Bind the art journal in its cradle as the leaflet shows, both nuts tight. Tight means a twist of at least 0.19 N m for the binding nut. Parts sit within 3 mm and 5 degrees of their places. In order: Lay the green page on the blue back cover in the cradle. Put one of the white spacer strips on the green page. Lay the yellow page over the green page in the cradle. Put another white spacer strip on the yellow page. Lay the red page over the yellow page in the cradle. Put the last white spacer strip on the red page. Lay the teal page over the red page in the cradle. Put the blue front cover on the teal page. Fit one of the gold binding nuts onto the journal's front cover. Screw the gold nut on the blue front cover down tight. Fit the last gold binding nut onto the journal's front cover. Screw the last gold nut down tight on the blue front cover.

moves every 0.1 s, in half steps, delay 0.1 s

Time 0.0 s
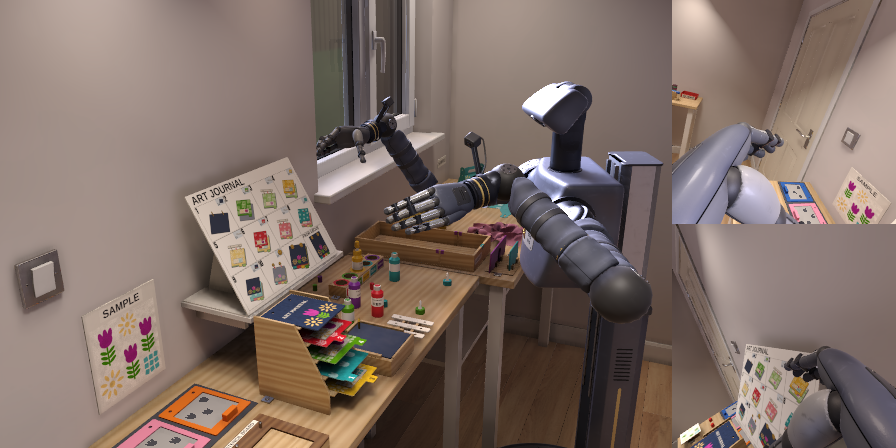C519 R504597676483545412406467502096t515488623i521606624m504606625r487607622l472604602e580649733 L530597539412544520536530589096t515512623i521394624m504394625r487393622l472396602e616618488

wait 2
Li501500500r500511501l500502501
Li502500500m501500500r500542494l502524507
Li502500500m502500500r502563467l506554496
Lr503551448l507561468
Ll505539455
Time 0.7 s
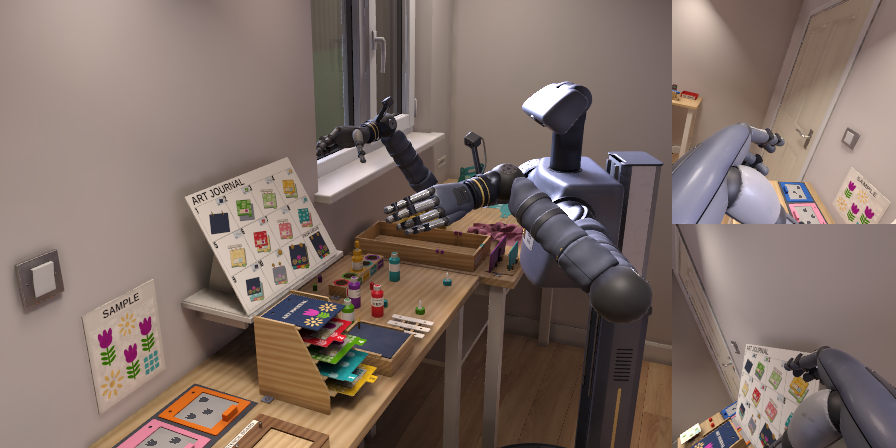C519 R504597676483545412406467501096t515488623i521606624m504606625r487607622l472604602e580649733 L530597539412544520536530589096t515512623i523395624m505394625r488449603l476437606e616618488

Ll501511465
Ll500499483
Lr500500495
Rm500498500 Ll501500497
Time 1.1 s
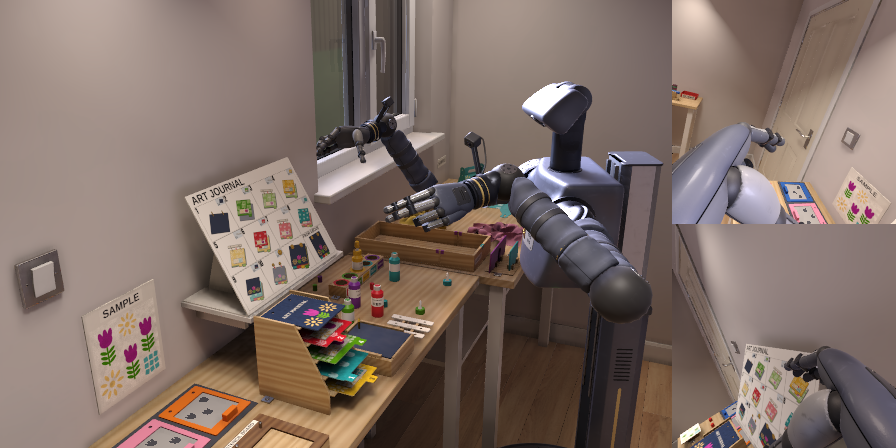C519 R504597676483545412405467501096t515488623i521606624m504606625r487607622l472604602e580649733 L530597539412544520536530589096t515512623i523394624m506394625r490460571l478461563e616618488

Ri498500500m500481499r500489501l500498501
Ri496500500m500456485r500458494l502476507
Ri495500500m502445462r502437467l506446496
Rm502459456r503449447l507439468
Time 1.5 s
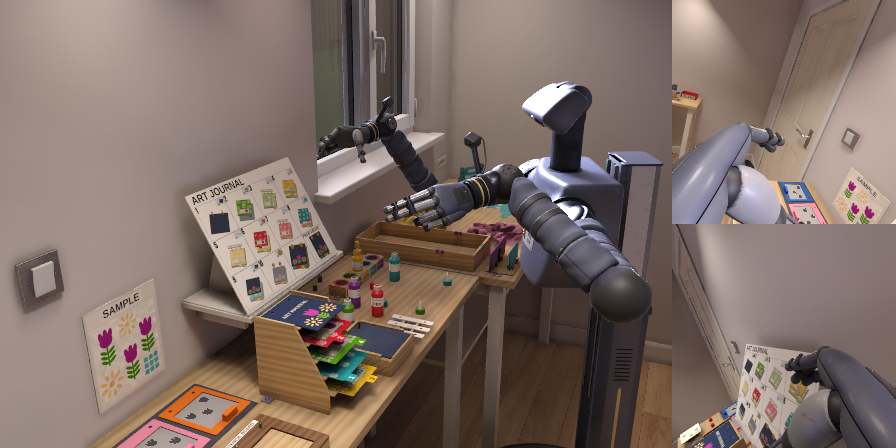C519 R504597676483545412405467502092t515488623i519606624m504584623r487590622l472598605e580649733 L530597539412544520536530589096t515512623i523394624m506394625r490460567l479461560e616618488

Ri498500500m502482469r502476456l505461455
Rr501496479l501489465
Rm500499493l500501483
Rt500501500i500499500r500501495 Lt500499500i501502501m500501500
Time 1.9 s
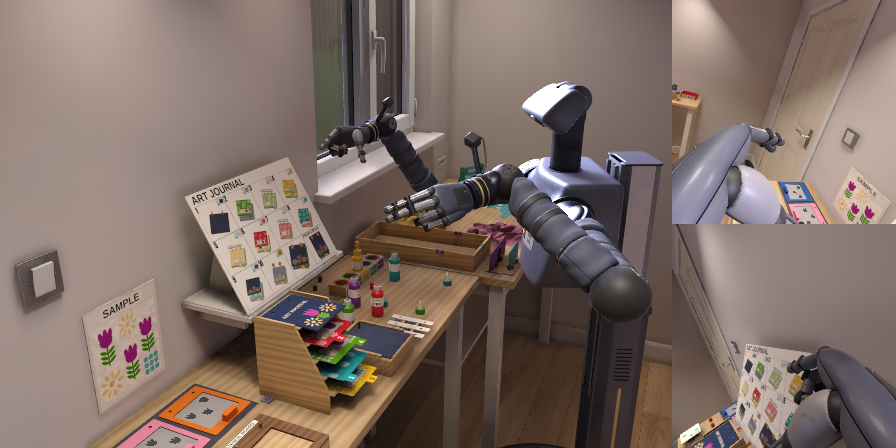C519 R504597676483545412405467502072t515488623i516605624m506544579r490539570l478539564e580649733 L530597539412544520536530589096t515512623i523394624m506394625r490460567l479461560e616618488

R503506497t500509501i500491501r500501496l501500497 L500504500t500491501i501512501m500509500
R511514494t500513501i500488501 L499510502t500488501i500514501m500512500
R511514494t500515501i500485501 L499510502t500486501i500512500m500512500
Rt500513500i500486500 Lt500489500i500510499m500512500
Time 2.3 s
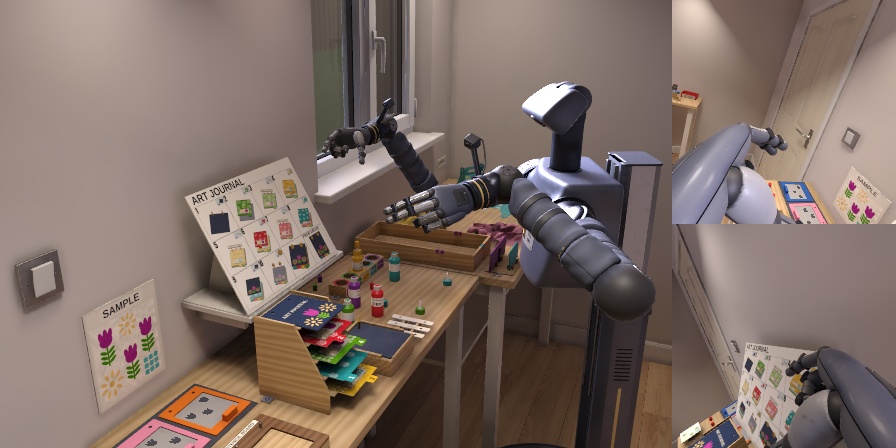C519 R505599676483545412405467501059t515496624i516597625m506543575r490540566l479539560e581651734 L530598539412544520535530589086t515505624i524406626m506402625r490460567l479461560e618617488

Rt500513500i500487500 Lt500489500i500511500m500512500
R500500500t500514500i500488500 Lt500487500i500512500m500512500
Rt500513500i500488500 Lt500487500i500513500m500512500
R502498501t500510500i500488500 Lt500489500i500512500m501512500
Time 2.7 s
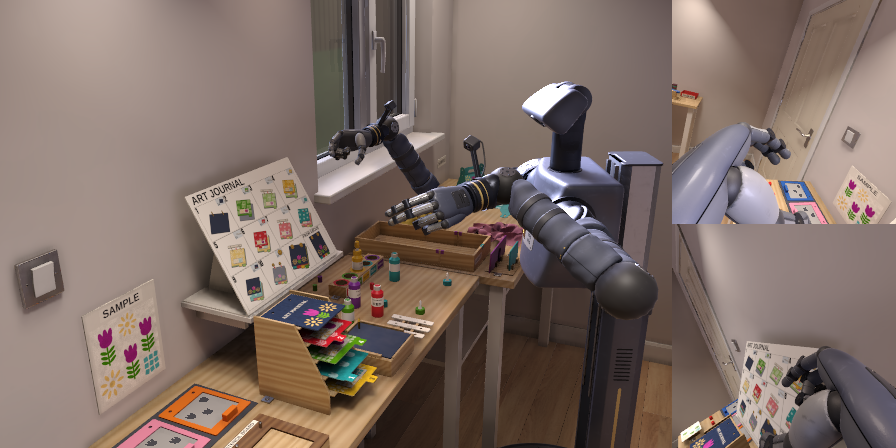C519 R505599675483545412405467502034t515512624i516580625m506543575r490540566l479539560e581651734 L530598540412544520536530589057t515490624i524419625m506417625r490460567l479461560e618616488

R500492500t500509500i500495500e500492500 L502492501t500491500i500512500m501512500e503488499
R500480500t500502500i499496500e500480500 L500480500t500491500i500512500m500512500e503478499
R500470500t500503500e500470500 L500470500t500490500i500505500m500511500e502466501
R502460501i500497500e498462499 L500460500t500490500i500505500m500506500e493468501
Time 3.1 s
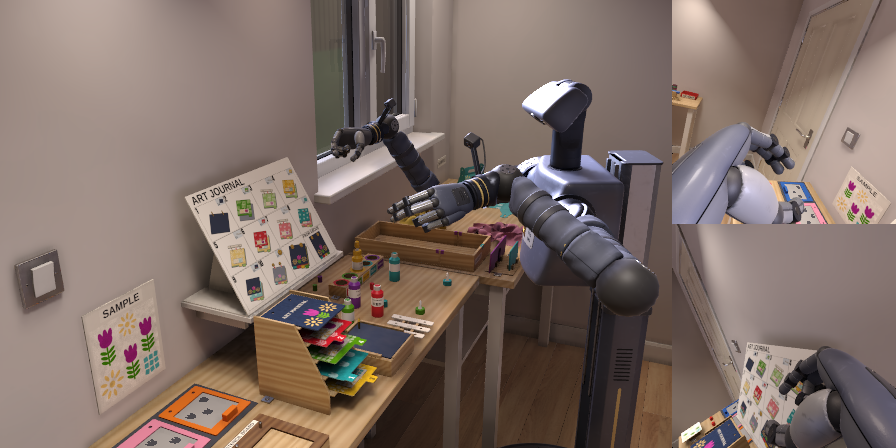C519 R505597675483545412405467502018t515523624i516570625m506543575r490540566l479539560e581649734 L530596540412544520535530589029t515477625i524434626m507432626r490460567l479461560e618614488

R500450500t501512497i502488497m500500498r500500498l500500498e496454498 L500452500t500496500m500504500e475482502
R500452500t500502500i500498500m501500500r500500499l500500499e496454498 L500452500t500499500i500501500m500501500e478480501
R501460498t501509498i501491498m500500498r500500498l500500499e500458500 L500458500t500495499i499504499m500504499r500499499l500500499e491466500
R500460500t499496501i498505501m500500501r500500501l500500501e502460501 L500460500t500498500i500501500m500501500l500500499e500458500
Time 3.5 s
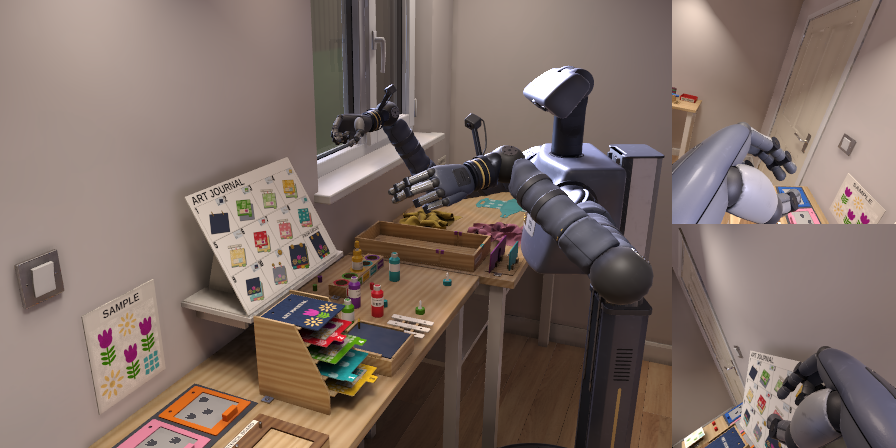C519 R505586675483545412405467501009t516529623i516564625m506543574r490540565l479539559e581638734 L530585539412544520535530589016t515470625i524439626m506439626r490460566l479461560e615607489

R502458501i499504501e500458500 L502458501l499500500e500458500
R502458501e500458500 L502458501i500498500m500498500l500500501e497462501
R500462500e500462500 L499462502i500499500m500499500e500460500
R498460499i500501500e500460500 L499460502l501500500e500458500
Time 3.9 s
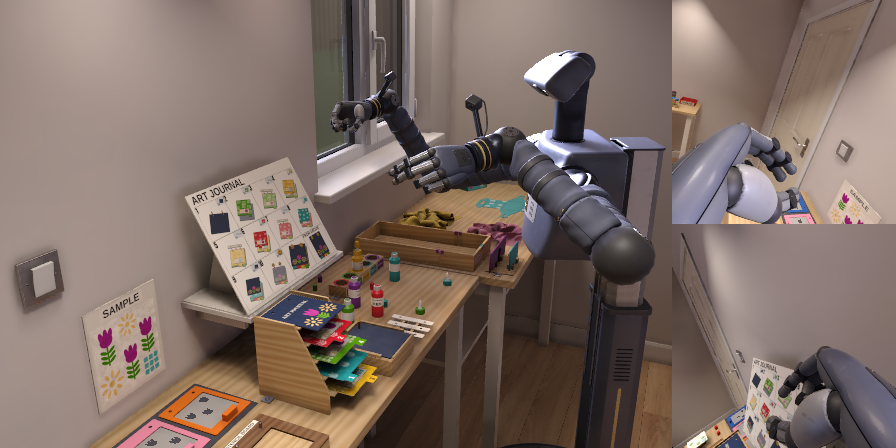C519 R506578675483545412405467501013t515527624i515567625m506543574r490540566l479539560e581631734 L530577540412544520535530589013t515467624i524440625m506440625r490459566l478461560e615600489

R500458500e500458500 L500458500e500456500
R502456501t500499500e500458500 L500456500e500460500
R502458501e500458500 L500458500e500460500
R500458500e500458500 L502458501e500458500
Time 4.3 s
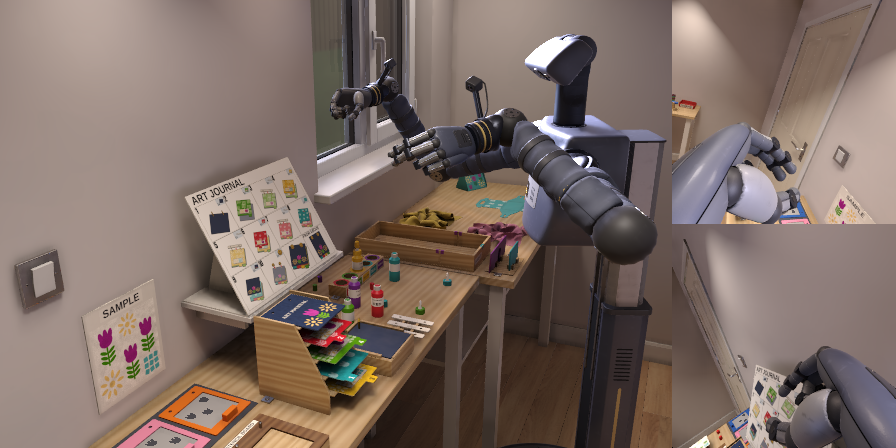C519 R506569675483545412405467501014t515526624i515567625m506543574r490540566l479539560e581622734 L530568540412544520536530589014t515468625i524439625m507439625r490459566l479461560e615591489

R500458500e500458500 L500458500e498460499
R500458500e500458500 L500458500e497460501
R500460500e500460500 L500460500e504456500
R500460500e500460500 L500460500e503456499
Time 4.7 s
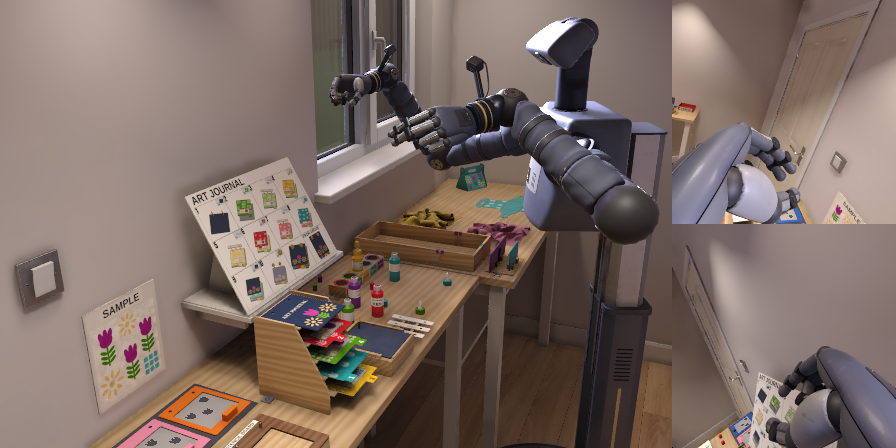C519 R506560675483545412405467501015t515526624i515567625m506543574r490540566l479539560e581613734 L530559540412544520536530589014t515468625i524439625m507439625r490459566l479461560e614582489

R500460500e500460500 L502460501e504456500
R500466500e502464501 L502466501e516446498
R500476500e506474501 L500476500e529440498
R502488501 L500488500e518464499
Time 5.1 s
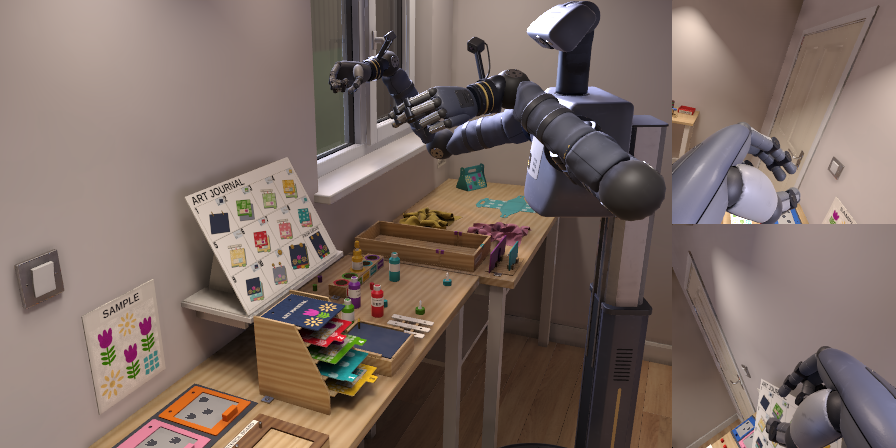C519 R505552675483545412405467501015t515526624i515567625m506543574r490540566l479539560e581604734 L530551540412544520535530589014t515468625i524439625m507439625r490459566l479461560e616572488

Le504490500
hold
hold
hold
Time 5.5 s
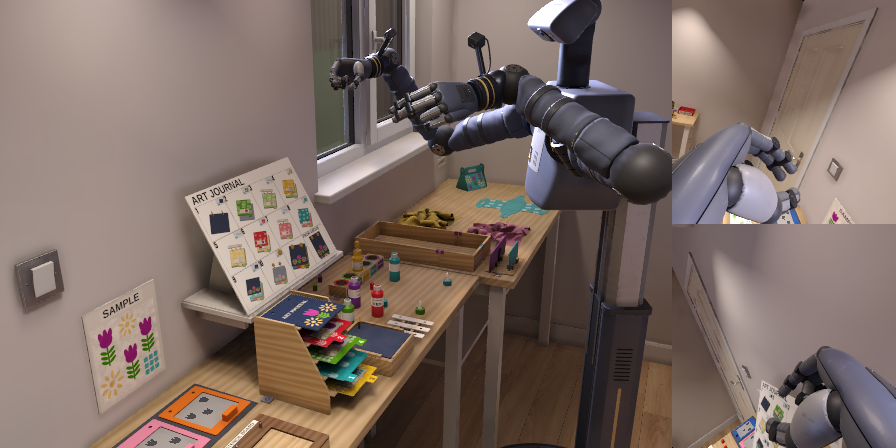C519 R506551675483545412405467502015t515526624i515567625m506543574r490540566l479539560e582603734 L530549540412544520535530589014t515468625i524439625m507439625r490459566l479461560e619567488

hold
B500500502
B500500507
B500500515
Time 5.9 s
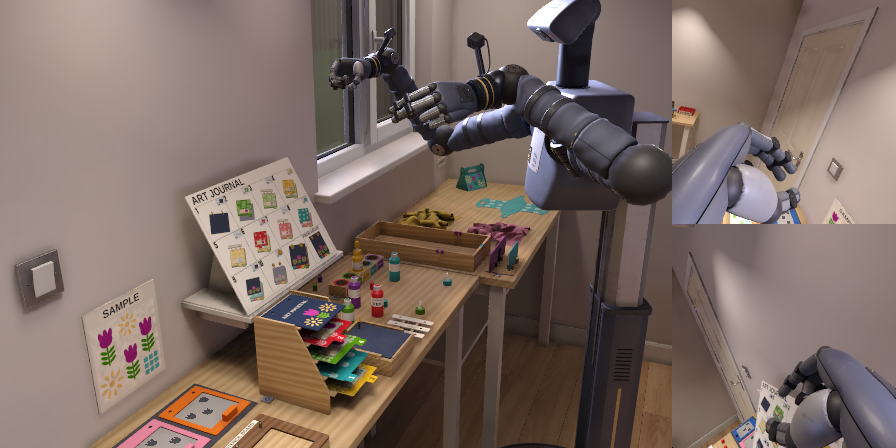C519 R506551675483545412405467501015t515526624i515567625m506543574r490540566l479539560e581602734 L530550539412544520535530589014t515468625i524439625m507439625r490459566l479461560e619567488

B500500524
R500498496 B500500531
L502498496 B500500538
B500500544
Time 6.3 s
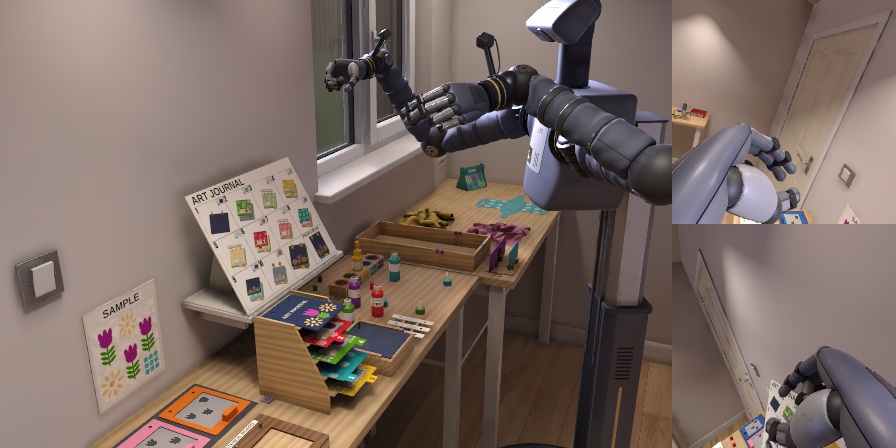C519 R502550666489545411406467495015t515526624i515567625m506543574r490540566l479539560e575602729 L535550532411544515530530591014t515468625i524439625m507439625r490459566l479461560e628567486

R501500498 L503498499 B500500550
B500500556
L501500498 B500500562
B500500566
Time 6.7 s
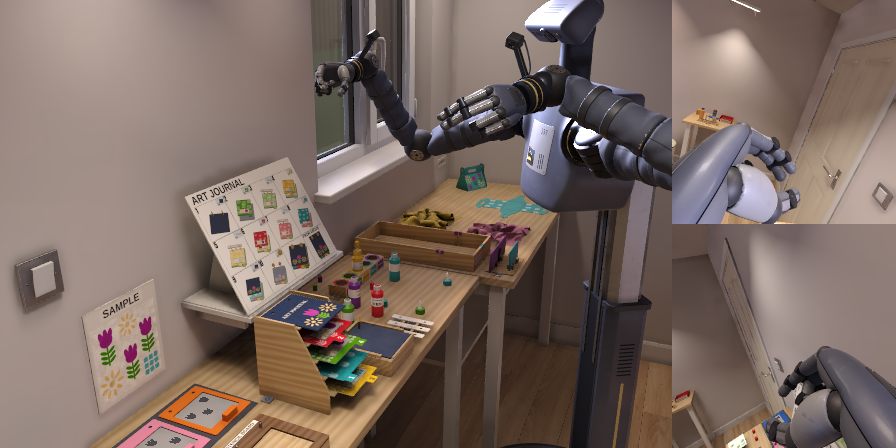C519 R498550643502545411407467481015t515526624i515567625m506543574r490540566l479539560e560602716 L551549516410544501516530594014t515468625i524439625m507439625r490459566l479461560e649567485

B500500571
R501498498 B500500575
B500500578
B500500580
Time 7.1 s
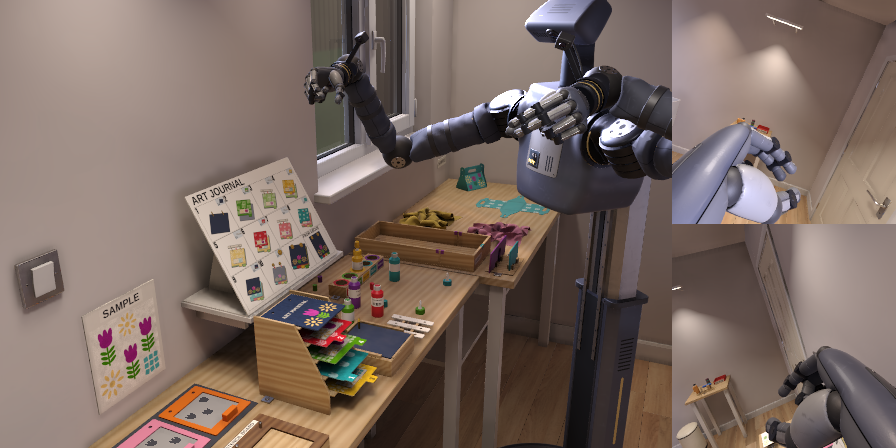C519 R497550610521545413413467462015t515526624i515567625m506543574r490540566l479539560e542602695 L576549497412544482496530595014t515468625i524439625m507439625r490459566l479461560e679566488

B500500582
R502500501 B500500584
L504500502 B500500584
B500500584
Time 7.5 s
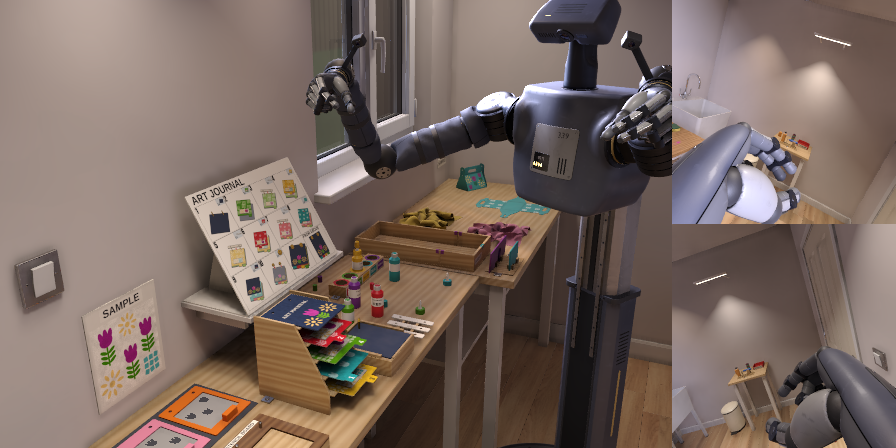C519 R506550573542545421425467442015t515526624i515567625m506543574r490540566l479539560e528602666 L609549482419544461472530591014t515468625i524439625m507439625r490459566l479461560e712566499

L502498501 B500500583
B500500582
B500500579
B500500576
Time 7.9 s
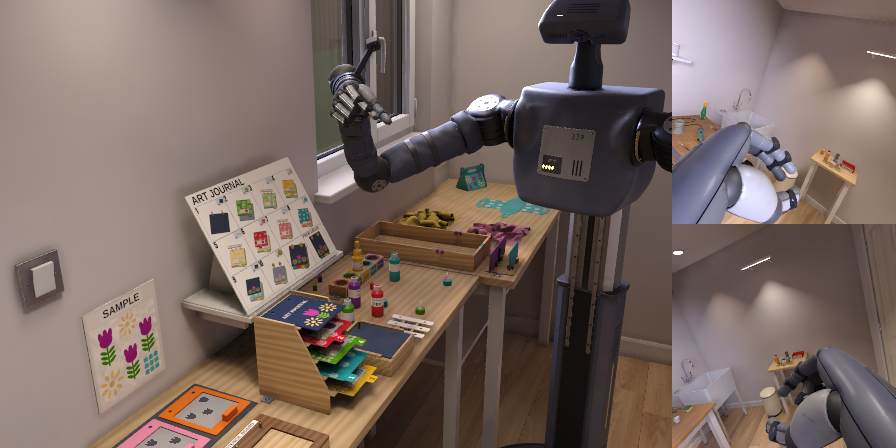C519 R523550538560545434442467425015t515526624i515567625m506543574r490540566l479539560e522602634 L647549477431544442450530582014t515468625i524439625m507439625r490459566l479461560e742566519

B500500572
B500500568
B500500564
B500500559
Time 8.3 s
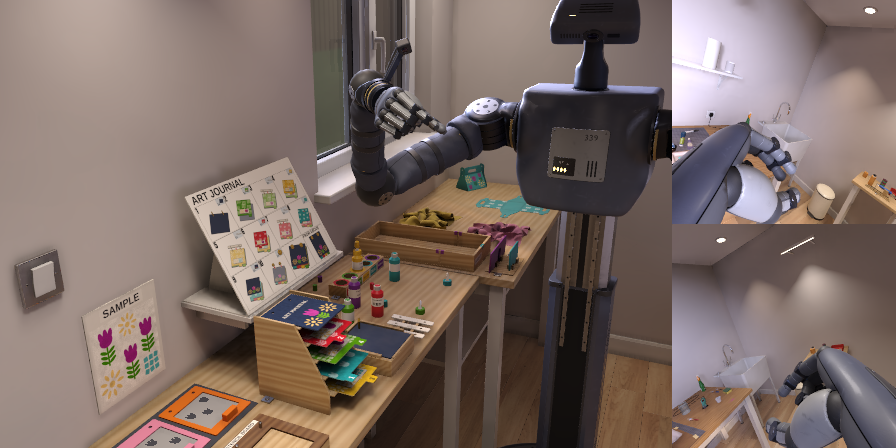C519 R548550510574545451462467413015t515526624i515567625m506543574r490540566l479539560e524602600 L683549480447544427432530567014t515468625i524439625m507439625r490459566l479461560e766566547

L497500501 B500500552
B500500546
R497500501 B500500540
B500500533
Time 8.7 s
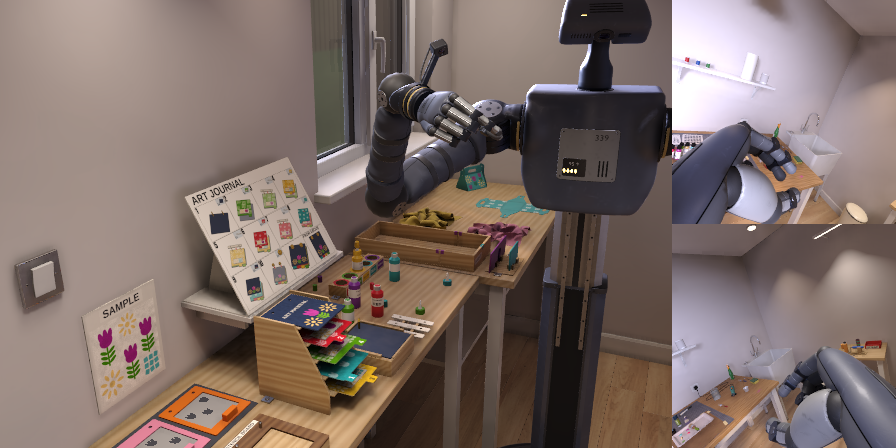C519 R565550497580545461474467409015t515526624i515567625m506543574r490540566l479539560e527602585 L702549486458544421423530557014t515468625i524439625m507439625r490459566l479461560e774566560

R497500503 B500500525
L497500501 B500500518
R497500503 L496500500 B500500511
B502500504
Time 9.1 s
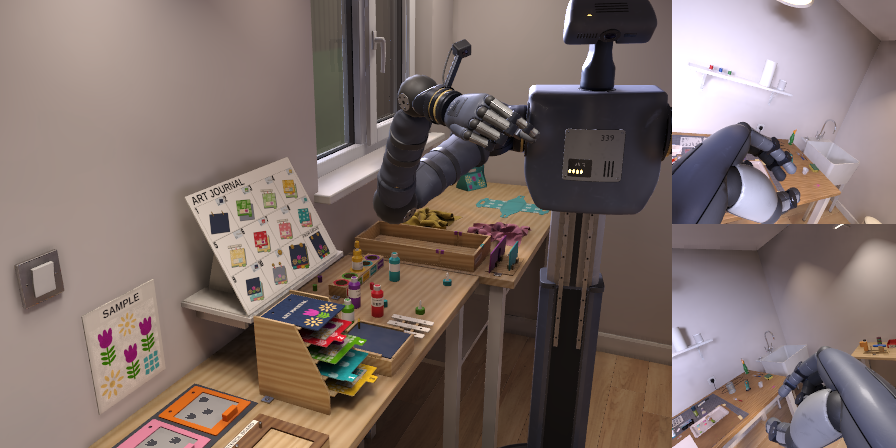C519 R576550490583545468482467407015t515526624i515567625m506543574r490540566l479539560e531602575 L714549491465544417419530550014t515468625i524439625m507439625r490459566l479461560e779567570

B511500500
B525500499
B540500499
B551500499
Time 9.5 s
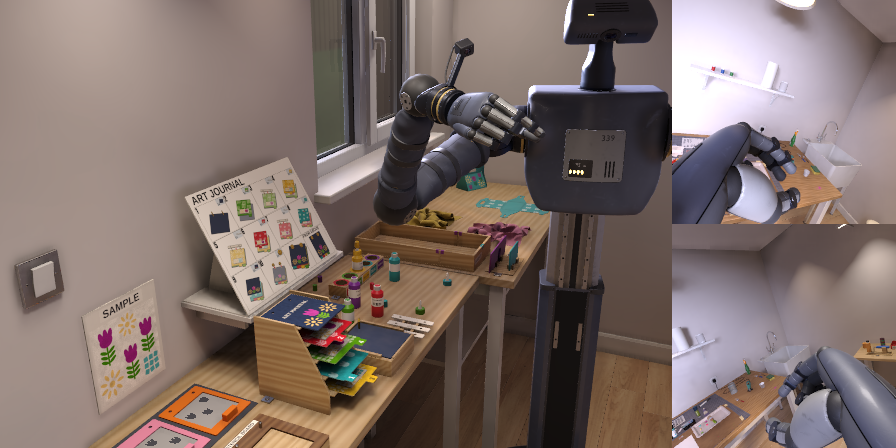C519 R575549487583545468483467407015t515526624i515567625m506543574r490540566l479539560e530602570 L713549488465543417419530550014t515468625i524439625m507439625r490459566l479461560e778567565

R495508481 L495506481 B556500500
B556500500
B550500500
B540500500
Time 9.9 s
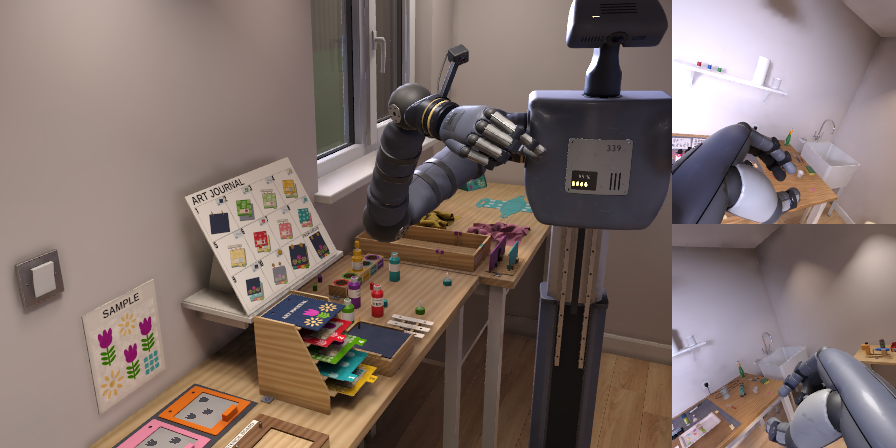C519 R567551458584545469483468407015t515526624i515567625m506543574r490540566l479539560e522602542 L705550459465544417419530550014t515468625i524439625m507439625r490459566l479461560e770567537

B527500500
hold
B501500496
B499500491
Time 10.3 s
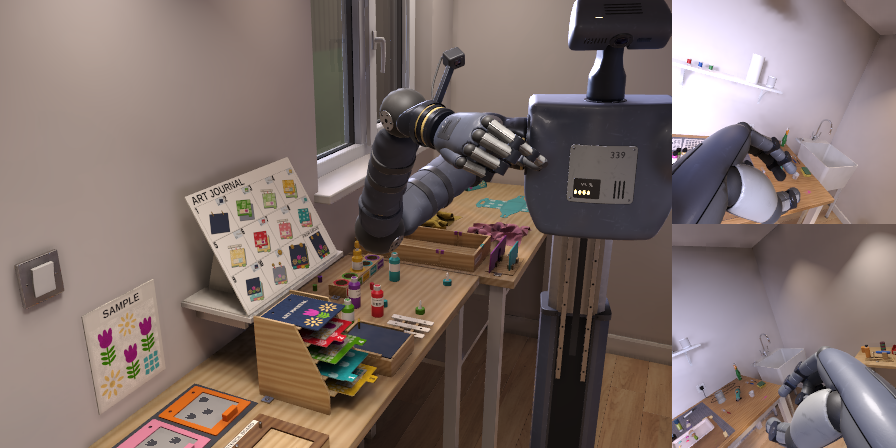C519 R565551449584545469483468407015t515526624i515567625m506543574r490540566l479539560e520602536 L702550450465544417419530550014t515468625i524439625m507439625r490459566l479461560e768567530

B500500483
B500500476
R492504492 L493502490 B500500470
B500500464
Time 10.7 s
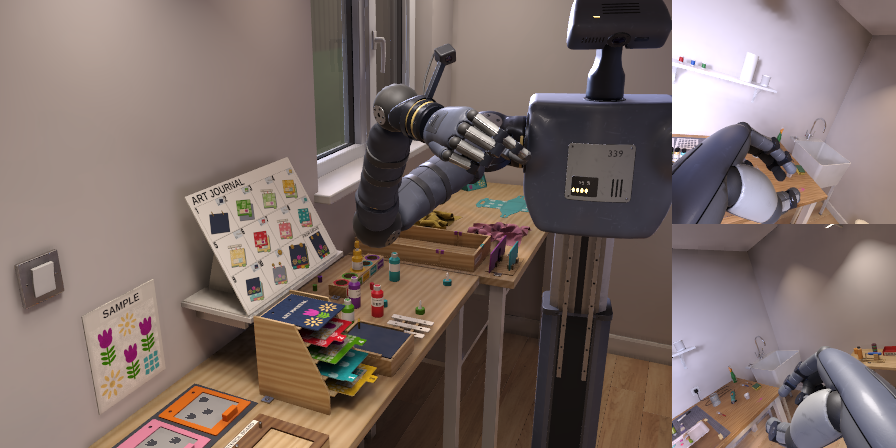C519 R560550455582545465478467408015t515526624i515567625m506543574r490540566l479539560e518602541 L697549450461544419421530554014t515468625i524439625m507439625r490459566l479461560e766567525

B500500458
B500500452
B500500446
R497500501 L497500501 B500500441
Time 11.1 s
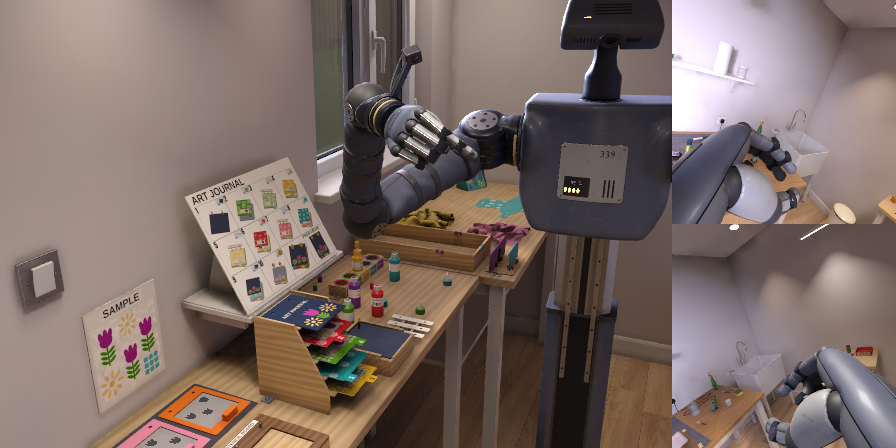C519 R543550466577545455467467411015t515526624i515567625m506543574r490540566l479539560e513602557 L679549443452544424428530563014t515468625i524439625m507439625r490459566l479461560e757568509

B500500437
B500500433
B500500429
B500500425
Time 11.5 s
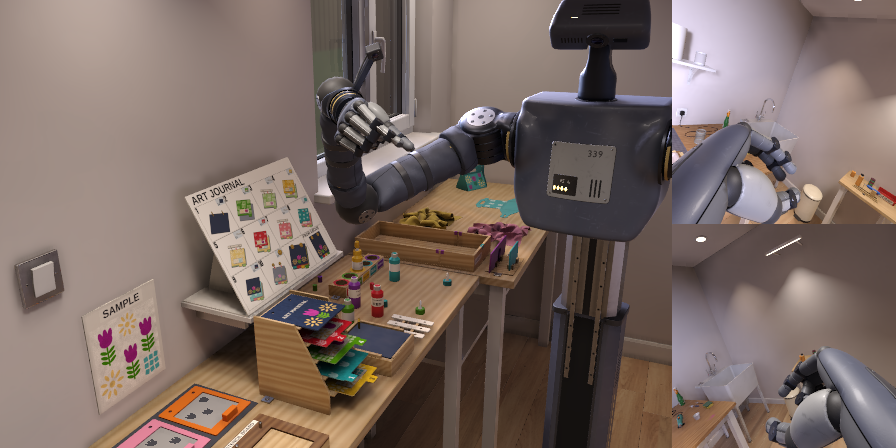C519 R522550486567545441451467419015t515526624i515567625m506543574r490540566l479539560e510602581 L651549438438544435441530575014t515468625i524439625m507439625r490459566l479461560e740569488

L499498502 B500500422
R501500503 B500500419
B500500417
B500500416
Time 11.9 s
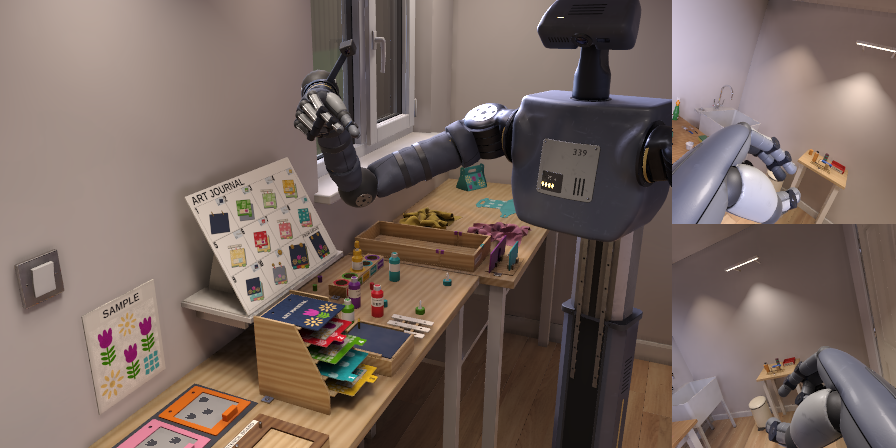C519 R502550516552545427434467433015t515526624i515567625m506543574r490540566l479539560e513602612 L617549440425544451461530587014t515468625i524439625m507439625r490459566l479461560e714569466

L501500503 B500500416
B500500415
B500500415
B500500416
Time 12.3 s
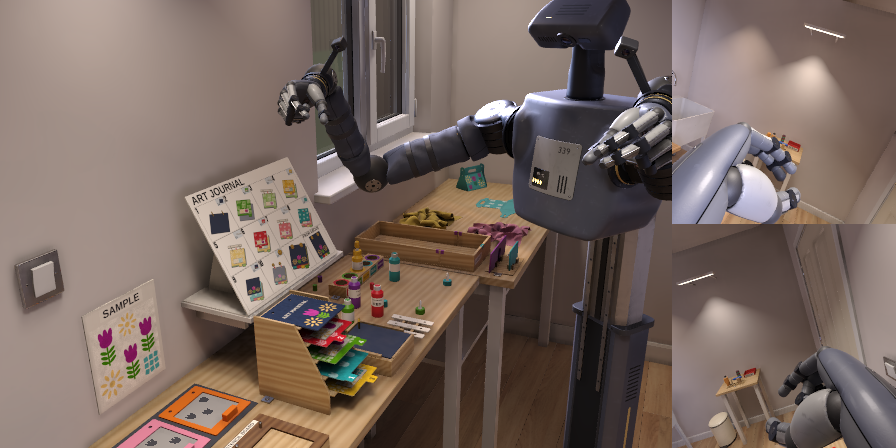C519 R488550558529545416417467454015t515526624i515567625m506543574r490540566l479539560e528602650 L576549452414544474487530595014t515468625i524439625m507439625r490459566l479461560e672569449

R500500500 B500500418
B500500419
B500500421
B500500425
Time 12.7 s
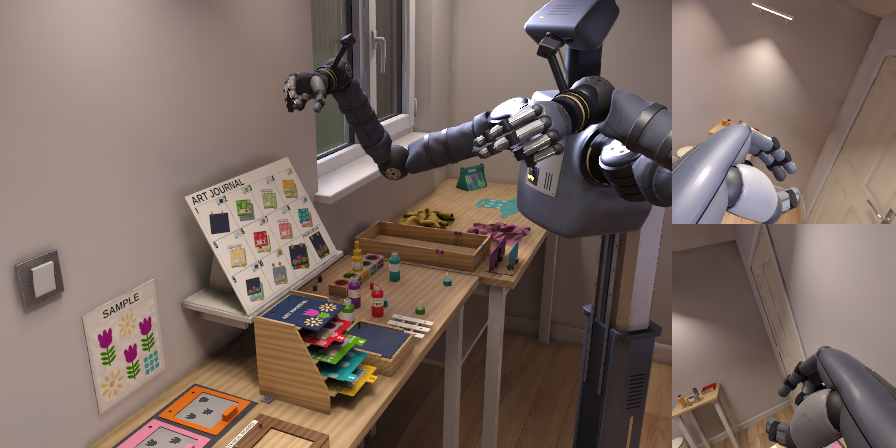C519 R486550596507545411409467476015t515526624i515567625m506543574r490540566l479539560e547602676 L545550472410544496511530595014t515468625i524439625m507439625r490459566l479461560e638569445

B500500429
B500500432
B500500436
B500500442
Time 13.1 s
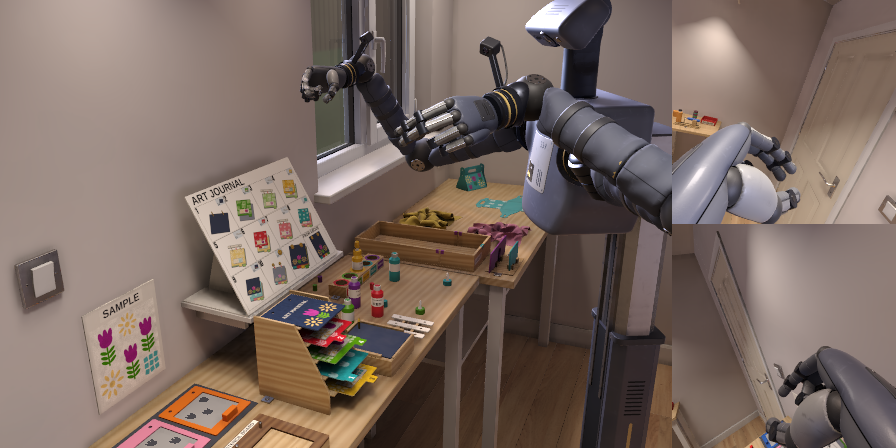C519 R492550629488545412406467496015t515526624i515567625m506543574r490540566l479539560e567602693 L523549495411544516531530590014t515468625i524439625m507439625r490459566l479461560e609569449

L503500499 B500500447
B500500452
B500500458
R499500497 L501500498 B500500465
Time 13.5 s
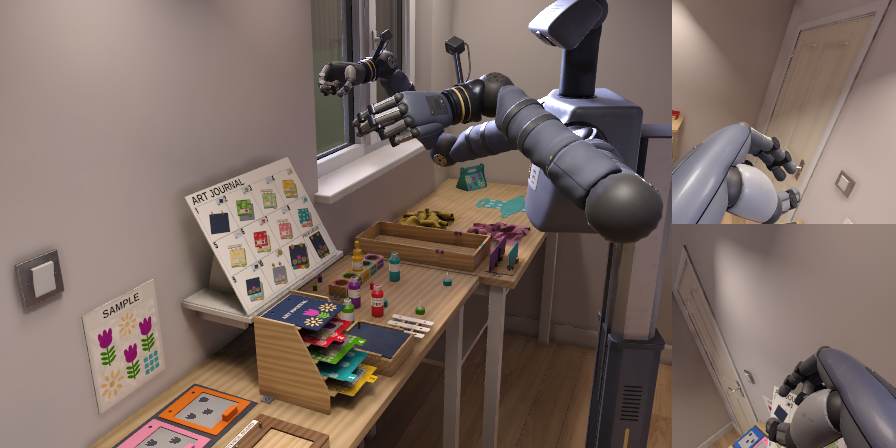C519 R501550652474545415406467511015t515526624i515567625m506543574r490540566l479539560e584602702 L511549514415544529544530585014t515468625i524439625m507439625r490459566l479461560e590569454

B500500471
B500500477
L501500498 B500500483
R500498496 L502498496 B500500490
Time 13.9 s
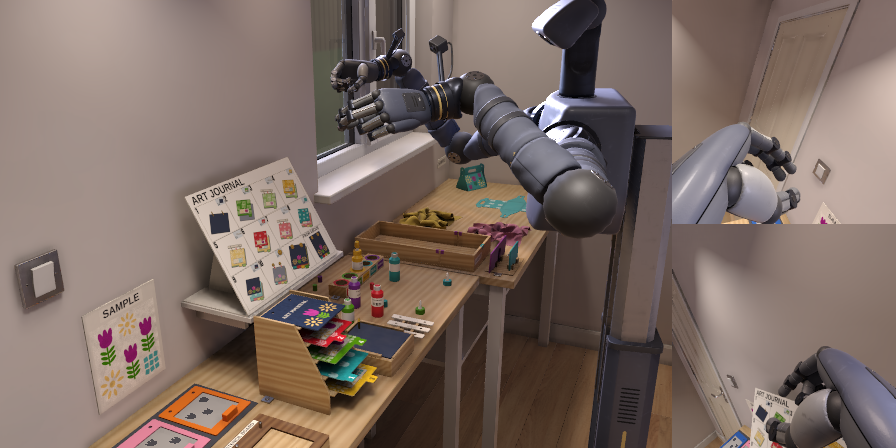C519 R506551662468545417407467518015t515526624i515567625m506543574r490540566l479539560e591602706 L506549524417544536551530581014t515468625i524439625m507439625r490459566l479461560e583568458

hold
L501500498
hold
hold
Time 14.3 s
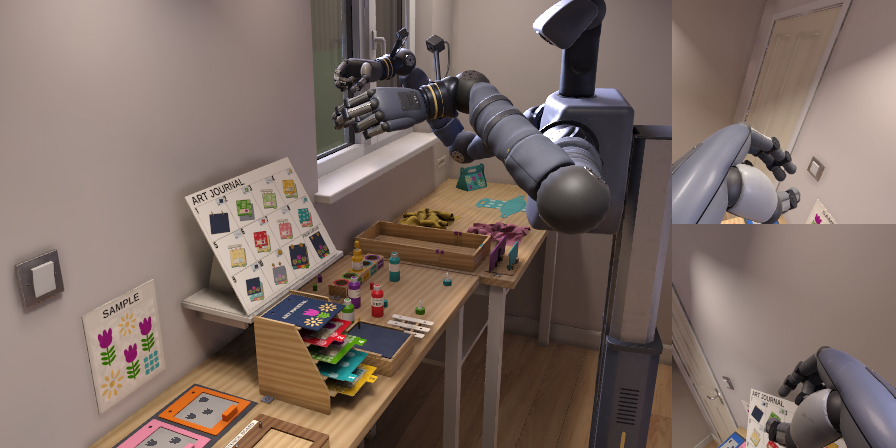C519 R507550664466545417408467520015t515526624i515567625m506543574r490540566l479539560e593602706 L505549526418544537552530580014t515468625i524439625m507439625r490459566l479461560e581567458

hold
hold
hold
hold
hold
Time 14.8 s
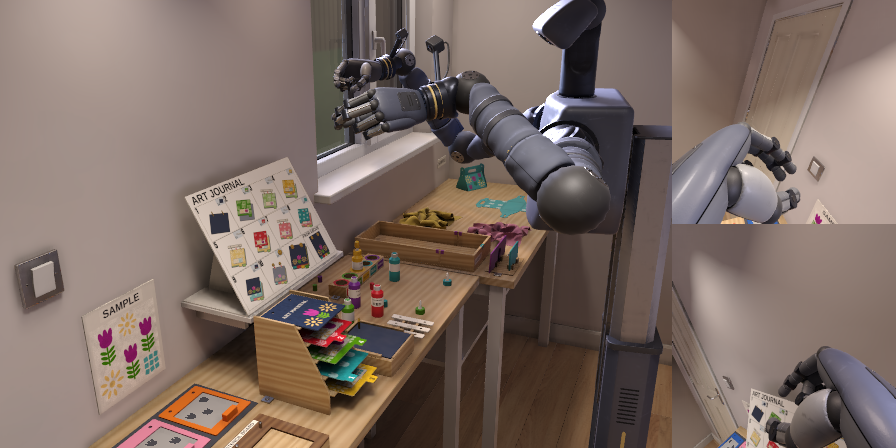C519 R507550664466545417408467520015t515526624i515567625m506543574r490540566l479539560e593602706 L505549526418544537552530580014t515468625i524439625m507439625r490459566l479461560e582567458

R501500498498500499500
R503502493493498497500
R505506485485494494500e508508501
R509510475474490489500e515510506
R513512466463488484500e521516507
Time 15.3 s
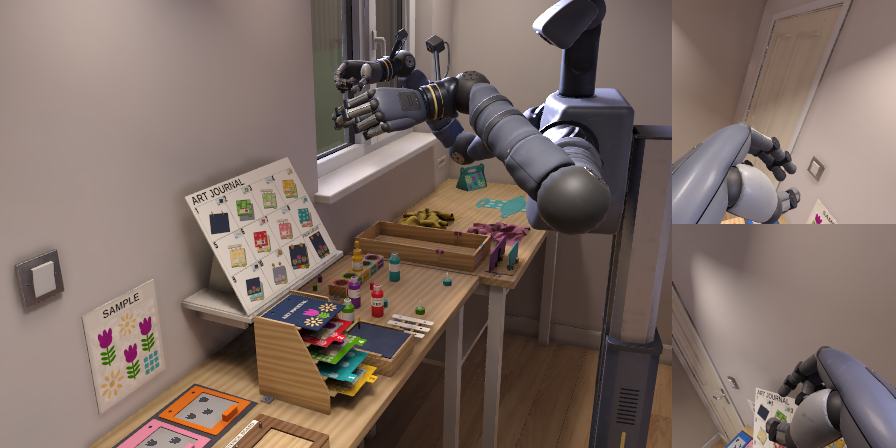C519 R508551661470539413406472520015t515526624i515567625m506543574r490540566l479539560e595604707 L505549526418544537552530580014t515468625i524439625m507439625r490459566l479461560e582567458

R517516462451486476500e524522506
R520518459441482470500e528526506
R523520458432480461500e534528506
R522522464423478451500e538528508
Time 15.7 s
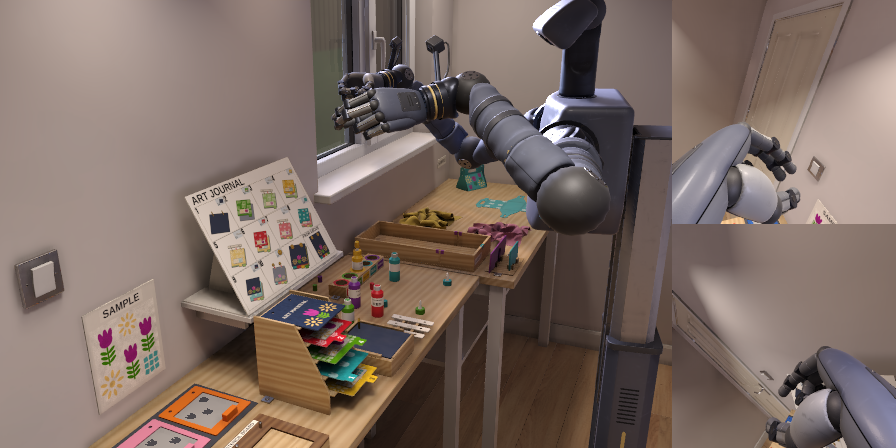C519 R512553652486507401401498514015t515526624i515567625m506543574r490540566l479539560e601609708 L505549526418544537552530580014t515468625i524439625m507439625r490459566l479461560e582567458

R521526472417478441500e542528508
R514534482410478432500e547528508
R508542492401478422500e550528507
R498558504396480413500e554528506
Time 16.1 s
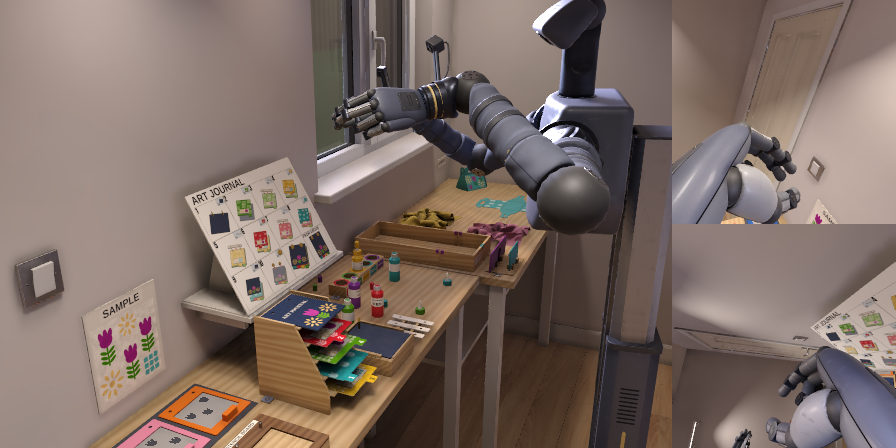C519 R516556647492456411408538490015t515526624i515567625m506543574r490540566l479539560e608613709 L505549526418544537552530580014t515468625i524439625m507439625r490459566l479461560e582567458

R490578513393482405500e557524505
R485602520392484398500e557520505
R486626522392488393500e559516506
R494650519392494389500
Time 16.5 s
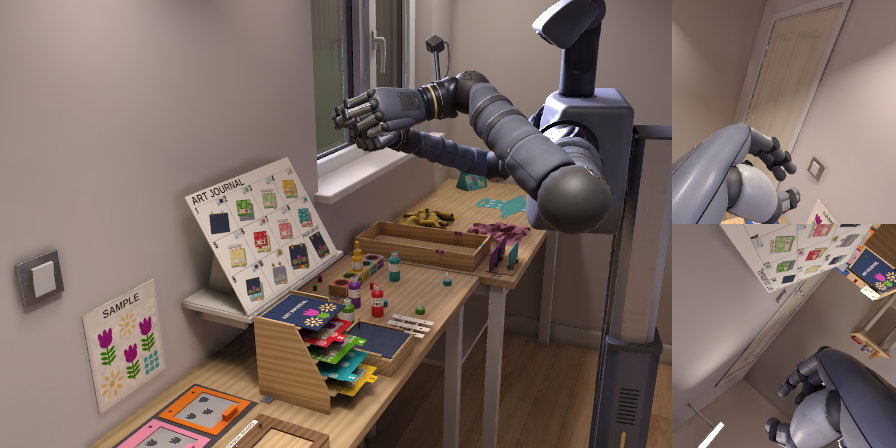C519 R513572651453421462451560436015t515526624i515567625m506543574r490540566l479539560e620619711 L505549526418544537552530580014t515468625i524439625m507439625r490459566l479461560e582567458

R507672514394498388500
R524686504400504390500
R546690494406512391500
R568686484413516394500
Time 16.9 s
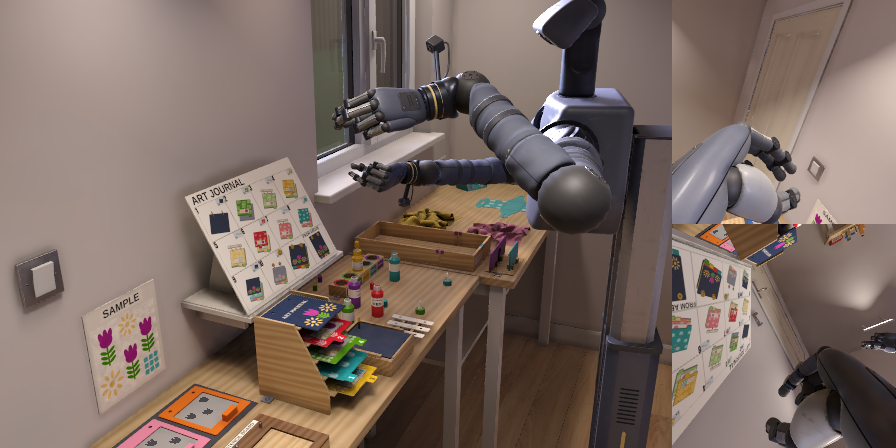C519 R512610656404474509487515402015t515526624i515567625m506543574r490540566l479539560e633621712 L505549526418544537552530580014t515468625i524439625m507439625r490459566l479461560e582567458

R584672478423518401500
R595654472433520409500
R601630470445522417500
R600606472455520428500
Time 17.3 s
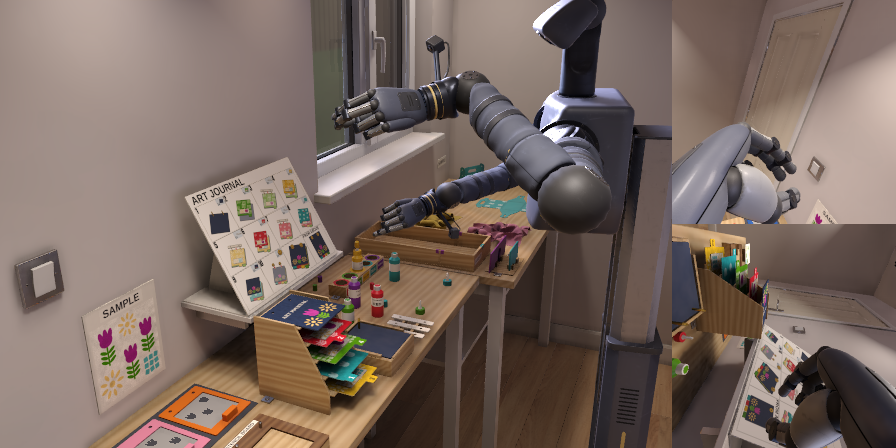C519 R530651652417553514467472410015t515526624i515567625m506543574r490540566l479539560e643621712 L505549526418544537552530580014t515468625i524439625m507439625r490459566l479461560e582567458

R587580475466518439500
R573560478473514451500e513490506
R553538484482510466500e506490507
R530520491491506481500
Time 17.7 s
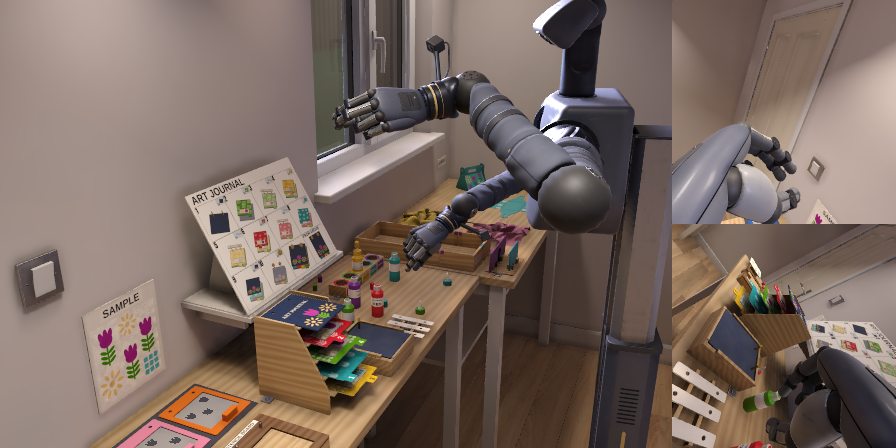C519 R551671646451587503442470424015t515526624i515567625m506543574r490540566l479539560e648620712 L505549526418544537552530580014t515468625i524439625m507439625r490459566l479461560e582567458

R511508496497502492500
hold
hold
hold
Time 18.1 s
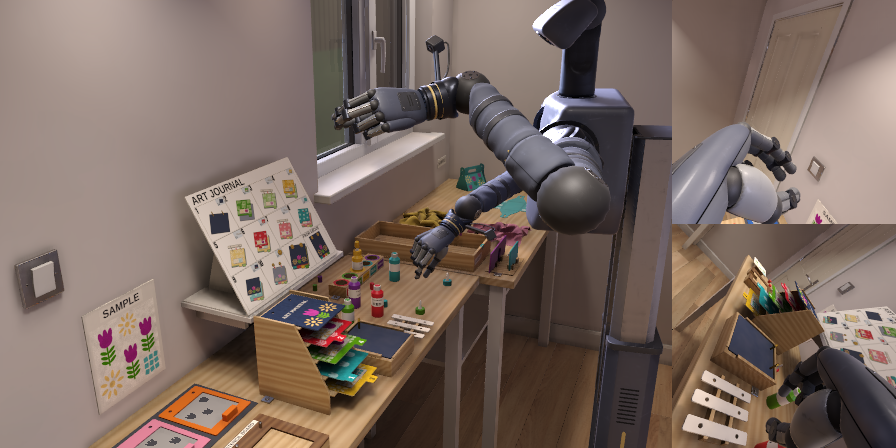C519 R555674644460591500437472427015t515526624i515567625m506543574r490540566l479539560e648619713 L505549526418544537552530580014t515468625i524439625m507439625r490459566l479461560e582567458

hold
L498506505501502498500
L493516512502506495500
L484526521506508492500
L481536529507512488500
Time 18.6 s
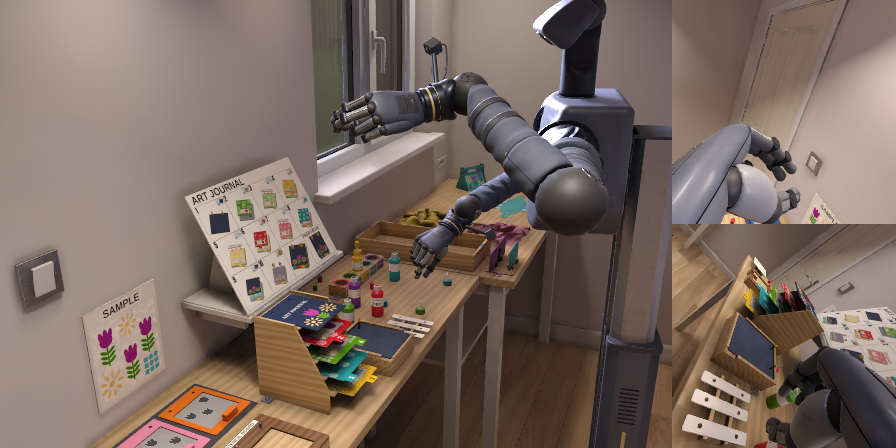C519 R555674644459591500437472427015t515526624i515567625m506543574r490540566l479539560e648619713 L503553529421546541556526579014t515468625i524439625m507439625r490459566l479461560e579569459

L477550538509516484500
L476560544513518480500e474528510
Re500500500 L478570549517520477500e468542512
L479582552520522474500e473552517
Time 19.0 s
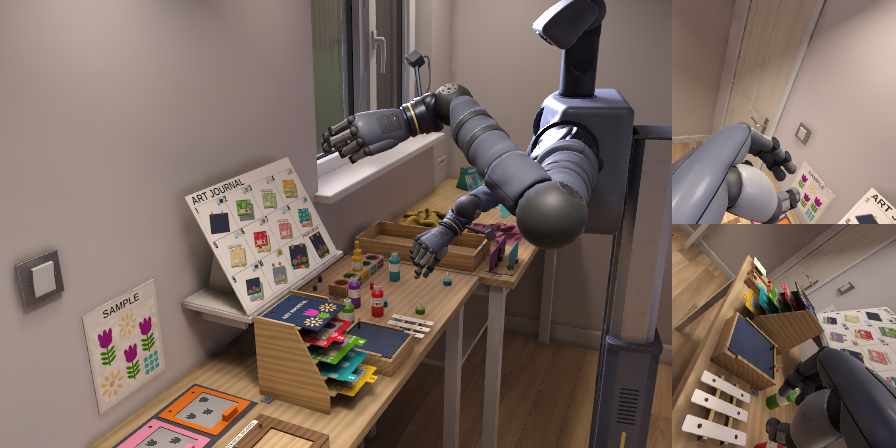C519 R555674644459591500437472427015t515526624i515567625m506543574r490540566l479539560e648619713 L499563537432551553567513573014t515468625i524439625m507439625r490459566l479461560e575573460

L482592556524522471500e478560514
R500500500 L488598558527520468500e479566519
L495604557531518465500e487574520
L501608553533516464500e499582522
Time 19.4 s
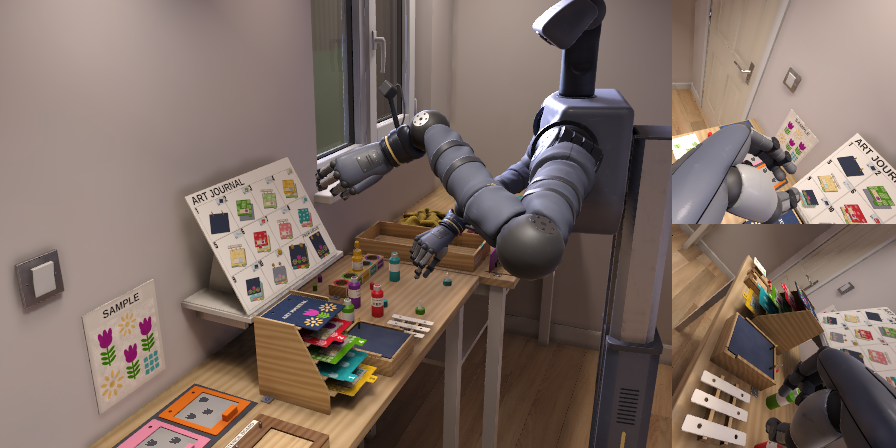C519 R555674644459591500437472427015t515526624i515567625m506543574r490540566l479539560e648619713 L497584550454552572577483561014t515468625i524439625m507439625r490459566l479461560e570586464

L507610549536514463500e513588521
L514612543539510460500e525588522
L520614535541504461500e540588522
L525614527541498461500e553586523
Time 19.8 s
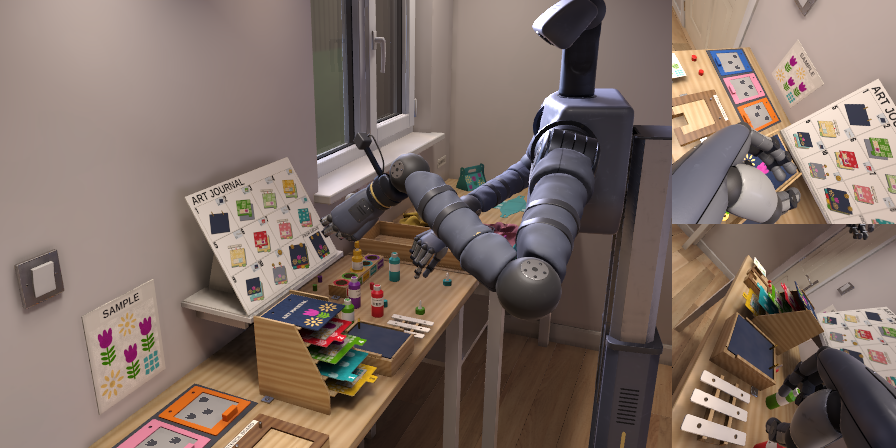C519 R555674644459591500437472427015t515526624i515567625m506543574r490540566l479539560e648619713 L499608561475539588572446544014t515468625i524439625m507439625r490459566l479461560e572605469

L530612517541494461500e564580524
L532608507541488461500e575570522
L536604498538484462500e584560524
L540602489535480465500e590552524
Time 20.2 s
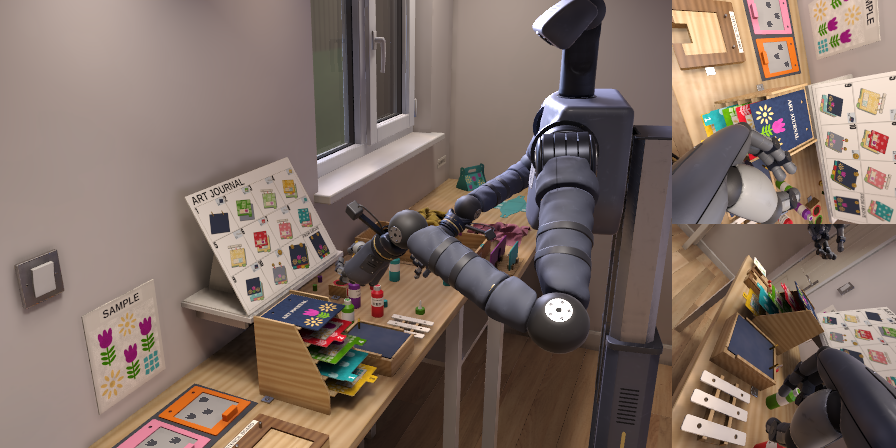C519 R555674644459591500437472427015t515526624i515567625m506543574r490540566l479539560e648619713 L506631564477517596549417526014t515468625i524439625m506439625r490459566l479461560e586622474

L541598481530478467500e592540523
L544592475527476468500e591530521
L543586471524474471500
L545580467520474474500
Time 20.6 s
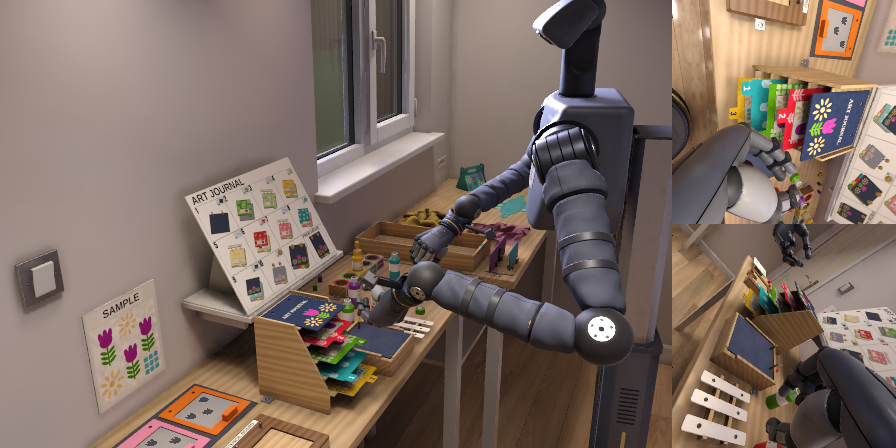C519 R555674644459591500437472427015t515526624i515567625m506543574r490540566l479539560e648619713 L514651560463502593523404512014t515468625i524439625m507439625r490459566l479461560e606632479

L543568467516476479500
L540560468513478481500
L534550471510480483500
L530540476508484486500
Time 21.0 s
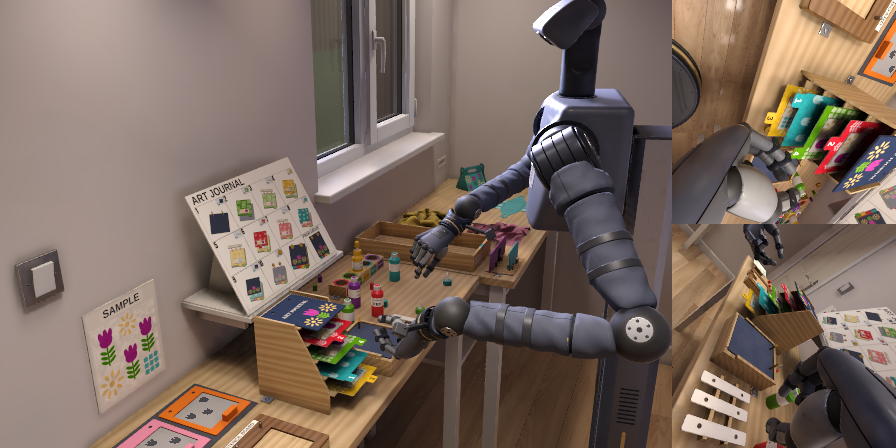C519 R555674644459591500437472427015t515526624i515567625m506543574r490540566l479539560e648619713 L524667551446499584505400502014t515468625i524439625m507439625r490459566l479461560e625633483

L523528482504488491500
L514516489502494495500
L504506495501498498500
hold
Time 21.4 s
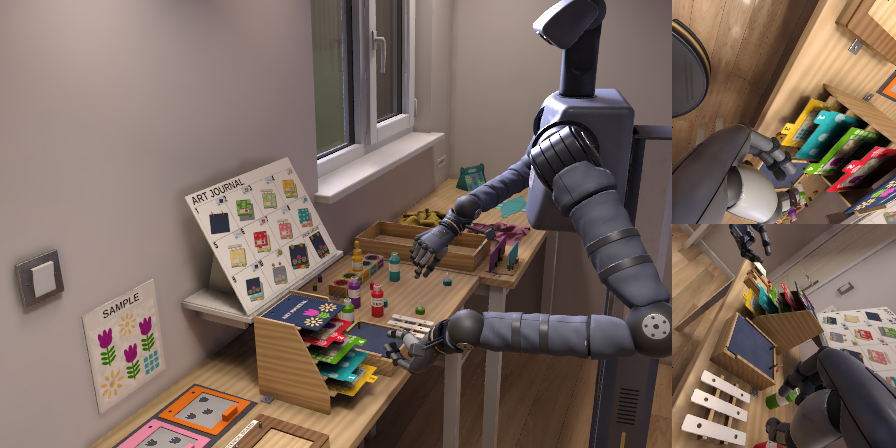C519 R555674644459591500437472427015t515526624i515567625m506543574r490540566l479539560e648619713 L527671548441500581500400500014t515468625i524439625m507439625r490459566l479461560e630632484

hold
R499528502496506498500 L492522514
R496554505495510496500 L480544526
R494558504496510494500 L467548540
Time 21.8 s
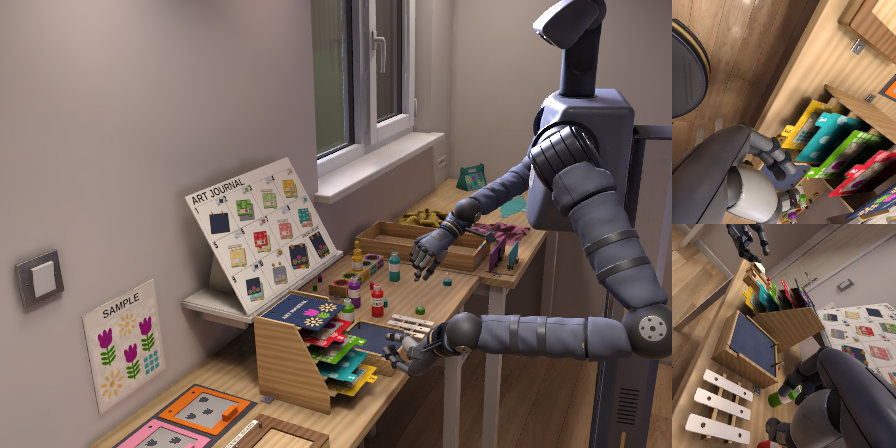C519 R555678644460592500435472430015t515526624i515567625m506543574r490540566l479539560e649620712 L526675550441500581500400500014t515468625i524439625m506439625r490459566l479461560e629633485

R494544504497508497500 L460542550
R497526503498506499500 L466526546
L477510533
L488502517
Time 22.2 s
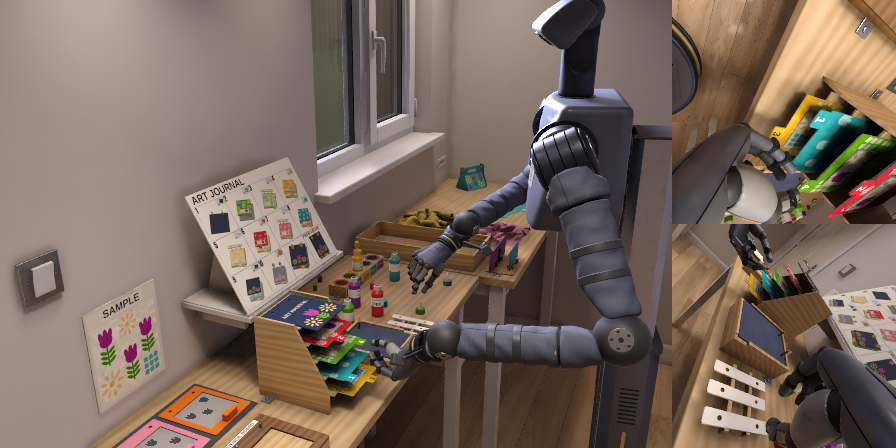C519 R554687645462593500431472434015t515526624i515567625m506543574r490540566l479539560e650626708 L518682560441500581500400500014t515468625i524439625m506439625r490459566l479461560e622642493

L496500505
hold
hold
L489500515
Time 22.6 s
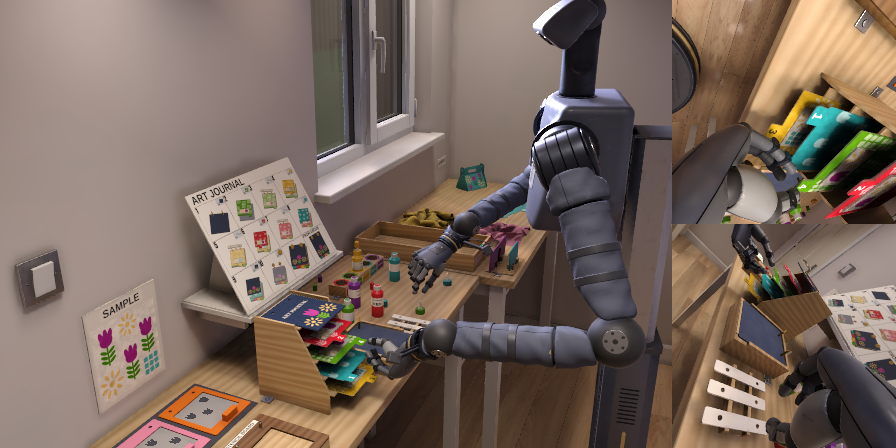C519 R554686645462593500431472434015t515526624i515567625m506543574r490540566l479539560e650626707 L517682561441500581500400500014t515468625i524439625m506439625r490459566l479461560e620643495

L478500530
L475500533
L479500528500498500500
L488500517
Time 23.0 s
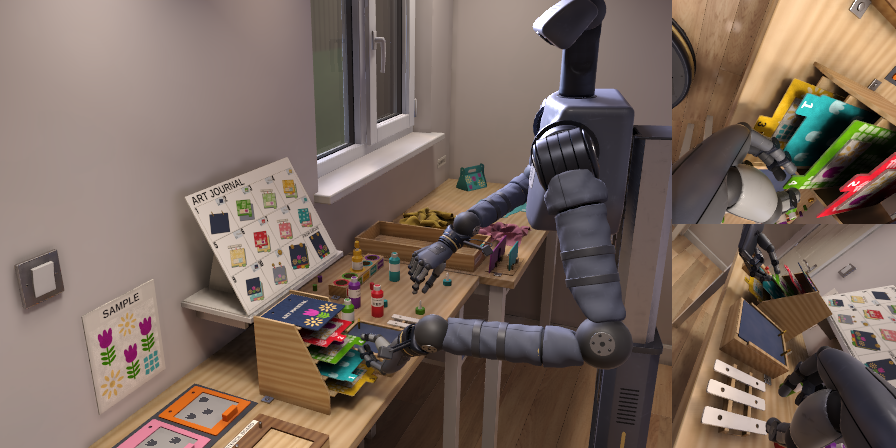C519 R554686645462593500431472434015t515526624i515567625m506543574r490540566l479539560e650626707 L512682567441500580500400500014t515468625i524439625m507439625r490459566l479461560e615647500

hold
hold
hold
Lt500495500i500504500m500504500
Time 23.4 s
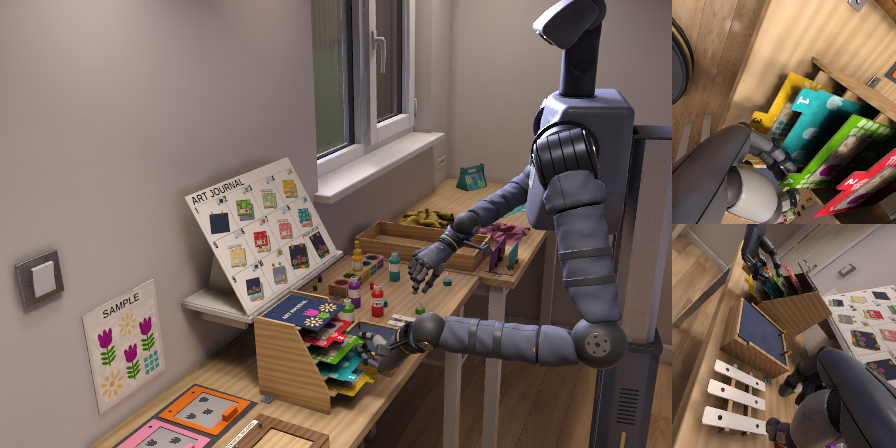C519 R554686645462593500431472434015t515526624i515567625m506543574r490540566l479539560e650626707 L512682568440500580500400500014t515468625i524439625m506439625r490459566l479461560e615647501

Lt500494500i500505500m500505500
Lt500494500i500505500m500505500
Lt500495500i500506500m500505500
Lt500495500i500506500m500505500
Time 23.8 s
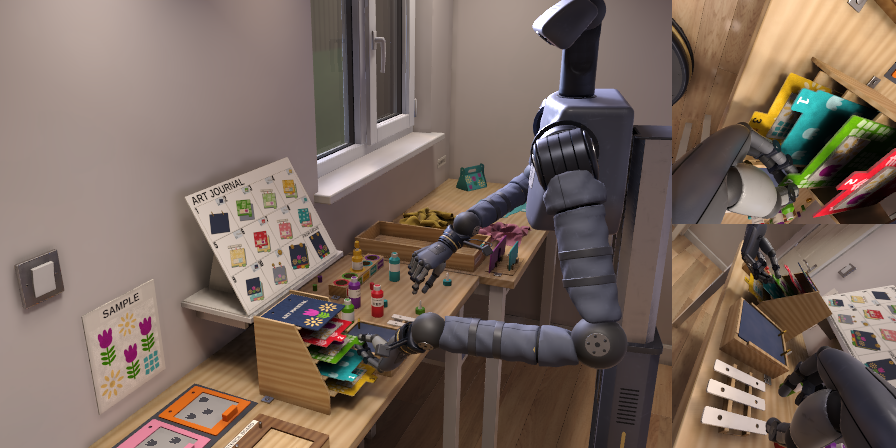C519 R554686645462593500431472434015t515526624i515567625m506543574r490540566l479539560e650626707 L512682568440500580500400500003t515462625i524444626m507444625r490459566l479461560e615647501

Lt500498499i500502499m500502499
Lt501492497i499503498m499503498r500500499l500500499
Lt501486494i498505497m499505496r500500497l500500497
Lt502484494i498507497m499507497
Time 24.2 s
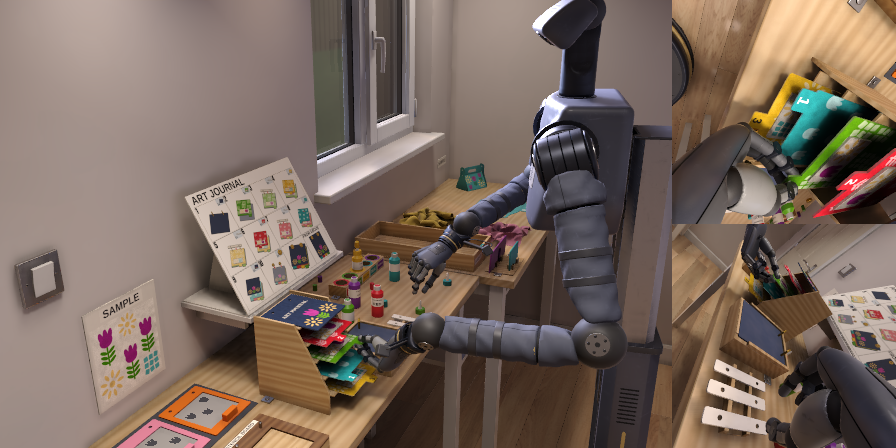C519 R554686645462593500431472434015t515526624i515567625m506543574r490540566l479539560e650626707 L512682568440500580500400500000t515459624i524446625m506446625r490459564l479461558e615647501

Lr500500497l501500497
Lm500507497r500500497l501499497
hold
Lr500500497l500500498
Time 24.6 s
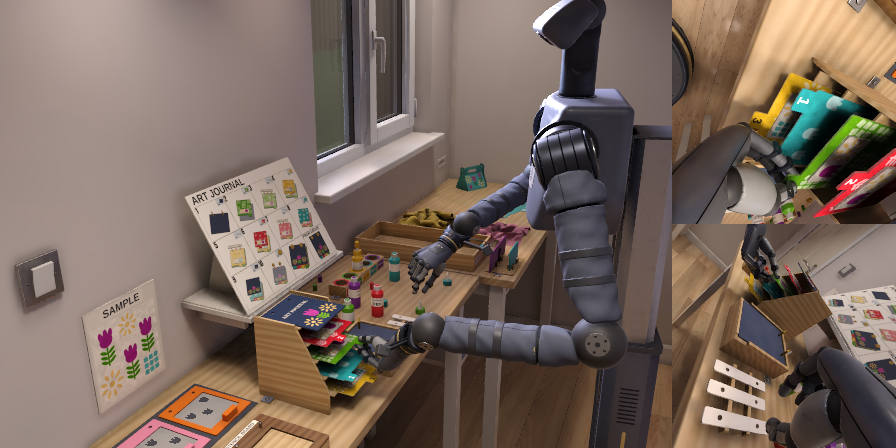C519 R554686645462593500431472434015t515526624i515567625m506543574r490540566l479539560e650626707 L512682568440500580500400500000t515459624i524446625m506447625r490460561l479460555e615647501

Lt501486495l500500498
L503498499r500499497l500500498
L515494491
L532492481
L558494469r499499499l500499499
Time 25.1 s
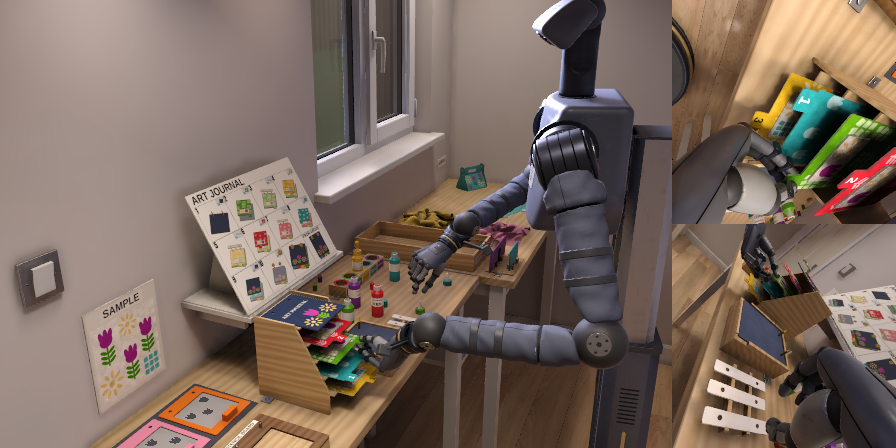C519 R554686645462593500431472434015t515526624i515567625m506543574r490540566l479539560e650626707 L513681567440500580500400500000t515459624i524446625m507447625r491459558l479460553e616647500

L579496458
L593498453
L594498454r500499499l500499499e577436453
L587500466
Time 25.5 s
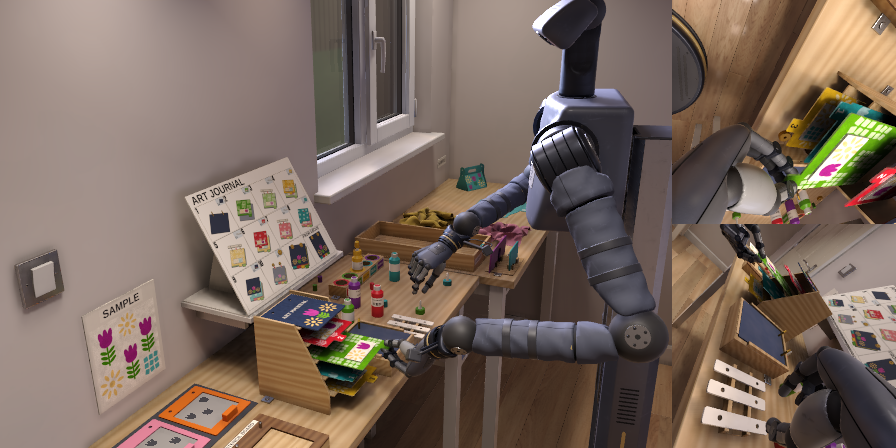C519 R554686645462593500431472434015t515526624i515567625m506543574r490540566l479539560e650626707 L531681558440500580500400500000t515459624i524446625m507447625r490458557l478459552e635635490

L576502486
L562506518
L551510549
L540514577
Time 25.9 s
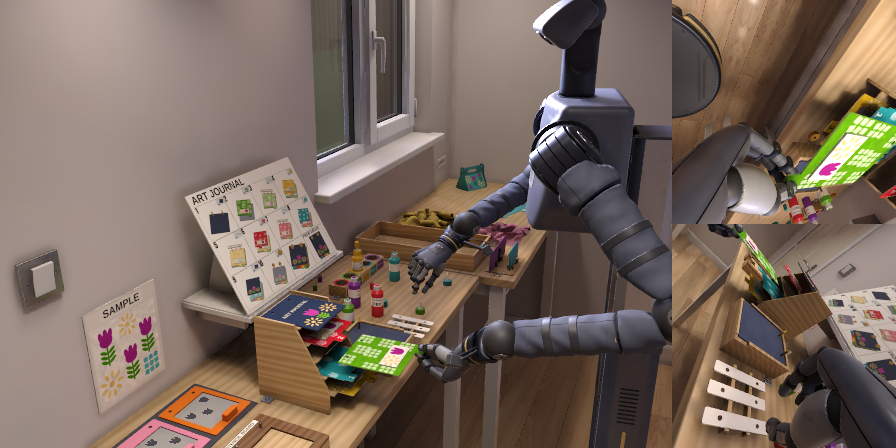C519 R554686645462593500431472433015t515526624i515567625m506543574r490540566l479539560e650626707 L546681556440500580500400500000t515459624i524446625m507447625r490457556l478458551e644629489

L532516595
L528518604e523534582
L528518604e509528563
L524518600e497524551
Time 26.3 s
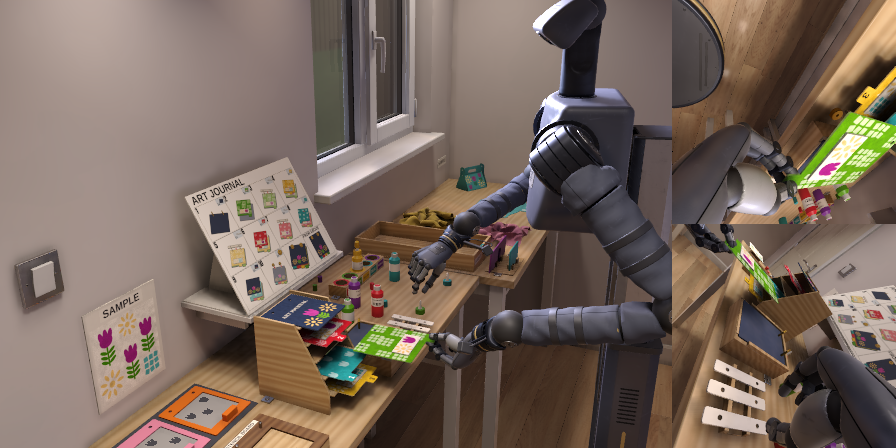C519 R554686645462593500431472434015t515526624i515567625m506543574r490540566l479539560e650626707 L553685575440500580500400500000t515459624i524446625m507447625r490457556l478458551e651635505

L515516594e493526556
L496516579e488528562
L478516560
L469512541498502499500
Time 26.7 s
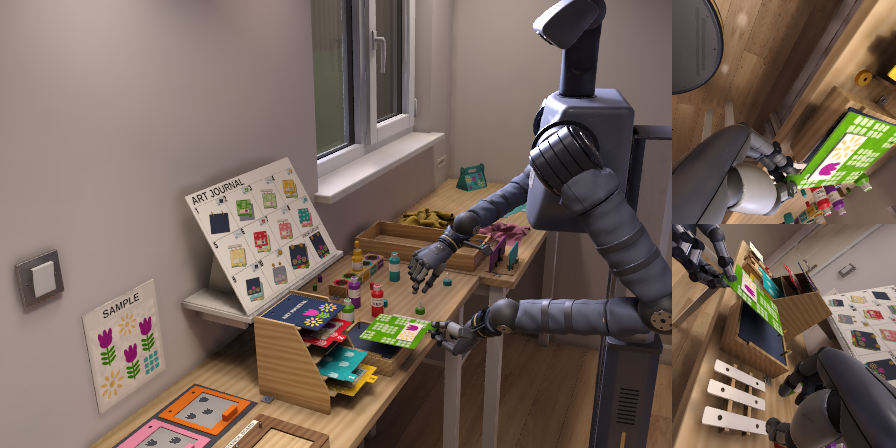C519 R554686645462593500431472434015t515526624i515567625m506543574r490540566l479539560e650626707 L556688595440499580500400500000t515459624i524446625m507447625r490457556l478458551e651640517

L472508523
R501500498 L483504508
hold
hold
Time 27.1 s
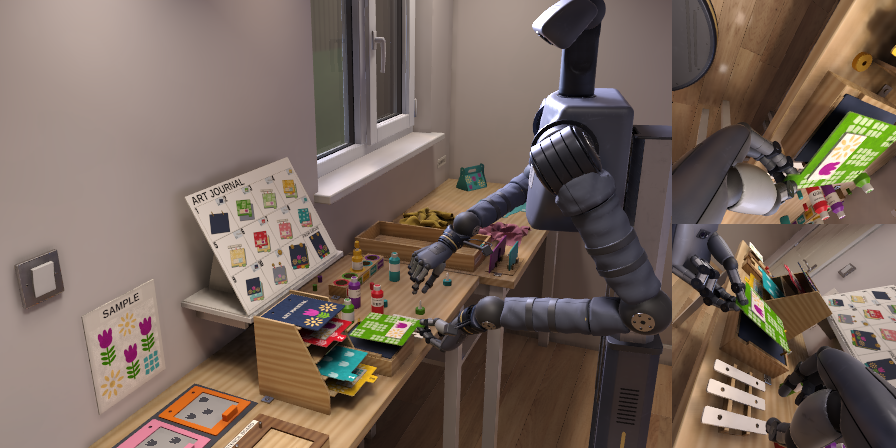C519 R554686645462593500431472434015t515526624i515567625m506543574r490540566l479539560e650626707 L551690601441500581500400500000t515459624i524446625m507447625r490457556l478458551e646644524

hold
R496516500496488494500 L486500507497498503500
R490532502492478488500 L474498515492498508500e488512523
R486530507492480488500 L474500515493500506500e482512512
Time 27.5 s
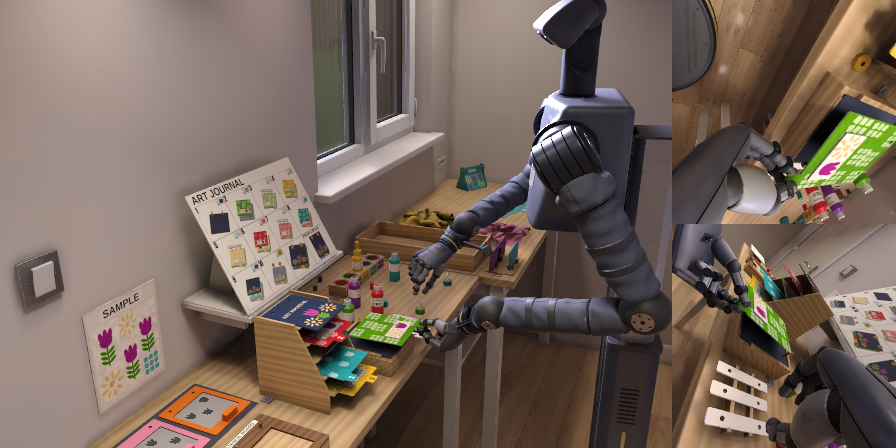C519 R554688644464593498433472431015t515526624i515567625m506543574r490540566l479539560e647624709 L550690602440500580501400501000t515459624i524446625m507447625r490457556l478458551e646645526

R489524506493486490500 L483502510e482510501
R495518502494488493500 L489502504e485506500
R498516495494486493500 L492500503e488506503
R496516494494486493500 L491502505e491504505
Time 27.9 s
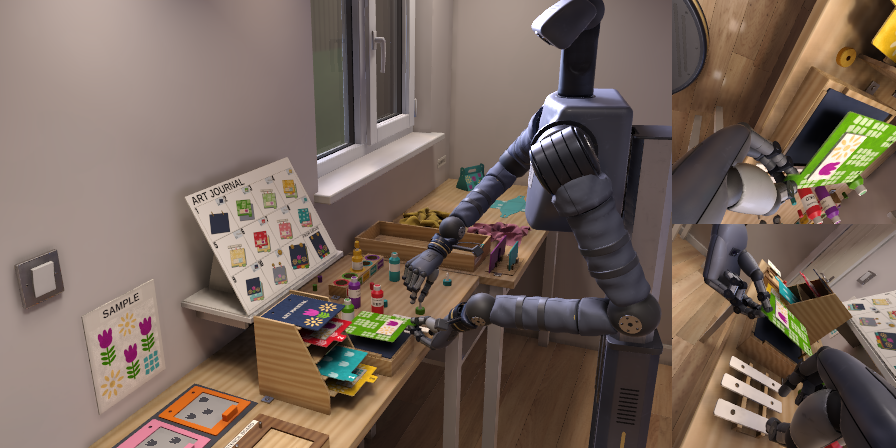C519 R552694645472595488440473424015t515526624i515567625m506543574r490540566l479539560e627612716 L545690604440501580503400504000t515459624i524446625m507447625r490457556l478458551e642647527

R496520485492488492500 Le494504504
R497520488492490492500e389440488 L495504502498500499500
R495516511499490493500e384428480 L500504500
R493514525502492495500e408438477 L501502498
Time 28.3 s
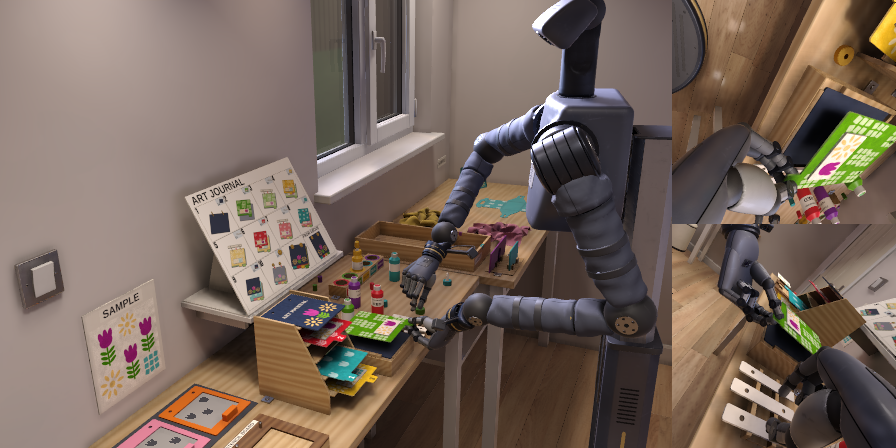C519 R551698643478596481446472421015t515526624i515567625m506543574r490540566l479539560e604599715 L544691605440502580503400505000t515459624i524446625m507447625r490457556l478458551e641648528

R496516514500492496500e431466472 L501504498
R500518504496488494500e445478471 L500504500
R497522503497486492500e449492467 L500506500501500498500
R493530501497488492500e458506466 L500510500
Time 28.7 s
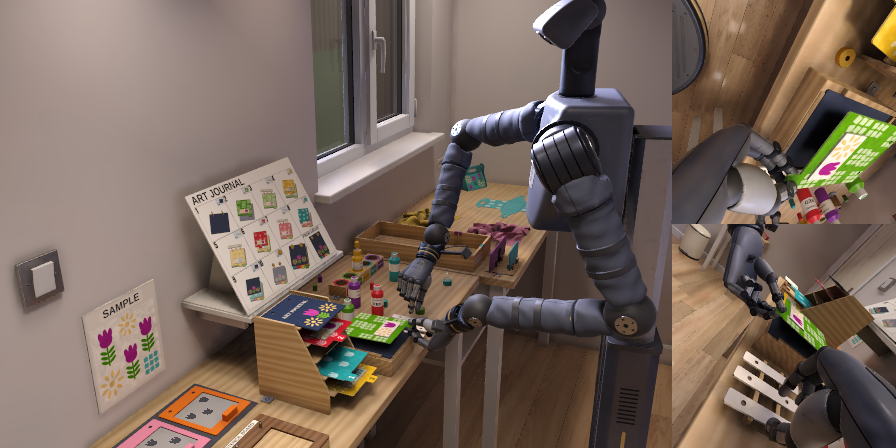C519 R550701646482596479450472418015t515526624i515567625m506543574r490540566l479539560e594594710 L544692605440502580503400505000t515459624i524446625m507447625r490457556l478458551e641648528

R495530496499492493500e475516473 L500512500
R499524493e491518485 L500512500498500499500
R500514496506498496500e498510495
R500506500511500496500 L502502501
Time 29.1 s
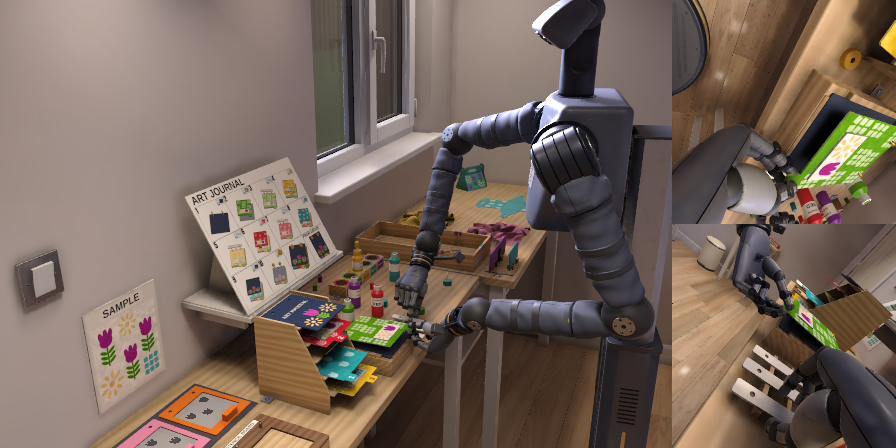C519 R549706645488596477454474415015t515526624i515567625m506543574r490540566l479539560e588596705 L544694605440503580502400505000t515459624i524446625m507447625r490457556l478458551e640648528

R500500500513500495500
R500498500512500492500e497488501
R499500497512500492500
R498500499513500495500
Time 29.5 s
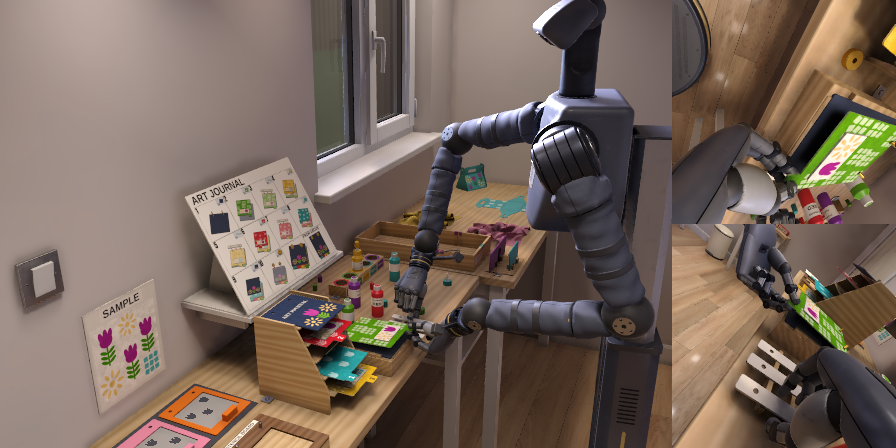C519 R549707646493599486453484413015t515526624i515567625m506543574r490540566l479539560e587595704 L544695605440503580502400506000t515459624i524446625m507447625r490457556l478458551e640648529

R501500498513500495500
R500500500511500494500
R500500500512500492500
R500500500511500494500
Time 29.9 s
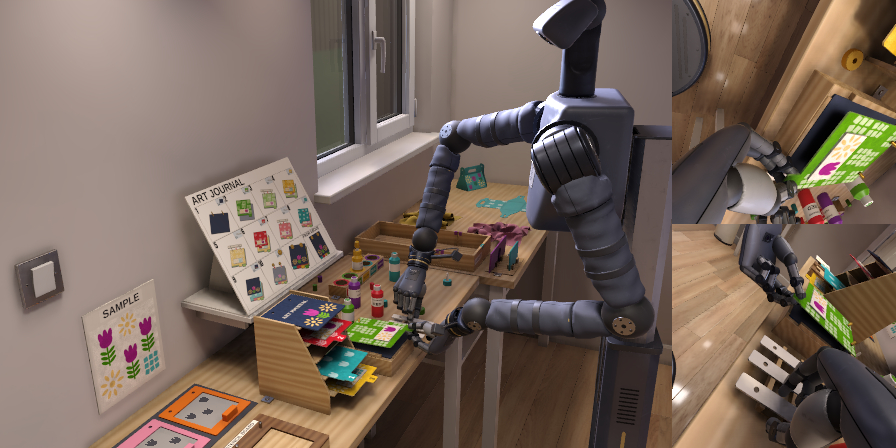C519 R550708646496600494453493412015t515526624i515567625m506543574r490540566l479539560e585594703 L544695605440503580502400506000t515459624i524446625m507447625r490457556l478458551e640648529

R500500500508500497500
hold
R500498500
hold
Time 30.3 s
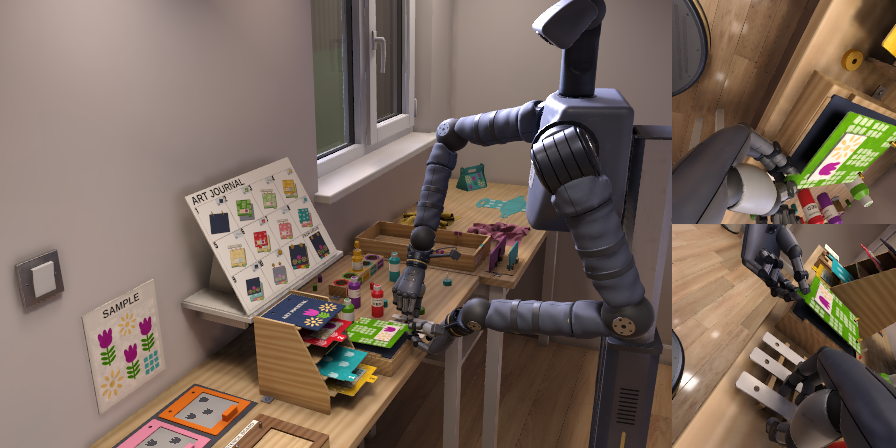C519 R550708646500600500453500412015t515526624i515567625m506543574r490540566l479539560e584592702 L544695605440503580502400506000t515459624i524446625m507447625r490457556l478458551e640648529

Rt500503500i500497500 Lt500489496i499506498m499505498
R500500500t500504500i500495500 L503500497t500496498i500502499m500502499
Rt500504500i500495500 L506498496t500501500i500499500m500499500
Rt500504500i500495500 L514498493t500502500i500498500m500498500
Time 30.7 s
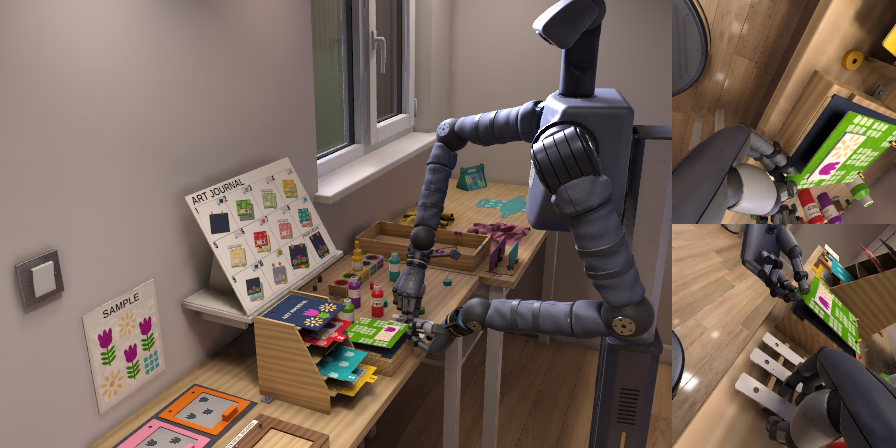C519 R550707646499600500453500412011t515528624i515565626m506543574r490540566l479539560e584592702 L545695605440503580502400506000t515459624i524446625m506447625r490457556l478458551e640648528

Rt500503500i500495500 L521498487t500503500i500497500m500497500
Rt500501500i500497499 L521500483t500504500i500496500m500496500
Rt500506498i501492497m500500498r500500498l500500499 L515502476t500505500i500495500m500494500r500502503l500501501
Rt501513496i502487495m500500497r500500497l501500497 L499504454503500499500t500505500r500502506l501502505
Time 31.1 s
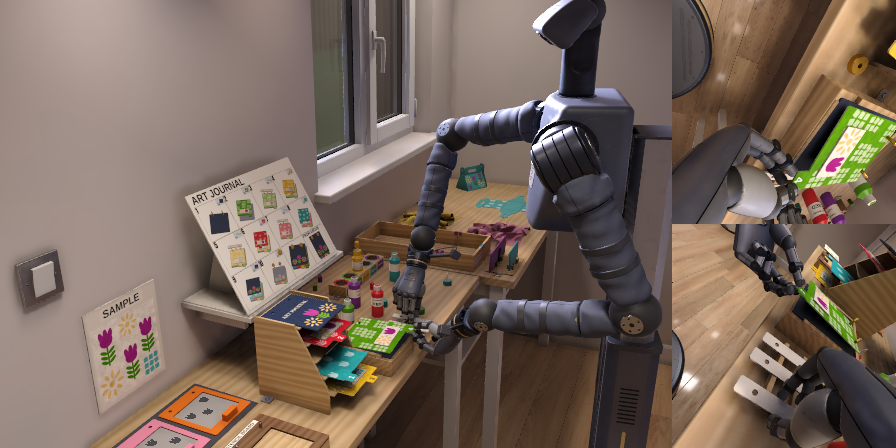C519 R550707646499600500453500412008t515529624i515561626m506543574r490540566l479539560e584592702 L549695602440503580502400506006t515463624i524441625m507443625r490457556l478458551e644646524

R498498499t501516495i502486495m500500497 L482506427504500500500r500502506l500501504e469494412
R497480497500502500500t502516495m500500497r500500497l501501497 L474508405504502500500i499500500r500500503l500501503e451486387
R494460493498506499500m500500497r500500497l501500497 L470510395505502498500i500501500r500500502l500500502e441476376
R484456486498518499500t502511497i502490497m500500497l500500498 L469510392505502498500r500500502e431462374
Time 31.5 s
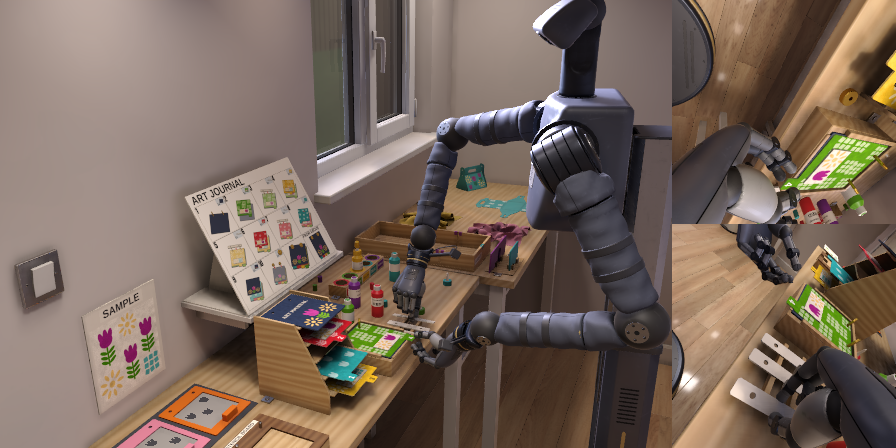C519 R550706646499600500452500412001t514534623i516556624m506543571r490540563l479539557e584591703 L546696588441502580501400503014t515467624i524438625m506439625r490460562l478460555e638644509

R476458481498530499500m500500497r500500497l500500498 L467510396504502500500r500501503l500500502e417450376
R473462482498534499500t503513496m500500497l500500498e563546534 L466508404r500500502e406440386
R473464486498534499500t502514496i501490497m500500497r500501497l500501498 L464508412503500499500r500500502l500500502e385428395
R473468486500530500500 L465510426
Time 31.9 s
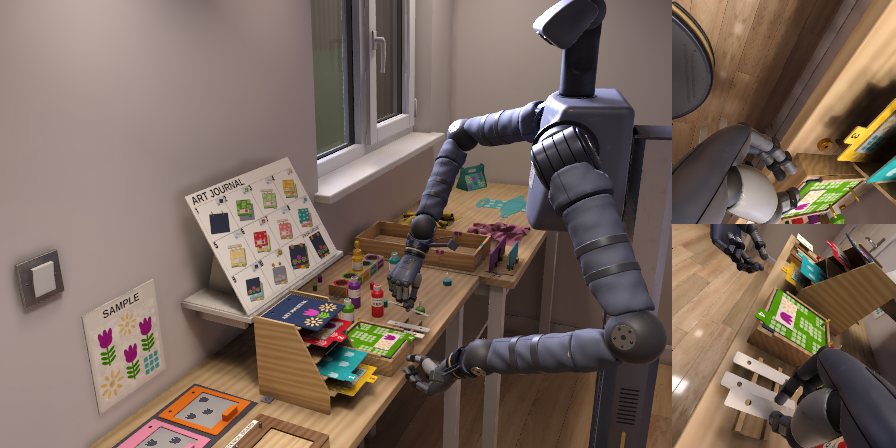C519 R545697642500600499437499423001t515533624i517554624m506544567r490540559l479540554e594595710 L538698566442500581501400500013t515467624i524439625m506439625r490460565l478460557e620634483

R476472485500526500500t502515495i501489496m500500497l500501498 L465510435l501500501
R478474486498526499500t503515495r500501499 L467508440l501500501
R478474486497528501500 L468504449
R473474482499532502500m500501499r499501499l500501499 L469504476l500501501
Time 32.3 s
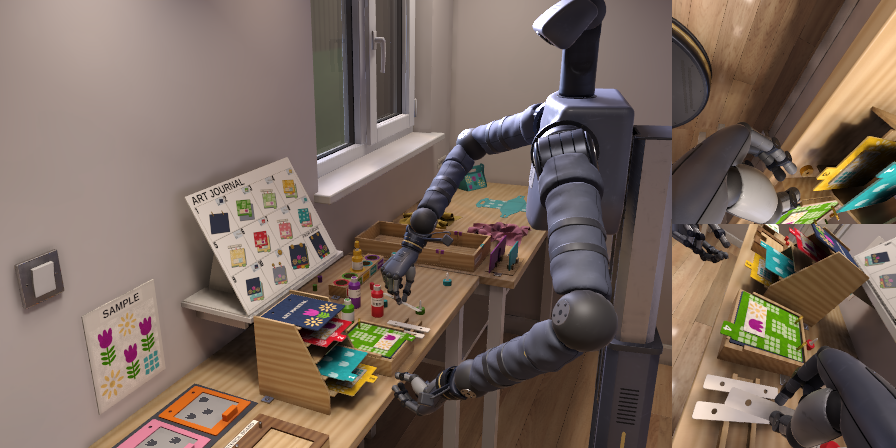C519 R540690639501600498422499438000t514534624i516554624m506544564r490541557l478541552e600602711 L530699551441499581500400499013t515467624i524439625m506439625r490460566l479460559e591617469

R468476477500536500500 L469504502
R464484473498538499500 L473502517
R460494472498538499500r500502499 L480502522
R459502473498538499500e476536461 L490500513
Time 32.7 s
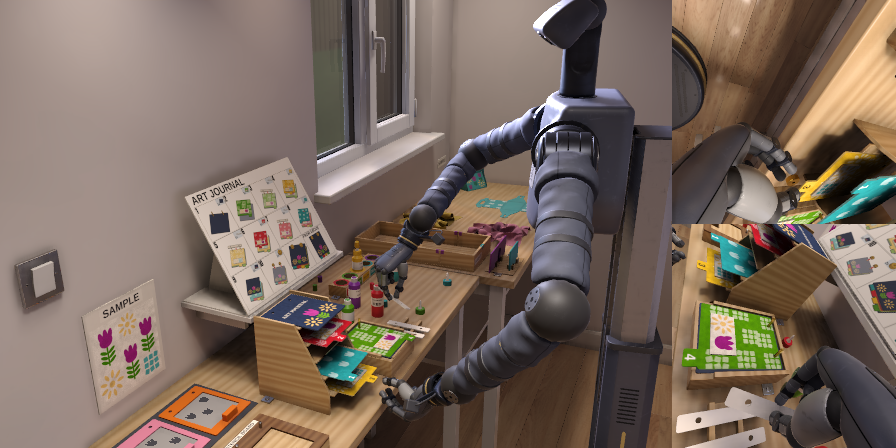C519 R533685635500600497408499460001t514534624i516554624m507545563r490542556l478542551e600610707 L524700549441499581500400499013t515467624i524439625m506439625r490460566l478461560e583615470

R459502473497538501500e473532457
R462502472499538502500
R462502472500538500500
R460502472498538499500
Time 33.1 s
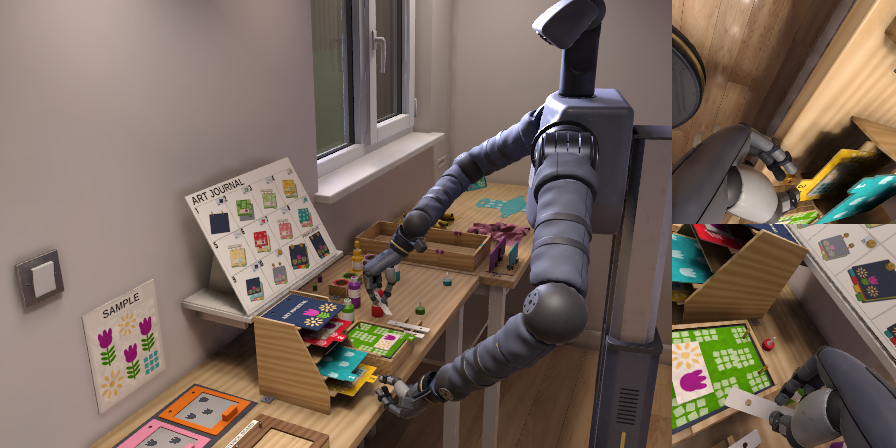C519 R524686629499600496401499488001t514534624i516554624m507545563r490543556l478542551e595617698 L522700551441499581500400499013t515467624i524439625m506439625r490460566l478461560e583616470

R460502472498538499500
R460502472500538500500t504516495
R460502472500538500500
R460502472500538500500e468512434
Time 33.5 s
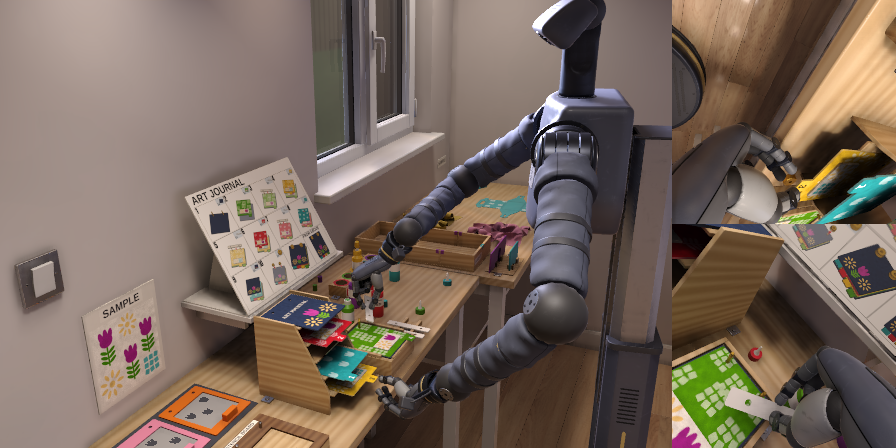C519 R515686623499600495401500517001t514534624i516554624m507545563r490543556l478542551e588623685 L522700551441499581500400499013t515467624i524439625m506439625r490460566l478461560e583617470

R462502472500536500500e468506434
R463502475499534502500e472506435
R468502479498530499500
R478500486498522499500
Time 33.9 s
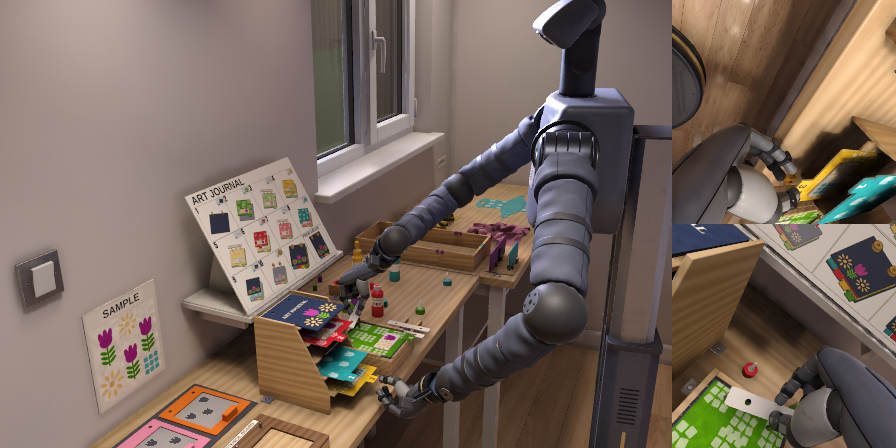C519 R507687617497600495410500543001t515534624i516554624m507545563r490543556l478542551e582626671 L523700551441499581500400499013t515467624i524439625m506439625r490460566l478461560e583616470

R487500490500514500500
R495500496
hold
hold
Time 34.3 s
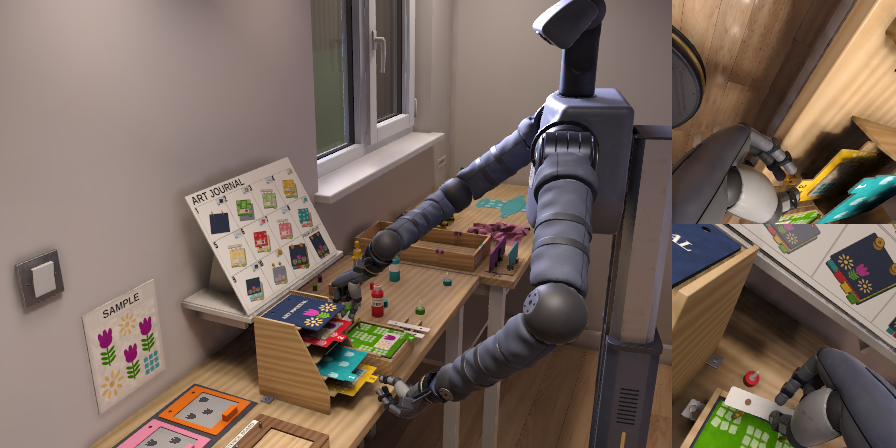C519 R503687614497600494416501554001t515534624i516554624m507545563r490543556l478542551e579626664 L523700551442499581500400499013t515467624i524439625m506439625r490460566l478461560e583616470

hold
R502504501491502490500
R502510501481506479500
R504512502476508474500
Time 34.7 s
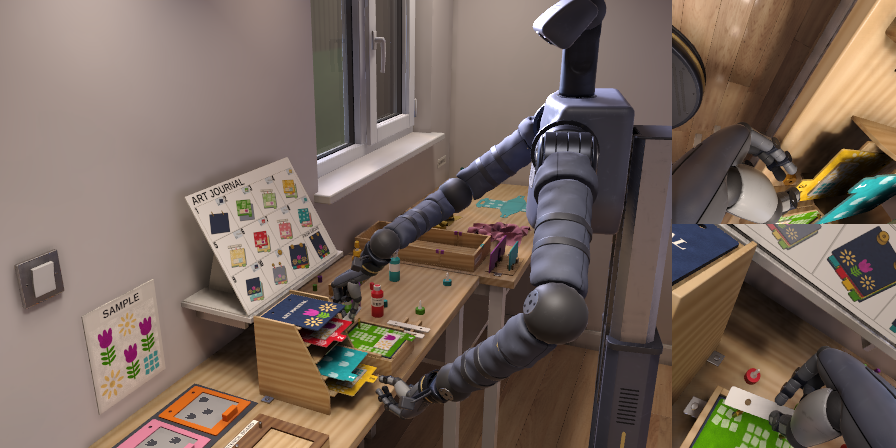C519 R504688614505599488417511555001t515534624i516554624m507545563r490543556l478542551e579626664 L523700551442499581500400499013t515467624i524439625m506439625r490460566l478461560e583616470

R504510500478506475500
R504510500481506479500
R503510499483504484500
R502510501491502492500
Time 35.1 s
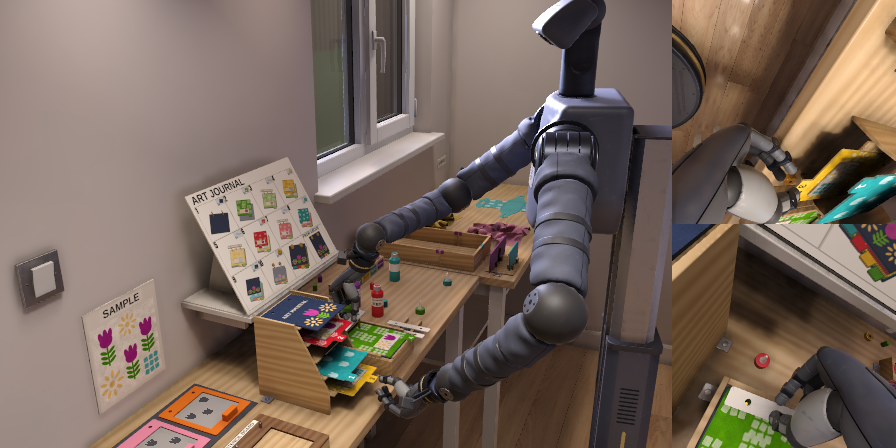C519 R505690614518595474422530556001t515534624i516554624m507545563r490543556l478542551e579626663 L523700551442499581500400499013t515467624i524439625m506439625r490460566l478461560e583616470

R501510503497502497500
R502510501
R500510500
hold
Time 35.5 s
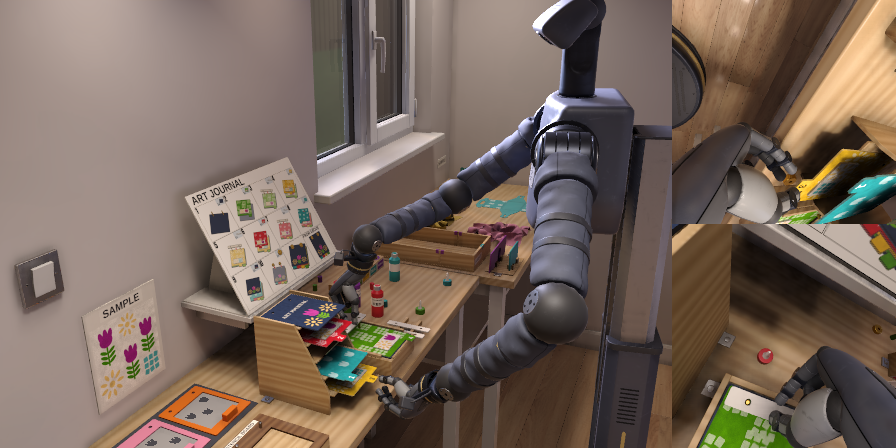C519 R505692614521594471424534555001t515534624i516554624m507545563r490543556l478542551e579626662 L523700551442499581500400499013t515467624i524439625m506439625r490460566l478461560e583616470

hold
hold
R500506500497498497500
R500510500495498491500
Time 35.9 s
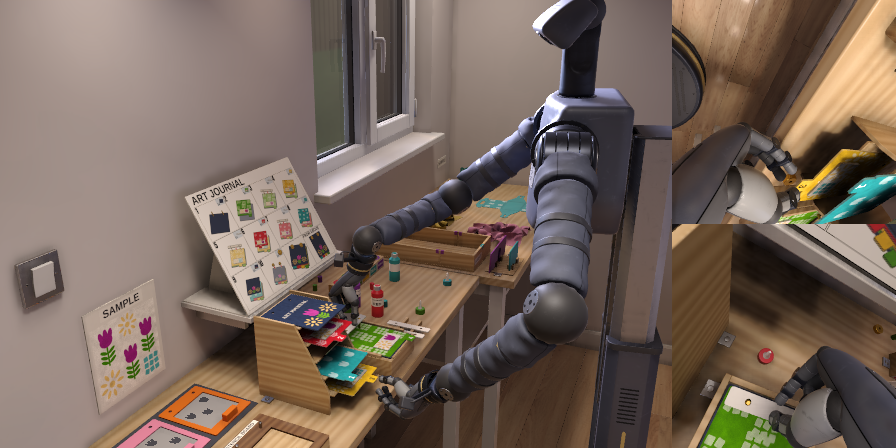C519 R505693614521593471424534555001t515534624i516554624m507545563r490543556l478542551e579626662 L523700551442499581500400499013t515467624i524439625m506439625r490460566l478461560e583616470

R500512500496500494500
R500510500
Rt505516494i502490496
hold
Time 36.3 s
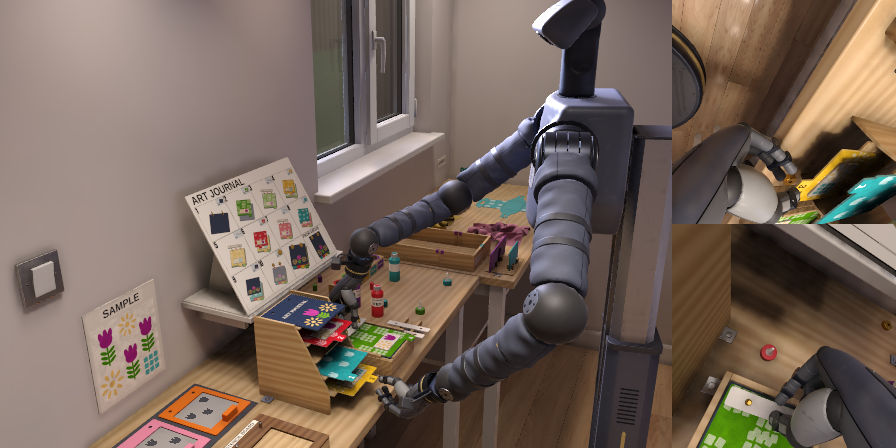C519 R505695614524592469425538554001t515534624i516554624m507545563r490543556l478542551e579626661 L522700551442499581500400499013t515467624i524439625m506439625r490460566l478461560e583616470

R500500500
hold
Rt503512496i501492497 L498500504
Rt501504499i500497499 L489500515
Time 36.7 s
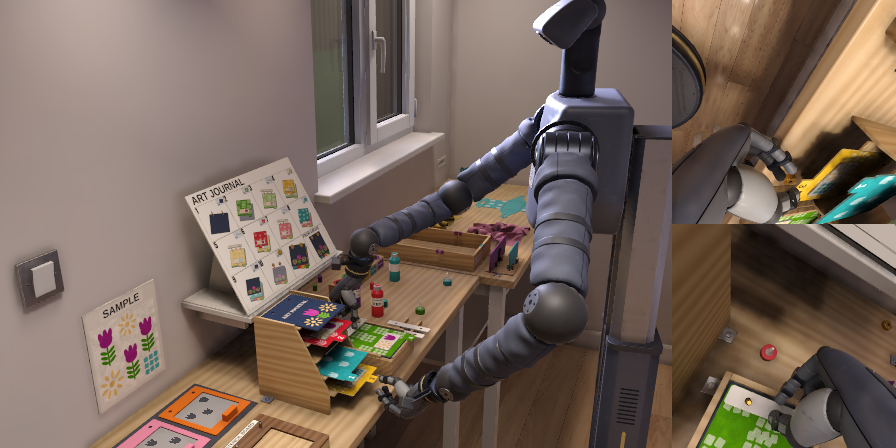C519 R505695614524592469425538554001t516534624i517555624m507545563r490543556l478542551e579627660 L523700551442499581500400499013t515467624i524439625m506439625r490460566l478461560e583616470

Rt500499500i500501500 L479500528
Rt500498500i500502500 L475498533
Rt500496500i500503500 L480498531498498499500
Rt500495500i499504500 L488498517
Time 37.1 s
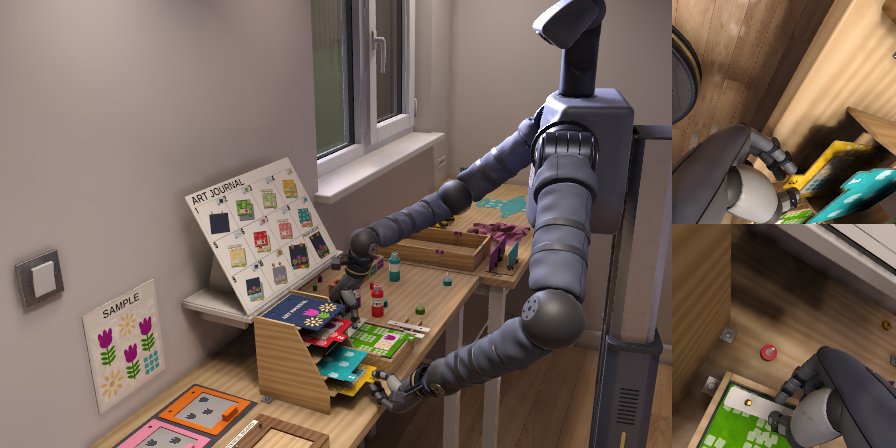C519 R505695614524592469425538554003t515533624i517556625m507545563r490543556l478542551e579627660 L518700557441499581500400499013t515467624i524439625m506439625r490460566l478461560e584621473

R502494501t500493500i499510500m500498503r500498504l500499504 L498500504500500500500
R502474501i499510500m500499507r500499503l500499503
R504456502502496501500i499508501m500499507r500498507l501498506e495486526
R515458506502488505500m500500503r500499504l500500503
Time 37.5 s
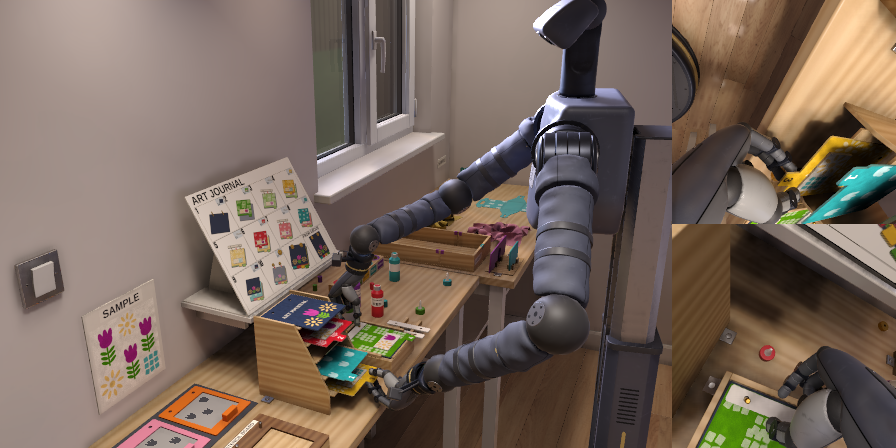C519 R506691614524592469425538554014t515526624i516566625m507543568r490542559l478541554e579626661 L517700558441500581500400500013t515467624i524439625m506439625r490460566l478461560e586624475

R527468512504480511500m500500502r500500504l500500503
R540482513506474516500m500500502r500500502l500500502
R544492515507470518500r500500502
R544496515508468517500m500500502r500500502
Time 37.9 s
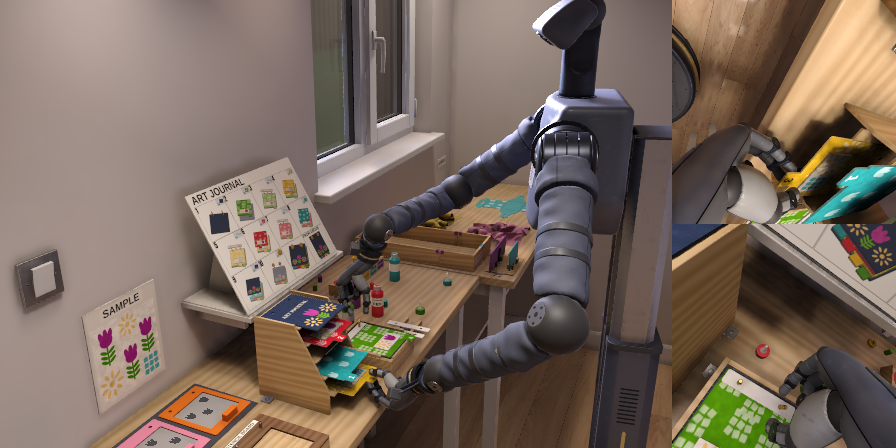C519 R512686616520595477414528542016t515525624i515569626m507543571r490541564l478540558e582626671 L517700558441500581500400500013t515467624i524439625m506439625r490460566l478461560e586624475

R544496515508468517500m500500502r500500502l501500501
R546496516507468518500m500500502r500499501
R546496516507468518500r500499501
R546496516507468518500l500499501
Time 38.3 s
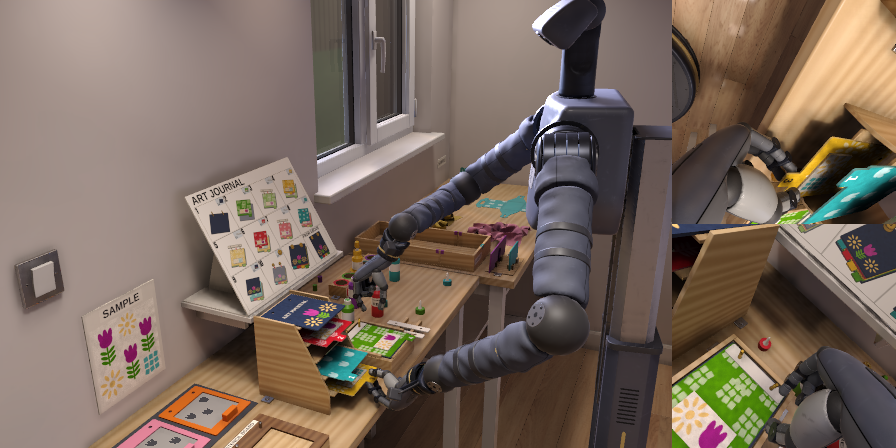C519 R521685620511599487403513521016t515525624i515569626m507543573r490541566l479540559e590627683 L517700558441500581500400500013t515467624i524439625m506439625r490460566l478461560e586624475

R546496516507468518500e537488551
R546496516508468517500
R545496518508468517500
R545496518505468518500
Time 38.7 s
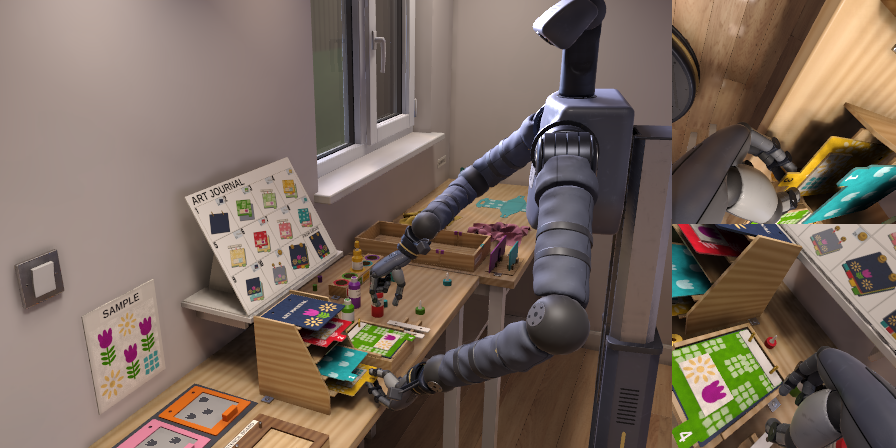C519 R531684624499600494400499497016t515525624i515569626m507543573r490540566l479539560e598625694 L517700558441500581500400500013t515467624i524439625m506439625r490460566l478461560e586624475

R546496516505468518500
R547498516507468518500
R547498518509468519500
R544498519507468518500
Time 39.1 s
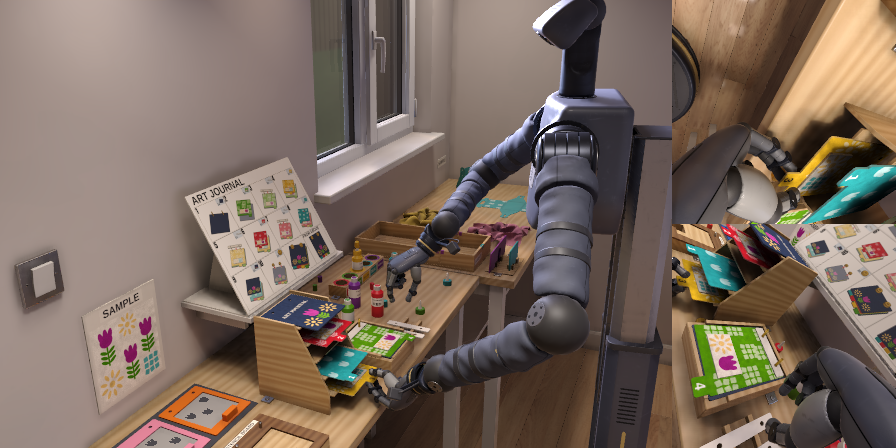C519 R540683628486599498405486473016t515525624i515569626m507543573r490540566l479539560e608622703 L517700558441500581500400500013t515467624i524439625m506439625r490460566l478461560e586624475

R540500518507468518500
R534506522508468517500
R526512525508468517500e534474528
R517514527506470516500
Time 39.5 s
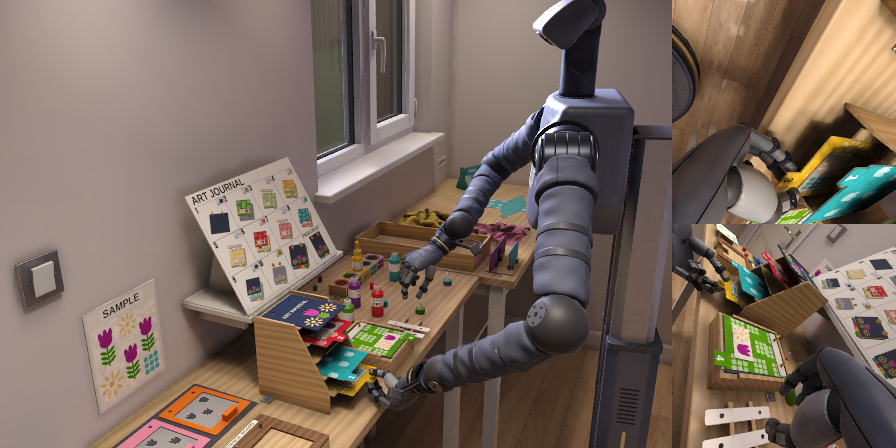C519 R548683632473596499417476450016t515525624i515569626m507543573r490540566l479539560e618618711 L517700558441500581500400500013t515467624i524439625m506439625r490460566l478461560e586624475

R513514525506474516500
R512512518503480512500
R508508512503486508500
hold
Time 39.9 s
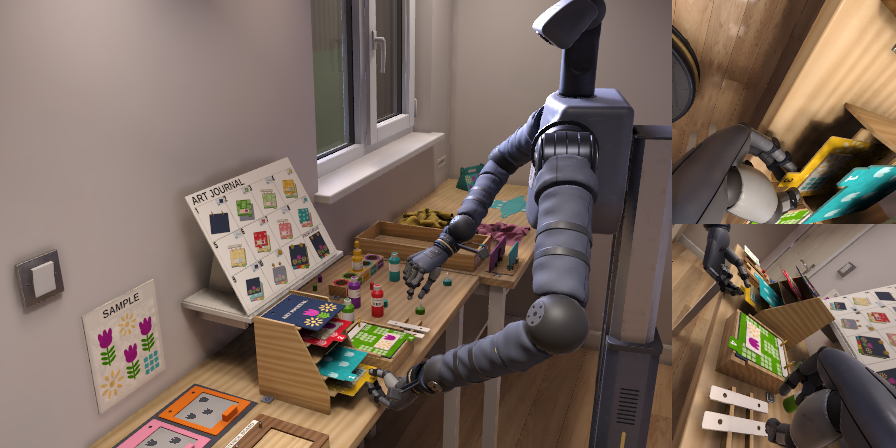C519 R550686636464593497430470435016t515525624i515569626m507543573r490540566l479539560e625615714 L517700558441500581500400500013t515467624i524439625m506439625r490460566l478461560e586624475

hold
R500500500
hold
Lt500497500i500504500m500504500
Lt500496500i500505500m500505500
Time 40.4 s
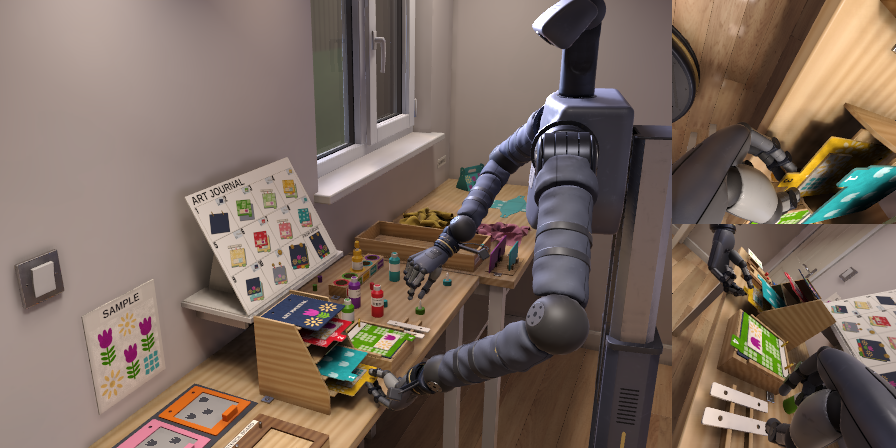C519 R550686637463593497431470434016t515525624i515569626m507543573r490540566l479539560e626614715 L517700558441500581500400500013t515467624i524439625m506439625r490460566l478461560e586624475

Li500506500
Lt500496500i500506500m500505500
Lt500496500i499506500m500505500
Lm500505500
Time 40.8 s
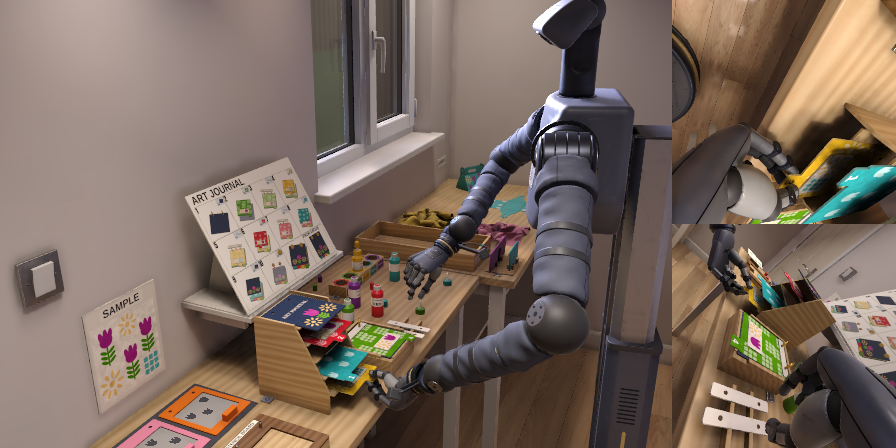C519 R550686637463593497431470434016t515525624i515569626m507543573r490540566l479539560e626614715 L517700558441500581500400500002t516463624i524446626m507445625r490460566l478461560e586624475

Lt500499500i499502499m500501500
Lt500494498i499504498m499502499r500500499l500500499
Lt501488495i499506497m499504497r500500497l501500497
Lt501484494i498508497m499506496
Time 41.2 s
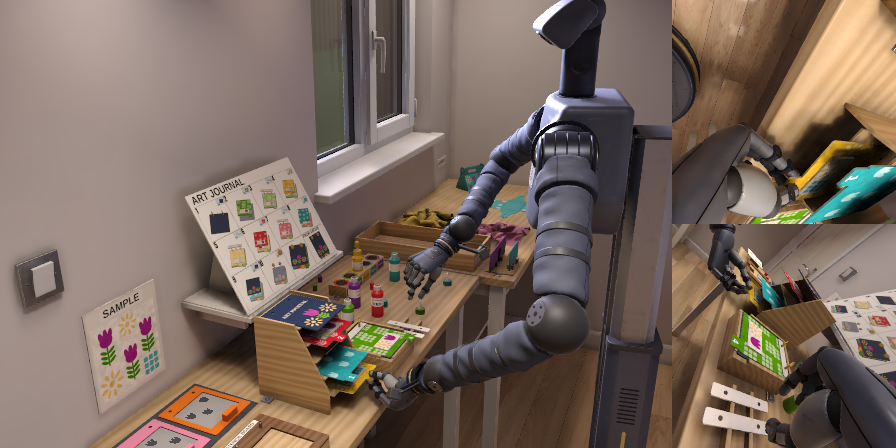C519 R550686637463593497431470434016t515525624i515569626m507543573r490540566l479539560e626614715 L517700558441500581500400500000t515462625i524448626m506447625r490460566l478461560e586624475

Li498508497r500500497l501499497
Lm500506497r500500497l501499497
L503498499i498509497
L517494492r500500497l500500498
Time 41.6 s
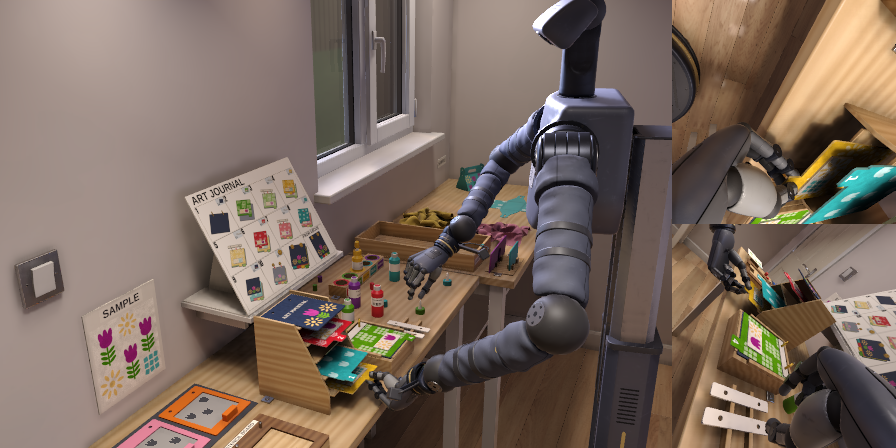C519 R550686637463593497431470434016t515525624i515569626m507543573r490540566l479539560e626614715 L517700558441500581500400500000t515460624i524448626m506448624r490460562l479460556e586624475

L534490482r500500497l500500498
L559492469
L582496457r500499498l500499498
L594498450
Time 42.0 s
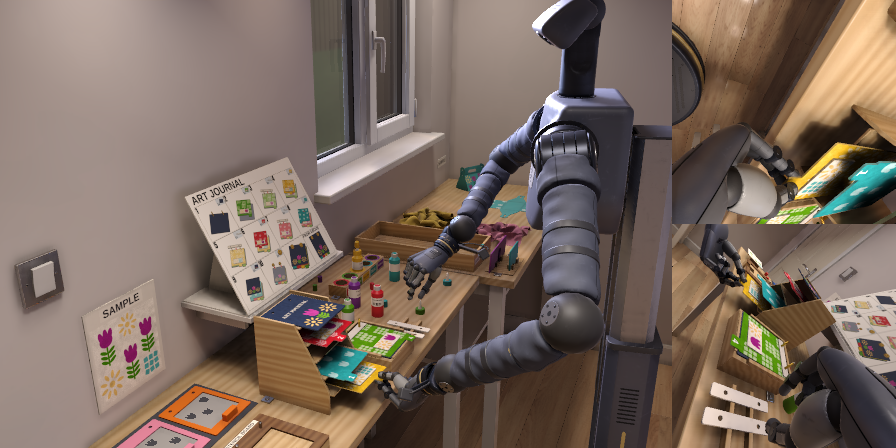C519 R550686637463593497431470434016t515525624i515569626m507543573r490540566l479539560e626614715 L527698553441500581500400500000t515461624i524449626m506448625r491460558l479460553e594618469

L595496452e536456468
L586496468r499499499l500499499e538468478
L572494490e538482488
L554490522e554506502
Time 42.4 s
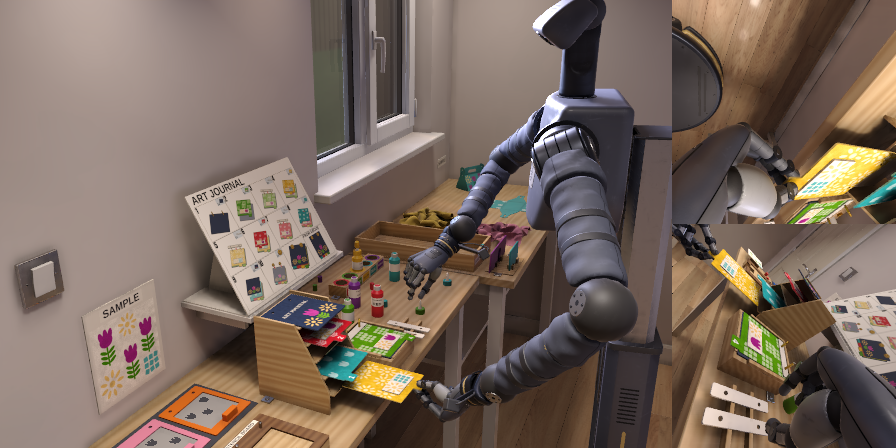C519 R550686637463593497431470434016t515525624i515569626m507543573r490540566l479539560e626614715 L544698545441500581500400500000t515461624i524449626m506448625r490459557l479459552e600612464

L537488551r500499499
L520486568
L511484568e656574586
L509484563e625564594
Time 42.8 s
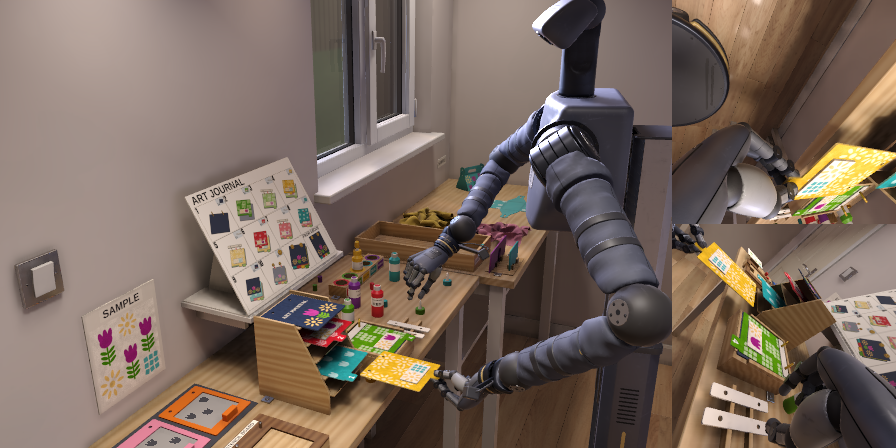C519 R550686637463593497431470434016t515525624i515569626m507543573r490540566l479539560e626614715 L553696554441500581500400500000t515461624i524449626m506448625r490458556l478459551e620619469

L506484577
L504482596
L502482606499498502500
L500482605e539544615
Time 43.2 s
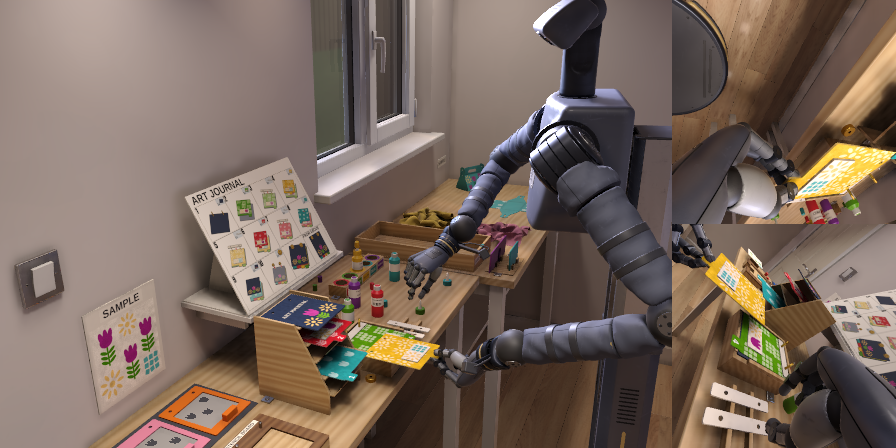C519 R550686637463593497431470434016t515525624i515569626m507543573r490540566l479539560e626614715 L555692570441500581500400500000t515461624i524449626m506448625r490458556l478459551e643632493

L489486594e503538582
L471494575e477538558
L463504549
L466506529
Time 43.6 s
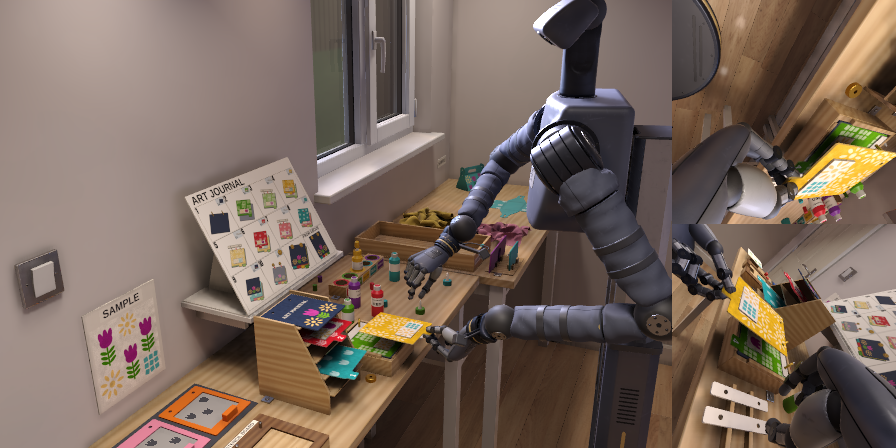C519 R551686637463593497431470434016t515525624i515569626m507543573r490540566l479539560e626614715 L551689592440500580501400500000t515461624i524449626m506448624r490458556l478459551e645643515

L479504513
L493500506
hold
hold
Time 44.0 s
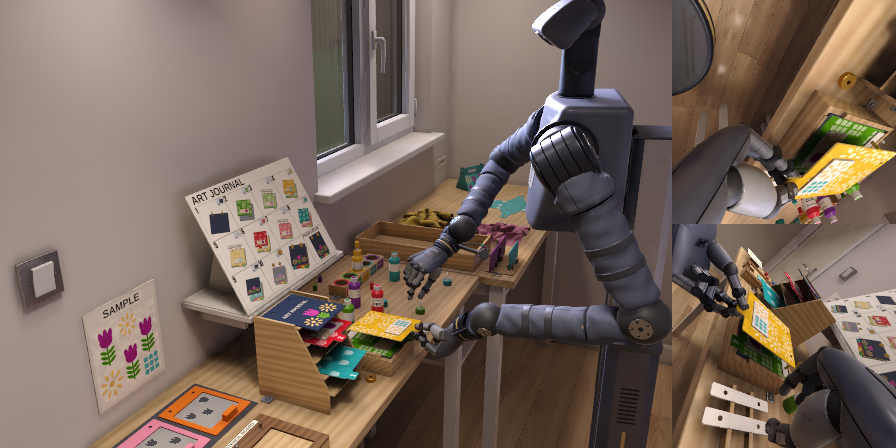C519 R550686637463593497431470434016t515525624i515569626m507543573r490540566l479539560e626614715 L547690595441500580501400500000t515461624i524449626m506448625r490458556l478459551e643645517

R495518502496488494500 L487502505502498496500
R489536504494478489500 L473506512502498495500
R484544506491472485500 L469506515502498495500
R485546504490470483500 L475506513504498495500
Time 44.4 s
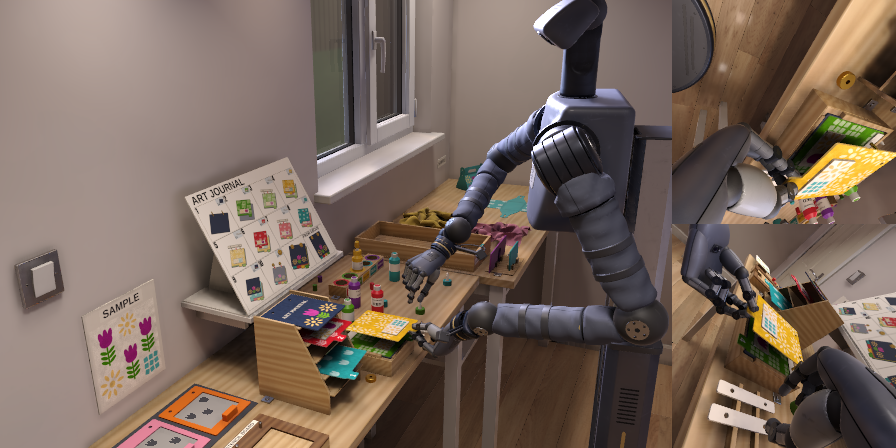C519 R550690637467594492435472429016t515525624i515569626m507543573r490540566l479539560e622613715 L545691596440500580499400499000t515461624i524449626m506448625r490458556l478459551e640646519

R484548506490470483500 L484508506502498495500t502485495m499505498r500499499
R484546506491470485500 L495510502
R488538503494476489500 L500512500
R493532501497484492500 L500512500
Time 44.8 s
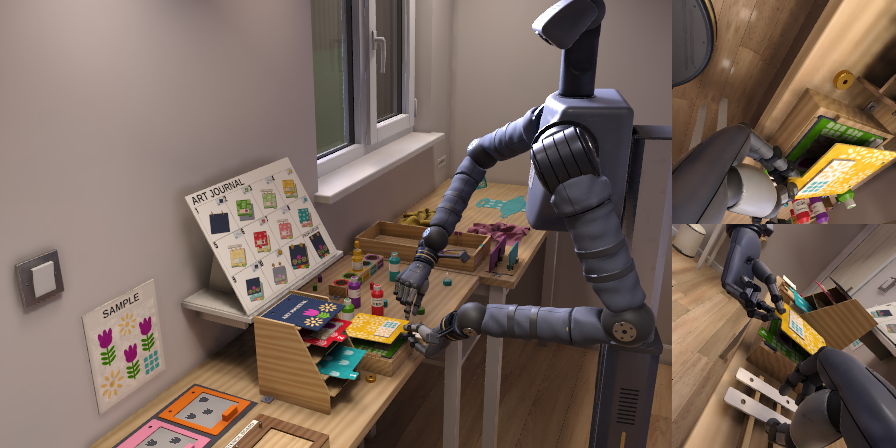C519 R547701638482596479450473418016t515525624i515569626m507543573r490540566l479539560e607608712 L541693598439501579495400498000t515461624i524449626m506448625r490457556l478459551e637648522

R497526497501492494500 L500512500
R498522495 L502510501498500499500
R498512495506500496500 L502506501
R500504496511500494500
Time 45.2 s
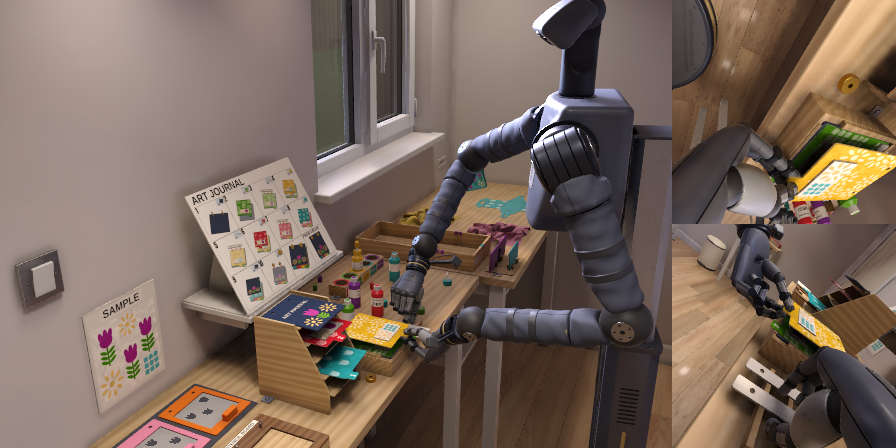C519 R546706637488597477455474415016t515525624i515569626m507543573r490540566l479539560e600609707 L541695598439502579495400498000t515460624i524449626m506447625r490457556l478459551e636649522

R499500497511500494500
R499500497511500494500
R499500497514500493500
R499498497514500493500
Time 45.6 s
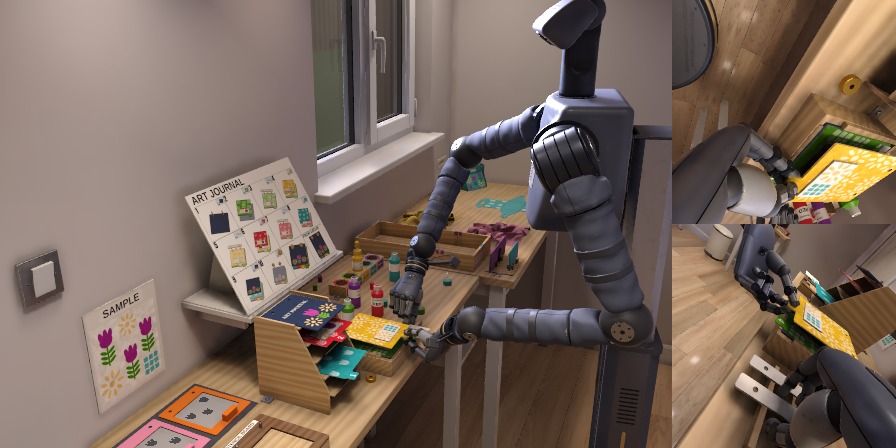C519 R546707637492599485454483413016t515525624i515569626m507543573r490540566l479539560e594605705 L541696598439502579495400498000t515460624i524449626m506447625r490457556l478459551e637649522

R499500497512500492500
R499500497511502494500
R499500497511500494500
R500500500511500494500
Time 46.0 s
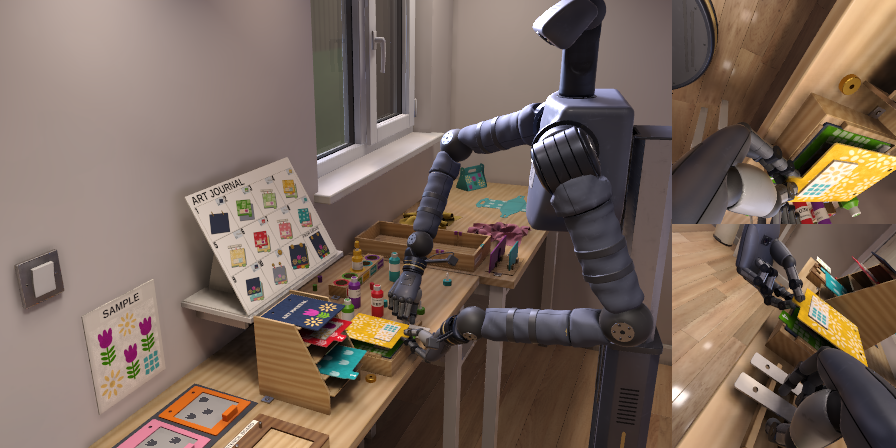C519 R546707637497600494453494412016t515525624i515569626m507543573r490540566l479539560e586599702 L541696598439502579495400498000t515460624i524449626m506447625r490457556l478459551e637649522

hold
R500500500503500499500
L500500500
hold
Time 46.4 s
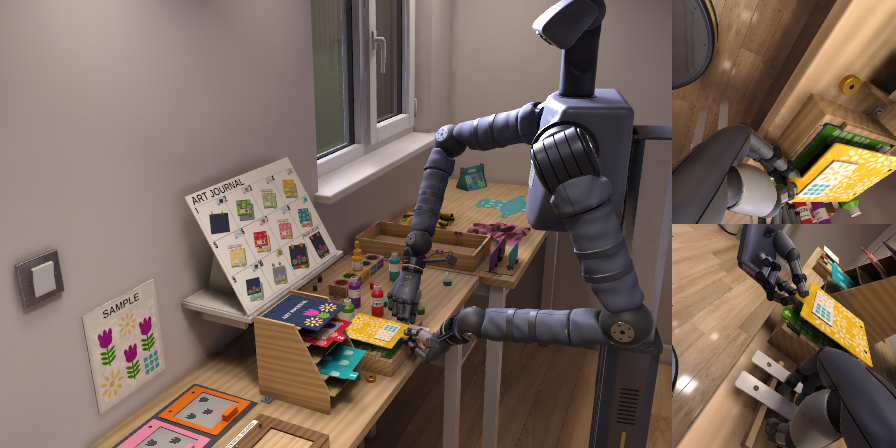C519 R546707637500600500453500412016t515525624i515569626m507543573r490540566l479539560e581596699 L541696598439502579495400498000t515460624i524449626m506447625r490457556l478459551e637649522

hold
L499502497500504500500
L499506497500506500500
hold
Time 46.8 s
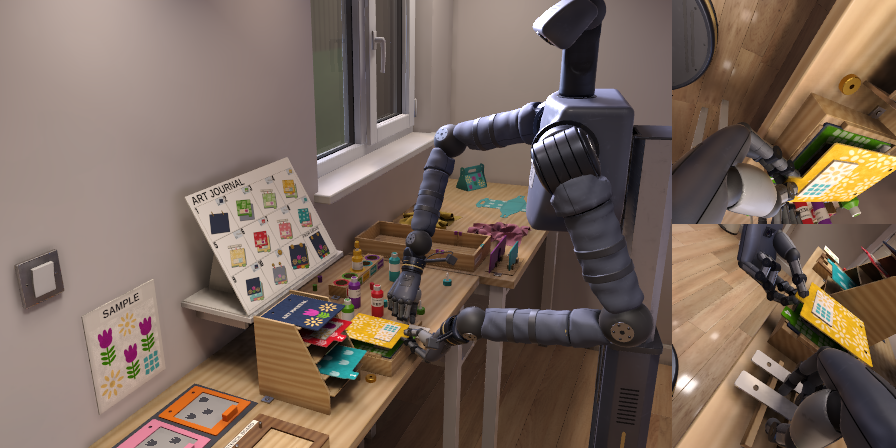C519 R546707637500600500453500412016t515525624i515569626m507543573r490540566l479539560e581596699 L541696598440502580495400499000t515460624i524449626m506447625r490457556l478459551e636649521

hold
hold
L502502501500502500500
L500506500500504500500
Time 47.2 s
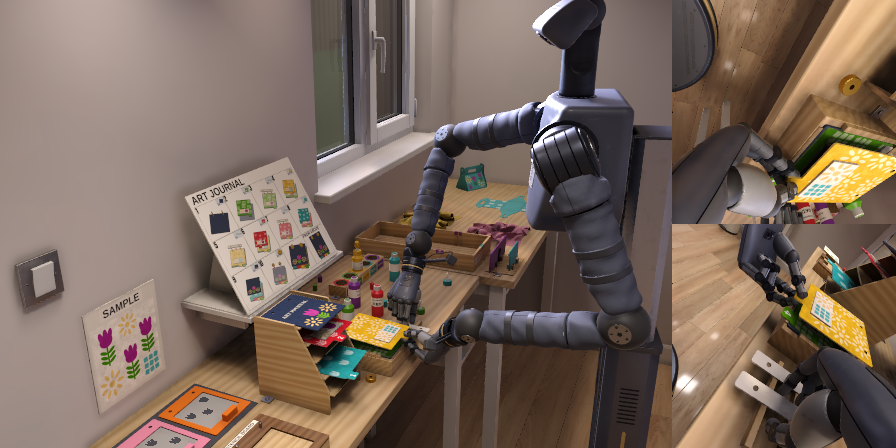C519 R546707637500600500453500412016t515525624i515569626m507543573r490540566l479539560e581596699 L541696598441502581495400499000t515460624i524449626m506447625r490457556l478459551e635649520

hold
hold
L501498503
hold
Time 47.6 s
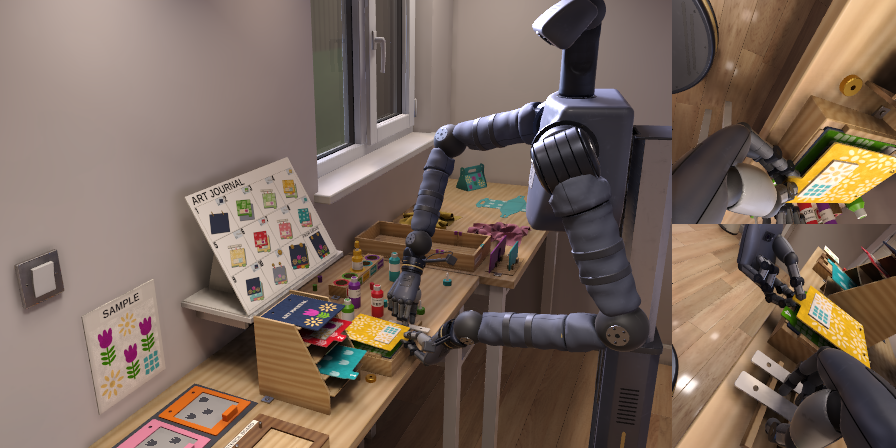C519 R546707637500600500453500412016t515525624i515569626m507543573r490540566l479539560e581596699 L541697598442502582495400499000t515460624i524449626m506447625r490457556l478459551e633649519

hold
L499500502
L501500503
L499500502
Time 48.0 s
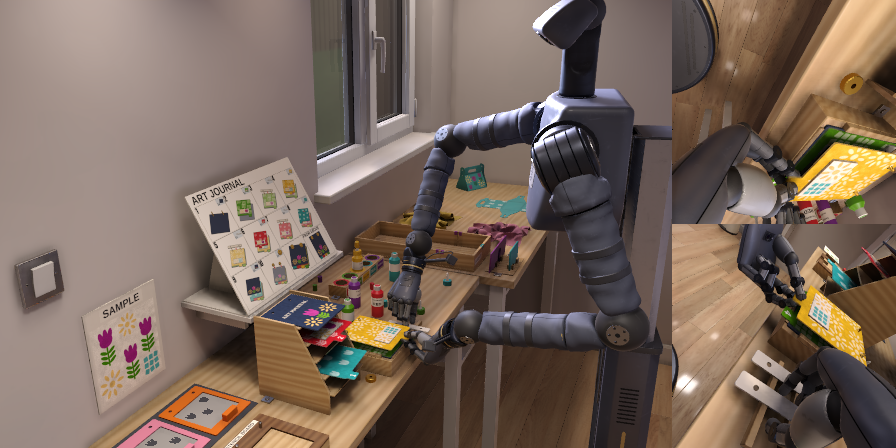C519 R546707637500600500453500412016t515525624i515569626m507543573r490540566l479539560e581596699 L541697598442502582495400499000t515460624i524449626m506447625r490457556l478459551e633649519

hold
L499500497
hold
L503500499
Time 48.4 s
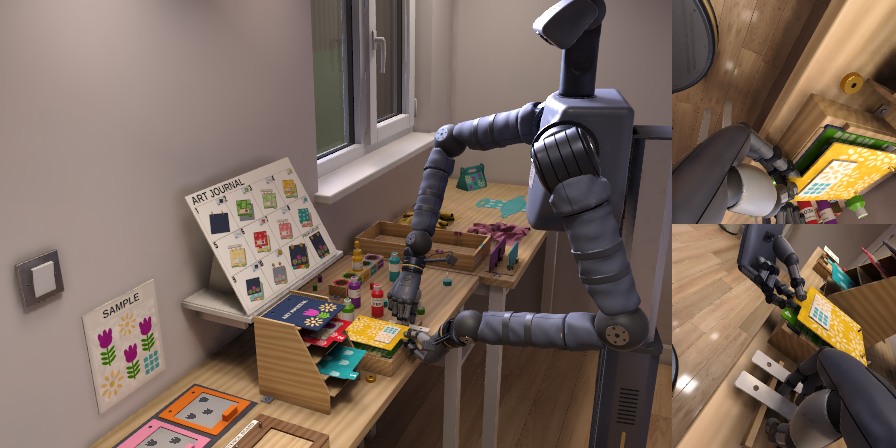C519 R546707637500600500453500412016t515525624i515569626m507543573r490540566l479539560e581596699 L541697598442502582495400499000t515460624i524449626m506447625r490457556l478459551e633649519

Le500498496
L502502501
L499504502
hold
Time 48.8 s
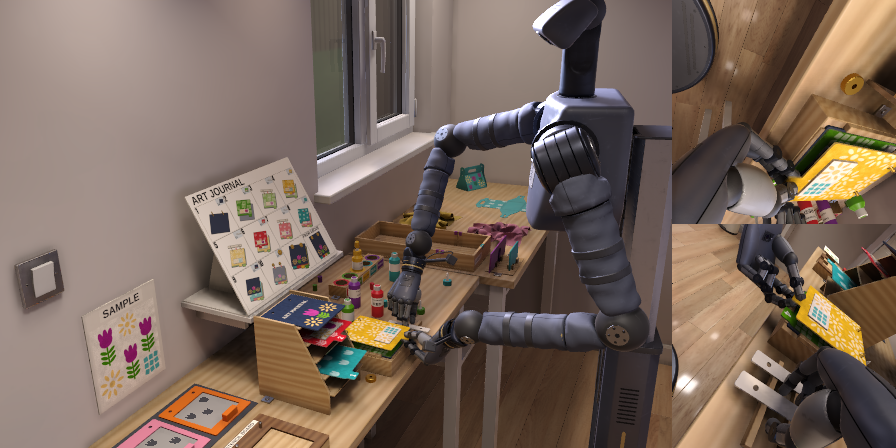C519 R546707637500600500453500412016t515525624i515569626m507543573r490540566l479539560e581596699 L541697598442502582495400499000t515460624i524449626m506447625r490457556l478459551e633649519

L500502500
hold
hold
Lt502486494i497509496m500507496
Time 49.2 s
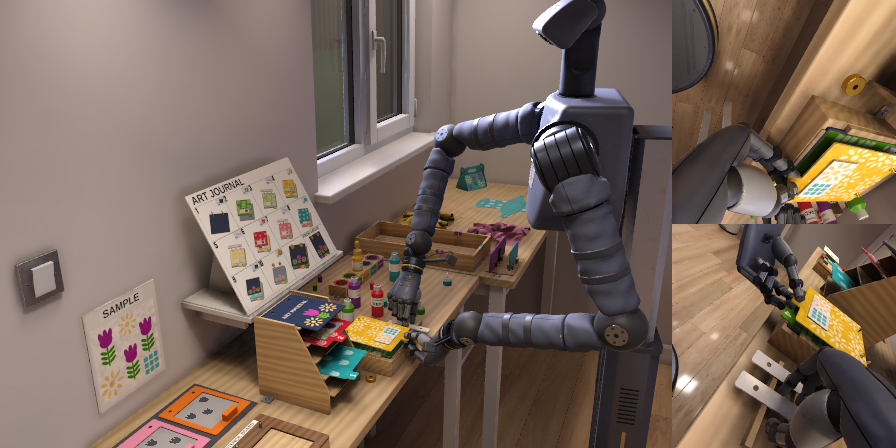C519 R546707637500600500453500412016t515525624i515569626m507543573r490540566l479539560e581596699 L541698598442502582495400499000t515460624i524449626m506447625r490457556l478459551e633649519

hold
L498500499
L497500501
L496500498
hold
L499498497
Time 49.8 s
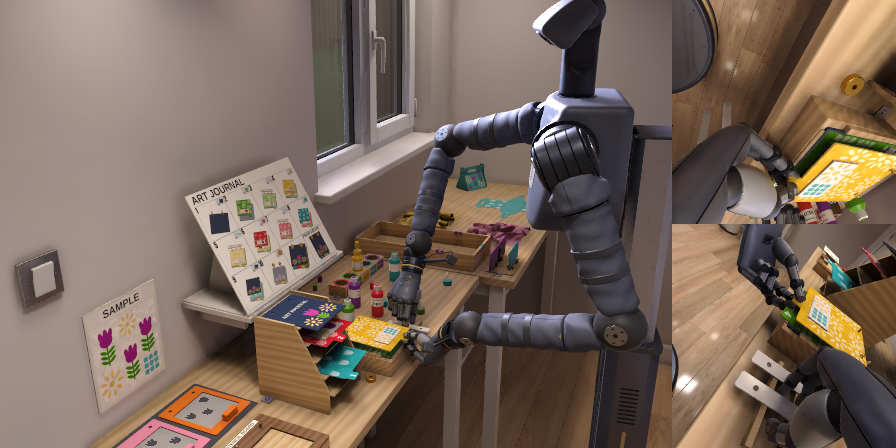C519 R546707637500600500453500412016t515525624i515569626m507543573r490540566l479539560e581596699 L541698598442502582495400499000t515461624i523449625m507448625r490457556l478459551e632649519

L502498496
hold
L503500499
L504500502i498507497m499506497
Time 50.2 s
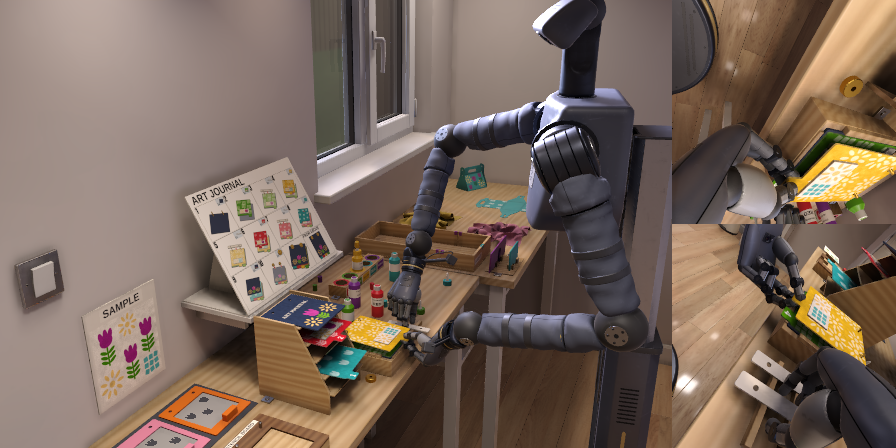C519 R546707637500600500453500412016t515525624i515569626m507543573r490540566l479539560e581596699 L541698597442502582495400499000t515461624i523449625m507448625r490457556l478459551e633649518

L504502502
L502504501
L500504500
L498504499
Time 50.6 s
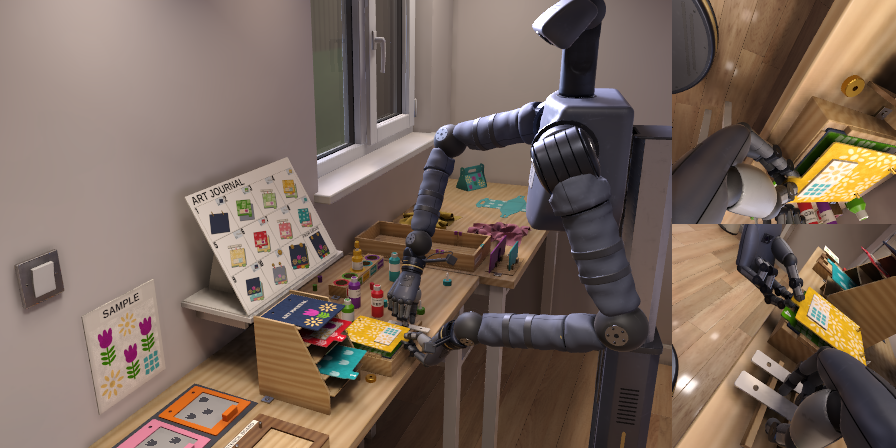C519 R546707637500600500453500412016t515525624i515569626m507543573r490540566l479539560e581596699 L541698598442502582495400499000t515461624i523449625m506448625r490457556l478459551e633649518

hold
hold
L500492500
L500482500
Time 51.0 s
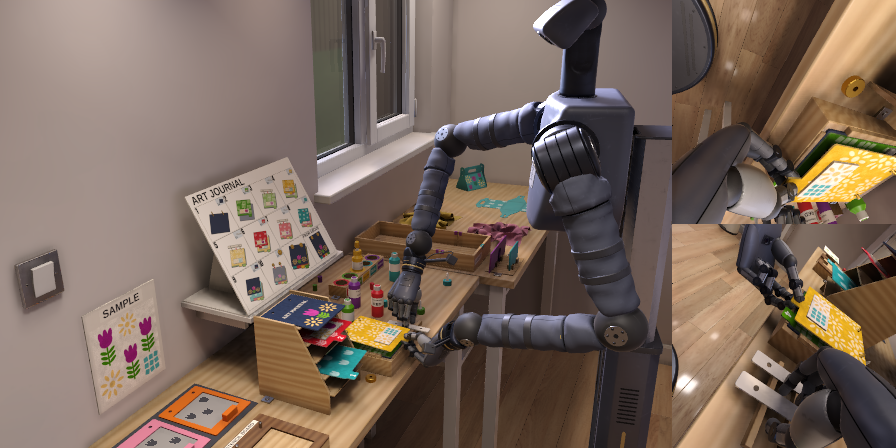C519 R546707637500600500453500412016t515525624i515569626m507543573r490540566l479539560e581596699 L541698598442502582495400499000t515461624i523450625m506448625r490457556l478459551e632649518

L500476500
L500476500
L500486500
hold
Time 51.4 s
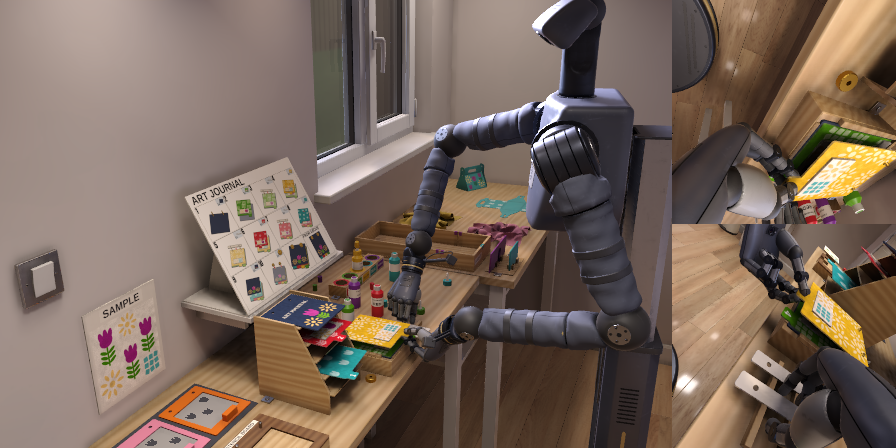C519 R546707637500600500453500412016t515525624i515569626m507543573r490540566l479539560e581596699 L541694598443502582495400499000t515461624i523449625m506448625r490457556l478459551e634649519

hold
L499500502499500502500
L499500502497500503500
L499500502
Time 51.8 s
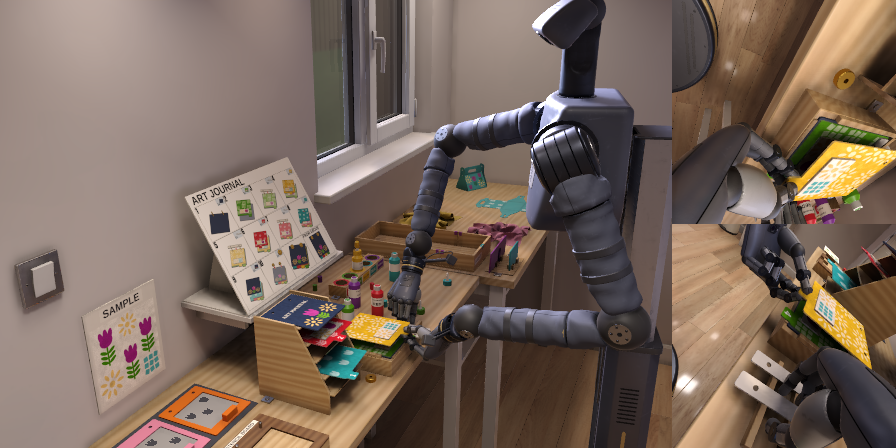C519 R546707637500600500453500412016t515525624i515569626m507543573r490540566l479539560e581596699 L541694598442502582495400499000t515461624i523449625m506448625r490457556l478459551e634649519

L499500502
L497500501
L496500498
L497500497
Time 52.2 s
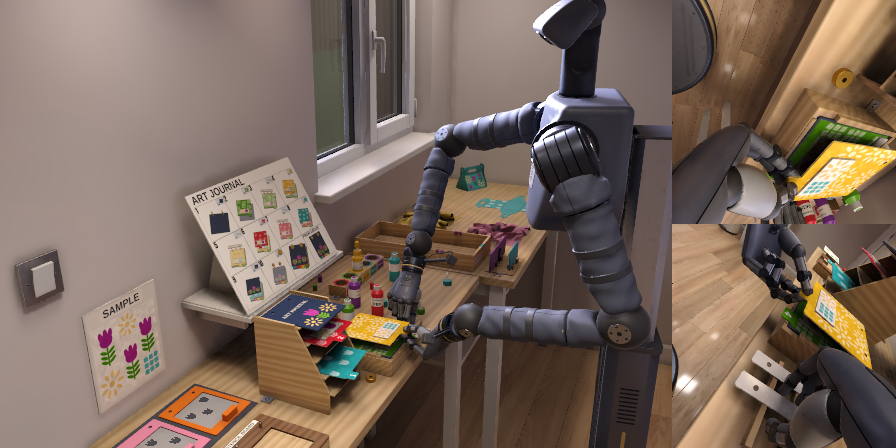C519 R546707637500600500453500412016t515525624i515569626m507543573r490540566l479539560e581596699 L540694598442503582496400500000t515461624i523449625m506448625r490457556l478459551e634649520

L500498496
hold
L502500496
L503500497
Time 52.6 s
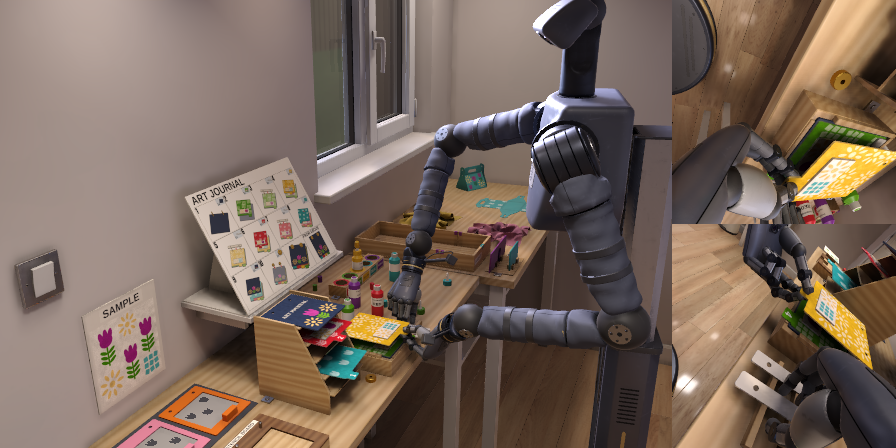C519 R546707637500600500453500412016t515525624i515569626m507543573r490540566l479539560e581596699 L540694597442503582496400500000t515461624i523449625m506448625r490457556l478459551e634649520

L504500500
L505500502
L503502503
L498502504
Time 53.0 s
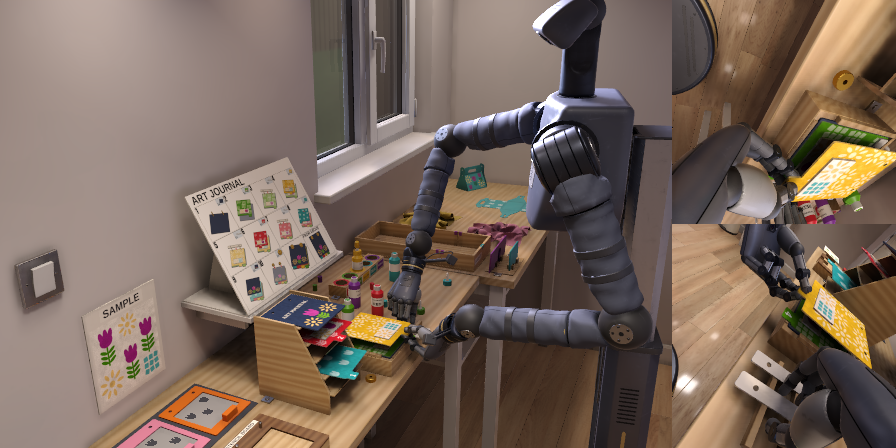C519 R546707637500600500453500412016t515525624i515569626m507543573r490540566l479539560e581596699 L541694598442503582496400500000t515461624i523449625m506448625r490457556l478459551e635649520

L497504503
hold
hold
hold
L500492500497498497500
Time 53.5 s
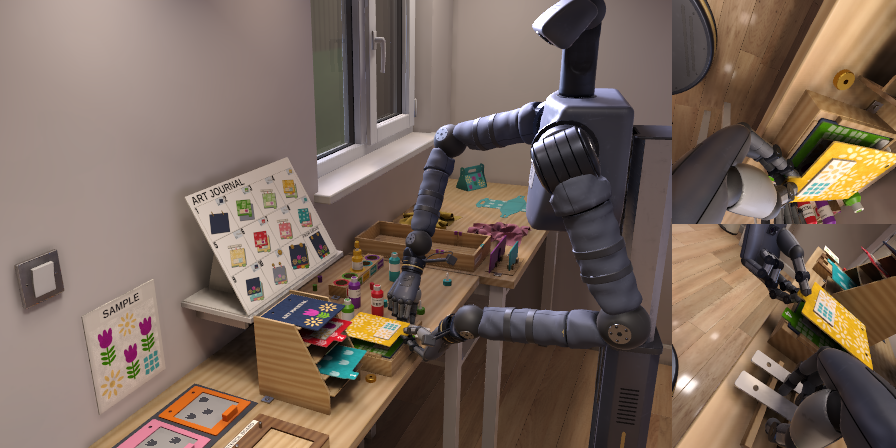C519 R546707637500600500453500412016t515525624i515569626m507543573r490540566l479539560e581596699 L541694598442503582496400500000t515461624i523449625m506448625r490457556l478459551e635649520

L498484499494498493500e504502515
L497480501493498490500e502502516
L497482501495498491500
hold
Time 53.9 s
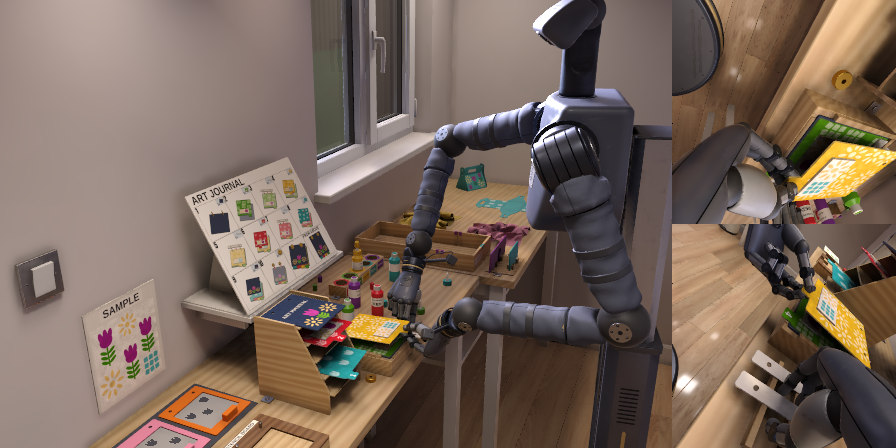C519 R546707637500600500453500412016t515525624i515569626m507543573r490540566l479539560e581596699 L540691598442509581491401504000t515461624i523449625m506448625r490457556l478459551e636649523

L500496500
L500498500500500500500
hold
hold
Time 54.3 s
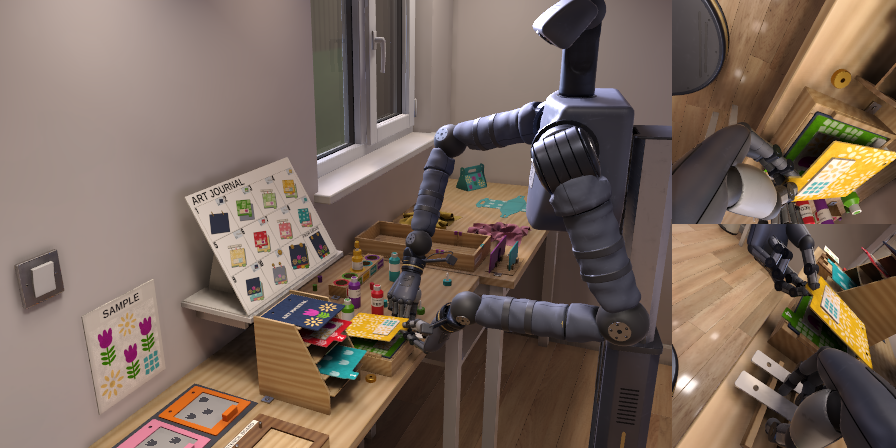C519 R546707637500600500453500412016t515525624i515569626m507543573r490540566l479539560e581596699 L540691598442510580489401505000t515461624i523449625m506448625r490457556l478459551e636649524

L500502500
L499504502499498502500
L497506501
L500508500
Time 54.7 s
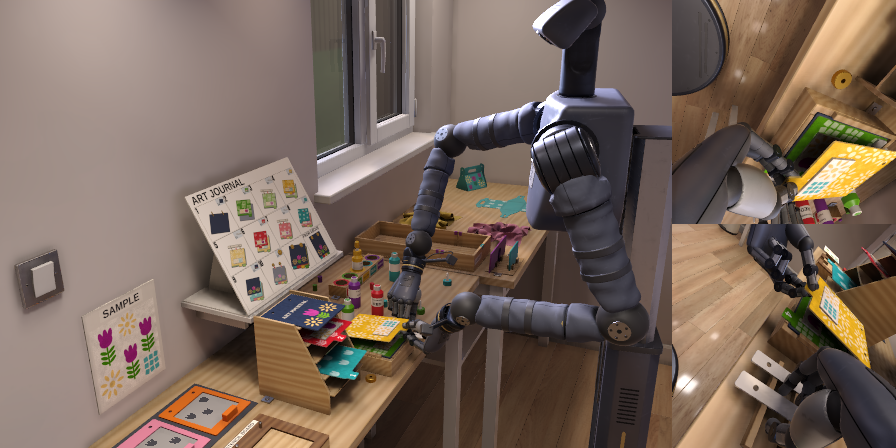C519 R546707637500600500453500412016t515525624i515569626m507543573r490540566l479539560e581596699 L540691598441510580490401505000t515461624i523449625m506448625r490457556l478459551e636649524

L498510499502500501500
L500512500
L500512500
L500510500
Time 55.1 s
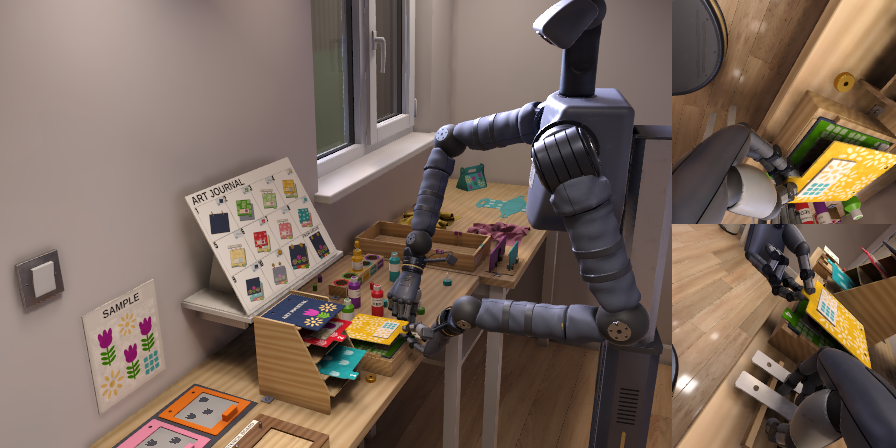C519 R546707637500600500453500412016t515525624i515569626m507543573r490540566l479539560e581596699 L540693598441509580490401504000t515461624i523449625m506448625r490457556l478459551e636649524

hold
hold
hold
L501500503
hold
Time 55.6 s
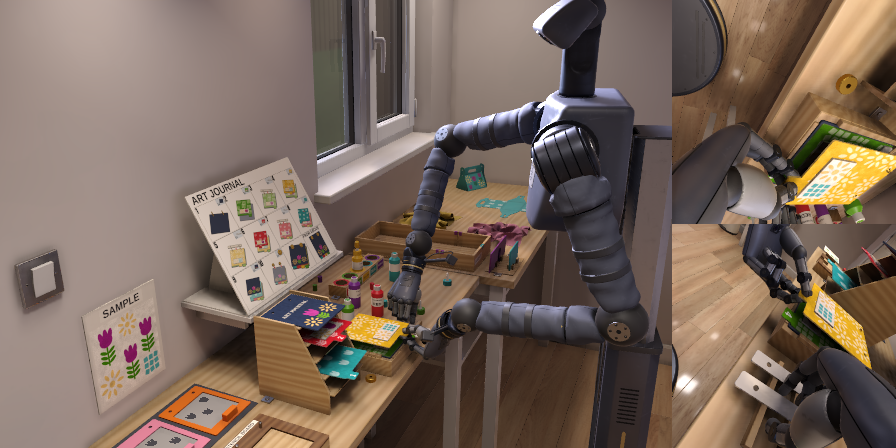C519 R546707637500600500453500412016t515525624i515569626m507543573r490540566l479539560e581596699 L540694598441509580490401504000t515460624i523449625m506448625r490457556l478459551e635649524

hold
hold
L500496500
L500492500
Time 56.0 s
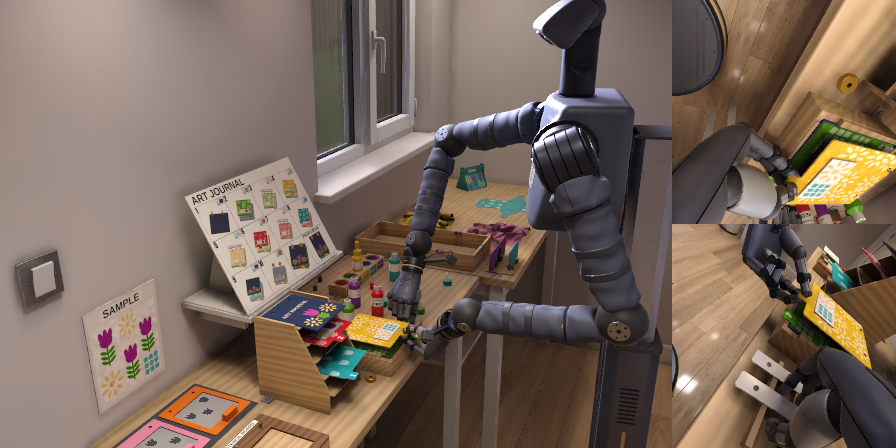C519 R546707637500600500453500412016t515525624i515569626m507543573r490540566l479539560e581596699 L540694598441509580490401504000t515460624i523449625m506448625r490457556l478459551e636649524

L500490500500502500500
L500492500
L500496500500502500500
L500500500
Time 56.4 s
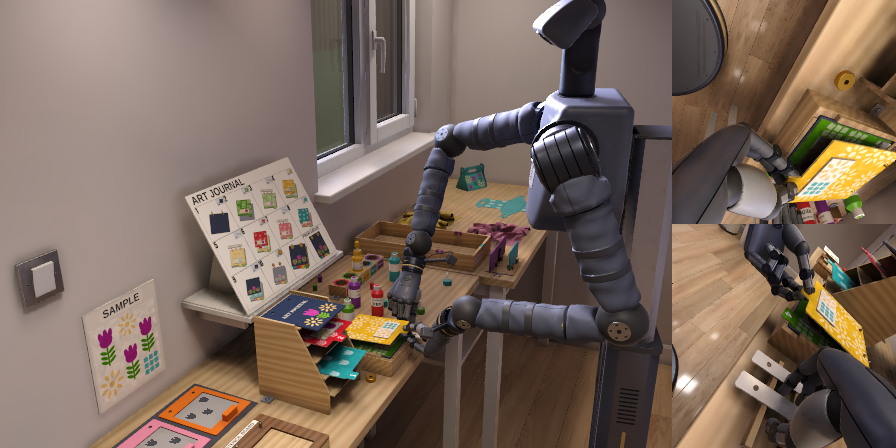C519 R546707637500600500453500412016t515525624i515569626m507543573r490540566l479539560e581596699 L540693598442509581490401504000t515461624i523449625m506448625r490457556l478459551e635649524

L500504500t501486495
L500506500
L500506500
L500506500
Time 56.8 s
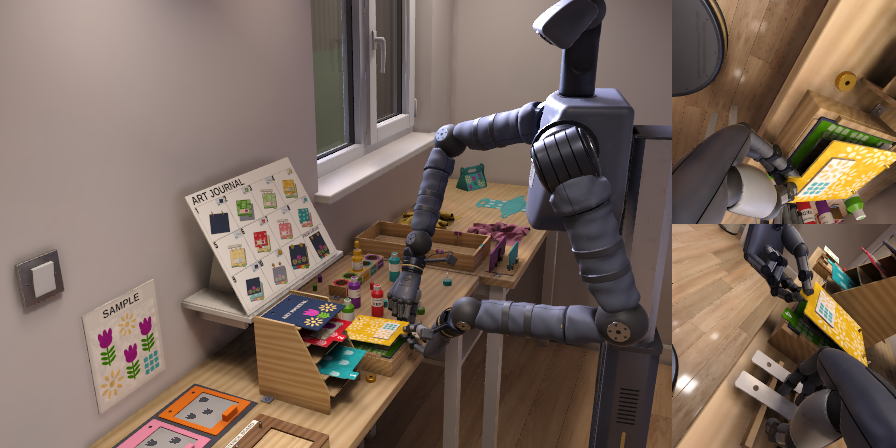C519 R546707637500600500453500412016t515525624i515569626m507543573r490540566l479539560e581596699 L540694598442509581490401504000t515461624i523449625m506448625r490457556l478459551e635649524

L500506500
L502506501
hold
hold
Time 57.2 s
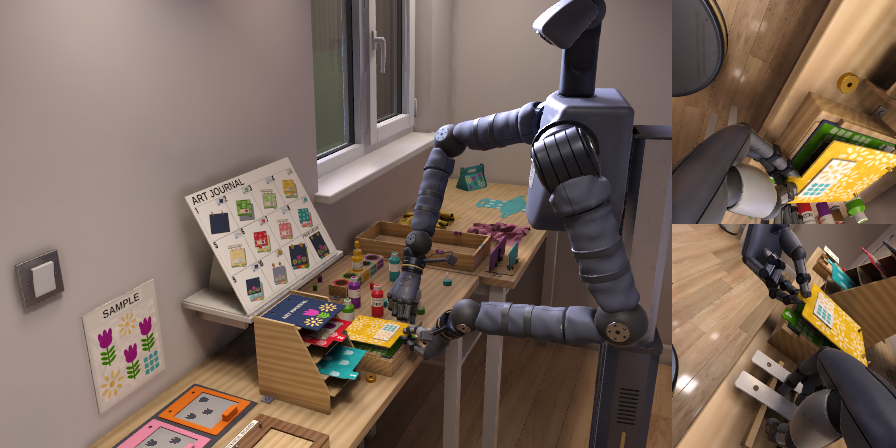C519 R546707637500600500453500412016t515525624i515569626m507543573r490540566l479539560e581596699 L541695598442509581490401504000t515460624i523449625m506448625r490457556l478459551e635650524

hold
L501494498500498500500
L501490498
L500492500
L500496500
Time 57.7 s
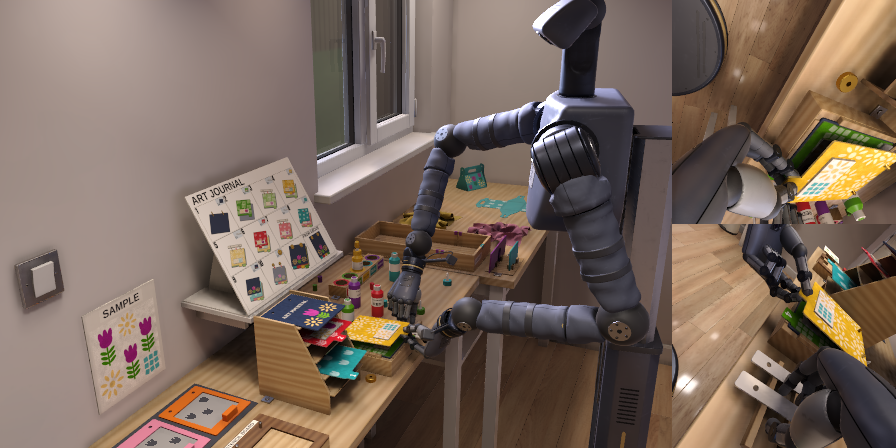C519 R546707637500600500453500412016t515525624i515569626m507543573r490540566l479539560e581596699 L541694598441509580490401504000t515461624i523449625m506448625r490457556l478459551e636649524

L500498500500498500500
hold
L500504500
L500506500
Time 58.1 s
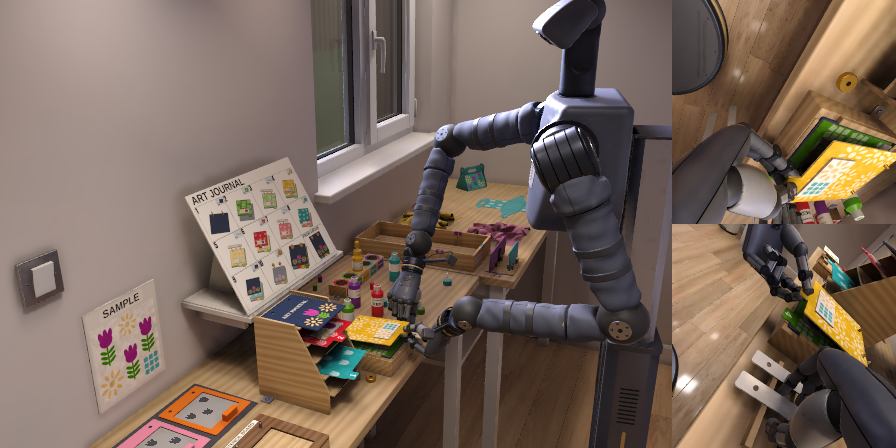C519 R546707637500600500453500412016t515525624i515569626m507543573r490540566l479539560e581596699 L541694598440509580490401504000t515461624i523449625m506448625r490457556l478459551e636649525

L501508498
L501508498
L500506500
hold
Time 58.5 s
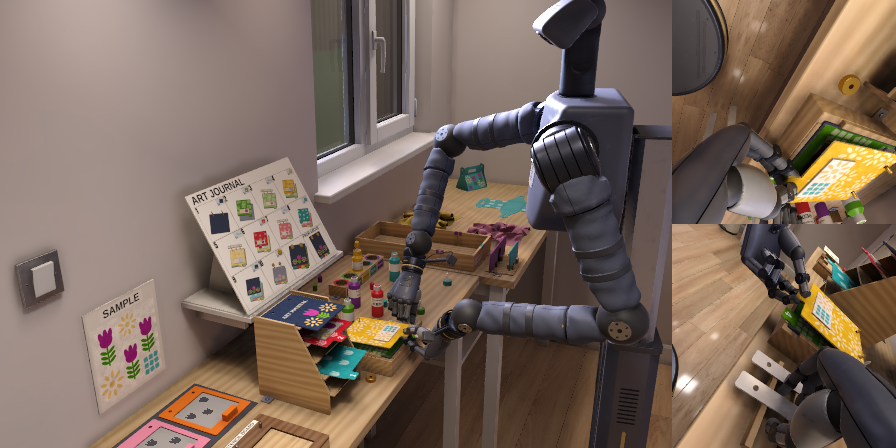C519 R546707637500600500453500412016t515525624i515569626m507543573r490540566l479539560e581596699 L541695598440509580490401504000t515461624i523449625m506448625r490457556l478459551e636649525

hold
hold
Rt500503501i500494500 L503498497t500493498i499503499m500503499
L507498494t501500500i500501500m500501500
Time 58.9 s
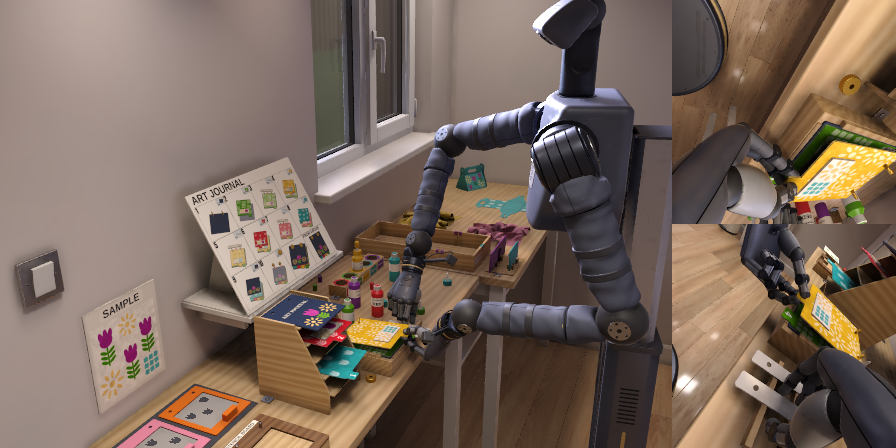C519 R546707637500600500453500412016t515525624i515569626m507543573r490540566l479539560e581596699 L541695598440509580490401504000t515461624i523449625m506448625r490457556l478459551e636649525

Rt500504500i500494500 L515498491t500501500i500499500m500498500
Rt500506500i501494500 L520498489t500502500i500498500m500497500
Ri501494500 L520498485t499503499i500496499m500496499
Rt500500499i500497500 L514494478501500503500t500506500i501489501m500493500r500501502l500501501
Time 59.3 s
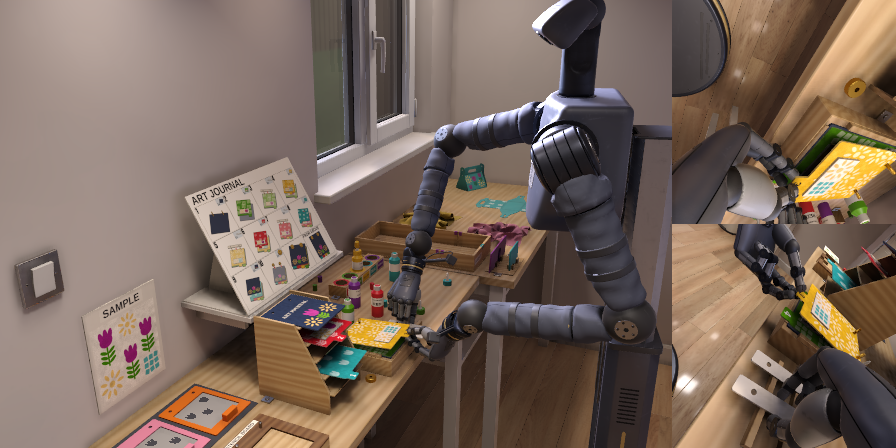C519 R546707637500600500453500412008t515529625i516562626m507543574r490540566l479539560e581596699 L544695596440509580490401504002t515463624i523446626m506446625r490457556l478459551e638648523

Rt501505498i501493497r500500499l500500499 L500486461500500504500t500504500i500493500r500502506l501503503e499490452
R500496500t501512496i502488495m500500497r500500497l501500497 L485476439502502505500r500501504l500502505e487488431
R498478499500502500500t501517495i502485494 L474466421504502506500r500503504l500501503e480480417
R493458495500508500500m500500497r500500497l501501497 L469462412505502509500r500501505l500500502e475472408
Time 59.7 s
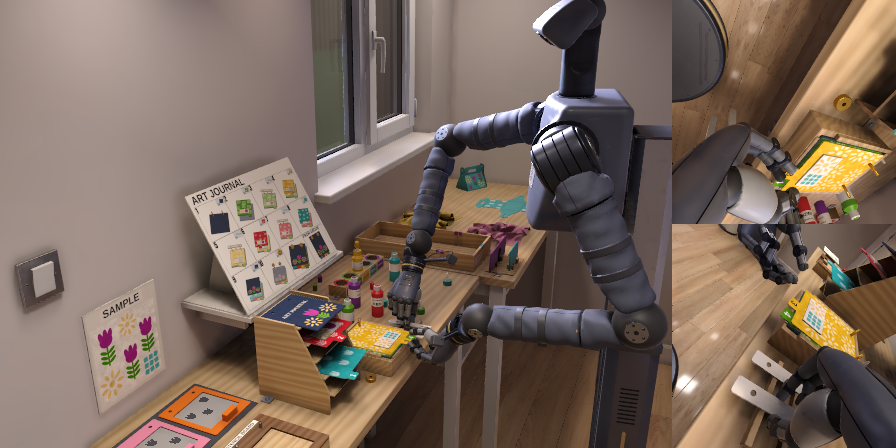C519 R546707637500600500453500412007t515529624i516559625m507543572r490540564l479539558e581595699 L543691586441507580493400503013t515467624i524439626m506439625r490459560l478461555e639646514

R484454491500520500500t502516495m500500497r500500497l501501497 L465462410505500509500l501500502e469468406
R477458488498530499500m500500497r500500497 L460464412503500508500e464464412
R473460486498536499500m500500497r500500497l500500498 L450466419502500505500r500500502l500500502e456464422
R469460486498538499500 L442468424500500504500r500500501l500500502
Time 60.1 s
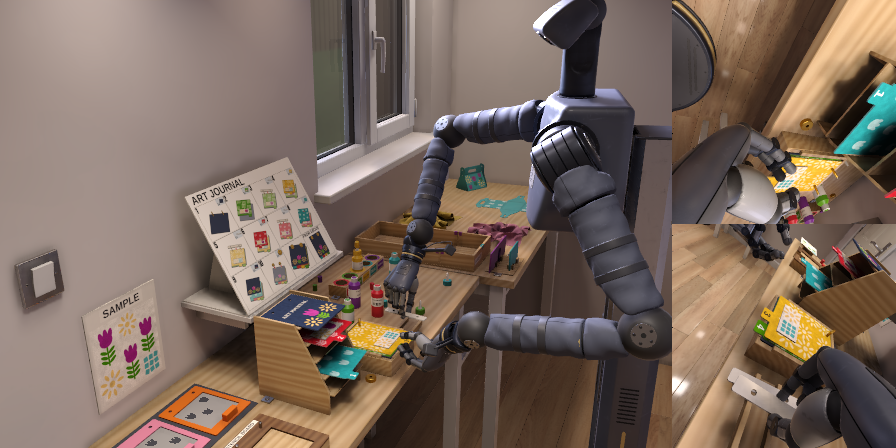C519 R542697635500600499438499421006t515530624i516560625m507543568r490540561l479540554e581589700 L534682567441501581499400500013t515467624i523439626m506439625r490460565l479461557e632639494

R470460484498538499500m500500497r500501497l500500498e493484497 L432472426501500503500
R470460484498538499500 L428474429l500500502
R470464483500538500500 L430474436
R470472483500538500500m500501498r499501498l500501499 L435476449
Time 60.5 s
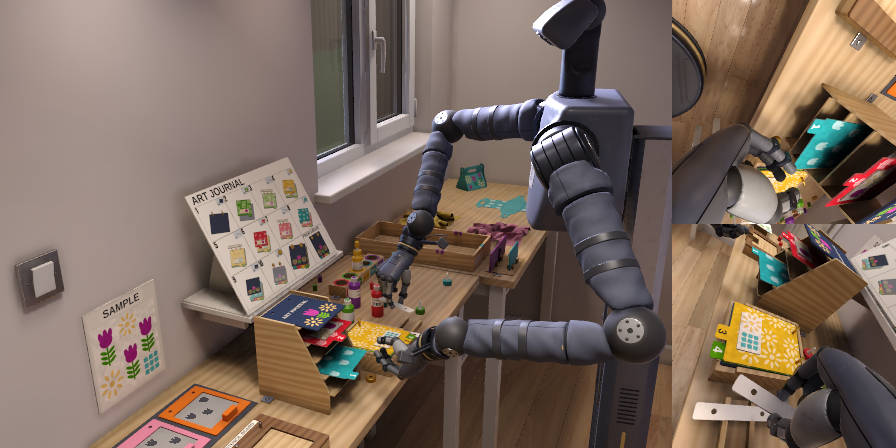C519 R535688632500600498418499442006t515530624i516560625m507543565r490541558l479540552e580586700 L520676551441500581500400500013t515467624i523439626m506439625r490460566l478461559e620632481

R468484484498538499500 L442484477
R466494483498538499500 L451490502
R464500482498538499500m500501498r500502499l500501499 L464496517
R462502481498538499500e480522467 L478500521
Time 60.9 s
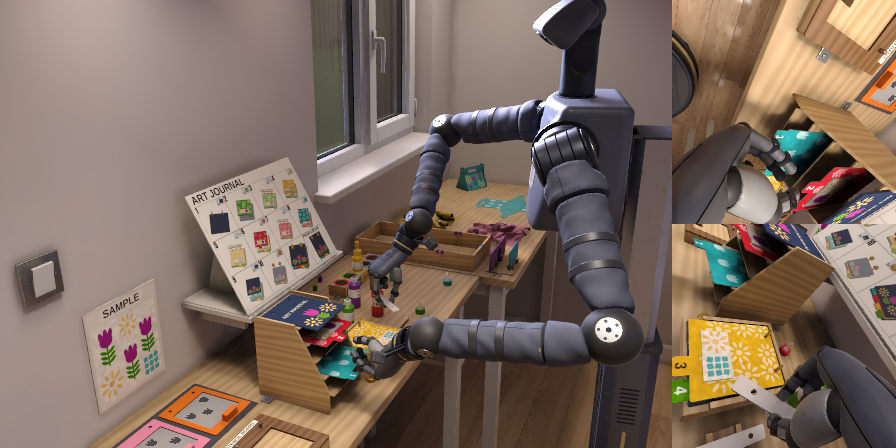C519 R528685628500600497405499468007t515530624i516560625m507544564r490541556l478541551e578588697 L508673548441500581500400500013t515467624i523439626m506439625r490460566l478461560e610632478

R463502479500538500500e479520464 L489500515
R465502480500538500500e481524463
R465502480500538500500e480522461
R465502480500538500500e480522456
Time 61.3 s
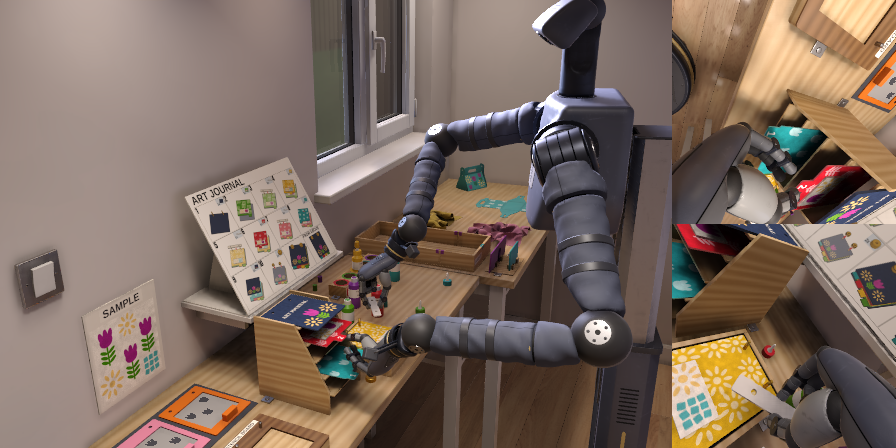C519 R520686624500600496400500496007t515530624i516560625m507545562r490543556l478542551e574593690 L506673550441500581500400500013t515467624i523439626m506439625r490460566l478461560e607634481

R463502479499538502500e481522454
R463502479497538501500
R462502481498538499500
R464502482500536500500
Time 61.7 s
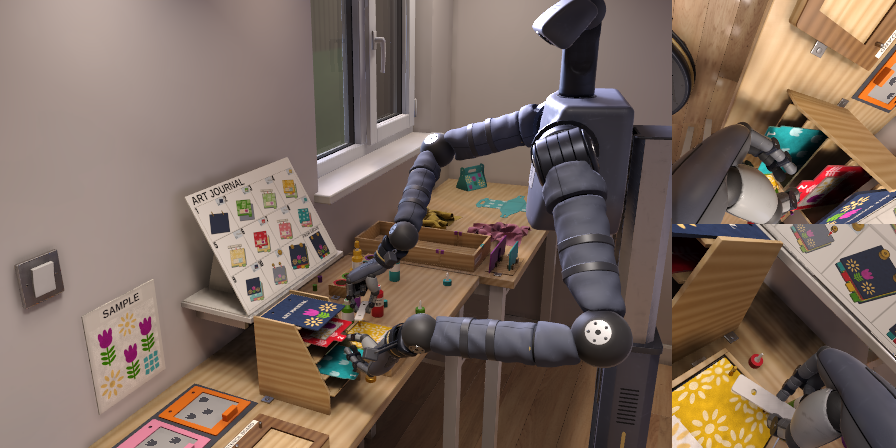C519 R512686619498600495403500525007t515530624i516560625m507545562r490543556l478542551e569598680 L506673550441500581500400500013t515467624i523439626m506439625r490460566l478461560e607634480

R466502483500534500500
R470502483498532499500
R477500488500524500500e489508460
R486500492500516500500e491502470
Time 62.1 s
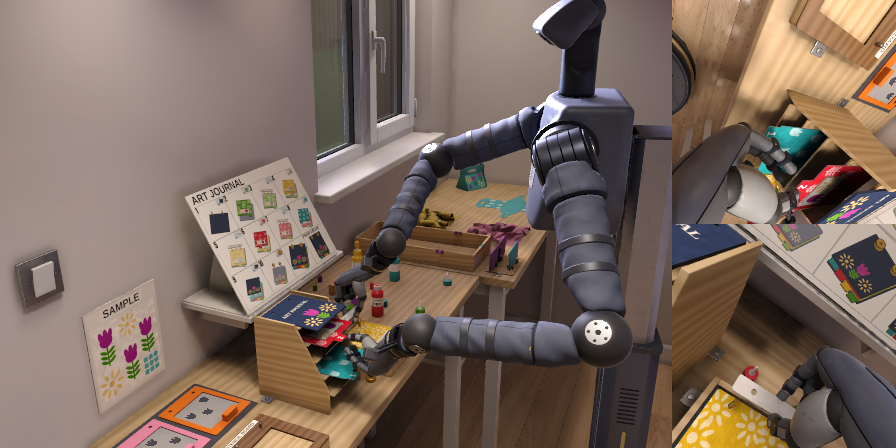C519 R505687616498600495412501548007t515530624i516560625m507545562r490543556l478542551e567603669 L506673550441500581500400500013t515467624i523439626m506439625r490460566l478461560e607634480

R493500497499508502500
R498500499
R500500500500500500500
hold
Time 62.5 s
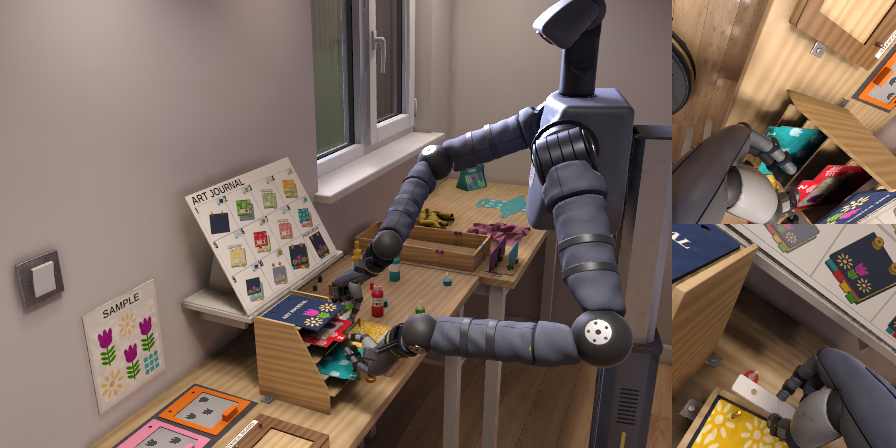C519 R504687615497600495415500553007t515530624i516560625m507545562r490543556l478542551e566603666 L506673550441500581500400500013t515467624i523439626m506439625r490460566l478461560e607633480

hold
R507508494504496500500
R516514489509494500500
R518516488510494498500
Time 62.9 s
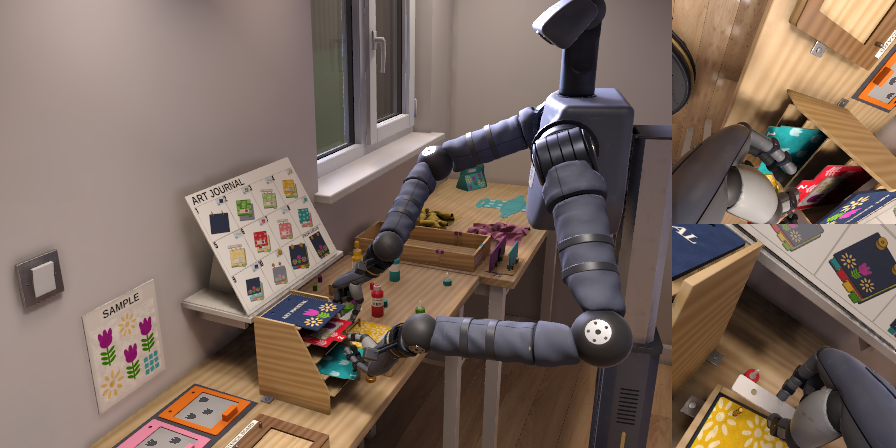C519 R504688614498600497414500551007t515530624i516560625m507545562r490543556l478542551e566603665 L506673550441500581500400500013t515467624i523439626m506439625r490460566l478461560e607633480

R513514490510494498500
R507514494
R503512497
R502512501
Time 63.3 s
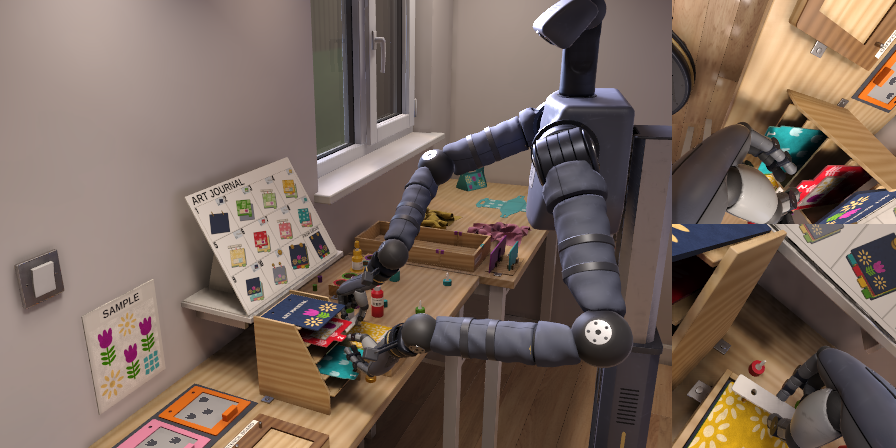C519 R507691613499600502413498549007t515530624i516560625m507545562r490543556l478542551e566605661 L506673550441500581500400500013t515467624i523439626m506439625r490460566l478461560e607633481

R500510500
hold
hold
hold
R501504503
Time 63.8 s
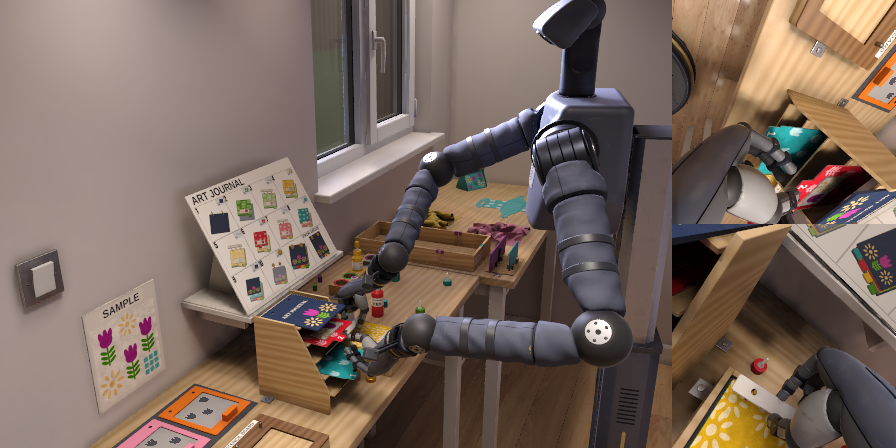C519 R507693612499600502413498549007t515530624i516560625m507545562r490543556l478542551e566607661 L506673550441500581500400500013t515467624i523439626m506439625r490460566l478461560e607633480

R501508503497500501500
R501512503
R499510502
R500506500
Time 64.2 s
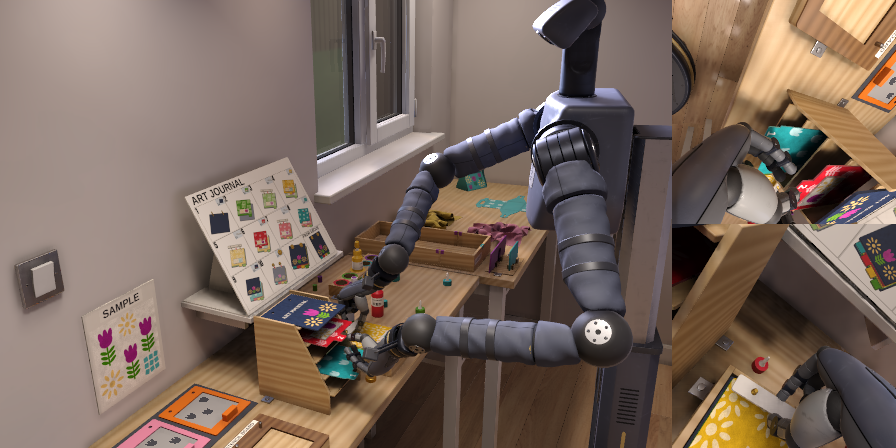C519 R507695613498600501413498549007t515530624i516560625m507545562r490543556l478542551e566608661 L506673550441500581500400500013t515467624i523439626m506439625r490460566l478461560e607633480

hold
hold
hold
Rt501508498i501493498 L488500517
Rt500499500i500499500 L477500532
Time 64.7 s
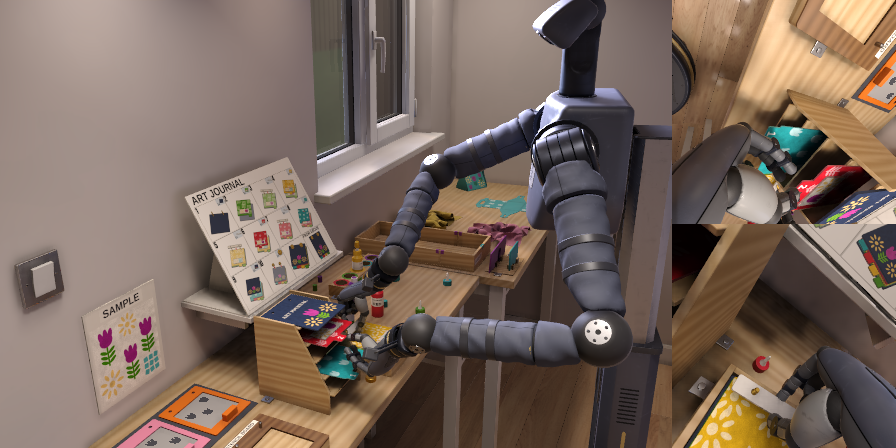C519 R507695613498600501413498549007t515530624i516560625m507545562r490543556l478542551e567608661 L506673550441500581500400500013t515467624i523439626m506439625r490460566l478461560e607633480

Rt500498500i500501500 L476500535
Rt500497500i500502500 L481500529
Rt500497500i500504500 L488500517
R503496499t500496500i500507500m500500502r500499502l500499501
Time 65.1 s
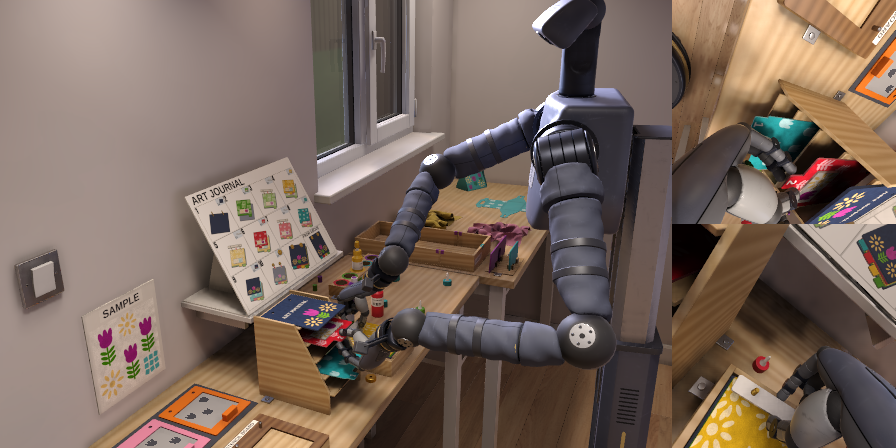C519 R507695613498600501413498549011t515527624i516561625m507545562r490543556l478542551e567608661 L501673557441500581500400500013t515467624i523439626m506439625r490460566l478461560e602637485

R503474499500498500500t500498500m500497504r500497503l501498505
R505454502500496500500m499499508r500498506l500499504e490468522
R516456509503488503500m499498508r500499504l501498504e494464534
R529470513504478506500m500500506l500499504e500472544
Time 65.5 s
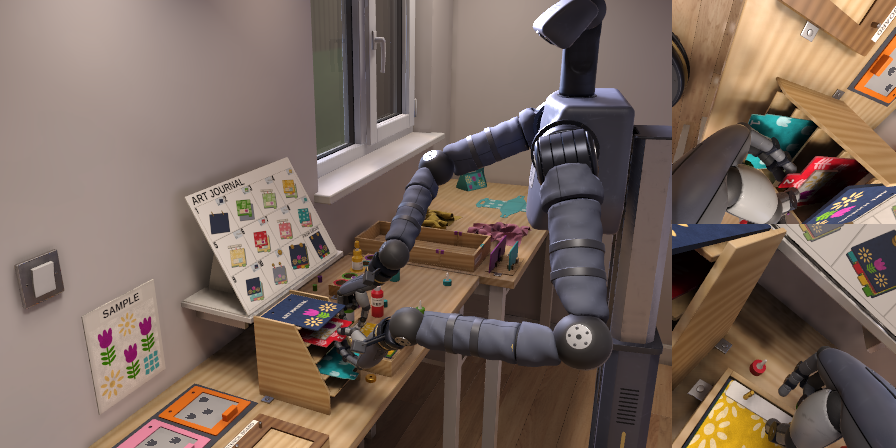C519 R508689613498600501411498546016t515525624i516568625m506543568r490540560l478540555e565603665 L500673557441500581500400500013t515467624i523439626m506439625r490460566l478461560e601638486

R543484517503472508500m500500502r500500502l501499504e512486553
R549492517505466509500m500500502r500500502e524502561
R551494518507464510500m500501502r500500502e528506560
R550496520507464510500r500500502e523494556
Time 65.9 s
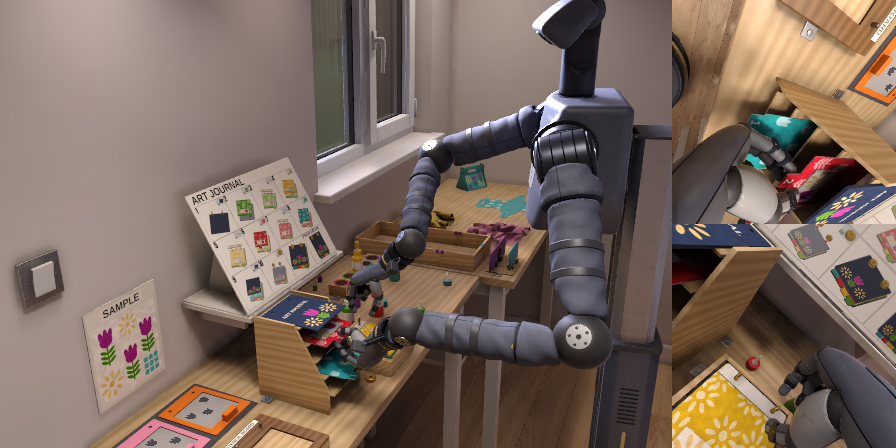C519 R515685616492600503405491528016t515525624i516569625m506543572r490541563l479539559e568601675 L500673557441500581500400500013t515467624i523439626m506439625r490460566l478461560e601638486

R550496520505464509500r500500502e521486551
R550496520505464509500r500500502e522484549
R551496518505464509500e523484547
R550496520504464511500e533496549
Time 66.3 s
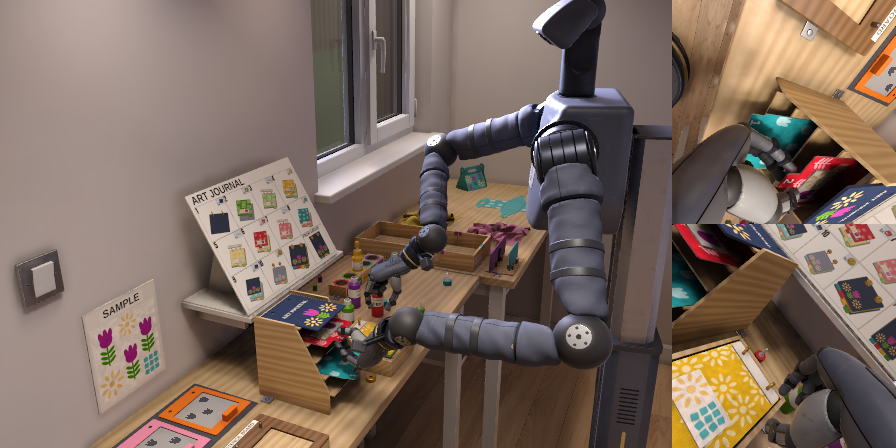C519 R526684620484599505401484501017t515525624i516569625m507544574r490540565l479539559e573599686 L500673557441500581500400500013t515467624i523439626m506439625r490460566l478461560e601638486

R550496520506464511500e550512559
R552496521507464510500e560518562
R549496522505464509500e560512557
R548496521504464511500e563506556
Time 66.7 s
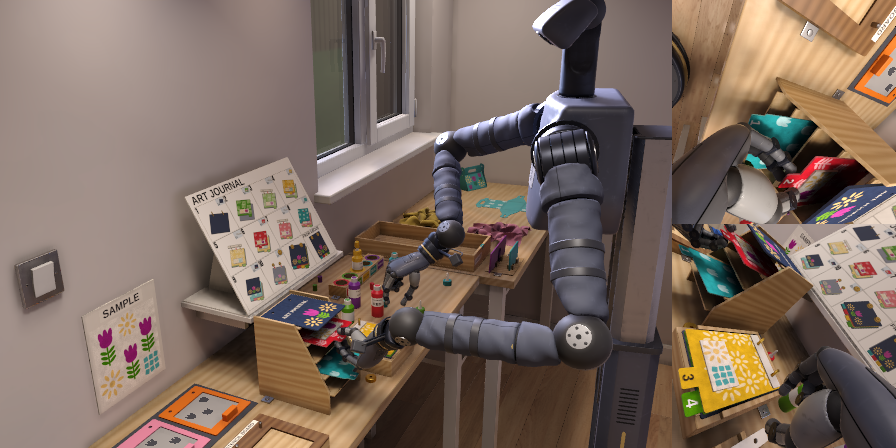C519 R537683624475597504406477474017t515525624i516569625m507544574r490540566l479539559e583600698 L500673557441500581500400500013t515467624i523439626m506439625r490460566l478461560e601638486

R542502523507464510500e563506550
R534508528507466510500e565506546
R524514530505468509500
R518514528503470508500
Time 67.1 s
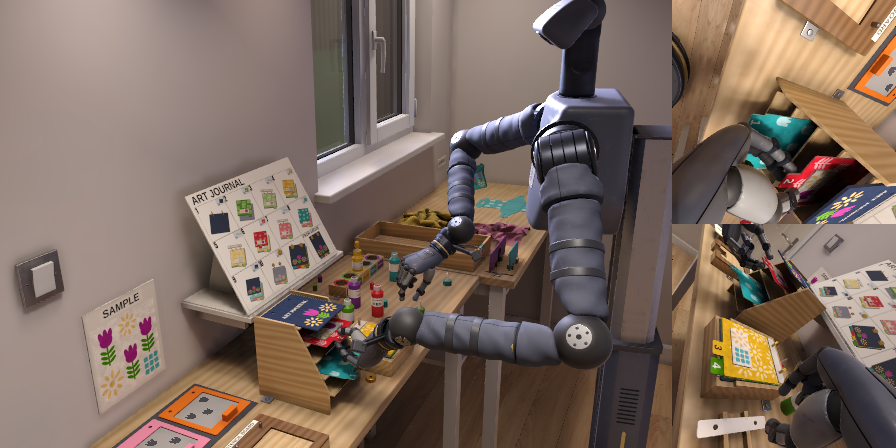C519 R546684629467595500419472449017t515525624i516569625m507544574r490540566l479539559e597602709 L501673557441500581500400500013t515467624i523439626m506439625r490460566l478461560e601638486

R512514523502476505500
R508510517503484503500
hold
hold
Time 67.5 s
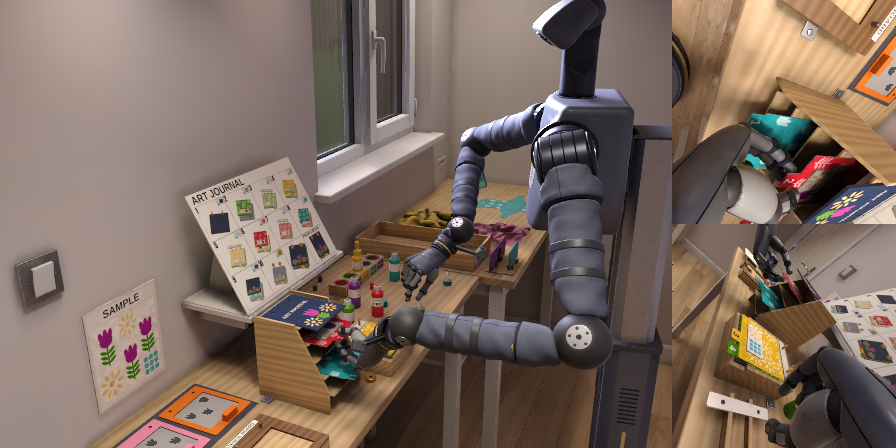C519 R548686634463593496431470434017t515525624i516569625m507544574r490540566l479539559e604601714 L501673557441500581500400500013t515467624i523439626m506439625r490460566l478461560e601638485

R500500500
hold
Lt500497501i500505500m500504501
Li500506500
Lt500496500i500506500m500505500
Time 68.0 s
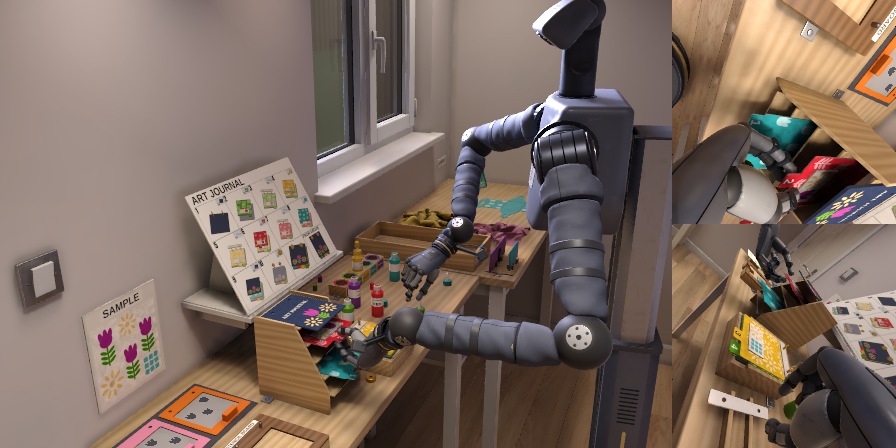C519 R549686635463593496431470434017t515525624i516569625m507544574r490540566l479539559e604601714 L501673557441500581500400500010t515466624i524441626m506441626r490460566l478461560e601638486

Lt500494500i500506500m500506500
Li500506500m500506500
Lt500495500
Lt500497499i499504499m500502499
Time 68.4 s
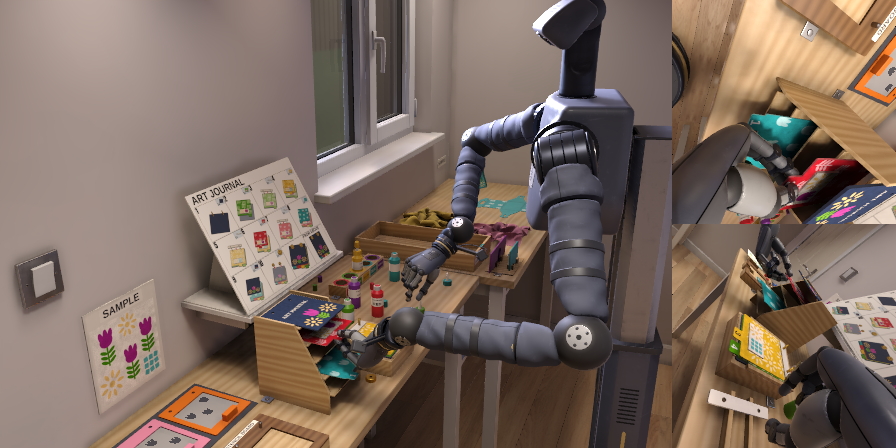C519 R549686635463593496431470434017t515525624i516569625m507544574r490540566l479539559e604601714 L500673557441500581500400500000t515462625i524447626m506447626r490460566l478461560e601638486

Lt501490496i499505498m500504497r500499499l501500498
Lt502485494i498508497m499506496r500500497
Lt502483493i498508496m499507495l501500497
Li498509496m499508496r500500497
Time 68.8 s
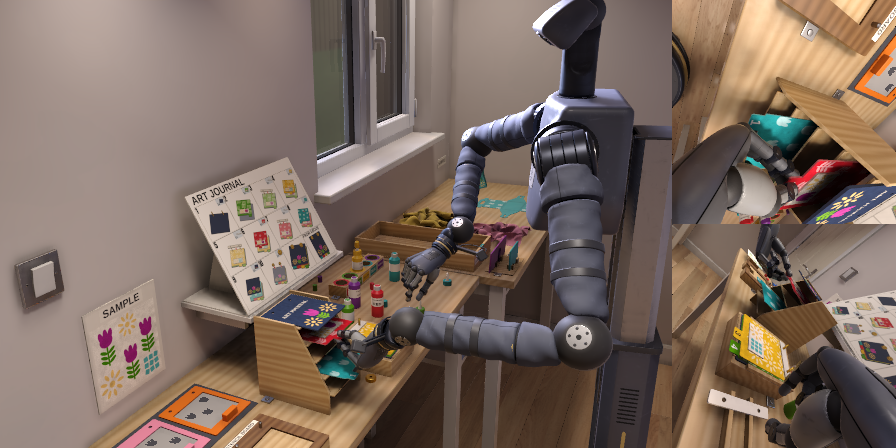C519 R549686635463593496431470434017t515525624i516569625m507544574r490540566l479539559e604601714 L500673557441500581500400500000t515461624i524448626m506448625r490460565l479461558e601638486

Lr500500497l501500497
L503498499r500500497
L517494492r500500497l500500498
L534490482r500500497l500500498
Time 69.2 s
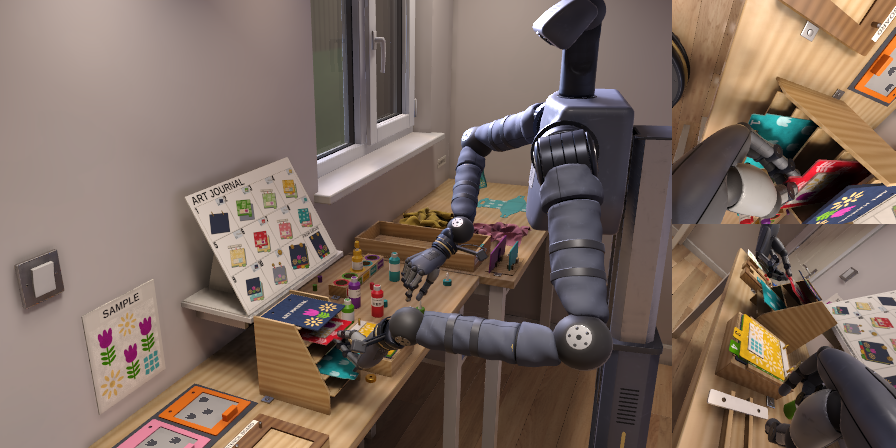C519 R549686635463593496431470434017t515525624i516569625m507544574r490540566l479539559e604601714 L501673557441500581500400500000t515460624i525449625m506448625r491460561l480461555e602637485

L558492469
L580496457t502484494r500499498l500499498e573456458
L593498452e583444456
L595498452e584440463
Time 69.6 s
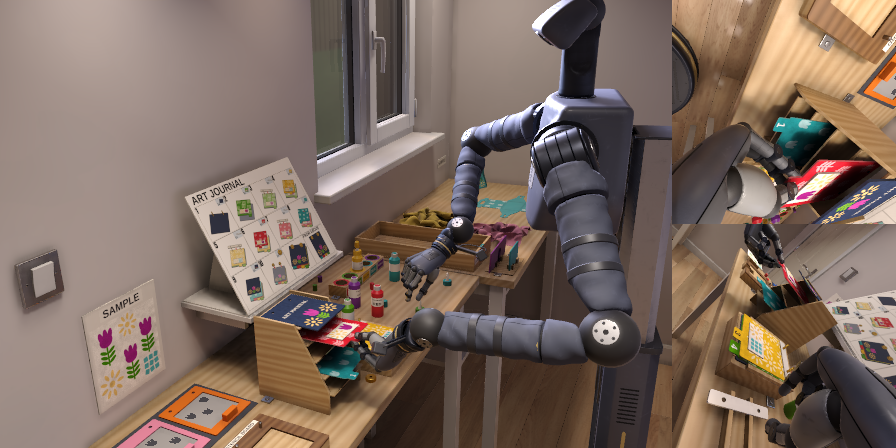C519 R549686635463593496431470434017t515525624i516569625m507544574r490540566l479539559e604601714 L512672551441500581500400500000t515460624i525449625m506448625r491460558l479461553e612632479

L589502467r499499499l500499499e578450477
L577508488e569464493
L565516520e553490513
L555522548r500499499l500499499e545516531
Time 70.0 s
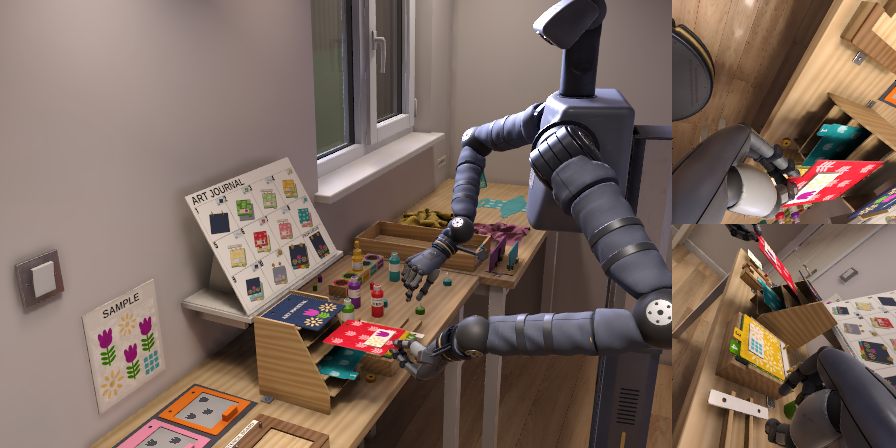C519 R549686634463593496431470434017t515525624i516569625m507544574r490540566l479539559e604601714 L532672543441500581500400500000t515461624i525449625m506448625r490459557l479459552e629621473

L547530573e542542553
L541534590498500499500e541556575
L538534598e540556588
L538534598e539550591
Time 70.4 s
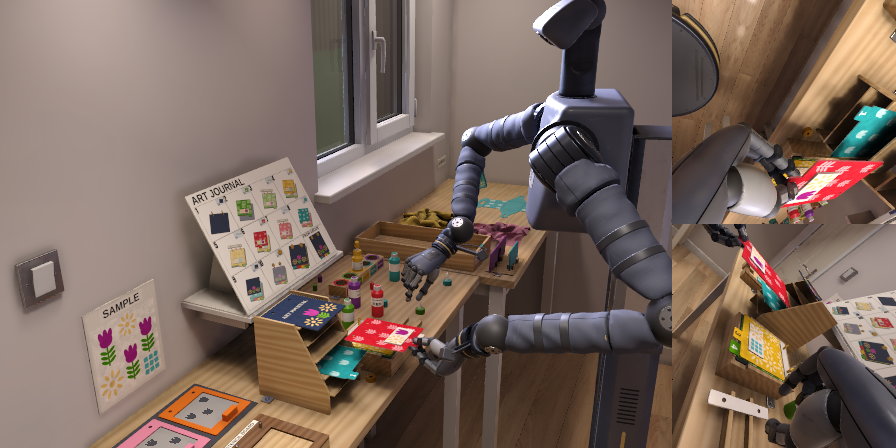C519 R549686634463593496431470434017t515525624i516569625m507544574r490540566l479539559e604601714 L542678558441500581500400500000t515460624i525449625m506448625r490458556l478458551e638628484

L533536593e532544591
L522534588e523538587
L500528574e499534567
L481522559e473532541
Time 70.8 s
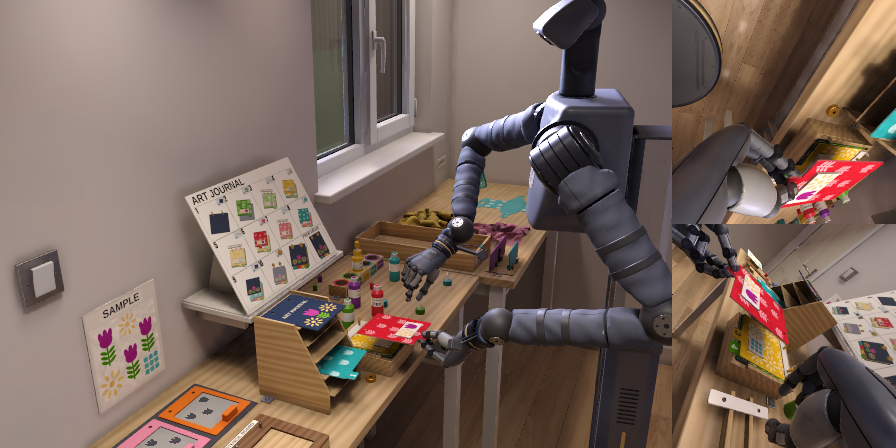C519 R549686635463593496431470434017t515525624i516569625m507544574r490540566l479539559e604601714 L549686578441501581500400501000t515460624i525449625m506448625r490458556l478458551e646638504

L472516538e466528522
L473510521e473522517
L483504508e484512511
L495500502i496510496r500499500e494502504
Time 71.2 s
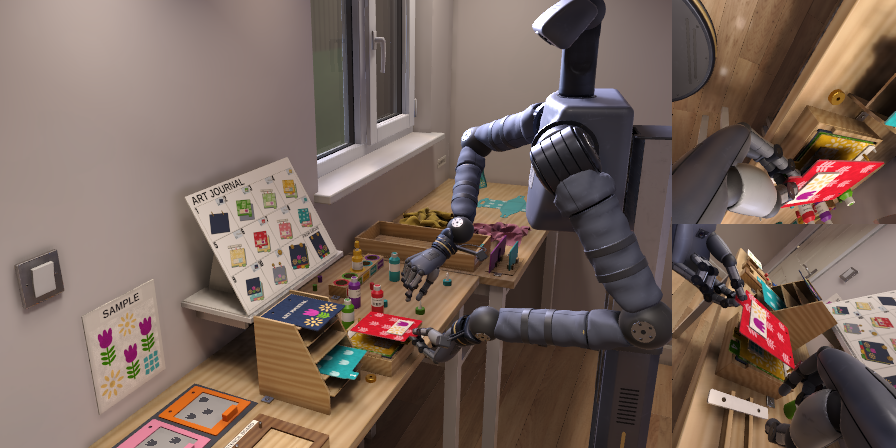C519 R548686635463593496431470434017t515525624i516569625m507544574r490540566l479539559e604601714 L544690588441501581500400501000t515461624i525449625m506448625r490458556l478458551e640644511

hold
hold
R491516496495488496500 L488502508502500496500
R483534490493478490500 L474504515503500493500
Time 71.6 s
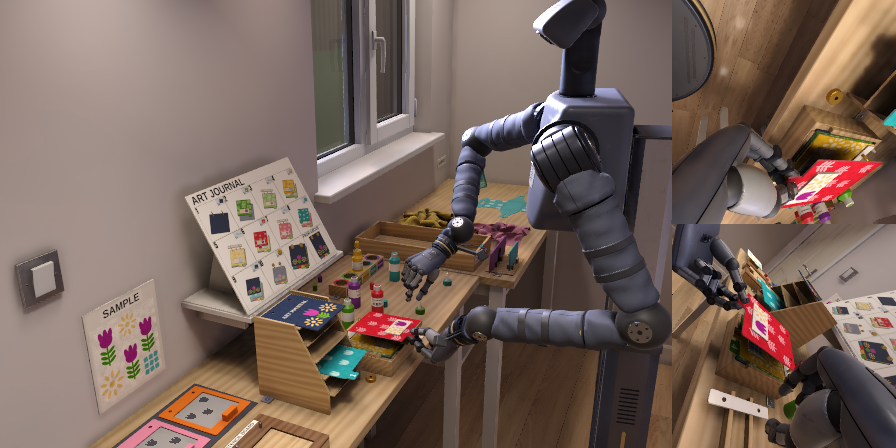C519 R549686635463593496431470434017t515525624i516569625m507544574r490540566l479539559e604601714 L544690588441501581499400501000t515461624i524449626m506448625r490457556l478458551e639644511

R477544488491472485500 L469504517503500493500
R474548489492470483500 L475502513503500493500
R476548490492468483500 L486500507
R481546489492470483500
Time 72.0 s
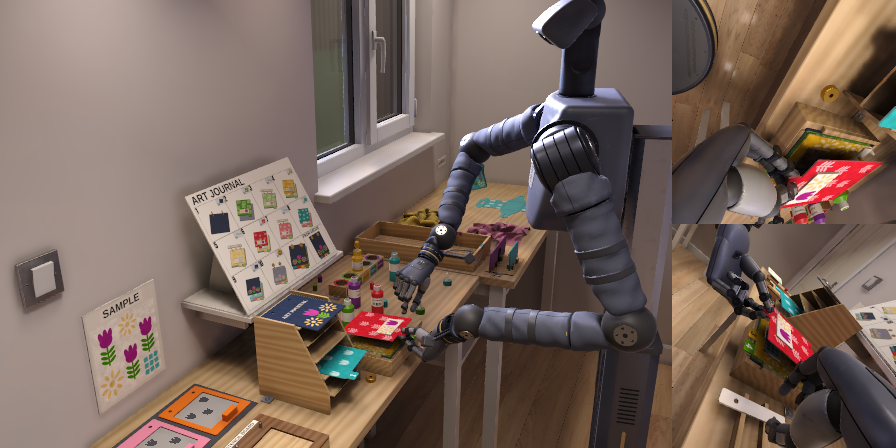C519 R544695632474595485442472423017t515525624i516569625m507544574r490540566l479539559e602605711 L538691591441502581494400498000t515461624i524449626m506448625r490457556l478458551e634648515

R486540492495478487500
R490534493497486492500 L500500500
R492526492
R496522494502498496500
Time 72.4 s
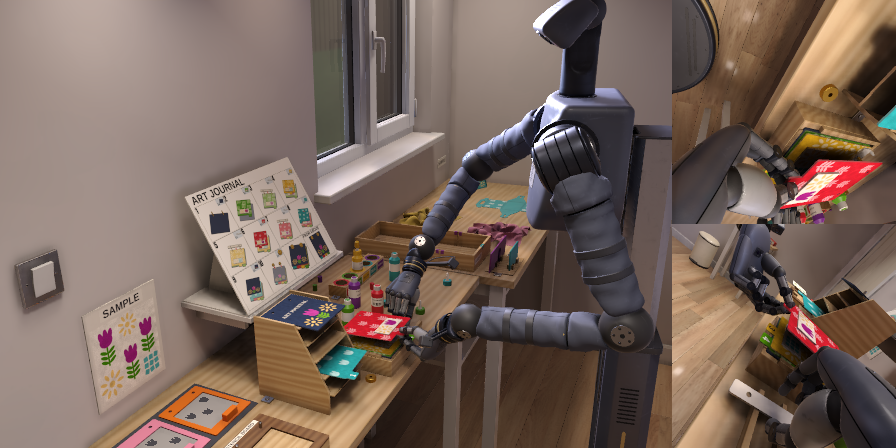C519 R541704630486596477454474415017t515525624i516569625m507544574r490540566l479539559e603617704 L538690591441502581494400498000t515461624i524449626m506448625r490457556l478458551e633648515

R500512496506498496500
R501502498511500496500
R502500501511500494500
R501500503512500492500
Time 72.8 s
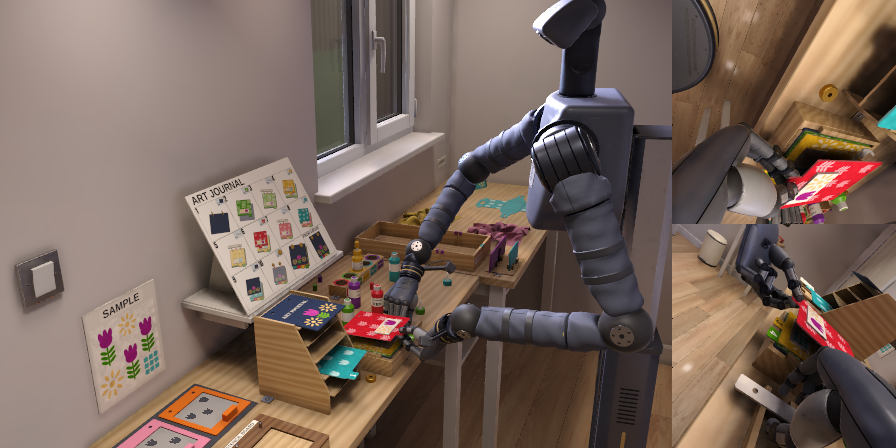C519 R541707629490598481454478414017t515525624i516569625m507544574r490540566l479539559e599615702 L538690591441502581494400498000t515461624i524449626m506448625r490457556l478458551e633648515

R502500501512500492500
R499498502513500495500
R500500500513500495500
R502500501512500492500
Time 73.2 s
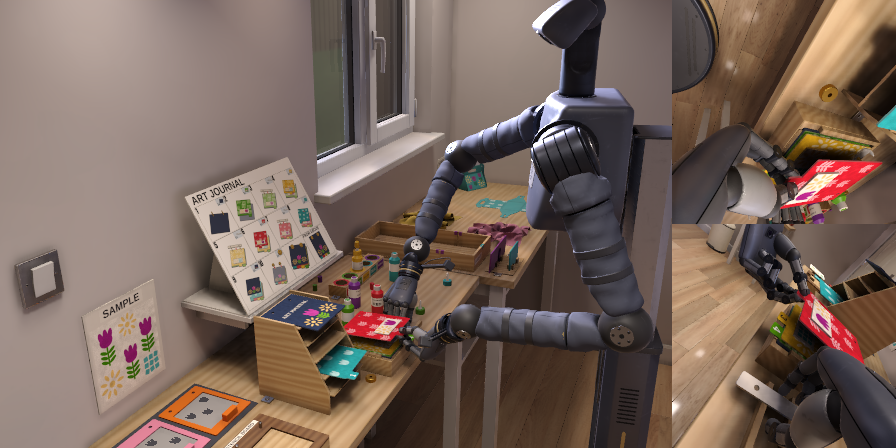C519 R541707630494599490453488412017t515525624i516569625m507544574r490540566l479539559e588606700 L537691591441502581494400498000t515461624i524449626m506448625r490457556l478458551e633648515

R502500501512500492500
R501500503511500494500
R499500502508500497500
Lt503483494m500506497
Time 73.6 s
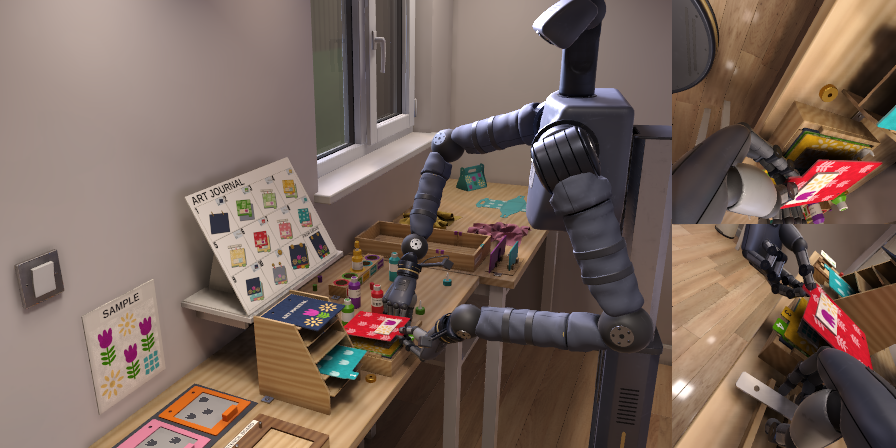C519 R542707630499600499453499412017t515525624i516569625m507544574r490540566l479539559e578597694 L537691591441502581494400498000t515461624i524449626m506448625r490457556l478458551e633648515

hold
hold
L502506501
R500500500 L502512501499500502500
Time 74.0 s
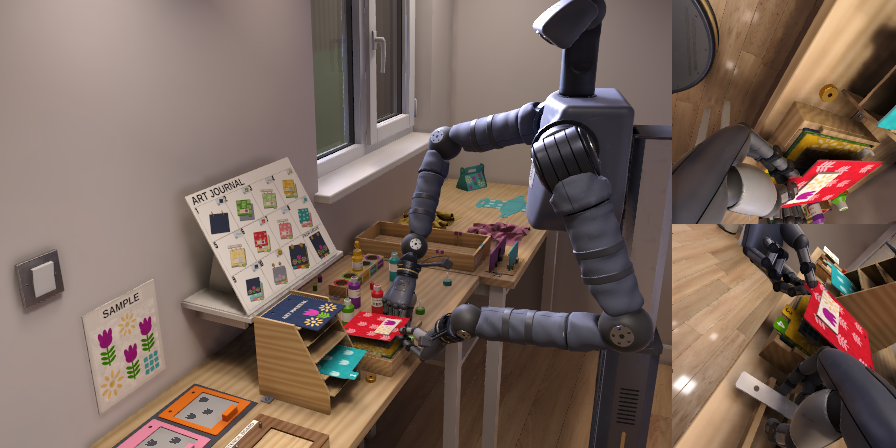C519 R542707631500600500453500412017t515525624i516569625m507544574r490540566l479539559e577596693 L538691591441502581494400498000t515460624i524449626m507448625r490457556l478458551e633648515

L500514500e493502495
L500514500e494502493
L500514500e495502496
L500512500
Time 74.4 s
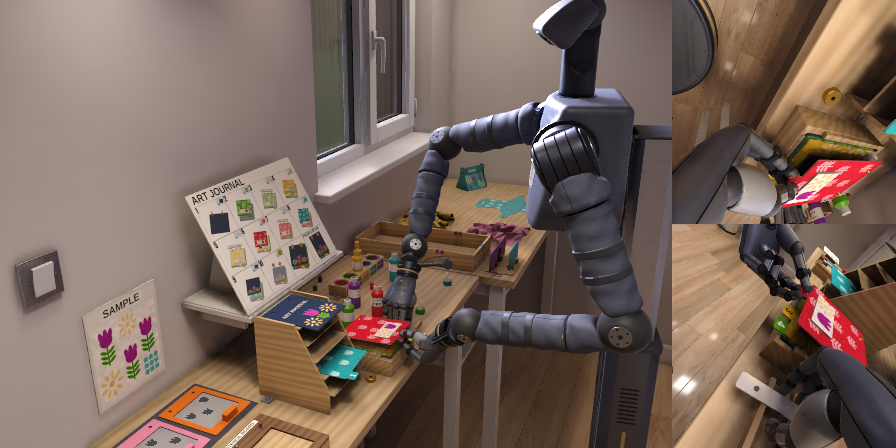C519 R542708631500600500453500412017t515525624i516569625m507544574r490540566l479539559e577596693 L538693592441502581494400499000t515460624i524449626m507448625r490457556l478458551e632648514

hold
hold
L500500500
hold
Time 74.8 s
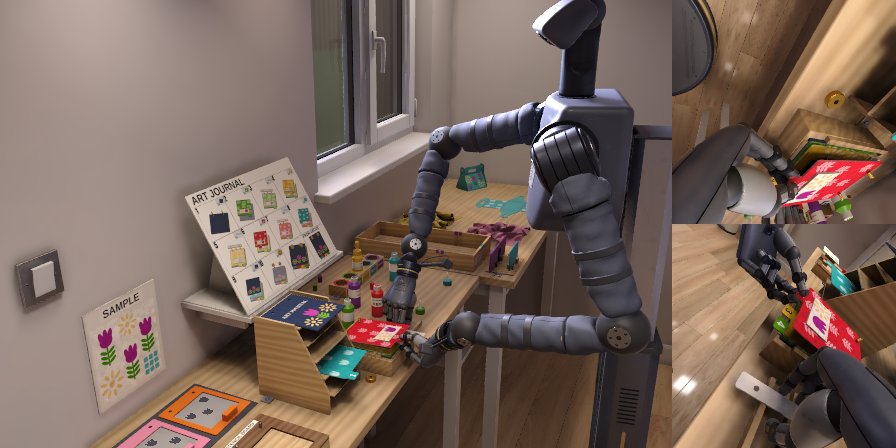C519 R542707631500600500453500412017t515525624i516569625m507544574r490540566l479539559e577596693 L538695592441502581494400499000t515460624i524449626m507448625r490457556l478458551e632649514

Rt500503500i500496500 Lt502487496i498507498m499505498
Rt500504500i500495500 L503498499t501496499i499502499m500502499
L506498496t500501500i500499500m500499500
Rt500503500i500495500 L515498491t500502500i500497500m500498500
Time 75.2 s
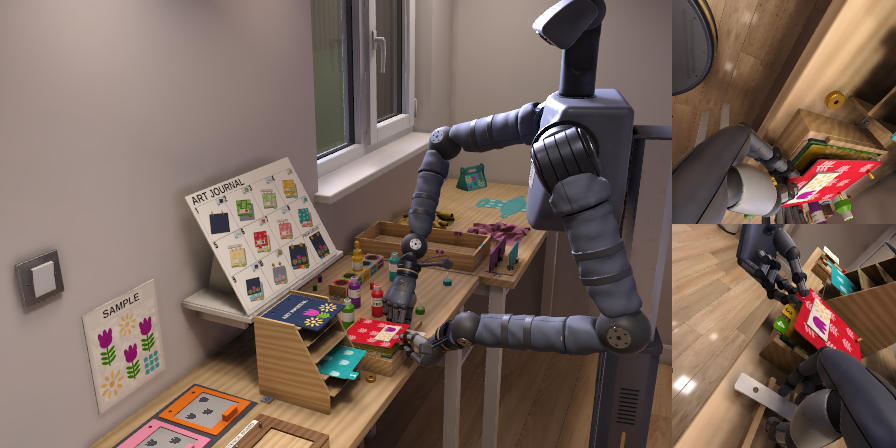C519 R542707631500600500453500412013t515527624i516566626m507544574r490540566l479539559e577596693 L538695591441502581494400499000t515461625i524449626m507448626r490457556l478458551e632649514

Rt500503500i500495500 L524500486t500502499i501495500m500496500
Rt500503500i500495500 L521500481t500503499i500496499m500495500
Rt500501500i500497499 L512496473499500502500t500506499i501487500m500493499r500501502l500502504
Rt500507498i501492497m500500499r500500499l500501499 L496496450498500504500t500503500i501488500m499495500r500502506l500501503
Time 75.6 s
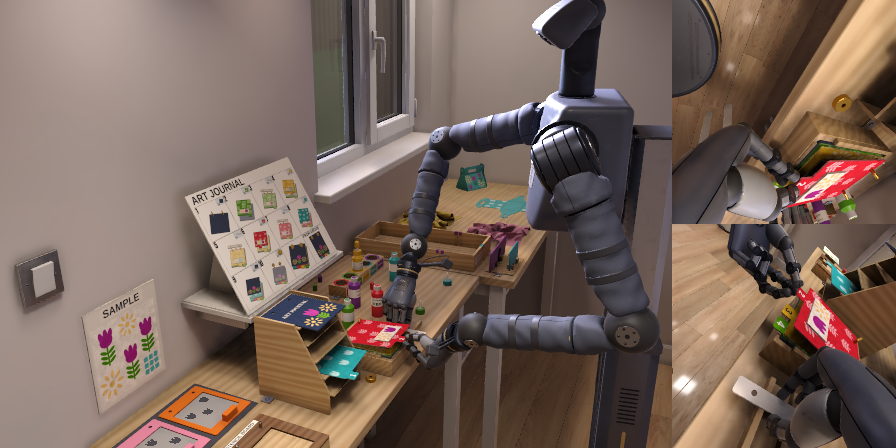C519 R542707631500600500453500412009t515529624i515562626m507544574r490540566l479539559e577596693 L541695589441502581494400499003t515464624i524448626m507444625r490457556l478458551e635647512

R500496500t501513496i502487495m500500497r500500497l500500497 L478494425500500504500i500493500r500501504l501502506
R496478498500502500500t501516495i502486495l501500497 L468492405499502506500r500501503e458464403
R493458495500508500500i502486495m500500497r500500497l501501497 L461492395499502506500r500500502l500500503e446454393
R486454492498520499500t501511497m500500497r500500497l501501498 L456492396i500501500l500500502e439448401
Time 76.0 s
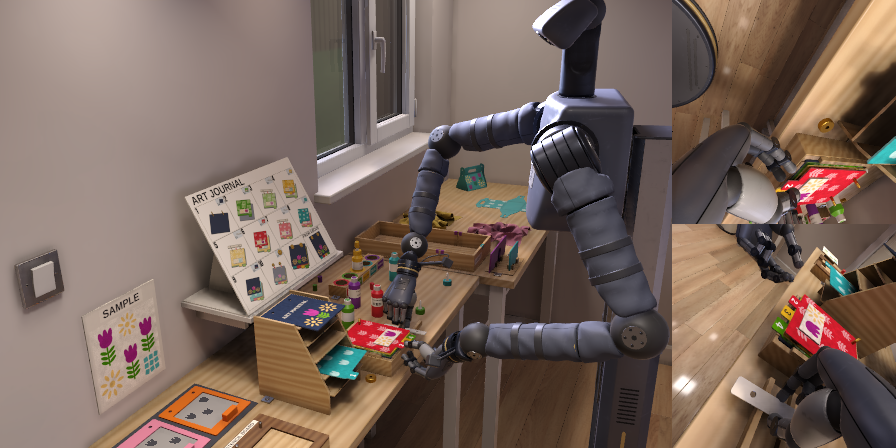C519 R541705631500600500452500412001t515534623i516556624m507544572r490540563l479539557e576594693 L538693574441501581498400499014t515468624i524438626m506439625r490459561l479461556e631641497

R478458490498530499500t503512497m500500497l500500498 L453494398499500502500r500500502l500500502e434446412
R475460491498536499500t503513496m500500497r500500497l500500498e476452476 L448496400r500500502e439448430
R474460491498538499500m500500497l500500498e484460482 L444496403r500500502e458464457
R475460491500538500500e488464484 L445494410r500500502e476484481
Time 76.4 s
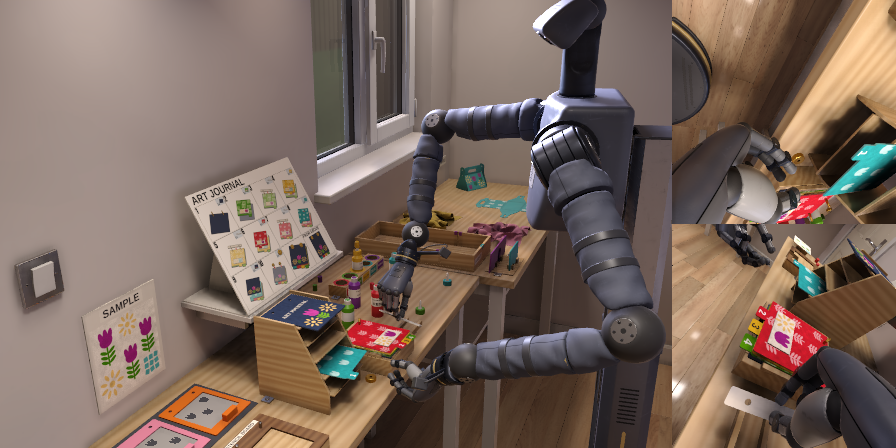C519 R537696629500600499435499424001t515533624i517554623m507544568r490540560l479540554e571582689 L528692552442500581499400500013t515467624i524439626m506439625r490459563l478461559e617630478

R475460491500538500500t503514495i502491497m500500497r500501498l500501498e488466484 L451494424
R474464489498538499500e489474484 L455496454r500501501
R471472487498538499500e495492491 L458498486r500501501
R468484488498538499500t502513496i501490497m500501498r499501498l500501499e499510497 L465498511
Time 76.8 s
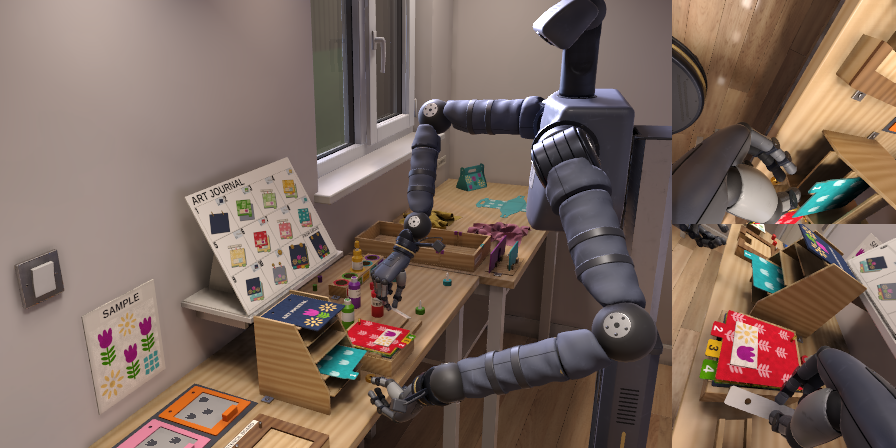C519 R532688626500600498416498445000t515534623i517555624m507544565r490541558l479541552e568576686 L516691536442500581500400500013t515467624i524439626m506439625r490459565l478461559e612628475

R469494486498538499500e501528498 L474500524
R469500486498538499500e500536496 L488500517
R467500485500538500500t503515496i501488496r500501499e504544500
R468502484500538500500e504552495 L502500501
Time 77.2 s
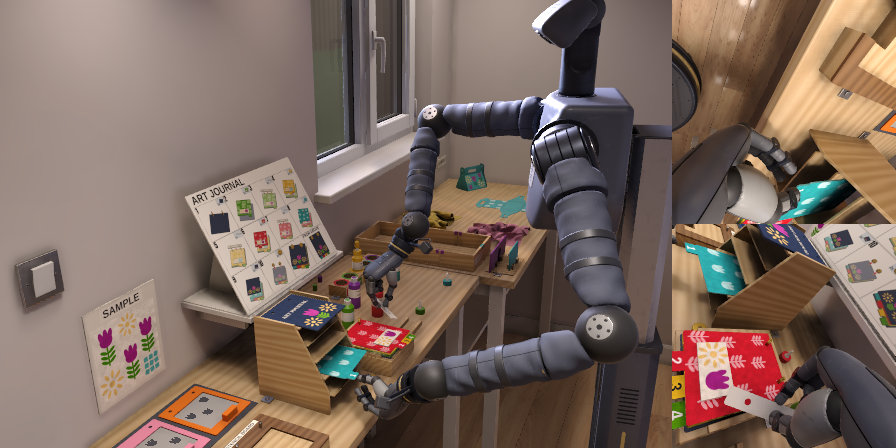C519 R525685624500600497404499472001t515534624i517555624m507545563r490542556l478542551e568580685 L511691539442500581500400500013t515467624i524439626m506439625r490460566l478461559e607630477

R468502488498538499500e504552491
R466502487498538499500e498544479
R466502487499538502500t504516494e498544475
R467502485499538502500e502554475
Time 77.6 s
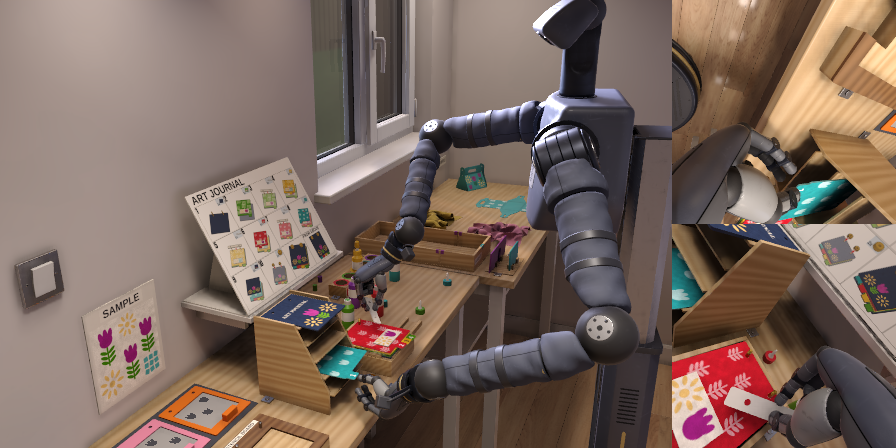C519 R517686621500600496400500500001t515534624i516554625m507545563r490543556l478542551e569590683 L511691539441500581500400500013t515467624i524439626m506439625r490460566l478461559e607630477

R467502485498538499500e505556474
R467502485498538499500e500544465
R469502486500538500500e492530455
R469502486499536502500e489520451
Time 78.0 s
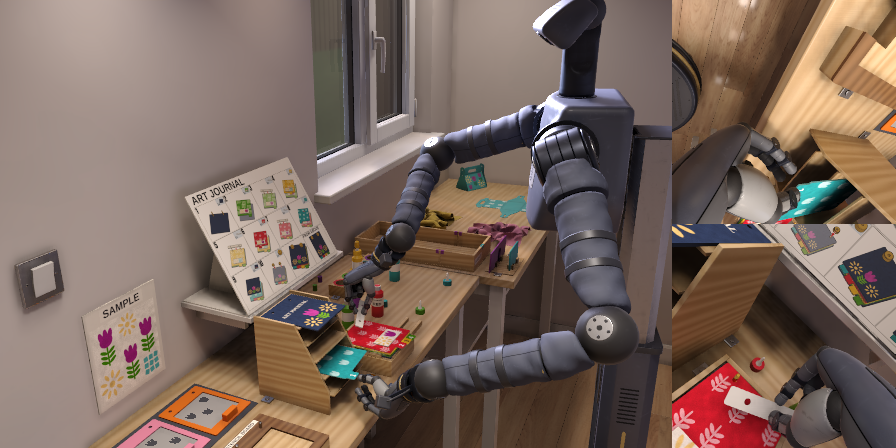C519 R510686618499600495404500529001t515534624i516554625m507545563r490543556l478542551e569601676 L511691539441500581500400500013t515467624i524439626m506439625r490460566l478461559e607630477

R473502488499532502500e490514454
R480502491500524500500
R487500494500516500500
R495500498500508500500
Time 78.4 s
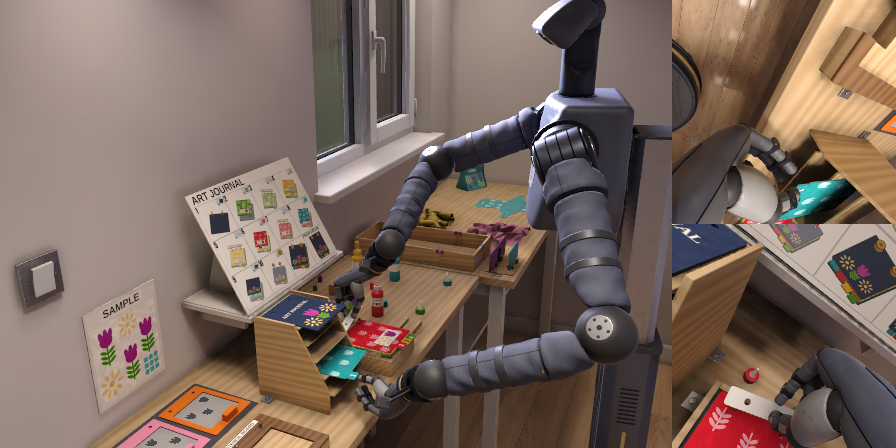C519 R504687615498600495414500550001t515534624i516554625m507545563r490543556l478542551e567604667 L511691539441500581499400500013t515467624i524439626m506439625r490460566l478461559e607630477

hold
hold
R500504500489502491500
R502508501480506480500
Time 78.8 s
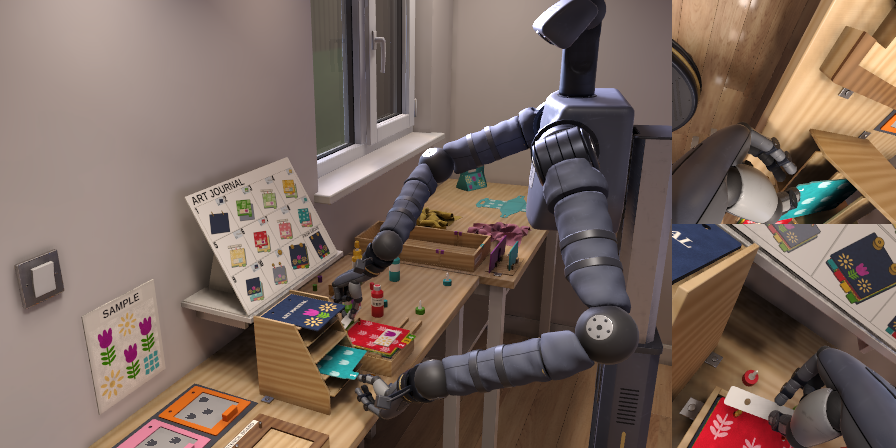C519 R504687615497600495415500553001t515534624i516554625m507545563r490543556l478542551e566605665 L511691539441500581499400500013t515467624i524439626m506439625r490460566l478461559e607630477

R503510503478506475500
R504510502478506475500
R504510502478506480500
R504510502483504484500
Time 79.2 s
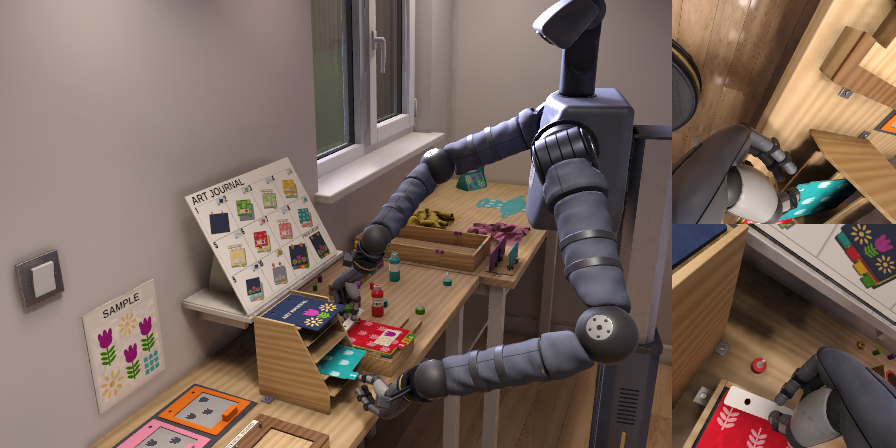C519 R505689614515596478421525555001t515534624i516554625m507545563r490543556l478542551e568607668 L511691539441500581499400500013t515467624i524439626m506439625r490460566l478461559e607630477

R502510501490502489500
R500508500
R500510500
R500510500
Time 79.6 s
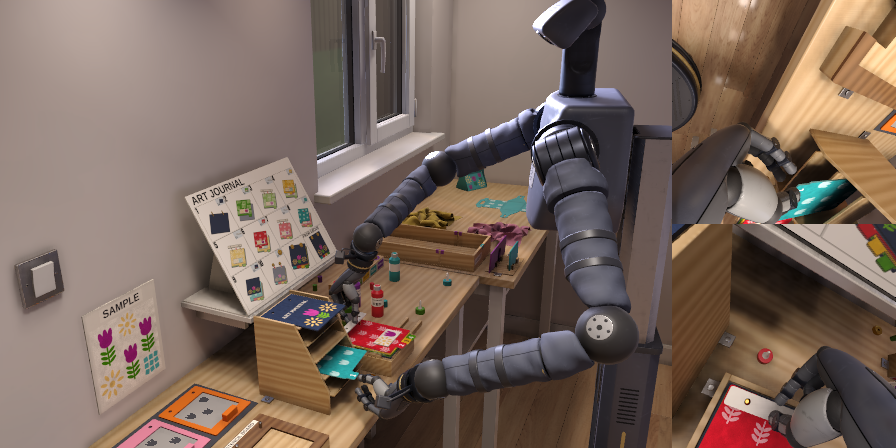C519 R506691614521593471423534554001t515534624i516554625m507545563r490543556l478542551e569608668 L511691539441500581499400500013t515467624i524439626m506439625r490460566l478461559e607630477

hold
hold
hold
R499504502498500495500
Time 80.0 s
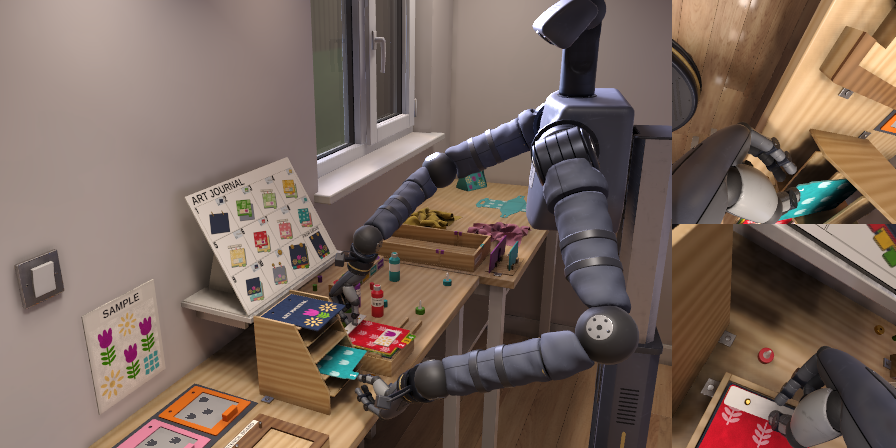C519 R505692614521593471423534554001t515534624i516554625m507545563r490543556l478542551e569609667 L511691539441500581499400500013t515467624i524439626m506439625r490460566l478461559e607630477

R499508502497500492500
R500510500496500494500e498498495
R500510500499500497500
hold
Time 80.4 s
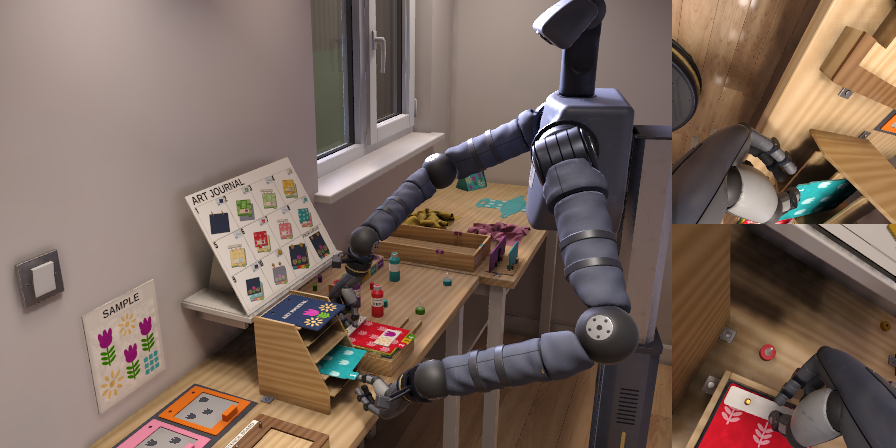C519 R505694614525592469425538554001t515534624i516554625m507545563r490543556l478542551e568609666 L511691539441500581499400500013t515467624i524439626m506439625r490460566l478461559e607630477

hold
hold
Rt503508498i501494498 L501500513500492500500
Rt500499500i500499500 L501500529500486500500
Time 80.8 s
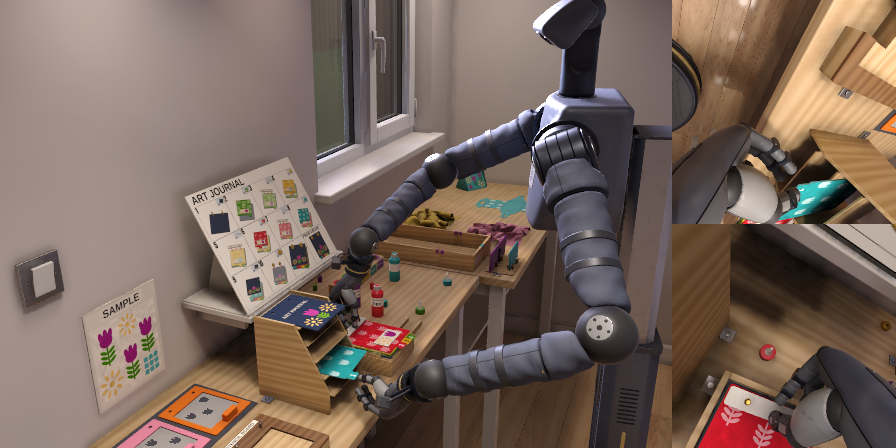C519 R505695614525592470425538554001t515534624i516554625m507545563r490543556l478542551e568609665 L511691539441500581499400500013t515467624i524439626m506439625r490460566l478461559e607630477

Rt500498500i500502500 L493498536499488502500
Rt500497500i500503500 L485498535499492502500
Rt500496500i500504500 L481500529
R500496500t500493500i499510500m500500502r500499502l500499501 L485500520
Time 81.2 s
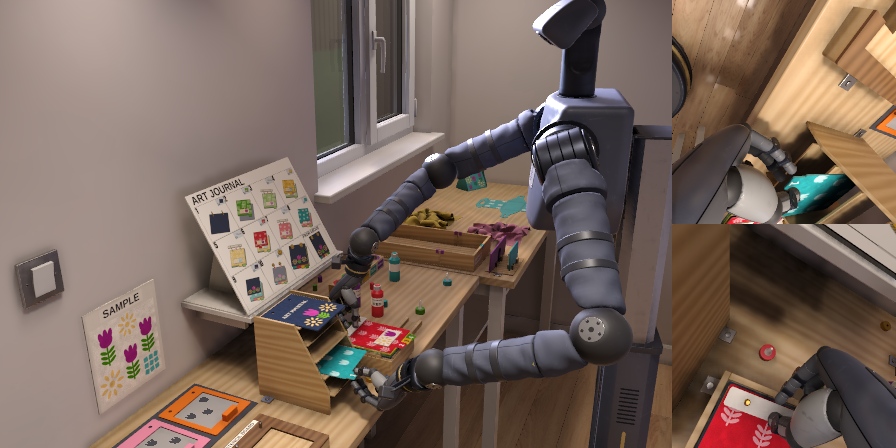C519 R505695614525592470425538554005t515531624i516557625m507545563r490543556l478542551e568609665 L508691546435500576500400500013t515467624i524439626m506439625r490460566l478461559e605631478

R502476501i499511500m500500504r500498506l501497503 L491500511
R505454504501498503500m500500505r500499505l501498505
R511446514505492509500m499499508r500499503
R521450522508486517500r500500502l500500502
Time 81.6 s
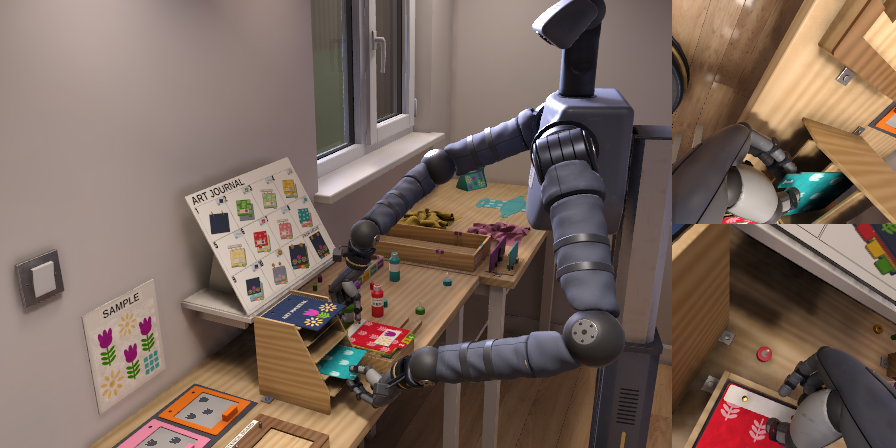C519 R506687615523593472422535553016t515525624i515568625m507544569r490541561l479539555e568605671 L507691548435500576500400500013t515467624i524439626m506439625r490460566l478461559e603633480

R528460530509480519500m500499504r500500502l500500502
R533466534510478522500m500500502r500500502
R534468537511476525500m500500502r500500502l500500502e521470562
R534470537513476525500r500500502
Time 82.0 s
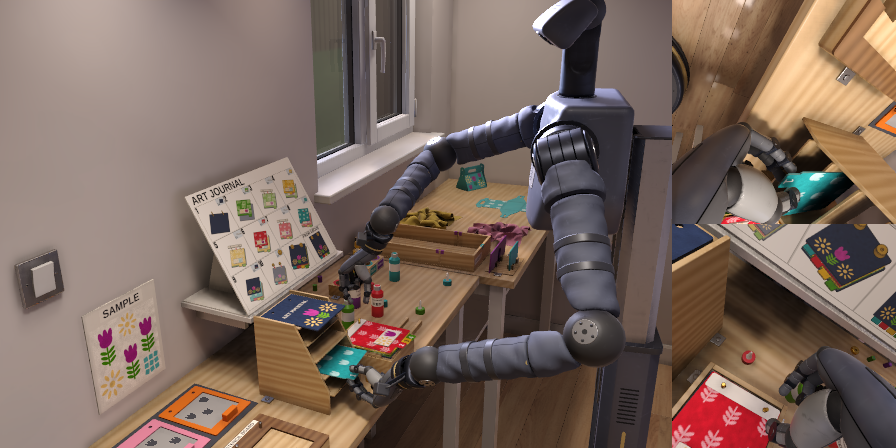C519 R512680622512597481412519543016t515525624i515569625m506544573r490541563l478539557e571601682 L507691548435500576500400500013t515467624i524439626m506439625r490460566l478461559e603633480

R534470537513478525500r500500502l500500502
R534472537511478525500r500500502
R534472537511476525500
R534472537513476525500l501500501
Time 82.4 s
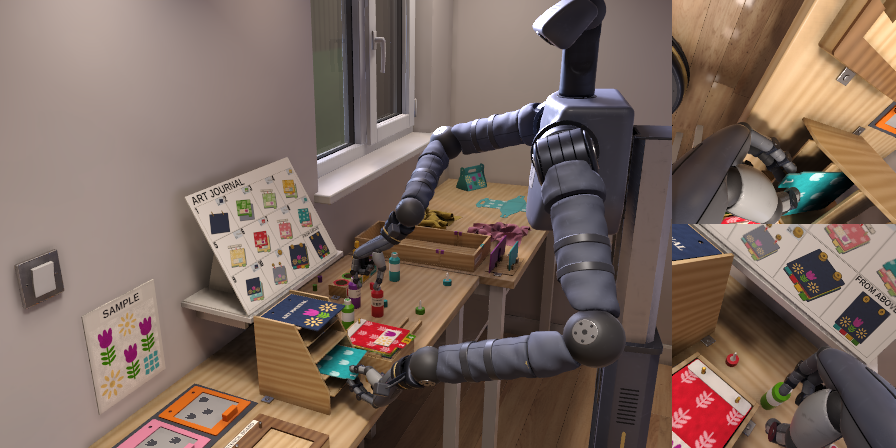C519 R518673630495599490404498528016t515525624i515569625m506543574r490541565l478539559e578596694 L507691548435500576500400500013t515467624i524439626m506439625r490460566l478461559e603633480

R536470538513478525500e540482548
R534470537512478523500
R534472537512476523500
R534474537511478525500
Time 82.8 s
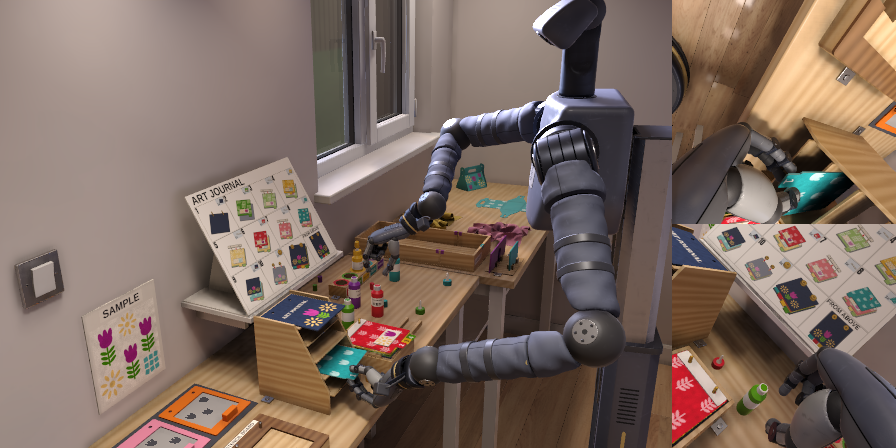C519 R525667639478598498403478510016t515525624i515569625m506543574r490541566l479539560e587593705 L507691548435500576500400500013t515467624i524439626m506439625r490460566l478461559e603633480

R532476536511480525500
R528478532511482520500e548488534
R521484522507486514500e537488525
R513488515504490511500e528492517
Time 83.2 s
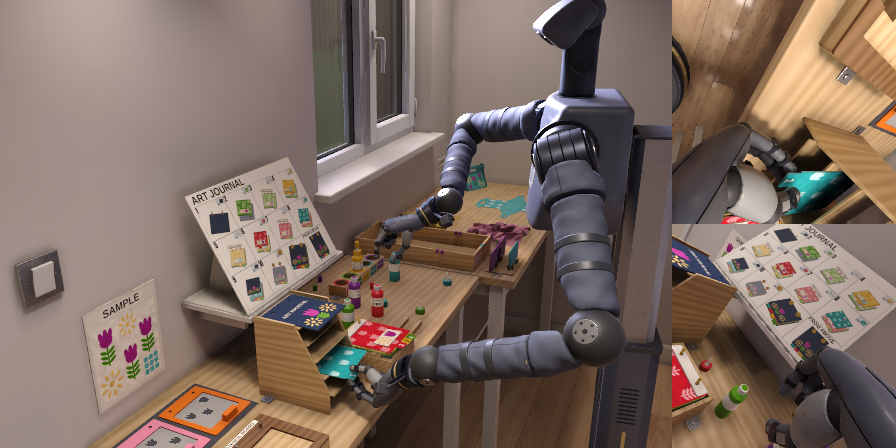C519 R531661646462593501408462493016t515525624i515569625m506543574r490541566l479539560e599591714 L507691548435500576500400500013t515467624i524439626m506439625r490460566l478461559e603633480

R508496508502494505500e515498506
Re505500502
R500500500
hold
Lt500496500i500505500m500504500
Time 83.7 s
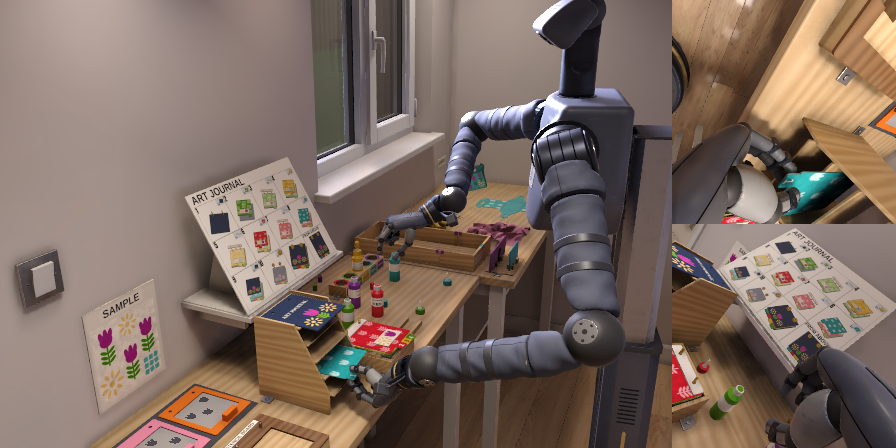C519 R533660647459591501409459489016t515525624i515569625m506543574r490541566l479539560e603590716 L507691548435500576500400500013t515467624i524439626m506439625r490460566l478461559e603633480

Li500506500m500505500
Lt500496500i500506500m500505500
Lt500496500i500507500m500505500
Lt499496500m500505500
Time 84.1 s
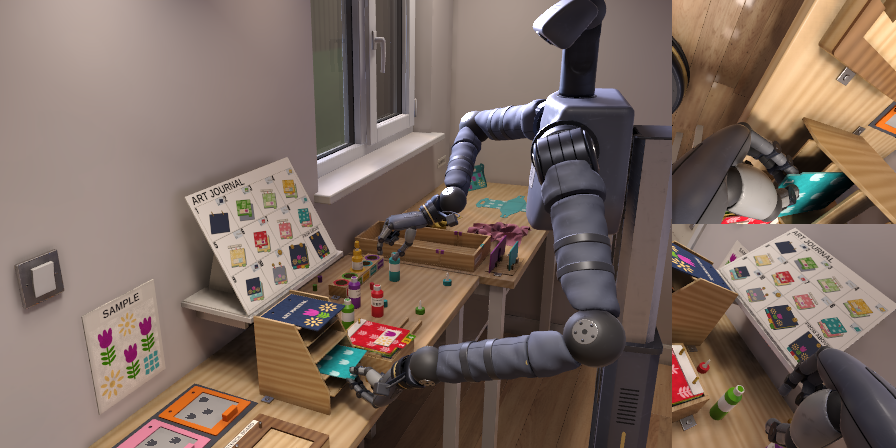C519 R533660647459591501409459489016t515525624i515569625m506543574r490541566l479539560e603590716 L507691548435500576500400500004t516463624i524445626m506444625r490460566l478461559e603633480

Lt499496500m500505500
Lt500498499i499504498m500501499
Lt501492497i498506498m500503498r500500498l500500499
Lt502486494i498508497m499505496r500500497l501500497
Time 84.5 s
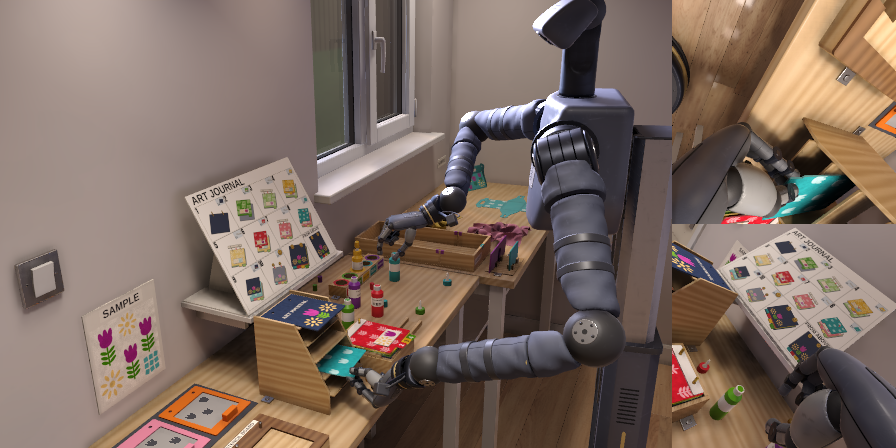C519 R533660647459591501409459489016t515525624i515569625m506543574r490541566l479539560e603590716 L507691548435500576500400500000t515462625i524449626m506447626r490460566l478461559e603633480

Lt502484494i498509497m499506497
Lm499507496r500500497
Lr500500497l501500498
L503498499m500506497l500500498
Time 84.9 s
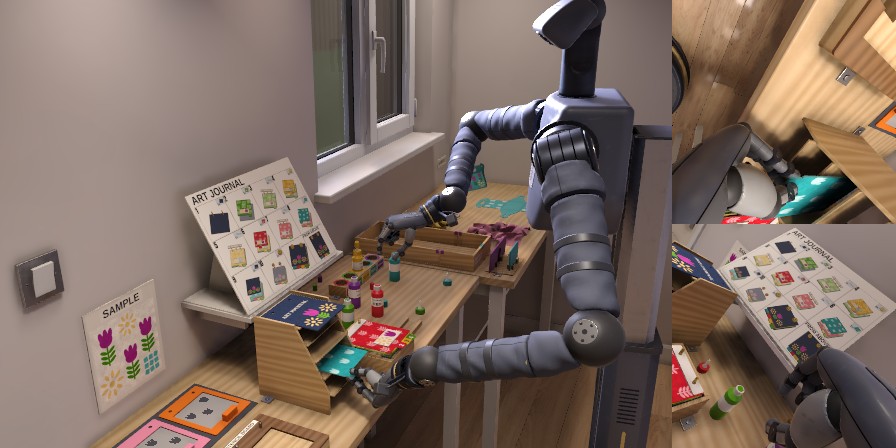C519 R533660647459591501409459489016t515525624i515569625m506543574r490541566l479539560e603590716 L507691548435500576500400500000t515461624i524450626m506448625r491460562l479461556e603633480

L515494491r500500497l500500498
L532490481l500500498
L559492469r500499497l500499498
L581496459
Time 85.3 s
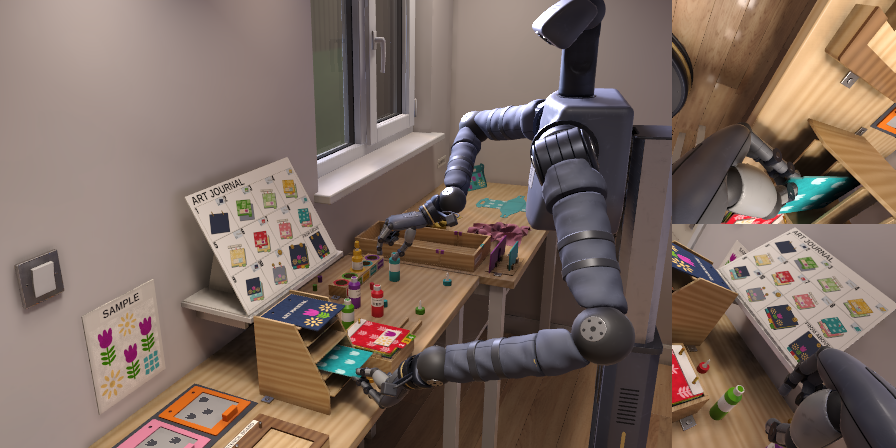C519 R532660647459591501409460489016t515525624i515569625m506543574r490541566l479539560e603590716 L511690545435500576500400500000t515461624i524450626m506448625r491460559l479461553e606631477

L591498453
L593498452r499499499l500499499
L588498464
L577496484
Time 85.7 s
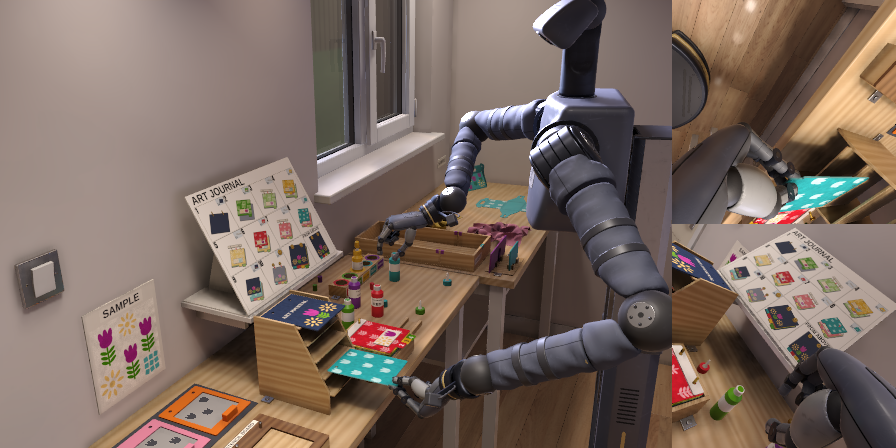C519 R533660647459591501409459489016t515525624i515569625m506543574r490541566l479539560e603590716 L533689534435501576500400500000t515461624i524450626m506448625r490459557l478459552e626620472

L560496513500502500500r500499499l500499499
L542496538501502498500
L526498555501504498500
L515496566501504498500e488512503
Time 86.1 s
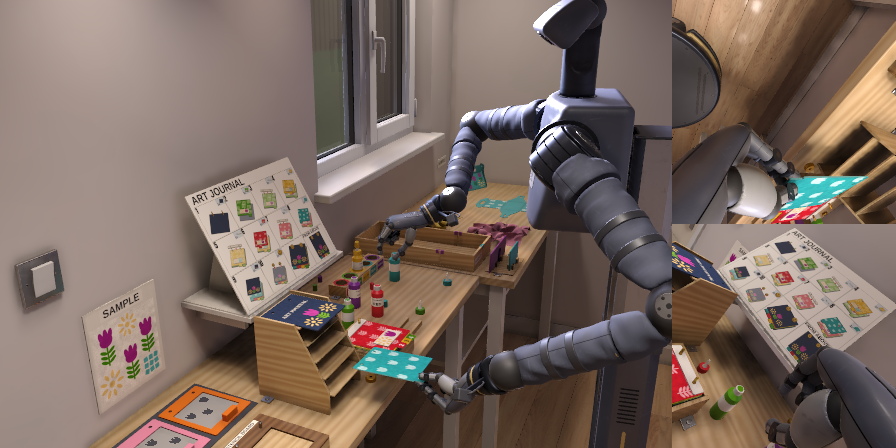C519 R533660647459591501409459489016t515525624i515569625m506543574r490541566l479539560e603590716 L543689539435501576499400500000t515461624i524450626m506448625r490458556l478458551e631617472

L510494568501504498500e526540540
L514494583499504497500e555564574
L516492599498504499500
L511494603498504499500
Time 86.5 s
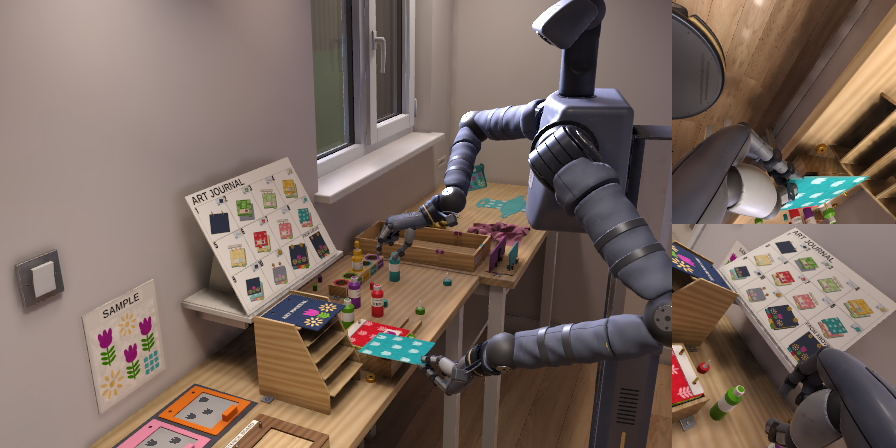C519 R533660647459591501409459489016t515525624i515569625m506543574r490541566l479539560e603590716 L547687559438502579498400501000t515461624i524450626m506448625r490458556l478458551e639629485

L504496600499506497500
L488500587t503484494r500499499
L473504567499502497500
L467508545
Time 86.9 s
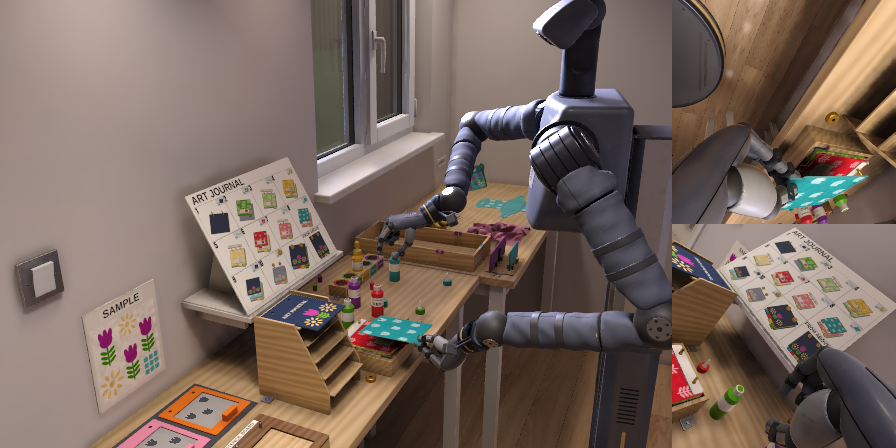C519 R533660647459591501409459489016t515525624i515569625m506543574r490541566l479539560e603590716 L546687576440503580496400501000t515461624i524450626m506448625r490458556l478458551e642638500

L471506527500502500500
L481504513
hold
hold
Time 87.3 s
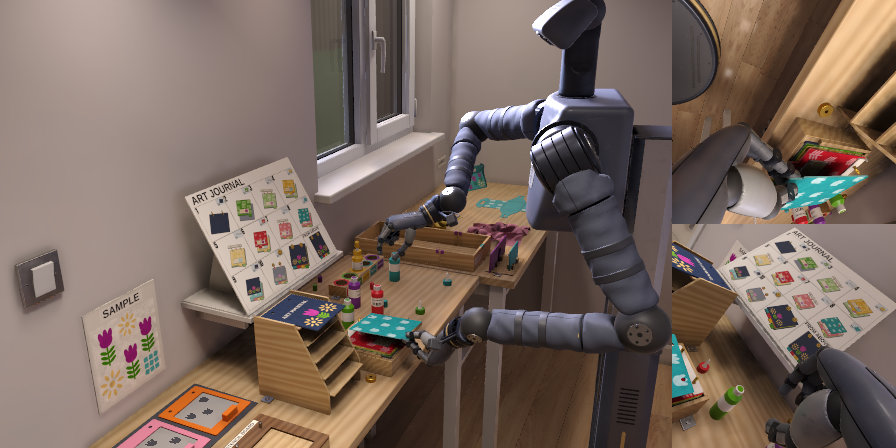C519 R532660647459591501409459489016t515525624i515569625m506543574r490541566l479539560e603590716 L540688582441503581496400501000t515461624i524450626m506448625r490457556l478458551e637644507

hold
hold
L486502507502498495500
L475504513507496488500e471514511
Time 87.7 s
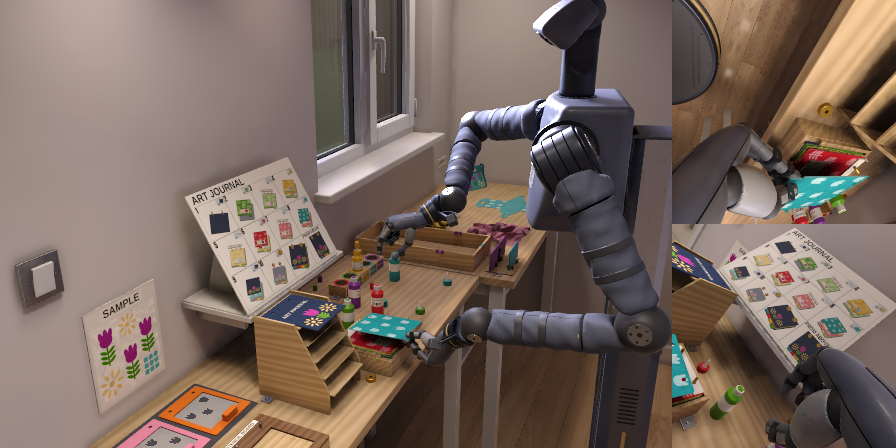C519 R533660647459591501409459489016t515525624i515569625m506543574r490541566l479539560e603590716 L540689582441504580495400501000t515461624i524450626m506448625r490457556l478458551e637644507

L469504515510496487500
L475502513508496491500
L485502509505498493500
hold
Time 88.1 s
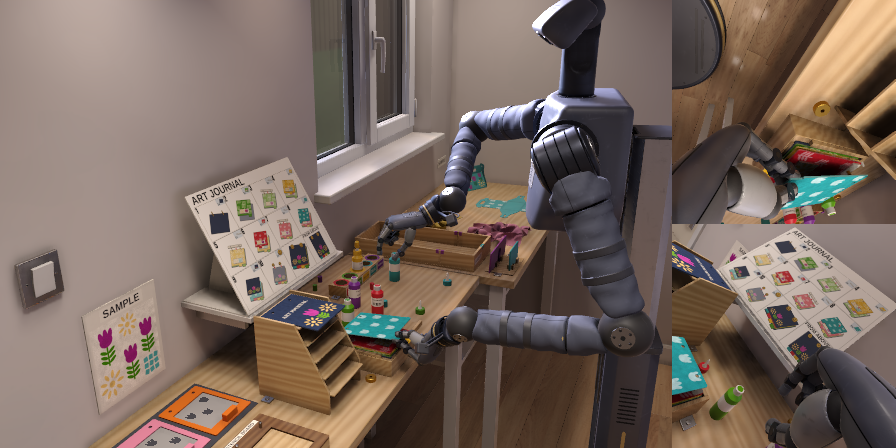C519 R532660647459591501409459489016t515525624i515569625m506543574r490541566l479539560e603590716 L534689585439504579487401495000t515461624i524450626m506448625r490457556l478458551e631647510

hold
hold
L500506500
L497512501498500499500
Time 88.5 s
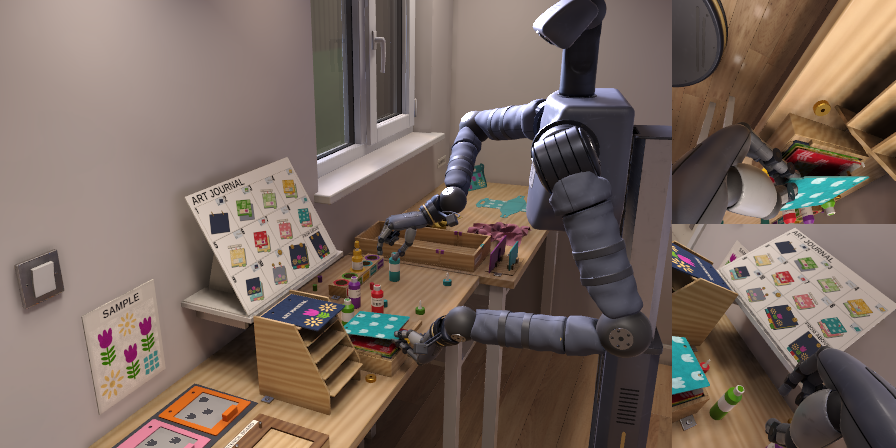C519 R533660647459591501409459489016t515525624i515569625m506543574r490541566l479539560e603590716 L534689585439504579487401495000t515461624i524450626m506448625r490457556l478458551e630648511

L497512501
L500512500
L500514500
L500514500
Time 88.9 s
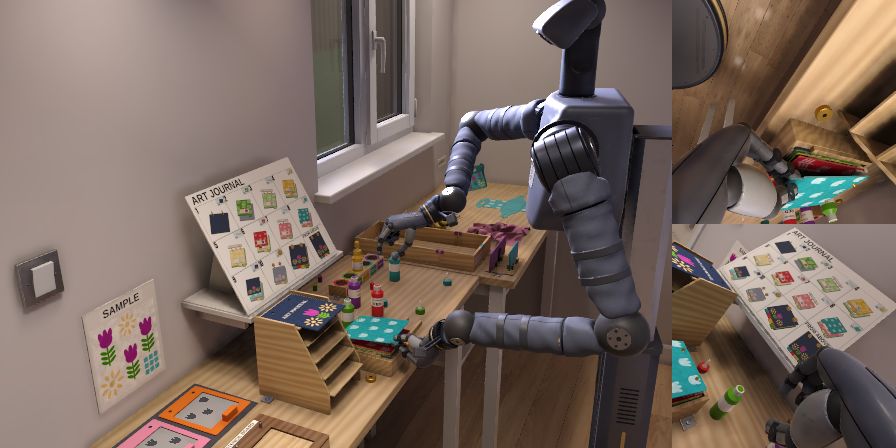C519 R533660647459591501409459489016t515525624i515569625m506543574r490541566l479539560e603590716 L534692585439505579486401495000t515461624i524450626m506448625r490457556l478458551e630648511

hold
hold
hold
L503500497t502492498i499504499m500503499
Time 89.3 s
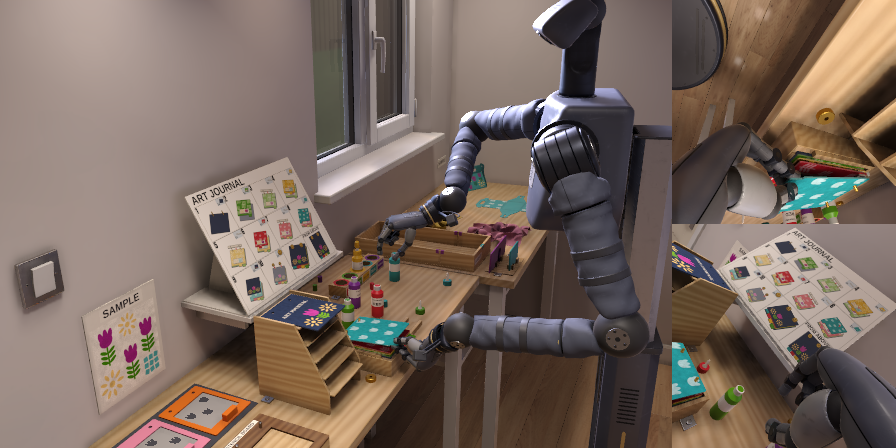C519 R533660647459591501409459489016t515525624i515569625m506543574r490541566l479539560e603590716 L534694585439505579486401495000t515461624i524450626m506448625r490457556l478458551e629648511

L509498495t499500500i500499500m500501500
L514498493t500501500i500498500m500498500
L520498489t500502499i500497500m500497499
L522494484499500502500t500502499i500495500m500495499
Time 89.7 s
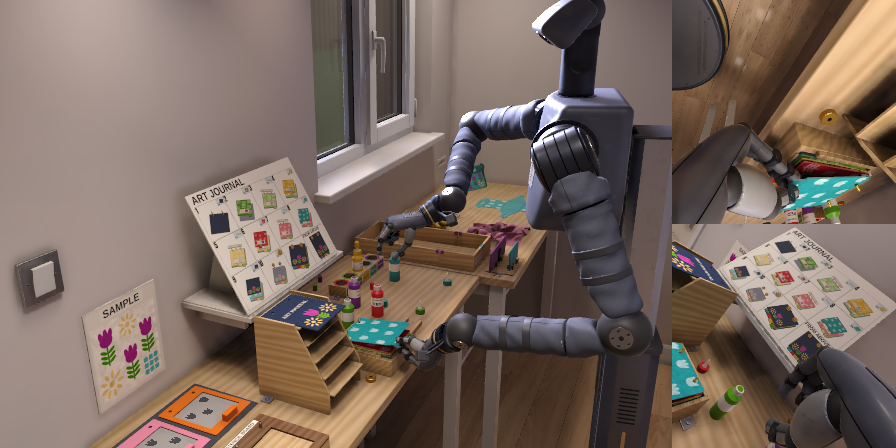C519 R532660647459591501409460489016t515525624i515569625m506543574r490541566l479539560e603590716 L536694584439505579486401495001t515464624i524450626m506446625r490457556l478458551e632647510

L519488478498500504500t500506499i501487500m500493500r500501502l500501501
L504468462499502508500t500505500i500488501m500494501r500502506l500500503
L490446448497504512500t500502501i500491499r500501504l500501504
L477432438496504514500r500501503l501502506e490470432
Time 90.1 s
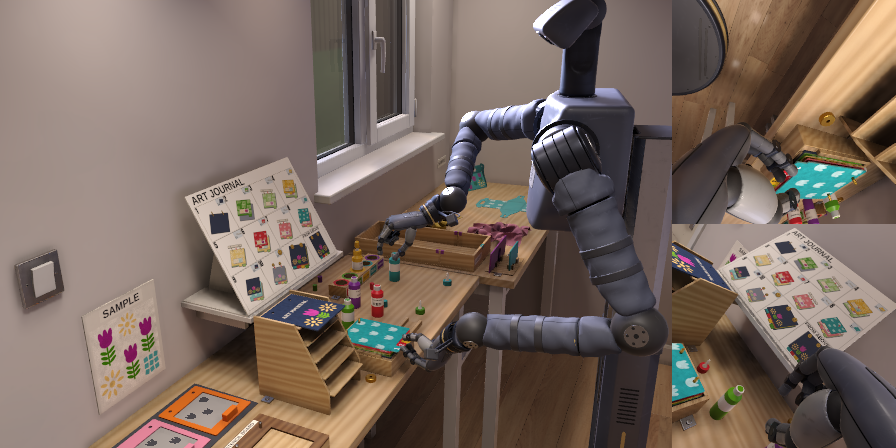C519 R533660647459591501409459489016t515525624i515569625m506543574r490541566l479539560e603590716 L538687576440503580492400497014t515469624i524439626m506439625r490459560l478459554e635643502

L468428434496504514500m500499500r500501505
L450434439497502512500l500501502
L433440449499502508500r500500504l500500502
L418446457
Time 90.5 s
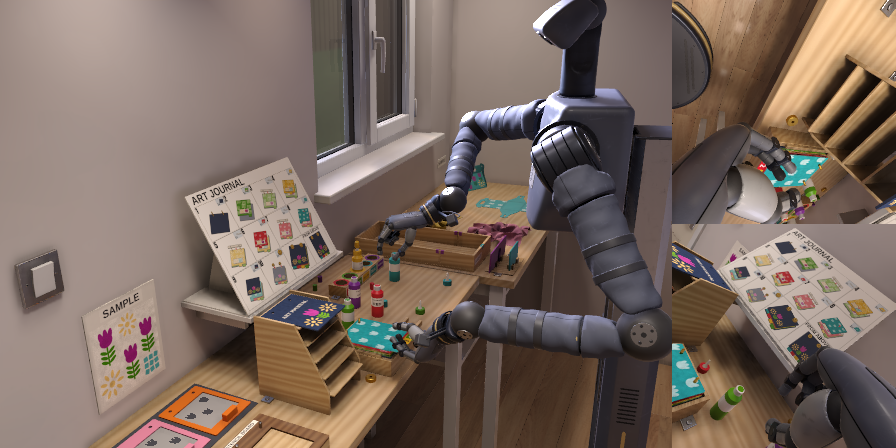C519 R533660647459591501409459489016t515525624i515569625m506543574r490541566l479539560e603590716 L530674564441500581499400500015t515468625i524438625m506438625r490460564l478461558e630638492

L412454466
L421468485
L436478507e437512505
L457488523e450514513
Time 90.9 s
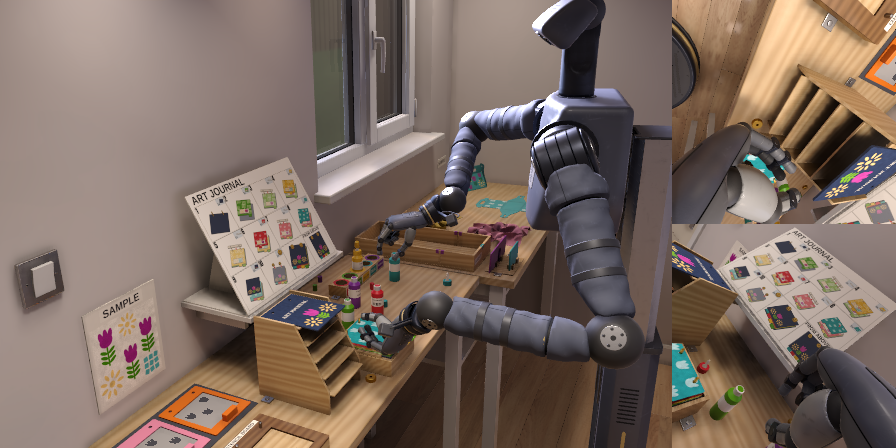C519 R532660647459591501409459489016t515525624i515569625m506543574r490541566l479539560e603590716 L512665559441500581500400500015t515468625i524438625m506438625r490460566l478460559e615638487

L472494525
L487500519
hold
hold
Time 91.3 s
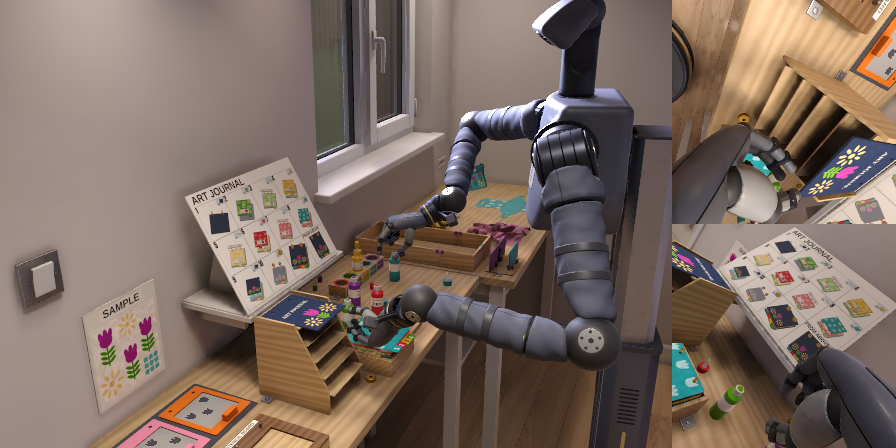C519 R533660647459591501409459489016t515525624i515569625m506543574r490541566l479539560e603590716 L507664563441500581500400500015t515468625i524438625m506438625r490460566l478460559e607641490

L501500498
L497500501
L485500509
L474500519
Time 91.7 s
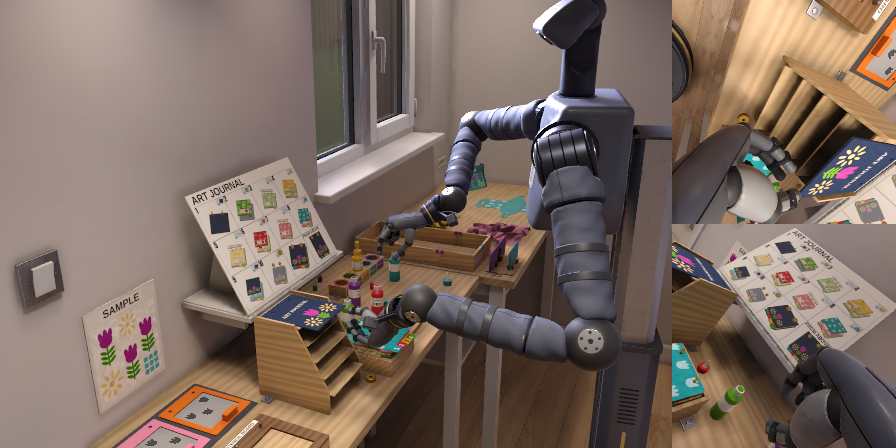C519 R533660647459591501409459489016t515525624i515569625m506543574r490541566l479539560e603590716 L506664563441500581500400500015t515468625i524438625m506438625r490460566l478460559e607641490

L468500528
L470500533
L476500531
L482500525
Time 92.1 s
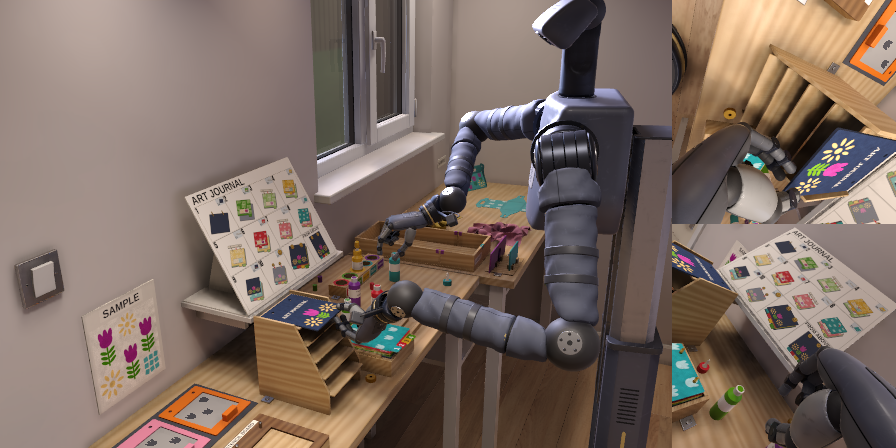C519 R532660647459591501409459489016t515525624i515569625m506543574r490541566l479539560e603590716 L500664569441500581500400500015t515468625i524438625m506438625r490460566l478460559e601644495

L490500513
hold
hold
hold
Lt500494500i500505500m500505500
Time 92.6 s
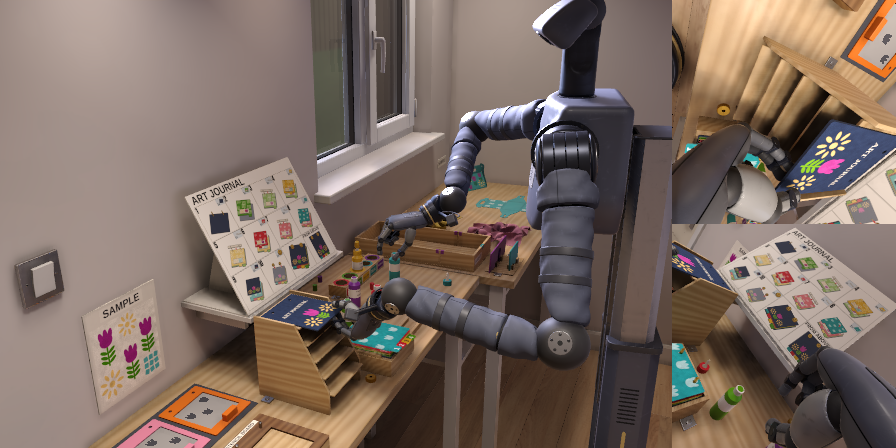C519 R533660647459591501409459489016t515525624i515569625m506543574r490541566l479539560e603590716 L498664572441500581500400500015t515468625i524438625m506438625r490460566l478460559e598646498

hold
Lt500494500i500506500m500505500
Lt500494500i500506500m500505500
Lt500494500i500506500m500505500
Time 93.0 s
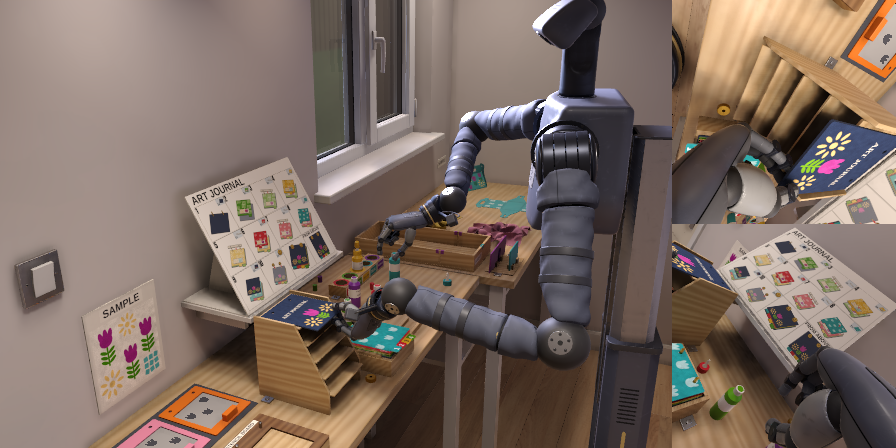C519 R533660647459591501409459489016t515525624i515569625m506543574r490541566l479539560e603590716 L498664572441500581500400500002t515461625i524444626m506444625r490460566l478460559e598646498

Lt500497500i500505500m500505500
Lt500494498i499503499m500502499
Lt501487495i498505497m500504497r500500498l501500499
Lt502481492i498507496m499506496r500500497l501500497
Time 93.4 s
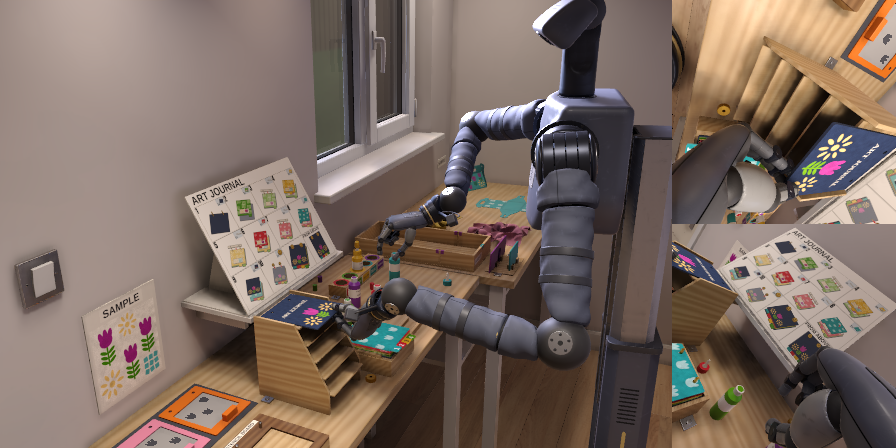C519 R533660647459591501409459489016t515525624i515569625m506543574r490541566l479539560e603590716 L498664572441500581500400500000t515461625i524446626m506446626r490460566l478460559e598646498

Li498508496m499507496
Lr500500497
Lt502484494i498509497r500500497l500500498
Ll500500498
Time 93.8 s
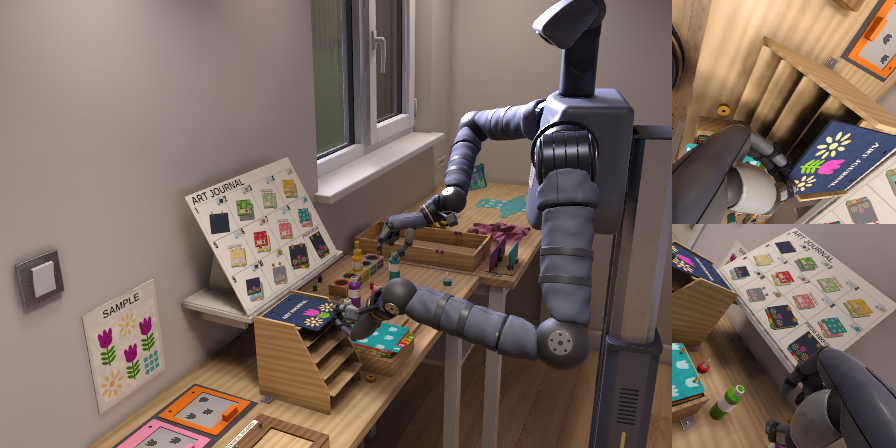C519 R533660647459591501409459489016t515525624i515569625m506543574r490541566l479539560e603590716 L498664572441500581500400500000t515459624i524446626m506446625r490460562l479460556e598646498

Lr500500497l500499498
hold
Lr500499497l500499498
L509494495
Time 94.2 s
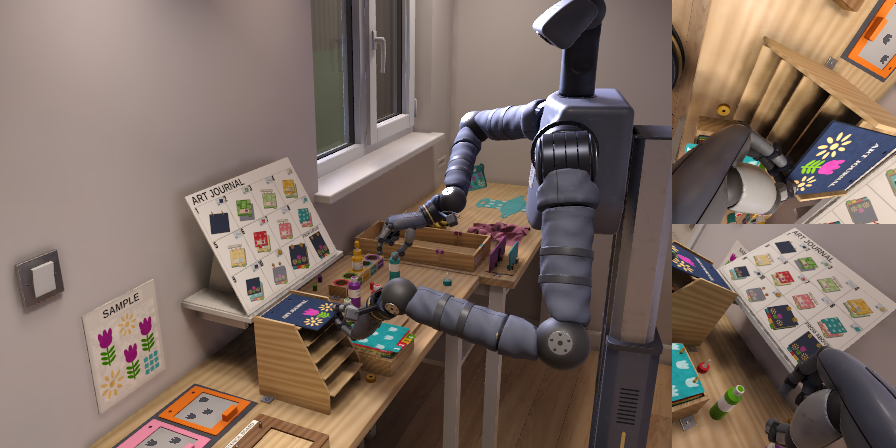C519 R533660647459591501409459489016t515525624i515569625m506543574r490541566l479539560e603590716 L498664572441500581500400500000t515459624i524446626m506446625r491460559l479459554e598646498

L524486486
L548480475r499499499l500499498
L573478464
L588482469498500499500
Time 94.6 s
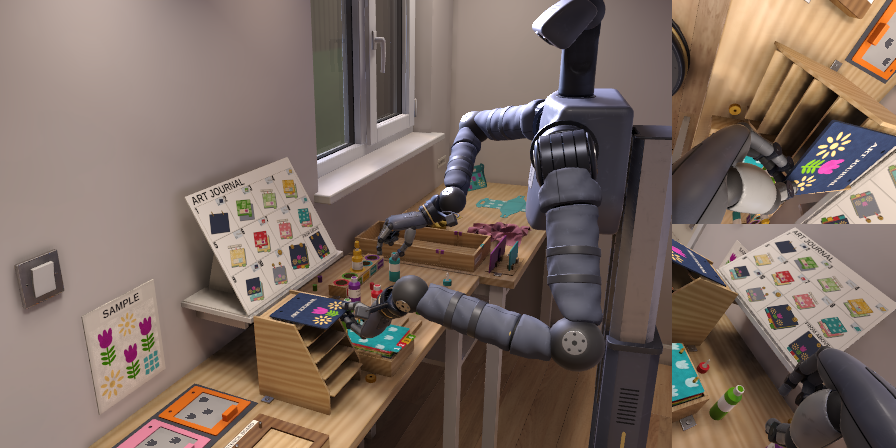C519 R532660647459591501409460489016t515525624i515569625m506543574r490541566l479539560e603590716 L505661568441500581500400500000t515459624i524446626m506446625r490459557l478458552e603644495

L589488487r500499499e577474473
L583494519499500497500e565488496
L575502553498500495500e563518545
L572510575497500492500e572542599
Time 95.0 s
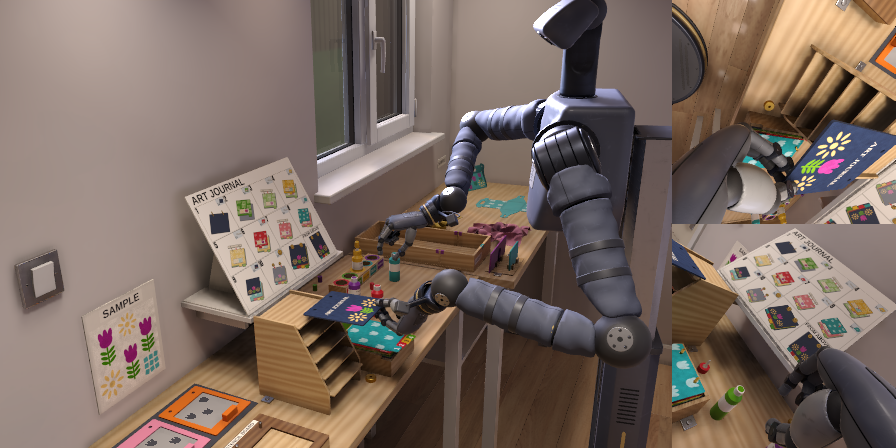C519 R533660647459591501409459489016t515525624i515569625m506543574r490541566l479539560e603590716 L524659568441502581498400501000t515459624i524446626m506446625r490458556l478458551e619639489

L571512586495500491500e571540617
L569514587495500491500e555522594
L562522582495500491500e538510563
L550538570497500492500e529504548
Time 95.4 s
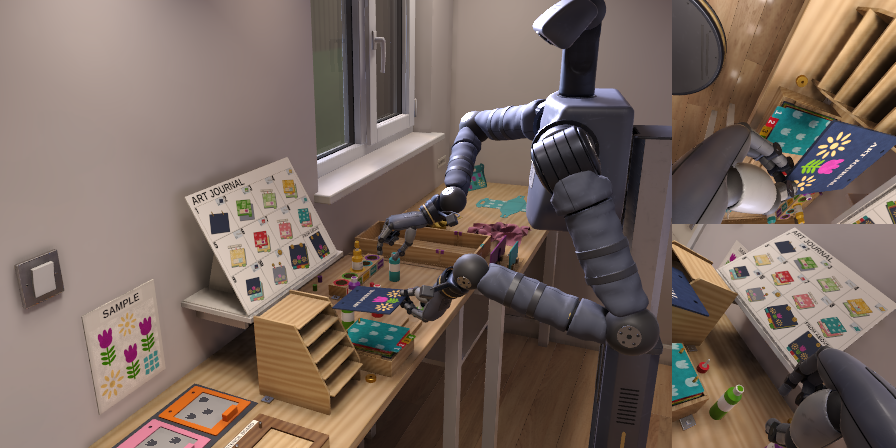C519 R533660648459591501409459490016t515525624i515569625m506543574r490541566l479539560e603590716 L541663588441510580491401505000t515459624i524446626m506446625r490458556l478458551e635647513

L536556557498500495500e525502542
L521570546497502497500e516502533
L509578534e502504521
L501572522e493504510
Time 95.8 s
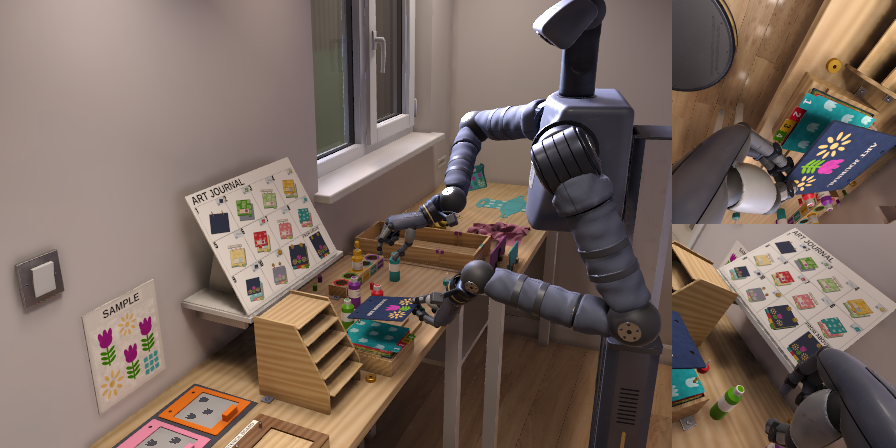C519 R533660647459591501409459489016t515525624i515569625m506543574r490541566l479539560e603590716 L546675598442513580488401507000t515459624i524446626m506446625r490458556l478458551e639647519

L497556512
L498534505
hold
L500502500
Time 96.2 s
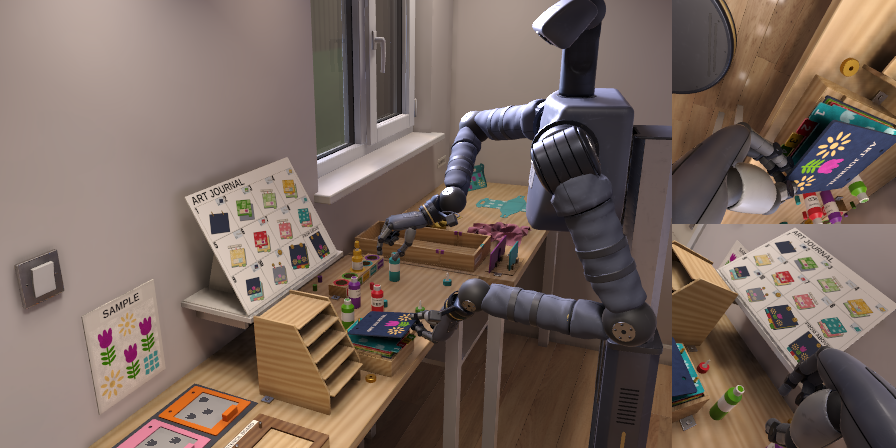C519 R532660647459591501409459489016t515525624i515569625m506543574r490541566l479539560e603590716 L546686600442513581488401507000t515459624i524446626m506446625r490458556l478458551e637648521

hold
hold
L486500507500498500500
L471500516498498499500
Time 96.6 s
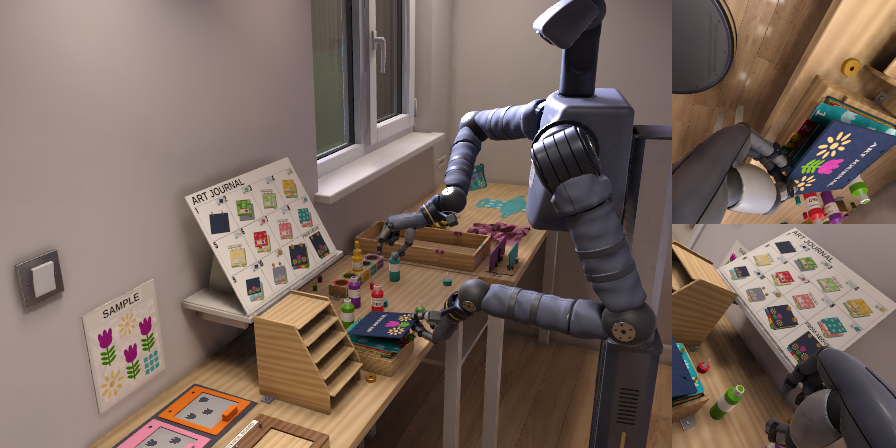C519 R533660647459591501409459489016t515525624i515569625m506543574r490541566l479539560e603590716 L545686600442513580488401507000t515459624i524446626m506446625r490458556l478458551e637648521

L466500518498498499500
L471500516498498499500
L483500508498498499500t502484494i497510496m500506497r500499500
hold
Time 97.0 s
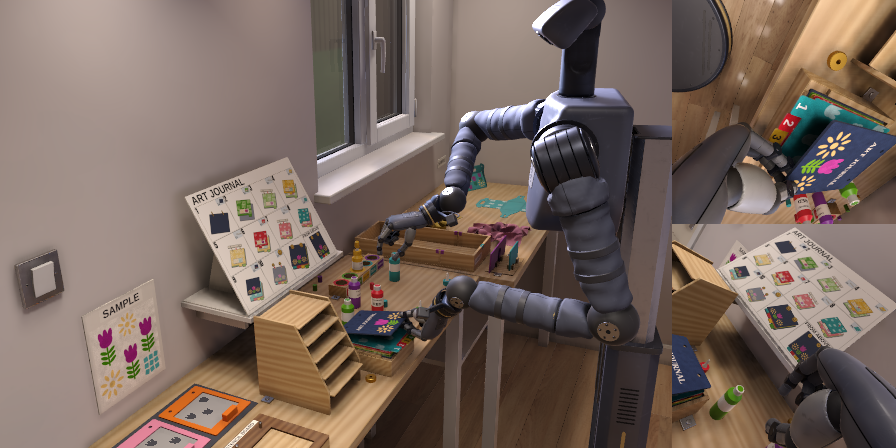C519 R532660647459591501409459489016t515525624i515569625m506543574r490541566l479539560e603590716 L539686604441514579487401508000t515459624i524446626m506446625r490458556l478458551e633651527

hold
hold
L502504501
L502510501
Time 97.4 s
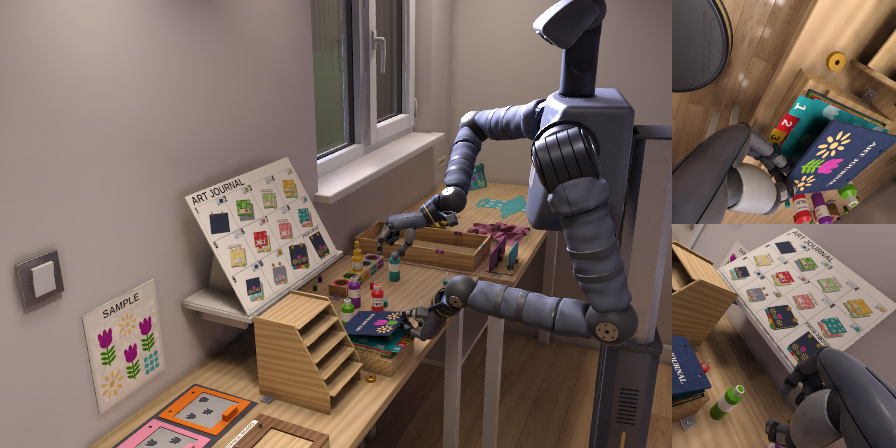C519 R533660647459591501409459489016t515525624i515569625m506543574r490541566l479539560e603590716 L539686604441514579487401508000t515459624i523446626m507446625r490457556l478458551e632651528

L502514501
L502512501499498502500
L500512500
L501512498500500500500
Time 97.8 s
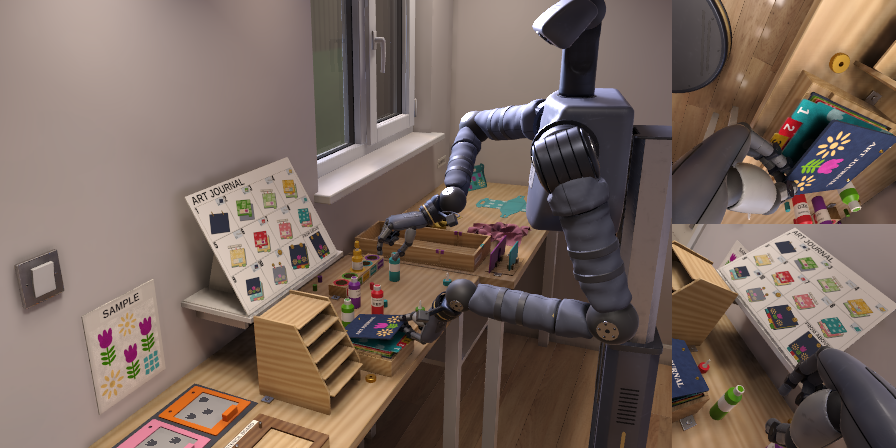C519 R533660647459591501409459489016t515525624i515569625m506543574r490541566l479539560e603590716 L539689604440514579487401508000t515459624i523446626m507446625r490457556l478458551e633651528

hold
hold
L500500500
hold
Lt501488496i499507497m499505498
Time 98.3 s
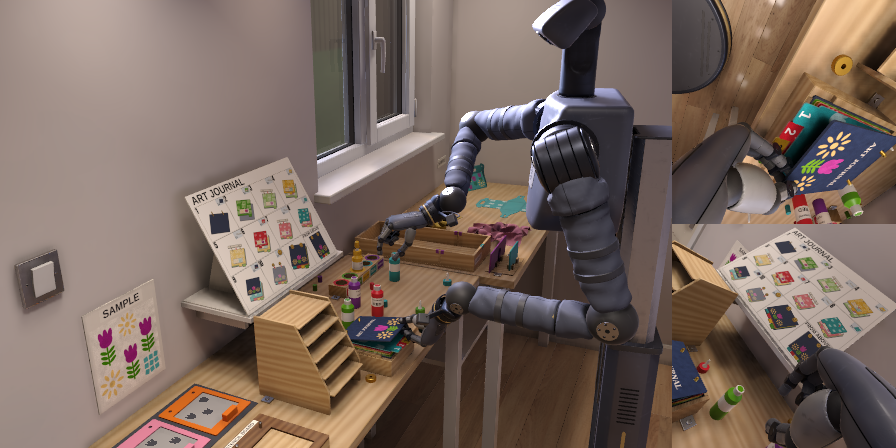C519 R533660647459591501409459489016t515525624i515569625m506543574r490541566l479539560e603590716 L539690604440514579487401508000t515459624i523446626m507446625r490457556l478458551e632651528

L503496499t500496499i500502499m500502499
L505494498t500501500i500499500m500499500e501500492
L511496494t500502500i499498500m500498500
L517496490t500503500i500497500m500497500
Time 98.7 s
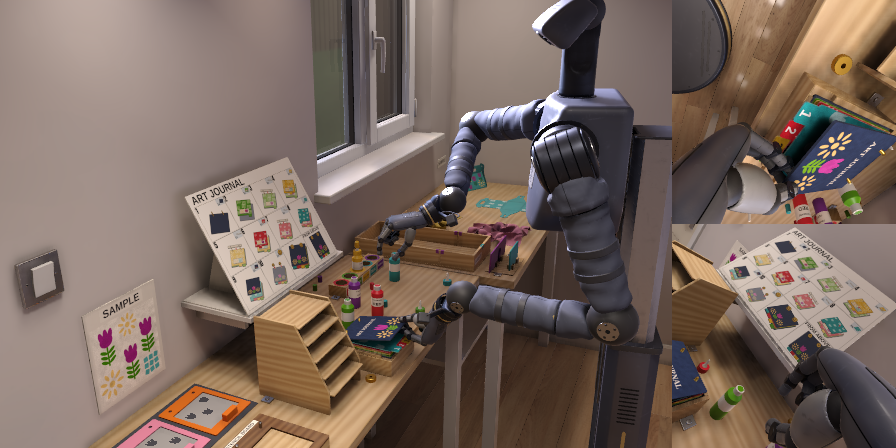C519 R532660647459591501409460489016t515525624i515569625m506543574r490541566l479539560e603590716 L539690604440514579487401508001t515461625i524444626m507445625r490457556l478458551e633651527

L521496487t500504500i500496500m500496500
L519498482498502499500t500507500i500494500m500494500r500502503l500502504
L512498464492504492500i500496500m500496500r500501503l500501503
L503498444488506488500r500502507l501502506
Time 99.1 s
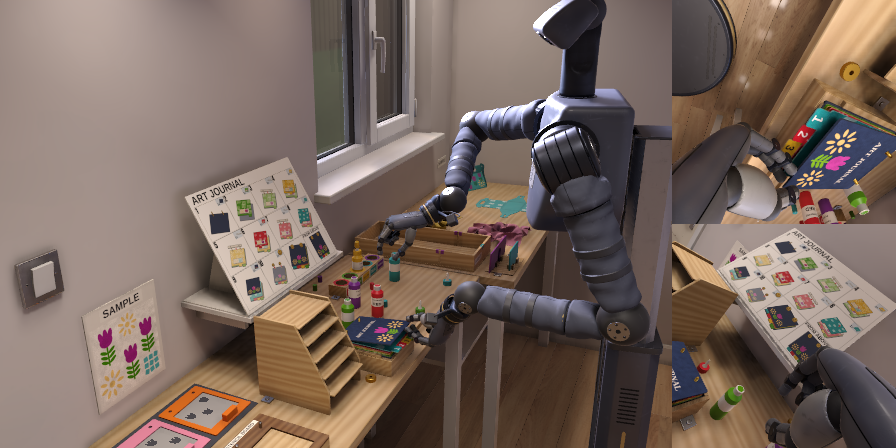C519 R533660647459591501409459489016t515525624i515569625m506543574r490541566l479539560e603590716 L544689599442518579485402511013t515467625i523438626m507439625r490458558l478460553e636649523

L497496422481508483500t500501500r500500504l500501503e471496441
L493494407477512479500r500500504l500500503e457496433
L486494407476512476500r500500502l500500502e457500459
L479498419476512476500e452506479
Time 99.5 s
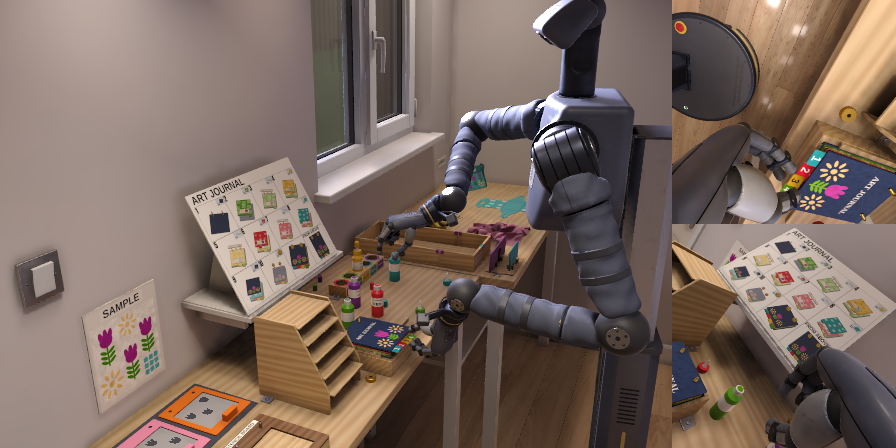C519 R533660647459591501409459489016t515525624i515569625m506543574r490541566l479539560e603590716 L543689583450535579474407526015t515468625i524438626m507439625r490459563l478460557e631648513

L468504444476514476500r500500502e429514488
L456510465476514476500r500500502l501500501e405516497
L446516485476512476500r500501501e390516511
L440518498476512476500r500501501
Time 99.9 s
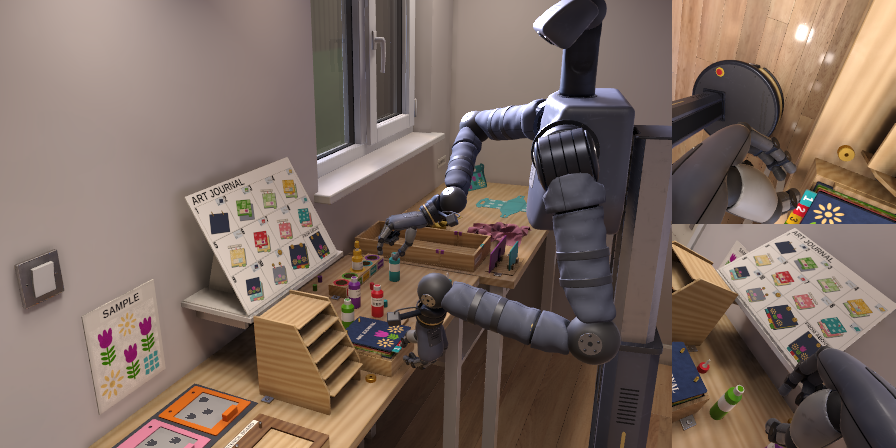C519 R533660647459591501409459489016t515525624i515569625m506543574r490541566l479539560e603590716 L535692571468559574461421547015t515468625i524438626m507438625r490459566l479461559e610651511

L438518501475514478500l500500501
L441518505477512479500
L452518510481508483500
L463518514488506488500
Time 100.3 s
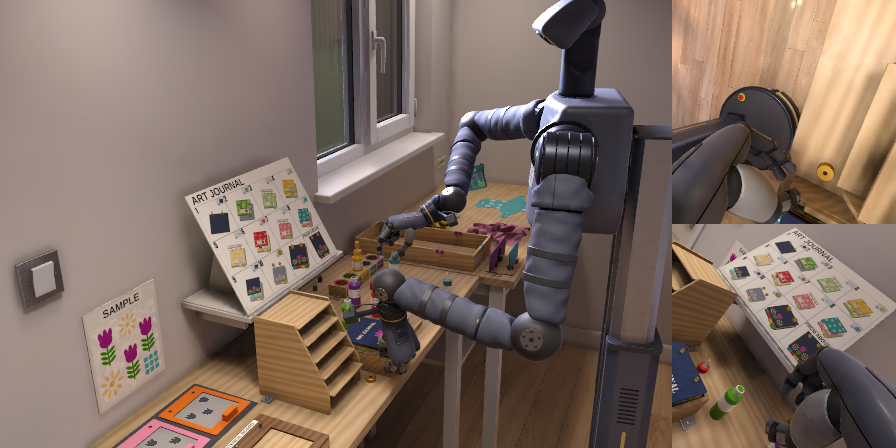C519 R532660647459591501409459489016t515525624i515569625m506543574r490541566l479539560e603590716 L523696572484575565454436562015t515468625i524438626m507438625r490460566l479461560e588652518

L474518519492504494500
L483516523
L493510516500500500500
hold
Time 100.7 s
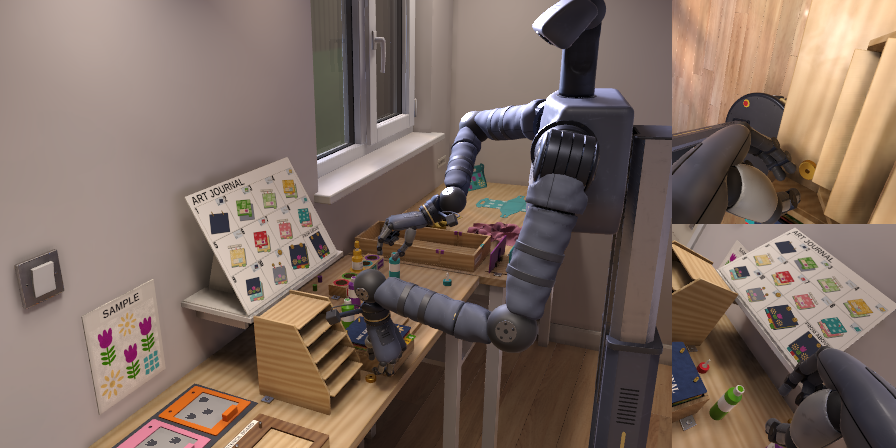C519 R533660647459591501409459489016t515525624i515569625m506543574r490541566l479539560e603590716 L519700576488577562454440565015t515468625i524438626m507438625r490460566l479461560e582651524

hold
hold
L493510510
L489520521
L490520522
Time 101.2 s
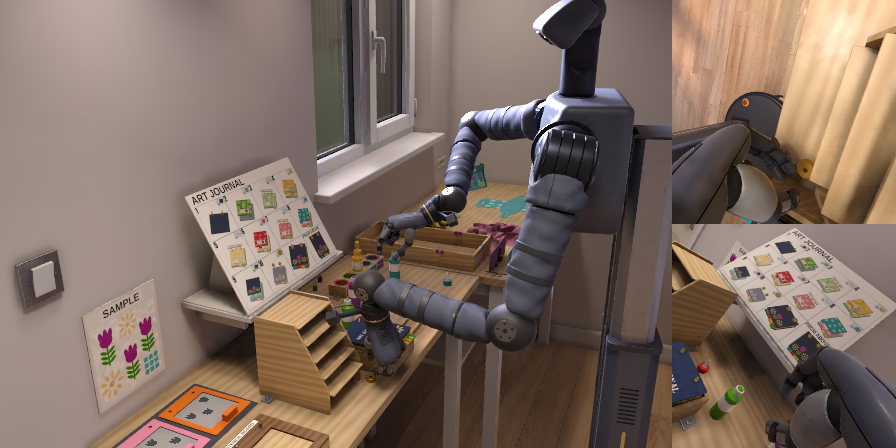C519 R533660647459591501409459489016t515525624i515569625m506543574r490541566l479539560e603590716 L519701577487577562454440565015t515468625i524438626m507438625r490460566l479461560e582651524

L496516514
L498514505
L500512500
L502508495
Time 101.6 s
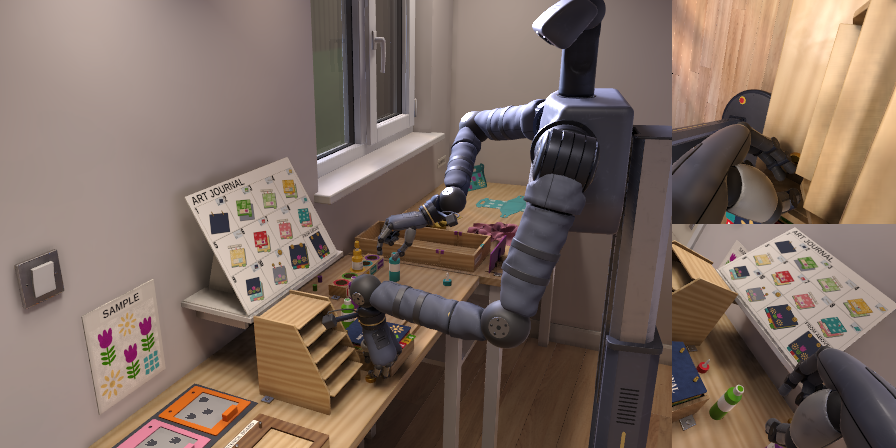C519 R533660647459591501409459489016t515525624i515569625m506543574r490541566l479539560e603590716 L517705580487577562454440565015t515468625i524438626m507438625r490460566l479461560e580651527

L506506487
L508504482
L512502477i501497500
L513502475i501496500
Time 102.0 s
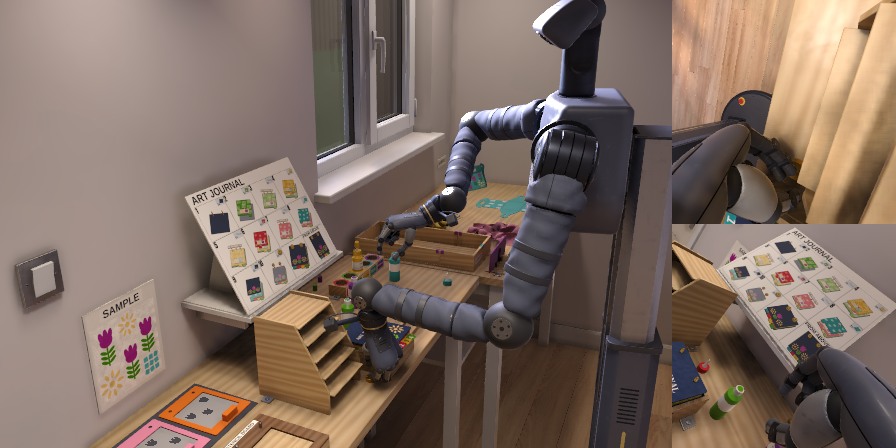C519 R533660647459591501409459489016t515525624i515569625m506543574r490541566l479539560e603590716 L518706578487577563454440565013t515468625i523441625m507438625r490460566l479461560e582651526

L513502475i501495501
L513502475
L512500477i500500501
L510498478i500502500
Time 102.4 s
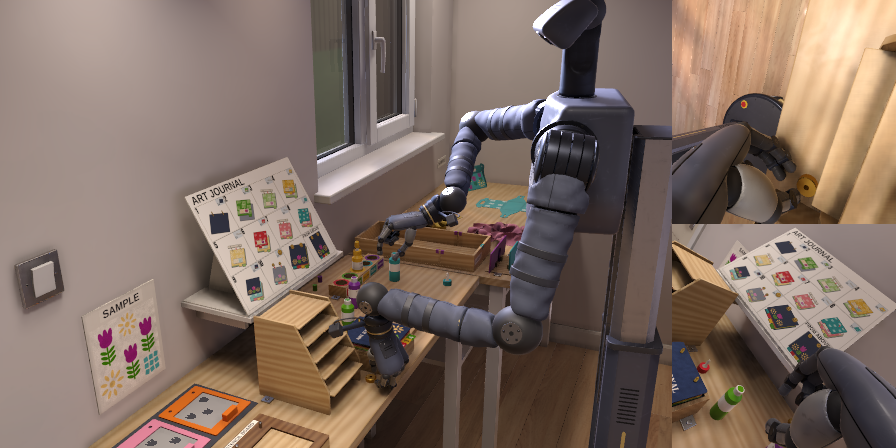C519 R533660647459591501409459489016t515525624i515569625m506543574r490541566l479539560e603590716 L521706573487577563454440565016t515468625i524437626m507438625r490460566l479461560e585652522

L511498481e508498477
L506500487
hold
hold
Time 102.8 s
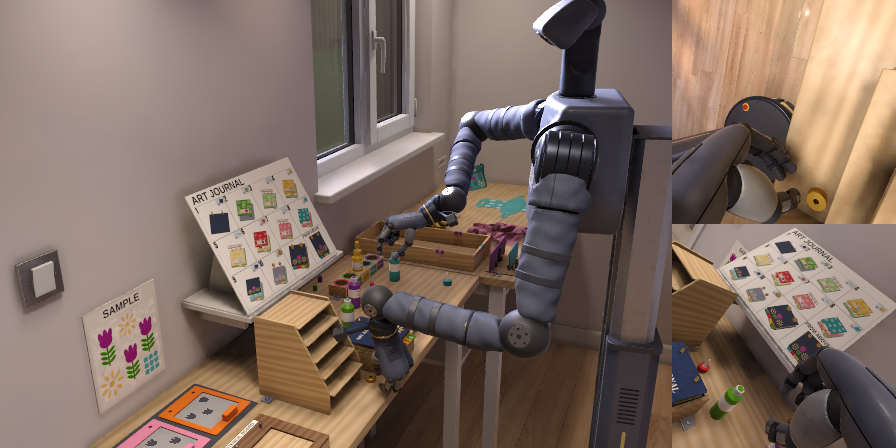C519 R533660647459591501409459489016t515525624i515569625m506543574r490541566l479539560e603590716 L523706569487577562454440565015t515468625i524439626m507438625r490460566l479461560e587651518

hold
Lt499507500i498507498m499507497
hold
Lt499507500i498507498m499506497
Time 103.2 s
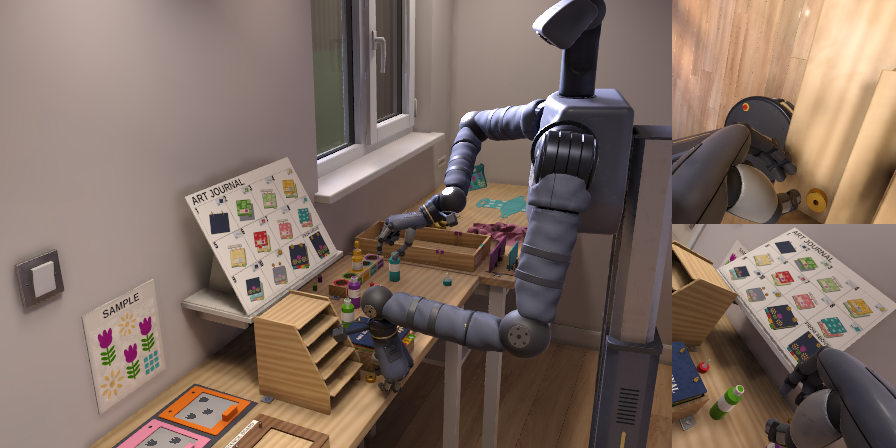C519 R533660647459591501409459489016t515525624i515569625m506543574r490541566l479539560e603590716 L523706569487577562454440565014t515471625i523442625m506442624r490460566l479461560e587651518

Lt499506499i499507497m499506496
Li499507497m499506496
Li499506497m499506496
Lt500501500i499506497m500506496
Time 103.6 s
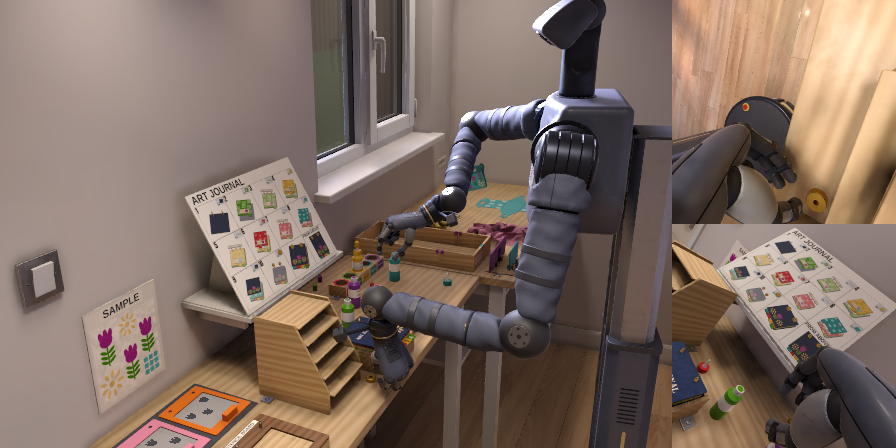C519 R533660647459591501409459489016t515525624i515569625m506543574r490541566l479539560e603590716 L523706569487577562454440565013t513478624i521451621m505450619r490460566l479461560e587651518

Li499506497m500506496
Li499506497m500506496
Li499506497m500505496
Li500504497m501505495
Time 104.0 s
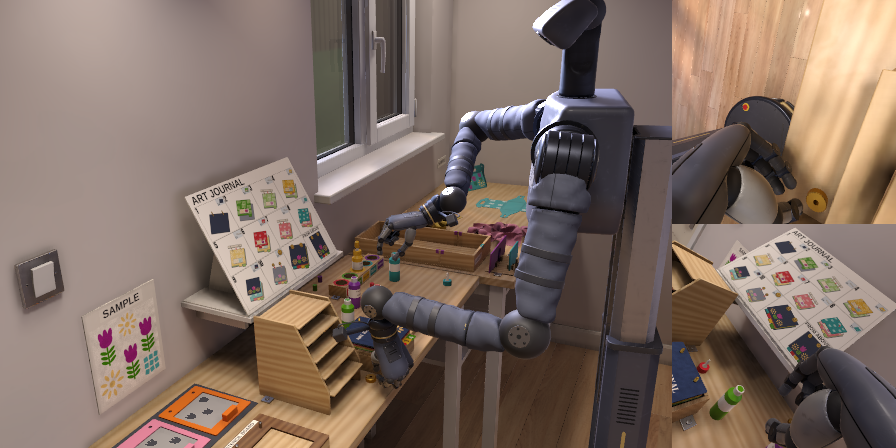C519 R533660647459591501409459489016t515525624i515569625m506543574r490541566l479539560e603590716 L523706569487577562454440565006t513479624i520458618m505457614r490460566l479461560e587651518

Li500502498m501505495
Lm500505495
L494498508493502506500i500501498m500505495
L487496519486504511500t500501500m500505495
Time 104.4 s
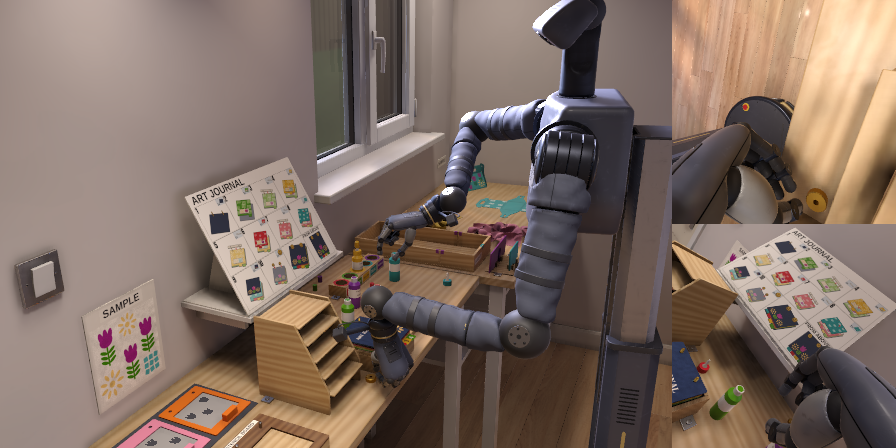C519 R533660647459591501409459489016t515525624i515569625m506543574r490541566l479539560e603590716 L522706569487577562454440565002t513479624i520461615m505463608r490460566l479461560e587651518

L485496524483506514500i500502498m500504495
L483498523483506514500i500502498m500504495
L484502521484504512500m500504495
L484506521484504512500i500501498m500504494
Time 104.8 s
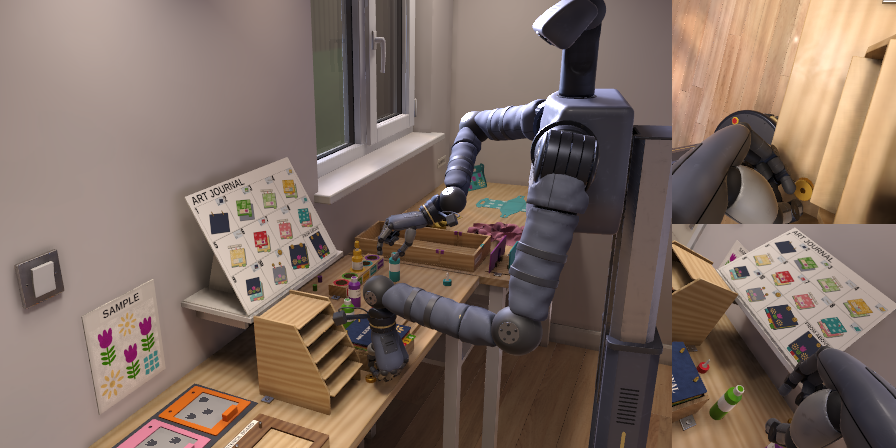C519 R533660647459591501409459489016t515525624i515569625m506543574r490541566l479539560e603590716 L518706574481583552464445575000t513480624i520464612m505469601r490460566l479461560e583651523

L487508520484504512500i500501498
L488508517486504511500
L493504510492502508500i500501498m500501497
Lt500499500
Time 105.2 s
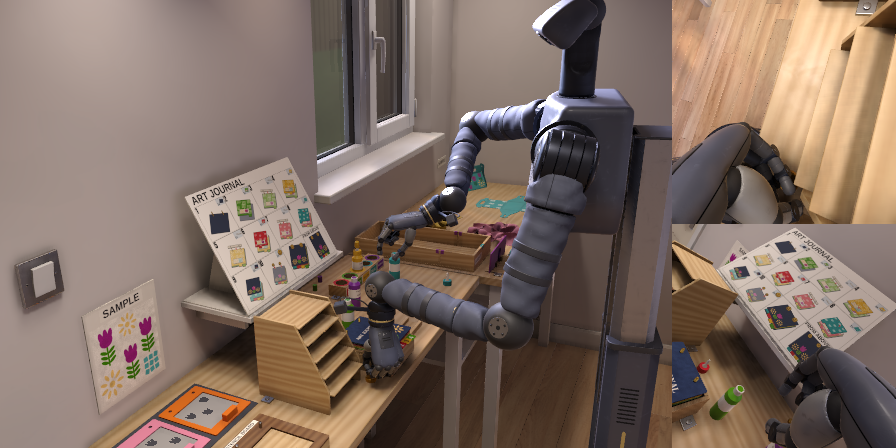C519 R533660647459591501409459489016t515525624i515569625m506543574r490541566l479539560e603590716 L516708577476586544469450581000t513480624i520465610m505472597r490460566l479461560e581651526

L500500500i500501498m500500498
Li500501498m500500498
Li500499499m500497500
Li499501498m500502496
Li499502497m500502495
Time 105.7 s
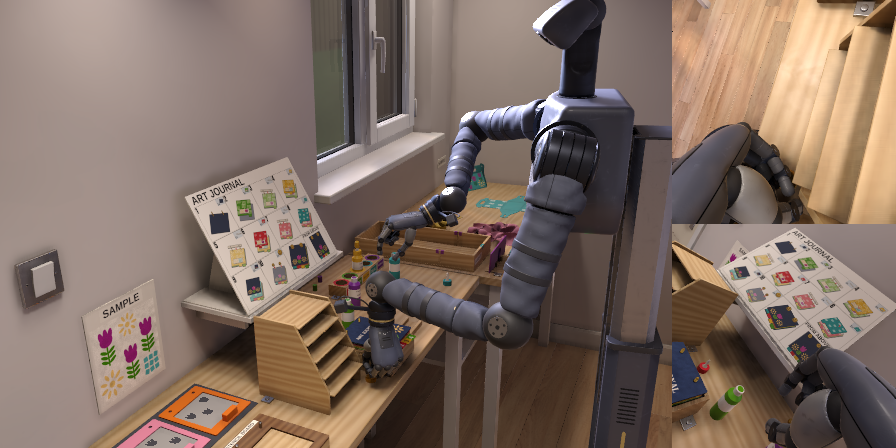C519 R533660647459591501409459489016t515525624i515569625m506543574r490541566l479539560e603590716 L516708577475586544470450581000t514479624i520466607m505472593r490460566l479461560e581651527

hold
Li500502497m500501497
Lm500500497
Li500501498
Li500501498m500500497
Lt501499500
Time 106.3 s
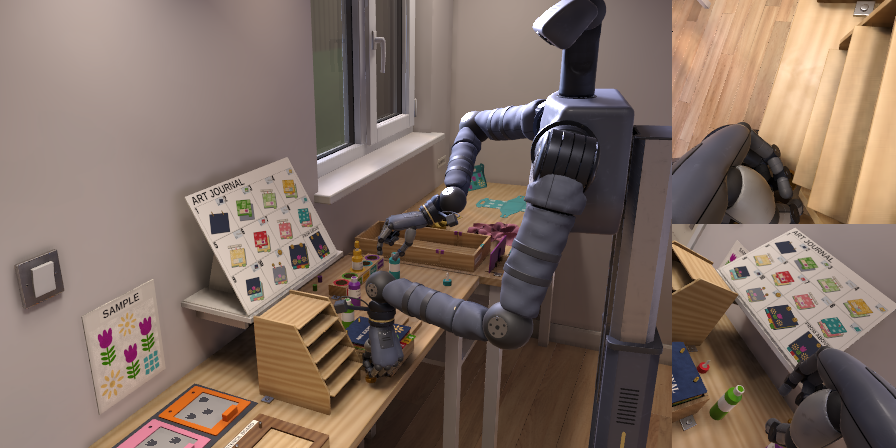C519 R533660647459591501409459489016t515525624i515569625m506543574r490541566l479539560e603590716 L516708577475586544470450581000t514479624i519469602m505473586r490460566l479461560e581651527

Li500500498m500500497
Li500500498
Lm500500498
Lt501500500i500501498m500500498
L500502500i500501498
L500510500m500499498
L501520498i500500498m500499498
L501524498m500499498
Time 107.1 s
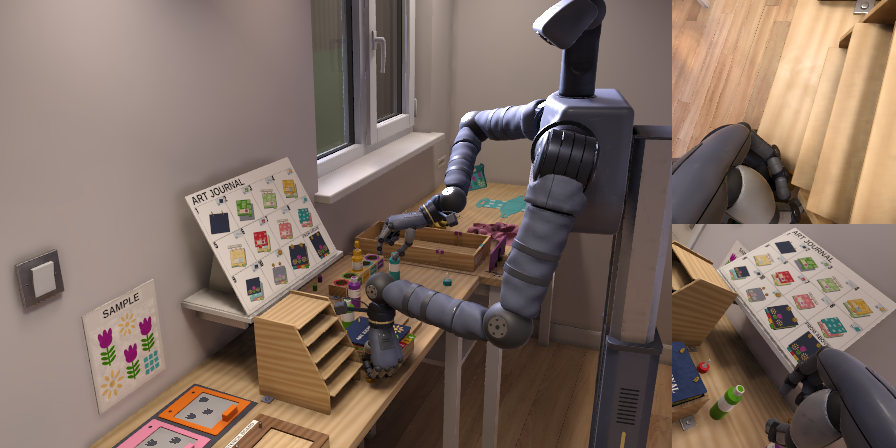C519 R533660647459591501409459489016t515525624i515569625m506543574r490541566l479539560e603590716 L516709577475586544470450581000t515479624i519470598m505472582r490460566l479461560e581651527

L501522498i500500498m500499498
L503512493i500500498m500499498
L507504488m500499498
L508500486i500500498m500499498
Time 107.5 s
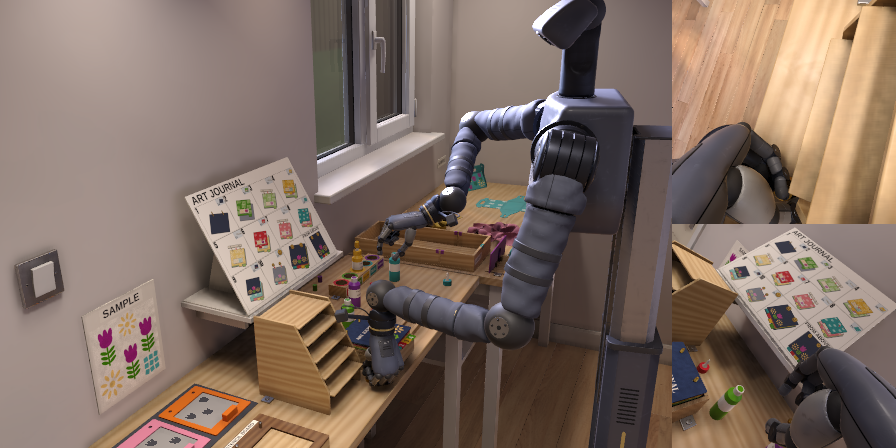C519 R533660647459591501409459489016t515525624i515569625m506543574r490541566l479539560e603590716 L516713576475586544470450581000t515479624i519470595m505471579r490460566l479461560e583652526

L508500486i500500498m500499498
L508500486i500500498m500499498
L508500486i500500498m500499498
L508500486i500500498m500499498
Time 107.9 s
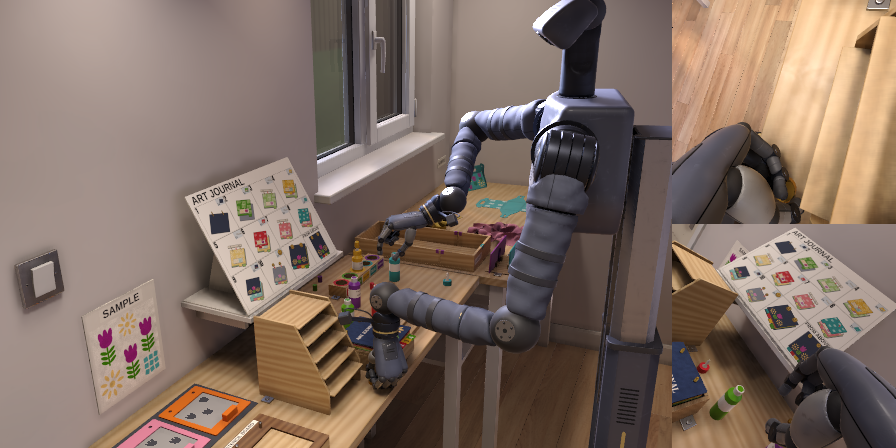C519 R533660647459591501409459489016t515525624i515569625m506543574r490541566l479539560e603590716 L518713573475586544470450581000t515479624i519470592m505470577r490460566l479461560e584652524

L508500486i500500498m500499498
Li500500498m500499498
Li500500498m500499498
Li500500498m500499498
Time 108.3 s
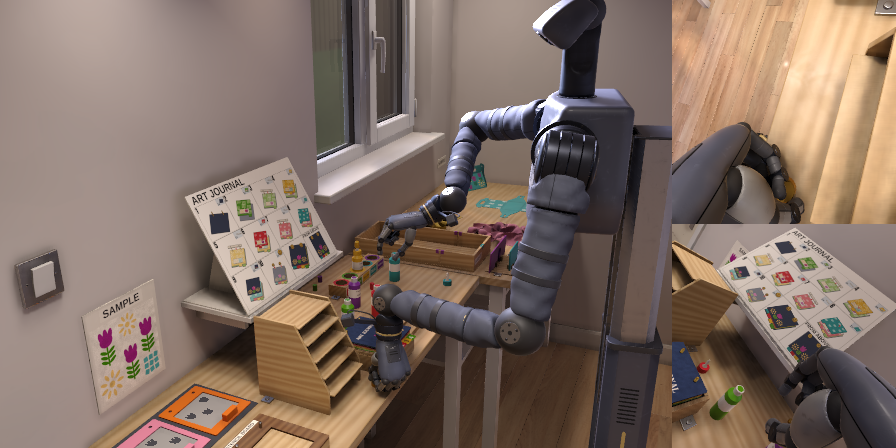C519 R533660647459591501409459489016t515525624i515569625m506543574r490541566l479539560e603590716 L519713571475586544470450581000t515479624i519470589m505468573r490460566l479461560e586652522

Li500500498m500499498
Ri500500501 L500498500i500500498m500499498
Rt500496501i500506501m500500504 Li500500498m500499498
Rt500485502i502517502m499504521 Li500500498m500499498
Rt500473501i505528500m498526543 Li500500498
Rt500469498i505529498m499552545 Li500500498m500499499
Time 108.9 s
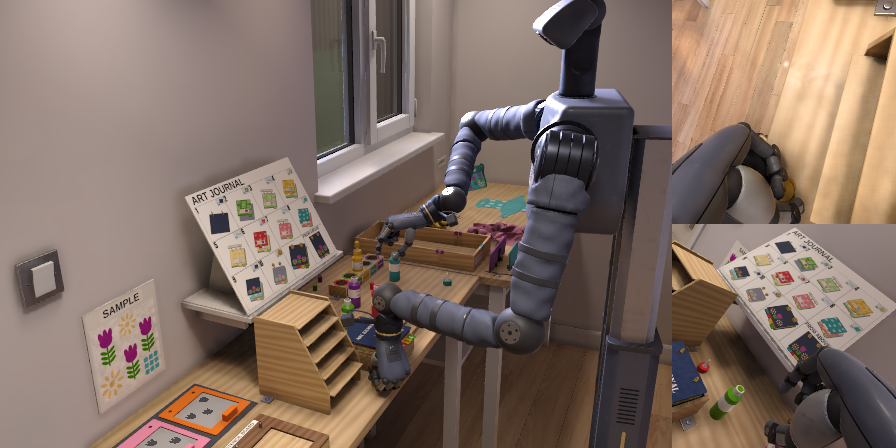C519 R533660647459591501409459489031t515516626i516580627m506544588r490541566l479539560e603590716 L519713571475586544470450581000t515479624i519470586m505466570r490460566l479461560e586652522

Rt500477497i506517498m501553528 Li500500498m500499499
Ri504509498m502539508 Lm500499499
Rm502518500 Li500499498m500499499
Lm500499499
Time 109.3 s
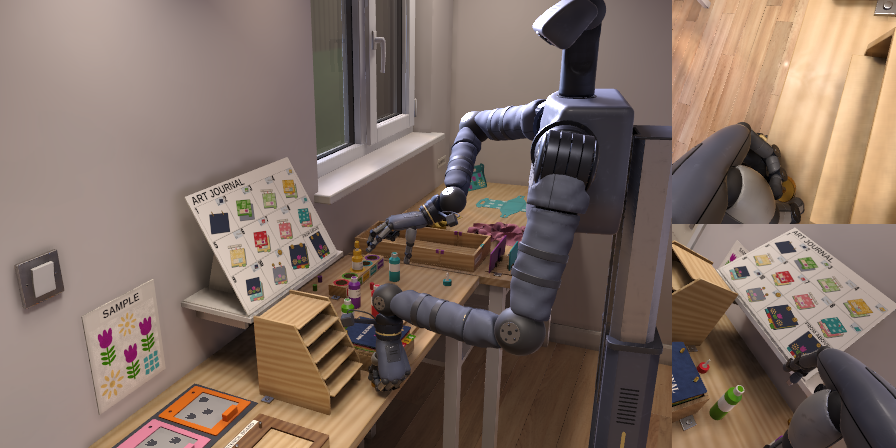C519 R533660647459591501409459489096t515489623i523603625m506599626r490541566l479539560e603590716 L519713571475586544470450581000t515479624i519470584m505465569r490460566l479461560e586652522

Rt500503501i500494501m500495500 L501500498i500499498m500499499e495496496
Rt500511501i500485501m500488500 L503500493i500500498m500499499e498496490
R500500500m500488500 L507500488i500500498m500499499
Rt500513500i500489500m500488500 L511500485i500500498m500499499
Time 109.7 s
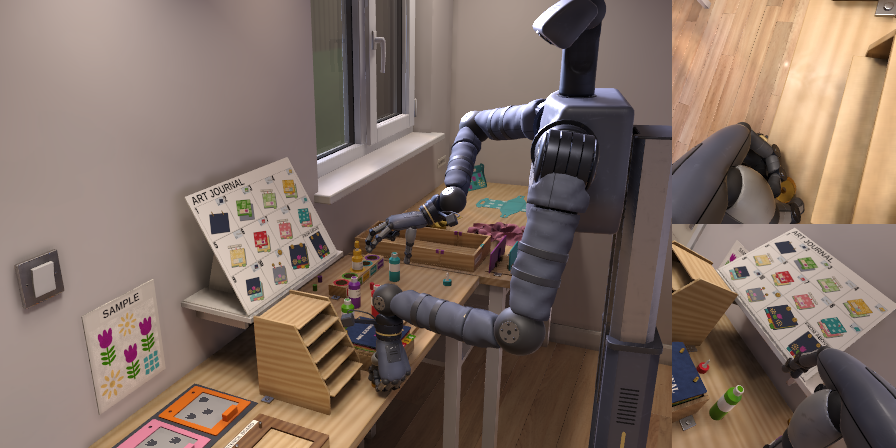C519 R533660647459591501409459489092t515492624i523598626m506599625r490541566l479539560e603590716 L519713570475586544470450581000t515479624i519469582m505464568r490460566l479461560e586651521

Rt500511500i500489500m500488500 L509500484m500499499
Rt500513500i500489500m500488500 L507500484i500499498m500498499
Rt500513500i500489500m500488500 L508498486
Rt500511500i500496500m500489500 L505488493i500499498m500499499
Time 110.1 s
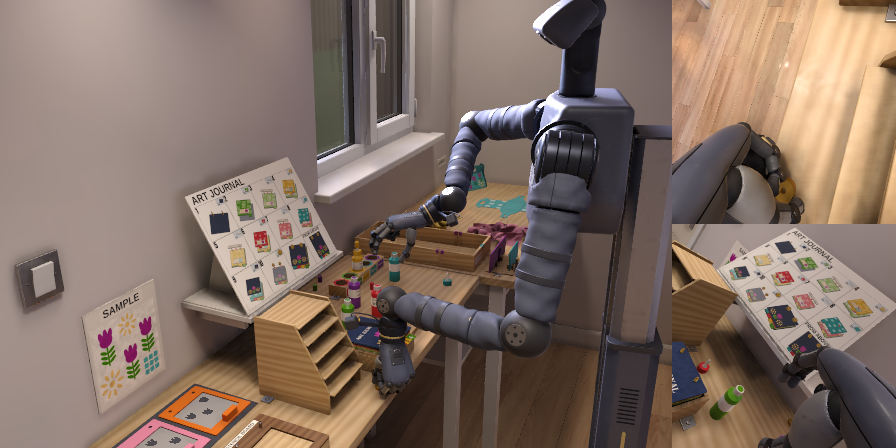C519 R533660647459591501409459489060t515508624i523582626m506584625r490541566l479539560e603590716 L521713567475586544470450581000t515479624i519469579m505463566r490460566l479461560e588651518

R501500498t500509500i500495500m500495500 L502474496502500501500i500499498m500499498
R500498489504492502500t500503500i500496500m500496500 L504468491507498503500
R501498474508482501500t500503500 L513466480515496506500i500499498m500498499
R502496460511474500500t501502499i500497499m500497499 L522462466523496512500i500499498
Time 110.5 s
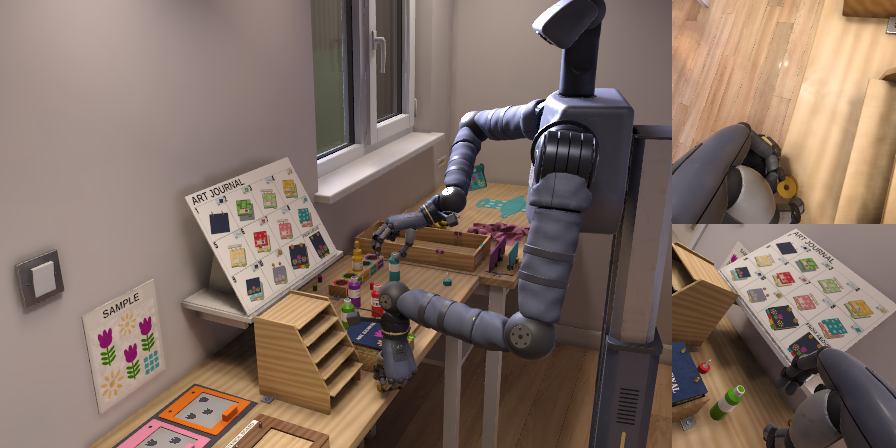C519 R532660647459591501410459487041t515519624i523575626m506575625r490541566l479539560e602590716 L522708565474585546470448580000t515479624i519468577m505461565r490460566l479461560e590651515

R504494451513470501500t500501500i500499500m500499500 L527456457530496516500
R505494448513466501500e469482486 L535448456533494515500i500499498e589482441
R504494447511464500500m500501500e466476483 L538444458533494515500e600478452
R503494449511464500500 L541444457532494516500i500499498
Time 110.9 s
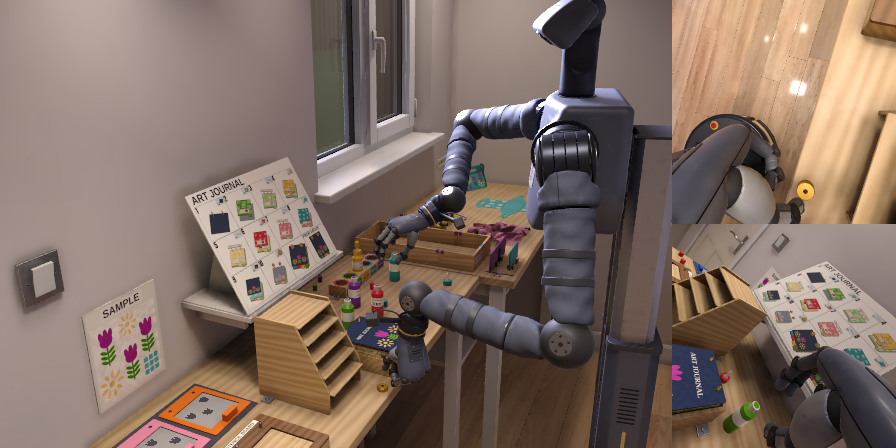C519 R533659637458591500415461464037t515520624i523573626m506572625r490541566l479539560e597587714 L528698558464571561473430566001t515479624i519467574m505460564r490460566l479461560e605648502

R503494449511464500500 L541442457532494516500
R504496447509464500500 L543442458532494516500i500499499
R503494444509464500500 L542442459532494516500i500499499
R503494444509466500500e458468471 L542444459532494516500i500499499
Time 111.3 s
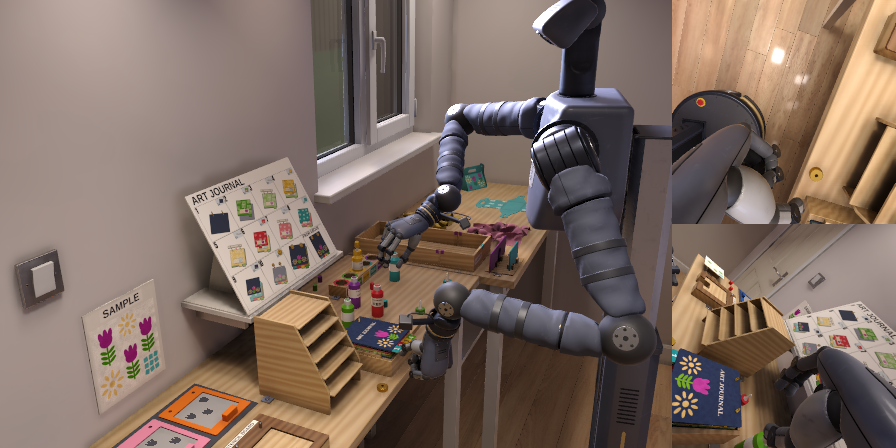C519 R534658625459591495429465440038t515520624i523573626m506573625r490541566l479539560e590583710 L536685549454550574480414546001t515479624i519466572m505460564r490460566l479461560e626639492

R504494445510464498500e455464463 L542444459534494517500i500499498
R503494444508464497500e454462456 L542444459534494517500
R503494443508464497500e457462455 L540444459532494516500i500499498
R502494440509464495500e455460448 L537448461530494516500e574452520
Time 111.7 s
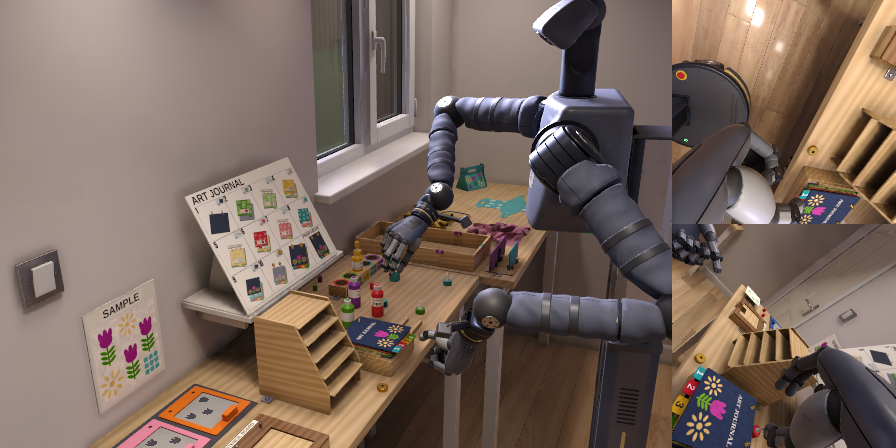C519 R534657613462592491447470421038t515520624i523573626m506573625r490541566l479539560e580575702 L545671540446525581489403522002t515479624i519464570m505460564r490460566l479461560e645625485

R503494438508466492500e454458440 L532454466527494514500e571484553
R501492437508466492500 L526466476521496511500i500499499e552504560
R501492437510466491500 L517478486515498506500e532514551
R502494435511466490500 L508490492507500503500i501499499e514512532
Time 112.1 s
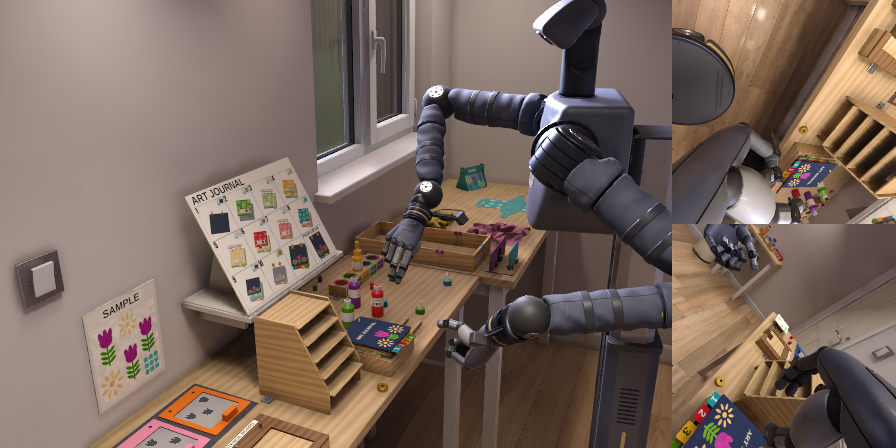C519 R535656599469594488469477408038t515520624i523573626m506573625r490541566l479539560e570566689 L552660533441504581499400503002t515479624i519463569m505460564r490460566l479461560e659619493

R501494433509466489500 Li501499499
R500492430510468487500 Li500499499
R502492431513468486500 Li500499499
R502492431513470486500e484470397 Li500499499
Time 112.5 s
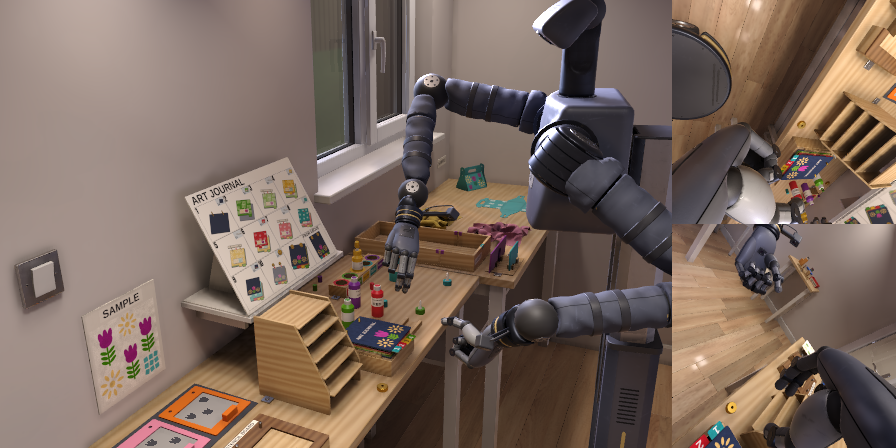C519 R536654585480597489492487401038t515520624i523573626m506573625r490541566l479539560e563556669 L553658532441500581500400500003t515479624i520462568m505460564r490460566l479461560e661620497

R502492431512470483500e488490407 Li500499499
R502494435512472483500e491506417 Li500499499
R501494444513476486500e494514430 Li500499499
R501496457509482489500e496518450 Li500499499
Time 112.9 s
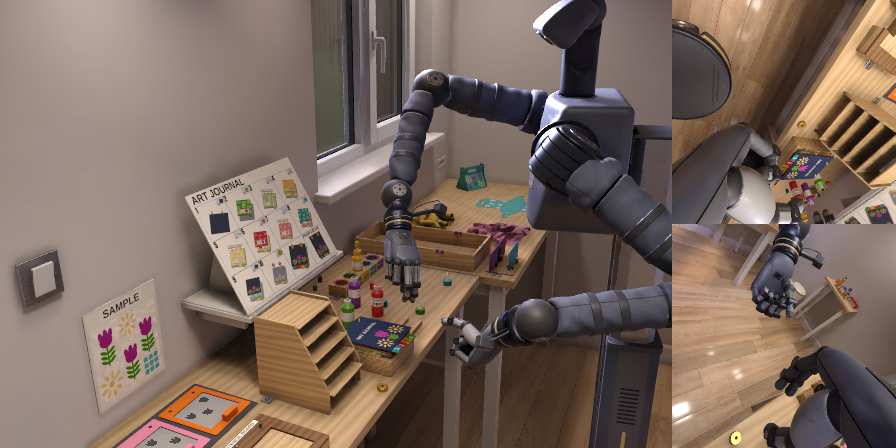C519 R537653570493600495514496401038t515520624i523573626m506573625r490541566l479539560e560553648 L553658532441500581500400500003t515479624i520461566m505460564r490460566l479461560e661620497

R499496471505488493500e497516468 Li500499499
R501498487502494496500e498508484 Li500499499
Re499504493 Li500499499
Li500499499
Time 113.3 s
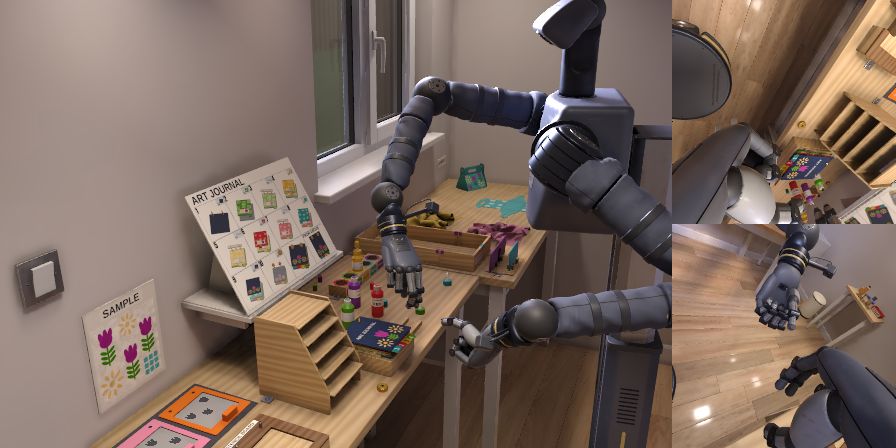C519 R537652563500600500523500403038t515520624i523573626m506573625r490541566l479539560e559556640 L553659532441500581500400500004t515479624i520459565m505460564r490460566l479461560e661620497

R500500500 Li500499499
B501500500
R500500500 B510500500
B524500500
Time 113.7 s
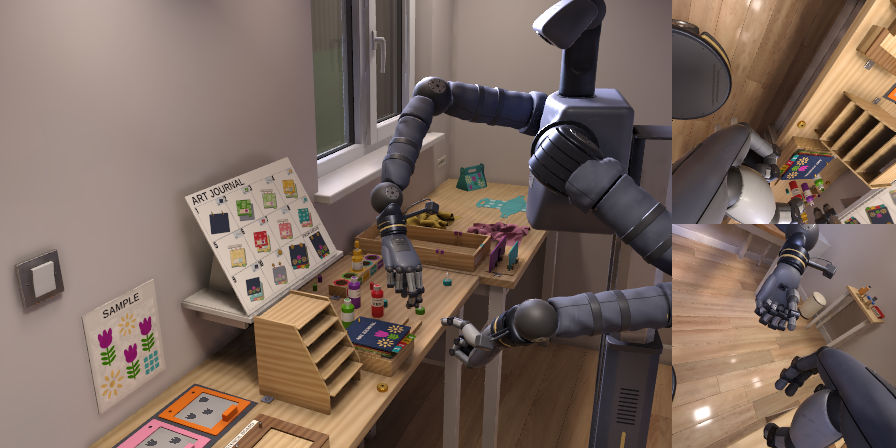C519 R537652563500600500523500403038t515520624i523573626m506573625r490541566l479539560e559556640 L553659532441500581500400500005t515479624i520458564m505460564r490460566l479461560e661620497

B535500500
B535500499
B525500499
L504498500
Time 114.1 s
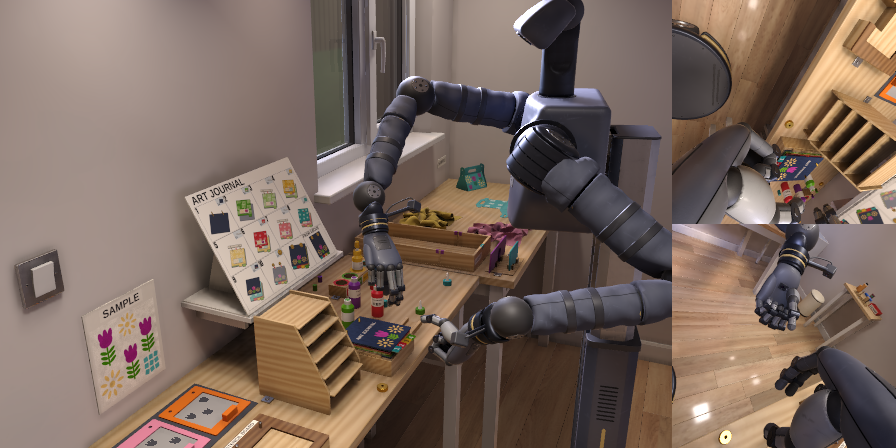C519 R524652567500600500523500403038t515520624i523573626m506573625r490541566l479539560e547556644 L540659536441500581500400500005t515479624i520458564m505460564r490460566l479461560e649620501

hold
hold
hold
hold
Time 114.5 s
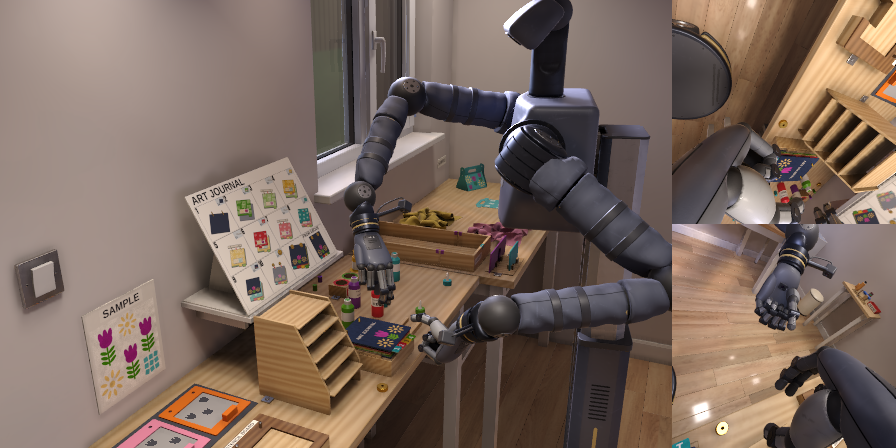C519 R523652567500600500523500403038t515520624i523573626m506573625r490541566l479539560e545556645 L539658536441500581500400500005t515479624i520458564m505460564r490460566l479461560e647620501

hold
hold
hold
hold
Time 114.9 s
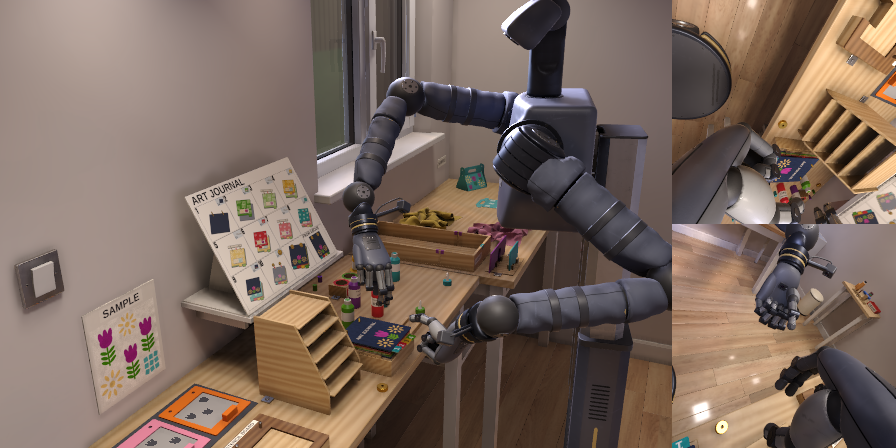C519 R521653568500600499523499403038t515520624i523573626m506573625r490541566l479539560e545556645 L537659537441501581500400500005t515479624i520458564m505460564r490460566l479461560e647620501

hold
R497504501 L497502501
R495512502e500510500 L495510502e500510500
R497522501e500522500 L497522501e500522500
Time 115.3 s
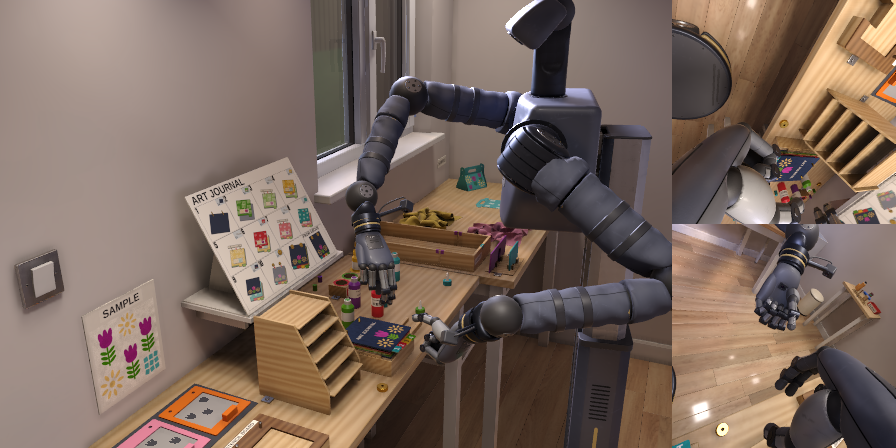C519 R522653568500600500523500403038t515520624i523573626m506573625r490541566l479539560e545557644 L538659537441500581500400500005t515479624i520458564m505460564r490460566l479461560e647621501

R503532499e500534500 L503534499e500534500
R503542499e500542500 L503542499e500542500
R502552501e498550499 L502552501e499546502
R499552502e498550499 L499552502e499546502
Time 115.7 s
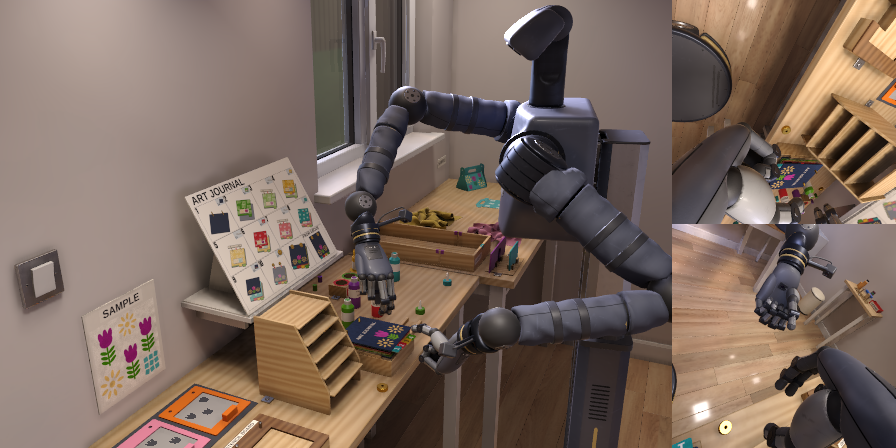C519 R523660568500600500523500403038t515520624i523573626m506573625r490541566l479539560e545563644 L539666536441500581500400500005t515479624i520458564m505460564r490460566l479461560e647627501

R498544499e500544500 L499544502e499544502
R500540500e500540500 L500540500e500542500
R502540501e500540500 L501540498e500540500
R502538501e500538500 L500538500e500538500
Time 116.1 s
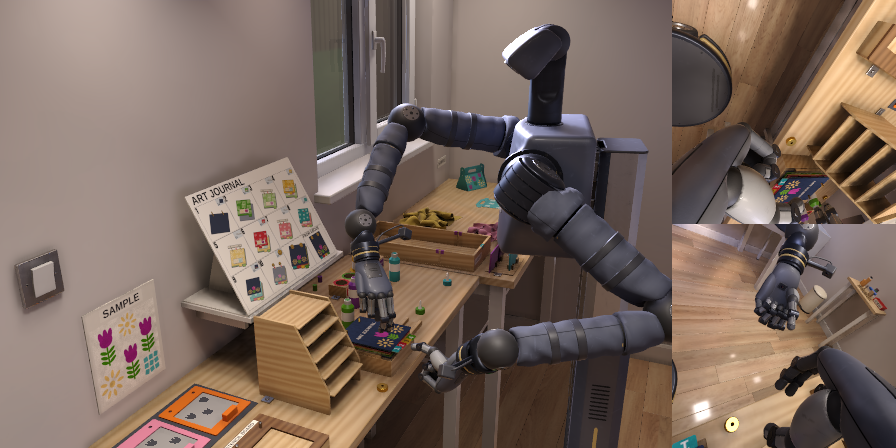C519 R522671568500600500523500403038t515520624i523573626m506573625r490541566l479539560e544575644 L538677537441500581500400500005t515479624i520458564m505460564r490460566l479461560e646639502

R500534500e500536500 L500534500e501536498
R498538499e500540500 L500538500e500540500
R500540500e500542500 L500540500e500542500
R502542501e500542500 L499540502e500542500
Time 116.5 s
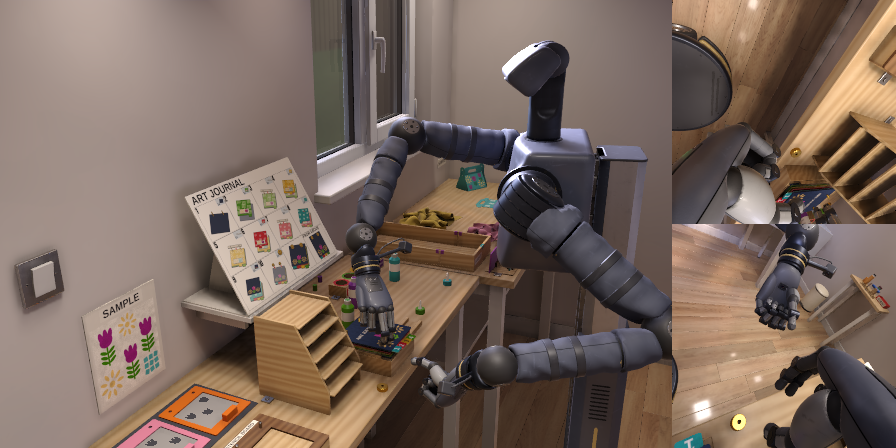C519 R522678568500600500523500403038t515520624i523573626m506573625r490541566l479539560e545581644 L538685536441500581500400500005t515479624i520458564m505460564r490460566l479461560e646645502

R500540500e500540500 L500540500e501540498
R500540500e500540500 L500540500e500540500
R500538500e500538500 L500538500e500538500
R500532500e502534501 L500532500e501536498
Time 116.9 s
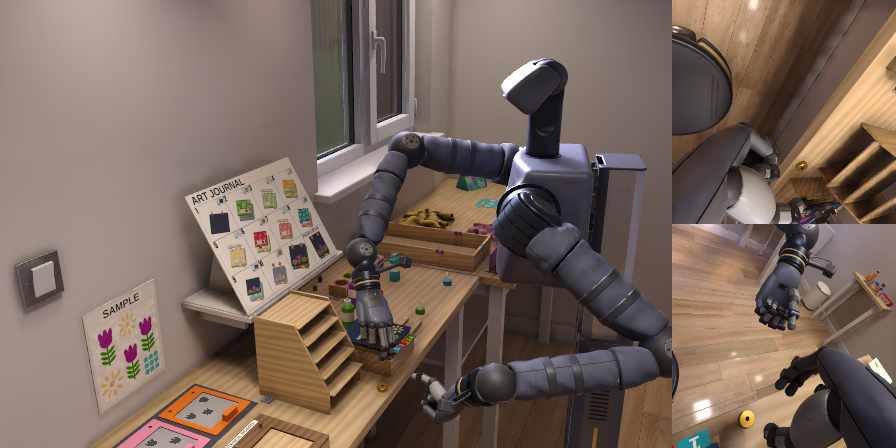C519 R522688568500600500523500403038t515520624i523573626m506573625r490541566l479539560e544593644 L538695537441500581500400500005t515479624i520458564m505460564r490460566l479461560e646656502

R500520500e502524501 L502522501e502530496
hold
hold
L500500500
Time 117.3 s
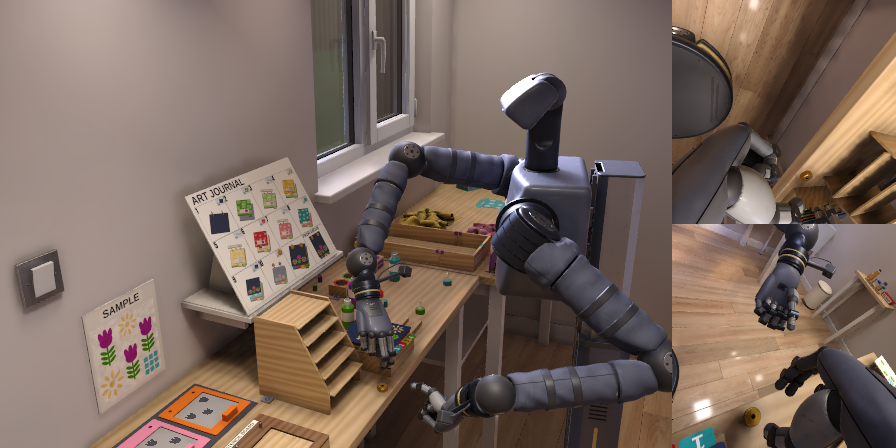C519 R522692568500600499523500403038t515520624i523573626m506573625r490541566l479539560e545596644 L538698537441500581500400500005t515479624i520458564m505460564r490460566l479461560e647660501

hold
hold
R502524501
R502548501e491546505
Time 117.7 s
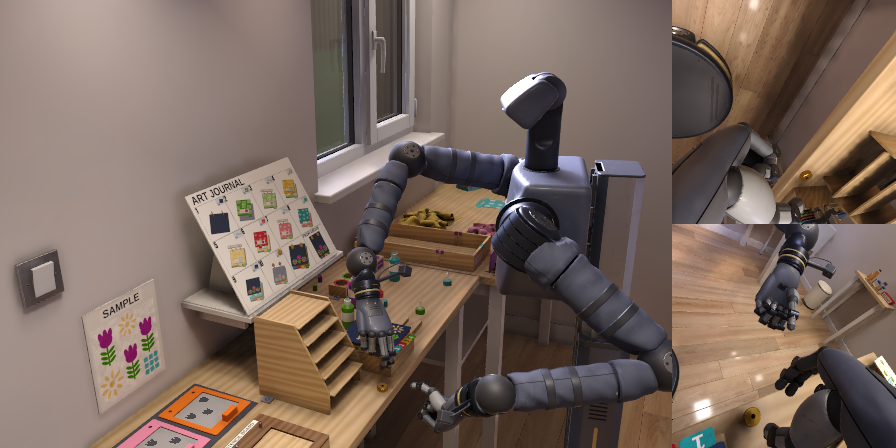C519 R522692568500600499523500403038t515520624i523573626m506573625r490541566l479539560e545595644 L538698537441500581500400500005t515479624i520458564m505460564r490460566l479461560e647660501

R502560501e489566510
R499560502500500500500e492568509
R501550503e496552505
R502534501e497536501
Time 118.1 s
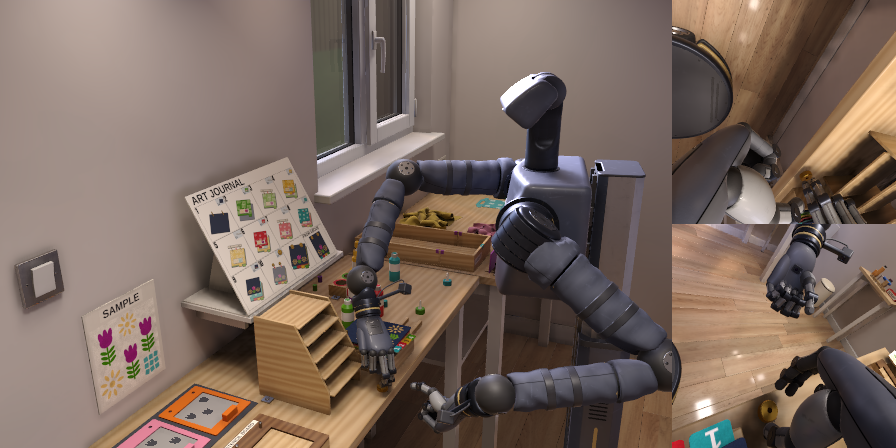C519 R523705568500600500523500403038t515520624i523573626m506573625r490541566l479539560e543607646 L538698537441500581500400500005t515479624i520458564m505460564r490460566l479461560e647660501

R500522500e498526504
R500518500e499524502
R500512500e500512500
Re500504500
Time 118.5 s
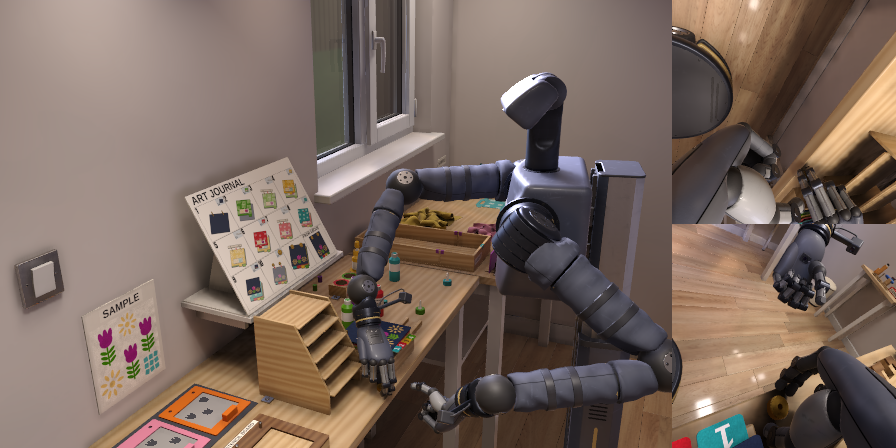C519 R523710568500600500523500403038t515520624i523573626m506573625r490541566l479539560e543614647 L538698537441500581500400500005t515479624i520458564m505460564r490460566l479461560e647660501

Rt500501500
hold
Rt500505500i501495500m500496500
Ri500494500
Rm500496500
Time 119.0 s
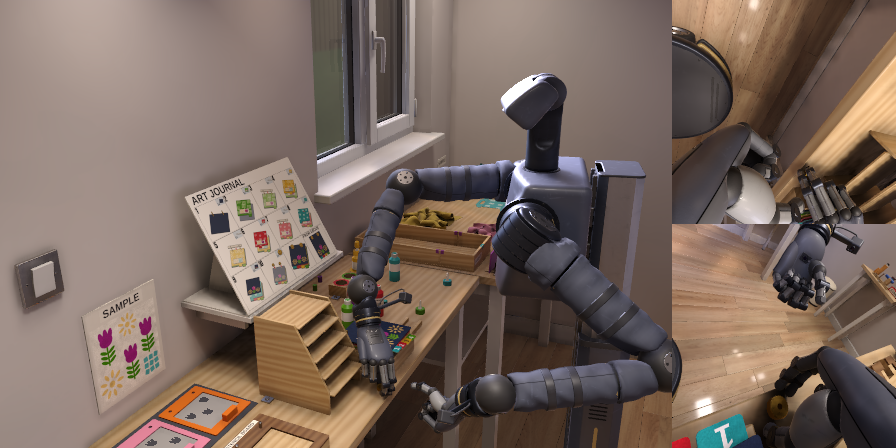C519 R523710568500600500523500403035t515521625i524571626m506571625r490541566l479539560e543614647 L538698537441500581500400500005t515479624i520458564m505460564r490460566l479461560e647660501

Rt500505500i500493500m500496501
Rt500505500i500493500m500496501
Rt500506500i500493500m500495500
Rt500506499i500492499m500494499
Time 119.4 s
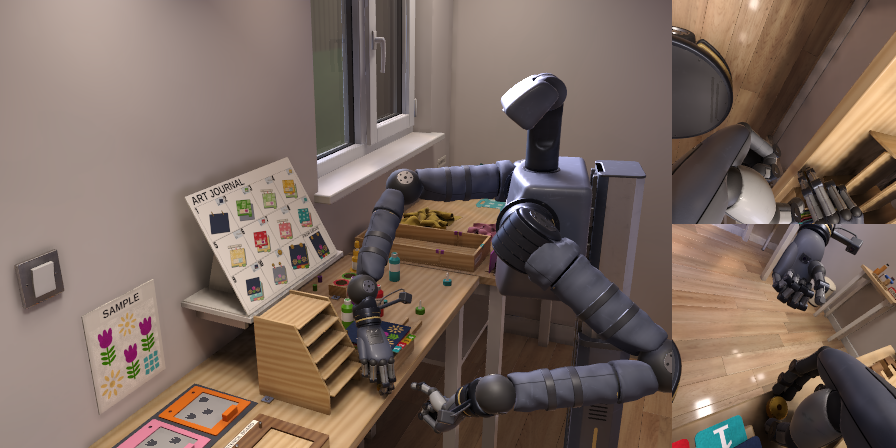C519 R523709568500600500523500403025t515526625i524565626m506566626r490541566l479539560e543614647 L538698537441500581500400500005t515479624i520458564m505460564r490460566l479461560e647660501

Rt500505500i500491499m500494500
Rt500501500i500493499m500499500
Rt500506498i499495498m500498498l500500499
Rt501513496i498494497m500495497r500500497l500500497
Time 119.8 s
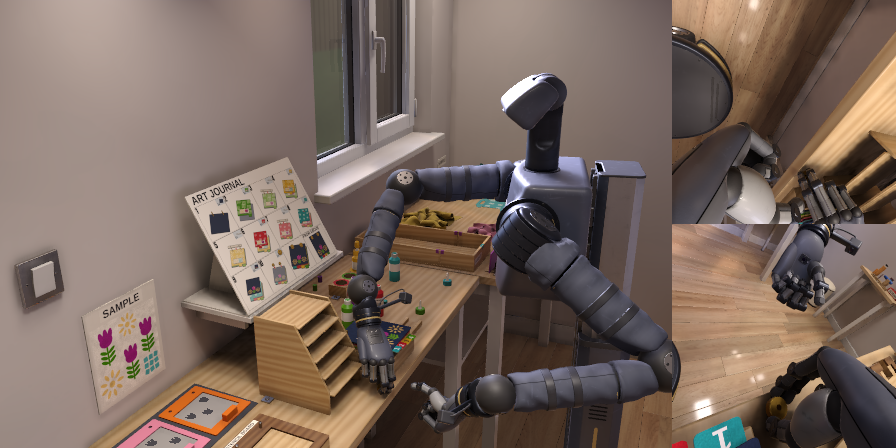C519 R523709567500600499523499403020t515527625i525561627m506563626r490541566l479539560e543614647 L538698537441500581500400500005t515479624i520458564m505460564r490460566l479461560e647660501

Rt502518495i498492497m499493497
Rt502517495i498491497r500500497l501500497
R499504502502500501500r500500497l501501497
hold
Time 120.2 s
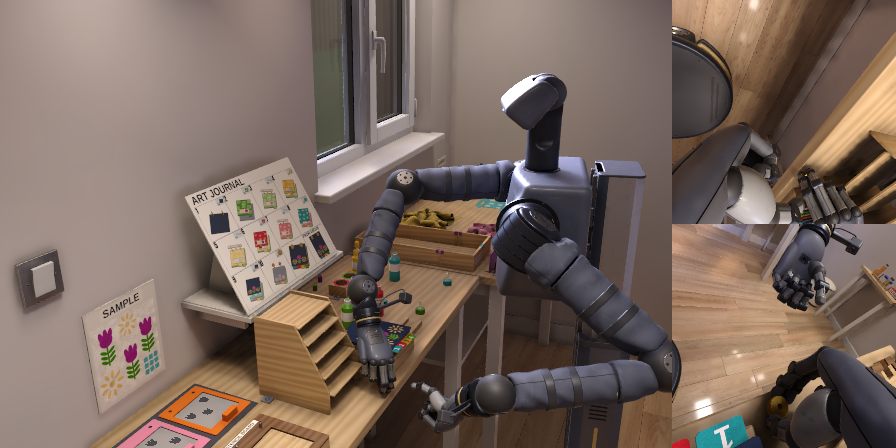C519 R523710568500600499523499403018t515529624i524562626m506563625r490541563l479539556e543614647 L538698537441500581500400500005t515479624i520458564m505460564r490460566l479461560e647660501

Rt502515496i498490497r500500497l500500498
Rr500500497l500500498
hold
Rr500501497l500501498
hold
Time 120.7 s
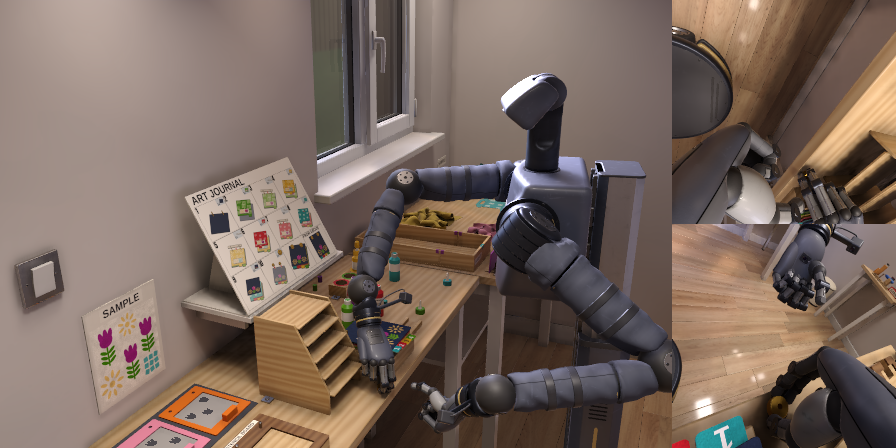C519 R523710568500600500523500403018t515529624i524561626m506563625r490541559l479540553e543614647 L538698537441500581500400500005t515479624i520458564m505460564r490460566l479461560e647660501

R499500502
R499478502e500488511
R499448502r499501499l500501499e499480526
R501426503e501468533
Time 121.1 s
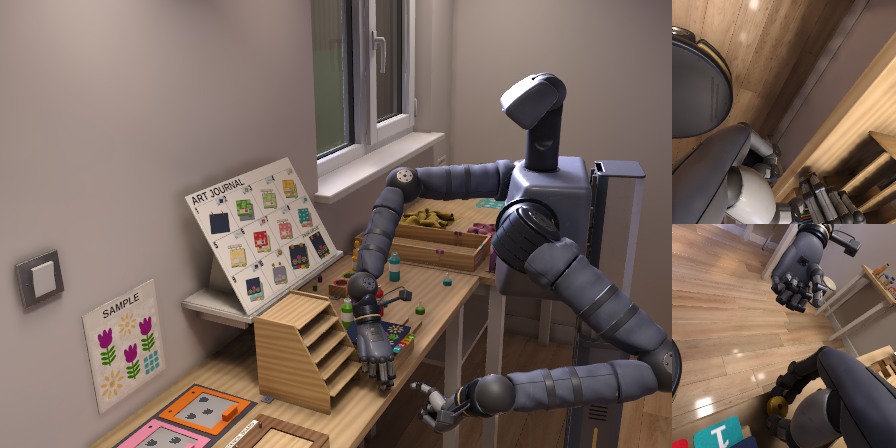C519 R523706568500600500523500403018t515529624i524561626m506562625r490541557l479541552e543613648 L538698537441500581500400500005t515479624i520458564m505460564r490460566l479461560e647660501

R499418506499500502500e503466538
R491428525495498507500e505480559
R483444549490496513500e509494583
R479456578490494517500e517494599
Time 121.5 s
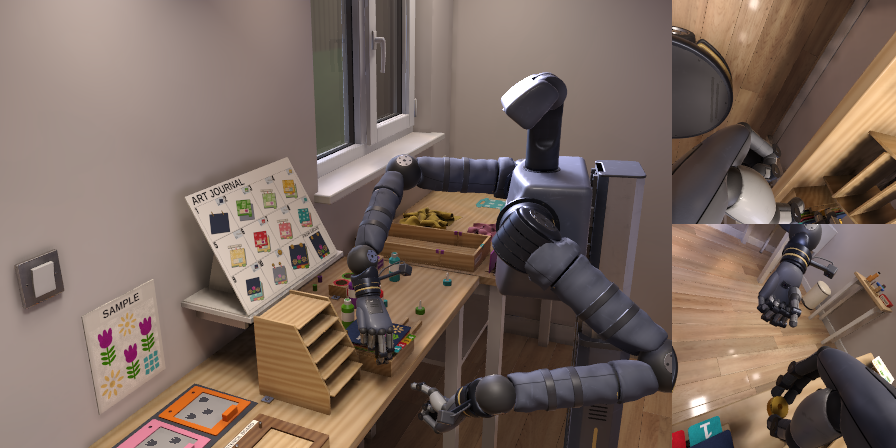C519 R521690571496600498524499403018t515529624i524561626m506562625r490542556l478542551e543607657 L538698536441500581500400500005t515479624i520458564m505460564r490460566l479461560e647660501

R477462597493492516500e526490601
R467472604498492510500
R460486600504490500500
R449498582509490489500
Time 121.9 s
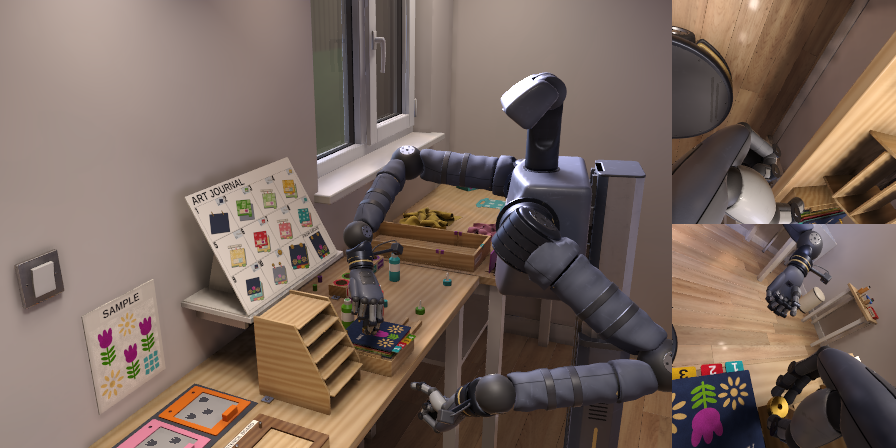C519 R515683592486599493530498405018t515529624i524561626m506562625r490542556l478542551e548606678 L538698537441500581500400500005t515479624i520458564m505460564r490460566l479461560e647660501

R440508561510492483500
R450510535508496482500
R464508517506498485500
R482502505505498493500
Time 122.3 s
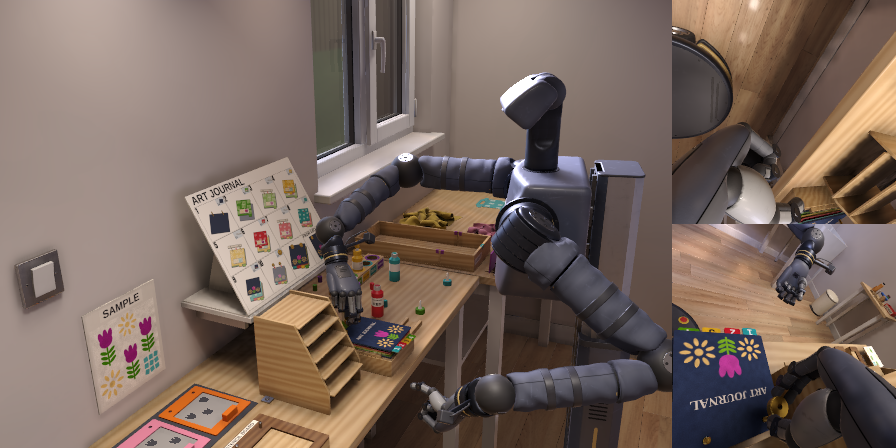C519 R504684604498600499534499406018t515529624i524561626m506562625r490542556l478542551e548611678 L538698537441500581500400500005t515479624i520458564m505460564r490460566l479461560e647660501

hold
hold
hold
hold
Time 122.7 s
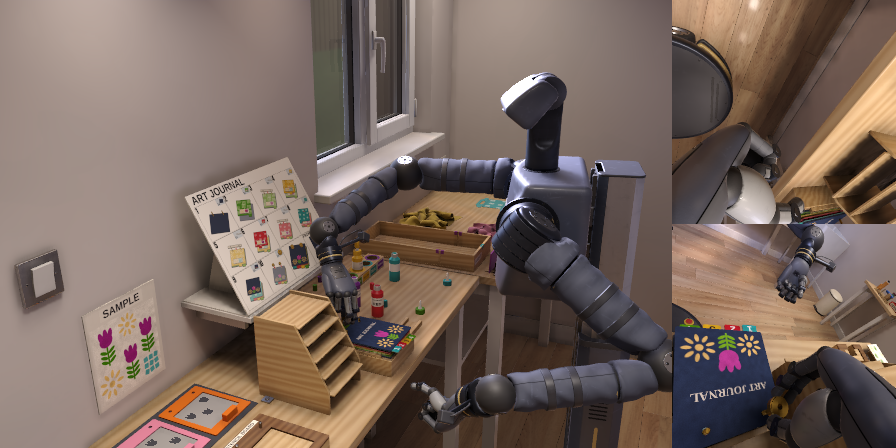C519 R503685604500600500535500406018t515529624i524561626m506562625r490542556l478542551e547612675 L538698537441500581500400500005t515479624i520458564m505460564r490460566l479461560e647660501

hold
R500516500
R499532502
R500532500
R500520500
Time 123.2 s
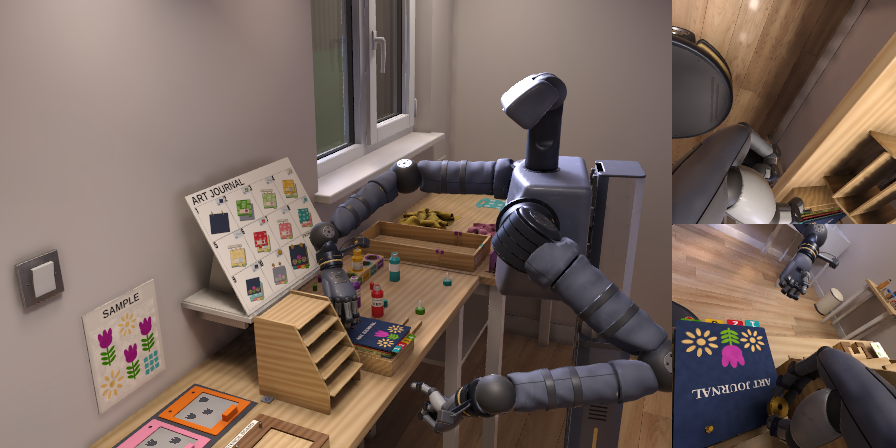C519 R503689605500600500535500406018t515529624i524561626m506562625r490542556l478542551e547614675 L538698537441500581500400500005t515479624i520458564m505460564r490460566l479461560e647660501

R500516500
R500514500
R500508500500504500500
R500504500500514500500
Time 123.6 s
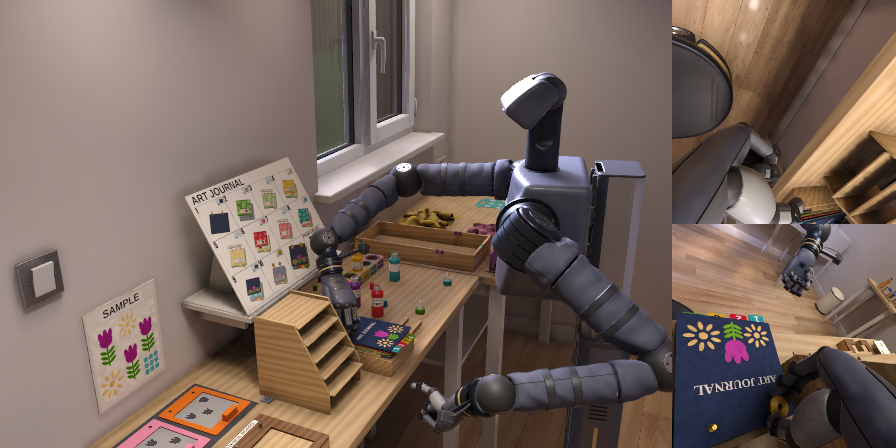C519 R503692604500600500535500406018t515529624i524561626m506562625r490542556l478542551e547617674 L538698537441500581500400500005t515479624i520458564m505460564r490460566l479461560e647660501

R500504500500548500500
R500502500500580500500
R502502501500596500500
R502502501500592500500
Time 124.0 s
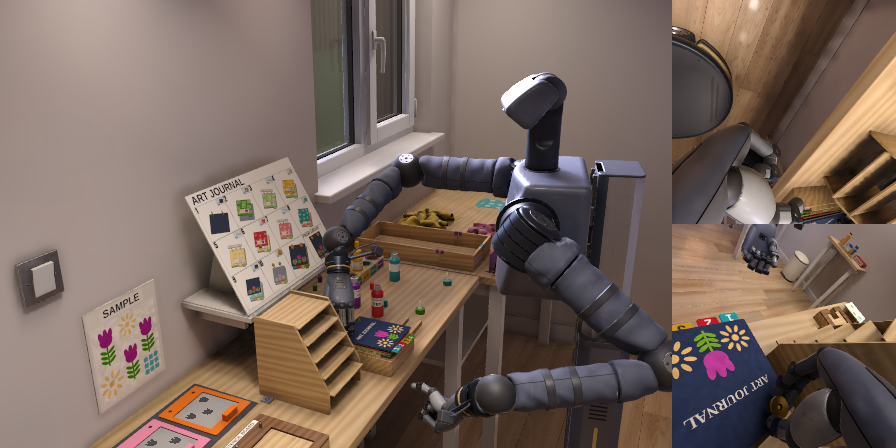C519 R503692604500600501493501400017t515529624i524561626m506562625r490542556l478542551e549612680 L538698537441500581500400500005t515479624i520458564m505460564r490460566l479461560e647660501

R502502501499562502500
R502502501500532500500
R502502501498516499500
R502502501500512500500
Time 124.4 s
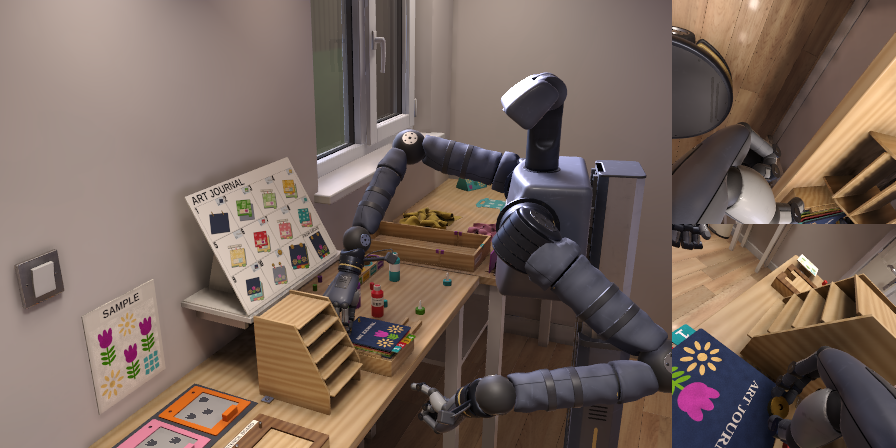C519 R503692604500600500455500411017t514529624i524561626m505562625r490542556l478542551e550594676 L538698536441500581500400500005t515479624i520458564m505460564r490460566l479461560e647660501

R502502501500512500500
R502502501500512500500
R502502501500514500500
R502502501501512498500
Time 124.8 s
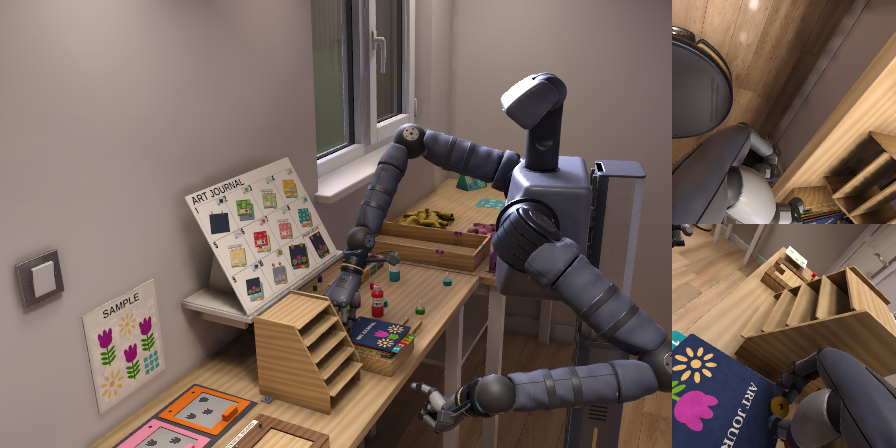C519 R503692604499600500445499416017t514529624i524561626m505563625r490542556l478542551e550588670 L538698537441500581500400500005t515479624i520458564m505460564r490460566l479461560e647660501

R502502501501512498500
R502502501502512501500
R503502499500512500500
R503502499500512500500t505516495m501493497r500501499
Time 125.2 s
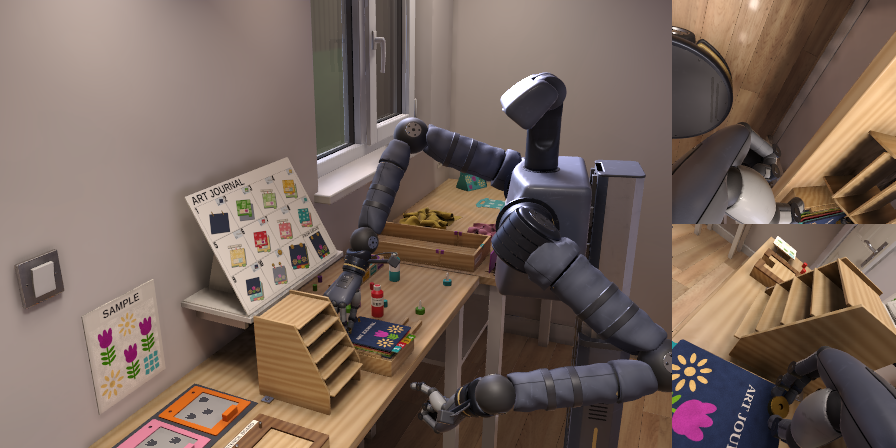C519 R503692604500600500439500421017t514529624i524561626m505563625r490542556l478542551e550584665 L538698537441500581500400500005t515479624i520458564m505460564r490460566l479461560e647660501

R500502500500512500500e500490480
R500500500500514500500e501496494
R500502500500516500500e500500500
R501502498500540500500e500494489
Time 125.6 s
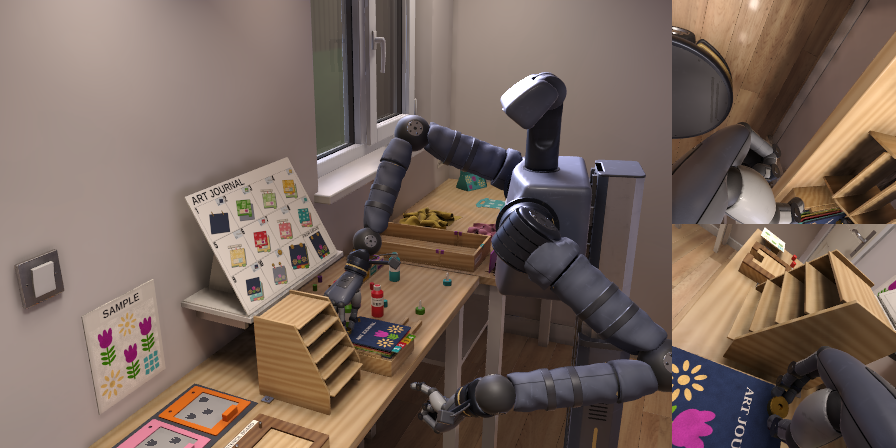C519 R503692604499600499432499427018t514529624i524561626m507562625r490543556l478542551e550582661 L538698537441500581500400500005t515479624i520458564m505460564r490460566l479461560e647660501

R501502498500572500500e498498484
R501502498500592500500e493518497
R500502500501598498500e484550517
R500502500501600498500e477582527
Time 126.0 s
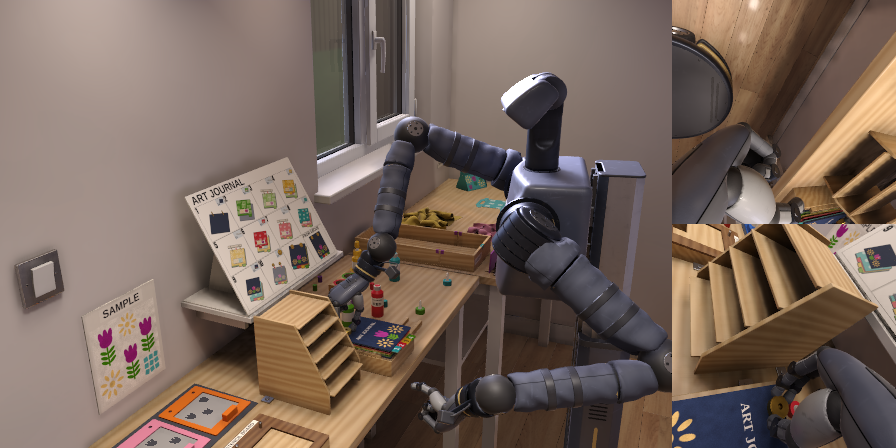C519 R503692604499600500404499472018t515529624i524561626m507562625r490543556l478542551e549583660 L538698537441500581500400500005t515479624i520458564m505460564r490460566l479461560e647660501

R500502500500600500500e475608517
R500500500500600500500e479622504
R500500500500598500500e485634489 Le499502502
R498500499499600502500e495640476
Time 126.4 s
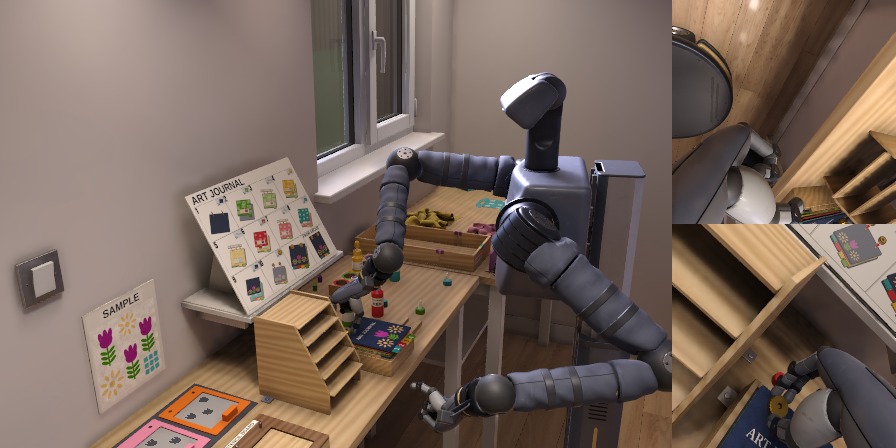C519 R503692604500600500410500543018t516529624i524561626m507563625r490543556l478542551e545604663 L538698537441500581500400500005t515479624i520458564m505460564r490460566l479461560e647660501

R498500499499600502500e505640454
R502502501500572500500e509596460
R501502503502532501500
R499502502501508503500
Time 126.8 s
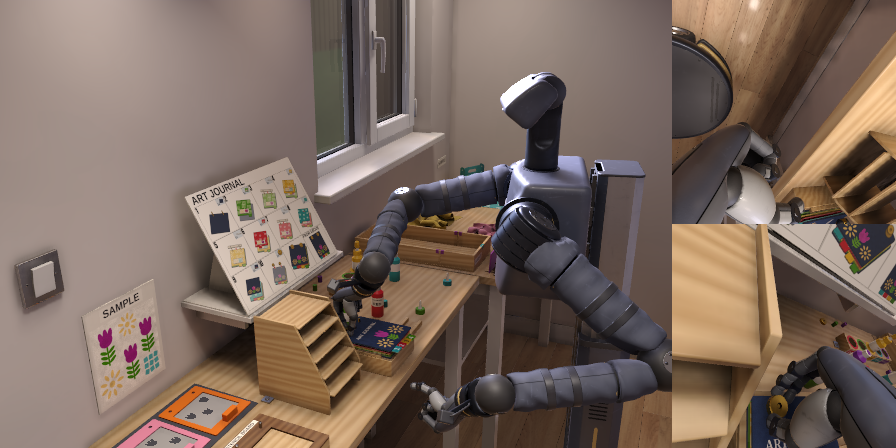C519 R503692604501600500448500586018t516530624i525562626m507562625r490543556l478542551e545629657 L538698537441500581500400500005t515479624i520458564m505460564r490460566l479461560e647660501

hold
R502500501500500500500
hold
R500500500t500515496i497488496m499494498
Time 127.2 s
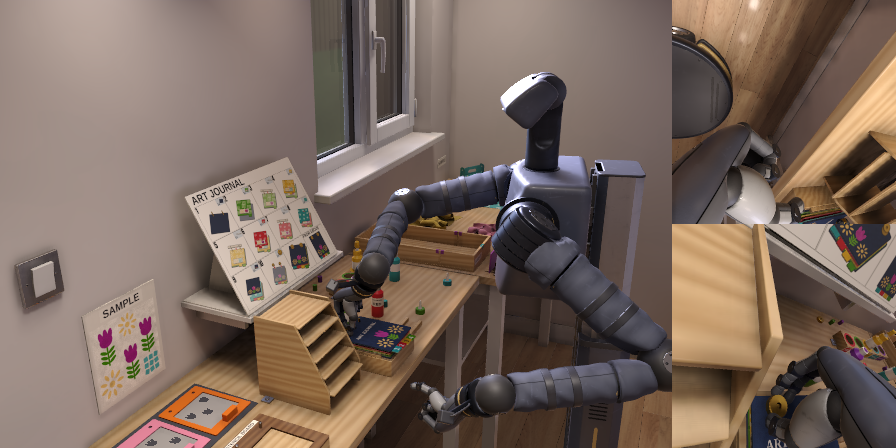C519 R503692604501600501449500586018t517530624i525562626m507562625r490543556l478542551e545630656 L538698537441500581500400500005t515479624i520458564m505460564r490460566l479461560e647660501

hold
hold
R499500502499498502500t500508498i499494498m500497499
R499502502499494502500t501500500i501500500m501500500e504512511
R499500502499482502500t500499500i500502500m501502500e506518520
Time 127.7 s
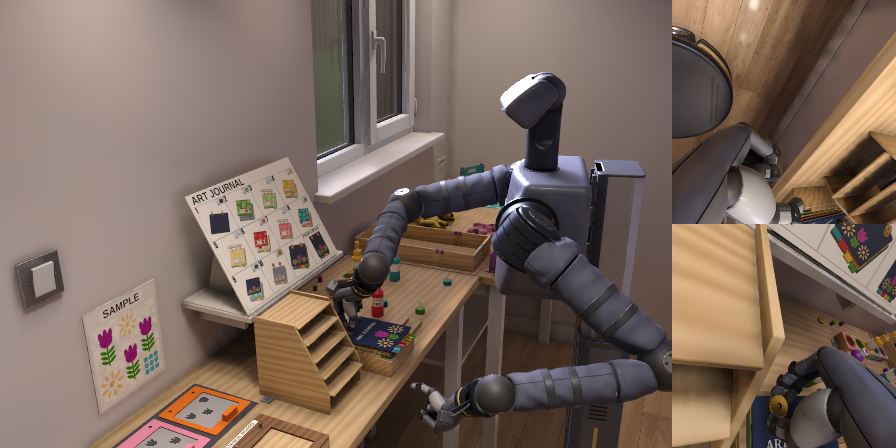C519 R503692604501600501447500585018t517529624i524562626m506562625r490543556l478542551e545630656 L538698537441500581500400500005t515479624i520458564m505460564r490460566l479461560e647660501

R497500501499466502500t500497500i500503500m500503500e510522533
R496500500499436502500m500503500e514518558
R497500501499408502500t500498500e518508582
R499498502499396502500i500502500r500500501
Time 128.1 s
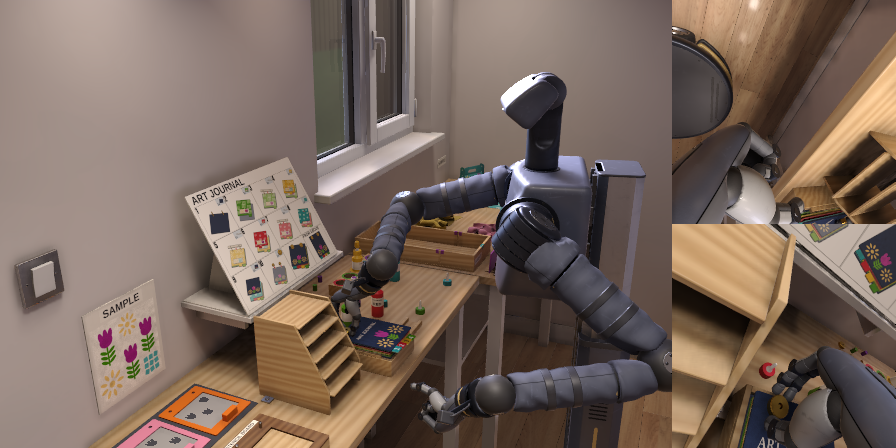C519 R503693604500600501415500552025t517526624i525566626m507566625r490543556l478542551e548634668 L538698536441500581500400500005t515479624i520458564m505460564r490460566l479461560e647660501

R499498502499394502500t499500500i500503500r500499504l500499503
R499498502498394499500i499502500m500501500
R500498500498394499500t498500500r500498507l501498506e526466575
R498498499499402502500
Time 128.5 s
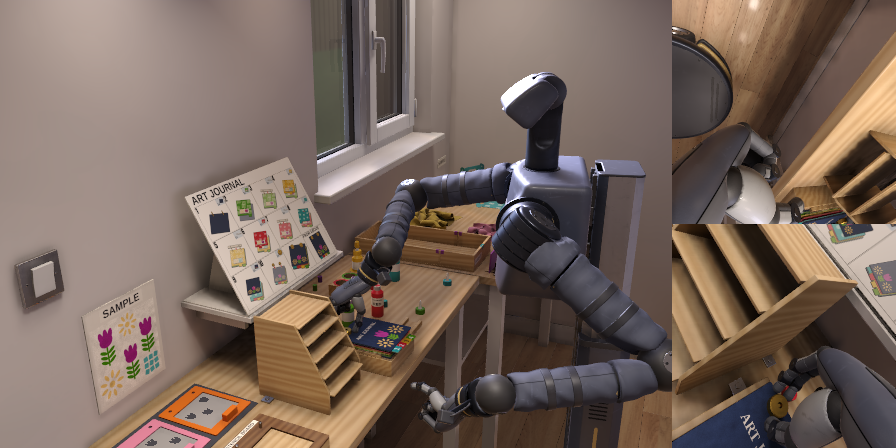C519 R503692604501600501401501485026t516526624i524568626m507567625r490542559l478541554e552631682 L538698537441500581500400500005t515479624i520458564m505460564r490460566l479461560e647660501

R499500502500410500500i500499499r500499505l500500503
R497500501498420499500r500500502l500500502
R497498501498430499500r500500502l500500502
R497498501498438499500m499500500
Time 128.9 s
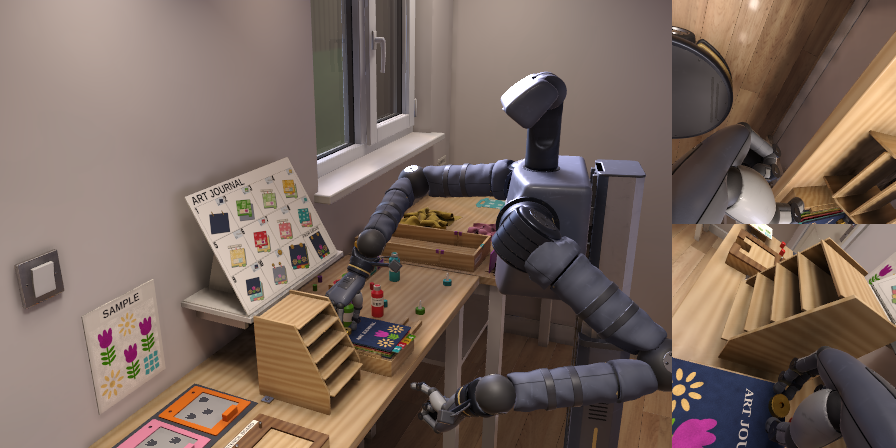C519 R503693604500600501430501429026t515526624i524567625m507567625r490540565l478540558e555623690 L538698537441500581500400500005t515479624i520458564m505460564r490460566l479461560e647660501

R495498502499440502500
R497500501499436502500
R500500500500434500500e501564483
R501500498500432500500e502584470
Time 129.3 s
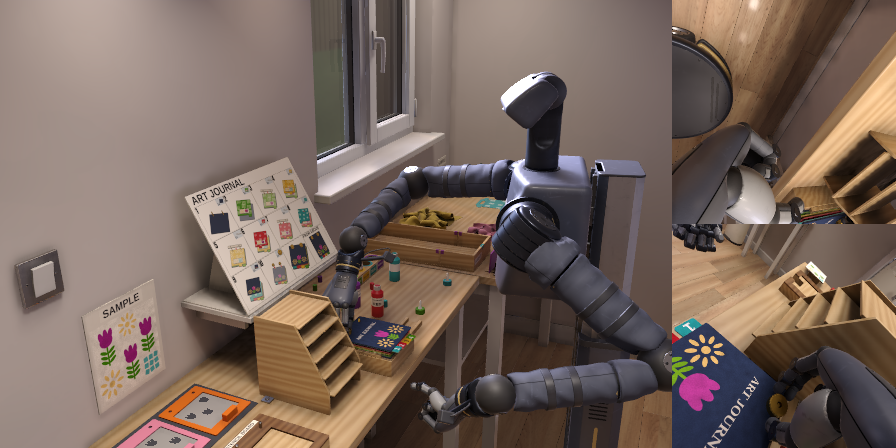C519 R503692604500600501475501403026t515526624i524567625m506567625r490540566l478539559e554628689 L538698537441500581500400500005t515479624i520458564m505460564r490460566l479461560e647660502

R500502500500418500500e492568448
R500500500500406500500
R500498500500430500500
R500498500500470500500
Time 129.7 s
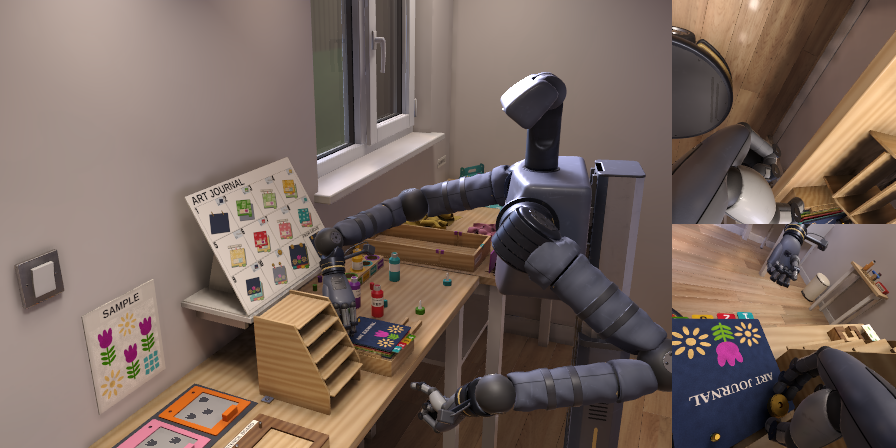C519 R503692604500600500529500404026t515526624i524567625m506567625r490540566l478539559e552637679 L538698537441500581500400500005t515479624i520458564m505460564r490460566l479461560e647660501

hold
R501500503
hold
hold
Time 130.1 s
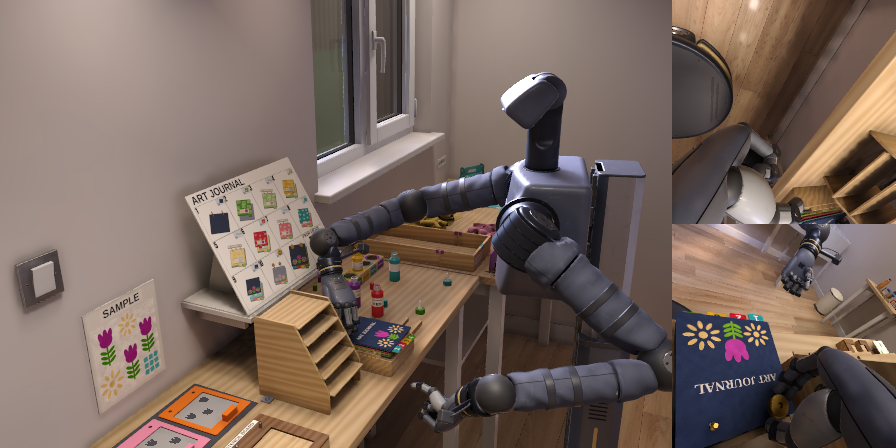C519 R503692605500600500535500406026t515526624i524567625m506567625r490540566l478539559e551636676 L538698537441500581500400500005t515479624i520458564m505460564r490460566l479461560e647660501

hold
R498500499
hold
hold
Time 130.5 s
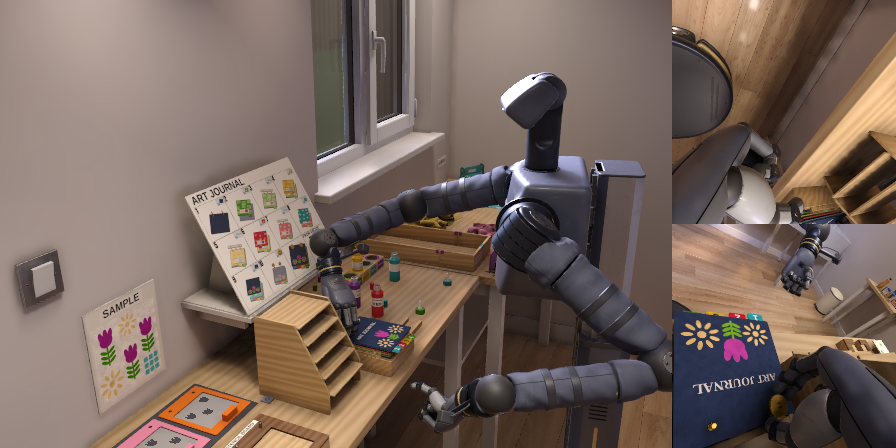C519 R503692604500600500535500406026t515526624i524567625m506567625r490540566l478539559e551636676 L538698537441500581500400500005t515479624i520458564m505460564r490460566l479461560e647660501

hold
R500500500500504500500t500505500i500496500m500495500
R502500501500508500500
R502500501500510500500i500496500m500495500
R500500500500512500500t500502500i499500500m500500499
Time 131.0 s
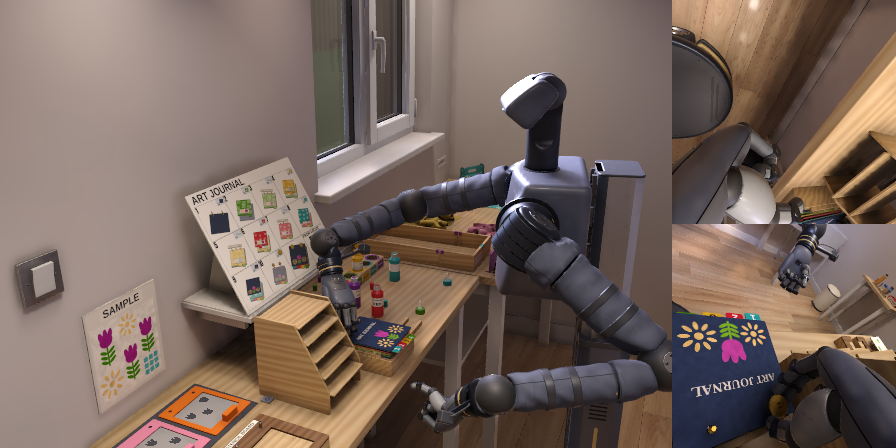C519 R503692604500600500530500405021t515528625i524565625m506564626r490540566l478539559e551637677 L538698537441500581500400500005t515479624i520458564m505460564r490460566l479461560e647660501

R500502500500512500500t501507498i499498499m500497498r500500499l501500499
R500502500500516500500t502513496i499495498m500495497r500500497l501500497
R500500500500544500500t502514496i499493498m500494498
R502500501500576500500t502510497i500495499m500497499r500500497e525488561
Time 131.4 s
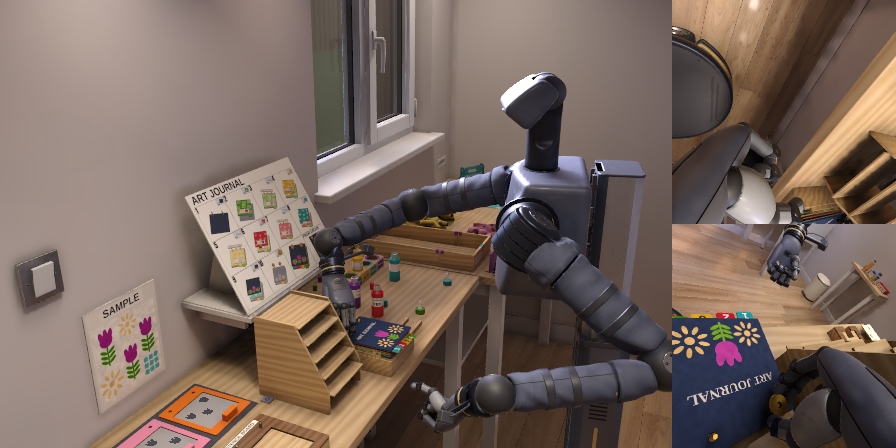C519 R502692604500600500519500402019t514530624i524564625m506562624r490540564l479539557e552637679 L538698537441500581500400500005t515479624i520458564m505460564r490460566l479461560e647660501

R502498501500586500500t502508498i499496499m500498500r500500497l501500498
R502498501500580500500t503509498i499495499l501501498e519486541
R501500498500574500500t503510497i499494498m500496498r500500497l500500498
R501500498500572500500t503512497i499493498m500495498l500500498
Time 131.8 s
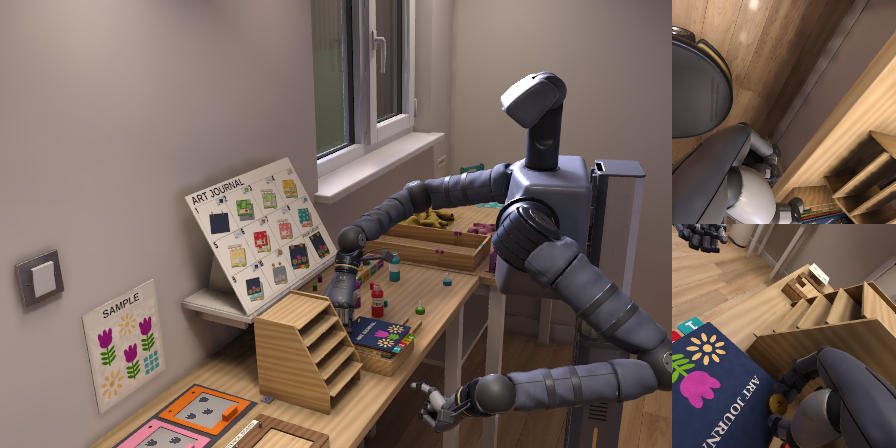C519 R503692605500600501460501409019t514530624i524565625m506563625r490540561l479540555e557634690 L538698537441500581500400500005t515479624i520458564m505460564r490460566l479461560e647660501

R501500498499574502500r500501497l500500498
R501500498499576502500l500501498
R501500498500586500500t504513496m500496499r500501498
R499498497500598500500r500501498l500501499
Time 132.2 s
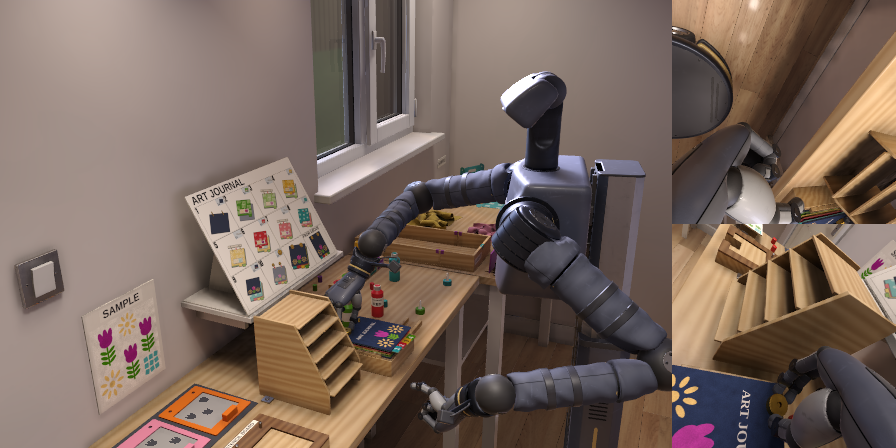C519 R503693605500600500417500444018t514530624i524564625m506562624r490541558l479540552e558635691 L538698537441500581500400500005t515479624i520458564m505460564r490460566l479461560e647660502

R499498497500606500500
R497498497502608501500e475534419
R497498497502610501500r499501499l500501499
R497498497502610501500e477526398
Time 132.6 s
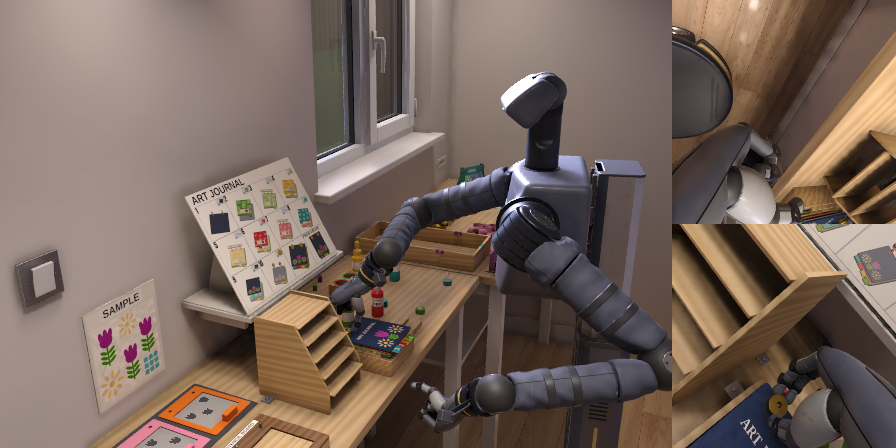C519 R503693605500600499404500528018t514529624i524564625m506562624r490542556l478541551e554645675 L538698537441500581500400500005t515479624i520458564m505460564r490460566l479461560e647660501

R498500499501610498500e473498398
R496500498501610498500e468466405
R496498498503578499500e474464430
R498498499504534500500
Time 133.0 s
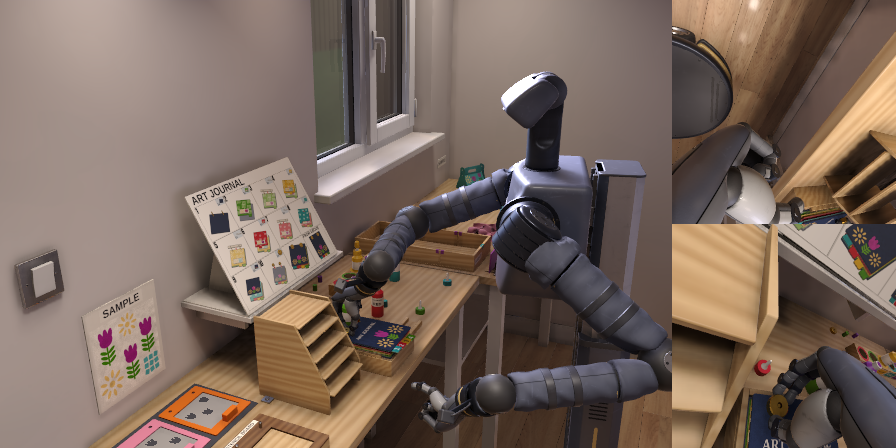C519 R503693604500600499446500584018t513530624i524564625m506562625r490542556l478542551e549642657 L539698537441500581500400500005t515479624i520458564m505460564r490460566l479461560e647660502

hold
R497498501t506514497r500501500
hold
Rt505511497i499495499m500497499
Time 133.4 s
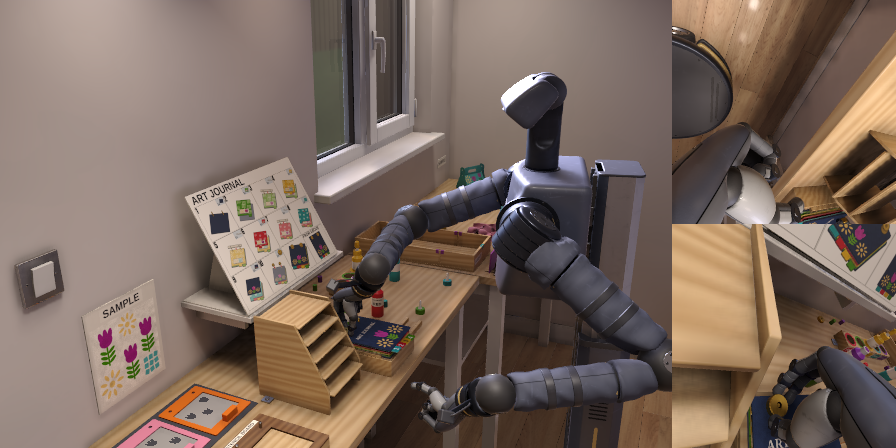C519 R503693604499600500449500586018t514530624i524564625m506562625r490543556l478542551e548642656 L538698537441500581500400500005t515479624i520458564m505460564r490460566l479461560e647660501

R498498499500498500500t502505499i500498500m500499500
R496500498500492500500t499499500i500500499m500501500r500499500
R496500500501462498500t499498500i500501500m500502500
R496500498501426498500t500498500i500502500e500474564
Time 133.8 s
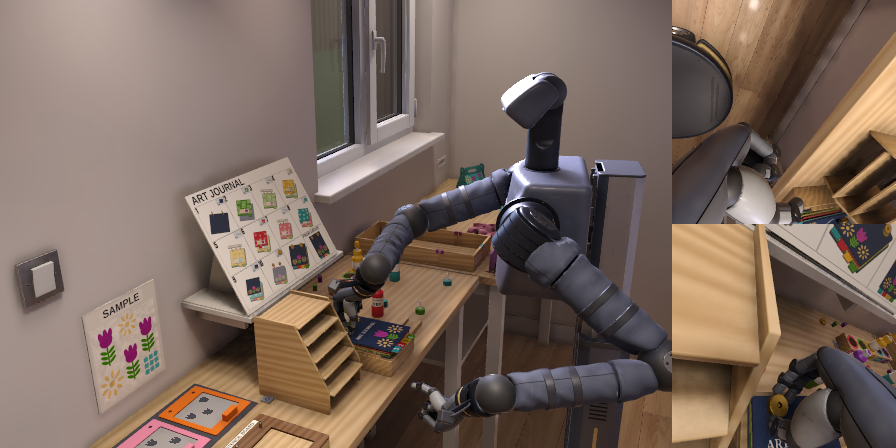C519 R503693604499600500444500583021t513529624i524565625m506564625r490543556l478542551e548642657 L538698537441500581500400500005t515479624i520458564m505460564r490460566l479461560e647660501

R500500500501406498500
R501498503500402500500i500500499
R501498503500402500500t500500499i500499499e518470584
R502500501500402500500i500499500
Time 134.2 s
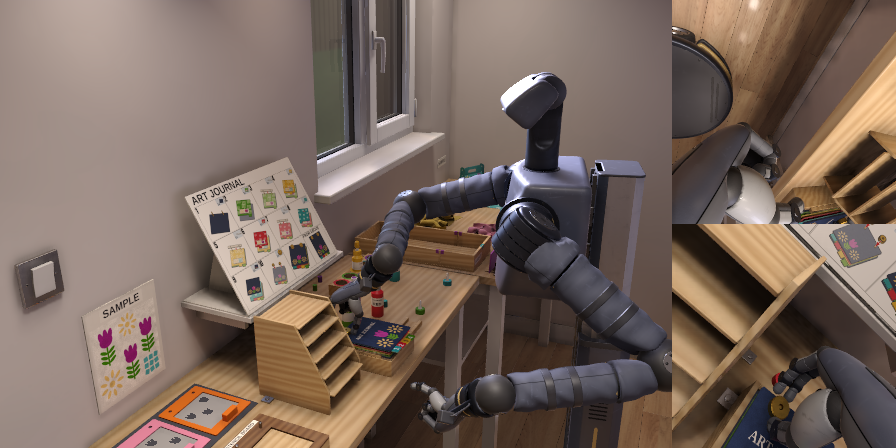C519 R502692604500600500404500528024t514527624i524566625m506565625r490542556l478542551e550636672 L538698537441500581500400500005t515479624i520458564m505460564r490460566l479461560e647660501

R500500500500402500500e521464571
R499500502500404500500
R499498502500410500500
R500500500498418499500e505452524
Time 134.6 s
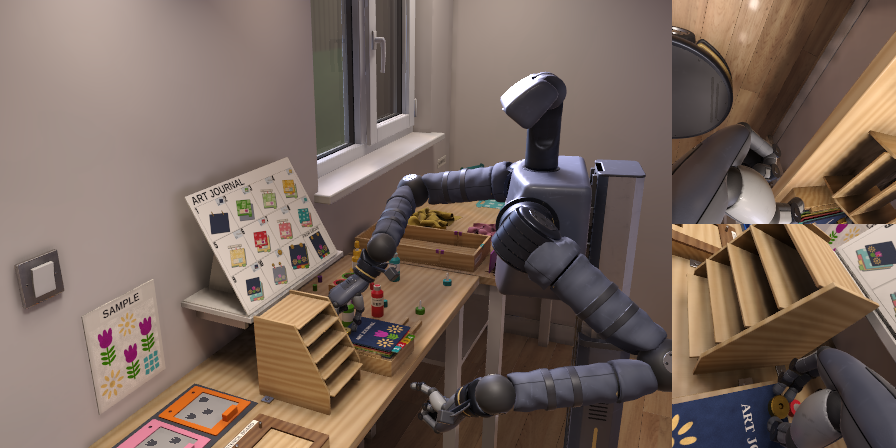C519 R503693604500600501413500451023t514527623i524565625m506565625r490542556l478542551e555627689 L538698537441500581500400500005t515479624i520458564m505460564r490460566l479461560e647660501

R500500500498426499500
R497498501498434499500
R497498501500438500500m500499499
R497498501500438500500
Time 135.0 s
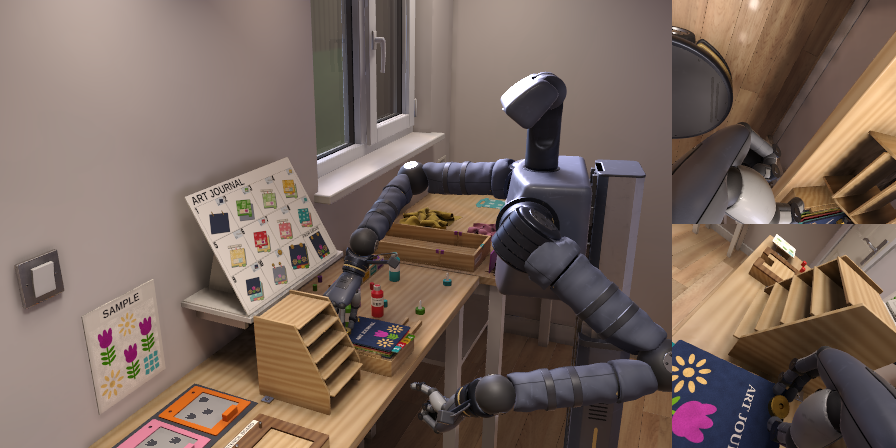C519 R503692604500600501449500414023t514527623i524565625m506565625r490542556l478542551e554620690 L538698537441500581500400500005t515479624i520458564m505460564r490460566l479461560e647660501

R498500499500432500500e502566486
R501500498500426500500e503592473
R502502501500420500500
R499502502500412500500
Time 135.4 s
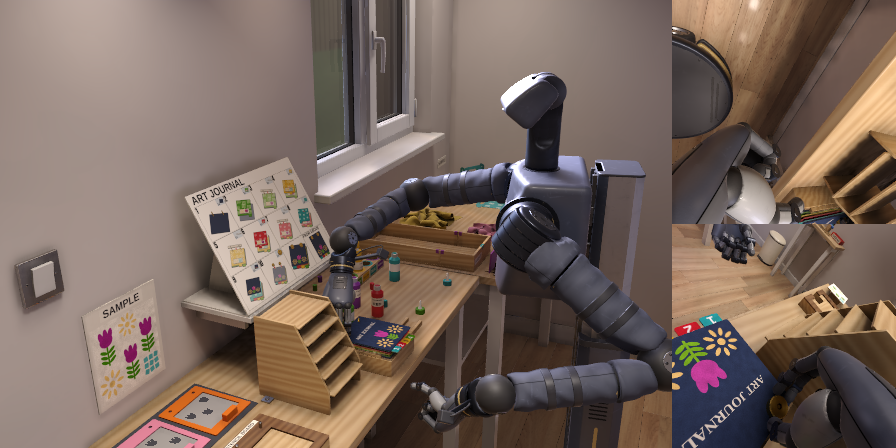C519 R503692604500600500492500400023t514527623i524565625m506565624r490542556l478542551e554631687 L538698537441500581500400500005t515479624i520458564m505460564r490460566l479461560e647660502

R500500500500422500500
R501500498500458500500m500500501
Rt500500501i500501500m500502501r500499502l500499501
hold
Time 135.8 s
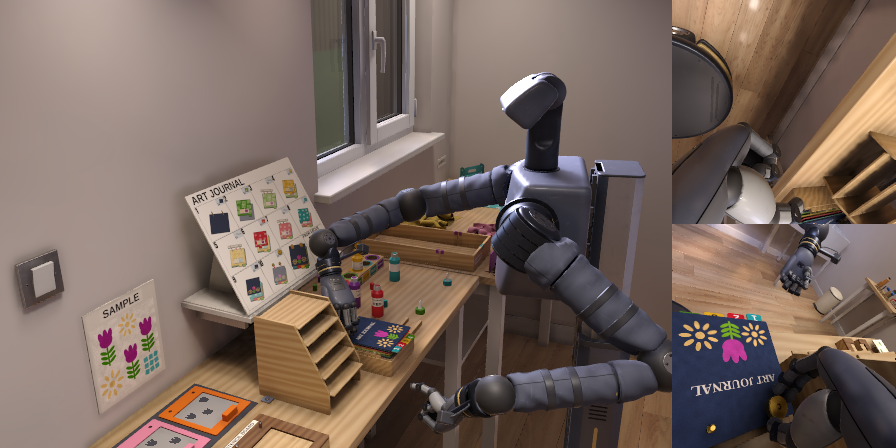C519 R502692604500600500535500406024t514526623i524565625m506565625r490542556l478542551e551635676 L538698536441500581500400500005t515479624i520458564m505460564r490460566l479461560e647660501

Rm500501500
Rt501500500m500501500r500500503l500500503
Rt501504500i500498500m500497500r500499508l501498508
R500500500500504500500t501505500i500496500m500495500r500499508
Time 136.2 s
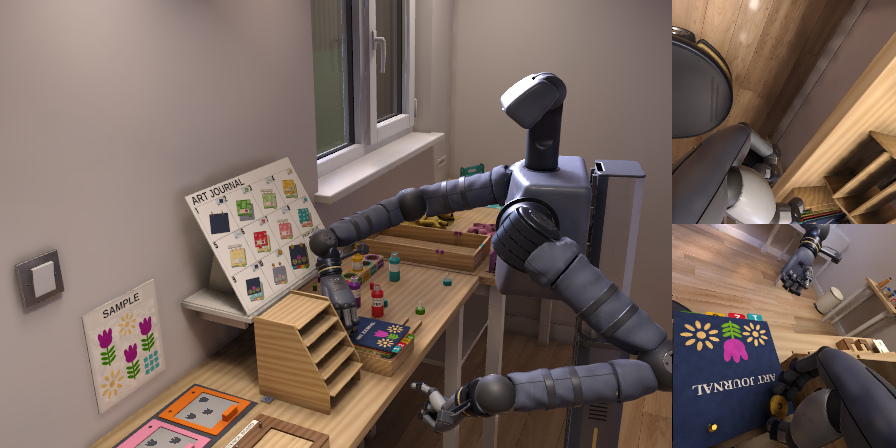C519 R502692604500600500535500406024t514527624i524566625m506566625r490541561l478540555e550635676 L538698537441500581500400500005t515479624i520458564m505460564r490460566l479461560e647660501

R502500501500508500500t501500500
R502502501500510500500i500496500m500496500
R500502500500510500500t501506499i499500500m500499499
R499500502500510500500t501513497i499498499m500497498r500500497l500500498
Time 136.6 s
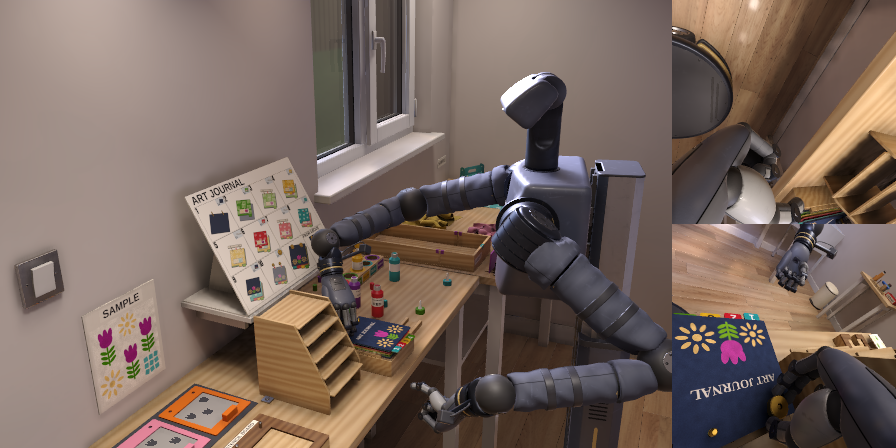C519 R503693604500600500529500404021t515527624i524563625m506562626r490540566l478539560e551636677 L538698537441500581500400500005t515479624i520458564m505460564r490460566l479461560e647660501

R499500502500514500500t501518495i499496498m500495497l501500497
R500500500500542500500t502515496i499494498r500500497
R500500500500576500500t502514496m500493497r500500497l501501497
R500500500499586502500r500500497e521474557
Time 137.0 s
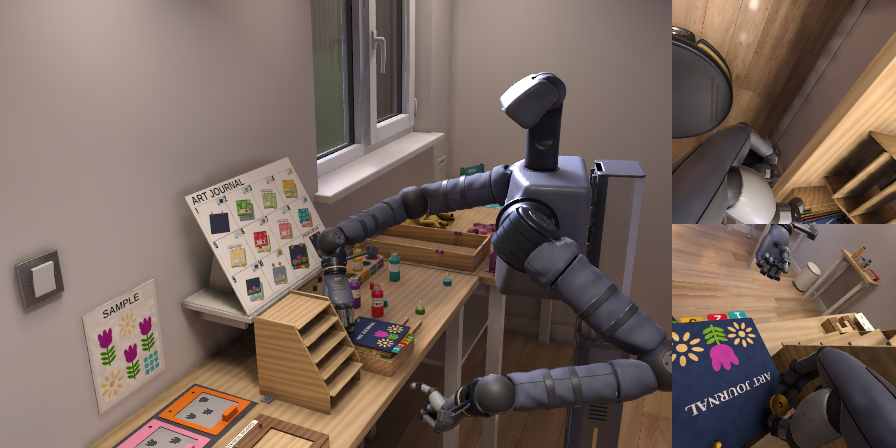C519 R502693604500600501505501400018t514530624i524564625m506563625r490540563l479539557e553636681 L538698537441500581500400500005t515479624i520458564m505460564r490460566l479461560e647660501

R500500500499580502500r500500497l500500498
R501500498498574499500r500500497l500500498e512486527
R501500498498574499500e515522515
R501500498498576499500m500493498r500501497l500501498
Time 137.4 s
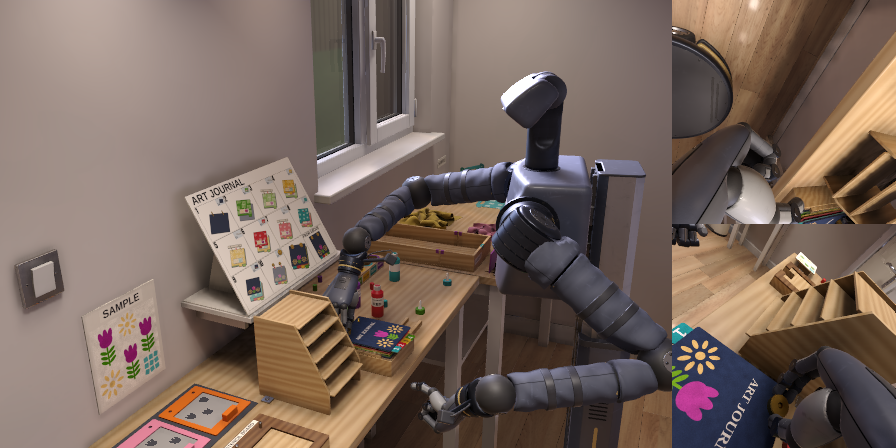C519 R503693604500600501443500418018t514530624i523563625m506563625r490540559l479540553e558633692 L538698537441500581500400500005t515479624i520458564m505460564r490460566l479461560e647660502

R501500498500580500500
R499500497500588500500
R498500499500598500500r500501499l500501499
R498500499500606500500
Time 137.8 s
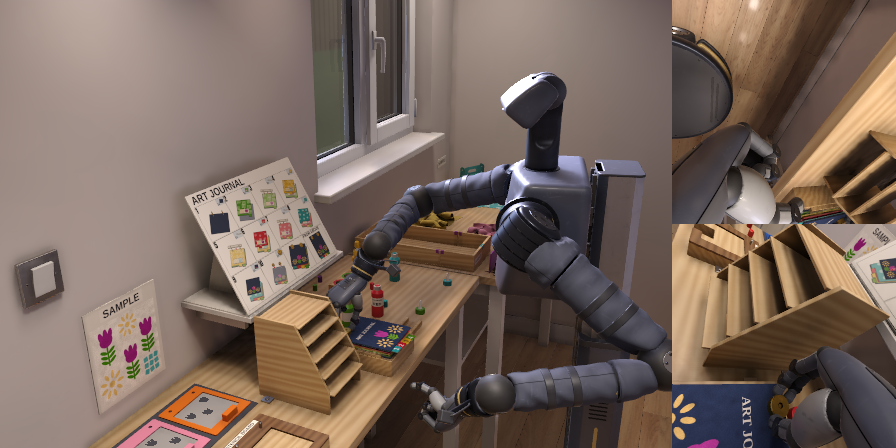C519 R503693604500600500409500459018t513530624i523563625m506563625r490541557l478541552e558637690 L538698537441500581500400500005t515479624i520458564m505460564r490460566l479461560e647660501

R498500499500610500500
R498500499502610501500t503514496r499501499e476532406
R498500499503610499500
R498500499501612498500e473498398
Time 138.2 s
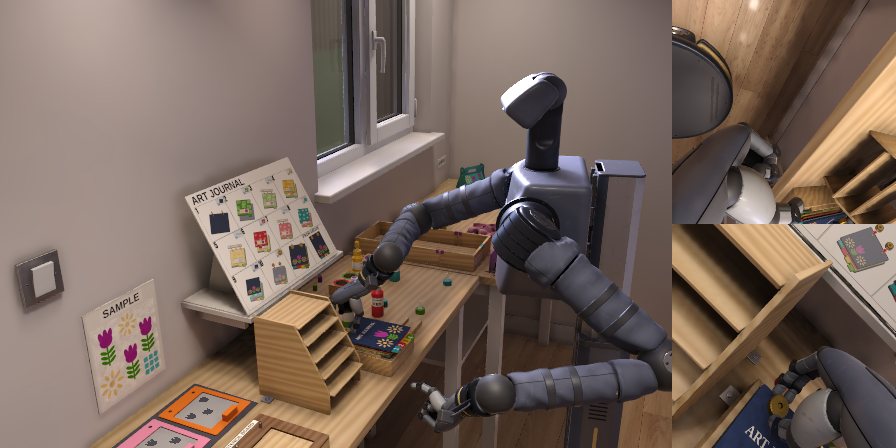C519 R503693604499600499407500537018t513530624i523563625m506563625r490542556l478541551e554646675 L538698537441500581500400500005t515479624i520458564m505460564r490460566l479461560e647660501

R500500500501610498500e467464407
R500500500503578499500e475464432
R500500500503536499500
hold
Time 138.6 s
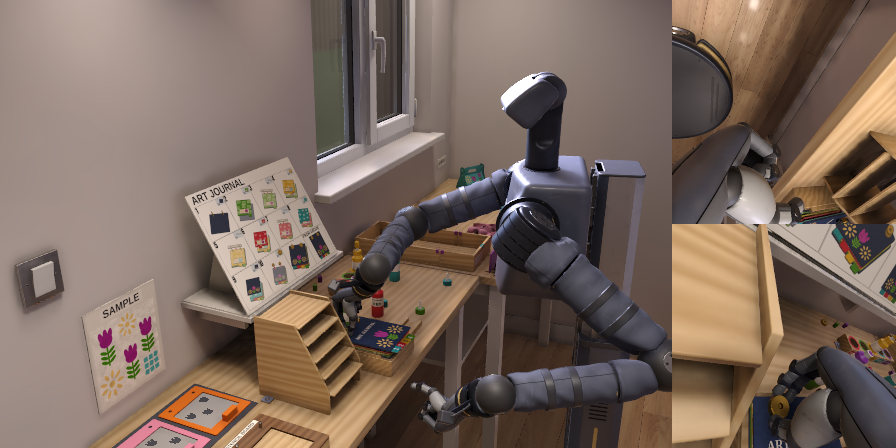C519 R503693604499600500448500586018t513530624i523563625m506563625r490542556l478542551e549643657 L538698536441500581500400500005t515479624i520458564m505460564r490460566l479461560e647660502

Rt505514497r500501500
hold
Rt503509498i500497499m500496498
R500500500501496498500t500501500i500499500m500499500r500499500e495488502
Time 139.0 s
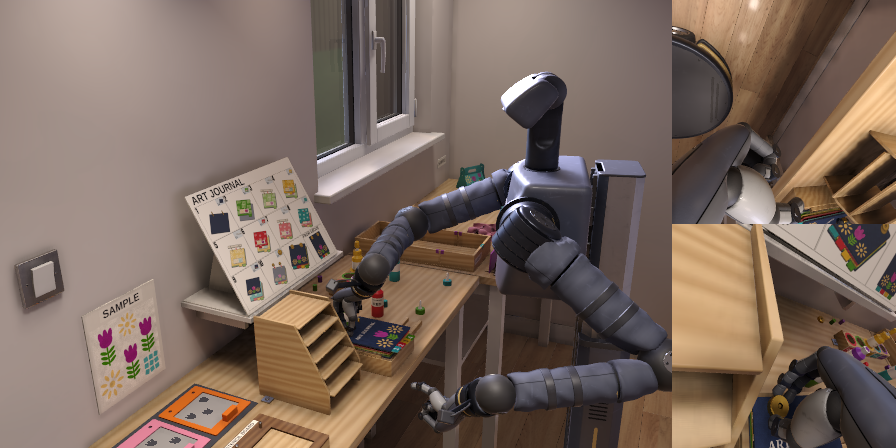C519 R503693604499600500450499586018t513530624i524563625m506563625r490543556l478542551e549643656 L538698537441500581500400500005t515479624i520458564m505460564r490460566l479461560e647660501

R500500500501488498500t500499500i500501500m500501500e493480510
R500500500501476498500t500497500i500502500m500502500
R500500500501456498500i500503500m500502500
R499500502501426498500
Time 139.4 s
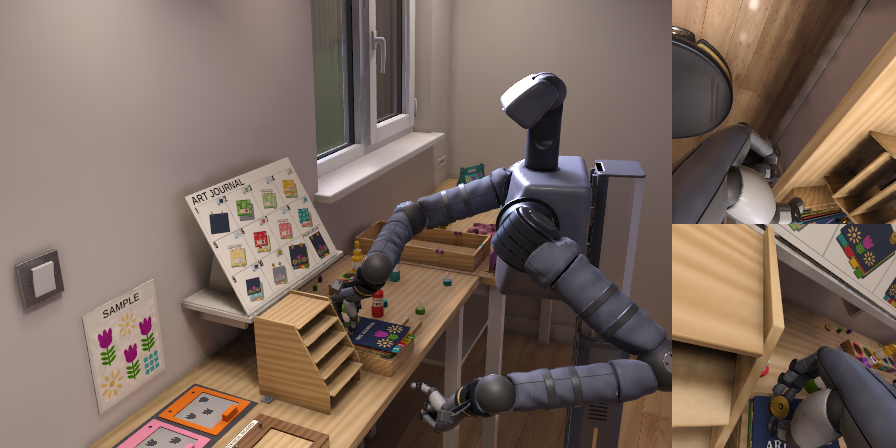C519 R502693604499600500438499579022t514528624i524565625m506565626r490542556l478542551e548640658 L538698537441500581500400500005t515479624i520458564m505460564r490460566l479461560e647660501

R501498503501404498500i499500500e509468585
R501500503500394500500i500499500
R502500501500392500500i500499500e521466590
R502500501500394500500
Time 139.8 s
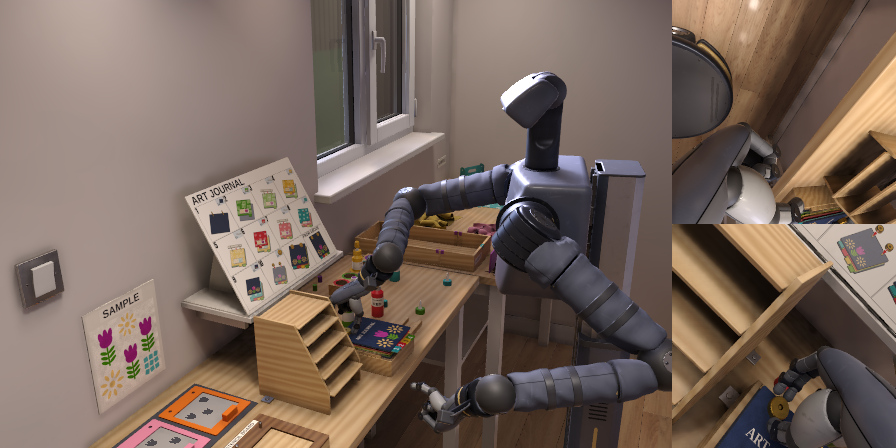C519 R502693604500600500402500519024t514526624i523566625m506566626r490542556l478542551e550634674 L538698537441500581500400500005t515479624i520458564m505460564r490460566l479461560e647660502

R500500500500396500500e524466570
R499500502501402498500i500501500m500501500r500499504l500499503
R499500502501410498500l500499504
R499500502498422499500
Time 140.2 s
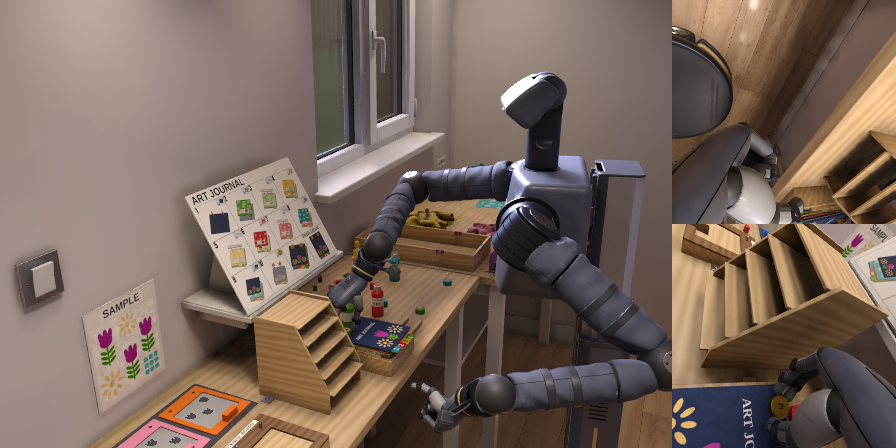C519 R503693604500600502420501440024t514527624i524566625m506566626r490541559l478541554e555625690 L538698537441500581500400500005t515479624i520458564m505460564r490460566l479461560e647660501

R497500501498432499500m500501500r500500502
R497500501498438499500m500501500
R497500501500438500500t501500500l501499500
R498500499500436500500r500500501l501499501
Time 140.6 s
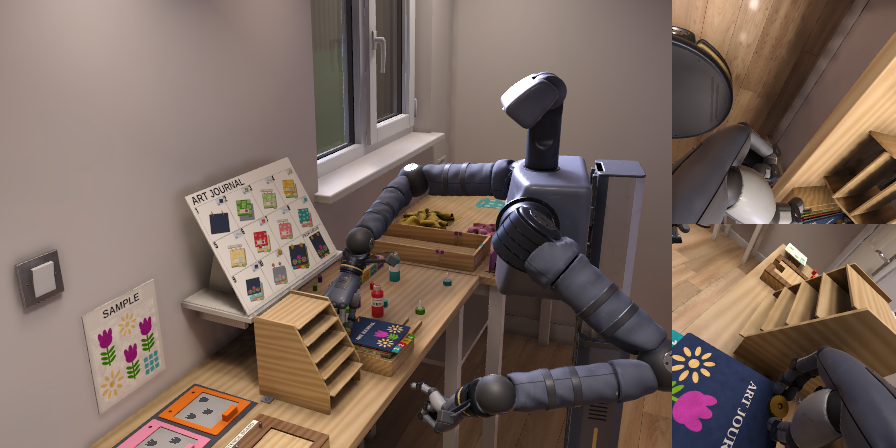C519 R503693604500600501452501412025t514527624i524566625m506567626r490541561l478540555e554622690 L538698537441500581500400500005t515479624i520458564m505460564r490460566l479461560e647660501

R501498498498434499500r500500502e502560481
R500500500500428500500l500500502e500576465
R499502502500412500500
R500500500500412500500r500500502
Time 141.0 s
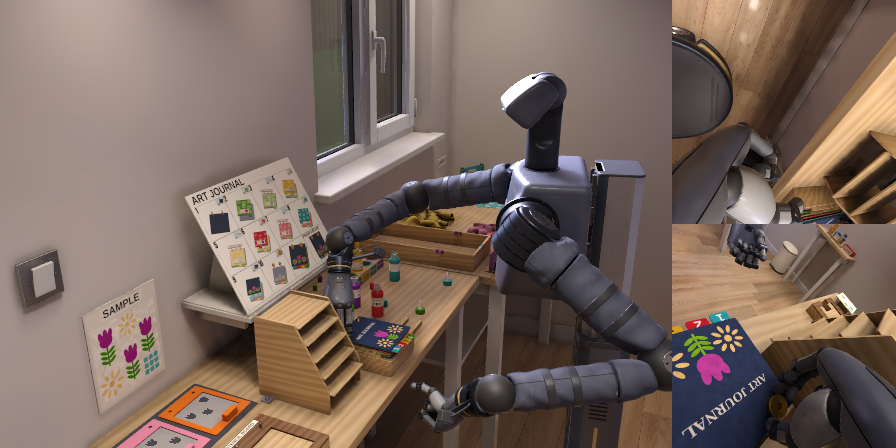C519 R503693604500600501502501400025t515526624i524566625m506567625r490541563l478540557e554633685 L538698537441500581500400500005t515479624i520458564m505460564r490460566l479461560e647660501

R501500498500446500500i500501500l501500501
R503500499500482500500r500500502l501500501
hold
Rl500500501
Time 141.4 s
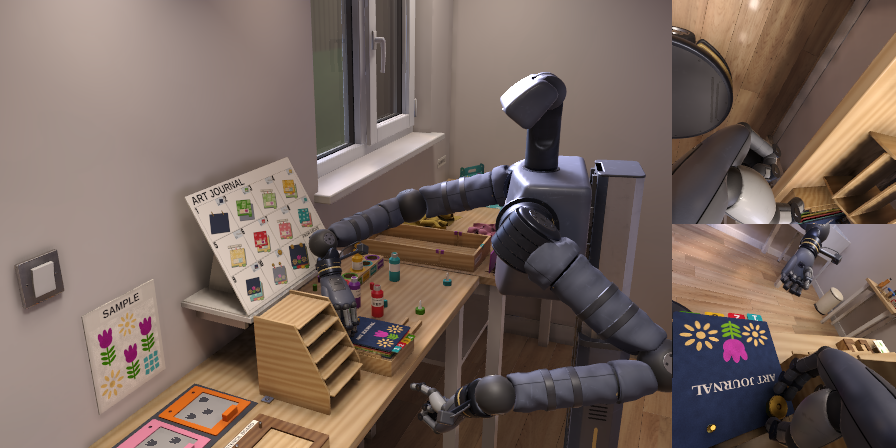C519 R503692604500600500535500406026t515526624i524567625m506567625r490541565l479540558e551636675 L538698536441500581500400500005t515479624i520458564m505460564r490460566l479461560e647660501

hold
R498500499t500502500i500499500m500498500r500499501
R498500499502504501500t500505500i500496500m500495500
R500502500500508500500t500505500m500495500
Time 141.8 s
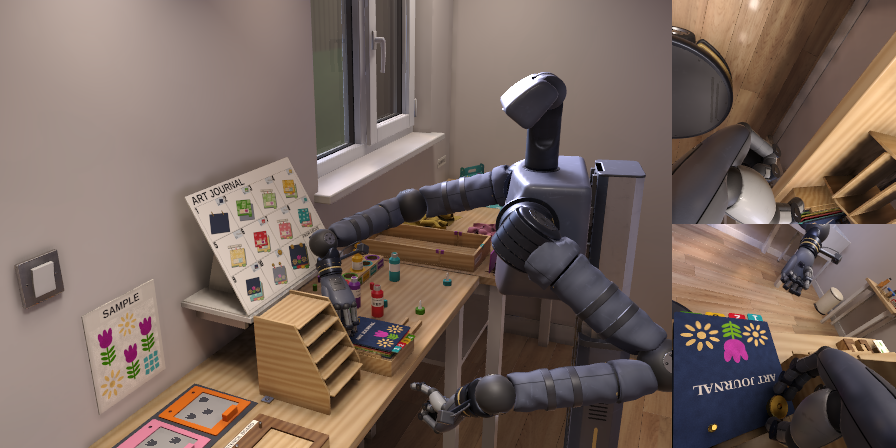C519 R503692604500600500534500406025t515527625i524567625m506566625r490540566l478540559e551636675 L538698537441500581500400500005t515479624i520458564m505460564r490460566l479461560e647660501

R502502501500510500500t500500499i500496500m500495500
R500502500500510500500t500499499i500496500m500499499
R499502502500510500500t501507499i500499500m500498499
R499502502500512500500t502514497i499498499m500496498r500501498l501500498
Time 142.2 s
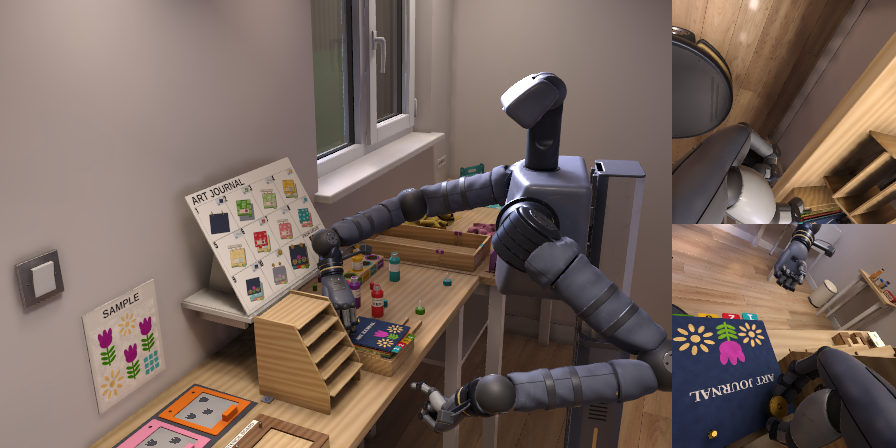C519 R503693604500600500528500404022t514526624i524563625m506563625r490540566l478540559e551636677 L538698537441500581500400500005t515479624i520458564m505460564r490460566l479461560e647660501

R499502502500536500500t502518495i499496498m500493497r500500497
R500502500500570500500t502516496i499494498r500500497l501500497
R502500501499584502500r500500497e524482561
R503500499499580502500r500500497l500500498
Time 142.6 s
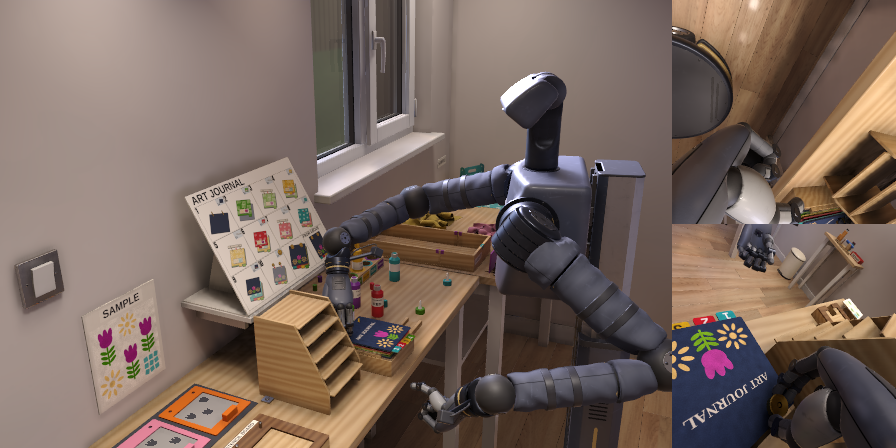C519 R502693605500600501492501400018t513530624i524564625m506563625r490540563l479540556e554636684 L538698537441500581500400500005t515479624i520458564m505460564r490460566l479461560e647660501

R501500498500574500500t504512497r500500497l500500498e513486530
R501500498498572499500t504514496i499493498r500500497l500500498
R501502498498572499500r500500497l500501498
R501502498500572500500r500501497l500501498
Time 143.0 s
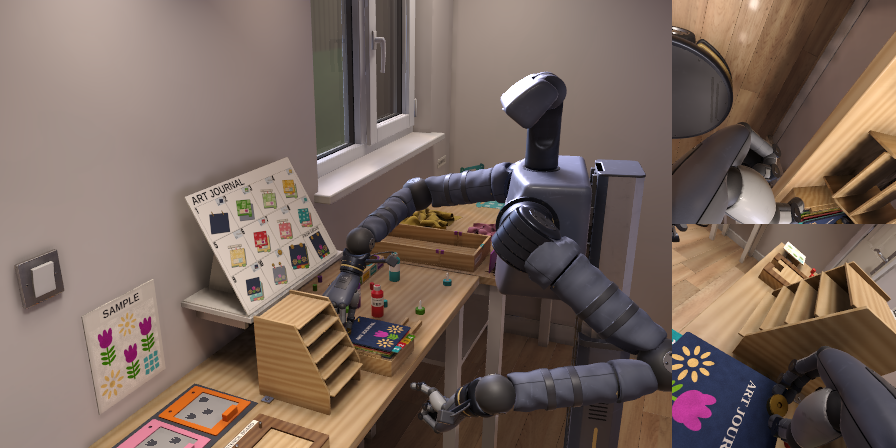C519 R503693605500600501441500419018t513530624i524563625m507563625r490540560l479540554e557632691 L538698537441500581500400500005t515479624i520458564m505460564r490460566l479461560e647660501

R501502498500578500500t505514496l500501498
R499500497500590500500
R499500497499600502500r500501499l500501499
R499500497499608502500e479538429
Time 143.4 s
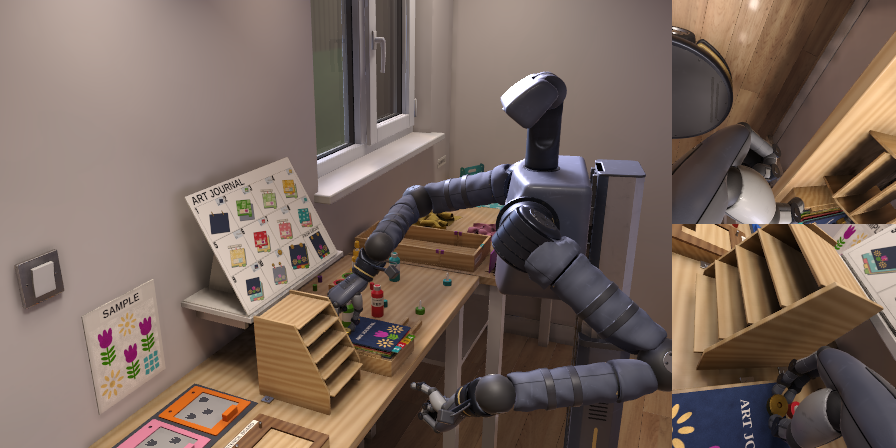C519 R503693605501600500405501468018t514530624i524563625m507563625r490541557l478541552e557637689 L538698537441500581500400500005t515479624i520458564m505460564r490460566l479461560e647660501

R499500497500610500500
R496500498500610500500i498494498r499501499
R498502499501612498500e478518396
R499502497501612498500e468480399
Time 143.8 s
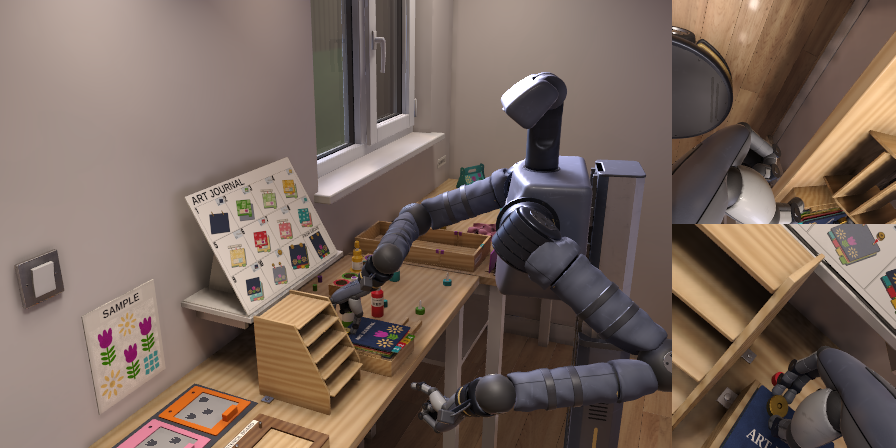C519 R503693604500600499417501556018t513530624i524563625m507563625r490542556l478542551e552646667 L539698537441500581500400500005t515479624i520458564m505460564r490460566l479461560e647660501

R499500497503596499500t506515496r500501499e470460415
R498500499503556499500
R500500500503520499500
hold
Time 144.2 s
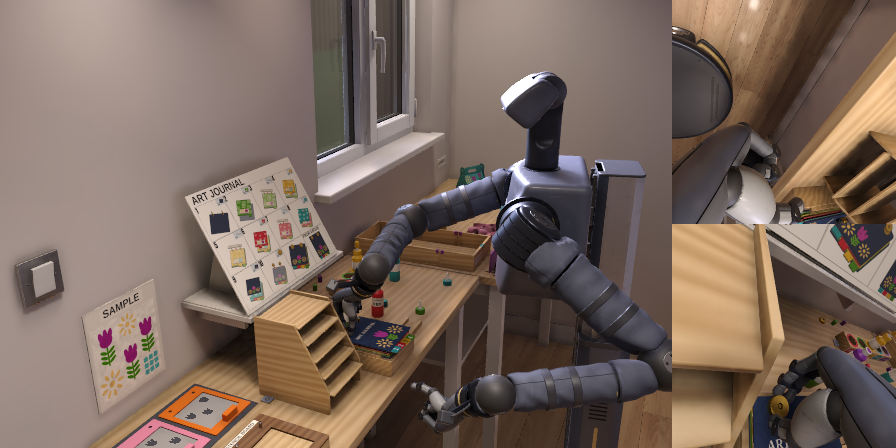C519 R503693604499600500450500586018t514530624i523563625m506563625r490543556l478542551e548641656 L538698536441500581500400500005t515479624i520458564m505460564r490460566l479461560e647660502

hold
R498500499501496498500t503510498i499496499m500495499
R498500499501492498500t501502500i500499500m500499500e497490507
R497500501501480498500t500499500i500501500m500501500
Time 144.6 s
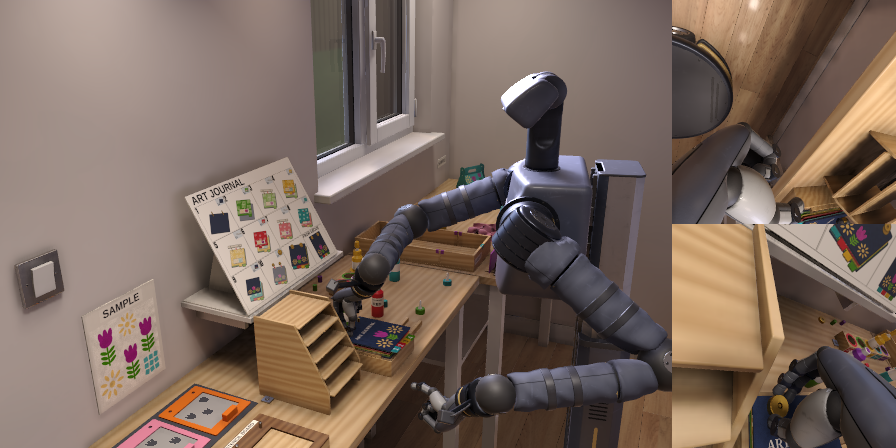C519 R503693604499600500447500585019t515529625i523564625m506563626r490543556l478542551e548641657 L538698537441500581500400500005t515479624i520458564m505460564r490460566l479461560e647660502

R497498501501464498500t500498500i500502500m500503500
R500500500501434498500t500498500i500503500
R500500500500408500500i500502500e506466581
R501500503500396500500i500500499
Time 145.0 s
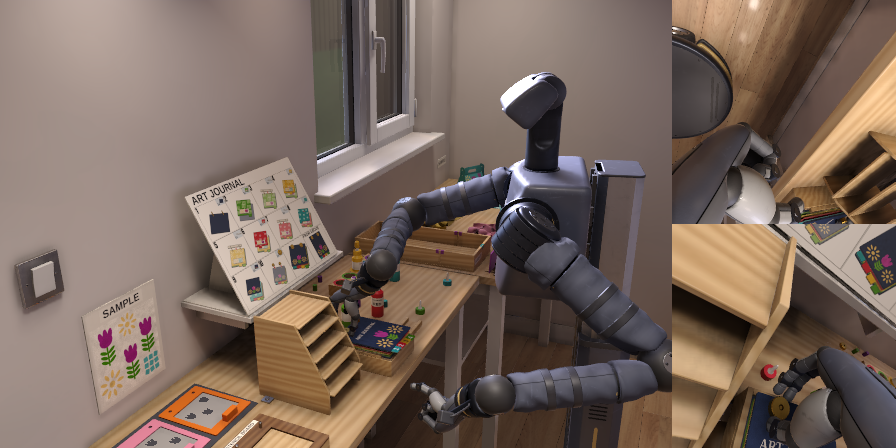C519 R502693604500600500420500560024t515527625i523566625m506566626r490543556l478542551e548638663 L538698536441500581500400500005t515479624i520458564m505460564r490460566l479461560e647660501

R503500503501394498500i500499500
R501500503501392498500t499500499e526470586
R501500503500394500500
R502500501500402500500e519460556
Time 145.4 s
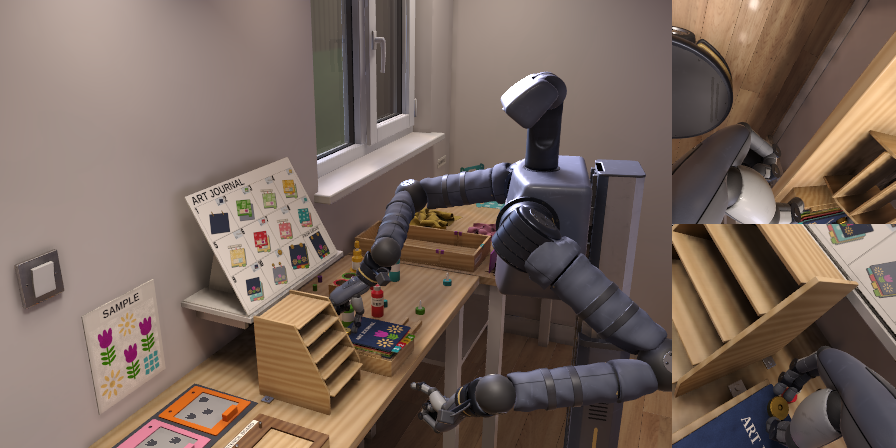C519 R502693604500600501401500486025t515526624i523566625m506566626r490543556l478542551e552631682 L538698537441500581500400500005t515479624i520458564m505460564r490460566l479461560e647660501

R502500501498408499500e506444531
R499500502498418499500
R498498499498432499500m500500499
R501498498498440499500
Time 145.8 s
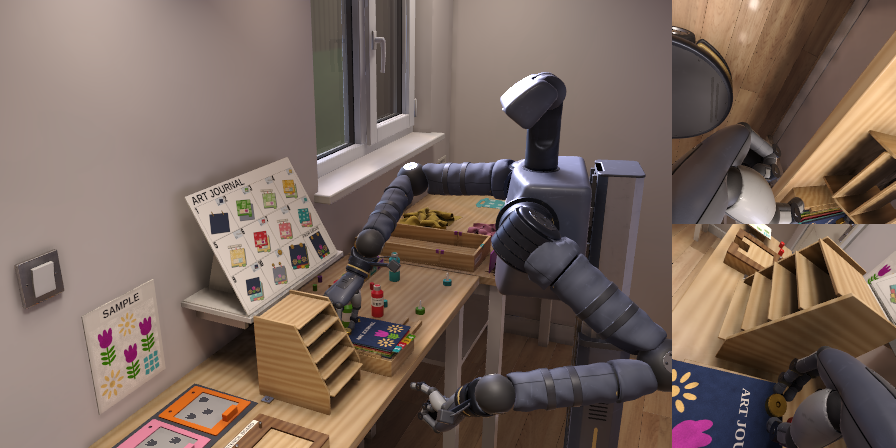C519 R503693605500600501430501429025t514526624i523566625m506566625r490543556l478542551e554621690 L538698537441500581500400500005t515479624i520458564m505460564r490460566l479461560e647660501

R498498499500440500500
R497500501500438500500t501500500i500501500m500501500r500499504l501498502
R500500500500436500500l501498503e505570489
R500500500499434502500r500499504e505584478
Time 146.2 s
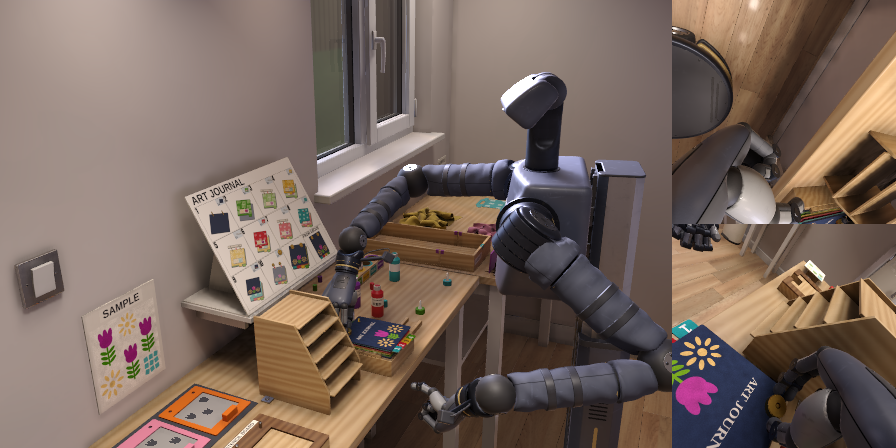C519 R502692604500600501468501405025t514526624i523566625m506567625r490542558l478541552e554622689 L538698537441500581500400500005t515479624i520458564m505460564r490460566l479461560e647660501

R502502501500426500500r500499504l500498503
R500502500500410500500r500499505
R501500498500422500500l500500502
R501498498500460500500l501500502
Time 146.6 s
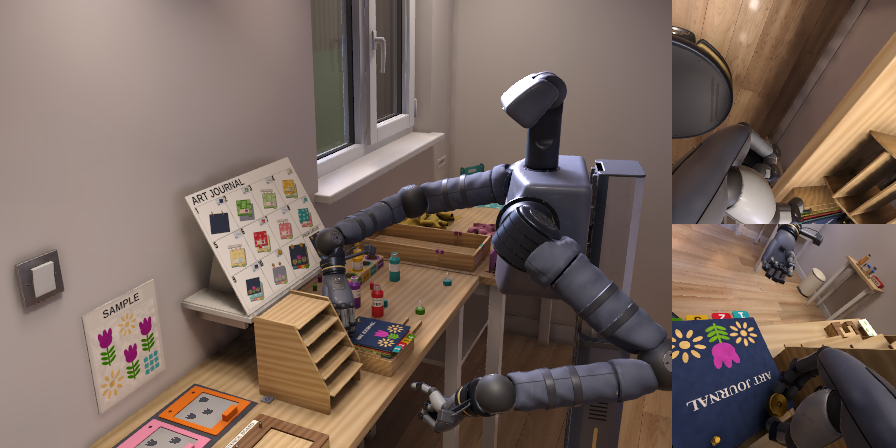C519 R502693604500600500526500403026t515526624i523567625m506567625r490540563l478538556e552634680 L538698537441500581500400500005t515479624i520458564m505460564r490460566l479461560e647660502

Rr500500501
Rr500500501l501500502
Rr500500501
hold
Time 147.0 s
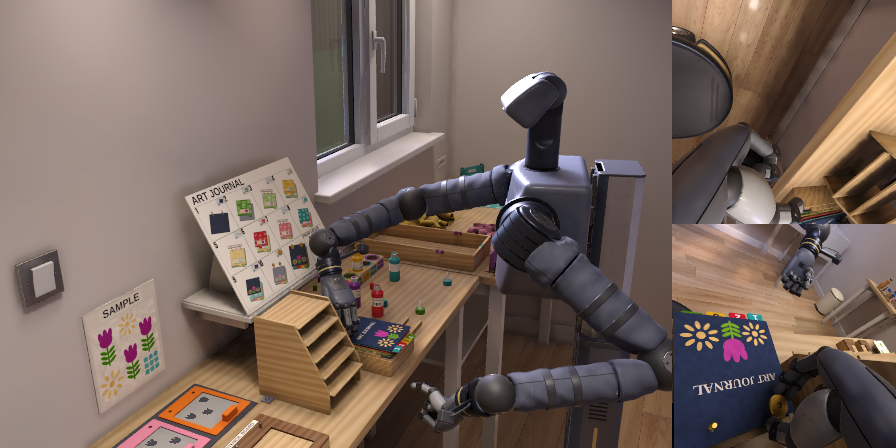C519 R503692604500600500535500406026t515526624i523567625m506567625r490540565l479538558e550635675 L538698537441500581500400500005t515479624i520458564m505460564r490460566l479461560e647660502

Rt500503500i500497500m500497500r500500501l500500501
R500502500500504500500i500496500m500496500
R499504502500510500500t500503500i500496500
R499502502500512500500t500498500i500501500m500496500
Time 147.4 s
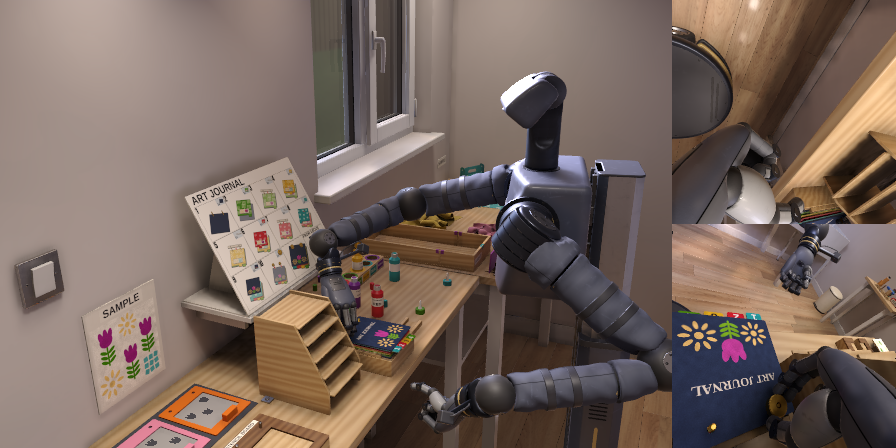C519 R502693604500600500533500406022t515528624i524565625m506564625r490540566l479539559e550635676 L538698537441500581500400500005t515479624i520458564m505460564r490460566l479461560e647660502

R499502502500510500500t500501500i500499500m500500501
R499502502500510500500t501507499i500496499m500498499r500500498l500501499
R502502501500516500500t501510498i499494499m500497498r500500497l501500497
R502502501502546501500
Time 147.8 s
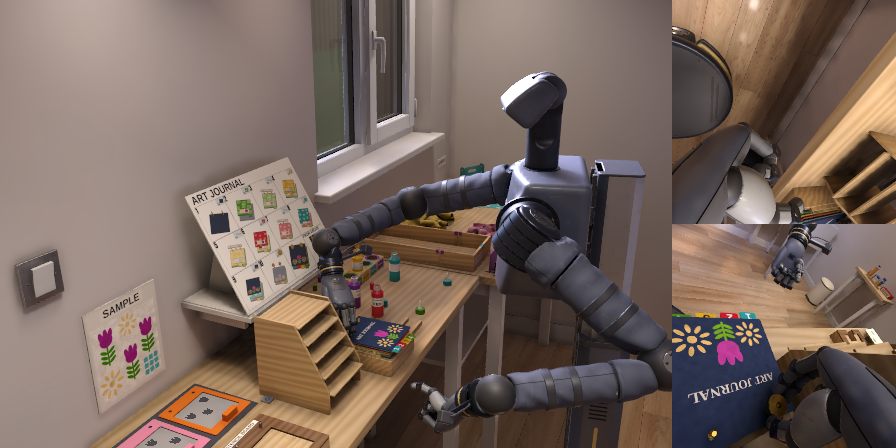C519 R502693604500600500523500403020t514529624i524564625m506563625r490541565l479539558e552635679 L538698537441500581500400500005t515479624i520458564m505460564r490460566l479461560e647660502

R500502500502576501500t502509498m500497499r500500497l501501497
R499502502499586502500t503511497i499495498m500496499r500500497l501501497e521474557
R500502500499580502500t503512497i499494498
R501502498500574500500r500500497l500500498e512486527
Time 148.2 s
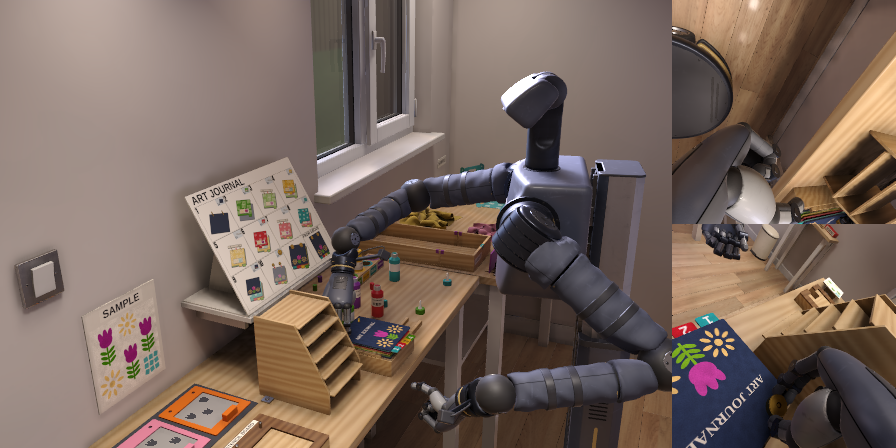C519 R502693605500600501472501404019t514529624i524564625m506563625r490540561l479540555e555632688 L539698537441500581500400500005t515479624i520458564m505460564r490460566l479461560e647660502

R501502498498574499500m500496498l500500498e515522515
R501502498498576499500r500501497
R501502498500580500500t505512496r500501497l500501498
R501502498500588500500
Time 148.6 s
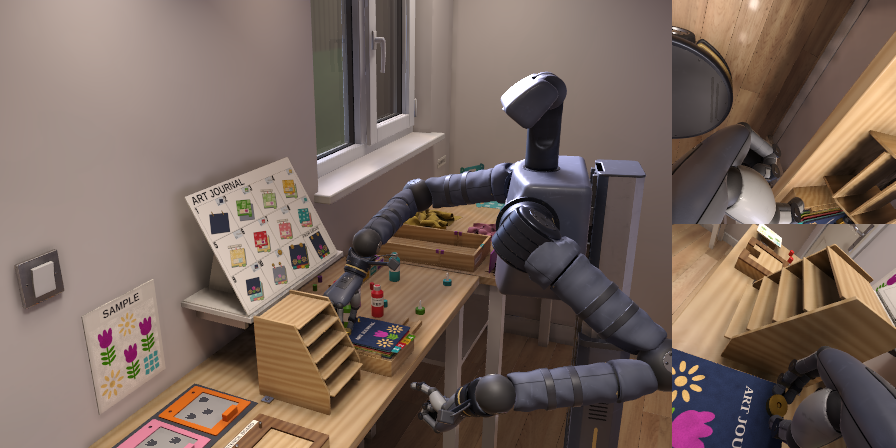C519 R503693605500600500421501439018t513530624i524563625m506562624r490541558l479540552e558635691 L538698537441500581500400500005t515479624i520458564m505460564r490460566l479461560e647660501

R499500497500598500500
R498500499500606500500t504512497r499501499l500501499
R499500497502610501500e477538418
R497500497502612501500
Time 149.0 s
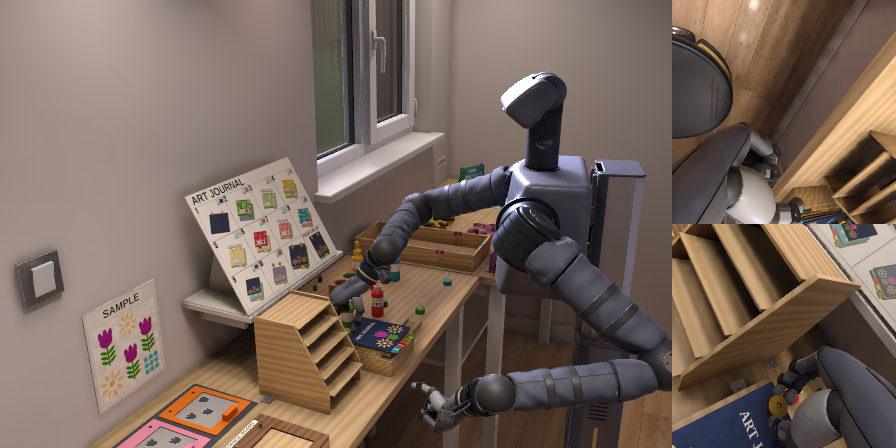C519 R503693605500600499400500500019t514529624i524563625m506562624r490542557l478541551e556642684 L538698537441500581500400500005t515479624i520458564m505460564r490460566l479461560e647660501

R497500497502610501500e478526396
R499502497501610498500e472496400
R499502497501608498500t507513497r500501499e467464407
R498500499503574499500e476464435
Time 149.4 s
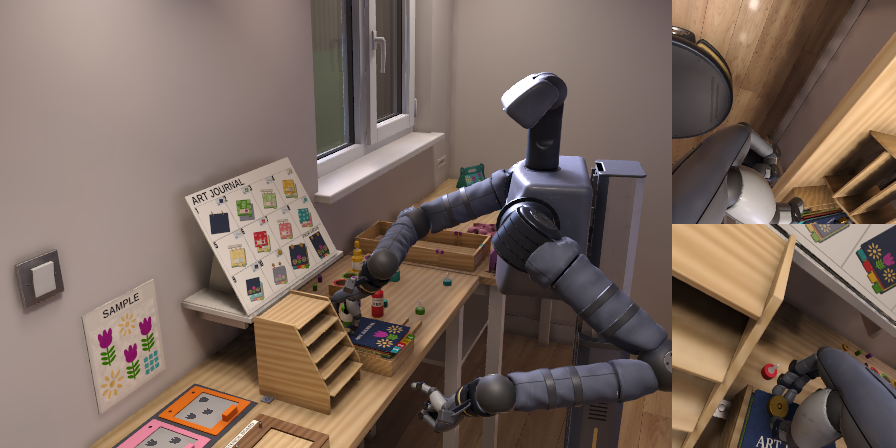C519 R503693604500600499431501572019t512529623i524563625m506562624r490542556l478542551e551646664 L539698537441500581500400500005t515479624i520458564m505460564r490460566l479461560e647660501

R498500499503530499500
hold
R500500500501502498500
hold
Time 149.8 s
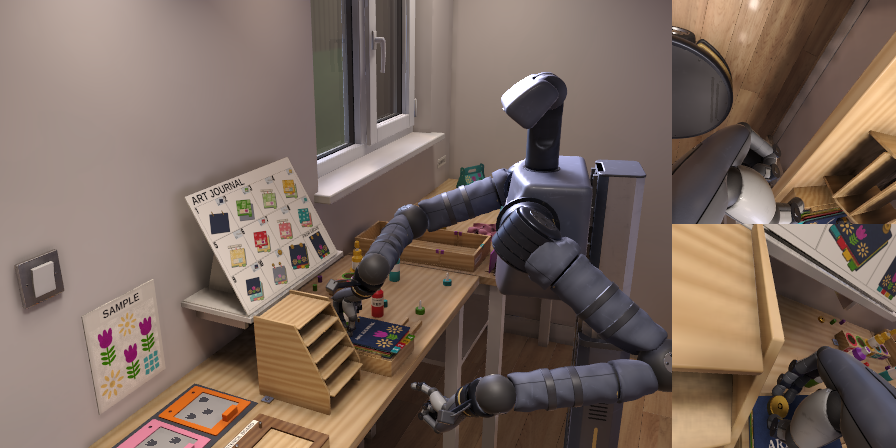C519 R503693604499600500449500586019t515529624i524563625m506563624r490543556l478542550e548641656 L539698537441500581500400500005t515479624i520458564m505460564r490460566l479461560e647660501

Rt503511497i499495499m500496499
R500500500501498498500t501504499i500498499m500498499
R499500502501492498500t500499500i500501500m500501500
R497500501501482498500t500498500i500502500m500502500
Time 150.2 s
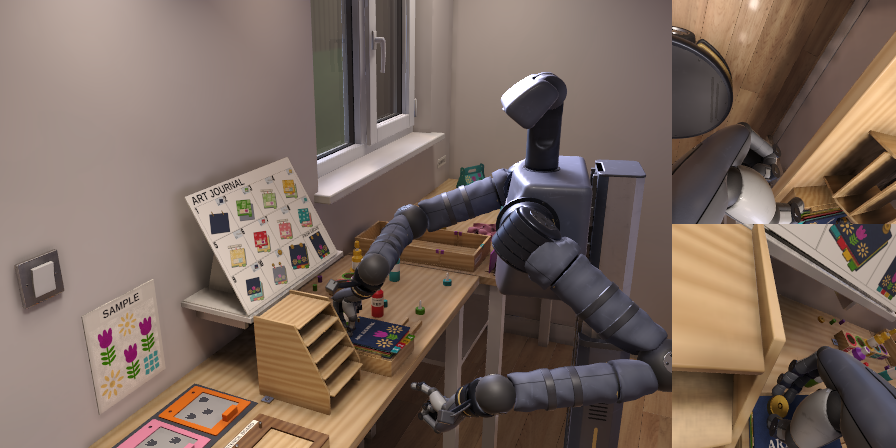C519 R503693604499600500449500586019t515529624i524563625m506563625r490543556l478542550e548641656 L538698537441500581500400500005t515479624i520458564m505460564r490460566l479461560e647660501

R498498499500468500500
R500498500500442500500
R501498503500412500500e505470579
R501500503500396500500
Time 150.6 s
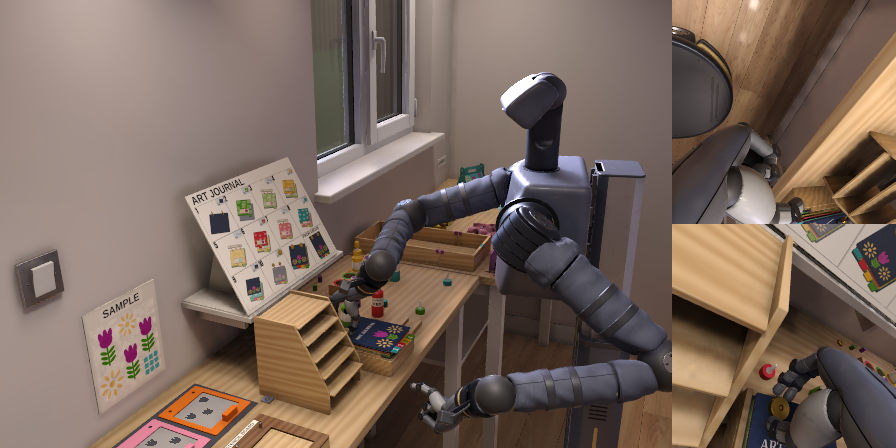C519 R502693604500600500423500564023t516527624i524565625m506565625r490543556l478542550e548640662 L538698536441500581500400500005t515479624i520458564m505460564r490460566l479461560e647660501

R501500503501394498500e517462591
R502500501501394498500
R500498500500394500500
R500500500498400499500e523466562
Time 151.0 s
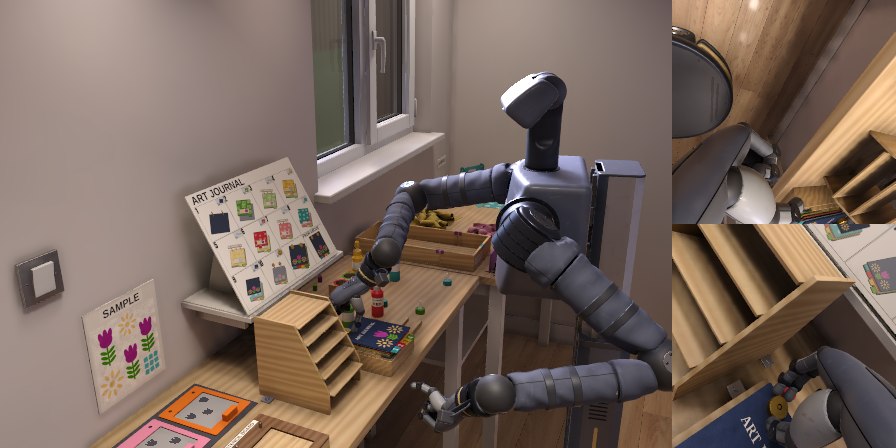C519 R503693604500600501401500490024t516527624i524565625m506565625r490543556l478542550e552632681 L538698537441500581500400500005t515479624i520458564m505460564r490460566l479461560e647660501

R502500501498408499500e511448540
R499500502498416499500
R497500501498428499500i500501500r500500501
R498498499498436499500
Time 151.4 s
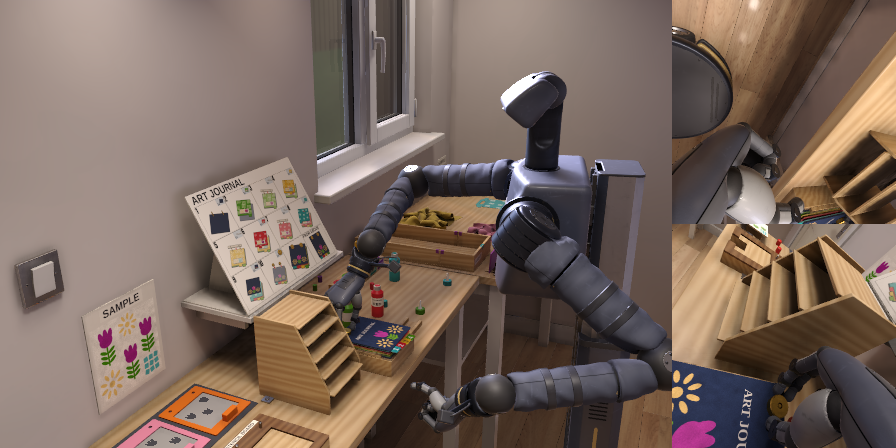C519 R503693604500600501433501426023t516527624i524565625m506566625r490543556l478542550e554621690 L538698537441500581500400500005t515479624i520458564m505460564r490460566l479461560e647660502

R497498501500440500500
R497500501500438500500
R500500500500434500500e502564486
R501500498499432502500e505582478
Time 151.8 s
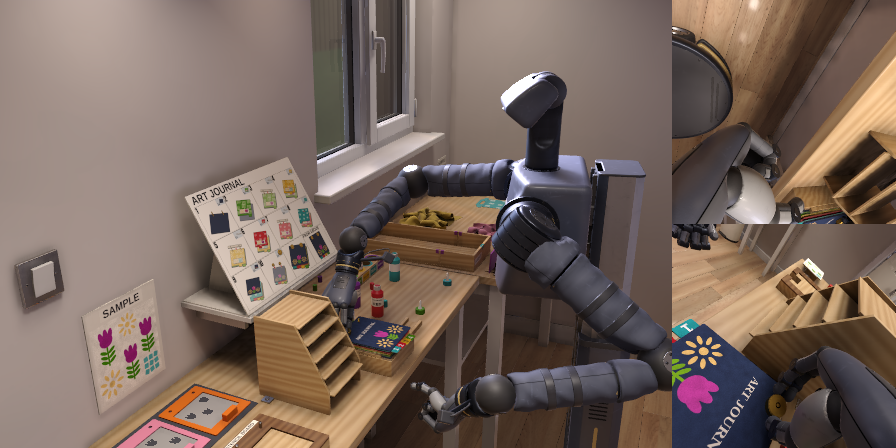C519 R502692604500600501473501404024t516527624i524566625m506566625r490543557l478542550e554627688 L538698537441500581500400500005t515479624i520458564m505460564r490460566l479461560e647660502

R500502500500424500500
R500502500500410500500
R501498498500422500500l500500501
R501498498500460500500
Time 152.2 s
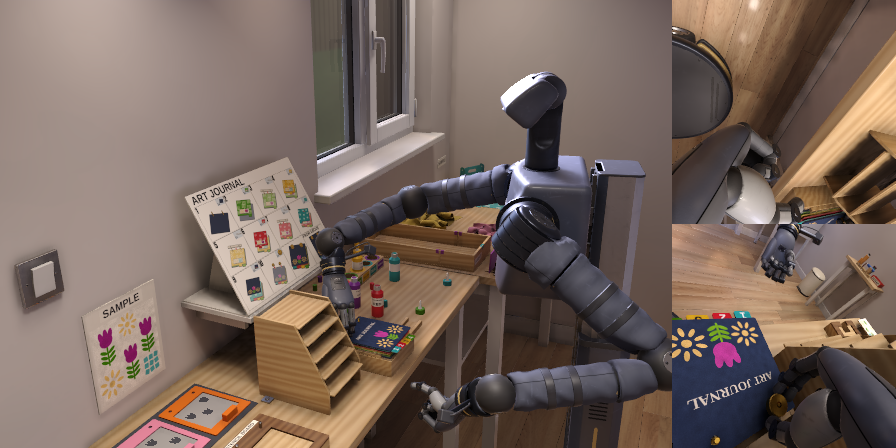C519 R502693604500600500525500403024t516527624i524566625m506566625r490543557l478542550e552635680 L538698537441500581500400500005t515479624i520458564m505460564r490460566l479461560e647660501

Rr500499501l500499501
hold
hold
Rm500501500r500500502l501499502
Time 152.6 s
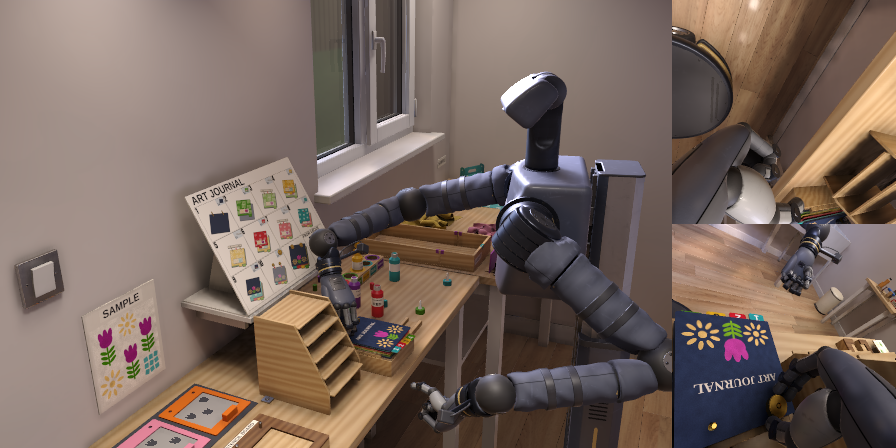C519 R502692604500600500535500406024t516527624i524566625m506566625r490542558l478541552e550635675 L538698537441500581500400500005t515479624i520458564m505460564r490460566l479461560e647660501

Rt499502500i500496500m500497500r500498509l501498508
R500502500500504500500t499503500m500496500
R501504503500508500500i500495500
R501504503500510500500t500500501i500499500m500501500
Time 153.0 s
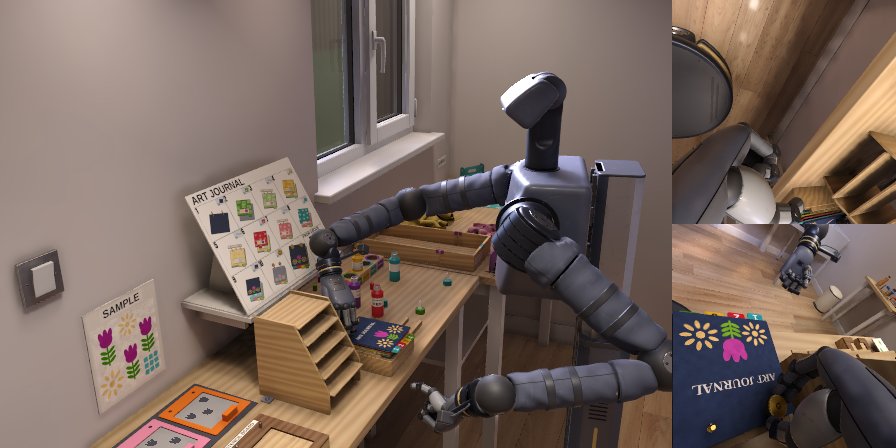C519 R502692604500600500533500406021t515528624i524564626m506563625r490540566l479538559e550635676 L538698537441500581500400500005t515479624i520458564m505460564r490460566l479461560e647660501

R499502502500512500500t501505499i499497499m500499499r500501499l500501499
R499502502500512500500t502511497i499495498m500496498r500500497l501500498
R499502502500516500500t502514496i499493498m499494498l501500497
R500502500500546500500r500500497l501501497
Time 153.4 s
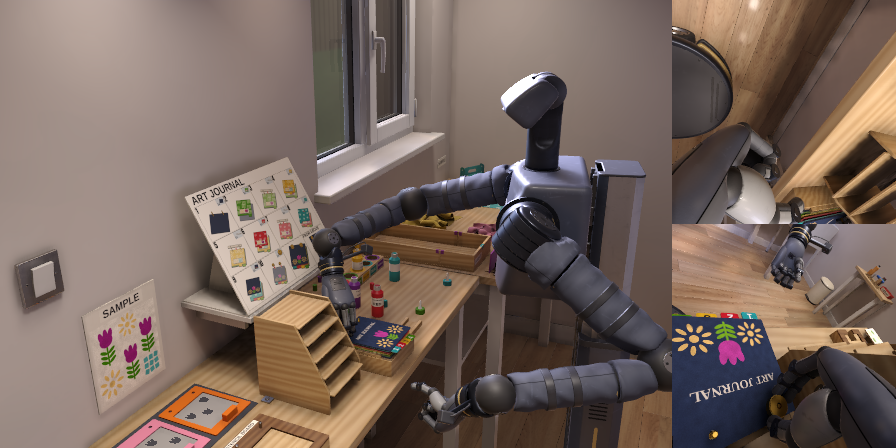C519 R502693604500600500525500403019t514529624i524564625m507563624r490540564l479539558e551635678 L538698537441500581500400500005t515479624i520458564m505460564r490460566l479461560e647660501

R500502500500576500500t503513496i499492498m500494498r500500497l501500497
R500502500500586500500r500500497l500500498e523474558
R500502500500580500500r500500497l500500498
R502502501500574500500e512488527
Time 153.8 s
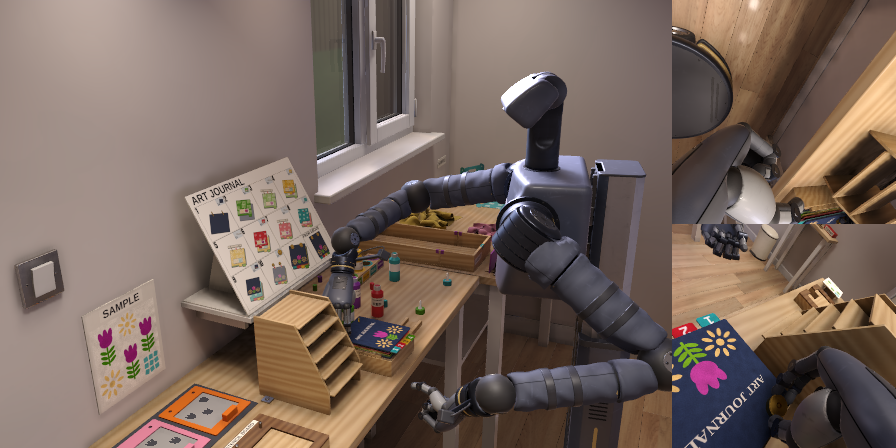C519 R502693605500600500466501406018t513529624i525563625m506562624r490540561l479539554e556631689 L538698537441500581500400500005t515479624i520458564m505460564r490460566l479461560e647660501

R503502499500574500500i498493498r500501497l500501498e515522515
R501502498500576500500
R501502498500578500500t505514497r500501498l500501498
R501502498502588501500
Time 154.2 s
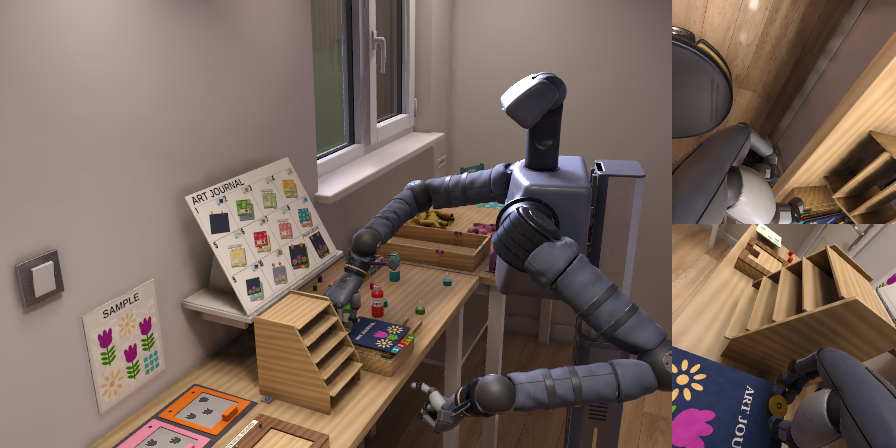C519 R503693605501600500426500433018t513529624i525562625m506562624r490541558l479540553e558634692 L538698537441500581500400500005t515479624i520458564m505460564r490460566l479461560e647660501

R499502497502600501500t506514497r500501499l500501499
R499502497500606500500
R499502497500608500500
R499502497502610501500i498493498r499501499e477532404
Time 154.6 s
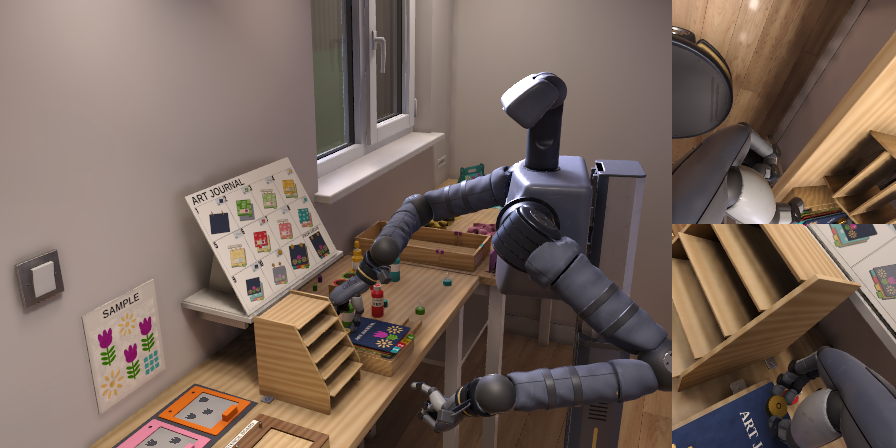C519 R503693605501600499400501500018t513529624i524563625m506562624r490542557l478541551e556642683 L539698537441500581500400500005t515479624i520458564m505460564r490460566l479461560e647660501

R499502497502610501500
R497502497503610499500e473496398
R499502497503608499500t507515496r500501499e465462406
R498502499503574499500e475464437
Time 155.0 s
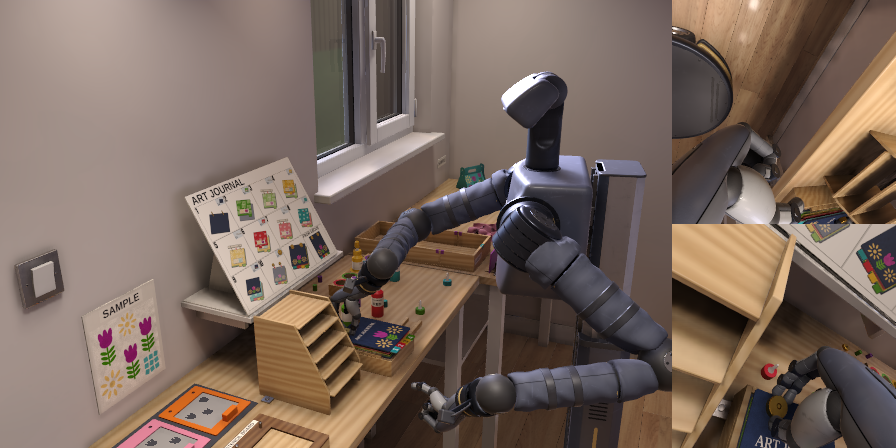C519 R503693605500600499438500579018t513529624i524563625m506562624r490542556l478541551e550644659 L539698537441500581500400500005t515479624i520458564m505460564r490460566l479461560e647660501

R496502498503530499500
hold
R498502499500502500500
hold
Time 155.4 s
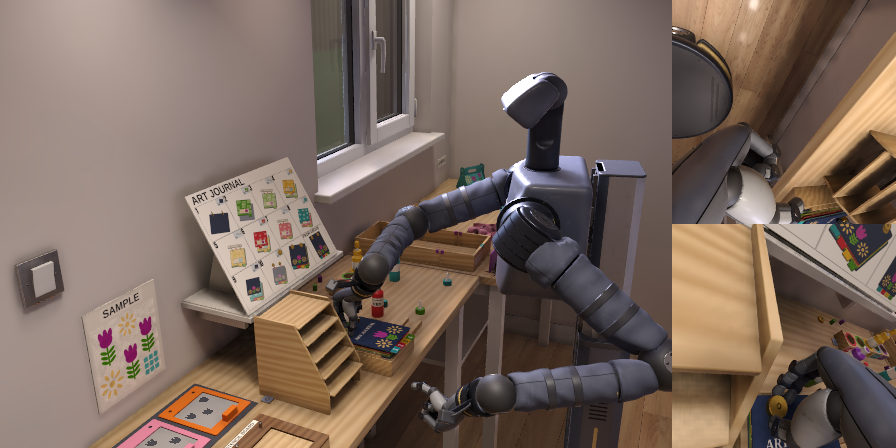C519 R503693605500600500449500586018t513529624i524563625m506562624r490543556l478541551e548642656 L539698537441500581500400500005t515479624i520458564m505460564r490460566l479461560e647660501

Rt508514496l500501500
R498500499500500500500
hold
hold
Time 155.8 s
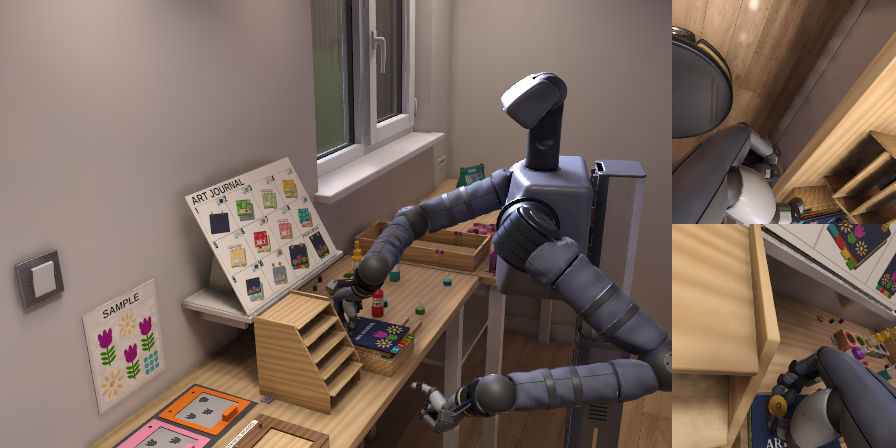C519 R503693605499600499450500586018t515529624i524563625m506562624r490543556l478542551e549642656 L539698537441500581500400500005t515479624i520458564m505460564r490460566l479461560e647660501

hold
Rm499496499
R496502498501496498500t503507498i499496499m500498499
R495502498501490498500t500499500i500501500m501500500
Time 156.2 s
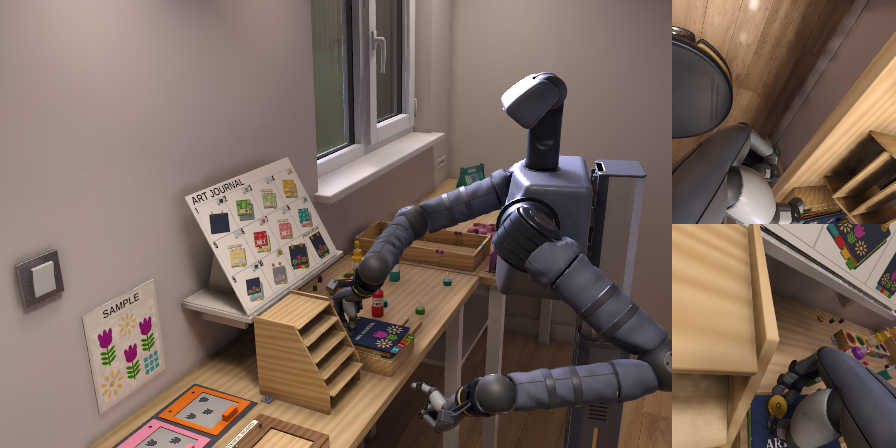C519 R503693605499600499450500586018t515529624i524563625m506562624r490543556l478542551e549642656 L539698537441500581500400500005t515479624i520458564m505460564r490460566l479461560e647660501

R496500498503480499500t500498500i500502500m501502500
R496498498503464499500t500497500i500503500m500503500
R498498499501434498500
R500498500500408500500e505468583
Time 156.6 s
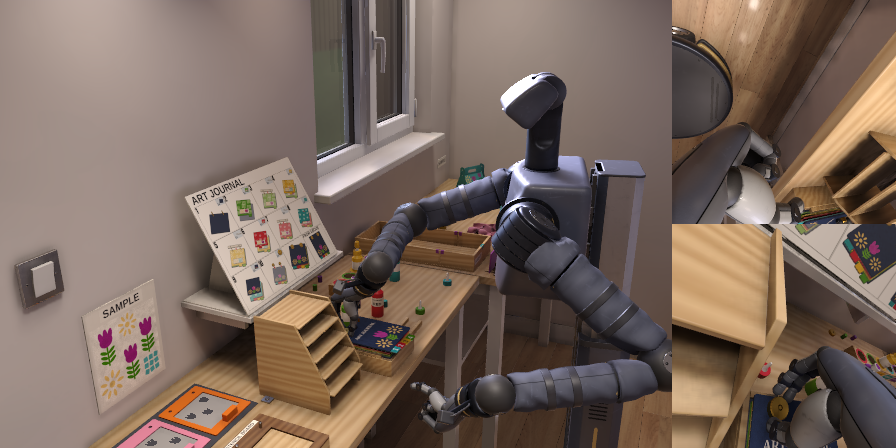C519 R502693604500600500432500573024t515526624i524566625m507565625r490543556l478542551e548641659 L538698536441500581500400500005t515479624i520458564m505460564r490460566l479461560e647660501

R502500501500396500500t501500500
R501500503500394500500i500501500m500501500r500499504l501498502
R502498501500392500500t500501500e525466587
R502498501500394500500r500499504l500499503
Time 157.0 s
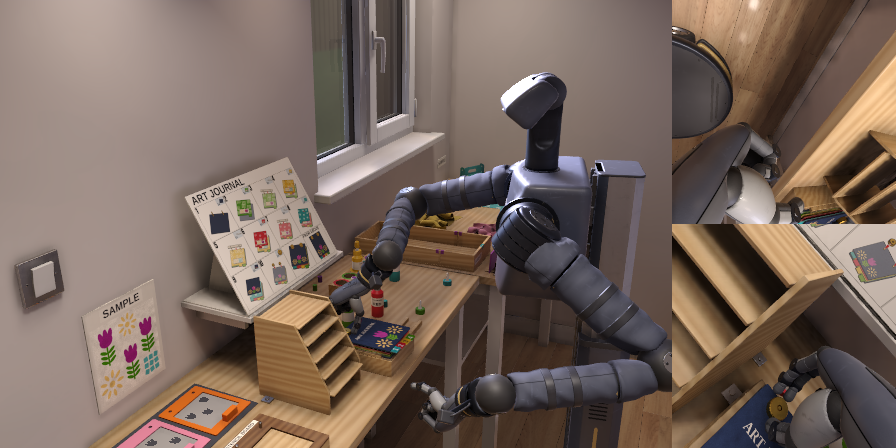C519 R502693604500600501400500505026t516525624i524567626m506566625r490542558l478541552e551635677 L538698537441500581500400500005t515479624i520458564m505460564r490460566l479461560e647660501

R502500501498402499500l500500502e519460556
R500500500499410497500m500501500r500499503l500499503e507448534
R499500502500418500500r500499503
R497500501498430499500r500500502l501499502
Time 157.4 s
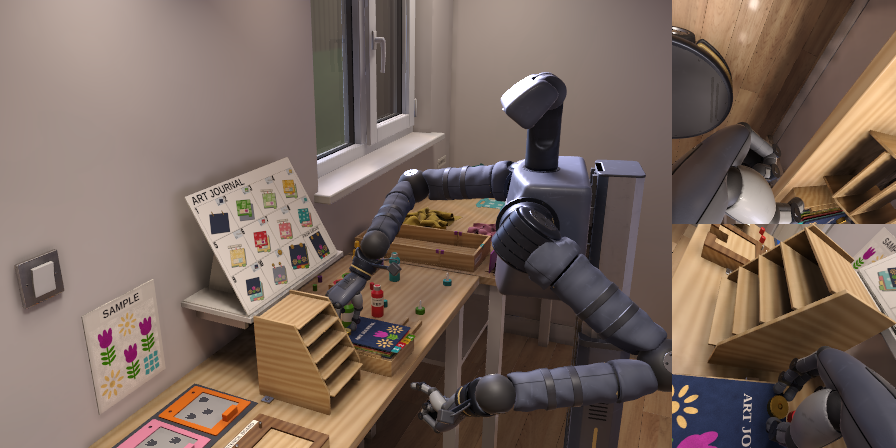C519 R503693604500600501421501439026t515526624i523567626m506567625r490541562l478540555e555626690 L538698537441500581500400500005t515479624i520458564m505460564r490460566l479461560e647660501

R497500501498438499500r500500502l501500502
R497500501500440500500
R497500501500438500500l500500502
R500500500500434500500r500499501e501558483
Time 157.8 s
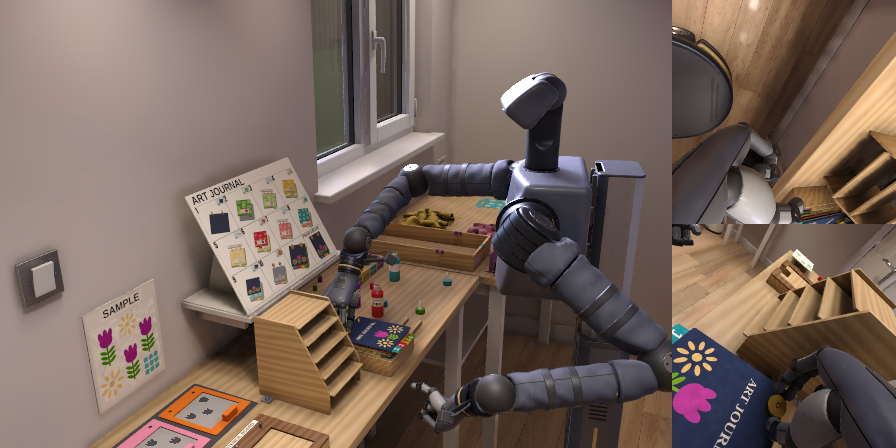C519 R502693605500600501458501409026t515526624i523567626m506567625r490541564l479539558e554622690 L538698537441500581500400500005t515479624i520458564m505460564r490460566l479461560e647660501

R501498498500430500500m500500501e500574470
R500500500500418500500r500499501e492564448
R500502500500406500500r500500501
R501500498500430500500l500500501
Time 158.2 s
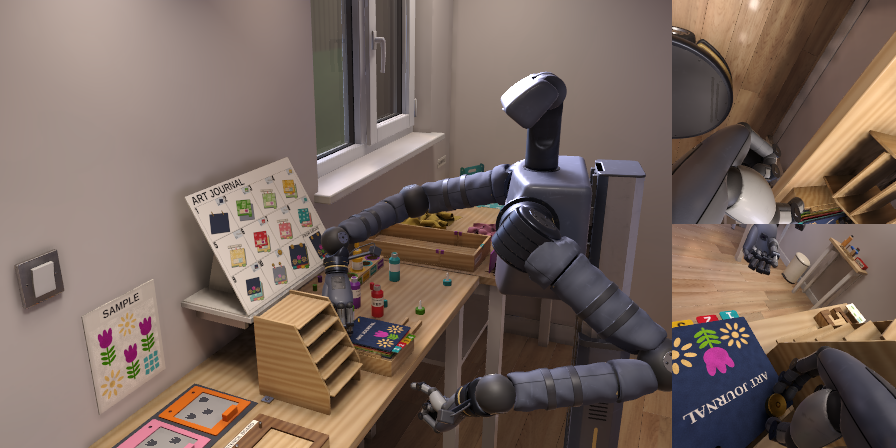C519 R502692605500600500513500401026t515526624i523567626m506567626r490540565l478539559e553635683 L538698537441500581500400500005t515479624i520458564m505460564r490460566l479461560e647660501

R501498498500470500500
hold
hold
hold
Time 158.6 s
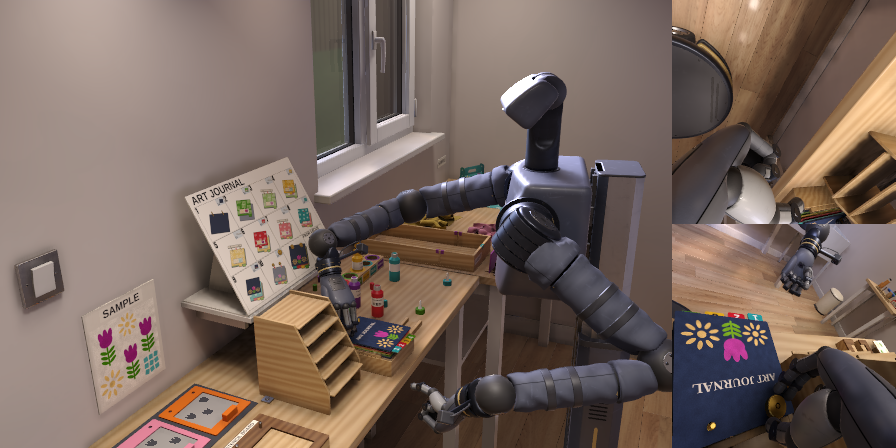C519 R502692604500600500535500406026t515526624i523567626m506567626r490540566l478539560e551636675 L538698537441500581500400500005t515479624i520458564m505460564r490460566l479461560e647660501

hold
R500504500500504500500t500504500i500495500m500494500
R500504500500510500500l501500500
R501504503500512500500t500504500i500494500m500494500
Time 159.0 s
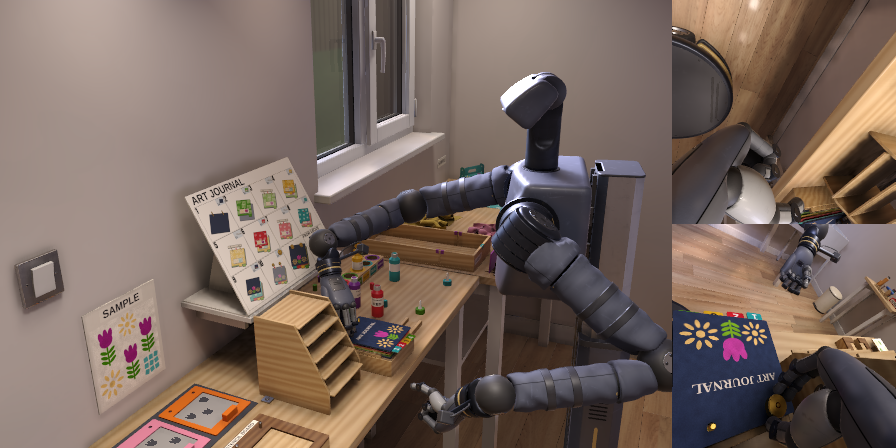C519 R502693604500600500532500405021t515528624i524565626m506563626r490540566l478539560e551636676 L538698537441500581500400500005t515479624i520458564m505460564r490460566l479461560e647660501

R501504503502510501500t500503499i500498499m500499499
R499504502502510501500t501508498i499497499m500498498r500500498l500500498
R499504502500516500500t502514496i499495498m500495497r500500497
R499504502500546500500t502514496i499494498l501500497
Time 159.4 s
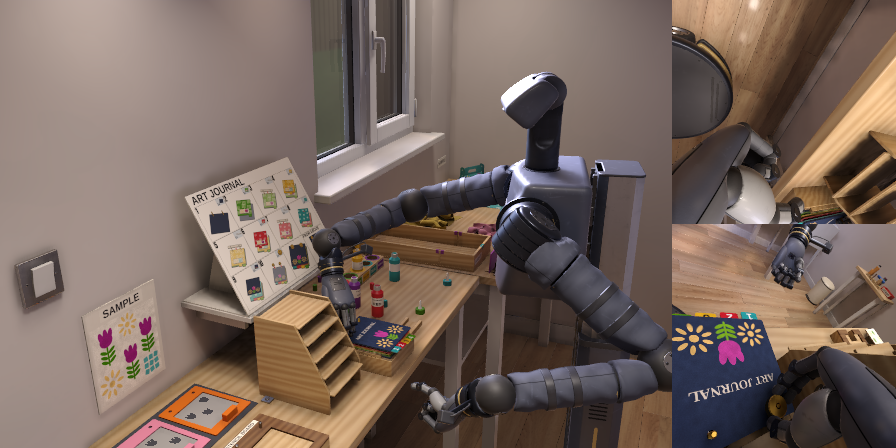C519 R502693604500600500525500403020t514528624i524564625m506562625r490540565l479539559e552637678 L538698537441500581500400500005t515479624i520458564m505460564r490460566l479461560e647660501

R499504502500578500500t503514496i499493498m499494498r500500497e524486561
R500502500499586502500r500500497l501501498
R500502500499578502500l500500498e518484543
R500502500500572500500m500494498r500500497l500500498
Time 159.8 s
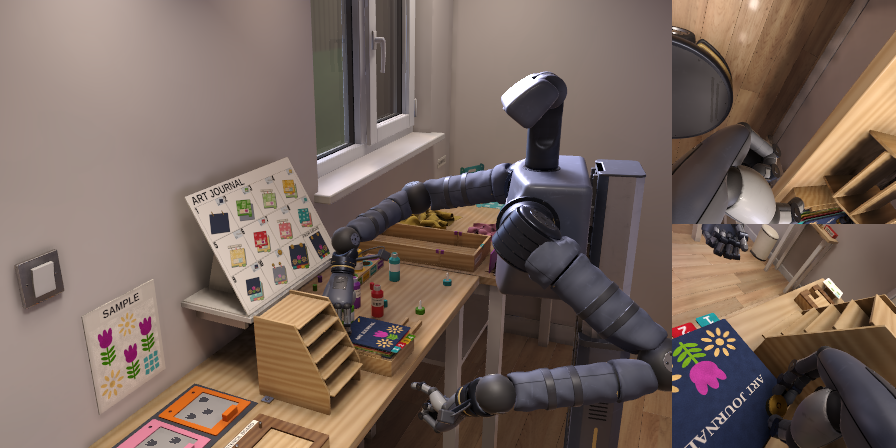C519 R502693605500600500473500404018t514529624i524563625m506562625r490540561l479540556e556634688 L539698537441500581500400500005t515479624i520458564m505460564r490460566l479461560e647660501

R500502500500572500500
R501502498500572500500r500501497l500501498
R501502498500572500500
R499502497500580500500
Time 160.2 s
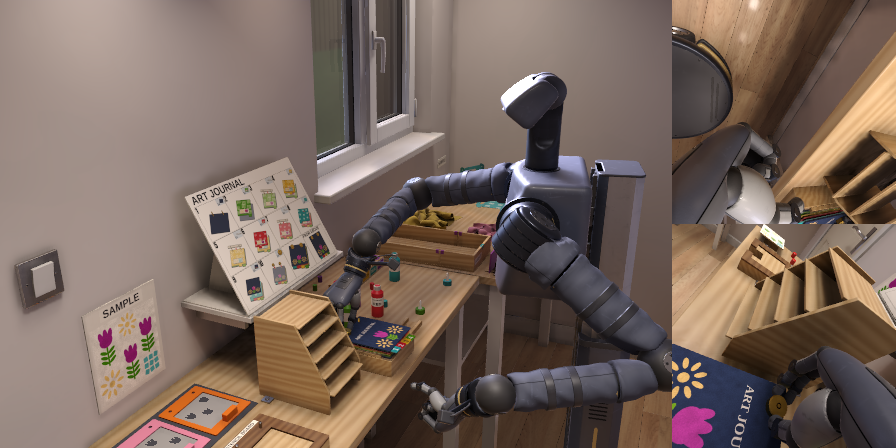C519 R503693605500600500428500431018t513529624i524563625m506562625r490541558l479540553e557632692 L538698537441500581500400500005t515479624i520458564m505460564r490460566l479461560e647660501

R499502497500594500500t505514497r499501498l500501498
R498502499500604500500
R498502499500608500500
R499502497502610501500t507514496r500502499e477536409
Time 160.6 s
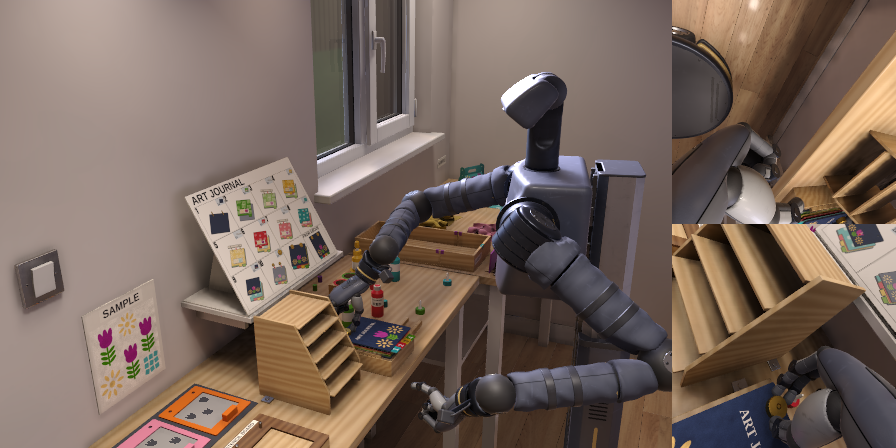C519 R502693605500600499400501504017t512529624i524562625m506560625r490542556l478541551e555642681 L539698537441500581500400500005t515479624i520458564m505460564r490460566l479461560e647660501

R500502496502610501500
R498502495500610500500e475508397
R498504495501610498500t510514496i499494498m500497499e467470400
R498502495503586499500e473462423
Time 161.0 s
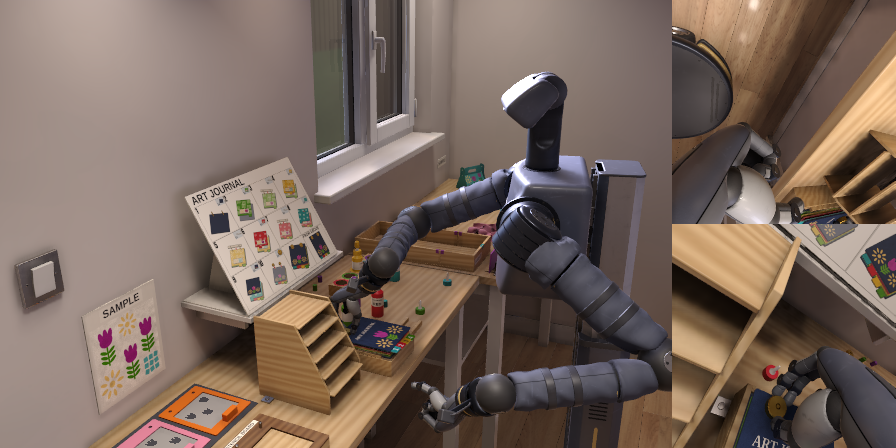C519 R503693605500600499427501568017t510529624i524562625m506560625r490543556l478541551e551646666 L539698537441500581500400500005t515479624i520458564m505460564r490460566l479461560e647660501

R497502497502544501500t512514496
hold
hold
R496502498501500498500
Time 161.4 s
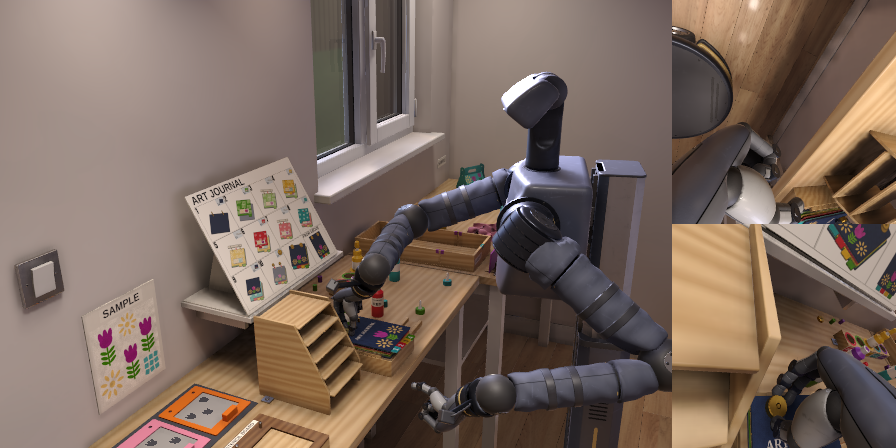C519 R503693605499600500449500586017t511530624i524562625m506561625r490543556l478541551e548641656 L539698537441500581500400500005t515479624i520458564m505460564r490460566l479461560e647660501

R498502499500500500500
hold
hold
Ri498492498
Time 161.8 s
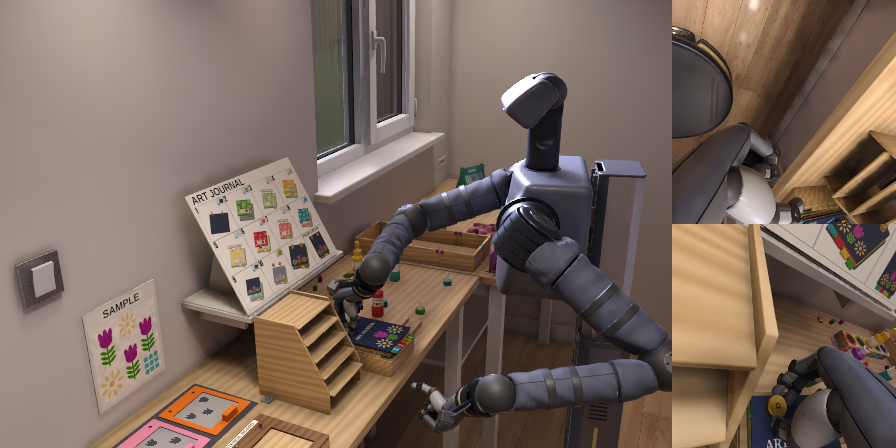C519 R503693605498600500449499586017t512530624i524563625m506561625r490543556l478541551e548641657 L539698537441500581500400500005t515479624i520458564m505460564r490460566l479461560e647660501

Rt507509498i499495499m500497499
R495502498501496498500t501501500i500499500m500499500
R493500497502488496500t500499500i500501500m500501500
R495498498501476498500t500498500i500503500m500503500
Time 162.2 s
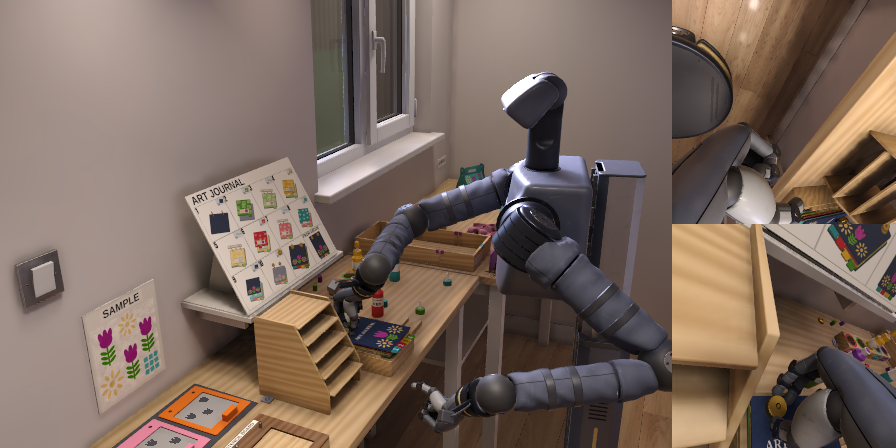C519 R503693605499600500447499585019t511528624i524563625m506561625r490543556l478541551e548641657 L539698537441500581500400500005t515479624i520458564m505460564r490460566l479461560e647660501

R497498497501456498500t501498500m500503500
R498498499501426498500
R502500501500404500500e508466586
R504500502498394499500
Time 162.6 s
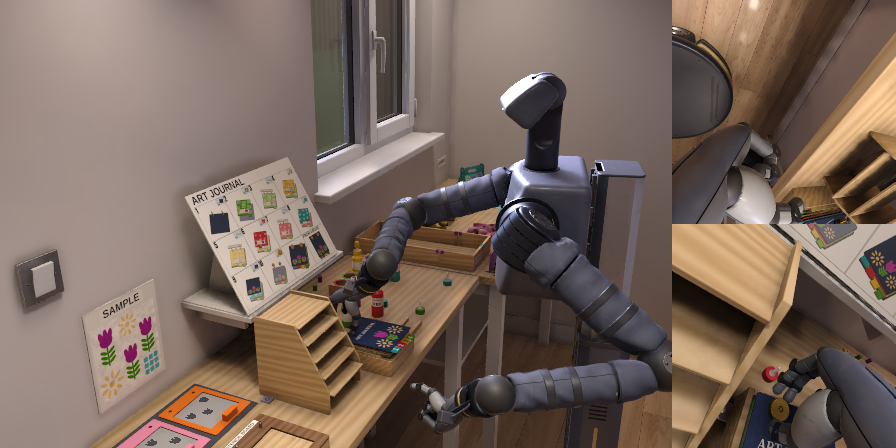C519 R502692604499600501417499556025t512525624i524566625m506565625r490543556l478541551e548639664 L538698536441500581500400500005t515479624i520458564m505460564r490460566l479461560e647660501

R501498503501392498500
R499498502501394498500m500501500e525466583
R502500501500410500500t501501500i500501500m500502500r500499502l500499502
R500498500497450501500
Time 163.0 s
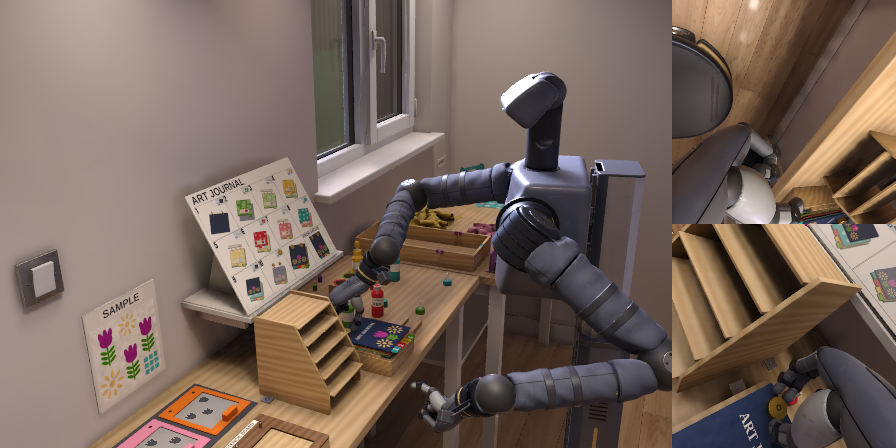C519 R502692605500600501402500482025t512525624i524566625m506565625r490543556l478541551e552631683 L538698537441500581500400500005t515479624i520458564m505460564r490460566l479461560e647660501

Rt502501500l501498502
Rm500501500r500500502l501498503
R500500500500500500500r500497503
R500502500500502500500t502500500i500495500m500495500r500498508l500500506
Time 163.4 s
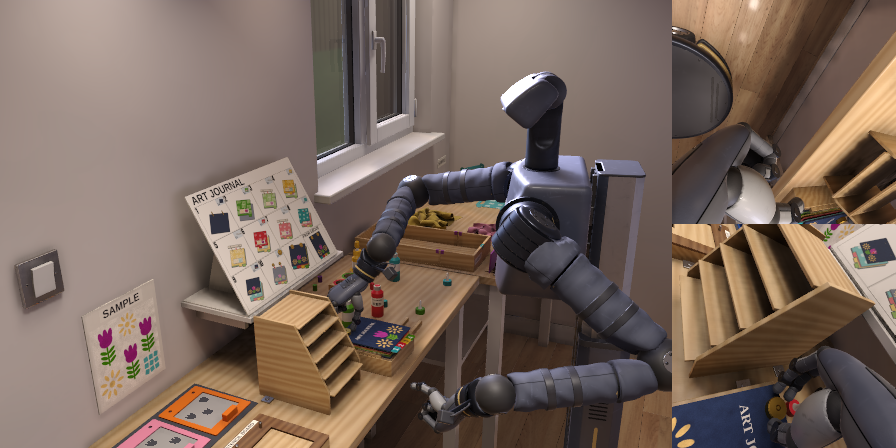C519 R502692604500600500405500468026t513526624i524567625m506567625r490542559l479539554e554629687 L538698537441500581500400500005t515479624i520458564m505460564r490460566l479461560e647660501

R500504500500506500500m500495500
R500504500500510500500i500495500m500495500
R500502500500510500500t501503500i499499500m500499500
R502502501500510500500t501509499i499497499m500498499r500501499l501500499
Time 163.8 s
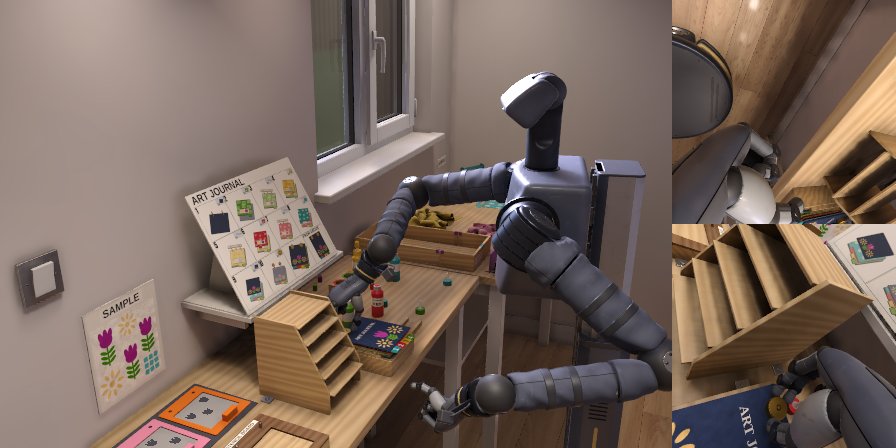C519 R502693604499600500404500473022t514525624i524562626m506562625r490540566l478539559e554630687 L538698537441500581500400500005t515479624i520458564m505460564r490460566l479461560e647660501

R502502501500510500500t502514497i499495498m500495497r500500497l501500497
R500502500500526500500t502514497i499494498m500494497e491504481
R498502499500566500500t502514496i499492497m500492497r500500497l501500497
R498502499500598500500t503514497m500493498r500500497l501500498e477530424
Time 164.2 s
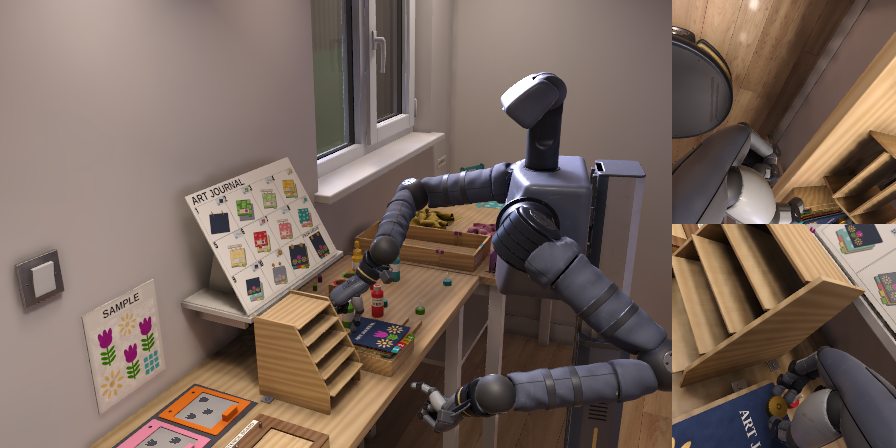C519 R502693605500600500400500499018t512528624i524562625m506561624r490540563l479539557e552632682 L538698537441500581500400500005t515479624i520458564m505460564r490460566l479461560e647660501

R499502497500610500500t505514497l501500498
R499502497500612500500t507514497r500500497l500500498e482532402
R500502500500612500500
R499502497502596501500t511514497i498494499r500501497l500500498
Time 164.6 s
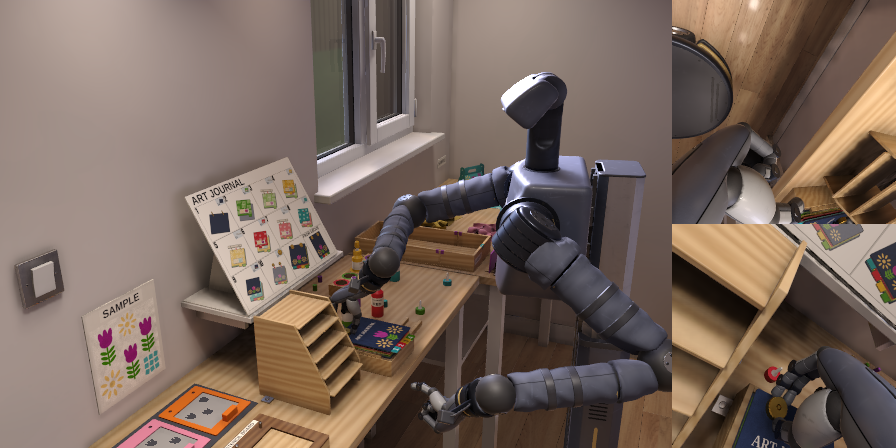C519 R502693605500600499424500565017t508529624i524561624m507561625r490540560l479539554e549638667 L539698537441500581500400500005t515479624i520458564m505460564r490460566l479461560e647660501

R500502496502554501500
Rt514514496l500501498
Rr499501498
R498502499
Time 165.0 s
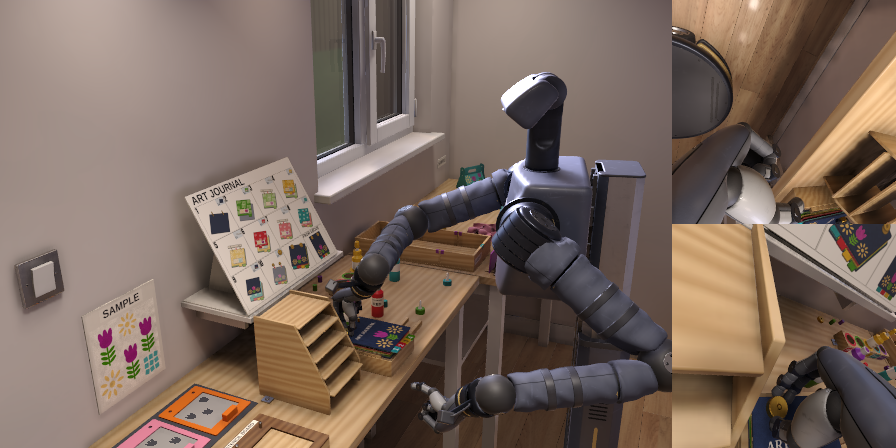C519 R503693605499600500449499586018t512529624i524562626m507562625r490541558l479540552e548642656 L538698537441500581500400500005t515479624i520458564m505460564r490460566l479461560e647660501

R498500499t508514496i499492497r500501499l500501499
R498500499
Rm499493497r500502499l500501499
hold
Rt505510498i498494498m500496498r500501500
R496500498500496500500t501503500i499498500m501499500r500499500
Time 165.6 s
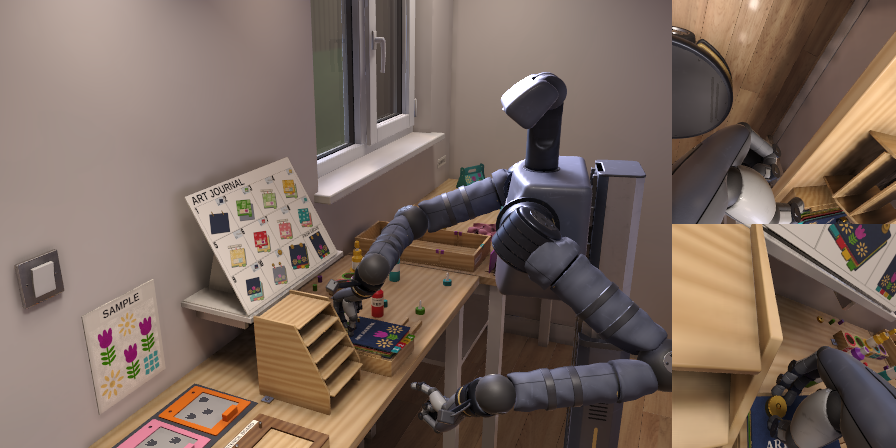C519 R503693605500600500449499586018t514529624i524562625m506561625r490543556l478542551e548642656 L538698537441500581500400500005t515479624i520458564m505460564r490460566l479461560e647660501

R495502498500490500500t500499500i500501500m501502500l500500501
R497500497500480500500t500498500i500502500m500503500r500499500
R497498497500462500500t501497500i500503500m500503500
R496498498500430500500i500502500
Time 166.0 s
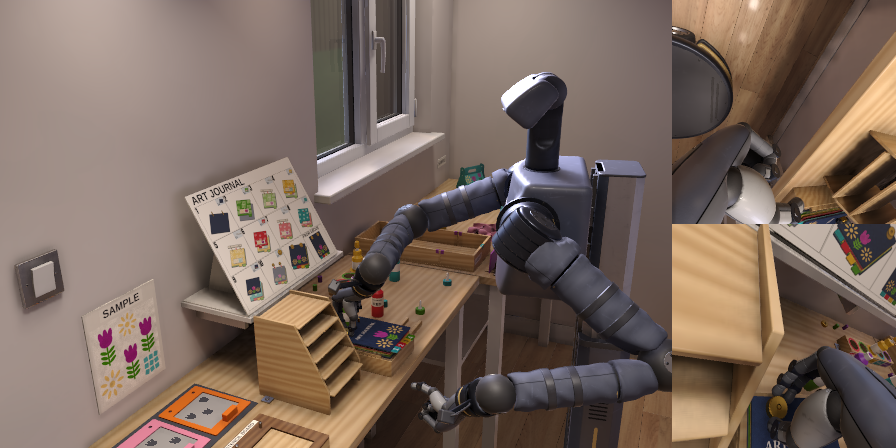C519 R503693604500600500443499582022t513527624i524564625m507564625r490542556l478542551e548641658 L538698537441500581500400500005t515479624i520458564m505460564r490460566l479461560e647660501

R499498502500404500500t500499500e506466586
R503498503500392500500t500501500
R502498501500392500500i500501500m500502500r500500501l501499501
R500500500500392500500r500499502e526468586
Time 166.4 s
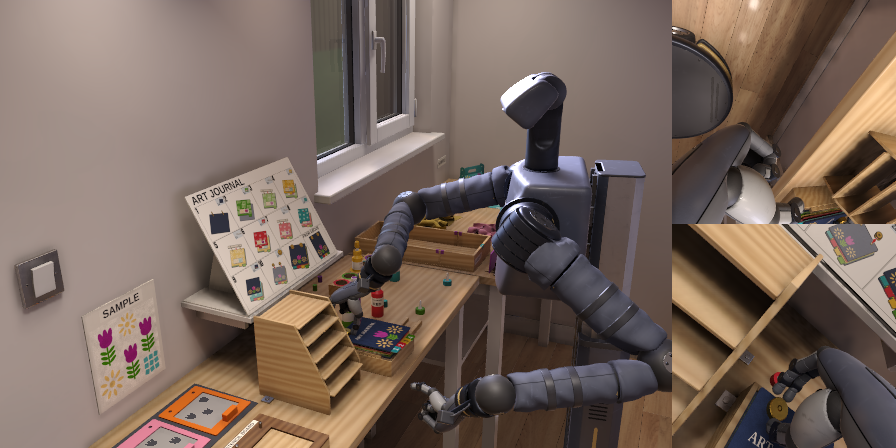C519 R502692604500600501405499532025t514525624i524566625m506565625r490542556l478542551e550636674 L538698537441500581500400500005t515479624i520458564m505460564r490460566l479461560e647660501

R500500500498392499500i500501500r500499504l501498502
R502500501499402497500e518460554
R502500501498412499500r500500503l500500502e506446531
R497500501497434501500r500500502l500500502
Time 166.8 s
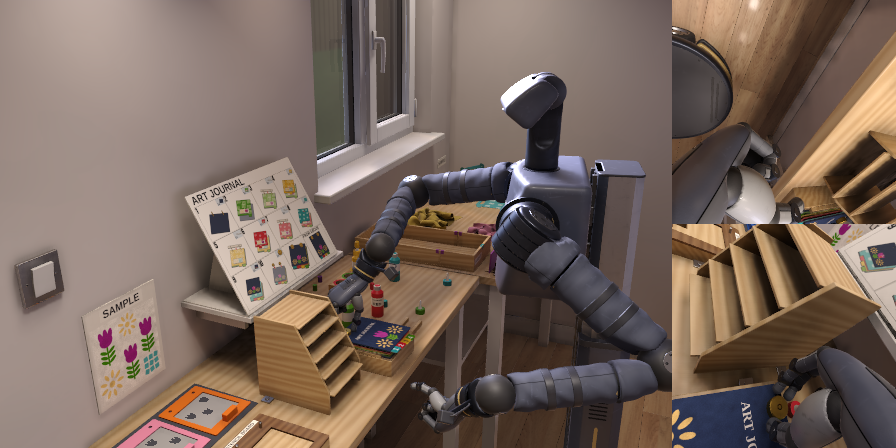C519 R503693604500600501410501456026t514526624i524567625m507567625r490541560l479540553e554628688 L538698537441500581500400500005t515479624i520458564m505460564r490460566l479461560e647660501

R496504500497468501500r500500502
R498506499t501500500r500500502l500500502
Rr500500502
Rl500500502
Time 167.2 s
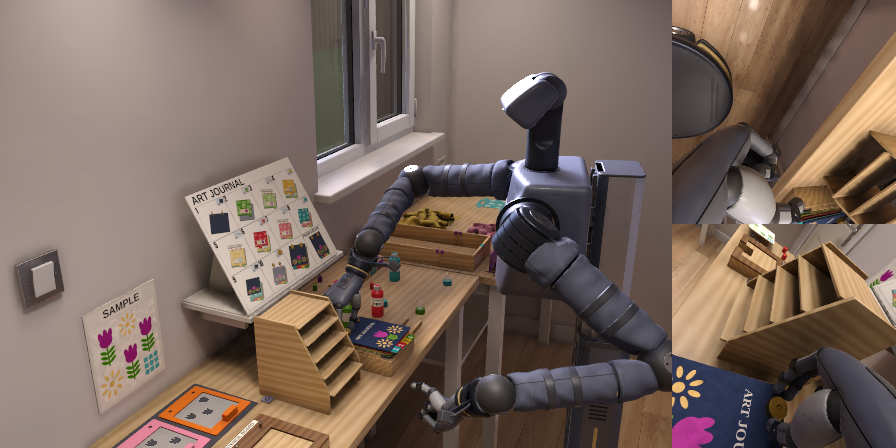C519 R502693604499600500428500431026t514526624i524567625m506567625r490541562l478540556e555623690 L538698537441500581500400500005t515479624i520458564m505460564r490460566l479461560e647660501

hold
hold
R499504502t501504500i500495500m500495500r500499503l501499502
hold
R500504500t501504500i500494500m500495500
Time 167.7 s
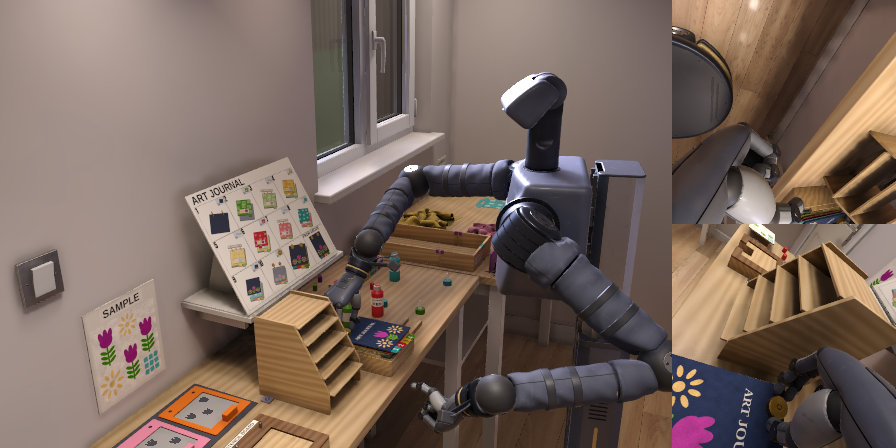C519 R502693604500600500428500431023t515526624i524564626m507565626r491540565l479539558e555623691 L538698537441500581500400500005t515479624i520458564m505460564r490460566l479461560e647660501

Rt500505500i500497500
Rt501507499i499496499m500496499
R500504500t502521494i498490497m499490496r500501498l500501498
Rt504533486i497484493m499485492r500500497
Rt505536484i497482493m499483491l501500497
Rt505536484i496482493m499482491r500500497l501500498
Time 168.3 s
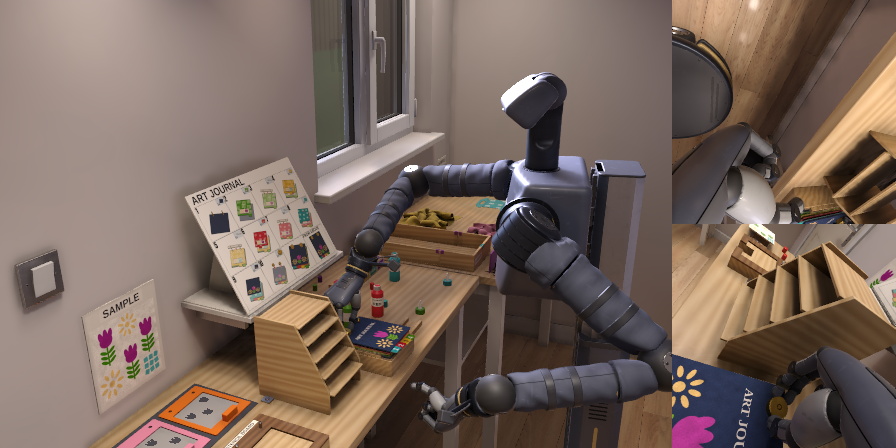C519 R502693604500600500428500431017t514529624i524561625m506561625r491540564l479539558e555623691 L538698537441500581500400500005t515479624i520458564m505460564r490460566l479461560e647660501

R498502499500504500500i496482493r500500497l501501498
R498502499500512500500l500500498
R497502501500522500500t505533486i498483493m500484492r499500497l500500498
R497502501500528500500t506532487m500484493l500500498
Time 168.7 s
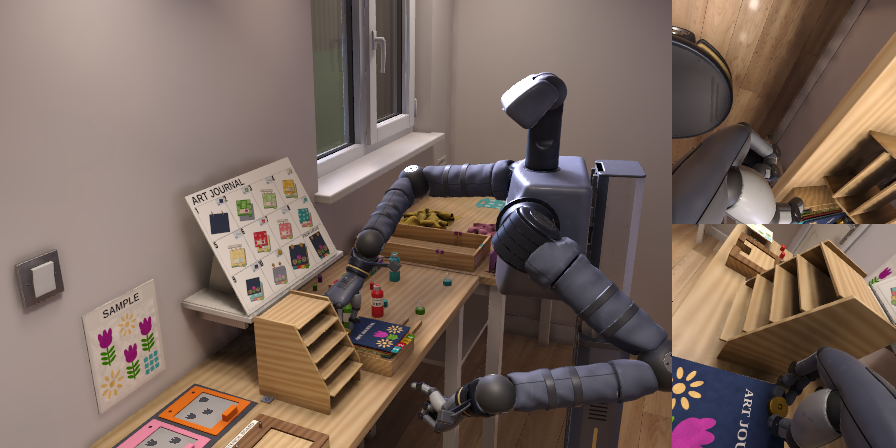C519 R503693604500600500425500433016t513530624i524561625m505561625r491540561l479540555e555623690 L539698537441500581500400500005t515479624i520458564m505460564r490460566l479461560e647660501

R497502501500528500500t506529489i497486495m500485494r500500497l500501498
R498502499500528500500t507528489r500501498l500501498
R497502501500526500500t508525491i497489496m499486494r500501498e496508489
R497502501500516500500l500501499
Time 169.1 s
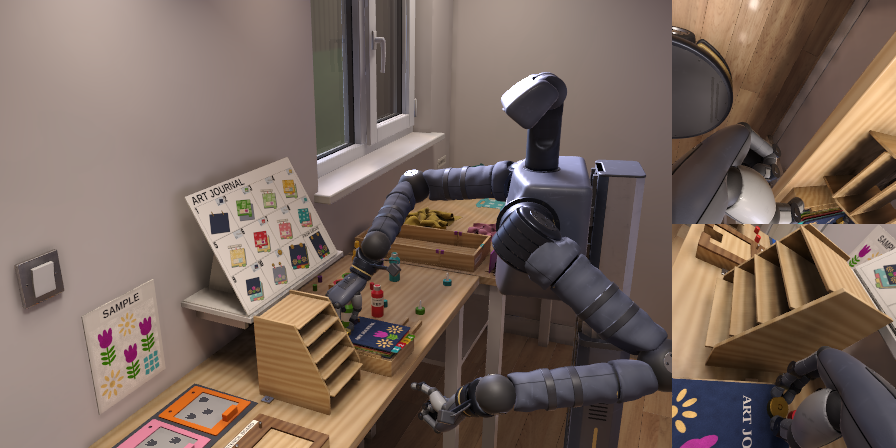C519 R503693604500600500413500451016t510529624i524559625m507562626r490540558l479540552e554627689 L539698537441500581500400500005t515479624i520458564m505460564r490460566l479461560e647660501

Rt510525491r500501499l500501499
hold
R499502502500502500500t511526491i497489496r500501499
Rt511528490i497488496m499485493r499501499
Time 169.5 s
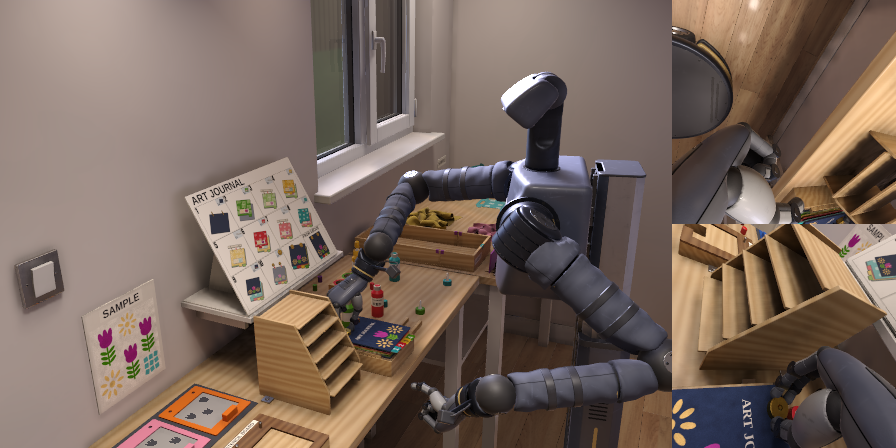C519 R503693604499600500411499455016t510529624i525559625m506562626r490541557l478542551e554627689 L538698537441500581500400500005t515479624i520458564m505460564r490460566l479461560e647660501

Rt512529489
Ri496487495r500502499
R497502501501508498500
R498502499501520498500t512528489
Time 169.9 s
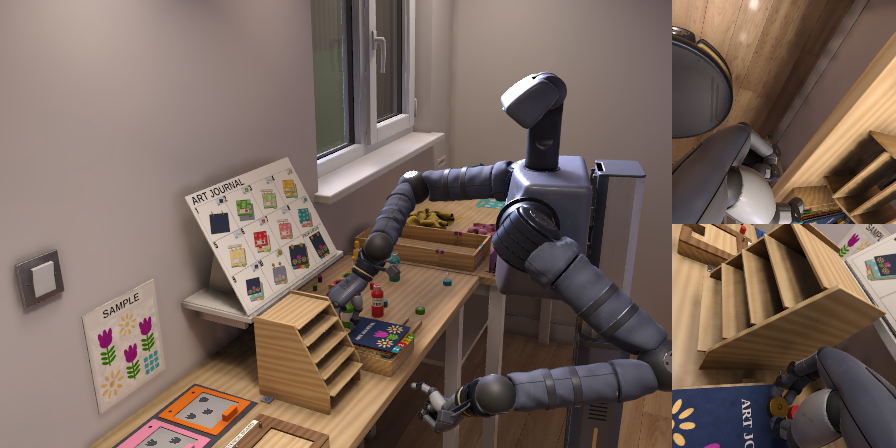C519 R502693604500600500410500457017t512529624i524560625m506561625r490543556l478542551e554627688 L538698537441500581500400500005t515479624i520458564m505460564r490460566l479461560e647660501

R500502500500526500500
R500502500500528500500
R500502500500520500500t509530488i497485494
R500502500500510500500
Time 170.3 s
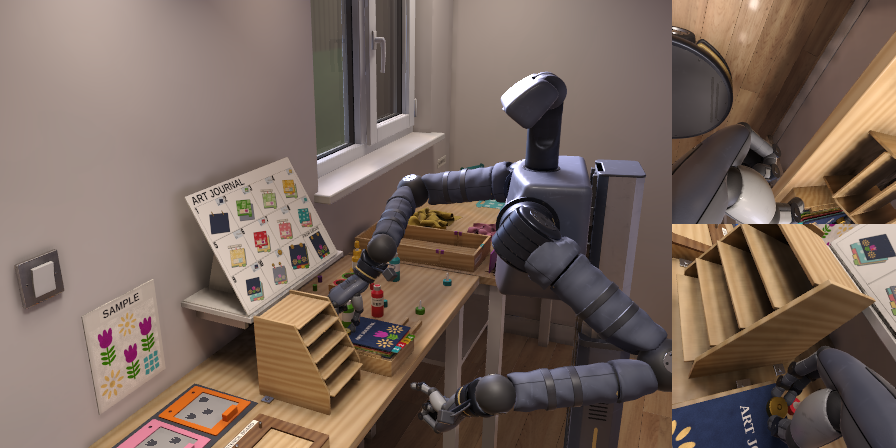C519 R502693604500600500404500472017t514529624i524560626m506561625r490543556l478542551e554629687 L538698537441500581500400500005t515479624i520458564m505460564r490460566l479461560e647660501

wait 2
Rt506522493i498489496m500490496
Rt502507499i499497499m500497499
Rt500499500i500501500m500501500
Rt500498500i500502500m500502500
Rt500497500i500503500m500503500
Rt501496500i500504500m500504500
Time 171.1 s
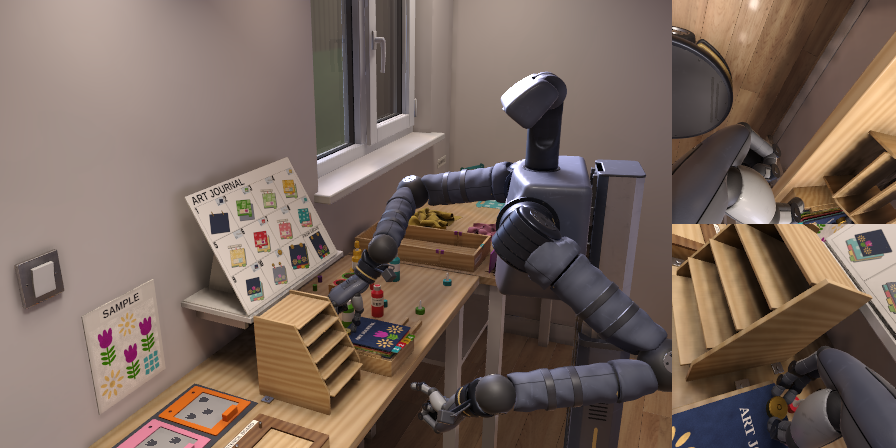C519 R502693604500600500403500475021t514527624i524563626m506563626r490543556l478542551e553629686 L538698537441500581500400500005t515479624i520458564m505460564r490460566l479461560e647660501

Rt501496500
Rt501496500i500503500
Rt501496500i499503500
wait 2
Rt501502501m501501500r500497511l501497509
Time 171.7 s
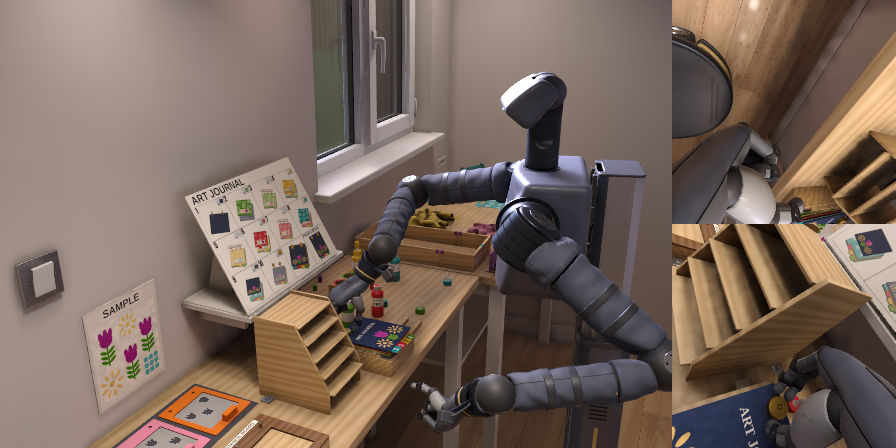C519 R502693604500600500403500475029t514523624i523567625m506567626r490543556l478542551e553629686 L538698537441500581500400500005t515479624i520458564m505460564r490460566l479461560e647660501

Rt501505500i500498500m501498499r500497510l501498508
Rt501514497i500493498m500493497r500498506l500499505
Rt503526492i499487496m499486495r500501498l500501498
R498502499t504533487i498483494m499483493r500500497
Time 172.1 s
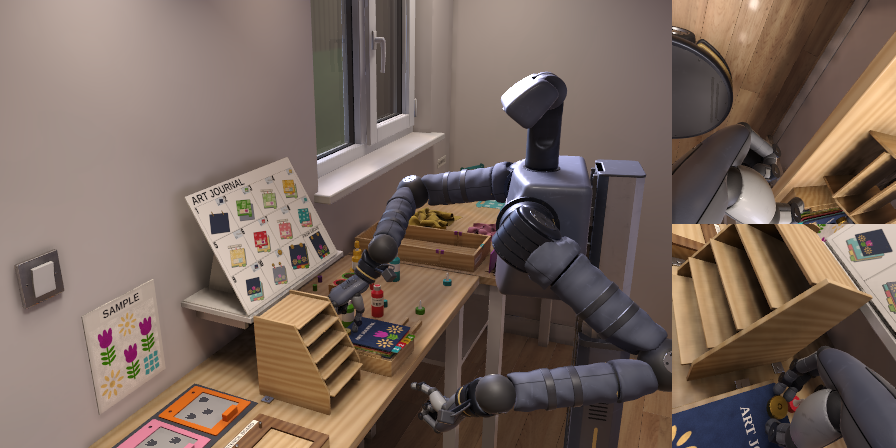C519 R503693604500600500403500475023t515527624i523565625m506565625r490540565l479539558e553629686 L538698537441500581500400500005t515479624i520458564m505460564r490460566l479461560e647660501

Rr500500497
Rt504532487i498485495r499500497l501501498
Rm500485493l501501498
Rr500500497l500501498
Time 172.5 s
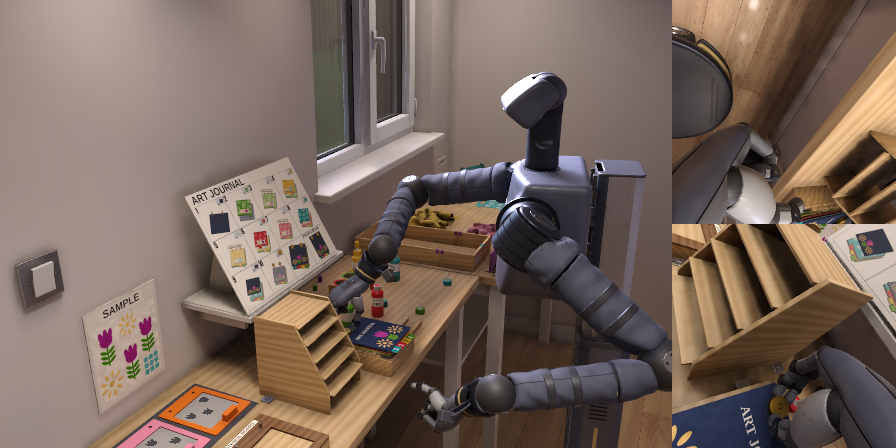C519 R503693604500600500403500474017t514530623i523562624m506562624r490541561l479540555e553629686 L538698537441500581500400500005t515479624i520458564m505460564r490460566l479461560e647660501

Rt505532486r500501497l500500498
hold
Rr500501498l500501498
hold
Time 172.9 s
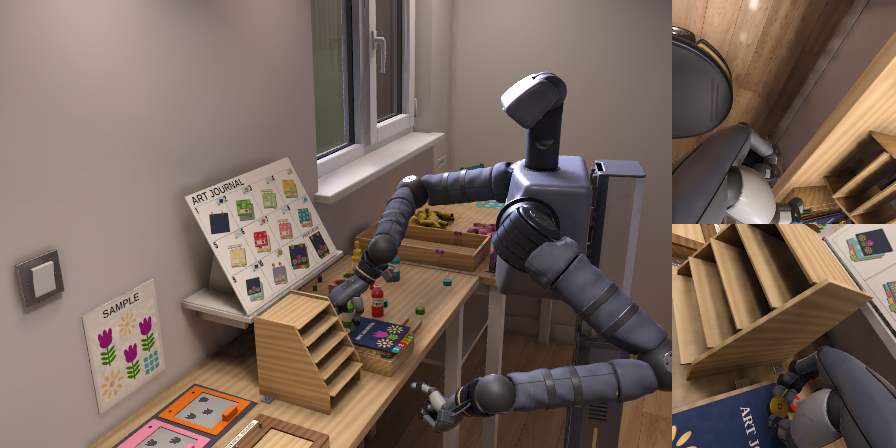C519 R503693604500600500403500475017t515530623i524561624m507562624r490542557l478542551e553629686 L538698537441500581500400500005t515479624i520458564m505460564r490460566l479461560e647660501

hold
R498502499500502500500r500501499
R498502499500512500500
R498502499500522500500e493502486
R498502499500528500500
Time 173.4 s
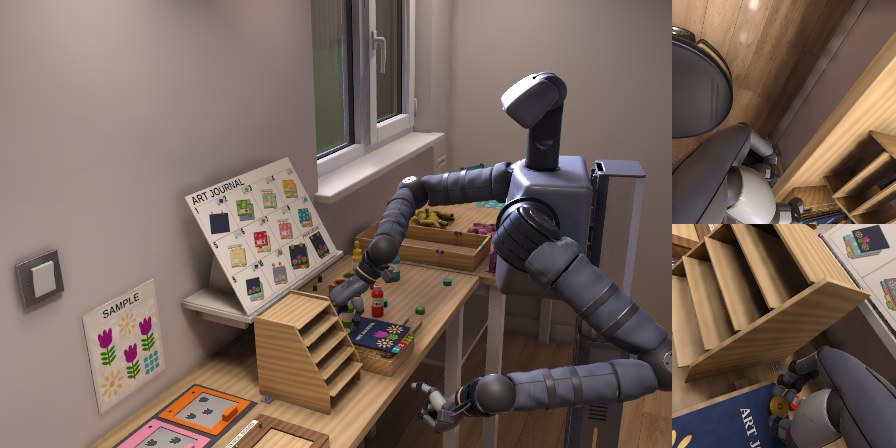C519 R503693604500600500402500480017t514530623i524561624m507562624r490543556l478542551e553630685 L539698537441500581500400500005t515479624i520458564m505460564r490460566l479461560e647660501

R498502499500528500500
R497502501500528500500t509532486m498483493
R499502502500526500500
R499502502502516501500
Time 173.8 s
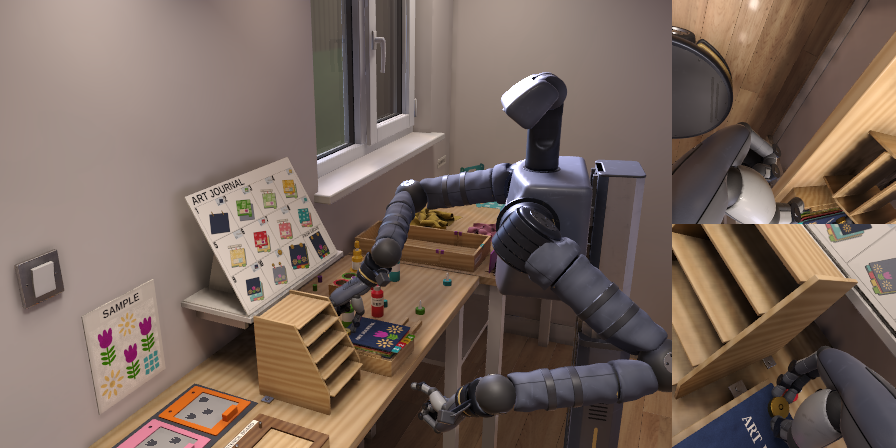C519 R503693604500600499400500502016t514530623i524561624m505562625r490543556l478542551e551632681 L539698537441500581500400500005t515479624i520458564m505460564r490460566l479461560e647660501

hold
hold
R497502501500512500500
R497502501500524500500
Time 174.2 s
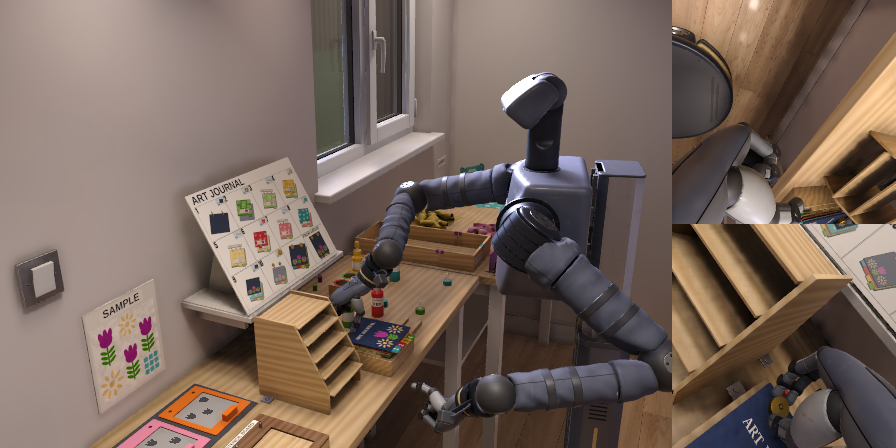C519 R503693604500600500400500507016t514530623i524561624m504561625r490543556l478542551e551632679 L539698537441500581500400500005t515479624i520458564m505460564r490460566l479461560e647660501

R497502501500528500500
R497502501500526500500
R499502502500516500500
hold
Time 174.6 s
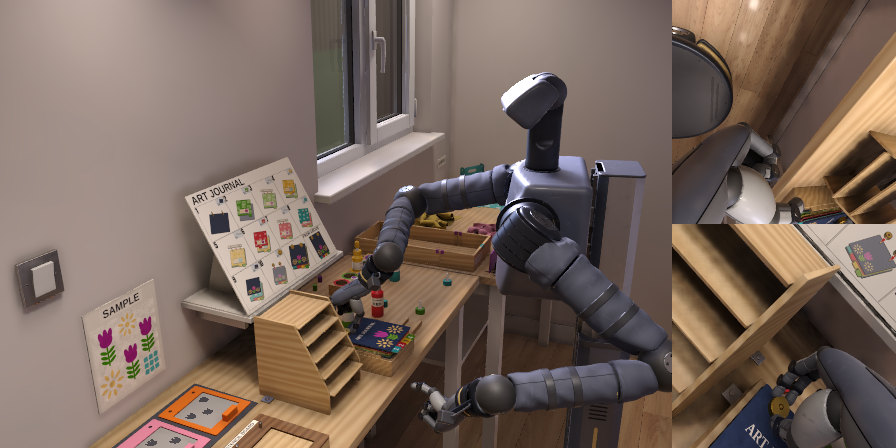C519 R503693604500600500403500522016t512530623i524560624m504562625r490543556l478542551e550634676 L538698537441500581500400500005t515479624i520458564m505460564r490460566l479461560e647660501

hold
R499502502500502500500t508525491i498489496m501487494
Rt503509498i499496499m501496498
Rt500499500i500501500m500501500
Rt500498500i500502500m499502500
Rt500497500i500503500m499503500
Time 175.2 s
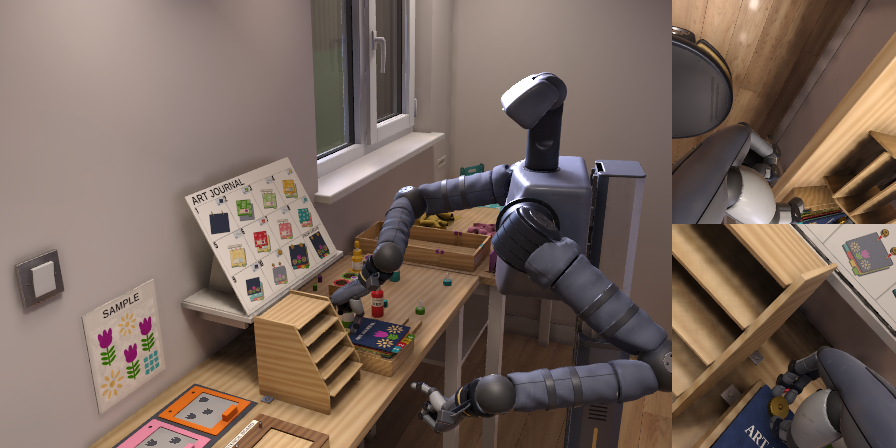C519 R502693604500600500403500524019t512528623i524562625m505563625r490543556l478542551e550634676 L538698537441500581500400500005t515479624i520458564m505460564r490460566l479461560e647660501

R500502500
Ri500502500
Ri499500500
hold
Rt500498500i500499500
hold
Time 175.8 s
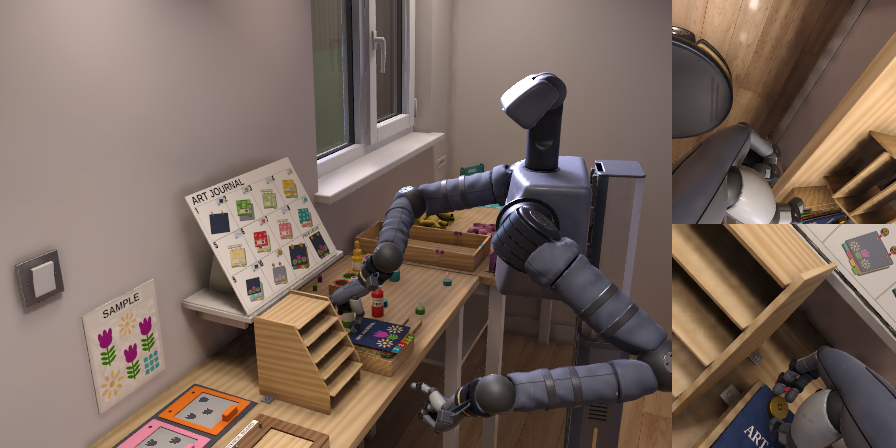C519 R502693604500600500403500524023t512527623i524564625m504566625r490543556l478542551e550634676 L538698537441500581500400500005t515479624i520458564m505460564r490460566l479461560e647660501

Rt503497501i500498501m502497500r500498510l501497509
Rm502496500
Ri500497500m502496500
R500502500i500496500m501496500l500500502
Rt501507499i499496499m500497499e498494499
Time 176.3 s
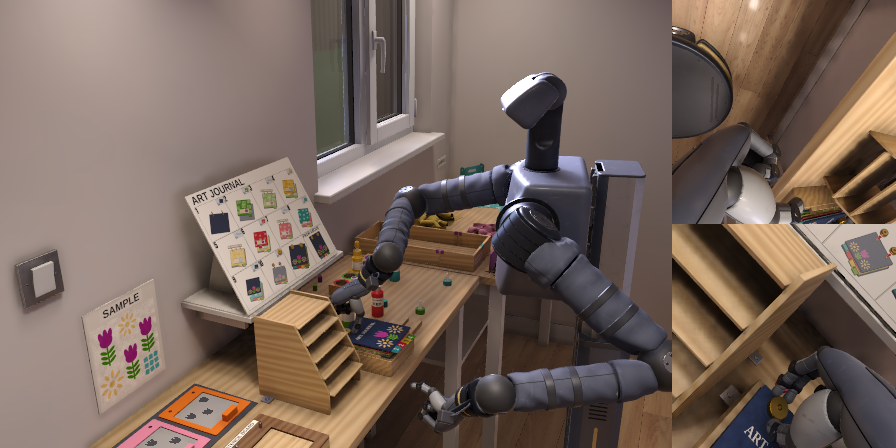C519 R502693604500600500403499524023t514525624i524563626m506563625r490541565l479539560e550634676 L538698537441500581500400500005t515479624i520458564m505460564r490460566l479461560e647660501

Rt502521495i498490497m499491496r500500498l500500498
Rt504532488i497485493m499486492r500500497l501500497
Rt504533487i497483493m499485492
Rt505533487i497482493m499483492r500500497l501501497
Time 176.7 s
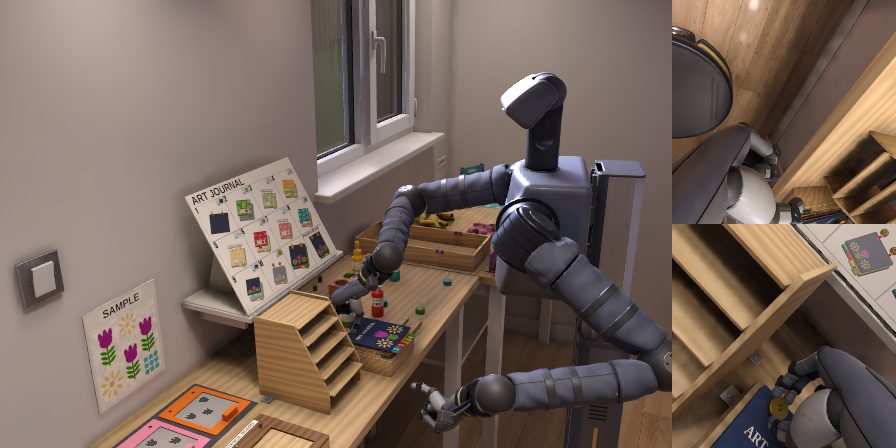C519 R502693604500600500403500524017t514528624i523560625m506561625r490541564l479539558e550633676 L538698537441500581500400500005t515479624i520458564m505460564r490460566l479461560e647660501

Rr500500497
Rl500500498
Rt505533486r500500497l500500498
hold
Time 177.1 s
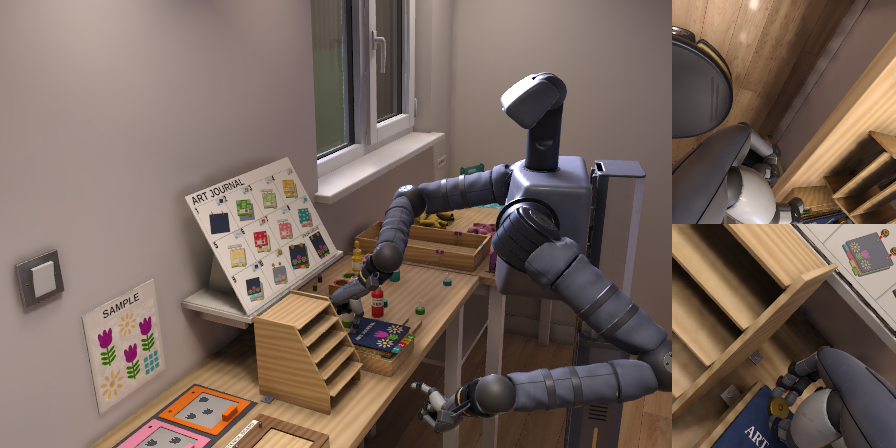C519 R502693604500600500403500524016t514529624i523560625m504561625r490541560l479539555e550633676 L538698537441500581500400500005t515479624i520458564m505460564r490460566l479461560e647660501

Rr500501497l500501498
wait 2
R499502502500502500500i497482492r499501498l500501498
R499502502500512500500
R500502500500522500500
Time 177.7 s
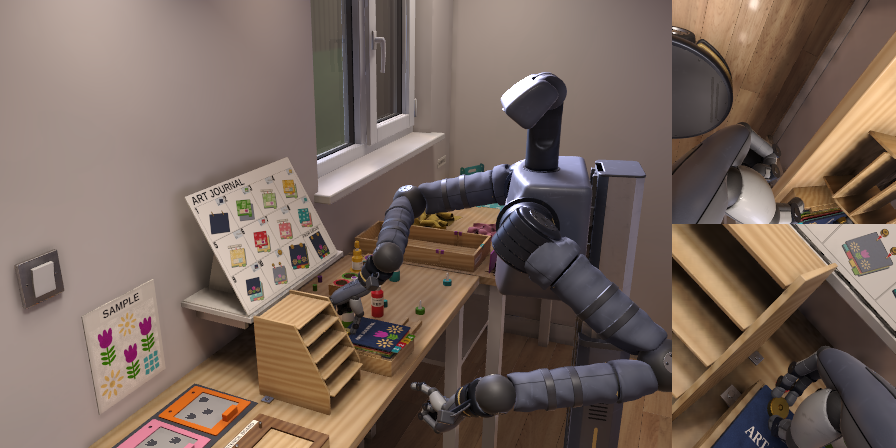C519 R502693604500600500403500525016t513529624i524560625m504561625r490542556l479541552e550633675 L538698537441500581500400500005t515479624i520458564m505460564r490460566l479461560e647660501

R500502500500526500500
R499502502500528500500
R501502503500528500500
R499502502500526500500
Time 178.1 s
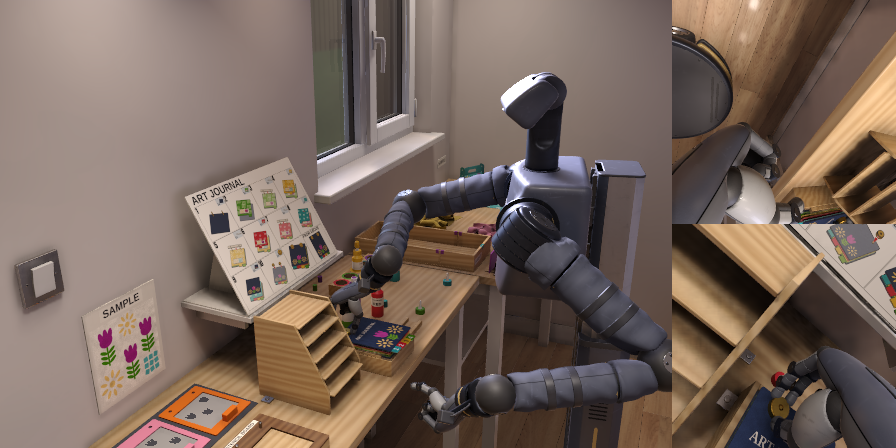C519 R502693604500600500410500543015t510530623i524559625m504561625r490542556l478541551e549636671 L538698537441500581500400500005t515479624i520458564m505460564r490460566l479461560e647660501

R500502500500516500500
hold
R499502502500502500500t512532487i496483493r500501500
hold
R499502502500504500500
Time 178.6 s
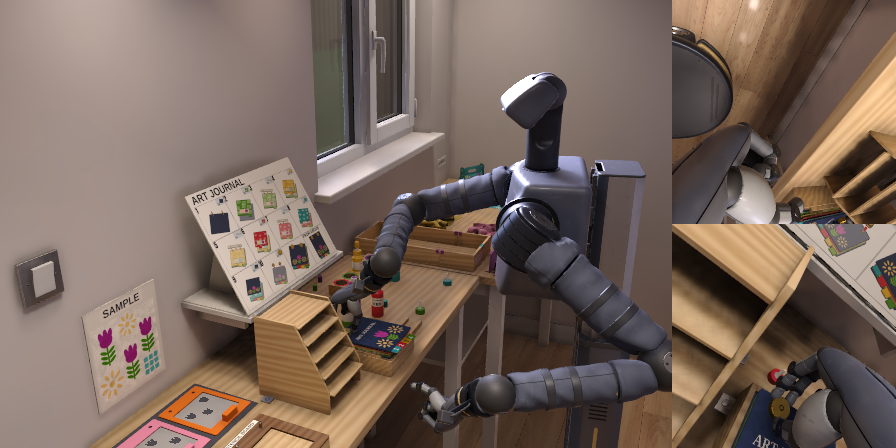C519 R502693604499600500414499551015t508530623i524559625m504561625r490542556l478541551e549637668 L538698537441500581500400500005t515479624i520458564m505460564r490460566l479461560e647660501

R499502502500512500500e498500490
R501502503500522500500t514532487
R501502503501528498500
R501502503501526498500
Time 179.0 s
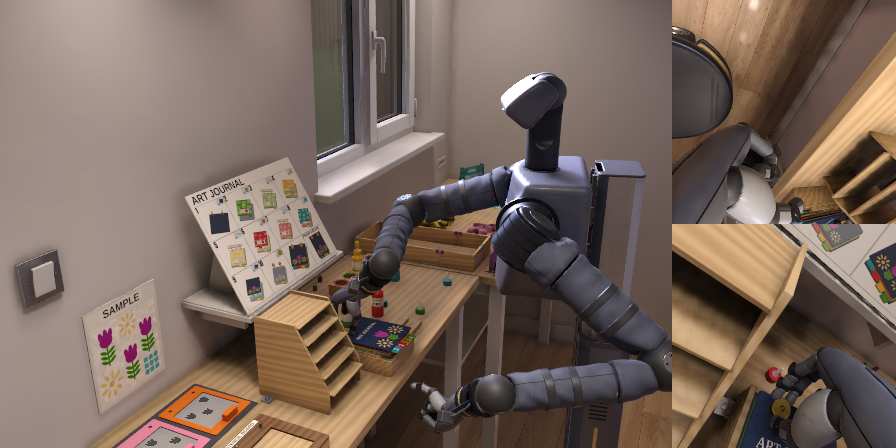C519 R502693604500600500421500562015t514529624i523558625m503562625r490543556l478541551e548638665 L538698536441500581500400500005t515479624i520458564m505460564r490460566l479461560e647660501

R503502503500516500500t507531487i498485494
R503502503500508500500
Rt494523490i498487495m502483493
Rt492512495
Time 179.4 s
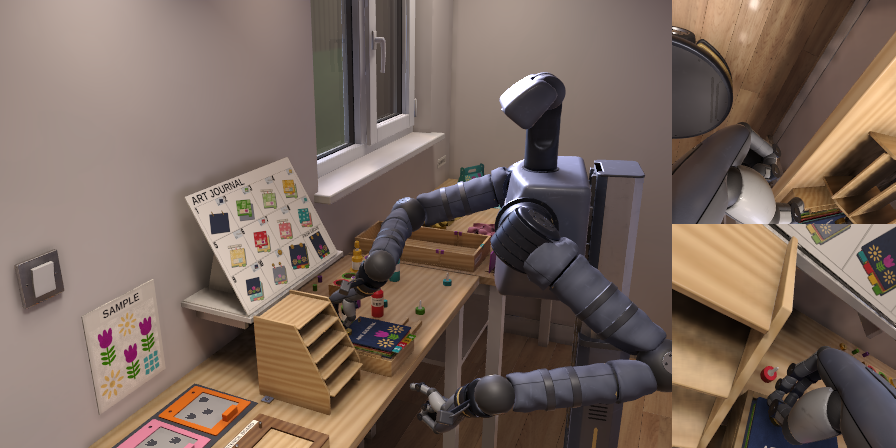C519 R501693604500600500427500568000t527547618i523554624m504558624r490543556l478541551e548638663 L538698537441500581500400500005t515479624i520458564m505460564r490460566l479461560e647660501

R503498499500500500500t492511496
Rt492512495i497486495m499484493
Rt492514494
R507500499i498486494m499485493
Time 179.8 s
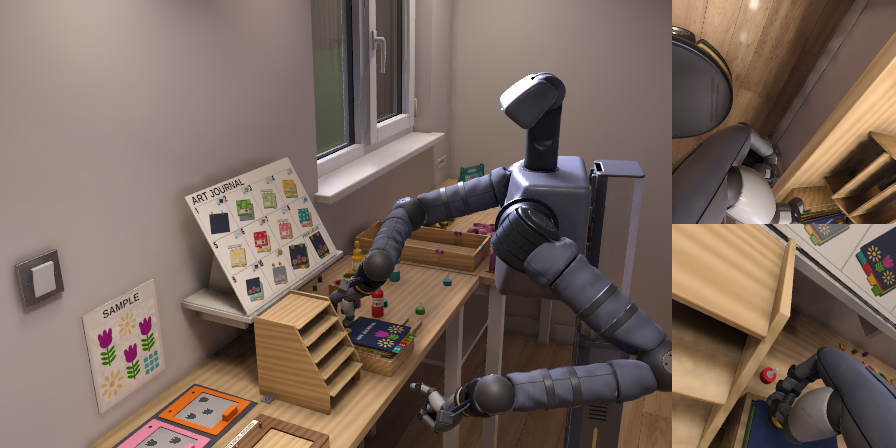C519 R501693605499600500427499568000t526546619i522554625m506557625r490543556l478541551e548638663 L538698537441500581500400500005t515479624i520458564m505460564r490460566l479461560e647660501

Rt496514494i498485494m499485493l500501500
Rt495509497i499490496m499489495r500500501l500500501
Rt492495502i501502499m499500498r500499504l501498503
Rt490481504i502513501m502509500r500498508l501498505
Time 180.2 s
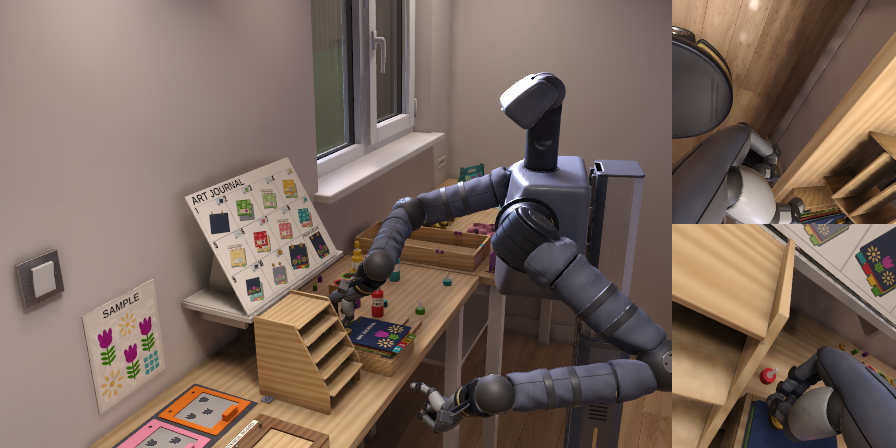C519 R501693605499600500427499568000t526547620i522554625m505556625r490543556l478542551e548638663 L538698537441500581500400500005t515479624i520458564m505460564r490460566l479461560e647660501

Rt490478504i501514501m501511500r500498505l501498507
Rt488475505i500510501m501511501r500500502
Rt486476504i500504500m500505500r500500502l500500504
Rt486483502m500501500
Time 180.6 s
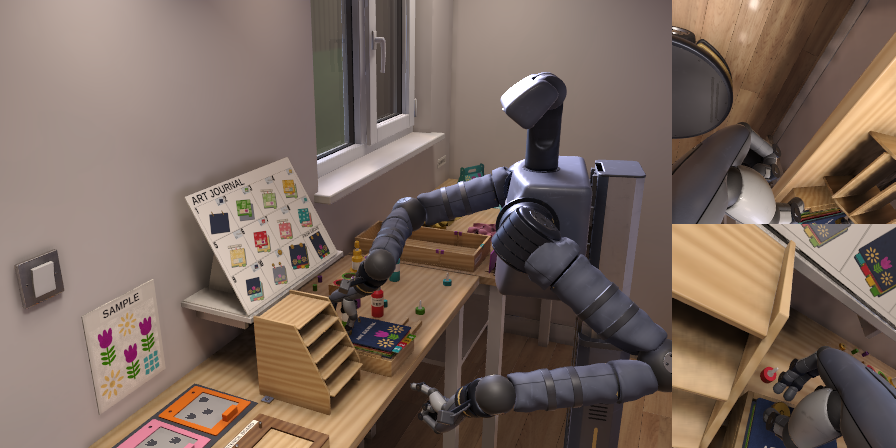C519 R501692604499600500427500568026t520527624i523568626m506568625r490541562l479539558e548638663 L538698536441500581500400500005t515479624i520458564m505460564r490460566l479461560e647660501

Rt495497500i500500499r500500502l500500501
Rt499502500r500500502
Rt501505500
Rt502506500r500499501
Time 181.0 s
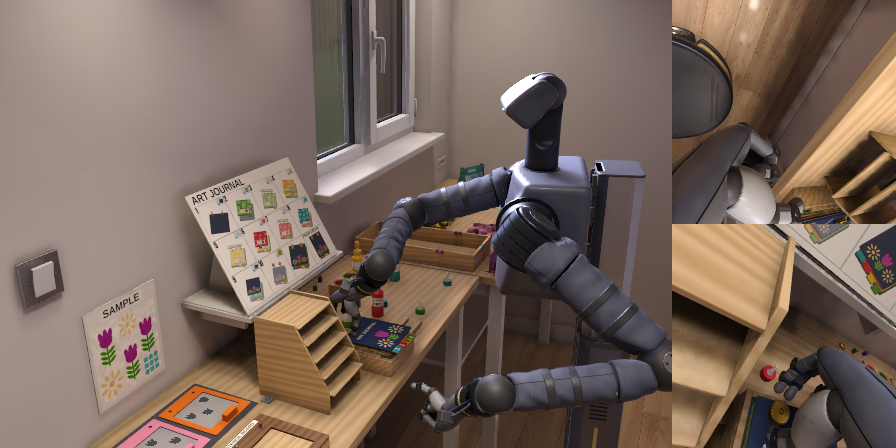C519 R502693604500600500427500568033t511520624i523568625m506568625r490541565l478539560e548638663 L538698537441500581500400500005t515479624i520458564m505460564r490460566l479461560e647660501

Rt503505500
Rt503505500
R502500501t503505500
R506498501
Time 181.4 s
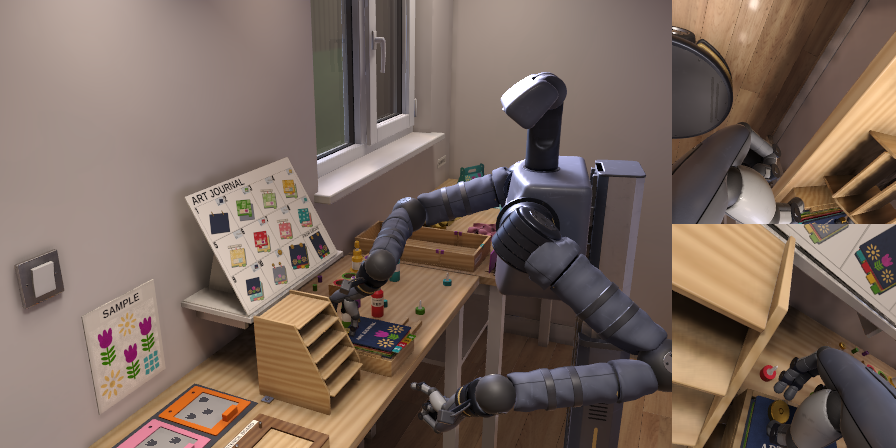C519 R502693604500600500427500568029t513524625i523568625m506568625r490540566l478539560e548638663 L538698537441500581500400500005t515479624i520458564m505460564r490460566l479461560e647660501

Rt503504500
hold
R500502500
R500506500
R500506500
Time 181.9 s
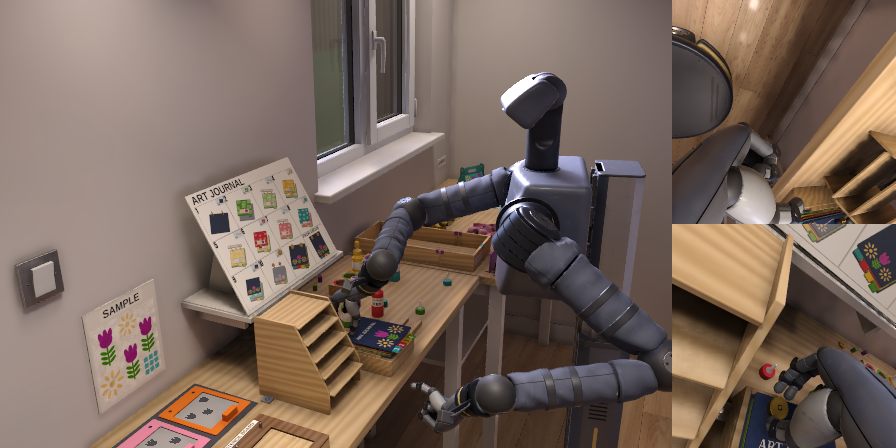C519 R503693604499600500427500568026t515527625i523568625m506568625r490540566l478539560e548639663 L538698537441500581500400500005t515479624i520458564m505460564r490460566l479461560e647660501

R500506500
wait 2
Rt500501499i500495500m500496500
R499504502i500491501
Rt499500500i500494500m500495500
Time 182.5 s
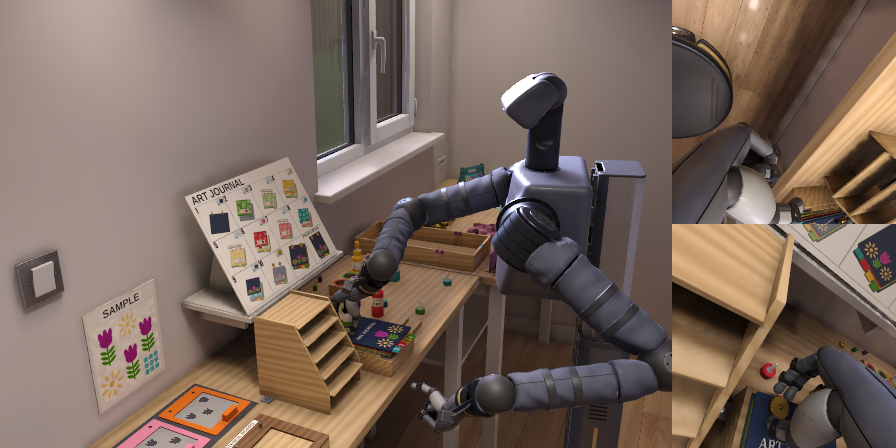C519 R503693604500600500427500568023t515528624i523565625m506566625r490540566l478539560e548639663 L538698537441500581500400500005t515479624i520458564m505460564r490460566l479461560e647660501

Rt500499500i500495500m500498500
R500502500t501512497i499495498m500495498r500500499l500500499
Rt502526491i498489496m499490495r500500497l501500497
Rt504536485i497484493m499485493
Rr500500497l501501497
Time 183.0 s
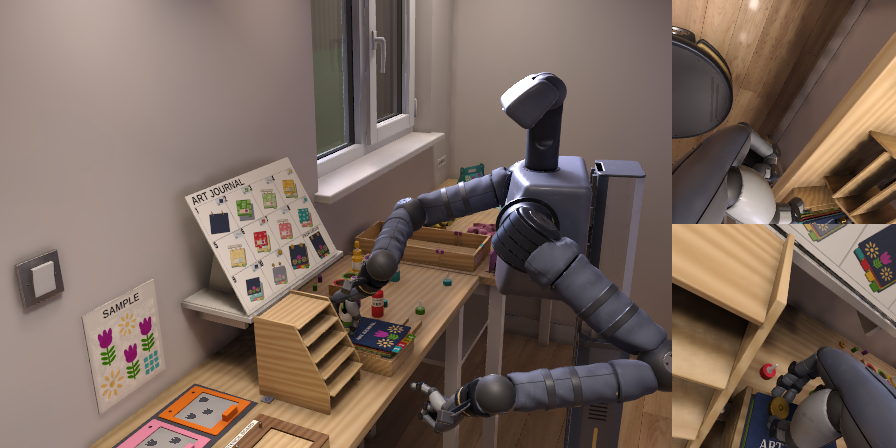C519 R503693604500600500427500568018t515529624i523561625m506563625r490540565l479539559e548639663 L538698537441500581500400500005t515479624i520458564m505460564r490460566l479461560e647660501

Ri497483493m500484493r500500497l501500497
Rl501500498
R499502502500510500500r500500497l500500498
R499502502500522500500
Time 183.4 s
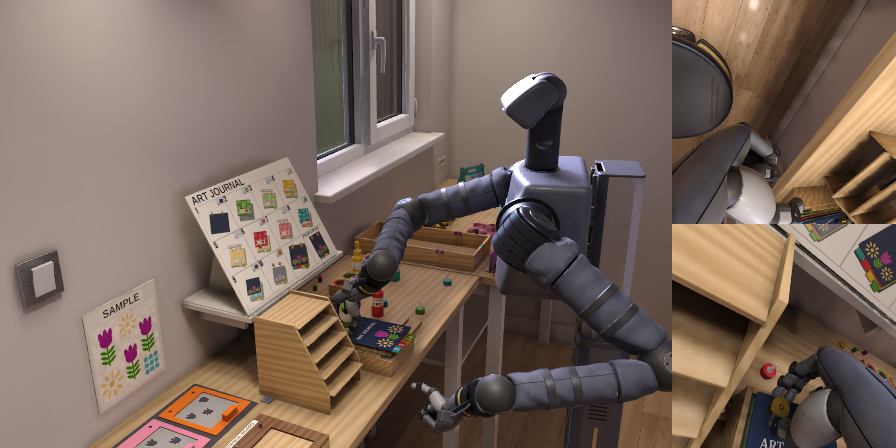C519 R503693604500600500427500568017t515530624i523561625m506563625r490540561l479539555e548639663 L538698537441500581500400500005t515479624i520458564m505460564r490460566l479461560e647660501

R500502500500526500500t505534485i498483493r500501497l500500498
R502502501500528500500
R501502503500528500500t508534485l500501498
R501502503501526498500
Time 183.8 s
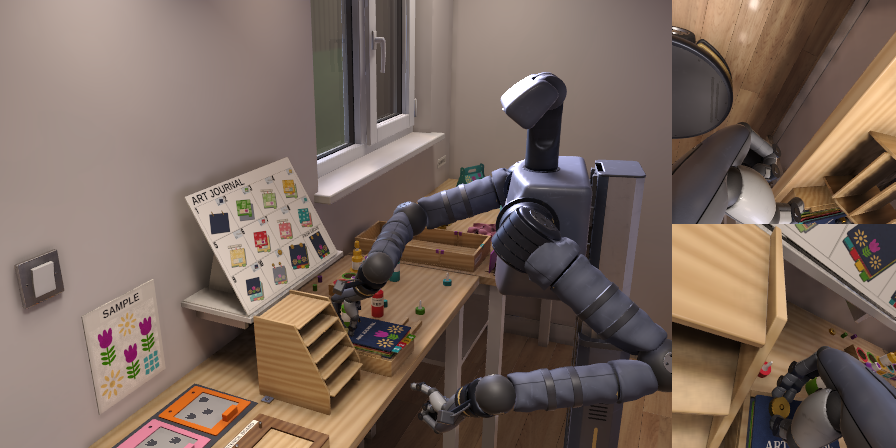C519 R502693604499600500439500580017t512530623i523560625m507563625r490540558l479540553e548641659 L538698537441500581500400500005t515479624i520458564m505460564r490460566l479461560e647660501

R503502503501516498500t509534485m498482492r499501499
hold
R505502504500502500500t505533485i498486494r500501499l500501499
hold
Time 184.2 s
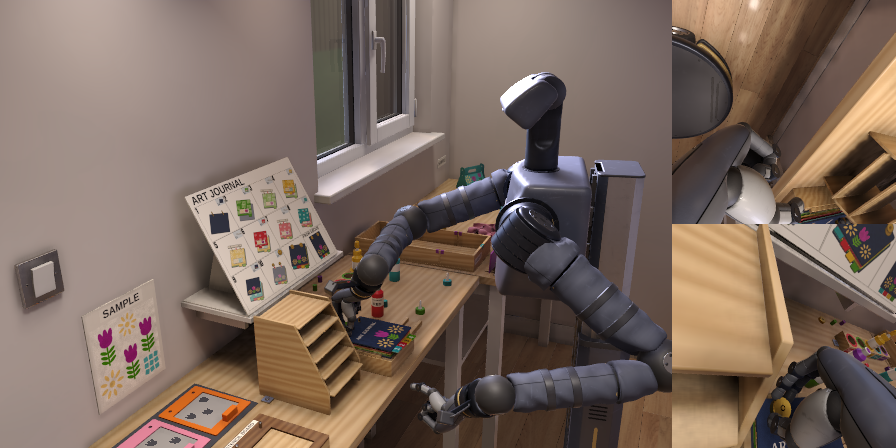C519 R502693604500600500449500586015t516531623i523558624m506564625r490541557l478541552e548642655 L538698536441500581500400500005t515479624i520458564m505460564r490460566l479461560e647660501

R505502504500504500500e497494501
R503502503500512500500i497487495r499502499e494486493
R503502503500522500500e493482486
R503502503498526499500
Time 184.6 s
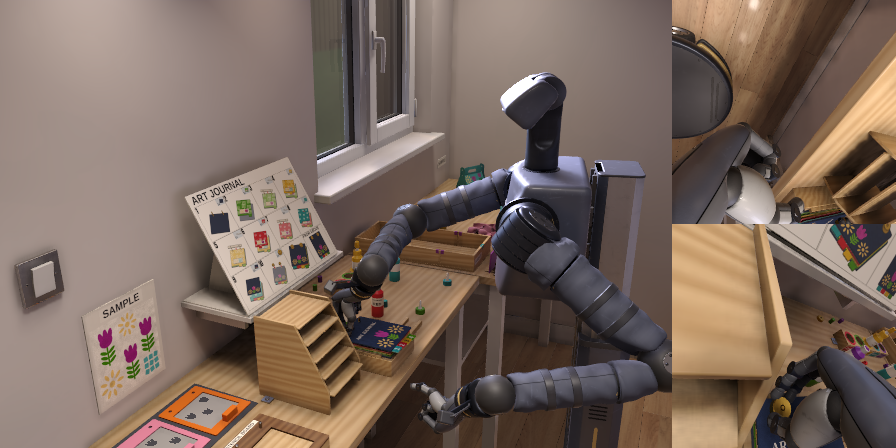C519 R502693604499600500452499588015t516531623i524557624m506564625r490542556l478541551e548640655 L538698536441500581500400500005t515479624i520458564m505460564r490460566l479461560e647660501

R505502504499526497500
R505502504501518498500
hold
hold
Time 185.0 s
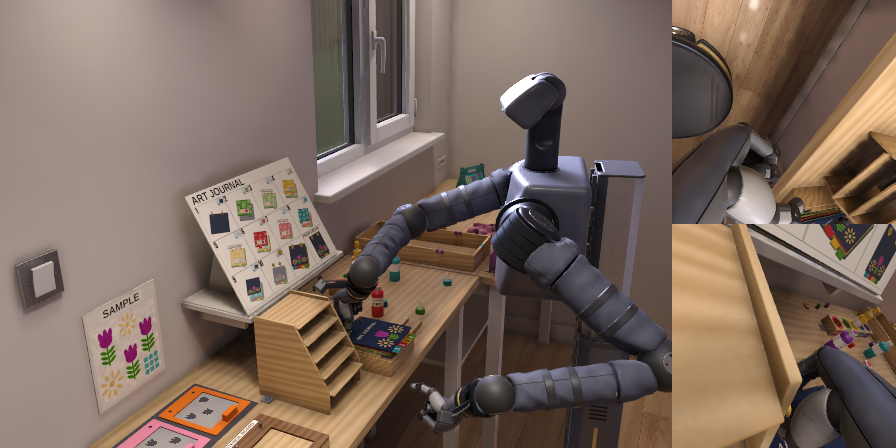C519 R502693604500600500467500594015t515531623i524557624m506564625r489543556l478542551e547640651 L538698536441500581500400500005t515479624i520458564m505460564r490460566l479461560e647660501

R502500501500500500500
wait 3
R500500500500500500500
hold
hold
Ri497488495m500481491
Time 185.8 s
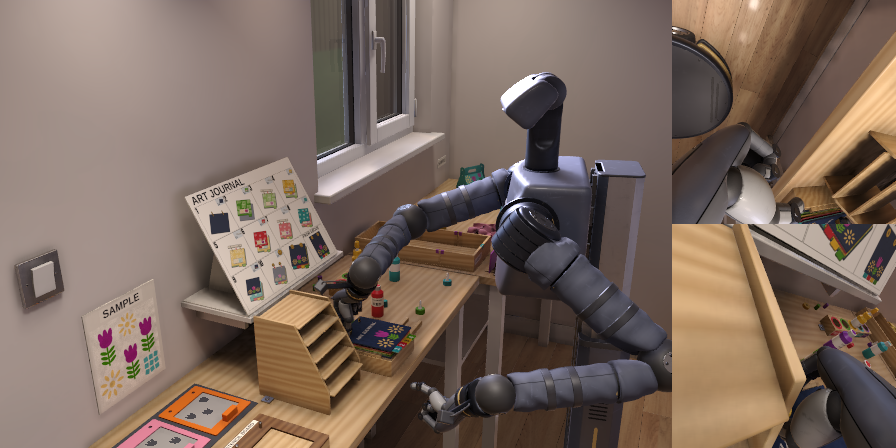C519 R502693604500600501467499594015t515531623i524557624m506564625r489543556l478542551e547639650 L538698537441500581500400500005t515479624i520458564m505460564r490460566l479461560e647660501

Rt506531487i497489495m500482491
Rt503516495i499495498m500491496
R502500501t500500499i501500500m499500500
Rt500498500i501501500m499501500
Rt500497500i500502500m499502500
Rt500497500i500504500m499504500
Rm500503500
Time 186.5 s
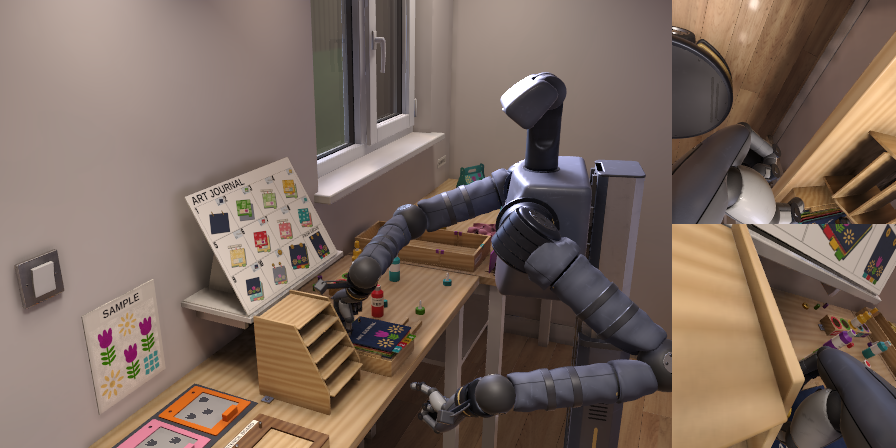C519 R502693604500600501467499594020t514528623i524560625m505566625r489543556l478542551e547639651 L538698537441500581500400500005t515479624i520458564m505460564r490460566l479461560e647660501

Ri500502500
hold
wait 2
Rt501498501i499505501m501501500r501497510l501497509
R499500502498502499500t501502500i499503500m501499499l501498508
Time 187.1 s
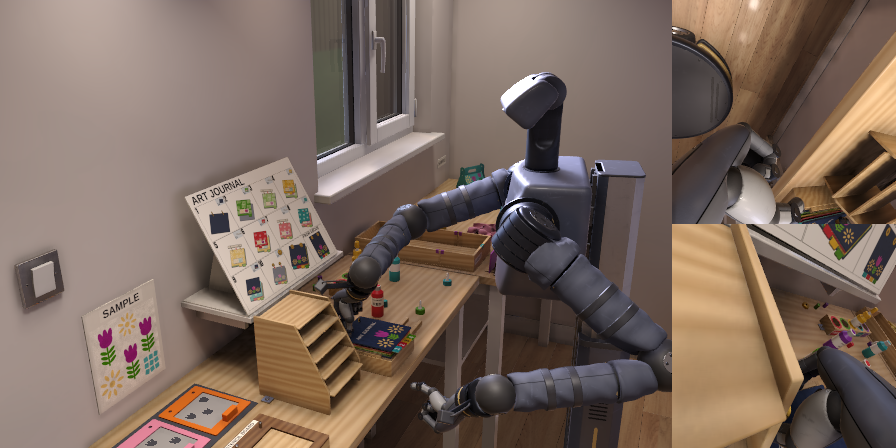C519 R502693604500600501467499594025t514526623i524563625m506569625r490542558l478541553e547639651 L538698537441500581500400500005t515479624i520458564m505460564r490460566l479461560e647660501

Rt501507499i499500499m500496499r500498506l501499505
Rt501512497i499495498m500494498r500501498l501501498
R502498501t501511498i499492499m500495499r500500497
Rt500505499i500496500m500498500r500500497
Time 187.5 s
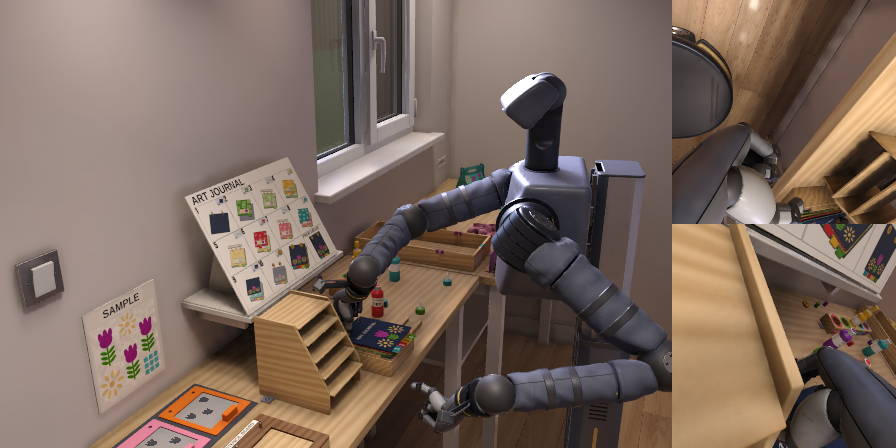C519 R502693604500600500468500595019t515530623i523563624m506566624r490541562l479540557e547640651 L538698537441500581500400500005t515479624i520458564m505460564r490460566l479461560e647660501

Rt500503500r500500497l500500498
R501500503500498500500t500499500i500500501m500501500l500500498
R503502503500494500500i500501500r500501498l500501498
R505500502500486500500i500501500r499501500l500501500
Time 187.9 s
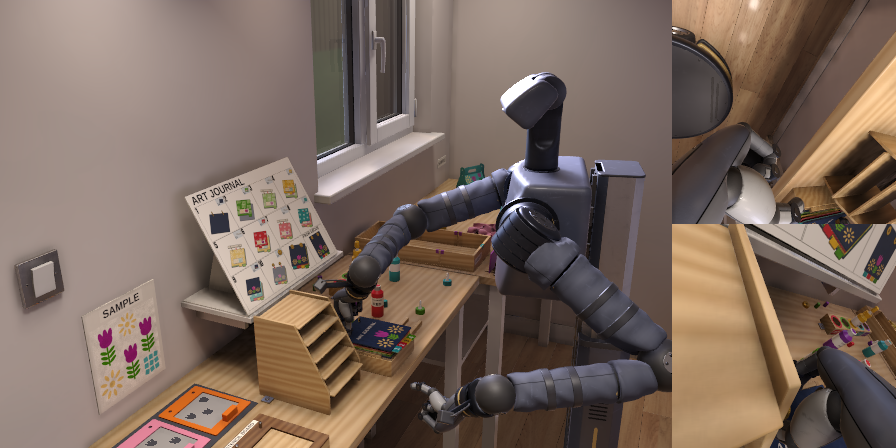C519 R502693604500600500467500594021t516528624i523562625m506566624r490541559l479540554e547640651 L538698537441500581500400500005t515479624i520458564m505460564r490460566l479461560e647660501

R504496502500472500500i500499500m500499500l500500501
R502496501500450500500t499501500r500500502l500499502
R499498502500424500500m500499501r500500502e500474565
R499500502500408500500t499500501r500500503l501499502
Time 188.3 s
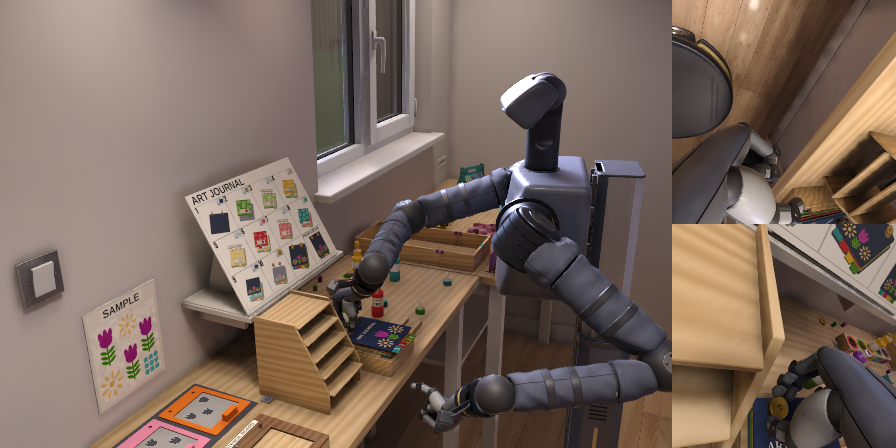C519 R503692604500600500441500581022t516527624i524562625m506566624r490541560l478540555e547638657 L538698537441500581500400500005t515479624i520458564m505460564r490460566l479461560e647660501

R502498501500402500500t499500500e509464585
R502498501500402500500r500499502l500500502
R500500500500402500500m500501500e520468583
R500500500498402499500t500501500r500500501l500500501
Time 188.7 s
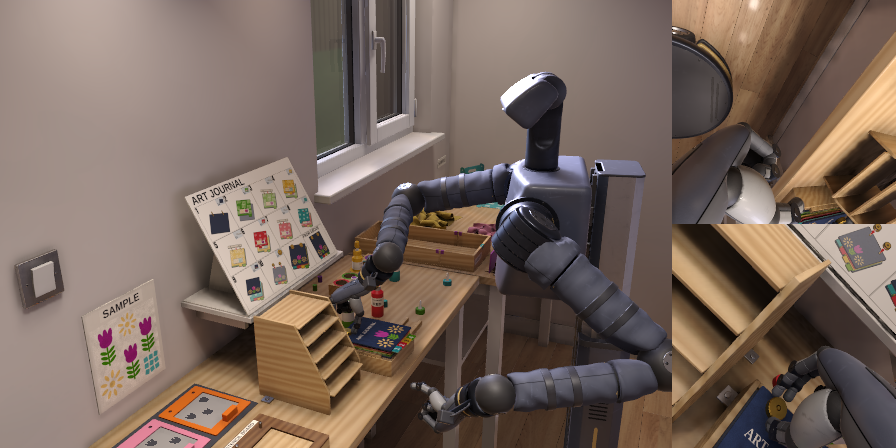C519 R503692605500600501402500521023t515526624i524562626m506566625r490541563l479539557e549631674 L538698537441500581500400500005t515479624i520458564m505460564r490460566l479461560e647660501

R500498500498402499500r500500501e524466570
R502500501498402499500
R502500501498404499500e510444533
R500500500497428501500e500438511
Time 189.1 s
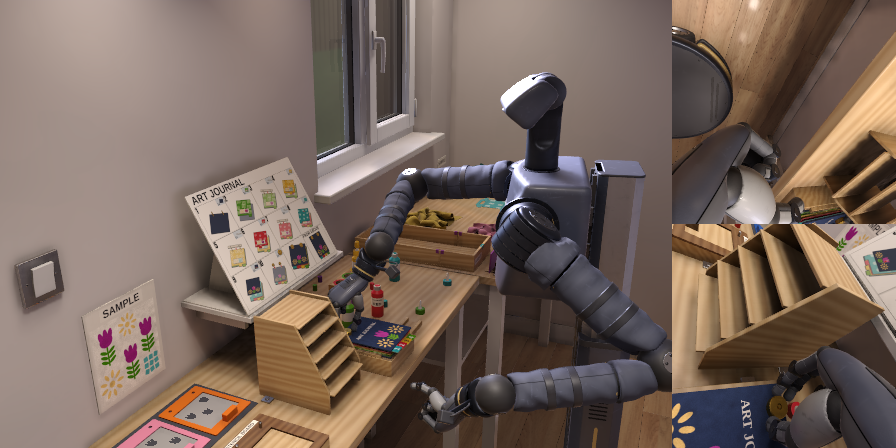C519 R503693604501600501418501443023t515527624i524563626m506567625r490540564l479539558e554621689 L538698537441500581500400500005t515479624i520458564m505460564r490460566l479461560e647660501

R497504501497466501500e499476502
R497504501
Ri500499500l500500501
R499504502500500500500
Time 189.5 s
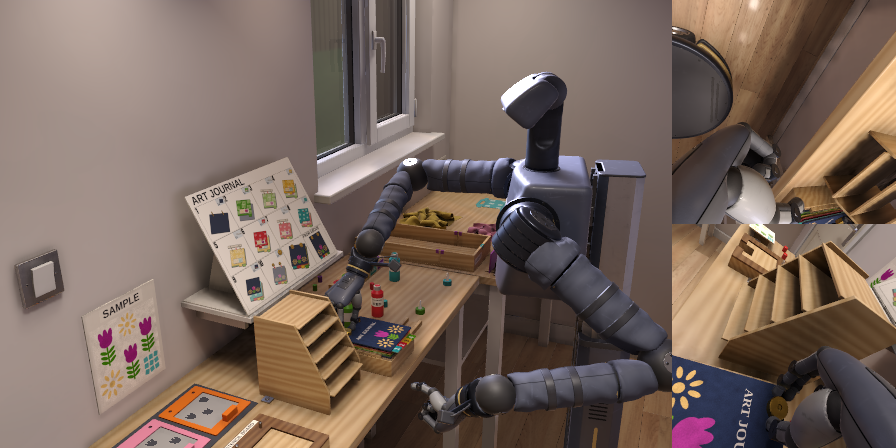C519 R503693604500600500427500431023t515527624i524562626m506567625r490540564l479539558e554617689 L538698537441500581500400500005t515479624i520458564m505460564r490460566l479461560e647660501

hold
hold
Rt500508498i499496498m500496498l501500499
Rt501520493i498490496m500490496r500500498l501500498
R499502502t503532487i497484494m499485494r500500497
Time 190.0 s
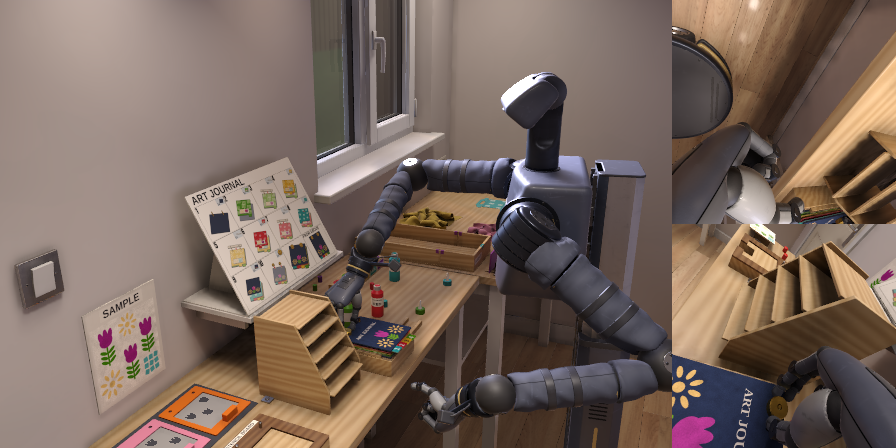C519 R503693604500600500428500431020t515528624i524562625m506565624r490540564l479539558e554617689 L538698537441500581500400500005t515479624i520458564m505460564r490460566l479461560e647660501

R497502501t503533486i497482493m499487494l501500497
Ri497481493m499487494r500500497
Rt504532486r500500497l500501498
Rl500500498
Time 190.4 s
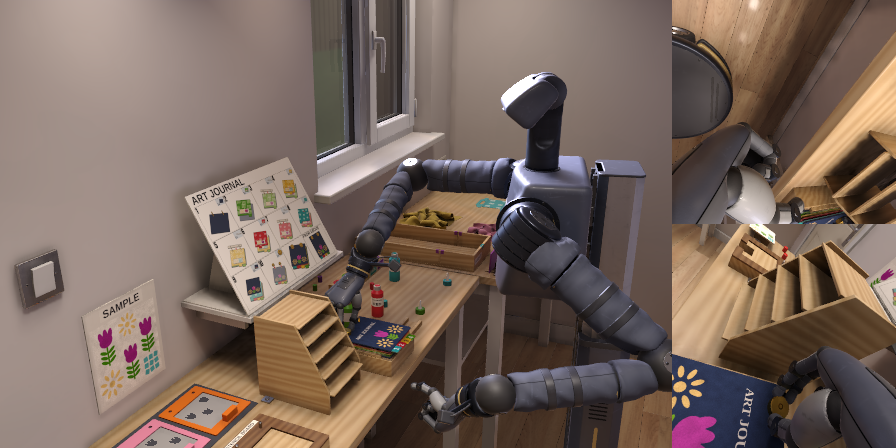C519 R503693604500600500428500431017t515530623i523561625m506562624r490540561l479539555e554617690 L538698537441500581500400500005t515479624i520458564m505460564r490460566l479461560e647660501

Rr500501497l500500498
hold
R497502501500502500500l500501498
R497502501500512500500
R497502501500522500500r499501499
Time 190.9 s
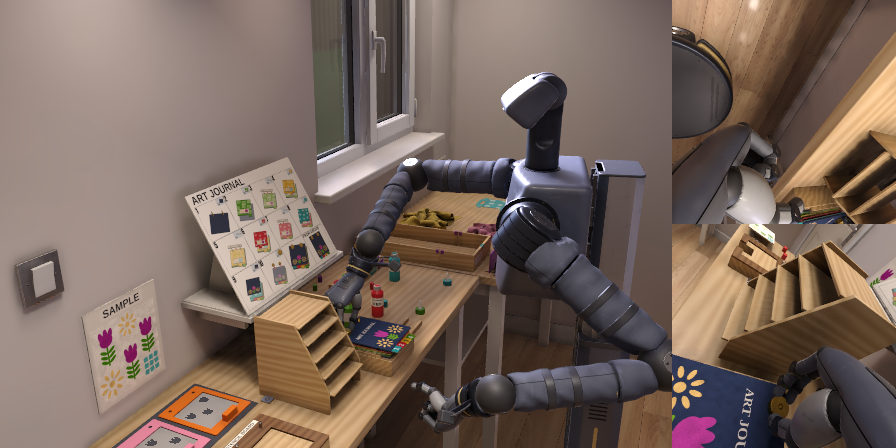C519 R503693604500600500427500431017t515530623i523561625m505562624r490541558l479540553e554618690 L539698537441500581500400500005t515479624i520458564m505460564r490460566l479461560e647660501

R497500501500526500500
R497500501500528500500i498482493l500501499
R497502501502528501500m500486494r500501499
R497500503502526501500
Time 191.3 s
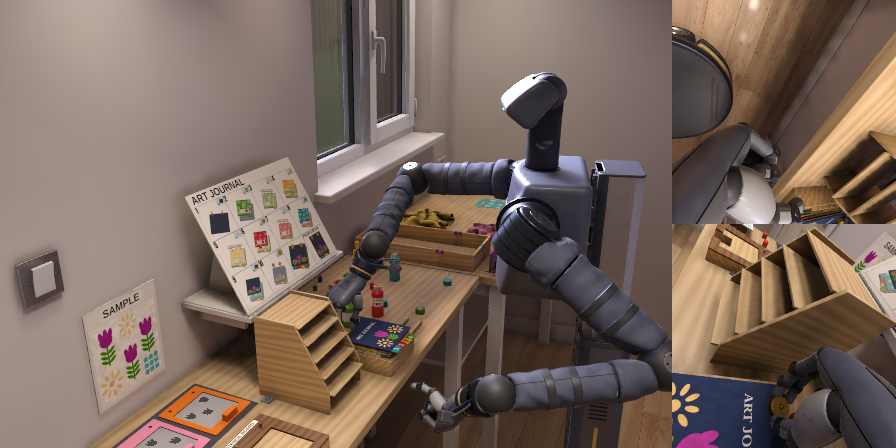C519 R503693604500600499417500445016t512530623i523560625m506563624r490542557l478541552e554621689 L538698537441500581500400500005t515479624i520458564m505460564r490460566l479461560e647660501

R497500501500518500500
Rt510532486
hold
hold
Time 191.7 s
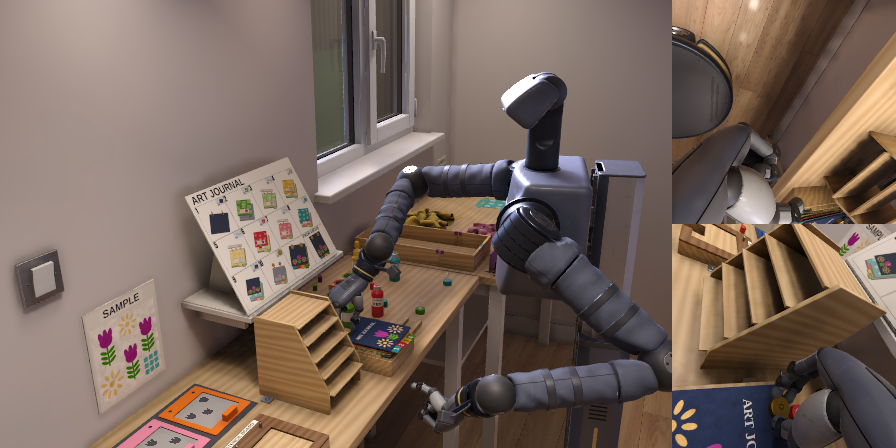C519 R503693604500600500410500456016t510530623i525559625m506563624r490542556l478542551e553623688 L538698536441500581500400500005t515479624i520458564m505460564r490460566l479461560e647660501

R497500501500512500500t512533486m499485493
R497500501500522500500
R497500501500526500500
R499500502500526500500e493504486
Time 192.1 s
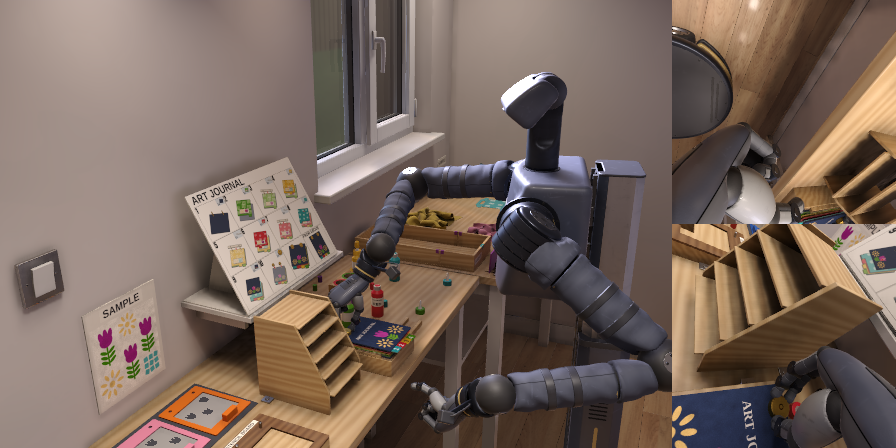C519 R503693604500600500407500463016t512530623i525560625m506563624r490542556l478542551e553624687 L538698537441500581500400500005t515479624i520458564m505460564r490460566l479461560e647660501

R499500502500518500500
Rt512533485
hold
hold
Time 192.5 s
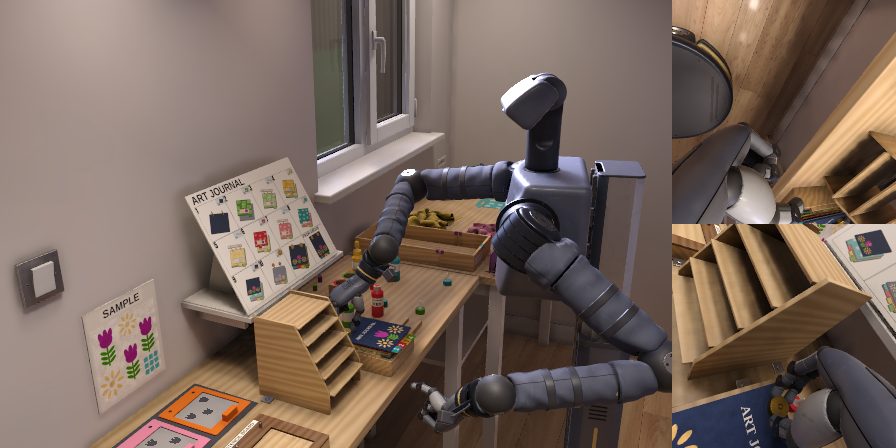C519 R503693604500600500403499474016t513530623i525560625m506563624r490542556l478542551e552625686 L538698537441500581500400500005t515479624i520458564m505460564r490460566l479461560e647661501

Rt506518495i498491497m500493497
Rt499500500i500499500m500499500
Rt500498500i500501500m500501500
Rt500498500i500503500m500503500
Rt501498500i500504500m500504500
R500502500m500503500
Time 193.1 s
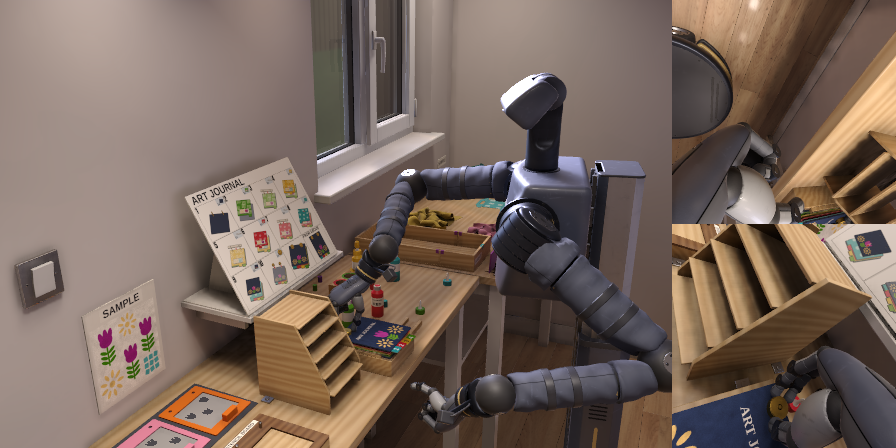C519 R503693605500600500403500474021t512527624i525562625m506564624r490542556l478542551e552625686 L538698537441500581500400500005t515479624i520458564m505460564r490460566l479461560e647660501

Rt500498500m500499500
hold
hold
Rt500498500
Ri500501500
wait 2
Rt502506501i499495500m500498501r500498510l501497509
Rt502510501
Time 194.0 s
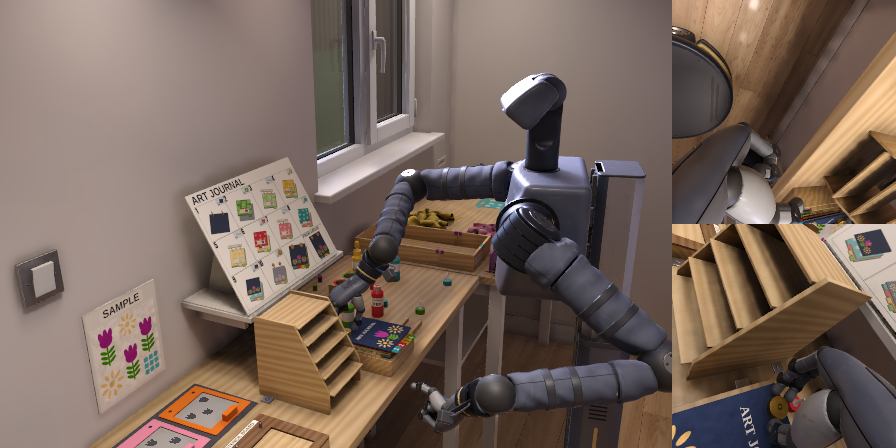C519 R503693605500600500403500475024t513525623i525564625m506565624r490542556l478541551e552625686 L538698537441500581500400500005t515479624i520458564m505460564r490460566l479461560e647660501

Ri499495500m500497501
Rt502502500i499498500m501500500
Rt503514495i498492497m500493497r500500499l500501499
Rt504526490i497485495m500487494r500500497l501500497
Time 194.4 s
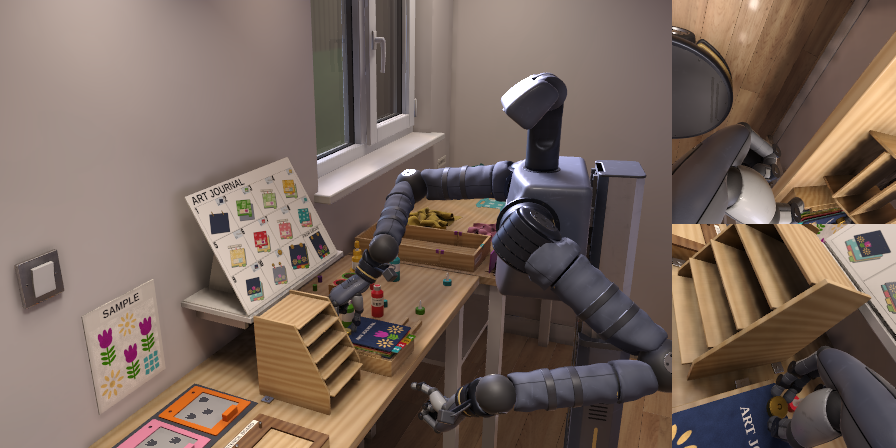C519 R503693604500600500403500474020t513528625i524562626m506564626r490540566l479539560e552624686 L538698537441500581500400500005t515479624i520458564m505460564r490460566l479461560e647660501

Rt506535484i497482492m499484492l501500497
Rr500500497l501500497
Rt506535484i496481492m499483492r500500497
Ri495482493l501500497
Rr500500497
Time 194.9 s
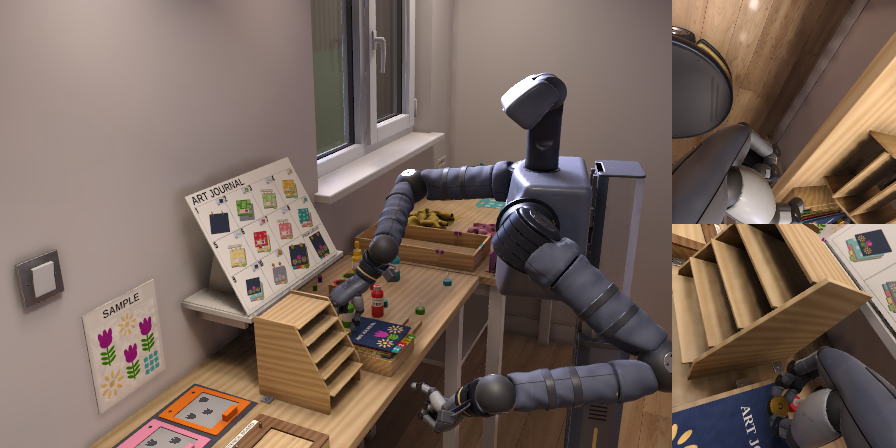C519 R503693604500600500403500474016t513530624i525560625m506563625r490540561l479539556e552625686 L538698537441500581500400500005t515479624i520458564m505460564r490460566l479461560e647661501

hold
Rr500501497l500501498
Rt507533486i498482493m499484493
R499502502500506500500
R499502502500518500500r500501498l500501499
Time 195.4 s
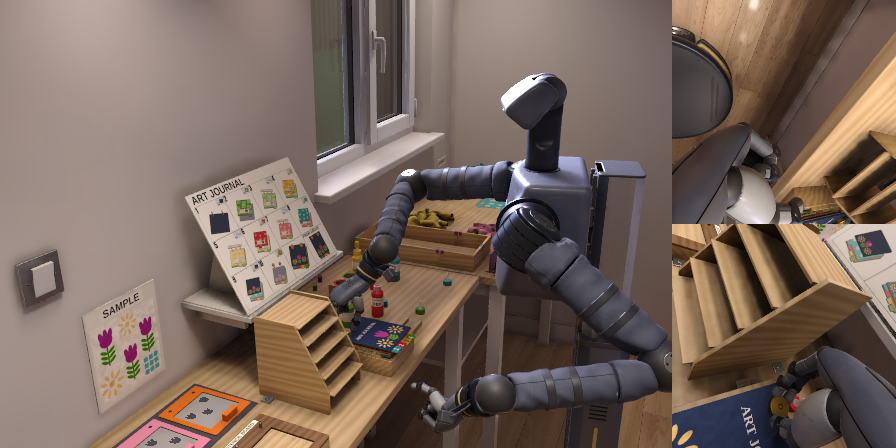C519 R503693605500600500403500476016t513530624i526560625m507563625r490541558l479540552e552625686 L538698537441500581500400500005t515479624i520458564m505460564r490460566l479461560e647660501

R497502501500524500500t506531487i495485494
R497502501500526500500
R497502501500528500500t508530488m498484493r499501499l500501499
R498502504502528501500
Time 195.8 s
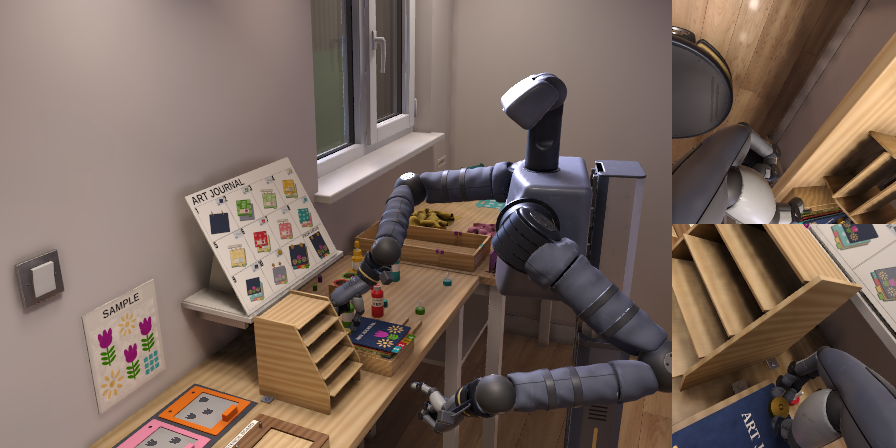C519 R503693604500600499400500491016t509530624i524560625m507563625r490542556l479541551e551626683 L538698536441500581500400500005t515479624i520458564m505460564r490460566l479461560e647660501

R498502504502522501500t512530488e493500482
R498502504501512498500
Rt514531487i497485494r500501500
R498502505500502500500
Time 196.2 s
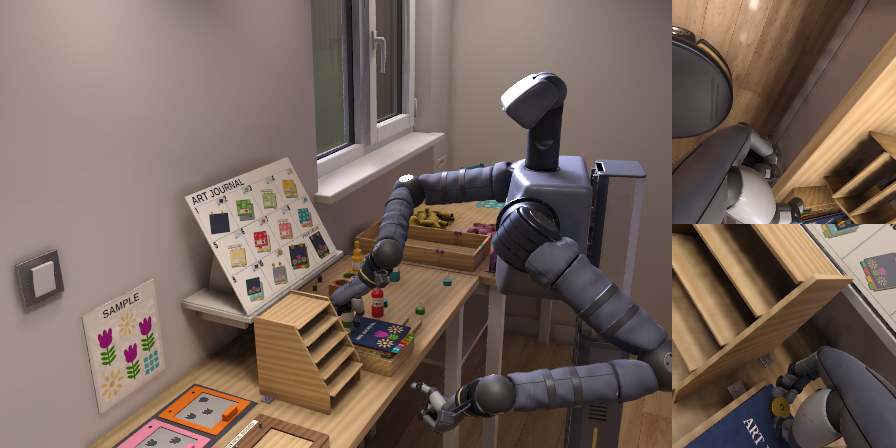C519 R503693604500600500400500503016t511530624i524559625m505563625r490543556l478542551e550627680 L538698536441500581500400500005t515479624i520458564m505460564r490460566l479461560e647660501

R498502505
Rt508533486i497485494m500482492
R498502505500508500500
R498502505500518500500
R498502505500526500500
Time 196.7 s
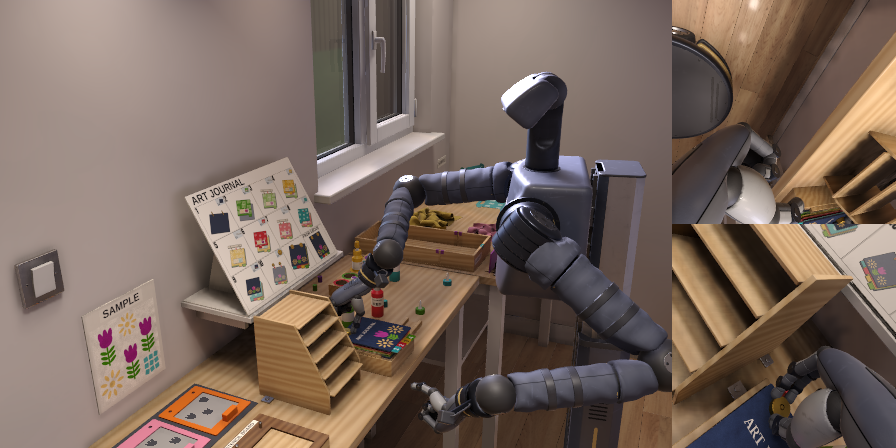C519 R503693604500600500400500505015t513531624i524559625m505563625r490543556l478542551e550627679 L538698536441500581500400500005t515479624i520458564m505460564r490460566l479461560e647660501

R498502505500530500500
R499502508500524500500t509531487
hold
hold
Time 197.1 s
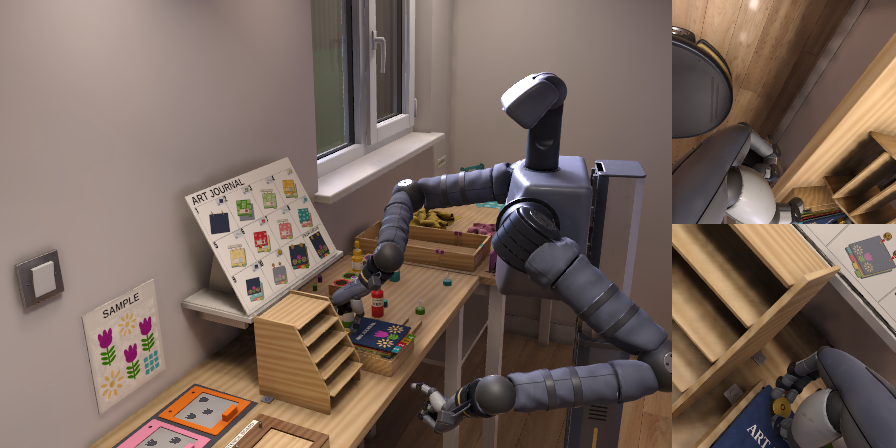C519 R503693604499600499403500523016t511531624i524559625m505563625r490543556l478542551e549630676 L538698536441500581500400500005t515479624i520458564m505460564r490460566l479461560e647660501

Rt510530488i497486495m500483492
hold
R499500502500500500500
hold
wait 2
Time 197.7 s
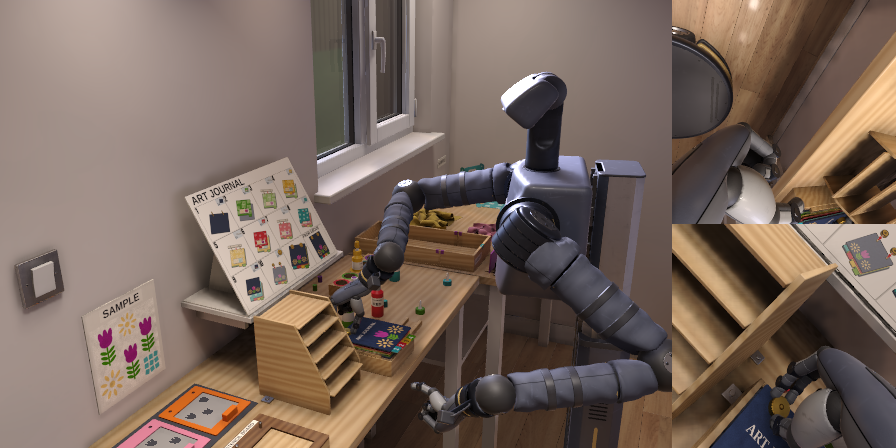C519 R503693604499600499403500523016t512530624i525560625m504563625r490543556l478542551e549630676 L538698537441500581500400500005t515479624i520458564m505460564r490460566l479461560e647660501

R500500500500500500500
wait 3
Rt506521493i497489496m501488495
Rt502506499i499497499m500496499
Rt500499500i500501500m500501500
Rt500498500i500502500m499502500
Rt501497500i500503500m500503500
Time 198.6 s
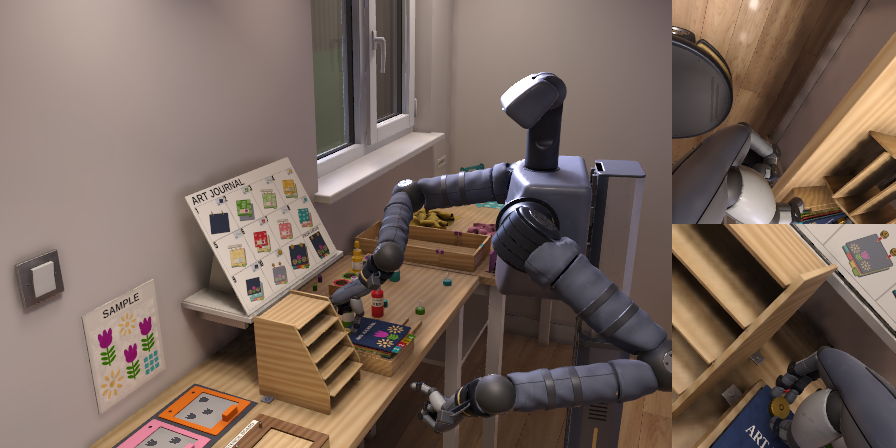C519 R503693604499600499403499523020t511528624i525561626m504565626r490543556l478542551e549630676 L538698537441500581500400500005t515479624i520458564m505460564r490460566l479461560e647660501

Rt501496500i500505500m500504500
Rt503497500i500506500m501503500r500500503l500499501
Rt503498500i499504500m502501500r500499504l500498505
Rt503499501r500498507l500499504
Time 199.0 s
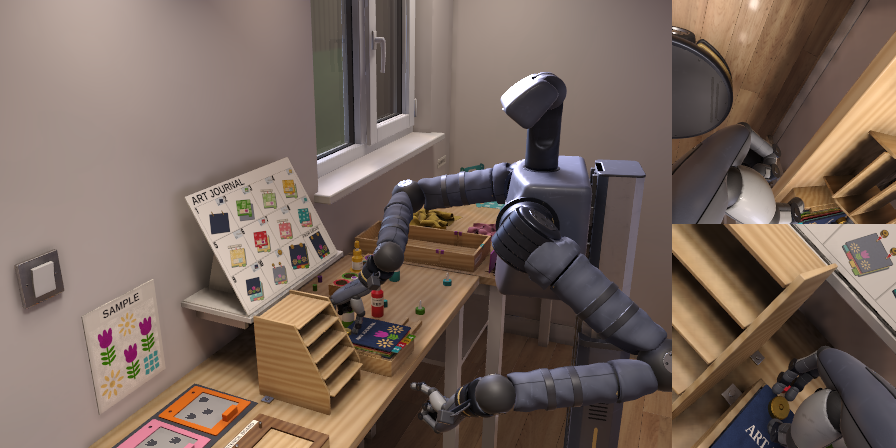C519 R503693604499600499403500523028t514525624i524567626m505568626r490543558l478540552e549630676 L538698537441500581500400500005t515479624i520458564m505460564r490460566l479461560e647660501

Rt503500501r500499504l501499506
Rr500500503
Rt502501500r500500502l501499504
Rt502501500r500500502l500500502
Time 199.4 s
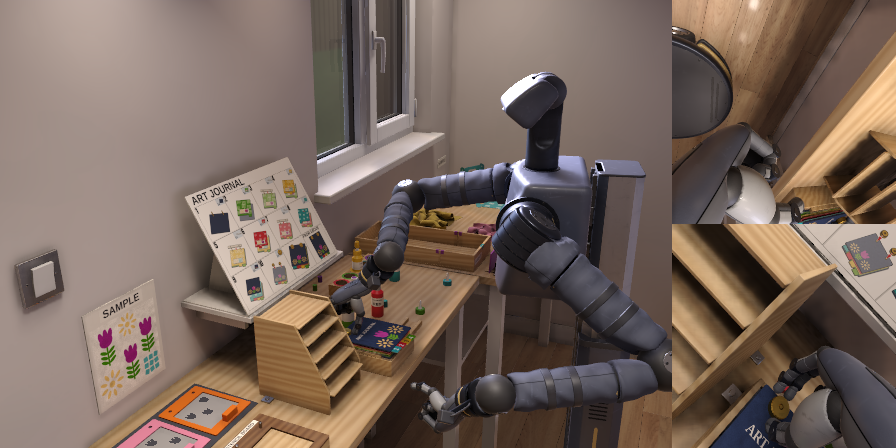C519 R503693604499600499403500523027t515525625i524568626m506568626r490542563l479539558e549630676 L538698537441500581500400500005t515479624i520458564m505460564r490460566l479461560e647660501

Rt501506500i500494500m500494500r500499503
R498502504500502500500t500506500r500499502
R498502505503502499500t499506500i500494500m500494500
R498504504503502499500t499502499i500499499m500498499
Rt500517494i499493497m500492496r500500498l500500499
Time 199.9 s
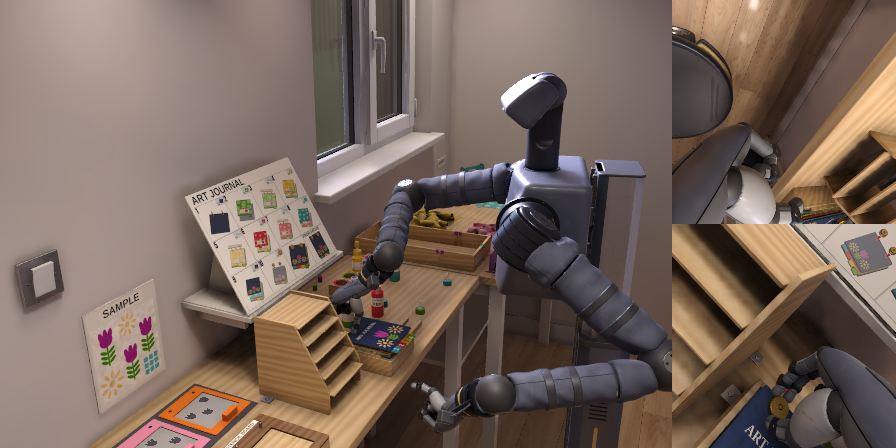C519 R503693604500600500403500523020t516528625i524562626m506564626r490541566l478539559e549629675 L538698537441500581500400500005t515479624i520458564m505460564r490460566l479461560e647660501

Rt502530488i498487495m499486493r500500497l501500497
Rt503537483i497483493m499482491
Rt503535484i497484494r500500497l501501497
Rr500500497
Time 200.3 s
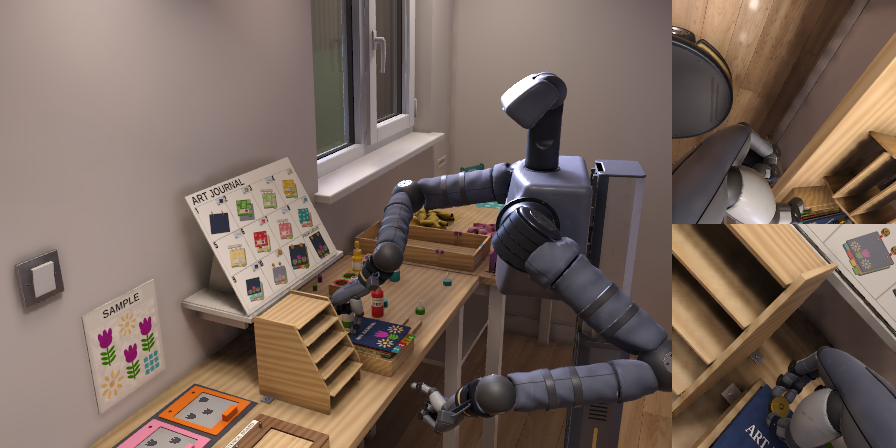C519 R503693604500600500403500524016t517531624i524561625m505563625r490540563l479539557e549630675 L538698537441500581500400500005t515479624i520458564m505460564r490460566l479461560e647660501

Rt502534485l500500498
Rr500500497l500500498
hold
Rr500501497l500501498
hold
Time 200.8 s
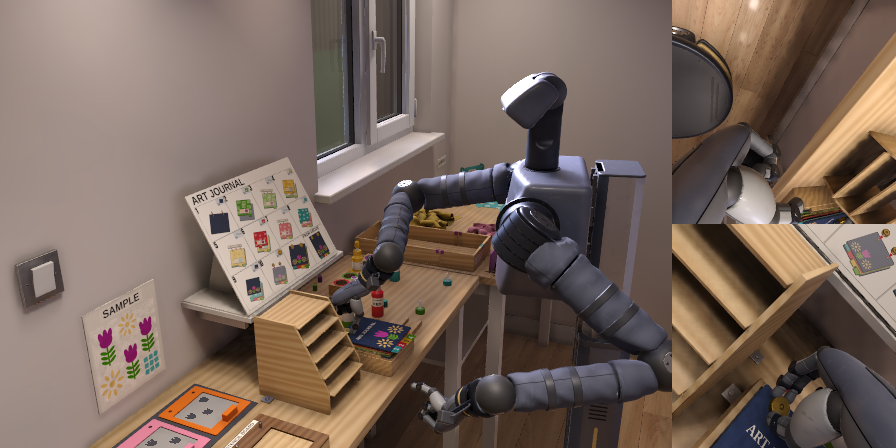C519 R503693604500600500403500524016t517531624i523561625m505563625r490541559l479540553e549630675 L538698536441500581500400500005t515479624i520458564m505460564r490460566l479461560e647660501

R498502505500504500500
R498502505500514500500r500501498l500501498
R498502505500522500500
R499502506500526500500
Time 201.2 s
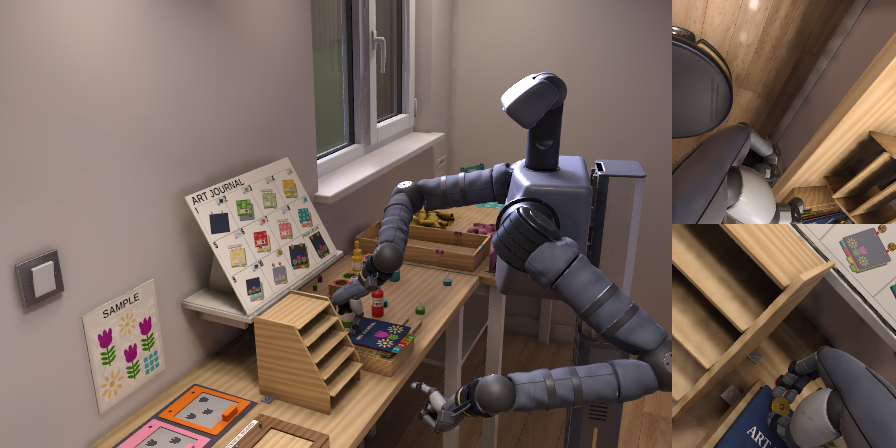C519 R503693604500600500404500529016t516531624i523560625m505563625r490542557l478541551e549630674 L538698537441500581500400500005t515479624i520458564m505460564r490460566l479461560e647660501

R499502506502528501500
R499502506502530501500
R499502506500526500500
R500502509500516500500
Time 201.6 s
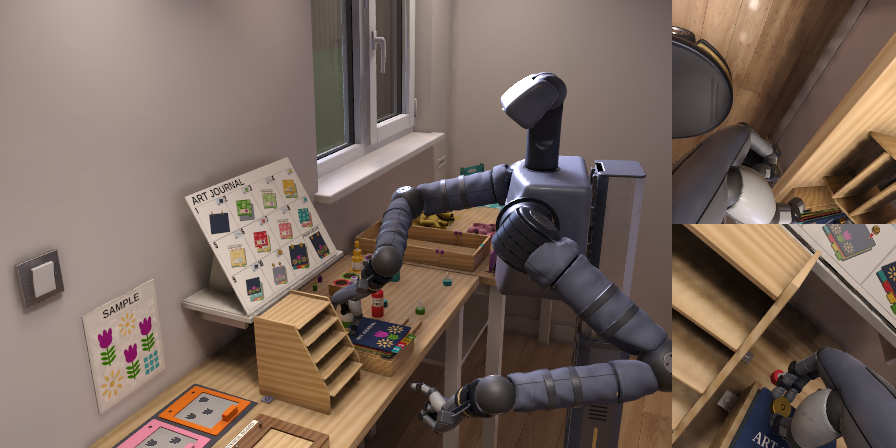C519 R503693604500600500412500547015t513532624i523559624m506565626r490542556l478542551e548632670 L538698536441500581500400500005t515479624i520458564m505460564r490460566l479461560e647660501

R500502509t507533485i498487495m500479490r499501500
hold
hold
R499502506502514501500e498500490
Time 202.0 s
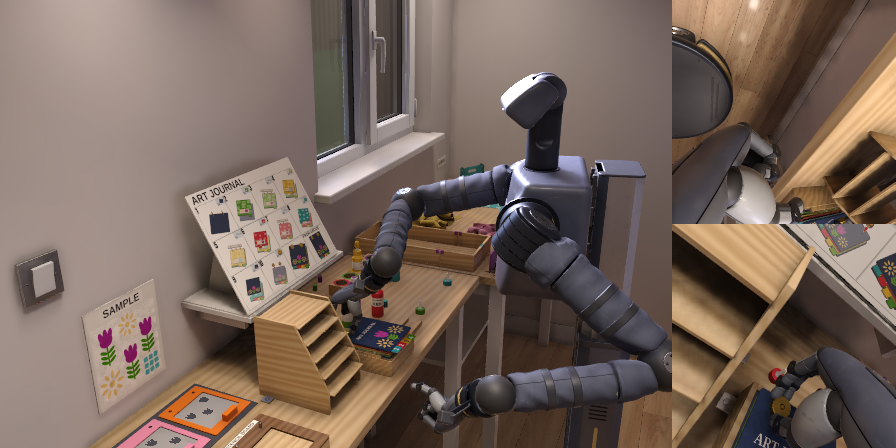C519 R503693604500600500414500551016t513531624i525559624m510565625r490543556l478542551e548633668 L538698536441500581500400500005t515479624i520458564m505460564r490460566l479461560e647660501

R499502506502524501500t507533485m495480491
R499502506501528498500e501520478
R501502507501528498500t510532486i497489496e506534481
R500502509500518500500
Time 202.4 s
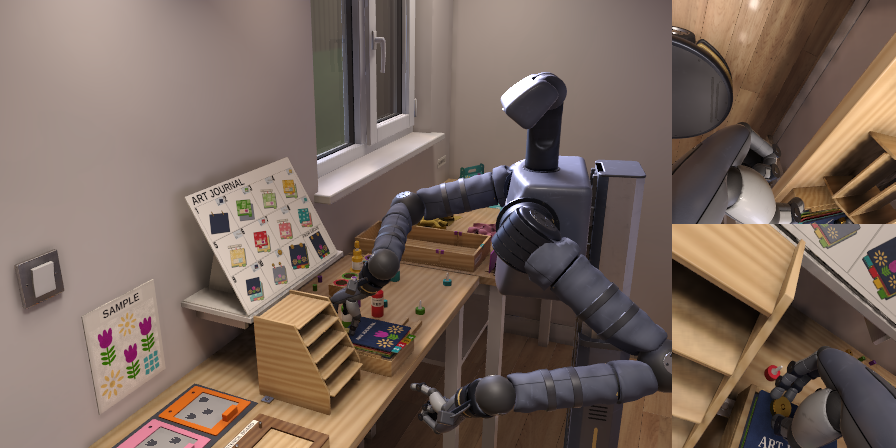C519 R502693603500600500422500563015t511532623i525558624m505566626r490543556l478542551e547635665 L538698536441500581500400500005t515479624i520458564m505460564r490460566l479461560e647660501

R502502510t512531487i497491497
hold
Rt513530487i497491496
R501500503500500500500t506528488
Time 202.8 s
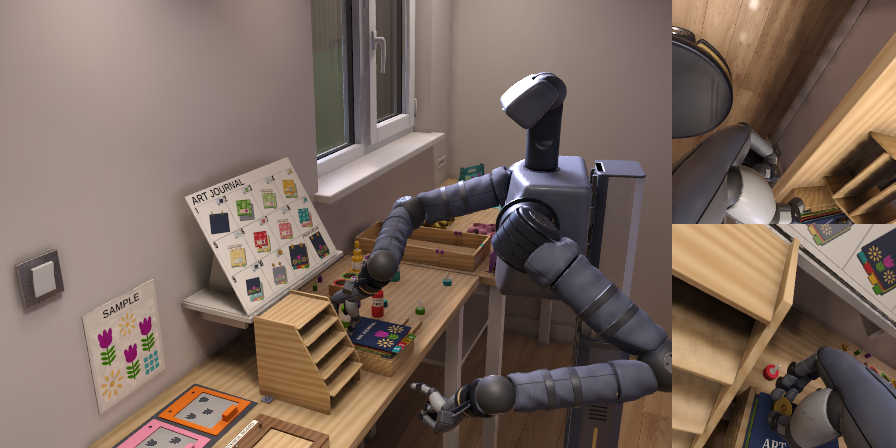C519 R502693603499600500425500566010t521536623i523556624m504565626r490543556l478542551e548638663 L538698536441500581500400500005t515479624i520458564m505460564r490460566l479461560e647660501

Rt494518492i498490496m501482492
Rt493512495m501485493
hold
Rt493512494
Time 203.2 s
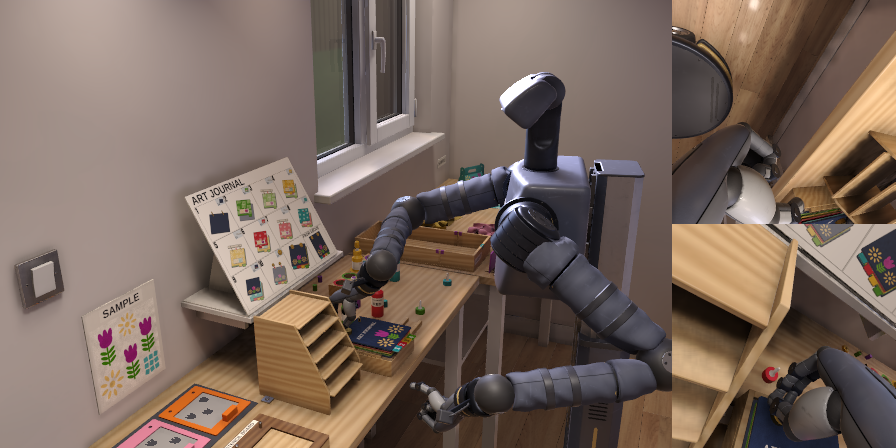C519 R501693604498600500425499566000t526549619i523557624m505561625r490543556l478542551e548637663 L538698537441500581500400500005t515479624i520458564m505460564r490460566l479461560e647660501

Rt495510495i499489496
Rt493501499i500495498m500492496r500500502l501499502
Rt491486504i500506501m501501499r500498507l501498505
Rt490477505i500511501m501506500r500498506l501497506
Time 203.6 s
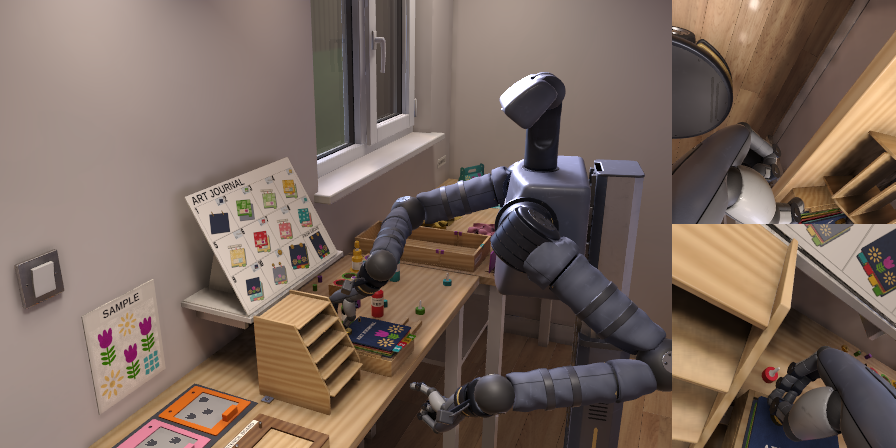C519 R501693604499600500425499566000t526548619i523558624m505561625r490542559l479541553e548637663 L538698537441500581500400500005t515479624i520458564m505460564r490460566l479461560e647660501

Rt489475506m501507501r500499503l500499506
Rt487474505m500506501r500500502
Rt489484502m500503500r500500502l500500502
Rt497497500m500500499l501500501
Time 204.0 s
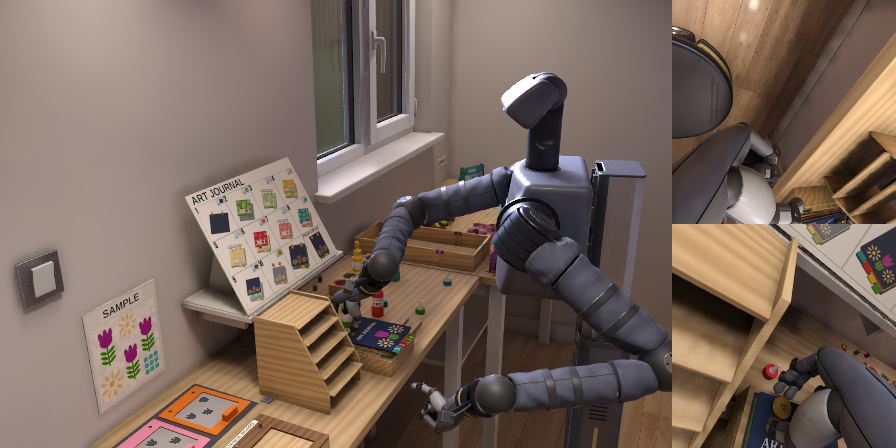C519 R503693604499600499425500566032t513521624i524568625m506569626r490541563l478539559e548638663 L539698537441500581500400500005t515479624i520458564m505460564r490460566l479461560e647660501

Rt499502500r500500502l501500501
Rt501504500m500498500
Rt502505500
Rt502505500r500499501
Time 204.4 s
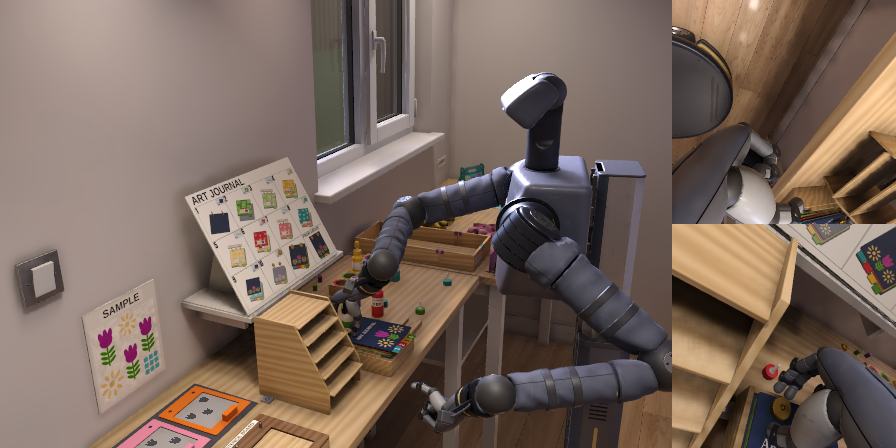C519 R503693604499600499425500566030t513522624i524568625m506568625r490541565l479539560e548638663 L538698537441500581500400500005t515479624i520458564m505460564r490460566l479461560e647660501

hold
Rt502497500i500505500m500506500
hold
Rt502494500
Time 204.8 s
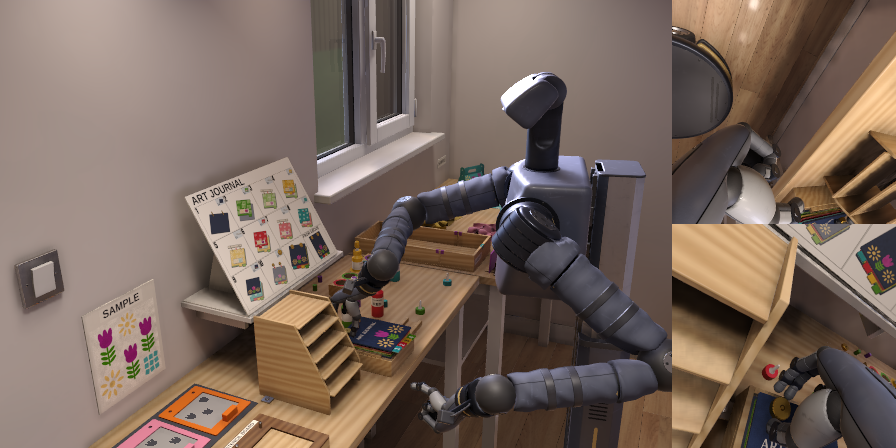C519 R502693604499600499425500566031t514524624i524570625m506570625r490540566l479539560e548638663 L538698537441500581500400500005t515479624i520458564m505460564r490460566l479461560e647660501

hold
Rt501496500
hold
R501500498500502500500t500498500
R501500498501504498500e508530491
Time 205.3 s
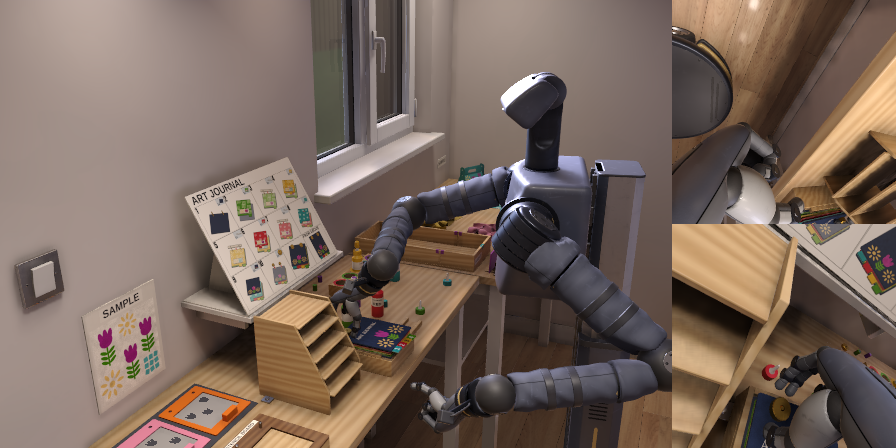C519 R502693604499600499425500566038t516520624i524573625m506573625r490540566l479539560e548638663 L538698537441500581500400500005t515479624i520458564m505460564r490460566l479461560e647660501

R500500500e518556488
Rt499501500e525564489
Rt499502500e525558487
R500498500e522550484
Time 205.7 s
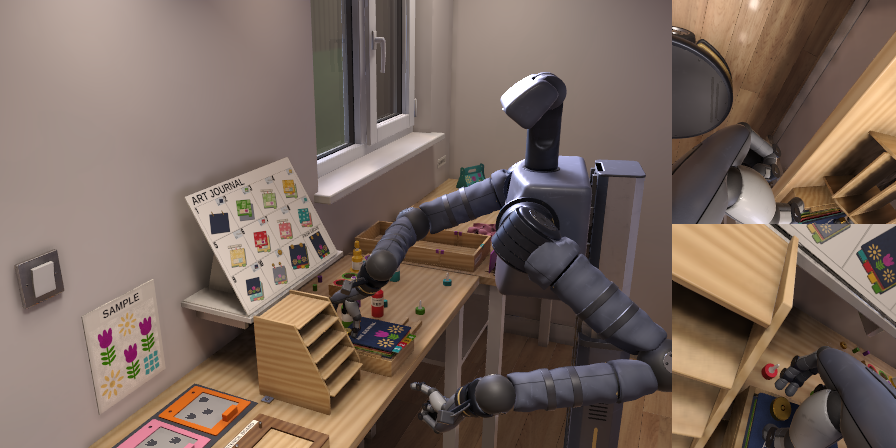C519 R502693604500600500426500567039t516519624i524573625m506573625r490540566l479539560e551647662 L538698537441500581500400500005t515479624i520458564m505460564r490460566l479461560e647660501

R502480505t500501500e507514499
R504458511e486470516
R509454524499494506500e483450543
R517464536500484511500e494454567
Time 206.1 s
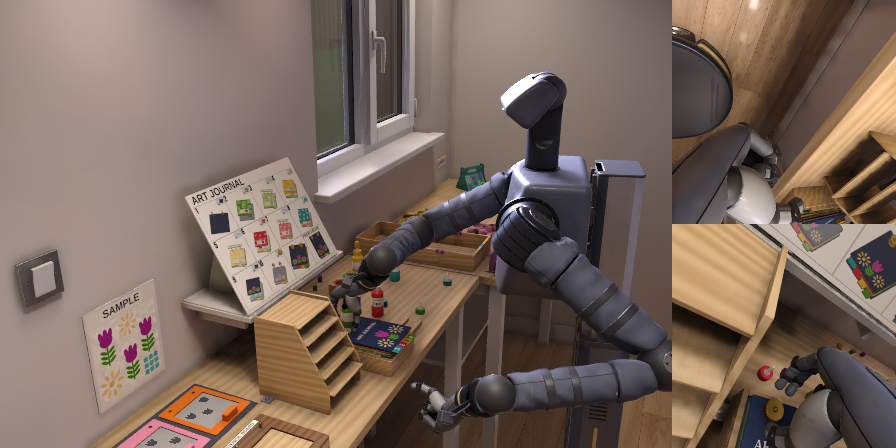C519 R503687605499600500426500567038t515520624i524573625m506573625r490540566l479539560e552647665 L538698537441500581500400500005t515479624i520458564m505460564r490460566l479461560e647660501

R525472553498476514500e508458591
R534480567497472516500e527468608
R537484575498470519500e543478615
R538484578502468521500e557480615
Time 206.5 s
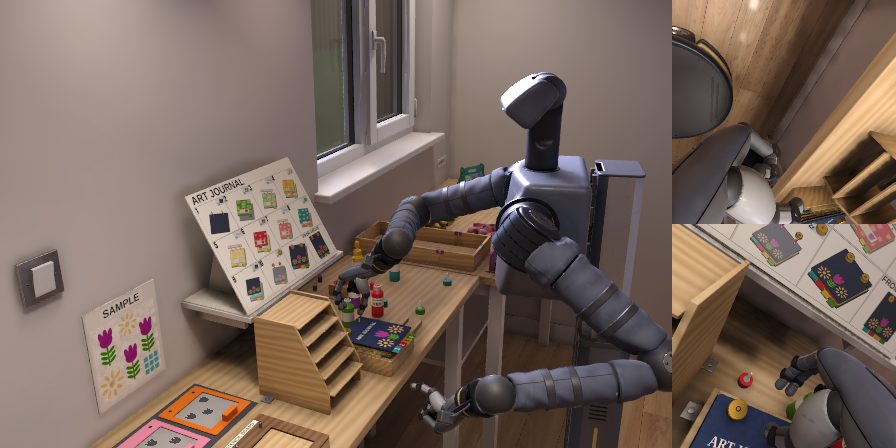C519 R509681617488599497415491552038t515520624i524573625m506573625r490540566l479539560e557640687 L538698537441500581500400500005t515479624i520458564m505460564r490460566l479461560e647660501

R536484582506470520500e567478610
R535482585507470518500e584482607
R533484589510470517500
R530486592514470517500
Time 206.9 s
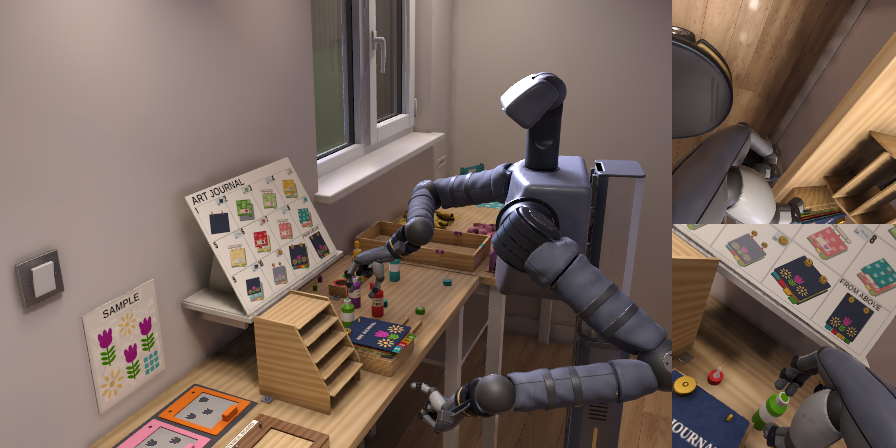C519 R515678633475597497409477534038t515520624i524573625m506573625r490540566l479539560e569637705 L538698537441500581500400500005t515479624i520458564m505460564r490460566l479461560e647660501

R524486594517470516500
R520490594519472513500
R513494591520472509500e615456557
R505498588521472507500e604454541
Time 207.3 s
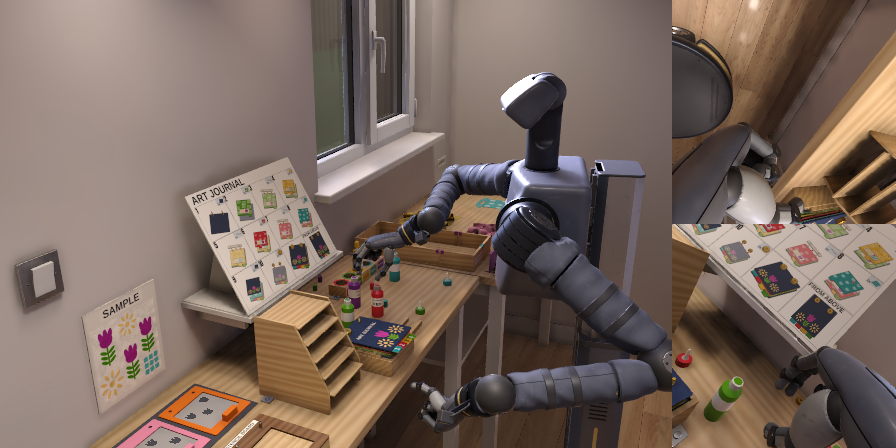C519 R520675653464593502407464509038t515520624i524573625m506573625r490540566l479539560e594630724 L538698537441500581500400500005t515479624i520458564m505460564r490460566l479461560e647660501

R496502583523470503500
R487508579522470499500
R478512569519468495500
R471516561518468493500
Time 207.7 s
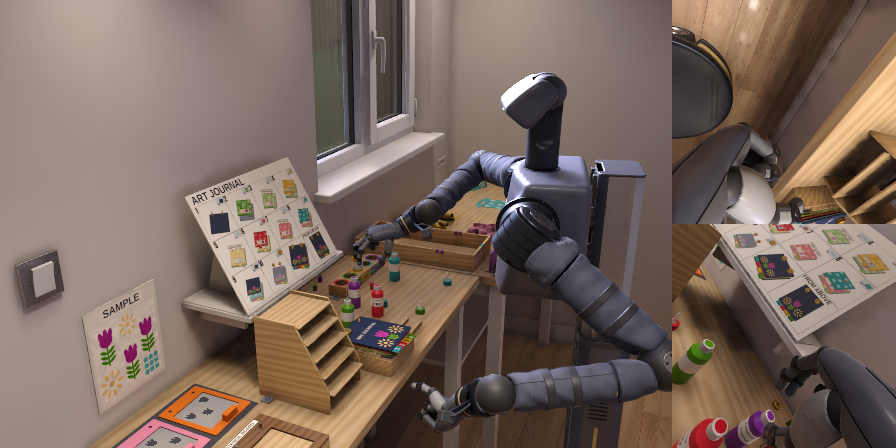C519 R520676672461592509409463482038t515520624i524573625m506573625r490540566l479539560e614621730 L538698537441500581500400500005t515479624i520458564m505460564r490460566l479461560e647660501

R464522552517468492500
R458526545513468490500
R454526534511466490500e447452492 Le502500501
R452528525511468490500e422430483 Le502500501
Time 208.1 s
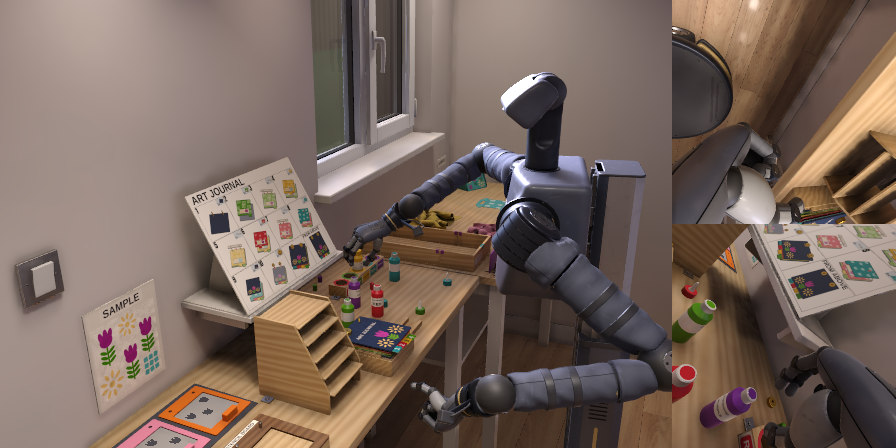C519 R513680684464593511414472457038t515520624i524573625m506573625r490540566l479539560e614616731 L538698537441500581500400500005t515479624i520458564m505460564r490460566l479461560e647660501

R460522517508474491500e421428476
R474514510505484493500e437440474
R479510508505492498500e460472482
R478512506505494498500e489536500
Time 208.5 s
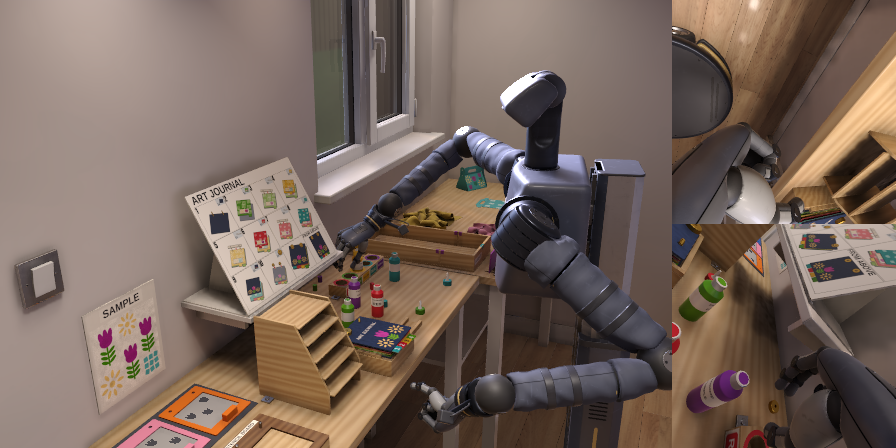C519 R504685688468594510423480440038t515520624i524573625m506573625r490540566l479539560e599601726 L538698537441500581500400500005t515479624i520458564m505460564r490460566l479461560e647660502

R485510504502492496500e516584514
R492510509501488494500e520572513
R491508511502488496500e502540501
R476514505504486495500e482534492
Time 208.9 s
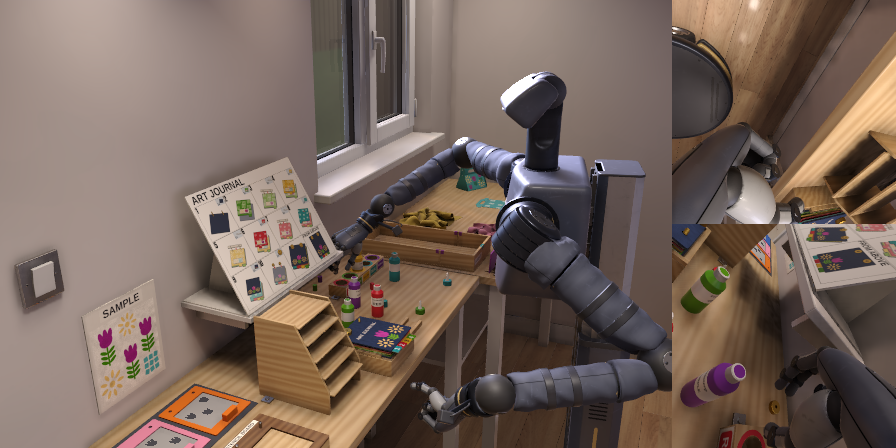C519 R500687690470595510426484435038t515520624i524573625m506573625r490540566l479539560e599612727 L538698537441500581500400500005t515479624i520458564m505460564r490460566l479461560e647660502

R457526503508478491500
R446536504511470485500
R446536503511470485500
R454528501507476488500
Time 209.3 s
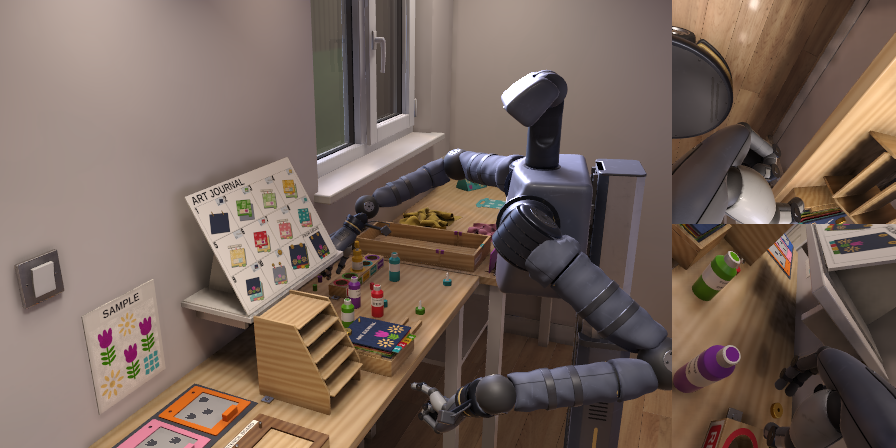C519 R493692691476596510436492423038t515520624i524573625m506573625r490540566l479539560e590621723 L538698537441500581500400500005t515479624i520458564m505460564r490460566l479461560e647660502

R467518501506482492500
R480510500504488495500
hold
hold
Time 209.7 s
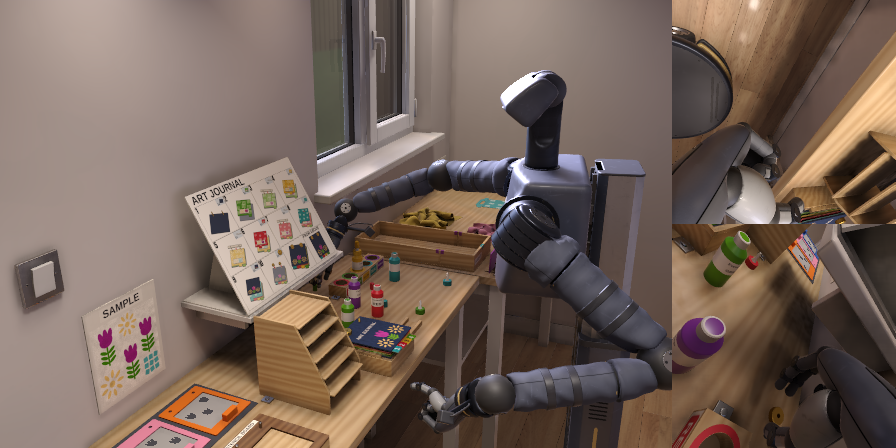C519 R485697691481598511448500415038t515520624i524573625m506573625r490540566l479539560e579626716 L538698537441500581500400500005t515479624i520458564m505460564r490460566l479461560e647660502

hold
hold
R481510505
R461522509
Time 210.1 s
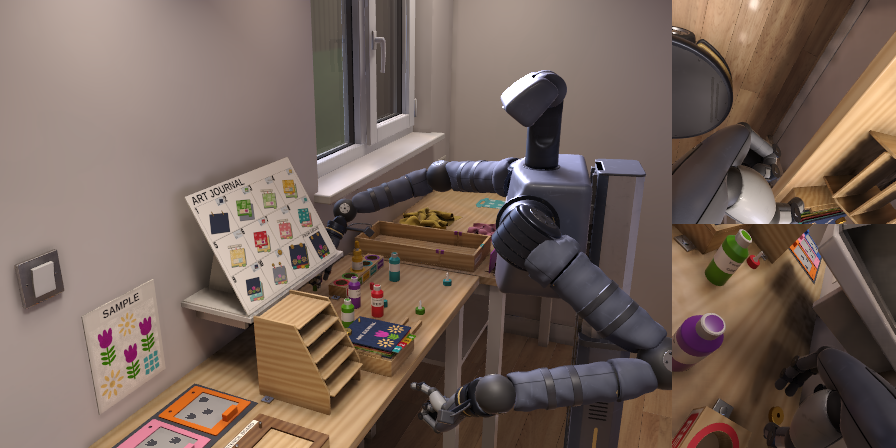C519 R485697691481597511448500414038t515520624i524573625m506573625r490540566l479539560e579626716 L538698537441500581500400500005t515479624i520458564m505460564r490460566l479461560e647660502

R453530508
R453532508
R469532506
R485532504
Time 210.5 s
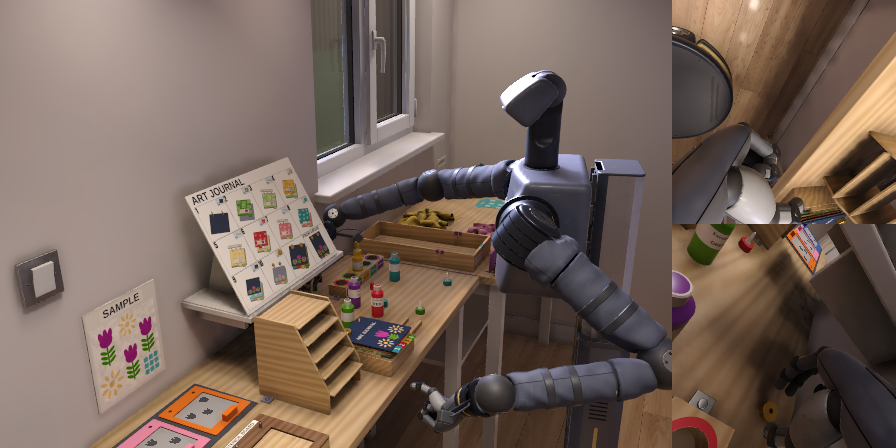C519 R476703693481598511448500414038t515520624i524573625m506573625r490540566l479539560e570632707 L538698537441500581500400500005t515479624i520458564m505460564r490460566l479461560e647660502

R496528505
R497520501
hold
R500502500
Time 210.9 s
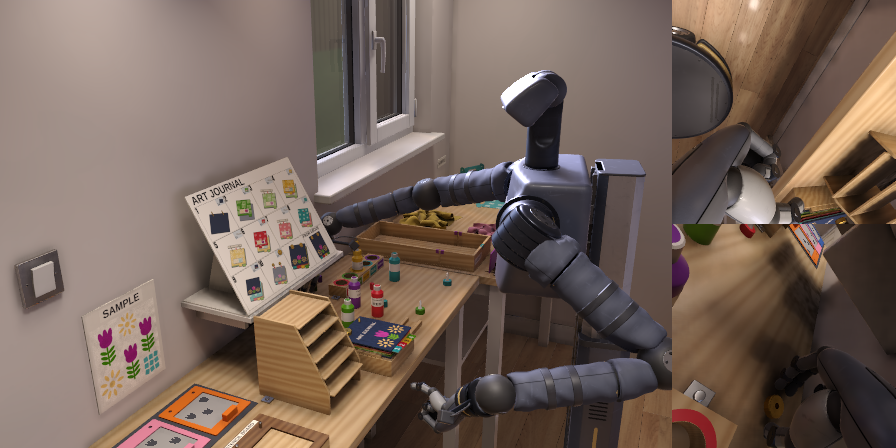C519 R474709694481597511448500414038t515520624i524573625m506573625r490540566l479539560e566636701 L538698537441500581500400500005t515479624i520458564m505460564r490460566l479461560e647660502

hold
Ri500501500
Rt500504500i500497500m500496500
Rt500505500i500496500m500495500
Rm500495500
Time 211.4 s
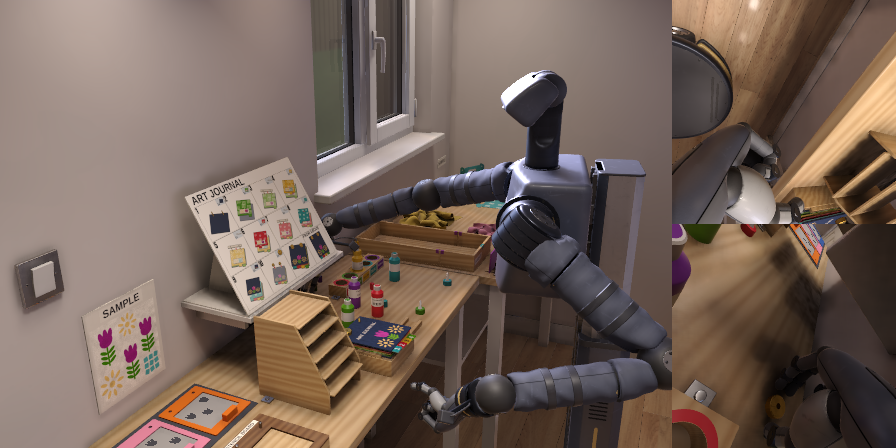C519 R474709694481597511448500414037t515521624i523573625m506573625r490540566l479539560e566636701 L538698537441500581500400500005t515479624i520458564m505460564r490460566l479461560e647660502

Rt500504500i500495500m500495500
Rt500504500i500495500m500495500
Rt500504500i500495500m500495500
Rt500504500i500495500m500495500
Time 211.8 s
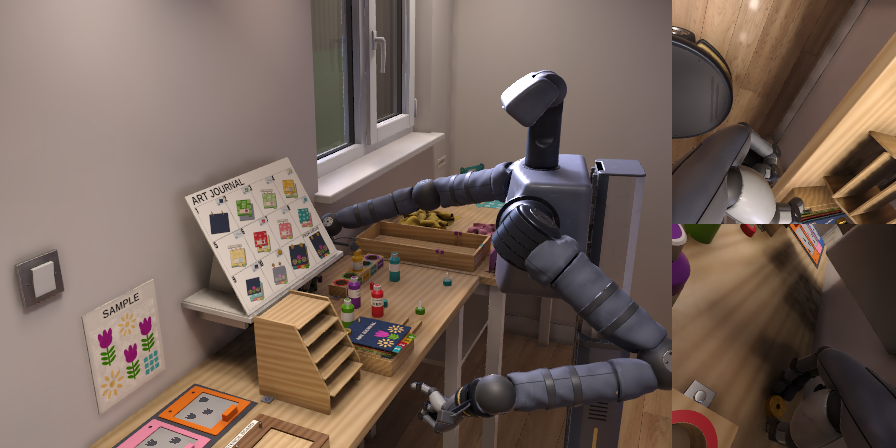C519 R474709694481597511448500414025t515527624i523567625m506566625r490540566l479539560e566636701 L538698537441500581500400500005t515479624i520458564m505460564r490460566l479461560e647660502

R500502500t500504500i500495500m500495500
Rt500499500i500494500m500500499
Rt500504499i500498499m500498499
Rt501509498i500498499m500497499r500501498l500500498
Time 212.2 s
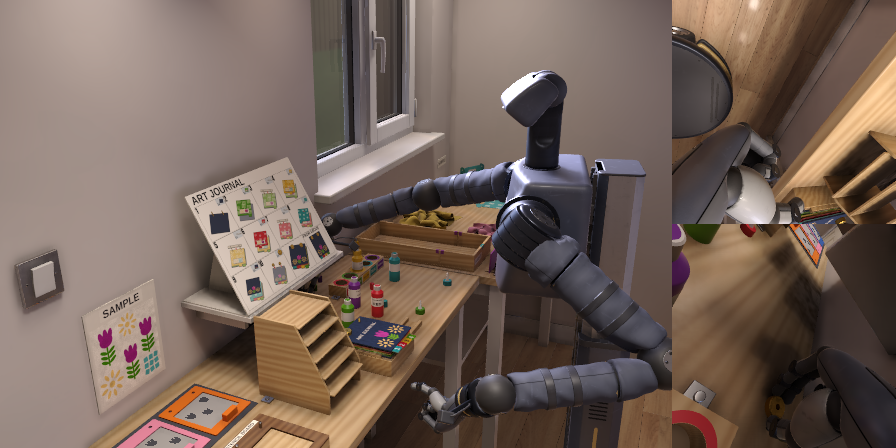C519 R474709694481597511448500414021t515527625i524563626m506563625r490540566l479539560e566636701 L538698537441500581500400500005t515479624i520458564m505460564r490460566l479461560e647660502

Rt501514496i499497498m500495498r500500497
Ri499495499m500494498r500500497l501500497
Rt501512497i499494499r500500497
Ri499493498r500500497l501501497
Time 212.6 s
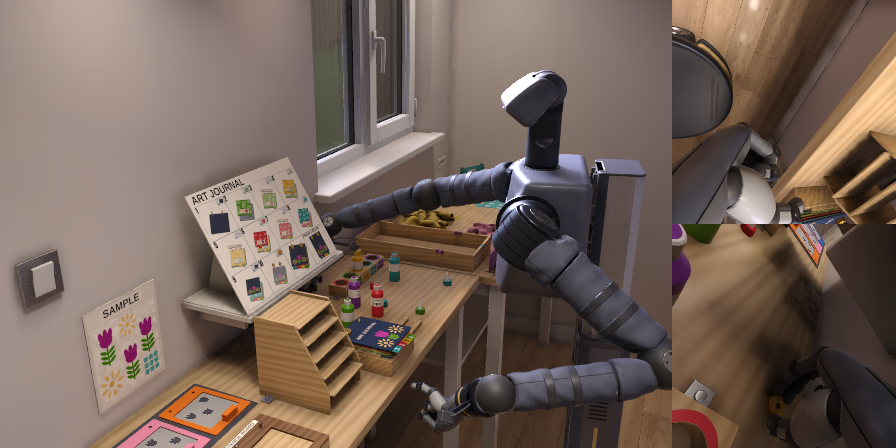C519 R474709694481597512448500414018t515530624i524564626m506562625r490540563l479539557e567636701 L538698537441500581500400500005t515479624i520458564m505460564r490460566l479461560e647660502

Rr500500497
Ri499494498r500500497l500500498
Rr500501497l500500498
hold
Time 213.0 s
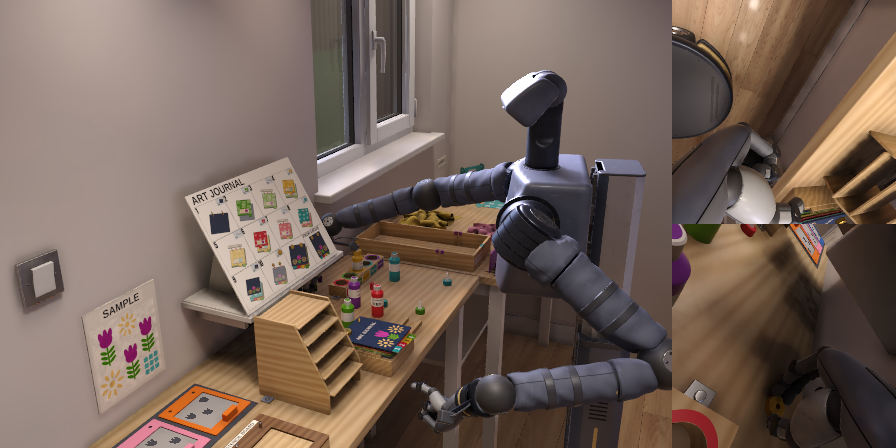C519 R474709694481597512448500414018t515530624i524563625m507561625r490540560l479540554e567636701 L538698537441500581500400500005t515479624i520458564m505460564r490460566l479461560e647660502

R509502495501506498500r500501498l500501498e509490519
R518502488499514497500e522484534
R525502487497516497500e524484535
R525502489495514496500r500501499l500501499
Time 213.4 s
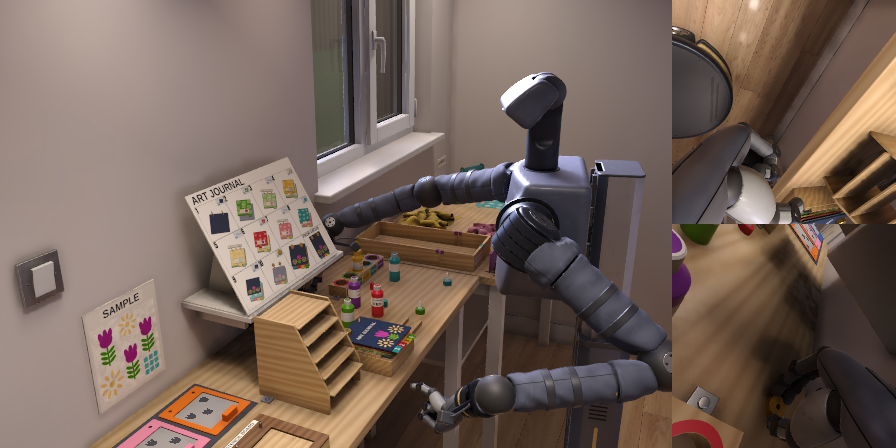C519 R475709693482598513444501417018t515530624i524563625m506561625r490541557l478541552e569634705 L538698537441500581500400500005t515479624i520458564m505460564r490460566l479461560e647660502

R515502491497510497500
hold
Rr499501499
hold
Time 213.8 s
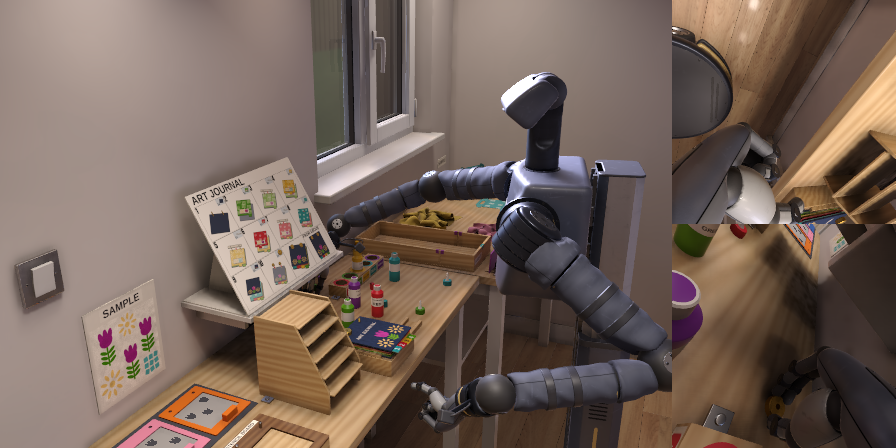C519 R479709691485598512438500422018t515530624i524563625m506561625r490542557l478542551e572632709 L538698537441500581500400500005t515479624i520458564m505460564r490460566l479461560e647660501

Rt501509498i499496499m500496499
Rt500503500i500499500m500499500r501500500
Rt500499500i500501500m500501500
Rt500498500i500502500m500502500
Rt500497500i500503500m500503500
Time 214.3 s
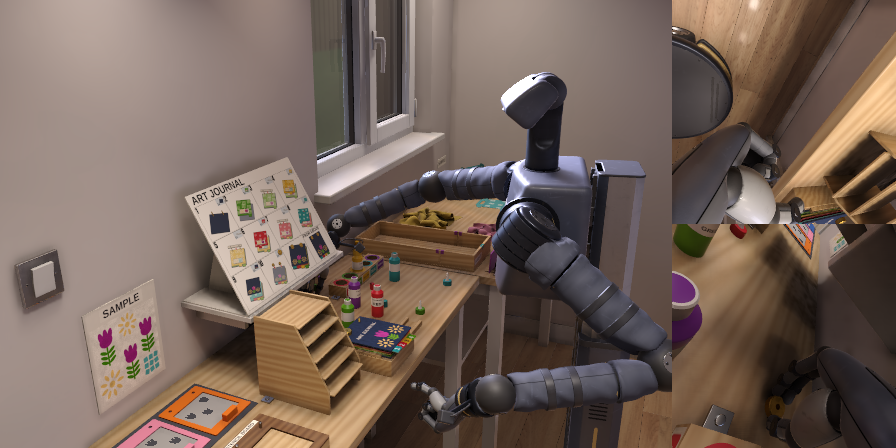C519 R479709691485598512438500422020t515528625i524564626m506562625r491542556l478542551e572632709 L538698537441500581500400500005t515479624i520458564m505460564r490460566l479461560e647660501

Rt500496500i500504500m500504500
Rt500493500i500510500m500510500r499499504l501498502
Rt500495500i500511500m500508500r499499503l501498503
Ri500510500r500498507l500498506
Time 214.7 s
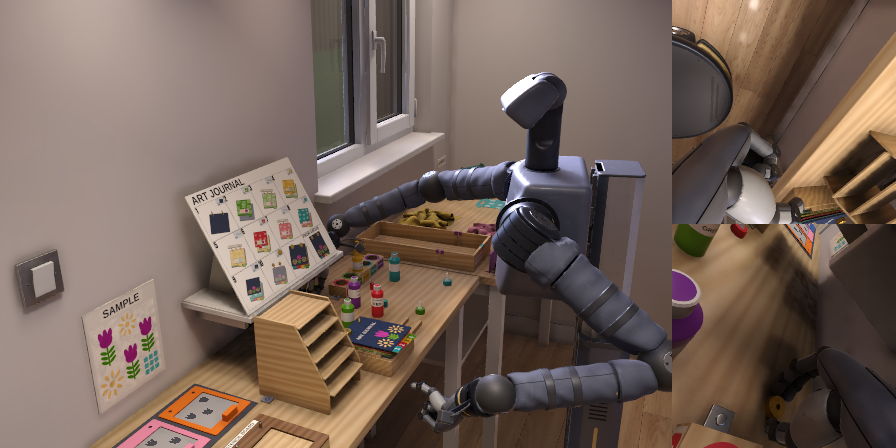C519 R479709691485598512438500421029t515524625i524568625m507568625r491542557l478541552e572632709 L538698537441500581500400500005t515479624i520458564m505460564r490460566l479461560e647660501

Ri500506500r500499505l500499505
Rr500500504
Rr500500502
R500500500498500499500i500500501r500500502l500500502
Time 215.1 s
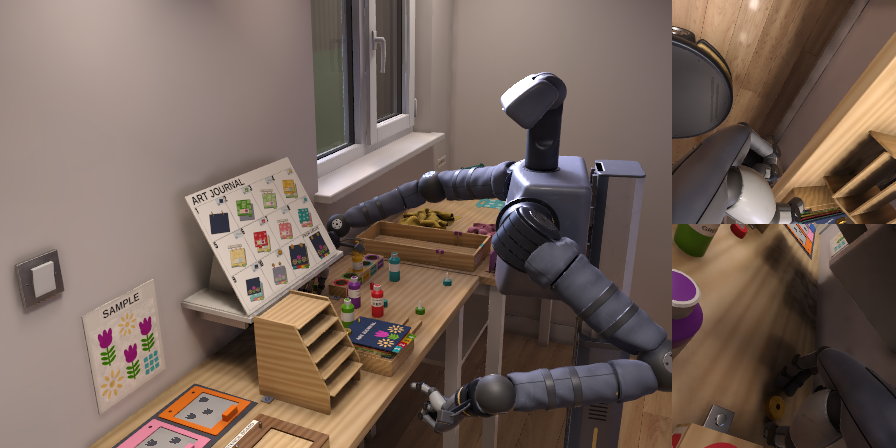C519 R479709691485598512438500421039t515521625i524577625m507573625r490540564l478539558e572632709 L538698537441500581500400500005t515479624i520458564m505460564r490460566l479461560e647660501

R497502501492506492500i500499500r500500502
R497504503486512483500i500498500
R497504503483514479500i500498500
R497504503486512483500i500497500
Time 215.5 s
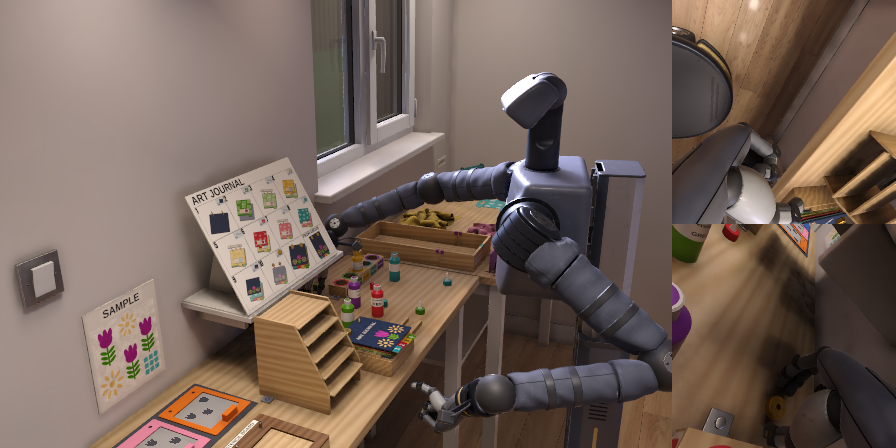C519 R479709691494600505434500425039t515521625i524576625m507573625r490540566l478539560e568634705 L538698537441500581500400500005t515479624i520458564m505460564r490460566l479461560e647660501

R497502501491506490500
Ri500498500
hold
hold
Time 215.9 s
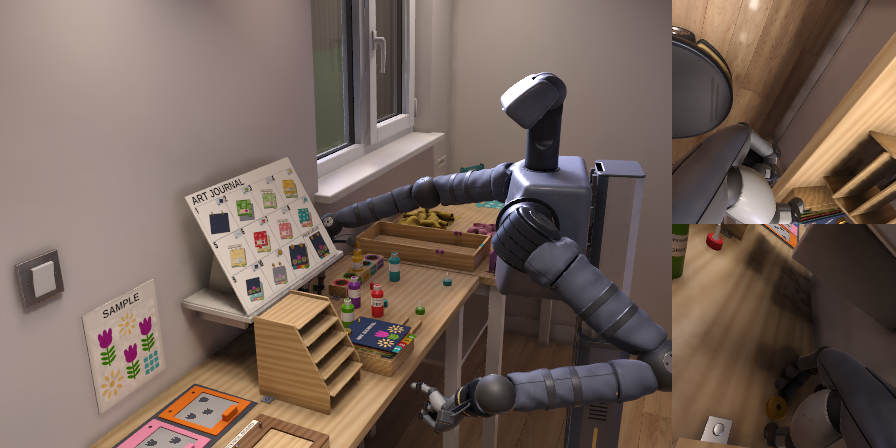C519 R479709691500600500431500428038t514520625i524574625m507573625r490540566l478539560e566635702 L538698537441500581500400500005t515479624i520458564m505460564r490460566l479461560e647660501

Rt501506500i500495500m500495500
hold
Ri500495500m500495500
Rt500506500i500495500m500495500
Rt500506500i500495500m500495500
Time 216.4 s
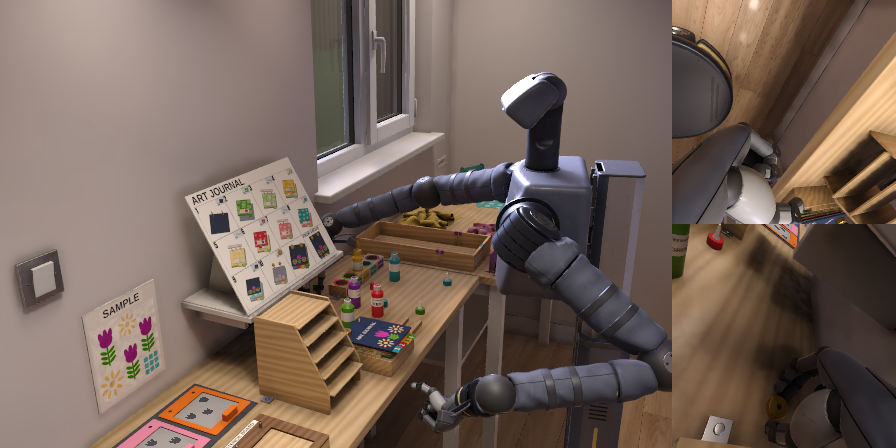C519 R479709691500600500431500428028t515525625i524568625m507568625r490540566l478539560e566635702 L538698537441500581500400500005t515479624i520458564m505460564r490460566l479461560e647660501

Rt500506500i500495500m500495500
Rt500507499i500494500m500495500
Rt500503499i500499500m500499500
Rt501509498i499497499m500497499r500500499l501500499
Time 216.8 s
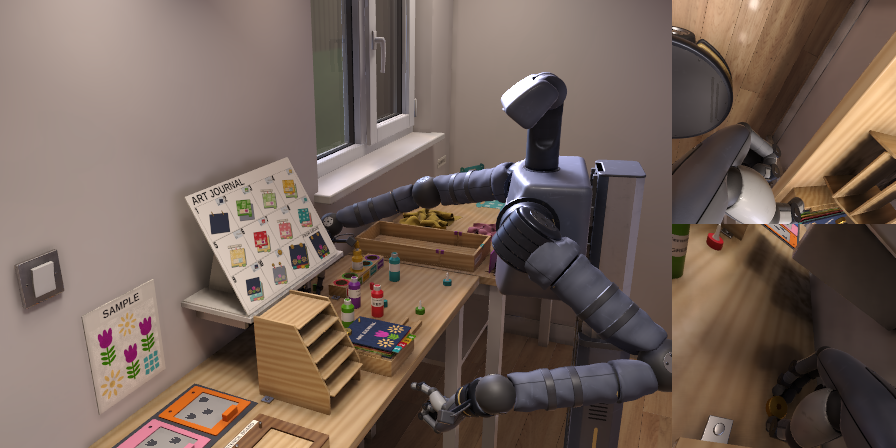C519 R479709691500600500431500428021t515527625i524563626m507563626r490540566l478539560e566635702 L538698537441500581500400500005t515479624i520458564m505460564r490460566l479461560e647660501

Rt501515496i499495498m499495497r500500497l501500497
Rt502519494i499492497m499493496
Rr500500497l501500497
Rm500492498r500500497l501501497
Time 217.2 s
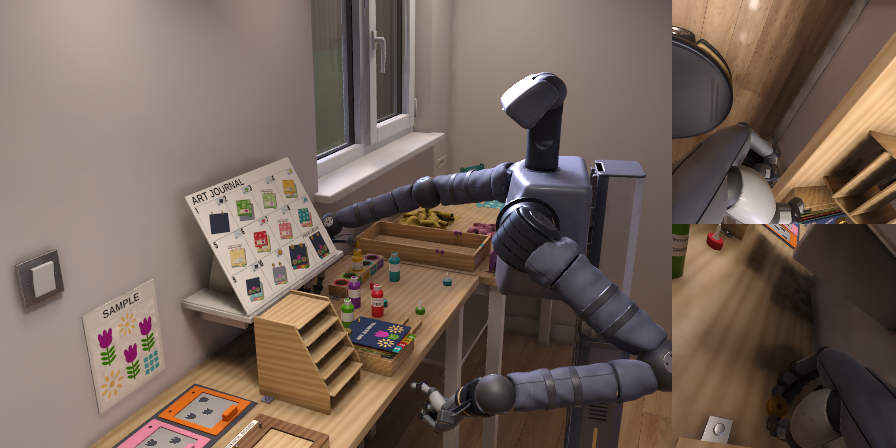C519 R479709691500600500431500428018t515529625i524563625m506563625r490540564l479539557e566635702 L538698537441500581500400500005t515479624i520458564m505460564r490460566l479461560e647660501

Rt501517495i498491497m500492497
Rr500500497l500500498
Rr500500497l500500498
hold
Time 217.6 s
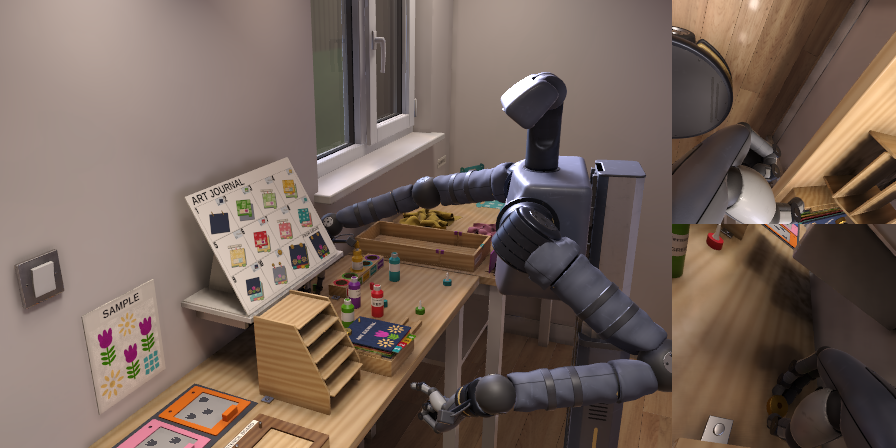C519 R479709691500600500431500428018t515530624i524563625m506563625r490540560l479540554e566635702 L538698537441500581500400500005t515479624i520458564m505460564r490460566l479461560e647660501

hold
Rr499501498l500501499
hold
R503490499
R508468497r500501499l500501499
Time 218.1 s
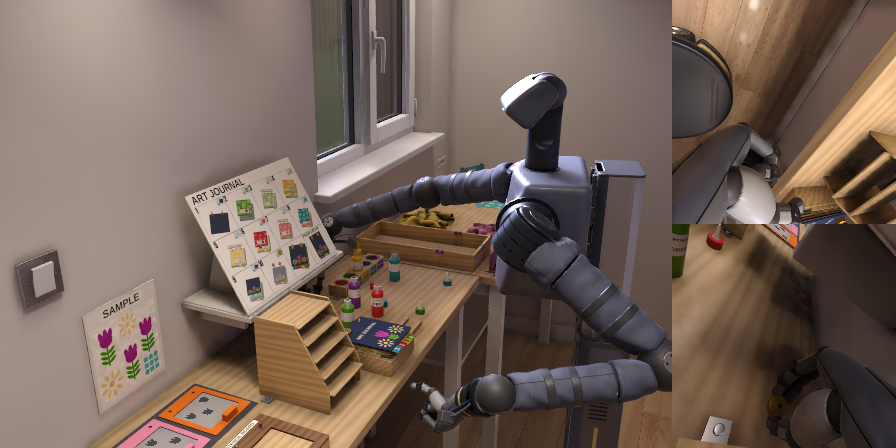C519 R479709691500600500431500428018t515530624i523563625m506563625r490541557l479541552e566635702 L538698537441500581500400500005t515479624i520458564m505460564r490460566l479461560e647660501

R522452494
R544446489e545450557
R562446492502496505500t500517495r500502499
R569446506504490511500
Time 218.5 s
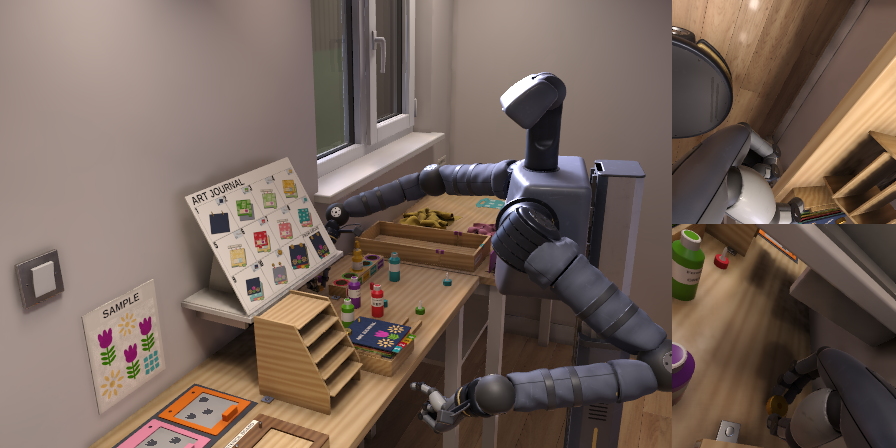C519 R487698689498600501432500427018t515530624i523563625m506563625r490542556l478542551e577625715 L538698537441500581500400500005t515479624i520458564m505460564r490460566l479461560e647660501

R569448517506482516500
R568448524507478518500
R569448517509474519500
R572448501511472516500
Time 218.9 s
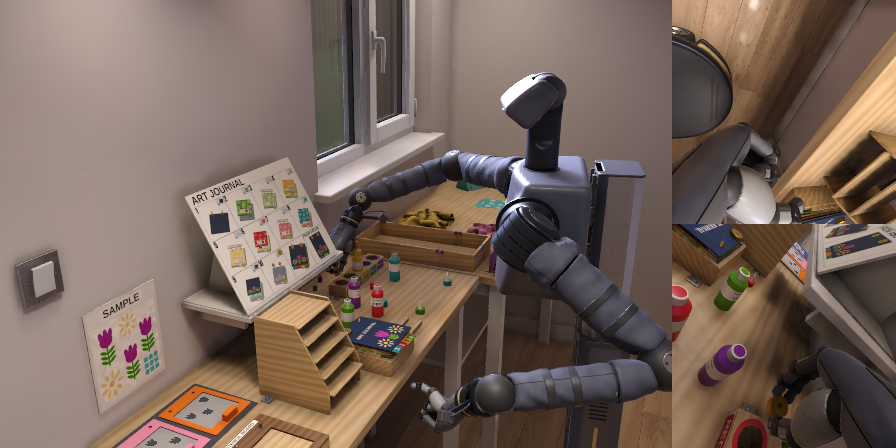C519 R502687693484599506444496417018t514530624i523563625m506563625r490543556l478542551e595619726 L538698537441500581500400500005t515479624i520458564m505460564r490460566l479461560e647660501

R571450479511470514500e564472524
R568454455510470511500
R560462433508468506500
R550472415504468500500
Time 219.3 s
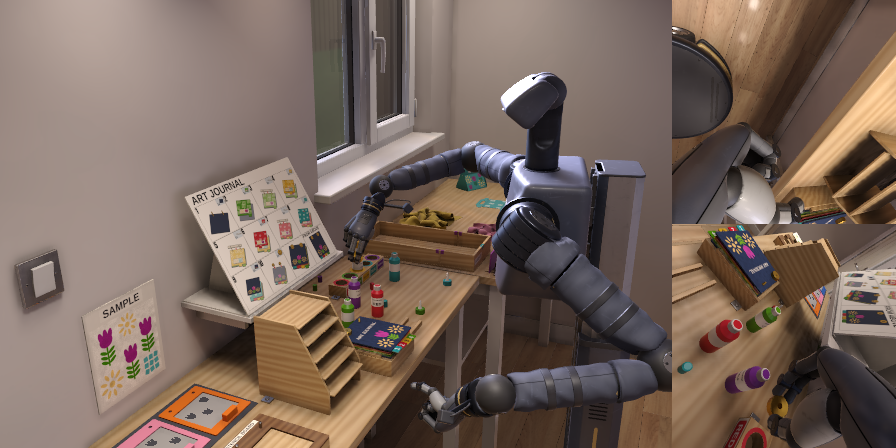C519 R514678687474596509461498408018t514530624i523563625m506563625r490543556l478542551e606615729 L538698537441500581500400500005t515479624i520458564m505460564r490460566l479461560e647660501

R536482402502468496500
R522492396501468494500e450492489
R509502395500468491500e431494478
R500508395499468488500e415500469
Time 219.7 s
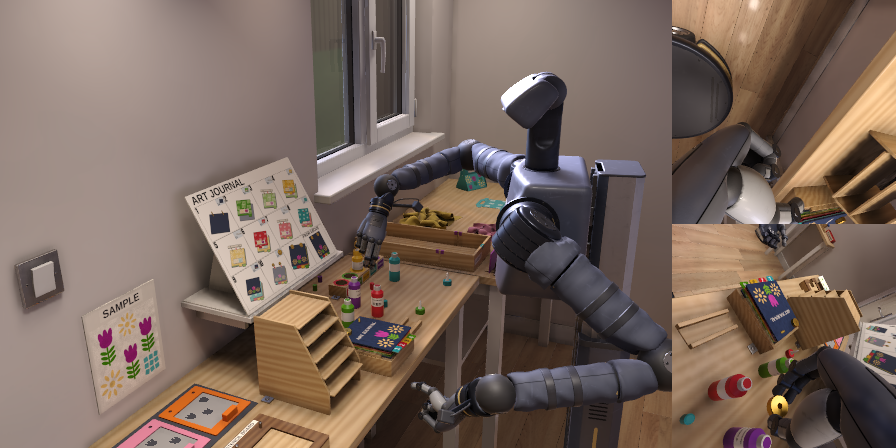C519 R522674666475597505485501401018t514530624i523563625m506563625r490543556l478542551e602613728 L538698537441500581500400500005t515479624i520458564m505460564r490460566l479461560e647660501

R491514396498468484500e405506458
R483516399500468485500e396512443
R475520402500468485500e396518433
R472524405500470485500e400520423
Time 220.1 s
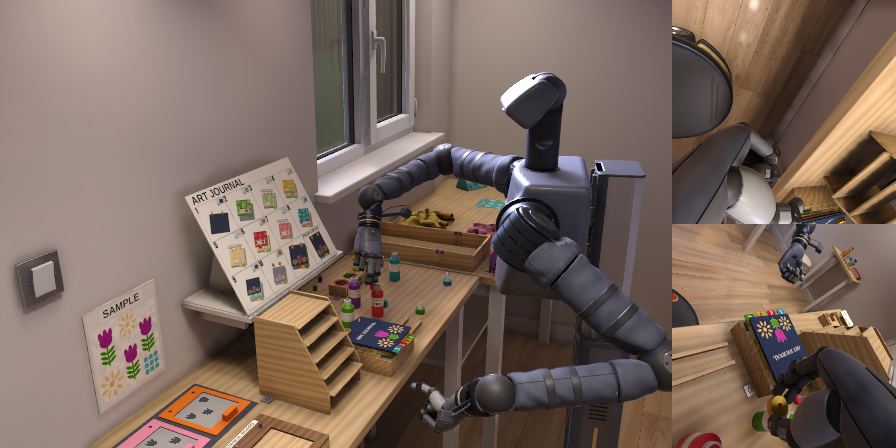C519 R519678643486599500509501400018t514530624i523563625m506563625r490543556l478542551e582614719 L538698537441500581500400500005t515479624i520458564m505460564r490460566l479461560e647660501

R471526413502472486500e411520419
R470524424504474486500e420520414
R475518439503480488500
R482514457501486492500
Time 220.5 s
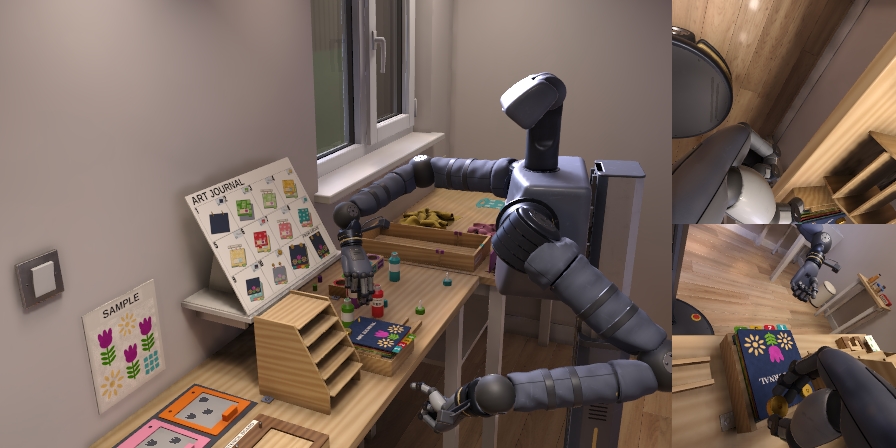C519 R513683623498600500531501405018t514530624i523563625m506563625r490543556l478542551e559619698 L538698537441500581500400500005t515479624i520458564m505460564r490460566l479461560e647660501

R491508476500492496500
R495502491500496500500
hold
R499500502
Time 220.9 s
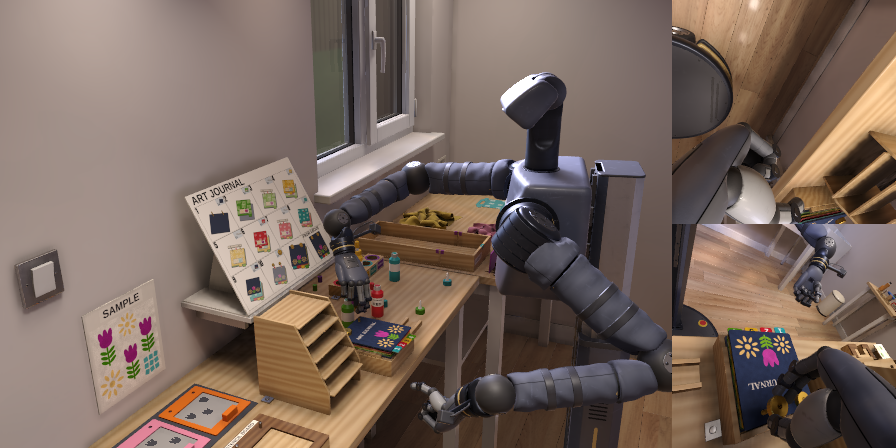C519 R511685620500600500535500406018t514530624i523563625m506563625r490543556l478542551e556621693 L538698537441500581500400500005t515479624i520458564m505460564r490460566l479461560e647660501

hold
R501510503
R501524503
R501530503
R499524502
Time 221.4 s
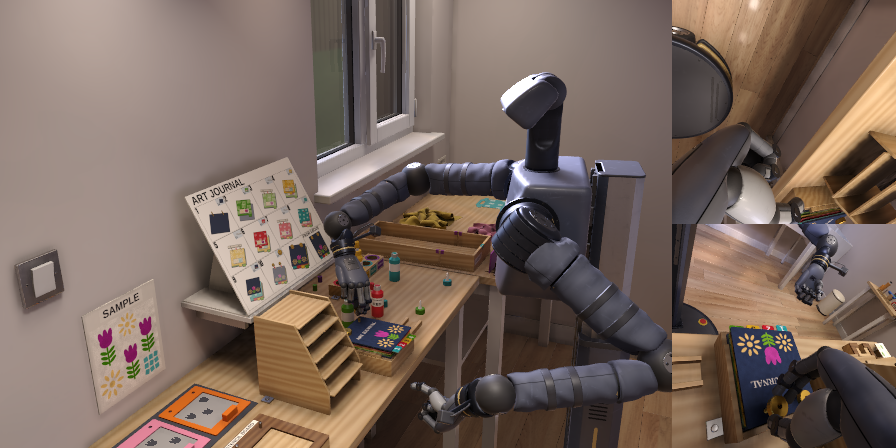C519 R511687621500600500535500406018t514530624i523563625m506563625r490543556l478542551e556622693 L538698537441500581500400500005t515479624i520458564m505460564r490460566l479461560e647660501

R500518500
R501516498
R502514501500502500500
R500512500500506500500e501496503
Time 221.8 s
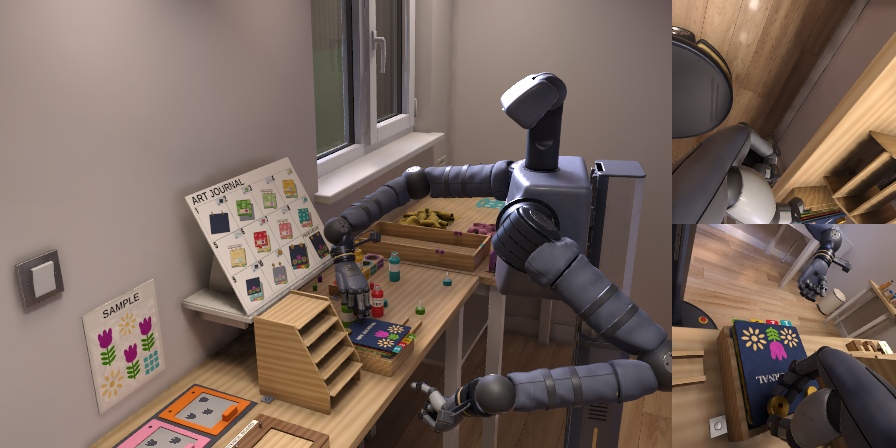C519 R511691621499600500535500406018t514529624i523562625m506562624r490543556l478542551e556625693 L538698537441500581500400500005t515479624i520458564m505460564r490460566l479461560e647660501

R500510500500530500500
R502508501501566498500
R501506503500582500500e530470546
R502498501499576502500e520444533
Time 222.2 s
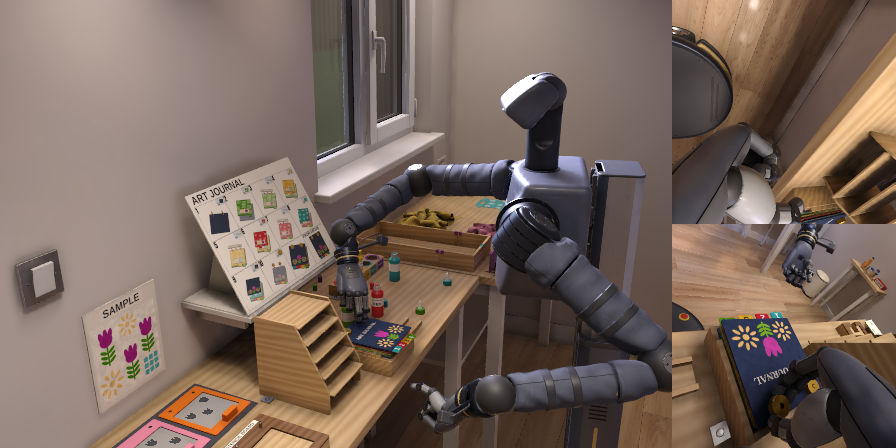C519 R511693621500600501503501400018t513530624i523562625m506562625r490543556l478542551e561621700 L538698536441500581500400500005t515479624i520458564m505460564r490460566l479461560e647660501

R502498501500570500500t503516495e506424511 Le499498502
R500498500500562500500
R502498501500550500500
R502498501498542499500e494448484
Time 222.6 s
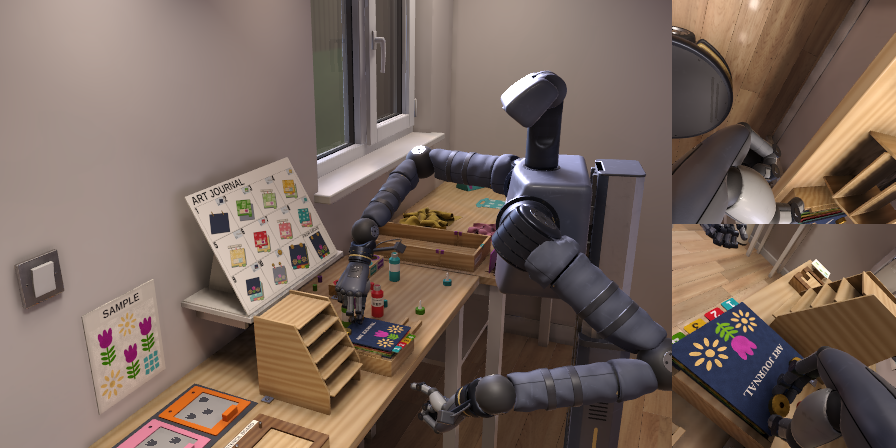C519 R511693621500600501459501409018t514530624i523563625m506563625r490543556l478542551e561609701 L538698537441500581500400500005t515479624i520458564m505460564r490460566l479461560e647660502

R504500500498540499500e501486498
R503500499500540500500
R503500499500552500500
R503500499500568500500
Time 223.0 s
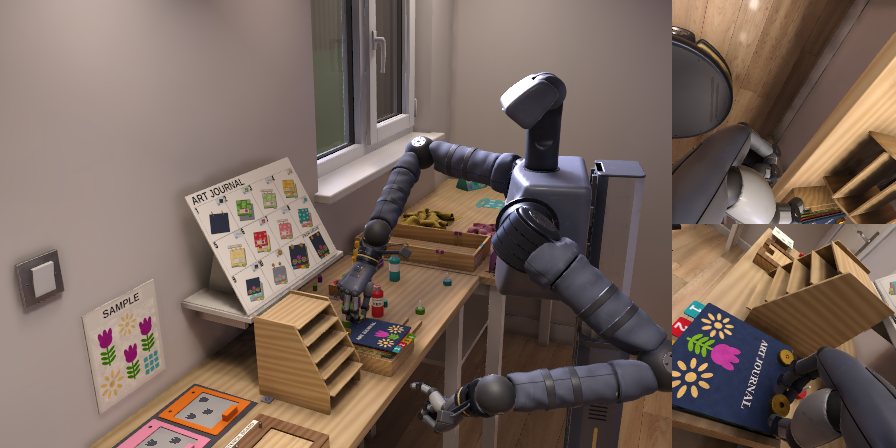C519 R512693621500600500434500425018t514530624i523563625m506563625r490543556l478542551e561605700 L538698537441500581500400500005t515479624i520458564m505460564r490460566l479461560e647660502

R500498500500580500500
R500498500500590500500e484552478
R501498498499596502500
R501500498500600500500e463542440
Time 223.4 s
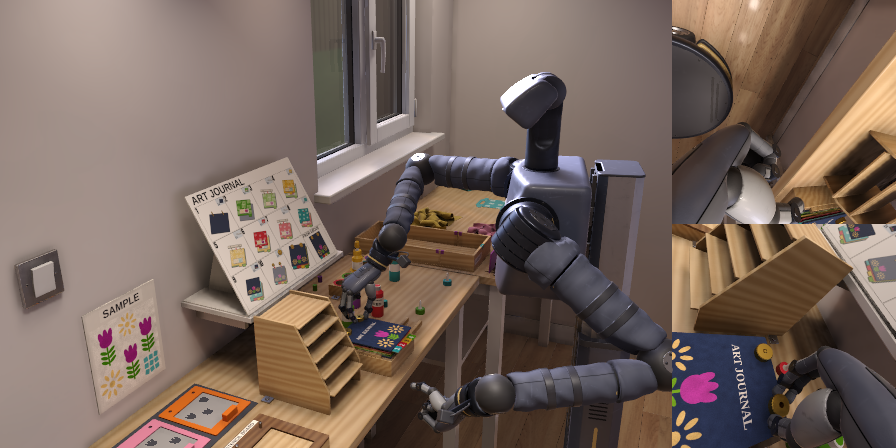C519 R512692621501600500404501472018t514530624i523563625m506563625r490543556l478542551e561617700 L538698537441500581500400500005t515479624i520458564m505460564r490460566l479461560e647660502

R500500500500600500500
R498500499503598499500e461534424
R500500500503598499500
R501500498501600498500e472534420
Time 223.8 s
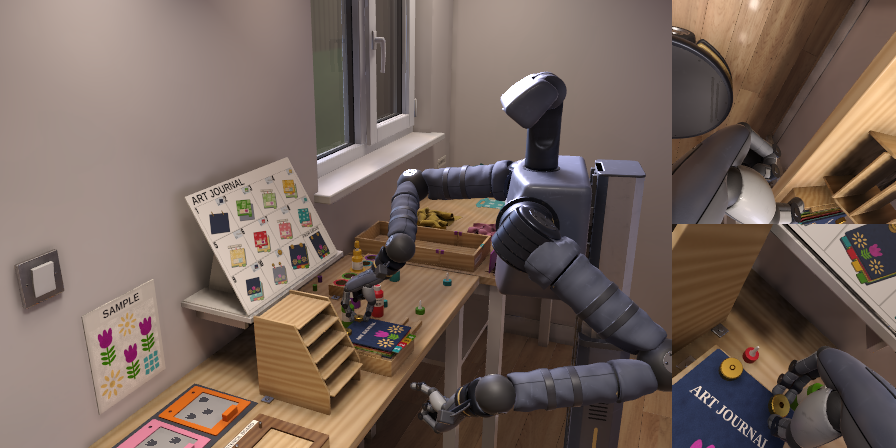C519 R511692620500600499410500544018t514530624i523563625m506562625r490543556l478542551e553626687 L538698537441500581500400500005t515479624i520458564m505460564r490460566l479461560e647660502

R503500499501588498500e476512430
R503500499503550499500
hold
hold
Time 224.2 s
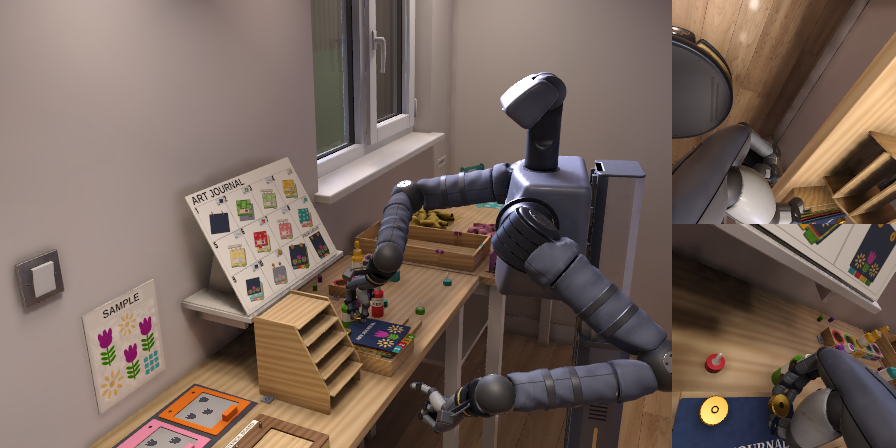C519 R511692620499600500449499586018t514530624i523563625m506562625r490543556l478542551e548630673 L538698536441500581500400500005t515479624i520458564m505460564r490460566l479461560e647660502

hold
R500500500499498497500t502511497i499494498m500495498
R500500500498492499500t500502500i500499500m500499500
R499498502500480500500t500499500i500501500m500501500
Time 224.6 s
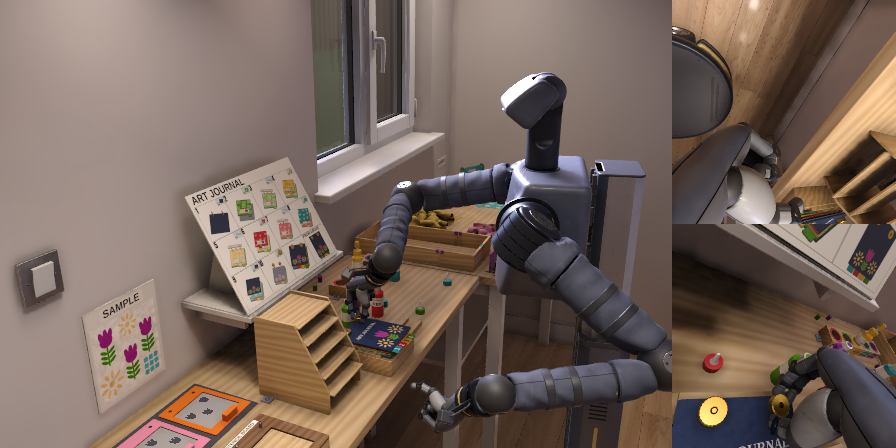C519 R512692620500600500448500586018t515530624i524563625m506563625r490543556l478542551e548630674 L538698537441500581500400500005t515479624i520458564m505460564r490460566l479461560e647660502

R499496502500464500500t500498500i500502500m500502500e503474523
R499498502500434500500t500498500i500503500m500503500
R499498502500408500500
R501500503500396500500t500499500i500501500e532460577
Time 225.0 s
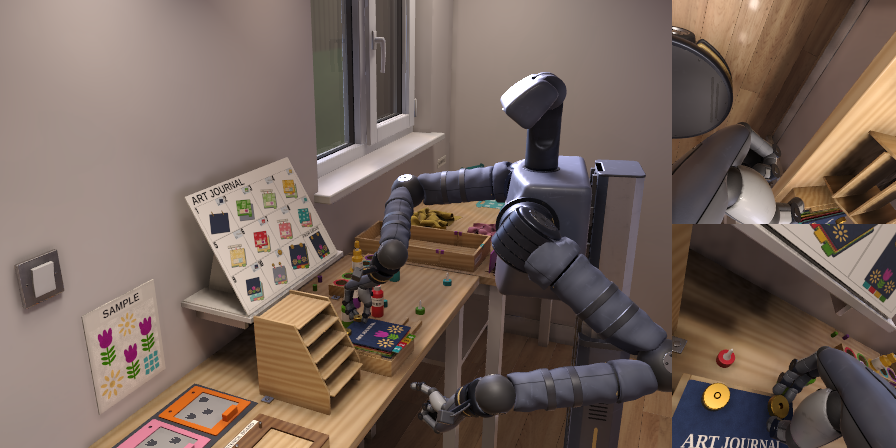C519 R511692620500600500420500560024t514527625i524566625m506565625r490543556l478542551e551623683 L538698536441500581500400500005t515479624i520458564m505460564r490460566l479461560e647660502

R502500501500394500500
R502498501500392500500e542462573
R500498500500394500500r500498504l501498502
R500500500498398499500i500501500m500501500r500499503l501498506e530450542 Le502500501
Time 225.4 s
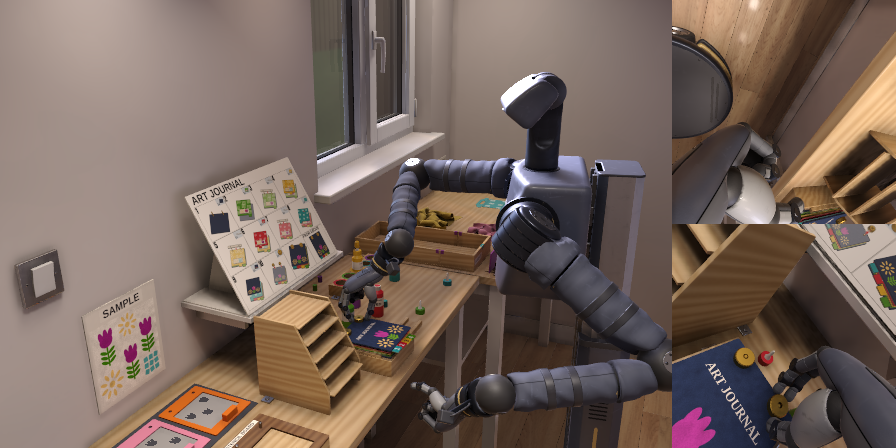C519 R511692620500600501400500495025t514526625i524566625m506566625r490543556l478542551e557617695 L538698537441500581500400500005t515479624i520458564m505460564r490460566l479461560e647660502

R502502501498404499500t501500500r500498507
R500498500497424501500
R498498499497450501500r500499504l500500502e492440479
R498498499498464499500
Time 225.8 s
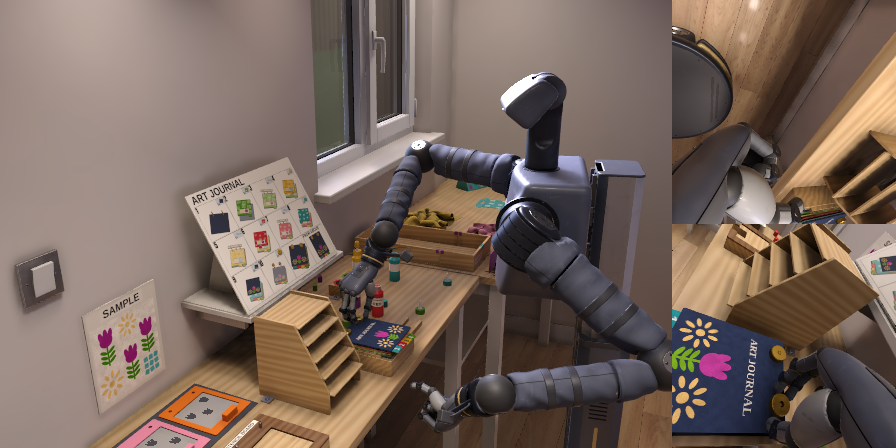C519 R512692620500600501426500433026t515526625i524567625m506567625r490541562l479540557e561605700 L538698537441500581500400500005t515479624i520458564m505460564r490460566l479461560e647660502

R497498501500468500500r500500502l500500502e489454471
R497498501500470500500e498492495
R499500502500470500500
R499502502500464500500r500500501e514570537
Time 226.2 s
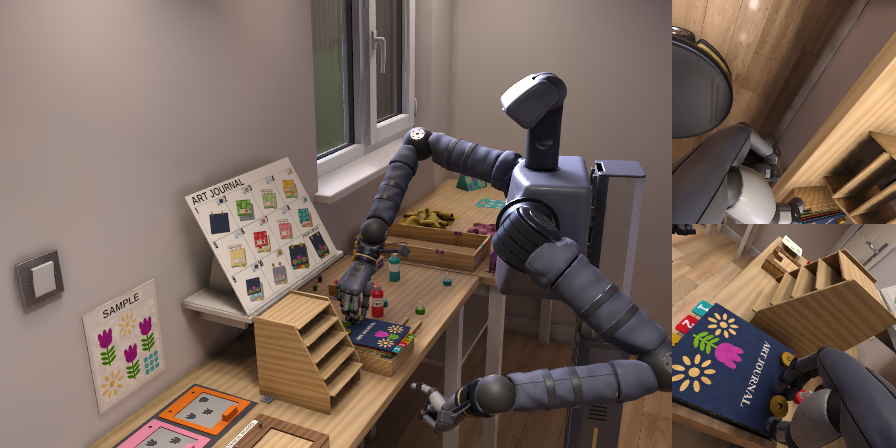C519 R511692620500600500445500417026t515526625i524567625m506567625r490541565l479539559e559597695 L538698536441500581500400500005t515479624i520458564m505460564r490460566l479461560e647660502

R500502500500452500500e516606538
R500500500500440500500e513614521
R501500503500432500500e503604497
R500500500500416500500e486584468
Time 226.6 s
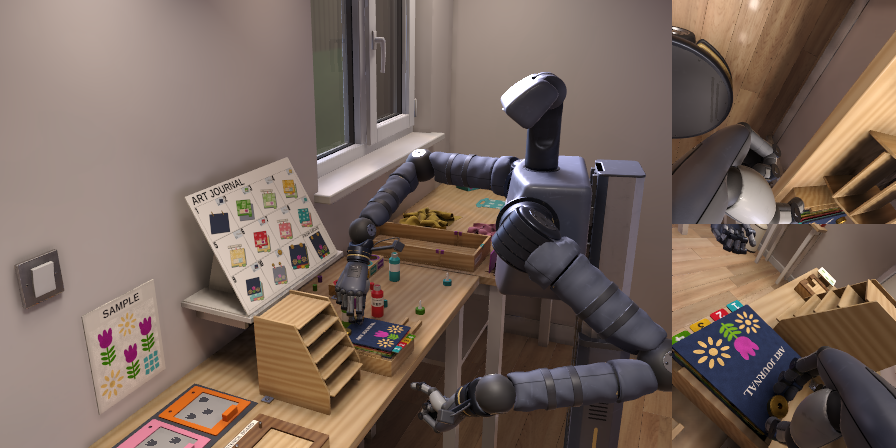C519 R511692620500600500476500403026t515526625i524567625m506567625r490541566l479539559e562616701 L538698537441500581500400500005t515479624i520458564m505460564r490460566l479461560e647660502

R500500500500406500500
R501500498500434500500
R501500498500474500500
hold
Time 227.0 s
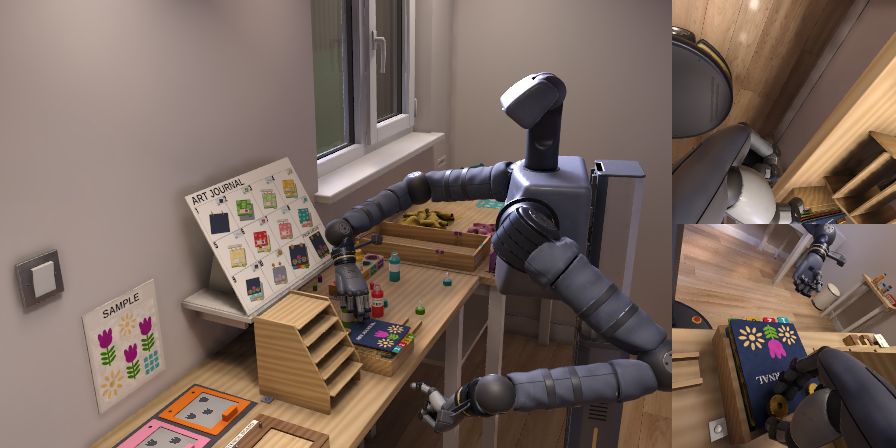C519 R511692620500600499533499406026t515526625i524567625m506567625r490541566l479539559e557629693 L538698537441500581500400500005t515479624i520458564m505460564r490460566l479461560e647660502

hold
R499500502502504501500t500504500i500497500m500497500
R498500499502508501500t500506500i500495500m500495500
R500500500500510500500i500495500
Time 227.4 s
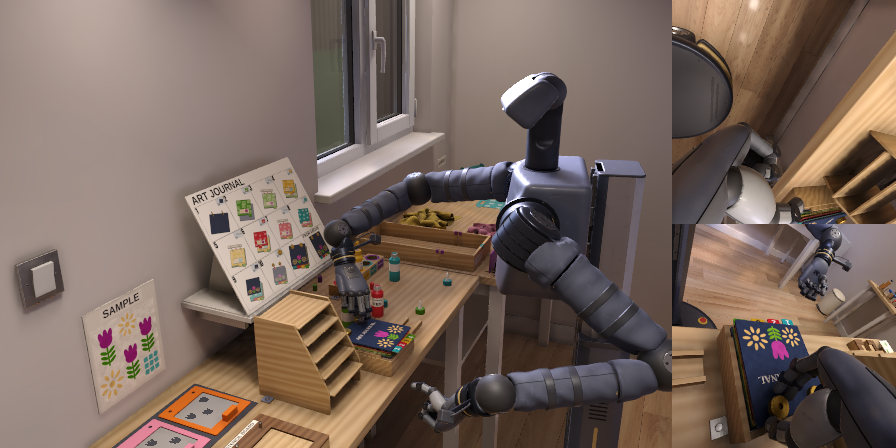C519 R511692620500600500533500406023t515528625i524566625m506566625r490541566l479540559e557629693 L538698537441500581500400500005t515479624i520458564m505460564r490460566l479461560e647660502

R502500501500512500500t500500499i500495500m500495500
R502500501500512500500t500507498i499498499m500498499
R500500500500516500500t501512496i499496498m500496497r500500497l500500498
R499500502500548500500t502517495i499495498m500495497l501500497e520484533
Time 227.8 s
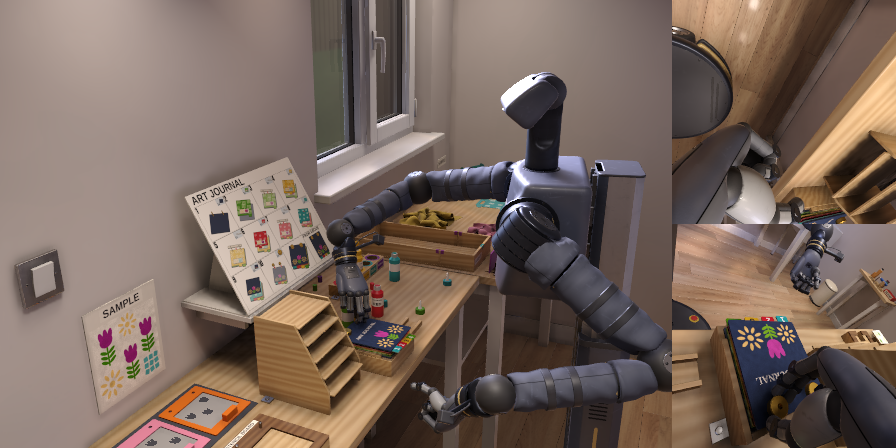C519 R511692620500600500525500403020t515529624i524563625m506564626r490541566l479539559e559628695 L538698537441500581500400500005t515479624i520458564m505460564r490460566l479461560e647660502

R500500500499582502500r500500497e527460547
R500498500499582502500t502514496m500494498r500500497l501501498
R500498500500566500500r500500497l500500498e509448519
R498500499500556500500i499493498l500500498
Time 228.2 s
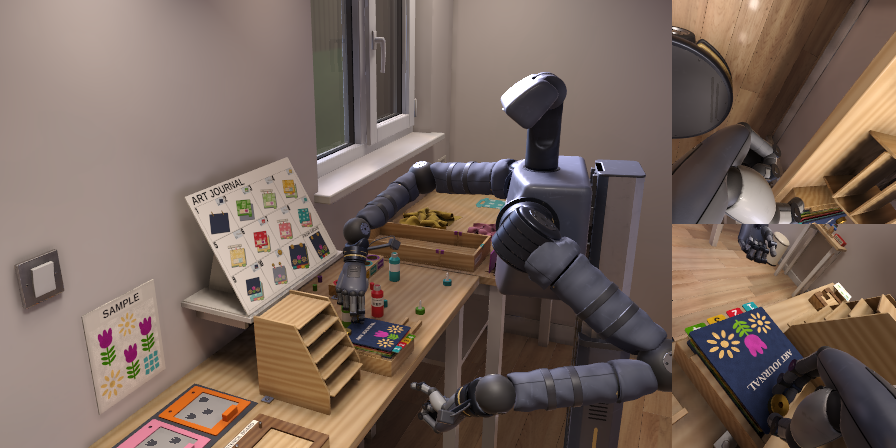C519 R511692621500600501479500402018t515531624i524564625m506564625r490541562l479540556e563622702 L539698537441500581500400500005t515479624i520458564m505460564r490460566l479461560e647660502

R499498497500552500500r500500497l500500498e496446498
R501498498498552499500
R503500499498552499500t502514496r500501497l500501498
R500500500500552500500
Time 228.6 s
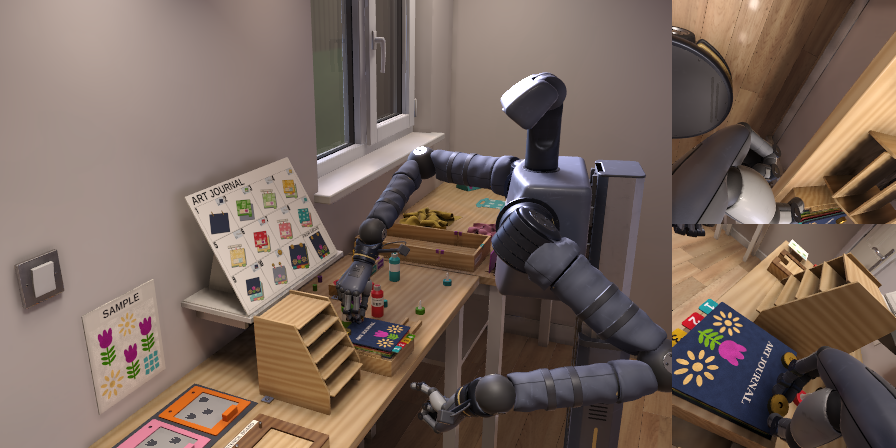C519 R511692621500600501443500418018t515531624i524563625m506564625r490541559l479540554e563612703 L538698537441500581500400500005t515479624i520458564m505460564r490460566l479461560e647661502

R498498499500554500500
R500500500500566500500t503514496r499501499l500501499e498542495
R498500499500586500500
R498498499500602500500e474550460
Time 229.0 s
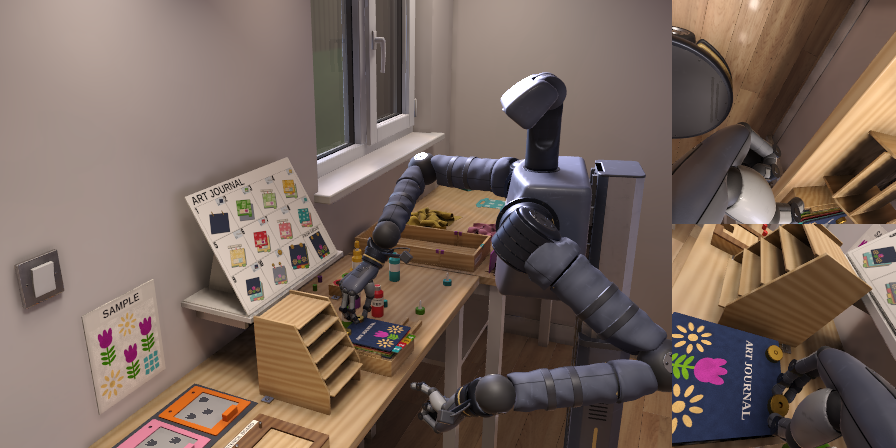C519 R512692621500600500414501449018t515531624i524563625m506564625r490542557l478541552e563618703 L538698537441500581500400500005t515479624i520458564m505460564r490460566l479461560e647660502

R498498499499608502500e461540439
R498498499502610501500
R498498499500610500500
R497500501500610500500e464540412
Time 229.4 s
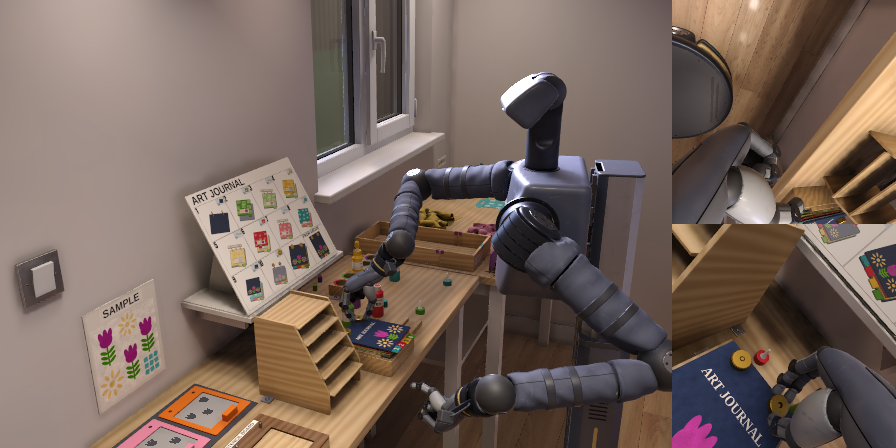C519 R511692620500600500403500524018t515531624i524563625m506564625r490542556l478542551e556628692 L538698537441500581500400500005t515479624i520458564m505460564r490460566l479461560e647660502

R499500502501610498500e463514410
R500500500503586499500e470494428
R500498500503542499500
hold
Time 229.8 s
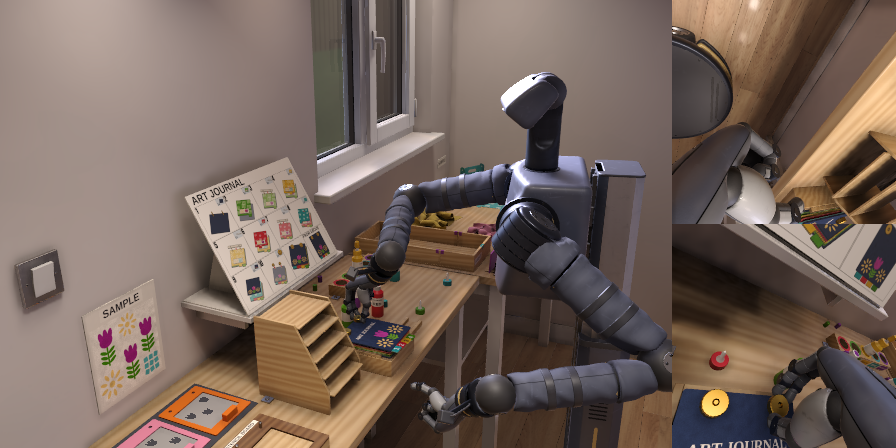C519 R511692620499600500445500584018t515530624i524563625m506564625r490542556l478542551e549632675 L538698536441500581500400500005t515479624i520458564m505460564r490460566l479461560e647660502

hold
hold
hold
R499500502500496500500t502511497i499495498m500495498r500501499
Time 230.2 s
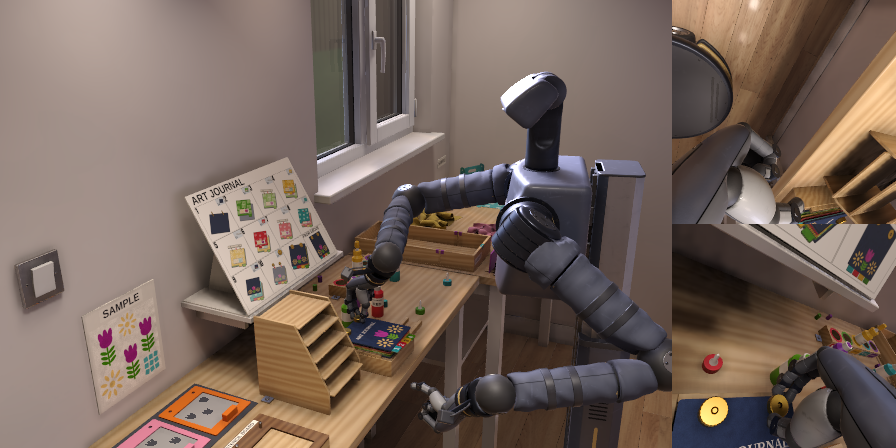C519 R511692620500600500449500586018t516530624i524563625m506564625r490542556l478542551e549632674 L538698537441500581500400500005t515479624i520458564m505460564r490460566l479461560e647660502

R499500502500486500500t501504499i500498499m500498499r500501500
R497500501500454500500t500499500i500501500m500501500r500499500e505474533
R497500501500420500500t500498500i500502500m500502500r500499500
R499500502500406500500t499498500i500503500m500503500
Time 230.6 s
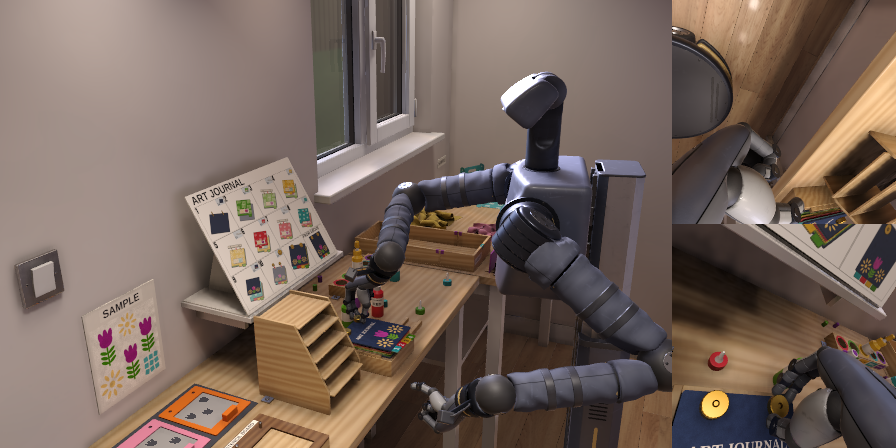C519 R511692620500600500436500577020t516529624i524563625m506564625r490542556l478542551e549630677 L538698537441500581500400500005t515479624i520458564m505460564r490460566l479461560e647660502

R502500501500402500500e531462575
R502500501500402500500m500501500
R502500501500402500500e537460569
R502500501498402499500
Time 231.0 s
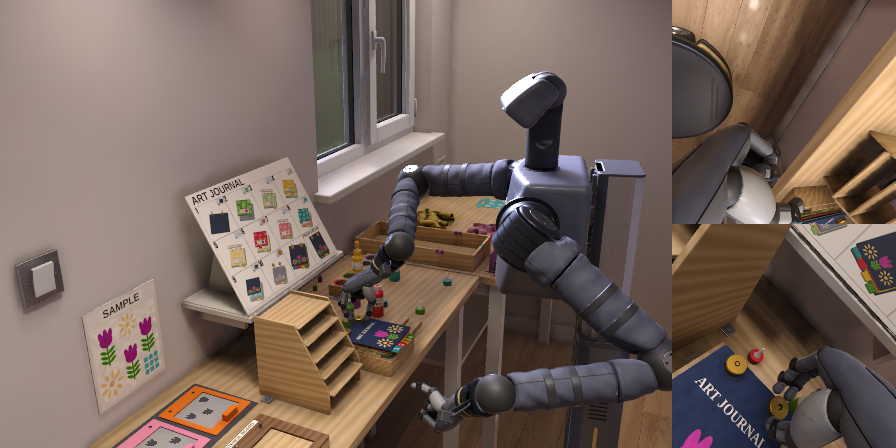C519 R511692621500600501401500516025t516526625i524566625m506567625r490542556l478542551e555622692 L538698537441500581500400500005t515479624i520458564m505460564r490460566l479461560e647660502

R502500501498402499500
R502500501498408499500r500500502l500499501e518446523 Le500498500
R503500499498414499500r500499504l500500503
R499498497498428499500i499501500l501498505e485410469
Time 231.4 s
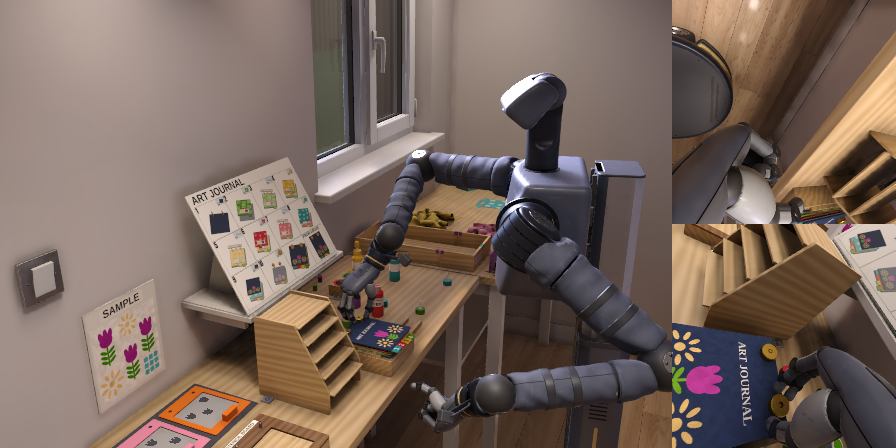C519 R512693621500600501419501441025t515527624i524566625m506567625r490541557l478541552e561608701 L538698537441500581500400500005t515479624i520458564m505460564r490460566l479461560e647660502

R496498498500448500500e484432467
R495498502499462502500r500500502e497484492
R499500502499464502500r500500502l500500502e506536516
R499500502500464500500r500500502e512564527
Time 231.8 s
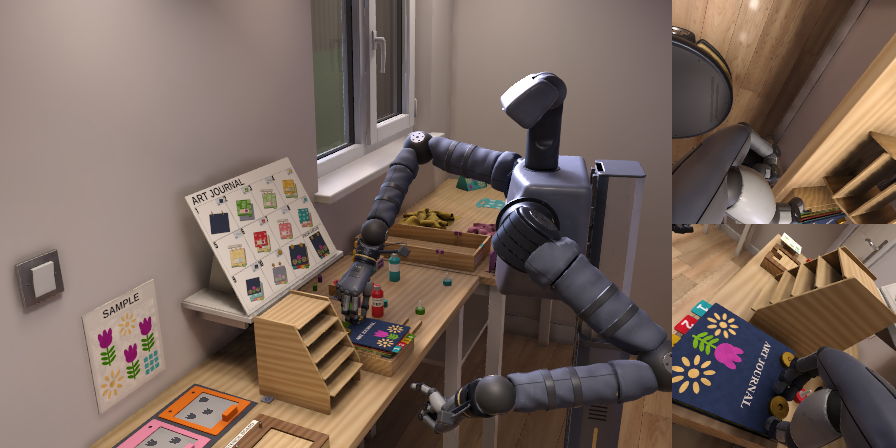C519 R511692620500600500447500415026t515526624i524567625m506567625r490540561l479540556e560603698 L538698536441500581500400500005t515479624i520458564m505460564r490460566l479461560e647660502

R500502500501456498500r500500502l500500501e513588525 Le502500501
R501500498500442500500m500501500r500500502e511606514
R502500501500430500500r500500502l501499501e504598495
R501502503500418500500
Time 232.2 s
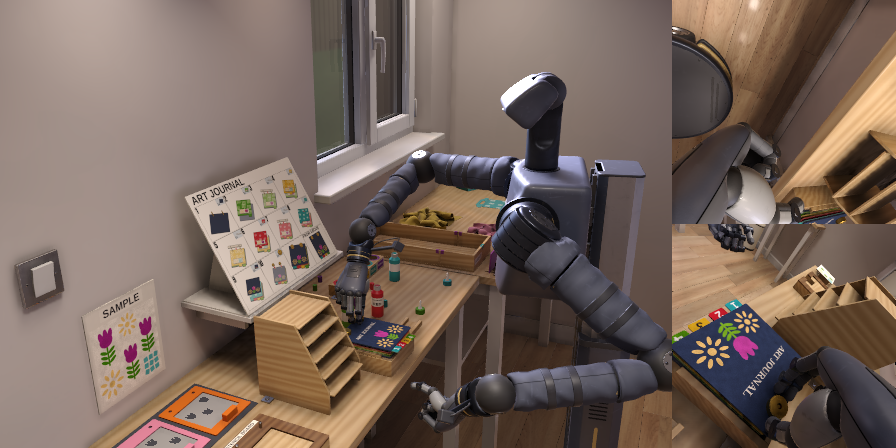C519 R511692620500600500482500402026t515526624i524567625m506567625r490540564l478540558e562623701 L538698537441500581500400500005t515479624i520458564m505460564r490460566l479461560e647660502

R499502502500408500500r500500501
R499500497500432500500r500500501l500500501e469514451
R501498498500470500500r500500501
hold
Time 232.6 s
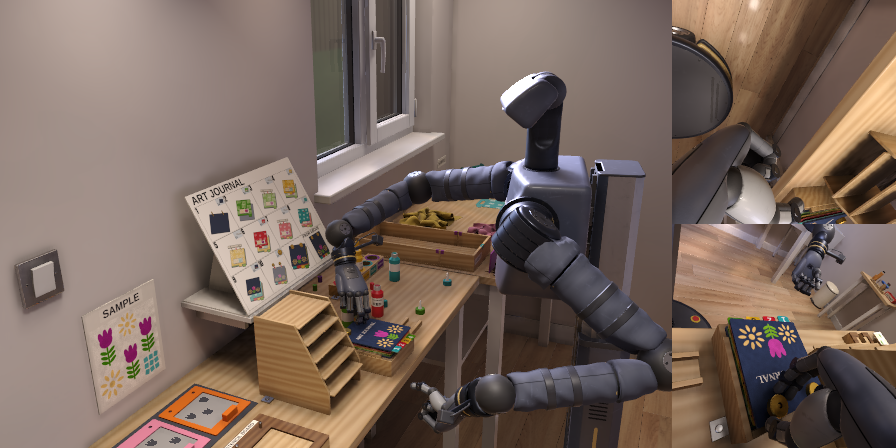C519 R511692620500600500534500406026t515526624i524567625m506568625r490540565l479539559e557628693 L538698536441500581500400500005t515479624i520458564m505460564r490460566l479461560e647660502

R501500503
Rt500502500m500499500
R498502499500504500500t500505500i500497500m500496500
R501500498500508500500
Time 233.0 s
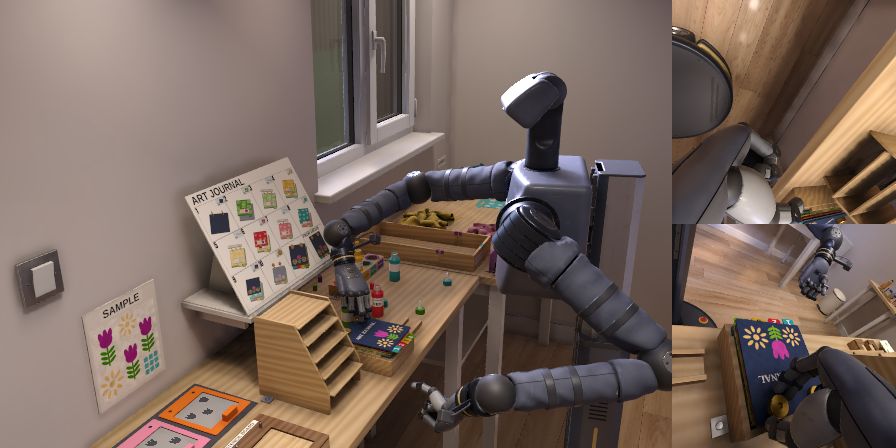C519 R511692621500600500535500406026t515527624i524567625m506568625r490540566l479539559e557628693 L538698537441500581500400500005t515479624i520458564m505460564r490460566l479461560e647660502

R502500501500510500500t499500500i500497500m500496500
R502500501500510500500i500496500m500495500
R500500500500510500500t500504499i500501500m500499499
R500500500502512501500t501511498i500499500m500497499r500500499l500500499
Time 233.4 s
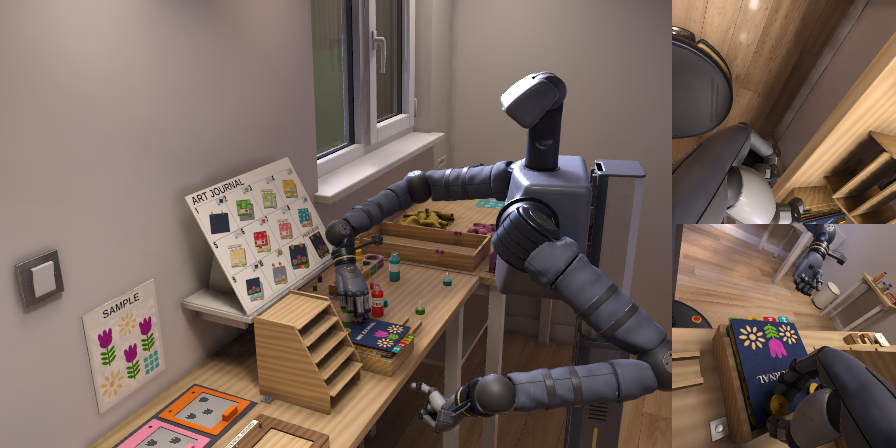C519 R511692620500600500527500404022t514527625i524564625m506563626r490540566l479539559e558628694 L538698537441500581500400500005t515479624i520458564m505460564r490460566l479461560e647660502

R499500502502538501500t502516496i499497499m500496498r500500497l501500497e517488527
R500500500500574500500t502516495i499494498m500494497e526466544
R502500501499582502500i499492498m500493497r500500497l501501497e524448541
R503498499499568502500t502511497i499493498m500494498r500500497l501500497
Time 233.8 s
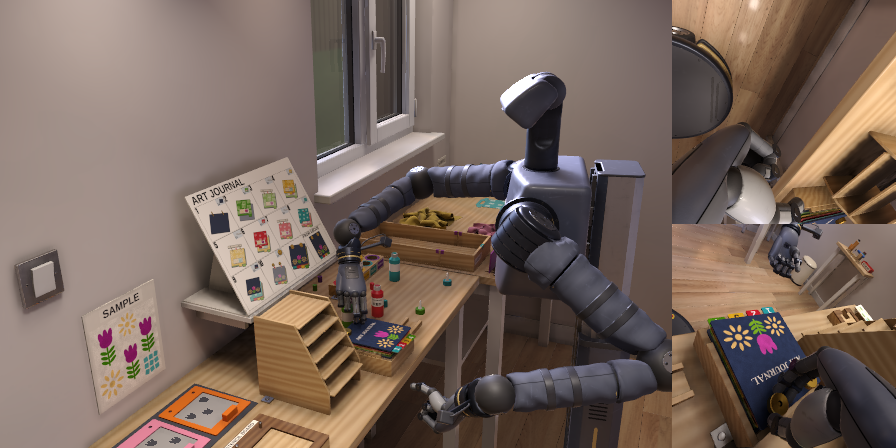C519 R511693621500600501498501400018t515531624i524565625m506564625r490540563l479539557e561624699 L538698537441500581500400500005t515479624i520458564m505460564r490460566l479461560e647660502

R501498498498554499500t502509498l500500498e504448511
R499498497498550499500i499495499m500495498r500500497l500500498
R498498499500550500500l500500498e490442487
R500498500500550500500t503511497r500501497l500501498
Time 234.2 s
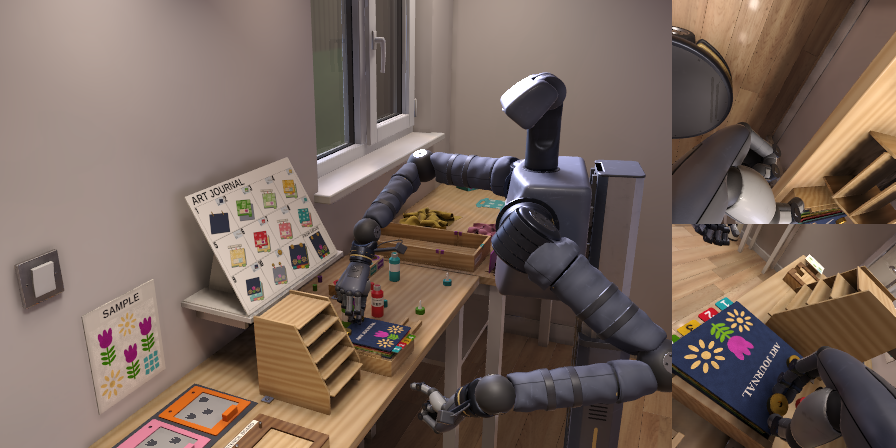C519 R511693621500600501455500411019t514530624i524564625m506563625r490540560l479539554e562613702 L538698537441500581500400500005t515479624i520458564m505460564r490460566l479461560e647661502

R503500499498548499500l500501498
R501500498498548499500
R498498499500550500500t503512497m500495498r500501499l500501499
R498500499500566500500t503513496i499494498m500494498e499550497
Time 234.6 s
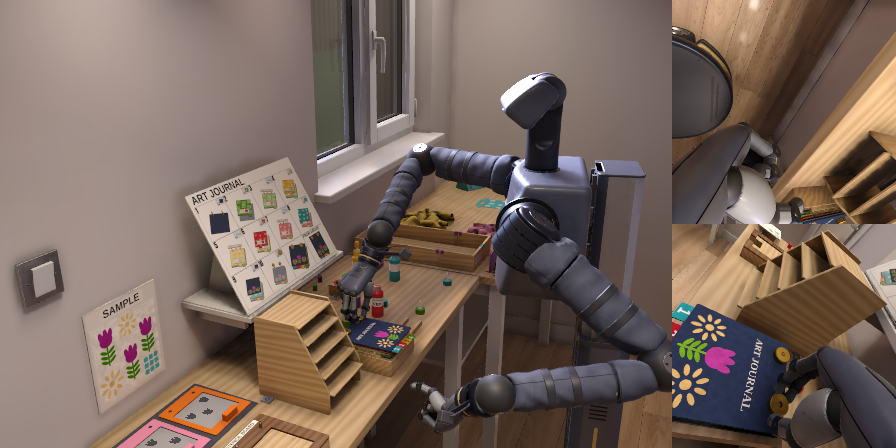C519 R511693621500600500424500435018t514530624i524564625m506563625r490541557l479540552e563613703 L538698537441500581500400500005t515479624i520458564m505460564r490460566l479461560e647661502

R498500499500588500500t503514496i499493498m500493498r499501499l500501499
R498498499500604500500t503515496r499501499e472548459
R498498499500610500500
R498498499502610501500r500501499e456542422
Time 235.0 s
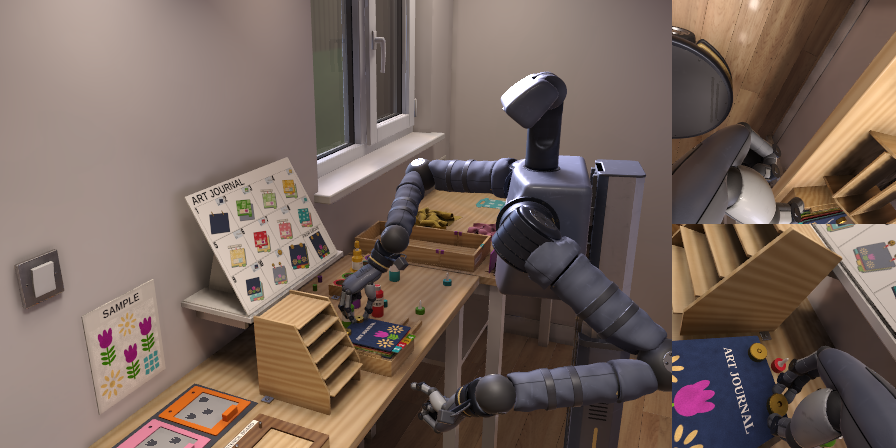C519 R511692621500600499400500496018t515531624i524564625m507563625r490542556l478542551e558624695 L538698537441500581500400500005t515479624i520458564m505460564r490460566l479461560e647661502

R498500499502610501500
R498500499502610501500e464540412
R497500501501610498500e469528412
R497498501501582498500e475504432
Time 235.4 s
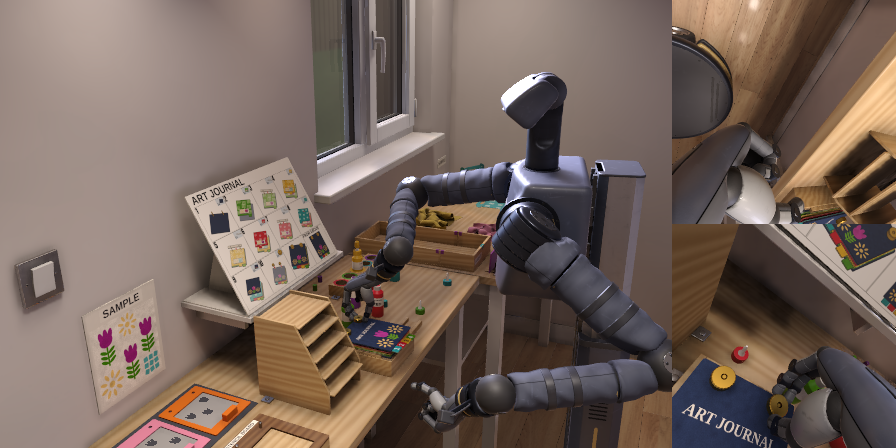C519 R511692620499600499421500562018t514530625i524563625m507563625r490543556l478542551e552631682 L539698537441500581500400500005t515479624i520458564m505460564r490460566l479461560e647660502

R499498502503540499500
Rt505516495
hold
Rt505515495i499495498
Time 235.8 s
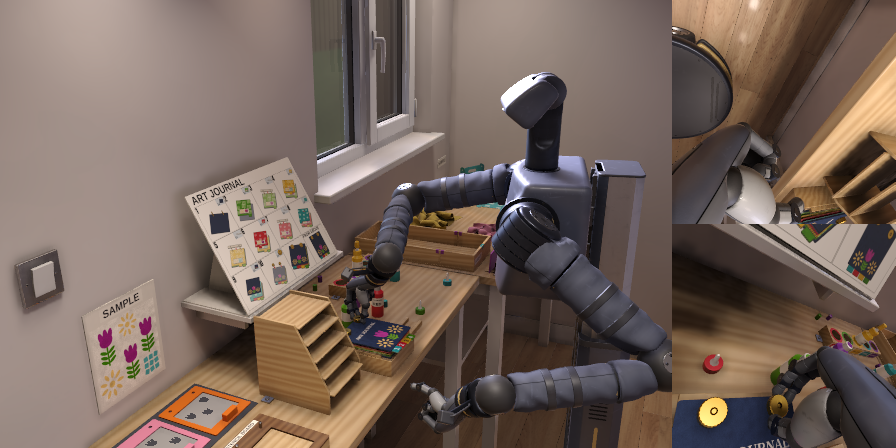C519 R511692620499600500449499586018t514530625i524563625m507563625r490543556l478542551e549631674 L538698537441500581500400500005t515479624i520458564m505460564r490460566l479461560e647660502

R497500501501498498500t502507498i499498499m500497499
R497500501501494498500t499500500i500499500m500501500
R499498502501468498500t499498500i500501500m500502500
R499498502501432498500t499498500i500503500m500503500
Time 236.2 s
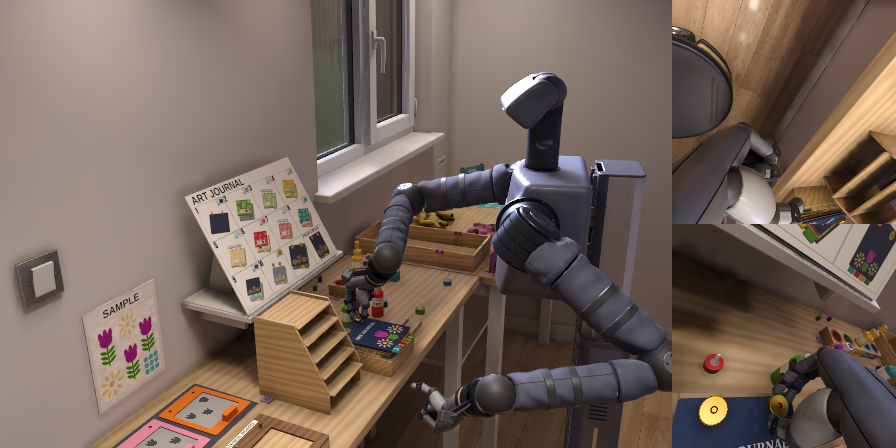C519 R511692620499600500448499585020t515529625i524564625m506563625r490543556l478542551e549631674 L538698537441500581500400500005t515479624i520458564m505460564r490460566l479461560e647660502

R499500502500408500500t500498500i500504500m500503500e520462568
R501500503500402500500i500502500
R504500502501402498500t500499500e534462576
R502500501501402498500i500499500
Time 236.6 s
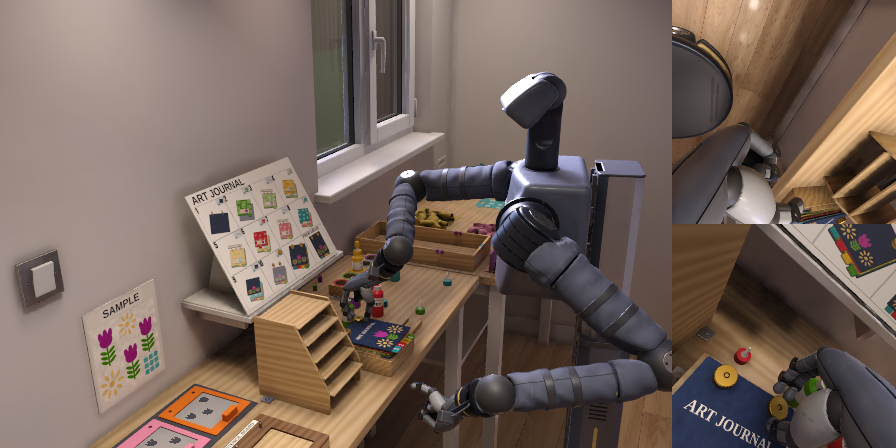C519 R511692620499600500409499540026t515526625i524567625m506567626r490543556l478542551e553624687 L538698537441500581500400500005t515479624i520458564m505460564r490460566l479461560e647660502

R500500500499402497500r500499502l500499501e539464565
R502502501498402499500r500498506l501497503e534456552
R501500503498406499500i500501501r500499504l501498505
R501500503498412499500t500501500r500499503
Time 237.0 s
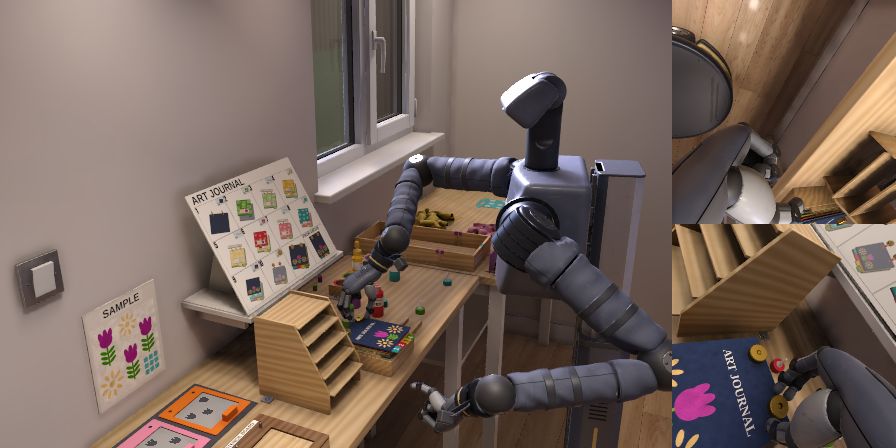C519 R512693620500600501408500461026t515525625i524566625m506567626r490541559l478539553e561613701 L538698537441500581500400500005t515479624i520458564m505460564r490460566l479461560e647661502

R500500500498422499500r500499505l500500502e489412475
R498500499498442499500l500500502e482416461
R495498502500460500500i500500499r500500502e489460475
R497498501499464502500r500500501l501500502e503516508
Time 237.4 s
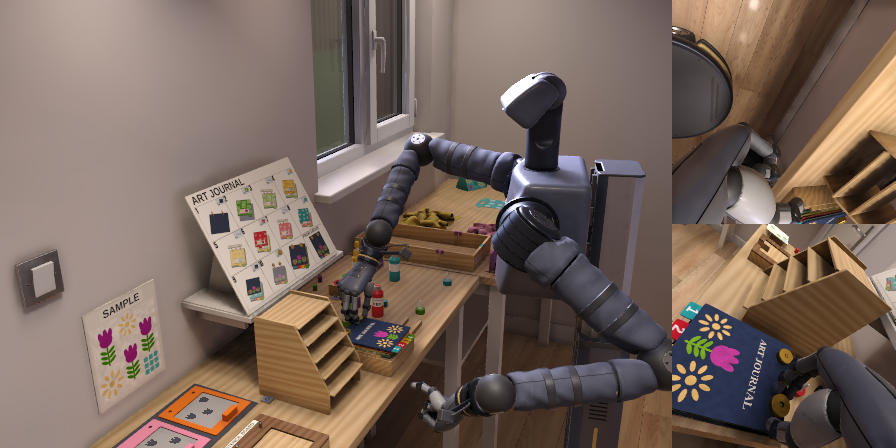C519 R512693621500600500437501423026t515526625i524568626m506568626r490540564l478539556e559600697 L538698537441500581500400500005t515479624i520458564m505460564r490460566l479461560e647660502

R499500502499464502500r500500501e510556526
R501502503500462500500l500500502e512578527
R500500500500450500500r500500501l500500502e514598522
R501498498500434500500e508608506
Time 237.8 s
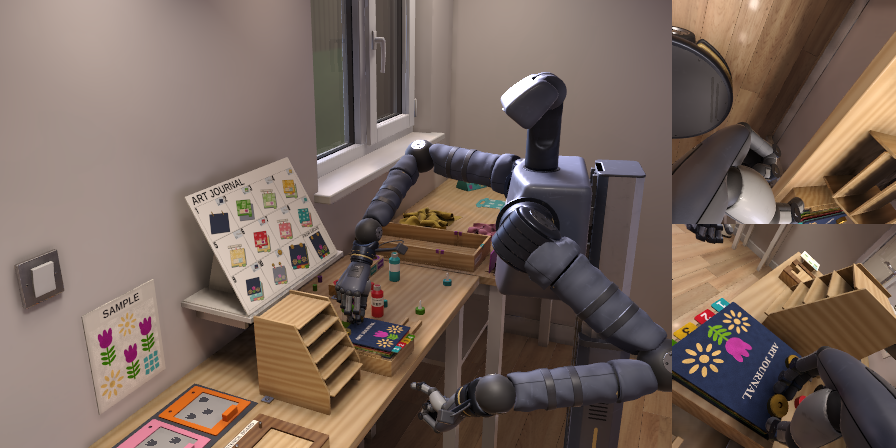C519 R511693621500600500464500407026t515526625i524567625m506567626r490540565l479539558e562614701 L538698537441500581500400500005t515479624i520458564m505460564r490460566l479461560e647661502

R499500502500424500500
R499504502500414500500
R500500500500416500500
R501500498500450500500
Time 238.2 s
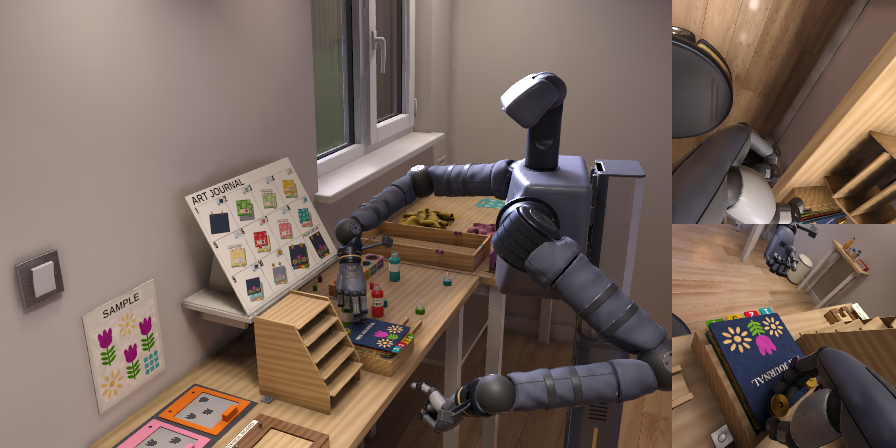C519 R511692621500600500513500401026t515526625i524567625m506567626r490540566l479539560e560626697 L538698537441500581500400500005t515479624i520458564m505460564r490460566l479461560e647660502

hold
R501500503502498501500
hold
R500500500500502500500t500506500i500496501m500494500
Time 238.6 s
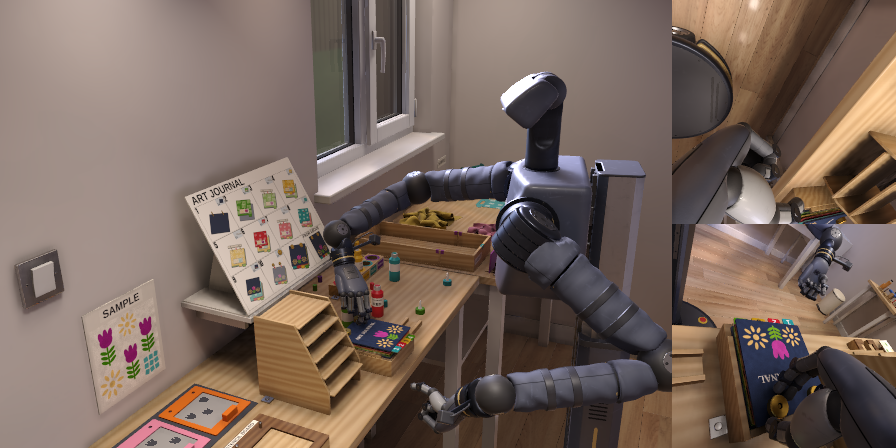C519 R511692621500600500535500406026t515526625i524567625m506567626r490540566l479539560e557628693 L538698537441500581500400500005t515479624i520458564m505460564r490460566l479461560e647660502

R501500498500506500500
R500500500500508500500t500506500i500495500m500494500
R501500503500510500500t501504499i500498499m500498499
R502502501500512500500t501509497i499497498m500495497r500500499l500500499
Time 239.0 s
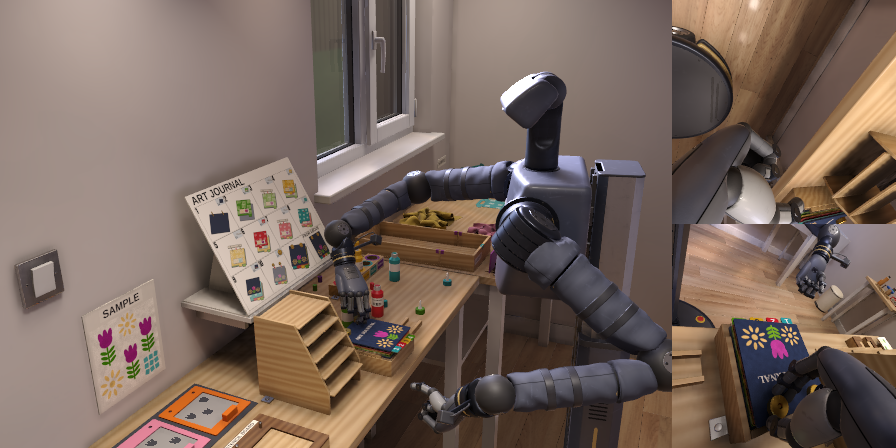C519 R511692620500600500531500405020t514529625i524564626m507564627r490540566l479539560e558628694 L538698537441500581500400500005t515479624i520458564m505460564r490460566l479461560e647660502

R500502500500512500500t502514495i499494498m499492496r500500497l501500497
R500500500500522500500t502513496i499495499e507492514
R500500500500556500500t502511497i499496499m499494498r500500497l501501497
R500500500500582500500m500494498r500500497l501500497e525452544
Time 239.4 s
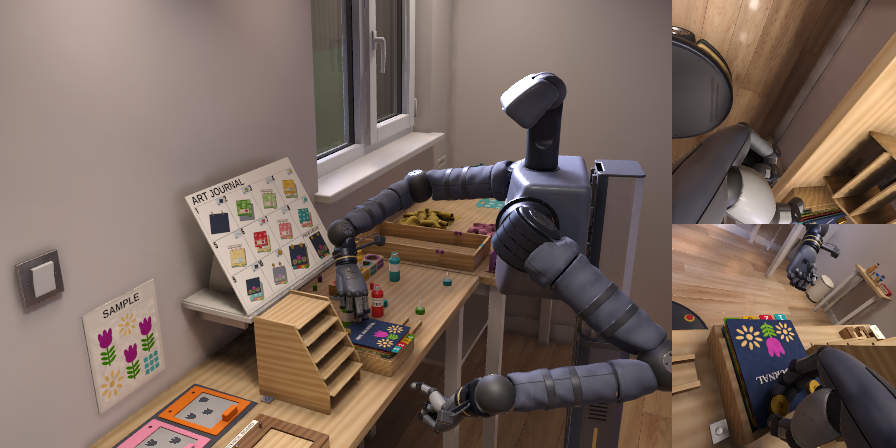C519 R511693620500600500515500401018t515530624i524563625m506564625r490540563l479539557e560626698 L538698537441500581500400500005t515479624i520458564m505460564r490460566l479461560e647660502

R500498500499576502500l500500498
R499500502499560502500t501512497r500500497l500500498
R500500500500552500500t501511497r500500497l500500498
R498500499500550500500l500501498e491434490
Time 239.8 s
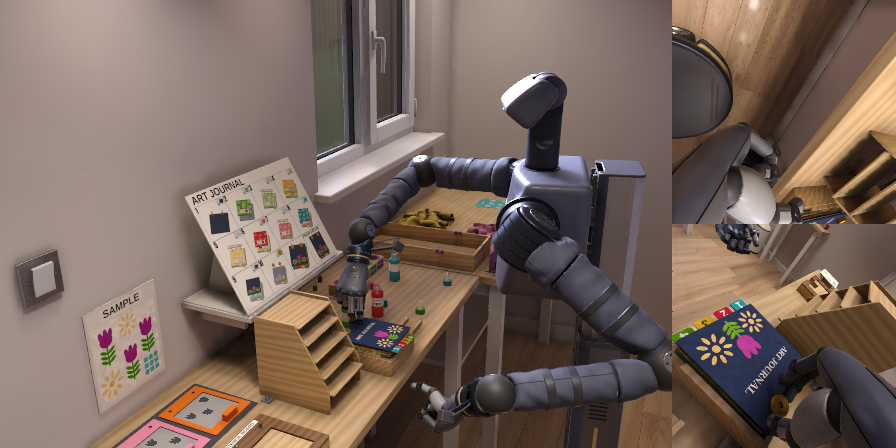C519 R511693621499600500463500407019t515530624i524564625m506564626r490540560l479540554e563615703 L538698537441500581500400500005t515479624i520458564m505460564r490460566l479461560e647660502

R500500500500548500500r500501498l500501498
R500500500499548497500t500511497
R500500500499548497500
R500498500500548500500r499501499l500501499
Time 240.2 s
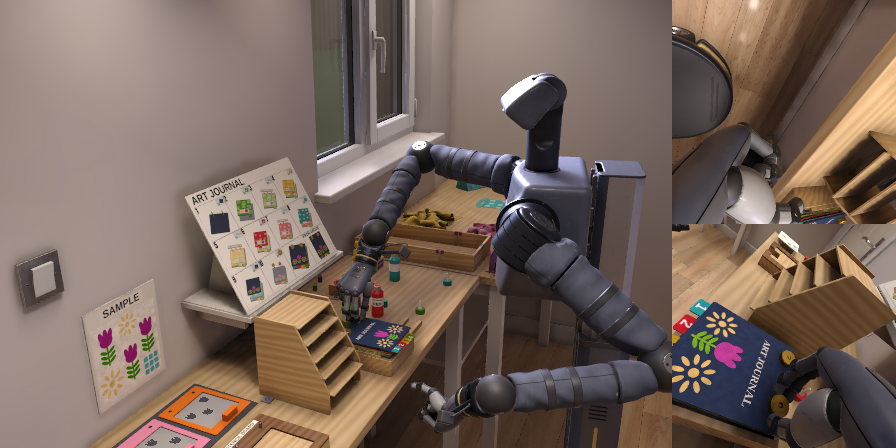C519 R511693621500600501437501423019t515530624i524564625m506564626r491540557l479540552e562608701 L538698536441500581500400500005t515479624i520458564m505460564r490460566l479461560e647661502

R500500500500554500500
R498500499500574500500e496552494
R497500501499594502500r500502499e482550472
R497500501499606502500
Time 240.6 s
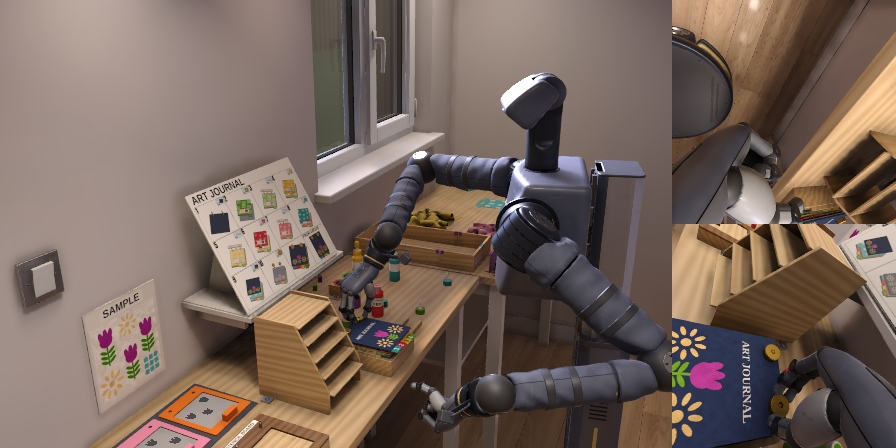C519 R511693621501600500406501465019t514530624i524564625m506564626r490541557l478541551e561619700 L538698537441500581500400500005t515479624i520458564m505460564r490460566l479461560e647660502

R497498501500610500500t501513497i499495499m500493497e458542431
R497500501502610501500t501515496i499494499m500492497
R497500501502610501500e460538412
R499500502501610498500t502516495
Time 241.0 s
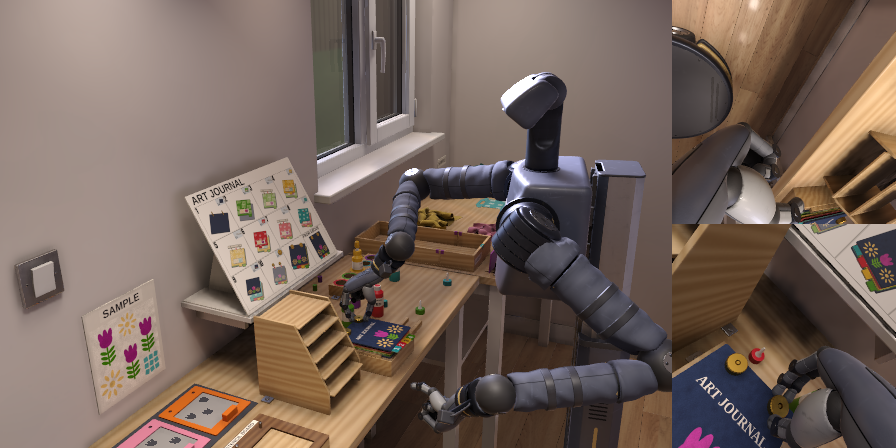C519 R511693620500600499406500534019t514529625i524563625m507563625r490543556l478541551e555627689 L538698537441500581500400500005t515479624i520458564m505460564r490460566l479461560e647660502

R499500502501602498500e472518420
R500500500503564499500
Rt501511497i500497499m499495498
Rt502513497m499494498
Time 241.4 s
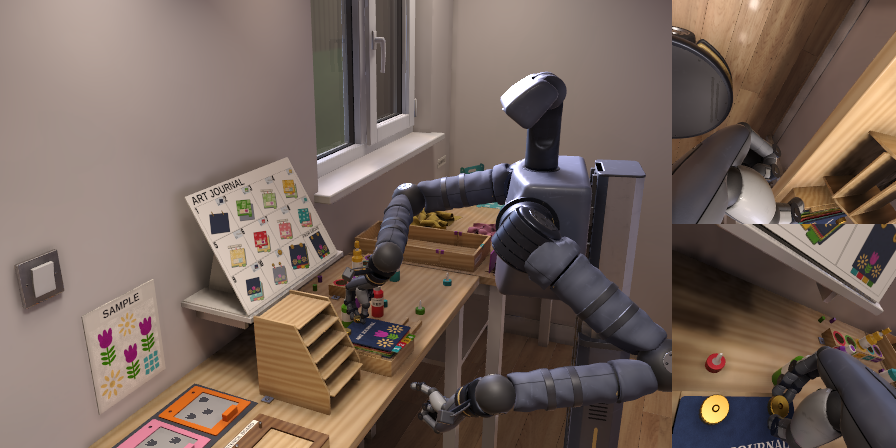C519 R511693620500600501450499586018t514530624i524563625m507564626r490543556l478541551e549632673 L538698536441500581500400500005t515479624i520458564m505460564r490460566l479461560e647660502

Rt502511497
Rt501509498i499497499m500495498
R499498502500496500500t500503500i500499500m500499500
R499498502500486500500t500499500i500501500m500501500e500484511
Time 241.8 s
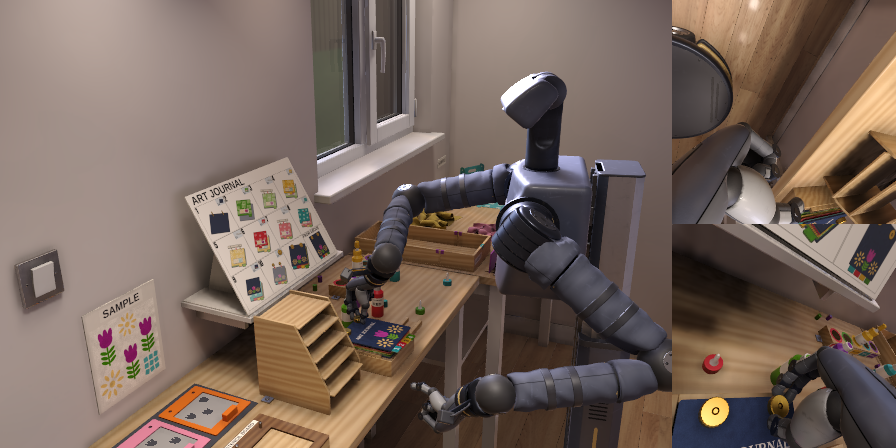C519 R511693620500600501449499586019t514530624i524563625m506564626r490543556l478541551e549632673 L538698537441500581500400500005t515479624i520458564m505460564r490460566l479461560e647660502

R499498502498454499500t500498500i500502500m500503500
R499500502498422499500t500497499i500504500m500504500
R502500501500406500500e523462571
R502498501500402500500
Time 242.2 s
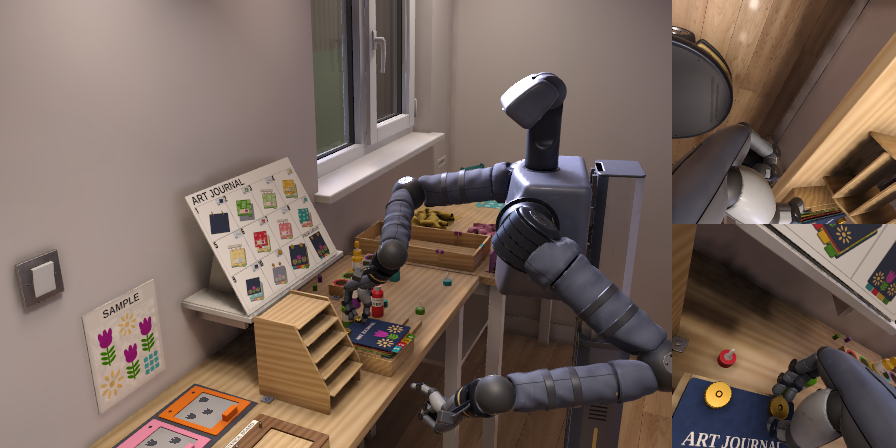C519 R511692620500600500424500566024t514526625i524565625m506566626r490543556l478541551e550627680 L538698536441500581500400500005t515479624i520458564m505460564r490460566l479461560e647660502

R503498499500400500500e535458574
R503500499500400500500r500498503l501498503
R500500500500402500500t500501500r500498506l501498505e537460560
R500500500498404499500m500499499r500499504l500499504
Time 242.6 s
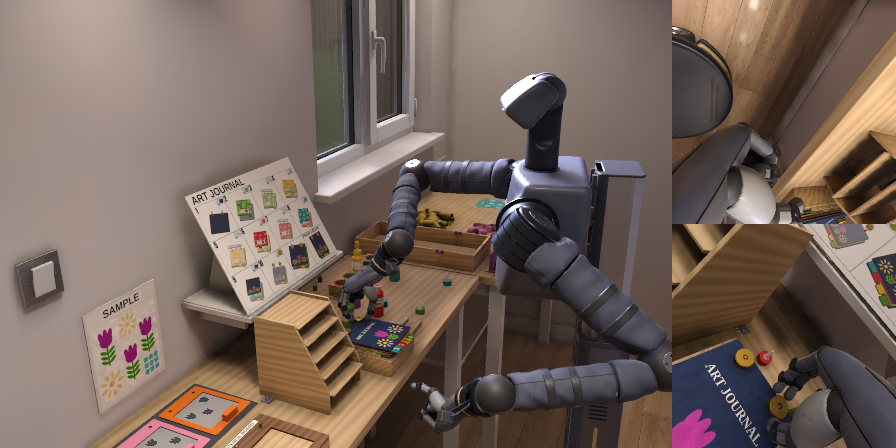C519 R511692621500600501401500489027t514525624i524567625m506568626r490542558l479540552e559617698 L538698537441500581500400500005t515479624i520458564m505460564r490460566l479461560e647661502

R500498500498412499500r500500502l500499502
R501500498498422499500r500500502l500500502e504440502
R501500498498432499500
R498498499497448501500i499500500r500500502
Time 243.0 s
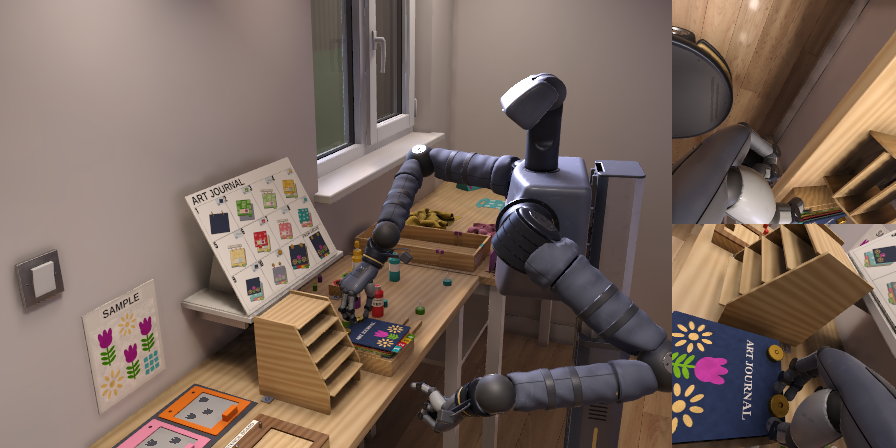C519 R512693621501600501422501437026t514526624i524567625m506567625r490541561l478539556e561608701 L538698537441500581500400500005t515479624i520458564m505460564r490460566l479461560e647660501

R497498501499460502500r500500502l500500502e489462475
R497498501500464500500r500500502e498508499
R499500502500464500500r500500502
R501500503500464500500t501500500r500500502l501500501e515576531
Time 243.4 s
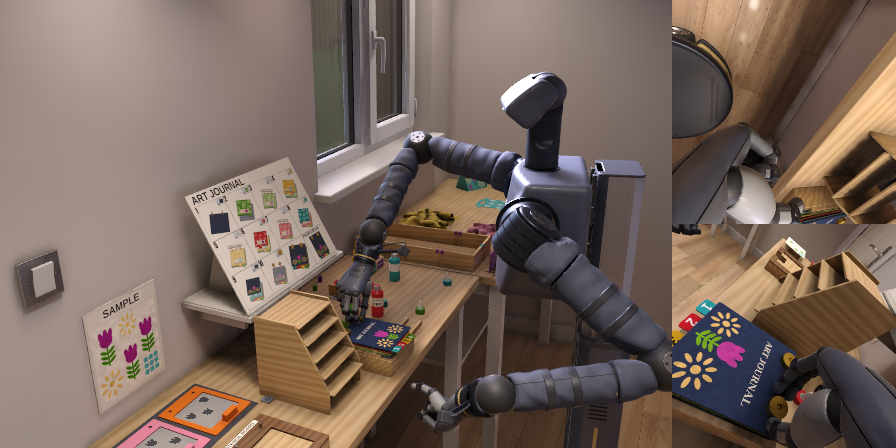C519 R511692620500600501448501415026t514526624i523567625m506567625r490541564l478539558e559601697 L538698536441500581500400500005t515479624i520458564m505460564r490460566l479461560e647660502

R500500500500452500500e516604524
R500500500500434500500r500499501e508610506
R502502501500422500500
R500502500500414500500
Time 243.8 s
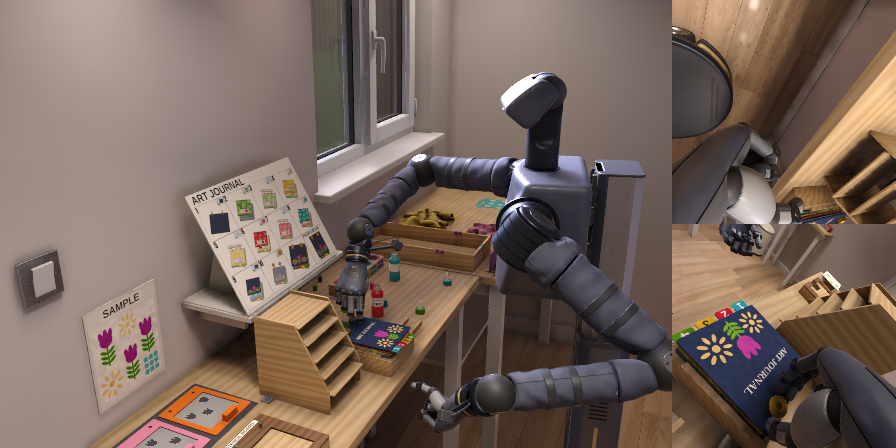C519 R511692621500600501482501402026t515526624i523567625m506567625r490541566l479539559e562620701 L538698537441500581500400500005t515479624i520458564m505460564r490460566l479461560e647660502

R499500497500418500500
R501500498500450500500
hold
R501500503500498500500
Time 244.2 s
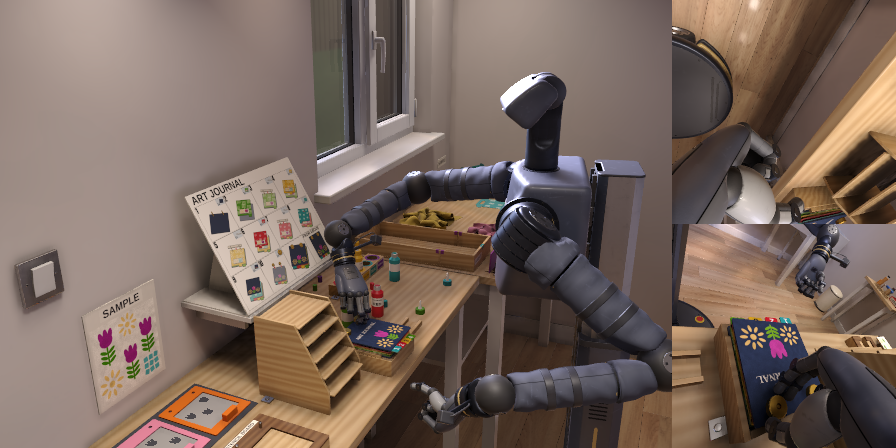C519 R511692620500600500534500406026t515526624i523567625m506567625r490540566l479539559e557628693 L538698536441500581500400500005t515479624i520458564m505460564r490460566l479461560e647660502

R501500503
hold
Rt500504500i500495500m500496500
R500500500502506501500
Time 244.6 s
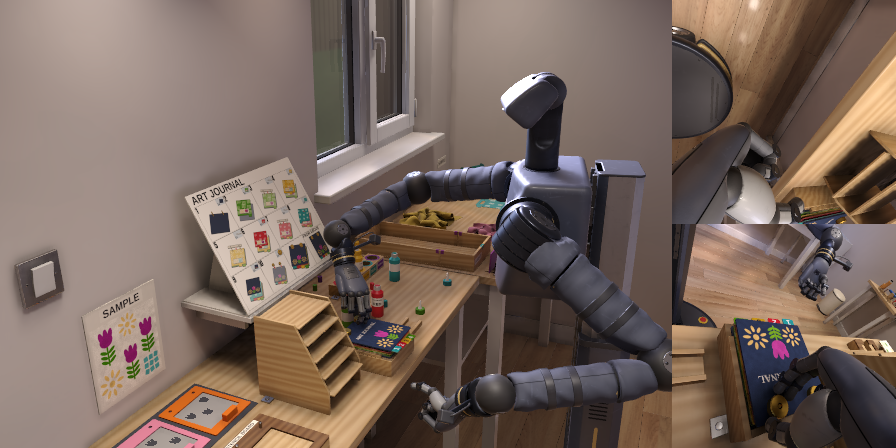C519 R511692621500600500535500406026t515526624i523567625m506567625r490540566l479539559e557628693 L538698537441500581500400500005t515479624i520458564m505460564r490460566l479461560e647660502

R500502500500510500500t500504500i500495500m500496500
R500502500500510500500t499500500i500499500
R500500500500510500500t500506499i500497499m500498499r500500499
R500500500500510500500t501511497i499494498m500496498r500500497l500500498
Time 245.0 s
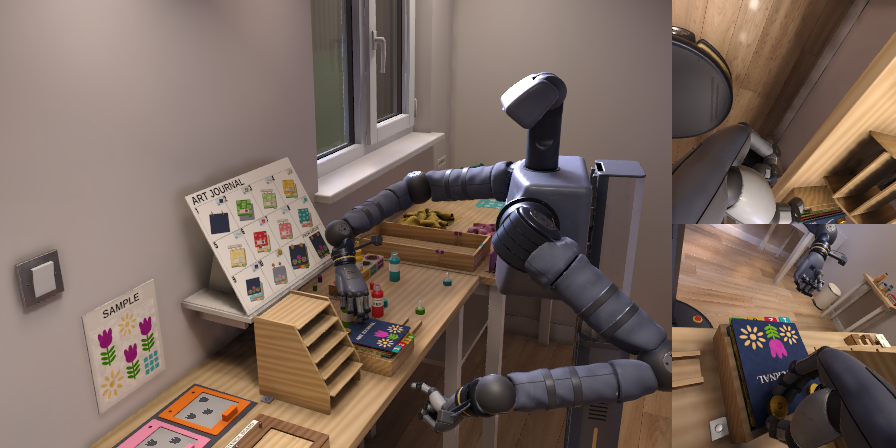C519 R511692620500600500529500404021t515528625i524564626m506564625r490540566l479539559e558628694 L538698537441500581500400500005t515479624i520458564m505460564r490460566l479461560e647660502

R499500502500522500500t502515496i499493498m500495498e510488517
R500500500500558500500i499493498r500500497l501500497
R500500500500584500500t502514496i499492498m500494498r500500497e525452544
R502500501499576502500r500500497l501501498
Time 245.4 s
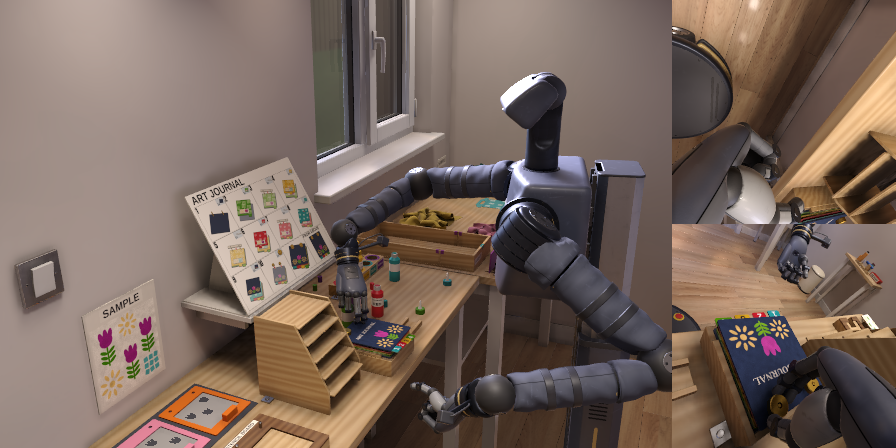C519 R511693621500600501498501400018t515530624i524563625m506563625r490540563l479539557e562622700 L538698537441500581500400500005t515479624i520458564m505460564r490460566l479461560e647660502

R500500500499560502500r500500497l500500498
R498500499500552500500r500500497l500500498
R498500499500550500500e491440490
R501500498498548499500r500501498l500501498e489442484
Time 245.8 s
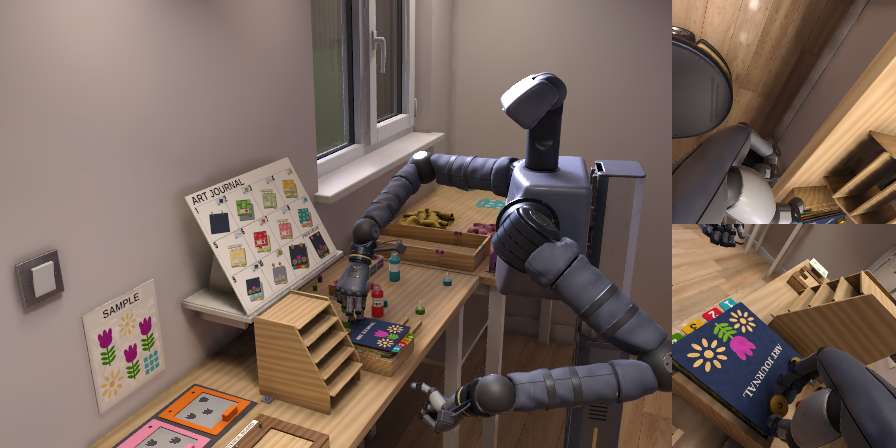C519 R511693621500600501455500411018t515530624i524562626m506563625r490540559l479540554e562611702 L538698537441500581500400500005t515479624i520458564m505460564r490460566l479461560e647660502

R503500499498548499500
R501500498501548498500
R500500500500548500500t504514496r499501498l500501499
R500500500500554500500
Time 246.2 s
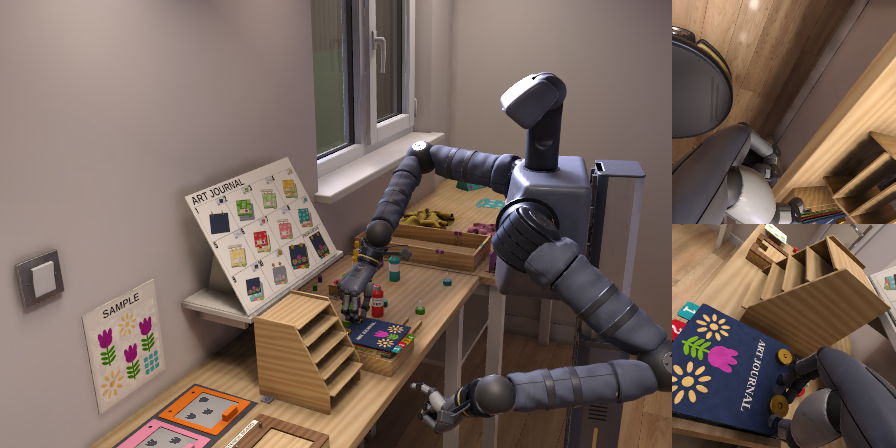C519 R511693620500600500430500429018t514530624i524562626m506563625r491541558l479541552e562609702 L538698537441500581500400500005t515479624i520458564m505460564r490460566l479461560e647660502

R498500499500574500500e493548490
R498500499500594500500r500502499l500501499
R498500499500606500500
R497500501500610500500e460546432
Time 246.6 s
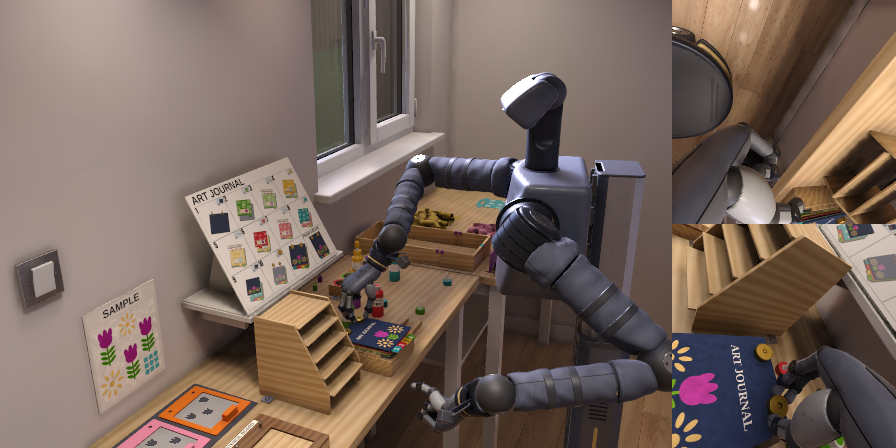C519 R511693621500600500403500474018t515530624i524562626m506563625r490542556l478542551e561619700 L538698537441500581500400500005t515479624i520458564m505460564r490460566l479461560e647661502

R497500501500610500500
R498500499502610501500e460538412
R498500499503610499500
R500500500501602498500e471518417
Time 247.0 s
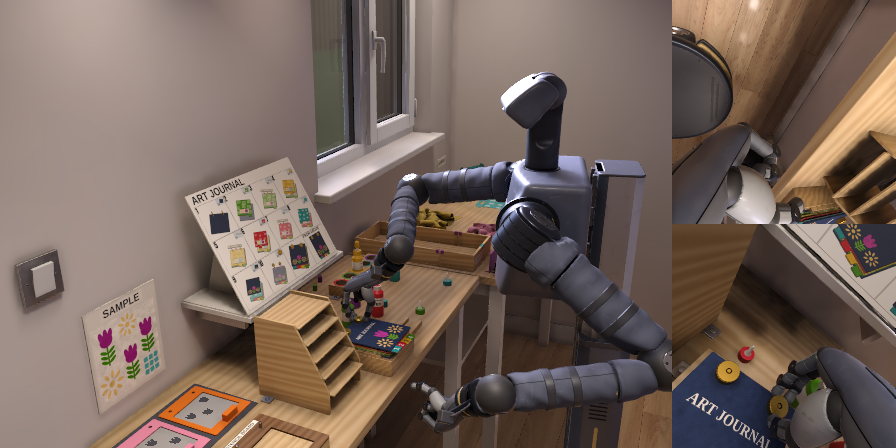C519 R511693621499600499415500553018t515529624i524562626m506562625r490543556l478542551e553629685 L538698537441500581500400500005t515479624i520458564m505460564r490460566l479461560e647660502

R500500500501564498500
R500500500503524499500
Rt505514496
hold
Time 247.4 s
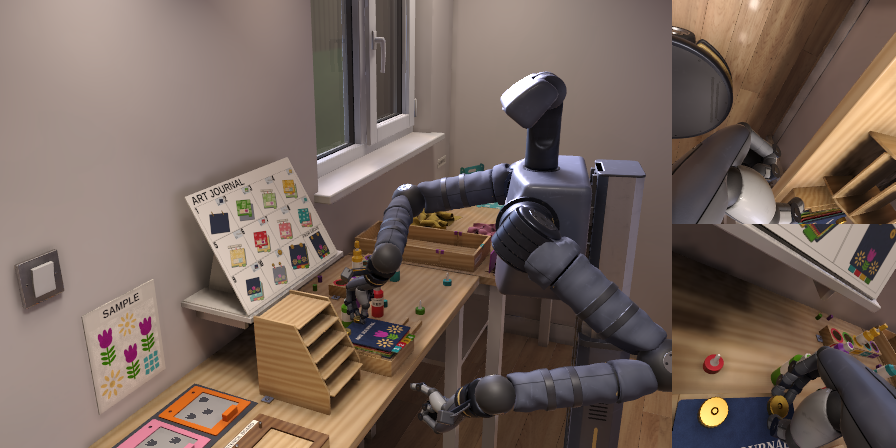C519 R511693620499600500450499586018t515529624i524562626m506562625r490543556l478542551e549632674 L538698536441500581500400500005t515479624i520458564m505460564r490460566l479461560e647660502

Rt503511497i499494498m500496499
R500498500500496500500t500504499i499498499m500499499
R500498500500492500500t499499500i500501500m500501500
R499498502500480500500t499498500i500502500m500502500e501484513
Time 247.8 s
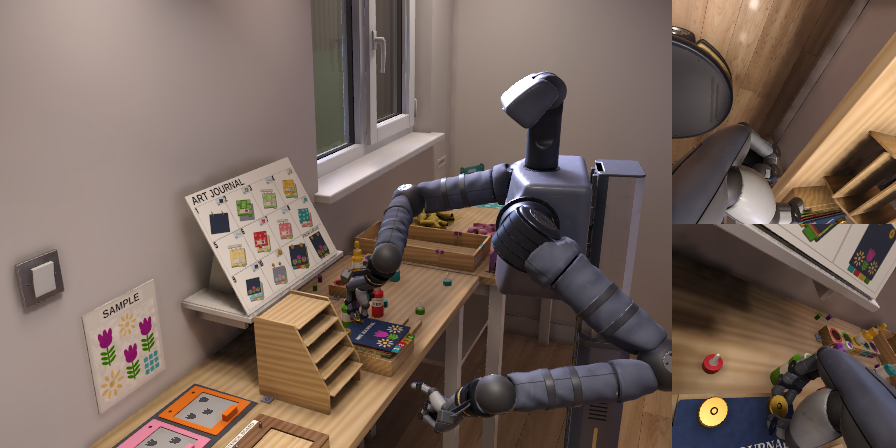C519 R511693620500600500449499586019t516529624i524563626m506562625r490543556l478542551e549632674 L538698537441500581500400500005t515479624i520458564m505460564r490460566l479461560e647660502

R499498502500464500500t499497500i500503500m500503500
R500498500500436500500i500502500
R500500500501408498500e520458568
R502500501500396500500t500501500i500502500m500501500r500499502l500499501
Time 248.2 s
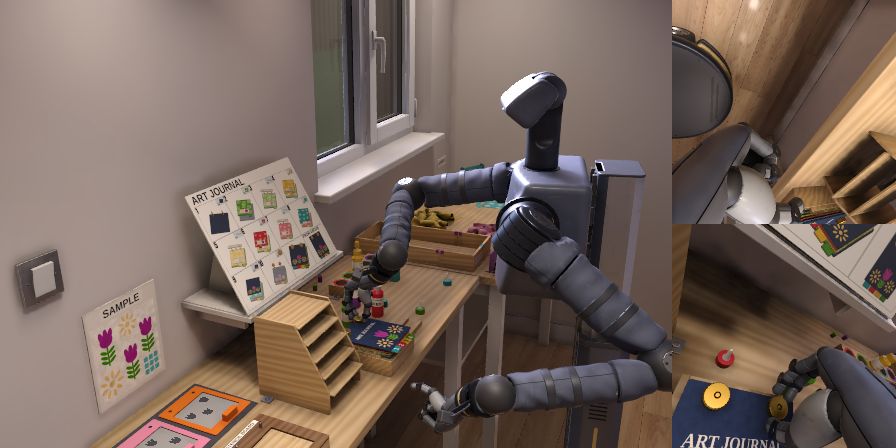C519 R511692620499600501426499568025t515526624i524566626m506565625r490543556l478542551e550628679 L538698536441500581500400500005t515479624i520458564m505460564r490460566l479461560e647660502

R502500501498394499500t500501500m500501500r500498506l501498505e540462583
R502500501498392499500r500498506l500499503
R500498500500394500500r500499503l501498505e541456566
R502498501500400500500r500500502l500499504
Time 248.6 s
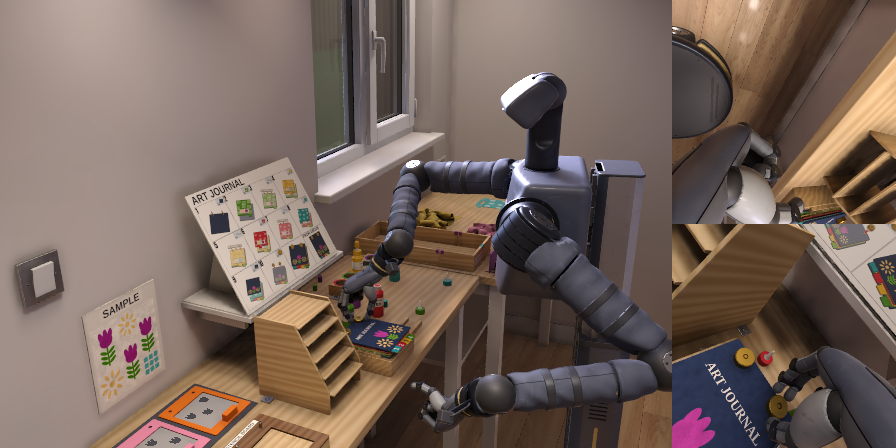C519 R511693621500600501400500495026t515526624i524568626m506567625r490541561l478541554e558619696 L538698537441500581500400500005t515479624i520458564m505460564r490460566l479461560e647660502

R500500500498406499500r500500502e514440517
R498500499498424499500l500500502
R498498499498446499500r500500502
R500498500498458499500r500500502l501500501
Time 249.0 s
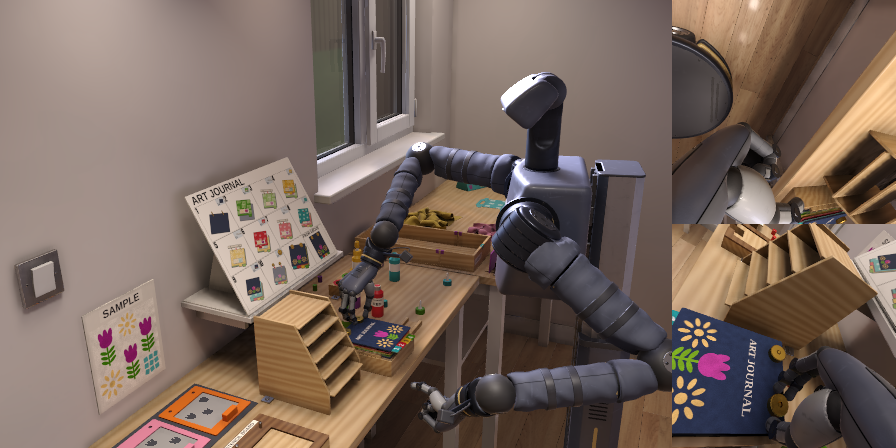C519 R511693621500600501425501434026t515526624i524568626m506567625r490541563l478539558e561607700 L538698537441500581500400500005t515479624i520458564m505460564r490460566l479461560e647660502

R497498501500464500500r500500502e491466481
R497500501499464502500e499512502
R500500500500462500500e508554521
R502502501500452500500e515592531
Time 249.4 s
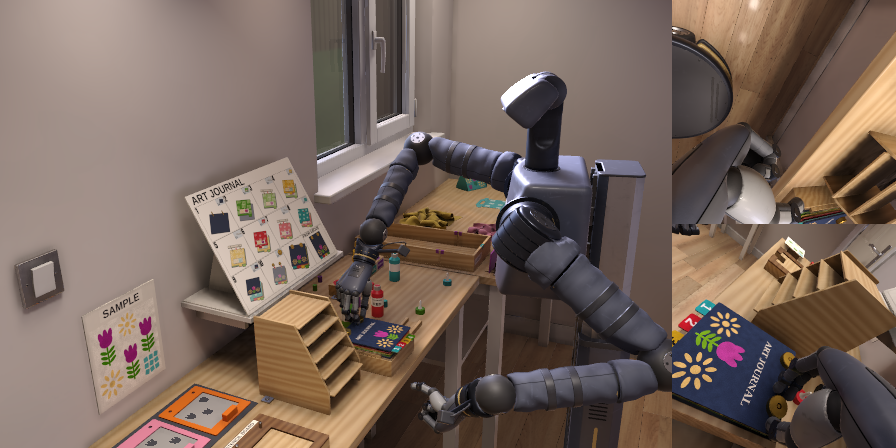C519 R511692620500600500447500415026t515526624i524568626m506567625r490541565l479539559e560601698 L538698536441500581500400500005t515479624i520458564m505460564r490460566l479461560e647660502

R499500502500440500500e513610519
R499500502500436500500e506600501
R500500500500424500500e492586474
R500502500502408501500
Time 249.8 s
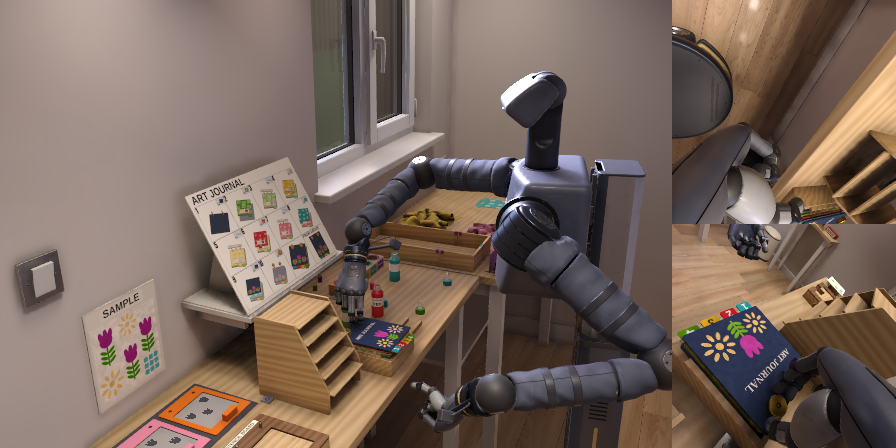C519 R511692621500600500485500401026t515526624i524568626m506567625r490541565l479539559e562622701 L538698537441500581500400500005t515479624i520458564m505460564r490460566l479461560e647660502

R500500500500424500500
R501500498500462500500
hold
hold
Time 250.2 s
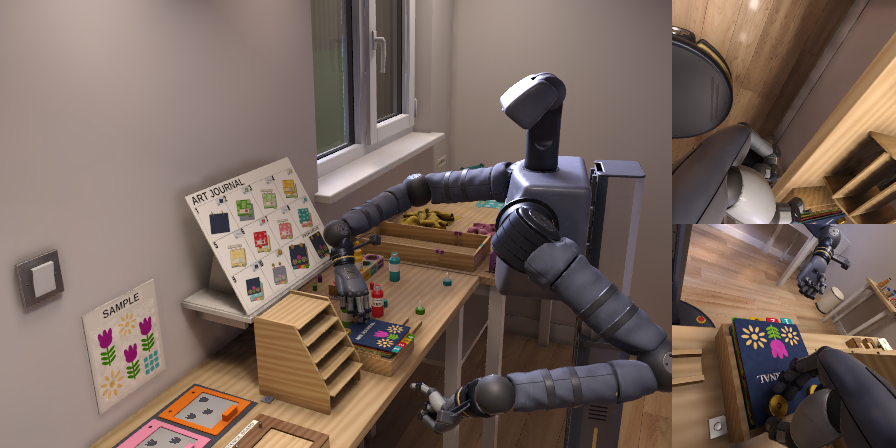C519 R511692620500600500535500406026t515526624i524568626m506567625r490541565l479539559e557630693 L538698536441500581500400500005t515479624i520458564m505460564r490460566l479461560e647660502

Ri500498500
R500502500500504500500t500505500i500494500m500496501
R500502500500510500500
R502502501500512500500i500494500m500495500
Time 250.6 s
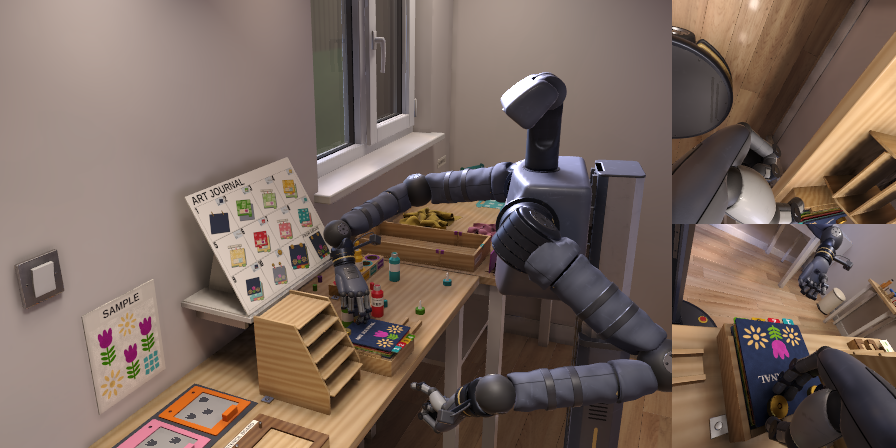C519 R511692620500600500534500406024t515527624i524566626m506566625r490541565l479539559e557630693 L538698537441500581500400500005t515479624i520458564m505460564r490460566l479461560e647660502

R502502501500510500500i499498499m500499499
R500502500500510500500t501508498i499496498m500497498r500500499l500500499
R499502502500518500500t502514496i498494498m500494497r500500497l500500497
R499502502500550500500t503515495i499493498m500493497e520484533
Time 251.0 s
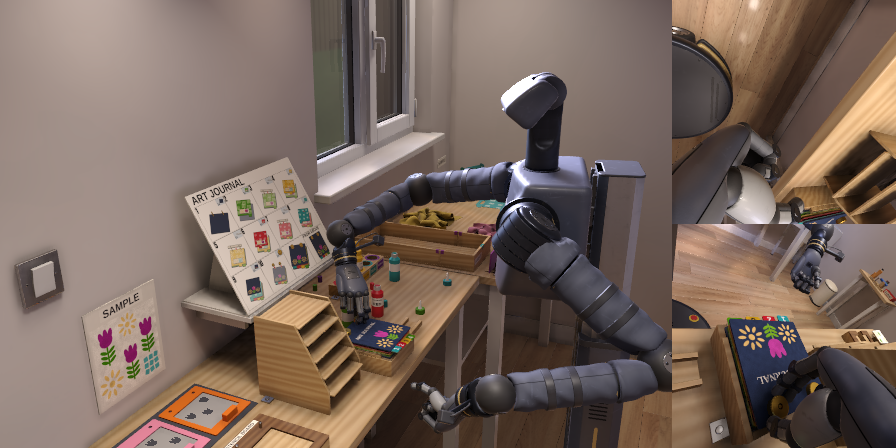C519 R511693620500600500526500403020t514529625i524563625m506564625r490541565l479539559e559630695 L538698537441500581500400500005t515479624i520458564m505460564r490460566l479461560e647660502

R500500500500580500500i499492498r500500497e527458547
R500500500499578502500t503514496m500493498r500500497l501501498e517436536
R500500500499558502500i498492498l501501498e502432514
R498500499500548500500r500500497l501501498e492424499
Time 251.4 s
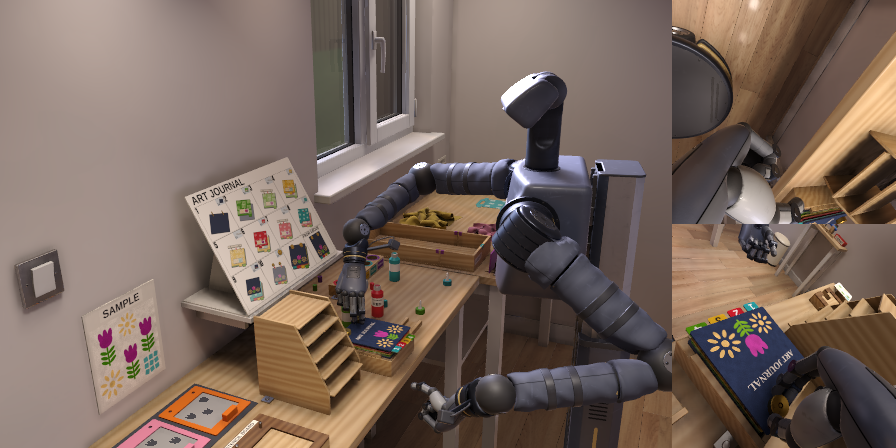C519 R511693621499600500475500403018t515530624i525562625m506564625r490541561l479540556e563618702 L539698537441500581500400500005t515479624i520458564m505460564r490460566l479461560e647660502

R498500499500546500500l500500498e489418486
R500500500500544500500r500501497l500500498e482416470
R502500501498542499500
R502502501499540497500l500501498e497480492
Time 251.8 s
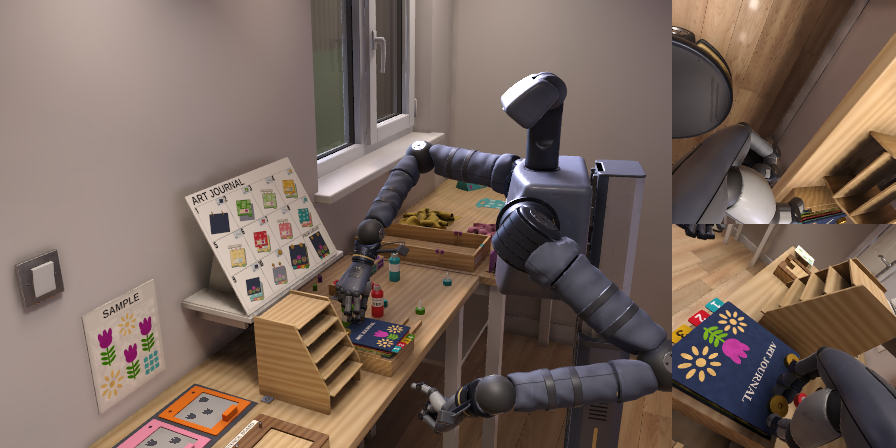C519 R511693621499600501448500415018t515530624i524562626m506563625r490541558l479540553e560605699 L538698537441500581500400500005t515479624i520458564m505460564r490460566l479461560e647660502

R500500500501540498500
R500500500500540500500r499501499
R500500500500540500500
R500502500500552500500
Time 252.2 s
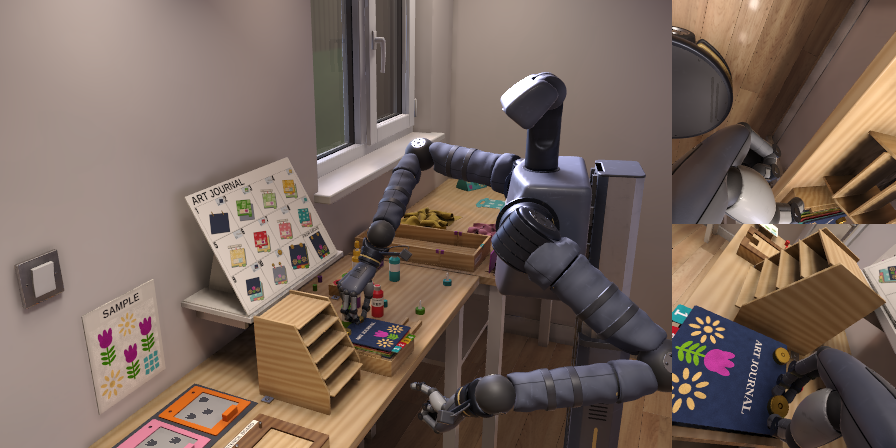C519 R511693620500600500426500433018t515530624i524562626m506563625r490542557l479541551e561606700 L538698537441500581500400500005t515479624i520458564m505460564r490460566l479461560e647660502

R498502499500580500500e491556490
R497500501500602500500
R497500501500610500500e462544442
R498500499502610501500
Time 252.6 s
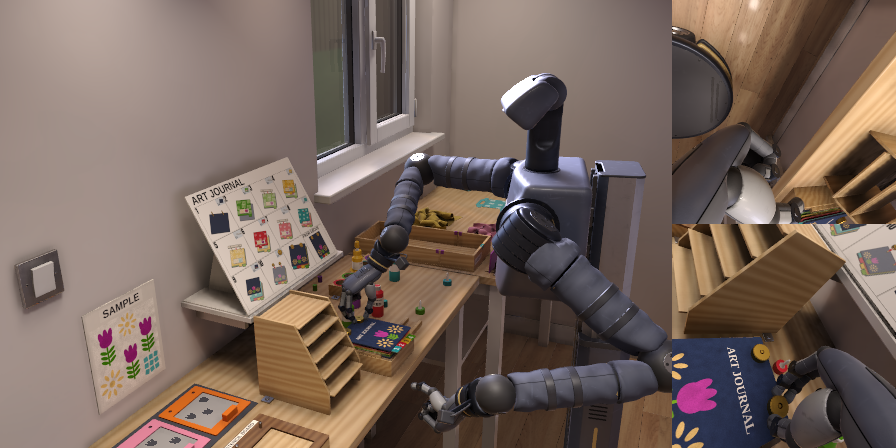C519 R511693621500600499400500492018t515530624i524562626m506563625r490542557l478541551e557620695 L538698537441500581500400500005t515479624i520458564m505460564r490460566l479461560e647660501

R498500499502610501500e457538418
R498500499501610498500
R498500499501610498500e472544415
R500500500503588499500e478520431
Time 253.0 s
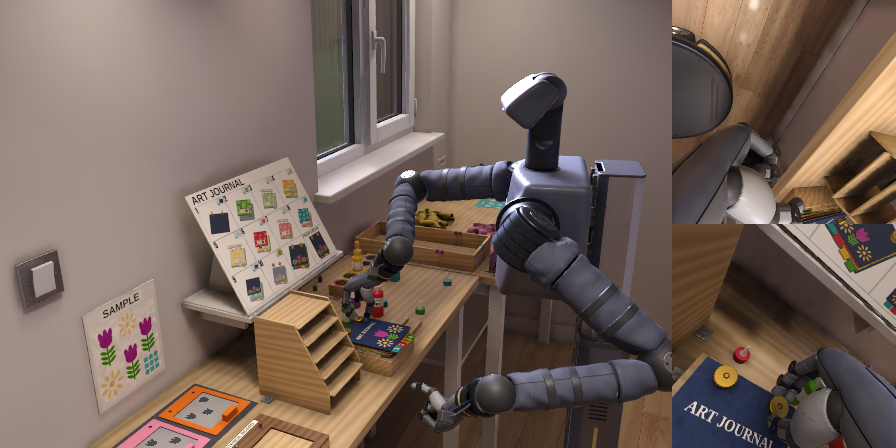C519 R511693621500600499420500559018t515529624i524562626m506563625r490542557l478541551e551627682 L538698537441500581500400500005t515479624i520458564m505460564r490460566l479461560e647660502

R500500500503546499500
hold
hold
R500500500500498500500t503512497i499494498m500495498r500501499
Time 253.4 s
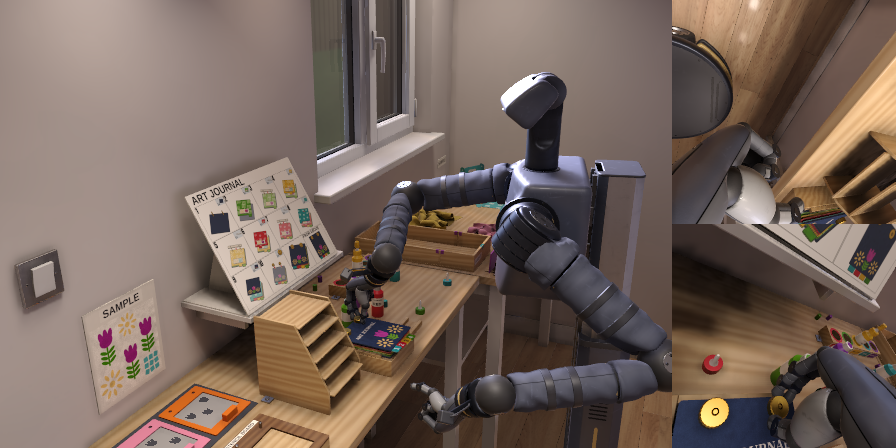C519 R511693620499600500450499586018t514529624i524562626m506563625r490542557l478541551e548630673 L538698537441500581500400500005t515479624i520458564m505460564r490460566l479461560e647660502

R500500500500492500500t501505499i500498499m500498499
R500498500500480500500t500499500i500501500m500501500r500499500
R500498500500464500500t499498500i500502500m500502500r500499500
R499498502500434500500t499497500i500503500m500503500e512470547
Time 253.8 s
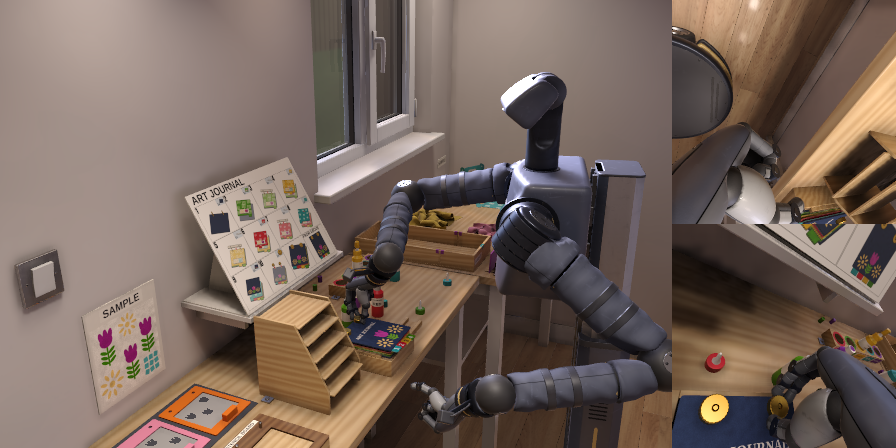C519 R511693620499600500443499582020t515529624i524563626m506564626r490542556l478541551e549629675 L538698537441500581500400500005t515479624i520458564m505460564r490460566l479461560e647660502

R499498502500408500500t499497500i500503500m500503500
R502498501500396500500e531454579
R502500501501394498500
R500500500501392498500t500501500i500502500r500499504l500498502e540458572
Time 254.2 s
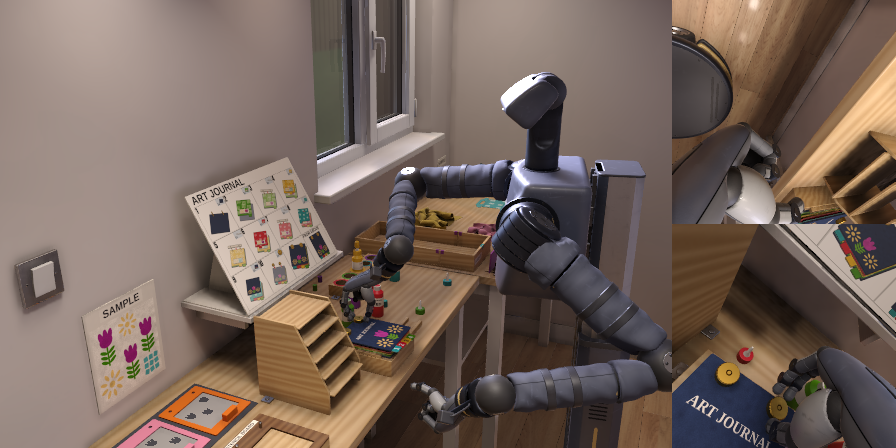C519 R511692621500600500406499535027t514525624i524566626m506567626r490542556l478541551e553621687 L538698537441500581500400500005t515479624i520458564m505460564r490460566l479461560e647660502

R501500498498392499500i500501500l500498505
R502498501498398499500t501501500r500499507l501498505e533452545
R502500501498404499500l500500502
R500500500497424501500r500500504l500500502e501430494
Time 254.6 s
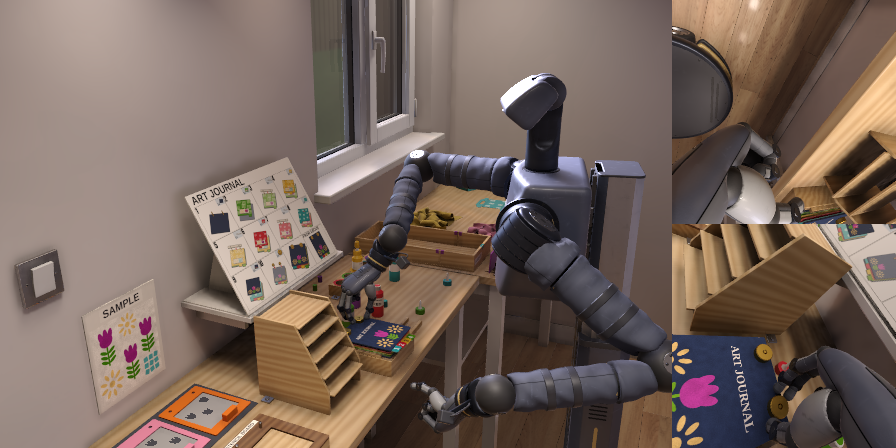C519 R511693621500600501409501458027t514526624i524568626m506567626r490540561l478539555e560612700 L538698537441500581500400500005t515479624i520458564m505460564r490460566l479461560e647660501

R498498499497448501500r500500502l500500502
R498498499498462499500r500500502e491450476
R497498501500466500500l501500502e492480483
R497500503500466500500e500516504
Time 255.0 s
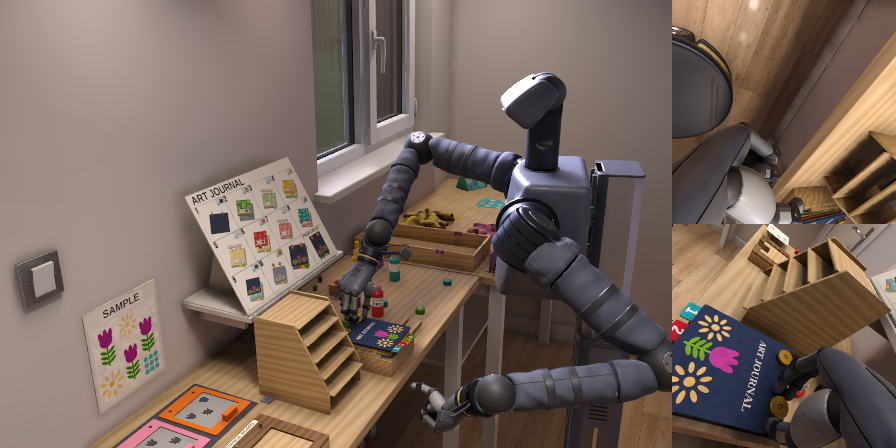C519 R511692620500600500436500423027t515526625i524567626m506567626r490540565l478539558e559599697 L538698537441500581500400500005t515479624i520458564m505460564r490460566l479461560e647660502

R497500501500464500500
R500502500500456500500l500500501e514590532
R502500501500444500500e517614527
R501500503500436500500e508608506
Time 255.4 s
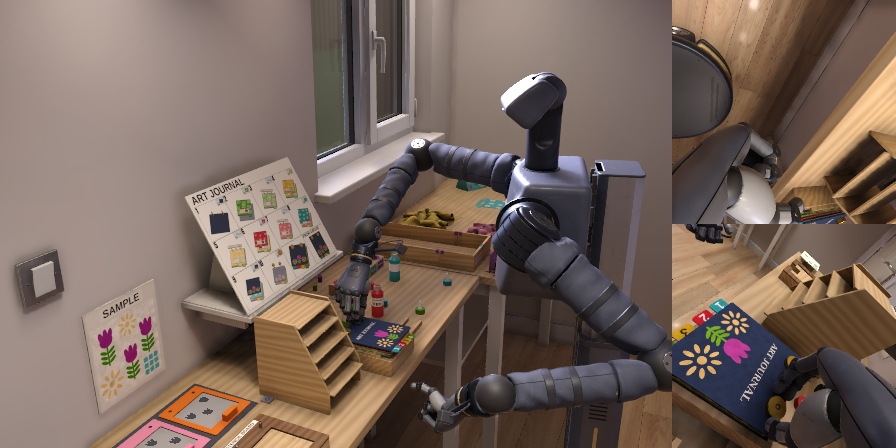C519 R511692620500600500465500406027t515526625i524567626m506567626r490540566l479539559e562615701 L538698537441500581500400500005t515479624i520458564m505460564r490460566l479461560e647660502

R499500502500426500500e494584480
R500502500500410500500
R501500498500418500500
R501500498500454500500
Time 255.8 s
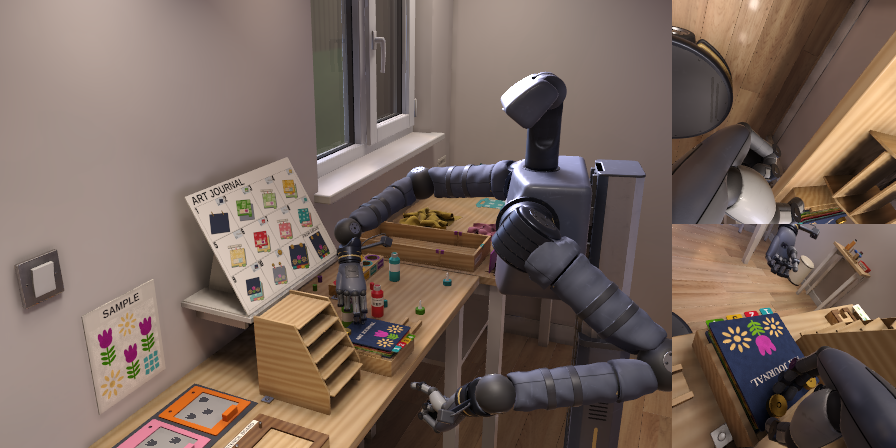C519 R511692621500600500515500401027t515526625i524567626m506567626r490540566l478539560e560627697 L538698537441500581500400500005t515479624i520458564m505460564r490460566l479461560e647660502

hold
hold
hold
R500502500500504500500t500505500i500494500m500494500
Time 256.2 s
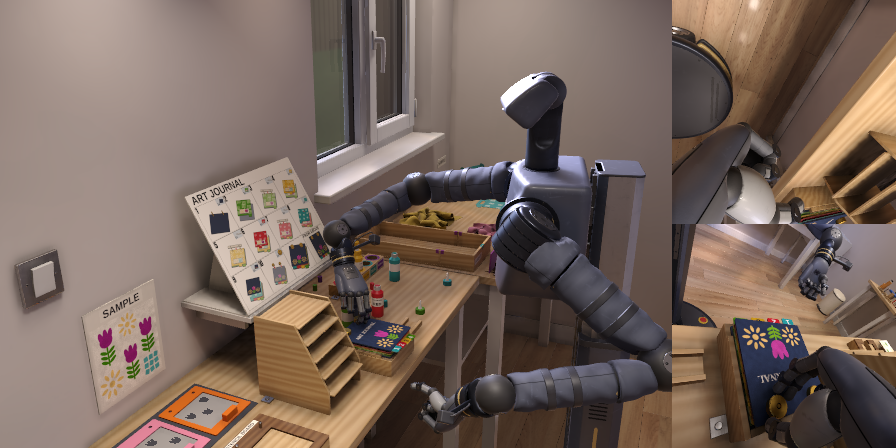C519 R511692621500600500535500406027t515526625i524567626m506567626r490540566l478539560e557629693 L538698537441500581500400500005t515479624i520458564m505460564r490460566l479461560e647660502

R501504498500508500500
R500504500502510501500t500505500i500494500m500494500
R499502502502512501500t500504499i499498499m500499499
R499502502500512500500t501510497i499496498m500497498r500500498l501500498
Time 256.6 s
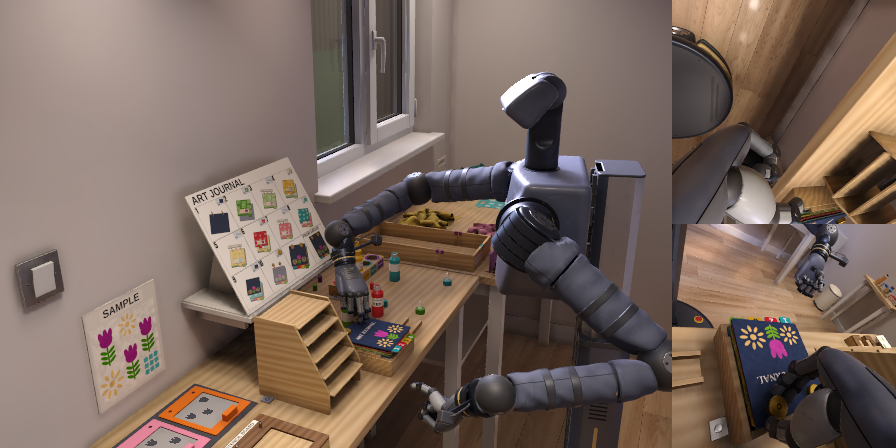C519 R511692620500600500530500405021t515527625i524563626m506563626r490540566l478539560e558629694 L538698537441500581500400500005t515479624i520458564m505460564r490460566l479461560e647660502

R499502502500518500500t501515496i498494498m500494497r500500497e507490514
R500502500500548500500t502515496i499493498l501500497
R500502500500580500500i499492498m499493497r500500497l501500497e529462548
R500502500499582502500t503514496r500500497
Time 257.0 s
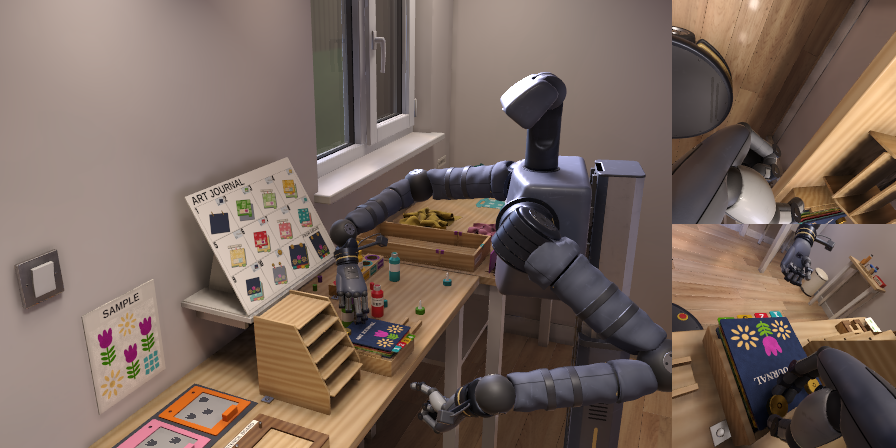C519 R511693621500600501511501401018t514530624i524563625m507563625r490540563l479539557e560627698 L538698537441500581500400500005t515479624i520458564m505460564r490460566l479461560e647660502

R500502500499564502500r500500497l500500498e509446519
R498502499500554500500i498493498r500500497l500500498
R498502499500552500500
R500502500500550500500r500501497l500501498e494454493
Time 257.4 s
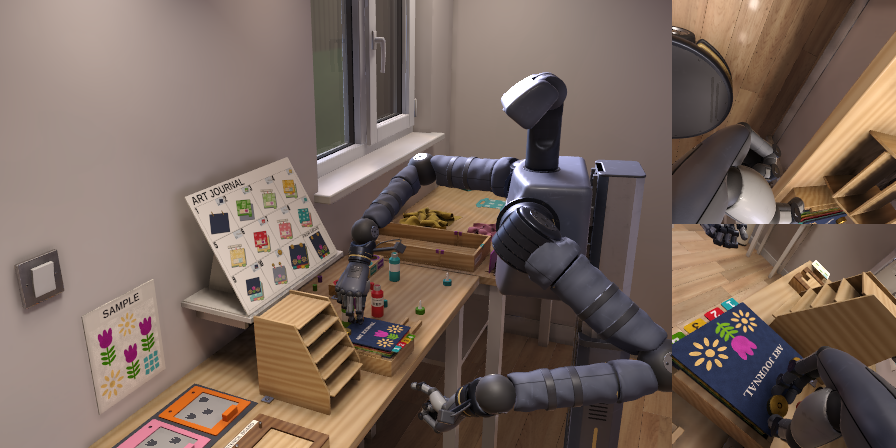C519 R511693621500600501455501410018t514530624i524562625m506562625r490540560l479539554e563613702 L538698537441500581500400500005t515479624i520458564m505460564r490460566l479461560e647660501

R500502500498548499500
R500502500498550499500
R500502500500550500500t505515496r500501499l500501499
R500502500500558500500e502542501
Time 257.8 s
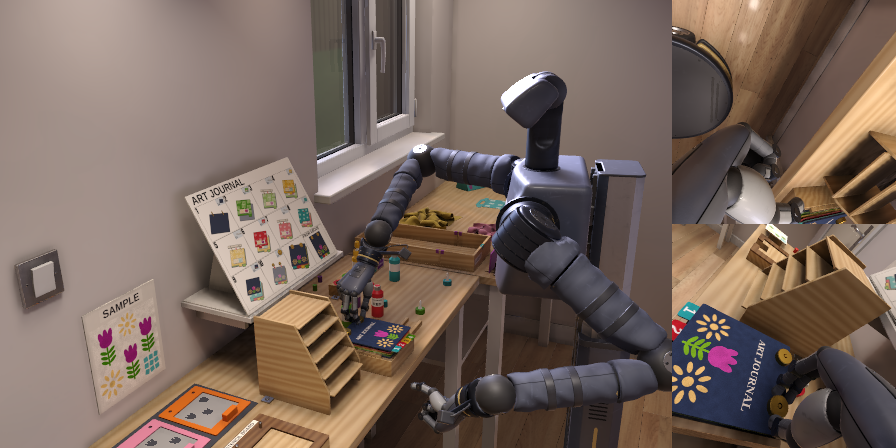C519 R511693621500600500427500432018t513530624i524562625m506563625r490541557l479540552e563614703 L538698537441500581500400500005t515479624i520458564m505460564r490460566l479461560e647660502

R500502500500578500500
R498502499500596500500r499501499l500501499e480556467
R498500499500606500500
R498500499502610501500e457544429
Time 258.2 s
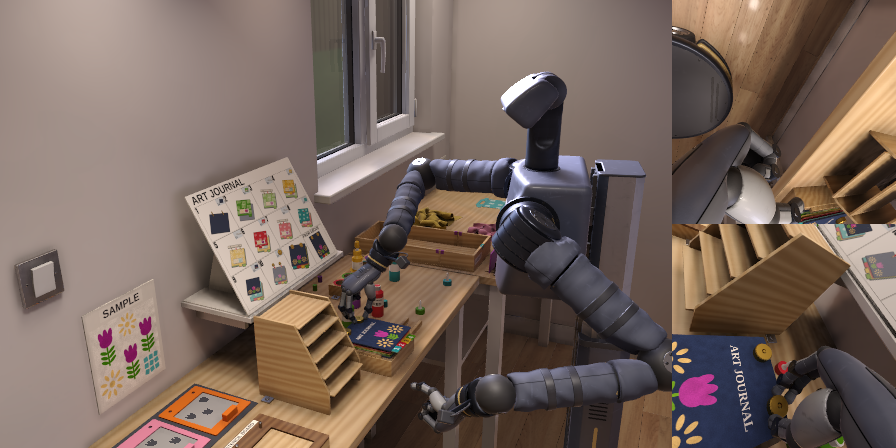C519 R511693621500600500403500476018t514530624i524563625m506563625r490542557l478541552e561621700 L538698537441500581500400500005t515479624i520458564m505460564r490460566l479461560e647660502

R498500499502612501500
R498500499502612501500e461542411
R497502501501610498500
R498502499501600498500e472518420
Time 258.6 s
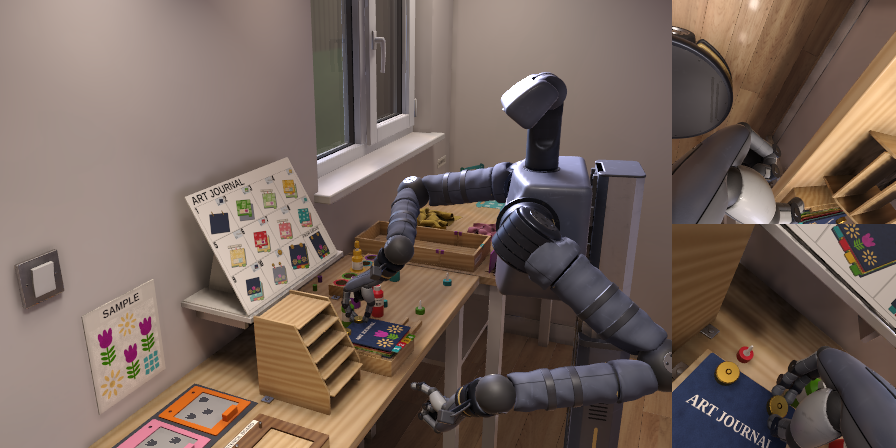C519 R511693621499600499416500554018t514530624i524562625m506562625r490542556l478542551e553631684 L538698537441500581500400500005t515479624i520458564m505460564r490460566l479461560e647660502

R500500500503562499500
hold
hold
Rt506514496m500495499r500501499
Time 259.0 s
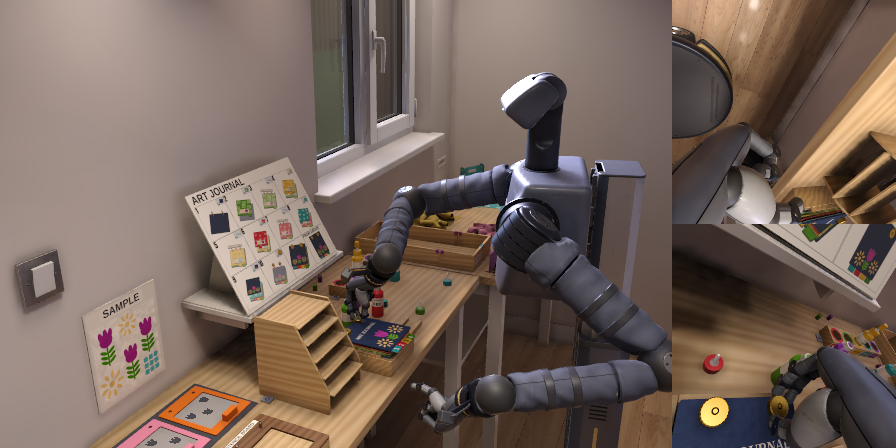C519 R511693620499600500449500586018t514530624i524562625m505563625r490542556l478542551e549634674 L538698536441500581500400500005t515479624i520458564m505460564r490460566l479461560e647660502

R499500502501498498500t502507498i499497499m500498499e497486501
R497500501501492498500t499500500i500501500m500501500r500499500e496476505
R497498501500480500500t499498500i500501500m500502500r500499500e496470509
R500498500500464500500t500498500i500503500m500503500
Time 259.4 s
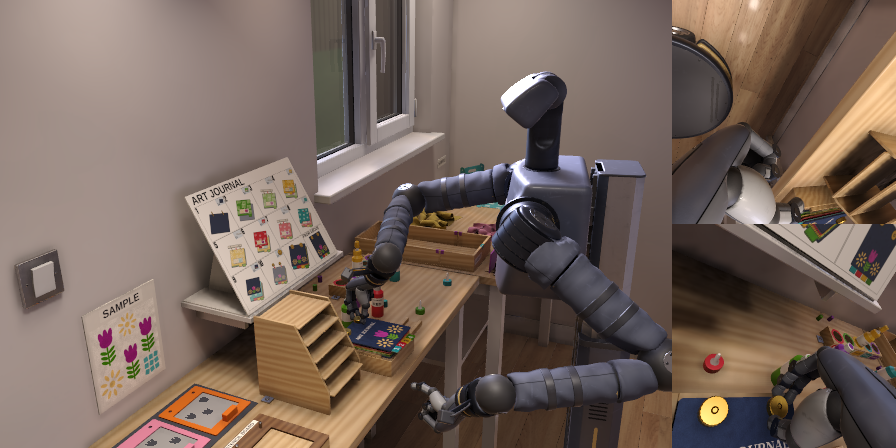C519 R511693620500600500447500585019t514529624i524563625m505563625r490542556l478542551e549631674 L538698537441500581500400500005t515479624i520458564m505460564r490460566l479461560e647660502

R499498502500436500500t500498500i500503500m500503500
R501498503500408500500
R502498501500396500500m500501500
R502500501500392500500e539460580
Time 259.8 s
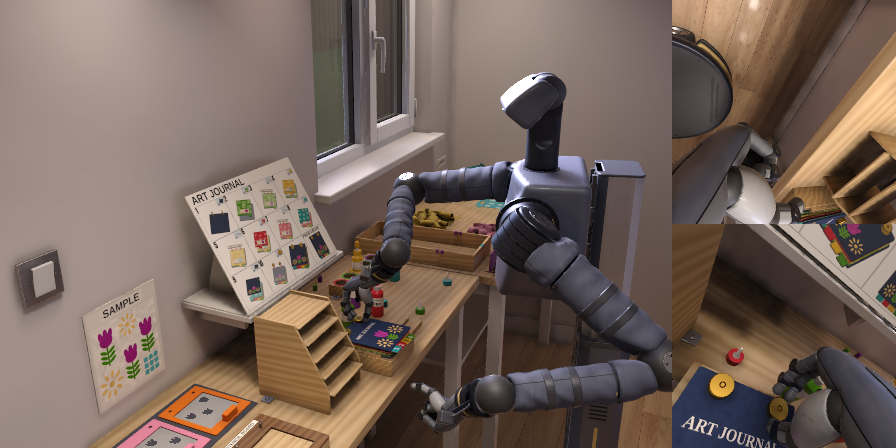C519 R511692621500600500415500553026t514525625i524566626m505567625r490542556l478542551e551625684 L538698536441500581500400500005t515479624i520458564m505460564r490460566l479461560e647660502

R502500501500392500500
R502498501500394500500i500501500r500499502l500499501
R502500501500400500500t501501500r500499506l501498505e529454543
R500500500498406499500m501500500r500499505l500499504
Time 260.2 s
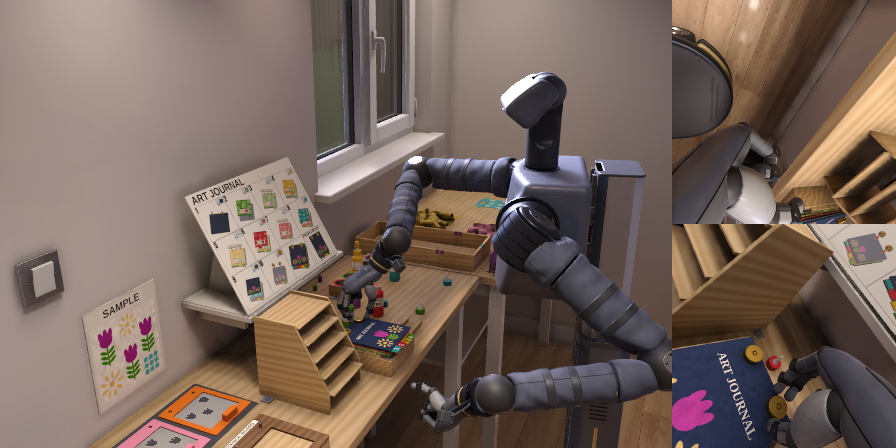C519 R511693621500600501403500476026t514525625i524567626m505567625r490541556l478542551e560617699 L538698537441500581500400500005t515479624i520458564m505460564r490460566l479461560e647660502

R498498499498424499500l501498504
R498498499498446499500r500500502l501498503
R498500499498458499500r500500502l501499503
R497498501500462500500m500501500r500500502l500500503e491466481
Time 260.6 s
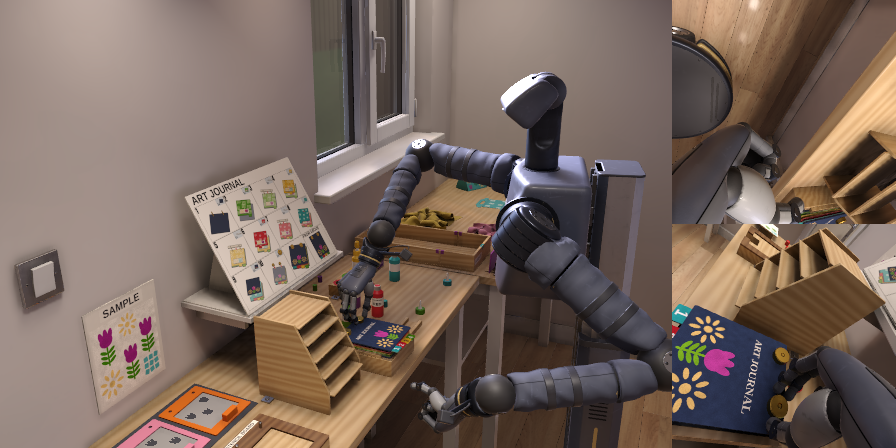C519 R511693621500600500434501425026t514526624i524567626m506567625r490540562l479538557e560602698 L538698537441500581500400500005t515479624i520458564m505460564r490460566l479461560e647660502

R497498501499462502500r500500502e498510499
R500500500500460500500r500500502e508558521
R500502500500452500500r500500502e516596529 Le502500501
R499500502500440500500e512608516
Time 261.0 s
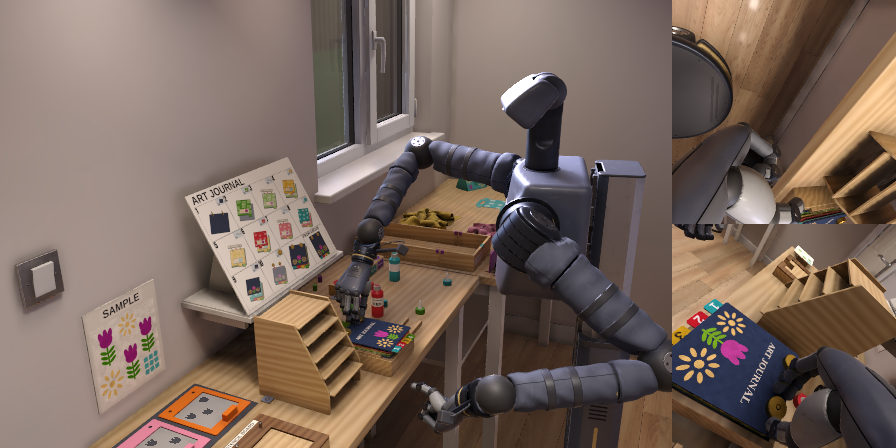C519 R511692620500600501455500411026t515526625i524567626m506568625r490540564l478539559e560606699 L538698536441500581500400500005t515479624i520458564m505460564r490460566l479461560e647660502

R501500503500434500500r500500501e505596498
R502502501500422500500
R500502500500406500500
R499498497500426500500
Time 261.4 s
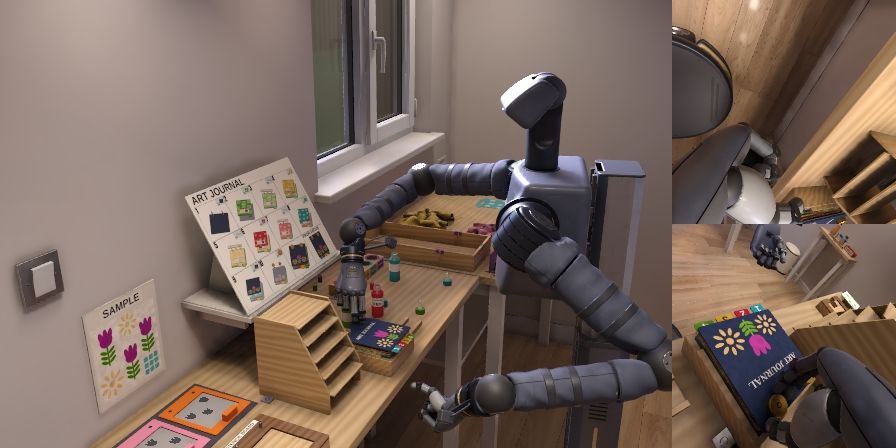C519 R511692621500600500502500400026t515526625i524567626m506568625r490540566l478539559e561625699 L538698537441500581500400500005t515479624i520458564m505460564r490460566l479461560e647660502

R501500498500468500500
hold
R501500503
Rt500502500i500498500m500499500
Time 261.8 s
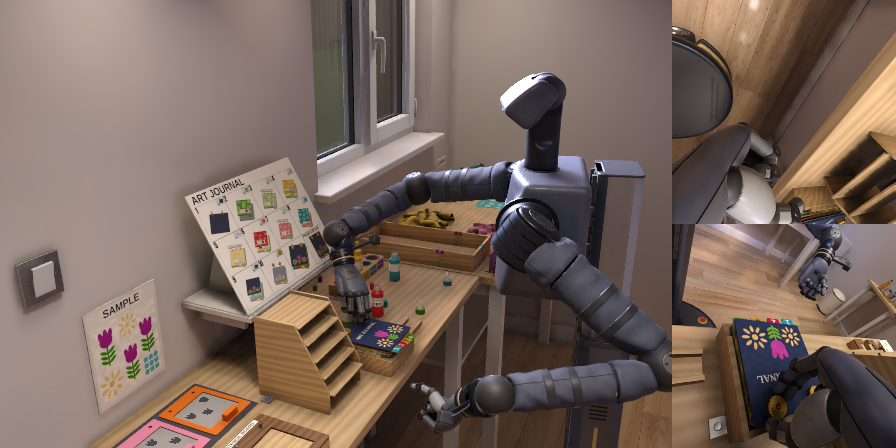C519 R511692620500600500534500406026t515526625i524567626m506568625r490540566l478539559e557629693 L538698537441500581500400500005t515479624i520458564m505460564r490460566l479461560e647660502

R498502499500502500500t500506500i500494500m500495500
R500504500500506500500
R502504501502510501500t500501500i500497500m500495500
R501502503502512501500t501504499i499497499m500499500
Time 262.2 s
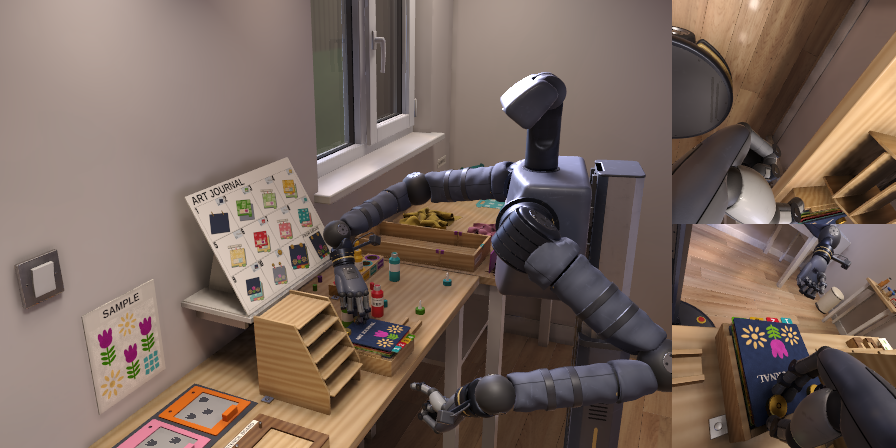C519 R511693620500600500531500405020t514528625i524564626m506564625r490540566l478539559e558628693 L538698537441500581500400500005t515479624i520458564m505460564r490460566l479461560e647660502

R499502502500510500500t502510497i499495498m500498498r500500499l501500499
R499502502500512500500t502515496i499493498m500495498r500500497l501500497
R500502500500538500500t502516495i498492497m499493497
R500502500500576500500t503515496r500500497e526470544
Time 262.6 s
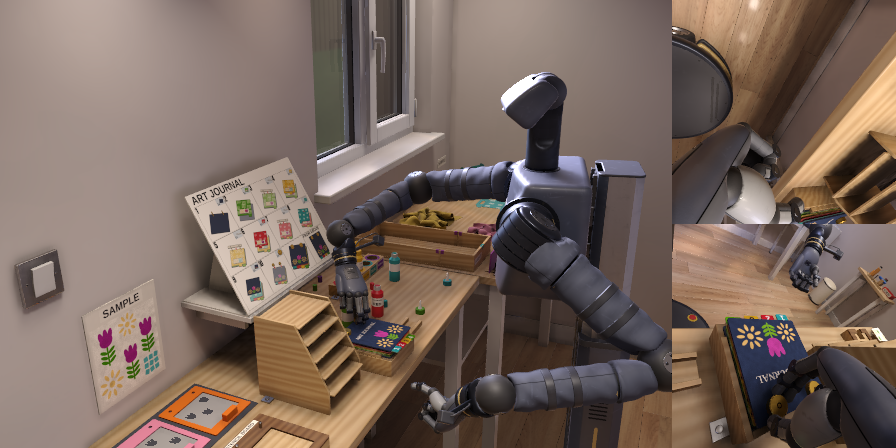C519 R511693621500600500524500403019t514530624i524564626m507564625r490540565l479539558e558628695 L538698537441500581500400500005t515479624i520458564m505460564r490460566l479461560e647660502

R500502500499584502500i498492498r500500497l501501497e525448544
R500502500499570502500m500494498
R500502500500556500500r500500497
R497502501500552500500t504515496r500501497l500500498e497450501
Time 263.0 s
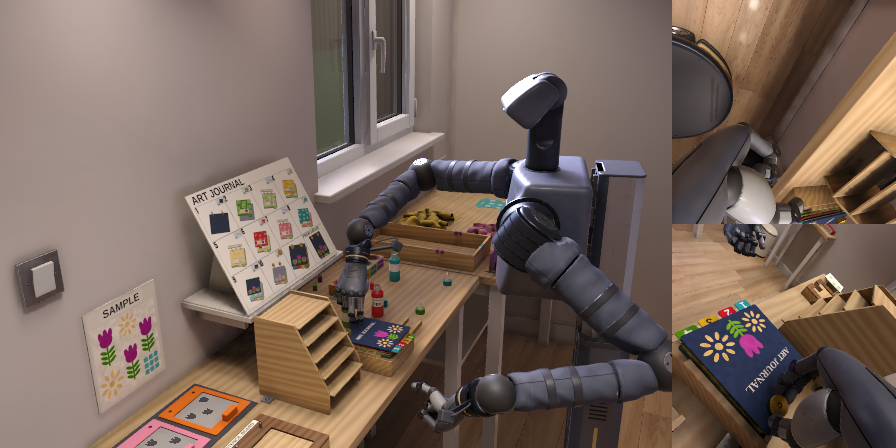C519 R511693621500600501472501404018t513530624i524563625m506563625r490540561l479540555e563620702 L539698537441500581500400500005t515479624i520458564m505460564r490460566l479461560e647660502

R500502500500552500500
R500502500500552500500
R500502500500552500500r500501498l500501499
R500502500500552500500
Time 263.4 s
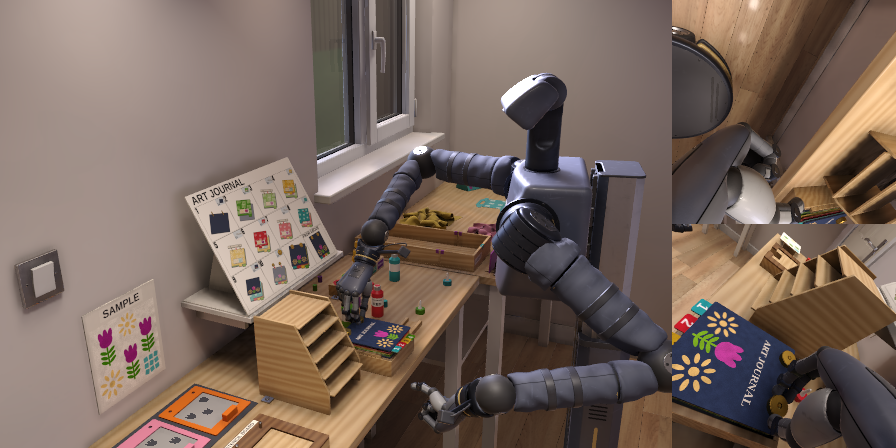C519 R511693621500600501438501422018t514530624i524563626m506563625r490541558l479540553e563612703 L538698537441500581500400500005t515479624i520458564m505460564r490460566l479461560e647661501

R500502500500560500500e502540501
R500502500500578500500r499501499l500501499
R498502499500596500500e480554467
R498502499500608500500
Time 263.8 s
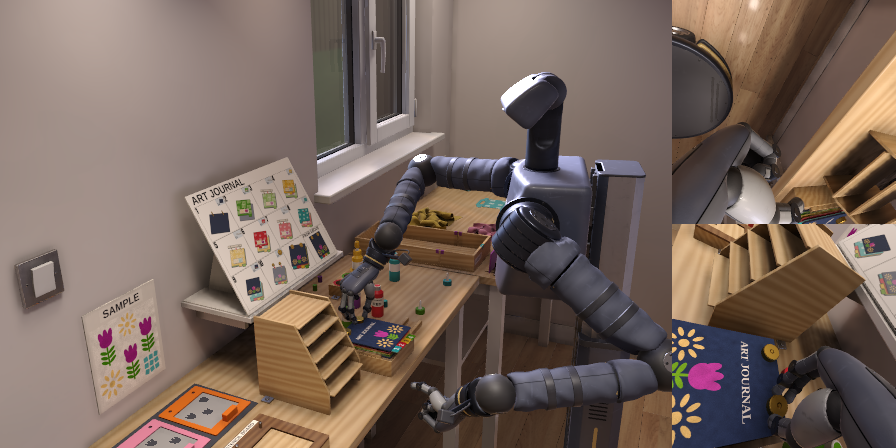C519 R511693621501600500406500466018t514530624i524563626m506563625r490542556l478541551e562622701 L538698537441500581500400500005t515479624i520458564m505460564r490460566l479461560e647660502

R496502498502610501500e457544429
R497502501502610501500
R497502501502612501500e463544411
R498502499501612498500e466534409
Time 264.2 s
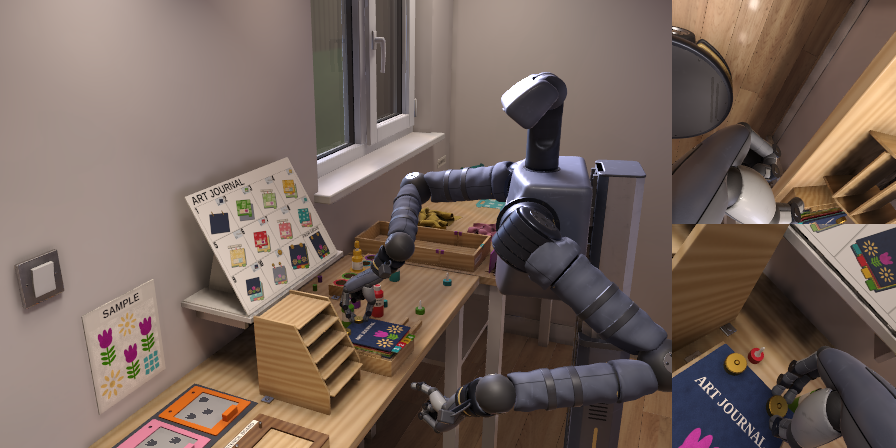C519 R511693621500600499406500535018t512530624i524563626m506562625r490542556l478542551e555630689 L539698537441500581500400500005t515479624i520458564m505460564r490460566l479461560e647660502

R498502499501600498500t508515495m500496498r500501499e467506416
R497502501503560499500
R499502502503522499500e491492481
hold
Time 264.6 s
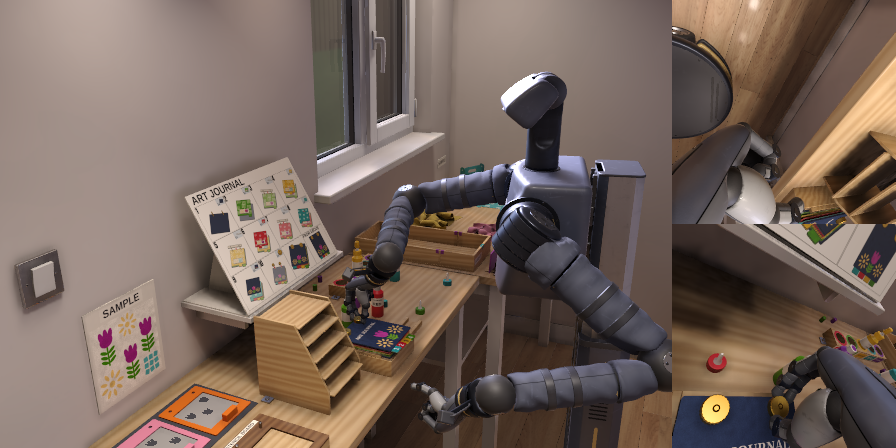C519 R511693620499600500449500586018t512530624i524562625m506564625r490543556l478542551e549632674 L538698536441500581500400500005t515479624i520458564m505460564r490460566l479461560e647660502

hold
R499500502501498498500t504511498i499496499m500496499
R499500502501492498500t501503500i500499500m500499500
R501498503500480500500t500499500i500501500m500501500
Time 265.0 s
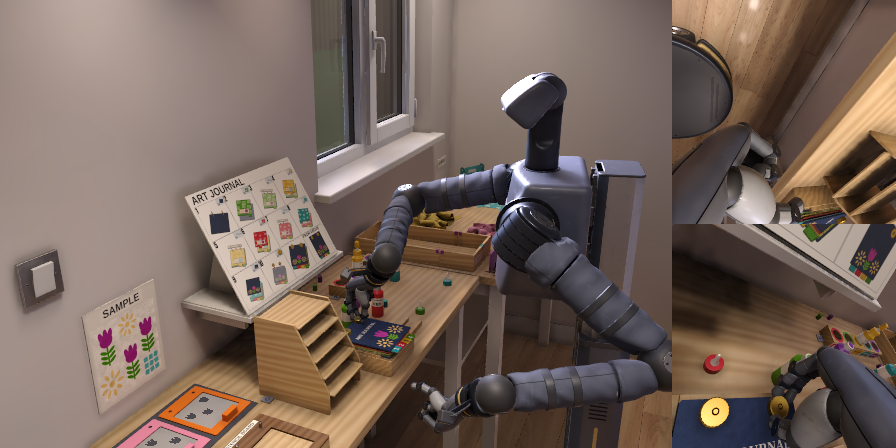C519 R511693620500600500448500586018t513529624i524562625m506563625r490543556l478542551e549632674 L538698536441500581500400500005t515479624i520458564m505460564r490460566l479461560e647660502

R501498503500464500500t500498500i500502500m500503500
R499498502500434500500t500498500i500503500m500503500
R500498500500406500500m500502500e522460569
R502498501500394500500t499500499
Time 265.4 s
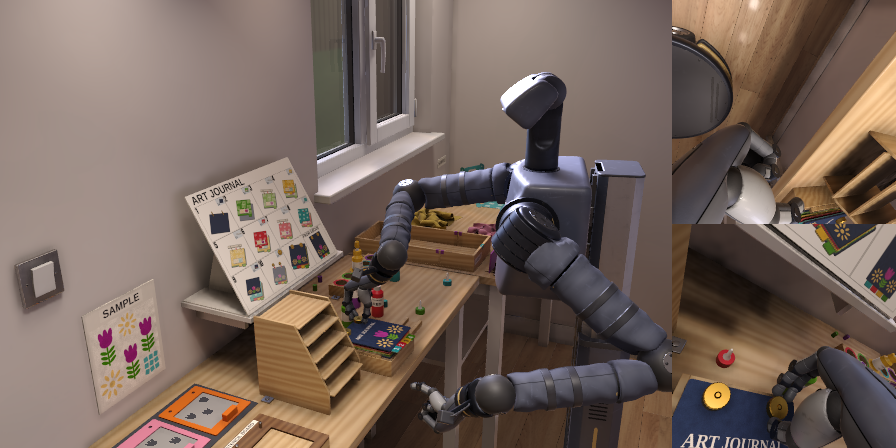C519 R511693620500600500426500567024t514526625i524564626m506566625r490543556l478542551e550629680 L538698537441500581500400500005t515479624i520458564m505460564r490460566l479461560e647660502

R502498501500392500500e539458580
R502500501500390500500
R501500498500392500500i500501500r500500501e537454560
R500500500498400499500t501500500r500499502l500499501
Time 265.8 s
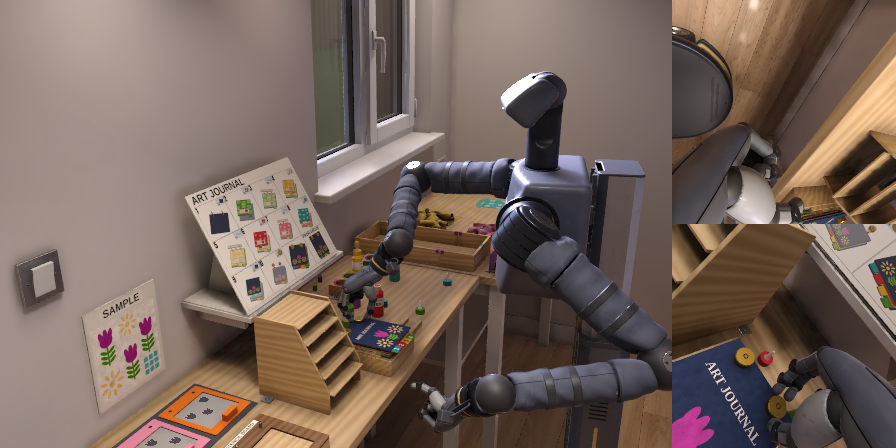C519 R511693621500600501401500484025t513526624i524566626m506566625r490543556l478542551e560617699 L538698537441500581500400500005t515479624i520458564m505460564r490460566l479461560e647660502

R500498500498410499500i500502499r500497503
R500500500497430501500r500497503l500499501e501444498
R498502499497466501500t501500501i500501500r500498503l501498503
R498504499r500501504l501499505
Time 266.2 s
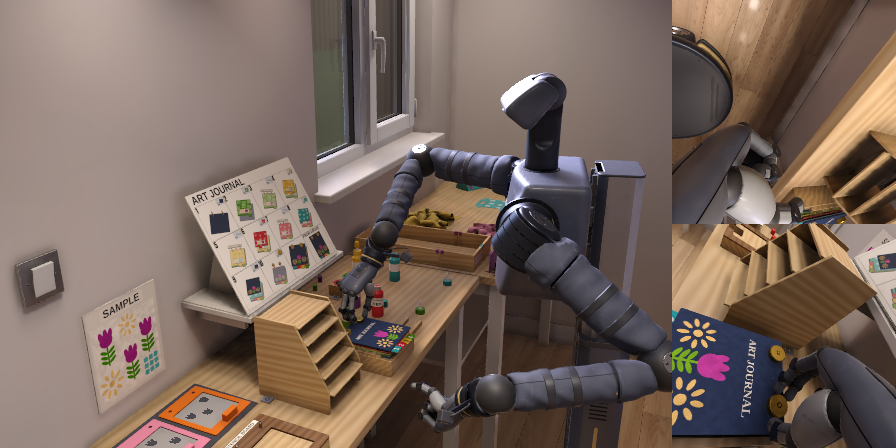C519 R511693621499600501426500432026t514526624i524567625m506566625r490540559l478540552e561607701 L538698537441500581500400500005t515479624i520458564m505460564r490460566l479461560e647660502

Rm500501500r500500505
R500504500500500500500t501500500r500501503l501500503
Rt502500500r500500502l500500502
Rr500500501l500500502
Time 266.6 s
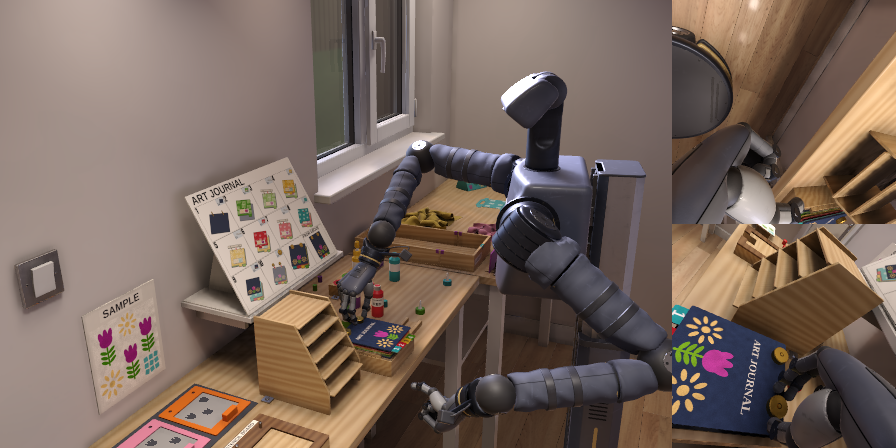C519 R511693620500600500427500431026t514526624i524568625m506567625r490540564l479539557e561607700 L538698537441500581500400500005t515479624i520458564m505460564r490460566l479461560e647660502

Rt502505500i500495500m500496500r500500502l500500502
R500502500t501505500
Ri500494500m500496500
Rt501501500m500496500
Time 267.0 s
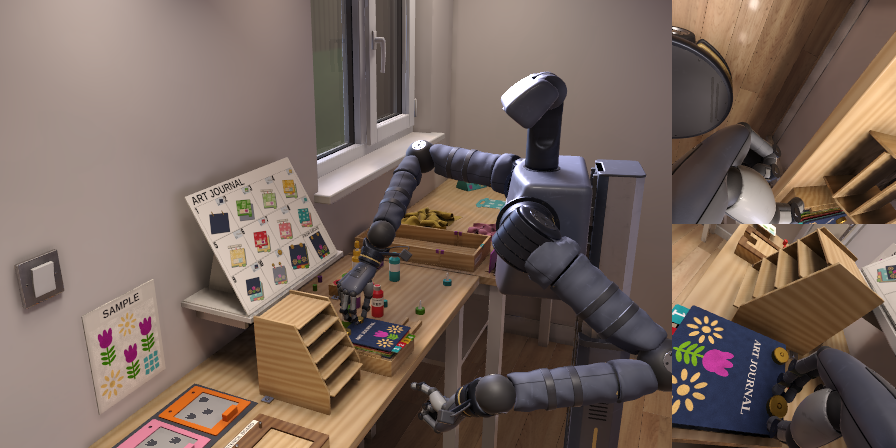C519 R511693620500600500427500431021t514528625i524564626m506564625r490540566l479539559e561607700 L538698537441500581500400500005t515479624i520458564m505460564r490460566l479461560e647660502

Rt502512497i499494498m500495498r500500499l500500499
Rt503526491i498488496m500490496r500500497l500500497
Rt505537483i497483493m499485492l501500497
Rt505536484r500500497
Ri496482493m499484493r500500497l501501498
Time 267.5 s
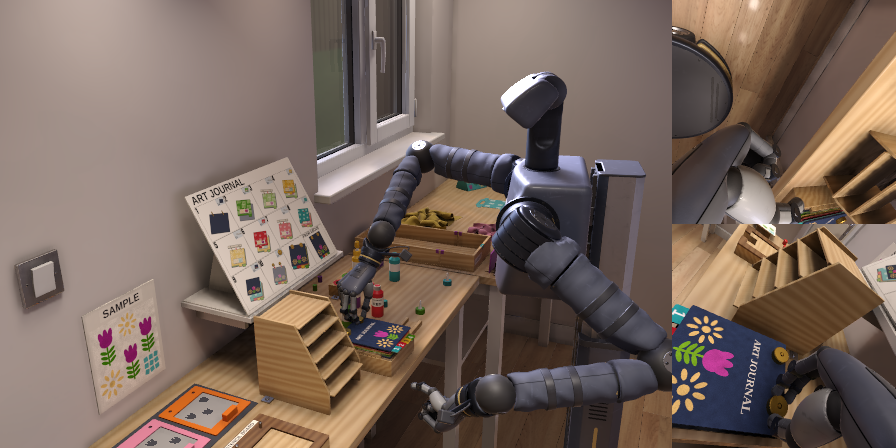C519 R511693621500600500427500431017t515530624i525562625m506562624r490540563l479539557e561607700 L538698537441500581500400500005t515479624i520458564m505460564r490460566l479461560e647660502

Rm500485493l501501498
R500502500500504500500r500500497l500500498
R500502500500516500500t504535484l500500498
R500502500501524498500r500501497l500500498
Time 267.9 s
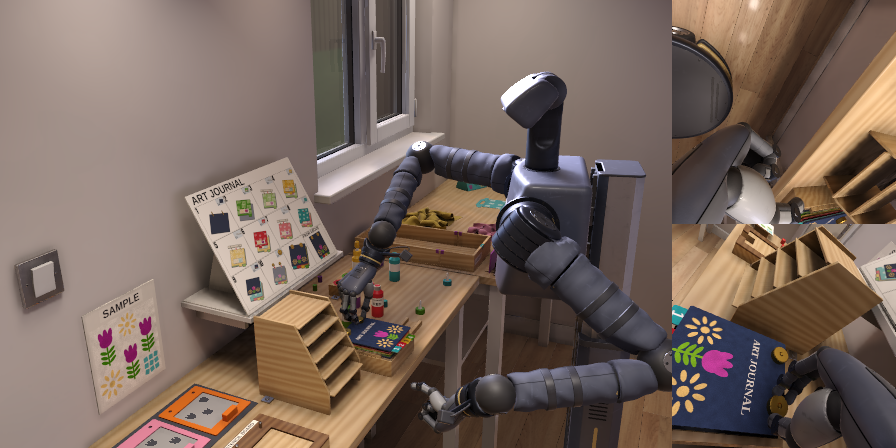C519 R511693620499600500425500433016t514531624i524562625m505562624r490540560l479540554e561608701 L538698537441500581500400500005t515479624i520458564m505460564r490460566l479461560e647660502

R500502500500526500500
R497502501500528500500r500501498l500501498
R497500501500528500500
R497500501500522500500
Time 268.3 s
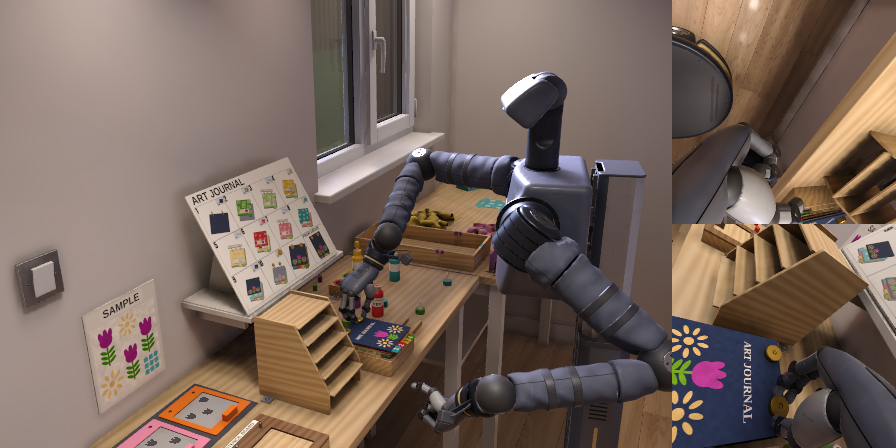C519 R511693620500600500413500451016t510531624i524561625m506563625r490541557l478541552e562614702 L539698537441500581500400500005t515479624i520458564m505460564r490460566l479461560e647660502

R497500503500512500500t510534485m500483492r499501499l500501499
hold
hold
hold
R499500502500512500500
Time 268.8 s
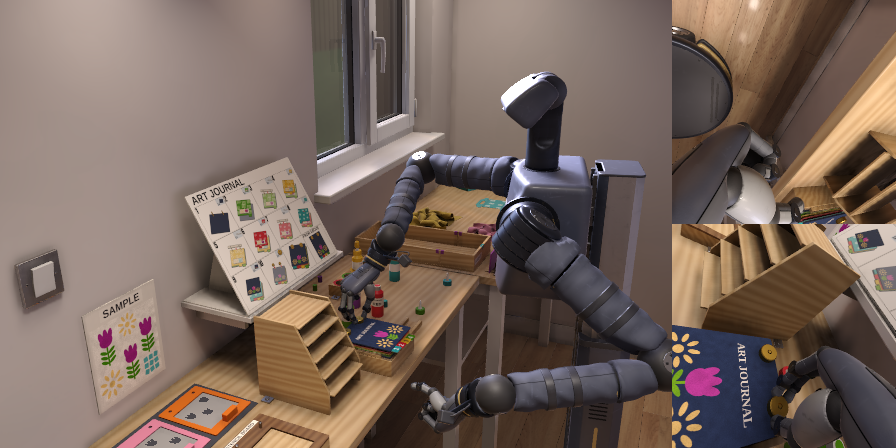C519 R511693620500600500410500456016t511531624i524561625m508563625r490542556l478542551e562616702 L538698537441500581500400500005t515479624i520458564m505460564r490460566l479461560e647660502

R499500502500522500500
R499500502500526500500t510534485i497484493m498484492r500501499
R499500502500526500500e490504487
R499500502500518500500t512533486i497484494
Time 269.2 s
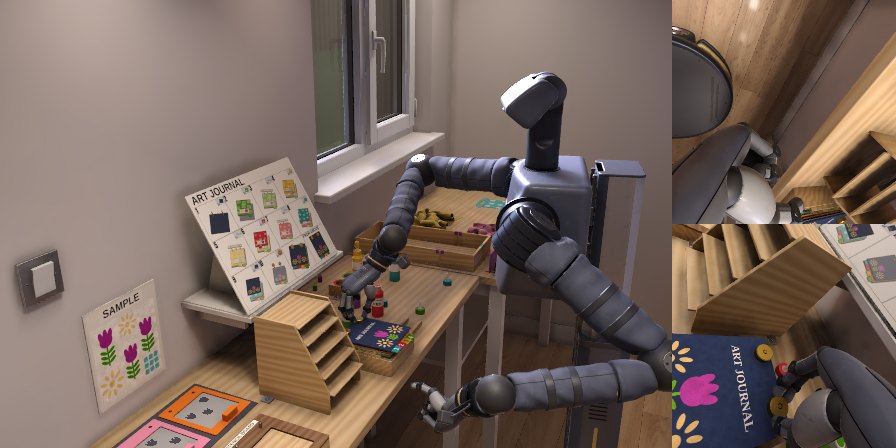C519 R511693620500600500405500467016t511531624i524561625m508563625r490542556l478542551e561618701 L538698537441500581500400500005t515479624i520458564m505460564r490460566l479461560e647660502

hold
Rt512534485m498483492
hold
Rt510526490i497487495m498487494
Rt503509498i499496499m499495499
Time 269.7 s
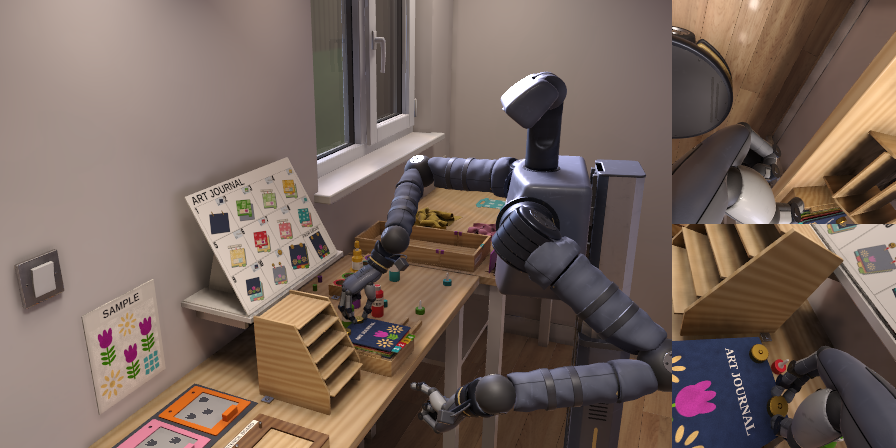C519 R511693620500600500403500475016t511531624i525561625m507563625r490543556l478542551e560618700 L538698537441500581500400500005t515479624i520458564m505460564r490460566l479461560e647660502

Rt500499500i500501500m500501500
Rt500498500i500502500m501502500
Rt500497500i500503500m501503500
Rt500497500i500503500m501504500
Ri500503500m500502500
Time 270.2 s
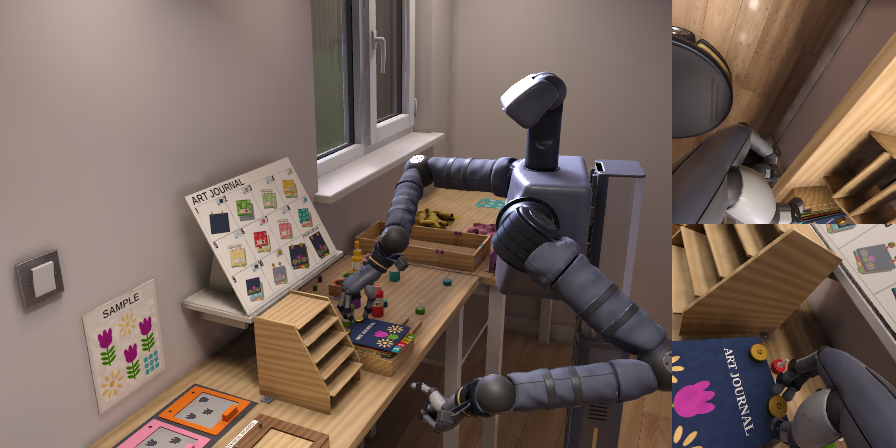C519 R511693621500600500403500475022t510528624i525564625m508566625r490543556l478542551e560618700 L538698537441500581500400500005t515479624i520458564m505460564r490460566l479461560e647660502

Rt501497500m500500499
Rm500499500
Rm500499500
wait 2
Rt504508501i498494500m498496501r500497510l501497509
R499502497t504510501
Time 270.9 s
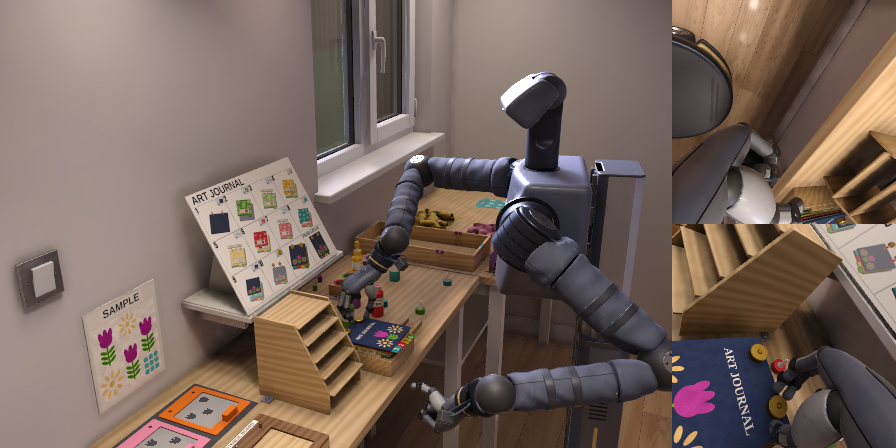C519 R511693621500600500403500475027t511525624i525567625m508566625r490543556l478542551e560618700 L538698537441500581500400500005t515479624i520458564m505460564r490460566l479461560e647660502

Rt504505500i499494500m499495500
Ri500498499m500498499
Rt504516495i499492497m500493497r500501499l500501499
Rt505529489i498486495m499488494r500500497l501500497
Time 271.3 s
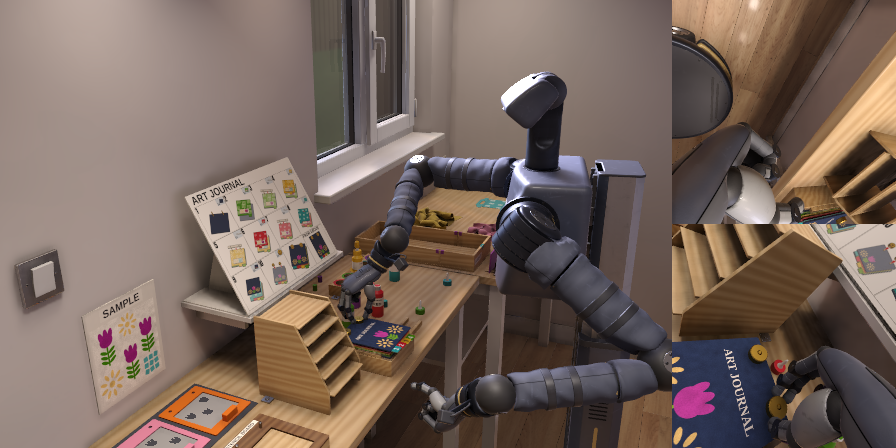C519 R511693620500600500403500475020t513528625i524563626m507563626r490540566l479539560e560618699 L538698537441500581500400500005t515479624i520458564m505460564r490460566l479461560e647660502

Rt506538483i497482493m499483492l501500497
R500502500r500500497l501501497
Rr500500497l501500497
Rt507535484l500500498
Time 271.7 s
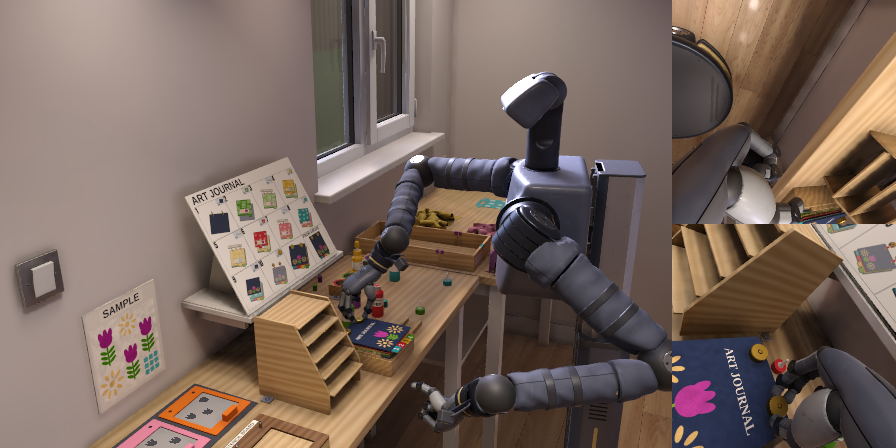C519 R511693620500600500403500475016t512531624i525561625m507562625r490540562l479540556e560618699 L538698537441500581500400500005t515479624i520458564m505460564r490460566l479461560e647660502

Rr500501497l500500498
hold
Rr500501497l500501498
hold
Rt507534485r500501498l500501498
hold
R498500499500506500500
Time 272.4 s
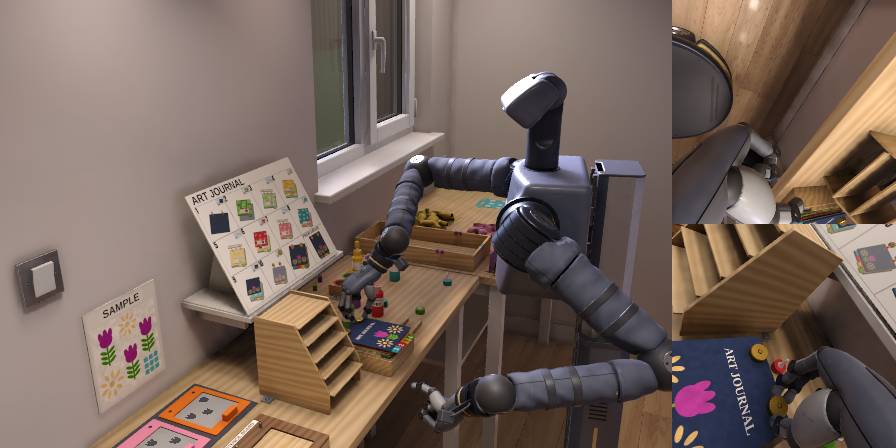C519 R511693620500600500403500475016t512531624i525561625m507562625r490541557l478540552e560618699 L538698537441500581500400500005t515479624i520458564m505460564r490460566l479461560e647660502

R498500499500516500500t507533486m499484493r500501499l500501499
R498500499500524500500
R498500499500526500500
R498500499500528500500
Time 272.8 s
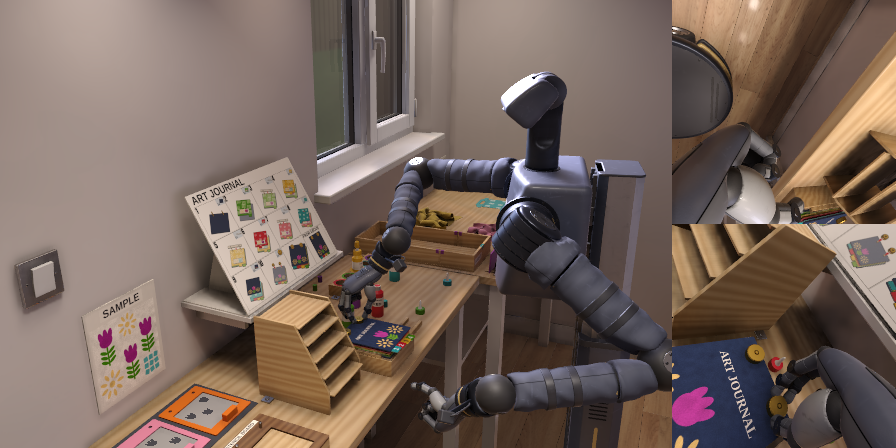C519 R511693620500600500401500485016t511531624i525561625m507562625r490542556l478541551e559619698 L538698537441500581500400500005t515479624i520458564m505460564r490460566l479461560e647660502

R498500499500528500500
R500500500500522500500t510530487i496485494m498486493
hold
Rt512530488
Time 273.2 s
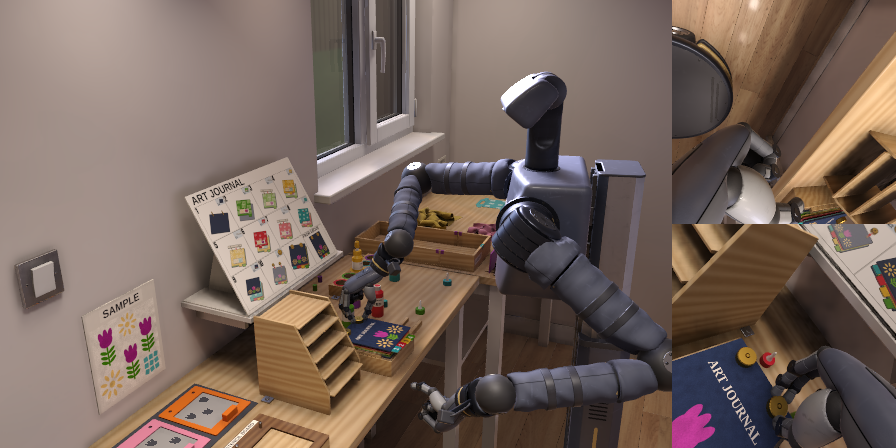C519 R511693620499600500400500503015t509531623i525561625m507562625r490543556l478542551e558622695 L538698537441500581500400500005t515479624i520458564m505460564r490460566l479461560e647660502

R498500499t512532487i496483494
Rt512533486i496482493m501486494
R498500499500506500500
R498500499500518500500
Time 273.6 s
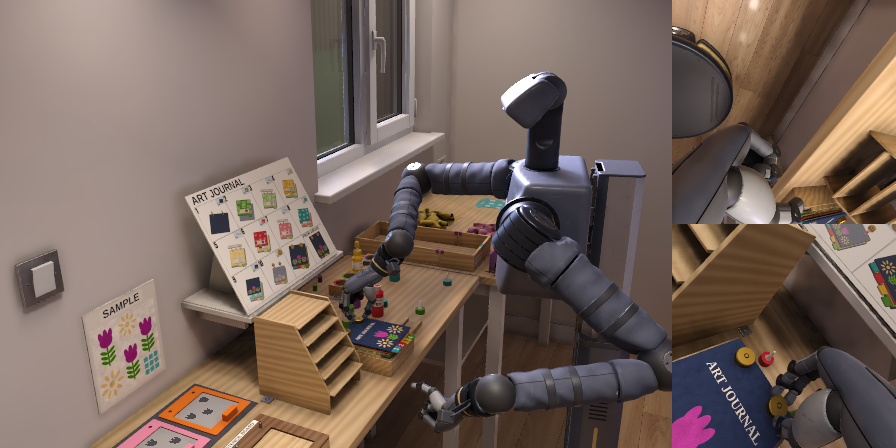C519 R511693621499600500400500505015t509531623i525561625m506561624r490543556l478542551e557622695 L538698537441500581500400500005t515479624i520458564m505460564r490460566l479461560e647660502

R499500497501526498500t512530488i496484494m499488495e486506476
R499500497501526498500
R499500497500520500500t514528489
R499500497500512500500
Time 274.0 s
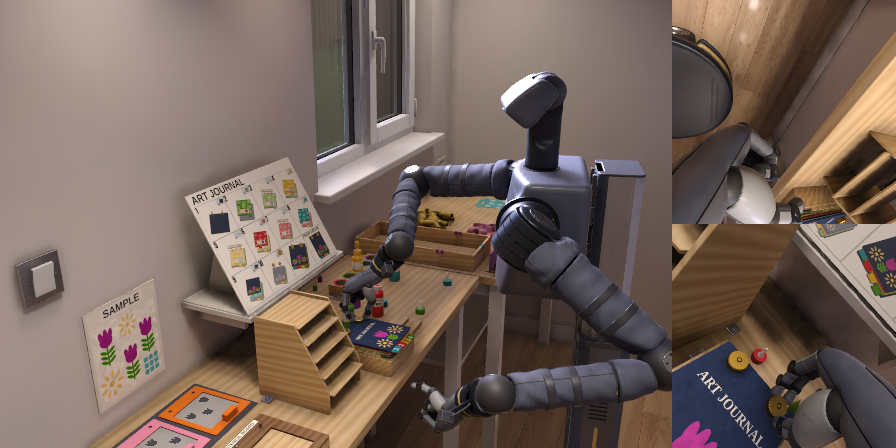C519 R511693621500600500402500521015t509531623i525561625m506561625r490543556l478542551e556623692 L538698537441500581500400500005t515479624i520458564m505460564r490460566l479461560e647660502

hold
Rt515529489
hold
Rt508516496i498492498m500494498
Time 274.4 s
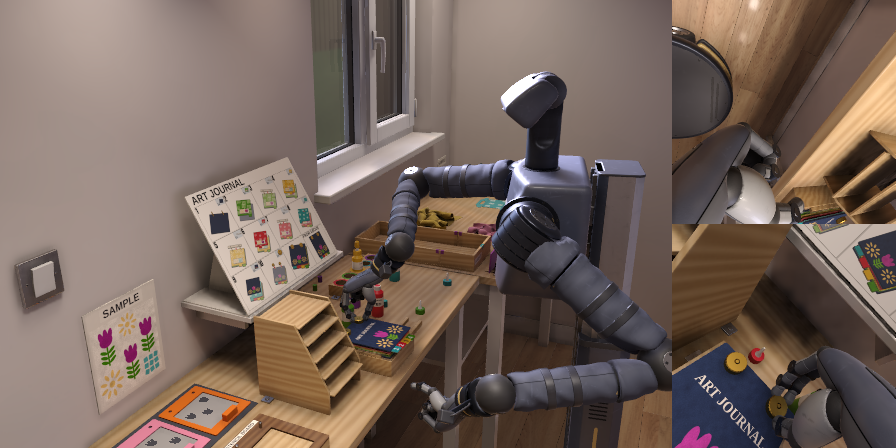C519 R511693621500600500403500524015t509531624i525561625m506561625r490543556l478542551e555624691 L538698537441500581500400500005t515479624i520458564m505460564r490460566l479461560e647660502

Rt499500500i500499500m500500501
Rt500499500i500502500m500502500
R501502498t500498500i500503500m500503500
Rt501497499i500504499m500504499
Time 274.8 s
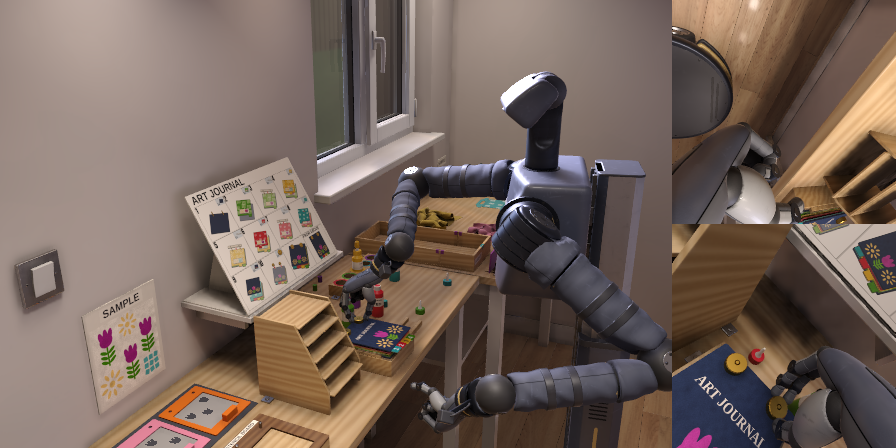C519 R511693620500600500403500524019t508528624i525563625m506563625r490543556l478542551e555624691 L538698537441500581500400500005t515479624i520458564m505460564r490460566l479461560e647660502

Ri500504500m500504500
Rt502497500m500502500
Rt501498500
Rt501498500
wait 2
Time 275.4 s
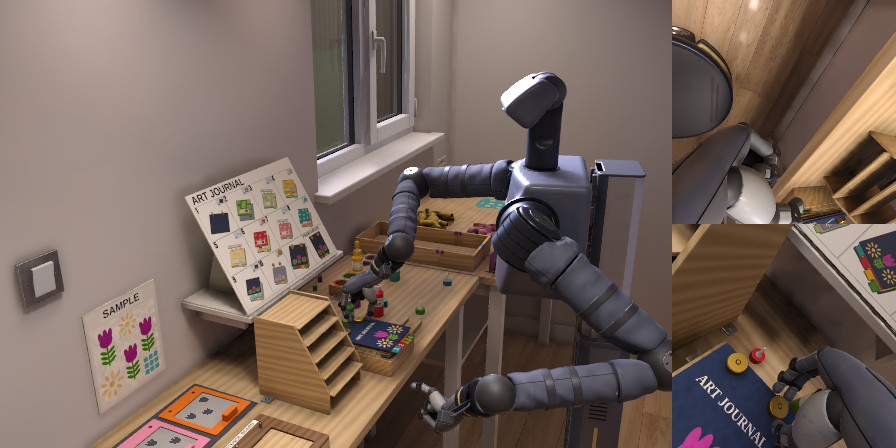C519 R511693620500600500403500524027t509525623i525567625m506567625r490543556l478542551e555624690 L538698537441500581500400500005t515479624i520458564m505460564r490460566l479461560e647660502

Rt506502501i499496500m500496500r500498510l501497509
Rt506510501i499495500
Rt505510501i499495500m500495500
Rt502503501m500500501
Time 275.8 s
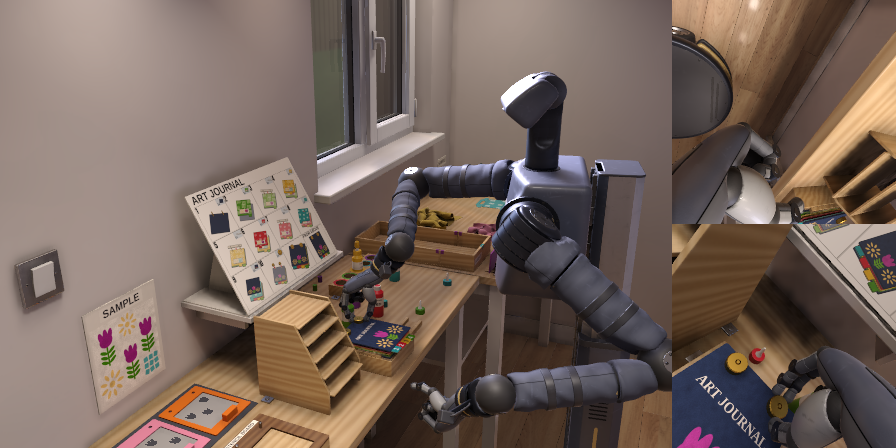C519 R511693620500600500403500524021t513528624i524564626m506564625r490540565l479539558e555624690 L538698537441500581500400500005t515479624i520458564m505460564r490460566l479461560e647660502

Rt503510497i499493498m500493497r500500499l500501500
Rt504523491i498487495m499487494r500500497l501501498
Rt505534485i497482493m499482491l501500497
Rt505533485m499484492r500500497l501500497
Rt505534485i497482493m499483492r500500497
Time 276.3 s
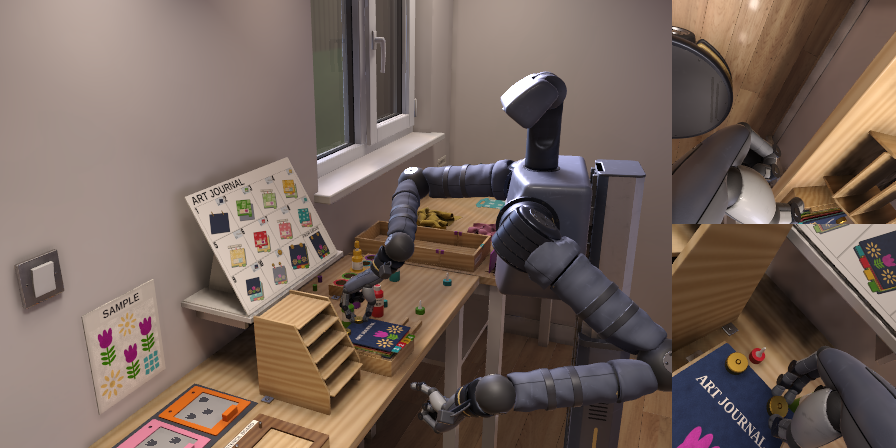C519 R511693620500600500403500524017t513530624i524562625m506562625r490540563l479539557e555624691 L538698537441500581500400500005t515479624i520458564m505460564r490460566l479461560e647660502

Rl500500498
Rr500500497l500500498
hold
Rr500501497l500501498
hold
R497500501500502500500
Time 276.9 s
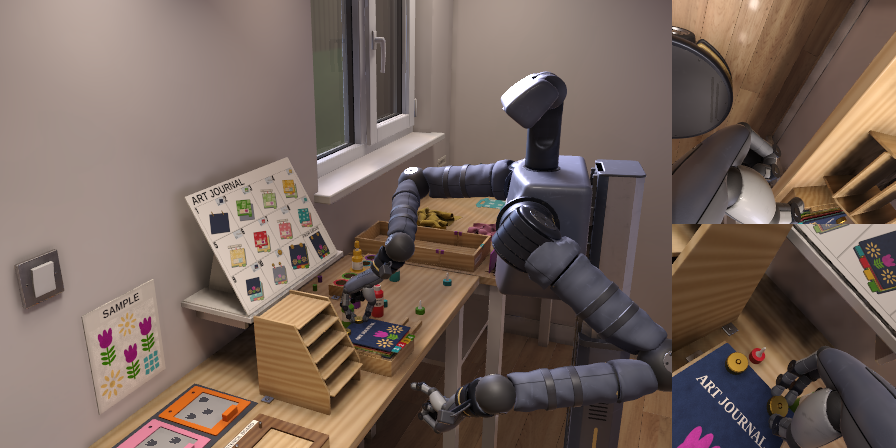C519 R511693620500600500403500524016t513531624i525561625m505561625r490541558l479540553e555624690 L538698537441500581500400500005t515479624i520458564m505460564r490460566l479461560e647660502

R497500501500510500500r499501498l500501498
R498500499500520500500
R498500499500526500500
R499500502500528500500e489508475
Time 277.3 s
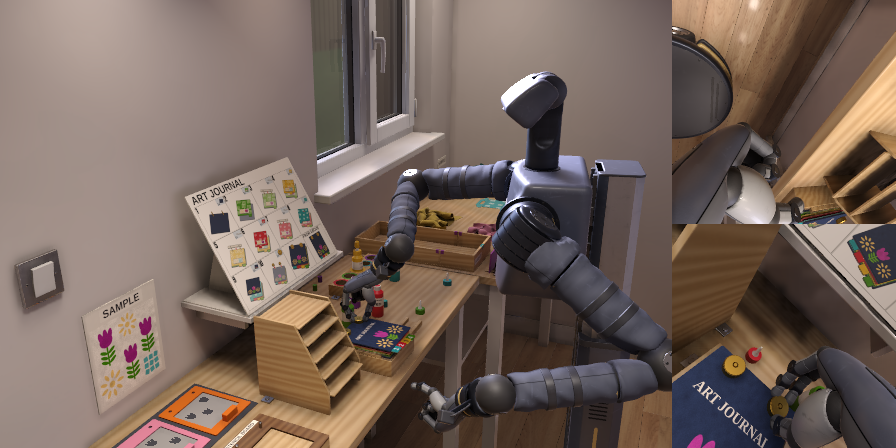C519 R511693620500600500406500534015t511531624i525561625m505562625r490542556l478541551e554625689 L538698537441500581500400500005t515479624i520458564m505460564r490460566l479461560e647660502

R499500502500528500500t507532486i496484494r500501500l500501500
R499500502500526500500t507530487i496485494m501485493
Rt509530488
R499500502502504501500
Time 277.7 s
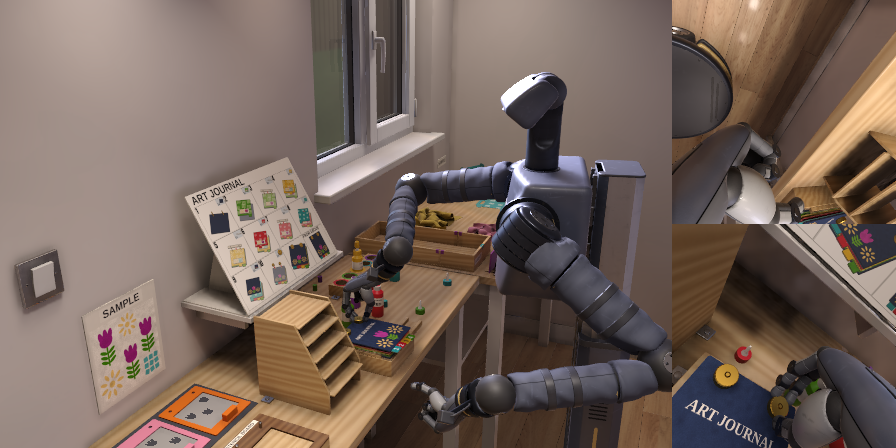C519 R511693620500600500414500551015t509531623i525560625m505562625r490542556l478542551e552627685 L538698536441500581500400500005t515479624i520458564m505460564r490460566l479461560e647660502

hold
R500500500500502500500
hold
Rt510529488
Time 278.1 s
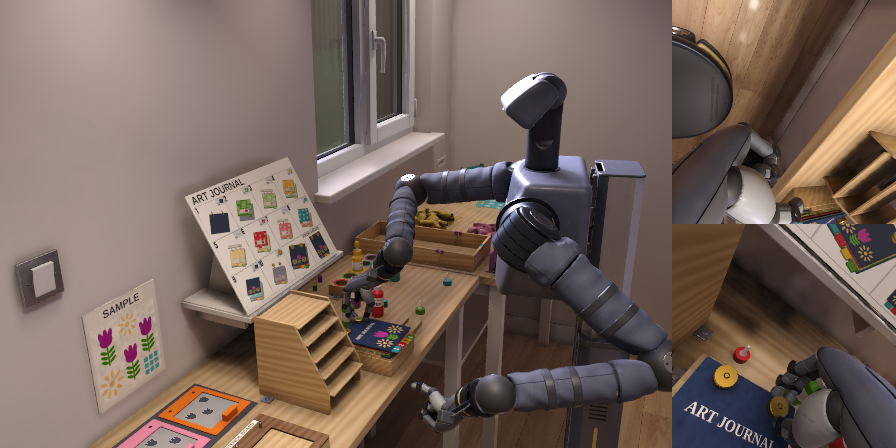C519 R511693620500600500415500552015t509531623i525561625m505562625r490543556l478542551e552628684 L538698537441500581500400500005t515479624i520458564m505460564r490460566l479461560e647660502

R499500502500510500500
R499500502500522500500
R500500500500528500500e492506479
R500500500500526500500t512529488
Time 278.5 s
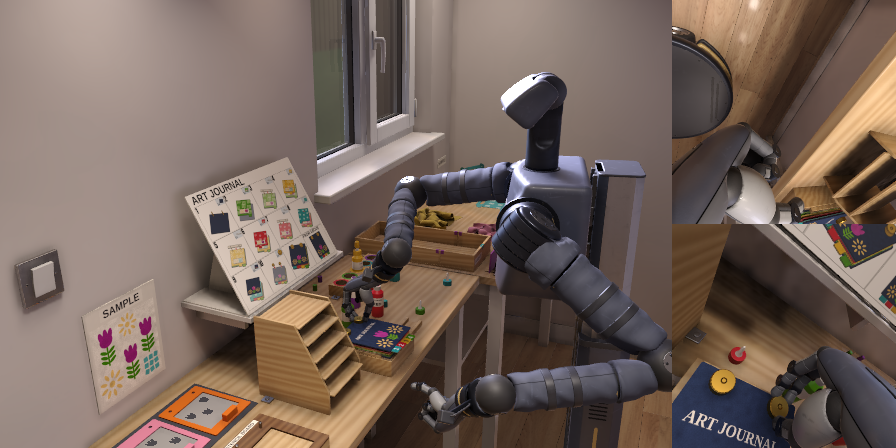C519 R511693620500600500422500562015t508531623i525561625m506562625r490543556l478542551e551629681 L538698537441500581500400500005t515479624i520458564m505460564r490460566l479461560e647660502

R500500500500516500500
Rt513529488m500487494
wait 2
Rt507515496i498492498m499493498
Rt499500500i500499500m499500500
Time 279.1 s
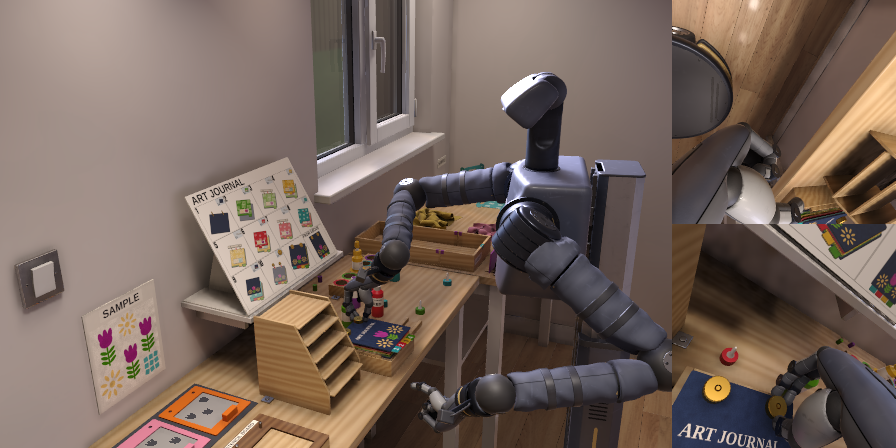C519 R511693621500600501427499568015t509531623i525561625m507561625r490543556l478542551e551629680 L538698537441500581500400500005t515479624i520458564m505460564r490460566l479461560e647660502

Rt500499500i500501500m499501500
Rt500498500i500502500m500503500
Rt501497500i500504500m500503500
Rt501497500i500504500m500504500
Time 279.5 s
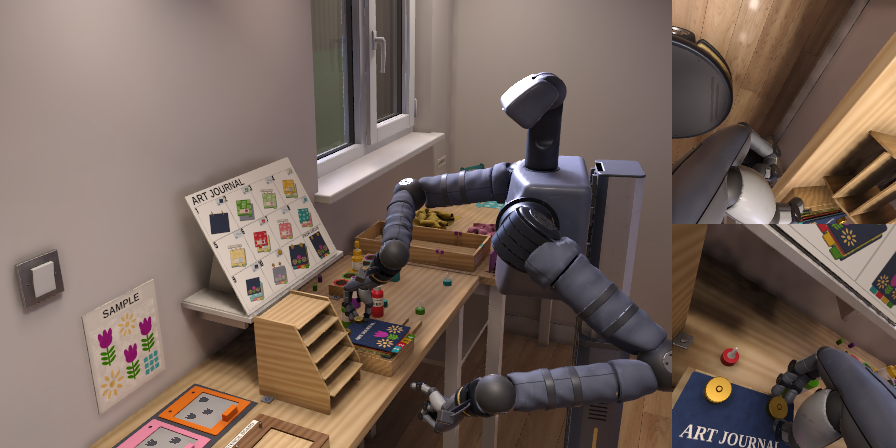C519 R511693620500600500426499568020t507528623i525563625m506563625r490543556l478542551e550629679 L538698537441500581500400500005t515479624i520458564m505460564r490460566l479461560e647660502

Rt501497500
Rt501497500
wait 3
R500498500
R500496500t500499499
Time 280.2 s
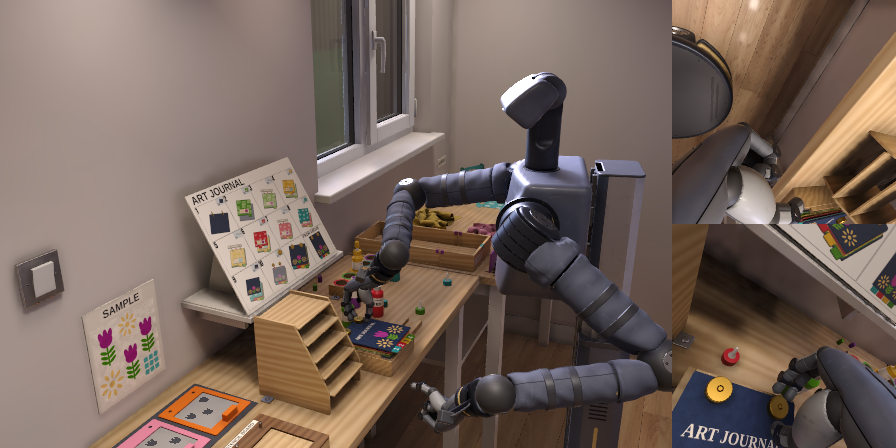C519 R511693620500600500426500568027t509525623i525567625m506567625r490543556l478542551e550629679 L538698537441500581500400500005t515479624i520458564m505460564r490460566l479461560e647660502

Rt501500500r500499502l500499501
Rt503501501i499500500l500498503
R499504502t505502501r500498506l501498505
R499506502r500499504l501499503
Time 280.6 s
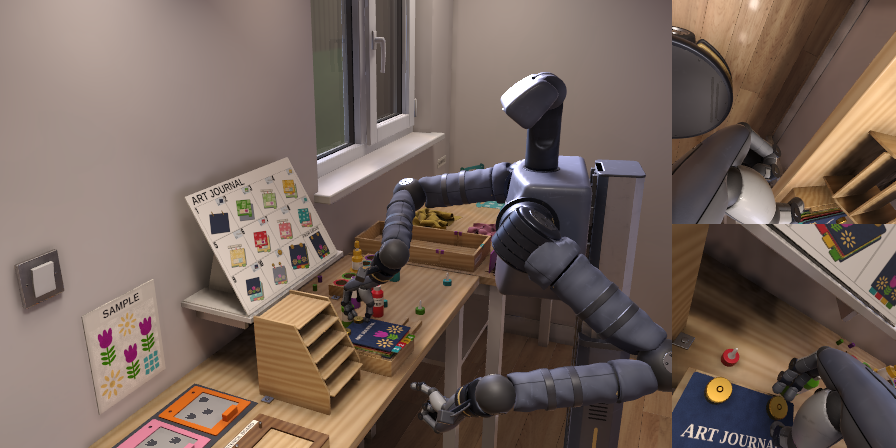C519 R511692620500600500426500568027t511524624i524567625m506567625r490541558l478540553e550629679 L538698537441500581500400500005t515479624i520458564m505460564r490460566l479461560e647660502

R500506500t503501500m500501500
Rt503501500r500500502l500500502
Rt503501501
Rt504501501r500500502
Rt503504501i500496500m500496500r500500503l501499503
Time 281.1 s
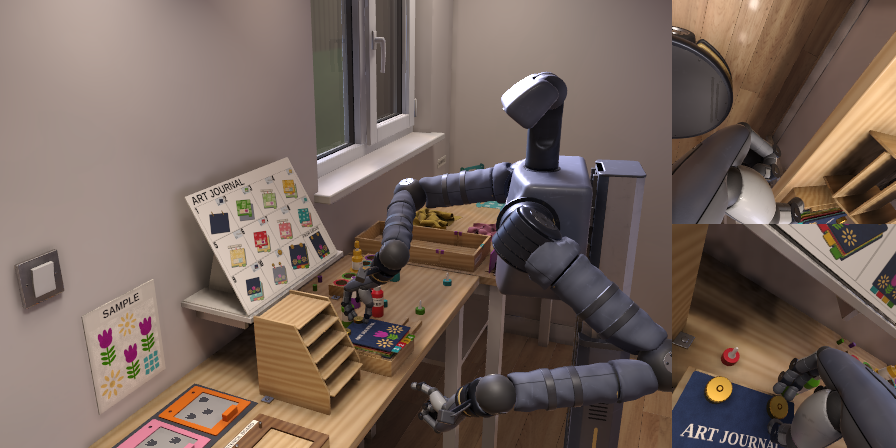C519 R511693620500600500426500568027t512526624i524567625m506567625r490541563l478540557e551630680 L539698537441500581500400500005t515479624i520458564m505460564r490460566l479461560e647660502

R500504500t503506500i500495500m500495500l501499502
Rt503506500i500495500m500495500
R497504501t502507500i500499500m500495500
Rt502508498i499496499m500497499
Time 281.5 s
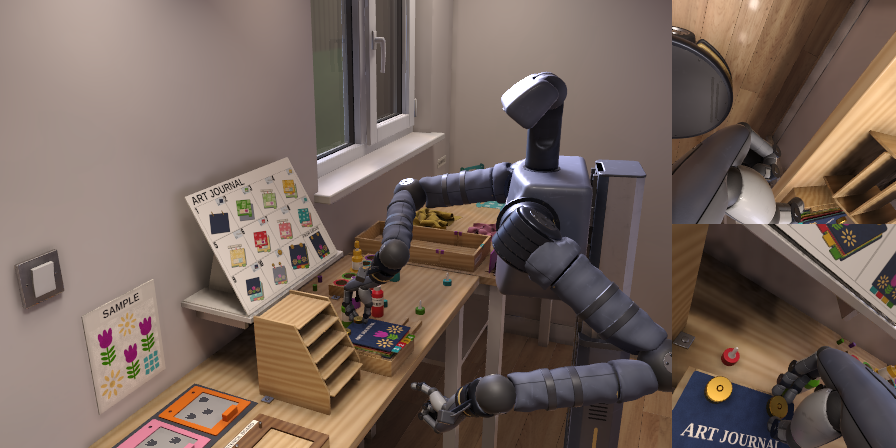C519 R511693620500600500426500568021t513528625i524563626m506564626r490540566l479539559e551630680 L538698537441500581500400500005t515479624i520458564m505460564r490460566l479461560e647660502

Rt504522493i498490497m500491496r500500498l500501498
Rt505534485i497484494m500485492r500500497l501500497
Rt505536484i497483493m499484492l501500497
Rt505537484i497481493m499483492r500500497l501500497
Rr500500497
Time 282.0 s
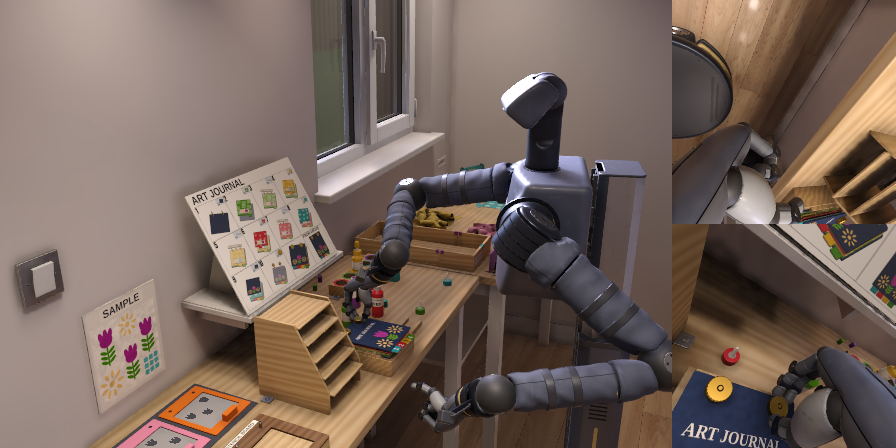C519 R511693620500600500426500568016t513531624i523562625m505562625r490540563l479539557e550630680 L539698537441500581500400500005t515479624i520458564m505460564r490460566l479461560e647660502

Rl500500498
Rt505535484i498482493r500500497l500500498
Rt505533486i498483494m500485493l500501498
Rt505532486i498484494r500501497l500501498
Rt504531487i497485494m500486493l500501498
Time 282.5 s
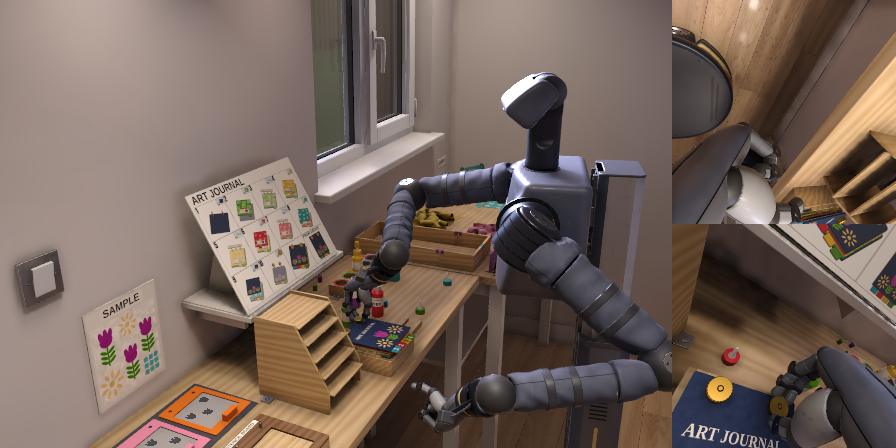C519 R511693620500600500427500568016t514530624i525561625m505562625r490541558l479540553e550630679 L539698537441500581500400500005t515479624i520458564m505460564r490460566l479461560e647660502

Rt504530488i497486495m500486494
R499502502500502500500t504529489m500487494r499501499l500501499
R499502502500510500500
R497502501500520500500t504528489r500501499l500501499
R497502501500526500500i496487495r500502499
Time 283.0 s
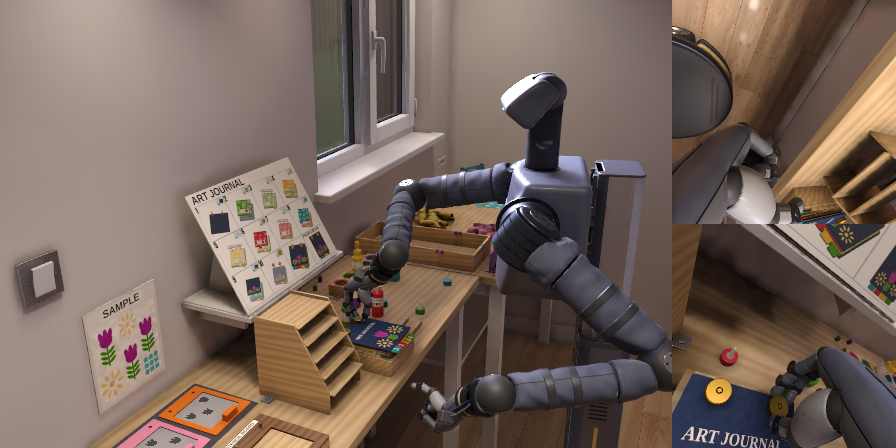C519 R511693620500600500430500572016t513530624i525561625m505562625r490542557l478541551e550630679 L538698537441500581500400500005t515479624i520458564m505460564r490460566l479461560e647660502

R499502502500528500500
R499502502500528500500e494508478
R499502502500526500500e492494479
R501502503500516500500t510529489i498487495m500485494
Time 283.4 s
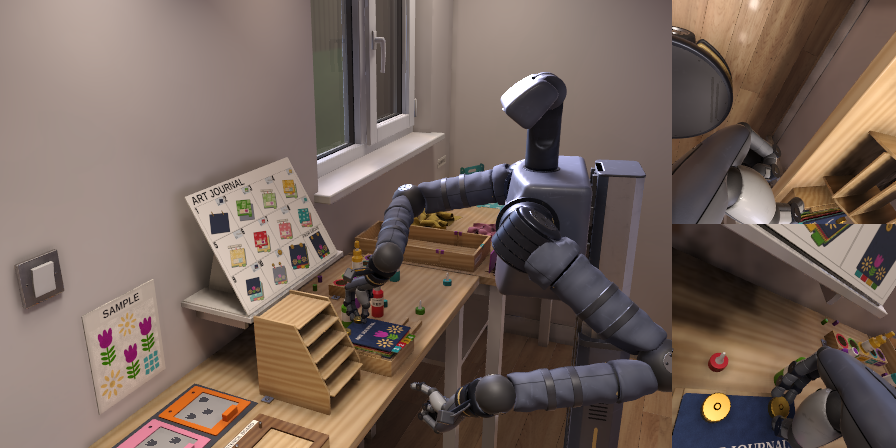C519 R511693620500600500448500585016t509531624i524560625m506563625r490543556l478542551e549632674 L538698537441500581500400500005t515479624i520458564m505460564r490460566l479461560e647660502

hold
Rt512530488m500484493
hold
R500502500500502500500t512529489m499485493
R500502500500512500500e494490489
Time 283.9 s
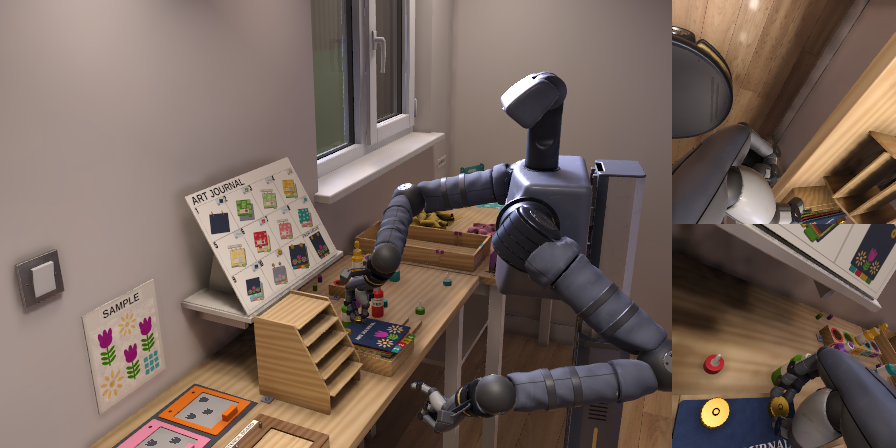C519 R511693620500600500450500586016t510531624i525560625m507563625r490543556l478542551e549632673 L538698537441500581500400500005t515479624i520458564m505460564r490460566l479461560e647660502

R500502500500522500500e490480483
R500502500500526500500e490482478
R499502502500526500500t513528489e491482481
R499502502500518500500
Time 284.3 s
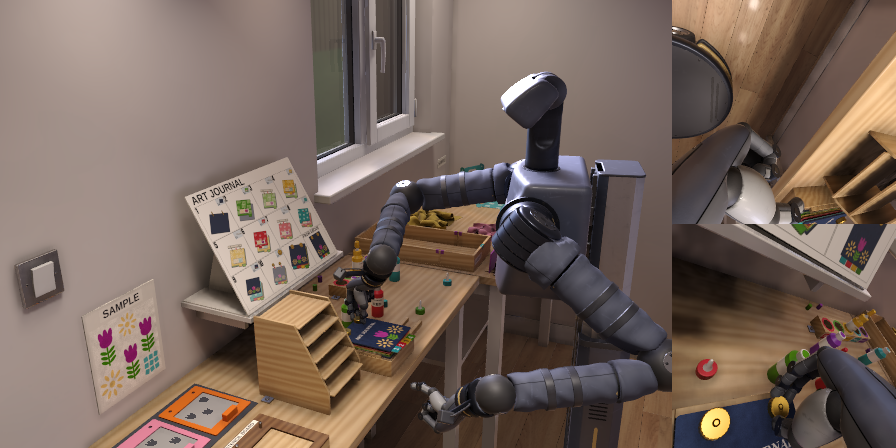C519 R511693620500600500463500593016t509531624i525560625m507563625r490543556l478542551e547628670 L538698537441500581500400500005t515479624i520458564m505460564r490460566l479461560e647660502

hold
Rt514529488
hold
Rt512523493i497490497m499488495
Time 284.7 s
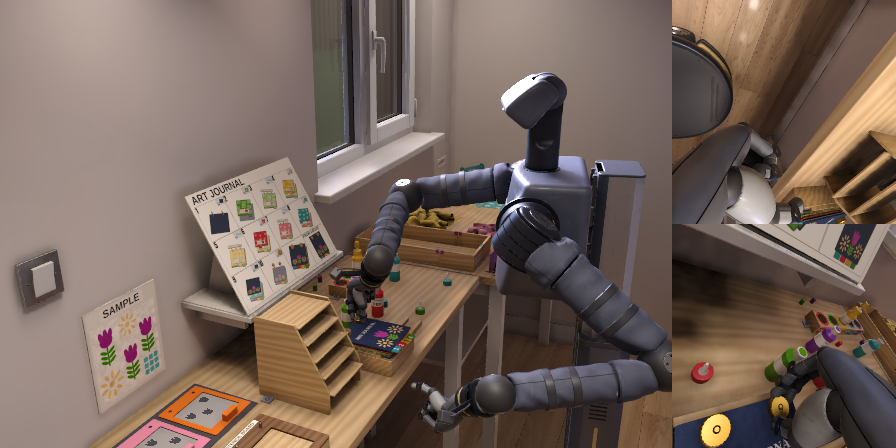C519 R511693620500600500468500595016t510531624i525560625m507563625r490543556l478542551e546627669 L538698537441500581500400500005t515479624i520458564m505460564r490460566l479461560e647660502

Rt504508499i499497499m500496499
Rt500499500i500501500m500501500
Rt500498500i500502500m500502500
Rt500497500i500503500m500503500
Rt501496500i500504500m500504500
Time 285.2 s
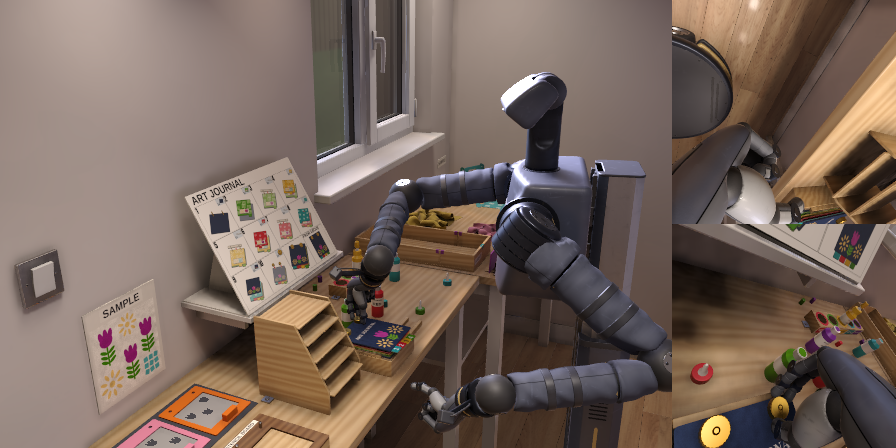C519 R511693620500600500468500595020t509528624i525562625m507565625r490543556l478542551e546627669 L538698537441500581500400500005t515479624i520458564m505460564r490460566l479461560e647660502

Rt504496500i499505500m500504500r500498504l500498504
Rt506497500m500504500r500499503l500499503
Rt507498500r500498507l501498506
Rt506499500r500499504l501499503
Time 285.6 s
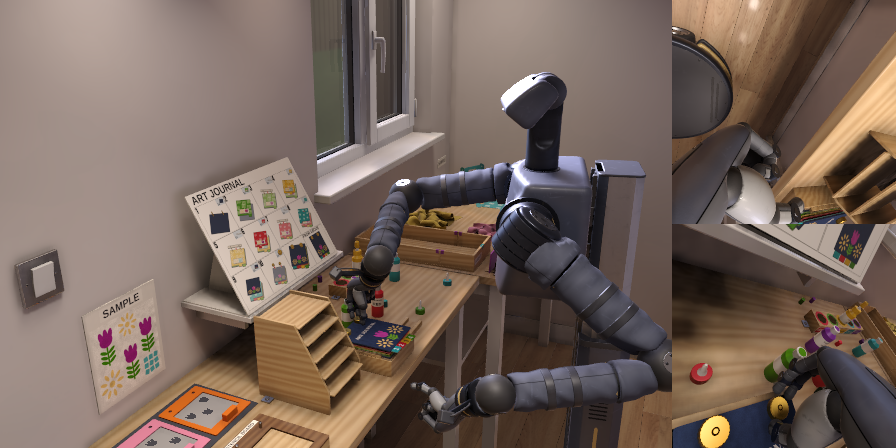C519 R511693621500600500468500595028t512525624i524567625m507569625r490542559l478540554e546627669 L538698537441500581500400500005t515479624i520458564m505460564r490460566l479461560e647660502

Rt504501500m500499500r500498506l501499505
Rt501505500i499498500m500498500r500499503
Rt500513498i499494499m500494499r500501500l500501500
R500502500500496500500t500519495i499491498m499491497r500500497l501500497
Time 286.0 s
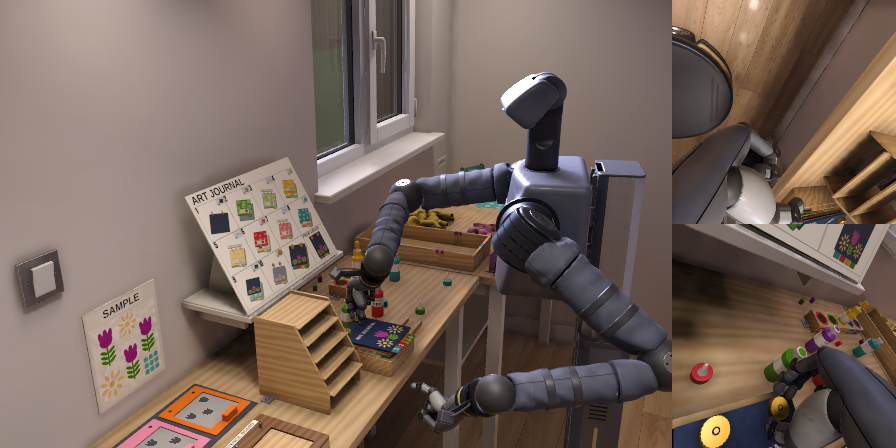C519 R511693620500600500468500595025t516527624i524566625m506568625r490540565l479539559e546627669 L538698537441500581500400500005t515479624i520458564m505460564r490460566l479461560e647660502

R500498500500484500500t500515496m499493498r500500497l501500497
R501496503500466500500t500507498i500496499m500497499r500500497l501501498
R501496503500438500500t499497501i500502501m501501501r500500497l500501498e506464540
R501496503500414500500t498497501m501502501r500501498
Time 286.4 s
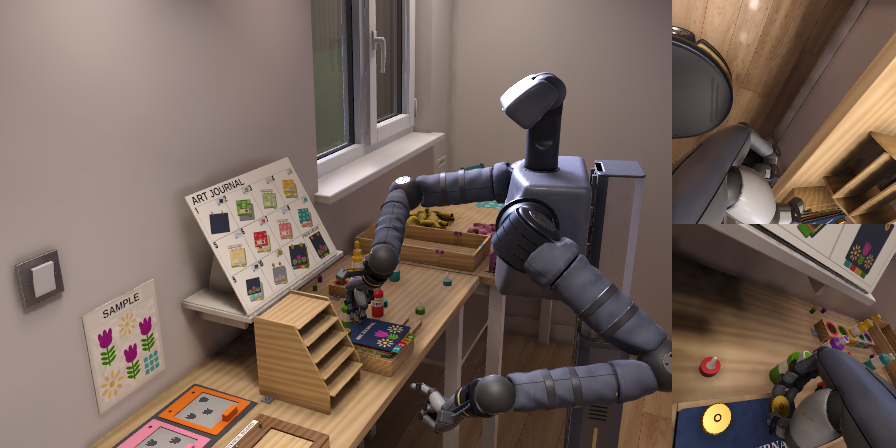C519 R511693620500600500445500583019t518530624i524563625m506565625r490541561l479540555e547624673 L538698537441500581500400500005t515479624i520458564m505460564r490460566l479461560e647660502

R501496503500404500500r500501501l500500501
R501498503500400500500r500500503l500499502e528462571
R500500500500400500500t499499500i500503500r500499505l500499505
R500500500500402500500r500499505e534466567
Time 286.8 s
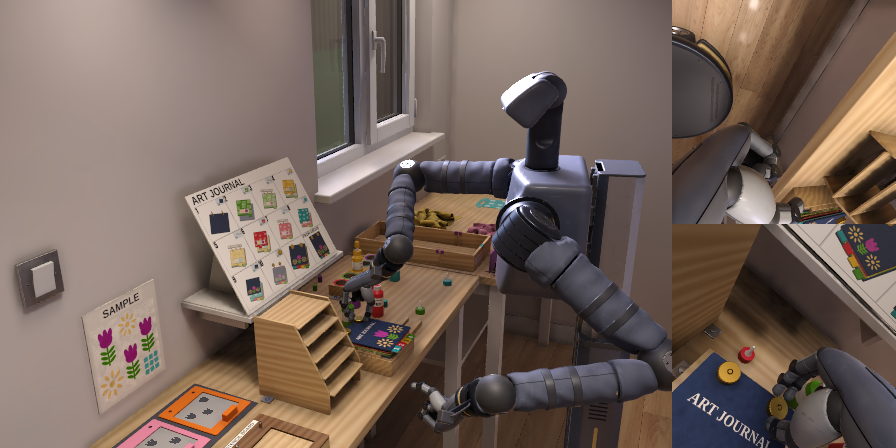C519 R511692620500600500403500525024t515527625i524565626m507567625r490540563l479539557e553615688 L538698537441500581500400500005t515479624i520458564m505460564r490460566l479461560e647660502

R500500500499438502500r500500502l500500502
R500498500499478502500r500500501l500500501
hold
hold
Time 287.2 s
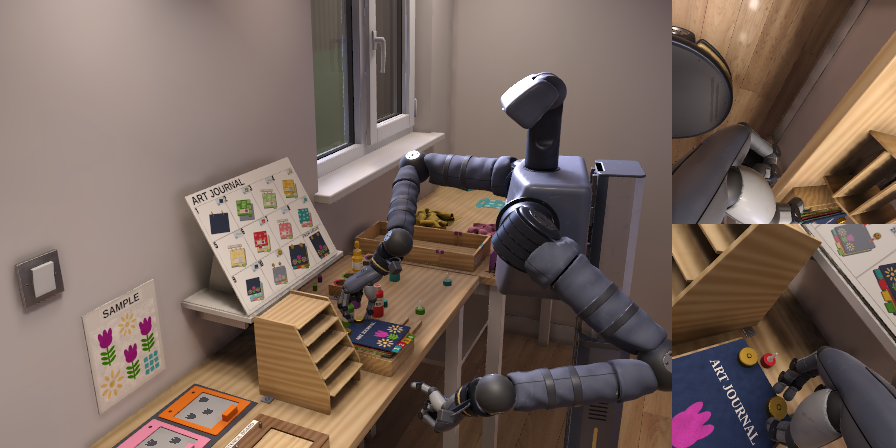C519 R511692621500600501400500498026t515526625i524567626m507567625r490540566l478539559e556613693 L538698537441500581500400500005t515479624i520458564m505460564r490460566l479461560e647660502

R500494500
R500488500
R500490500
hold
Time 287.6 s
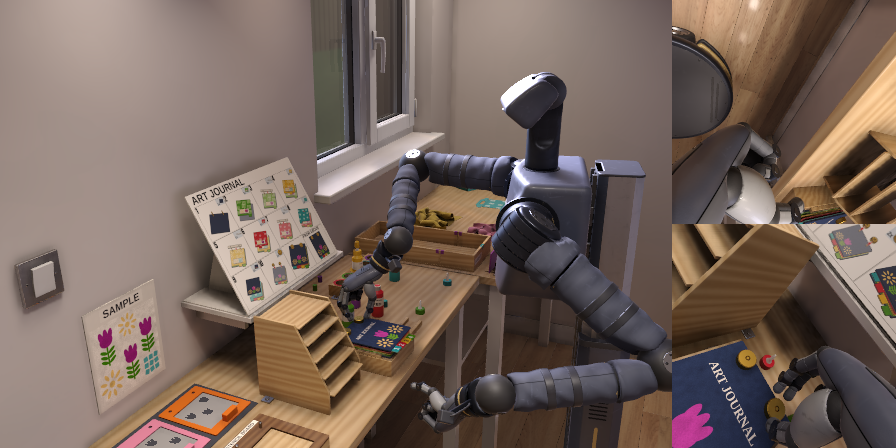C519 R511691620499600500400499498026t515526625i524567626m507567625r490540566l478539560e556612693 L538698537441500581500400500005t515479624i520458564m505460564r490460566l479461560e647660502

hold
R502504501500496500500
R502508501500486500500
R502508501500454500500
R500502500501424498500e522466529
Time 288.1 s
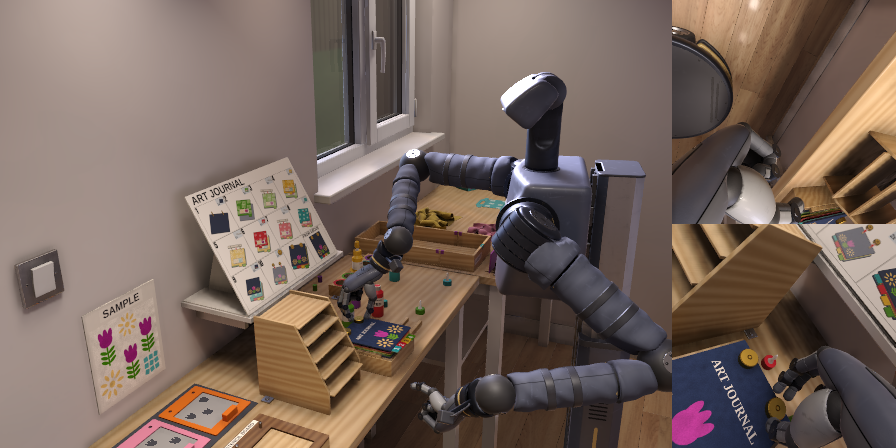C519 R511692620500600500401500489026t515526625i524567626m507567625r490540566l478539560e558612696 L538698537441500581500400500005t515479624i520458564m505460564r490460566l479461560e647660502

R502500501501410498500e515442515
R500500500500412500500
R497502501499446502500
R496504500499482502500
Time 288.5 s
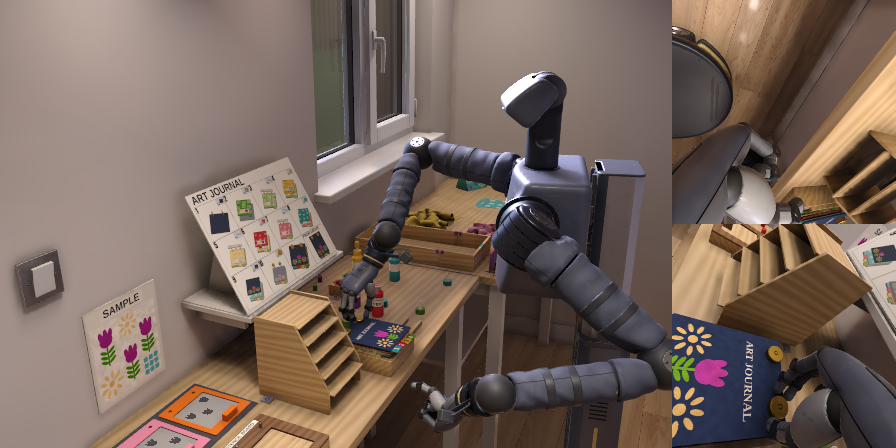C519 R512692620500600501422501438026t515526625i524567626m507567625r490540566l478539560e559602697 L538698537441500581500400500005t515479624i520458564m505460564r490460566l479461560e647660502

R500504500
hold
hold
hold
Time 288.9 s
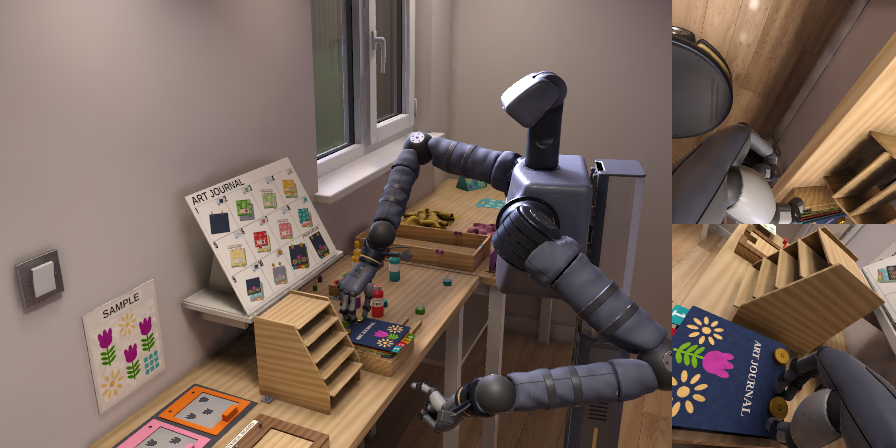C519 R511693620499600501427500432026t515526625i524567626m507567625r490540566l478539560e559600696 L538698537441500581500400500005t515479624i520458564m505460564r490460566l479461560e647660502

Rt500505500i500495500m500496500
R499500502t500506500i500494500m500495500
Ri500494500m500495500
R500500500t500503499i500499499m500499499
Rt501516495i499493497m499493496r500500499l501500499
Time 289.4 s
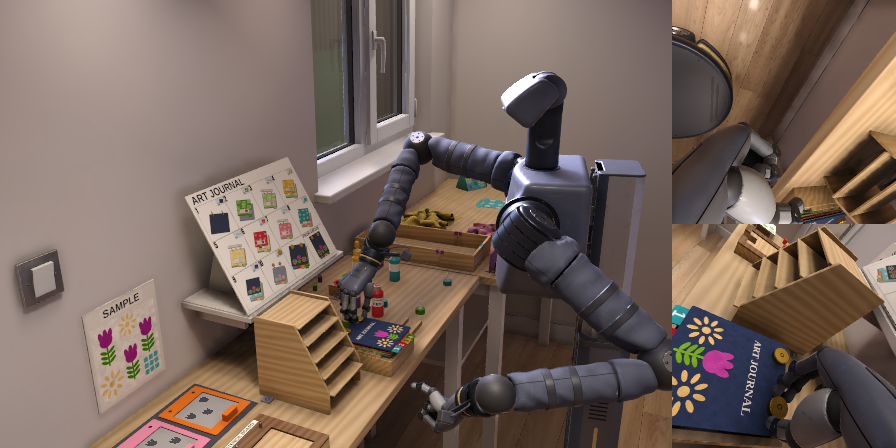C519 R511692620500600501427500432021t515528625i524563626m507564626r490540566l478539560e559600696 L538698537441500581500400500005t515479624i520458564m505460564r490460566l479461560e647660502

Rt503529489i498487495m499487494r500500497l501500497
Rt504537484i497483494m499483492
Rt504535484r500500497l501500497
Rm499483492r500500497l501500498
Ri497483493l500500498
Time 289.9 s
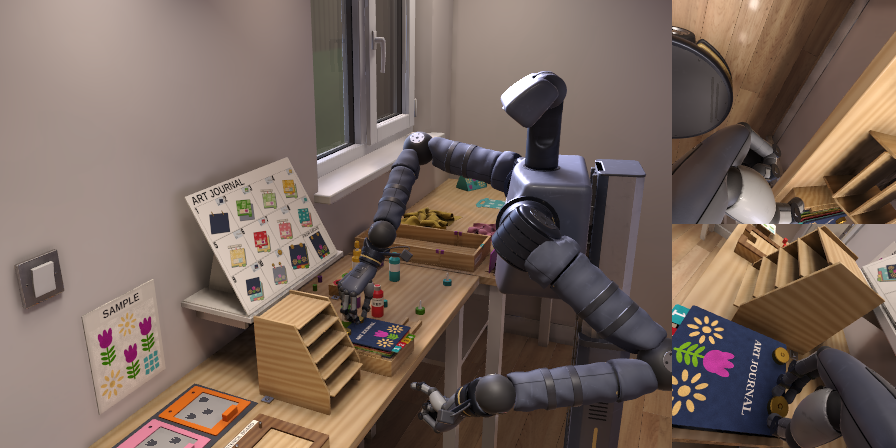C519 R511693620500600501427500432017t515530624i524562625m506563625r490540563l479539557e559600696 L538698537441500581500400500005t515479624i520458564m505460564r490460566l479461560e647660502

R498498499500510500500r500500497l500500498
R498500499500520500500
R497500501500526500500r500500497l500501498
R497498501500528500500
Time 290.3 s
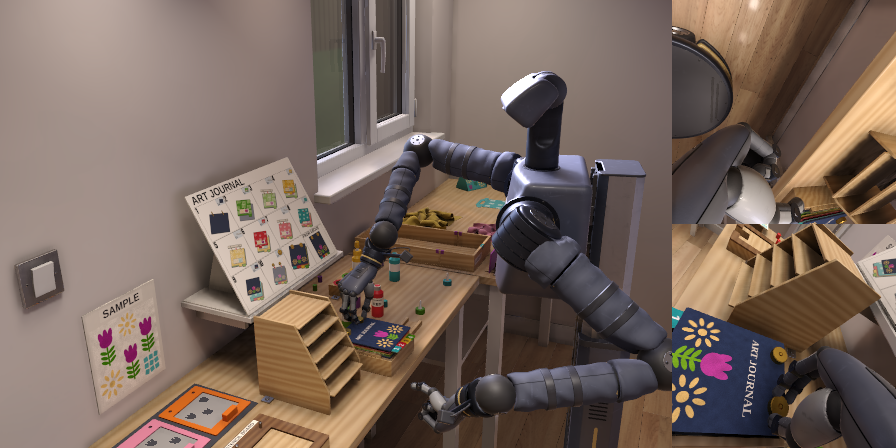C519 R511693620500600501422500437016t514531624i523561625m505563625r491540560l479539554e559603698 L538698537441500581500400500005t515479624i520458564m505460564r490460566l479461560e647660502

R497498501500528500500
R497498501499526502500r499501499l500501498e497514497
R497498501499516502500
R497498503
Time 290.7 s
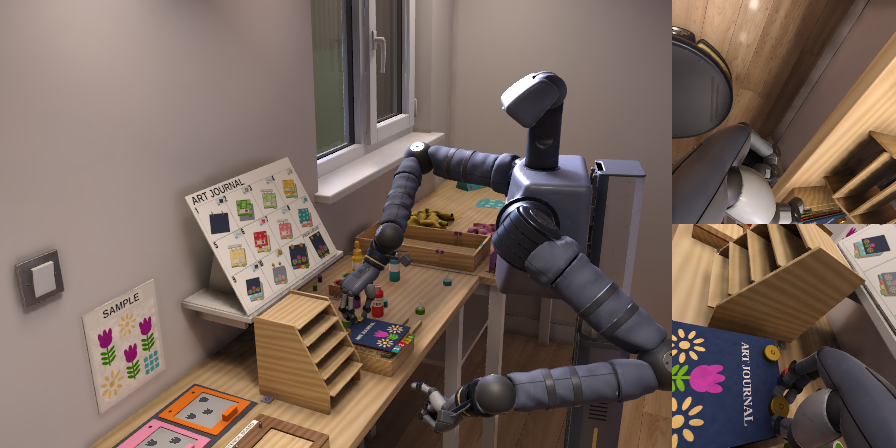C519 R511693620500600500411500454016t511531624i523561625m505563625r490540558l479540552e560608699 L538698537441500581500400500005t515479624i520458564m505460564r490460566l479461560e647660502

Rt510534484r500502499l500501499
hold
R497498503500504500500
R497498501500512500500
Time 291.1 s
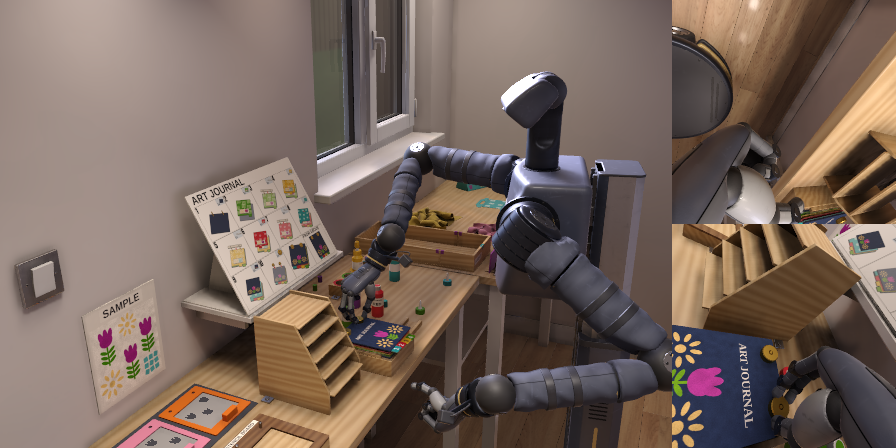C519 R511693620499600500410500456016t512531624i523561625m505563625r490542556l478542551e560608699 L538698537441500581500400500005t515479624i520458564m505460564r490460566l479461560e647660502

R497498501500522500500
R497498503502526501500
R497498503502526501500t511535484r500501499
R498498504500518500500
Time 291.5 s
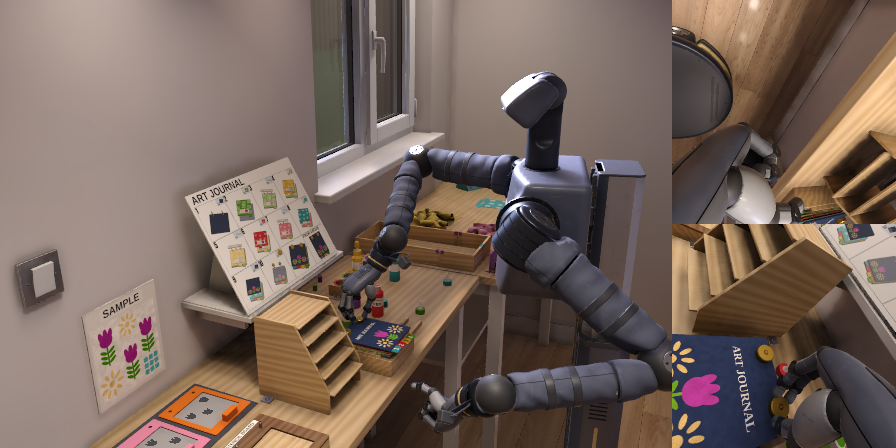C519 R511693620499600500406500467016t510531623i523560625m505563625r490542556l478542551e559611698 L538698537441500581500400500005t515479624i520458564m505460564r490460566l479461560e647660502

hold
Rt513535484
hold
R500500500500500500500
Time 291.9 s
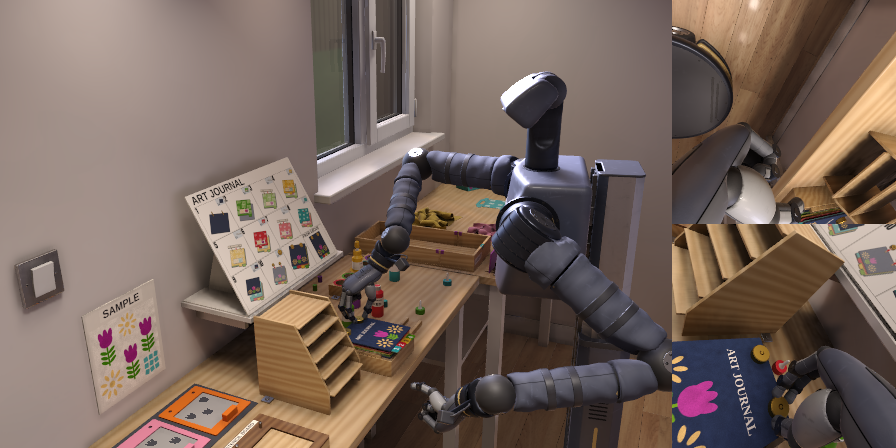C519 R511693620499600500403499474016t510531624i524561625m505563625r490543556l478542550e559612697 L538698537441500581500400500005t515479624i520458564m505460564r490460566l479461560e647660502

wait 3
Rt512530488i498486495m500485493
Rt505513496i499494498m500493497
Rt500499500i500501500m500501500
Rt500498500i499502500m500502500
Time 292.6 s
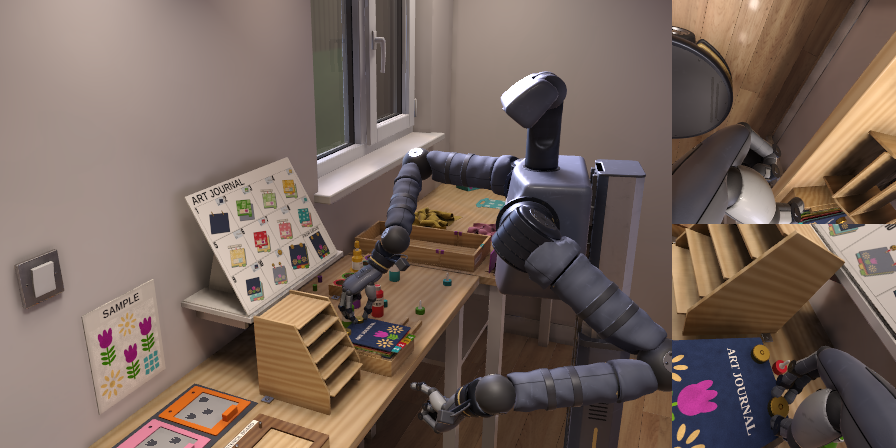C519 R511693620499600500404499474017t511530624i524561625m506563625r490543556l478542550e559612697 L538698537441500581500400500005t515479624i520458564m505460564r490460566l479461560e647660502

Rt500498500i499503500m500503500
Rt500498500i500503500m500503500
Rt500498500i500503500
Rm499500500
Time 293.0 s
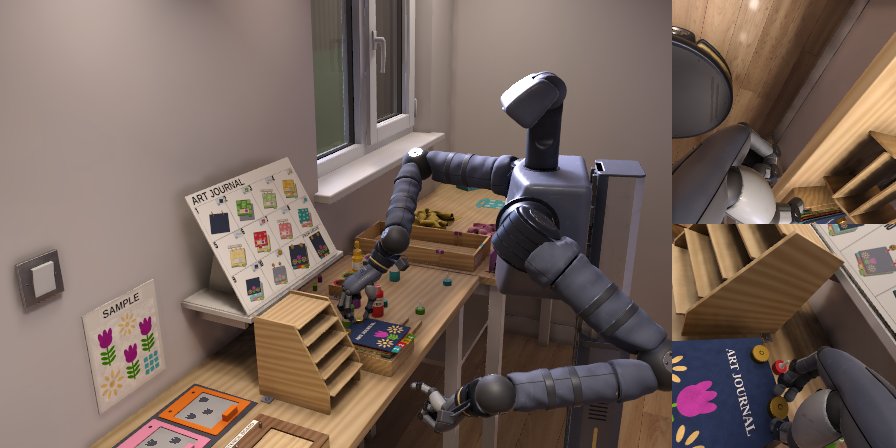C519 R511693620499600500403499474024t510527624i524564625m506567625r490543556l478542550e558612697 L538698537441500581500400500005t515479624i520458564m505460564r490460566l479461560e647660502

Rt502498500i500501500m500499500r500498504l500499503
Rt503500500m501500500
Rt504500500i500501500r500498507l501498506
Rl500499503
Rr500499504
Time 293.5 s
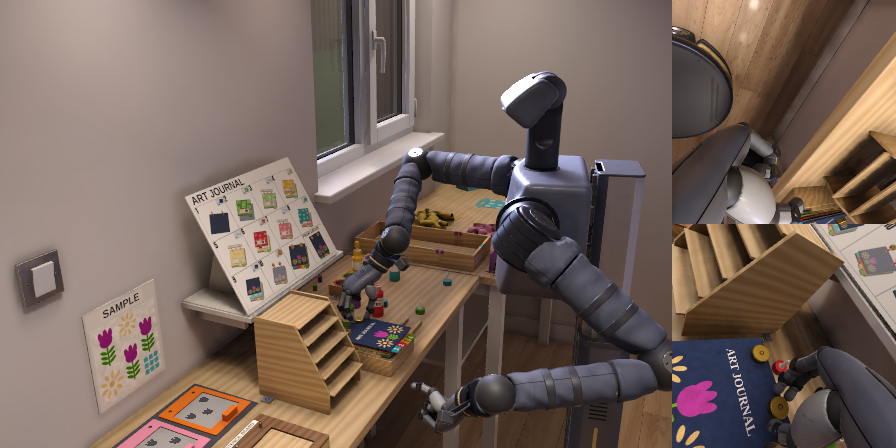C519 R511693620499600500403499474026t513525624i524566625m506567625r490541560l478540554e558612697 L538698537441500581500400500005t515479624i520458564m505460564r490460566l479461560e647660502

Rt501502500i500499500m500498500r500500504l500499504
R499500502t501510500i500492500m500496500l501499504
Ri500494500m500496500
R499498502502502501500t500498500m500496500
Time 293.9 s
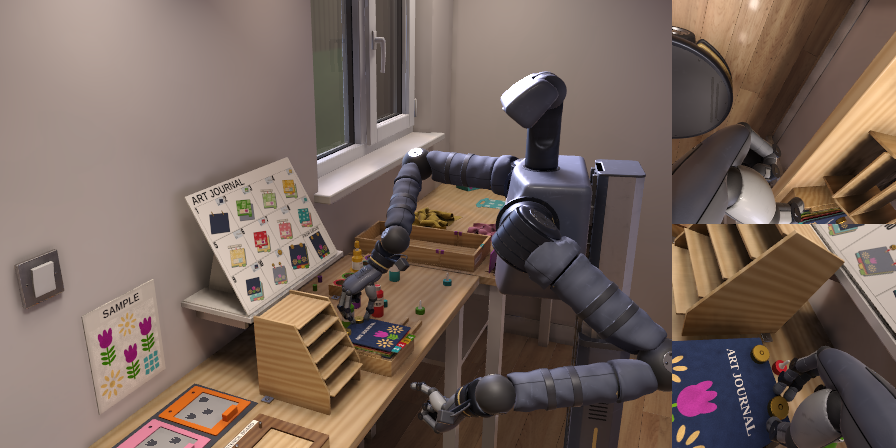C519 R511693620499600500403499474022t515528624i524565625m506565625r490540566l478539559e559612697 L538698537441500581500400500005t515479624i520458564m505460564r490460566l479461560e647660502

Rt501509497i499497499m500495498r500500499l500500499
Rt502523491i498490496m499489495r500500497l500500498
Rt504536484i497485494m499485492l501500497
Rt504535484i497485494r500500497
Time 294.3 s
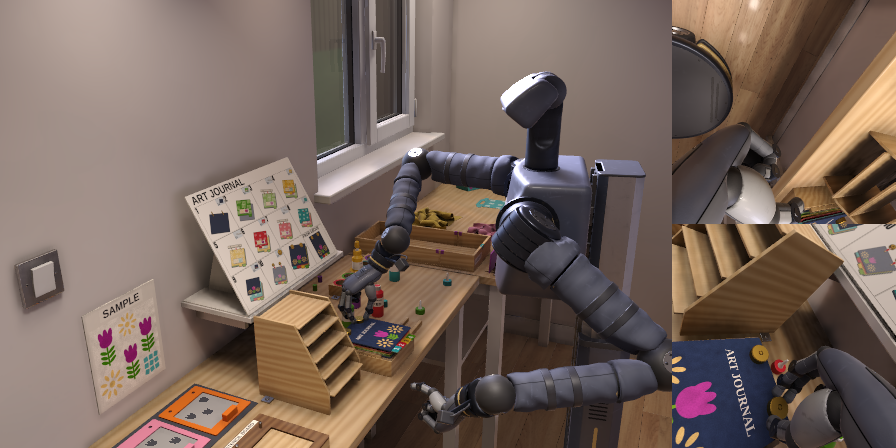C519 R511693620499600501403499475018t515530624i524561625m506563625r490540564l479539558e558612697 L538698537441500581500400500005t515479624i520458564m505460564r490460566l479461560e647660502

Rt503534485m500484492r500500497l501501497
Ri498485494
Rt502532486r500500497l500500498
Rr500500497l500500498
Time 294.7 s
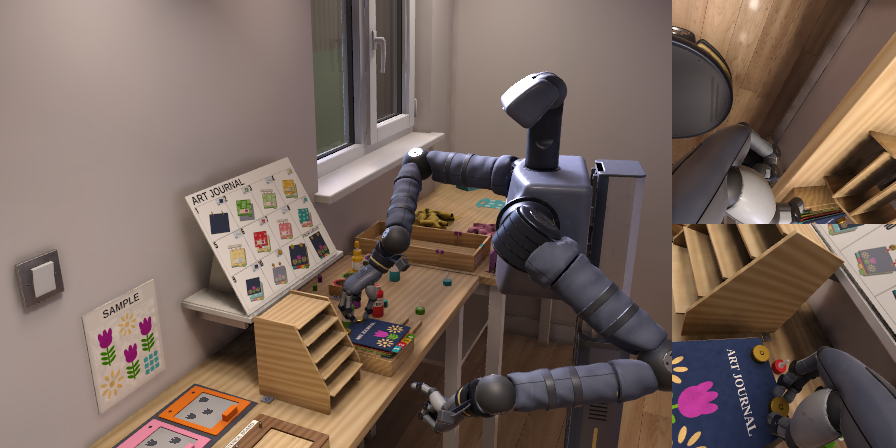C519 R511693620499600501403500475016t516531623i524561624m507564625r491540561l479540555e558612697 L538698537441500581500400500005t515479624i520458564m505460564r490460566l479461560e647660502

hold
R497500501r500501497l500501498
R497500501500500500500
R497500501500508500500
R497500501500520500500i497486495r499501499l500501499
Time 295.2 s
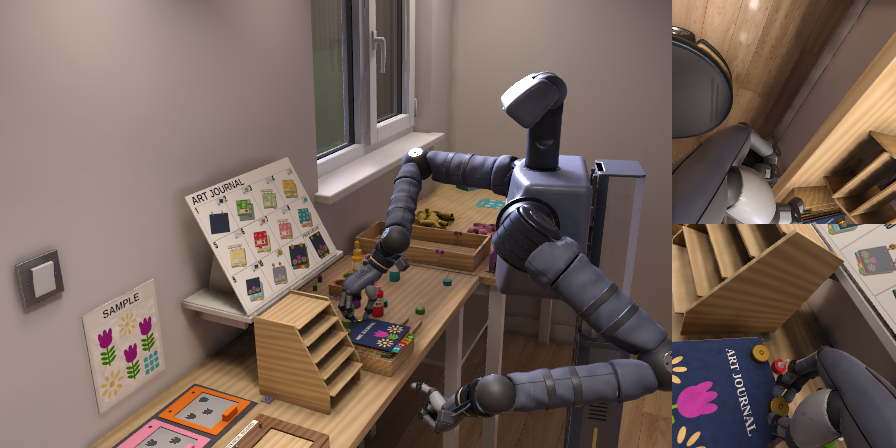C519 R511693620500600501403500475016t516531623i524560624m507564625r491541557l479540552e558612697 L538698537441500581500400500005t515479624i520458564m505460564r490460566l479461560e647660502

R497500501500526500500
R498500504500526500500
R498500504500526500500i497487495m498482492r500501499l500501499
R498500504500528500500e489504484
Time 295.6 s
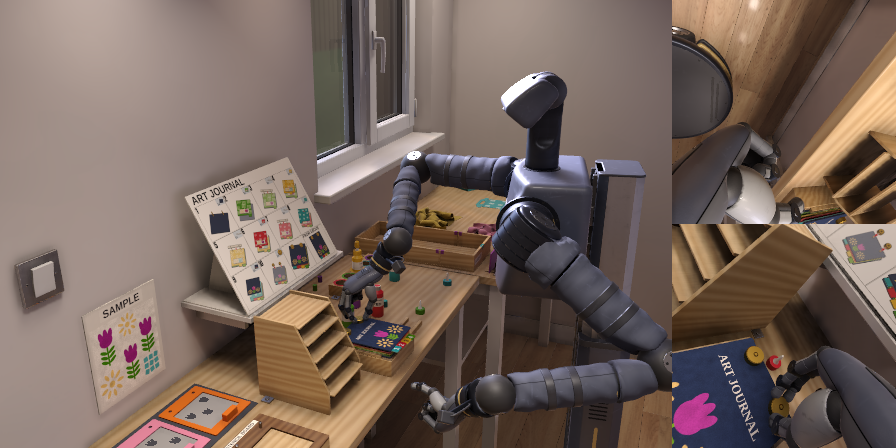C519 R511693620500600500400500491016t514531623i524560624m507564625r490542557l478541551e557614695 L538698536441500581500400500005t515479624i520458564m505460564r490460566l479461560e647660502

R498502505500520500500
Rt506529487i497488496
R499508506
hold
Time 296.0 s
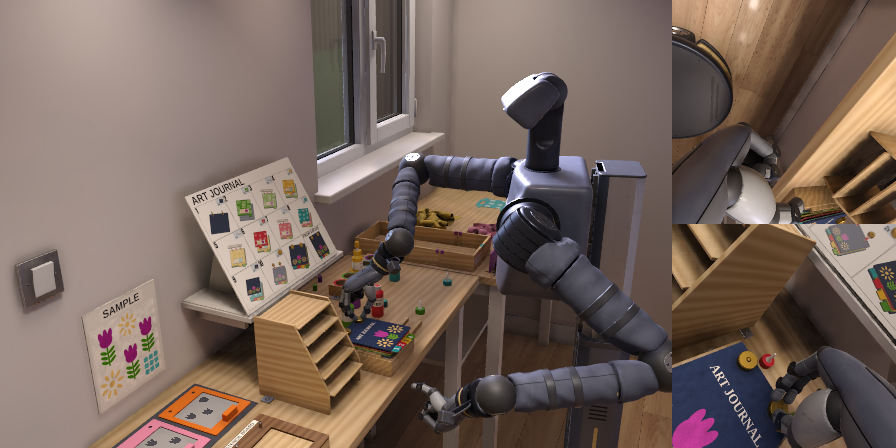C519 R511691619500600500400500504008t512536622i523556624m506562625r490543556l478542551e555614693 L539698536441500581500400500005t515479624i520458564m505460564r490460566l479461560e647660502

R499508506502502501500t506526488i498490495m500485493
R499508506502510501500t506524490i498492496m500486494
R499508506501520498500t506522491i498493497m500487495
R499508506501526498500t506521492
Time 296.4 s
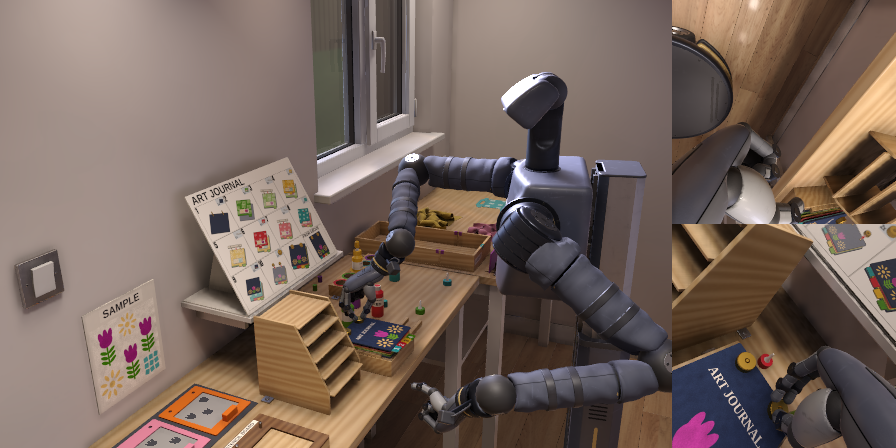C519 R511691619499600500400499508008t512537622i523555624m506563625r490543556l478542551e555615692 L539698536441500581500400500005t515479624i520458564m505460564r490460566l479461560e647660502

R500510509501528498500t506520492i499494497m500488495
R500510509501520498500t507518493i499495498
Ri499496498m499489496
Rt507517494
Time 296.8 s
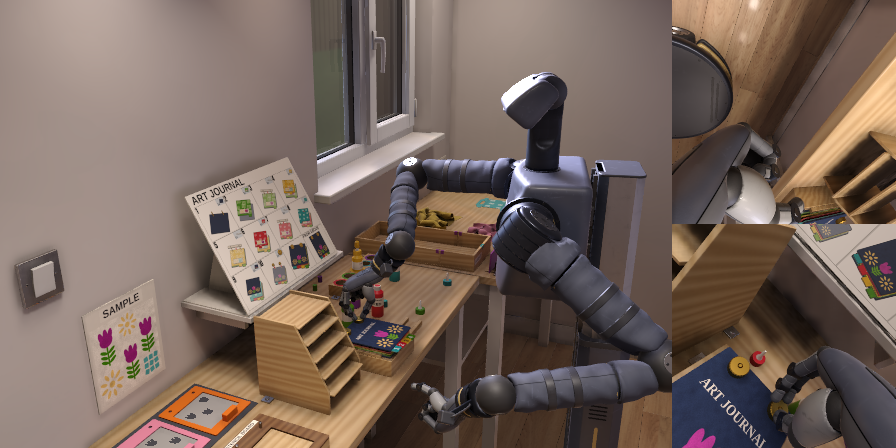C519 R511691620499600500403499523007t510537622i523555623m507563625r490543556l478542551e553617689 L539698536441500581500400500005t515479624i520458564m505460564r490460566l479461560e647660502

hold
R499500502500500500500
hold
R499502502
hold
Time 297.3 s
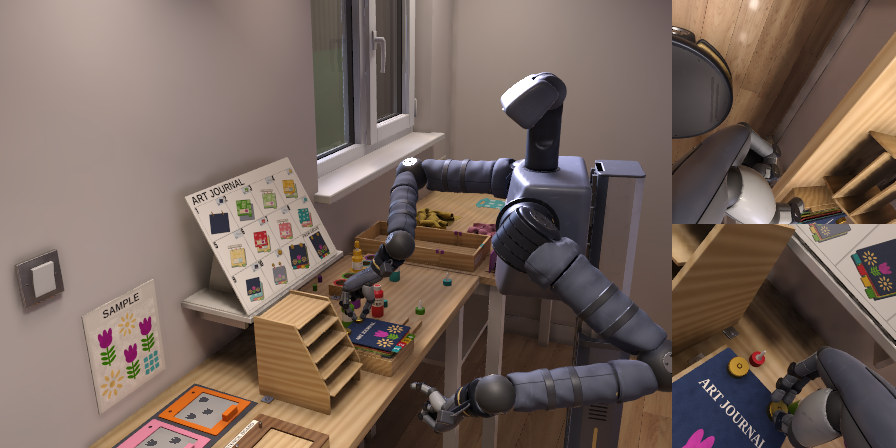C519 R511691620499600500403499523007t511536623i523555623m506562625r490543556l478542551e553617689 L538698537441500581500400500005t515479624i520458564m505460564r490460566l479461560e647660502

R500500500500500500500
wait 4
Rt506516494i499496499m499490496l500500501
Rt505507497i500502500m500496497r500498502
Rt504495501i500509502m500502500r500498507l501499504
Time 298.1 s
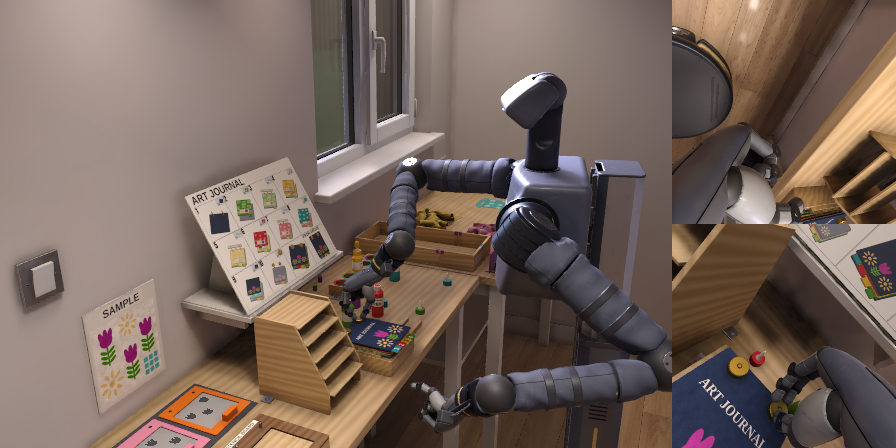C519 R511691620499600500403499523007t511536623i523555624m506562625r490542556l478542551e553617689 L538698537441500581500400500005t515479624i520458564m505460564r490460566l479461560e647660502

Rt504490502i501512502m500505500r500499506l501496506
Rt504489502m500506501r500499504l501498507
Rt502489501m500504500r500500502l500499504
Rt501495500i500501500m500501500r500500502l500500502
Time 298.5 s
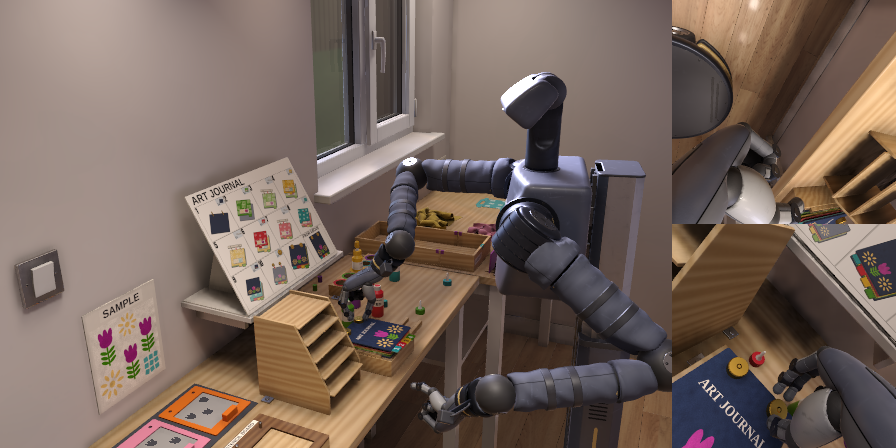C519 R511691620499600500403499523025t515527624i524567626m506567625r490540562l479539558e553617689 L538698537441500581500400500005t515479624i520458564m505460564r490460566l479461560e647660502

Rt499500500r500500502l500500501
Rr500500502
Rr500500502
Rt500501500
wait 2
R501502503500502500500
R502504505
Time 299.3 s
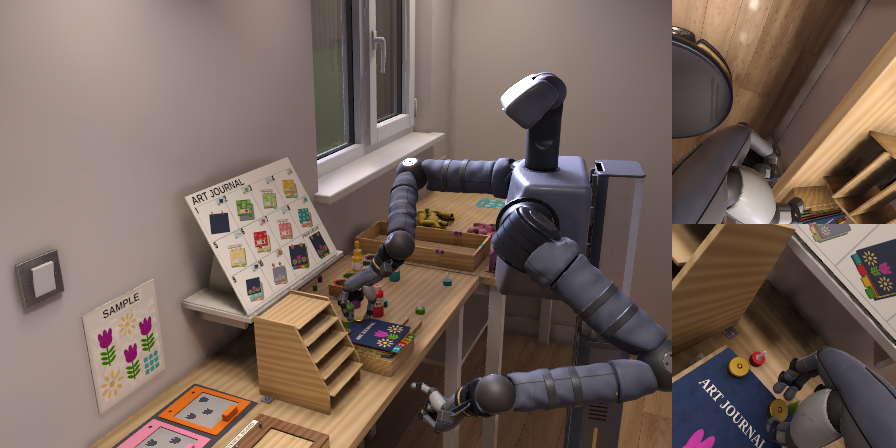C519 R511691620499600500403499523027t515526624i524567625m506567625r490540566l478539559e553617689 L538698537441500581500400500005t515479624i520458564m505460564r490460566l479461560e647660502

R502504505501502498500
hold
R500504500
R500506500
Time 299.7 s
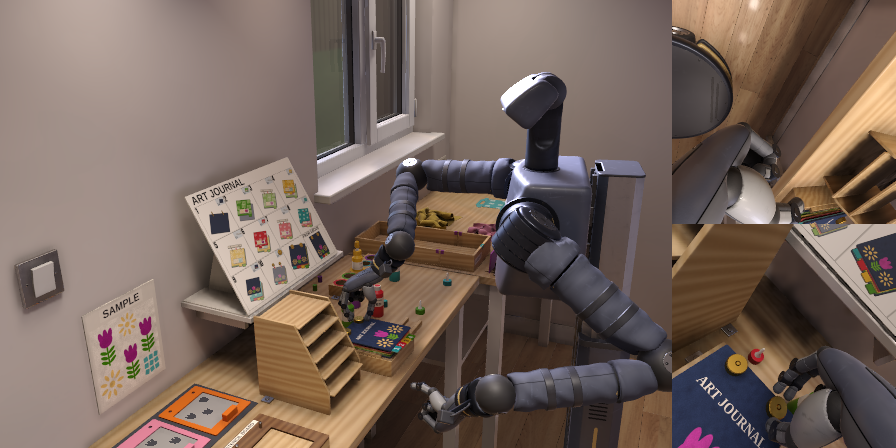C519 R511692620500600500403500524027t515526624i524567625m506567625r490540566l478539559e553617689 L538698537441500581500400500005t515479624i520458564m505460564r490460566l479461560e647660502

R500506500
hold
hold
R500500500t500505500i500495500m500495500
hold
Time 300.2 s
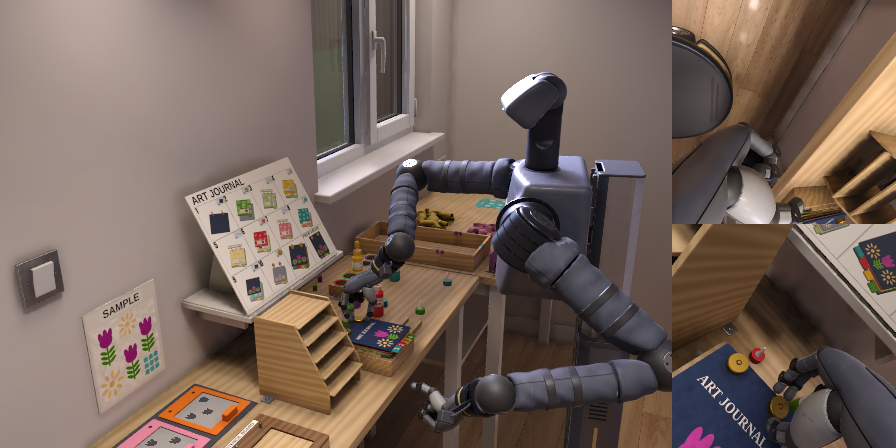C519 R511693620500600500403500524026t515526624i524567625m506567625r490540566l478539559e553618689 L538698537441500581500400500005t515479624i520458564m505460564r490460566l479461560e647660502

Rt500505500i500494500m500495500
Rt500501500i500499500m500499500
Rt501514496i499494498m500493497r500500499l500500499
Rt503528490i498488495m499487494r500500497l501500497
Rt504536483i497483493m499483491
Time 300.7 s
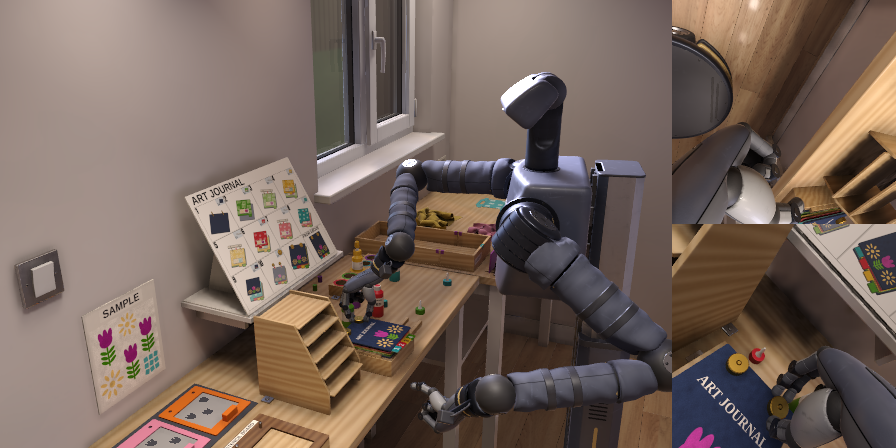C519 R511693620500600500403500524020t515528625i524563626m506564626r490540566l478539559e553618689 L538698537441500581500400500005t515479624i520458564m505460564r490460566l479461560e647660502

Rt503532486i497485494m499484492r500500497
Rt502526490i498488496m500486494r500500497l501500498
R498498504500502500500t502529488i498486495m499484493l500500498
R499498502500512500500t502532486i497485494m499482492r500500497l500500498
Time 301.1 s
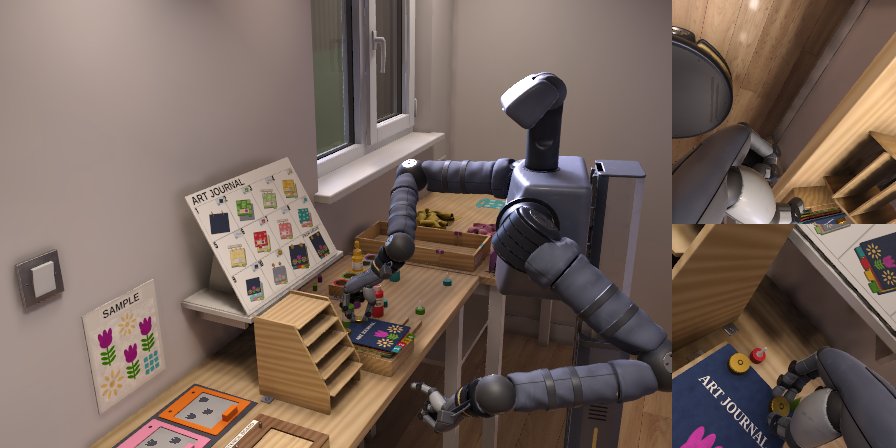C519 R511693620500600500403500524016t516531624i524561625m506564625r490540562l479539556e553618689 L538698537441500581500400500005t515479624i520458564m505460564r490460566l479461560e647660502

R499498502502522501500t501529488i497487495m499484493r500500497l500500498
R499500502502526501500t502532485i497485494m500483492l500501498
R500500504500526500500t503534484m500481491r500501498l500501498
R500498504500528500500
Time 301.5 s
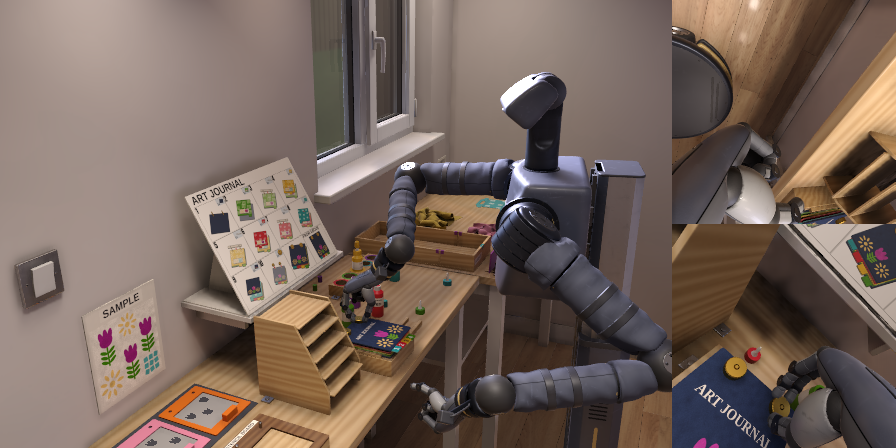C519 R511693620500600501408500538016t514531624i524560624m506564625r490540558l479540553e551620685 L538698536441500581500400500005t515479624i520458564m505460564r490460566l479461560e647660502

R500498504500526500500r499501498l500501499e491502481
R500500504500518500500r499501499l500501499
hold
hold
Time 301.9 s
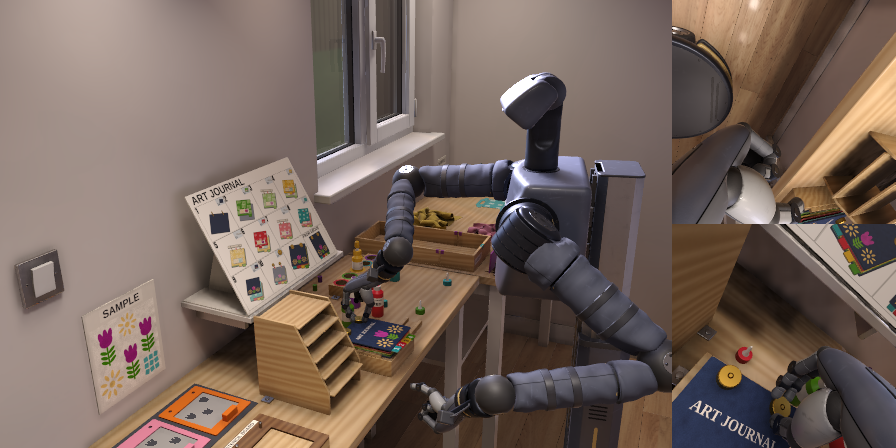C519 R511693620500600500414500551016t512531624i524559624m507565625r490541557l478541552e550621682 L538698536441500581500400500005t515479624i520458564m505460564r490460566l479461560e647661502

R501498507500512500500t508533485i497487495r500502499
R501498507500524500500
R502500505500528500500
R502500505502526501500
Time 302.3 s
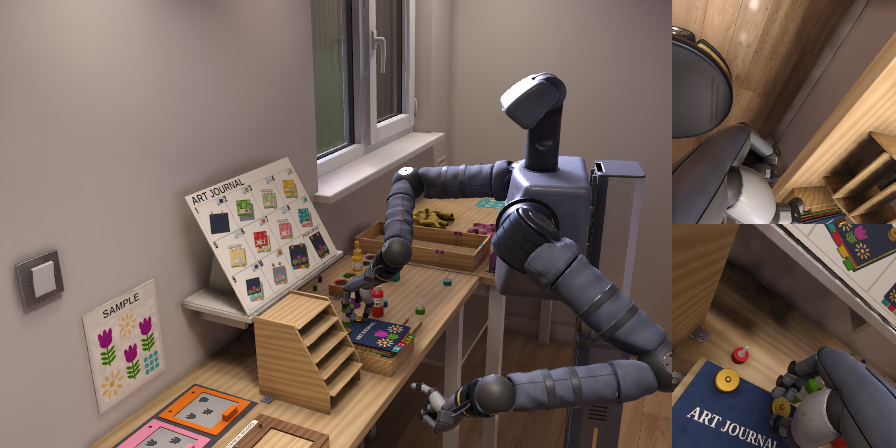C519 R511693620500600500420500560016t513531624i524559625m507565625r490543556l478541551e549623680 L538698536441500581500400500005t515479624i520458564m505460564r490460566l479461560e647660502

R502500505502518501500
hold
hold
R501500503500500500500
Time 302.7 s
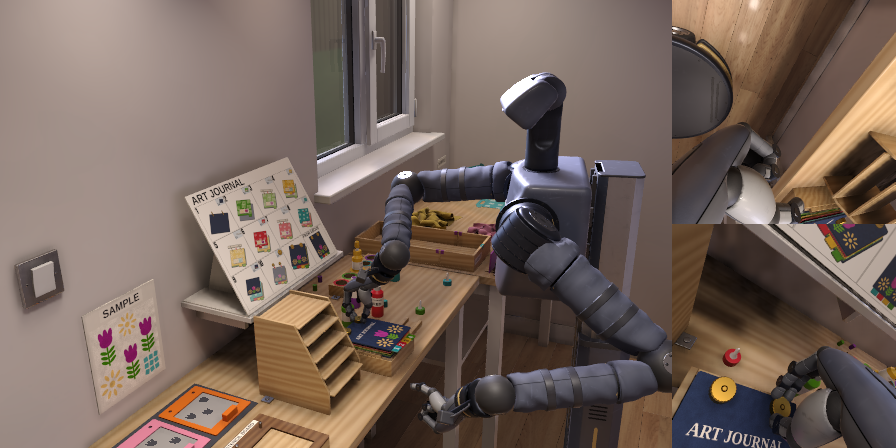C519 R511693620499600501426499567016t513531624i524559624m507565625r490543556l478541551e549624678 L538698536441500581500400500005t515479624i520458564m505460564r490460566l479461560e647660501

Rt508532485i497488495
hold
hold
Rt505528489i498489496m499483492
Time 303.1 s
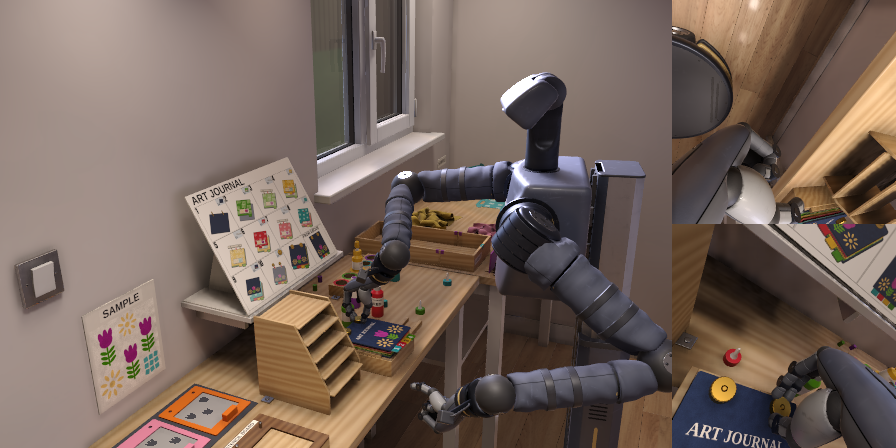C519 R511693620499600501426499567016t514531624i523560625m507565625r490543556l478541551e549624678 L538698537441500581500400500005t515479624i520458564m505460564r490460566l479461560e647660502

Rt502512497i500495499m499492498
Rt500499500i500501500m500501500
Rt500498500i500502500m500502500
Rt500498500i499503500m500503500
R502500501t500497500i500503500m500503500
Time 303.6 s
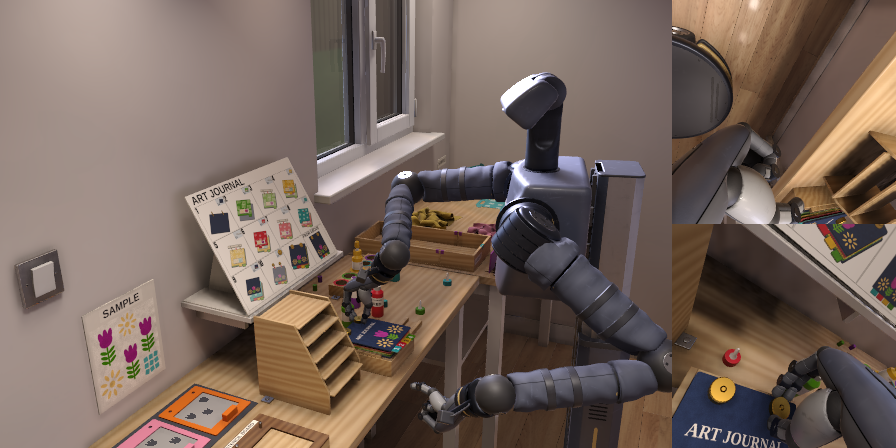C519 R511693620499600501426499567021t515528624i524562625m507567626r490543556l478541551e549624678 L538698537441500581500400500005t515479624i520458564m505460564r490460566l479461560e647660502

hold
Rm500500499
Rm500499500
Rm500499500
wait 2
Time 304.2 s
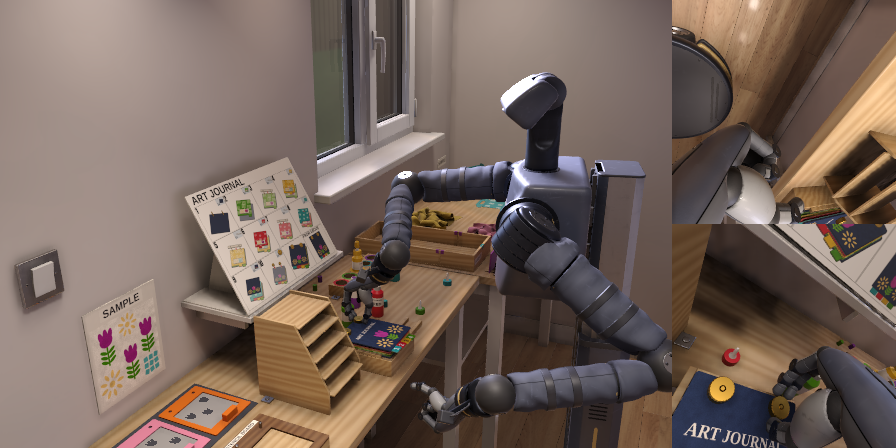C519 R511693620499600501426499567025t515526624i524564625m507568626r490543556l478541551e549624678 L538698537441500581500400500005t515479624i520458564m505460564r490460566l479461560e647660502

Rt500505500i500496500m500494499r500497510l501498508
R501500503
R502500505500502500500i500496500m500498500
Rt501504499i500499499m500498499
Rt501518495i498493498m499492497r500500499l500500499
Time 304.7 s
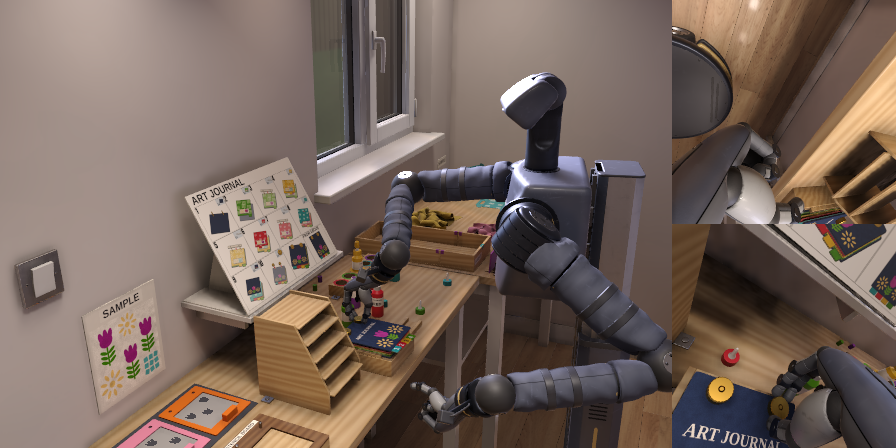C519 R511693620499600501426499568020t515528625i524562625m507565625r490540565l479539559e549624678 L538698537441500581500400500005t515479624i520458564m505460564r490460566l479461560e647660502

Rt503530488i497486495m499486494r500500497l500500497
Rt503535484i497483493m499484492
Rt503533485r500500497l501501497
Rt503534485i497481493m499484493r500500497
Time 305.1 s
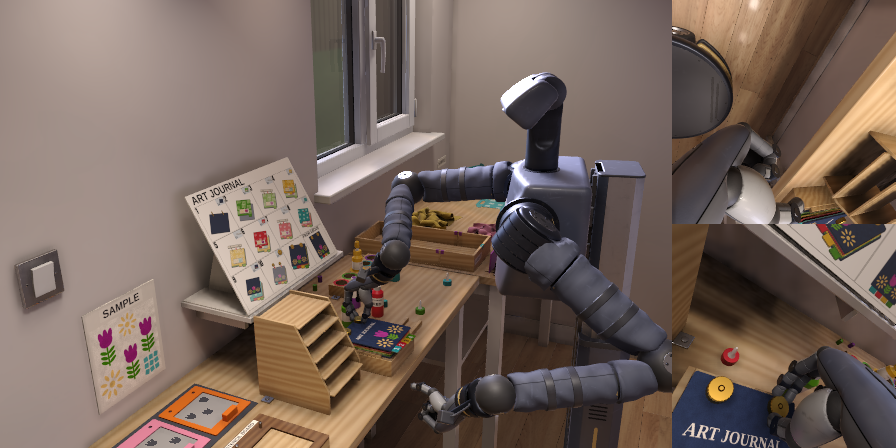C519 R511693620499600501427499568017t516531624i524562625m506563624r490540563l479539556e549624678 L538698536441500581500400500005t515479624i520458564m505460564r490460566l479461560e647660502

Ri497482493l501501498
Rr500500497l500500498
hold
Rt502534484r500501497l500500498
hold
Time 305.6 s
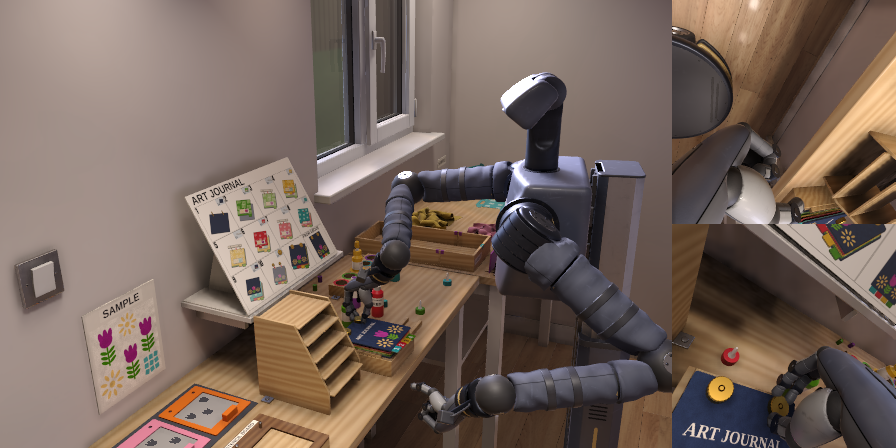C519 R511693620499600501427499568016t516531624i524562625m505563625r490540559l479540553e549624678 L538698537441500581500400500005t515479624i520458564m505460564r490460566l479461560e647660502

R501498503500504500500
R501498503500514500500r500501499l500501499
R498500504500524500500
R500500504500526500500
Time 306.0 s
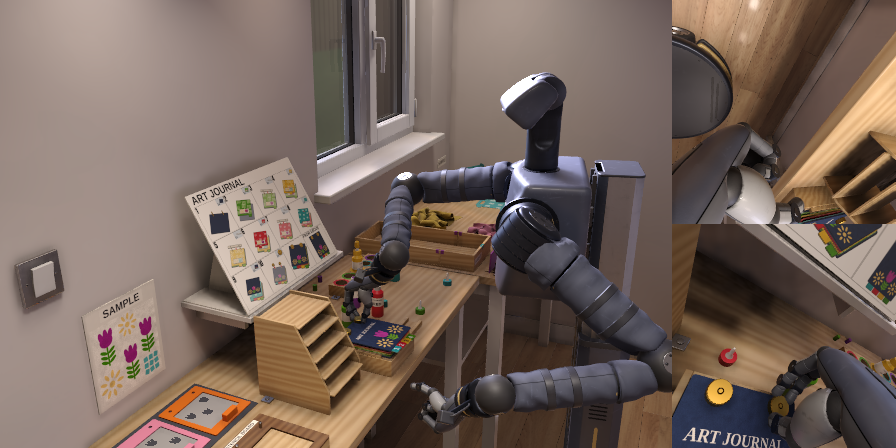C519 R511693620499600501431499573016t514531624i524562625m505563625r490541557l478541552e549625678 L538698537441500581500400500005t515479624i520458564m505460564r490460566l479461560e647661502

R500498504500528500500m501484493r499501499l500501499
R500498504500528500500
R500500504500524500500
hold
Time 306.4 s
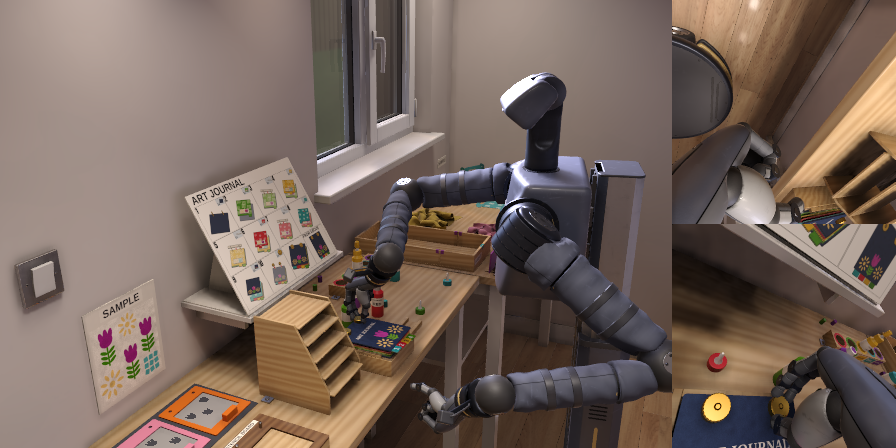C519 R511693620499600500446499584016t511531624i524561625m507564625r490542556l478542551e548628674 L538698536441500581500400500005t515479624i520458564m505460564r490460566l479461560e647660502

Rt508533486r500501500
R503498503500502500500
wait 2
R501500503500512500500t509532486i497485494m499484493e497498492
R503500503500522500500
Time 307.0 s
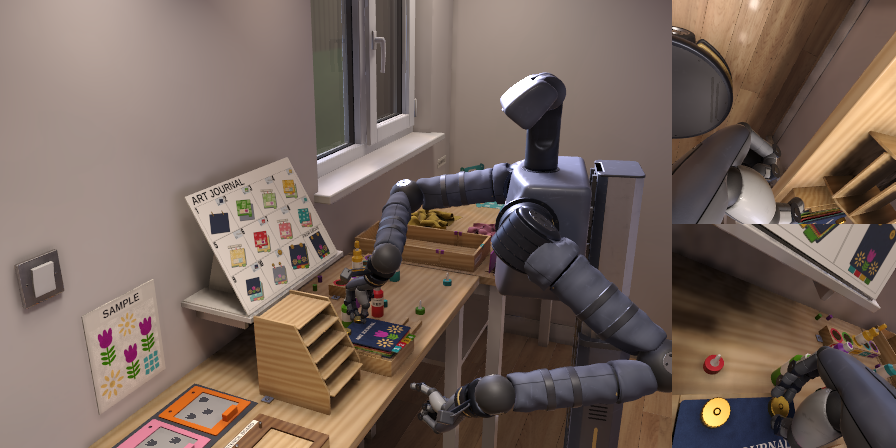C519 R511693620499600500450499586016t511531624i524560625m507564625r490543556l478542551e548628673 L538698537441500581500400500005t515479624i520458564m505460564r490460566l479461560e647660502

R503498503500528500500e495496482
R501500503500526500500t510531486i496485494e493486482
R501500503500518500500t511531487
Rt513531487
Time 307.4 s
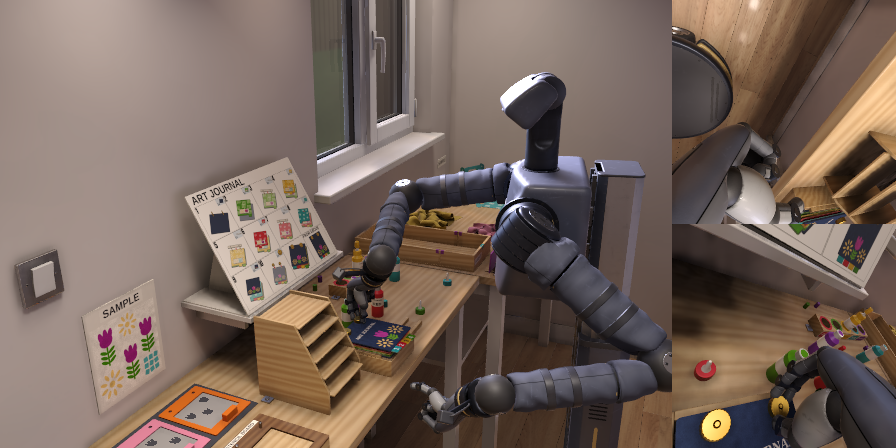C519 R511693620499600500466499594016t509531623i525559624m508564625r490543556l478542551e546627669 L538698537441500581500400500005t515479624i520458564m505460564r490460566l479461560e647660502

Rt514531487i496486495
hold
Rt511524492i497490496m498488495
Rt503508498i499496498m499496498
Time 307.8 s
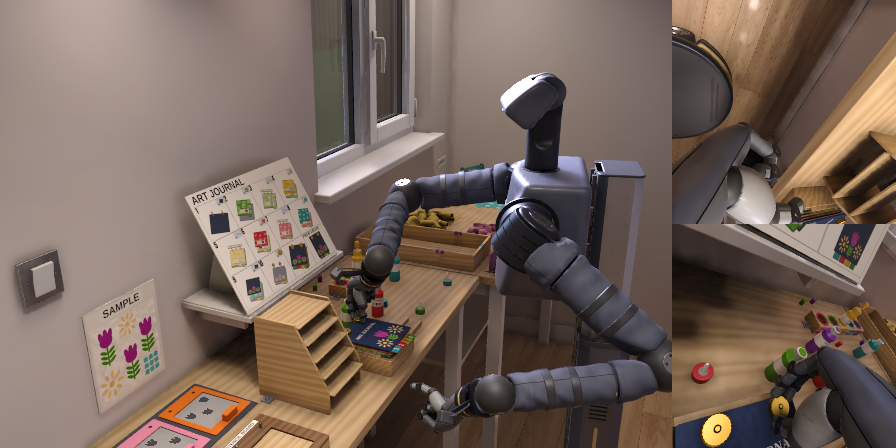C519 R511693620499600500468500595016t510531624i525560625m508564625r490543556l478542551e546627669 L538698537441500581500400500005t515479624i520458564m505460564r490460566l479461560e647660502

Rt499499500i500500499m500501500
Rt499498500i500502500m501502500
Rt500497500i500503500m501503500
Rt500497499i500504500m501504500
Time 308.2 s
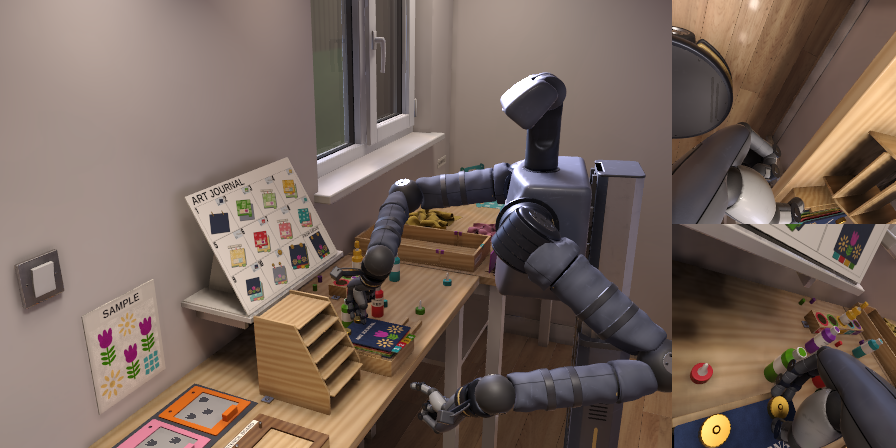C519 R511693620499600500468499595021t509528624i525562625m508566625r490543556l478542551e546627669 L538698537441500581500400500005t515479624i520458564m505460564r490460566l479461560e647660502

Rm500502500
Rt500498500
Rt503499501i499501500m499499500r500500503l500499501
Rt504500501i499501501m499499500r500500504l501497503
Rt504501501i499501501m499499500r500499503l501497505
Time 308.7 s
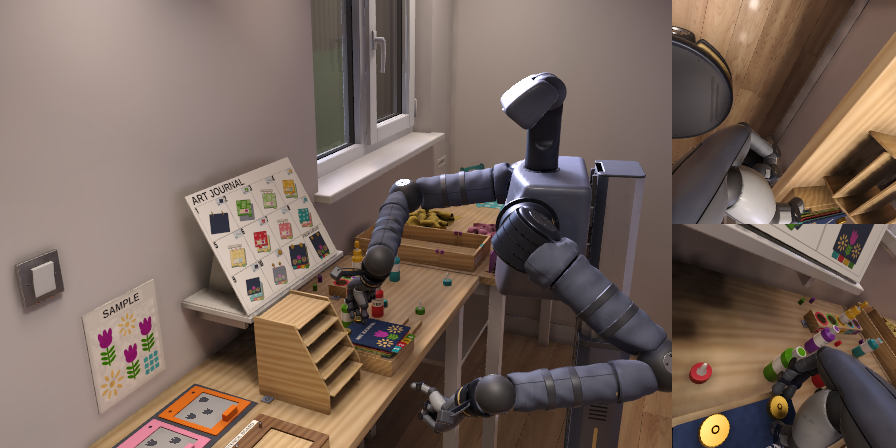C519 R511693621499600500468499595027t509525624i525565625m508569625r490543557l478542551e546627669 L538698537441500581500400500005t515479624i520458564m505460564r490460566l479461560e647660502

Rt503501500i499501500r500497504
Rr500498504l500500505
R500498500500496500500i500501500r500499504
R500496500500484500500t501500500
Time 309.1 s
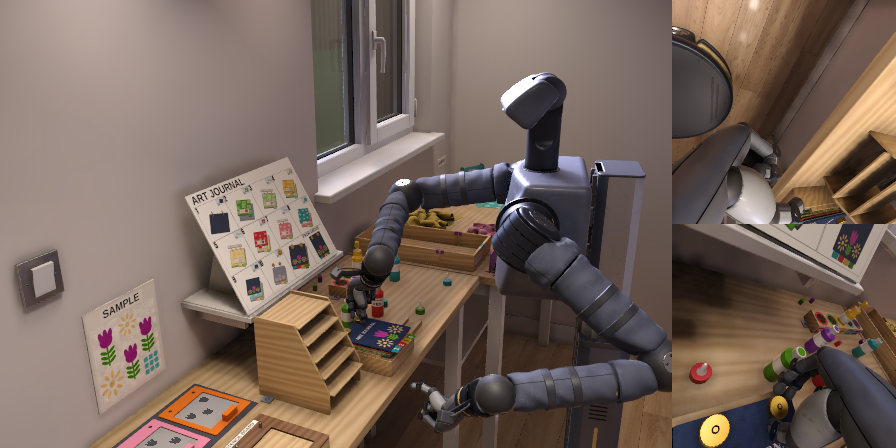C519 R511693620499600500468500595026t514526624i524567625m507568625r490540562l478539556e546627669 L538698537441500581500400500005t515479624i520458564m505460564r490460566l479461560e647660501

R499496502500468500500r500500502l501500502
R501498503500448500500r500500502e504470530
R502498501500432500500
R500498500500426500500
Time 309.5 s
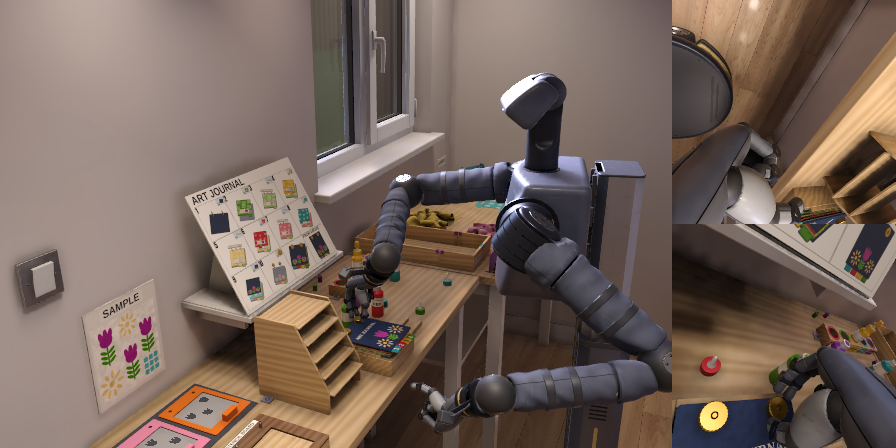C519 R511692621499600500447499585026t515526624i524568625m507568625r490540565l479539559e547623673 L538698537441500581500400500005t515479624i520458564m505460564r490460566l479461560e647661501

R500500500500424500500
R500500500500424500500e522468555
R502500501500430500500
R502502501500456500500
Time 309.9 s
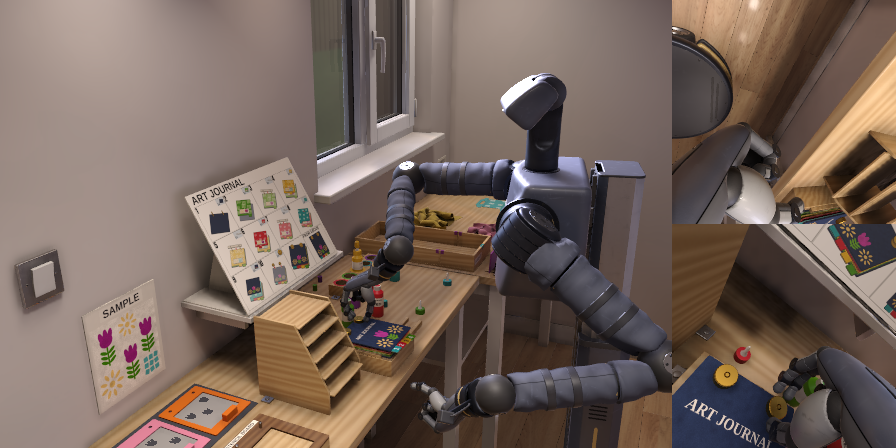C519 R511692620500600500410499543026t515526624i524567625m507568625r490541566l479539560e551617684 L538698537441500581500400500005t515479624i520458564m505460564r490460566l479461560e647661501

R500506500
R500506500500498500500
hold
R500502500
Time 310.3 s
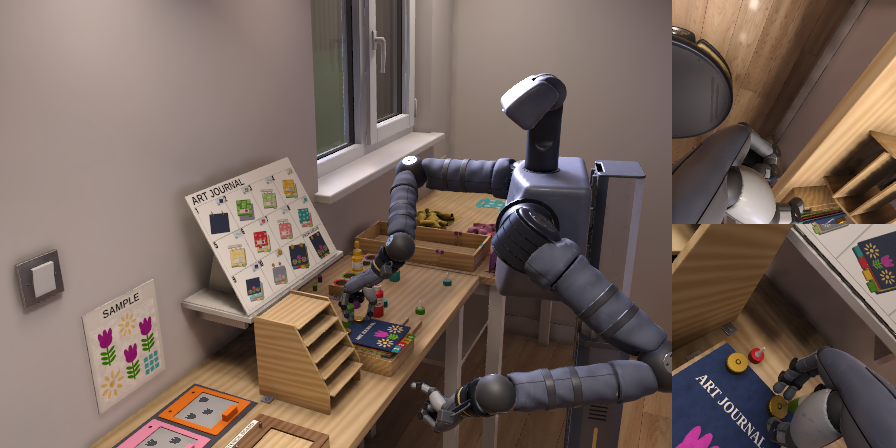C519 R511693621499600501403499524026t514526624i524567625m507568625r490541566l479539560e553616688 L538698537441500581500400500005t515479624i520458564m505460564r490460566l479461560e647661501

hold
Rt501503500i500496500m499496500
R499500497t500504500i500495500m499495500
R500500496i500495500m500495500
R499500497t500501500i500494500m500499500
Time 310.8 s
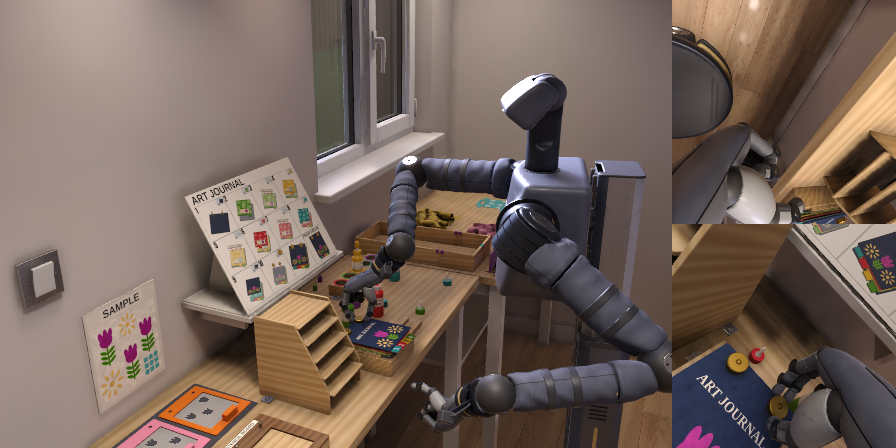C519 R511693620500600501403499524021t515528624i524564626m506564626r490541566l479539560e553616688 L538698537441500581500400500005t515479624i520458564m505460564r490460566l479461560e647661501

Rt501506498i499497499m500496498
Rt503520494i498491497m500490496r500500498l500500498
Rt504532488i497486494m499485493r500500497
Rt503525492i498489496m499488495l501500497
Ri498488496m499487495r500500497
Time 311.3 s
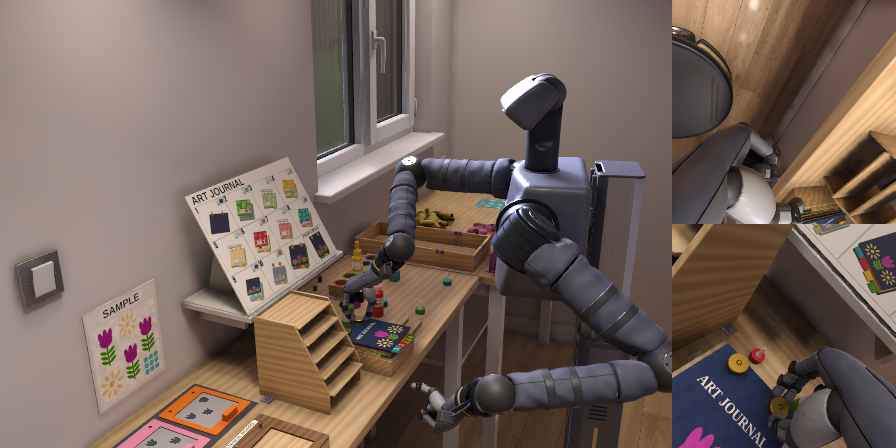C519 R511693620499600501403499524018t515530624i524562625m506563625r490541564l479539558e553616688 L538698537441500581500400500005t515479624i520458564m505460564r490460566l479461560e647661501

Rr500500497l501501497
R498500499500502500500t503524491
R500500500500508500500r500500497l500500498
R500500500500516500500l500500498
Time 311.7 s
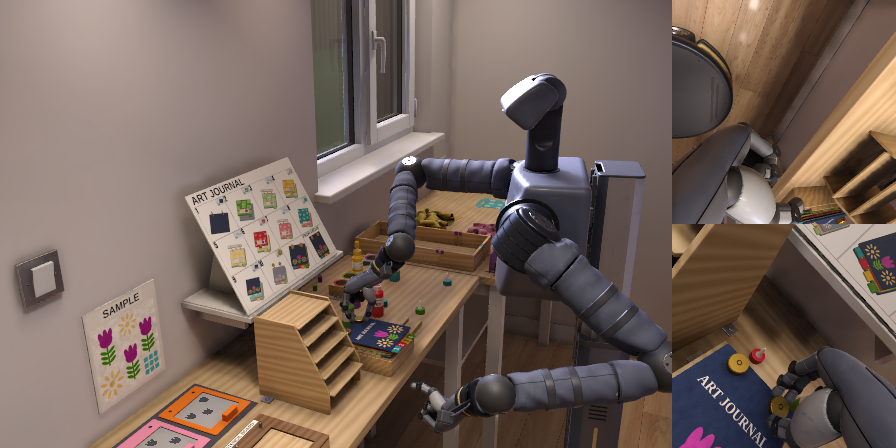C519 R511693620499600501403499525017t514530624i524561625m505563625r490541561l479540555e552616687 L538698537441500581500400500005t515479624i520458564m505460564r490460566l479461560e647661501

R500500500500520500500
R500500500500520500500r500501497l500501498e492502483
R498500499500520500500
R500500500500518500500t506527489i498486495m500485493l500501498
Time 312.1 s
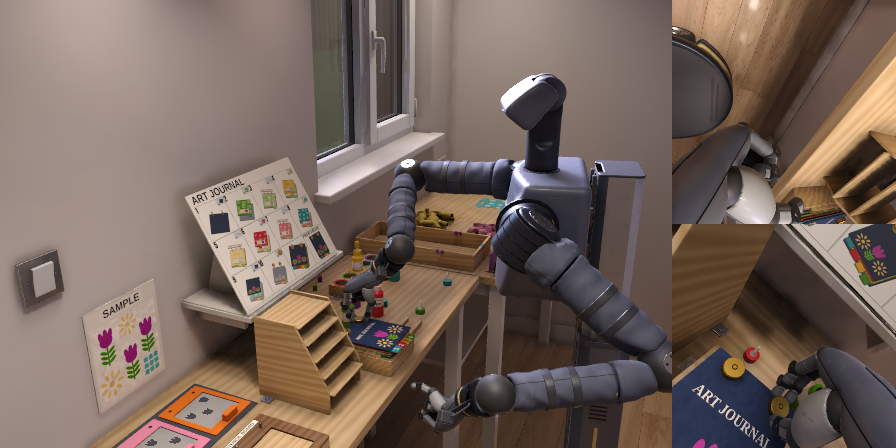C519 R511693620500600500407499537017t513531624i524561625m505563626r490541558l479540553e551617685 L538698537441500581500400500005t515479624i520458564m505460564r490460566l479461560e647661501

R499498502500512500500t507531487i497485494m500484492r500501499
Rt508534485i497484493m500482491l500501499
Rr500502499
Rt509534485
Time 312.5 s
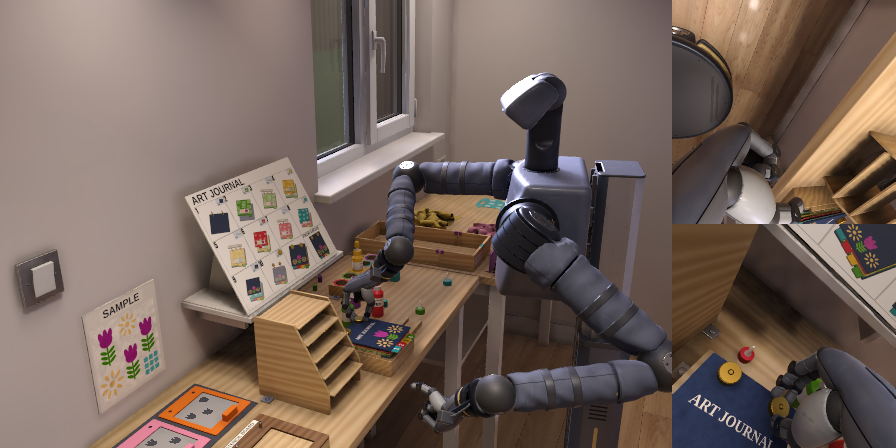C519 R511693620500600500411499545016t512531624i525560625m505563625r490543556l478542551e550618683 L538698537441500581500400500005t515479624i520458564m505460564r490460566l479461560e647661501

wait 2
R500500500500508500500
R500500500500518500500t509533485i496485494m500483492
R500498500500520500500
R500498500500520500500t511532486
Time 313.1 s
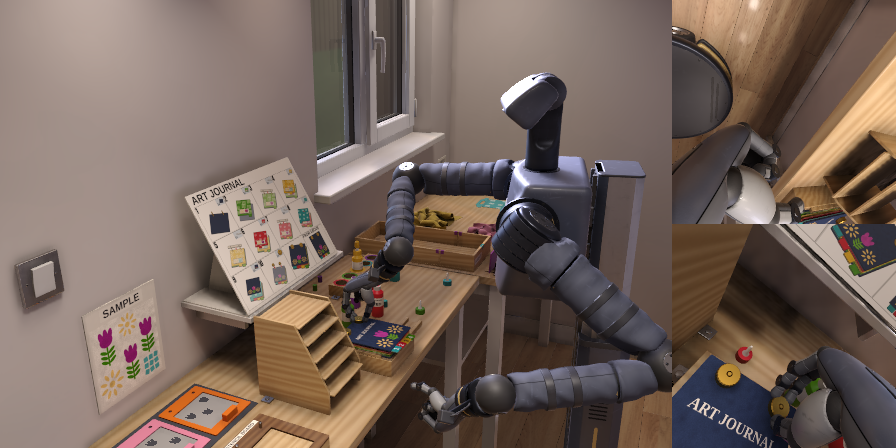C519 R511693620500600501415499552015t511531624i524560625m505563625r490543556l478542551e550619681 L538698537441500581500400500005t515479624i520458564m505460564r490460566l479461560e647661501

R499500502500522500500
R499500502500520500500e494502484
R499500502500512500500
hold
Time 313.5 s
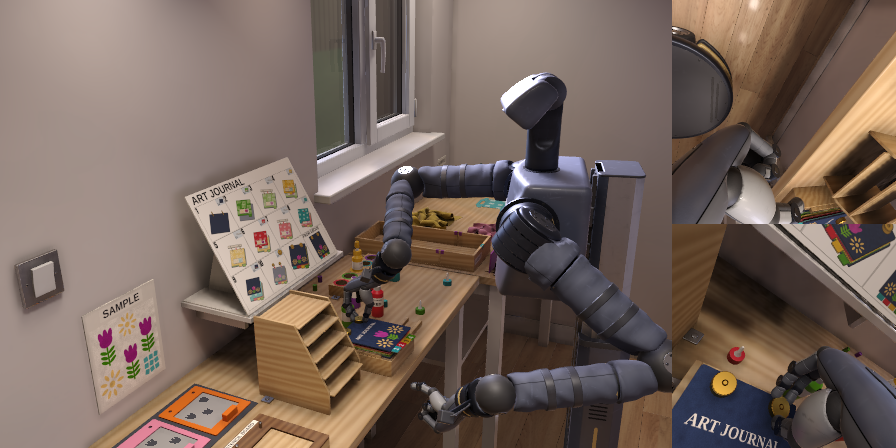C519 R511693620500600501422499563016t510531624i524560625m504563625r490543556l478542551e549620678 L538698537441500581500400500005t515479624i520458564m505460564r490460566l479461560e647661501

Rt513532486i497486495m501483492
R499498502500502500500
Rt511524491i498490496m500487494
R500500500t503509498i499496498m499495498
Rt499500500i500501500m499501500
Rt500498500i500502500m499502500
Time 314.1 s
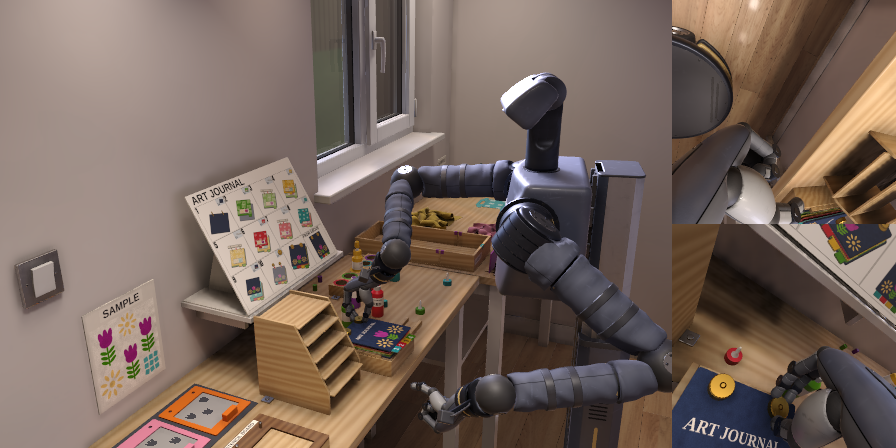C519 R511693620499600501423499564017t510530624i524560625m505563625r490543556l478542551e549620678 L538698537441500581500400500005t515479624i520458564m505460564r490460566l479461560e647661501

Rt501498500i500503500m499503500
R500500500t501497500i500504500m499504500
Rm500503500
Rm500501500
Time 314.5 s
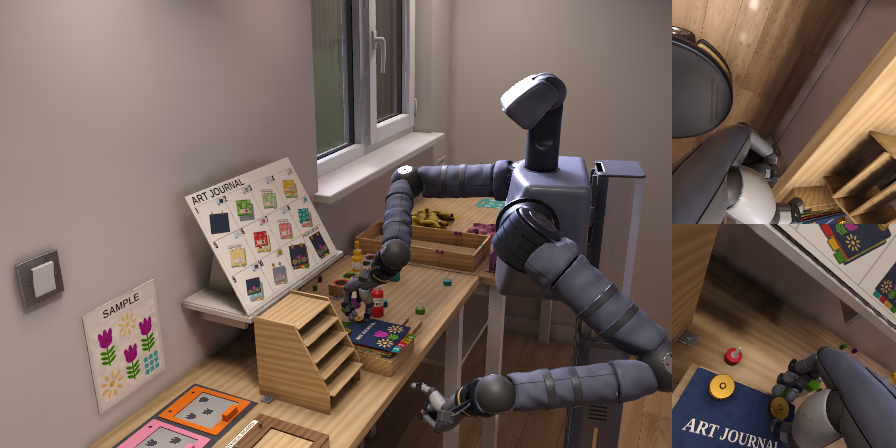C519 R511693620499600501423499564025t510526624i524564625m504567626r490543556l478542551e548620678 L538698537441500581500400500005t515479624i520458564m505460564r490460566l479461560e647661501

Rt502499500m501499500r500499502l500499501
Rt503500500i499501500r500498506l501498505
Rt504501500m501500500r500499504l500499504
Ri500502500r500497504l501498504
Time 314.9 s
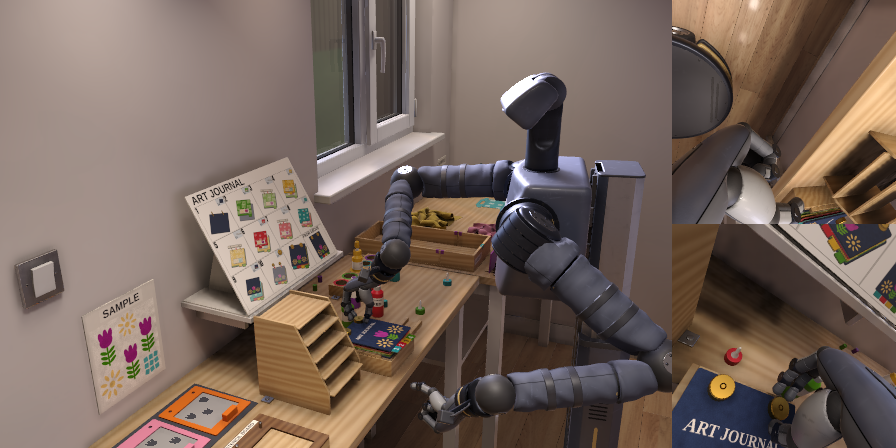C519 R511693620500600501423499564026t512525624i524566625m505567626r490541559l478540554e548620678 L538698537441500581500400500005t515479624i520458564m505460564r490460566l479461560e647661501

Rr500498504l501498503
Rt501496500i500506500m501505499l501499503 Lt500503500i500505511m500503515
Rt501492500i500508500m501508499 Li500500539m500487550
Rm501507500r500500502l500500501 Lt500501500i503471559m501469558
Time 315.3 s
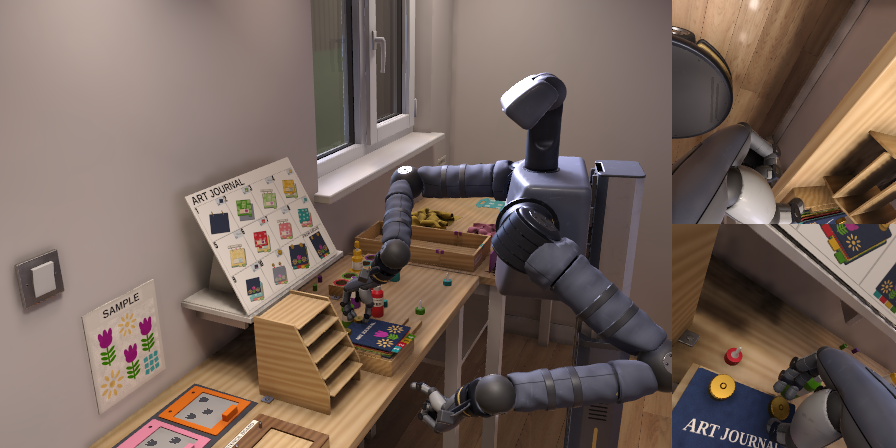C519 R511693620500600501423499564031t514524624i524570625m506570625r490539564l479538558e548620678 L538698537441500581500400500002t515480624i520462571m505463573r490460566l479461560e647661501

Rl500500501 Lt500505500i504464547
Rr500501501l500500501 Lt500499500i503472521m501481514r500500499l500500499
Rr500501501 Lm500494502r499500500l500501500
Lt500494500
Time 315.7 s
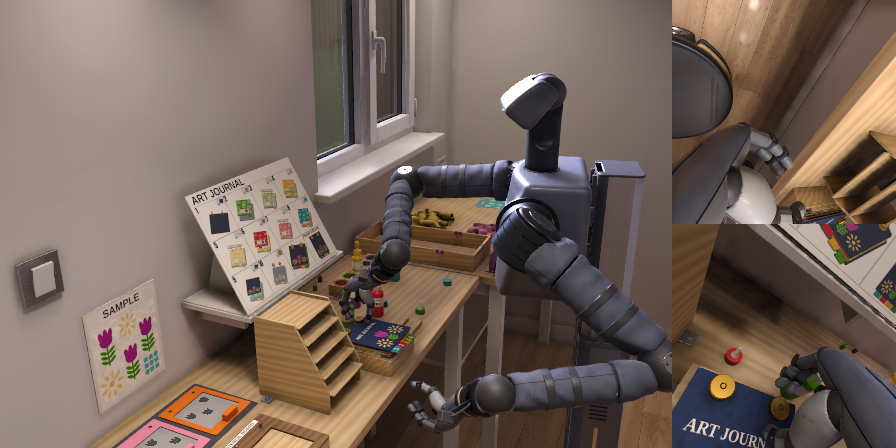C519 R511693620500600501423499564042t515518624i524575625m507575625r491540565l479539559e548620678 L538698537441500581500400500036t515482624i523431625m506432625r490460566l479461559e647661501

Lt500498500i500502500m500501500r500500499
Lt500497500i500499500m500499500r501500500
Lt500495500i500502500m500501500l501500500
R500496500 Lt500498500i500499500m500499500r500500501
R500476500
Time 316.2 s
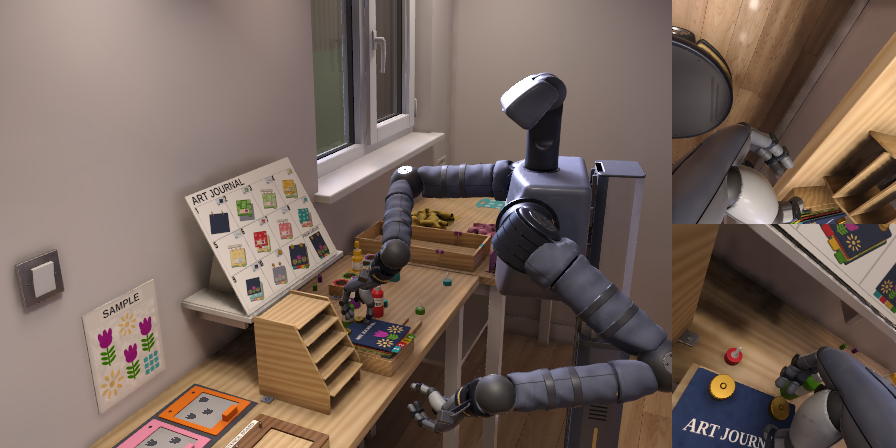C519 R511693620500600501423499564042t515518624i524575625m507575625r491540566l479539559e548620678 L538698537441500581500400500031t515477624i523431625m506431625r491460566l479461560e647661501

R502454501500498500500
R506450507499490502500
R510458513500480504500
R512470516499472508500
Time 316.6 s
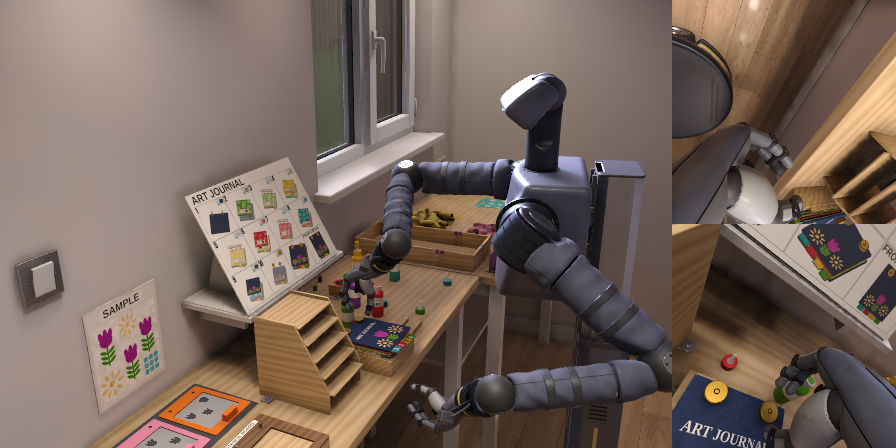C519 R511685620499600500421499561042t515518624i524575625m507575625r491540566l479539559e549616681 L538698537441500581500400500031t515476624i523430625m506431625r490460566l479461560e647661501

R515476520499468508500e524472545
R517478521500466509500e528470551
R517478521501466512500e531474553
R517478521501468512500e534478552
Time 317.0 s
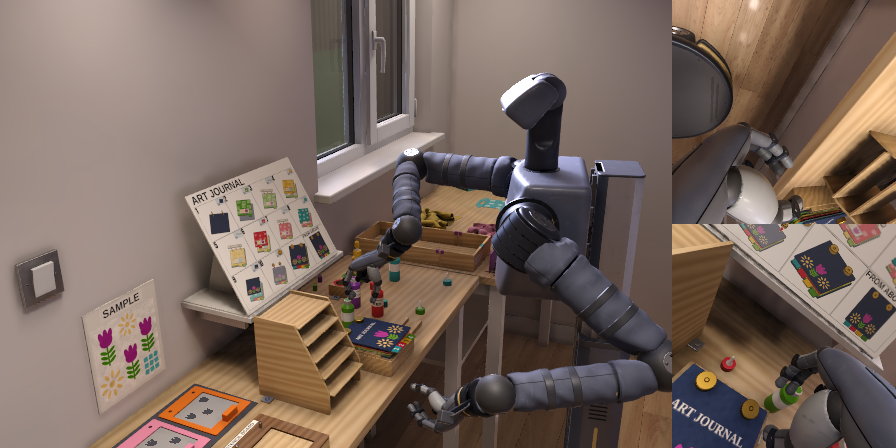C519 R514679624493600499409494542042t515518624i524575625m507575625r491540566l479539559e554610691 L538698537441500581500400500031t515476624i523430625m506431625r490460566l479461560e647660502

R519478521502468510500e537482549
R517476521502466510500e542478553
R519478521503466512500e544478550
R519476521505468513500e546482549
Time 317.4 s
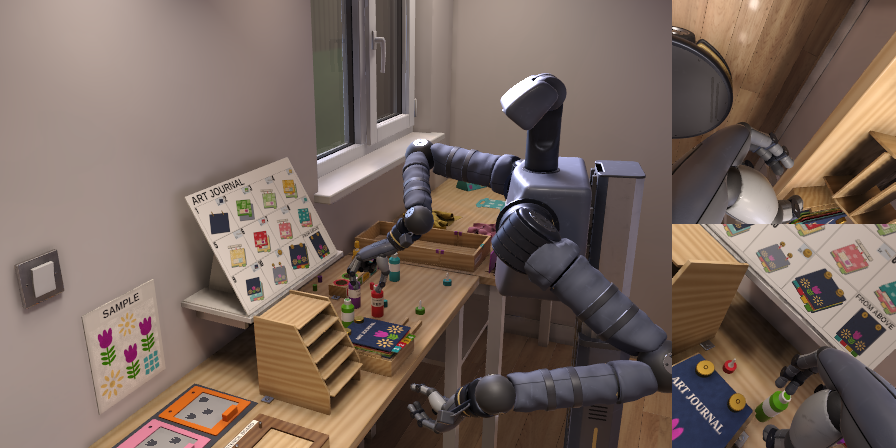C519 R518674629485599498403486518042t515518624i524575625m507575625r491540566l479539559e562605702 L538698537441500581500400500031t515476624i523430625m506431625r490460566l479461560e647661501

R519478521506468511500e551486549
R516478522506468511500e554486546
R514478522506468511500e556484542
R516482518507470510500
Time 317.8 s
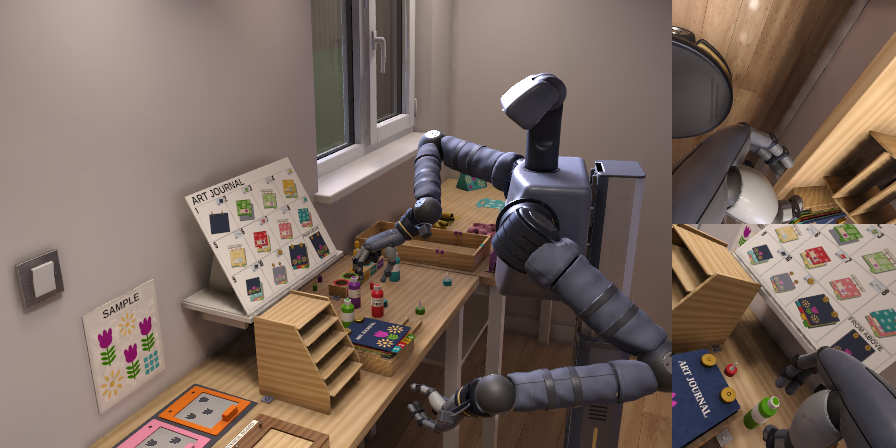C519 R521669634476597498403476493042t515518624i524575625m507575625r491540566l479539559e573602712 L538698537441500581500400500031t515476624i523430625m506431625r490460566l479461560e647661501

R513484515508474508500
R510486513507482505500
R506490507503488503500
R503496503502492501500
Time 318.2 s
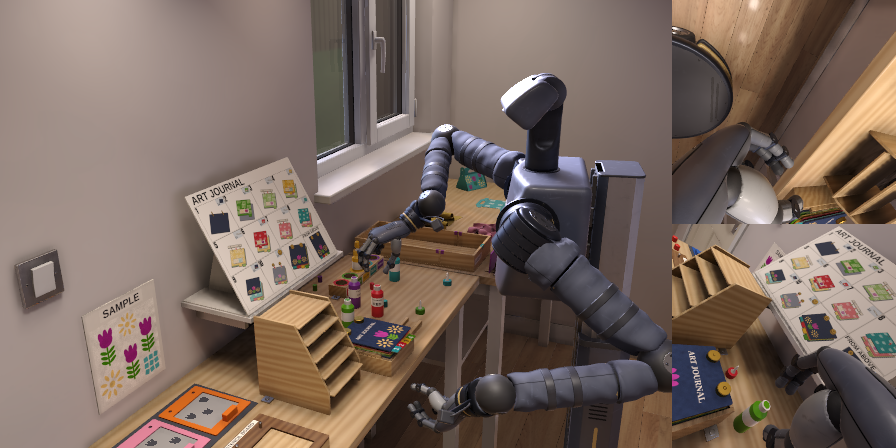C519 R524665637471596498408471473042t515518624i524575625m507575625r491540566l479539559e583599718 L538698537441500581500400500031t515476624i523430625m506431625r490460566l479461560e647661501

hold
hold
hold
hold
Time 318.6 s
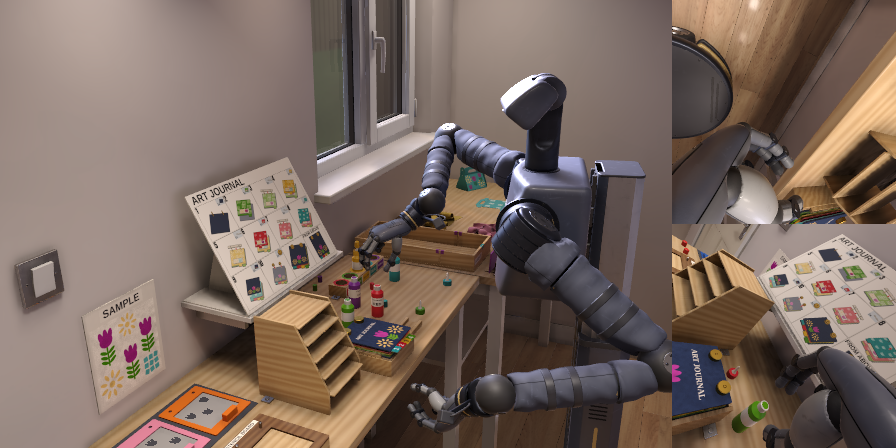C519 R524665637470596497409471470042t515518624i524575625m507575625r491540566l479539559e585599719 L538698537441500581500400500031t515476624i523430625m506431625r490460566l479461560e647661501

hold
hold
hold
hold
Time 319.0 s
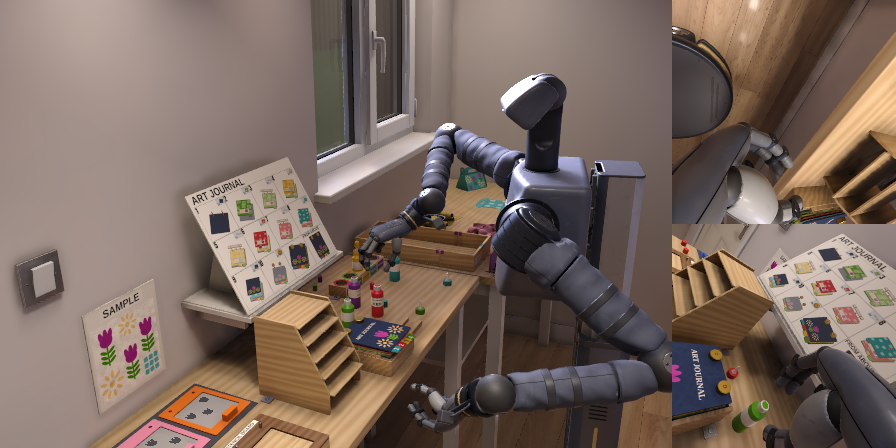C519 R524665637471596497409471470042t515518624i524575625m507575625r491540566l479539559e585599719 L538698537441500581500400500031t515476624i523430625m506431625r490460566l479461560e647661501

hold
hold
hold
hold
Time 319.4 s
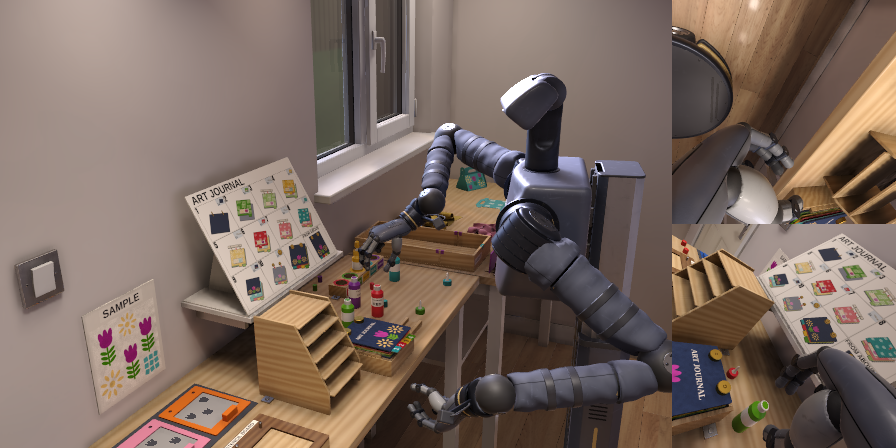C519 R524665637471596497409471470042t515518624i524575625m507575625r491540566l479539559e585599719 L538698537441500581500400500031t515476624i523430625m506431625r490460566l479461560e647661501

done
